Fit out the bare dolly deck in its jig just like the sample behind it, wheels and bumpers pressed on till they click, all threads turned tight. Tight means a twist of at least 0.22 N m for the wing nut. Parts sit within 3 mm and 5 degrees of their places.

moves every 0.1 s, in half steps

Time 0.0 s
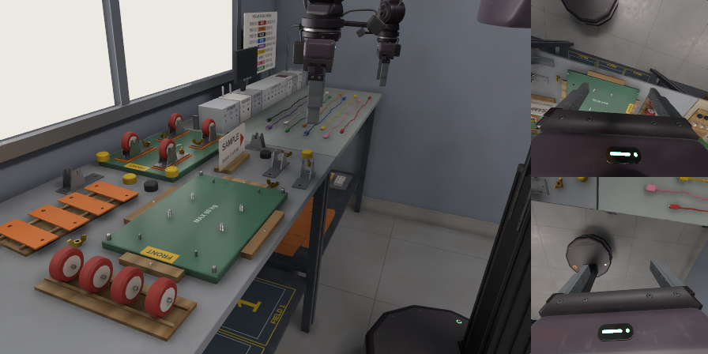C524 R596564590500600500518500598110e653454614 L521549428500600500482500402110e571452380

R504498499 L502498498
R500488498501502504500 L494498509
R494470497503504509500 L479500525
R468458486503508517500 L457500551500498500500
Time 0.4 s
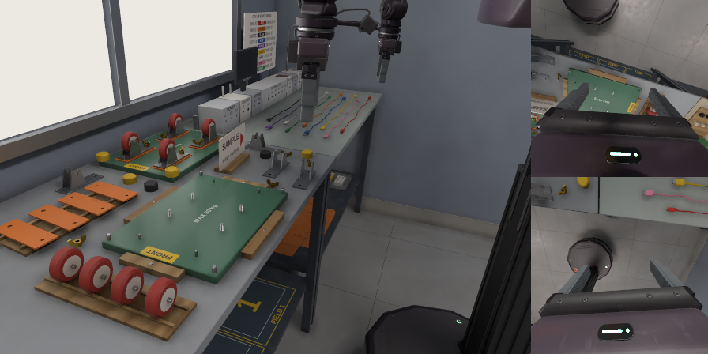C524 R594560589496600502520499598110e653449613 L518550432500600500483500402110e568452383

R432454470506512525500 L432498578500496500500
R421466466505512527500 L431500579
R433486474504512521500 L448502564500498500500
R447496479505510517500e504664503 L461500548e473502564
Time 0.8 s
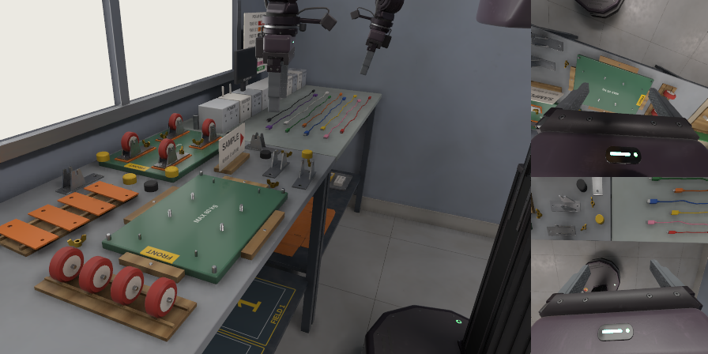C524 R577555583478597507530500596110e654462615 L504550448501600500485500401110e557453401

R453496478505508517500e492650488 L467500541500498502500
R448496471507508517500e468616484 L465506541
R435504464509510520500e448590483 L458524545502498502500
R430508468507510519500e448564485 L458534543502498500500
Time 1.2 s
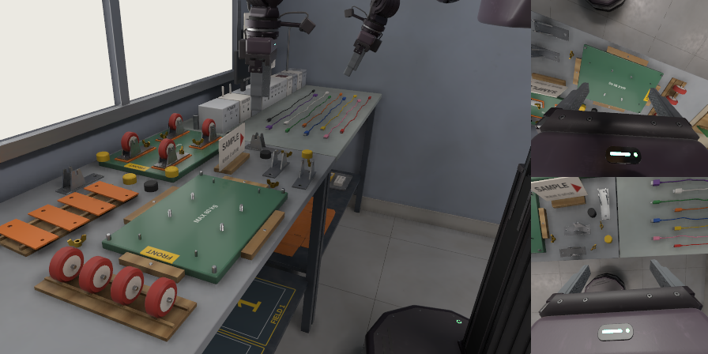C524 R564555577465593513536500593110e648488612 L495553458500600500486500401110e552456416

R455510480506506513500e467532492 L475532526500498500500
R483508491503504509500 L495520507
R501502494501502504500 L505506497
L509498495
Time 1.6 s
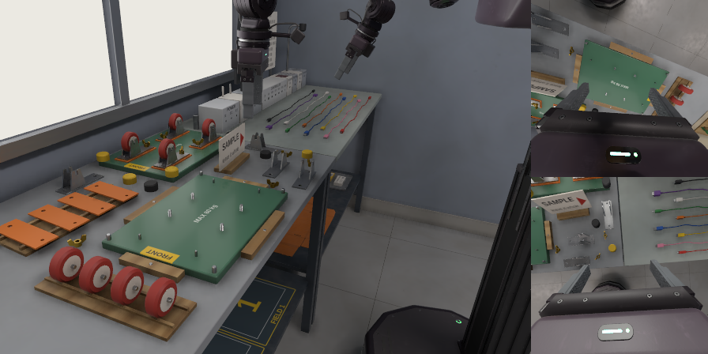C524 R559557575461591516539500592110e644492611 L492558461500600500487500401110e551460422

hold
hold
hold
R500500500
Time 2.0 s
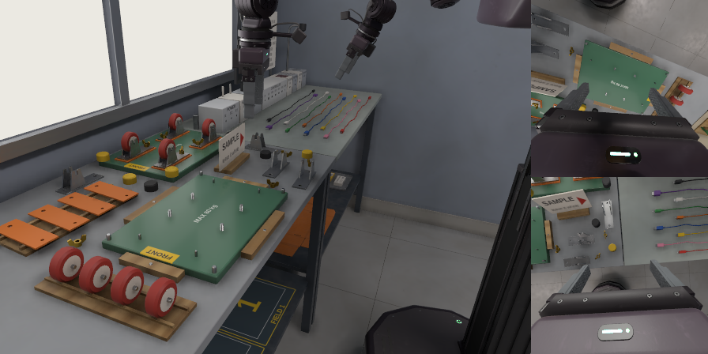C524 R559557575461591516538500592110e644492611 L492558461500600500487500401110e551460422

R502504498 L503504496
R504514499e498520500 L505514497e499520508
R505530497e496538499 L505528497e499536508
R504542499e496546497 L505542497e499546508
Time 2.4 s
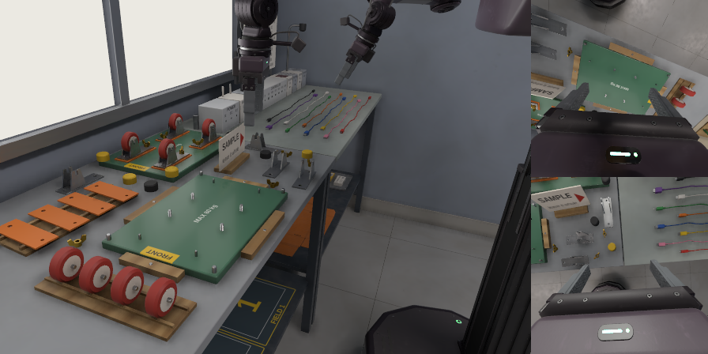C524 R560562575461591516538500592110e645495611 L493563461500600500487500401110e551464422

R500548498e498546498 L500550498e498550510
R500542498e498544498 L500544498e498546510
R502536498e496540497 L502536498e499540508
R504532499e496540499 L505532497e499538506
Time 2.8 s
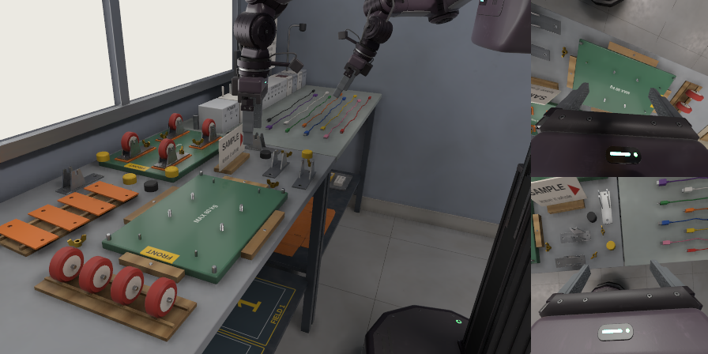C524 R560572575461591516538500592110e645504611 L492573461500600500487500401110e551473423

R504532499e496542499 L505532497e499540506
R502534498e496544497 L505534497e499542508
R500536498e496542497 L502536498e498540510
R500532498e494540499 L502534498e499538508
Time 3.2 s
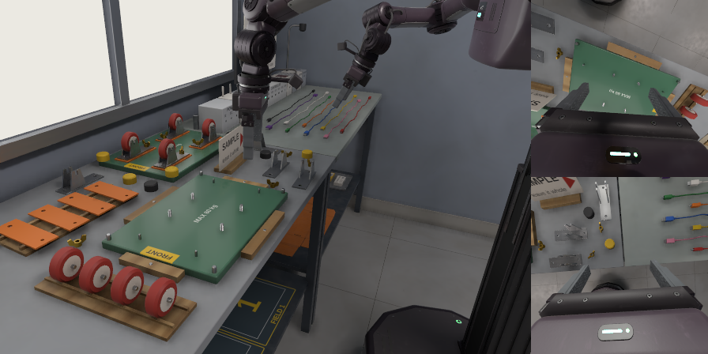C524 R560580575461591516538500592110e645512611 L492581461500600500487500401110e551481423

R502534498e496542499 L503536496e499540508
R502534498e496544499 L503534496e499540506
R502532498e496544499 L502532498e499540508
R502528498e494542499 L504528499e499538506
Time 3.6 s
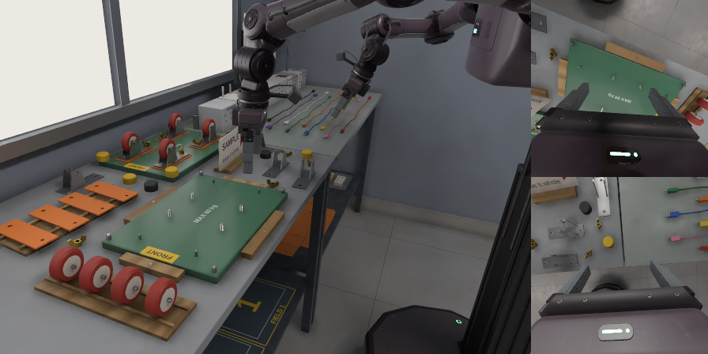C524 R560588575461591516538500592110e645521611 L493589461500600500487500401110e551490422

R502516498e494532499 L502516498e499526506
hold
hold
hold
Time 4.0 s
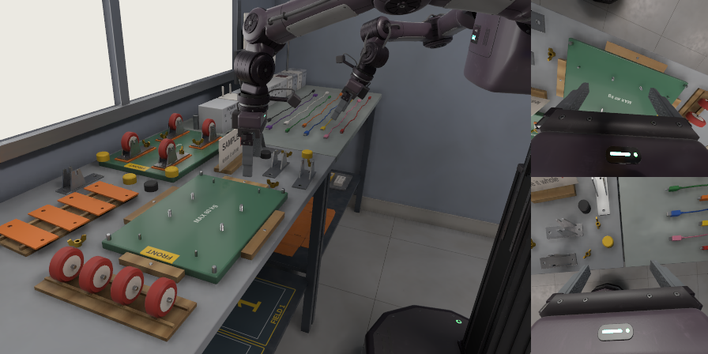C524 R560589575461591516538500592110e644524611 L492590461500600500487500401110e551492422

hold
hold
B500501499
B501504494
B502509485
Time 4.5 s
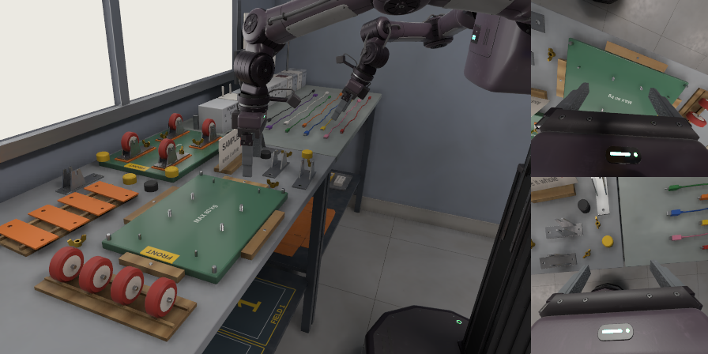C524 R560589576461591516539500592110e645524610 L492590462500600500486500401110e550492422

B502514477
L503500494 B503519470
B504524463
B505528456
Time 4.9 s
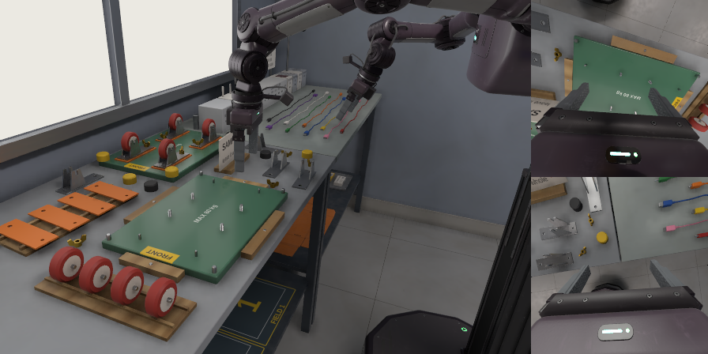C524 R566589576463591520547500588110e654524603 L488590468500600500477500403110e542492424

B506532449
B507536443
B508539438
B509542434
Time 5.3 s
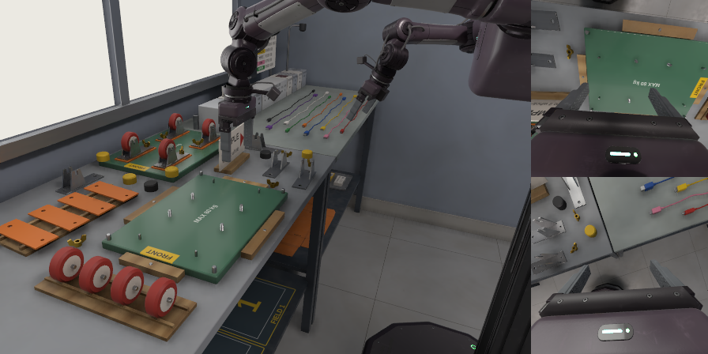C524 R577589575467591526562500579110e668524586 L482590483500600500461500408110e528492430

B510544430
B511547426
B511548423
B511549421
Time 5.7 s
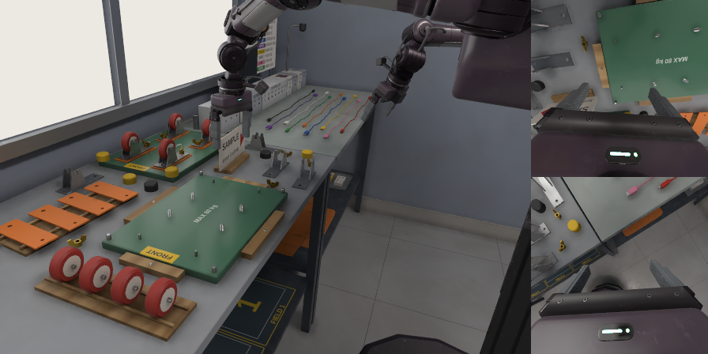C524 R591589570474591533578500562110e683524561 L477590502500600500441500420110e510492440

B511550420
B511550420
B511550420
B511549421
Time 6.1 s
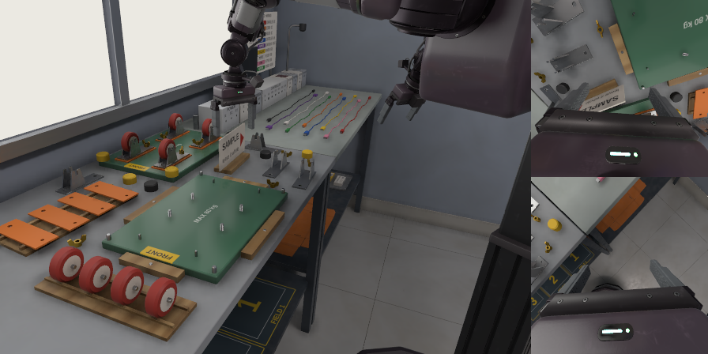C524 R605589562483591539591500541110e691524530 L478590525500600500422500437110e494492457

B511548423
B510546426
B509544430
B509541434
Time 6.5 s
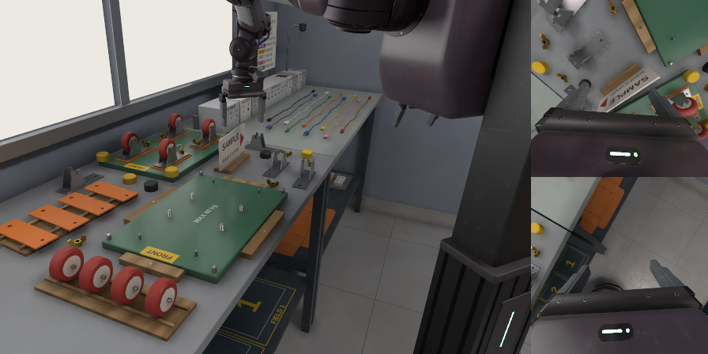C524 R616589552492591542598500519110e692524500 L483590545500600500410500457110e484492475

B508538439
B507535444
B506532450
B505528456
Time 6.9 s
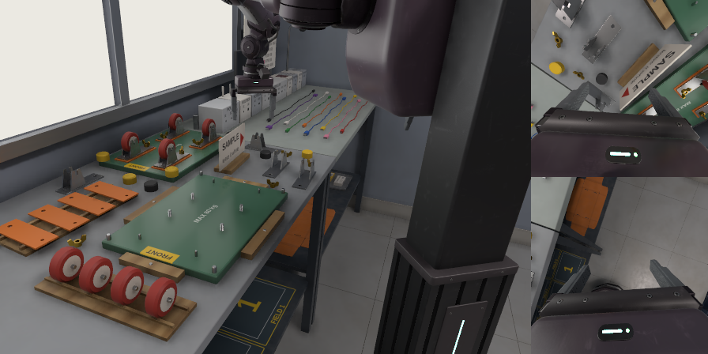C524 R622589542500591542600500501110e688524478 L491590559500600500404500473110e478492490

B504523464
B503518471
B502513478
B502509486
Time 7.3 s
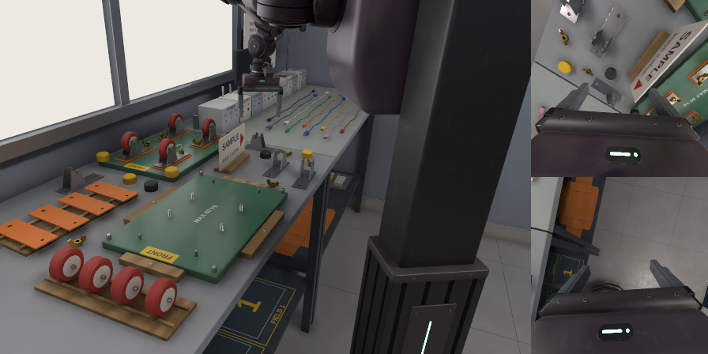C524 R625589536504591542600500491110e685524466 L495590566500600500402500483110e477492498

B501504494
hold
hold
hold
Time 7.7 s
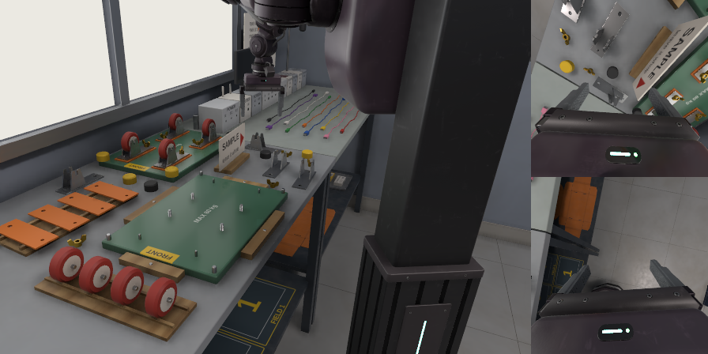C524 R625589536504591542600500490110e684524465 L496590566500600500401500484110e476492499

hold
hold
L509494506500500500460
L522496514500502500460
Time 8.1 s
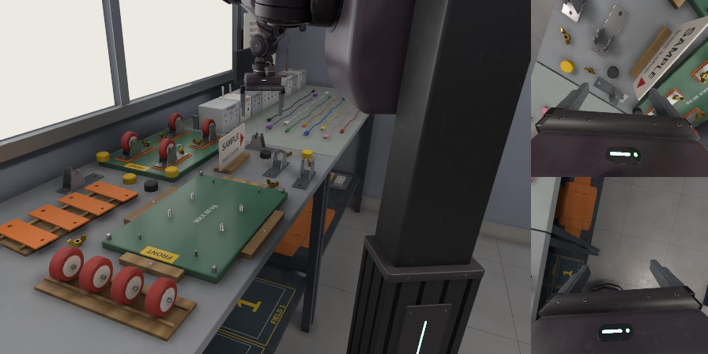C524 R625589536504591542600500490110e684524465 L497590567500600500401500484110e478492500

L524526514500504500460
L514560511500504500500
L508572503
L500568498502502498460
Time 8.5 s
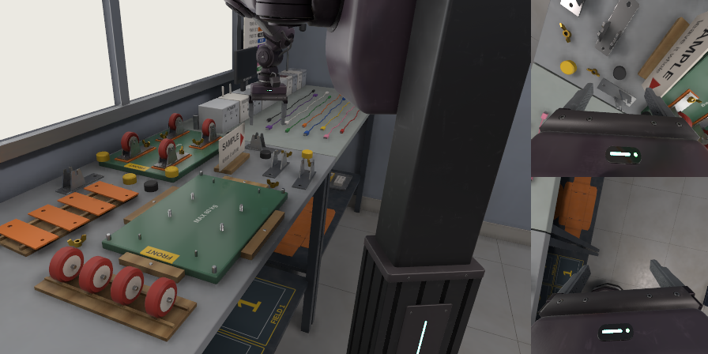C524 R626589536504591542600500490110e684524465 L501600570500600499401500486087e486501503

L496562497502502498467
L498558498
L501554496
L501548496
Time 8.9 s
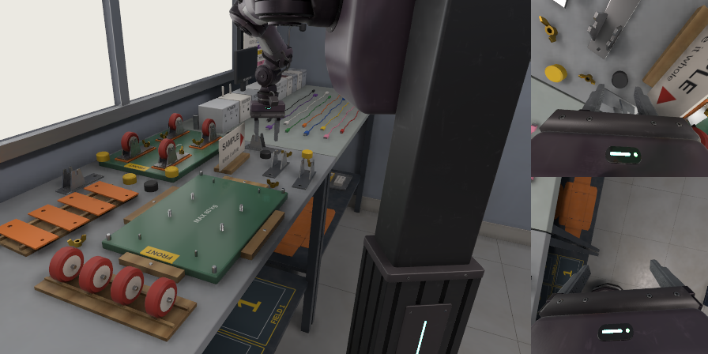C524 R625589536504591542600500490110e684524465 L501614570501600500401501487054e491511503

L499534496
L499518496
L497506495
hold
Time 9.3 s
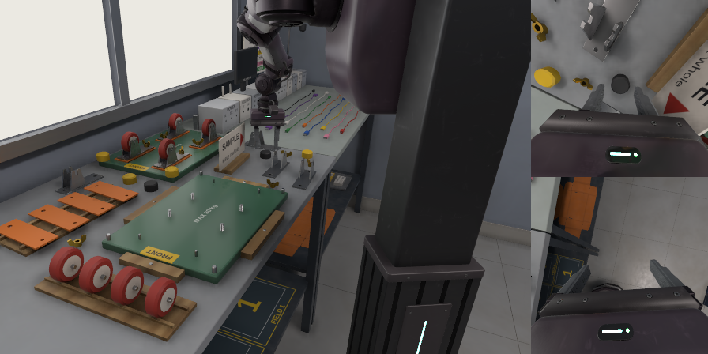C524 R625589536504591542600500490110e684524465 L501619571500600500401500487054e494515503

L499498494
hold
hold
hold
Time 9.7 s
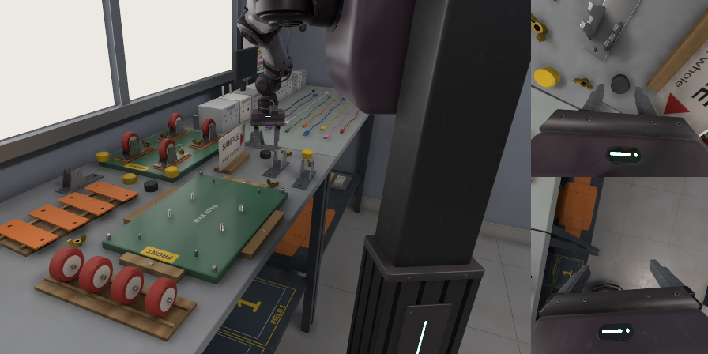C524 R625589536504591542600500490110e684524465 L501620571500600500401500487054e494515503

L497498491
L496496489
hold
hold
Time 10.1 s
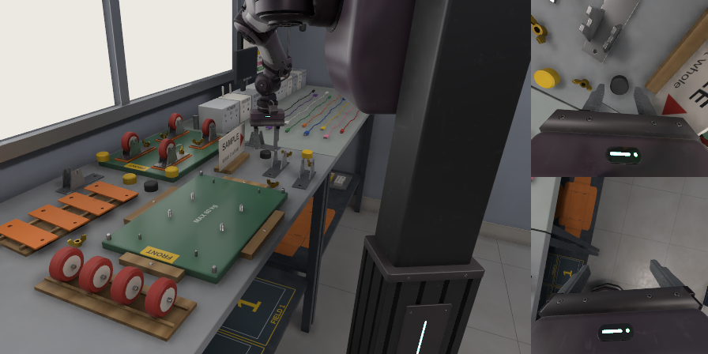C524 R625589536504591542600500490110e684524465 L501619570500600500401500487054e493514502

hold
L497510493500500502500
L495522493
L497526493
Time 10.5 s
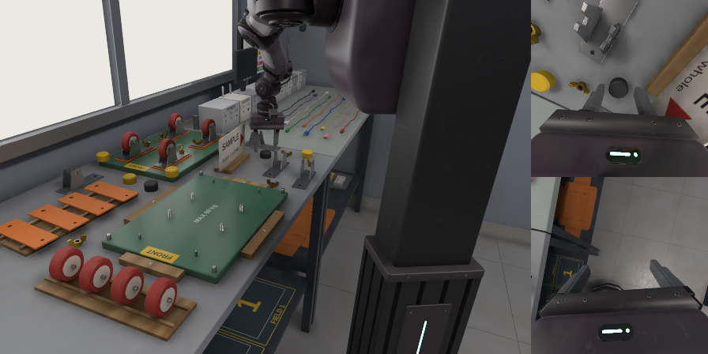C524 R625589536504591542600500490110e684524465 L500623570499600500401499487054e495517502

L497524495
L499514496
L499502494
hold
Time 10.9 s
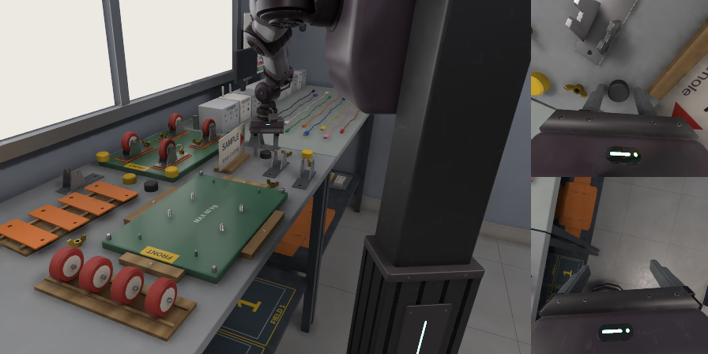C524 R626589536504591542600500490110e684524465 L501626570500600500401500487054e499521502

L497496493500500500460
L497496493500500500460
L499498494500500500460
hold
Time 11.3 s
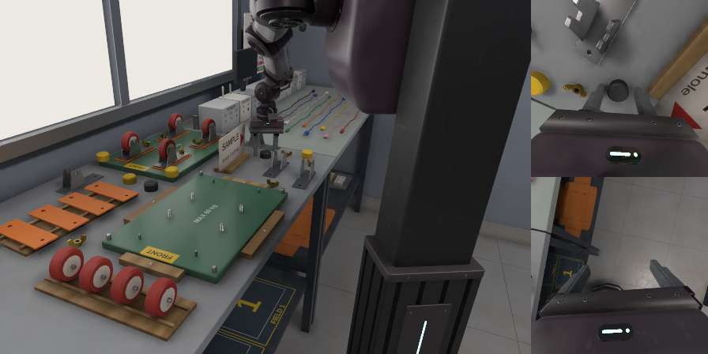C524 R625589536504591542600500490110e684524465 L500626570499600500401499487054e499521502

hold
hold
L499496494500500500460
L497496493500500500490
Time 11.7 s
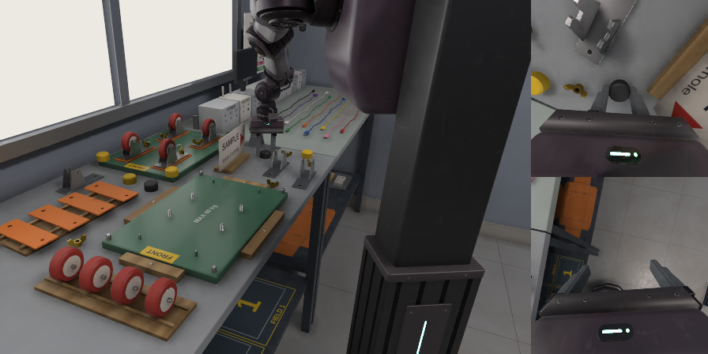C524 R625589536504591542600500490110e684524465 L500626570499600499401499487036e500521502

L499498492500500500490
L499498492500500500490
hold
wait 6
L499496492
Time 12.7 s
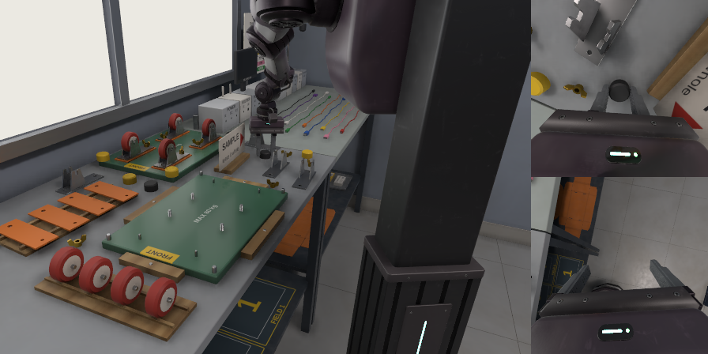C524 R625589536504591542600500490110e684524465 L500626570499600499401499487036e500521501

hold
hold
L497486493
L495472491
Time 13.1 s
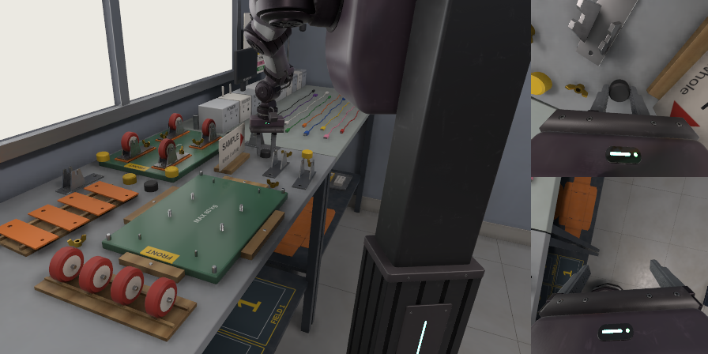C524 R626589536504591542600500490110e684524465 L500624570499600499401499487036e498520502

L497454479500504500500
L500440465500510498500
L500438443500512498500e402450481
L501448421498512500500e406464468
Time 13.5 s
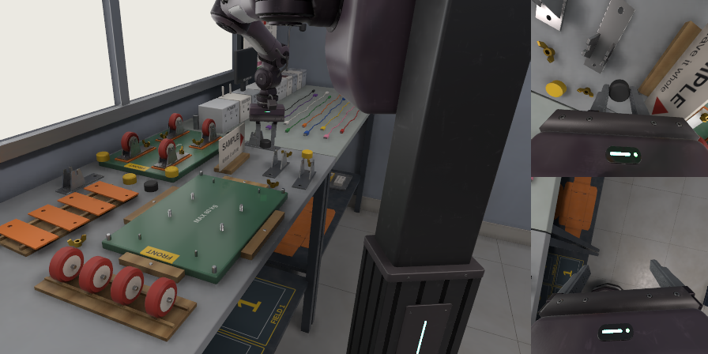C524 R625589536504591542600500490110e684524465 L500612561499600500400499494036e479508500

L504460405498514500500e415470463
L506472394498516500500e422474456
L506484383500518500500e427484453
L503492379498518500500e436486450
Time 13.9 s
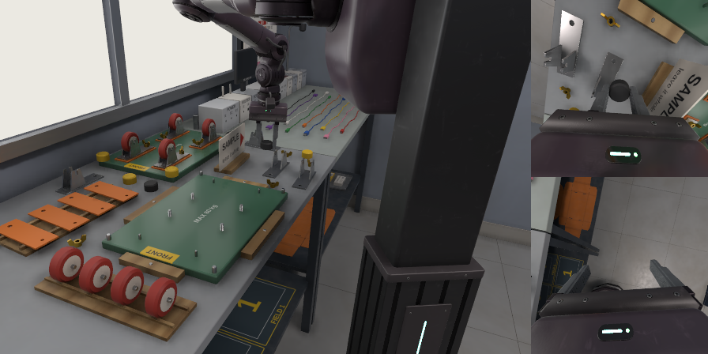C524 R625589536504591542600500490110e684524465 L501606537499600501400499506036e460502490

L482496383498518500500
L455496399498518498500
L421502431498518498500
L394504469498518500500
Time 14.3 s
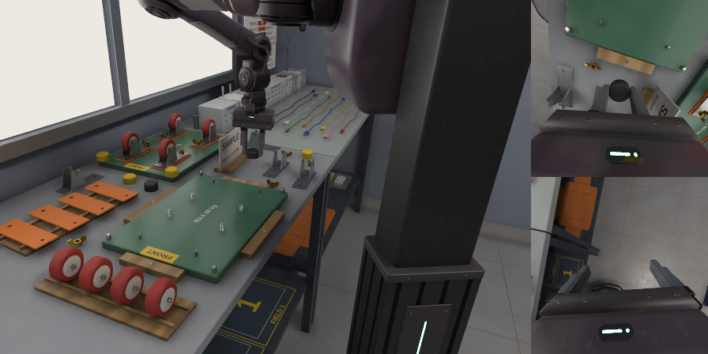C524 R625589536504591542600500490110e684524465 L488606519500600500402500520036e445500474

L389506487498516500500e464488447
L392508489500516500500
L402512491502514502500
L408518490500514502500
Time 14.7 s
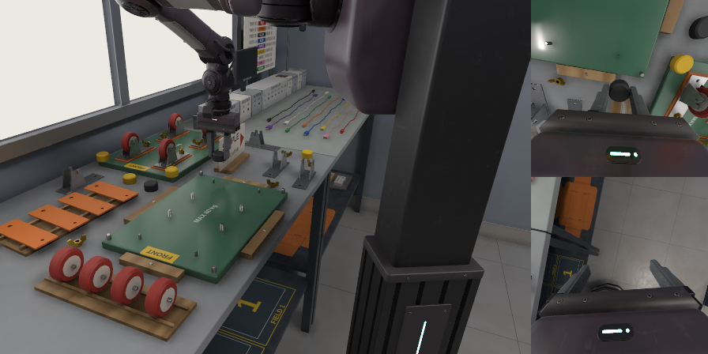C524 R625589536504591542600500490110e684524465 L464609518500600500405500531036e437499462

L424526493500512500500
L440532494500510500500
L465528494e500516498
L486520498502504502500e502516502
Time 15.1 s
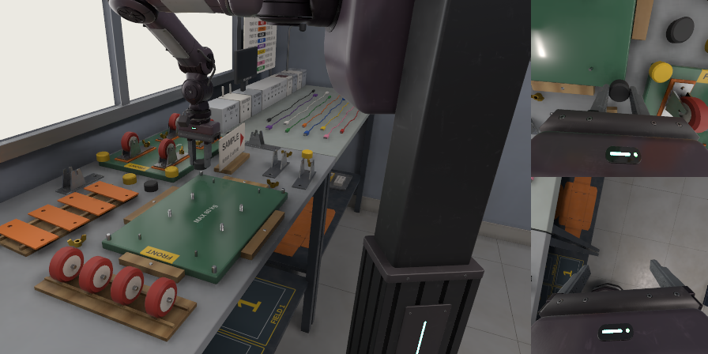C524 R625589536504591542600500490110e684524465 L453615517500600500407500537036e436502459

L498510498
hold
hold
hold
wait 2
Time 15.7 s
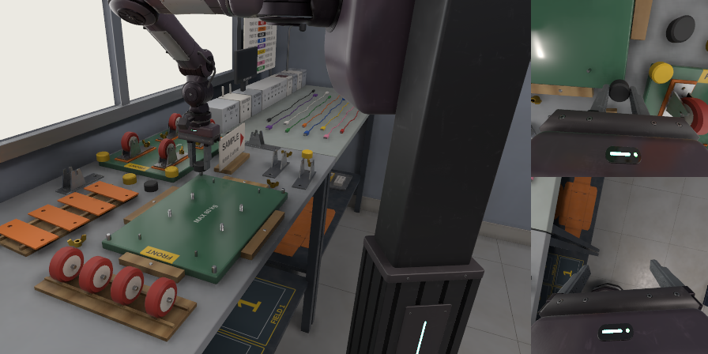C524 R625589536504591542600500490110e684524465 L453616517499600500408499538036e436503459

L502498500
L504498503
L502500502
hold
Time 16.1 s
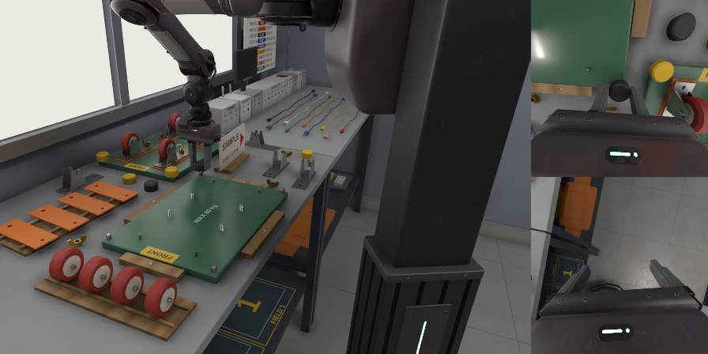C524 R625589536504591542600500490110e684524465 L453616517499600500408499538036e436503460

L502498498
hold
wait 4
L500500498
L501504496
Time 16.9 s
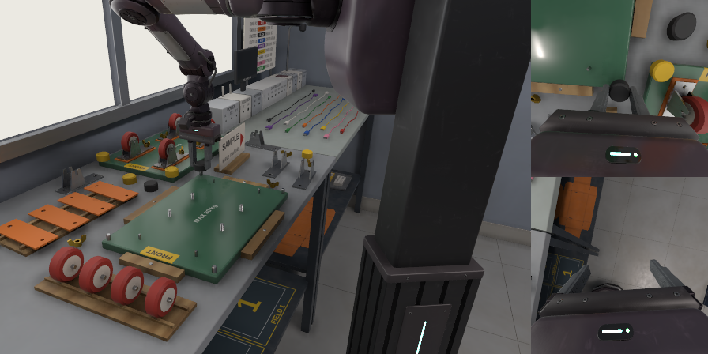C524 R625589536504591542600500490110e684524465 L453616518499600500408499538036e436503460

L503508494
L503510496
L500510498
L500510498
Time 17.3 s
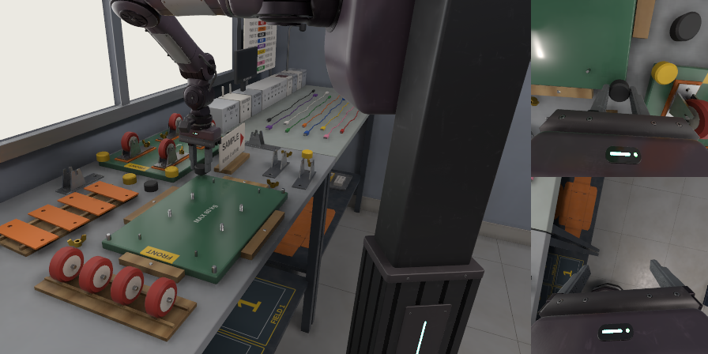C524 R625589536504591542600500490110e684524465 L454619517499600500408499538036e437504460

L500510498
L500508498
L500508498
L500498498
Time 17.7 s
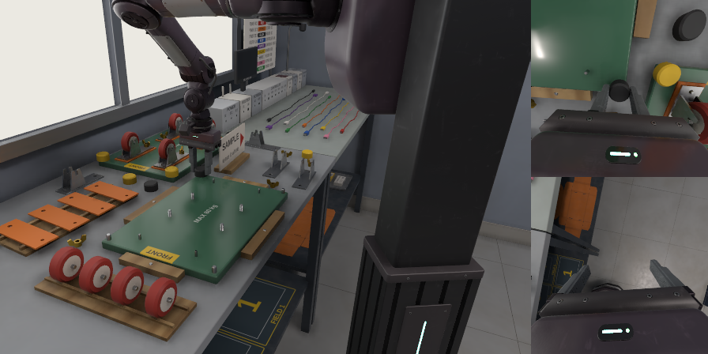C524 R625589536504591542600500490110e684524465 L454620517499600500408499538036e437504461

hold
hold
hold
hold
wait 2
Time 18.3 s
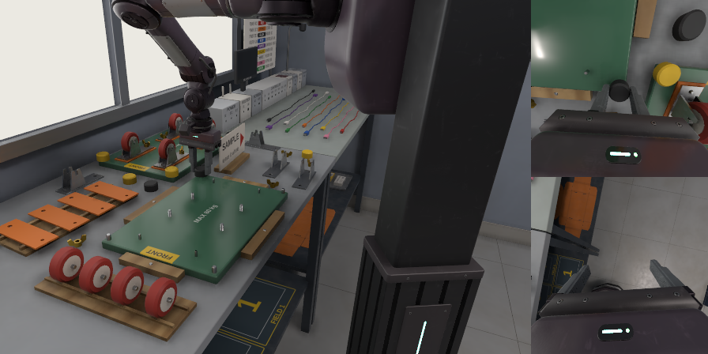C524 R625589536504591542600500490110e684524465 L454620517499600500408499538036e437504461

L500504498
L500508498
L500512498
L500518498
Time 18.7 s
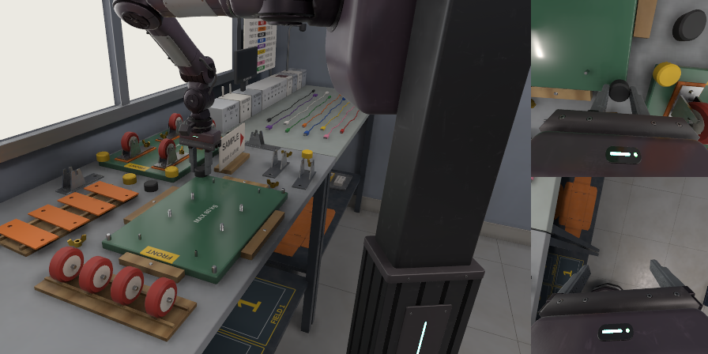C524 R625589536504591542600500490110e684524465 L454620517499600500408499538036e437505461

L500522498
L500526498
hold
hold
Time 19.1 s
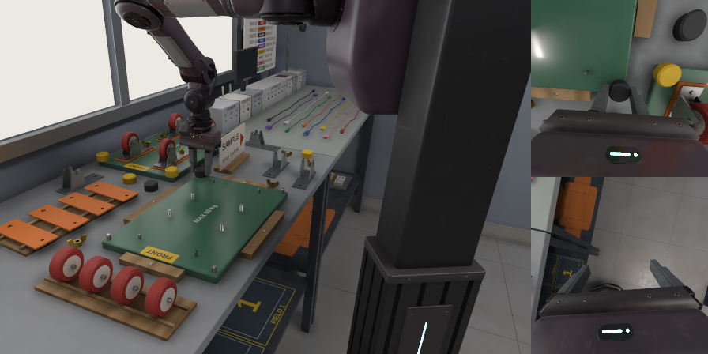C524 R626589536504591542600500490110e684524466 L454621517499600500407499538036e437505462

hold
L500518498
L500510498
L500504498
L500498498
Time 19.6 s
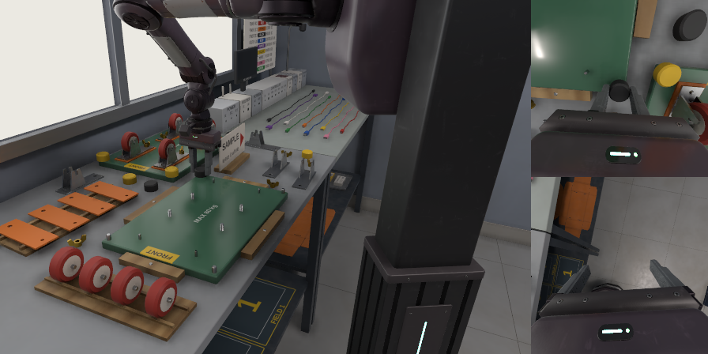C524 R625589536504591542600500490110e684525466 L454621517499600500408499538036e437505461

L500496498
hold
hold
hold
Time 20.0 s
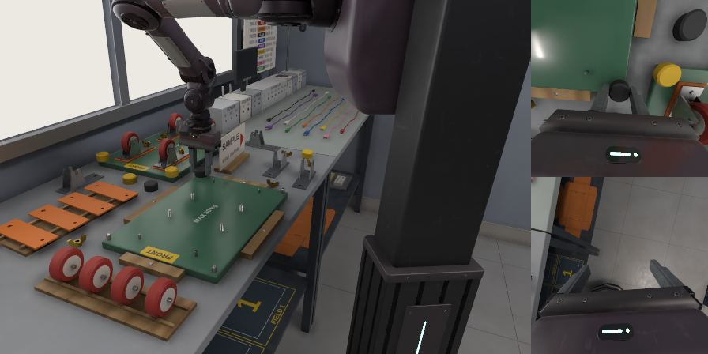C524 R625589536504591542600500490110e684524465 L454621517499600500408499538036e437505461

L500498498500500500516
hold
hold
hold
L502500498
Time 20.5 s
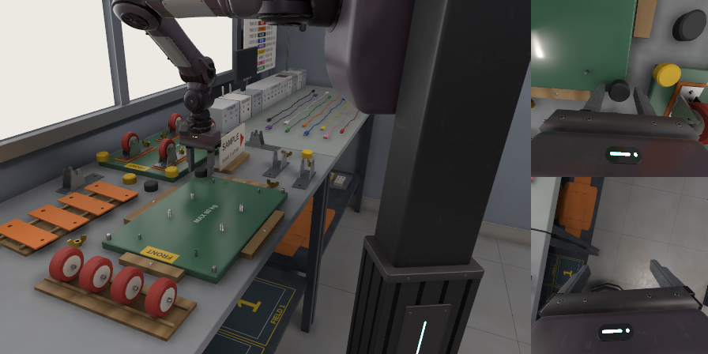C524 R625589536504591542600500490110e684524465 L454621517499600500408499538052e437505461

hold
hold
hold
L500486498
L500472498
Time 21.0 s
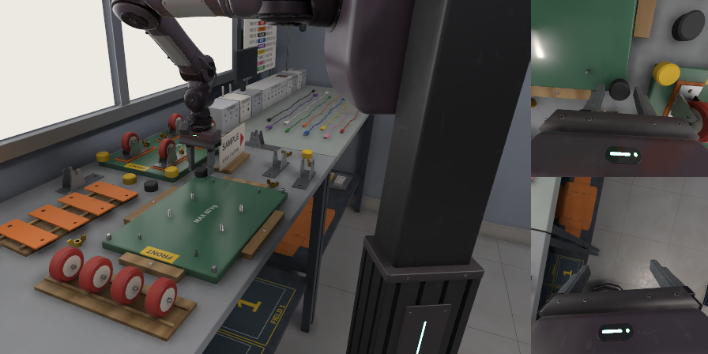C524 R625589536504591542600500490110e684524465 L454619517499600500408499538052e437505460

L500452498
L492442497500498500500
L452468494500488500500
L411502489498476498500e495498485
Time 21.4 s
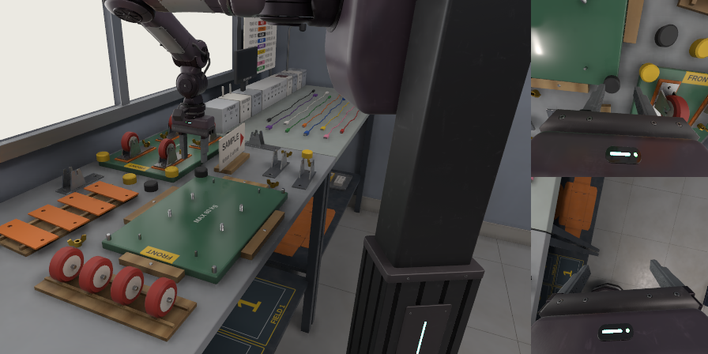C524 R625589536504591542600500490110e684524465 L446611516499600500405499532052e435502455

L385516484498468498500e496504487
L375514484500466500500e497508493
L373510484502466500500e500506502
L375506484502466500500
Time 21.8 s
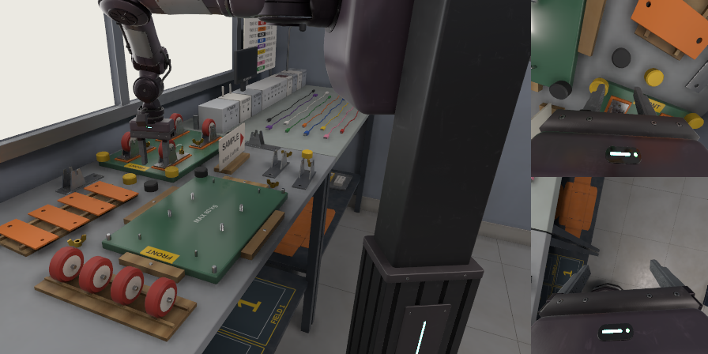C524 R625589536504591542600500490110e684524465 L418614513500600500400500506052e434502453

L389512485500468500500
L413520489500472500500
L450520493500482502500
L482518497500492502500
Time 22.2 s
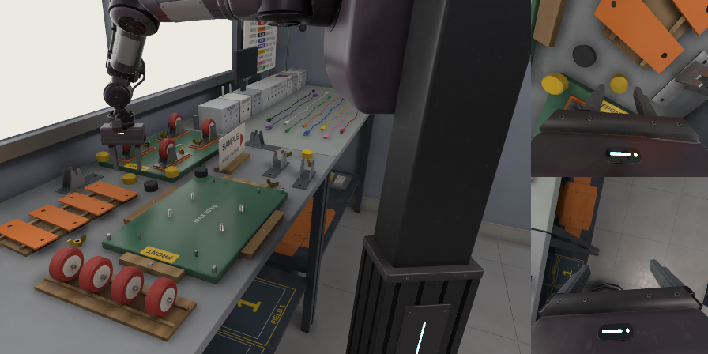C524 R625589536504591542600500490110e684524465 L402619512501600499401501488052e436507458

L498508498
hold
hold
L502498498
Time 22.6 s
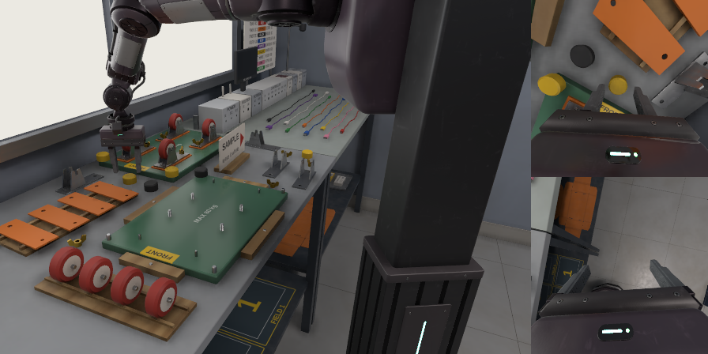C524 R625589536504591542600500490110e684524465 L402619512501600500401501488052e437508459

L502500498
L506510501502498502500
L508520501
L506526499
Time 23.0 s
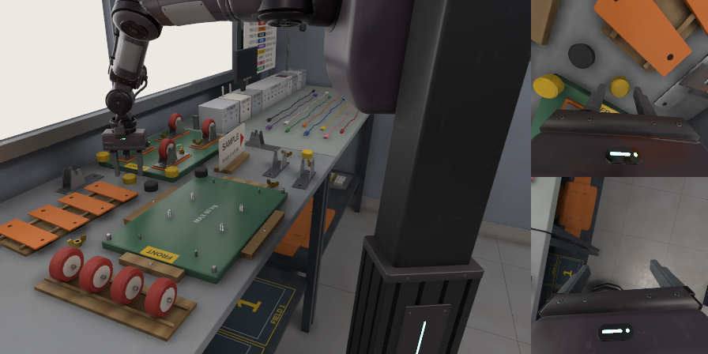C524 R625589536504591542600500490110e684524465 L403623512500600500401500487052e437509459

L502524498
L503514496
hold
L501498496
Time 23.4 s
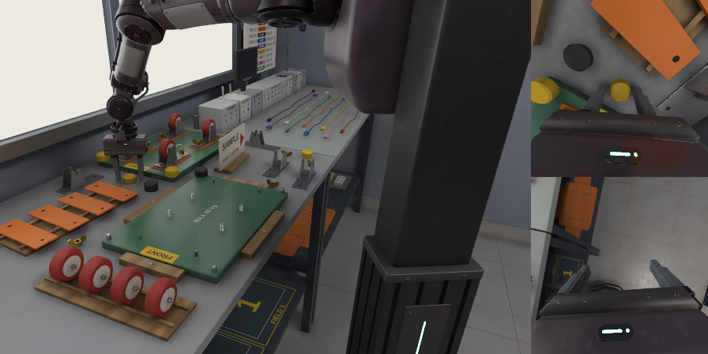C524 R625589536504591542600500490110e684524465 L403626512500600500401500487052e438512461

L500498498500500500460
L502498498500500500460
L502498498500500500460
hold
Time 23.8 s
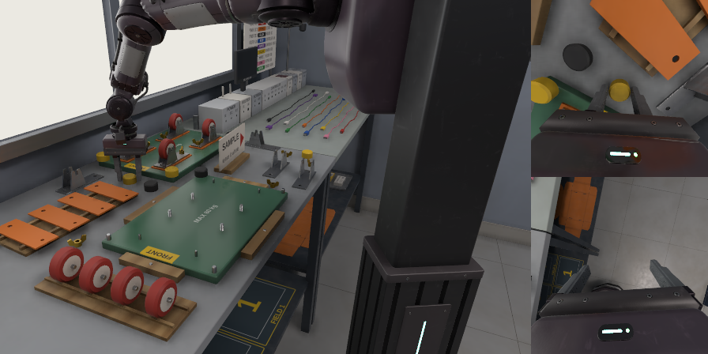C524 R625589536504591542600500490110e684524465 L403626512500600500401500487038e438512461

L502498498500500500460
L503498496500500500490
L503498496500500500490
L502498498502500500490
hold
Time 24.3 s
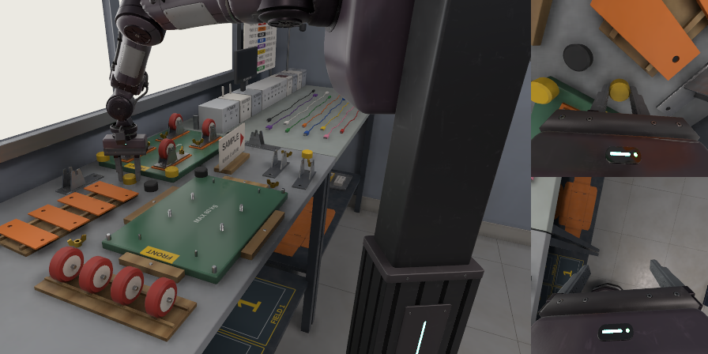C524 R625589536504591542600500490110e684524465 L403626512500600501401500487037e438512461

L502498498500500500500
hold
hold
hold
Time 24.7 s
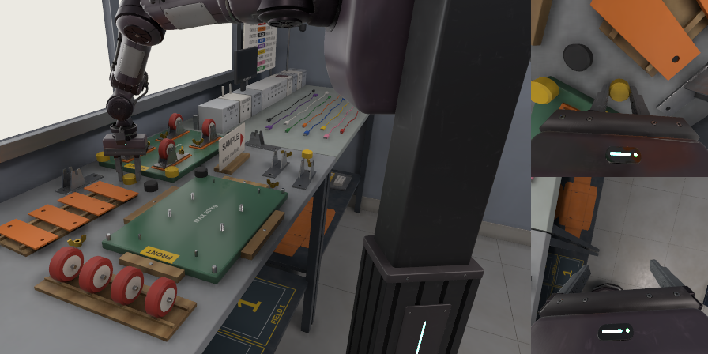C524 R625589536504591542600500490110e684524465 L403626512500600500401500487037e438512461

L502486498
L501472494500498500500
L503452480500494500500
L508438463500488500500
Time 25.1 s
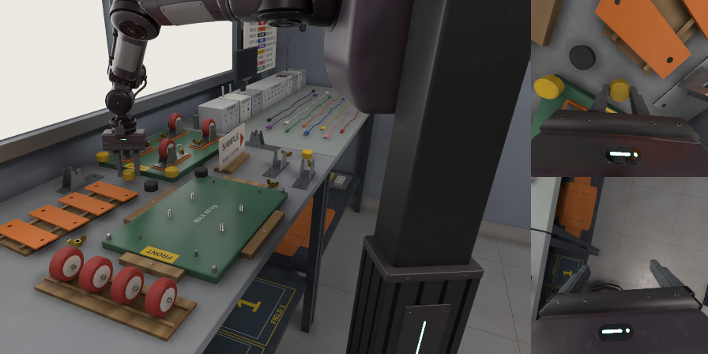C524 R625589536504591542600500490110e684524465 L403620511500600500401500485037e435508456

L514448429500484500500
L520466398500482500500
L525482380500480500500
L526494375500478498500
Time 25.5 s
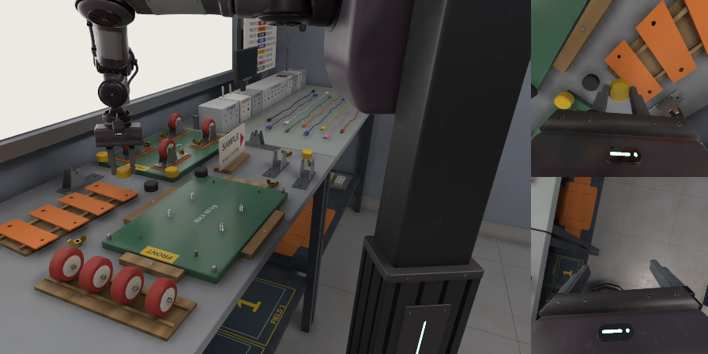C524 R625589536504591542600500490110e684524465 L407612490499600500404499471037e430502432

L526498375500478498500e511490388
L528500375500478500500e519494390
L527500377500480500500e529494391
L526498375500480500500e536490395
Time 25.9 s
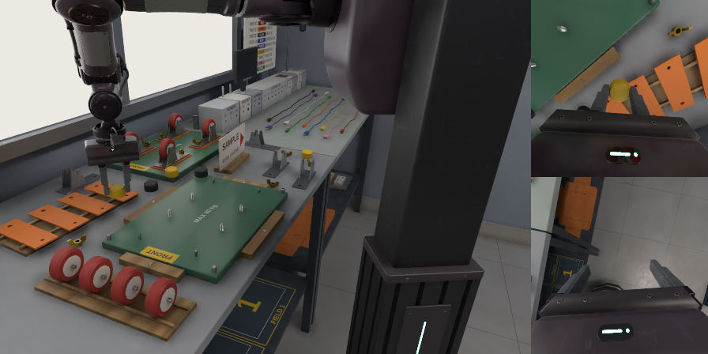C524 R625589536504591542600500490110e684524465 L412612462499600500410499456037e434499405

L526498375500480500500e545488402
L525502380500480500500e550484413
L521508400500482498500e541486436
L516512420498486500500e532490457
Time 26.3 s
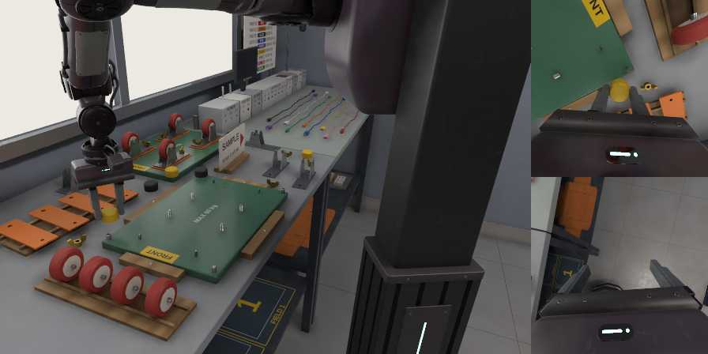C524 R625589536504591542600500490110e684524465 L417613437500600501418500442037e445496386

L510514453498492500500
L503514482500496500500
hold
L500502498
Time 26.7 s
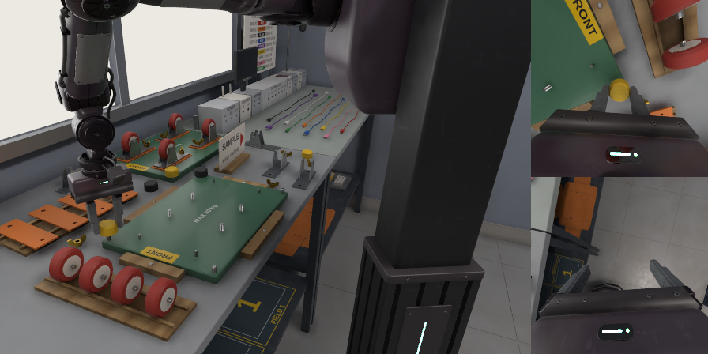C524 R625589536504591542600500490110e684524466 L418616431500600500421500439037e447496383

hold
hold
hold
hold
hold
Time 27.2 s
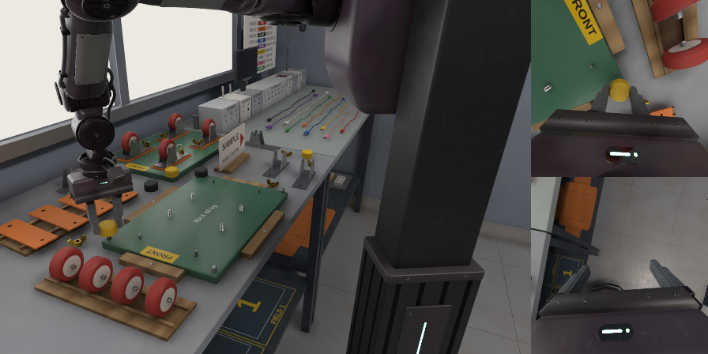C524 R625589536504591542600500490110e684524466 L418616430500600500421500439037e447496383

L500500500
L500504500
L500508498
L502510498
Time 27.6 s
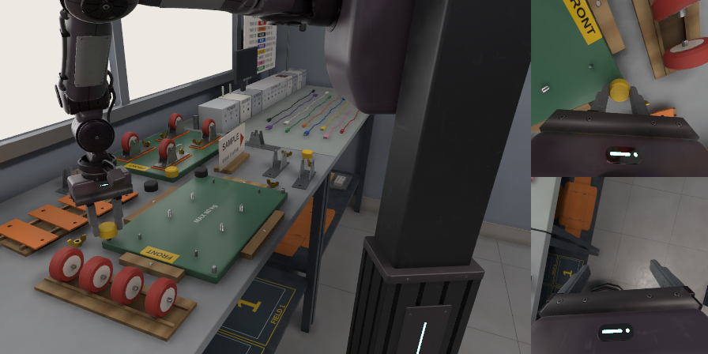C524 R625589536504591542600500490110e684524466 L418618430500600500421500439037e446497384

L502510500
L500510498
L500510498
L502508498
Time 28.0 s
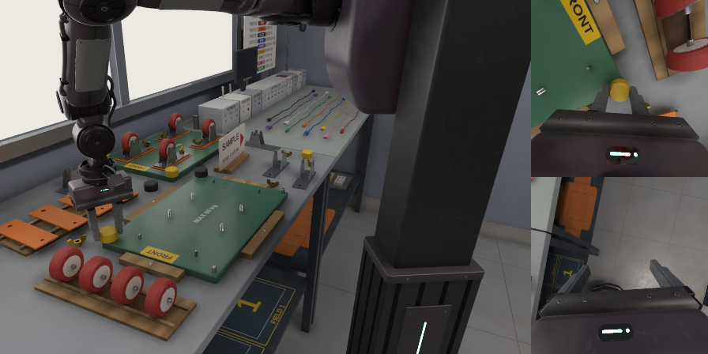C524 R625589536504591542600500490110e684524466 L417620430500600500421500439037e445497385

L502508498
hold
L502498498
hold
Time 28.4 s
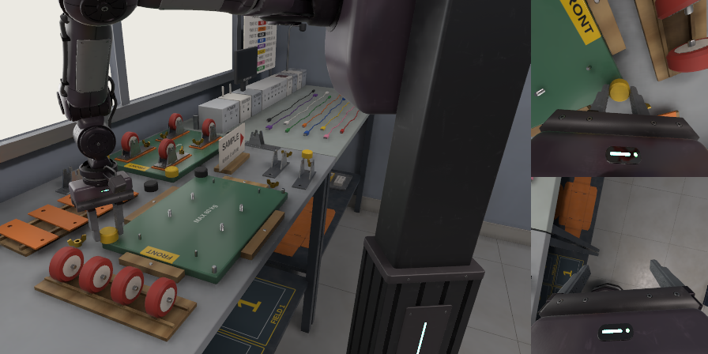C524 R625589536504591542600500490110e684524465 L418620430499600500421500439037e445498385

hold
hold
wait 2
L500504498
L500508498
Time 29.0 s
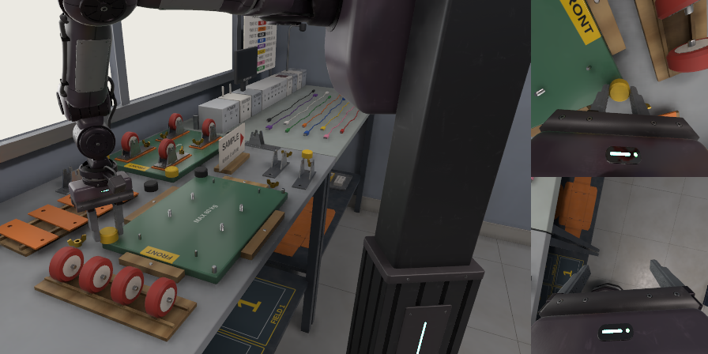C524 R625589536504591542600500490110e684524466 L418620430500600500421500439037e445498386

L500512498
L500516498
L500522498
L500526498
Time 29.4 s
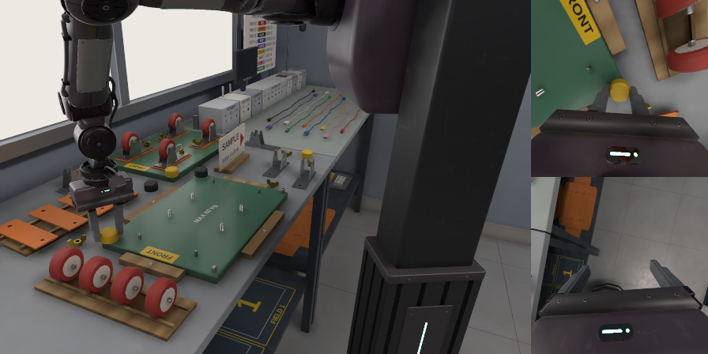C524 R626589536504591542600500490110e684524466 L418621430499600500421499439037e444498386

hold
hold
L502516498
L502510498
L502502498
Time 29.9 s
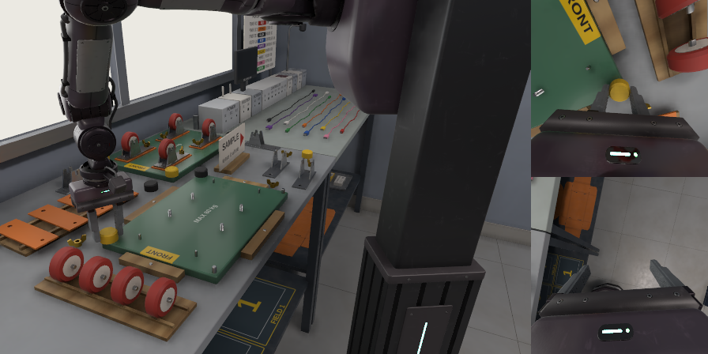C524 R625589536504591542600500490110e684525466 L417621431499600500421499439037e444498386

L502496498
hold
L502494498
hold
hold
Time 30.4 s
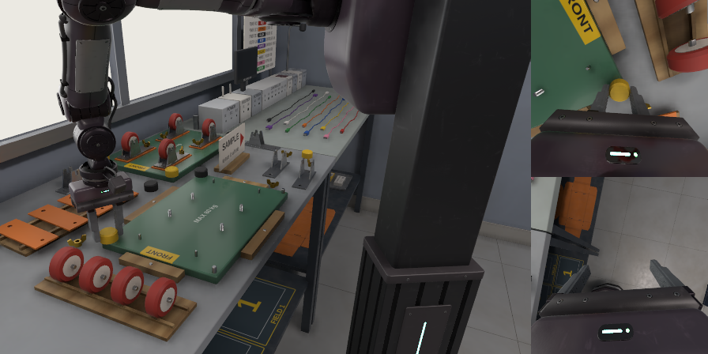C524 R625589536504591542600500490110e684524465 L417621431499600500421499439037e445497386

L502496498
L502498498500500500515
hold
hold
hold
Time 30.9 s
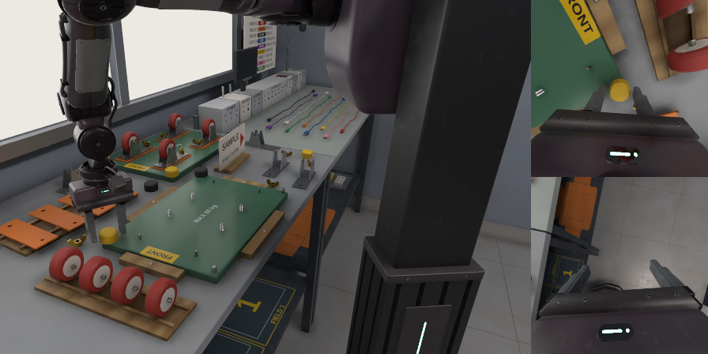C524 R625589536504591542600500490110e684524465 L418621431499600500421499439052e445497386

hold
hold
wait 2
L500490498
L500476498
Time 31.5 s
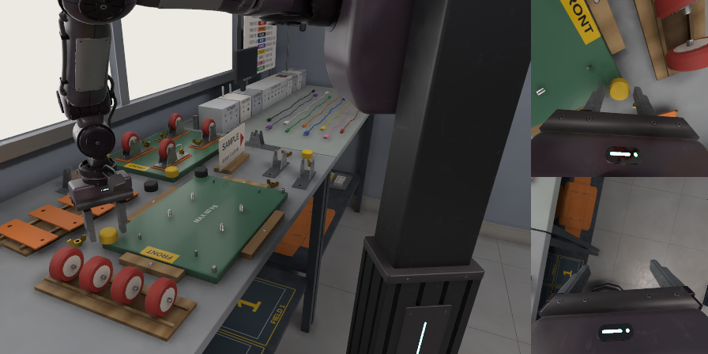C524 R625589536504591542600500490110e684524466 L417619430499600500421499439052e445497386

L502458498
L496448499502498500513
L469468503506490503500e510502488
L436496505509482508500
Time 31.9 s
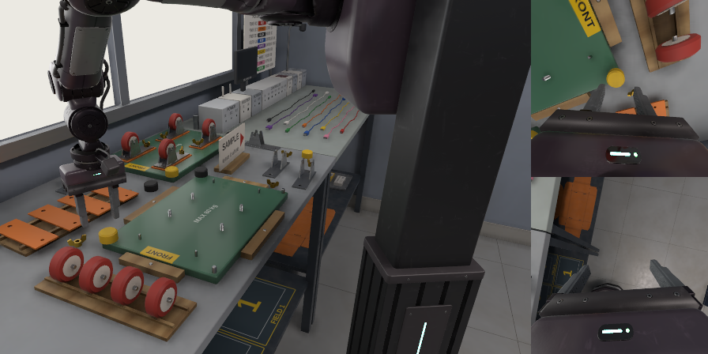C524 R625589536504591542600500490110e684524466 L412611431497600503424500435052e448495382

L405516510514476513500
L385522510516470515500
L377516509513468517500
L379508509513470517500e478536533
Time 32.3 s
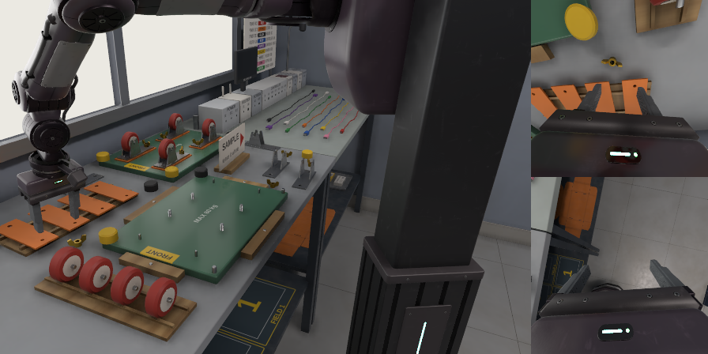C524 R625589536504591542600500490110e684524466 L387616434485598511441500420065e444500387

L389506507513472518500
L404506506509474516500
L441508502506484511500
L477512502503492507500
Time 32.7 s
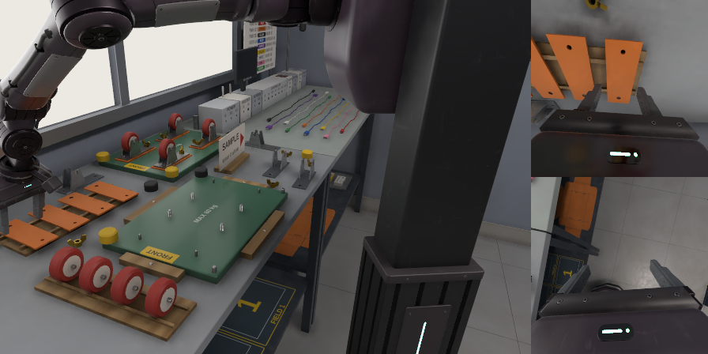C524 R625589536504591542600500490110e684524465 L369618435474595514454501411065e440506394

L498508500501496504500
hold
hold
hold
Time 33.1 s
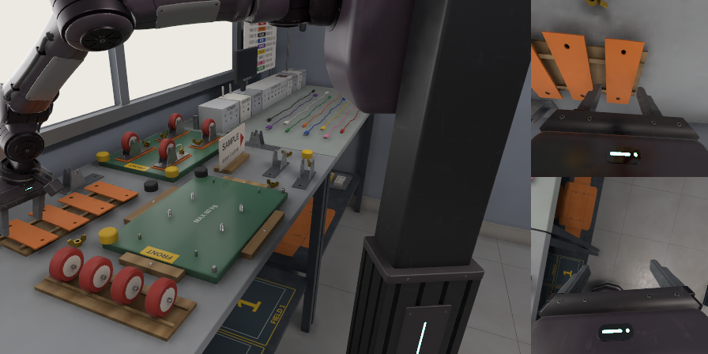C524 R625589536504591542600500490110e684524465 L369619435473595514455500411065e440507394

L505504497
L505512495
L505516497
L504514499
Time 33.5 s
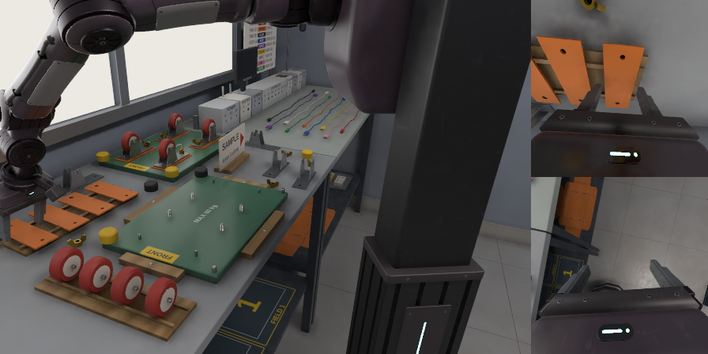C524 R625589536504591542600500490110e684524465 L370622435473595514455500411065e439508395

L502508498
hold
L502498498498500500500
L502498498498500500481
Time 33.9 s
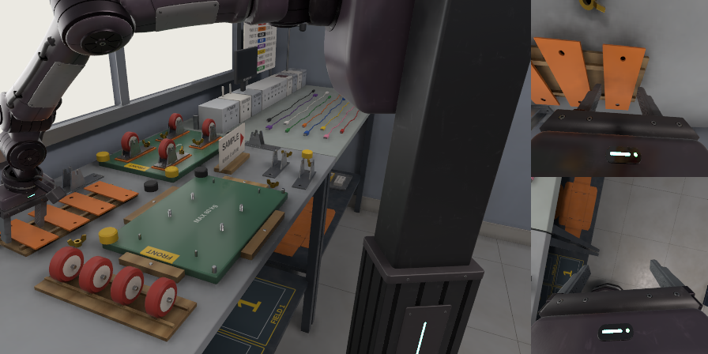C524 R625589536504591542600500490110e684524465 L370623435473595514455500411065e439508396

L502498498
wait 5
L502498498500500500490
hold
hold
hold
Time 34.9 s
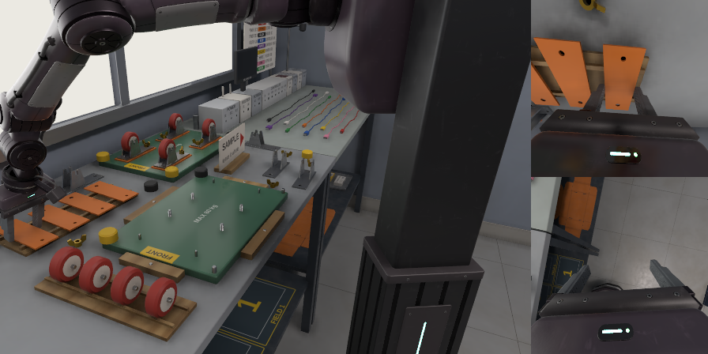C524 R625589536504591542600500490110e684524465 L370623435473595513455500411053e439508396

L502488498
L506474499502504500500
L522458504502522500500
L546448506500540500500
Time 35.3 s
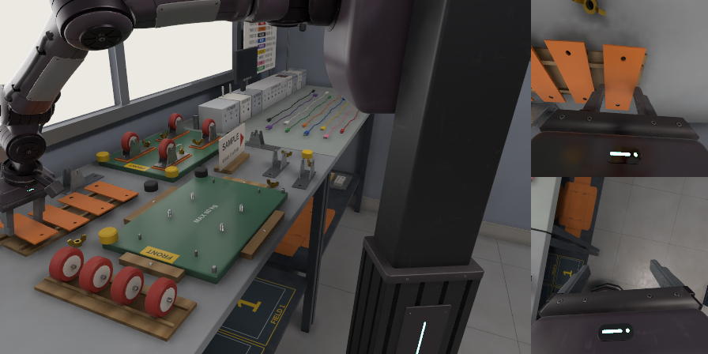C524 R625589536504591542600500490110e684524465 L372618435474595516448500414053e441505392

L579458512500556500500
L606476518500566500500
L622490523502570500500
L626496522502572500500e525472472
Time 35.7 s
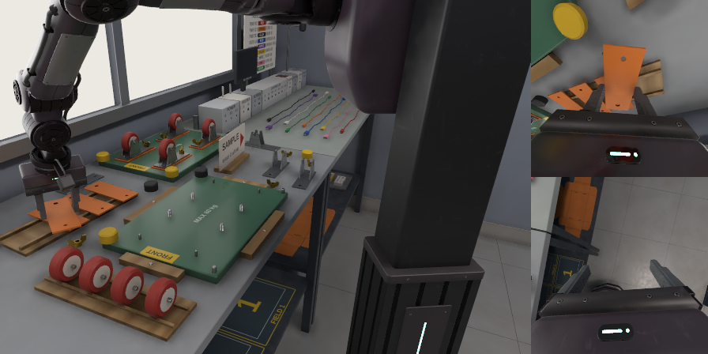C524 R625589536504591542600500490110e684524465 L393612439484595526414500448053e447496383

L628500520500572500500e520472479
L629500518500572500500e512470490
L627500518500572498500
L621500515500568498500
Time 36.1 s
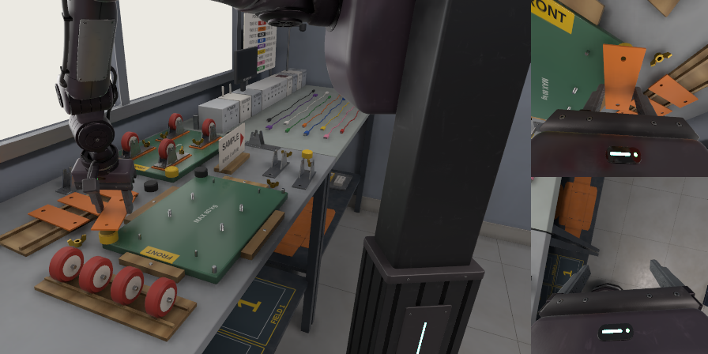C524 R625589536504591542600500490110e684524466 L421612443500595530400500502052e450489380

L605506512500560500500
L584514508500548500500e487496516
L548516504500530498500
L516514501500512498500
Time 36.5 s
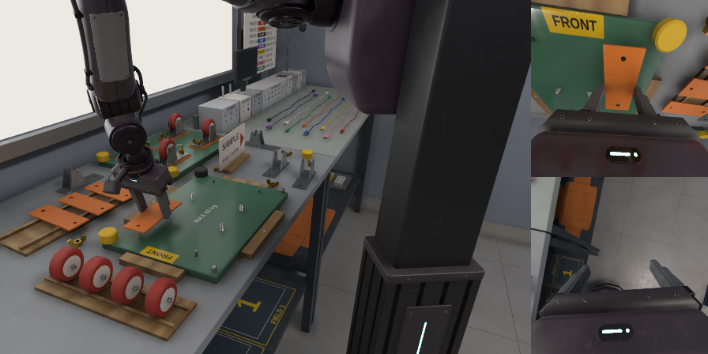C524 R625589536504591542600500490110e684525466 L440614446511595528407500537052e447487384

L502508498
hold
L500498498
hold
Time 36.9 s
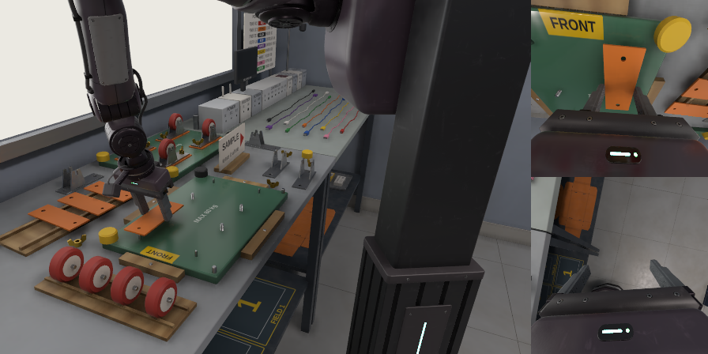C524 R625589536504591542600500490110e684524466 L440616446512595528408500538052e447488384

hold
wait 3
L500502498
L500506498502500502500
L500508498
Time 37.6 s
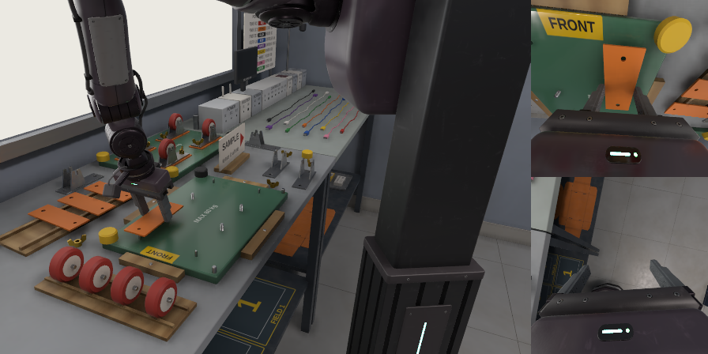C524 R625589536504591542600500490110e684524466 L440616446511595529408499538052e446488385

L501510496
L500510498
L502510500
L502510498
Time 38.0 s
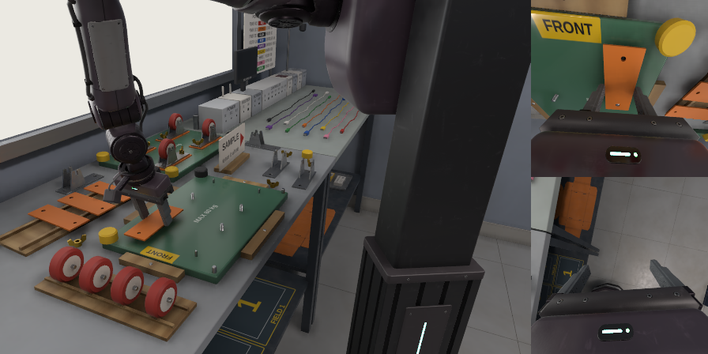C524 R625589536504591542600500490110e684524466 L440619446511595529408499538052e445490386

L500508498
L500508498
L502510498
L502510498
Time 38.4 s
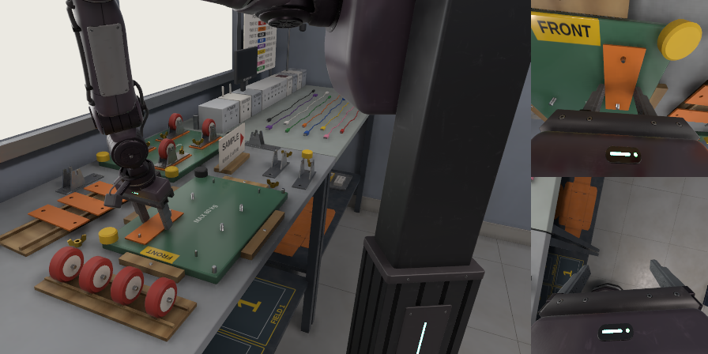C524 R625589536504591542600500490110e684524466 L440621445511595529408499538052e444491387

L500506498
hold
L500498498
hold
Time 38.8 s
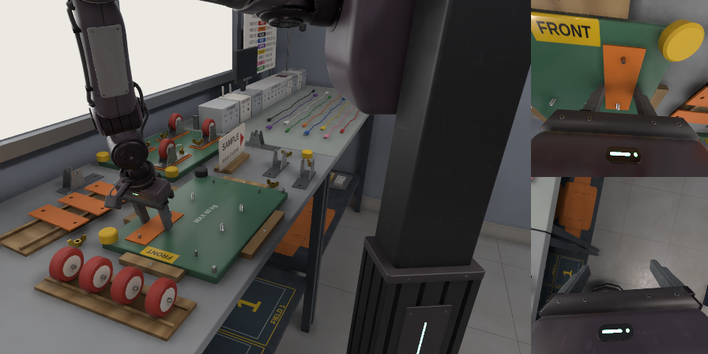C524 R625589536504591542600500490110e684524466 L440622445511595529408499538052e444491388

hold
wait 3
L502500498500500500512
hold
hold
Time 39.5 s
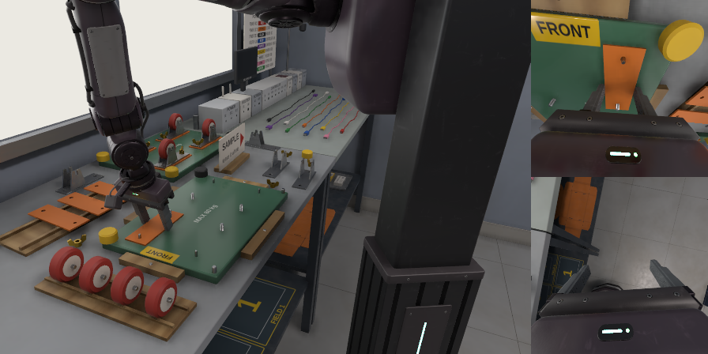C524 R625589536504591542600500490110e684524466 L440622445511595529408499538052e444491387

hold
hold
hold
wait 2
L500486498
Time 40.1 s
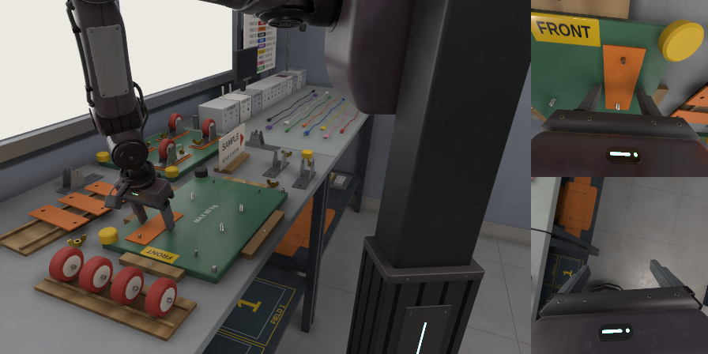C524 R625589536504591542600500490110e684524466 L440621445511595529408500538064e444491388

L500470498500500502481
L495446503497500504500
L483428513495500505500
L449442534493500507500
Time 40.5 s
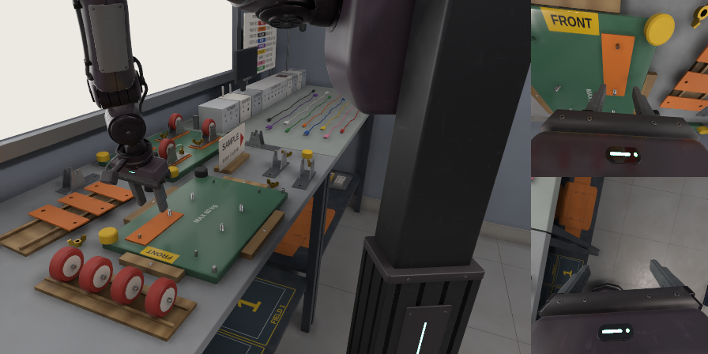C524 R625589536504591542600500490110e684524466 L437609448508596526408498538045e448485384

L416466561492500509500e469514539
L399486578490500508500e453532559
L392496583490500508500
L390500583490500510500
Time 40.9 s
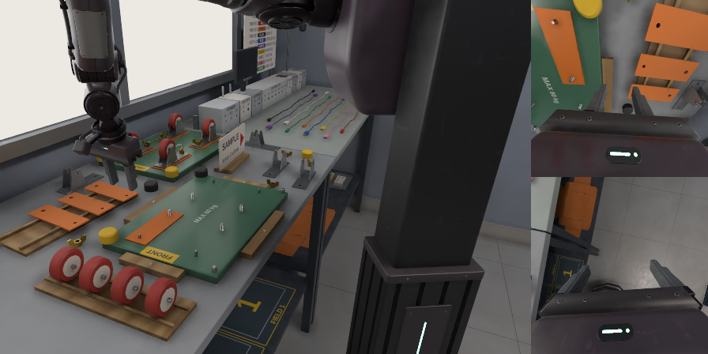C524 R625589536504591542600500490110e684525466 L414606465502598519408494539045e439490396

L393500579490500510500
L395498579492500511500
L395496579492500511500
L400498574492500511500
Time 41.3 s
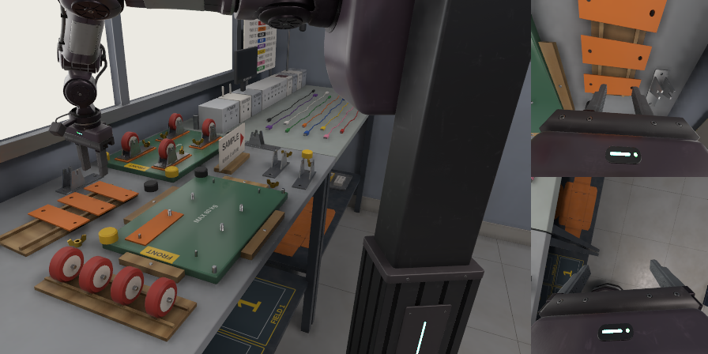C524 R625589536504591542600500490110e684524465 L390606484495599512409490539045e431498419

L405500569492500511500
L421500559492502509500
L440500544495502507500e512526606
L449502536495500507500e522520607
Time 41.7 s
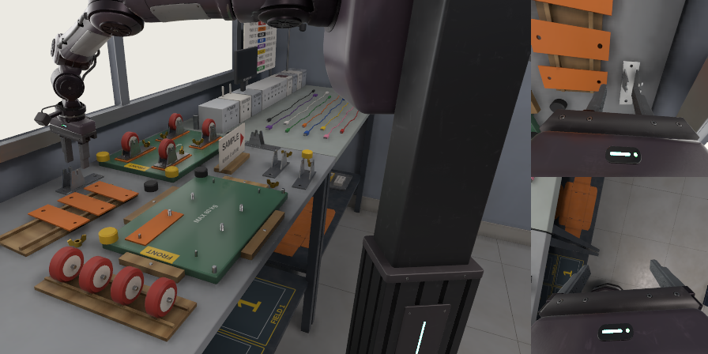C524 R625589536504591542600500490110e684524465 L374607496491599507409488540045e432507443

L452500532497500508500e532534611
L466506522497500506500e539540590
L482510509e534538563
L493504503499500504500e518524527
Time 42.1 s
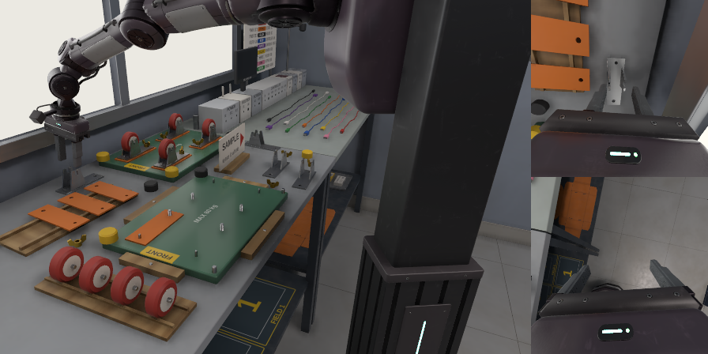C524 R625589536504591542600500490110e684524465 L367609501488599505410487541045e439514462

Le505508507
L501496494
hold
hold
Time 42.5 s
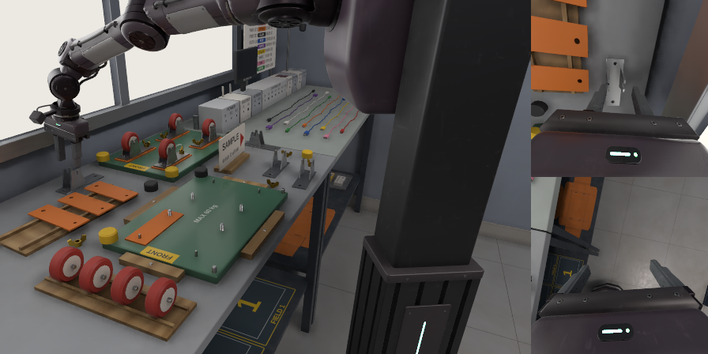C524 R625589536504591542600500490110e684524465 L367609501487599505410486541045e439515463

hold
hold
L505496497
L507496495
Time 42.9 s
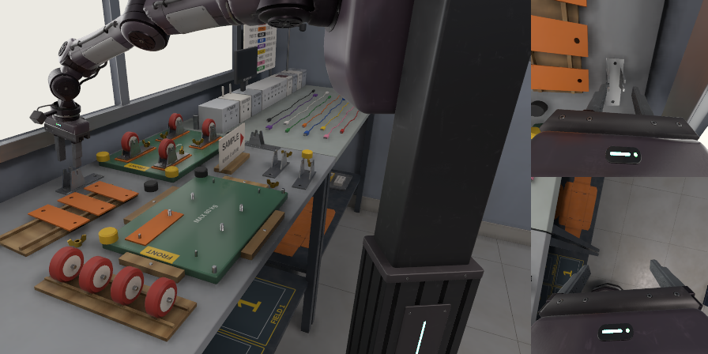C524 R625589536504591542600500490110e684524465 L367609501487599505410486541045e439514462

hold
hold
hold
L507504497
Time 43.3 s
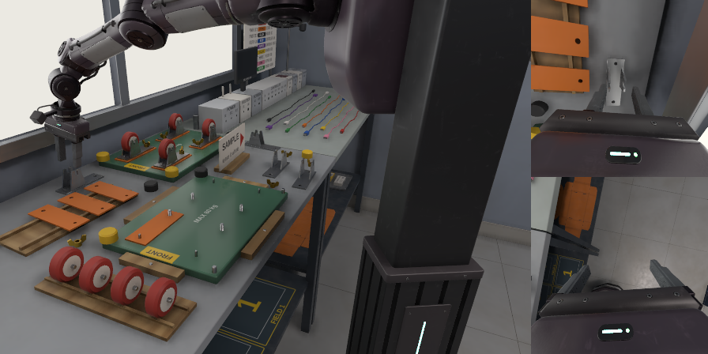C524 R625589536504591542600500490110e684524465 L367610501487599505410486541045e439514461

L507514495502500498500
L505526495
L503534496e519536520
L502530498e516530513
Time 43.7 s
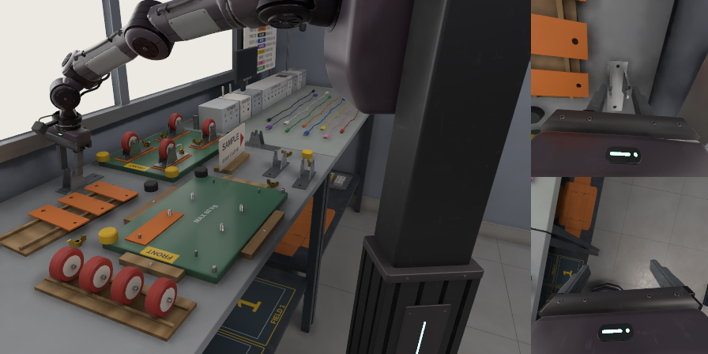C524 R625589536504591542600500490110e684524465 L367616500488599506410487541045e441519463

L504518499
L505506497
hold
hold
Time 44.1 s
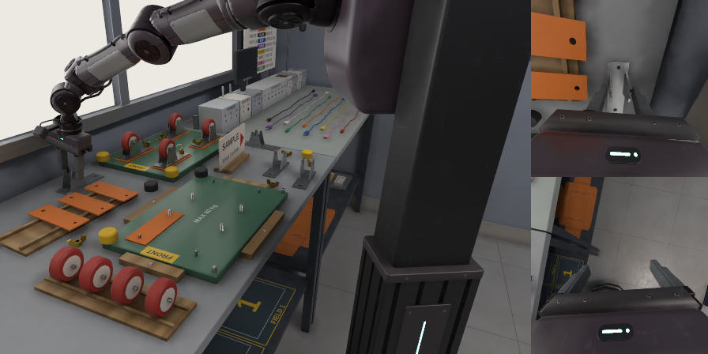C524 R625589536504591542600500490110e684524465 L368618500488599506410486541045e442521464

L504498499500500500482
hold
hold
L503496496
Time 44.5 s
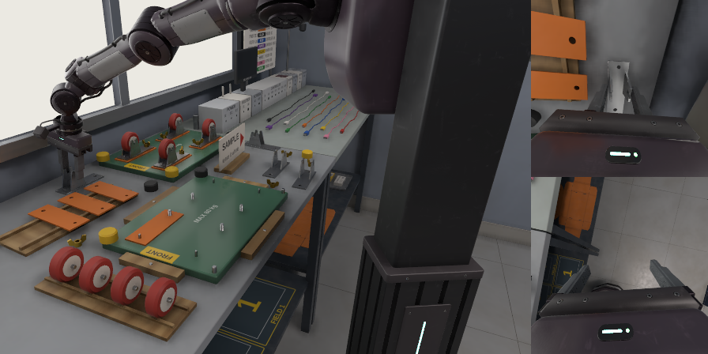C524 R625589536504591542600500490110e684524465 L368618501488599506410487541038e443522464

hold
hold
hold
hold
L502484498500500502490
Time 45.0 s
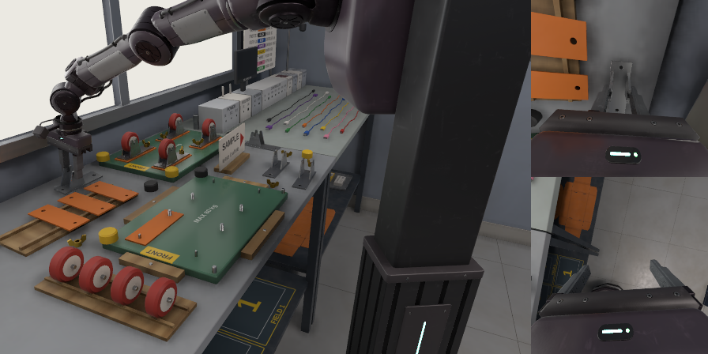C524 R625589536504591542600500490110e684524465 L368618500488599506410487541035e443522464

L505468497
L512442488500498498500
L526424476
L548442460501500496500
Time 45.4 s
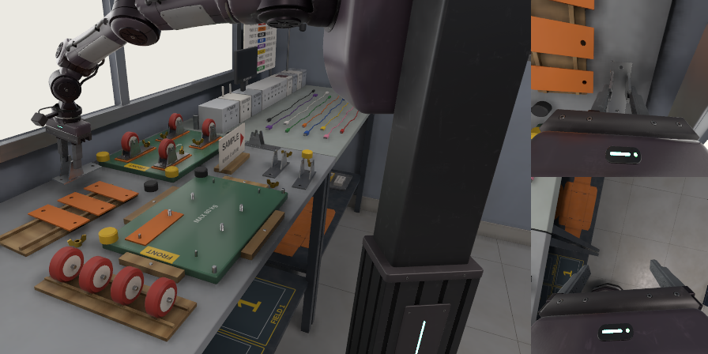C524 R625589536504591542600500490110e684524465 L370608498488599505409487540035e435509454

L564472446501500496500
L571486443499500496500
L583490433499500496500
L599496420499498494500
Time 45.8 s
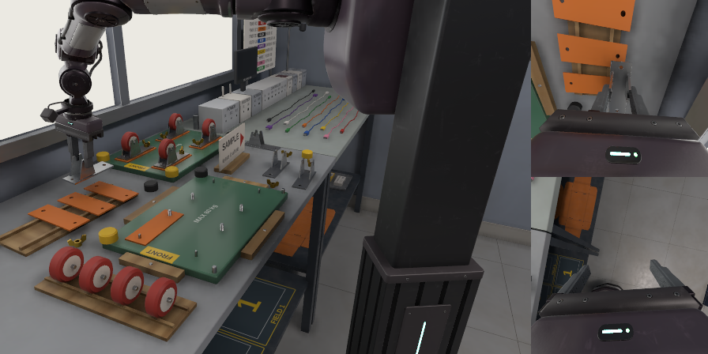C524 R625589536504591542600500490110e684524465 L385604485490599504409490540035e430501428

L607498411499498494500
L609498407497500493500
L609498407497500491500
L607500409
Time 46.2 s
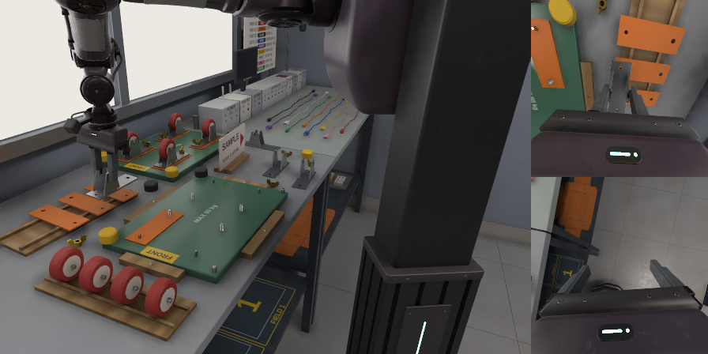C524 R625589536504591542600500490110e684524465 L408604465494600502408494539035e435495405

L607500409497498493500
L607498409497498493500
L600502416499500494500
L586508428499500494500
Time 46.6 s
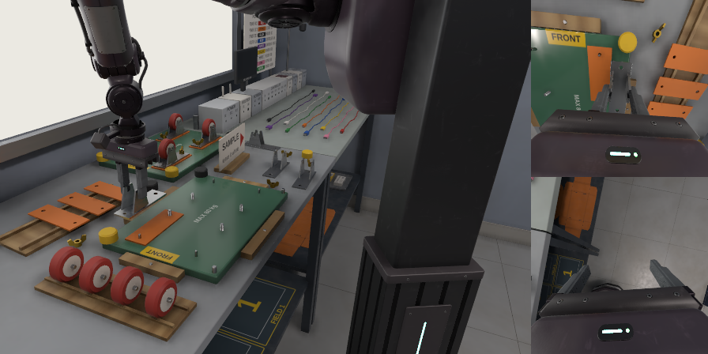C524 R625589536504591542600500490110e684524465 L430604445498600501408498538035e444488388

L555514455
L520518481
L503512494
hold
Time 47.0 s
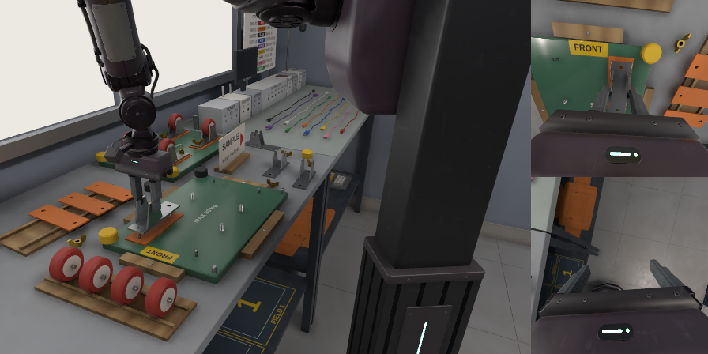C524 R625589536504591542600500490110e684525466 L437608439500600500408500538035e445486386

hold
hold
hold
hold
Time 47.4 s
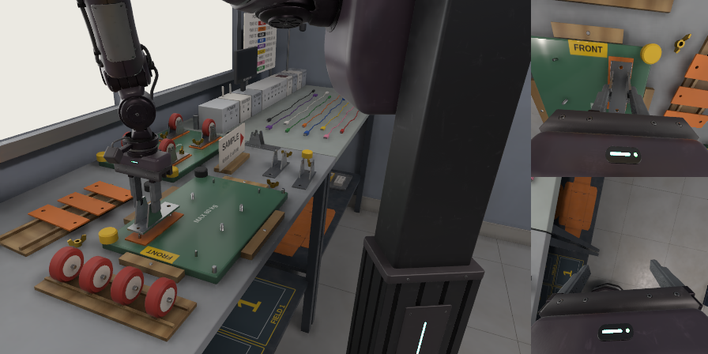C524 R625589536504591542600500490110e684524465 L437608439500600500408500538035e446486386

hold
hold
hold
L500498500
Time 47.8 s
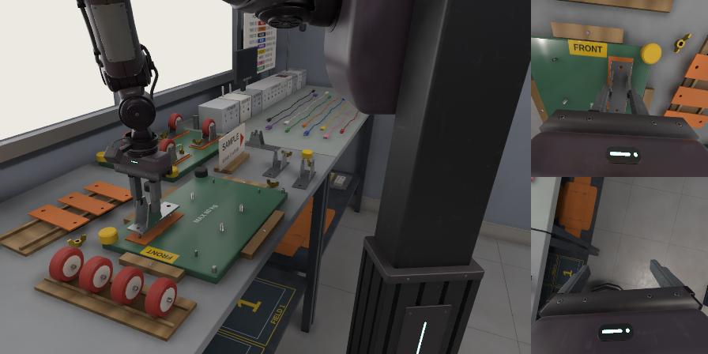C524 R625589536504591542600500490110e684524466 L437608439500600500408500538035e446486386

hold
L502498500
hold
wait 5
L502500498
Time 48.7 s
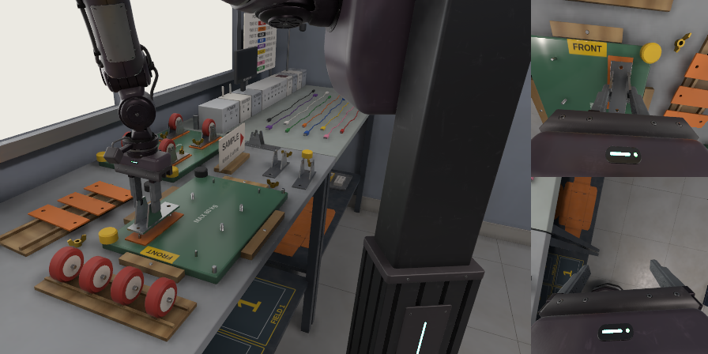C524 R625589536504591542600500490110e684524465 L437608440500600500408500538035e445486387

L503504496500500498500
L503506496
L503506496
L502508498
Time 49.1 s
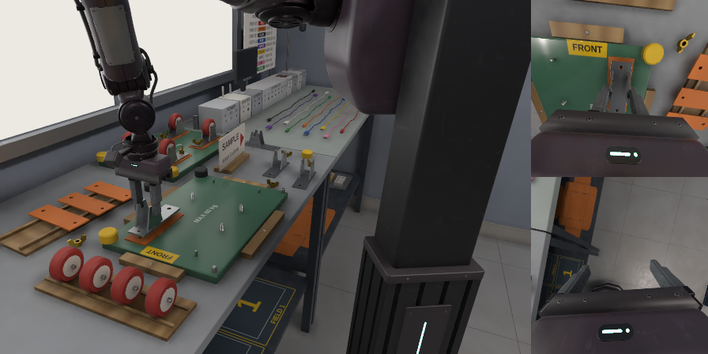C524 R625589536504591542600500490110e684524465 L437610439501600500408501538035e444487387

L502508498
L502508498
L500508498
L500506498
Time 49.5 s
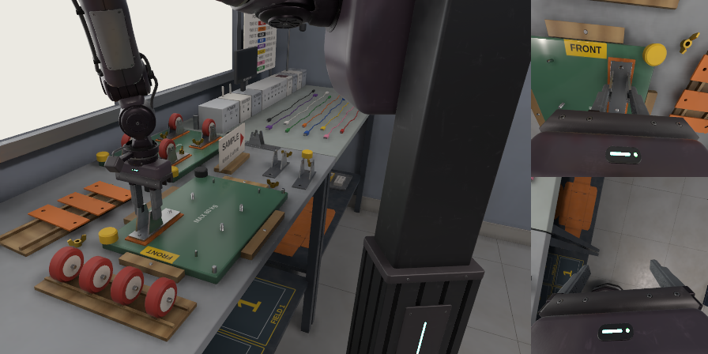C524 R625589536504591542600500490110e684524465 L437613439501600500408501538035e443488389

L502502498
L502496498
hold
hold
hold
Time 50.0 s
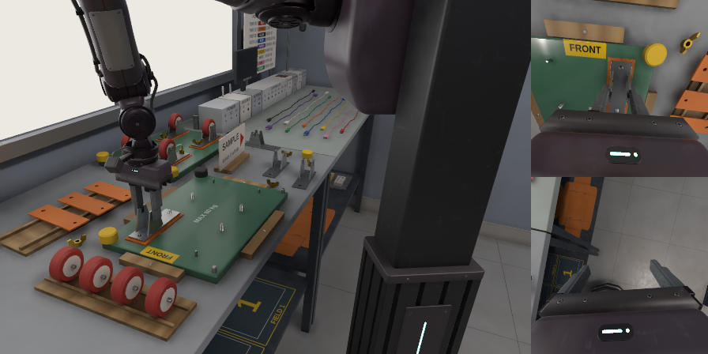C524 R625589536504591542600500490110e684524466 L437613439501600500408501538035e443488389

hold
hold
L502500498500500500517
hold
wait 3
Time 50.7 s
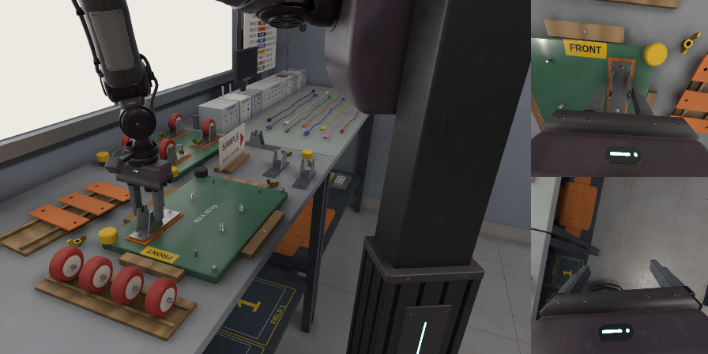C524 R625589536504591542600500490110e684524466 L437613439501600500408501538051e443488389

hold
L500498498
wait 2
L502486498
L500470498
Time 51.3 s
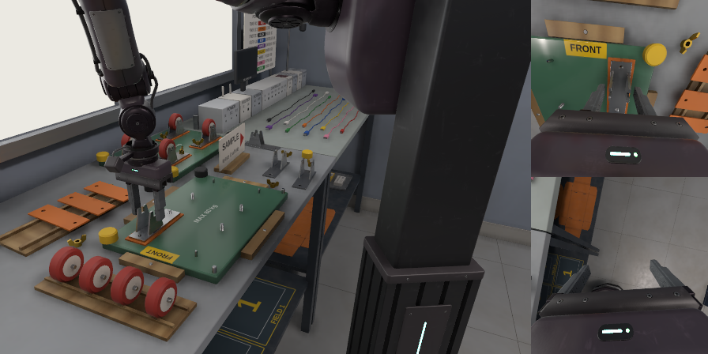C524 R625589536504591542600500490110e684524466 L437612439501600500408501538052e444487389

L498448498
L489436494500504500484
L448450485500514500500e517484485
L406476478500522500500e502492498
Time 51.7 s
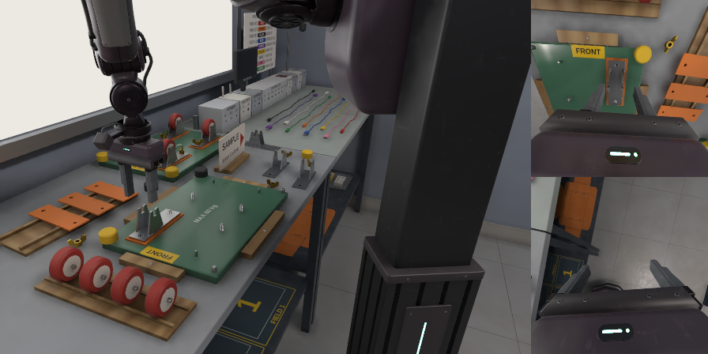C524 R625589536504591542600500490110e684524466 L432600438501600500410501543045e448483384

L381496473500526500500e484500520
L377512473500528500500e474506530
L399538476500528502500
L428560481500524502500
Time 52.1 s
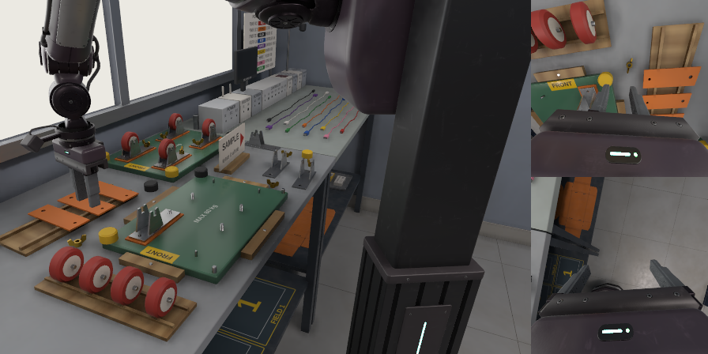C524 R625589536504591542600500490110e684524466 L406604433501600500421501561036e443485390

L457570489500520502500
L481566493502516502500
L494548497502512502500
L500526498
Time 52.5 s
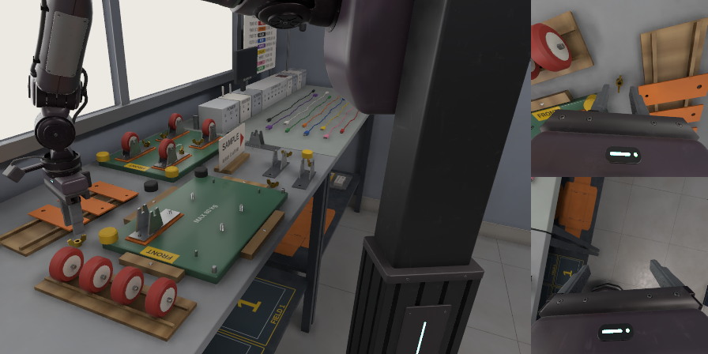C524 R625589536504591542600500490110e684524465 L400618431500600500429500571036e437490400

L503510496500502502500
hold
hold
hold
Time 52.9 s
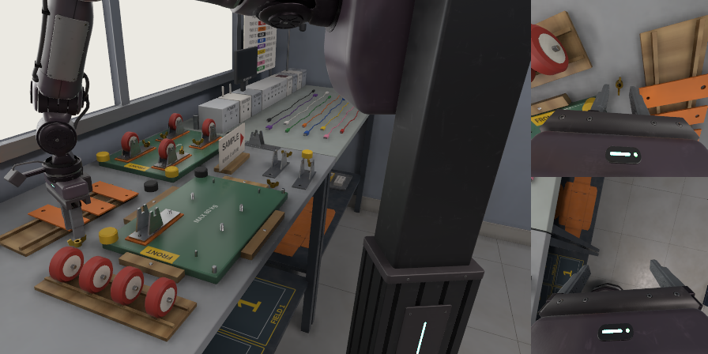C524 R625589536504591542600500490110e684524465 L400619431500600500430500571036e437491401

L502512500
L502526500
L502532500
L502530498
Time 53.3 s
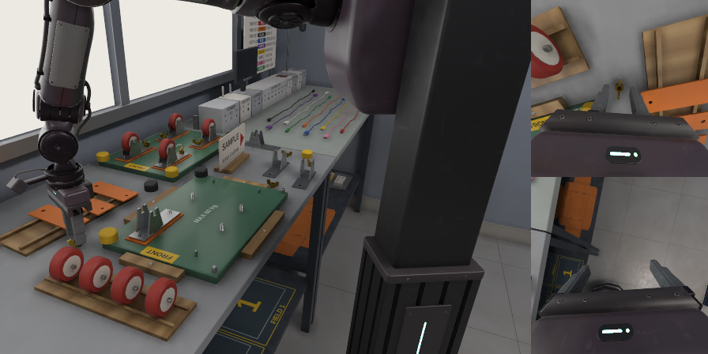C524 R625589536504591542600500490110e684524465 L400624431500600500430500571036e435493404

L502518498
hold
hold
L502496498500500500464
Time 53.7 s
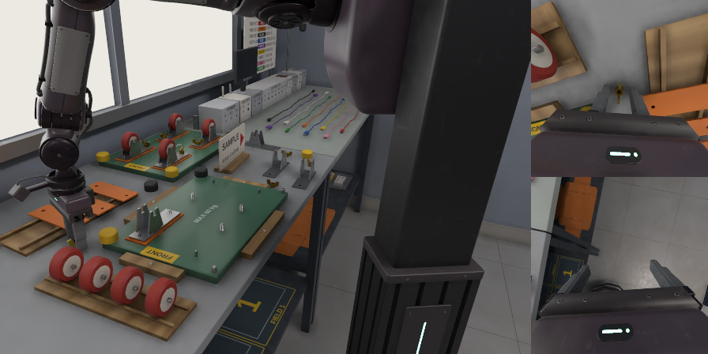C524 R625589536504591542600500490110e684524465 L400627431500600500430500571036e434494406

hold
hold
hold
hold
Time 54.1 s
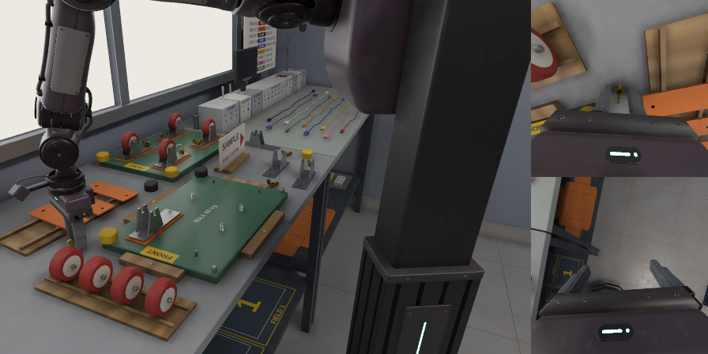C524 R625589536504591542600500490110e684524465 L400627431500600500430500571022e434494406

hold
hold
hold
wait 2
L502486498
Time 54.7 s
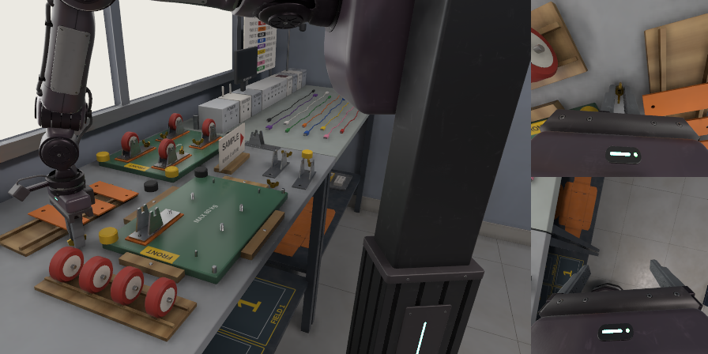C524 R625589536504591542600500490110e684524465 L400626431500600500430500571015e434494406

L504470503500496500500
L511452516500482500500e514488468
L524440539500468500500e517490462
L537446569500460500500
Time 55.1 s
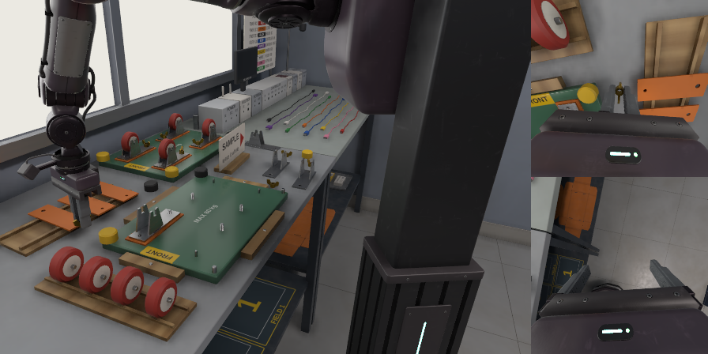C524 R625589536504591542600500490110e684524465 L403616438500600500418500558015e437491399

L549464592500454500500
L566482599500450498500
L584494590500448498500
L603498548500448500500
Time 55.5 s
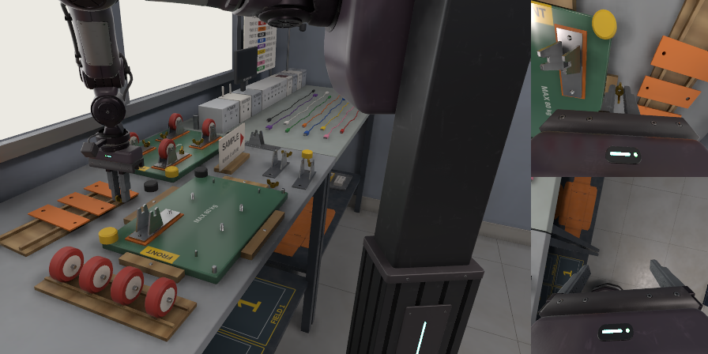C524 R625589536504591542600500490110e684524466 L420612458500600500403500523015e435494403

L614500508500450500500e504506489
L611504491502454500500e507506483
L595508492502462500500e500508498
L562510494500474498500
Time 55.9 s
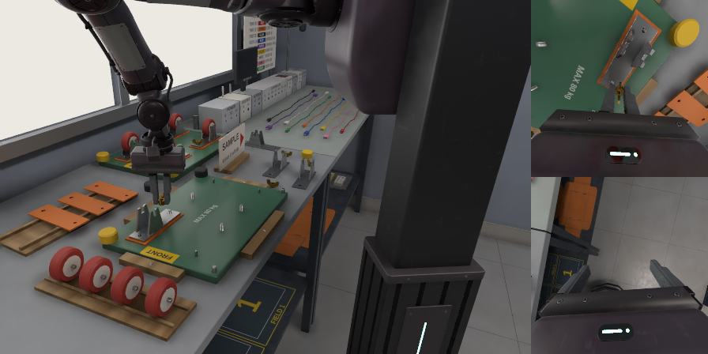C524 R625589535504591542600500490110e684524465 L442614457499600500400499491015e436495400

L530510501500486498500
L512508500
L503502496500498500500
hold
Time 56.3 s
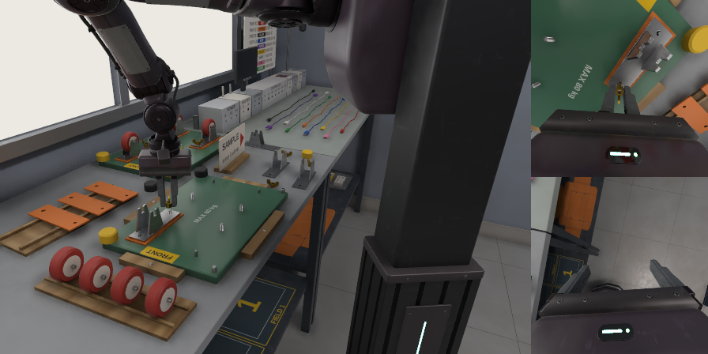C524 R625589536504591542600500490110e684524465 L444615457500600500401500487015e436495402

hold
L502498498
hold
hold
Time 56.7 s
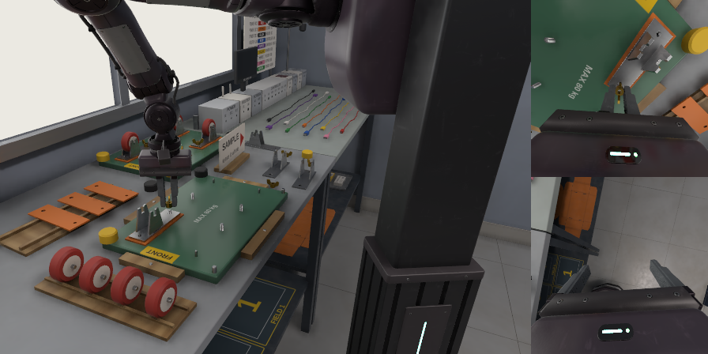C524 R625589536504591542600500490110e684524465 L444615457500600500401500487015e436495402

hold
hold
L500502498
L500506498
L502510498
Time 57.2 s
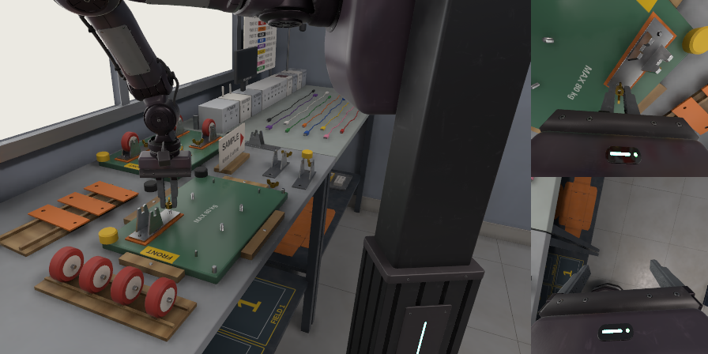C524 R625589536504591542600500490110e684524465 L444616457500600500401500487015e436496402

L502510498
L500510498
L500510498
L500510498500500500500
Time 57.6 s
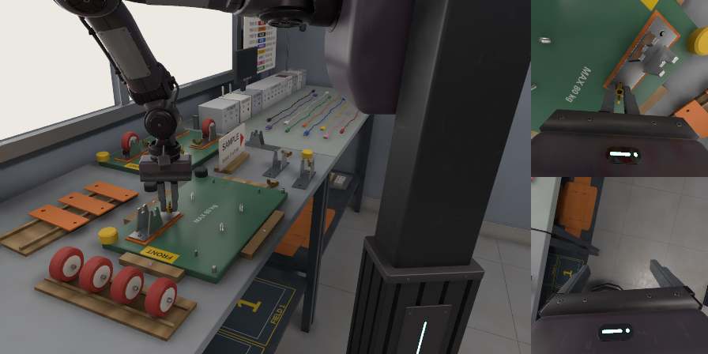C524 R625589536504591542600500490110e684524465 L444618457500600500401500487015e435496404

L500498498
hold
hold
hold
hold
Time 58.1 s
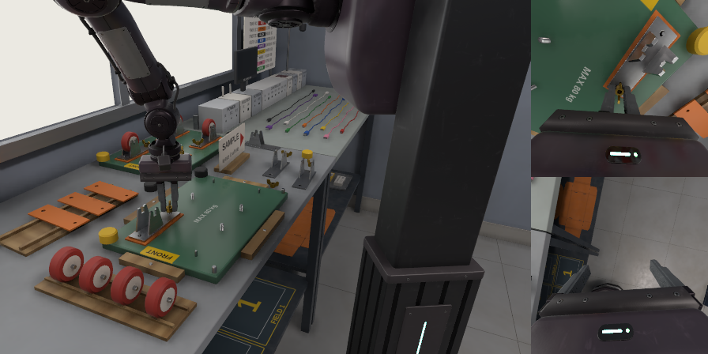C524 R625589536504591542600500490110e684524465 L444618457500600500401500487015e435496404

hold
L500498498500542500500
L500500498500584500500
L500500498500598500500
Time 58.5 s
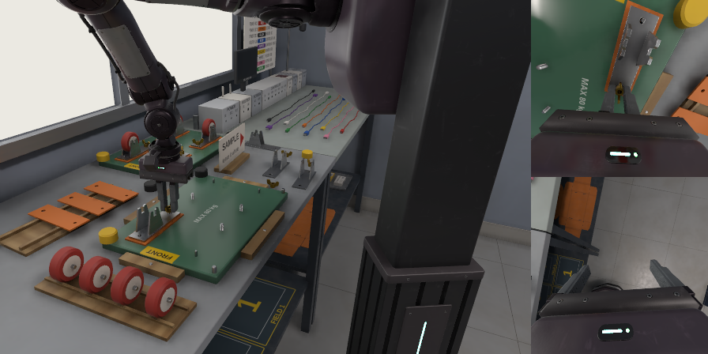C524 R625589536504591542600500490110e684524465 L444618457500600500404500528015e435495405

L500500498500598500500e497502506
L500500498500598500500
L500500498500598500500
L500500498500598500500
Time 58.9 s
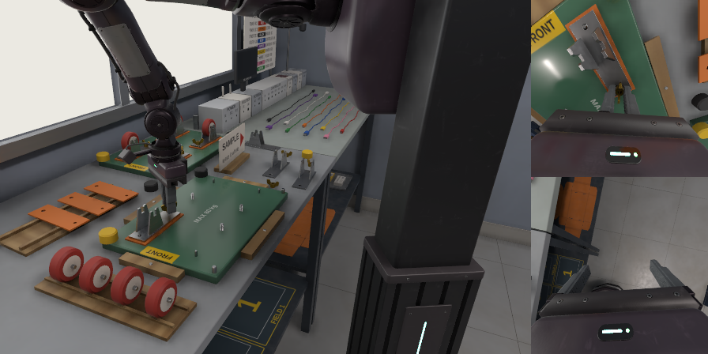C524 R625589536504591542600500490110e684524465 L444618457500600500449500586015e434494406

L498500498500598500500
L498500498500598500500e499500504
L498500498500592500500
L498500498500558500500
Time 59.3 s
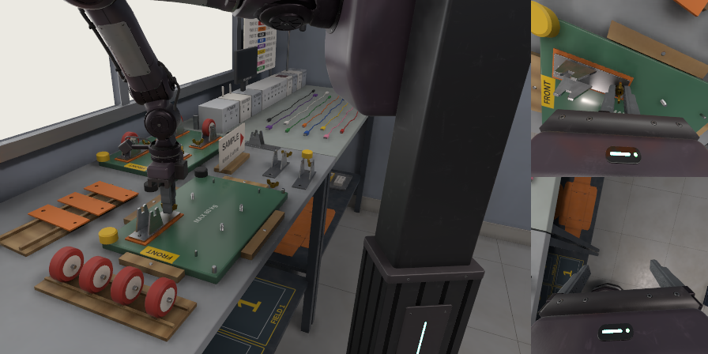C524 R625589536504591542600500490110e684525466 L444618457500600500516500599015e434493407

hold
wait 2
L498500498500500500531
hold
hold
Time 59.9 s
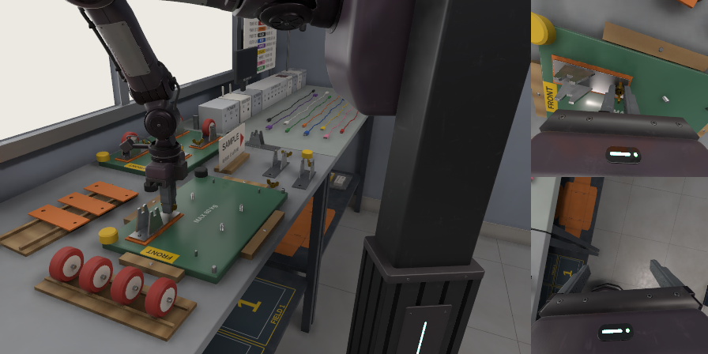C524 R625589536504591542600500490110e684525466 L444618457500600500520500598020e434493407

hold
hold
hold
hold
hold
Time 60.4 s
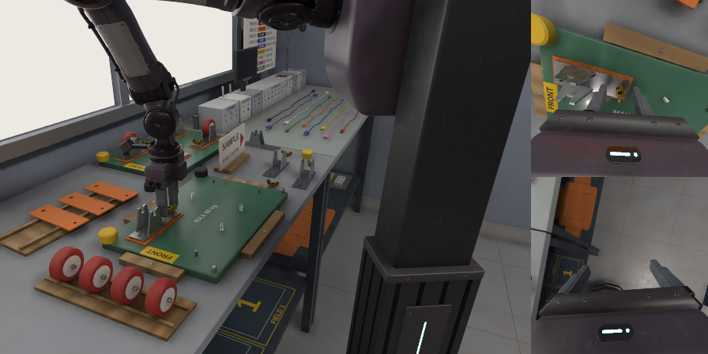C524 R625589536504591542600500490110e684525466 L444618457500600500520500598046e434493407

L484498522
L470498544
L483498550
L506498546
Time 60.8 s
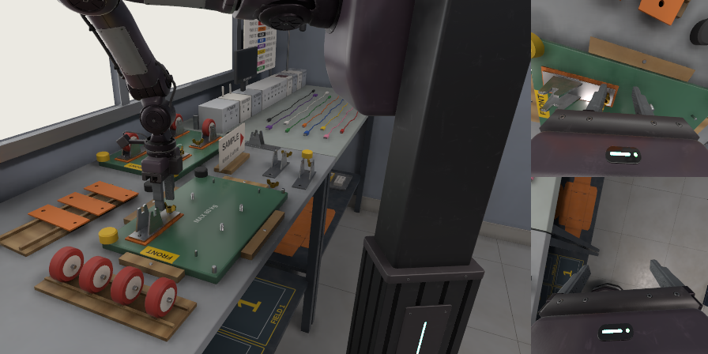C524 R625589536504591542600500490110e684525466 L440618465500600499520501598046e432496412

L533498532
L553498513
L557498488
L549498466
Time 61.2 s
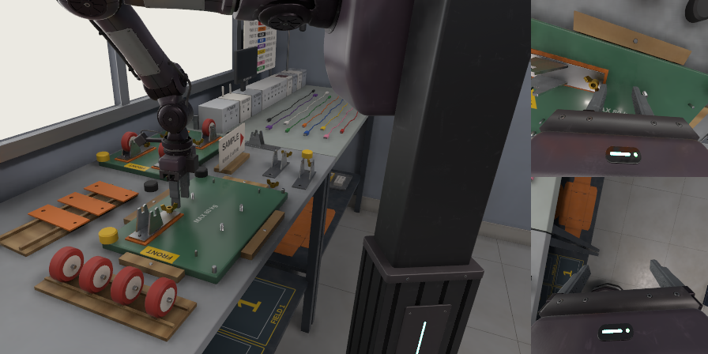C524 R625589536504591542600500490110e684525466 L450618467500600500520500598045e432497415

L518500454
L490500454
L463500465
L446500485e503500482
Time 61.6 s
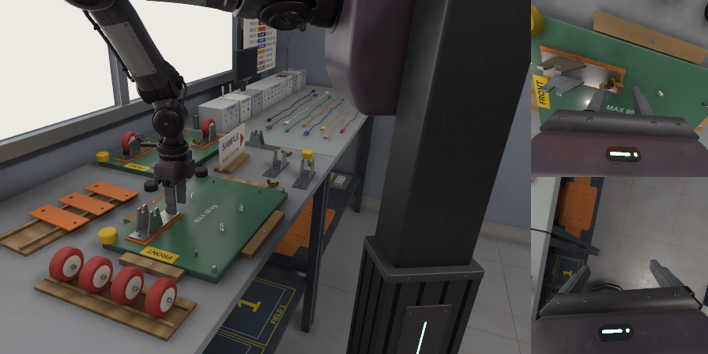C524 R625589536504591542600500490110e684525465 L447618459500600500520500598045e433494410

L447500511
L459500536
L489500543
L517498542
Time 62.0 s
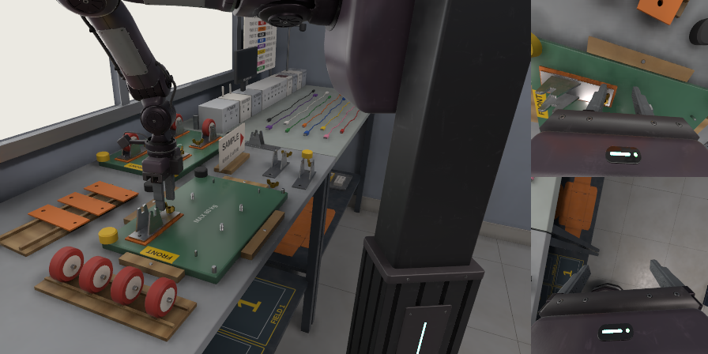C524 R625589536504591542600500490110e684524465 L441619466500600499520501598046e432496413

L544498528
L558498504
L551498476
L538498458
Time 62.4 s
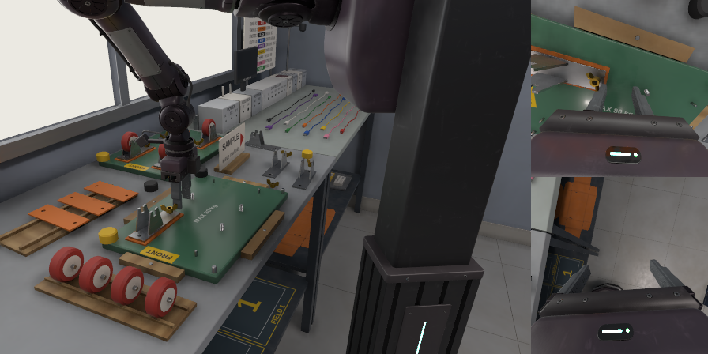C524 R625589536504591542600500490110e684524465 L451619465500600500520500598045e432497415

L504498452
L475500459
L453500476
L445500499
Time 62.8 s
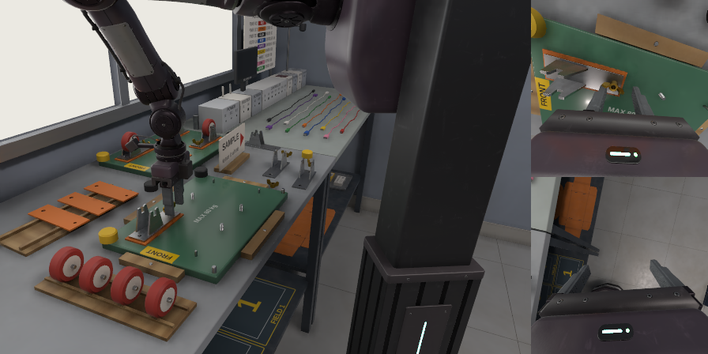C524 R625589536504591542600500490110e684524465 L445619459500600500520500598046e433494410

L451500526
L470500544
L505498543
L532498536
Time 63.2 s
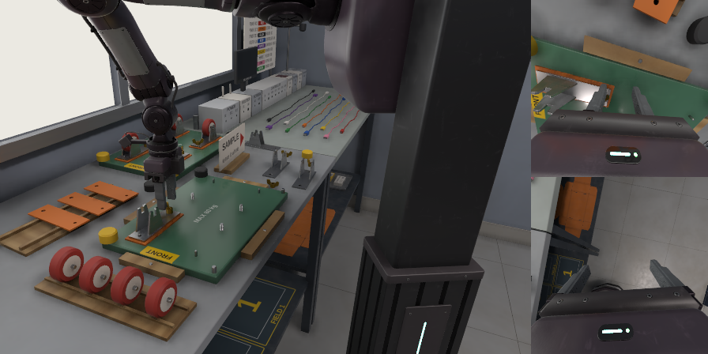C524 R625589536504591542600500490110e684524465 L442619467500600499520501598046e432496414

L552498515
L559498490
L546498467
L522498453e507490469
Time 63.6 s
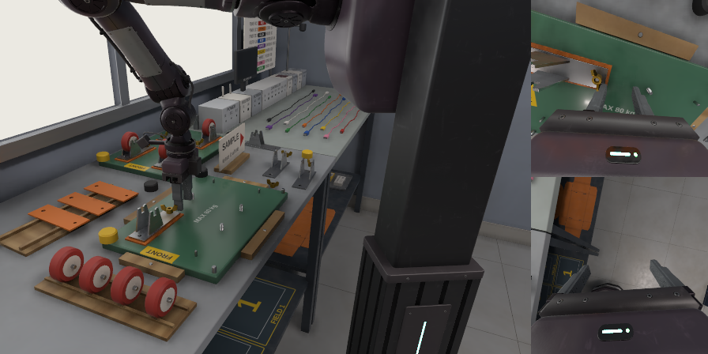C524 R625589536504591542600500490110e684524465 L451619464500600500520500598045e432497415

L490498454
L465500466
L447500487
L445500511
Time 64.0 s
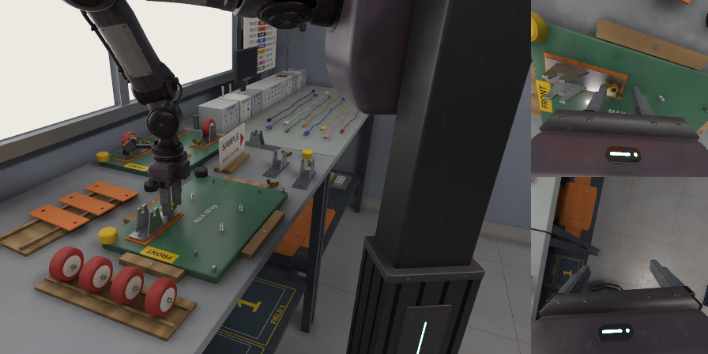C524 R625589536504591542600500490110e684524465 L444619459500600500520500598046e433494410

L460500534
L486500546
L517498542
L544498530
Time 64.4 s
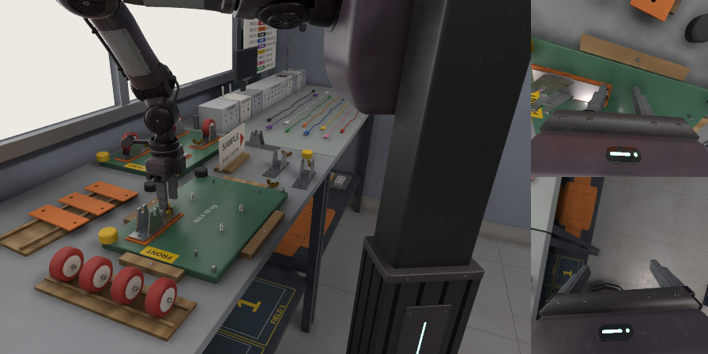C524 R625589536504591542600500490110e684525466 L443619468500600500520500598046e432497415

L554498503
L556498479
L556498471
L546498469
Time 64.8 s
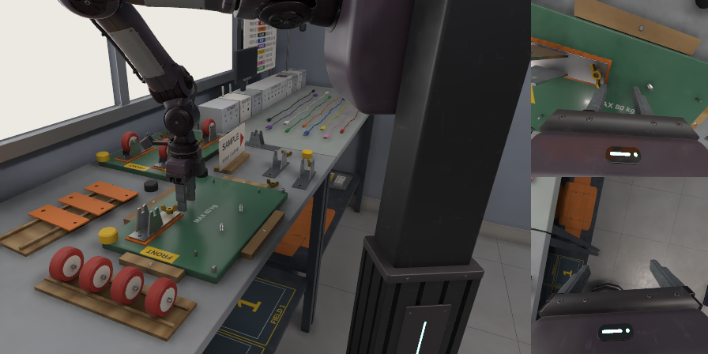C524 R625589536504591542600500490110e684524465 L454619464500600500520500598046e432497416

L516498452
L480498440e512478451
L450500463e510484463
L438500497e504496487
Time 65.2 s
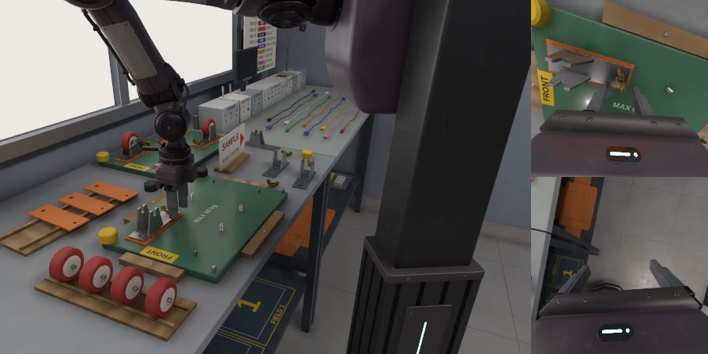C524 R625589536504591542600500490110e684524465 L448619456500600500520500598046e434493408

L458500507
hold
L500498500
hold
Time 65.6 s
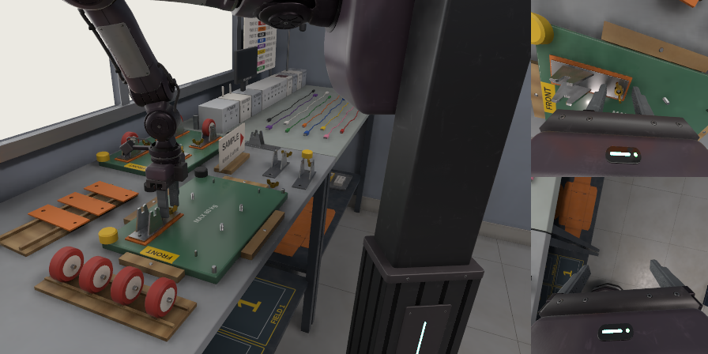C524 R625589536504591542600500490110e684525466 L444619457500600500520500598046e434494408

hold
hold
L500500498500472500500
L500500498500450500460
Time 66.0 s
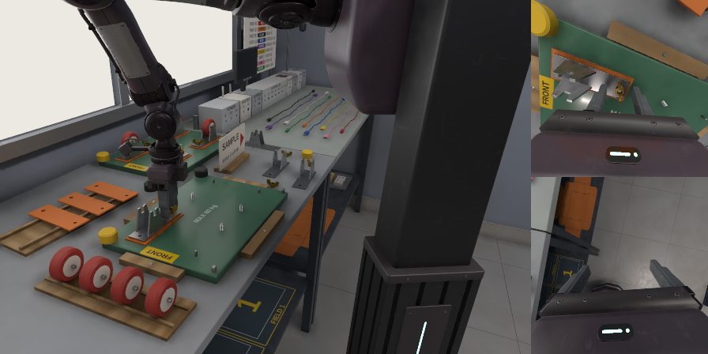C524 R625589536504591542600500490110e684524465 L444619457500600500505500600046e434494408

L500500498500466500460
L500500498500490502460
hold
L502498498500500500464
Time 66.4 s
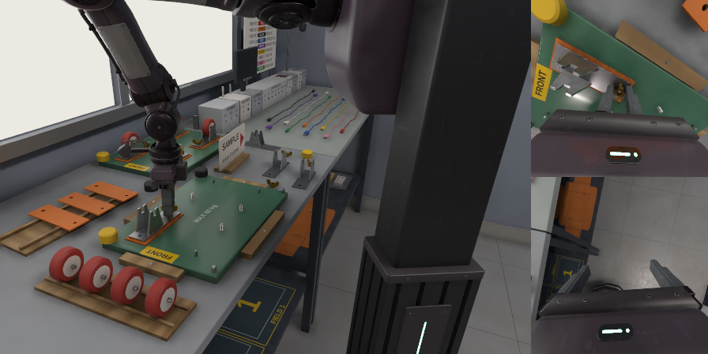C524 R625589536504591542600500490110e684524465 L444620457499600500496500600016e434494408

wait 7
L503498496
hold
hold
L503496496502544500500
L503498496502588500500
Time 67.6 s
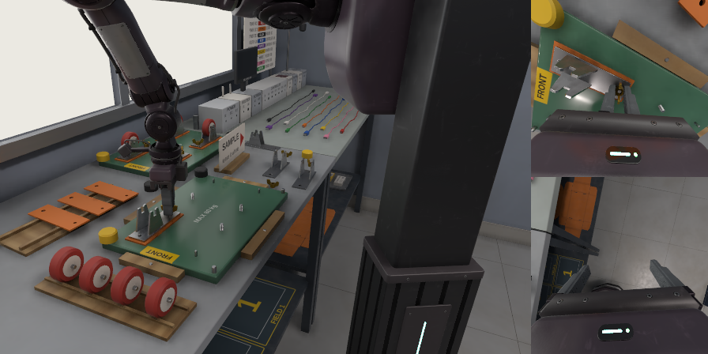C524 R625589536504591542600500490110e684524465 L444620457499600500509500600015e434493408

L503498496500602500500
L503498496500604500500e500500498
L503498496500604500500
L503498496500604500500
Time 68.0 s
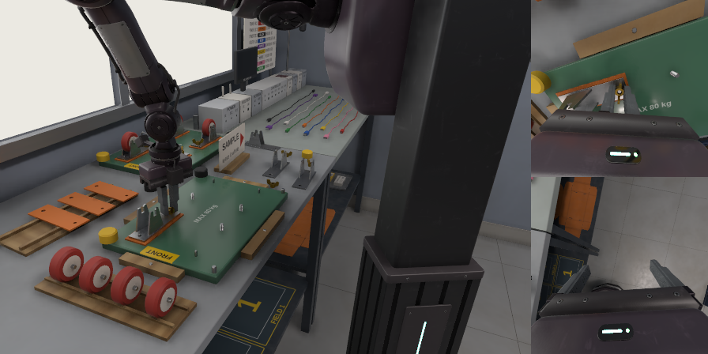C524 R625589536504591542600500490110e684525466 L444620457500600500577500564015e434493409

L503498496500604500500
L503498496500604500500
L503498494500604500500
L501498496500600500500
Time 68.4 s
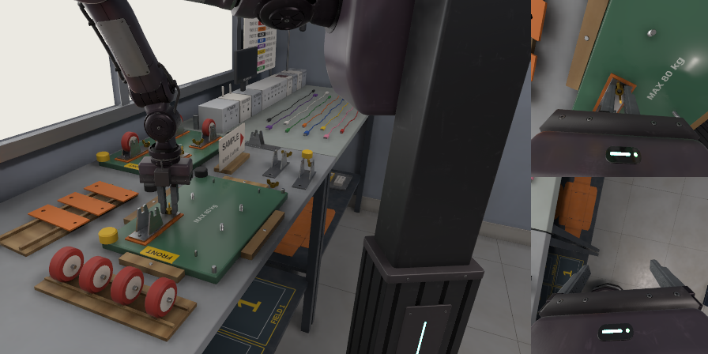C524 R625589536504591542600500490110e684525466 L444620456500600500599500489014e433491410

L502498498500584500500e500506500
L502498500500568500500
L504498499500558500500
L504498499500548500500
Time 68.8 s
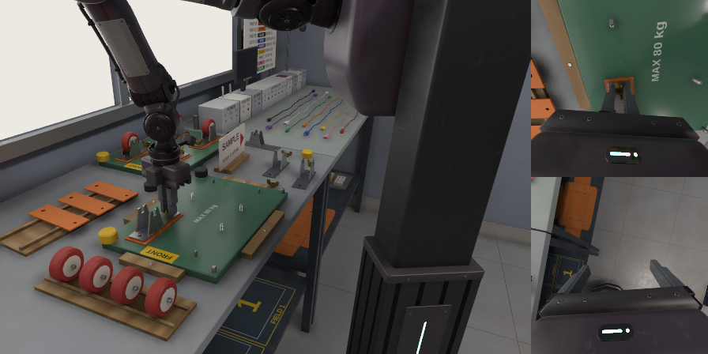C524 R625589536504591542600500490110e684525466 L444620456500600501581501441014e433491410

L504498499498530498500
hold
hold
L504498499500506498520
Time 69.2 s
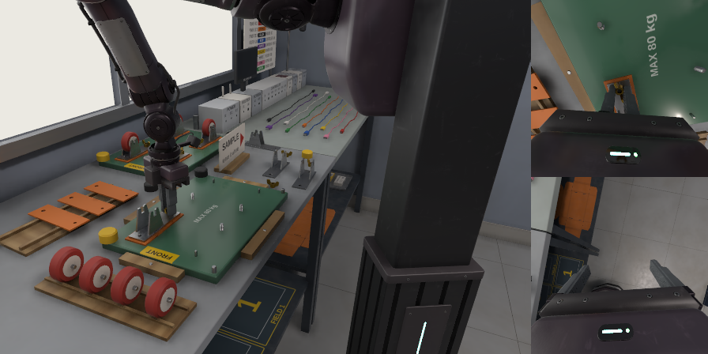C524 R625589536504591542600500490110e684525466 L444620456500600501574501432014e433491410

hold
hold
hold
L500498498
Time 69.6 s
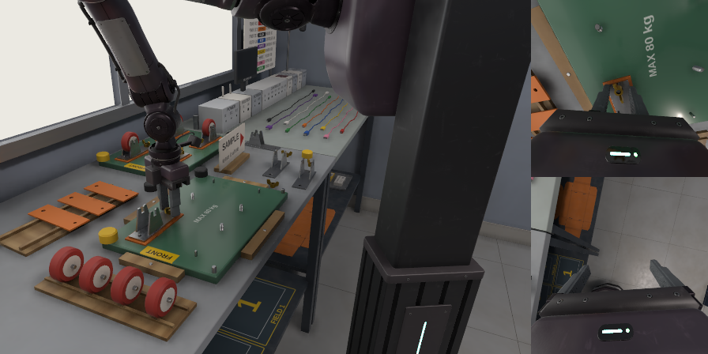C524 R625589536504591542600500490110e684525466 L445619456501600501572500431034e433491410

hold
hold
hold
hold
L500488498
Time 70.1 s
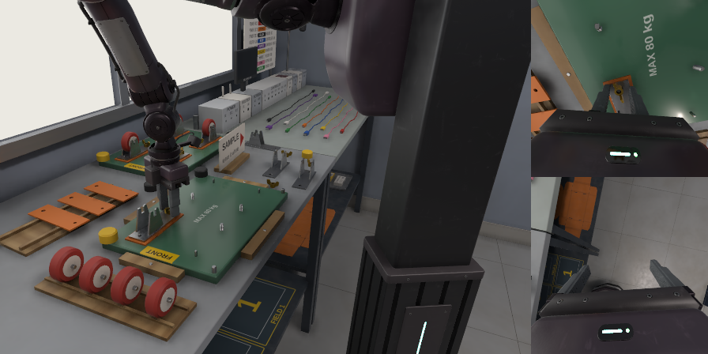C524 R625589536504591542600500490110e684525466 L444619456501600500572500431034e433491410

L500474498
L500456500500496502500
L493444505498488502531
L464456520493462503500
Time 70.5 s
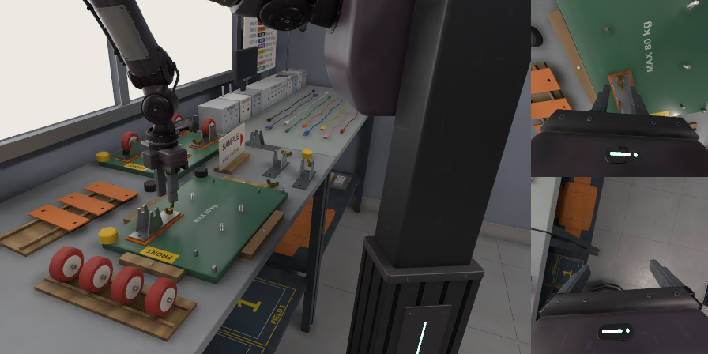C524 R625589536504591542600500490110e684525466 L442609457500600499577500437034e435487405

L437476538489434506500
L425490548487422506500
L423496548487420504500
L423496546485420504500
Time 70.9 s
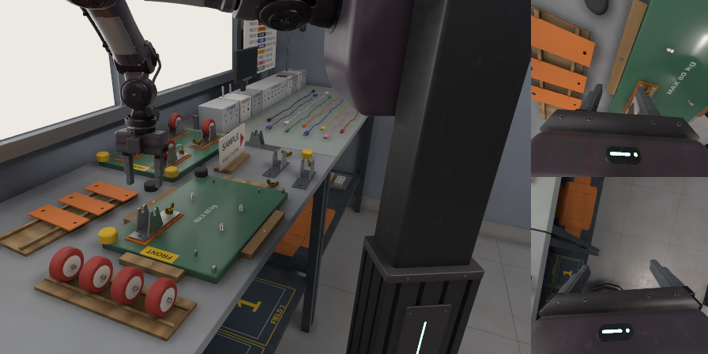C524 R625589536504591542600500490110e684525466 L425607468500599489600499491065e432494414

L425496546486422502500
L429500547486422500500
L431504547486422498500e498542591
L440510540490432496500e505536590
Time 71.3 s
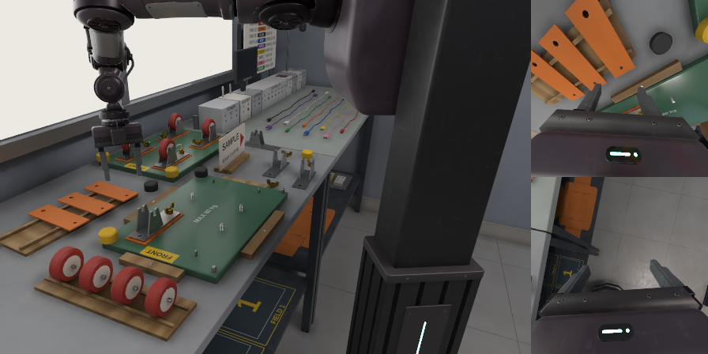C524 R625589536504591542600500490110e684525465 L410608479512598481587499549065e430504432

L449514536492442497500e513528590
L457520525492448497500e518530596
L466518522494458497500e527532592
L480524513496464497500e531538578
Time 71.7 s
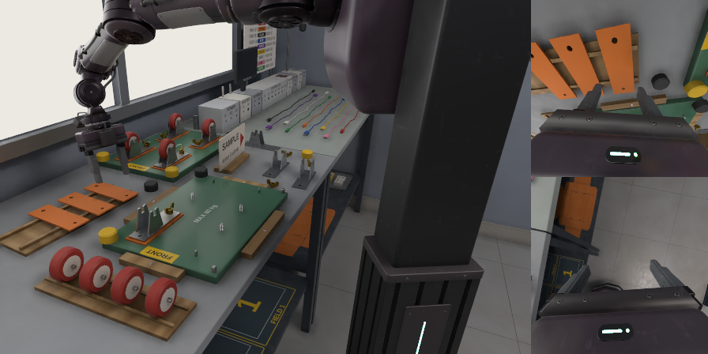C524 R625589536504591542600500490110e684524465 L402613485523596482563500577065e434511452

L485530505496466497500e543552582
L487526506496472497500e553558582
L490516508500480500500e540546550
L497508504500486500500e521526518
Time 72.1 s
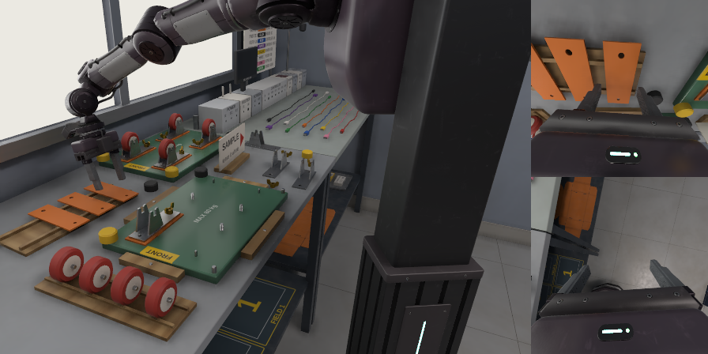C524 R625589536504591542600500490110e684524465 L399618487528595485547500588065e444521466

L503504496
hold
hold
hold
hold
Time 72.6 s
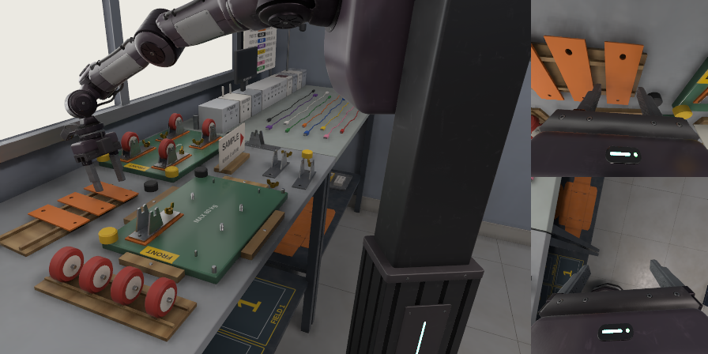C524 R625589536504591542600500490110e684524465 L399619487528595485546500589065e445523467

hold
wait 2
L505502495502500500500
L507510495e495500493
L505514495e497500493
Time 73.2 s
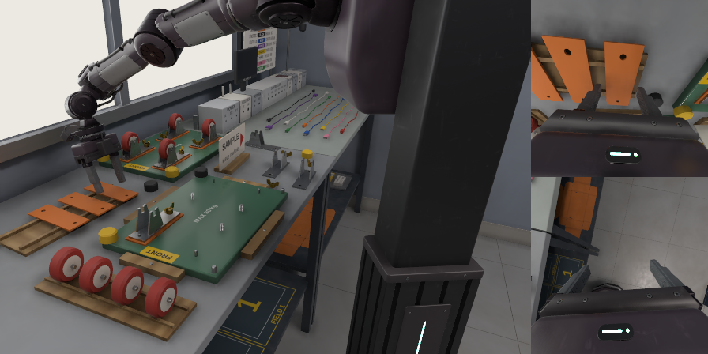C524 R625589536504591542600500490110e684524465 L399620487528595486545500589065e444523466

L505512497e502504498
L504508499
hold
hold
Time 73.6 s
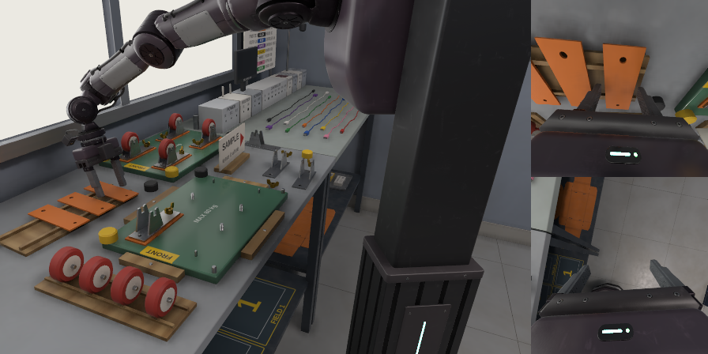C524 R625589536504591542600500490110e684524465 L400623487528595486546500589065e444523466

L503496496500500500481
hold
hold
hold
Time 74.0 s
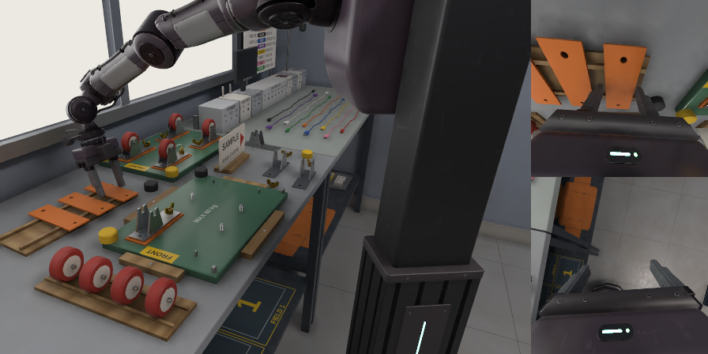C524 R625589536504591542600500490110e684524465 L399622487528595486546500589053e444523466

hold
hold
hold
L504496499502500502490
hold
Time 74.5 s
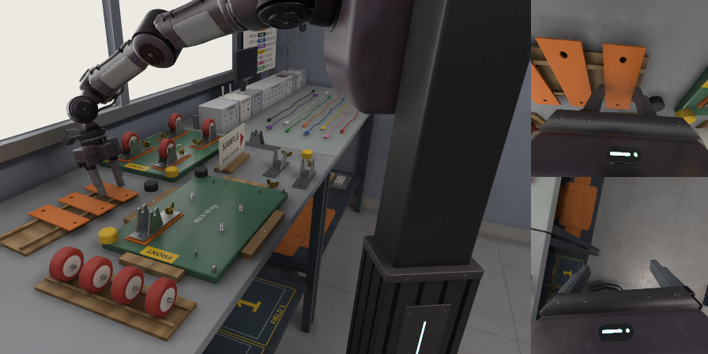C524 R625589536504591542600500490110e684524465 L400622487527595487546500589052e444523466

L503498496500500500500
hold
hold
hold
hold
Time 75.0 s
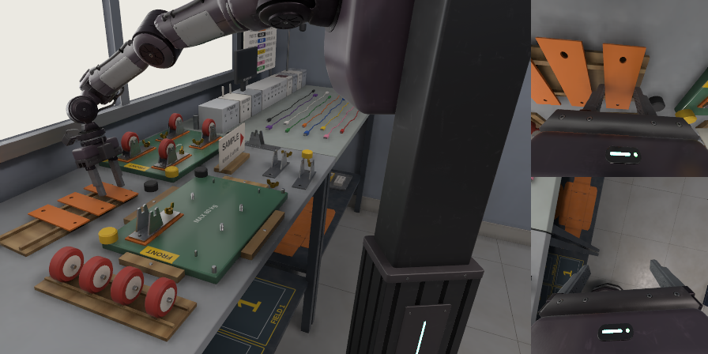C524 R625589536504591542600500490110e684524465 L399622487528595486546500589052e444523466

L505490497
L505480497
L503468496e484472489
L503460496e477460480
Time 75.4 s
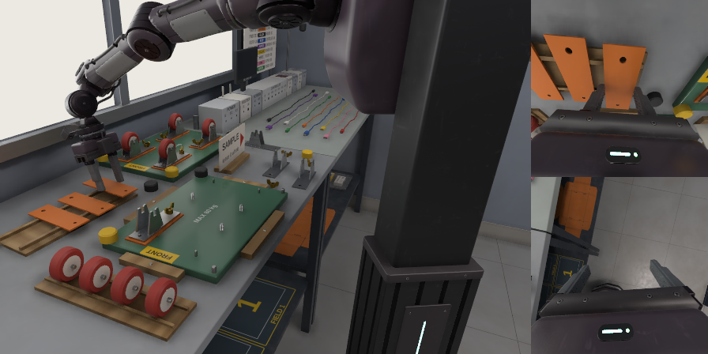C524 R625589536504591542600500490110e684524465 L399618487527595486546500589052e442520464

L505470497e482468485
L505486497e493484495
hold
hold
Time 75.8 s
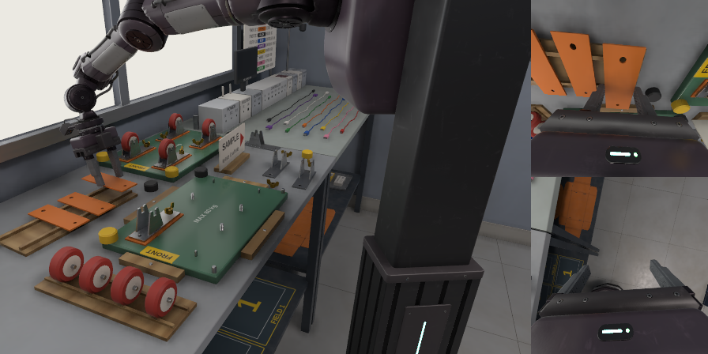C524 R625589536504591542600500490110e684524465 L399615487528595486546500589052e439515461

hold
hold
B499500501
B495499511
B488497528
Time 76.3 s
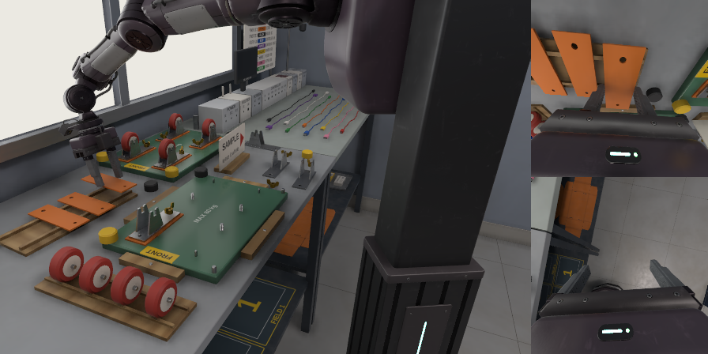C524 R624589536504591542600500491110e684524466 L399615485528595486545500589052e439515459

B482495545
B478495552
B479495549
B484496537
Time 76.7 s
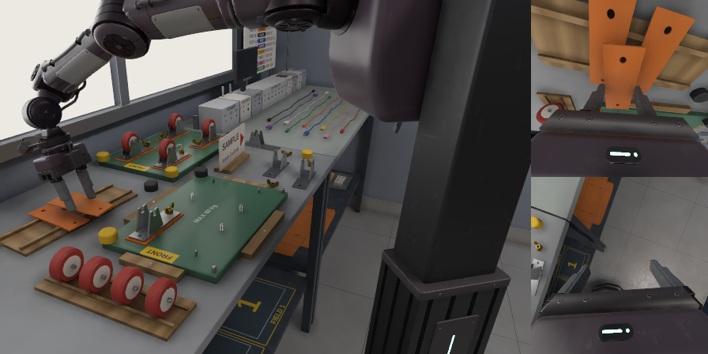C524 R609589534498591542600500506110e679524475 L394615450530595491531499595052e437514431

B492498519
hold
hold
hold
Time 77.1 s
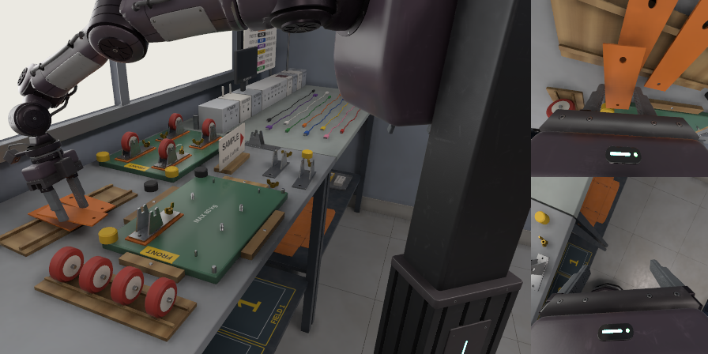C524 R607589535496591542600500509110e678525477 L395615444530595492528500596052e438515426

hold
hold
hold
hold
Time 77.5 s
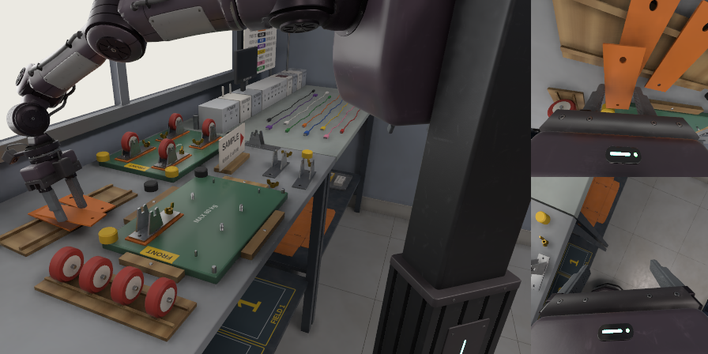C524 R606589534496591542600500509110e678524477 L394615443530595492528499596052e438515425

hold
hold
L513486506500492500500
L528476515500480500500e485464455
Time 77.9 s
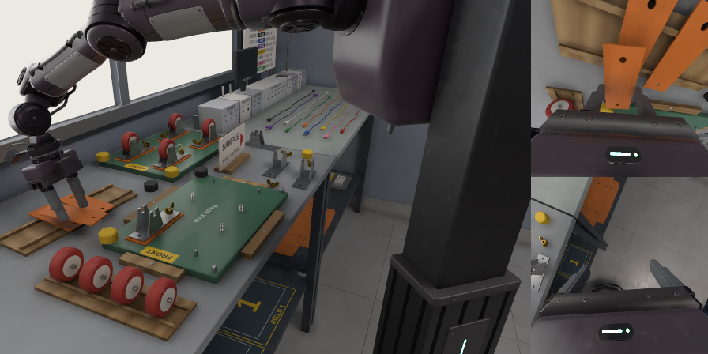C524 R606589535496591542600500509110e678524477 L395614445530595492525500597052e437513424

L555480532500464500500
L580490554500452500500
L593494571500446500500
L602496579502440500500
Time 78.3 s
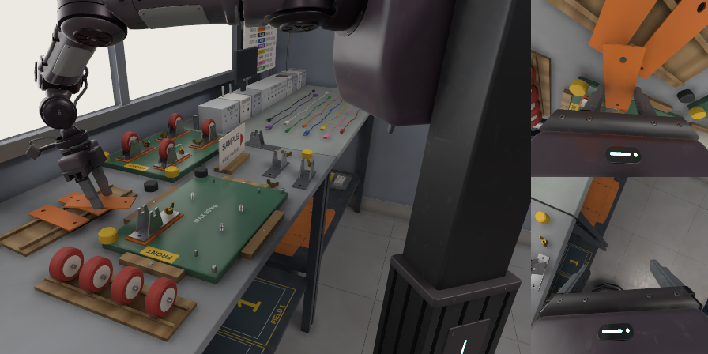C524 R606589534496591542600500509110e678524477 L411612456530595502492500600052e434507408

L604496579502438500500
L604496579500436498500
L602498577500436498500
L602498577500438498500
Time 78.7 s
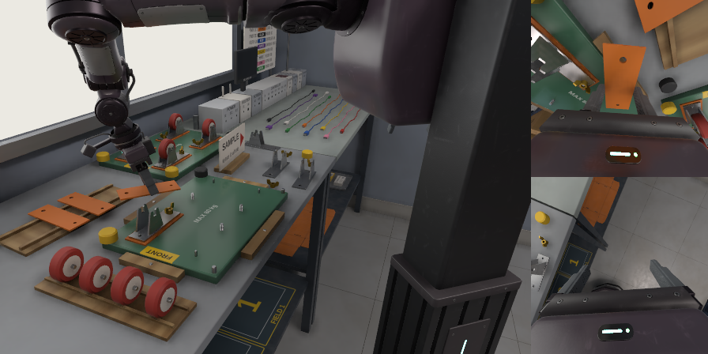C524 R607589535496591542600500509110e678524477 L433612473525595517446500584052e435506401

L603498575500438500500
L599500574500438500500
L588506566502444498500
L572512553500452498500e502522547
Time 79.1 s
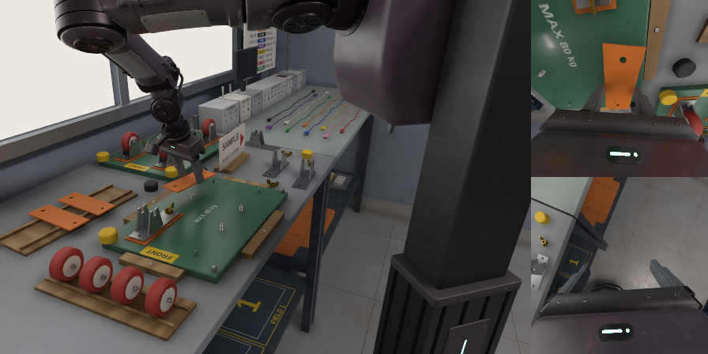C524 R607589535496591542600500509110e678524477 L454612490515595527414500552052e435510406

L543514532500468500500
L514514511500486500500
L503510496
hold
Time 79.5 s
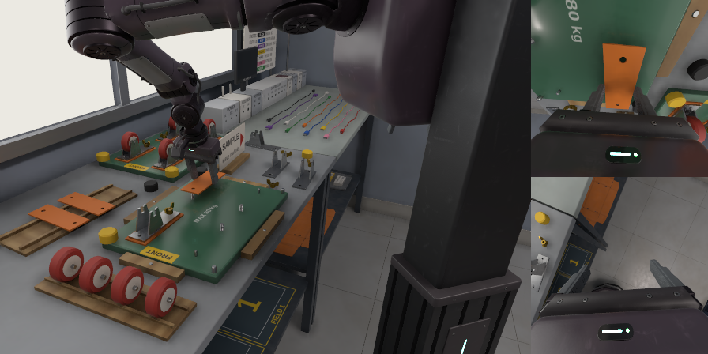C524 R607589535496591542600500509110e678524477 L460616494512595528408500538052e435512411

hold
hold
hold
hold
L498500498
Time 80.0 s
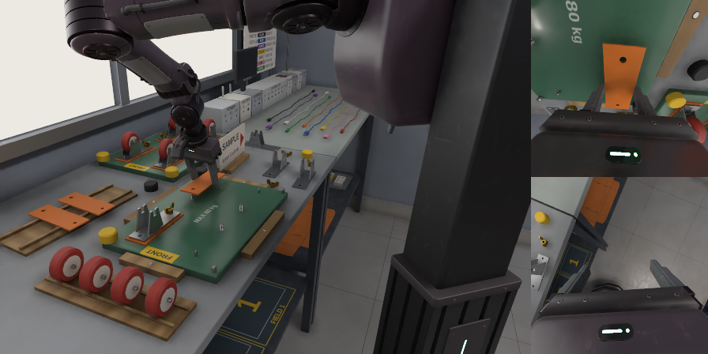C524 R607589535496591542600500509110e678524477 L460616494512595528408500538052e435512411

hold
L498498498
L500498500
hold
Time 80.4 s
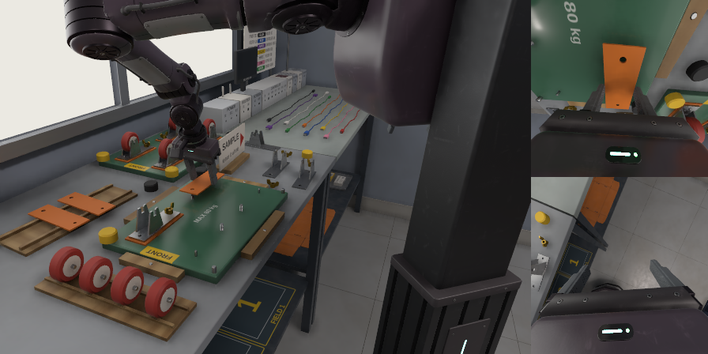C524 R607589535496591542600500509110e678524477 L459616494512595528408500538052e435512411

hold
L500498498
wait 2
L501500496
L501504494502500500500
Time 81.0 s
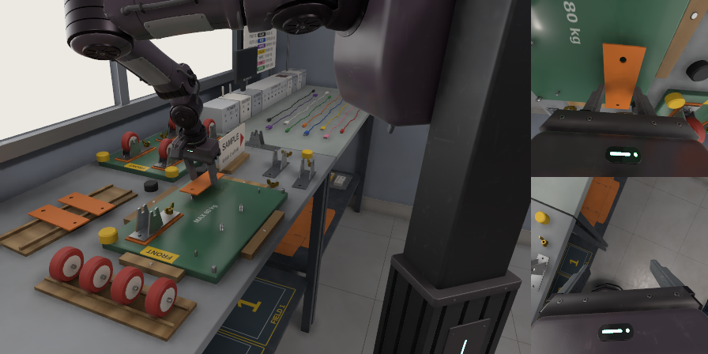C524 R607589535496591542600500509110e678524477 L459616494512595529408500538052e435512411

L501508492
L501508494502500500500
L502508498
L502510498
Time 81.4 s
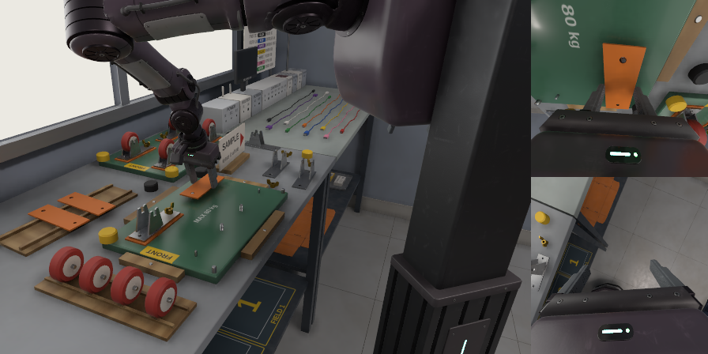C524 R607589535496591542600500509110e678524477 L460618493512595530408499538052e435513410

L500510498
L500510498
L500510498
L500510498
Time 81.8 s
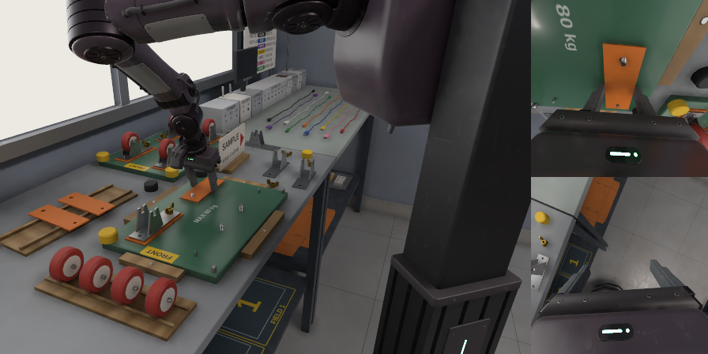C524 R607589535496591542600500509110e678524477 L460621493512595530408499538052e436514411

L502508498
L502504498
hold
hold
L500500498
L500498498500500500512
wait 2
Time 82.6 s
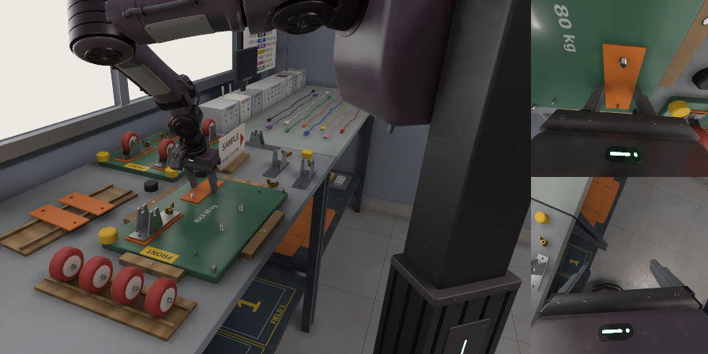C524 R607589535496591542600500509110e678524477 L460621493512595530408500538052e436514411

hold
hold
hold
hold
hold
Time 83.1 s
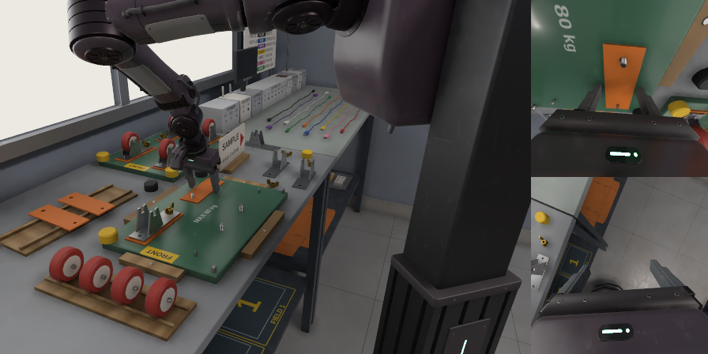C524 R607589535496591542600500509110e678524477 L460621493512595530408500538064e436514411

L500486498
L494474499498500502490
L460470507491500505500
L420474515483500507500
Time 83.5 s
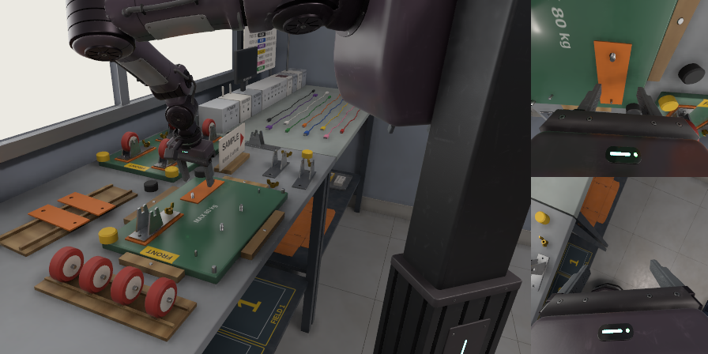C524 R607589534496591542600500509110e678524477 L453616494510596525408499538064e435513412

L391486522476500510500
L376496525472500511500e515504590
L380506524474500510500e523504601
L397510521478500510500e533506605
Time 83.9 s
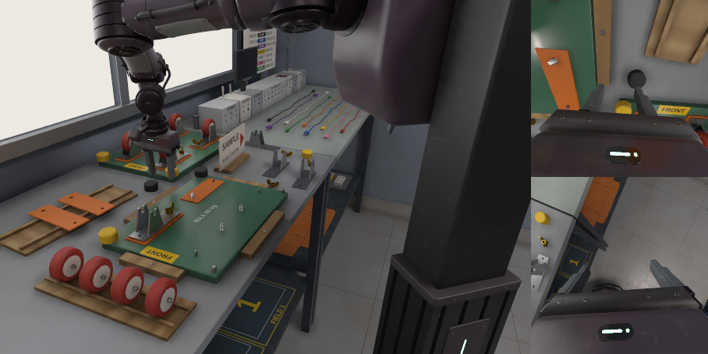C524 R606589535496591542600500509110e678524477 L427617500503600506408501539054e438514428

L435514509485500507500e531510580
L473514501491500505500
L492510497
hold
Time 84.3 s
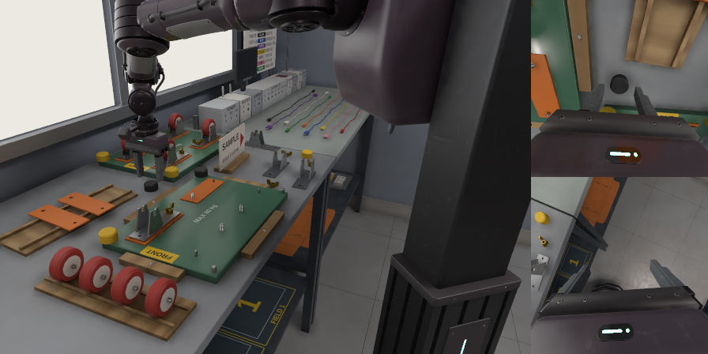C524 R607589535496591542600500509110e678524477 L421619501500600500408501539054e443515439

hold
hold
L500512498
L500524498502502502500
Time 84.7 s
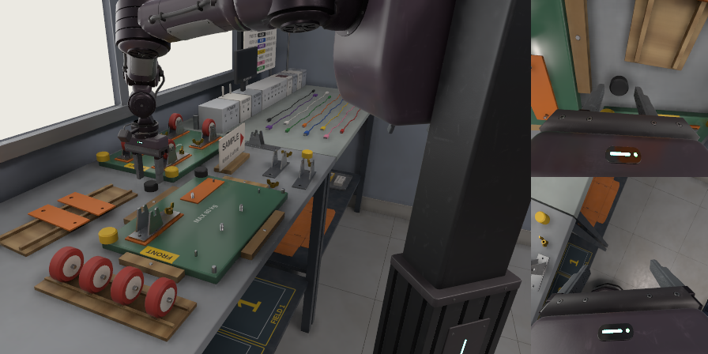C524 R607589535496591542600500509110e678524477 L421621501500600500408500539054e443516440

L500528498
L501526496
L503516496
hold
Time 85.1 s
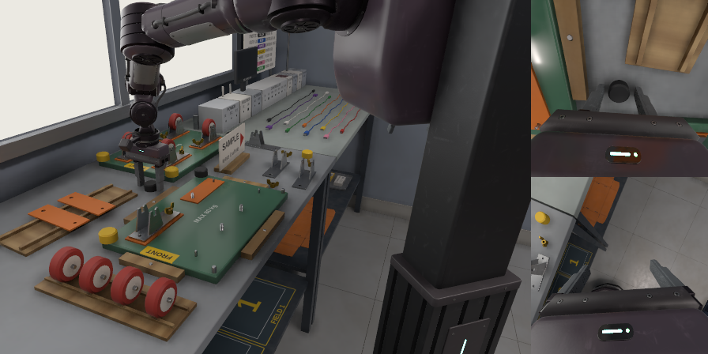C524 R607589535496591542600500509110e678524477 L421626501499600500408499539054e445519441

hold
L500498498500500500460
L500498498500500500460
L502498498500500500460
L502498498500500500460
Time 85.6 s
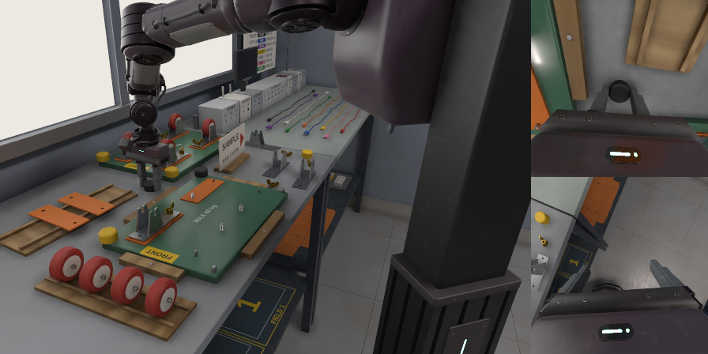C524 R607589535496591542600500509110e678524477 L421626501499600500408499539037e445519441

L500498498500500500463
hold
hold
L503498496
hold
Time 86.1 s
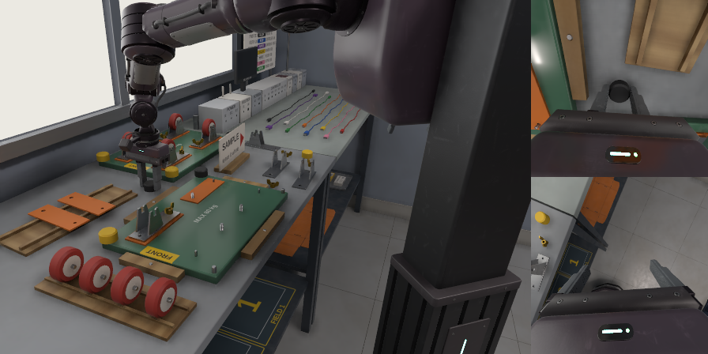C524 R607589535496591542600500509110e678524477 L421626501499600500408499539037e445519441

hold
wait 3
L502486498
L504468499500502500500
L515444496500512500500
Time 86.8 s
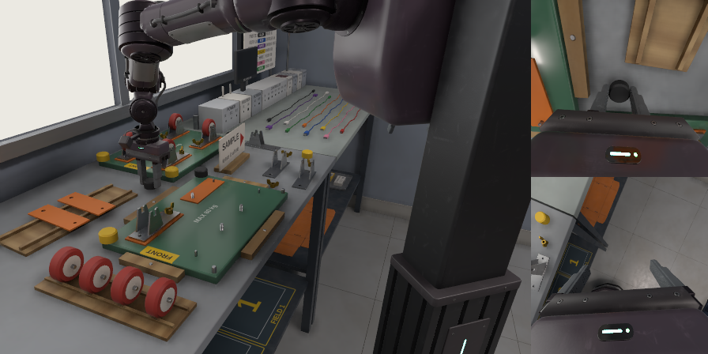C524 R607589535496591542600500509110e678524477 L421623501499600500408499540037e444517440

L534428494500524500500
L577446491500532500500
L618476488500538500500
L634494487500540500500e497494495
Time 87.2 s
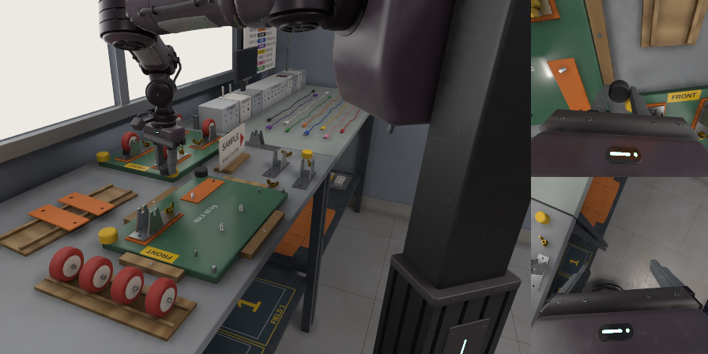C524 R607589534496591542600500509110e678524477 L437612500499600501420499560037e439512432

L638498487498540498500e503496509
L638498487498540498500e508504522
L637500485500540500500e513512529
L637500485500540500500e518514538
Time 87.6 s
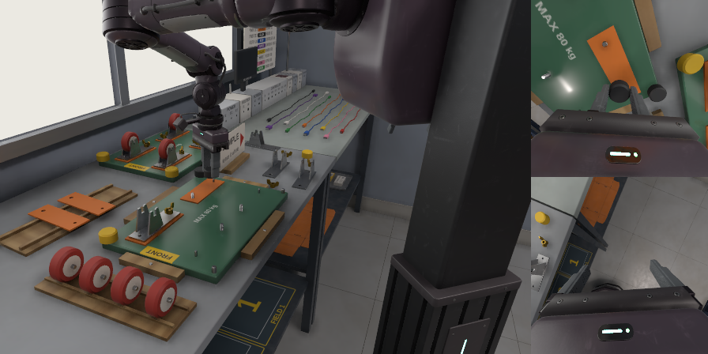C524 R607589535496591542600500509110e678524477 L467612497499600500443499582037e440512435

L636498487500540498500e526514551
L636498487500540498500e534514561
L632500486500538500500
L624506487500536500500
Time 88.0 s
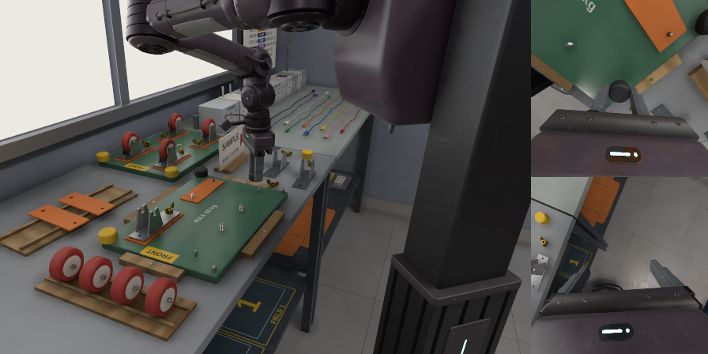C524 R607589535496591542600500509110e678524477 L498612494500600501470499595037e448515448

L606510488500532500500
L564514493500520498500
L523518496500510498500
hold
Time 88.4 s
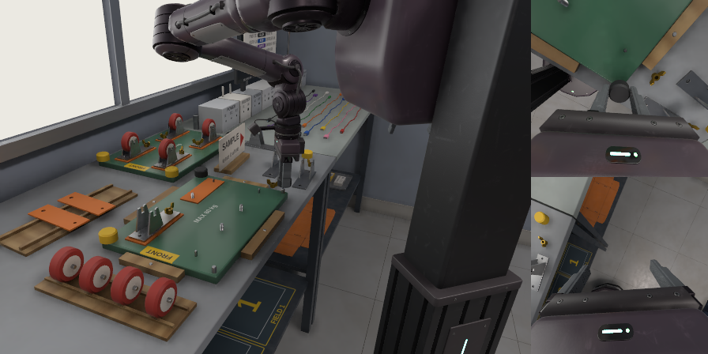C524 R607589535496591542600500509110e678524477 L513616493500600501487499599037e455520456

L496502497
hold
hold
hold
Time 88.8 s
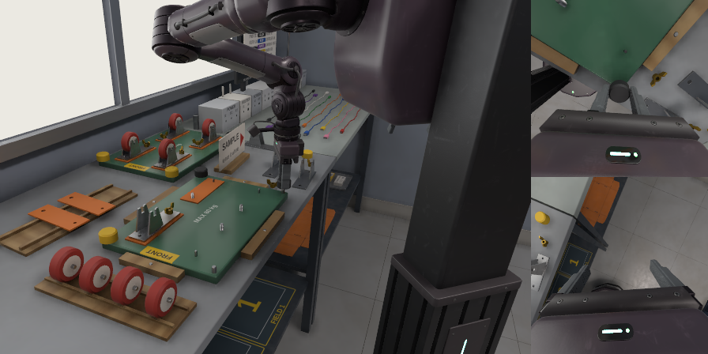C524 R607589535496591542600500509110e678524477 L513616493500600501487499599037e455520455

hold
hold
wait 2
L496500497
hold
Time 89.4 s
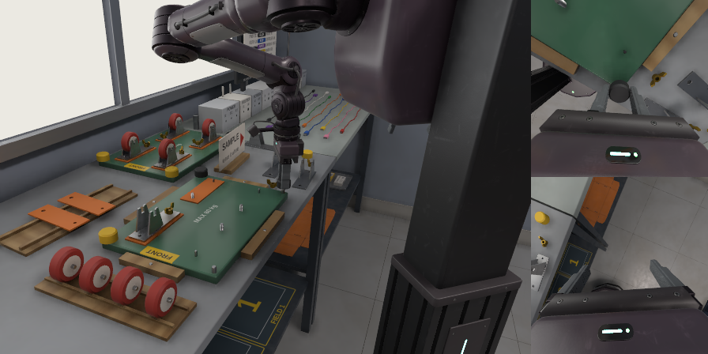C524 R607589535496591542600500509110e678524477 L513616493500600501487499599037e455520455

hold
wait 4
L499502496
L499506496
L498508498500500502500
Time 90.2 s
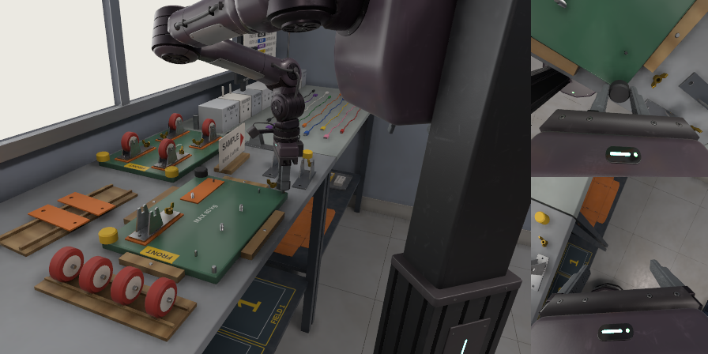C524 R607589535496591542600500509110e678524477 L513617492500600500487500599037e455520455

L498510500
L498510498
L500510498
L500510498
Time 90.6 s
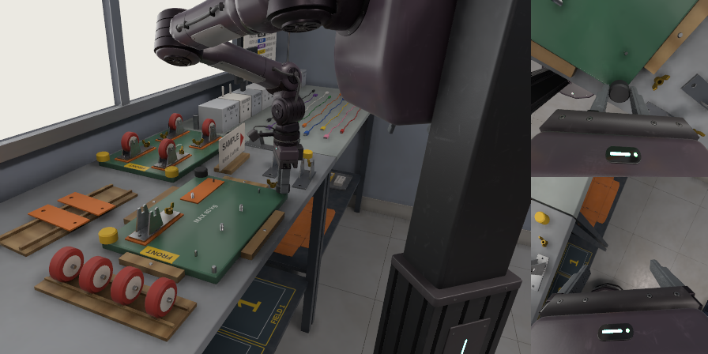C524 R607589535496591542600500509110e678524477 L513620493499600500487500599037e456521456

L500510498
L498508498
L498504498
L498498498
hold
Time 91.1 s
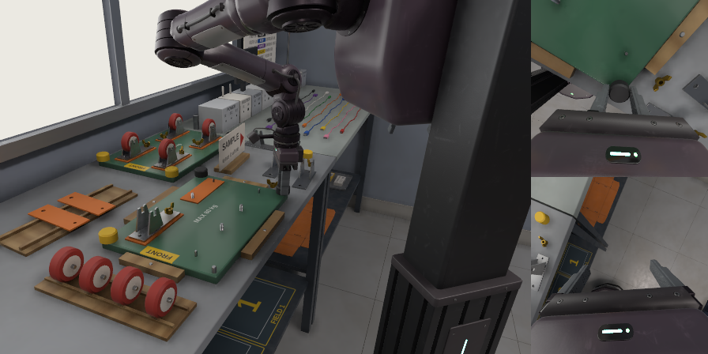C524 R607589535496591542600500509110e678524477 L513621493499600500487500599037e456522456

hold
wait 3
L498504498
L498508498
L499512496
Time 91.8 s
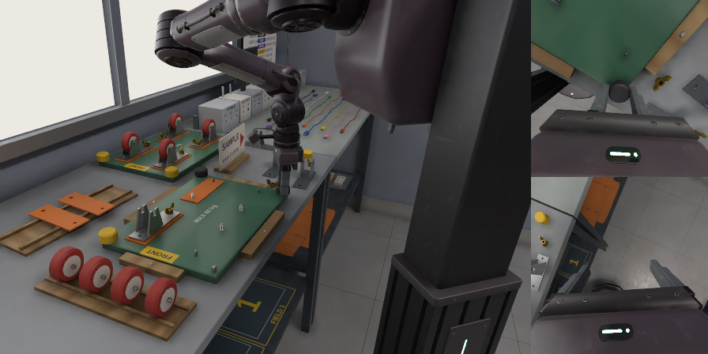C524 R607589535496591542600500509110e678524477 L513621493499600500487500599037e456522456

L499518496
L499522496
L499524496
hold
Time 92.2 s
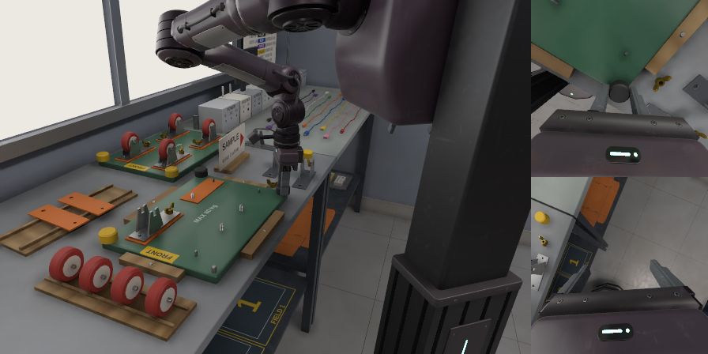C524 R607589534496591542600500509110e678524477 L513621493499600500487499599037e456522456

hold
L499518496
L499510496
L499504496
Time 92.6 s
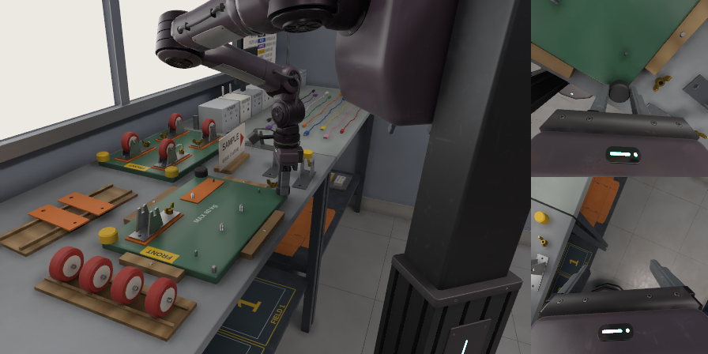C524 R607589535496591542600500509110e678525477 L513621493499600500487500599037e456522456

L499498496
L499496496
hold
hold
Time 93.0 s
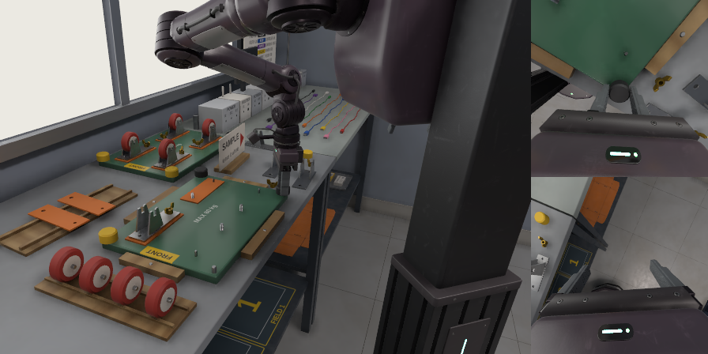C524 R607589535496591542600500509110e678524477 L513621493499600500487500599037e456522456

hold
L499498496500500500515
hold
hold
hold
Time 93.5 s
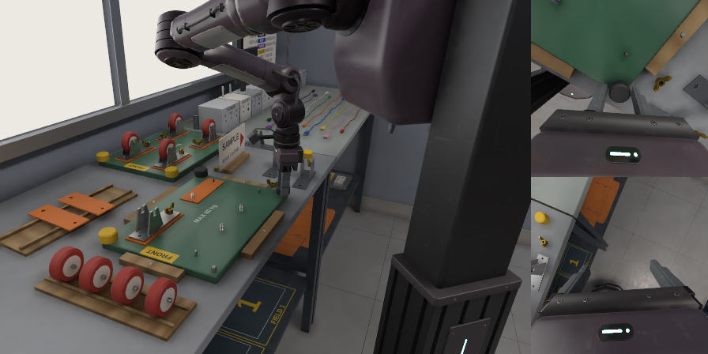C524 R607589535496591542600500509110e678524477 L513621492499600500487500599051e456522455

hold
L500500500
hold
hold
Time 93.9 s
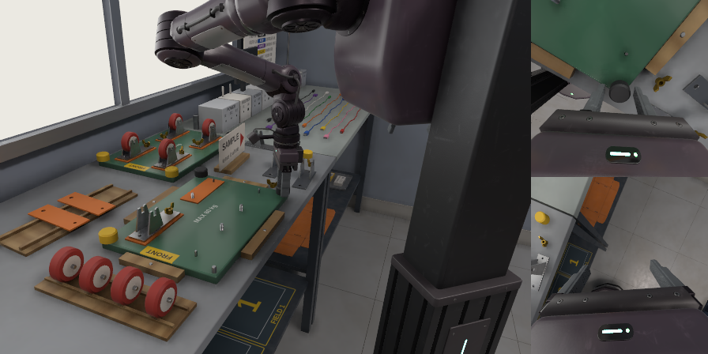C524 R607589535496591542600500509110e678524477 L513621493499600500487500599052e456522456

hold
L499488496
L498472498500498498500
L500450502500488498500e493472505
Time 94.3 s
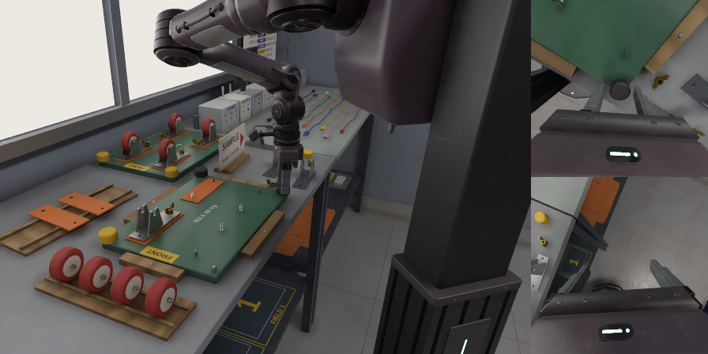C524 R607589535496591542600500509110e678524477 L513618493500600500486500599052e455521455

L507436509500472500503e501452520
L525450545500448500500e530452548
L546472585500428500500e563468570
L556488609500420500500e586484576
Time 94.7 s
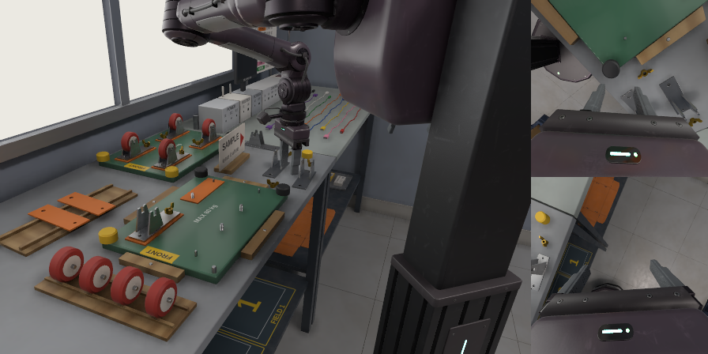C524 R607589534496591542600500509110e678524477 L518608503500600501451499587055e462512465

L559496614500418500500
L555500605500420500500
L548506587502428498500
L529512554502452498500
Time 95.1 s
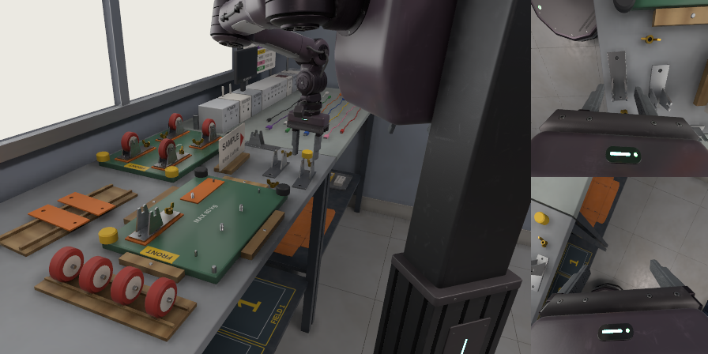C524 R607589535496591542600500509110e678524477 L531608527500600500410500544055e483515476

L509516518502476500500
hold
L496502497
hold
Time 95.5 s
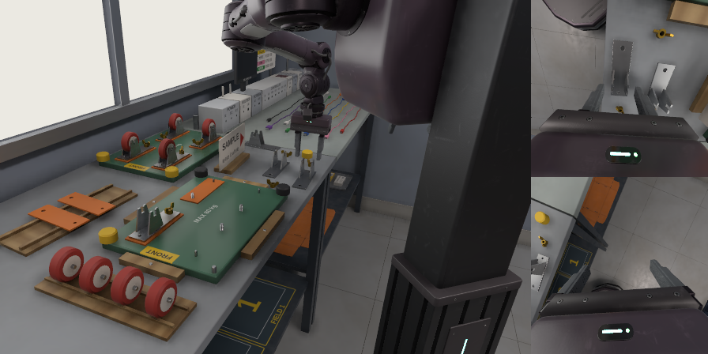C524 R607589535496591542600500509110e678524477 L532610529500600501406500534055e486516477

hold
L498512500500500498500
L496526499498500498500
L496544497
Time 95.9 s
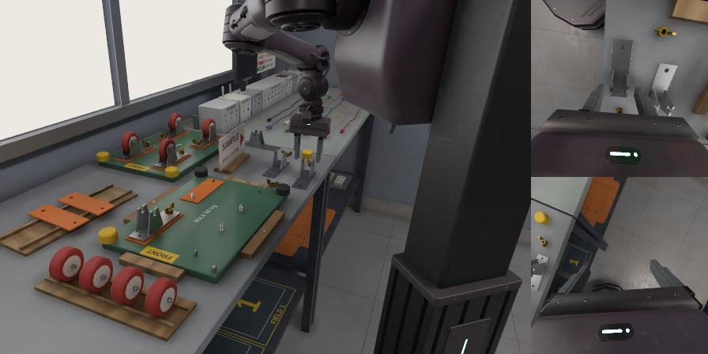C524 R607589535496591542600500509110e678524477 L532614530501600500406501534055e487518477

L496556497
L498550498
L501532496
L499514496
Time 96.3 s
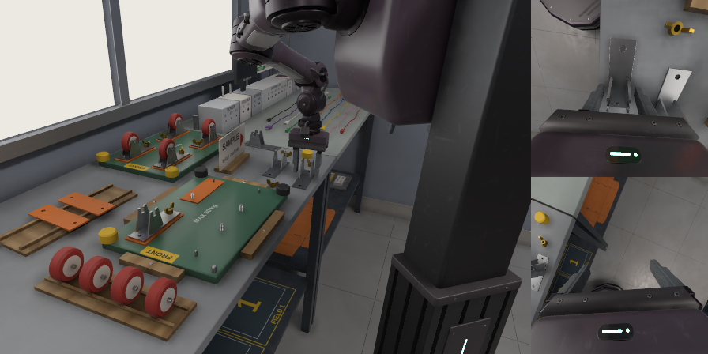C524 R607589535496591542600500509110e678524477 L532624530501600499406501534055e491523476

hold
hold
L499500496500500500472
hold
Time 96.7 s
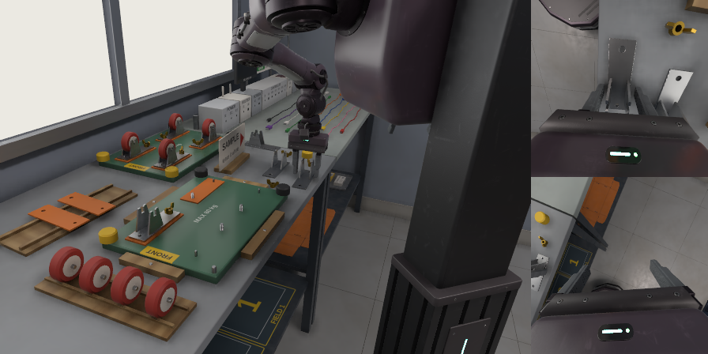C524 R607589535496591542600500509110e678524477 L532625530501600500406501534055e491524476

hold
hold
hold
hold
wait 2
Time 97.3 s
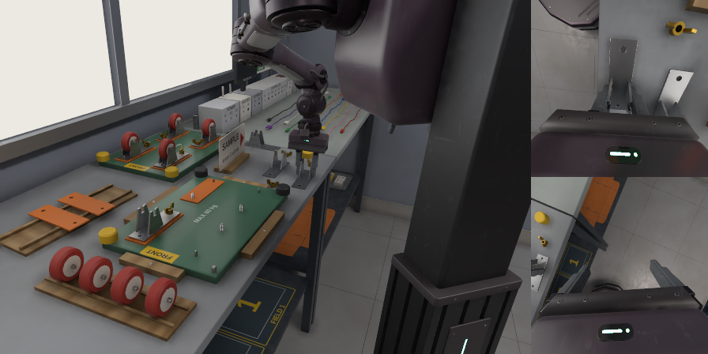C524 R607589535496591542600500509110e678524477 L532625530500600500406501534035e491524476

L498486498
L496472497
L489450494e477470502
L474434485
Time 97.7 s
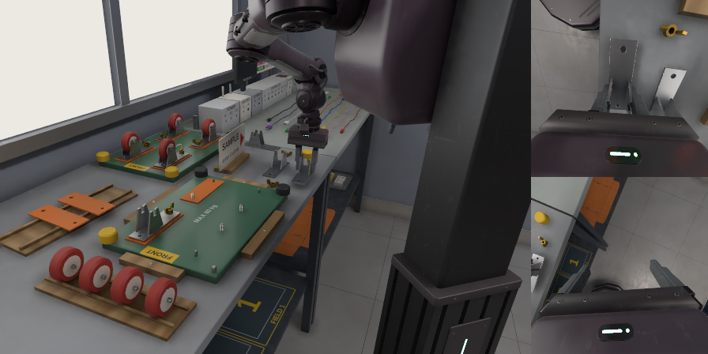C524 R607589535496591542600500509110e678524477 L531619530501600500406501534035e488521476

L444440470500502500500
L416458455
L395478447
L388490444500502500500e410484444
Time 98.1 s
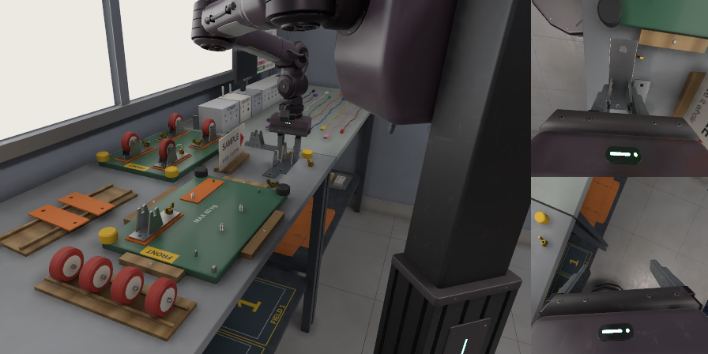C524 R607589535496591542600500509110e678524477 L514610521500600500406500535035e468515469

L388496444e419482439
L388498442500502500500e426486432
L388498442500502500500e433486428
L386498442e442484427
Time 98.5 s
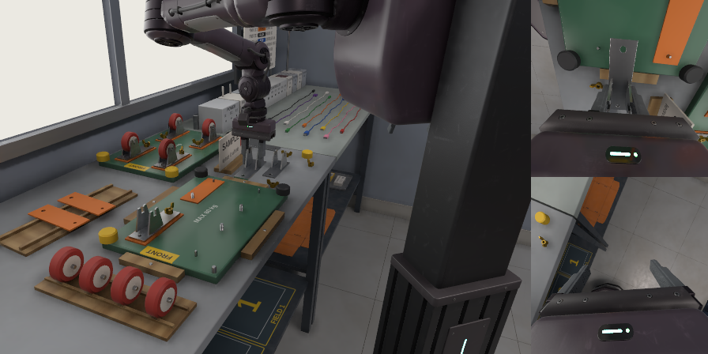C524 R607589535496591542600500509110e678524476 L489610509500600500407500536035e450511453

L390498444500502500500
L393500447
L410506456
L431512464498502502500
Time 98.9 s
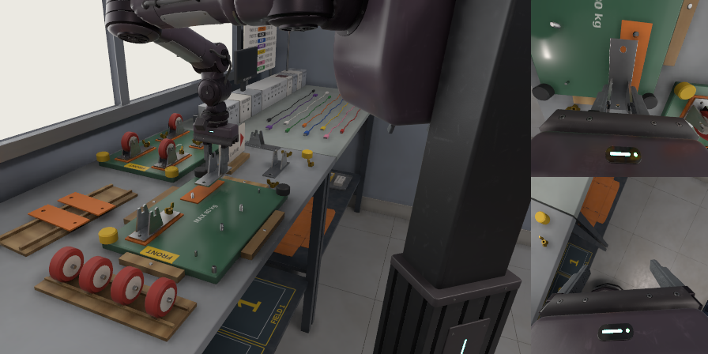C524 R607589535496591542600500509110e678524477 L465611498501600500407501537035e440509436

L461512479
L487512492
hold
hold
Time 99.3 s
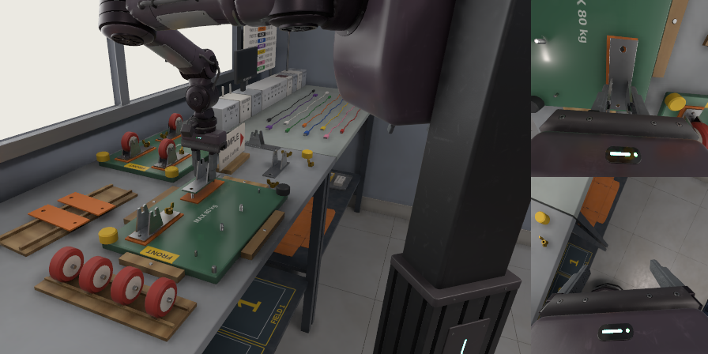C524 R607589535496591542600500509110e678524477 L460614496500600499408500538035e439510434

hold
hold
hold
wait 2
L502498500
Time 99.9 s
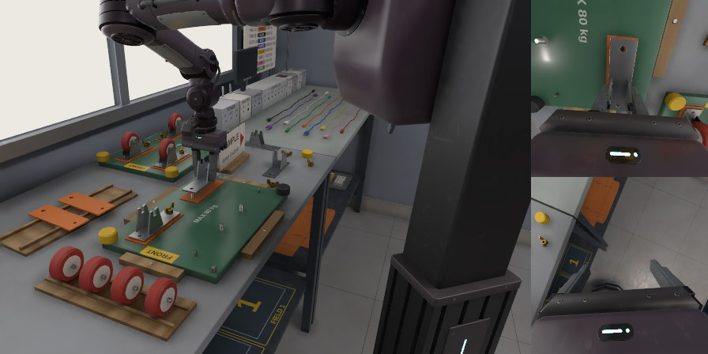C524 R607589535496591542600500509110e678524477 L460614496500600499408500538035e439510434

hold
L502496498
hold
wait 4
L501500496
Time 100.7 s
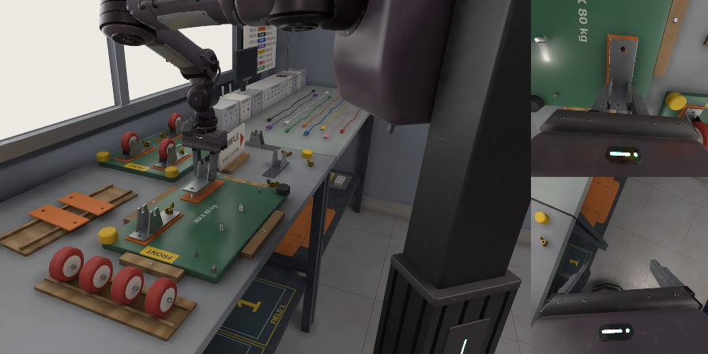C524 R607589535496591542600500509110e678524477 L460614496500600499408500538035e440510434

L501502494
L501506494
L503506496
L502506498
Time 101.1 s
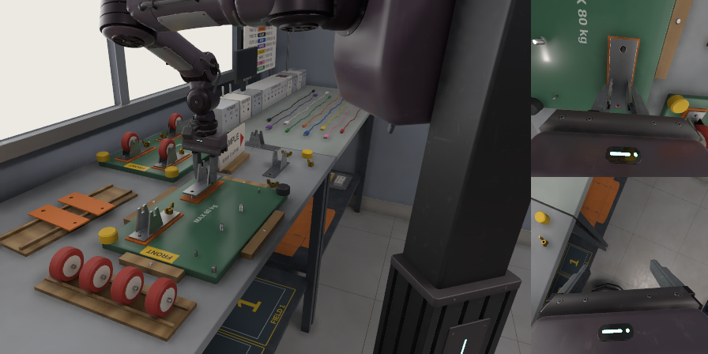C524 R607589535496591542600500509110e678524477 L460616495500600499408500538035e440510434

L500506500502500500500
L500508498
L500508498
L501508496
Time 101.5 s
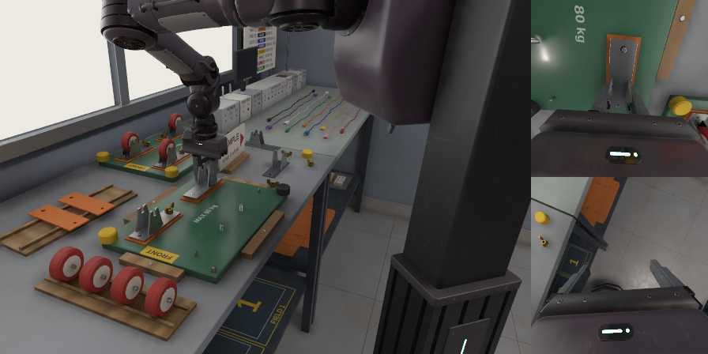C524 R607589535496591542600500509110e678524477 L460618495500600500408500538035e440511434

L501508496
L500504498
hold
hold
hold
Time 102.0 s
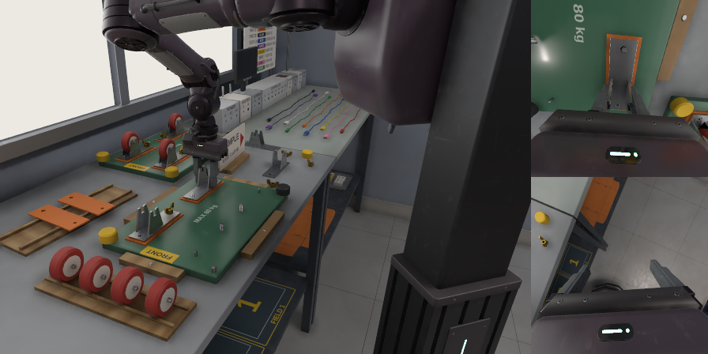C524 R607589535496591542600500509110e678524477 L461619495500600500408500538035e440512435

L500500498500500498517
hold
hold
hold
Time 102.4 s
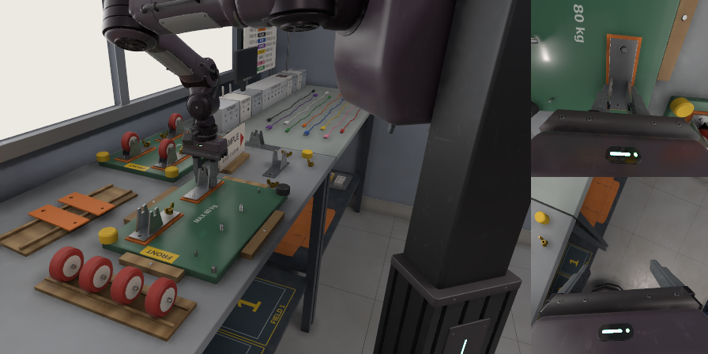C524 R607589535496591542600500509110e678524477 L461619495500600500408501538035e440512435

hold
L500498498
hold
hold
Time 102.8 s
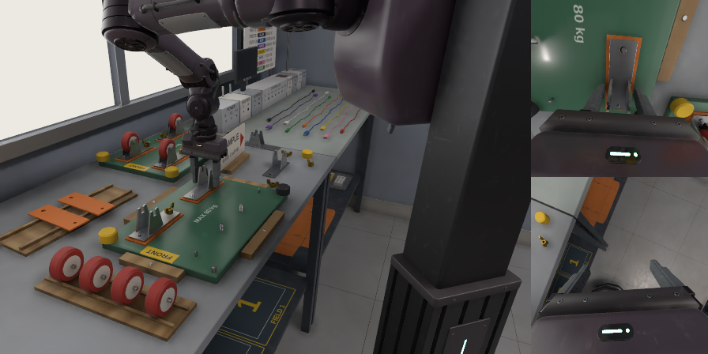C524 R607589535496591542600500509110e678524477 L460619495501600500408501538052e440512434

L500498498
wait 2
L500488498
L500474498e498484502
L500454498
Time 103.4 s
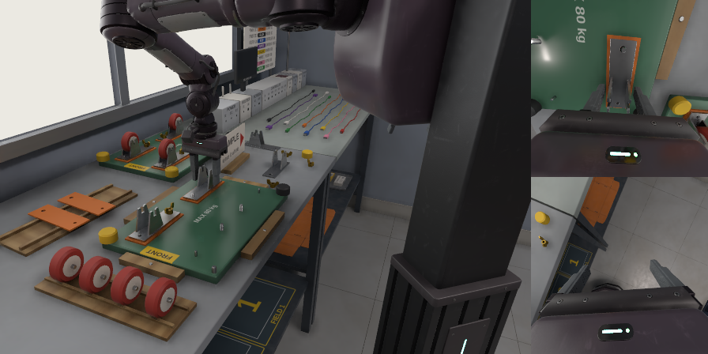C524 R607589535496591542600500509110e678524477 L460616495501600500408501538052e440510434

L501436496
L499428496
L497426491500500500492
L483432467
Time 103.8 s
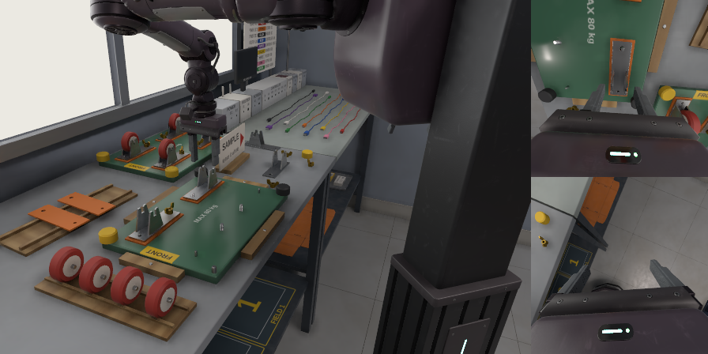C524 R607589535496591542600500509110e678524477 L460601495501600500408501538052e437504429

L468444438
L454464413
L447482397
L442492389500500502500
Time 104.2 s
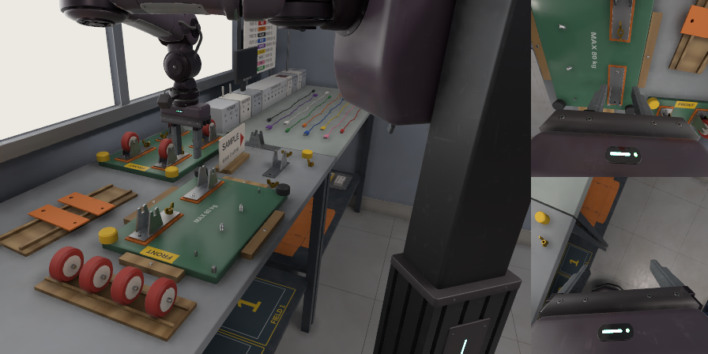C524 R607589535496591542600500509110e678524477 L450592477501600500408501538044e434501409

L441498386
L442500389
L442500389
L442500387e537494401
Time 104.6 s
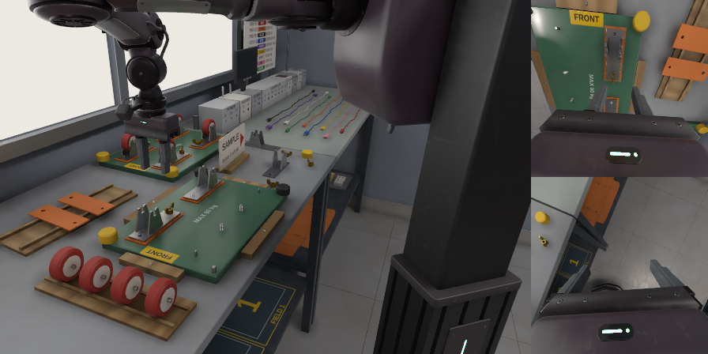C524 R607589535496591542600500509110e678524477 L437592452500600500408500538044e438499382

L442498387e542498408
L442498387e545496418
L442500389e546492431
L444504391e542492444
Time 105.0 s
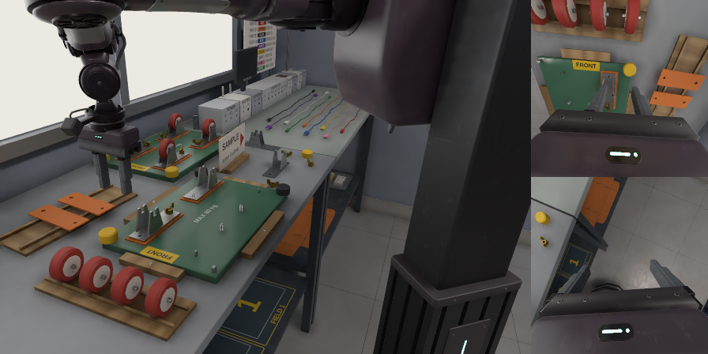C524 R607589535496591542600500510110e678524477 L423592427500600500408500538044e449498363

L445508395e538494454
L451520406500498502500
L459534420
L471546444
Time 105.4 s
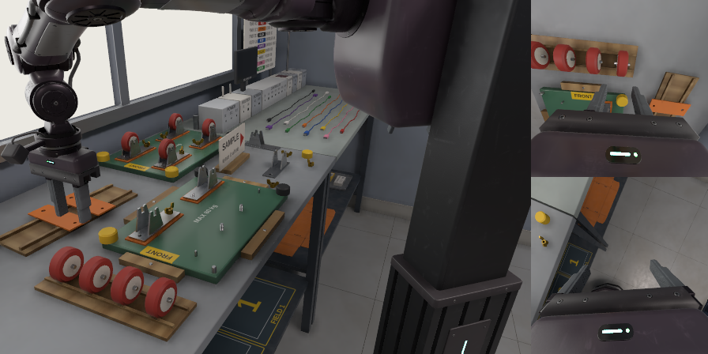C524 R607589535496591542600500509110e678525477 L412597406500600500407500538044e455496355

L483550467
L495538485
L499522496
L502508498
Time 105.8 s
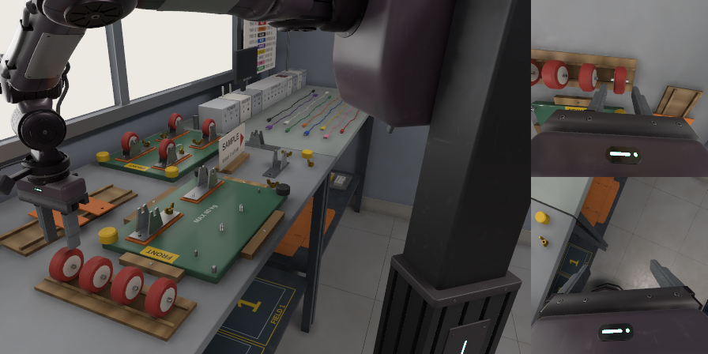C524 R606589535496591542600500509110e678525477 L409606402500600500407500538044e454496357

hold
hold
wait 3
L502498500
L504498501
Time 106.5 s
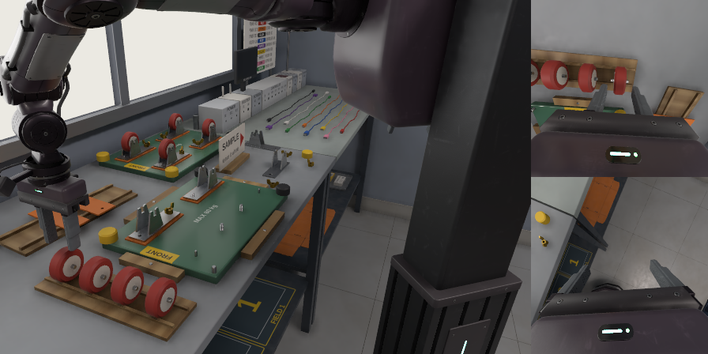C524 R606589535496591542600500509110e678525477 L409606402499600500407499537044e454496357

hold
hold
hold
L500512500
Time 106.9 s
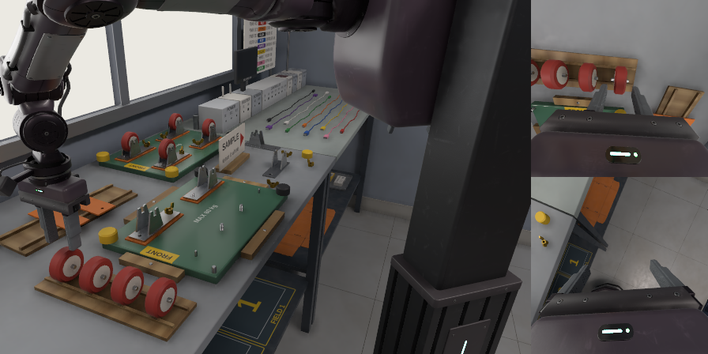C524 R606589535496591542600500509110e678525477 L410607402499600500407499537044e454496357

L500526500500502498500
L500530500
L500528498e490512510
L502516498
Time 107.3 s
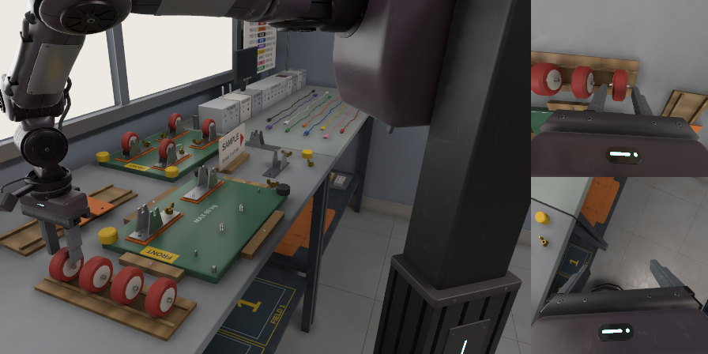C524 R606589535496591542600500509110e678525477 L409613402501600500408500538044e451498360

hold
hold
L502498498500500502460
L502498498500500500460
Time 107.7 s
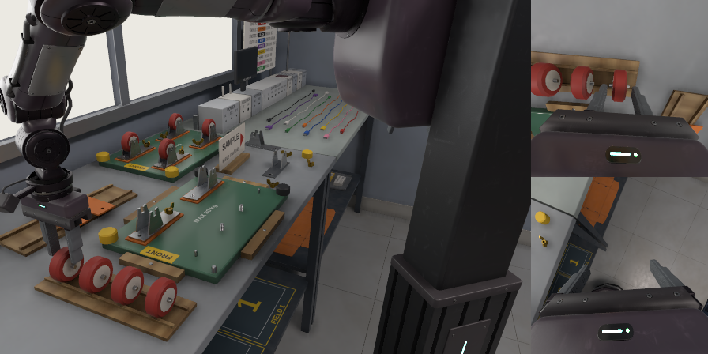C524 R606589535496591542600500509110e678525477 L409614402500600500408500538044e451498360

L502498498500500500460
hold
hold
L502498498500500500463
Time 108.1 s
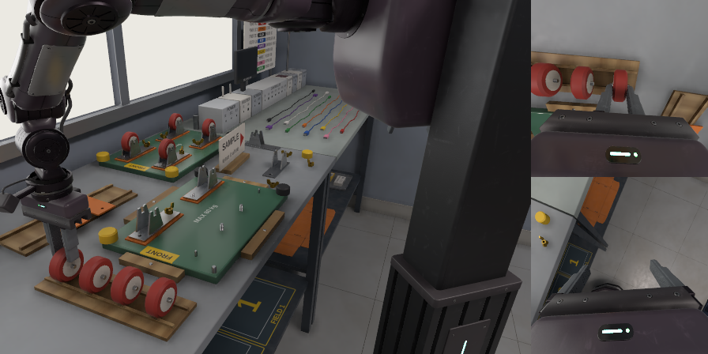C524 R606589535496591542600500509110e678525477 L409614402500600500408500538025e451498360

hold
hold
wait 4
L502486498
L502470500
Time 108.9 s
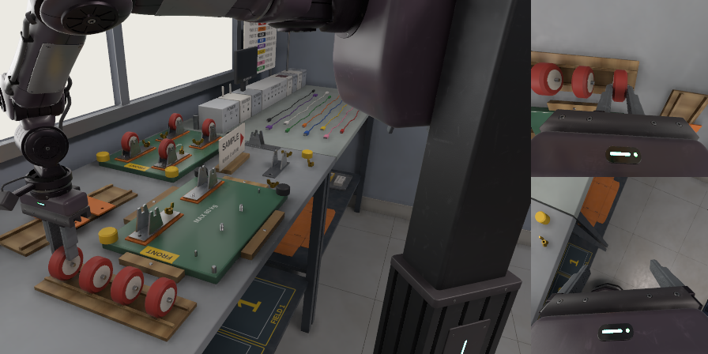C524 R606589535496591542600500509110e678525477 L409612402500600500408500538024e451498360

L506444503
L510424510
L525418529e517496483
L542422552e510498490
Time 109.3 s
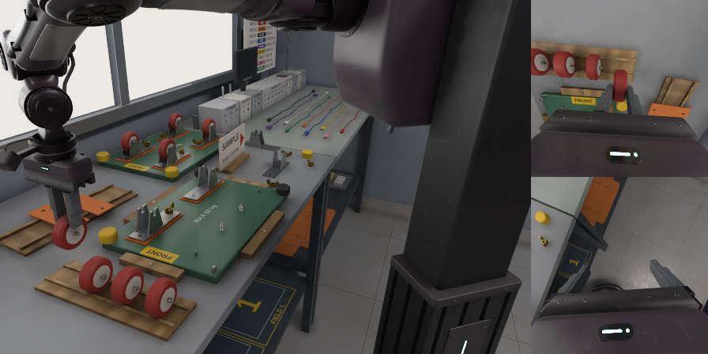C524 R607589534496591542600500510110e678525477 L413596407500600500408500538024e456496355

L557444579e487486514
L573472596
L578490603
L572500600
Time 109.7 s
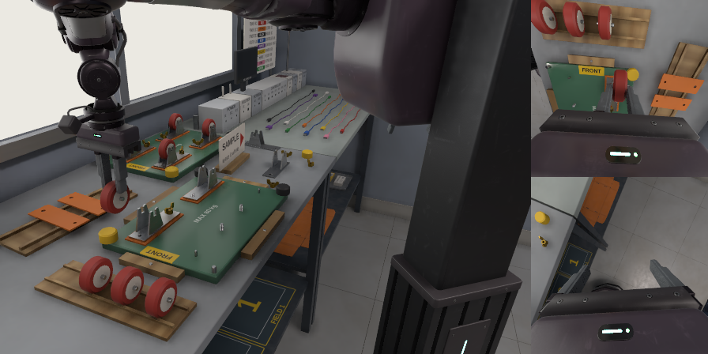C524 R606589535496591542600500509110e678525477 L428590428500600500408500538024e451495361

L563512582
L548520561
L529520533502500500500
L511518508
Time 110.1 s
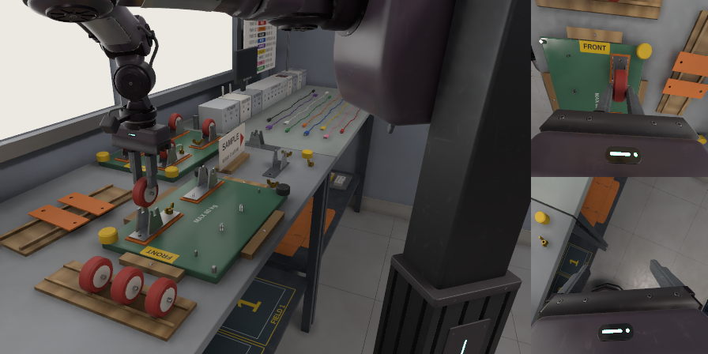C524 R606589535496591542600500509110e678524477 L437595440500600500408500538024e443497372

hold
hold
L500498498
hold
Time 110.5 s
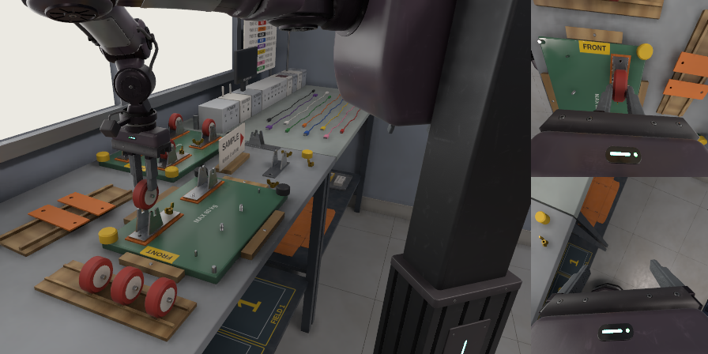C524 R607589535496591542600500509110e678524477 L437595439500600500408500538024e443497372

hold
hold
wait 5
L502502500
L502506500
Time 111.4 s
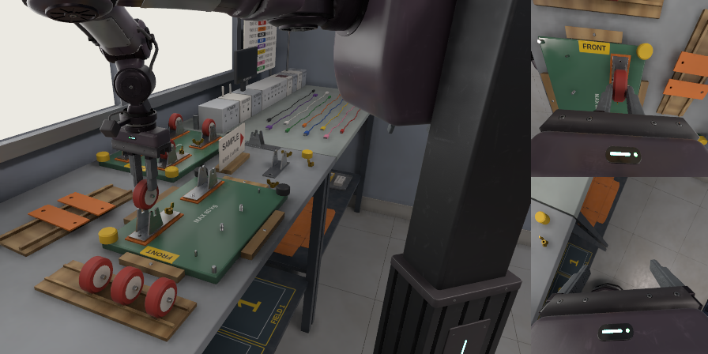C524 R607589535496591542600500509110e678524477 L437596440500600500408500538024e443497372

L502508498
L502508498
L502508498
L500508498
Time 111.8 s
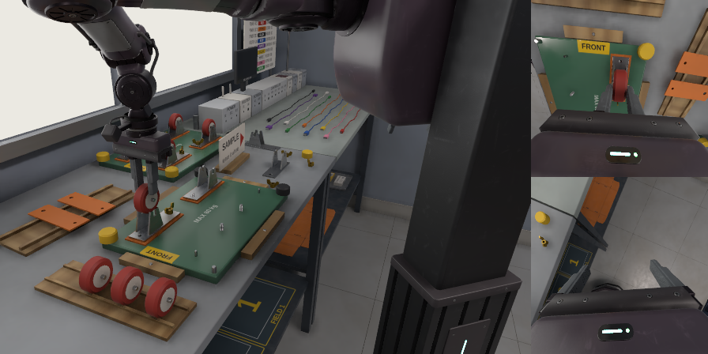C524 R606589535496591542600500509110e678524477 L437598440500600500408500538024e443497373

L500510498
L502510498
L502508498
L502508498
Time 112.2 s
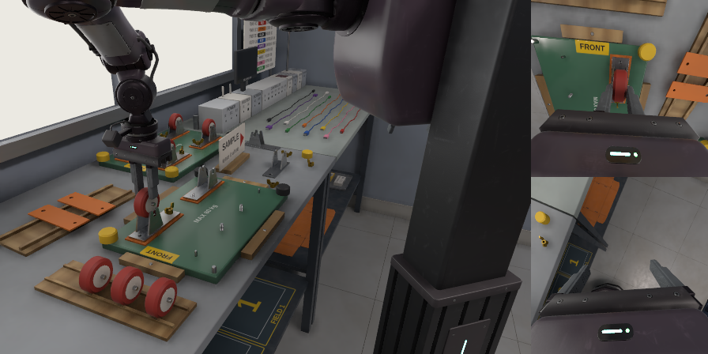C524 R606589535496591542600500509110e678524477 L437601439500600500408500538024e442497374

L502508498
L502508500
L502510500
L500510498
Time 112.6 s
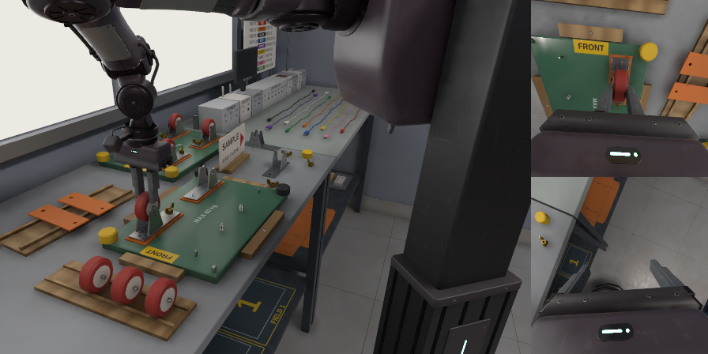C524 R607589535496591542600500509110e678524477 L437603440500600500408500538024e441497375

L501508496
L502508498
L502510498
L502510498
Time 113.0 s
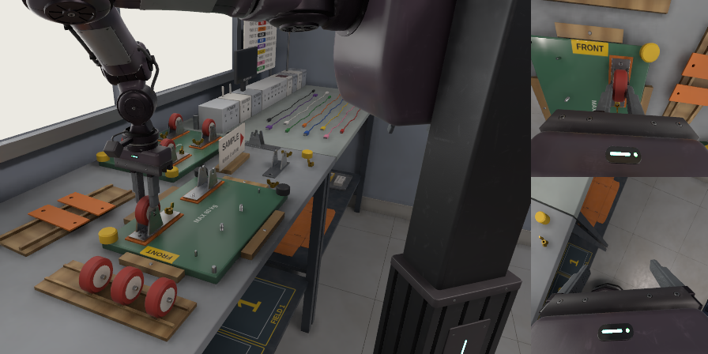C524 R607589535496591542600500509110e678524477 L437606439500600500408500538024e441497376

L502508498
L500504498
hold
hold
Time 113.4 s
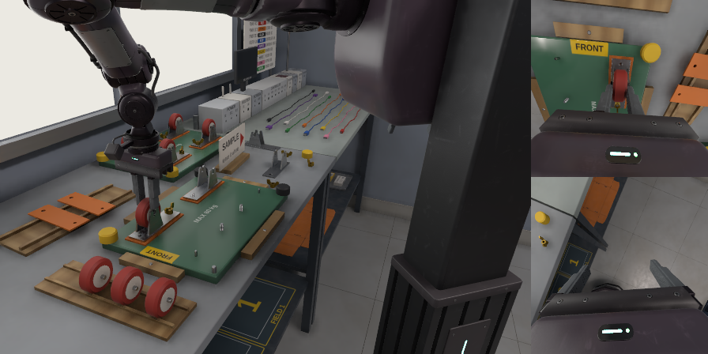C524 R607589535496591542600500509110e678524477 L437606440500600500408500538024e441497377

L500506498
L500510498
L500514498
L500518498
L500522498
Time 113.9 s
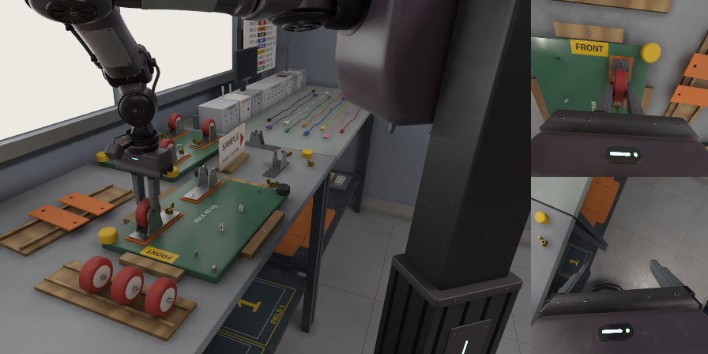C524 R607589534496591542600500509110e678524477 L437606440499600500408499538024e440497377

L500526498
hold
hold
L500520498
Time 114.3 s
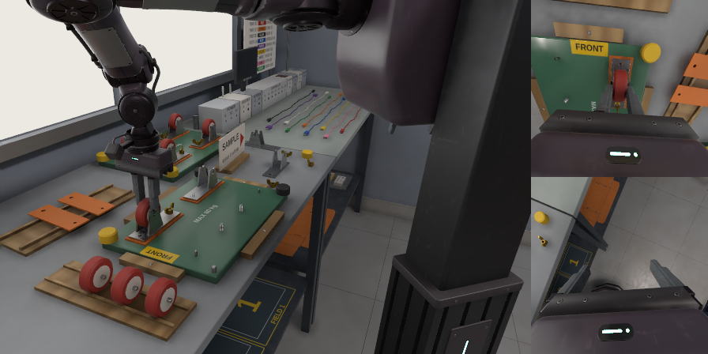C524 R607589534496591542600500509110e678525477 L437606440499600500408499538024e440497378

L500512498
L500504498
L500498498
L500496498
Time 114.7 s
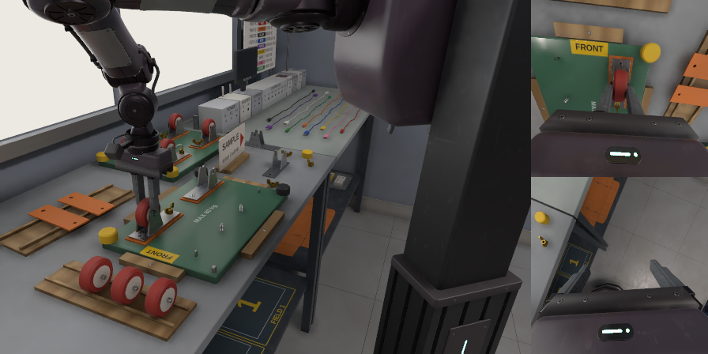C524 R606589535496591542600500509110e678525477 L437606440500600500408500538024e441497377

hold
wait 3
L502500498500500500518
hold
hold
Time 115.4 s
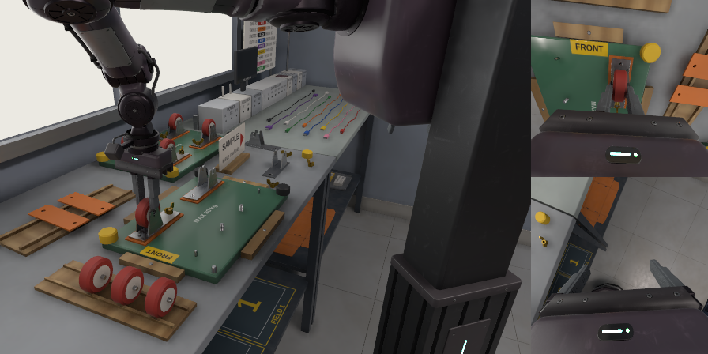C524 R607589535496591542600500509110e678524477 L437606440499600500408499538024e441497377

hold
hold
hold
L500498498
hold
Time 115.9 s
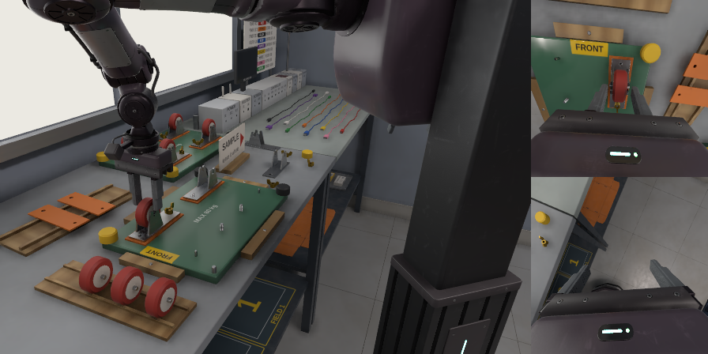C524 R607589535496591542600500509110e678524477 L437606439500600500408500538042e441497377

hold
hold
L502488498
L502474498
L500456502500508500500e507502483
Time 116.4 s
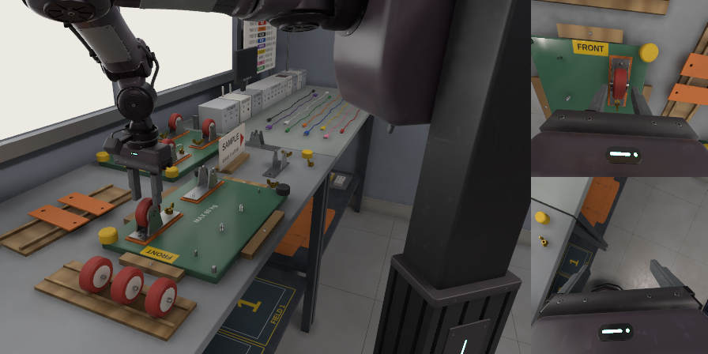C524 R606589535496591542600500509110e678524477 L437603439500600500408500539042e441497376

L491442505500518500523e507504485
L466440521500534500500e497504504
L441450536500552500500
L420468551500562500500
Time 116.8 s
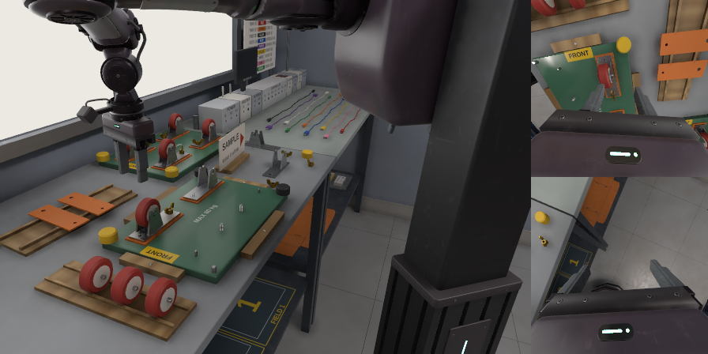C524 R607589534496591542600500509110e678524477 L427591446500600500425499566061e441498376

L406484561500566500500
L402496562500570500500
L402502562500572502500
L407516555500568502500
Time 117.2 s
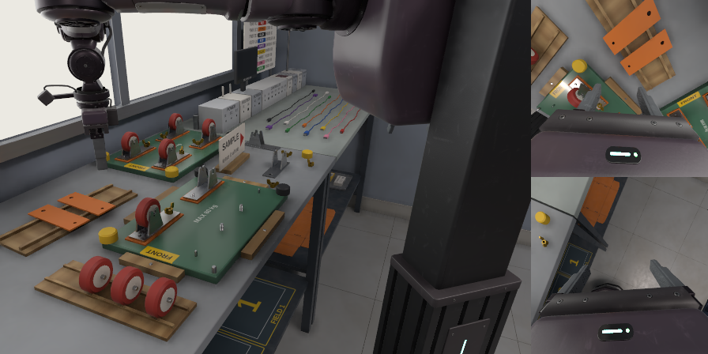C524 R606589535496591542600500509110e678524477 L405591460501600500469500595065e435500393

L418534549500564502500
L434554539500560502500
L450566530502554502500
L467572517502550502500e506524570
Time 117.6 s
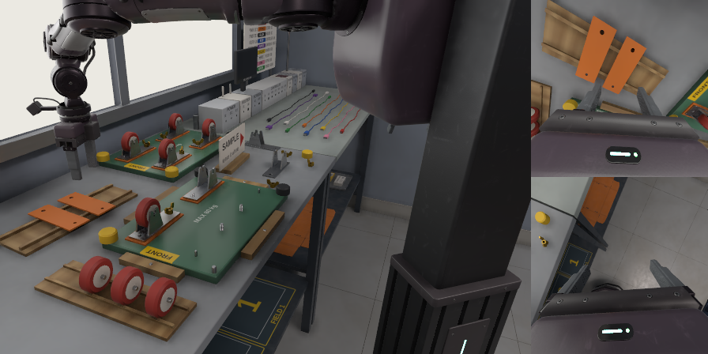C524 R606589535496591542600500509110e678524477 L392603469501600500512500599065e434505413

L480572509500548502500
L489566506500542502500
L496558501502534502500
L500540498502524502500
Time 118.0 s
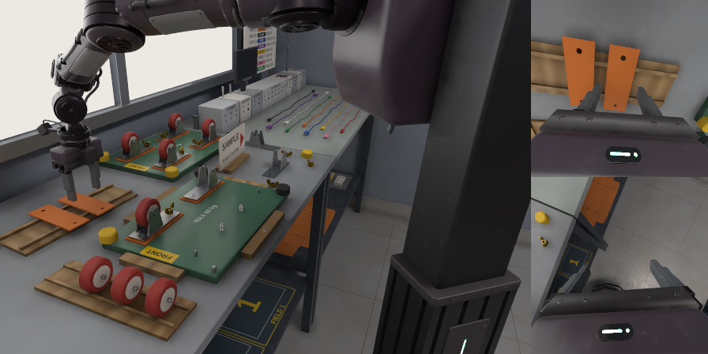C524 R606589535496591542600500509110e678524477 L389618470500600500541500591065e437511424

L501522496500514500500
L502508498500506500500
hold
hold
hold
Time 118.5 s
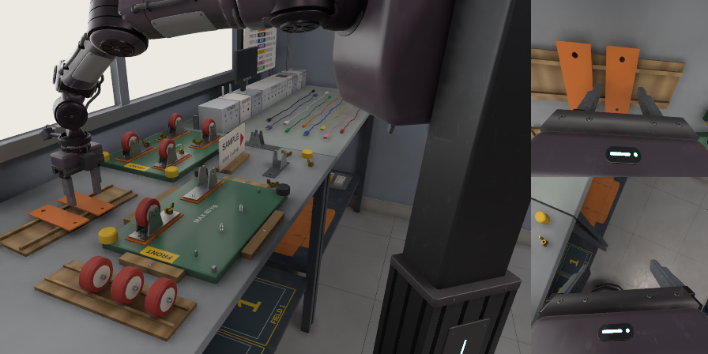C524 R606589535496591542600500509110e678524477 L389620470500600500545500589065e438513426

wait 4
L503502496
L503510496500502502500
L503514496
L505514497
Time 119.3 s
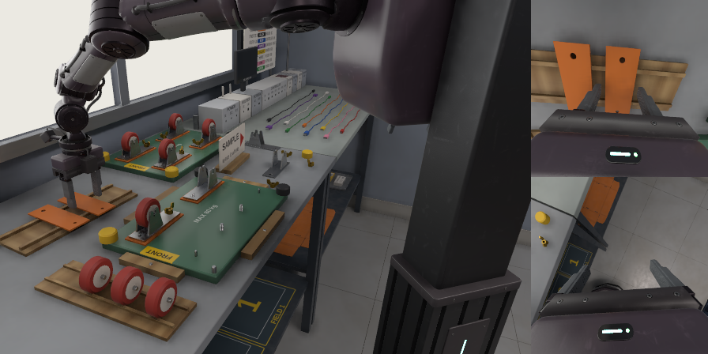C524 R606589535496591542600500509110e678524477 L389622470500600500546500589065e438514427

L504508499
hold
hold
L502498498500500500481
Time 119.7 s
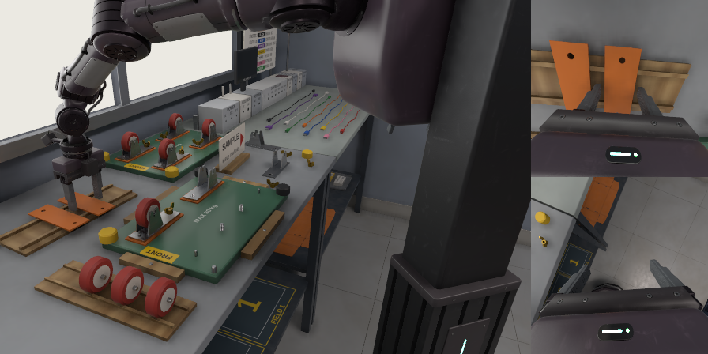C524 R606589535496591542600500509110e678524477 L389623470500600500546500589065e438515427

hold
hold
hold
hold
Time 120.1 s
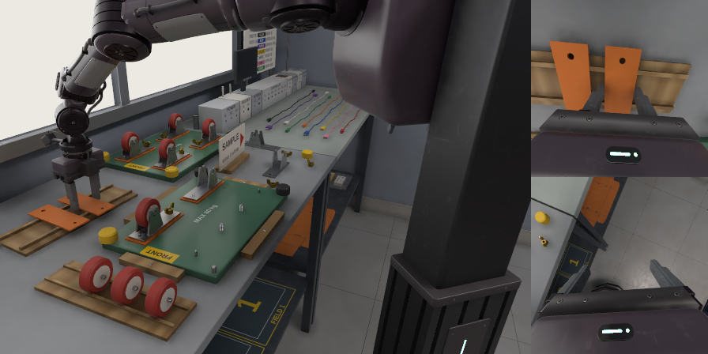C524 R606589535496591542600500509110e678524477 L389623470500600500546500589053e439515428

hold
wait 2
L503486496500500500490
L505470497500496500500
L513448498502484500500
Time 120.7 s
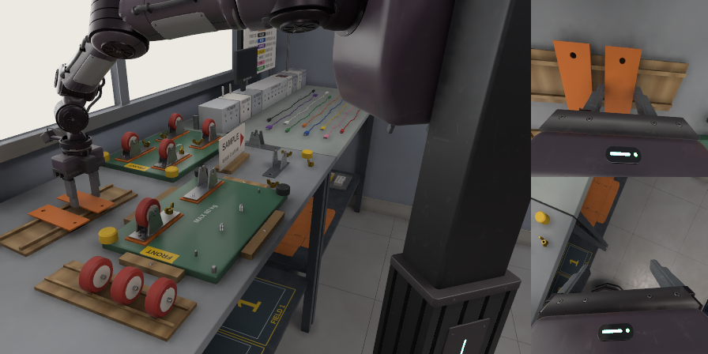C524 R606589535496591542600500509110e678524477 L389620470500600500544500590053e438513426

L528432501500472500500
L559434502500462500500
L590446507500456500500
L612466509500452500500
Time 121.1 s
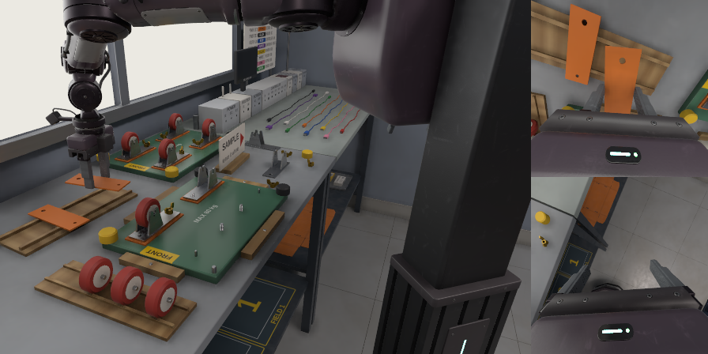C524 R606589534496591542600500509110e678524477 L401607471499600500518500598053e434506412

L624486511500450498500
L630496510500448498500
L632498511500446498500
L632498511500446498500e500500514
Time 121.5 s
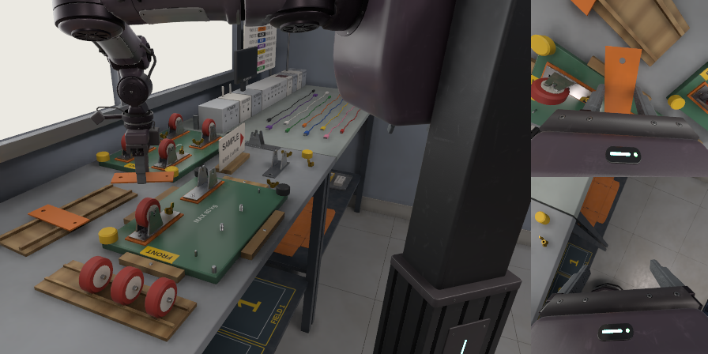C524 R607589535496591542600500509110e678524477 L429605473499600500479499598053e434505406

L632500509498446498500
L630498510500446500500
L632500509500446500500
L630500510500446498500
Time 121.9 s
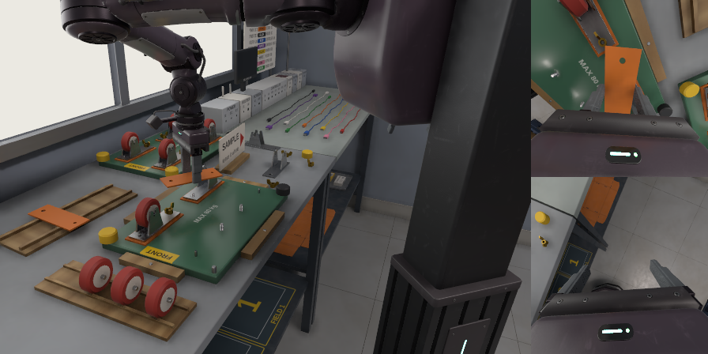C524 R607589535496591542600500509110e678524477 L458605476499600500441499581053e435507412

L626502510498446498500
L616510510500450500500
L602520508500454500500e520530570
L578534505500460498500
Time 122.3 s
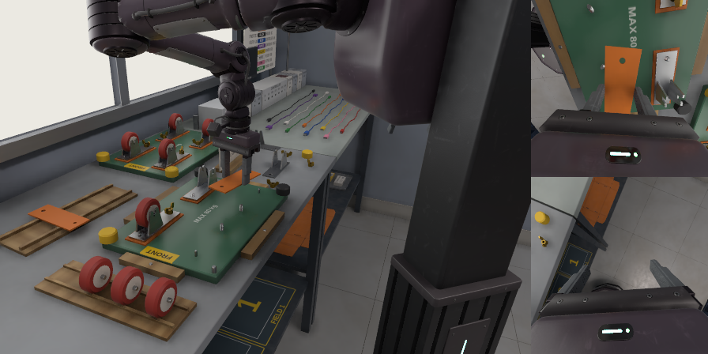C524 R607589535496591542600500509110e678524477 L484608478499600500415500553053e438514427

L550544503500468498500
L525538498500480500500
L507522497500492500500
L500510498
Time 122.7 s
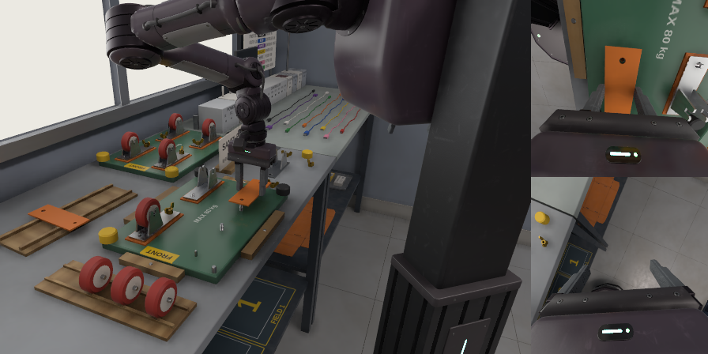C524 R607589535496591542600500509110e678524477 L491616478500600499408500538053e441520432

hold
hold
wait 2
L498498498
L496500497
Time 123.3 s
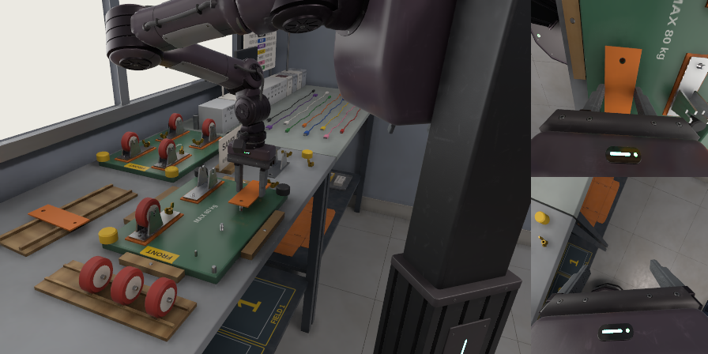C524 R607589535496591542600500509110e678524477 L491616478500600499408500539053e441520432

hold
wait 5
L500500500
L502504500502498500500
L502510498
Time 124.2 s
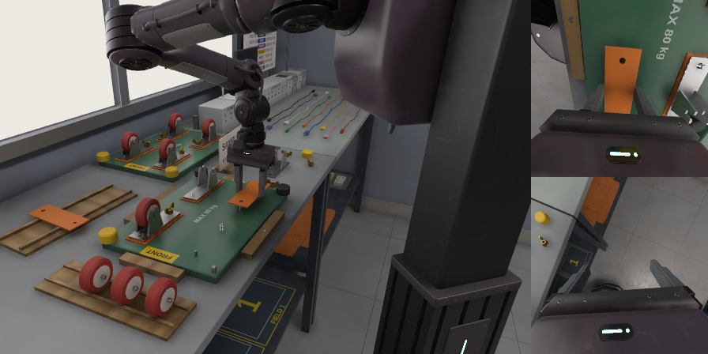C524 R607589535496591542600500509110e678524477 L491617479500600500408500538053e441520432

L500510498
L498510498
L500510498
L500510498
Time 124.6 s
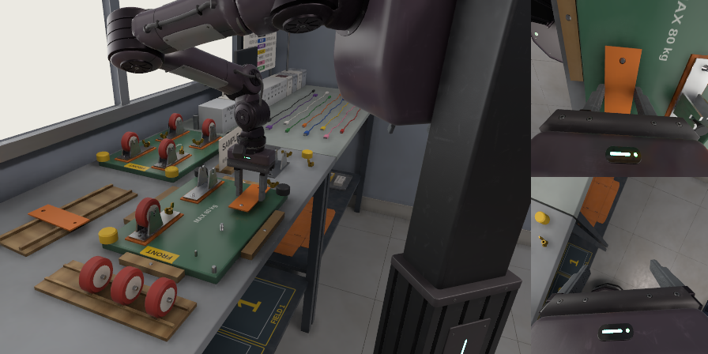C524 R607589535496591542600500509110e678524477 L491620479500600500407500538053e442521432

L500510498
L500510498
L500508498
L500506498
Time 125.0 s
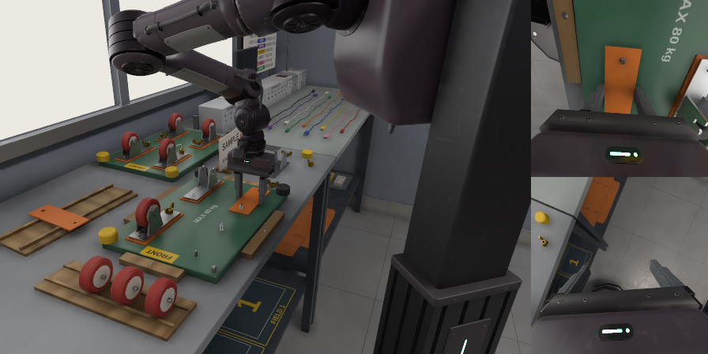C524 R607589535496591542600500509110e678524477 L491622479500600500407500538053e442522432

L500504498
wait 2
L500500498
L500498498500500500511
hold
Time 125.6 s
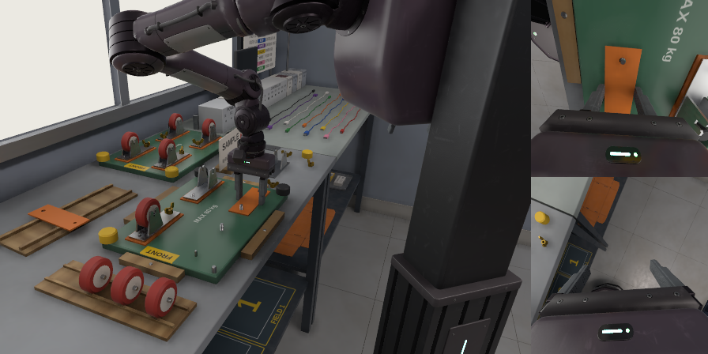C524 R607589535496591542600500509110e678524477 L491622479500600500407500538053e442522432

hold
hold
hold
hold
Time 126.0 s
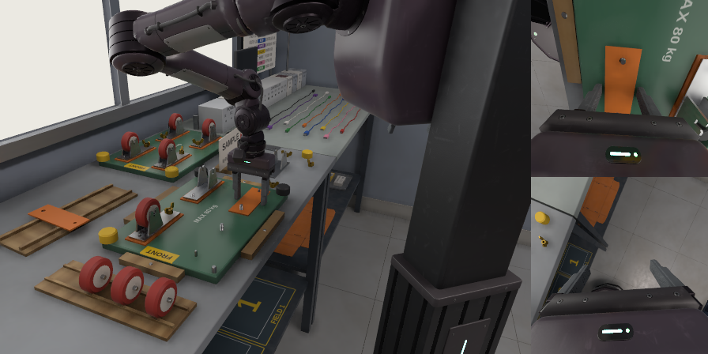C524 R607589535496591542600500509110e678524477 L491622479500600500407500538064e442522432

L498488498
L500472500502500500490
L502450511
L507436528500500500500
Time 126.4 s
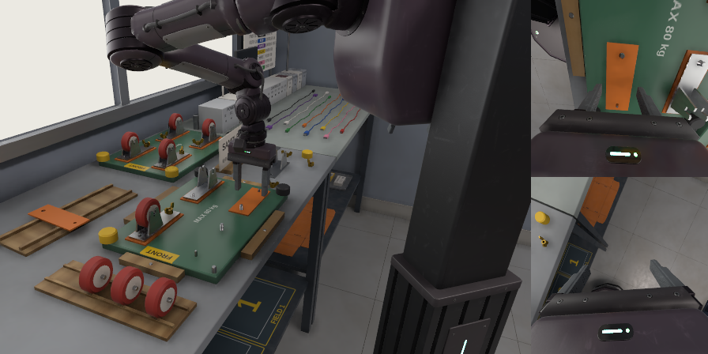C524 R607589535496591542600500509110e678524477 L492614481500600501407500538064e441520432

L518446560e517468564
L528464594e536458600
L532482617e553470607
L535494624
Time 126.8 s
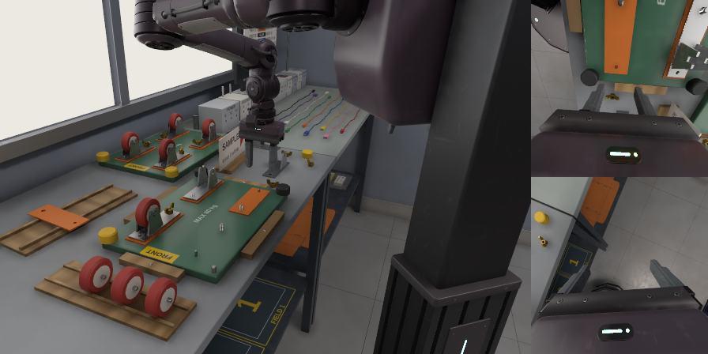C524 R607589535496591542600500509110e678524477 L498608503500600500407500538054e449513450

L536498622
L536496620
L534498620
L534500618e614488579
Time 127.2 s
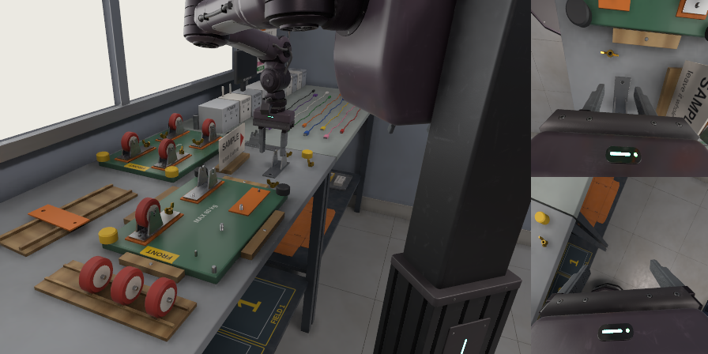C524 R607589535496591542600500509110e678524477 L506608530500600499407501538054e468514469

L529506602e620484567
L522508585e623492554
L513510555e598504531
L503508527
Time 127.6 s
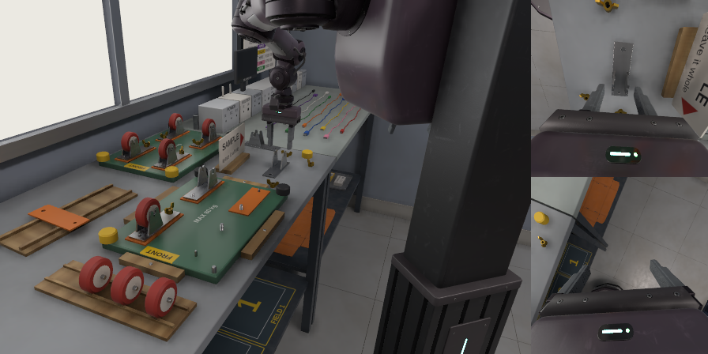C524 R607589535496591542600500509110e678524477 L512610547500600500407500538054e492512480

L497508506
hold
hold
hold
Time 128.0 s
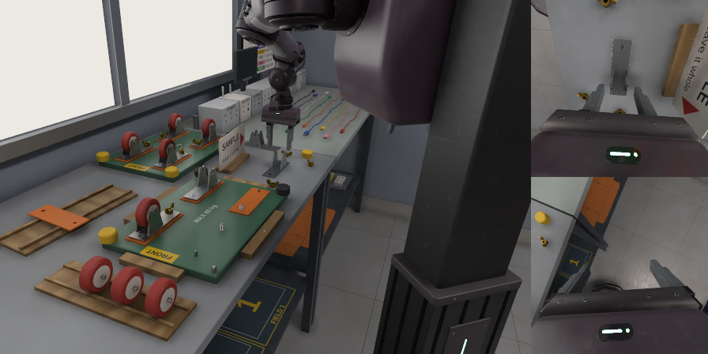C524 R607589535496591542600500510110e678524477 L511611548500600500407500538054e495513480

hold
hold
L499498494
L497498491
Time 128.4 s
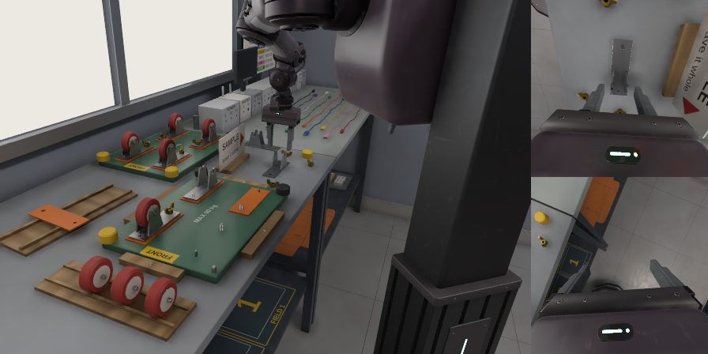C524 R607589535496591542600500509110e678524477 L511611548500600500407500538054e495513480

hold
hold
hold
L499510494500502500500
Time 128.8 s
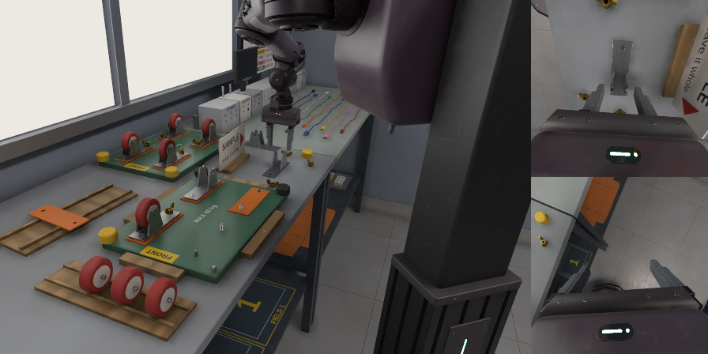C524 R607589535496591542600500509110e678524477 L511611547500600500408500538054e494513480

L497524491
L497542491
L499556494
L501550494
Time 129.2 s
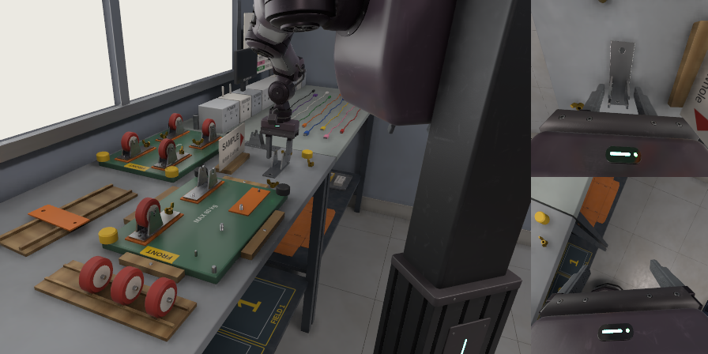C524 R607589535496591542600500509110e678524477 L511622547500600500408500539054e500519480

L501532496
L499514496
Le510502500
L497496491
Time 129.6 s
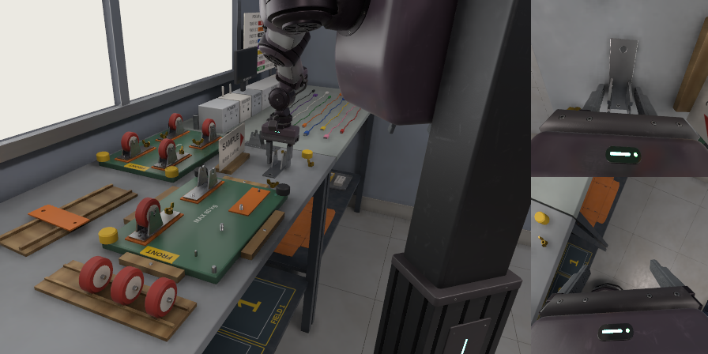C524 R607589535496591542600500509110e678524477 L511625547500600500408500539054e508523479

L495496491500500500473
hold
hold
hold
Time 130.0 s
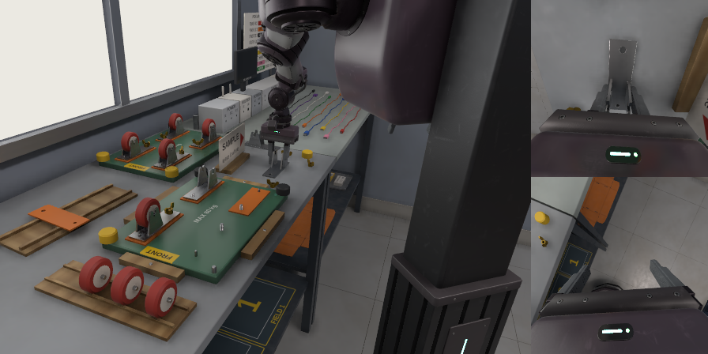C524 R607589535496591542600500509110e678524477 L511625547500600500408500539035e507523479

hold
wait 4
L499496492
L500494490
hold
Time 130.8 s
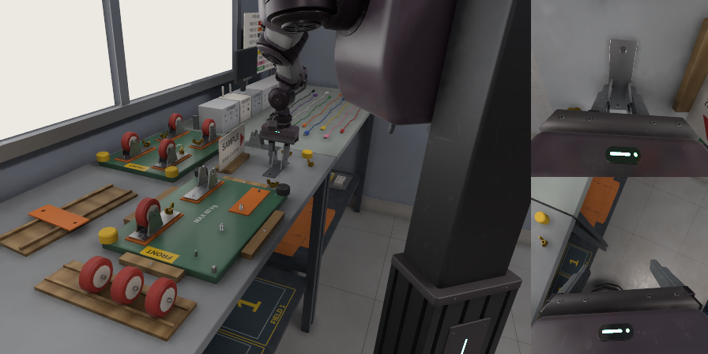C524 R607589535496591542600500509110e678524477 L511625547500600500408500539035e506522479

hold
hold
L497484491
L498470489
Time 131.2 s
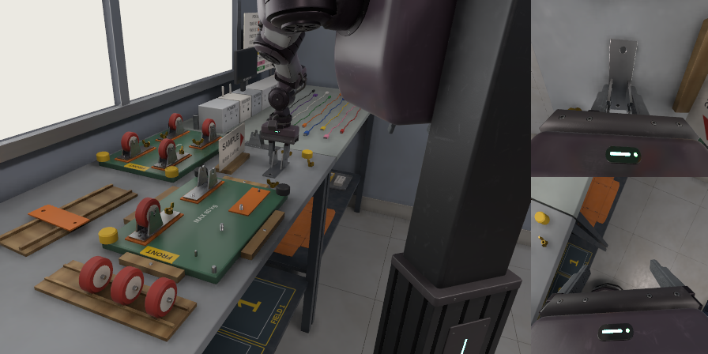C524 R607589535496591542600500509110e678524477 L511624547500600500408500539035e504521479

L493448481
L491432468e414466493
L485440449e404472479
L480462428e404478469
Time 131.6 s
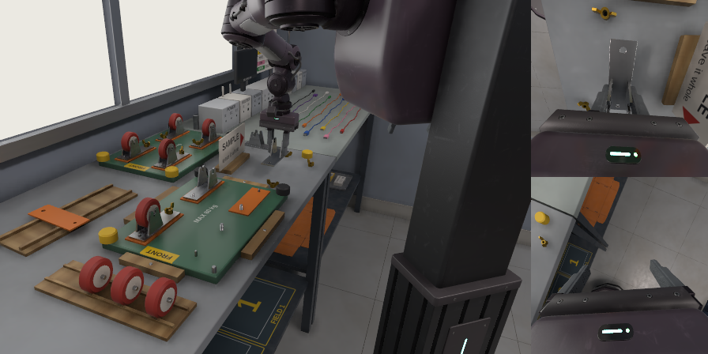C524 R607589535496591542600500510110e678524477 L509612541500600500408500539035e484514477

L477476413e408484460
L473486396e408494446
L468494379e408498433
L467500373e415498426
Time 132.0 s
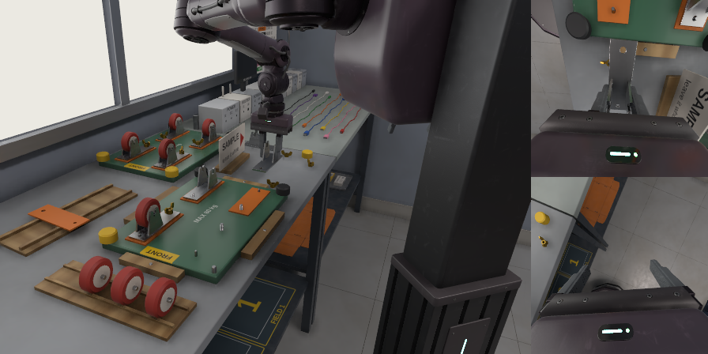C524 R607589535496591542600500510110e678524476 L503609519500600501408499539035e461511464

L467500373e426498424
L467500375e433496419
L470502381e443496419
L475506398e456498427
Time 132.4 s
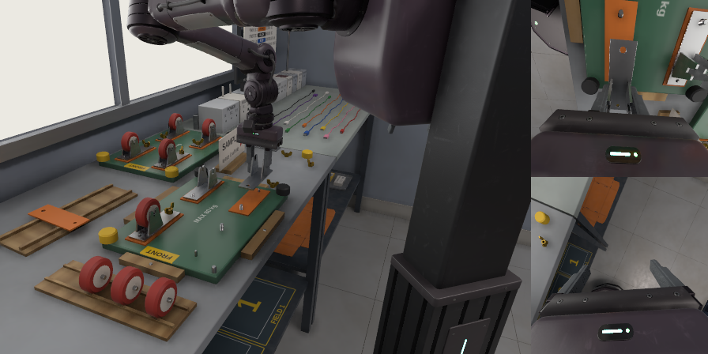C524 R607589535496591542600500509110e678524476 L495610492500600501408500539035e445510446

L481512424e474502449
L489516459e488506474
L496514485e499504496
hold
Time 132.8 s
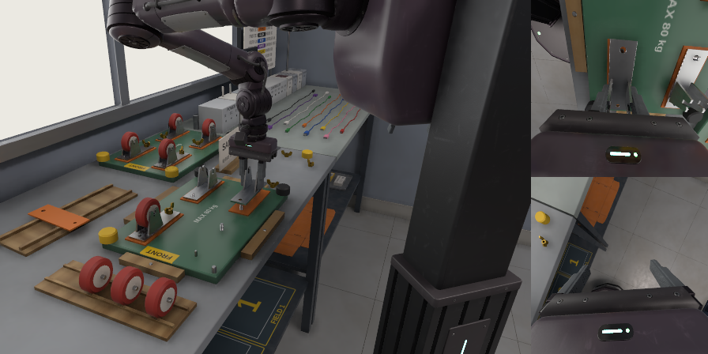C524 R607589535496591542600500509110e678524477 L492613481500600500408500539035e441511438

hold
hold
hold
hold
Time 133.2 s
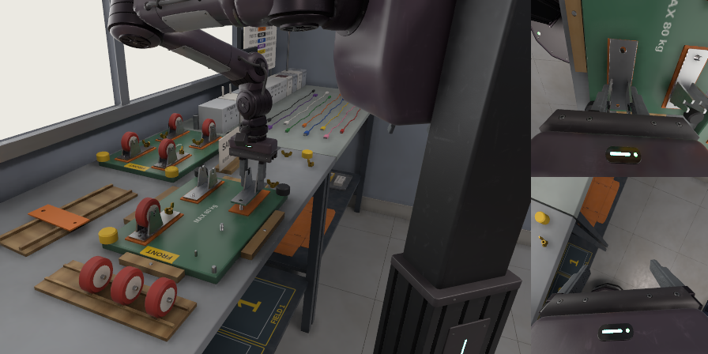C524 R607589535496591542600500509110e678524477 L492613481500600500408500539035e442511438

L500498500500498500500
L500498502
L501500504
hold
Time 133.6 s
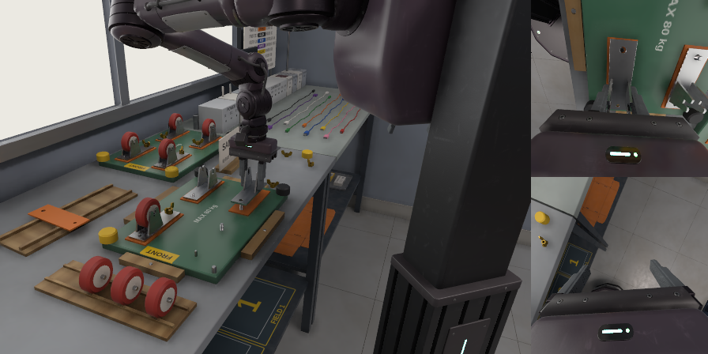C524 R607589535496591542600500509110e678524477 L492613482500600500407500538035e442511439

hold
hold
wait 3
L500498498
L501502496500502500500
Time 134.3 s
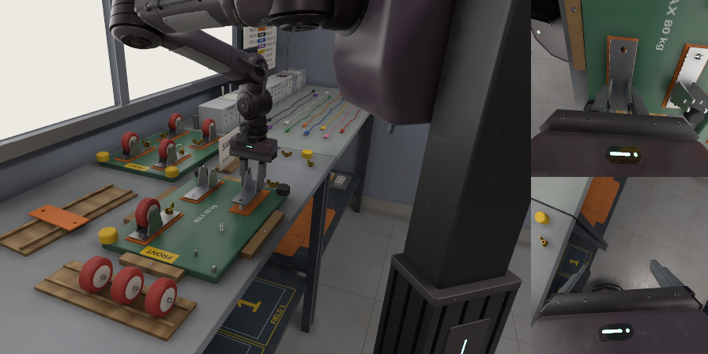C524 R607589535496591542600500509110e678524477 L492614482500600500407500538035e442511439

L501506494
L501508496
L500508498
L500508498
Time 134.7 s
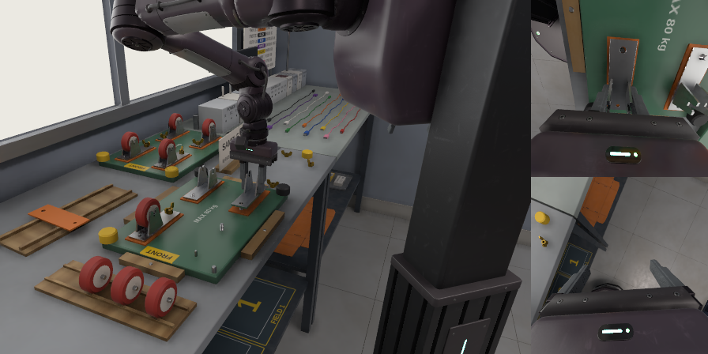C524 R607589535496591542600500509110e678524477 L493616482500600500408500539035e442512439

L500508498
L500508498
L499508496
L498506498
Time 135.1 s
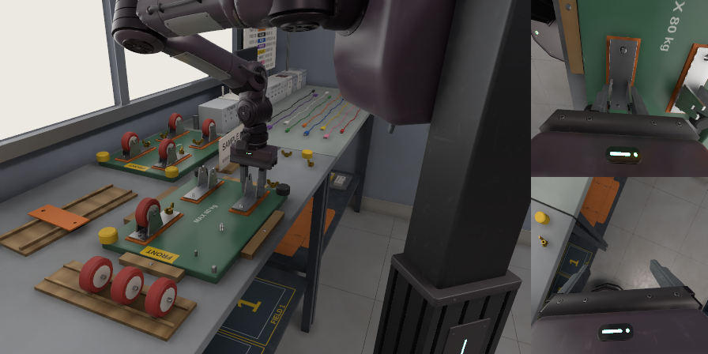C524 R607589535496591542600500509110e678524477 L493618482500600500408500539035e443514439

L498504498
L501502496
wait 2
L500498498
hold
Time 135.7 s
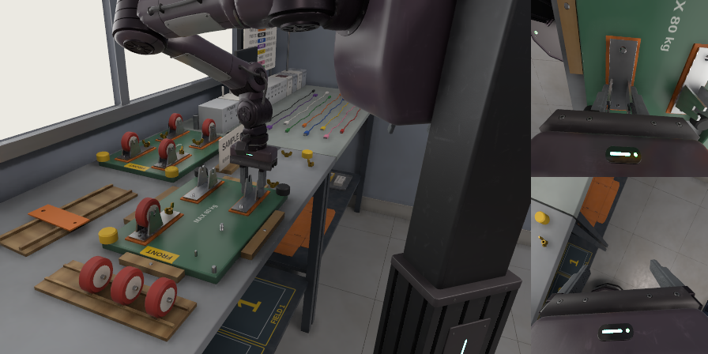C524 R607589535496591542600500509110e678524477 L493619482500600500408500539035e443514440

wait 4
L501500496500500500517
hold
hold
hold
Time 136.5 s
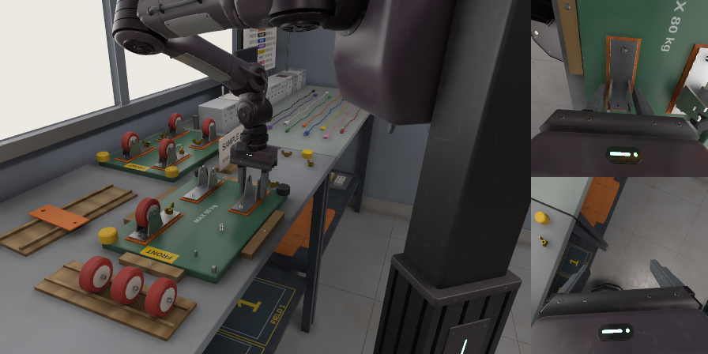C524 R607589535496591542600500509110e678524477 L493619482500600500408500539052e443514440

hold
hold
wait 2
L498486498
L498470498
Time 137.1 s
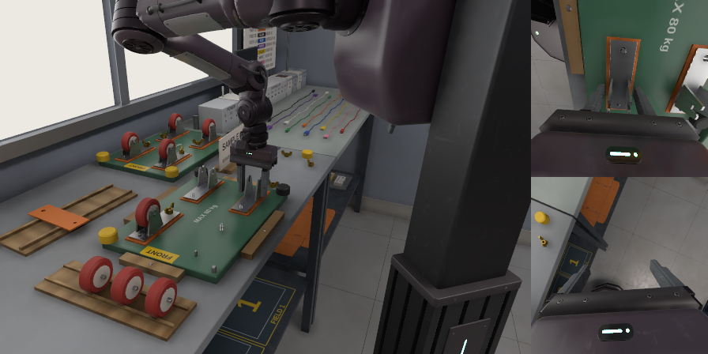C524 R607589535496591542600500509110e678524477 L492617482500600500408500539052e443514439

L500448498
L500432500
L502430502
L506442511498502502500
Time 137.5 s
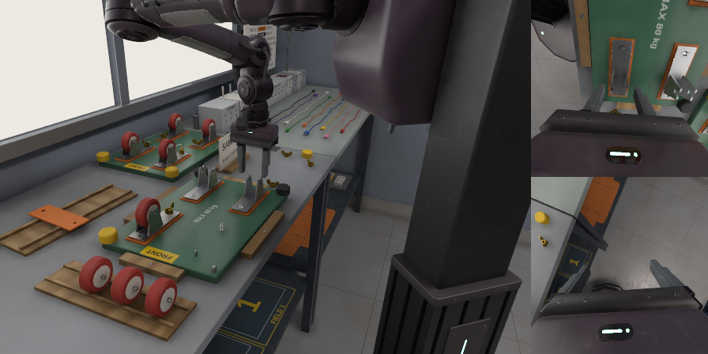C524 R607589535496591542600500509110e678524477 L493603482500600500408500539052e441508437

L521488544498504502500
L535534581500506500500e548516583
L545546601500506500500e563520594
L547538606502506500500
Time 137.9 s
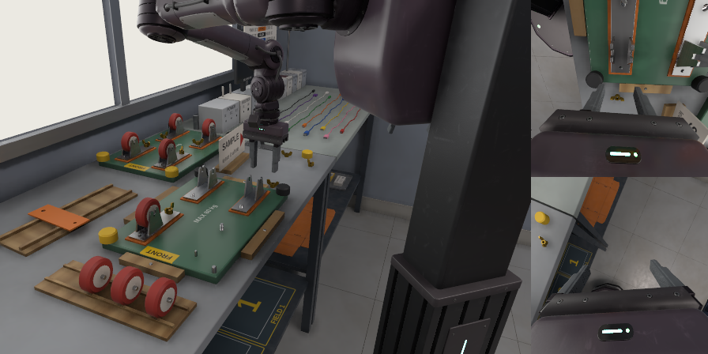C524 R607589535496591542600500509110e678524477 L501609501500600499410500543052e450510453

L540542584502506500500
L527548555502506500500
L512542526
L501528506
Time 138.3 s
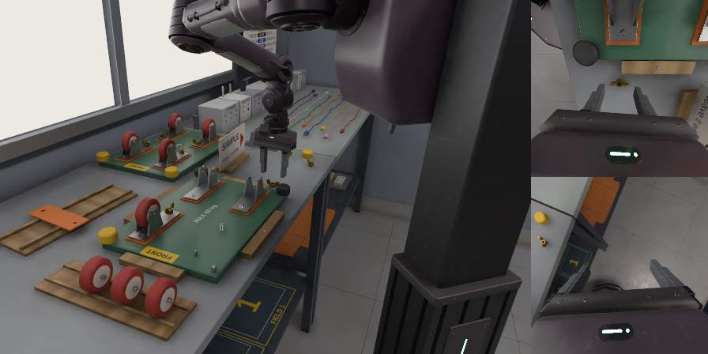C524 R607589535496591542600500509110e678524477 L506618512499600500411500546052e461516463

L498512500
hold
hold
hold
L499510496500502498500
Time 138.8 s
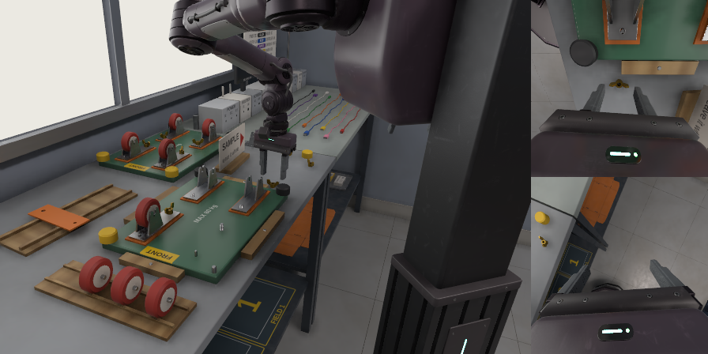C524 R607589535496591542600500509110e678524477 L506619512499600500411499546052e462517463

L497522495
L497526495
L498522498
L500512498
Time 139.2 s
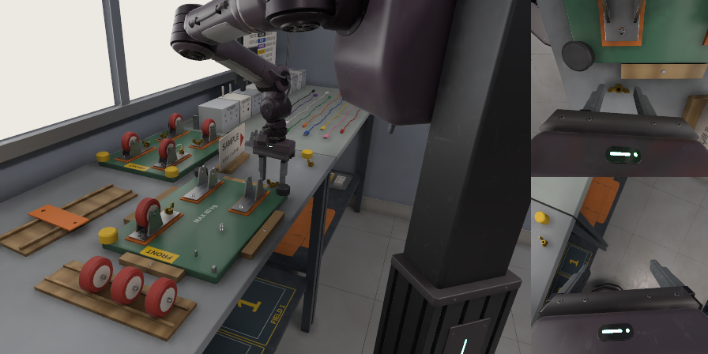C524 R607589535496591542600500509110e678524477 L506624512500600500411500547052e463519463

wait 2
L498498498500500500460
L498498498500500500460
L498498498500500500460
hold
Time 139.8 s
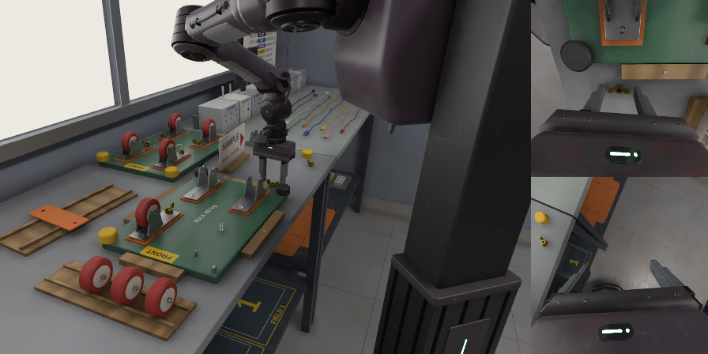C524 R607589535496591542600500509110e678524477 L506625512500600500412500547048e463520463

L498500498500500500460
L498500498500500500490
L499500496500500498490
L499500496500500498490
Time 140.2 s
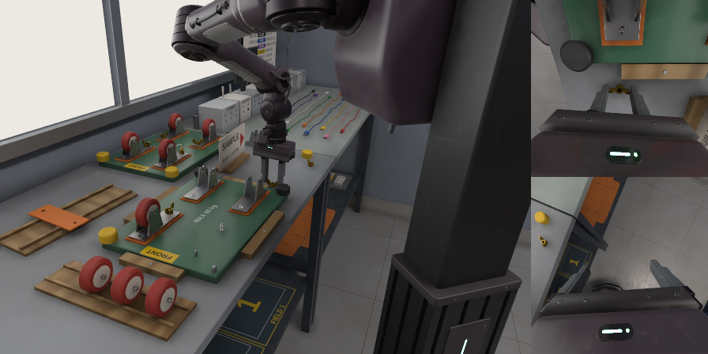C524 R607589535496591542600500509110e678524477 L506625512500600500411500547038e463520463

L498500498500500500500
hold
hold
hold
hold
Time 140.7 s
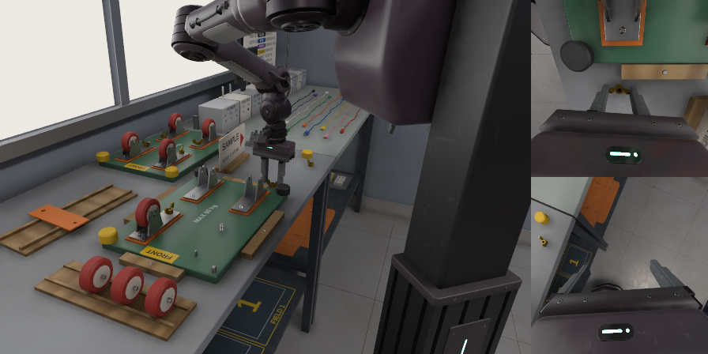C524 R607589535496591542600500509110e678524477 L506625512500600500411500547038e463520463

L500486498
L498470498500498500500
L499444496500490500500e488470500
L498422489500484500500
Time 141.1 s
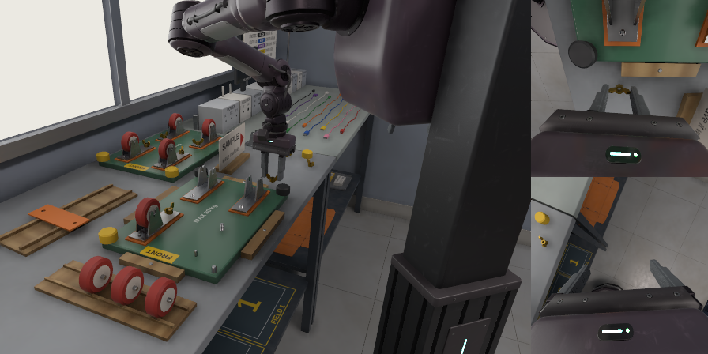C524 R607589535496591542600500509110e678524477 L506618512500600500410500544038e461516463

L492406478500480500500
L482408460500476500500e462450473
L468434427500472500500e449452453
L453464394498470500500e439460429
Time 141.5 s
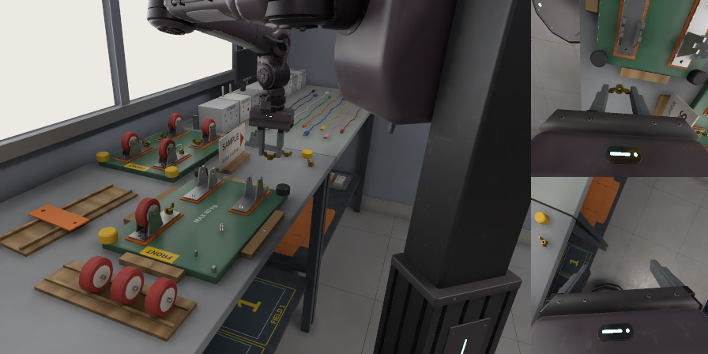C524 R607589535496591542600500509110e678524476 L502600503500600500404500526038e451506455

L446488377498470498500e437472408
L447500373500470498500e441488392
L450516380500470500500e456504393
L457530397498472500500e468510403
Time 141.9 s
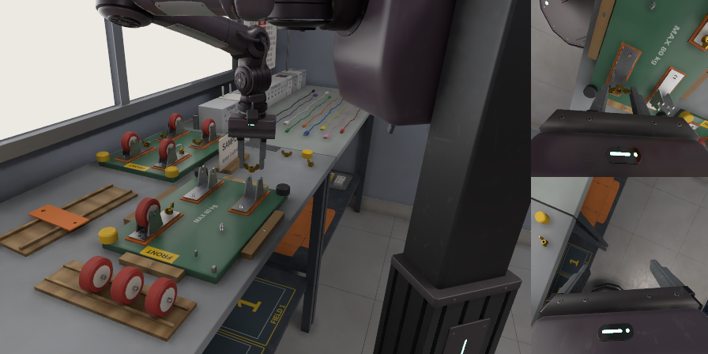C524 R607589535496591542600500510110e678524477 L490600476501600501400501503038e438502432

L471552430498478500500e484520438
L486564465500482500500e497530473
L494552487500488502500
L499530496500492502500
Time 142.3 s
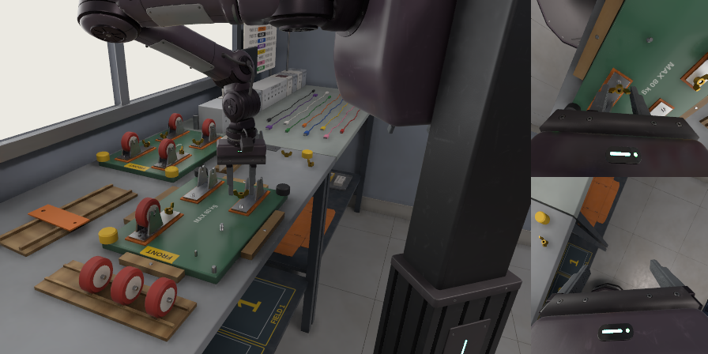C524 R607589535496591542600500509110e678525477 L486612466500600500401500489038e436508423

L500512498
hold
hold
hold
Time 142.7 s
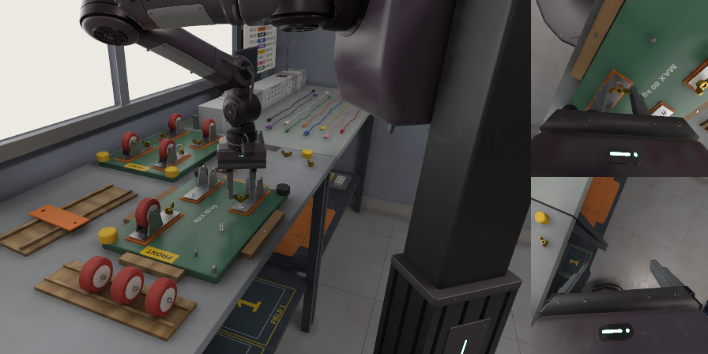C524 R607589535496591542600500509110e678525477 L486613466500600500401500487038e436508424

L500500498
hold
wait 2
L500500498
L502506498500500498500
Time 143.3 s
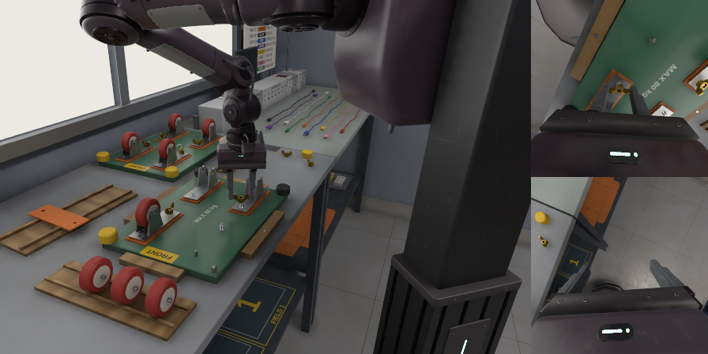C524 R607589535496591542600500509110e678525477 L486613466500600500401500487038e436508424

L502510498
L502510498
L502510498
L500510498
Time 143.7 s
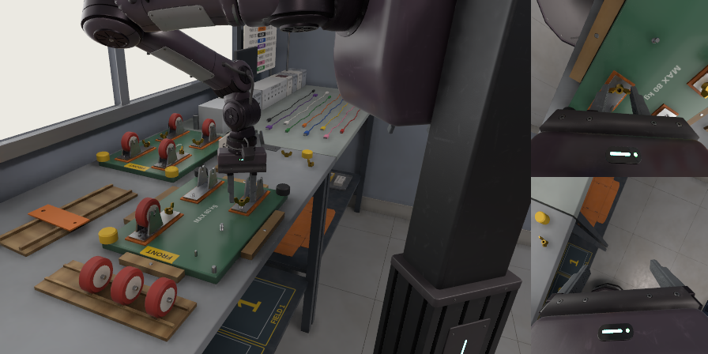C524 R607589535496591542600500509110e678525477 L486616466501600500401501487038e437510424

L500510498
L500498498500500500500
hold
hold
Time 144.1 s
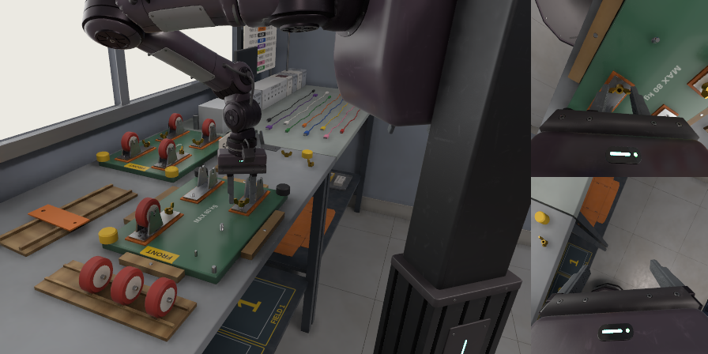C524 R607589535496591542600500509110e678525477 L486616466500600500401500487038e437510425

hold
hold
hold
L500498498500500498515
hold
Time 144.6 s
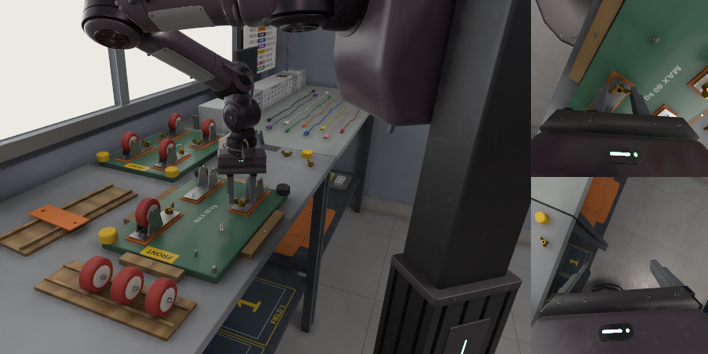C524 R607589535496591542600500509110e678525477 L486616466501600500401500487038e437510424

hold
hold
hold
hold
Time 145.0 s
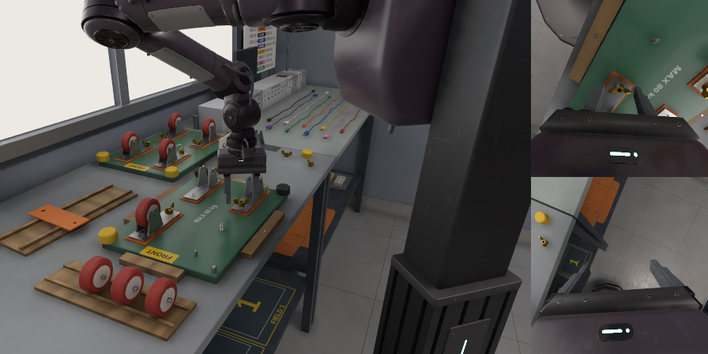C524 R607589535496591542600500509110e678525477 L486616466501600500401501487053e437510424

L500500498500502500500
L500500498500522500500
L500502498500546500500
L500502500502568500500
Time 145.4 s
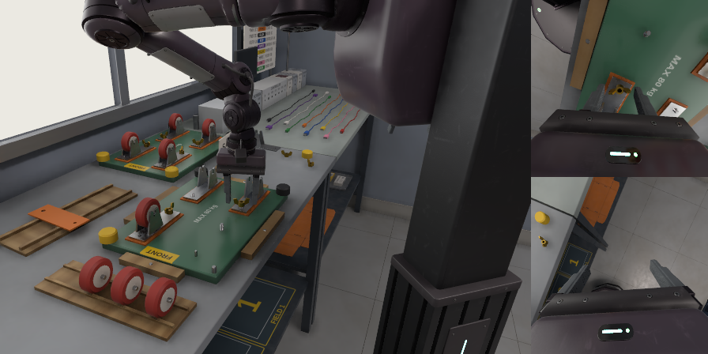C524 R607589535496591542600500509110e678525477 L486617466501600500401501512053e437510425

L500502500502584500500
L500502498500592500500e502490514
L500504498500596500500
L500504498500596500500
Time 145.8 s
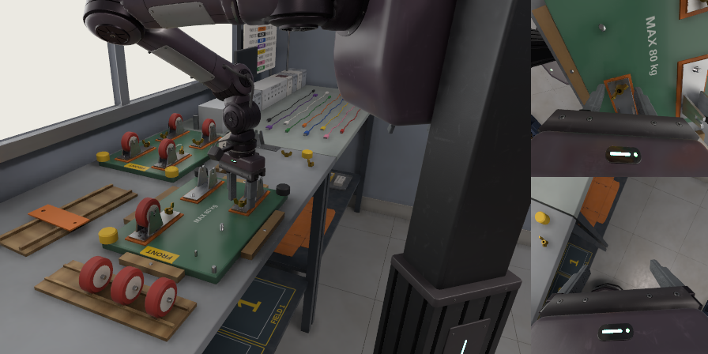C524 R607589535496591542600500509110e678524477 L486618466501600500433501574053e437508427

L500502498500594500500e502490514
L500502498500582500500
L500502498500566500460
L498500498500540500460
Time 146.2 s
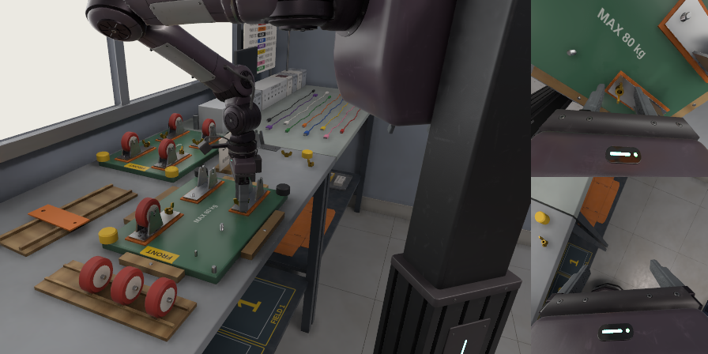C524 R607589535496591542600500509110e678525477 L486618466500600499483501599053e437507429

L498498498500514500460
L500500498500502500460
L500500498502500500465
hold
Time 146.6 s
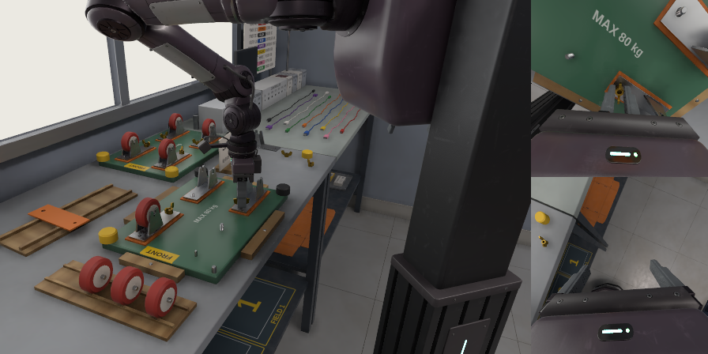C524 R607589535496591542600500509110e678524477 L486618466500600499486501599015e437507429

hold
L500498498500500500500
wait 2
L500498498500542500500
L500500498500584500500
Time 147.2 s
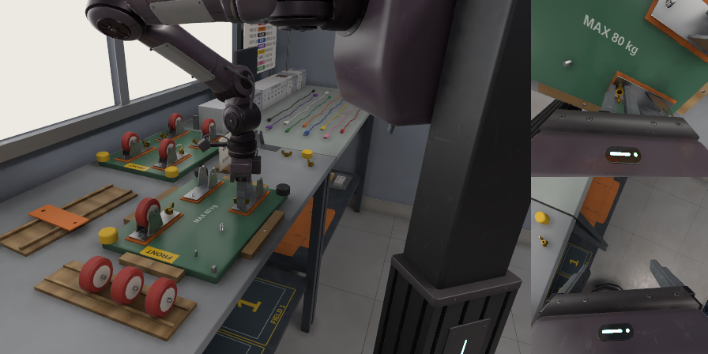C524 R607589535496591542600500509110e678524477 L486618466500600499509501600015e437507429

L498500498500596500500e501500504
L498500498500598500500
L498500498500600500500
L498500498500598500500e500500502
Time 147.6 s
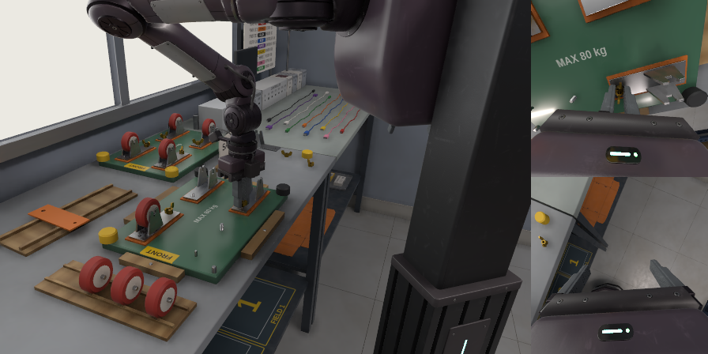C524 R607589535496591542600500509110e678525477 L486618466500600499575501566015e438506430

L498500498500598500500
L498500498500598500500
L498500498500598500500e500506498
L498500498500592500500
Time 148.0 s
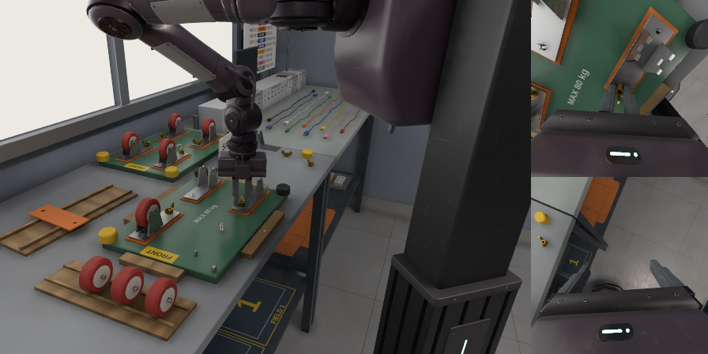C524 R607589535496591542600500509110e678525477 L486618466499600500600501498015e438506430

L498500498500558500500
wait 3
L498500498500500500531
hold
hold
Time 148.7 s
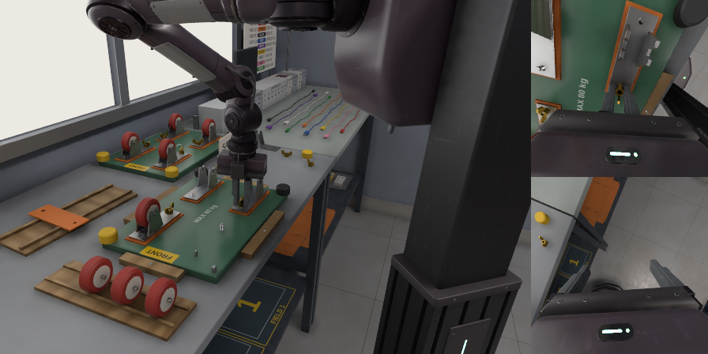C524 R607589535496591542600500509110e678525477 L486618466499600500598501481015e437506430

hold
hold
hold
L502498498
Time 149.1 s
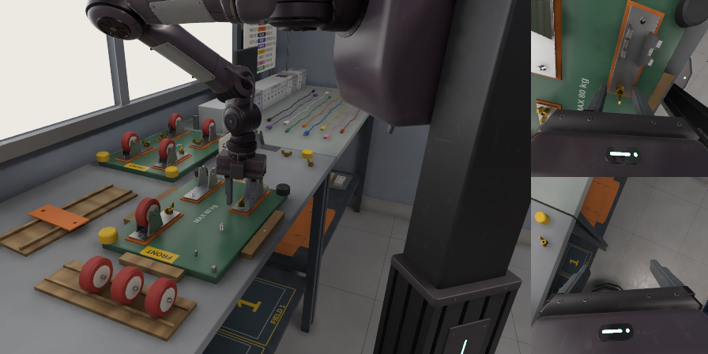C524 R607589535496591542600500509110e678525477 L486619466499600500598501481046e437506429

hold
hold
hold
L521498518
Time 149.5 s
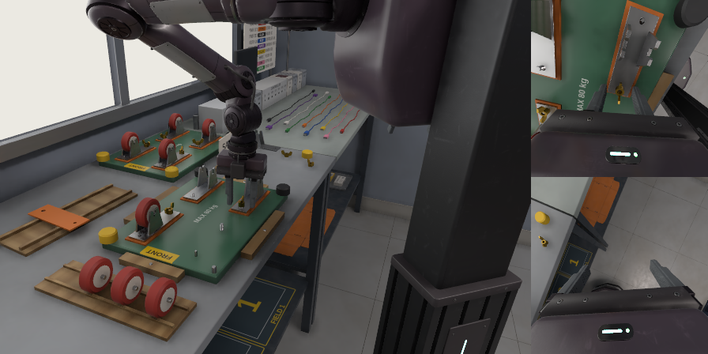C524 R607589535496591542600500509110e678525477 L486618467499600500598501481046e438506430

L543498534500500498500
L552500519
L546500494
L534498465
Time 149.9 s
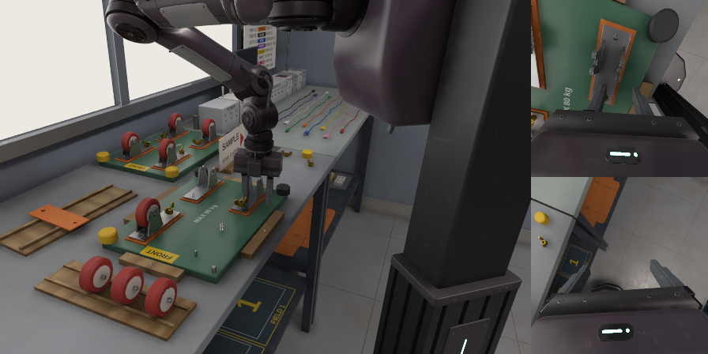C524 R607589535496591542600500509110e678525477 L497618470500600500598500481046e441509439

L515498446
L490500441
L468500452
L455500480
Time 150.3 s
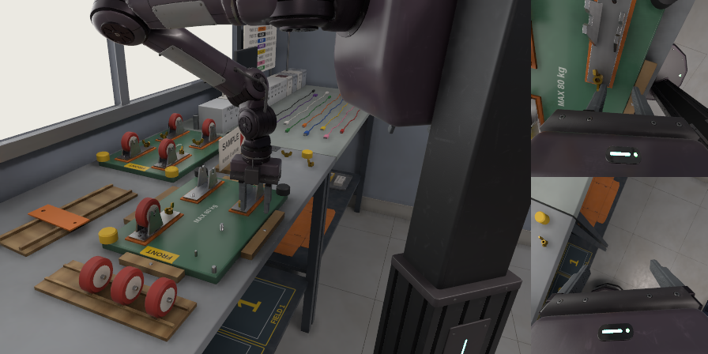C524 R607589535496591542600500509110e678525477 L493618459500600500598500481045e438509431

L456502511
L470502535
L489500553e510496536
L513498553e517498554
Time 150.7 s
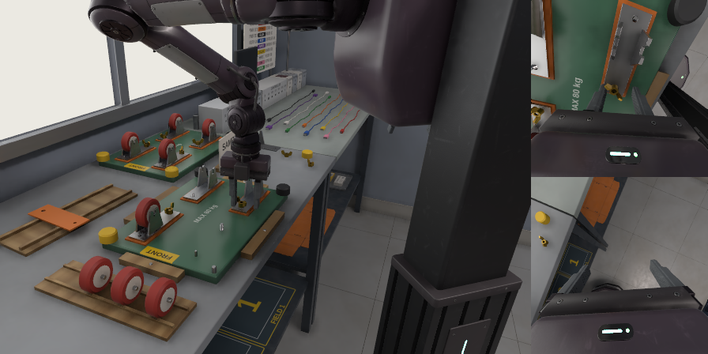C524 R607589535496591542600500510110e678525477 L489619467500600500598500481046e438507431

L535498543e520502558
L545498510
L542498479
L526498454
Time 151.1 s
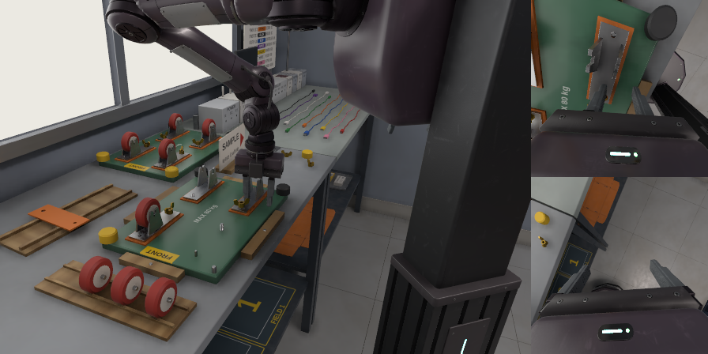C524 R607589535496591542600500509110e678525477 L497619468500600500598500481046e442509439

L504500440
L479500446
L462500461e478500437
L454500494e484498451
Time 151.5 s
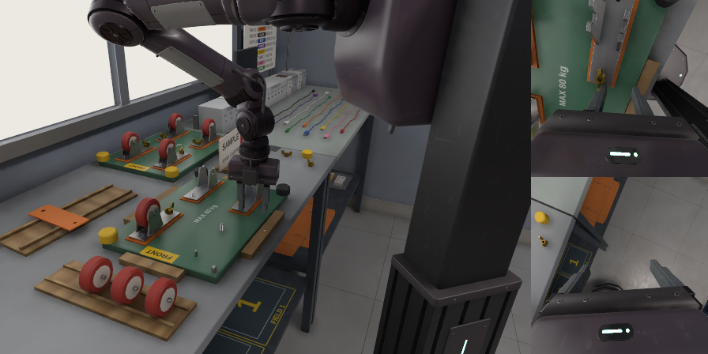C524 R607589535496591542600500509110e678525477 L492619459500600500598500481045e438509429

L459502523e495498483
L478502547
L501500555
L526498549
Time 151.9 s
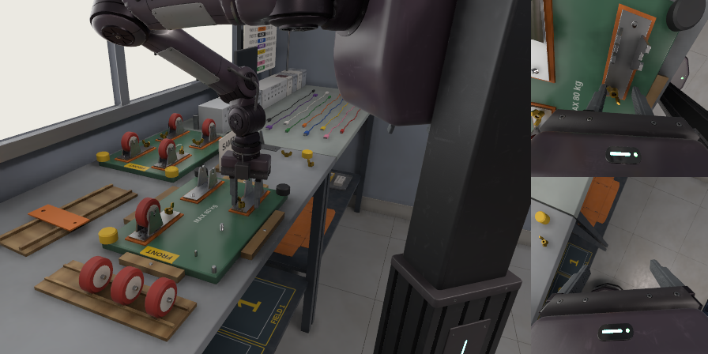C524 R606589535496591542600500510110e678525477 L489619469500600500598500481046e438509431

L544498528
L544498493
L536498468
L517500446
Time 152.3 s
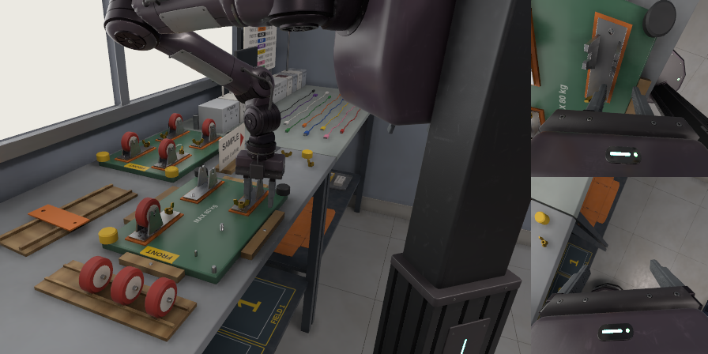C524 R607589535496591542600500509110e678524477 L498619467500600500598500481046e441511437

L492500440
L470500452
L456500474
L458500509
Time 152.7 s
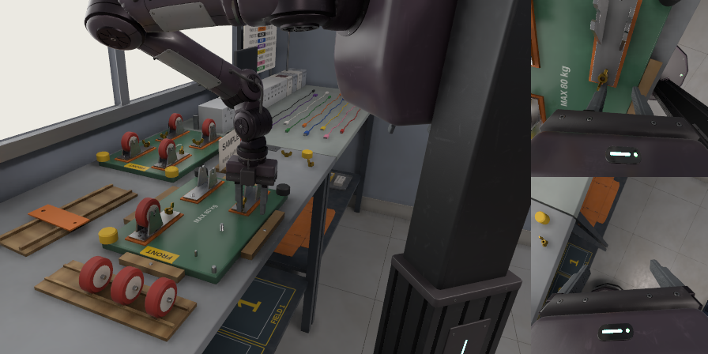C524 R607589534496591542600500509110e678524477 L491619460500600500598500480045e437510427

L466502535e500486512
L489500553e508494538
L513500555
L534498538
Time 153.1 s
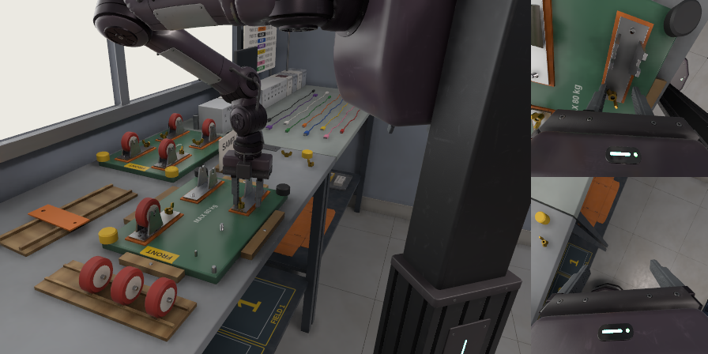C524 R606589535496591542600500509110e678525477 L490619470500600500598500481046e439509432

L545498512
L542498479
L530498456
L504500444
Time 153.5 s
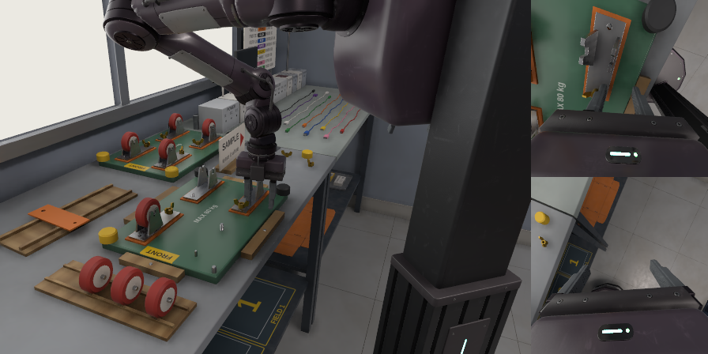C524 R607589535496591542600500509110e678524477 L498619466500600500598500481046e441512437

L483500444
L475500443
L474500453
L454500484
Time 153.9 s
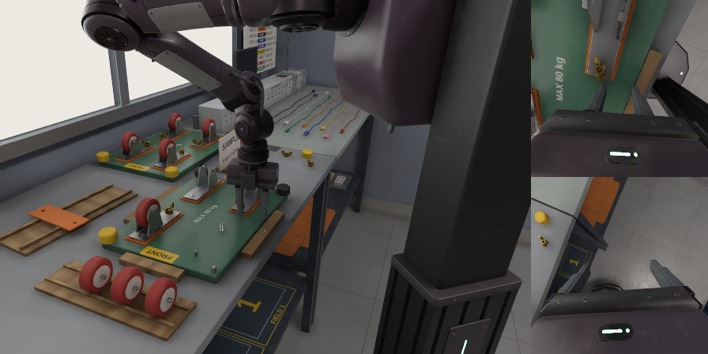C524 R607589534496591542600500509110e678524477 L492619455500600500598500481046e437510425

L440500520
L463498550e501488516
L497498562e509494554
L509498542e511504542
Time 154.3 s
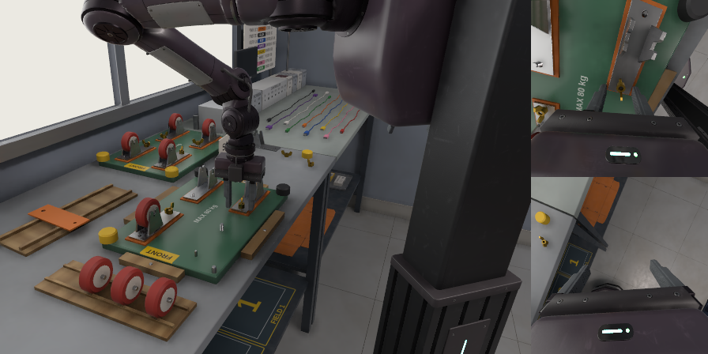C524 R607589535496591542600500509110e678525477 L486619466500600500598500481046e437508426

L506498513e504502515
hold
hold
hold
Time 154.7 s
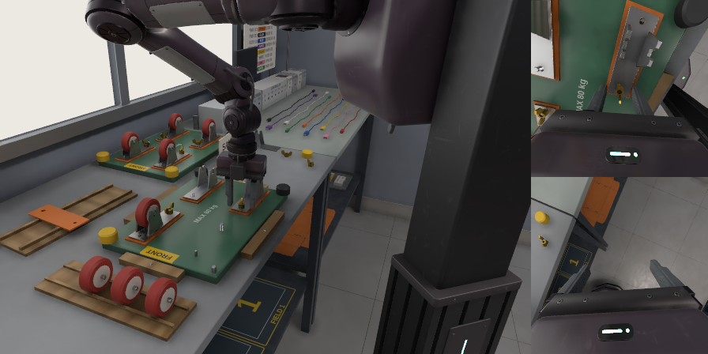C524 R607589534496591542600500509110e678524477 L486619466500600500598500481046e437508428

hold
L500502498500454500500
L499502494500410500500
L499500494500396502500
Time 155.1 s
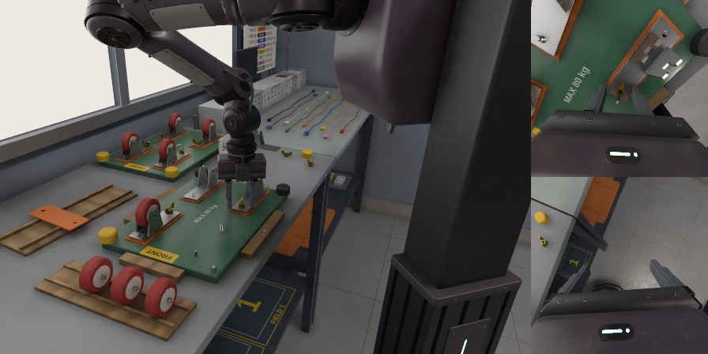C524 R607589535496591542600500509110e678524477 L486620466500600500597500525046e437510426

L501500496500394502500e500508500
L500500498502394500500
L500498500502394500500
L500498498500394500500
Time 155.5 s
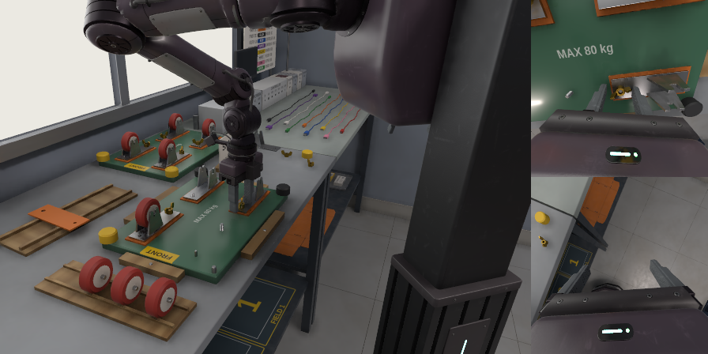C524 R607589535496591542600500509110e678524477 L486620466500600500548500588046e437512425

L500500498500394500500e500508498
L500500498500392500500
L500498500500394500500
L500500498500394500500
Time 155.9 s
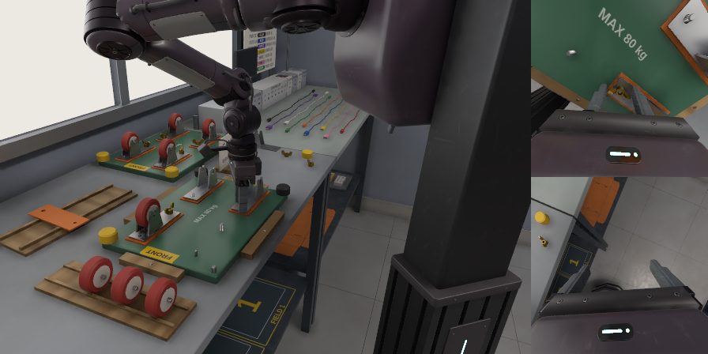C524 R607589535496591542600500509110e678525477 L486620466500600500468500595046e437514423

L500500498500394500500e500504498
L500498498500394500500
L500498498500394500500
L501500496500394500500
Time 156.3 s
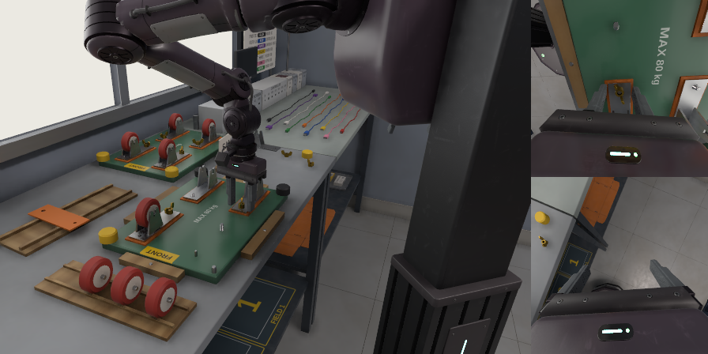C524 R607589535496591542600500509110e678524477 L486620466500600500409500542046e437516422

L500500498500402500460
L500498500500438500460
L500498498500480500460
hold
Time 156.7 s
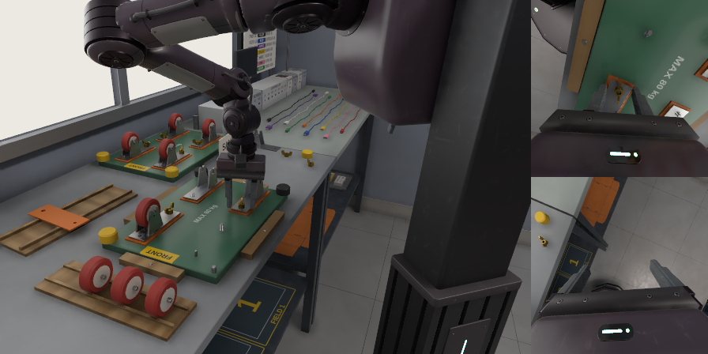C524 R607589535496591542600500509110e678524477 L486620466500600500400500505044e437517420

L500500498
L500500498500500500463
hold
hold
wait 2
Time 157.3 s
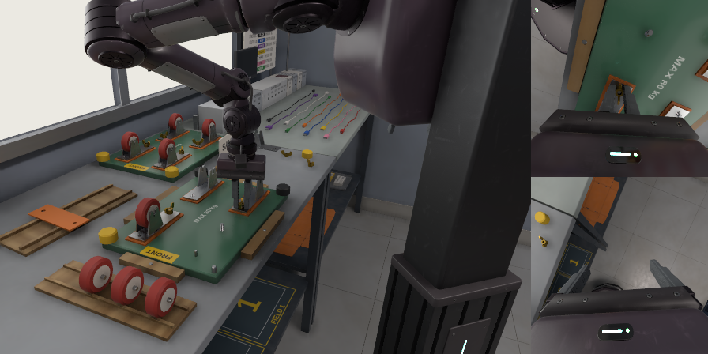C524 R607589535496591542600500509110e678524477 L486620466500600500400500505015e437517420

L498500498500542500500e499492508
L498500498500584500500
L500500498500598500500
L501500496500598500500
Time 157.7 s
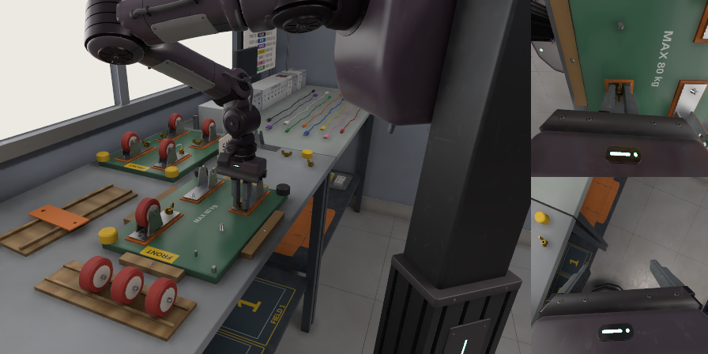C524 R607589535496591542600500509110e678524477 L486620466500600499415500553015e437516422

L501500496500598500500e498490510
L501500496500598500500
L501500494500598500500
L501500494500598500500
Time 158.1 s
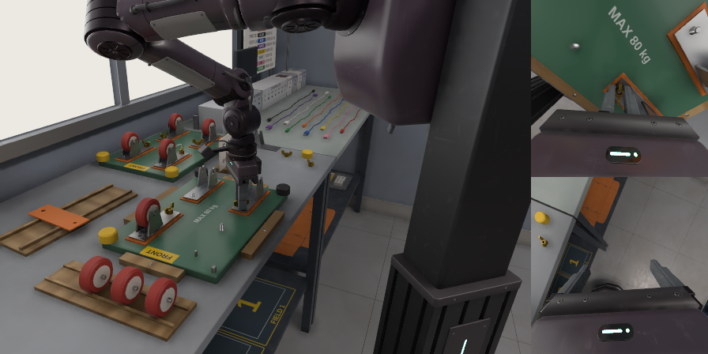C524 R607589535496591542600500509110e678524477 L486620466500600500474500597015e437514423

L501500494500598500500e500492510
L501500492500596500500
L501500492498584500500
L501500492498568500500
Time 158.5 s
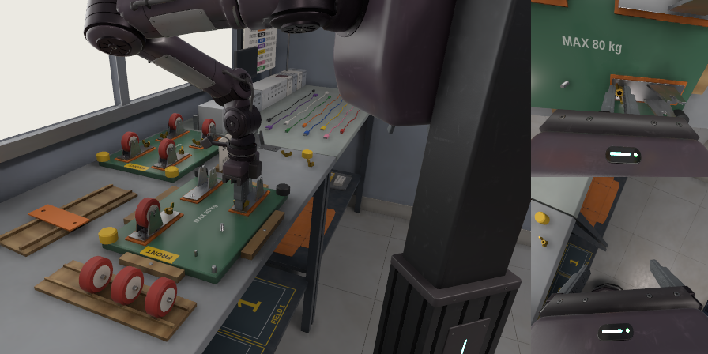C524 R607589535496591542600500509110e678525477 L486620466500600500542500591014e437512424

L499500492498556500500
L499500492498546500500e501494508
L499500492498528500500e501494508
Le501498506
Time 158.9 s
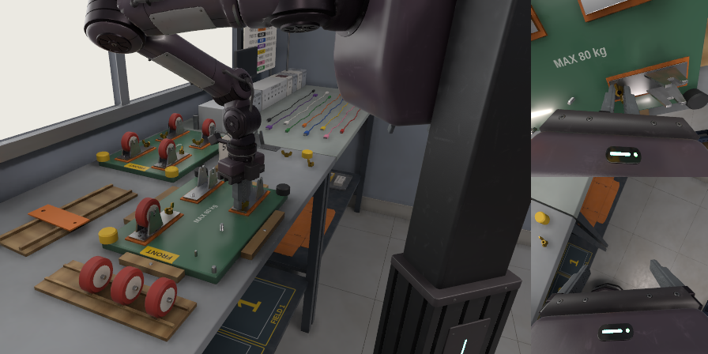C524 R607589535496591542600500509110e678524477 L486620466500600500568500573014e437511425

hold
hold
L500500498500500500500
hold
hold
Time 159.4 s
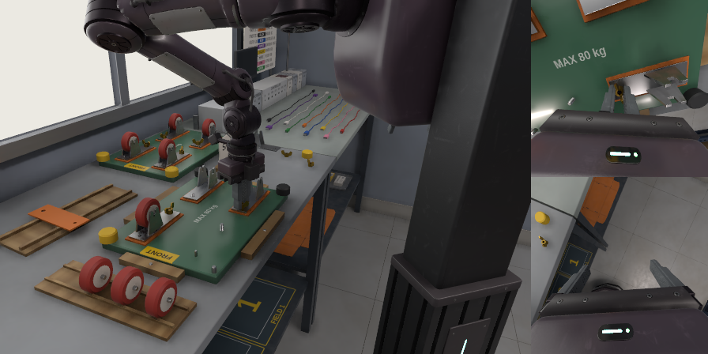C524 R607589535496591542600500509110e678525477 L486620466500600500568500573014e437511425

hold
L498500498500500500520
hold
hold
hold
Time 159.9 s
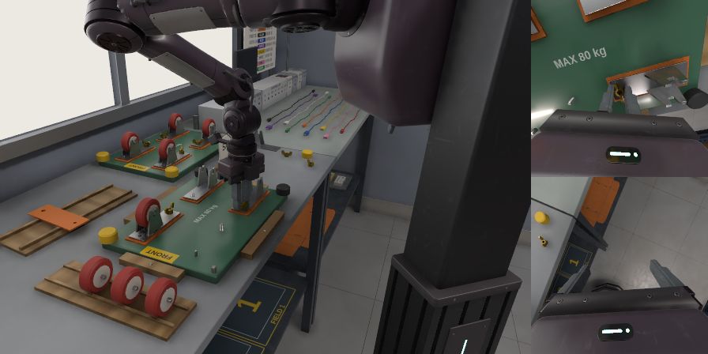C524 R607589535496591542600500509110e678525477 L486620466500600500568500573025e437511425

L500498498
hold
hold
hold
L501486496500504500500
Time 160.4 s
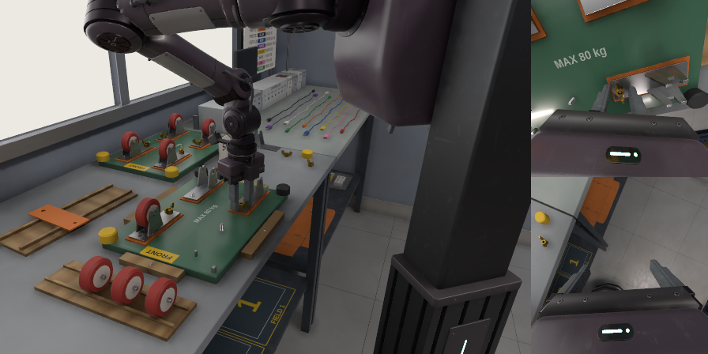C524 R607589535496591542600500509110e678525477 L486620466500600500568500573034e437511425

L499472494
L499450494500502500500
L501432496
L500424498
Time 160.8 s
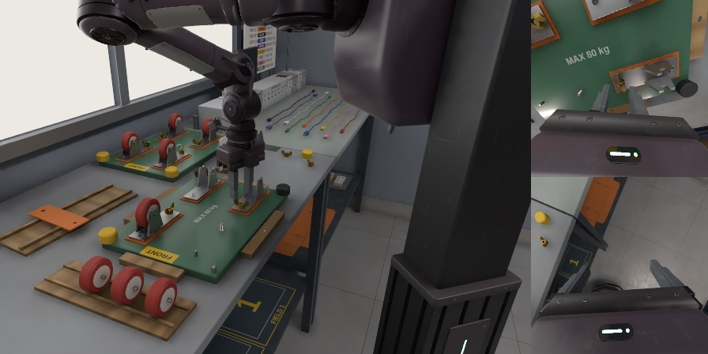C524 R607589535496591542600500509110e678525477 L486609466500600500570500572034e436507422

L494428499498494500531
L461466505498464500500
L425508511500430500500
L406528514500414500500
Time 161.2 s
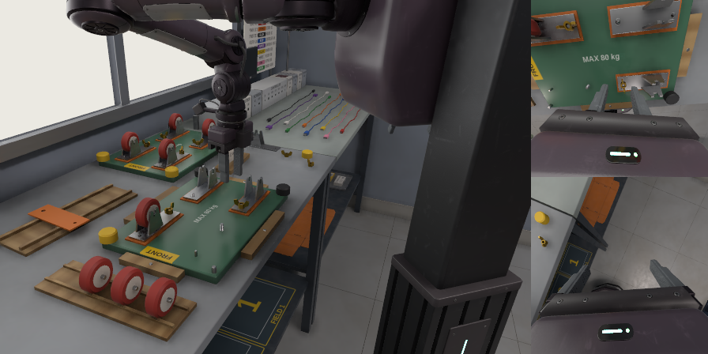C524 R607589535496591542600500509110e678525477 L477601467500600500547500588048e434504414

L402530514500412500500e500496478
L402528514500414500500
L404526516500414502500
L406526514500412502500
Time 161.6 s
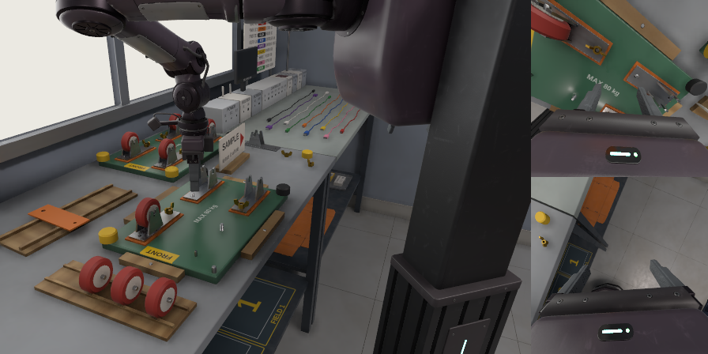C524 R607589535496591542600500509110e678525477 L455608471500600499481501598065e434504410

L406526514500412500500
L405524510502412500500
L404520502502414502500
L402514489500412502500
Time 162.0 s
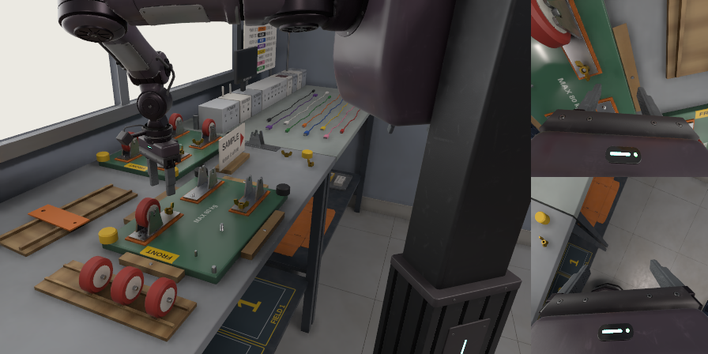C524 R606589535496591542600500509110e678525477 L434614473500600500423500564065e434506410

L404510477500412500500
L408504466500412500500
L410502458500414500500e499500496
L411502454500414502500e500498498
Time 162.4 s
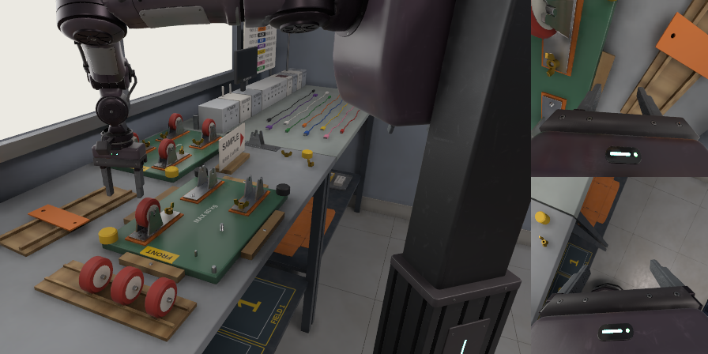C524 R606589535496591542600500509110e678525477 L412616467501600500400501501065e434507408

L410502456500412502500
L412504456500412500500
L414506457500414502500
L420508460500420502500
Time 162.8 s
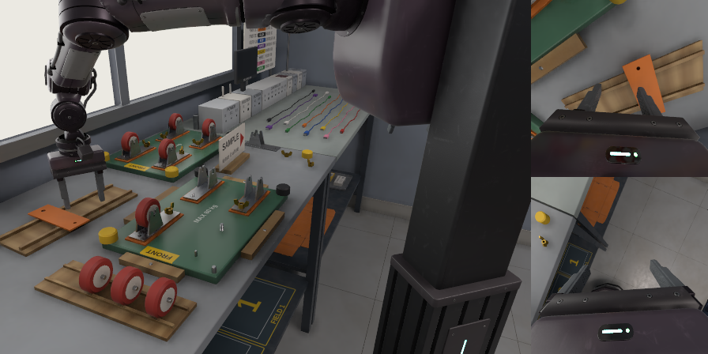C524 R606589535496591542600500509110e678524477 L392617457501600500422501437065e435509410

L429508465500430502500
L453508476500452502500
L478506486502474500500
L491502492502488500500
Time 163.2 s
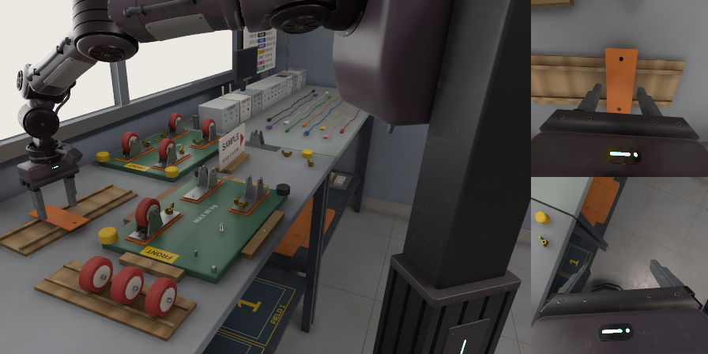C524 R606589535496591542600500509110e678524477 L380619452501600501452501412065e436514416

hold
hold
hold
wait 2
L506496499
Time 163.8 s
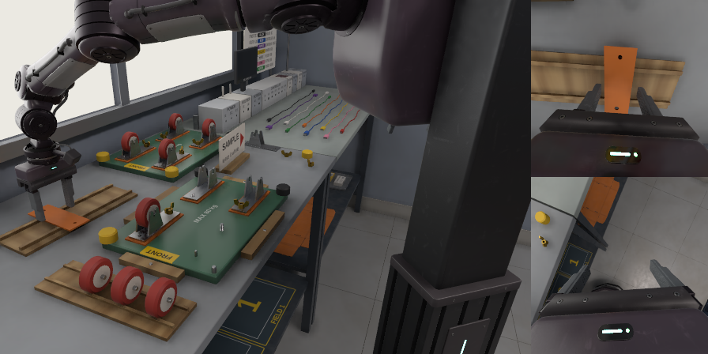C524 R606589535496591542600500509110e678524477 L380620452501600501453501412065e436514417

hold
hold
hold
L504504503498498502500
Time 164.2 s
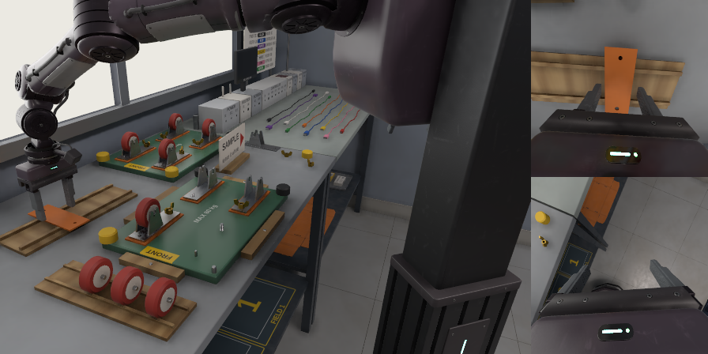C524 R606589535496591542600500509110e678524477 L380620452500600501453501412065e436514416

L505510505498496502500
L504514503
L502514498
L504508499
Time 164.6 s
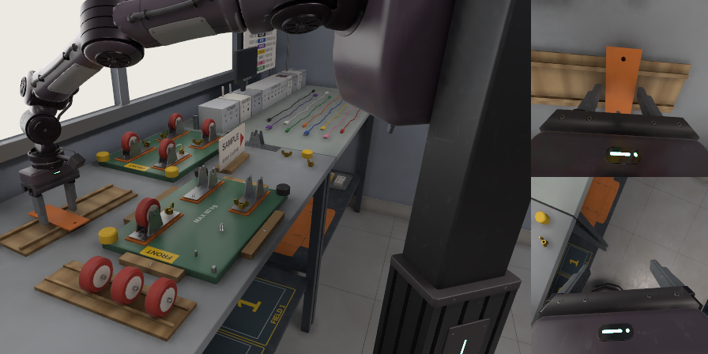C524 R606589535496591542600500509110e678524477 L381623453500600499455500411065e437517419

hold
L502498498
L502498498500500502481
hold
hold
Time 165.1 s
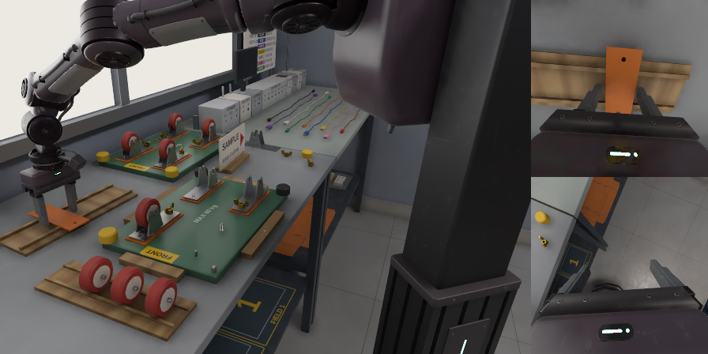C524 R606589535496591542600500509110e678524477 L381623453499600499455499411065e437517419

hold
hold
hold
hold
hold
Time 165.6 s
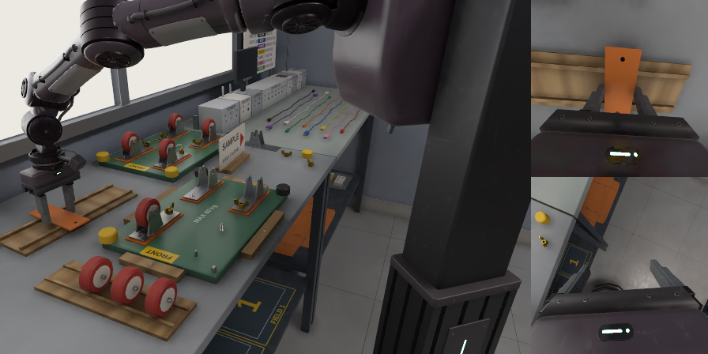C524 R606589535496591542600500509110e678524477 L381623453499600499455499411053e437517419

L502486498500500500490
L502472498
L504442499
L504412499
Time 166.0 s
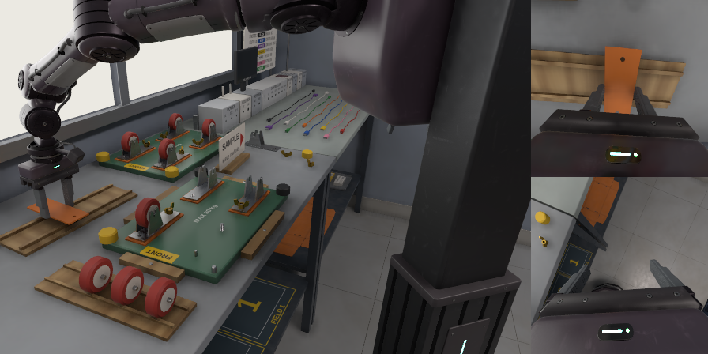C524 R606589535496591542600500509110e678524477 L380617453499600499454499411053e436513415

L505398497
L504402499
L502430498
L502462498
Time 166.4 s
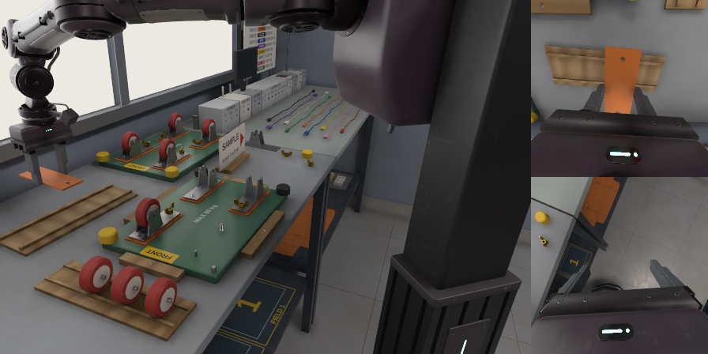C524 R607589534496591542600500509110e678524477 L380597452499600500455499411053e434505407

L504484501
hold
L502498498
hold
hold
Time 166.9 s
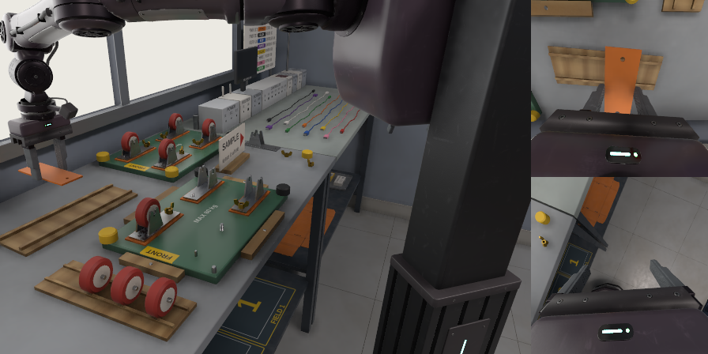C524 R606589535496591542600500509110e678524477 L381596453499600499455499411053e434504407

hold
B501498501
B505492505
B510484511
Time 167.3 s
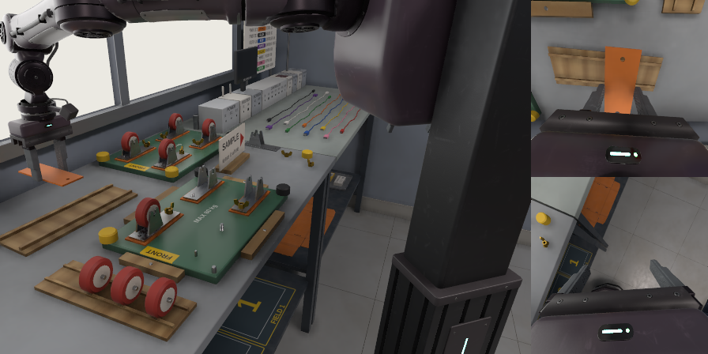C524 R606589536496591542599499511110e679524478 L381596452500600500456499410053e435504407

B515476517
B520469522
B524462527
B528457531
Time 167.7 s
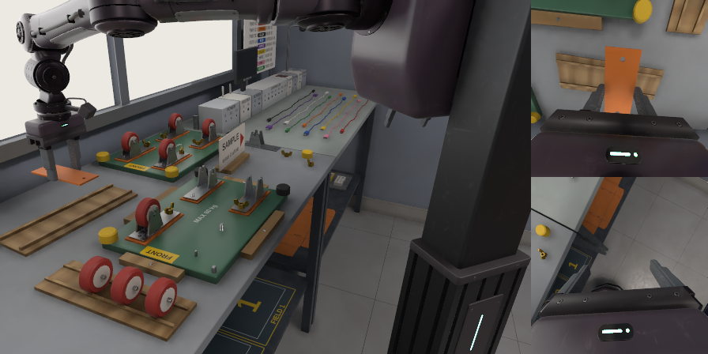C524 R608589553493591542598500518110e684524498 L390596452499600499462499407053e446504411

B531452534
B533449537
B535446539
B536445540
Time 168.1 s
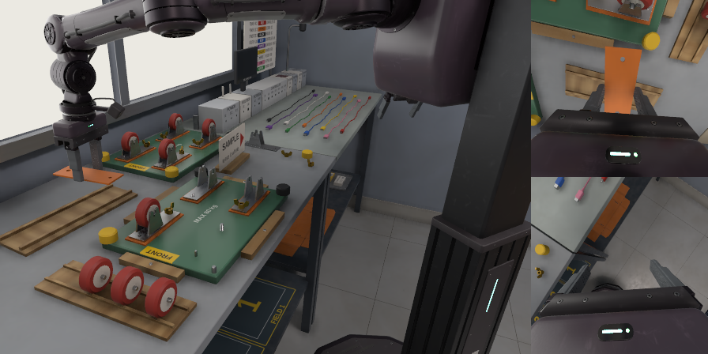C524 R608589579488591541596500529110e689524532 L404596453500600499473499404053e463504418

B536444540
B536445540
B535447538
B532451536
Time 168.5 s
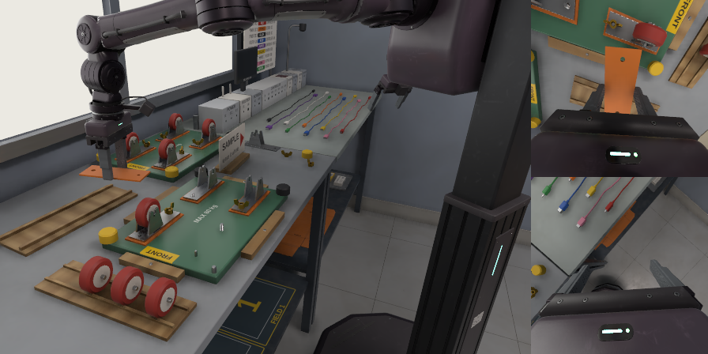C524 R605589606483591539591500541110e691525569 L417595456500600499485499401053e481504428

B529455532
B526460529
B522466524
B517473520
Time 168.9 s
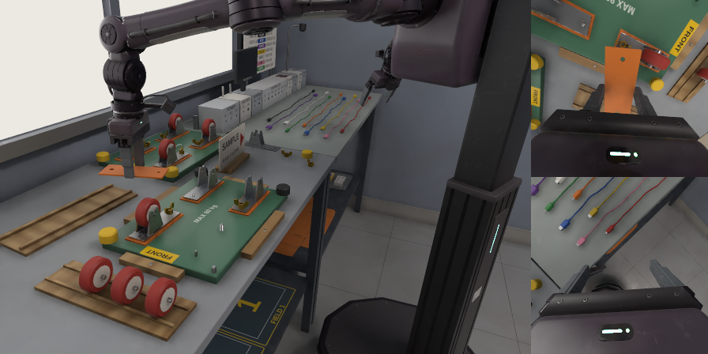C524 R601589624480591537588500548110e689524597 L426595459500600499494499400053e493504437

B512480514
B507488508
hold
hold
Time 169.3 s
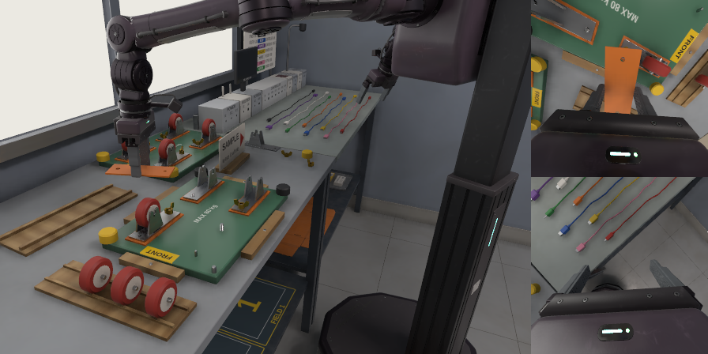C524 R600589629479591536586500550110e689524606 L429595460500600499496499400053e497504440

hold
hold
hold
hold
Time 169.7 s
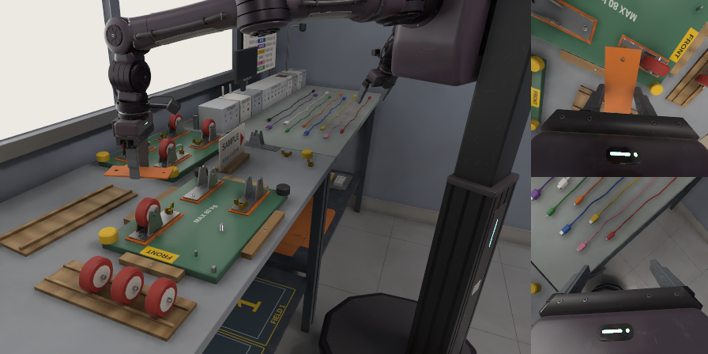C524 R599589628479591537586500550110e688524605 L428596459500600499496499400053e496504440

hold
hold
hold
hold
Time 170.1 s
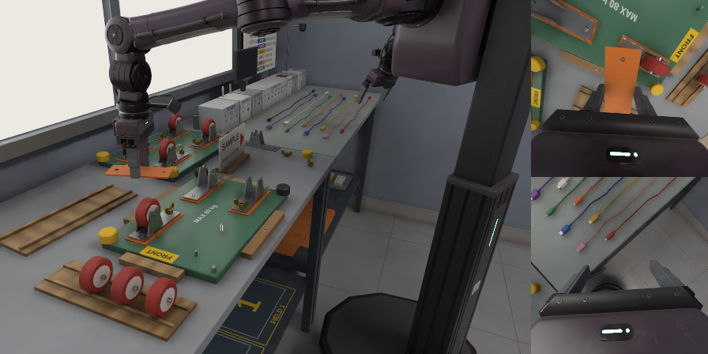C524 R599589628479591537586500550110e688524605 L428596459500600499496499400053e496504440

L516502501500512500500
L534506502500528500500
L559512500500548500500
L580520498500566500500
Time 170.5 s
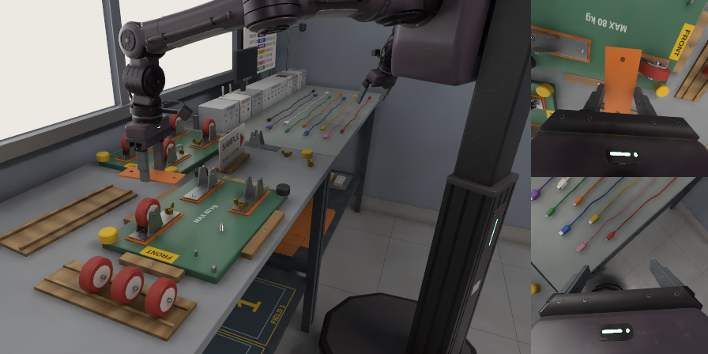C524 R599589628479591537586500550110e688524605 L437598460500600499468499405053e500503434

L594524498502576500500
L596526496502580500500
L592522483500582500500
L583516466500582500500
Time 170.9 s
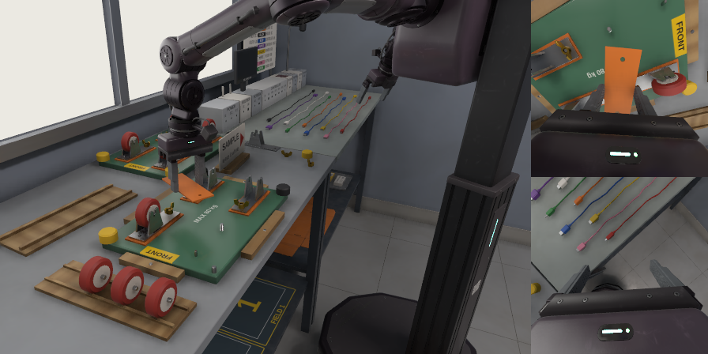C524 R599589628479591537586500550110e688525605 L457604456499600500419499442053e510498421

L567512441500582498500
L548510421500582498500e545480461
L541516414500582500500e542480469
L537524417502580500500
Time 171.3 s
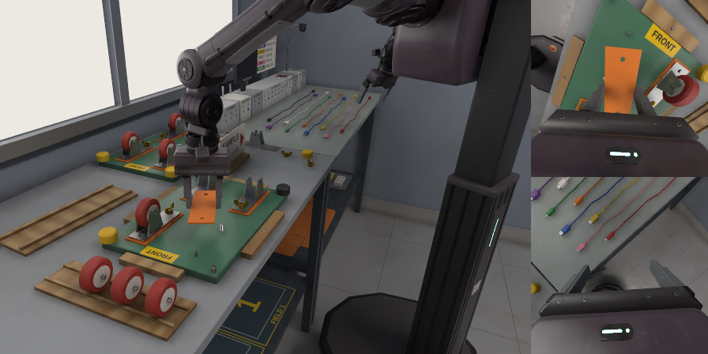C524 R599589628479591537586500550110e688524605 L468608439499600500400499501053e520492412

L530536434500570500500
L520542457500558502500
L512534480500538502500
L505518493500516500500
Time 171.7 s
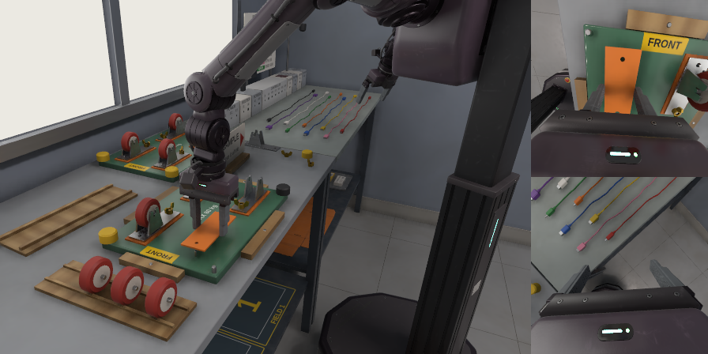C524 R599589628479591537586500550110e688525606 L472616431499600501407499537053e520491412

L502506498
hold
hold
hold
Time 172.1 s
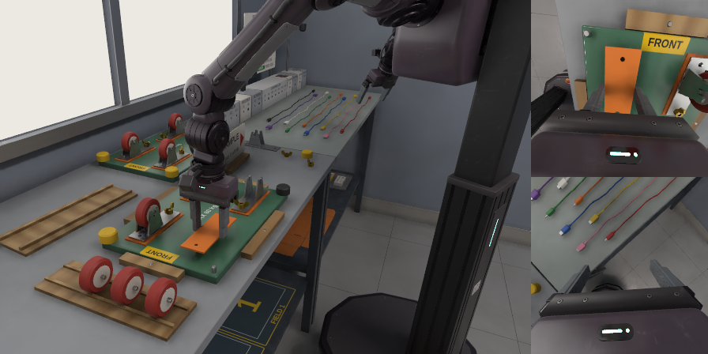C524 R599589628479591537586500550110e688525606 L472616431500600501407499538053e519491412

L502498500500502500500
hold
hold
hold
L502502500498500502500
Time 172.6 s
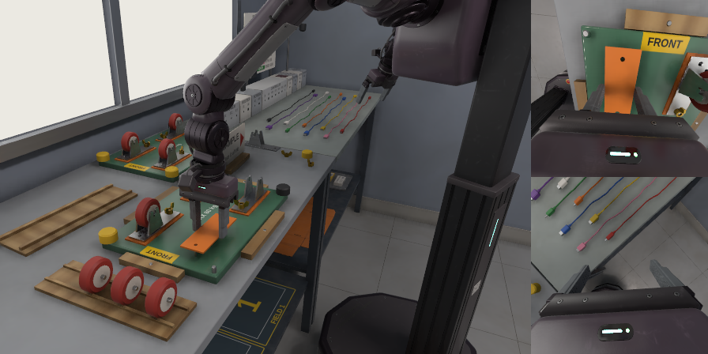C524 R599589628479591537586500550110e688525606 L471617431500600501408499539053e519491413

L502508498
L502510498
L500508500
L502508500
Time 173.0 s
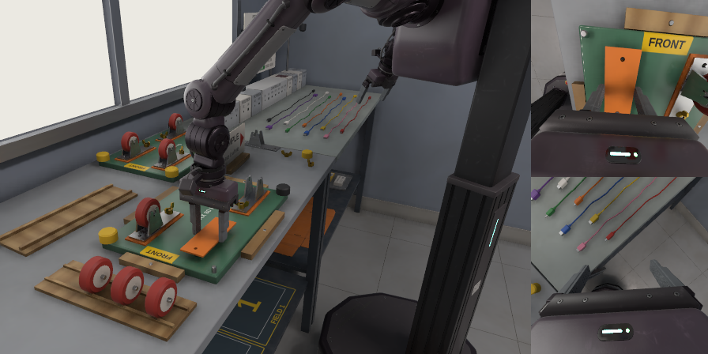C524 R599589628479591537586500550110e688525606 L471619431499600500408499539053e518492413

L502510500
L502510500
L502508500
L502508500
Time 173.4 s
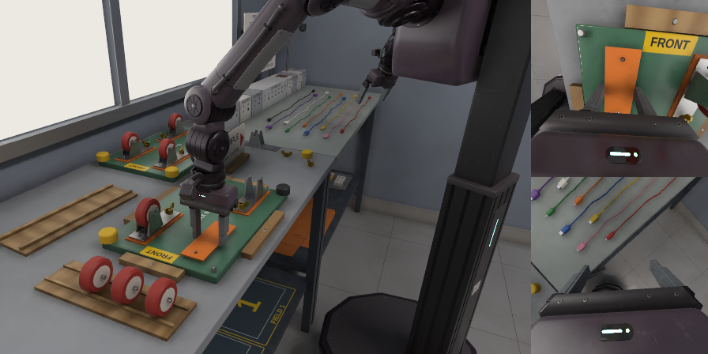C524 R599589628479591537586500550110e688525605 L471622431499600500408499539053e516493414

L502508500
L502506498
hold
hold
hold
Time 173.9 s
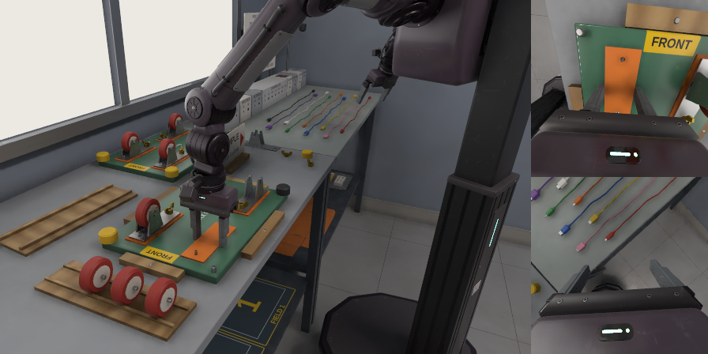C524 R599589628479591537586500550110e688525605 L471622431499600500408499539053e516494415

L502500498
L502498498500500500511
hold
L502498500
hold
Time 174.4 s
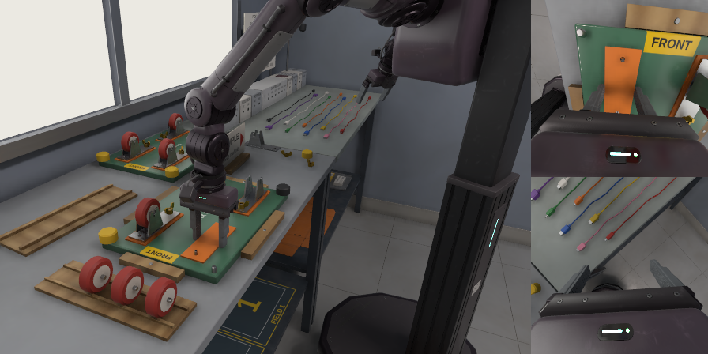C524 R599589628479591537586500550110e688525605 L471622431499600500408499539053e516493415

hold
hold
hold
hold
L502486500
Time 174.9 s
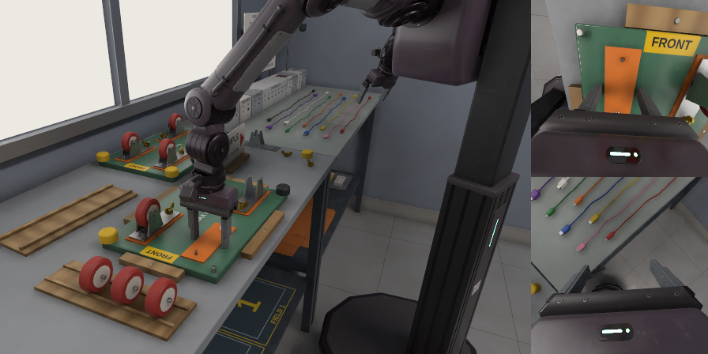C524 R599589628479591537586500550110e688525606 L471622431499600500408500539064e516493415

L500470498500500502480
L495446491495500503500
L483428483491500503500
L457430466487500504500
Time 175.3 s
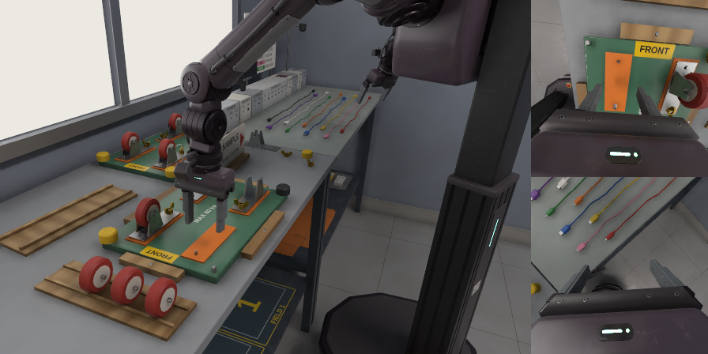C524 R599589628479591537586500550110e688525605 L468609428497600496408499539058e521489412

L430444445485498505500e495504503
L409466429485498505500e473520518
L398482421483500505500e454530533
L396494421483500507500e444542543
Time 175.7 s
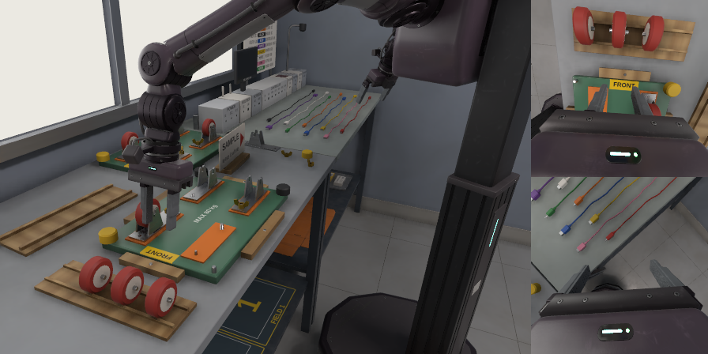C524 R599589628479591537586500550110e688525606 L447603412493598483408500538044e515493415

L400500424483498507500
L414502432485498507500
L431506443487500506500
L452508461489500504500
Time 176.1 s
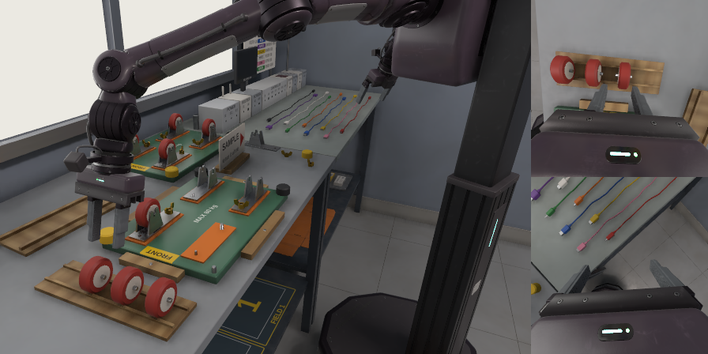C524 R599589628479591537586500550110e688525606 L428604399490596474407500537044e503504428

L473510479493500503500
L488506488
hold
hold
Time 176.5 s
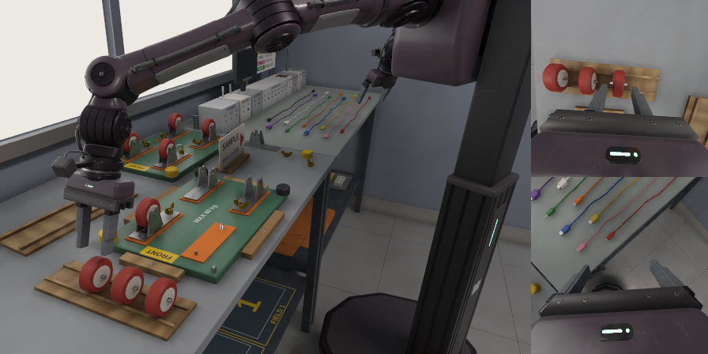C524 R599589628479591537586500550110e688525606 L426606396489595472407500537044e500510435

L503504496498502502500
L501512494
L502526498500502502500
L502534498
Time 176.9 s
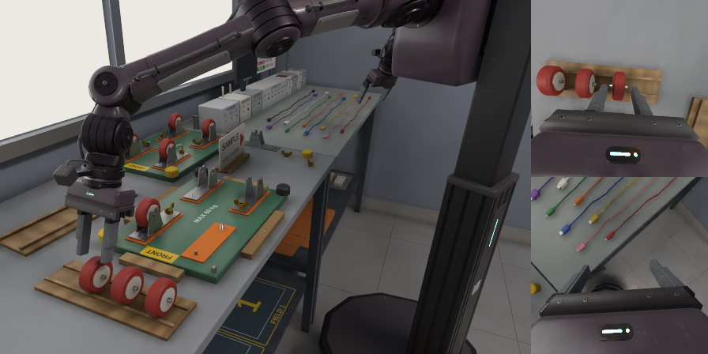C524 R599589628479591537586500550110e688525606 L425610396488595471408500538044e500512436

L504530501
L504518501
L504506499
hold
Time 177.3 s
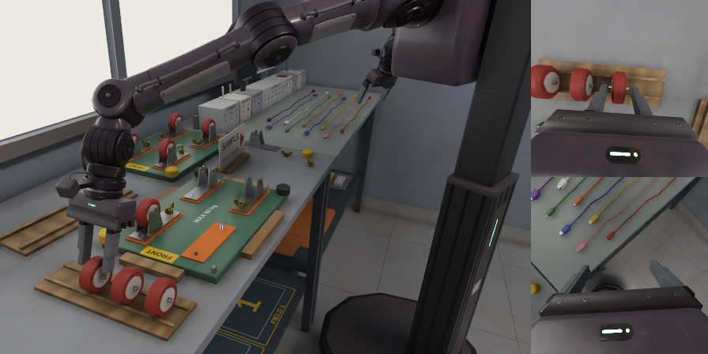C524 R599589628479591537586500550110e688525606 L425614395488595471408499538044e499517440

L504498501
L504498501500500500460
L504498501500500500460
L504496503500500500460
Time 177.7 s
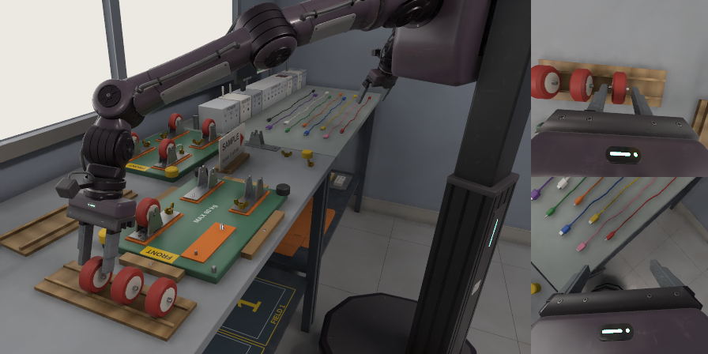C524 R599589628479591537586500550110e688525606 L425614395488595471408500538038e499518440

hold
L504496501500500500469
L504498499
hold
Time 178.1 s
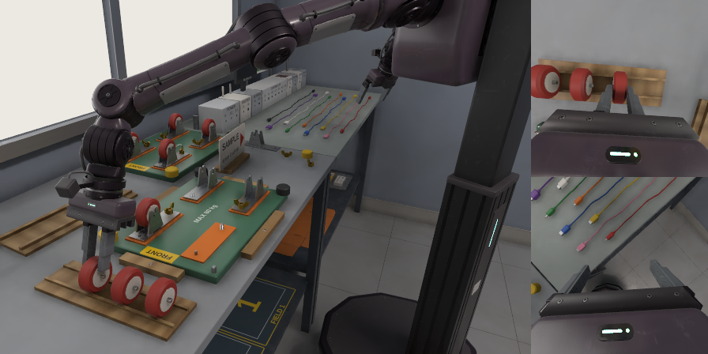C524 R599589628479591537586500550110e688525606 L425614396488595471408500538025e499518441

hold
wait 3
L504486501
L504470501
L506448503
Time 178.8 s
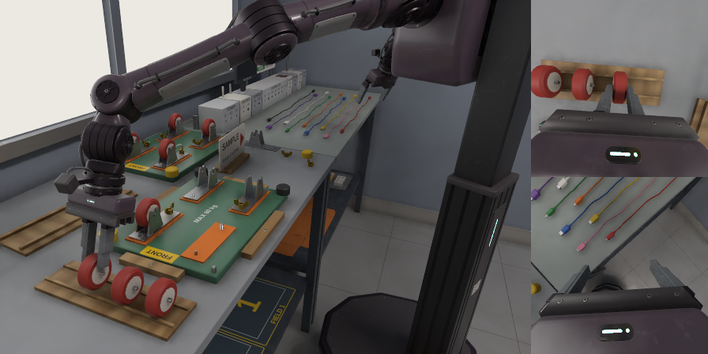C524 R599589628479591537586500550110e688525606 L425611396488595471408500538024e499515438

L514434513504500501500
L532446536506500499500
L549466557507500497500
L558480575507500495500
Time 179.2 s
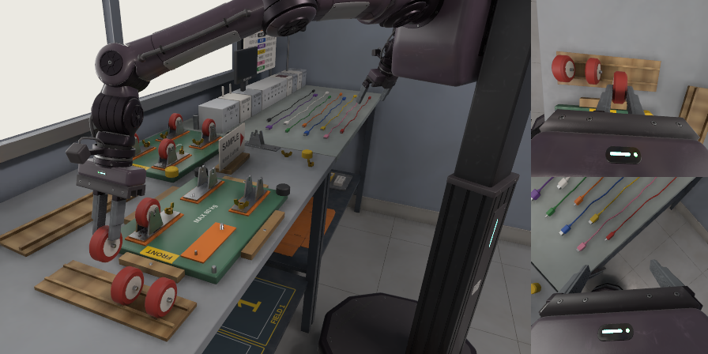C524 R599589628479591537586500550110e688525605 L431601403488596474408499538024e506501425

L569490591509500495500
L579496605511500496500
L585498608511502496500e532484469
L587496608511502496500e526490478
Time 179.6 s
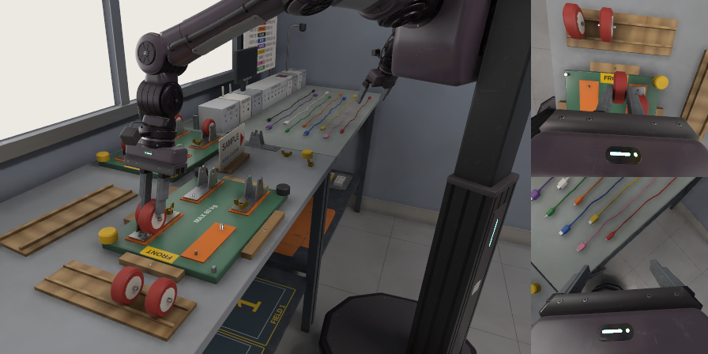C524 R599589628479591537586500550110e688525606 L447599424491598480408499539024e514494416

L584496610511500494500e517492487
L585494606511500494500
L583492608511500496500
L585490608511500494500
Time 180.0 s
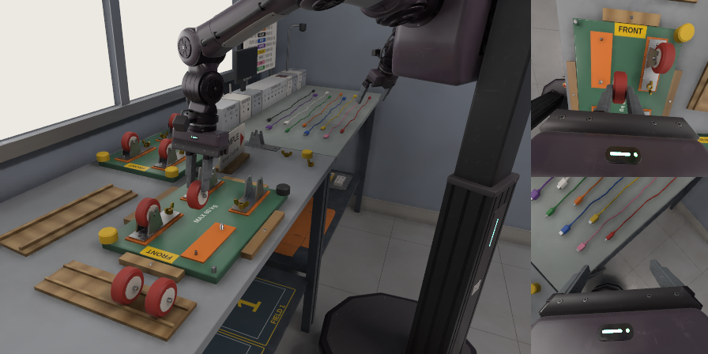C524 R599589628479591537586500550110e688525605 L466598448494599488408499538024e518492413

L585488608511500494500
L583484608511500496500
L583480608509500495500
L577482596509500495500
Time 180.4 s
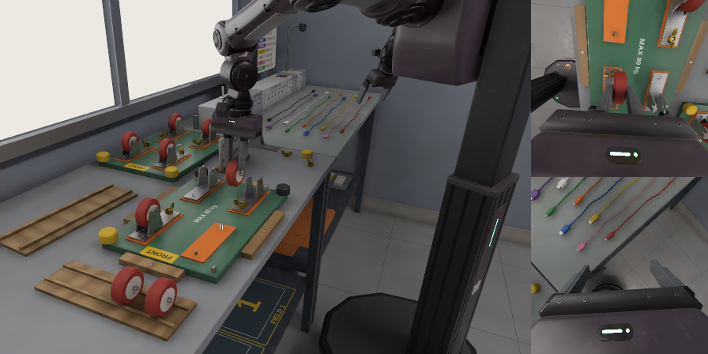C524 R599589628479591537586500550110e688525605 L484594472497600496408499538024e515493415

L560490575509500495500
L540500550
L521510522502500498500
L507512505
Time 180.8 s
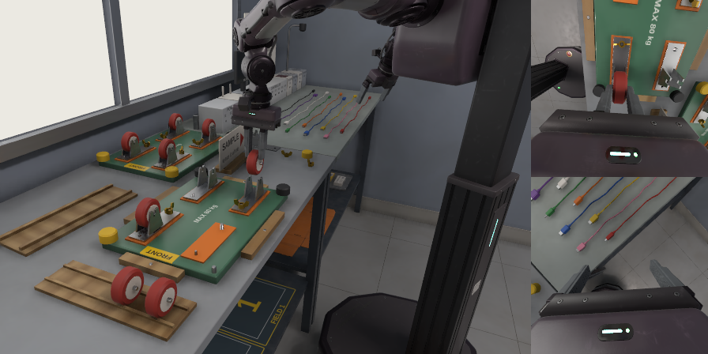C524 R599589629479591537586500550110e688524605 L493594484499600499408499538024e511496419

L500508498
hold
hold
hold
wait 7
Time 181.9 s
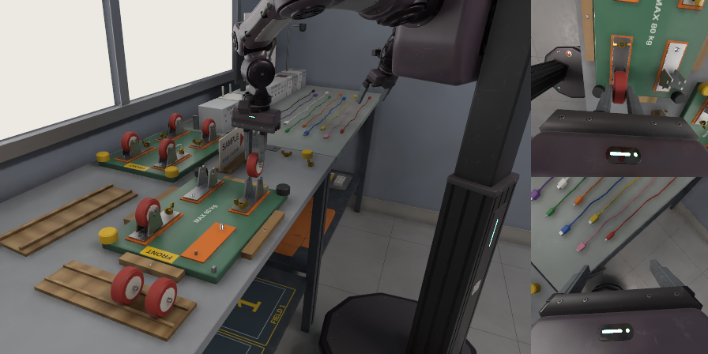C524 R599589628479591537586500550110e688524605 L493596484499600500408499538024e511496419

L500500498502500502500
L499502496503500505500
L501506494503500505500
L503508496
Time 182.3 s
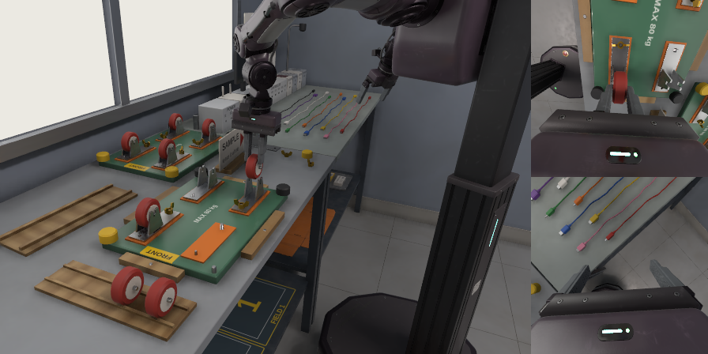C524 R599589628479591537586500550110e688524605 L493597483497600502408496538024e512495418

L502510498
L502510498
L502510500
L502508500
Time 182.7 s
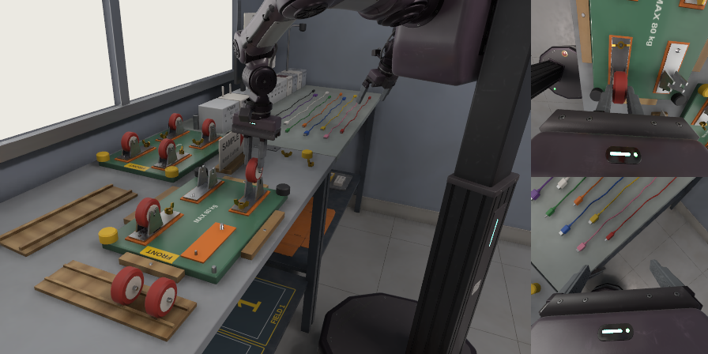C524 R599589628479591537586500550110e688525605 L493599483497600501408496538024e512495419

L502508498
L502510498
L500510498
L500510498
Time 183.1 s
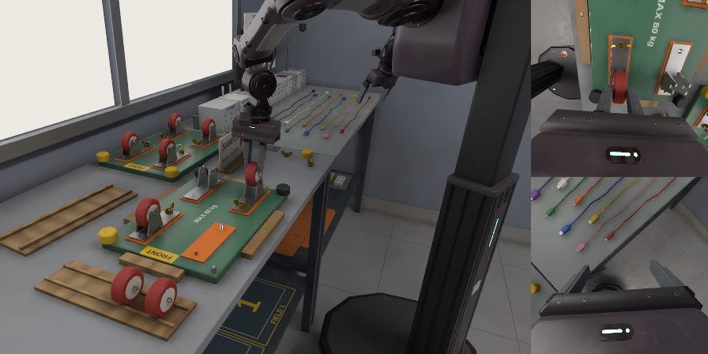C524 R599589628479591537586500550110e688524605 L493602483497600502408496538024e511496419

L502510500
L502508500
L502508498
L502508498
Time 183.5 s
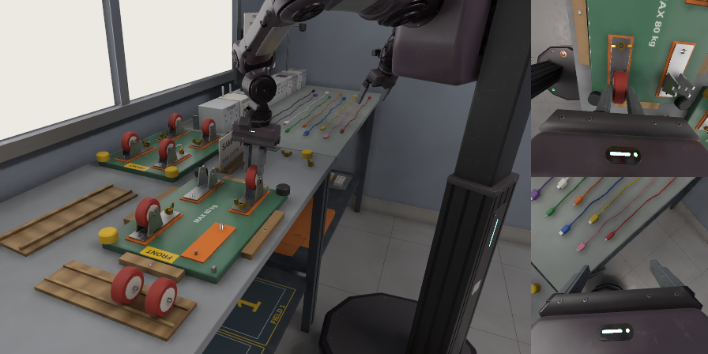C524 R599589628479591537586500550110e688524605 L493604483497600501408496538024e510496420

L502510498
L502510500
L502510500
L502508498
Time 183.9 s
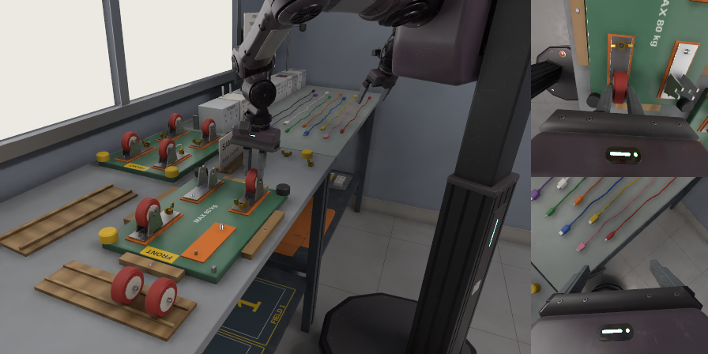C524 R599589628479591537586500550110e688524605 L493607483497600502408496538025e509497421

L502506498
hold
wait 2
L502506498
L502510498
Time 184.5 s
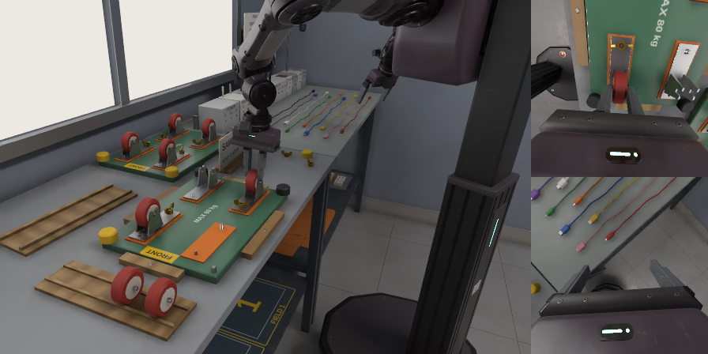C524 R600589628479591537586500550110e688525605 L493607483497600501408496538024e509497421

L502514498
L500518498
L500522498
L500526498
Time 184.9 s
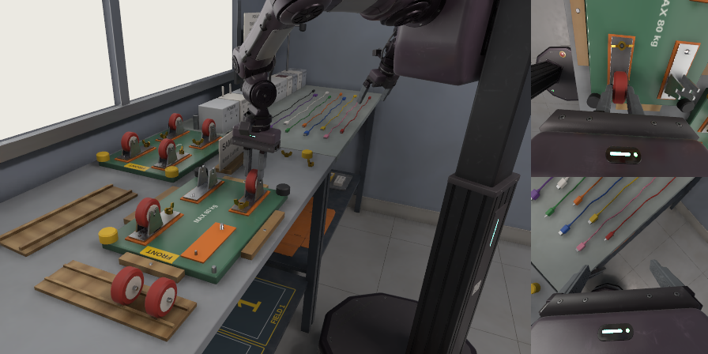C524 R600589628479591537586500550110e688525605 L493607483497600501408496538024e509498421

hold
hold
L500520498
L500512498
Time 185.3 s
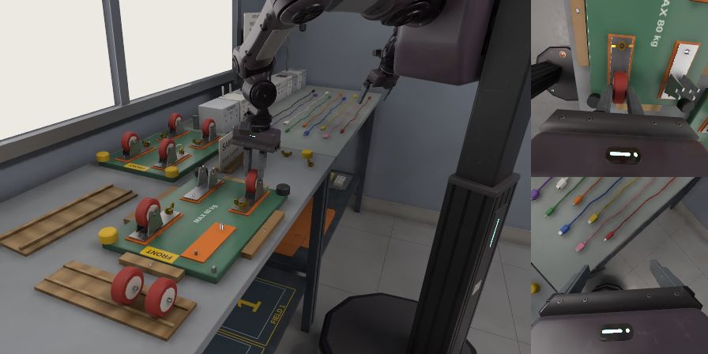C524 R600589629479591537586500550110e688525605 L493607483497600501408496538024e509498421

L500504498
L500498498
L500496498
hold
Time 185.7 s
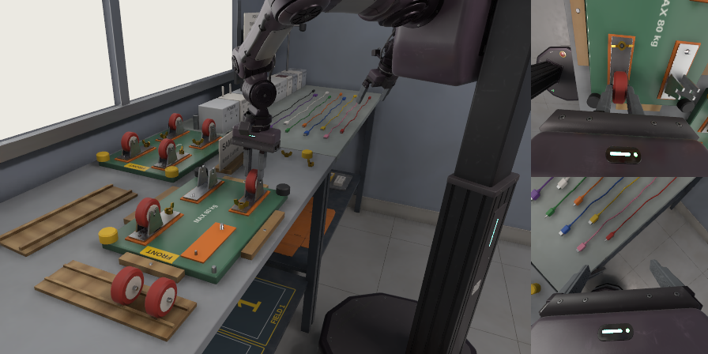C524 R599589629479591537586500550110e688525606 L493607483497600501408497538024e509497421

hold
hold
L500498500
L500500500500500500517
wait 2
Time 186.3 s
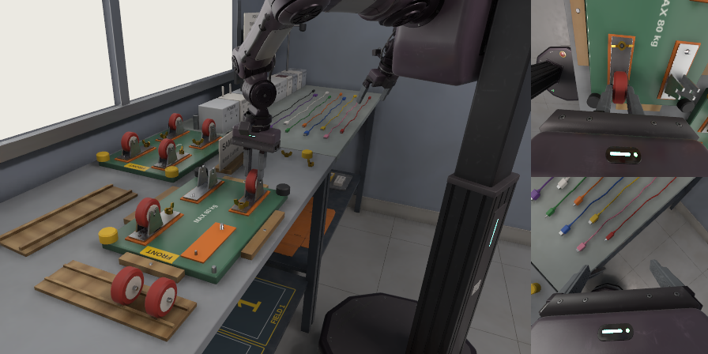C524 R600589628479591537586500550110e688524606 L493607483497600501408497538024e509497421

hold
hold
hold
hold
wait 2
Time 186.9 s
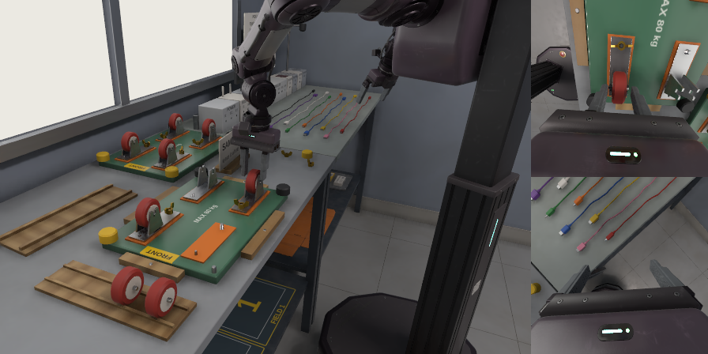C524 R599589628479591537586500550110e688524605 L493607483497600501408497538041e509497421

L502488498
L502474498
L502456500e513494484
L506444503502502500494e517496483
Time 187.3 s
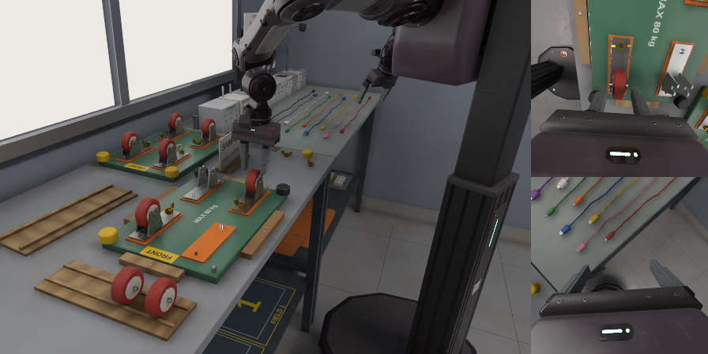C524 R599589628479591537586500550110e688525605 L493602483497600502408496538041e511496419

L515462519500518500500
L528492537498540500500
L538520559500560500500
L548538573500572500500
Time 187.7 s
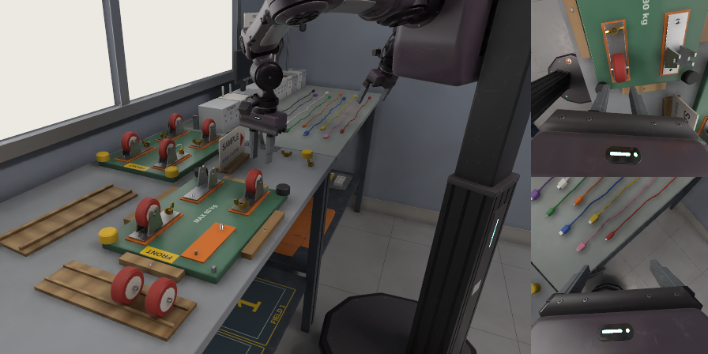C524 R599589628479591537586500550110e688525606 L498599491497600503422496563035e508499423

L553546578498578500500
L555548579498582500500
L555546579500582500500
L557542581500580500500e463548597
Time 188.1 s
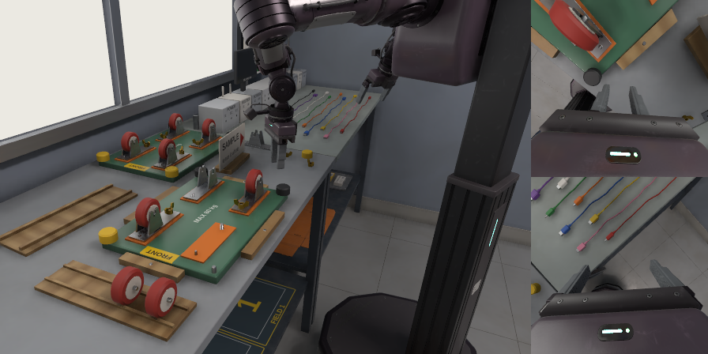C524 R599589629479591537586500550110e688525606 L510609509499600502474498596035e497511441

L557532583500580500500
L558520587500582500500
L560512589500582500500
L560506588500580500500
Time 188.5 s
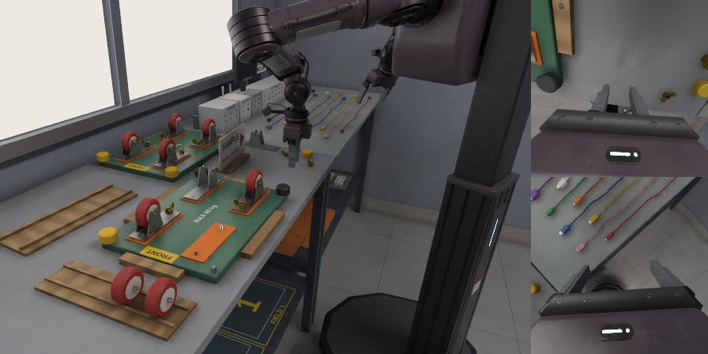C524 R599589629479591537586500550110e688525605 L523615529501600501536498593035e492520465

L558506585500578502500
L555508583500576502500
L550510574500568500500e519508601
L542512560500558500500
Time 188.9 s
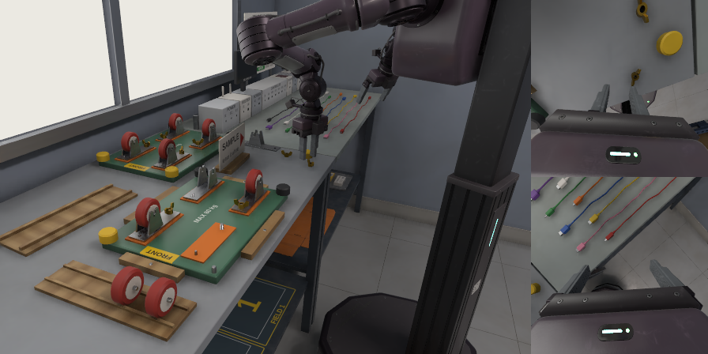C524 R600589629479591537586500550110e688524605 L535617547501600500581499558035e495524490

L526510539502540500500
L513508517502522500500
L503504505500508500500
hold
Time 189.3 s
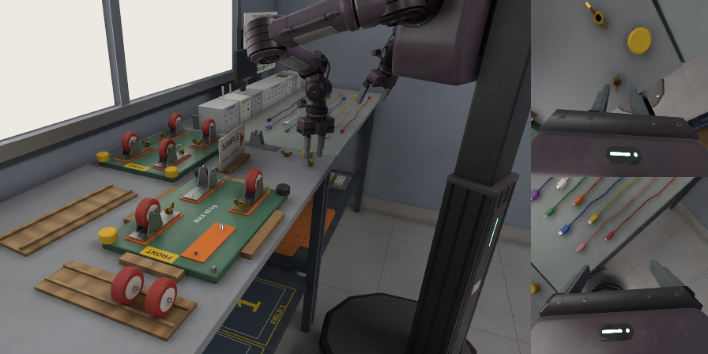C524 R600589629479591537586500550110e688524605 L539619553500600500592500540035e498525497

L500500498
hold
hold
hold
L499498496
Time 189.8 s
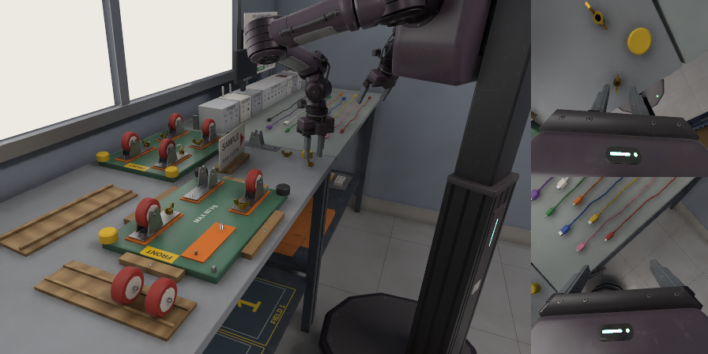C524 R600589629479591537586500550110e688524605 L539619553501600500592500540035e498525497

hold
L499500496
hold
hold
hold
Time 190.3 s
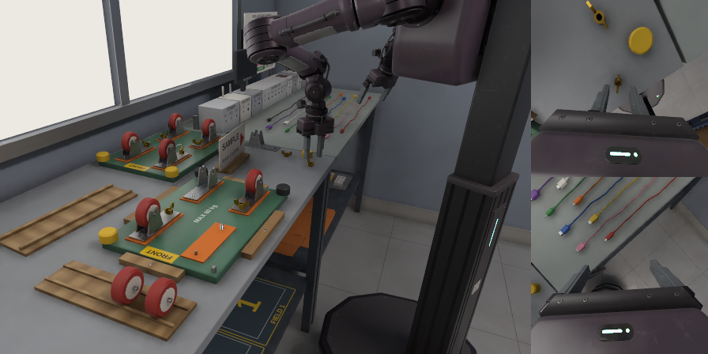C524 R600589629479591537586500550110e688524605 L539619553501600500592500540035e498525497

L496502499
L491508503502502500500
L494522501
L496532499
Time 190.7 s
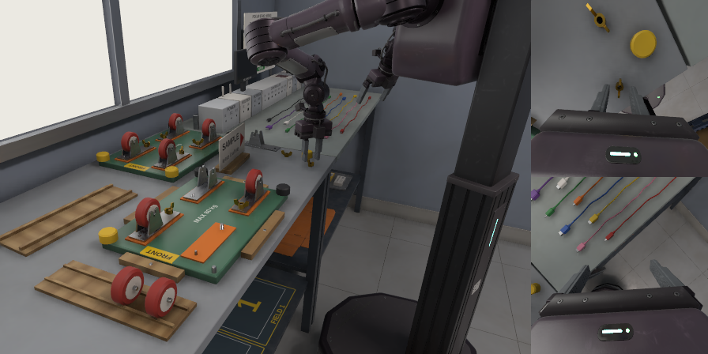C524 R600589629479591537586500550110e688524605 L538623554500600500592499539035e498526497

L498528498
L500518498
L500508498
hold
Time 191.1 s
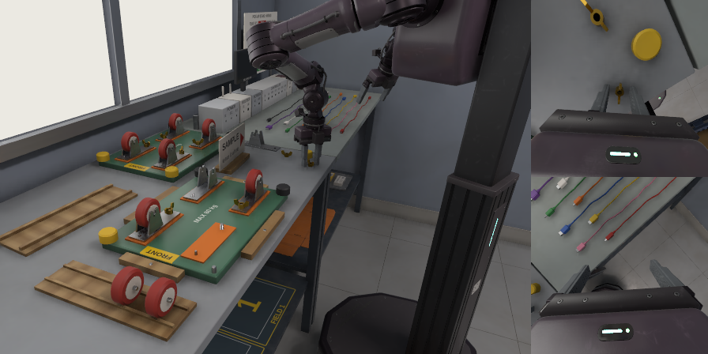C524 R600589629479591537586500550110e688524605 L538627554500600500592499540035e499528497

hold
L501498496500500500464
hold
hold
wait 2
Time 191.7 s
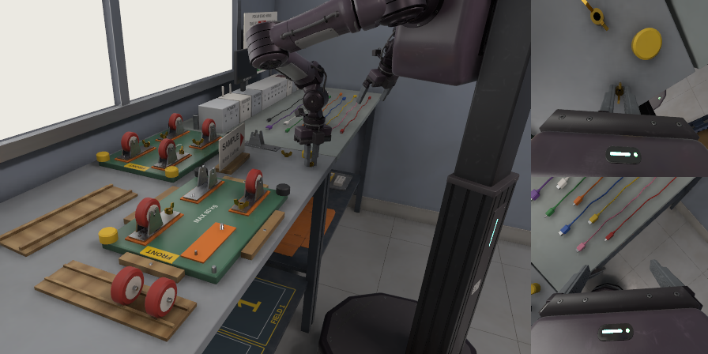C524 R600589629479591537586500550110e688524605 L538627554500600500592500540015e499528497

hold
hold
hold
L500488498
L498472498500494500500
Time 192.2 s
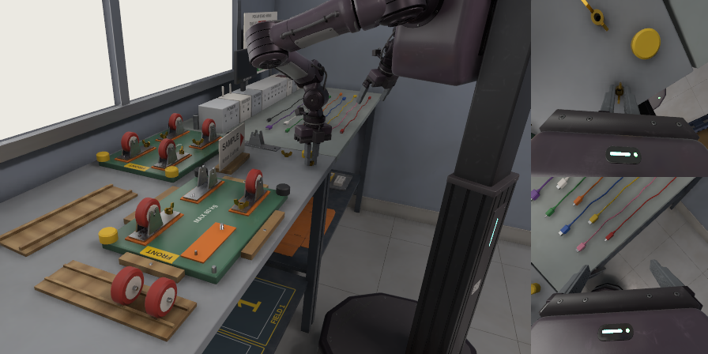C524 R600589629479591537586500550110e688524605 L538625554500600500592499540015e499528497

L495448495500468500500
L492428488500442500500e481456495
L479418478500428500500e473424493
L463420465500420500500e471410479
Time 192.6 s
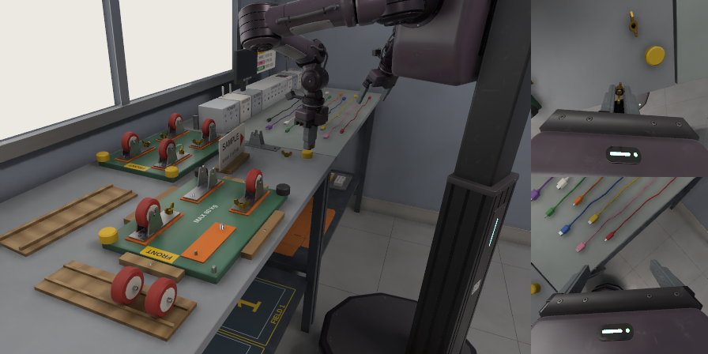C524 R600589629479591537586500550110e688524605 L534609551500600501565499576015e495518495

L448436450498416500500e470424448
L436454438498414500500e477440431
L428474433500412500500e484460416
L425488430500414500500
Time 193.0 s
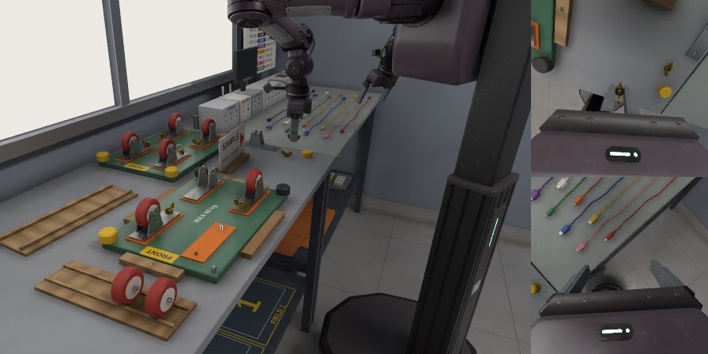C524 R599589629479591537586500550110e688524605 L519600538500600501503499600015e489504479

L425496428500414500500
L425498430500414500500
L425500430500414500500
L423500430498414500500
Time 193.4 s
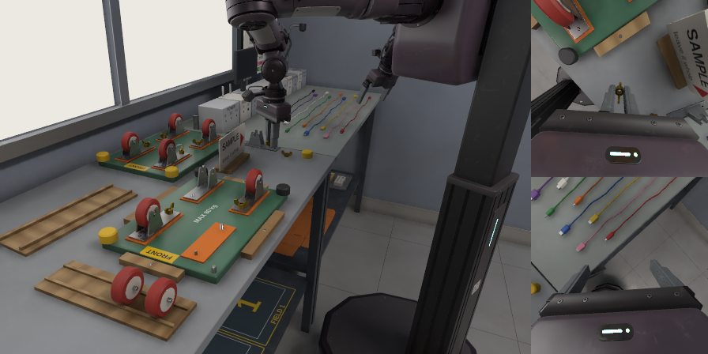C524 R599589628479591537586500550110e689524605 L502600522500600500440500580015e490503457

L423500430498414500500
L425500430500416502500
L425498430500416502500
L425498430500414500500
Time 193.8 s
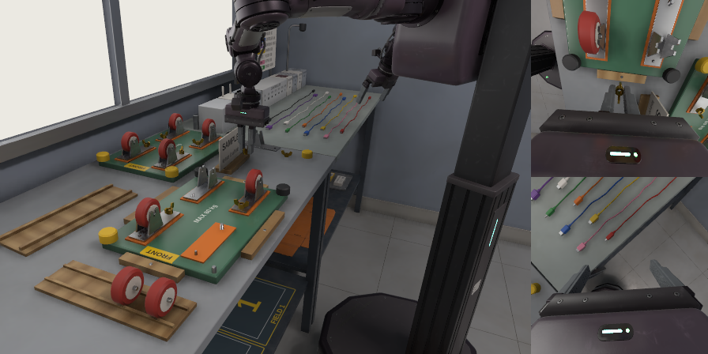C524 R599589628479591537586500550110e688524605 L485600507500600500403500526015e496502441

L426498432500414500500
L426500432500416500500
L426502432500416502500
L426508432500414502500
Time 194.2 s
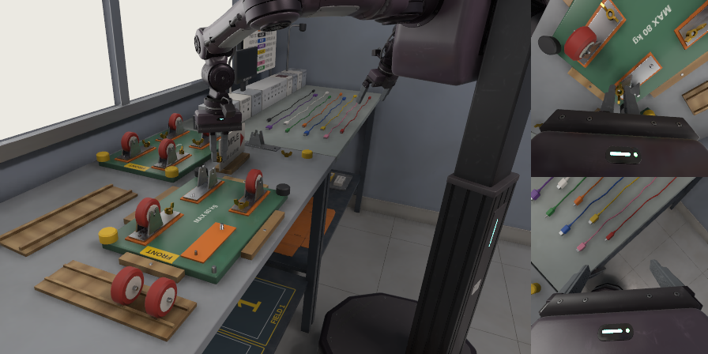C524 R599589628479591537586500550110e688524605 L468601492500600500408500460015e500502433

L430522435500414500500
L435534442500418500500
L453548457500428502500
L472554473500438502500
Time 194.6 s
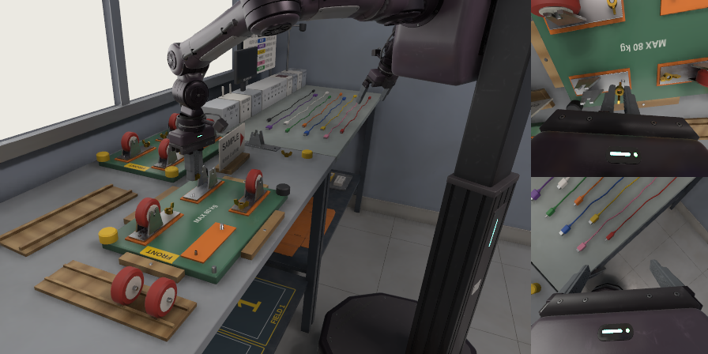C524 R599589628479591537586500550110e688524605 L455610480500600500447500415015e500503434

L488542486500458500500
L499524496500476500500
L504510501
L504500501500498502500
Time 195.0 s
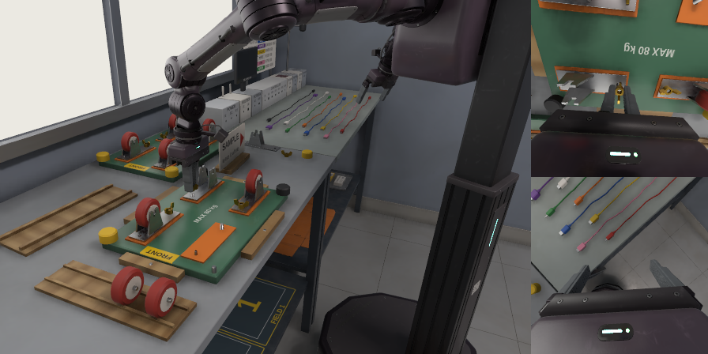C524 R599589628479591537586500550110e688524605 L454615479500600500462500408015e498505436

hold
L502498500500500500500
L502498500
hold
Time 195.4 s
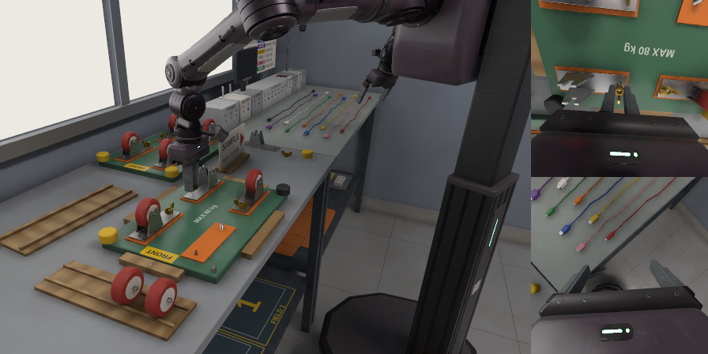C524 R599589628479591537586500550110e688524605 L454615479500600499462500408015e498505436

hold
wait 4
L504498503
hold
hold
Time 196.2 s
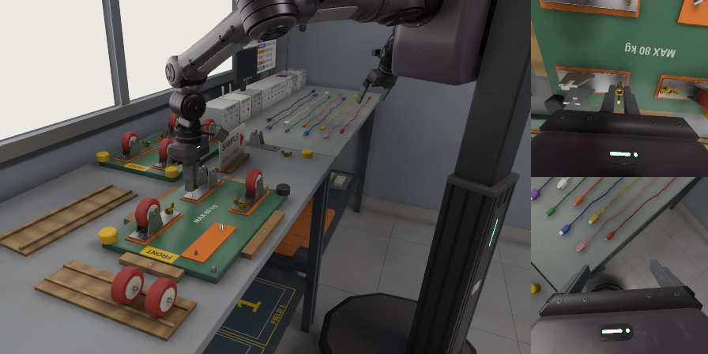C524 R599589628479591537586500550110e688524605 L454615480500600499462500408015e498505436

hold
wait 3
L502500498e495494507
L504504499
L504506501
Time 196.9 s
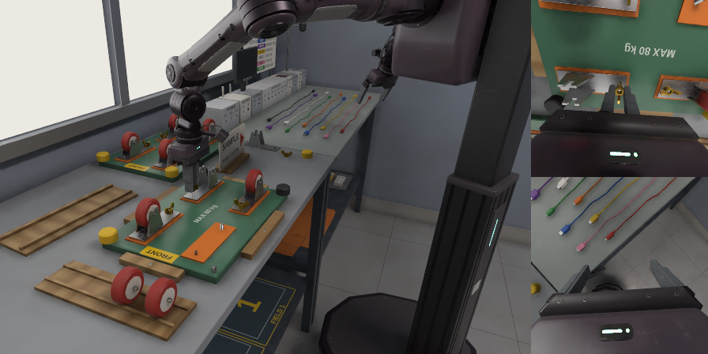C524 R599589628479591537586500550110e688524605 L454616480500600500462500408015e498505437

L504510499
L502510498
L502508498
L502508498
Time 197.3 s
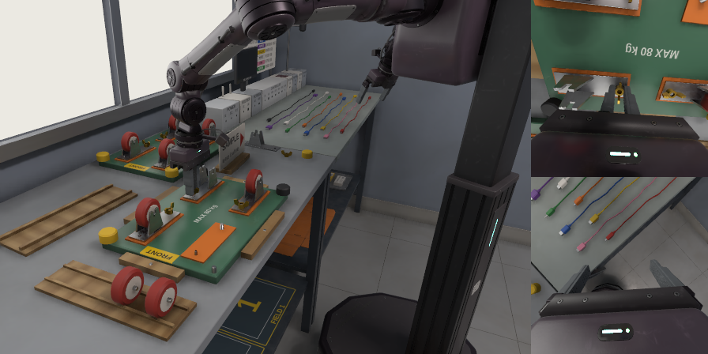C524 R599589628479591537586500550110e688524605 L454618480500600500462500408015e498505438

L502508498
L502510498
L502498498
hold
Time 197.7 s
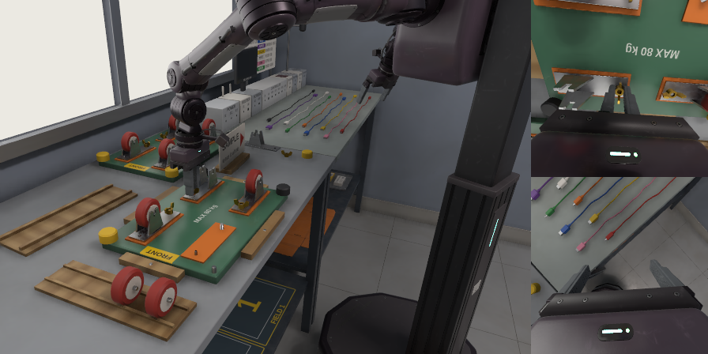C524 R600589628479591537586500550110e688525605 L454618480500600500462500408015e498506438

hold
hold
hold
hold
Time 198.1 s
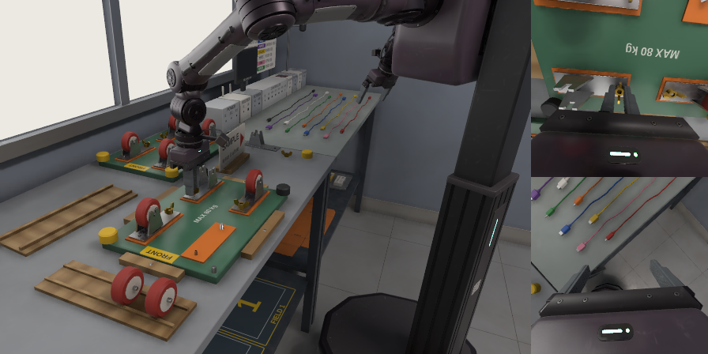C524 R599589628479591537586500550110e688524605 L454618480500600500462500408015e498505438

L502500498500542502500
L502500498500584502500
L502500498500598500500
L502500498500600500500
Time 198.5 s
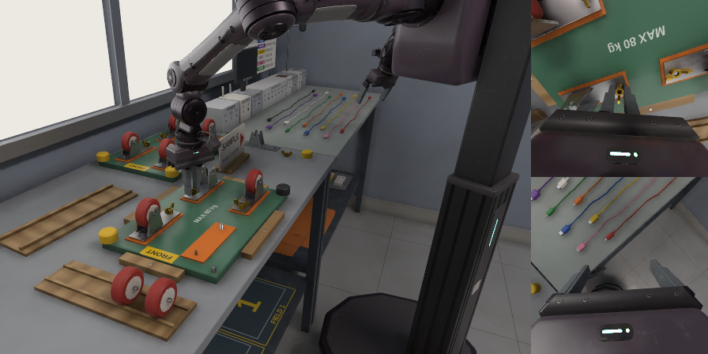C524 R599589628479591537586500550110e688524605 L454618480500600500422500438015e498505438

L502500498500598500500
L502500498500598500500
L502500498500598500500e497496506
L502500498500598500500
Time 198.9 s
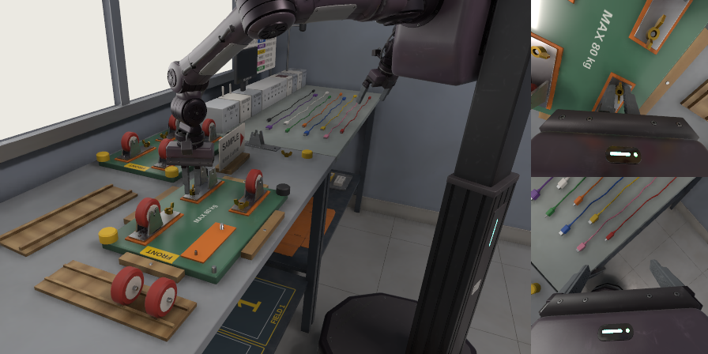C524 R599589628479591537586500550110e688524605 L454618480500600500400500509015e498505438

L502500498500598500500
L502500498500592500500
L502500498500558500500
hold
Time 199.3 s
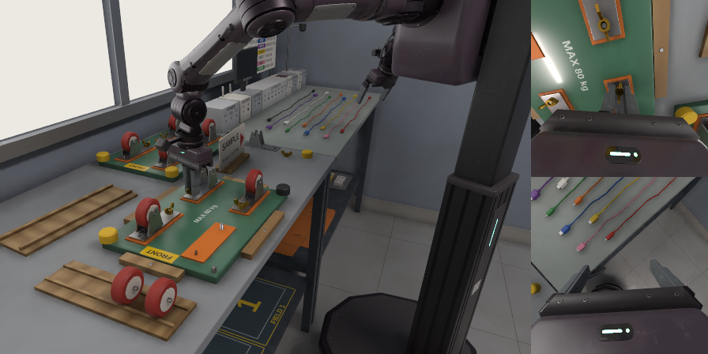C524 R599589628479591537586500550110e688524605 L454618480500600500424500565015e497504438

hold
hold
L502500498500500500531
hold
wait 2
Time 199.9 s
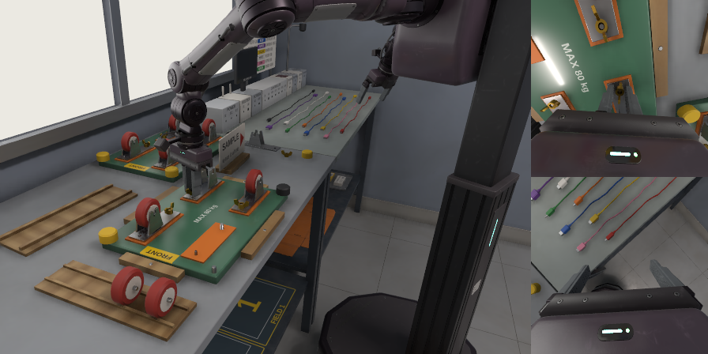C524 R599589628479591537586500550110e688524605 L454618479500600500425500567027e497504438

hold
hold
hold
hold
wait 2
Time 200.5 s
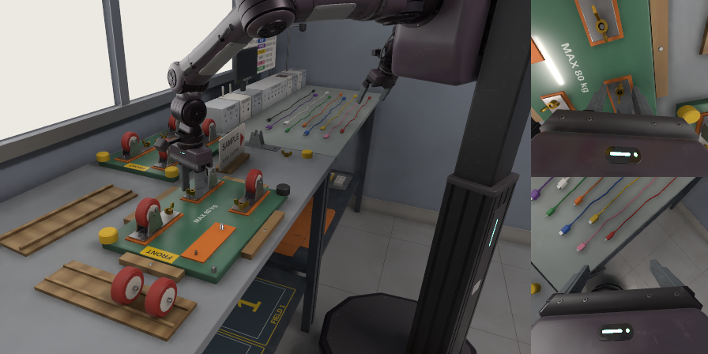C524 R599589628479591537586500550110e688524605 L454619480500600500425500566046e497504438

L530496505
L555496510
L556498493
L539498472
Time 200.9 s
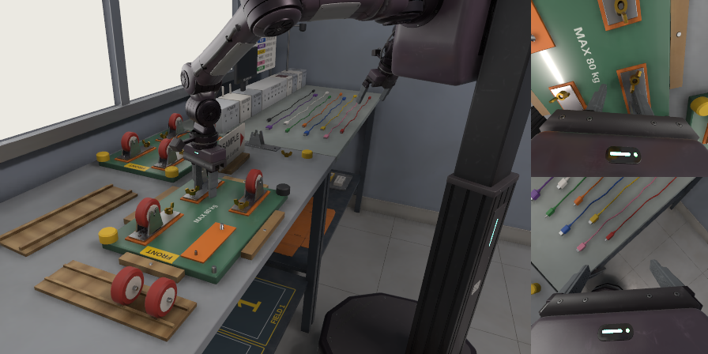C524 R599589628479591537586500550110e688524605 L463618479499600500425499566046e500503433

L514498454
L491500446
L467500456
L452500471
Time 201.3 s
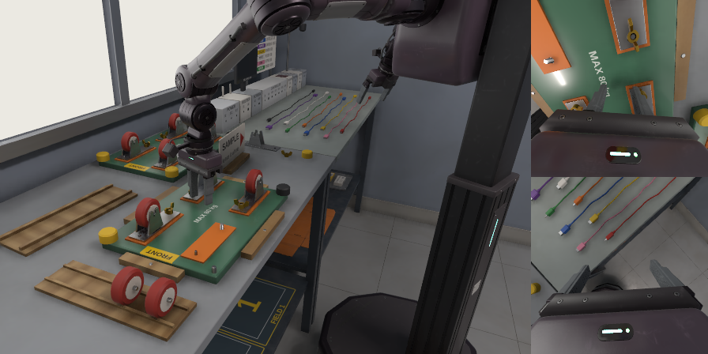C524 R600589628479591537586500550110e688524605 L459618470500600500425500566045e502503429

L455500504
L470500533e475502540
L493498550
L517496554
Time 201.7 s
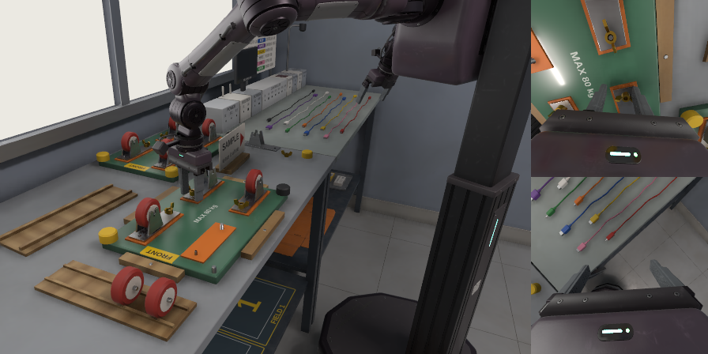C524 R599589628479591537586500550110e688524605 L455619477500600500425500566045e498503436

L542498538
L556498518
L547498486
L529498462
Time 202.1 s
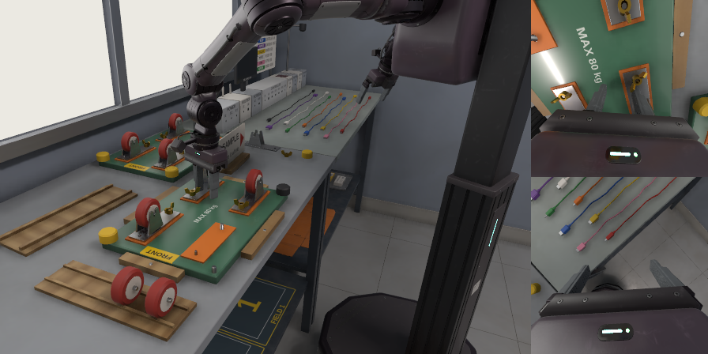C524 R599589628479591537587500550110e689524605 L464619478500600500425500566046e500503433

L503498450
L479500448
L457500464
L449500487
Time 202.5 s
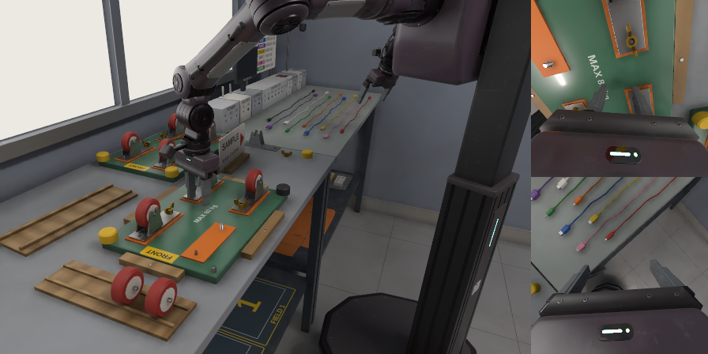C524 R600589628479591537586500550110e688524605 L458619470500600500425500566045e502502430

L462498520
L479498541
L505498552
L530498548
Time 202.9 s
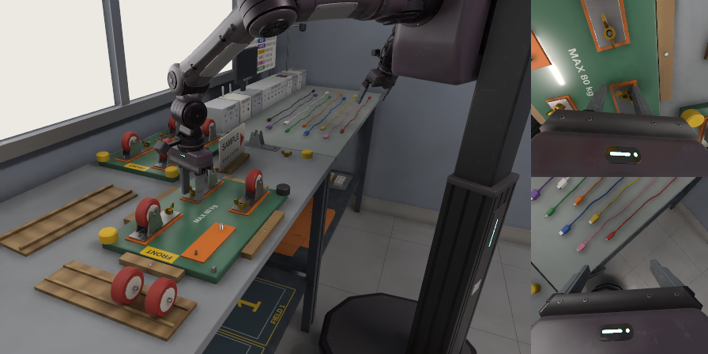C524 R599589628479591537586500550110e688524605 L455619478500600500425500566046e498504436

L548496529
L554496503
R504498499 L541498473
L520500455
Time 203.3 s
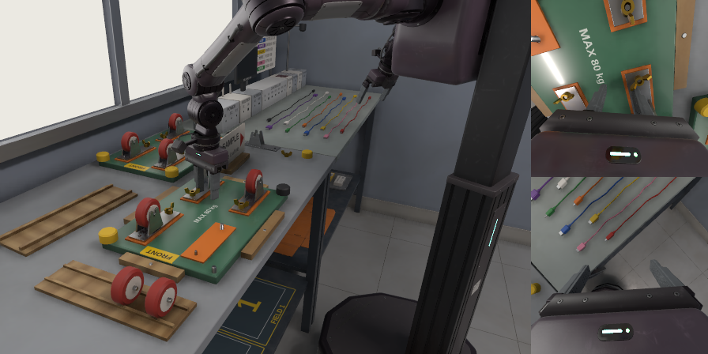C524 R599589628479591537587500550110e689524605 L464619477500600500425500566046e501503432

L491500448
L467500454
L453500476
L451500504
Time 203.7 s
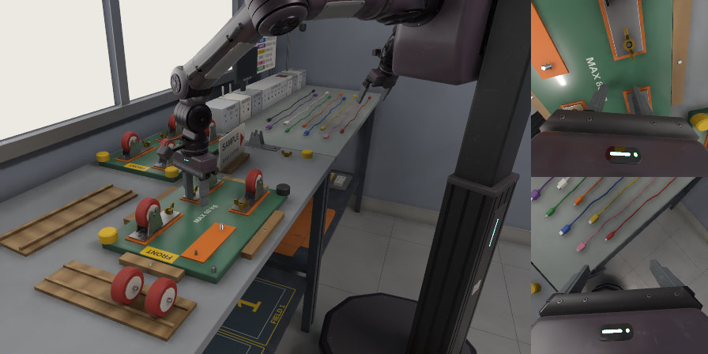C524 R599589628479591537586500550110e688524605 L457619470500600500425500566045e502503431

L468498531
L492498547e480502533
L520498550e488496520
L541496544
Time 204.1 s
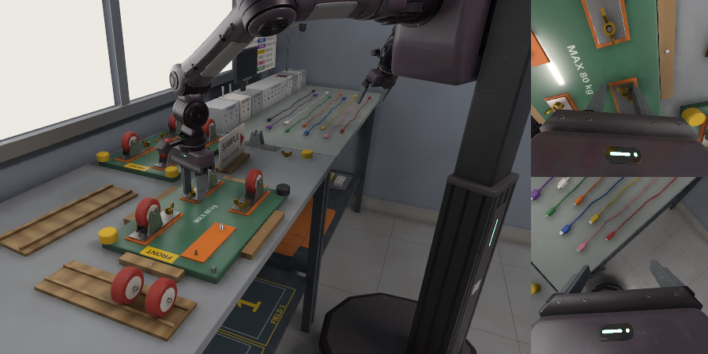C524 R599589628479591537586500550110e688524605 L457619479500600500425500566046e498504437

L552496519
L548498490
L531500463
L507500446
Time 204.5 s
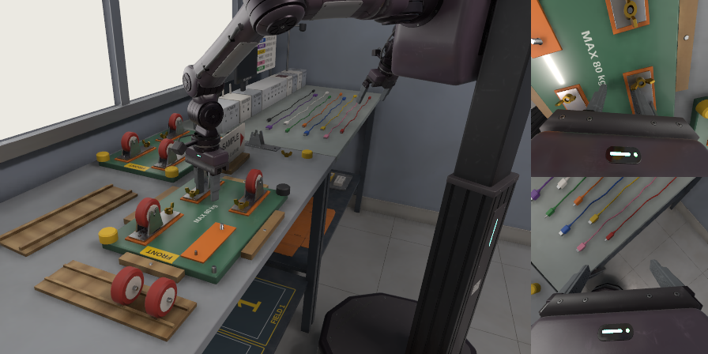C524 R599589628479591537587500550110e688524605 L464619476500600500425499566046e501503432

L480500450
L460500461
L453498466
L455498476
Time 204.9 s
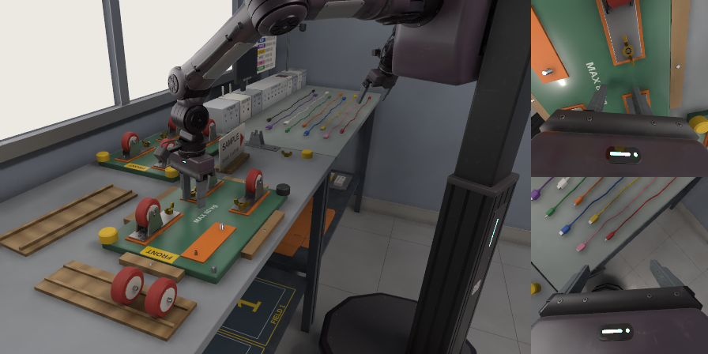C524 R599589628479591537586500550110e688524605 L455619467500600500425500566046e502503431

L456498509
L462498546
L497498562
L533498558
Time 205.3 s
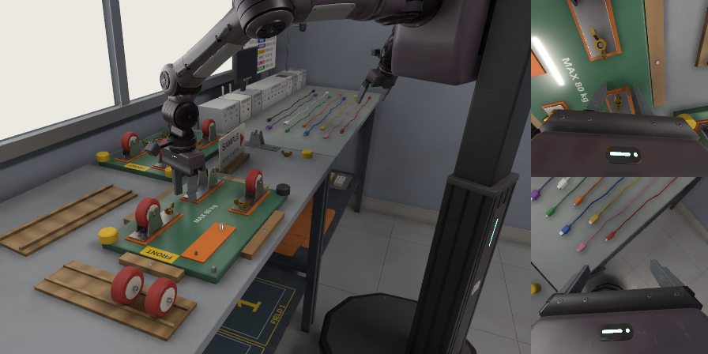C524 R599589629479591537586500550110e688524605 L451620477500600500425500566046e497505438

L531496532
hold
L504498499
hold
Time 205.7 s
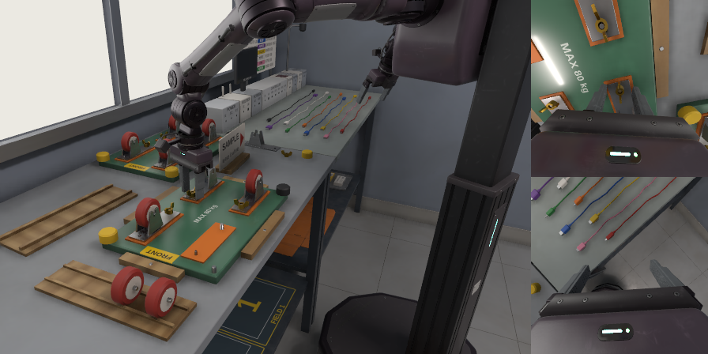C524 R599589628479591537586500550110e688524605 L454619480500600500425500566046e497505438

hold
L500500502500496500500
L500500502500494500460
L502498500500496500460
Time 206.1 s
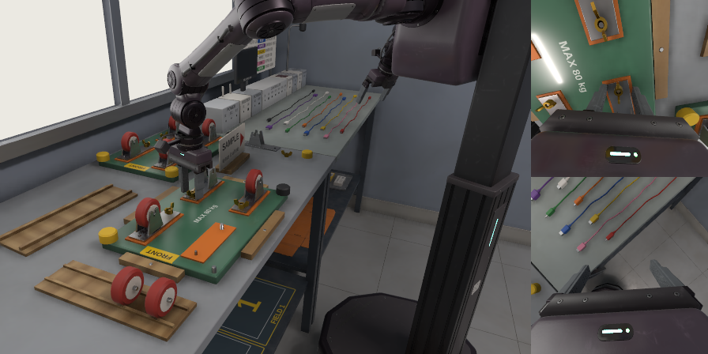C524 R599589628479591537586500550110e688524605 L454620480500600500423500564046e497505439

L502498498500498500460
hold
hold
L502498500500500500469
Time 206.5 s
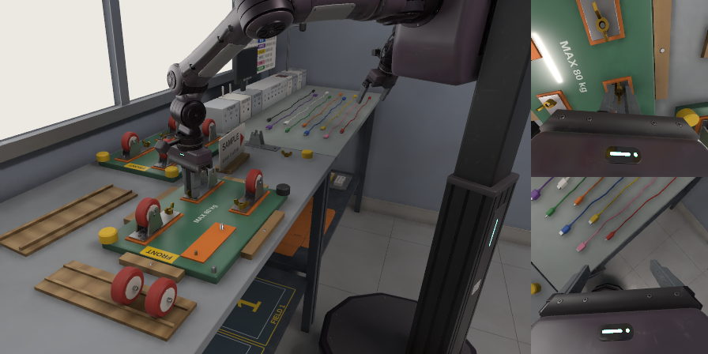C524 R599589628479591537586500550110e688524605 L454620480500600500423500564015e497505439

L502498500
hold
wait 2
L500498502502540500500
L500498502502578500500e494490509
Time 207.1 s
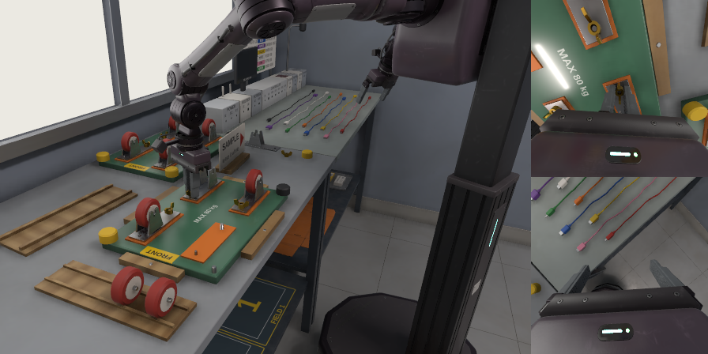C524 R599589628479591537586500550110e688524605 L454620480501600500438500578014e497505439

L500498502502592502500
L500498502502592502500
L500498502502592500500
L500498502502592500500
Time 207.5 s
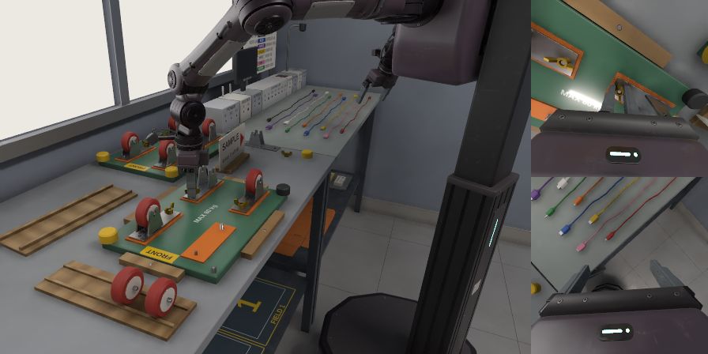C524 R599589628479591537586500550110e688524605 L454620480501600500504500600014e496503440

L500498502502592502500
L500498502502592502500
L500498502502592500500
L502498500500592500500
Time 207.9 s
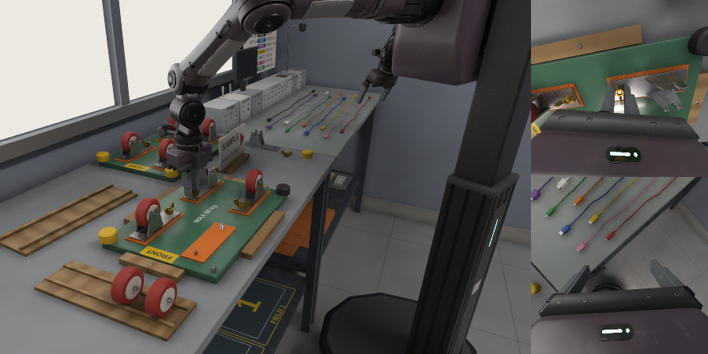C524 R599589628479591537586500550110e688524605 L454620480501600500568500574014e496503441

L502498500500580500500
L502498498500564500500
L502498498500554500500
L502498498500546500500
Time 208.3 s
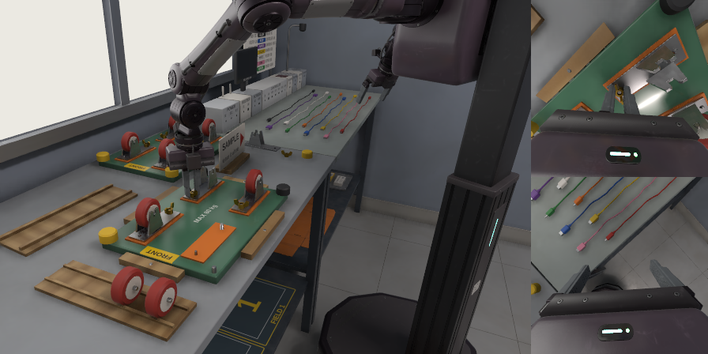C524 R599589628479591537586500550110e688524605 L454620480501600500593499536014e496502441

L500498498500530500500e502506500
hold
hold
hold
L500498498500504502520
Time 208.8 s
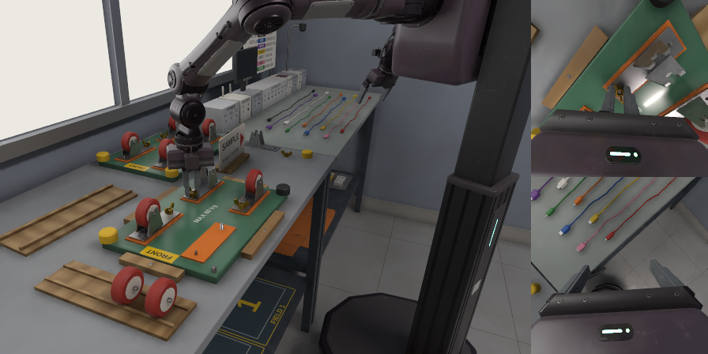C524 R599589628479591537586500550110e688524605 L454620480501600500596499528014e496503441

hold
hold
hold
hold
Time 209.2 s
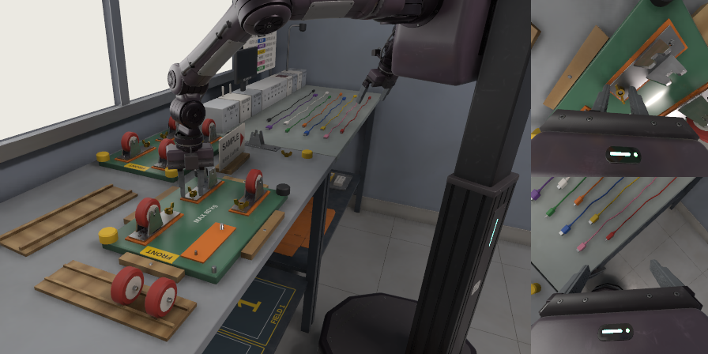C524 R599589628479591537586500550110e688524605 L453620480500600500596500527034e496503440

hold
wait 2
L502486500
L502470500
L502450500502498500500
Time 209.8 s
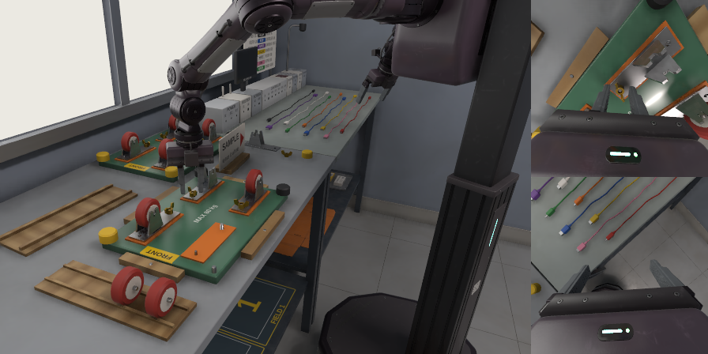C524 R599589628479591537586500550110e688524605 L453617480500600500596500527034e497502439

L504432499500496500520
L508418510500490500500
L512416524500484500500
L524436561500480500500
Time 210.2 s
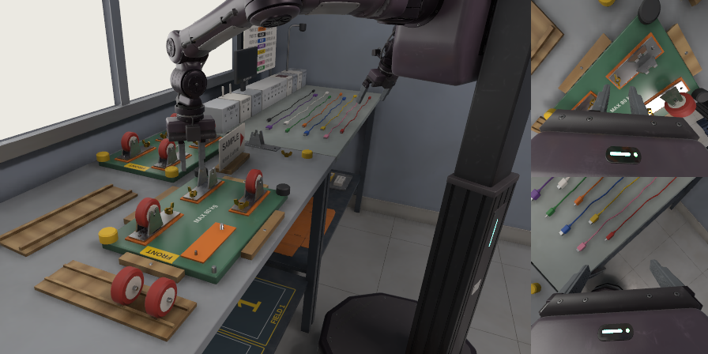C524 R599589628479591537586500550110e688524605 L455600483500600500594500534038e500500433

L538462596498476500500
L547482616498476500500
L550494624500476498500e462492579
L550498624500474500500
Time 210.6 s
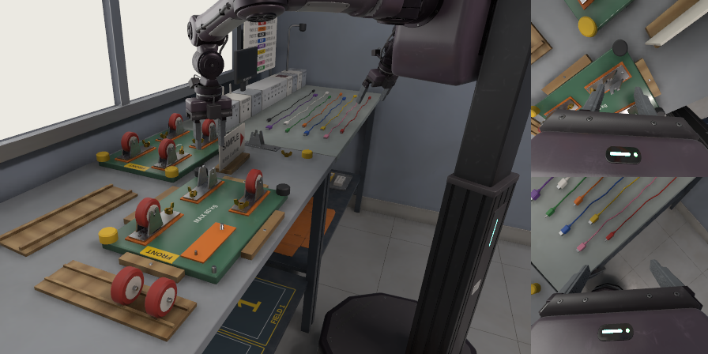C524 R599589629479591537586500550110e688525605 L464595507500600500586500550054e494498445

L548498622500474500500
L550500620502474500500
L550498622502474500500
L550498622500476500500
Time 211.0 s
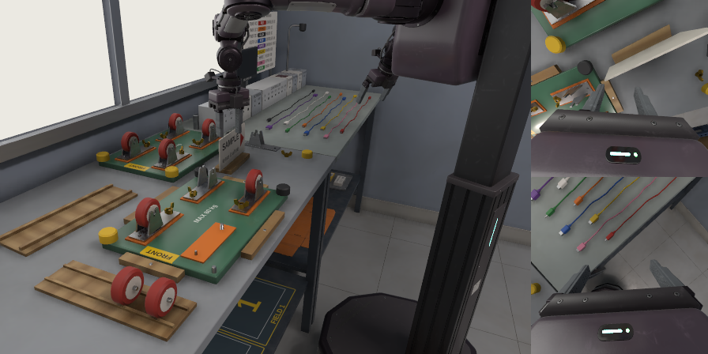C524 R599589628479591537586500550110e688524605 L475595535500600500574500567054e489499467

L548498622500476500500e502508620
L548498622502474500500e512500620
L548498622502474500500e523496624
L548498620500476500500e539500625
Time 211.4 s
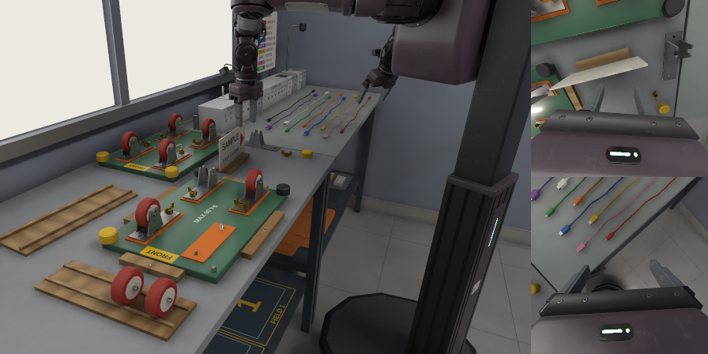C524 R599589629479591537586500550110e688524605 L485595563500600500560500580054e492500493

L547502618500476502500e551504627
L543518605502476502500e560508612
L535534589502478500500
L523552555502482500500
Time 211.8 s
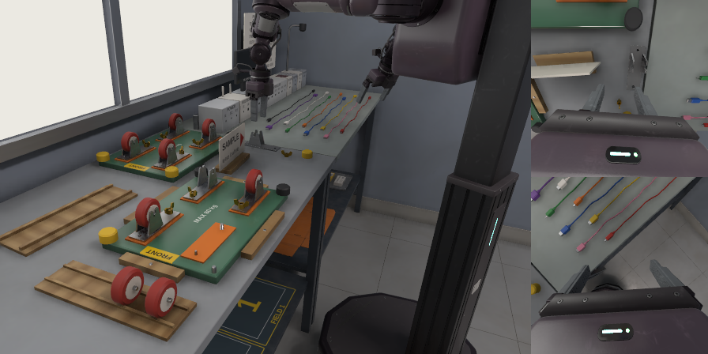C524 R600589629479591537586500550110e689524605 L495599587500600500544500590054e504502518

L511564520502486500500
L500550502502492500500
L499528496502496500500
L501510496
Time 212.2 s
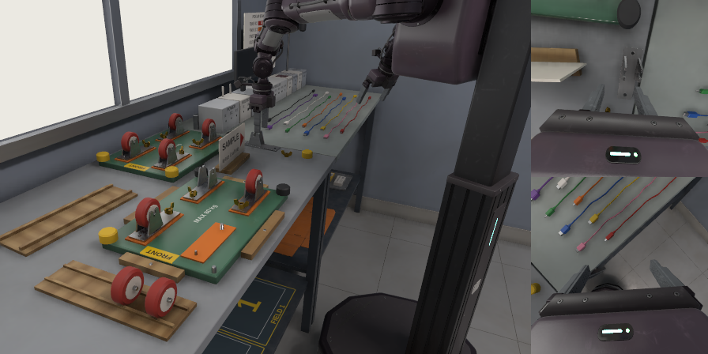C524 R599589629479591537586500550110e689524605 L496610590500600500538500593054e509510523

hold
hold
hold
hold
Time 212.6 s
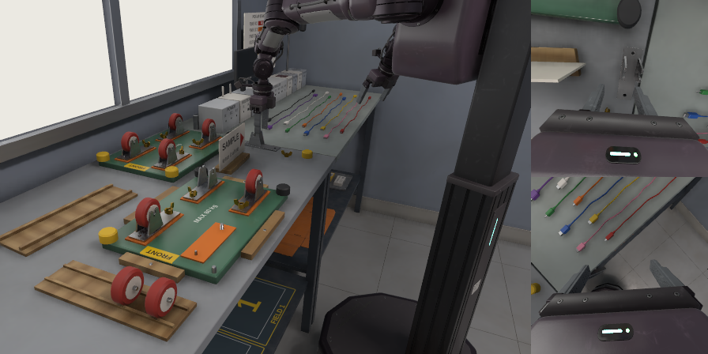C524 R600589629479591537586500550110e689524605 L496610590500600501537500593054e509510523

hold
L499498494
L499498492
L499498494
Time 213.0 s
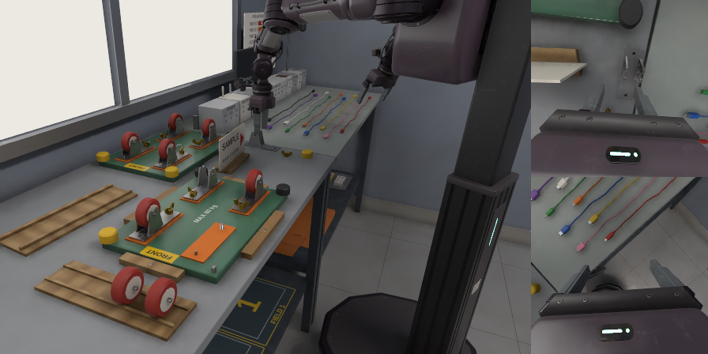C524 R600589629479591537586500550110e689524605 L496610590500600501538500593054e509510522

hold
hold
L498494502503500509500
L494488511507502517500
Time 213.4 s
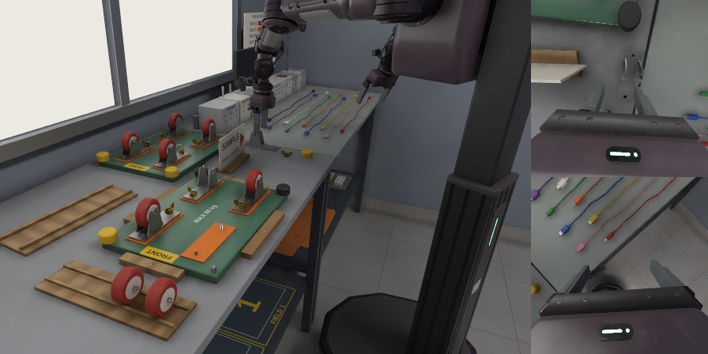C524 R600589629479591537586500550110e689524605 L495610591495600502538500593054e508509522

L490488525511504528500
L486496534514506535500
L489502529511506528500
L491506515507504519500
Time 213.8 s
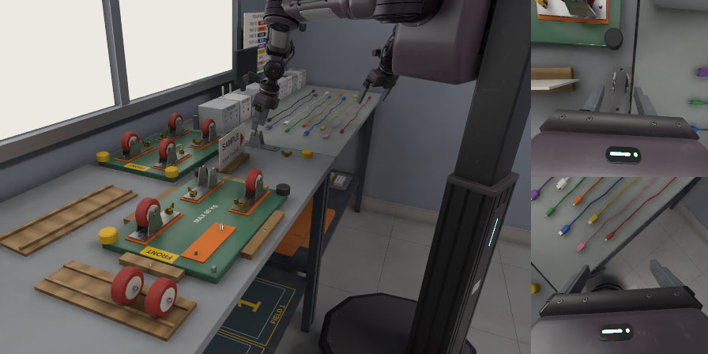C524 R600589629479591537586500550110e689524605 L493609597474596511541501591054e509508523

L495504503505502509500
L498502498502500502500
hold
hold
L503498496
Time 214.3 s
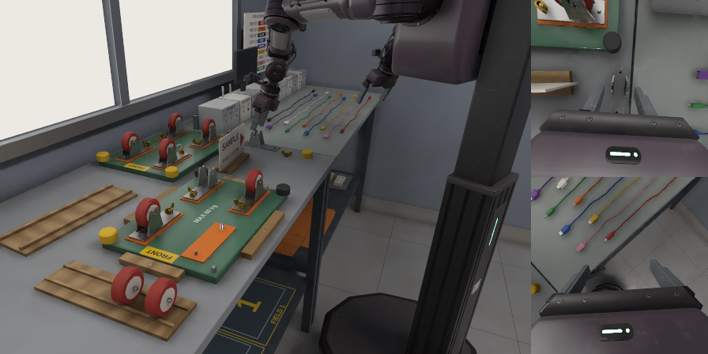C524 R599589629479591537586500550110e689524605 L492610598472595512542501591054e509509523

hold
L501504496502500500500
L503516496
L503534494
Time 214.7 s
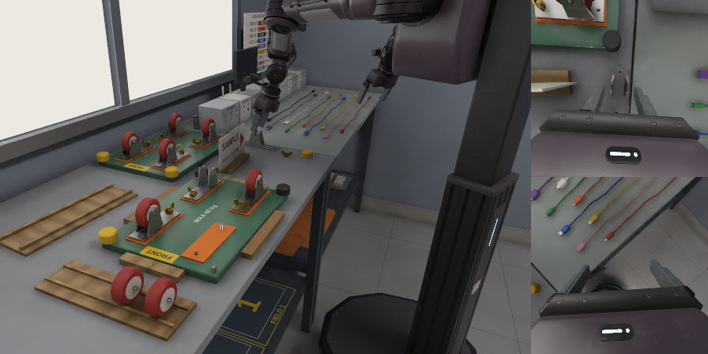C524 R600589629479591537586500550110e689524605 L493612598472595513542500591054e510510523

L501550496
L500552498
L500540498
L501524496502502500500
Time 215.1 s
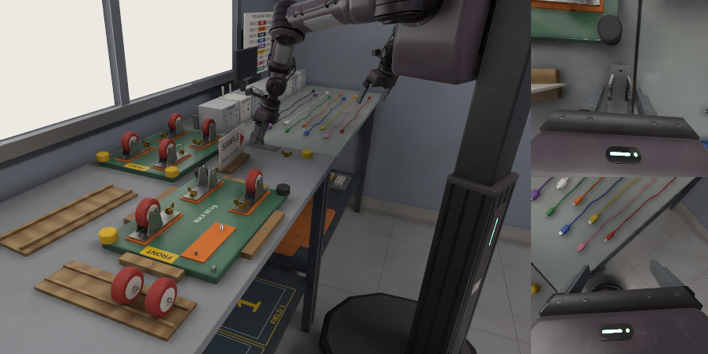C524 R600589629479591537586500550110e689524605 L493622598472595513542500591054e514517525

hold
hold
hold
L500498498500500500473
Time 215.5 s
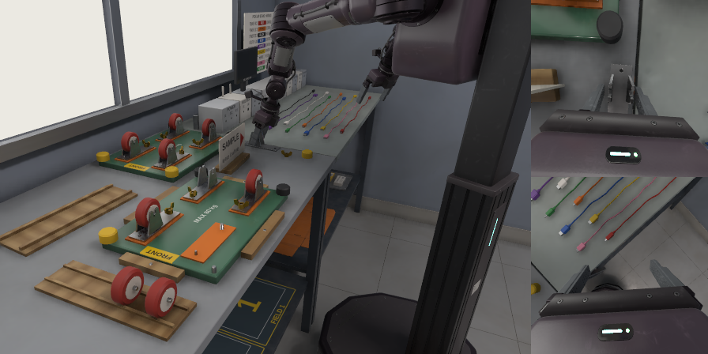C524 R600589629479591537586500550110e689524605 L493624598472595513542500591054e513517525

hold
hold
hold
hold
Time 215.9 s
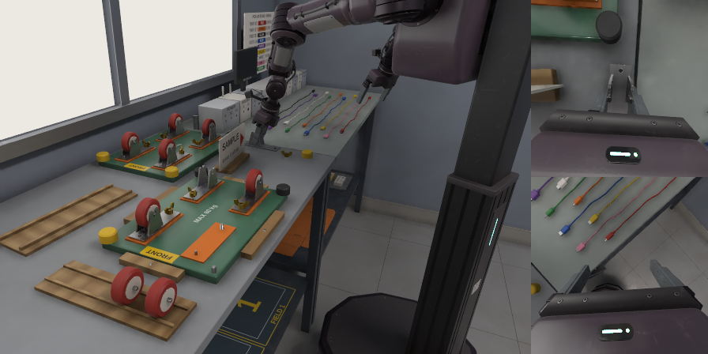C524 R600589629479591537586500550110e689524605 L493624598472595513542500591035e514517525

hold
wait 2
L501486496
L501470494500498500500
L509446485500492500500
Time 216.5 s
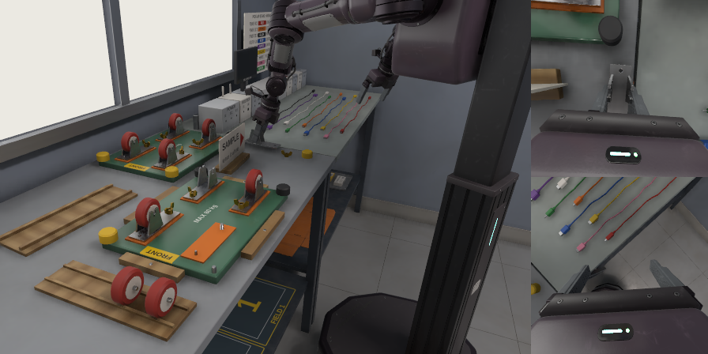C524 R599589629479591536586500550110e689524605 L493620597471595513541500591035e512516524

L524432468500484500500
L545440441500478500500e463462467
L563460418500474500500e466476464
L572480399500472500500e470490462
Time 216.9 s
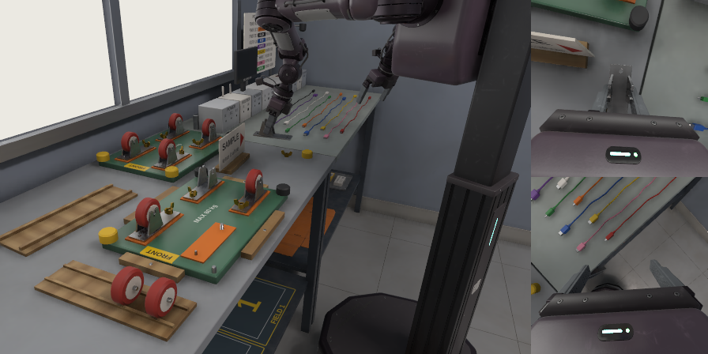C524 R600589629479591537586500550110e689524605 L504609583469595508524499597035e504508517

L576492391500472500500
L573498385498472500500e484496475
L569498382498470498500e489480484
L564498377498470498500e489486482
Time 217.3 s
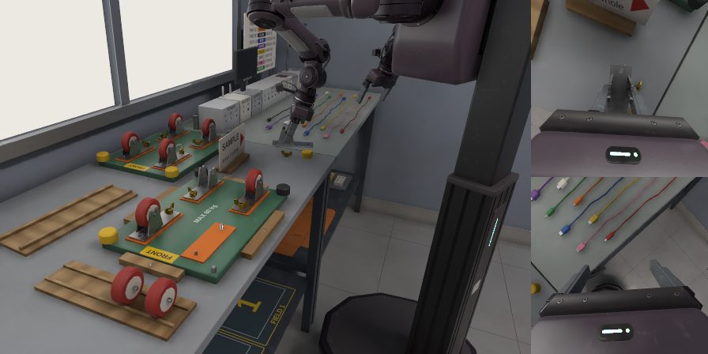C524 R600589629479591537586500550110e689524605 L519608558469595502503499600035e499506510

L557500372498470500500
L547500370500470500500
L537500366500470500500
L528500363498470500500
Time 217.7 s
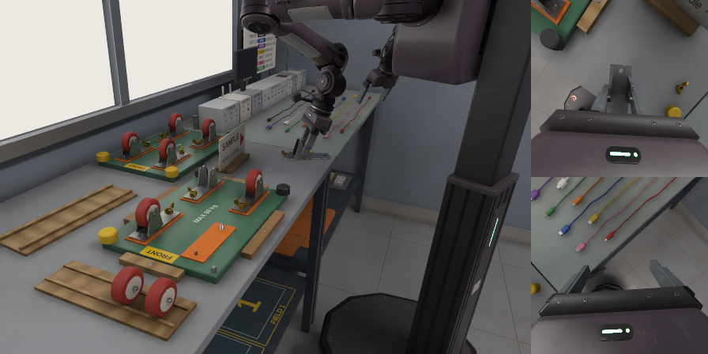C524 R600589629479591537586500550110e688524605 L529608529469595495480499598035e495508502

L518500363498472500500
L505500365498472500500e478504425
L493500365500470500500e478494403
L480498369500470500500e482486371
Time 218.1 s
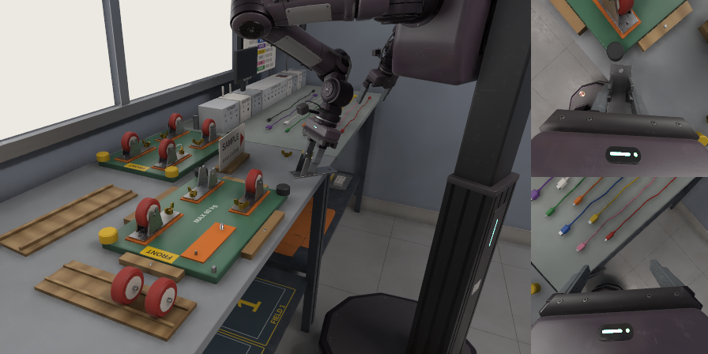C524 R600589629479591536586500550110e688524605 L528609500471595488458499591035e490509484

L471498375498474500500e493480339
L465498395498476500500e513474330
L464498413500478500500e535470334
L463498421500482500500
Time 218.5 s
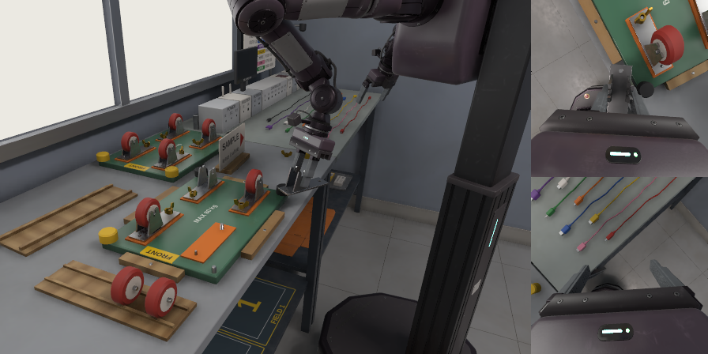C524 R599589628479591537586500550110e688524605 L520609477474595482443500582035e493504447

L462498428500482500500
L459498430500482500500
L455498429500482500500e600486391
L443498421500478502500e584470425
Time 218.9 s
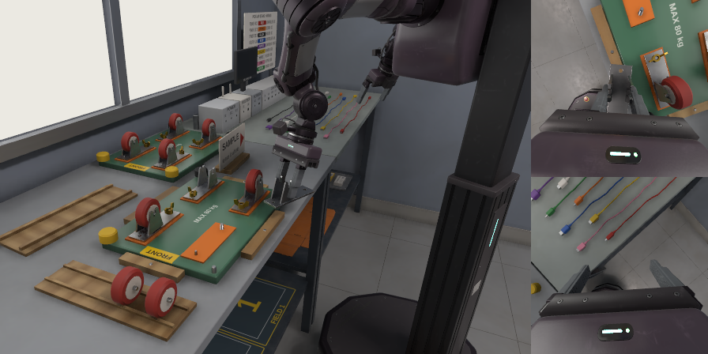C524 R599589628479591537586500550110e688524605 L510609462478595479431500573035e514501416

L424496410500474502500e575464444
L411496405500472500500e562476460
L406496409500472500500e539494474
L405498415500472502500
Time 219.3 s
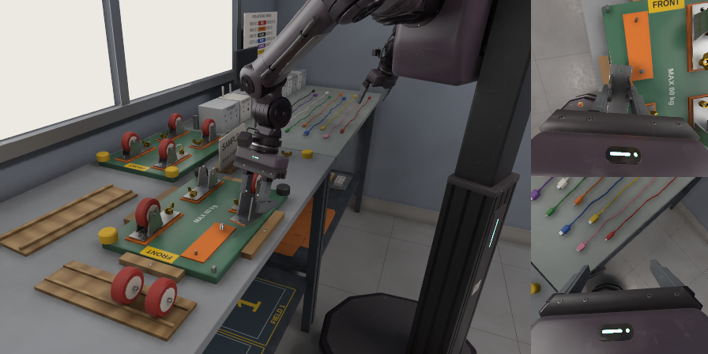C524 R599589628479591537586500550110e688525605 L490609441483595475417500556035e528496407

L404498422500472502500
L412502434500476500500
L424508444500478500500
L450510461498484502500e477514514
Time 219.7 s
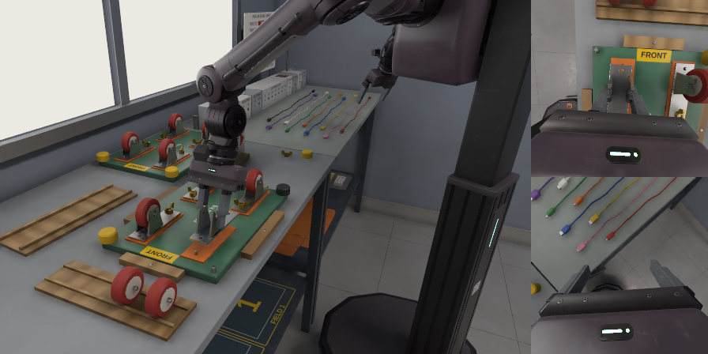C524 R599589628479591537586500550110e688525605 L471611427488595472408500540035e524496409

L479512482e484512509
L496508497500498502500
hold
L504496501
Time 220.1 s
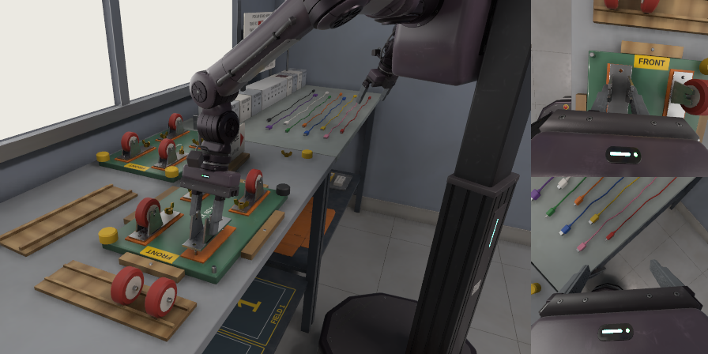C524 R599589628479591537586500550110e688525605 L469613426488595471408500538035e522498410

hold
hold
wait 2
L505496505
L507496505
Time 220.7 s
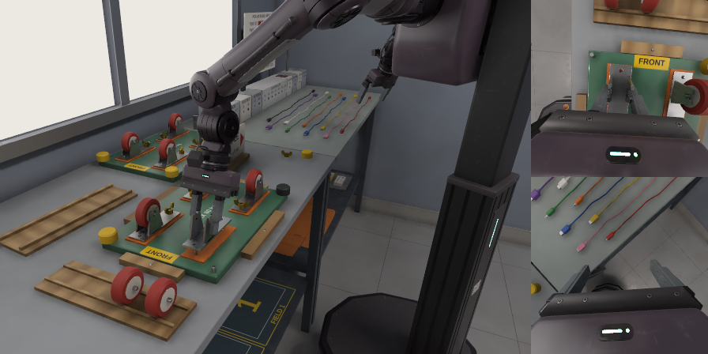C524 R599589628479591537586500550110e688525605 L469613426488595471408500538035e522498410

hold
hold
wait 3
L502498500
L502502498
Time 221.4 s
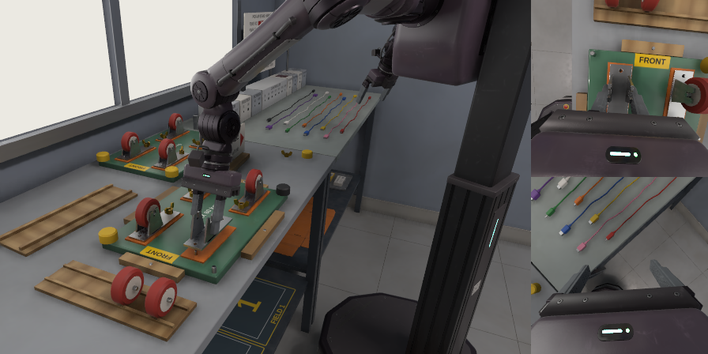C524 R599589628479591537586500550110e688525605 L469613427488595471408500538035e521498411

L505506497502500498500
L504506499
L502506500
L502506500
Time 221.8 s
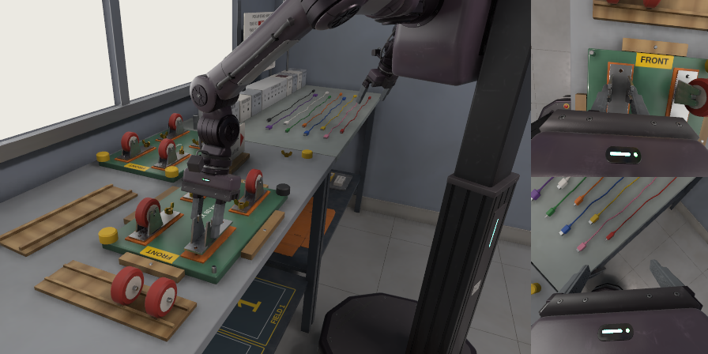C524 R599589628479591537586500550110e688525605 L469615426488595472408500539035e520498411

L502506498
L502506498
L504506501
L504506501
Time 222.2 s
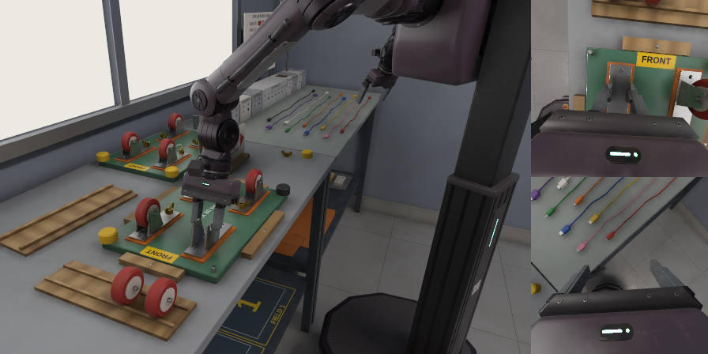C524 R599589628479591537586500550110e688525605 L469617426488595472408500538035e519498412

L502504500
hold
L502496500500500500500
hold
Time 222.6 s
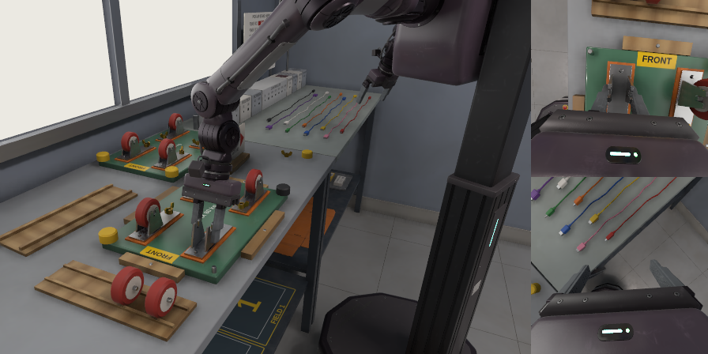C524 R599589628479591537586500550110e688525605 L469618426488595471408500538035e518498413

hold
hold
hold
hold
L502498500502500500517
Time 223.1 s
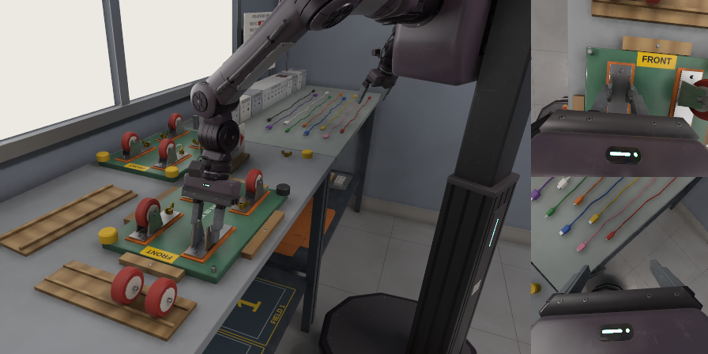C524 R599589628479591537586500550110e688525605 L469618426488595471408500538035e518498413

hold
hold
hold
hold
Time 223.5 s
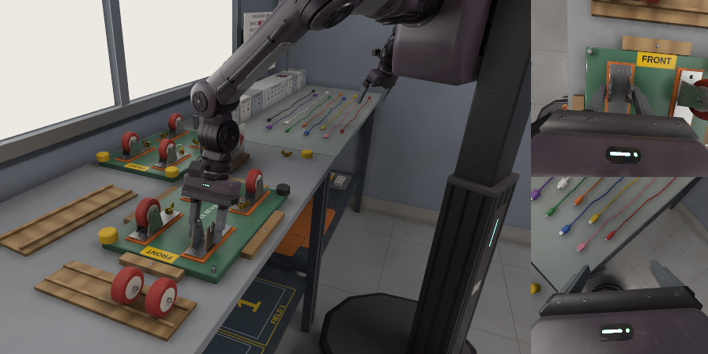C524 R599589628479591537586500550110e688525605 L469618426488595472408500538052e519498413

hold
L504498499
hold
hold
hold
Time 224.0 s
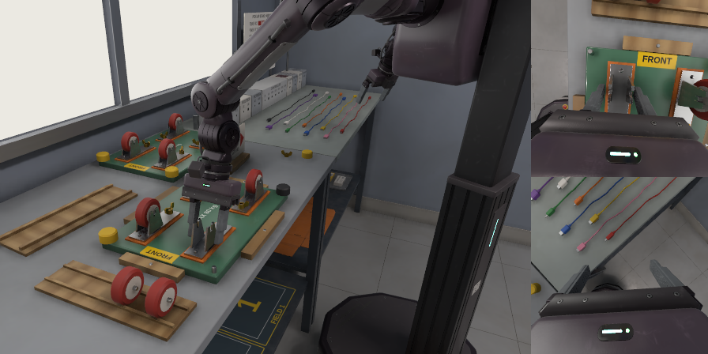C524 R599589628479591537586500550110e688525605 L470618426488595472408500538052e519498412

L502488500
L502474500
L502454500
L502438498
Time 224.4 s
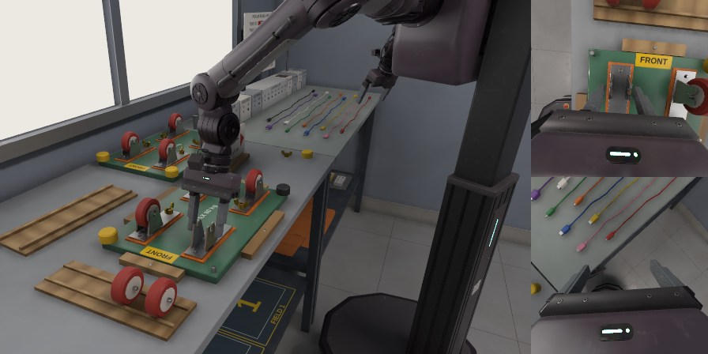C524 R599589628479591537586500550110e688525605 L469612426488595472408500538052e522497410

L501430496
L492432486502500498492
L467456454509502495500e520504487
L443484419515500493500
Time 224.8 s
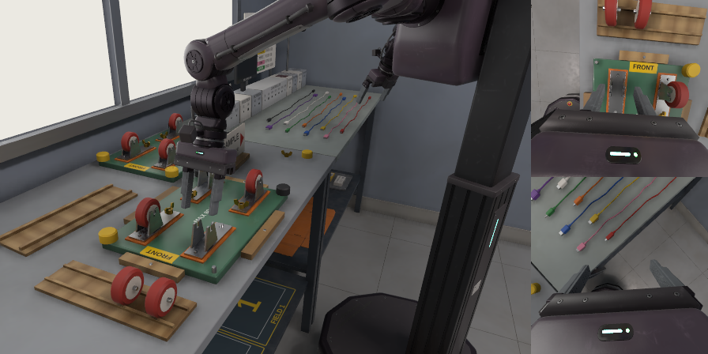C524 R600589629479591537586500550110e688525605 L466599421489596475408500539052e529496406

L432498403520500491500
L429500405517502493500
L439500416515500495500
L448498426513500496500
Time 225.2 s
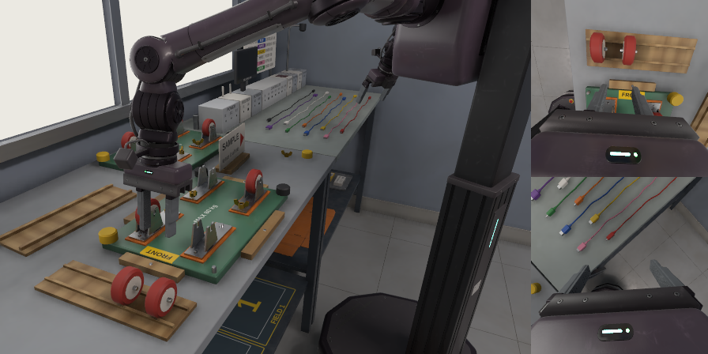C524 R599589628479591537586500550110e688525605 L451599401496599489408501539044e520497411

L455502433511500496500
L463522443511498496500
L469534458511498498500
L485526479506500499500
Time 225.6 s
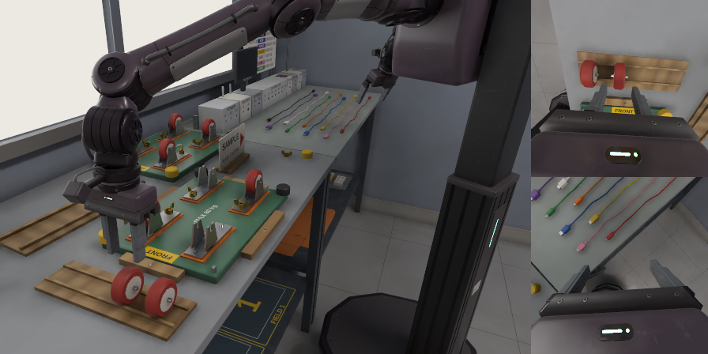C524 R599589628479591537586500550110e688525605 L441604389500600498408500539044e504504427

L501516494
L505506497502500502500
hold
L504498499
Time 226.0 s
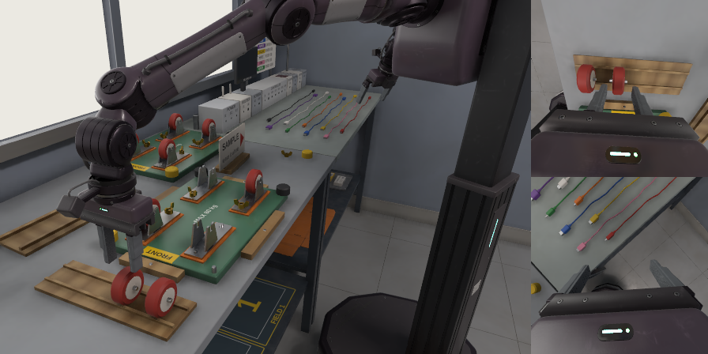C524 R599589628479591537586500550110e688524605 L441606388500600500408500540044e504505428

hold
L504502501
L506512499500498500500
L508522499500496498500
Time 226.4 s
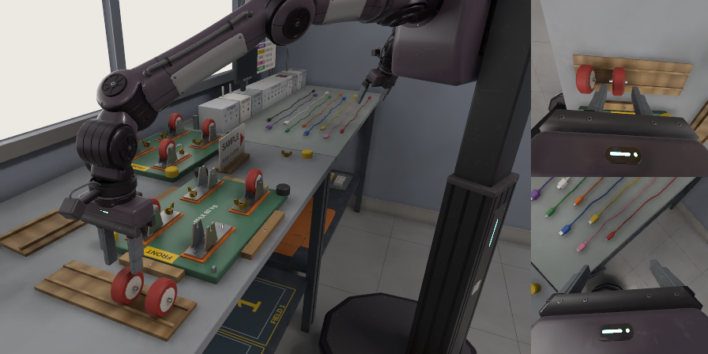C524 R599589628479591537586500550110e688525605 L441608388500600500408500539044e504506428

L506530499
L504528501
L502514500
hold
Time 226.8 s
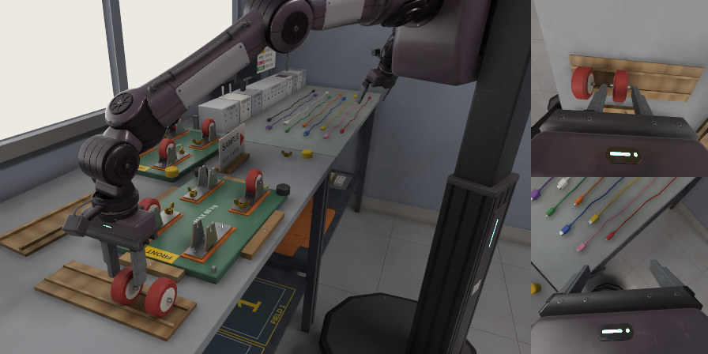C524 R599589628479591537586500550110e688525605 L442614388501600500407501538044e503509429

hold
L504496499500500502460
L504496499500500502460
L504498501500500500460
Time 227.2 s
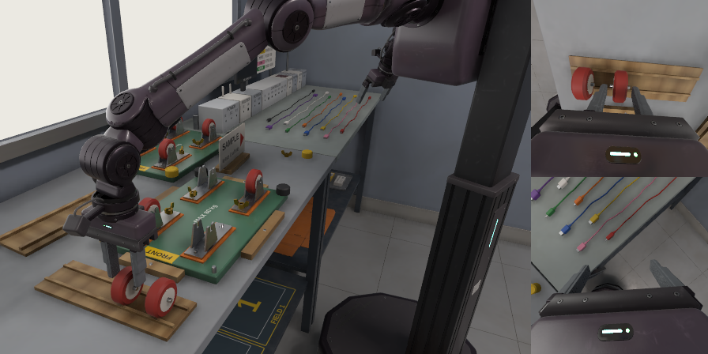C524 R599589628479591537586500550110e688525605 L442614388500600500407500538044e504509429

hold
hold
L502496500
L502496500500500500463
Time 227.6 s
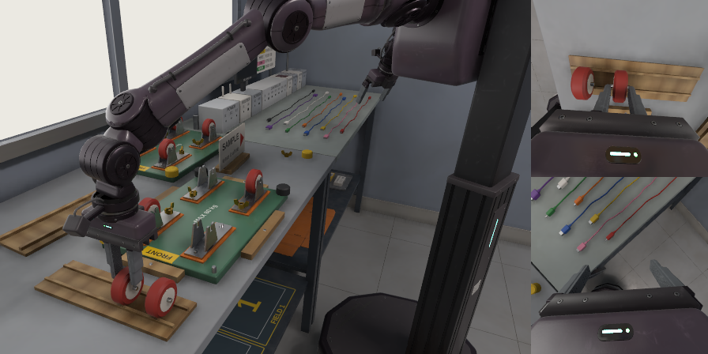C524 R599589628479591537586500550110e688525605 L442614388500600500407500538025e503509429

hold
hold
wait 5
L504496499
hold
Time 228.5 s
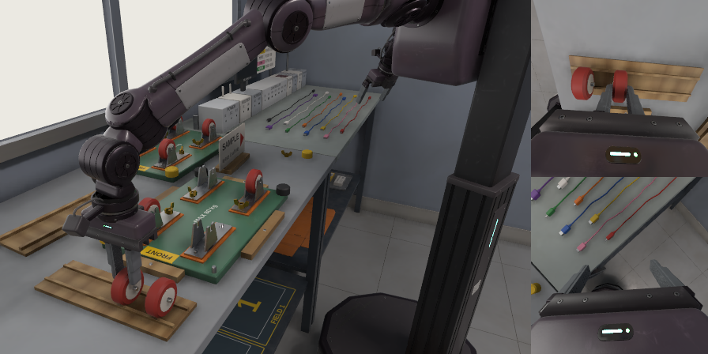C524 R599589628479591537586500550110e688525605 L442614388501600500407501538024e503509429

hold
L502484502
L502468502
L504448503500500502500
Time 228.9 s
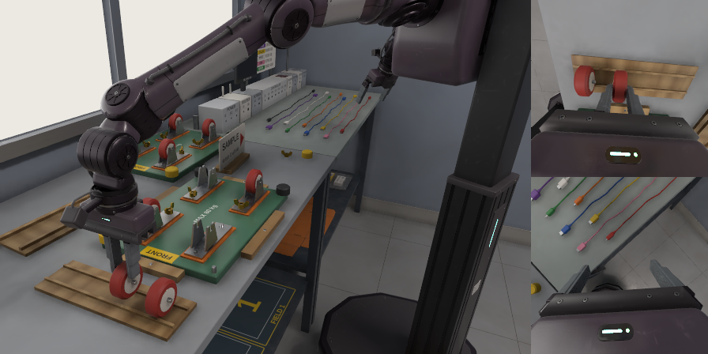C524 R599589628479591537586500550110e688525605 L441609388500600500408500538024e504507428

L505430507
L508420526
L514422549
L521438581500500498500
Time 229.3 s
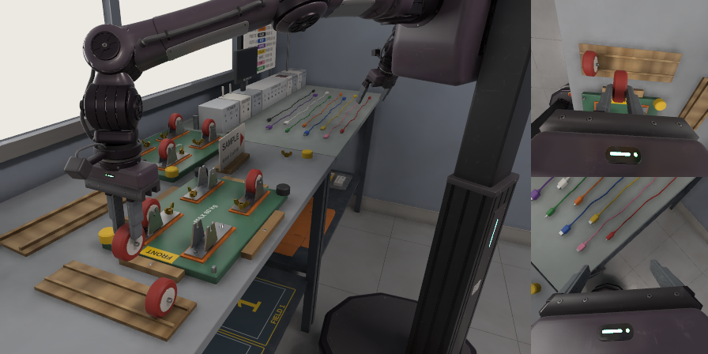C524 R599589628479591537586500550110e688525605 L443593396500600500407500538024e509500422

L523454603
Re498504500 L522472618e533486471
L523488628e518484487
L524496632
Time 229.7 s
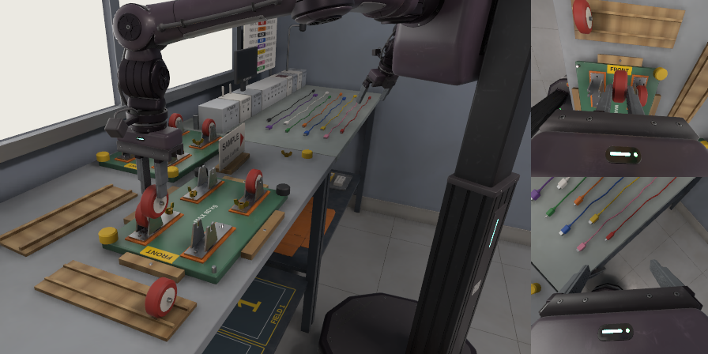C524 R599589628479591537587500550110e688525605 L448589423500600499407500538024e517497414

L524498632
L524498630
L524498630
L524496630
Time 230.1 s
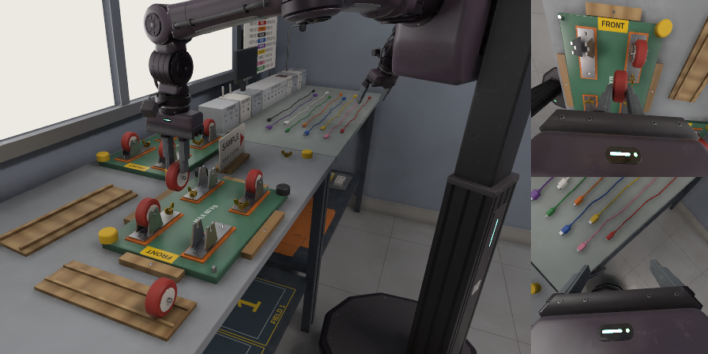C524 R599589628479591537586500550110e688525605 L453589452500600499407500538024e514498416

L527498628
L525498626
L523498624
L522500618
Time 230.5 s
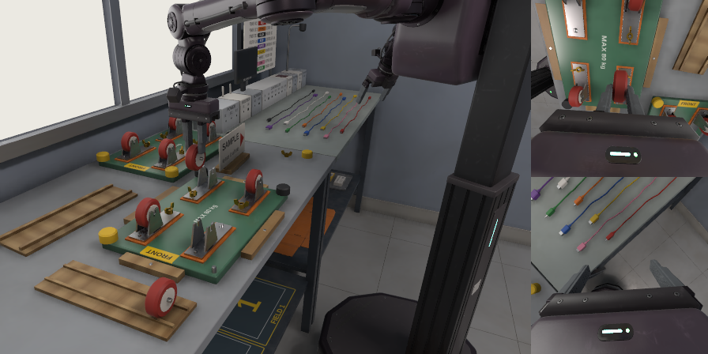C524 R599589628479591537586500550110e688525605 L458589480500600499407500538024e505499426

L522506607
L518516582
L513524555e474504542
L505524527e483498528
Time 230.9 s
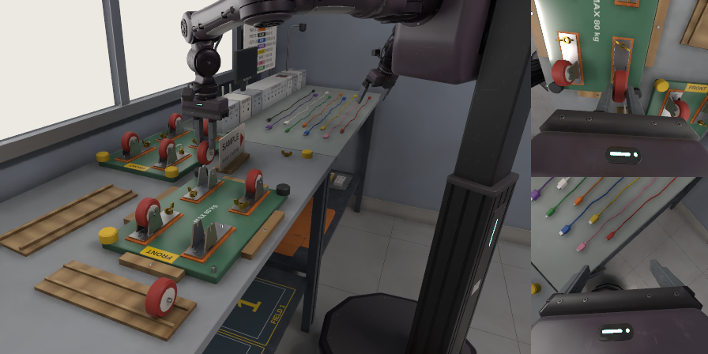C524 R599589629479591537586500550110e688524605 L461593497500600499407500538024e498501437

L503516507e494502513
L502506498
hold
hold
hold
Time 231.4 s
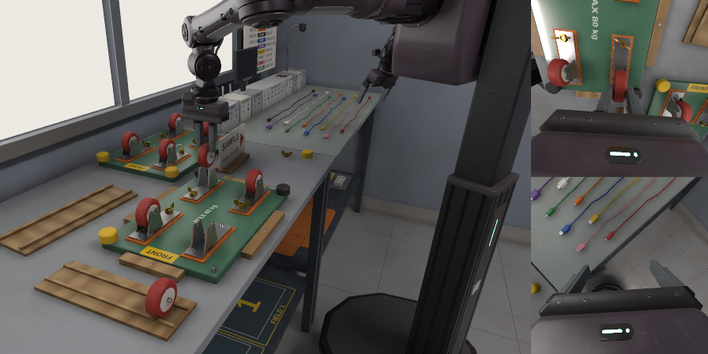C524 R599589628479591537586500550110e688525605 L461595497500600500407500538024e497501438

hold
L502498498
L500500498
hold
L502498498
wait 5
L502500498
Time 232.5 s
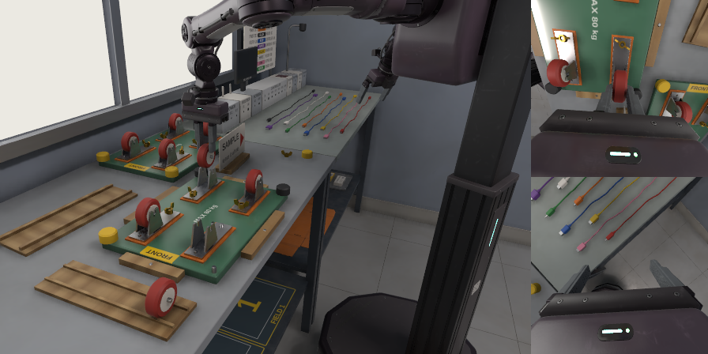C524 R599589628479591537586500550110e688525605 L461595497500600500407500538024e497501438

L504506499
L504508499500500498500
L502508498
L502510498
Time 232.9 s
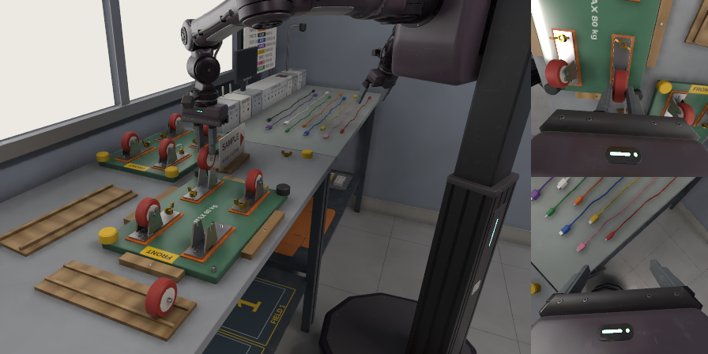C524 R599589628479591537586500550110e688525605 L461597497501600500407501538024e497501439

L504510501
L504508501
L502508500
L502508498
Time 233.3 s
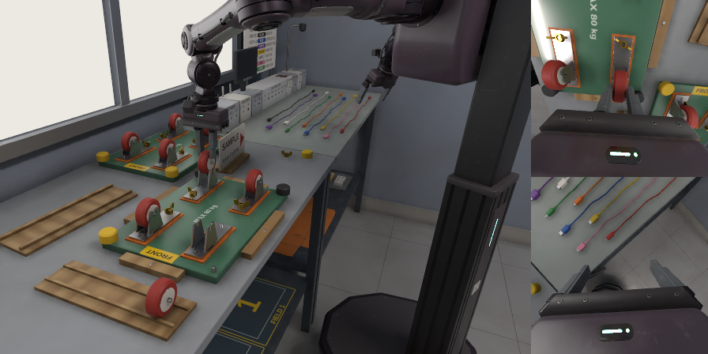C524 R599589628479591537586500550110e688525605 L461600497501600500407501538024e497502439

L502508498
L502508500
L502508500
L502510498
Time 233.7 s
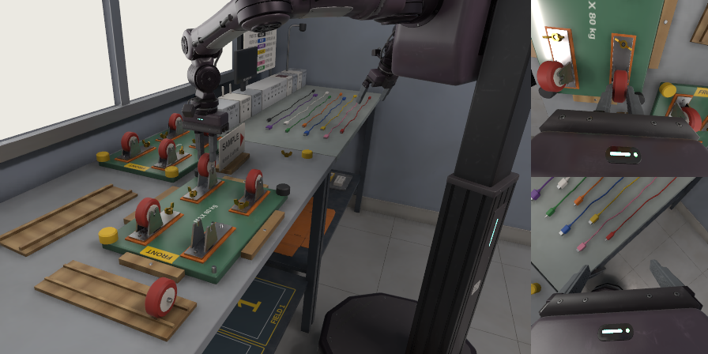C524 R599589628479591537586500550110e688525605 L461602497501600500407501538024e496503440

L502510498
L502508498
L502508500
L502508500
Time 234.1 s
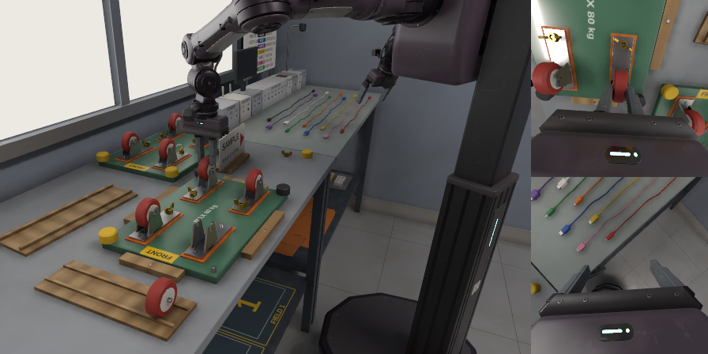C524 R599589628479591537586500550110e688525605 L461605497501600500407501538024e496503441

L502508498
L502508498
L502504498
hold
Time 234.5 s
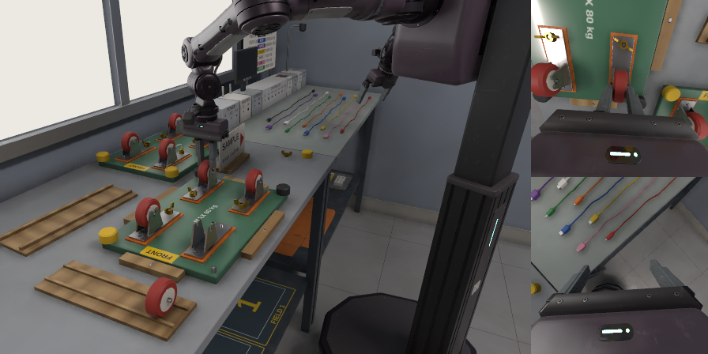C524 R599589628479591537586500550110e688525605 L461607497501600500407501538024e496504441

hold
L502506498
L502510500
L502514498
L502518498
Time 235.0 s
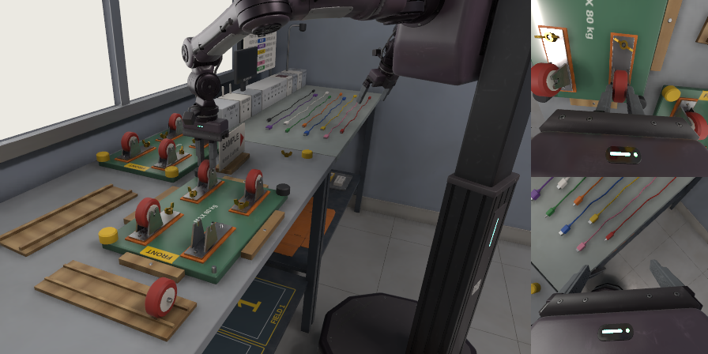C524 R600589628479591537586500550110e688525605 L461607497501600499407501538024e496504442

L502522498
L502526498
L502528498
hold
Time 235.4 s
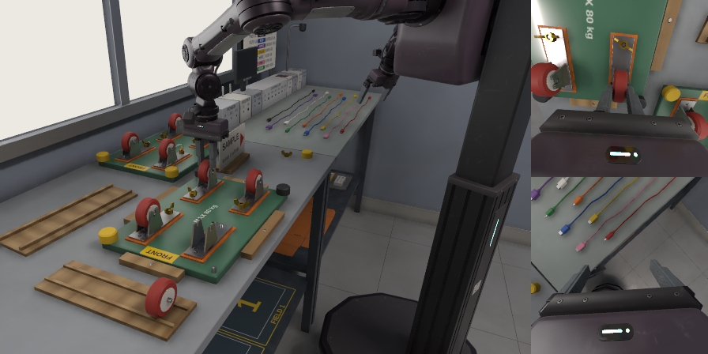C524 R600589628479591537586500550110e688525605 L461607497501600499407501538024e495504442

hold
L502520498
L502512498
L502504498
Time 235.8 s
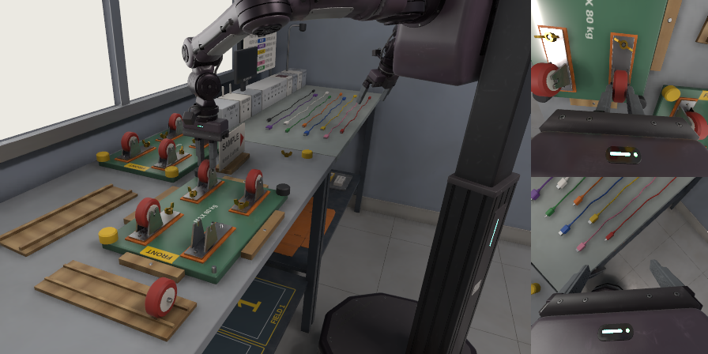C524 R599589629479591537586500550110e688525605 L461607497501600499407501538024e496504442

L502498498
L502496498
hold
hold
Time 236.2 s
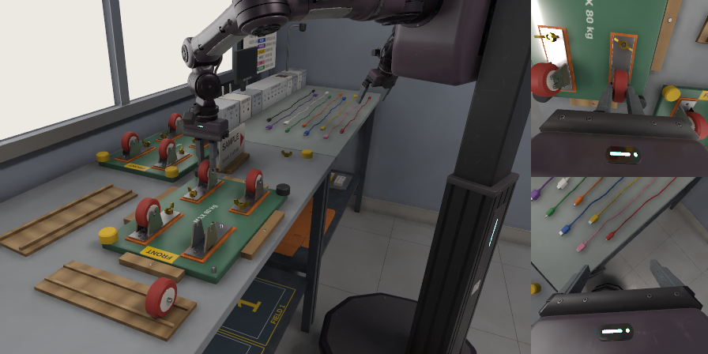C524 R599589628479591537586500550110e688525605 L461607497501600500407501538024e496504441

L502498500
L502500500500500500518
hold
hold
hold
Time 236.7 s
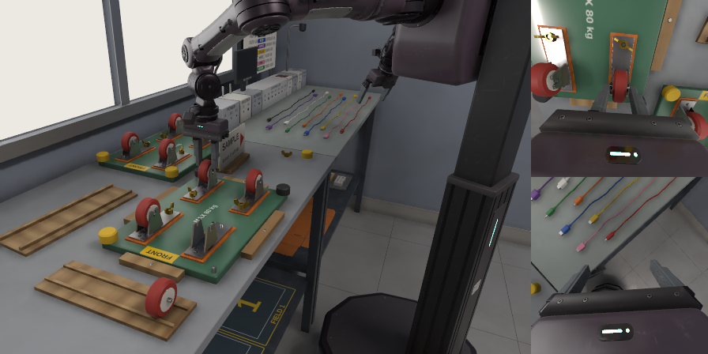C524 R599589628479591537586500550110e688525605 L461607497501600500407501538042e496504441

hold
hold
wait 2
L502488498
L502476498
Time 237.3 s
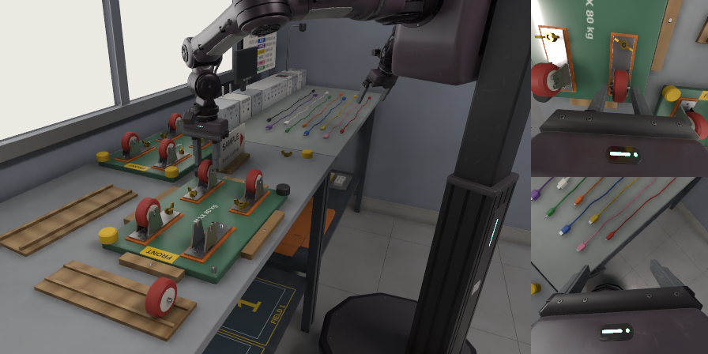C524 R599589628479591537586500550110e688525605 L461606497501600500407501538042e496504441

L504458501500502500500
L509450508500506500494
L530476536500520500500
L551510568500536500500e481500541
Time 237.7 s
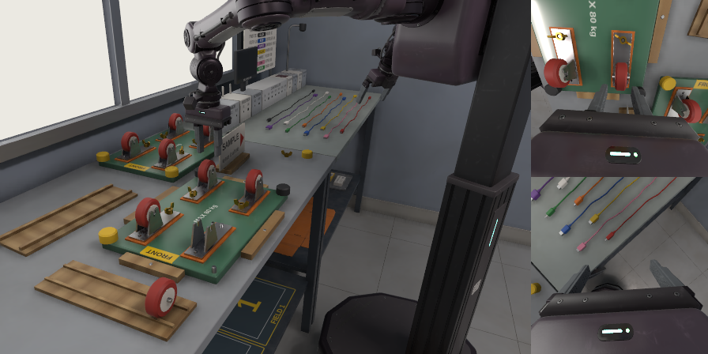C524 R599589628479591537586500550110e688525605 L464598500501600500411501545038e496502440

L565528584500546502500
L569526593500550502500
L575524594500552500500
L575518596502552500500
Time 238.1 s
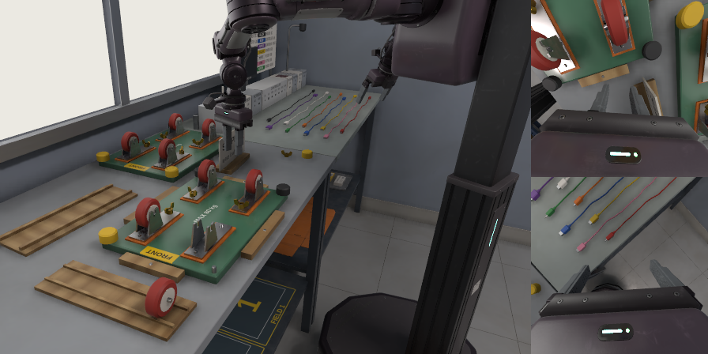C524 R599589629479591537586500550110e688525605 L479604521500600499434501575036e491505455

L577514596502552500500
L576512598500552500500
L574508598500552500500e498508605
L574506598502552500500e506504607
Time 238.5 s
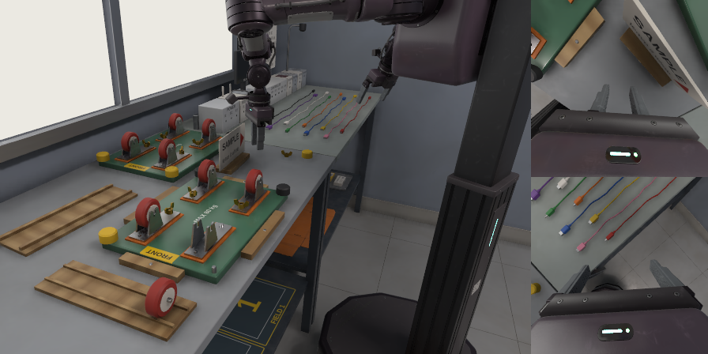C524 R599589629479591537586500550110e688525605 L496608543500600499469501595036e489508476

L574504598502552500500
L573504594500552500500
L568510587500548500500
L560522575502544498500
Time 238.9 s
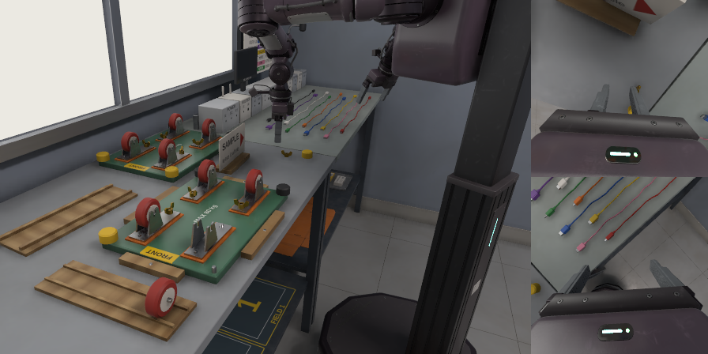C524 R600589629479591537586500550110e688525605 L512609564500600499508501600036e495510499

L545536557502538498500
L528544535502530500500
L513538517502520500500
L504522503500510500500
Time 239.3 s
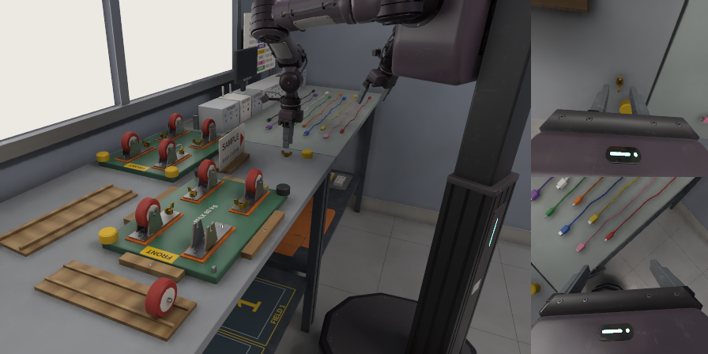C524 R600589629479591537587500550110e688525605 L519618574500600500531500595036e501515510

L500508498500504500500
L501502496
hold
hold
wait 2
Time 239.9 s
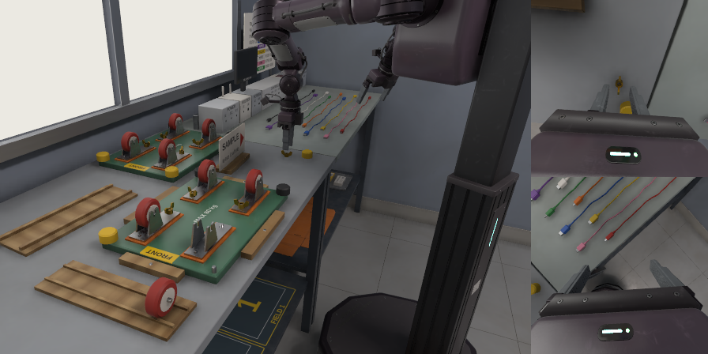C524 R600589629479591537586500550110e688525605 L520619574500600500533500594036e501515511

L499498496
L497498495
hold
hold
hold
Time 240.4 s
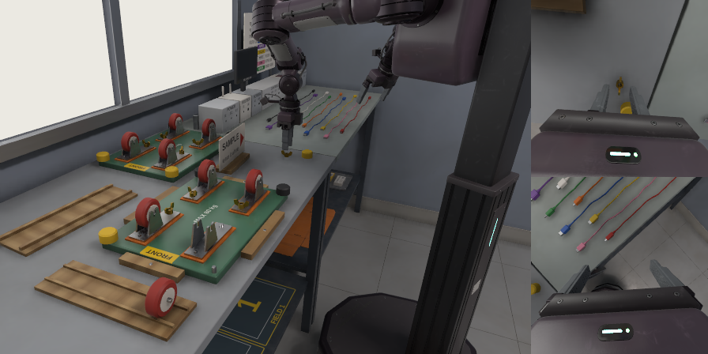C524 R600589629479591537586500550110e688525605 L519619574500600500533500594036e501515511

L500512498
L498526498502500500500
L498534498
L498530498
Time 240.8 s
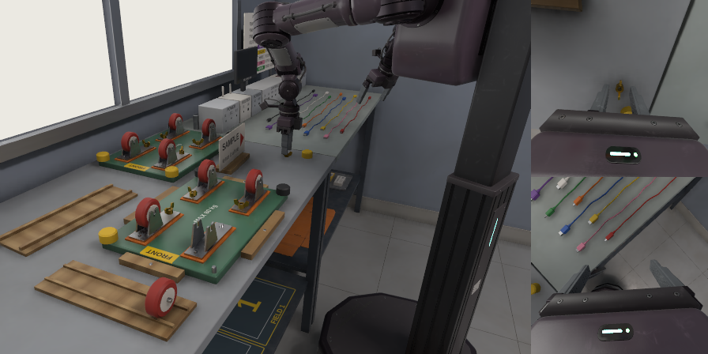C524 R600589629479591537586500550110e688525605 L519624574500600500533500594036e502518511

L501518496
hold
hold
L500498498500500500464
hold
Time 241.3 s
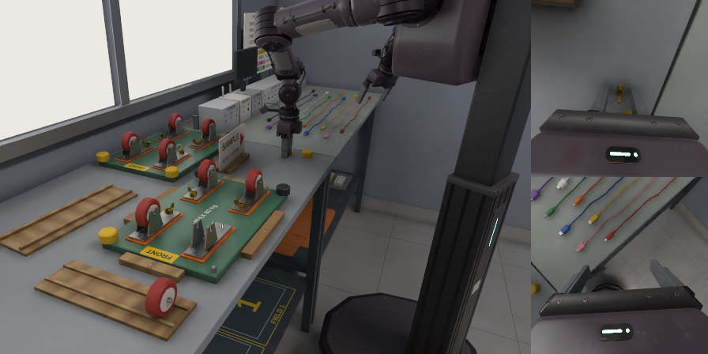C524 R600589629479591537586500550110e688525605 L519627574500600500533500594036e503519511

hold
hold
hold
hold
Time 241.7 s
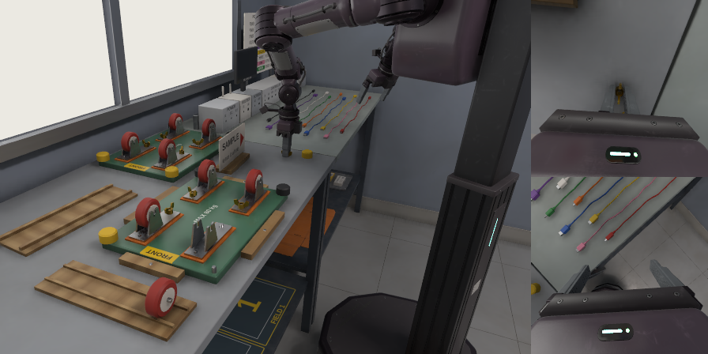C524 R600589629479591537586500550110e688525605 L519627574500600500533500594015e503519512

hold
hold
L501488496
L499474496500496500500e496482501
L492450490500482500500
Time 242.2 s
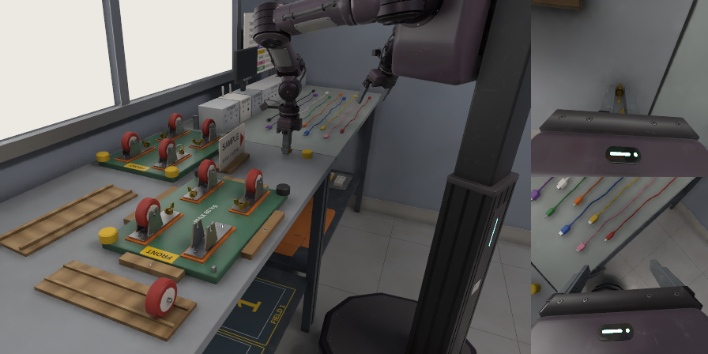C524 R600589629479591537586500550110e688525605 L519623573500600500530500595015e502517511

L484434477500466500500
L461444446500454500500
L439466418500444500500
L428484402500440500500
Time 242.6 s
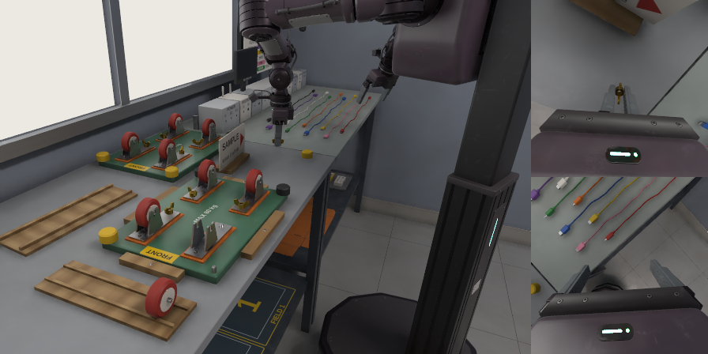C524 R600589629479591536586500550110e689525605 L508612561499600501492499600015e494512497

L427494394500438498500
L432498391500438500500e482492395
L438500388500438500500e491490399
L443500385498438500500e500490396
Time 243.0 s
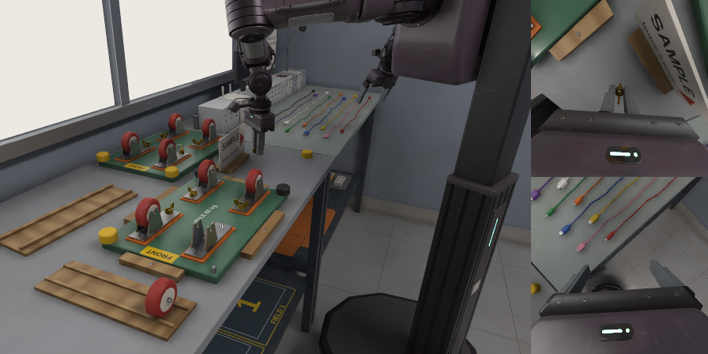C524 R599589628479591537586500550110e689525605 L493612536500600500447499585015e490511472

L447500383498438500500e508488398
L453500382500438500500e515484399
L458500379500438500500
L462498378500438500500
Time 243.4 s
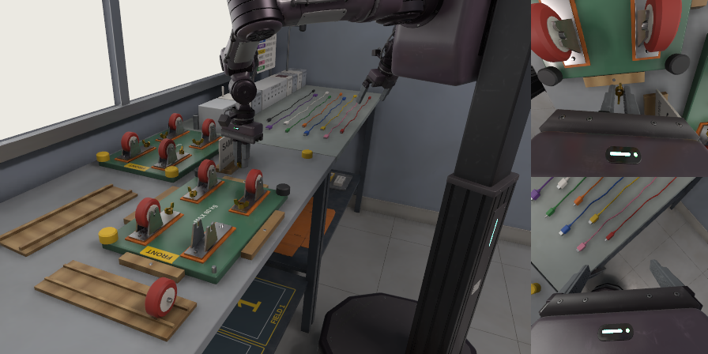C524 R599589628479591537586500550110e688525605 L482612510500600500413500550015e493507448

L469498377500438500500
L475498376500438500500
L481500375500438500500
L487500374500438500500
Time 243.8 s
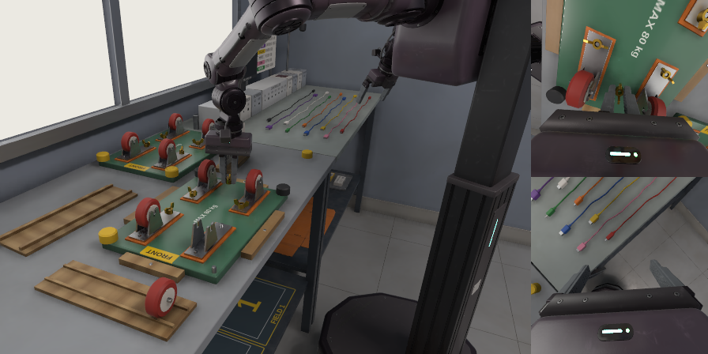C524 R599589628479591537586500550110e688525605 L476612481500600500400500503015e503502428

L492498373498438500500
L498498372498438500500
L501500374500440502500
L505504389500446502500
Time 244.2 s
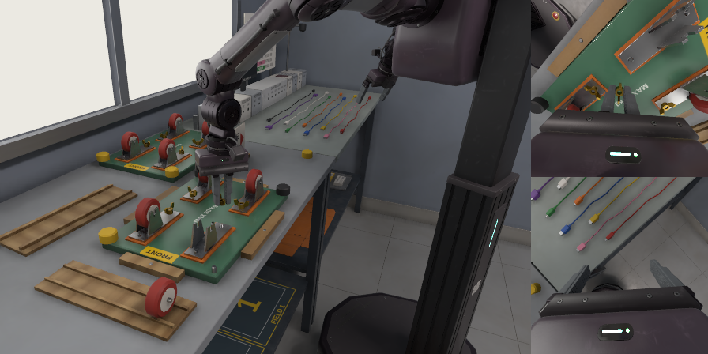C524 R599589628479591537586500550110e688525605 L475613453499600499410499457015e516496415

L507508410500454500500e533490475
L506510444500470500500
L502510476500484500500
L503506492
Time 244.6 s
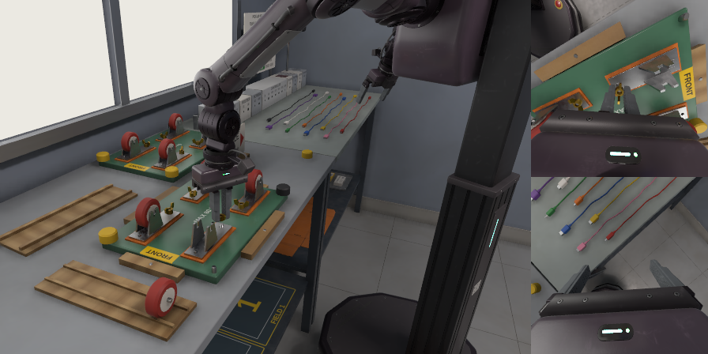C524 R599589628479591537586500550110e688525605 L476615443500600500421500439015e520494412

L502502498
hold
hold
hold
hold
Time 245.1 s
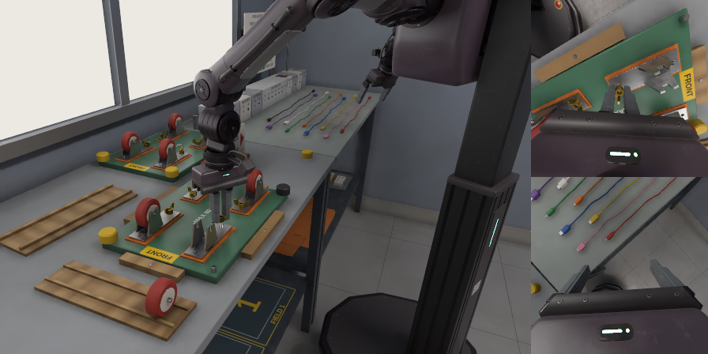C524 R599589628479591537586500550110e688525605 L476615443500600499420500440015e520494412

L504498503
L505498505
hold
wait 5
L502500498
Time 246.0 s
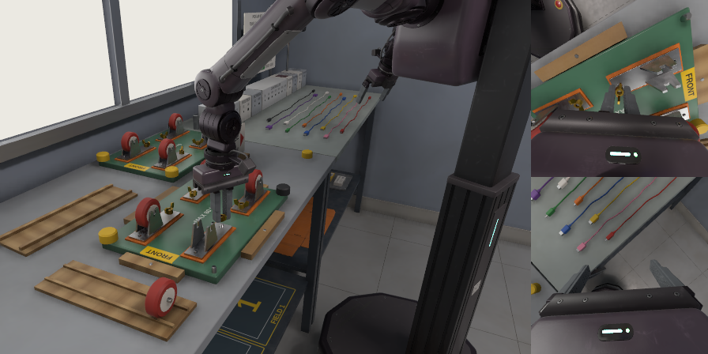C524 R599589628479591537586500550110e688525605 L476615443500600499420500440015e520494412

L503504496
L503508496
L502510498
L504508501
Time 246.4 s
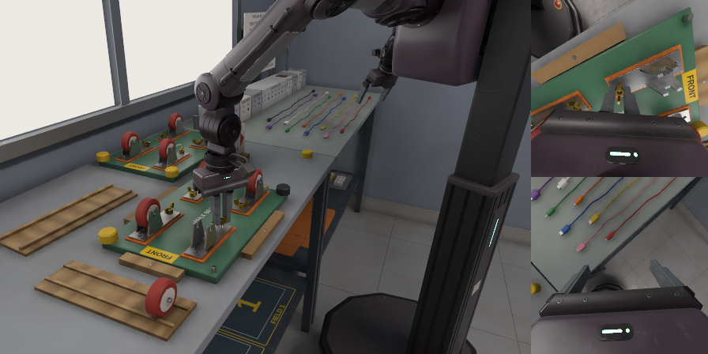C524 R599589628479591537586500550110e688525605 L476617443500600499420500440015e519494412

L504508501
L502510498
L502498500
L502498498
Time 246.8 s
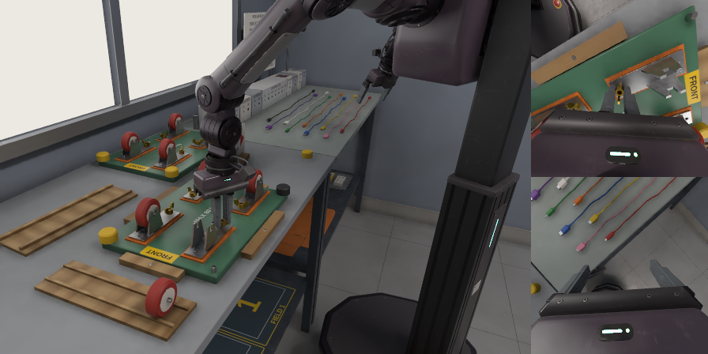C524 R600589628479591537586500550110e688525605 L477618443500600499420500440015e518495413

hold
hold
hold
hold
L502498498500540500500
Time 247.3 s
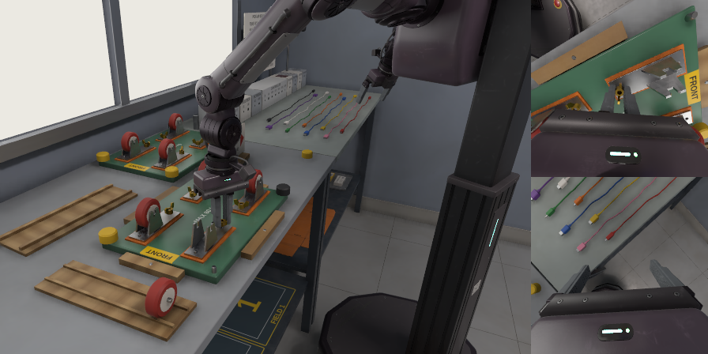C524 R599589628479591537586500550110e688525605 L477618443500600499420500440015e519495413

L500498498502580500500
L500498498500592500500
L500498498500592500500
L500498498500592500500
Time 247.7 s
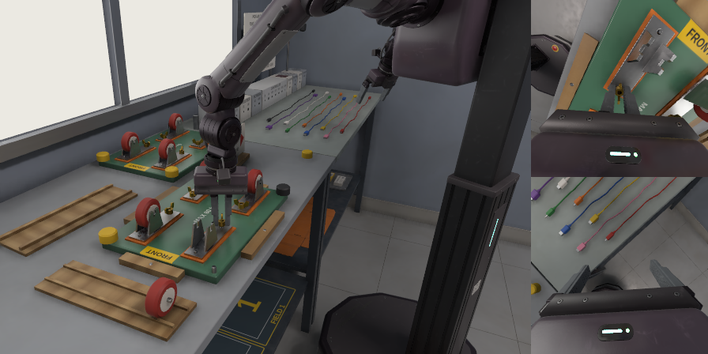C524 R599589628479591537586500550110e688525605 L477618443500600500400500501015e518493414

L500498498500592500500
L500498498500592500500e498500502
L500500498500594500500
L500500498500594500500
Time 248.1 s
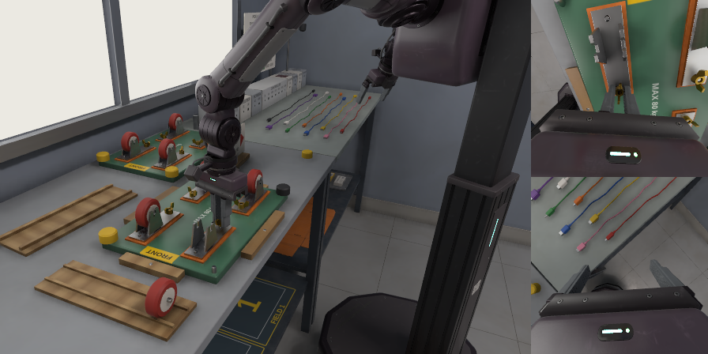C524 R599589628479591537586500550110e688525605 L476618443500600500425500567015e517493414

L502500498500586500500
L502498498500554500500
hold
hold
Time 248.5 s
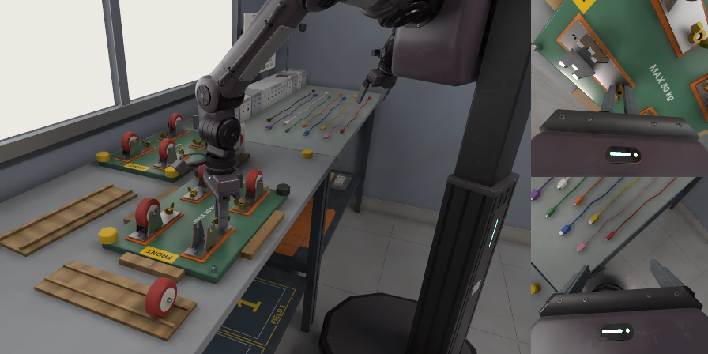C524 R599589628479591537586500550110e688525605 L476618443500600500459500591015e516492415

hold
L502500498500500500531
hold
hold
hold
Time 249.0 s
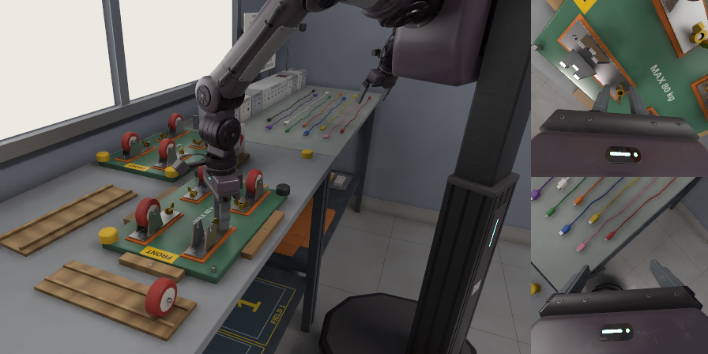C524 R599589628479591537586500550110e688525605 L476619443500600500459500591040e516492415

hold
hold
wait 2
L474496508
L450496518
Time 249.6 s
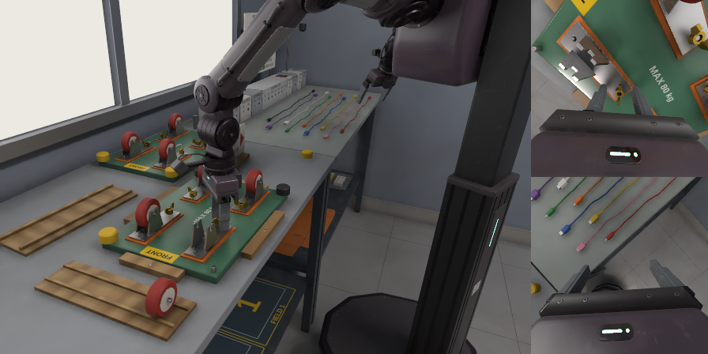C524 R599589628479591537586500550110e688525605 L474618443500600500459500591046e515493415

L458498531
L479498541
L508498548
L535498543
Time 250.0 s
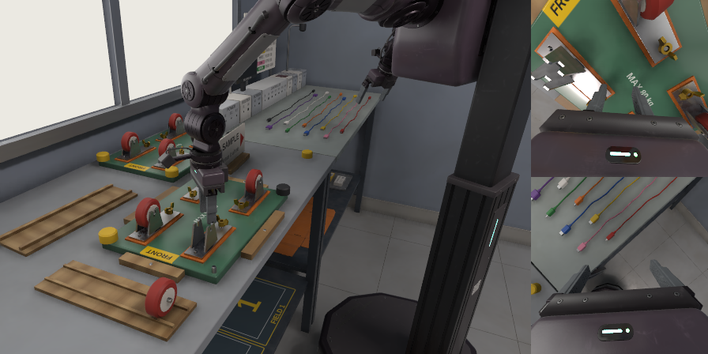C524 R599589628479591537586500550110e688525605 L469618451500600500459500591046e511496419

L555498524
L559498500
L541498473e524488478
L518498456e519490485
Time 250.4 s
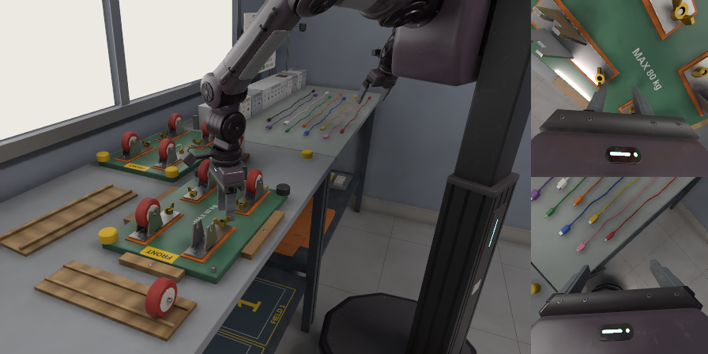C524 R599589629479591537587500550110e688525605 L479618452500600500459500591045e515494416

L488498453e507494495
L467500456
L451500479
L446498505
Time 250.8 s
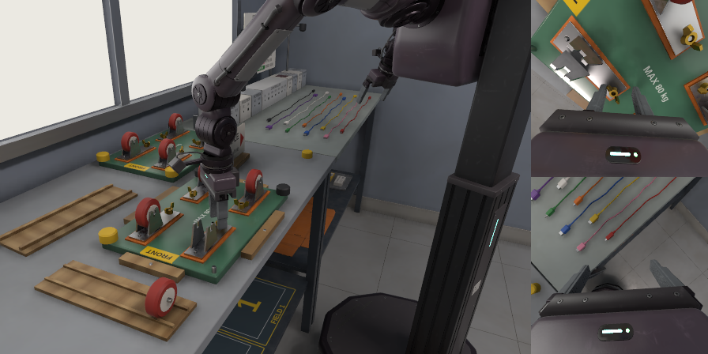C524 R600589628479591537586500550110e688525605 L473618445500600500459500591046e515494416

L465498528
L491498543
L520498546
L546498536
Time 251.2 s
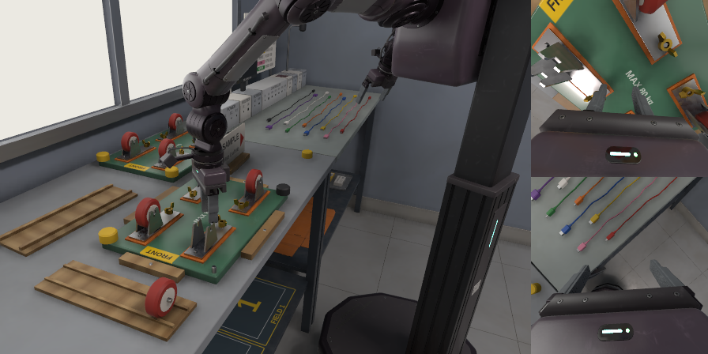C524 R599589628479591537586500550110e688525605 L470619452500600500459500591046e512496419

L555498512
L553498487
L530498465
L504500452
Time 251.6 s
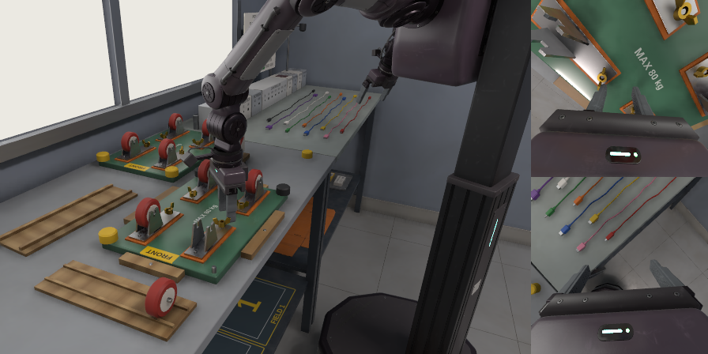C524 R599589628479591537587500550110e688525605 L479618452500600500459499591045e515493416

L478500454
L455500466
L446500493
L452498518
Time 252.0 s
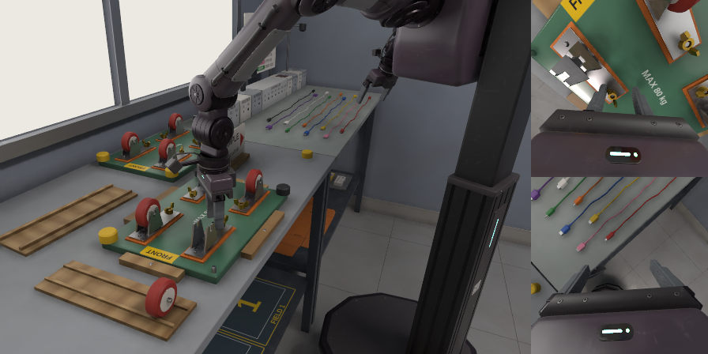C524 R599589628479591537586500550110e688525605 L471619445500600500459500591046e514494417

L477498537
L504498549
L533498544
L554498528
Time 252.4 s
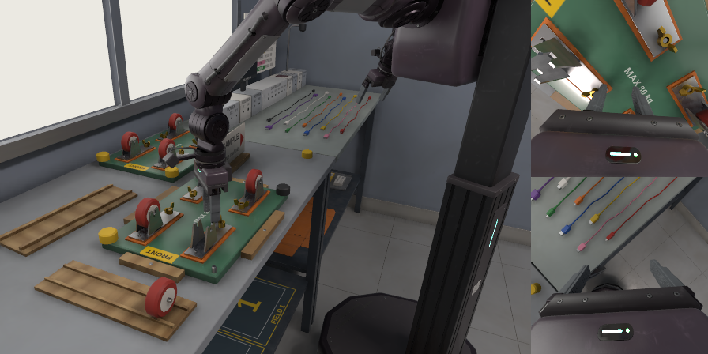C524 R599589628479591537586500550110e688525605 L471619453500600500459500591046e511496419

L557498502
L545498475e524484478
L520498457
L492500452
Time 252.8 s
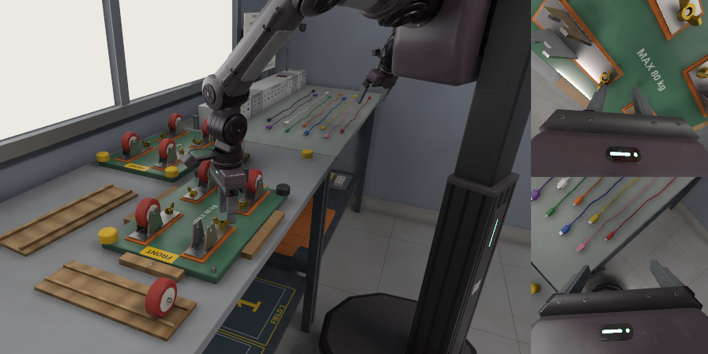C524 R599589628479591537586500550110e688525605 L479619451500600501459499591045e515493415

L467500458
L450500475
L447500501
L463498528
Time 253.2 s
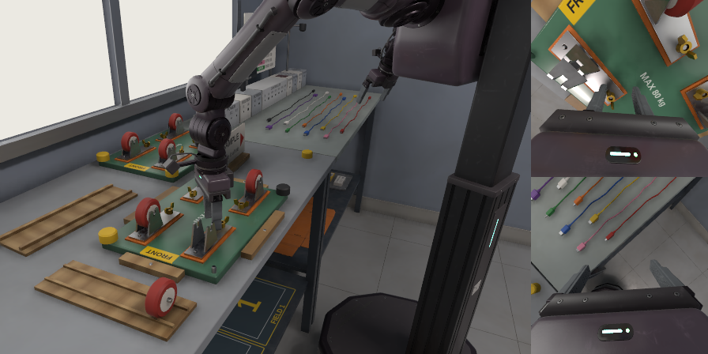C524 R599589628479591537586500550110e688525605 L470619445501600500459500591046e513495417

L491498543
L518498550
L543498536
L558498516
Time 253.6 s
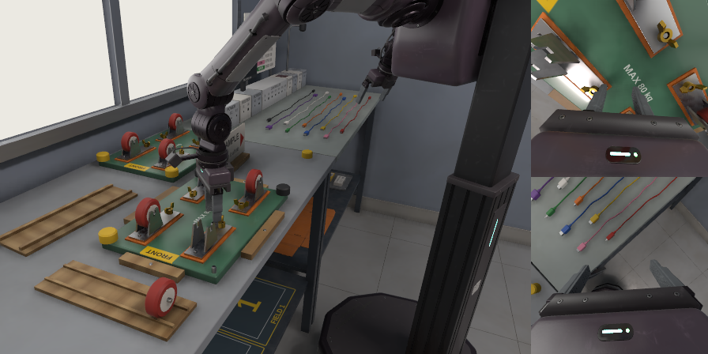C524 R599589628479591537586500550110e688525605 L472619454500600500459500591046e512496419

L561498509
L553496501
L540498470
L518500440
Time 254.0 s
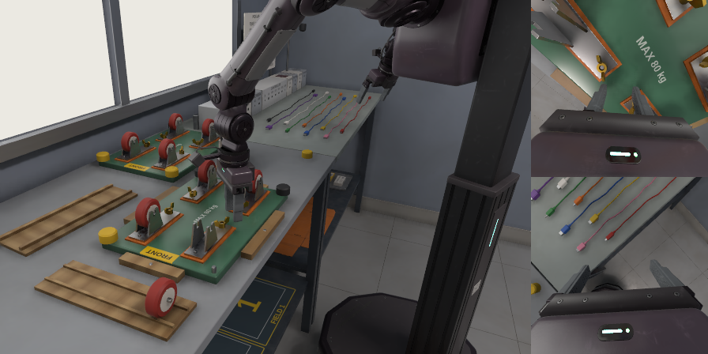C524 R599589628479591537586500550110e688525605 L483619453500600500459500591046e515493415

L482500442
L452498459
L461498481
hold
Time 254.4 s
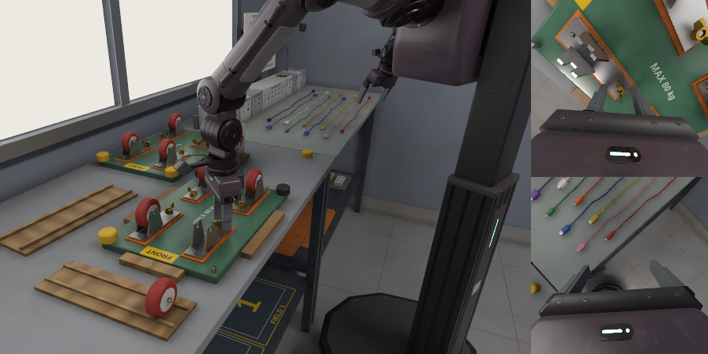C524 R599589628479591537586500550110e688525605 L477619443500600500459500591046e516492415

hold
hold
hold
hold
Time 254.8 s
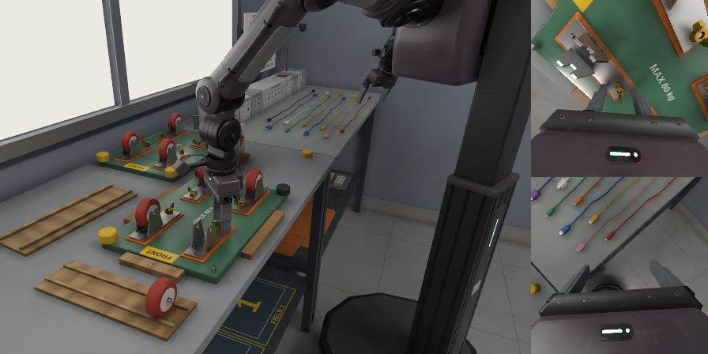C524 R599589628479591537586500550110e688525605 L477619443500600500459500591046e516492415

L500500500500474502500e503508496
L500502500500454502460
L502500498500468500460
L505498497500488500460
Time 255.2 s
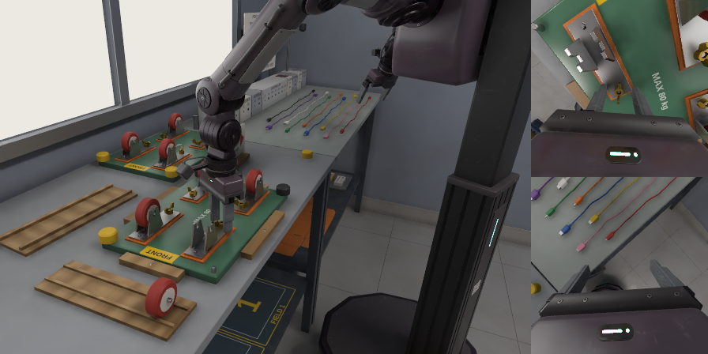C524 R599589628479591537586500550110e688525605 L476619443500600500440500580046e516493415

hold
L502498500500500500460
L502500500500500500472
hold
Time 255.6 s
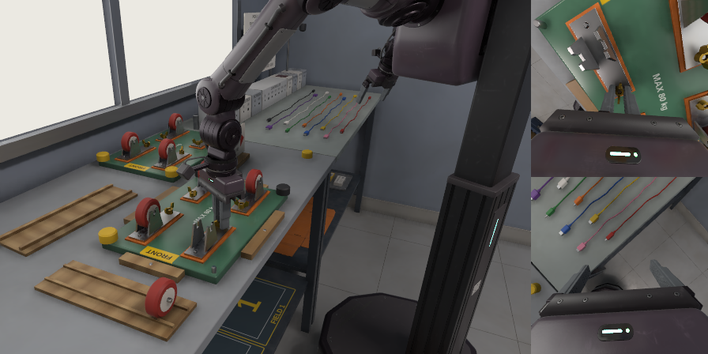C524 R599589628479591537586500550110e688525605 L476619443500600500439500579015e516493415

hold
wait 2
L502500500500540500500
L502500500500578500500
L502500500500588500500
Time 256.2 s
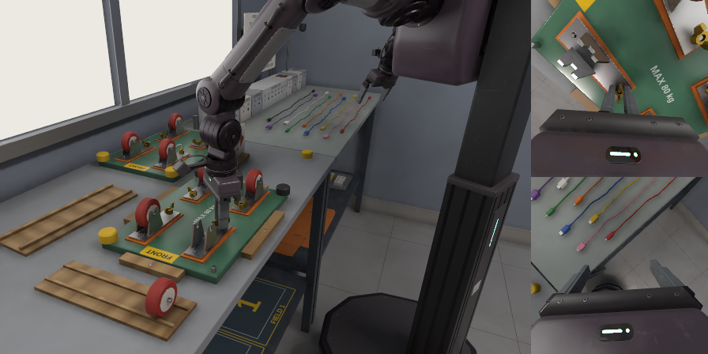C524 R599589628479591537586500550110e688525605 L476619443500600500465500594015e516492415

L502500500500590500500
L502500500500590500500
L502500500500590500500
L502500500500590500500e498502502
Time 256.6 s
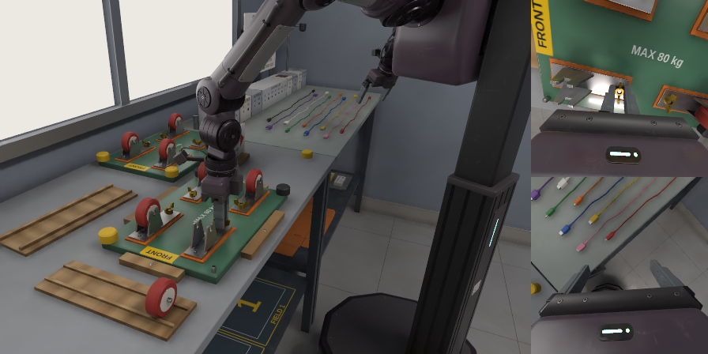C524 R599589628479591537586500550110e688525605 L476619443500600500533500595015e515491416

L502500500500590500500
L502500500500590500500
L502500500500590500500
L502500500500590500500
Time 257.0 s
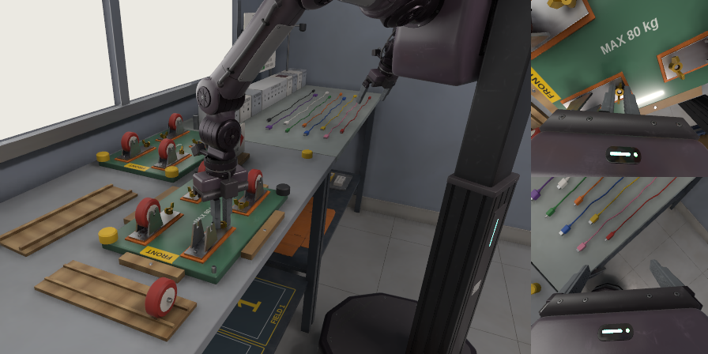C524 R599589628479591537586500550110e688525605 L476619443500600500585500552015e515491416

L502500500500588500500
L502500500502576500500
L502500498502564500500
L502500498500556500500e503504496
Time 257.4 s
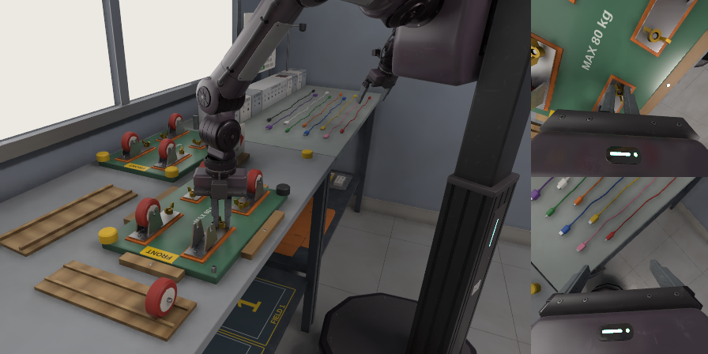C524 R599589628479591537586500550110e688525605 L477619444500600501600500497014e514490417

L502500498500546500500
L502500498500528500500
hold
L502500498500506500500
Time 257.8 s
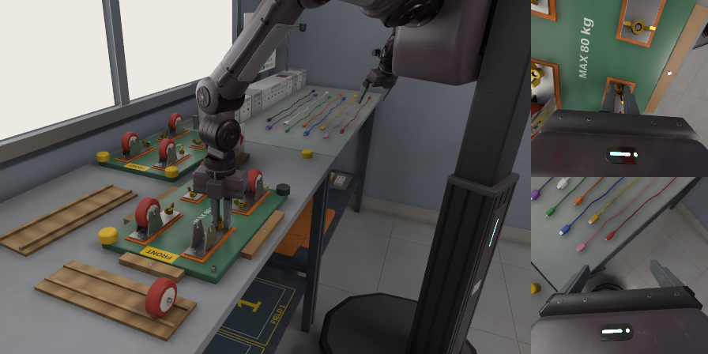C524 R599589628479591537586500550110e688525605 L477619443501600501597499477014e514491417

hold
hold
L502500498500504500520
hold
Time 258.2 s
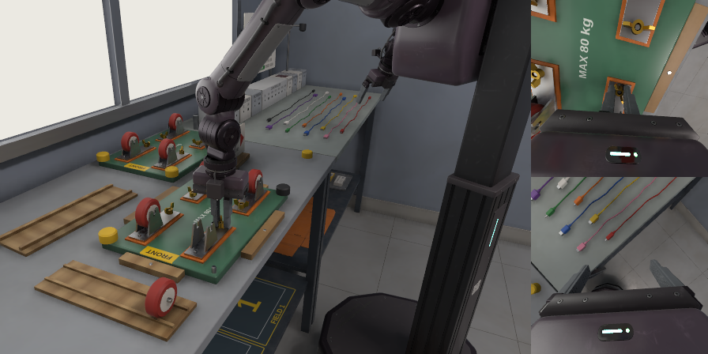C524 R599589628479591537586500550110e688525605 L477619443501600501597499476014e514491417

hold
hold
hold
hold
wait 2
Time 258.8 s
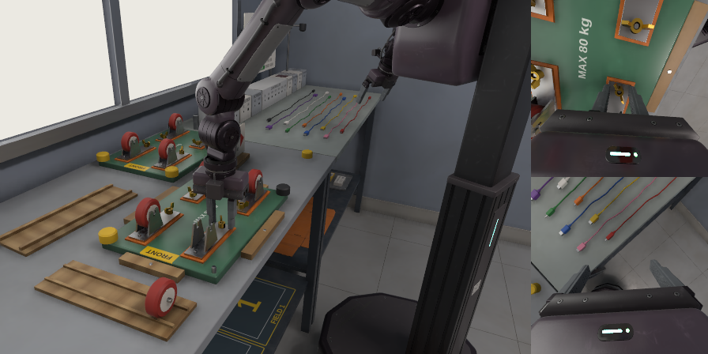C524 R599589628479591537586500550110e688525605 L477620443501600501597499475034e514491417

L502486500
L502470500
L502448500
L510436504500500500520
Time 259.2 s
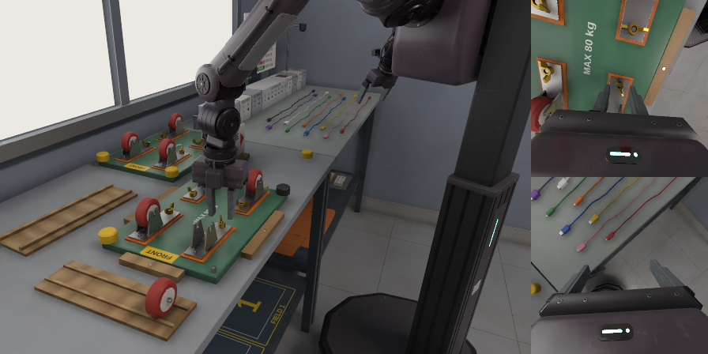C524 R599589628479591537586500550110e688525605 L477611443501600501597500475034e517487415

L539456519500504500500
L575488537500510500500
L598508556500514500500
L610514568500516500500
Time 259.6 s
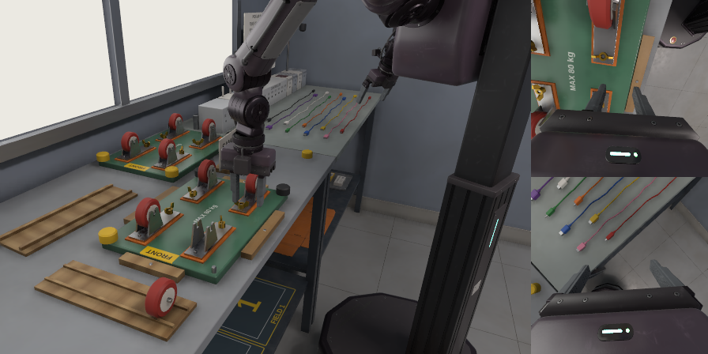C524 R599589628479591537586500550110e688525605 L494609453501600500594500467054e521482413

L611516574500516502500e487518506
L608514580500516500500e473534514
L602512589500516500500e457550525
L597512594500516500500e445570537
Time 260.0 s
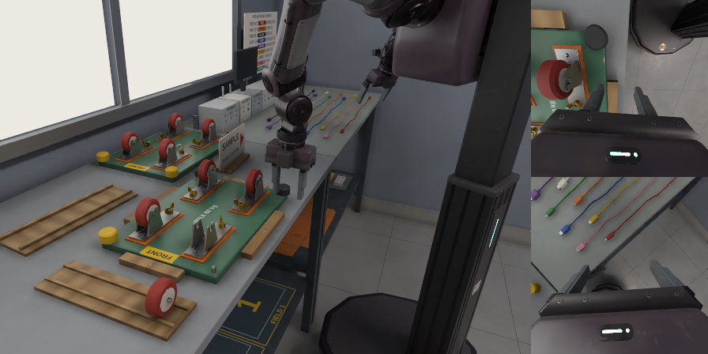C524 R599589628479591537586500550110e688525605 L517613472500600500589500455054e515489416

L588512600500516500500
L579510607500516500500
L570508614500516500500
L560506620500516500500e445616631
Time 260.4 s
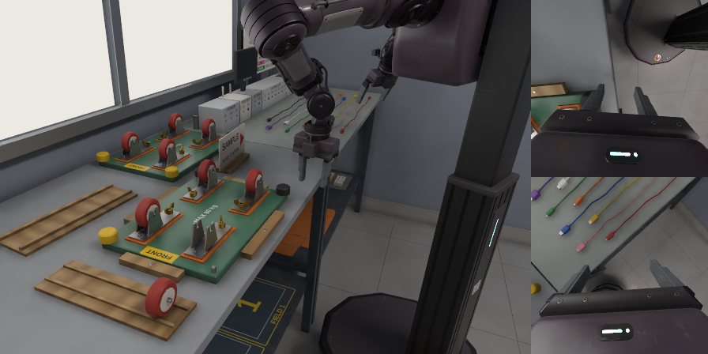C524 R599589628479591537586500550110e688525605 L534615496500600500583500444054e502512433

L552504625500516500500e460602651
L543504629500516500500e474576662
L534502632500516500500e481534671
L524500632500516500500e486492672
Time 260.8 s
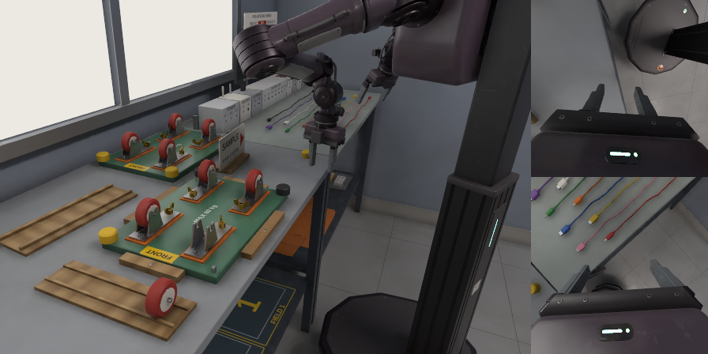C524 R599589629479591537586500550110e688525605 L542616526500600500575500434054e495528468

L512500632500516500500e496462662
L501500632500518500500e512458642
L491498632500518500500e527474616
L486500629502516500500e534488595
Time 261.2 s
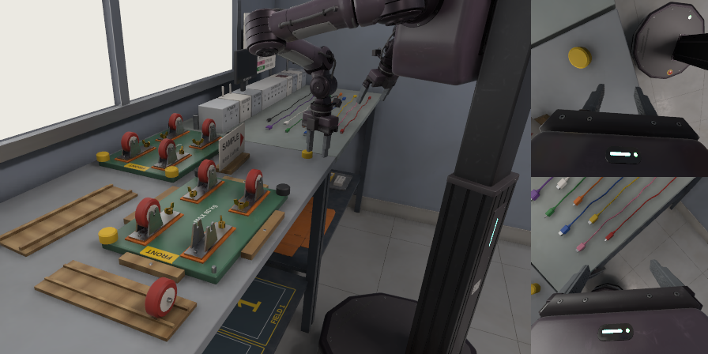C524 R600589629479591537586500550110e688525605 L542616556499600499566500425054e498521500

L480504616502514500500
L479506596502512500500
L485510562502508500500
L493512527502504500500
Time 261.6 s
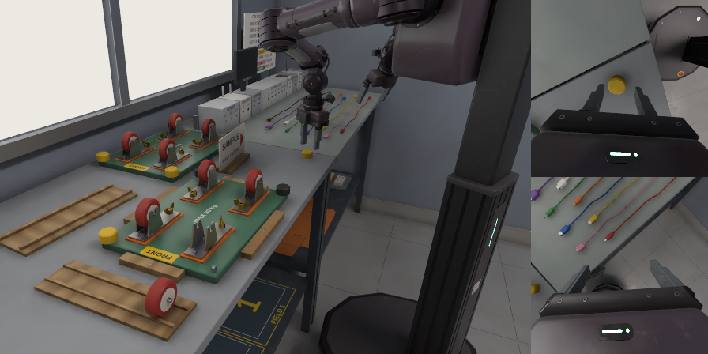C524 R600589629479591537587500550110e688525605 L538618575499600499560500420054e505520515

L497508506
hold
hold
hold
hold
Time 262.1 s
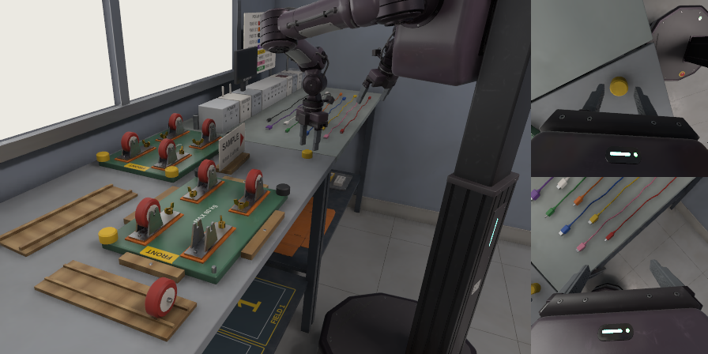C524 R600589629479591537586500550110e688525605 L538619575499600500560501420054e506521515

hold
L499500496
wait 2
L501498496
hold
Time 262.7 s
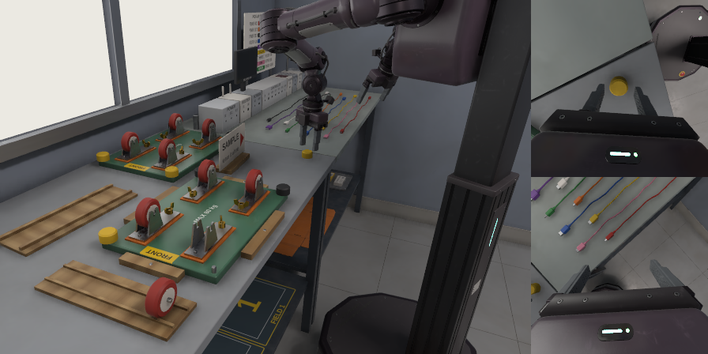C524 R600589629479591537586500550110e688525605 L538619575499600500560501420054e506521515

hold
L495510495500502498500
L493522495
L495528495
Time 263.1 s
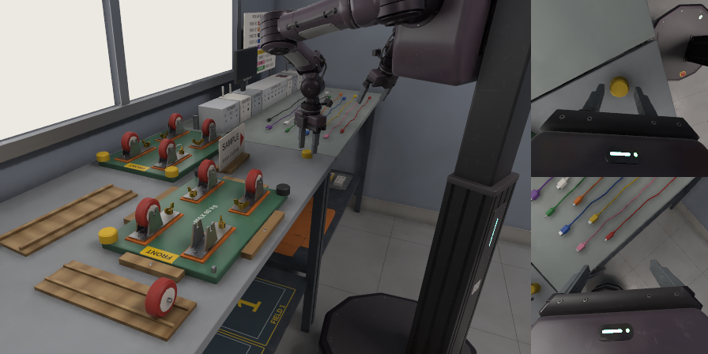C524 R600589629479591537586500550110e688525605 L537622574500600500559500420054e506522515

L499528496
L500518498
hold
hold
L501498496500500500460
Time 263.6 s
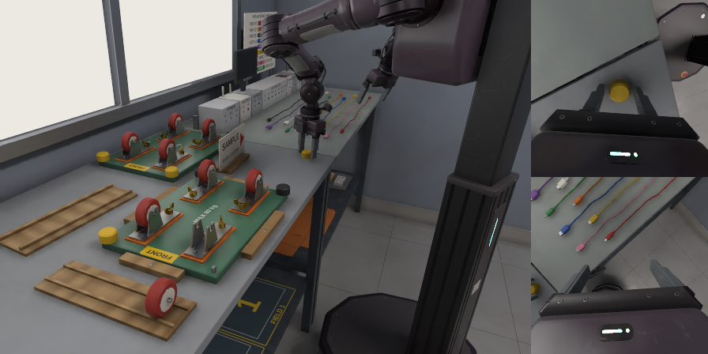C524 R600589629479591537586500550110e688525605 L537626574500600500559500420054e507524515

L501498496500500500460
L500498498500500500460
hold
L498498498500500500460
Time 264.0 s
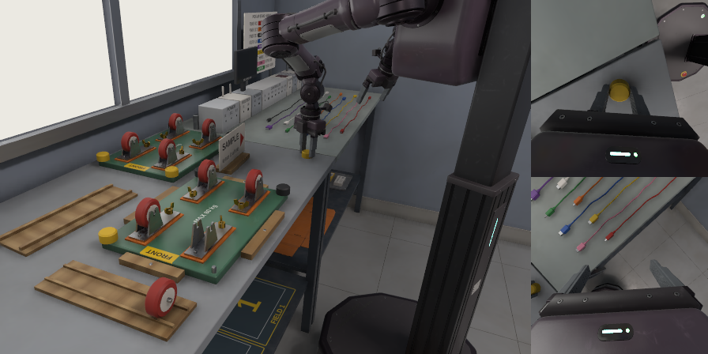C524 R600589629479591537586500550110e688525605 L537626574500600500559500420037e507524515

L501498496500500500490
L501498496500500500490
L500500498500500500490
hold
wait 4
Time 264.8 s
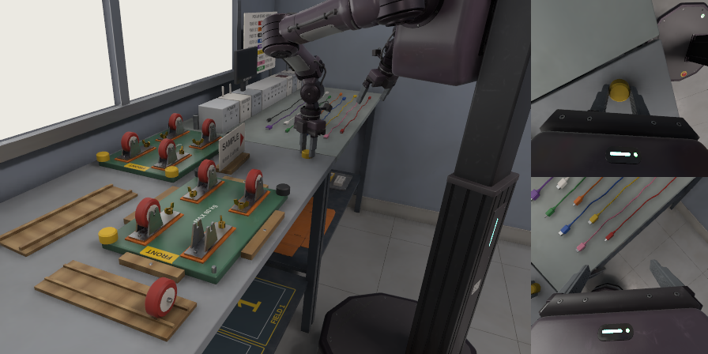C524 R600589629479591537586500550110e688525605 L537626574500600500559500420036e507524515

L499486496
L499472494500498500500
L498450477502492500500
L500438453500488500500
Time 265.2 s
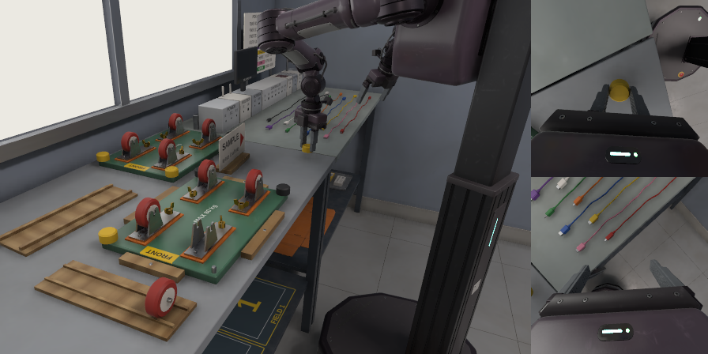C524 R600589629479591536586500550110e688525605 L537618571500600500563500422036e504521513

L496452416500484500500
L491474385500480500500e453476419
L490492368500478498500e456474405
L487498366498478498500
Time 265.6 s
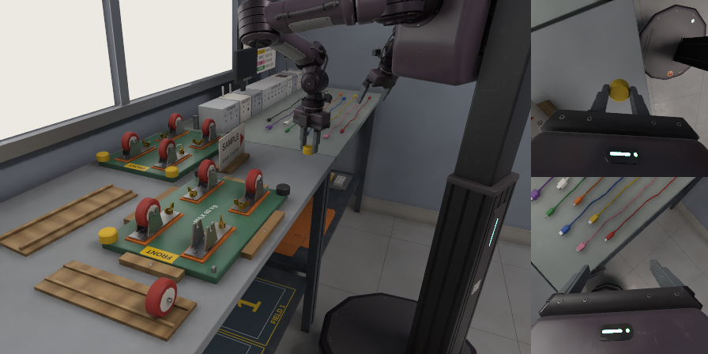C524 R599589628479591537586500550110e688525605 L535613546500600501574500433036e494515495

L485500363498480500500
L483500365500480500500
L478500366500478500500
L472500367500478500500
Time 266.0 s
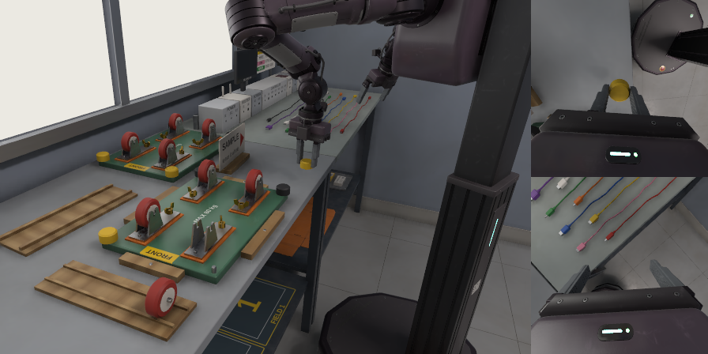C524 R599589629479591537586500550110e688525605 L530613516500600501584500446036e490513465

L468500367498478500500
L466500370498478500500
L463500372500478500500
L459500371500478500500
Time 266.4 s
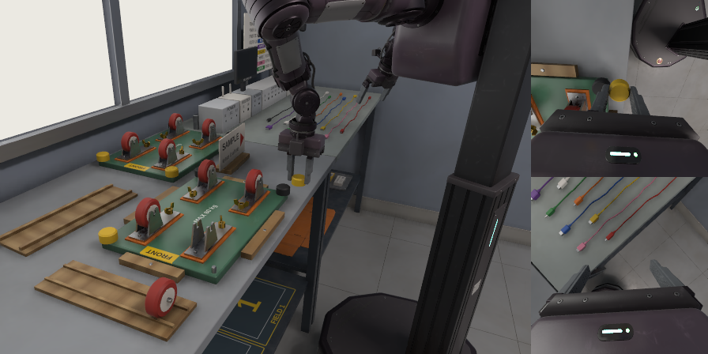C524 R599589628479591537586500550110e688525605 L522613488500600500592500461036e502504430

L455500372500478500500
L451500374500478502500
L447498375500478502500e592454435
L444498377500478500500e583464452
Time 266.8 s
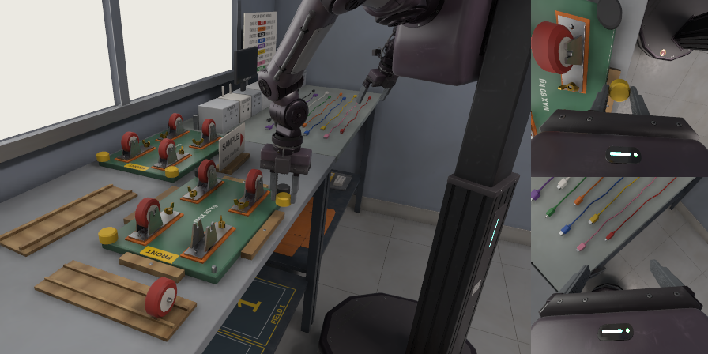C524 R599589628479591537586500550110e688525605 L510613460500600500597500477036e524492409

L442500380500478500500e562472470
L439500382498480500500e544478481
L437498384498480500500e526488490
L435498383500478502500e511494498
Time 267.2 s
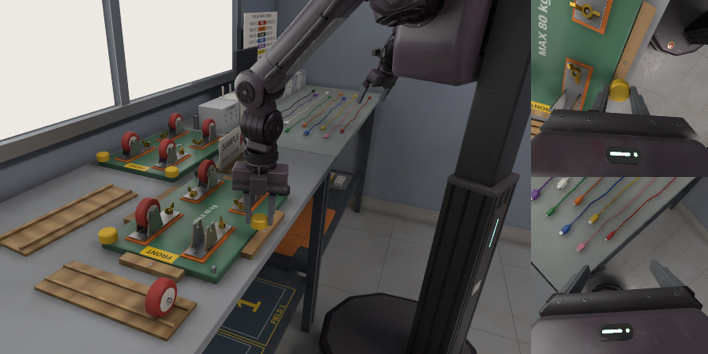C524 R599589628479591537586500550110e688525605 L496613433500600500600500493036e535487404

L430500386500478502500e500502500
L428500390500478500500e487510504
L434502403500480500500e476516508
L443508419498484502500
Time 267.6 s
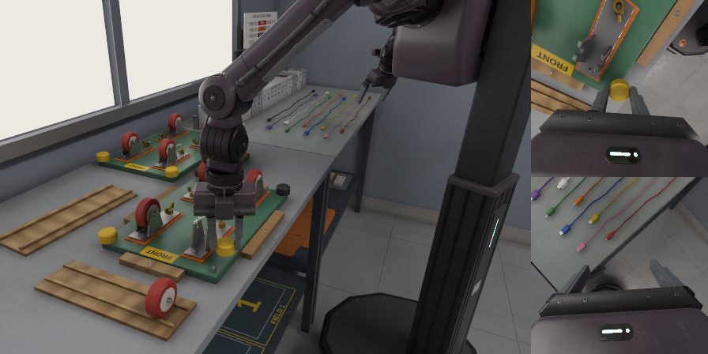C524 R599589628479591537586500550110e688526605 L480613410500600501600500509036e533489405

L464512449498490502500
L484510477500494502500
L495506491
hold
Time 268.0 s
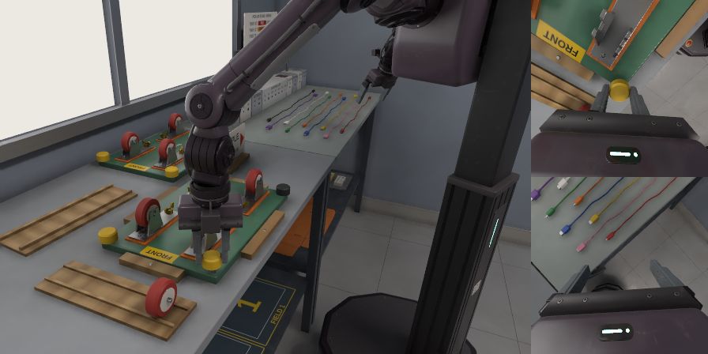C524 R599589628479591537586500550110e688526605 L476616405500600500599500513036e528491407

hold
hold
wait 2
L504498503
L506498503
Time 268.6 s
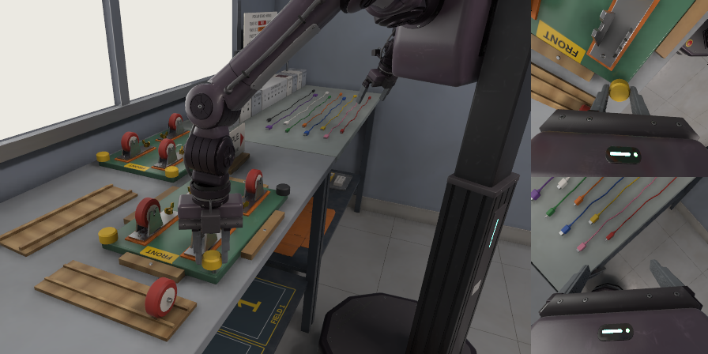C524 R599589628479591537586500550110e688526605 L476616406500600500599500513036e528491407

hold
L504498501
hold
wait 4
L502500500500500498500
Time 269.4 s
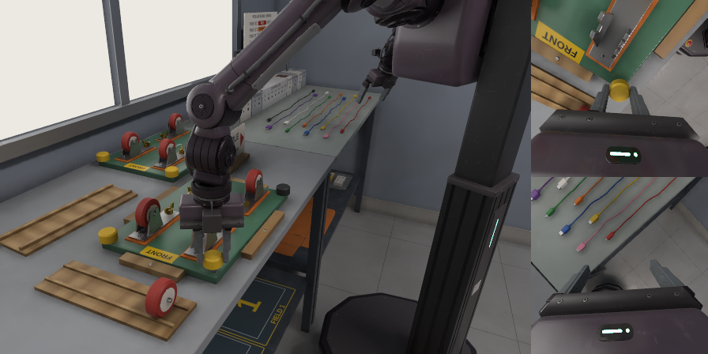C524 R599589628479591537586500550110e688526605 L476616406500600500599500513036e529491407

L504506501
L504508499
L502508498498500500500
L502508498
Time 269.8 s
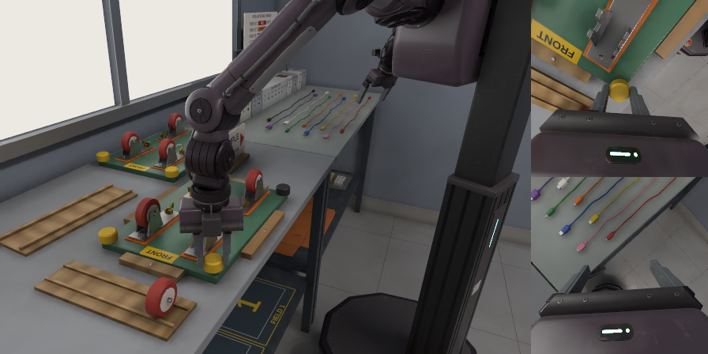C524 R599589628479591537586500550110e688526605 L476618406501600500599499513036e527492408

L502510500
L502510500
L502508500
L502508500
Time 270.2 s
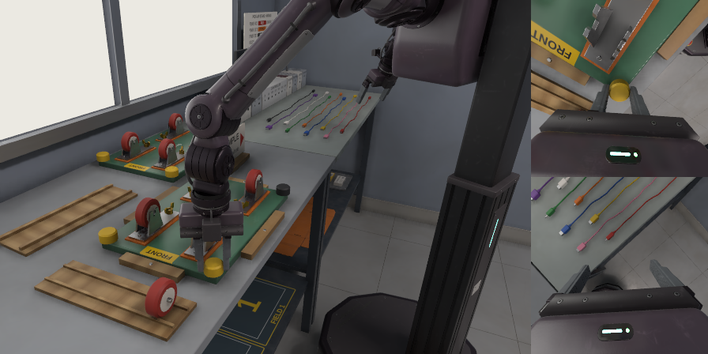C524 R599589628479591537586500550110e688526605 L477620406501600500599499513036e525493408

hold
L502498500
hold
hold
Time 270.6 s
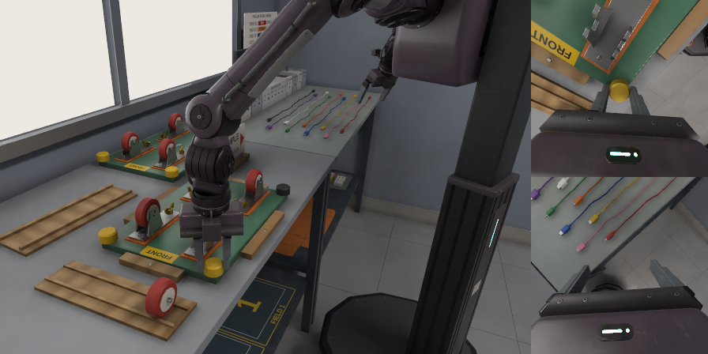C524 R599589628479591537586500550110e688526605 L477620406501600500599499513036e525493408

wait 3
L502502500
L502508500
L502512500
L502516500
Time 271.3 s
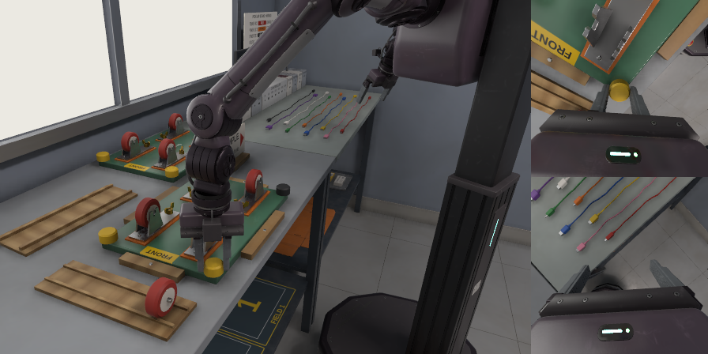C524 R600589629479591537586500550110e688526605 L477620406500600499599500513036e525493409

L502522500e482502511
L502526500e477502514
hold
hold
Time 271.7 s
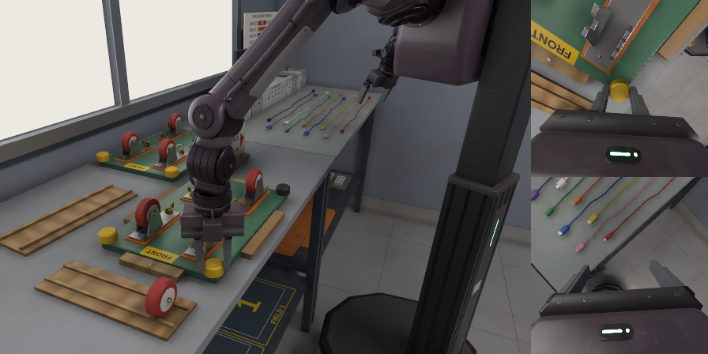C524 R600590629479591536586500550110e688526605 L477621406500600499599500513036e523492410

L502524500
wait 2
L502518500
L502510500
L502502500
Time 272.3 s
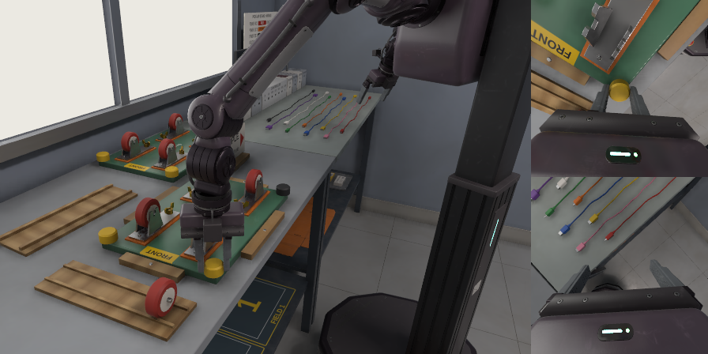C524 R600589629479591537586500550110e688526605 L477621406500600499599500513036e523492410

L502496500
hold
hold
hold
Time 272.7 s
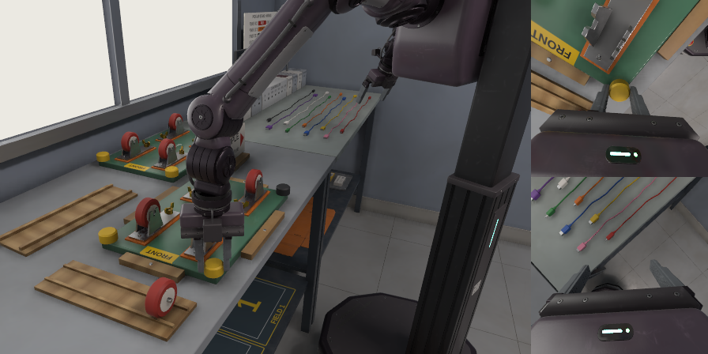C524 R599589628479591537586500550110e688526605 L477621406500600499599500513036e524492409

hold
L502498500500500500516
hold
hold
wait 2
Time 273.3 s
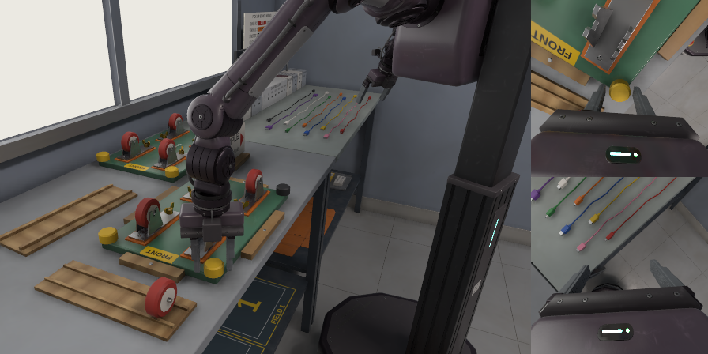C524 R599589628479591537586500550110e688525605 L476620406500600499599500513052e524492409

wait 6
L502498498
hold
hold
hold
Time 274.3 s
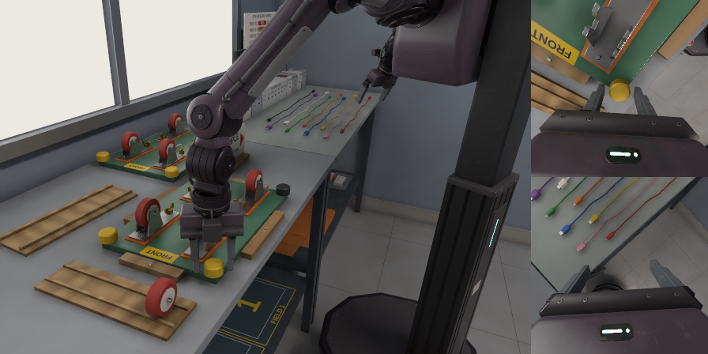C524 R599589628479591537586500550110e688525605 L477620406501600499599500513052e524492409

L504488501
L504472501502496500500
L502456498502480500500
L501444496500458500500
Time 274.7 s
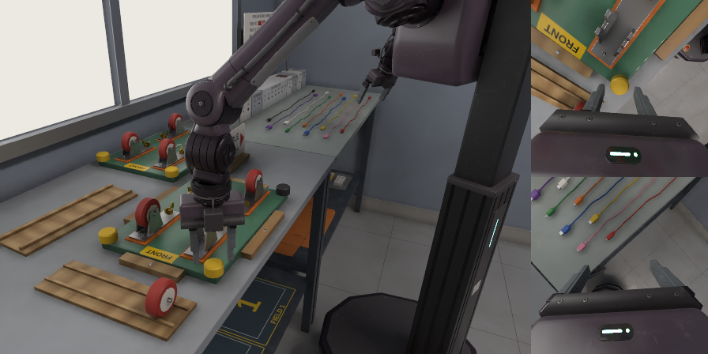C524 R599589628479591537586500550110e688525605 L477613405501600500597500524052e527489408

L499442496500436500500e535492484
L495444493500420500492e538502482
L490448486500414500500
L485454479500412500500
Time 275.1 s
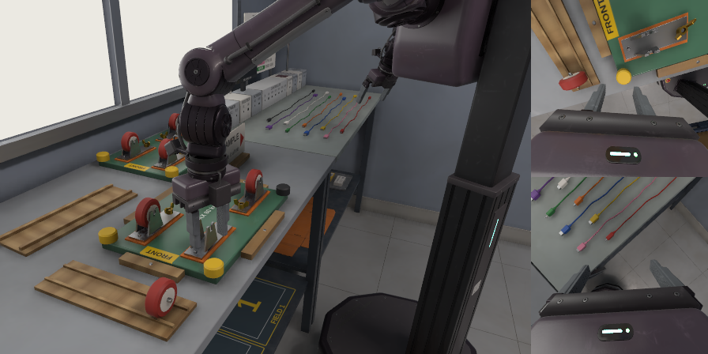C524 R599589628479591537586500550110e688526605 L475601403500600500565500576045e535488404

L478464472500412500500
L474472463500412500500e496518499
L470484460500414500500e487528502
L469494458500414500500e477528506
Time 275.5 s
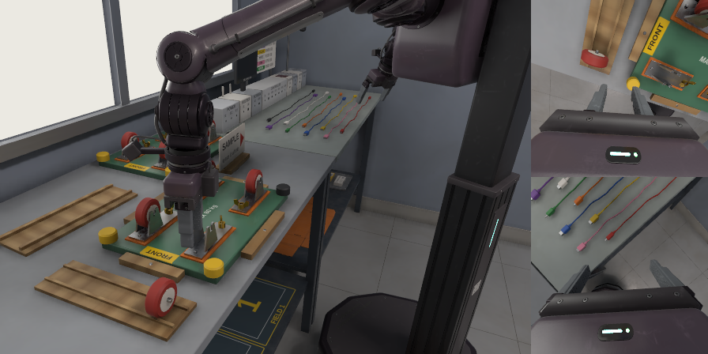C524 R599589628479591537586500550110e688526605 L468597395500600501503499600044e534492404

L469500456500414500500e467526513
L469502456498414500500e463528514
L470510460498414500500e458530521
L472520463500414502500
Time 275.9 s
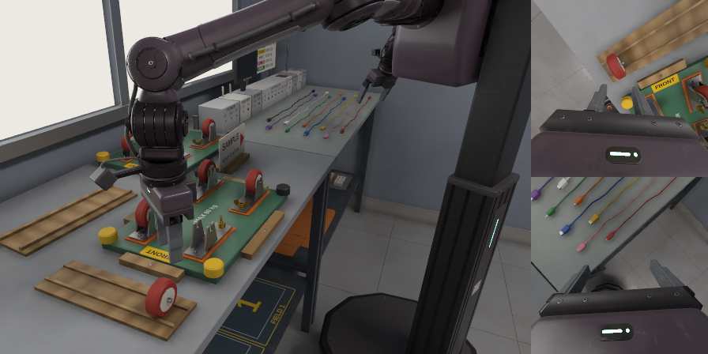C524 R599589628479591537586500550110e688526605 L461599385500600501440500580044e526498408

L479530470498418502500
L487536480498424500500
L494528489500444500500
L501516496500464502500
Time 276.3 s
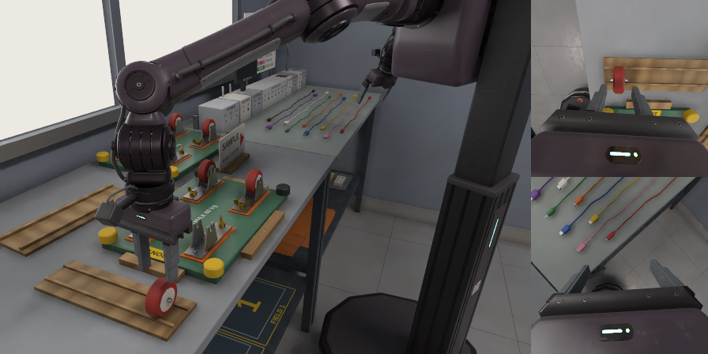C524 R599589628479591537586500550110e688526605 L457606382500600500409500541044e518503413

L504508499498482502500
hold
hold
hold
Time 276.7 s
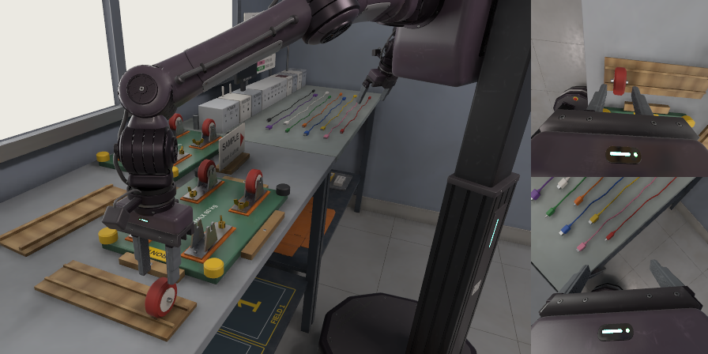C524 R599589628479591537586500550110e688525605 L458606381500600499407500537044e518503413

hold
hold
L502510502502502498500
L502524502502504498500
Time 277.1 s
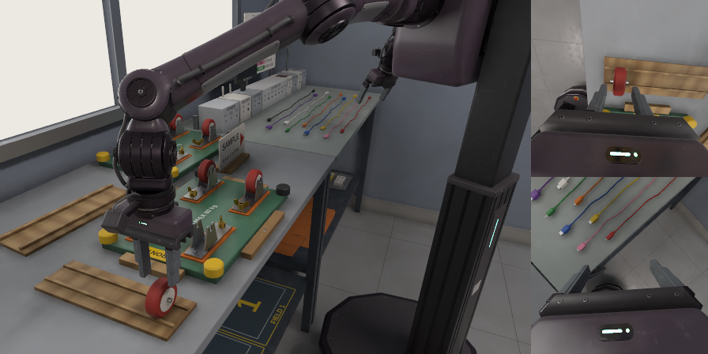C524 R599589628479591537586500550110e688526605 L457609382500600500407500538044e517504414

L500528500
L502526500
L504516501
hold
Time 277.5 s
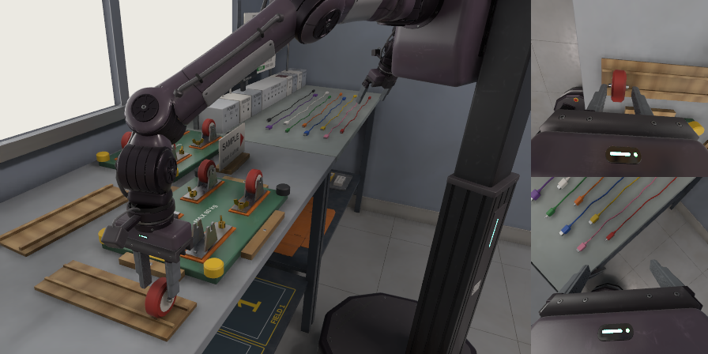C524 R599589628479591537586500550110e688526605 L457614382501600500408501539044e514503417

hold
L504498501500500500460
L504498501500500500460
L502498500500500500460
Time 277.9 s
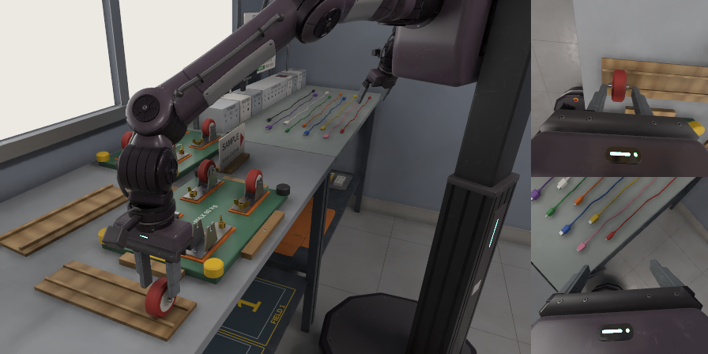C524 R599589628479591537586500550110e688526605 L458614382501600500408501538043e514503417

hold
L504496499500500500464
hold
hold
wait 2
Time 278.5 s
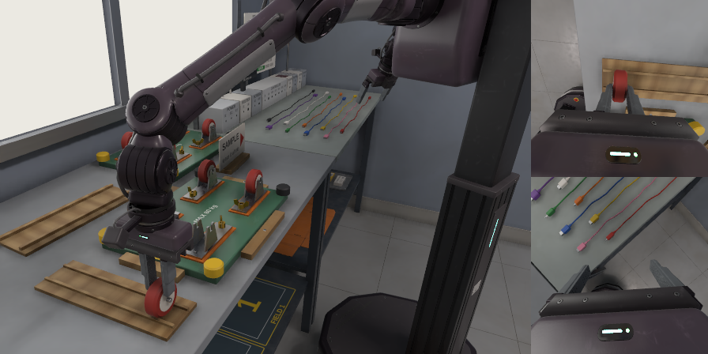C524 R599589628479591537586500550110e688526605 L458614382501600500408501538025e514503417

hold
hold
hold
L502496502
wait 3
L504484501
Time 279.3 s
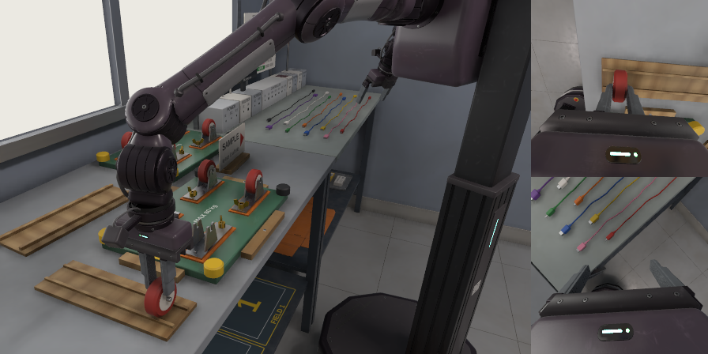C524 R599589628479591537586500550110e688526605 L457614382501600500408501538025e514503417

L504468501
L506446503500500502500e524480480
L506424513
L514416537
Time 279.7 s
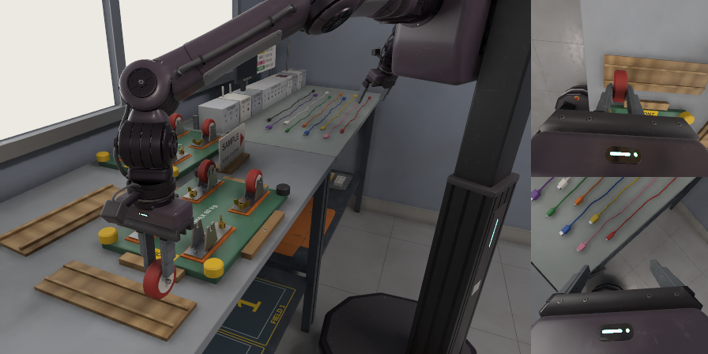C524 R599589628479591537586500550110e688525605 L458602383500600500408500538025e520499412

L519422564
L525442592
L531468615e542478481
L531488625e531482487
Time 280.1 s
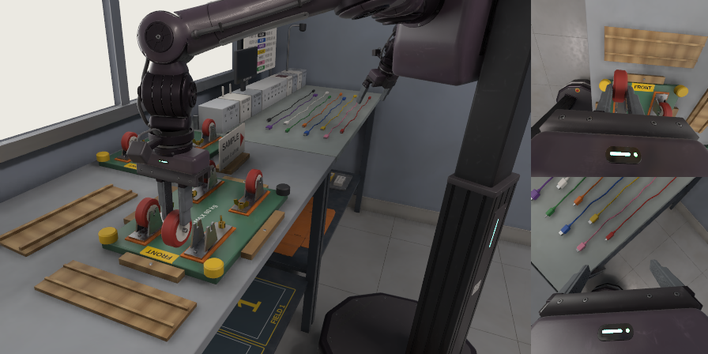C524 R599589628479591537586500550110e688525605 L463590402500600500408500539025e532493405

L532500621
L527512604
L523520577
L513522541
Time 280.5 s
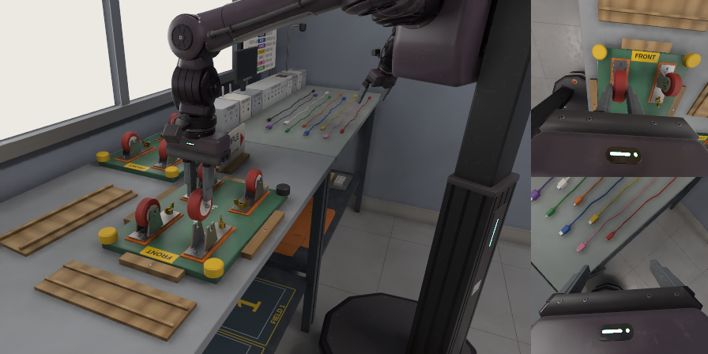C524 R599589628479591537586500550110e688526605 L469592425500600500408500539025e533493404

L506518511
hold
L504502499
hold
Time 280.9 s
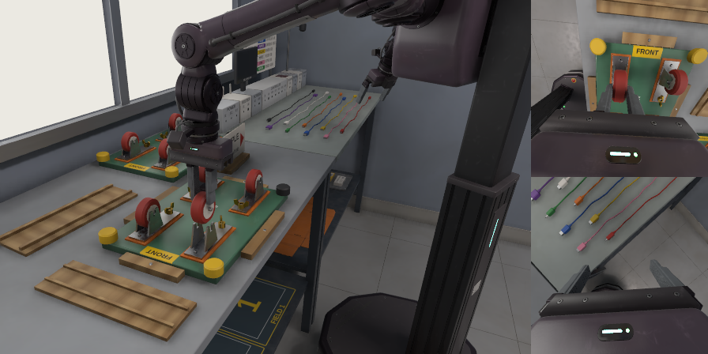C524 R599589628479591537586500550110e688526605 L469595426500600500408500539025e533494404

L502498500500500502500
hold
hold
hold
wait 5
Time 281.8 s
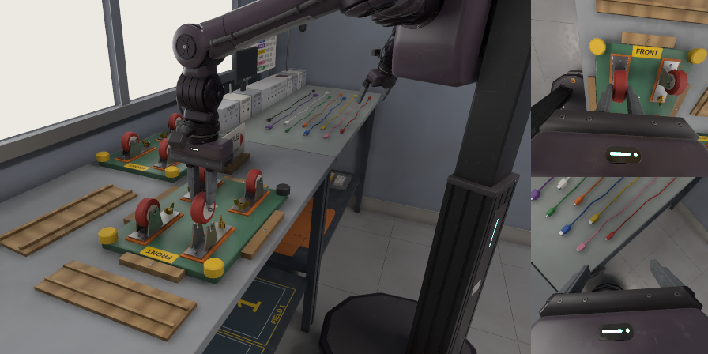C524 R599589628479591537586500550110e688526605 L469595426499600500408499539025e533493404

L502504498502498502500
L502508498
L502508498502498502500
L502508498
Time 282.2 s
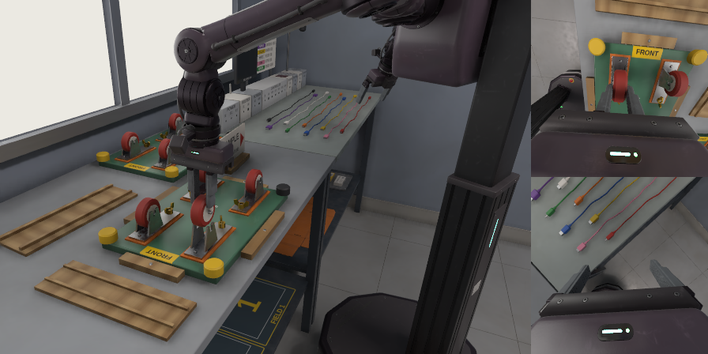C524 R599589628479591537586500550110e688526605 L469597426498600501407498537025e533494404

L504510499
L504510501
L502508500
L502508500
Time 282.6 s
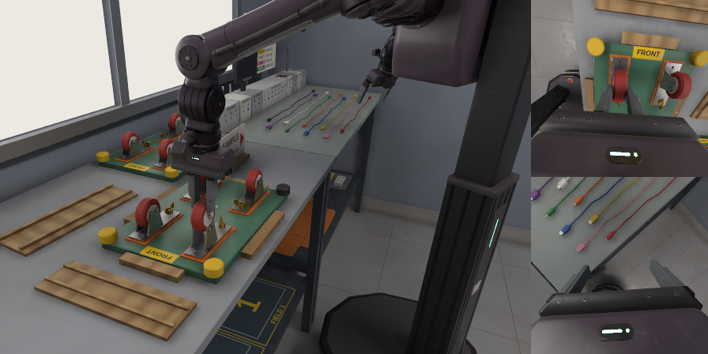C524 R599589628479591537586500550110e688526605 L469600426498600501407498537025e532494405

L504508501
L504508501
L502508498e498510500
L502508498
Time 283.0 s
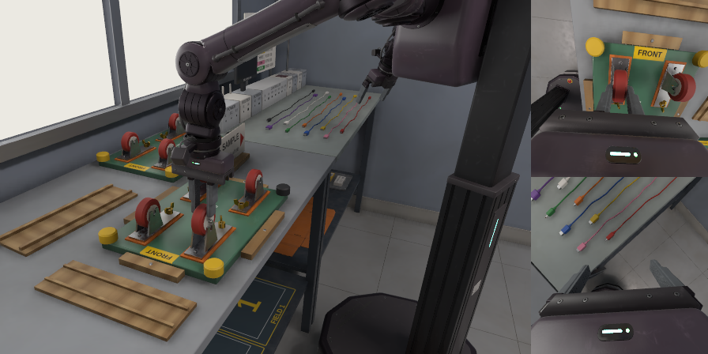C524 R599589628479591537586500550110e688525605 L469602426498600501407498537025e532495405

L502508500
L502510500
L502510500
L502508500
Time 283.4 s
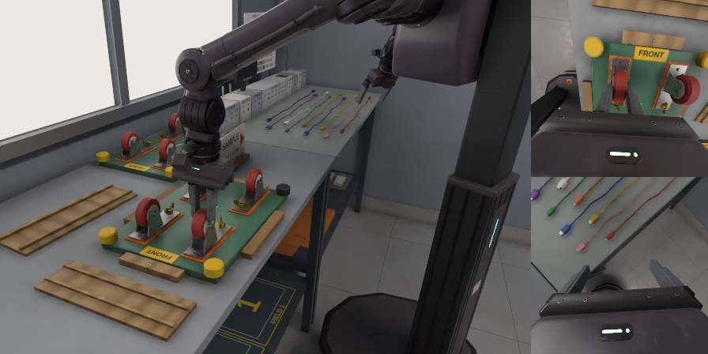C524 R599589628479591537586500550110e688525605 L469605426498600501407498537025e531496405

L502508498
L504508499
L504506499
hold
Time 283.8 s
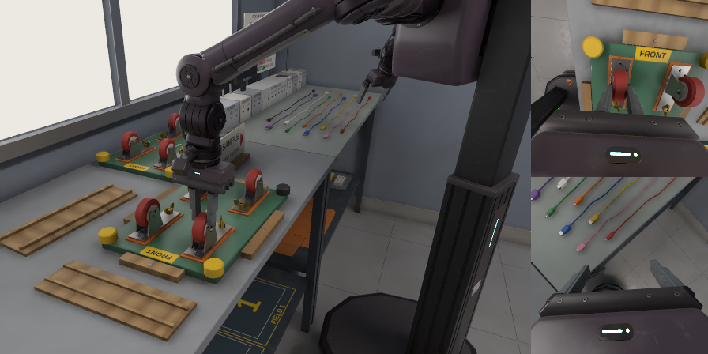C524 R599589628479591537586500550110e688525605 L469607426498600501407498537025e530496406

hold
L502504500
L502508500
L502512500
L502518500
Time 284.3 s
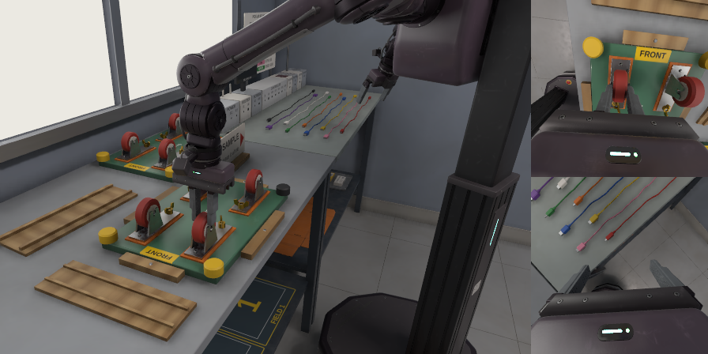C524 R600589629479591537586500550110e688525605 L469607426498600501407498537025e529496406

L502522500
L502526498
hold
hold
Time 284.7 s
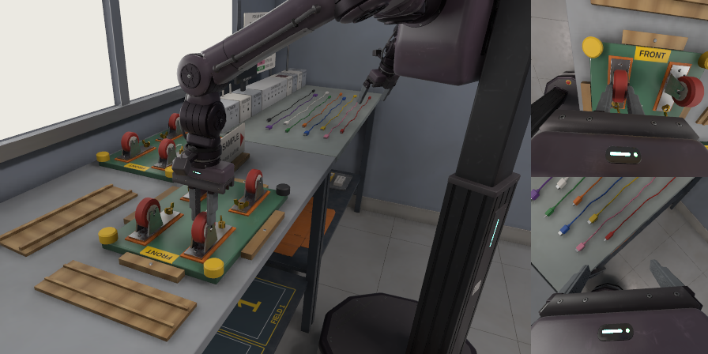C524 R600589629479591536586500550110e688525605 L469607426497600501407497537024e529496406

hold
L502520498
L502512498
L502504498
L502498498
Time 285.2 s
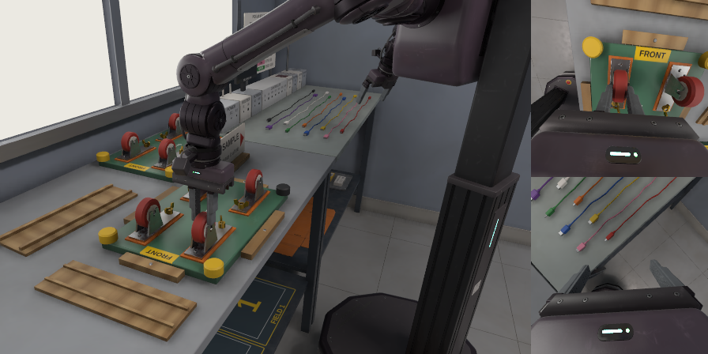C524 R599589628479591537586500550110e688526605 L469607426498600501407497537024e529496406

L502496498
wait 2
L502498498
L502500498500500500517
hold
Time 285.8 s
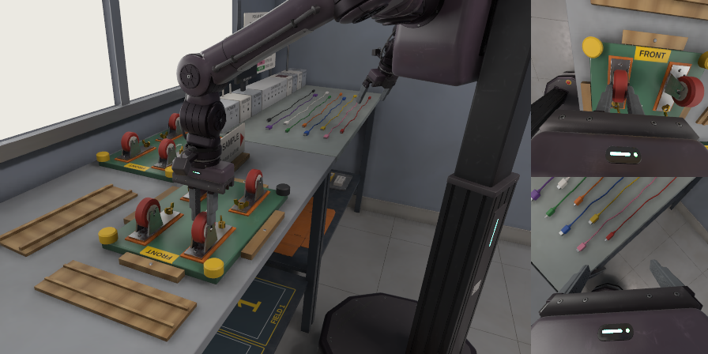C524 R599589628479591537586500550110e688525605 L469607426498600501407497537024e530496406

hold
hold
hold
hold
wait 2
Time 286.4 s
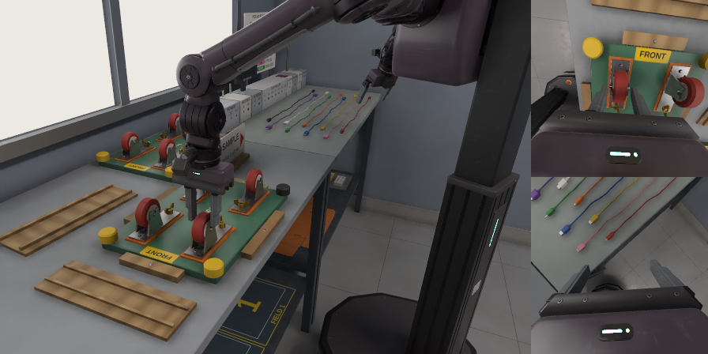C524 R599589628479591537586500550110e688525605 L469607426498600501407498537041e529496406

L502488500
L502476500
L504460503
L505442509500500498538e520496489
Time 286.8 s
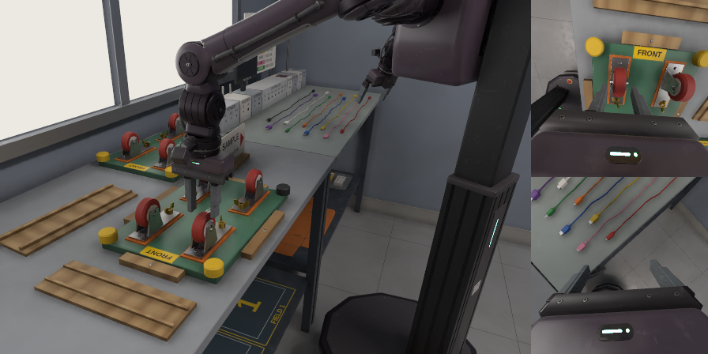C524 R599589628479591537586500550110e688525605 L469600426498600501407498537041e531494405

L505426527e515494495
L507416542498500498500e504476501
L508416538e497464506
L505426527500500498500e497462506
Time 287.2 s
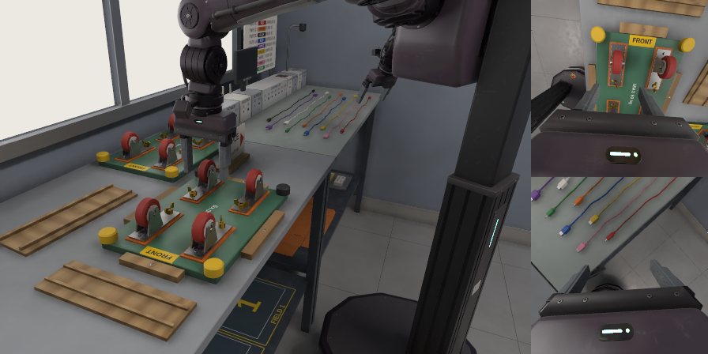C524 R599589629479591537586500550110e688526605 L470582434499600500407499537077e534490404

L505452515500500498500e497472506
L503474507500500498500e495484505
L502488502e495494503
L502496500
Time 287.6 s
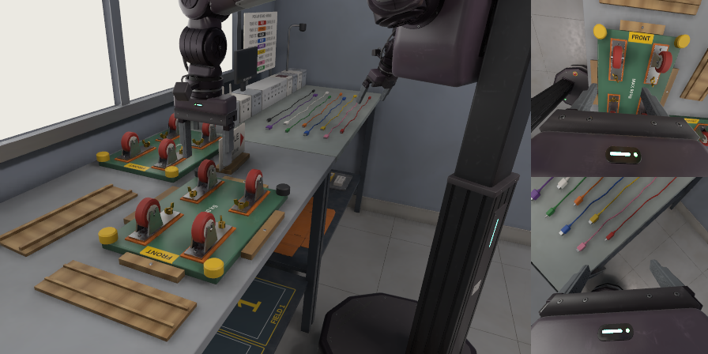C524 R599589628479591537586500550110e688526605 L470577435500600500407500537079e534486405

hold
hold
hold
hold
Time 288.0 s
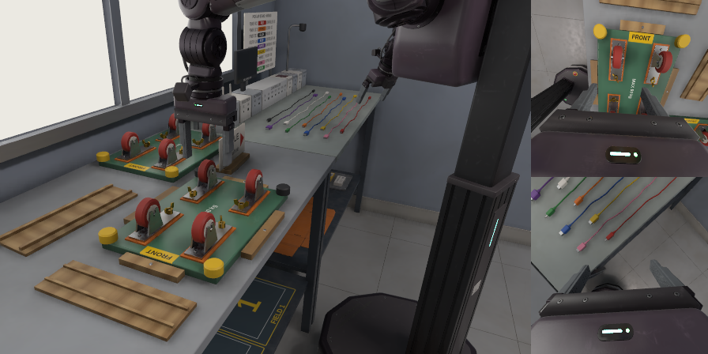C524 R599589628479591537586500550110e688526605 L470577435500600500407500537079e534486405

hold
L502500498
hold
hold
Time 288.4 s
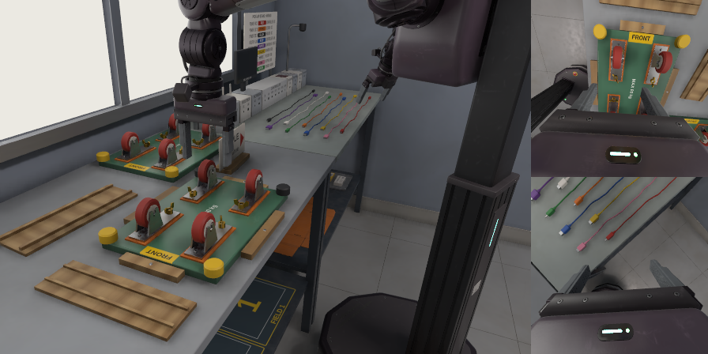C524 R599589628479591537586500550110e688526605 L470577435500600500407500537079e534486405

hold
hold
L502498500
done
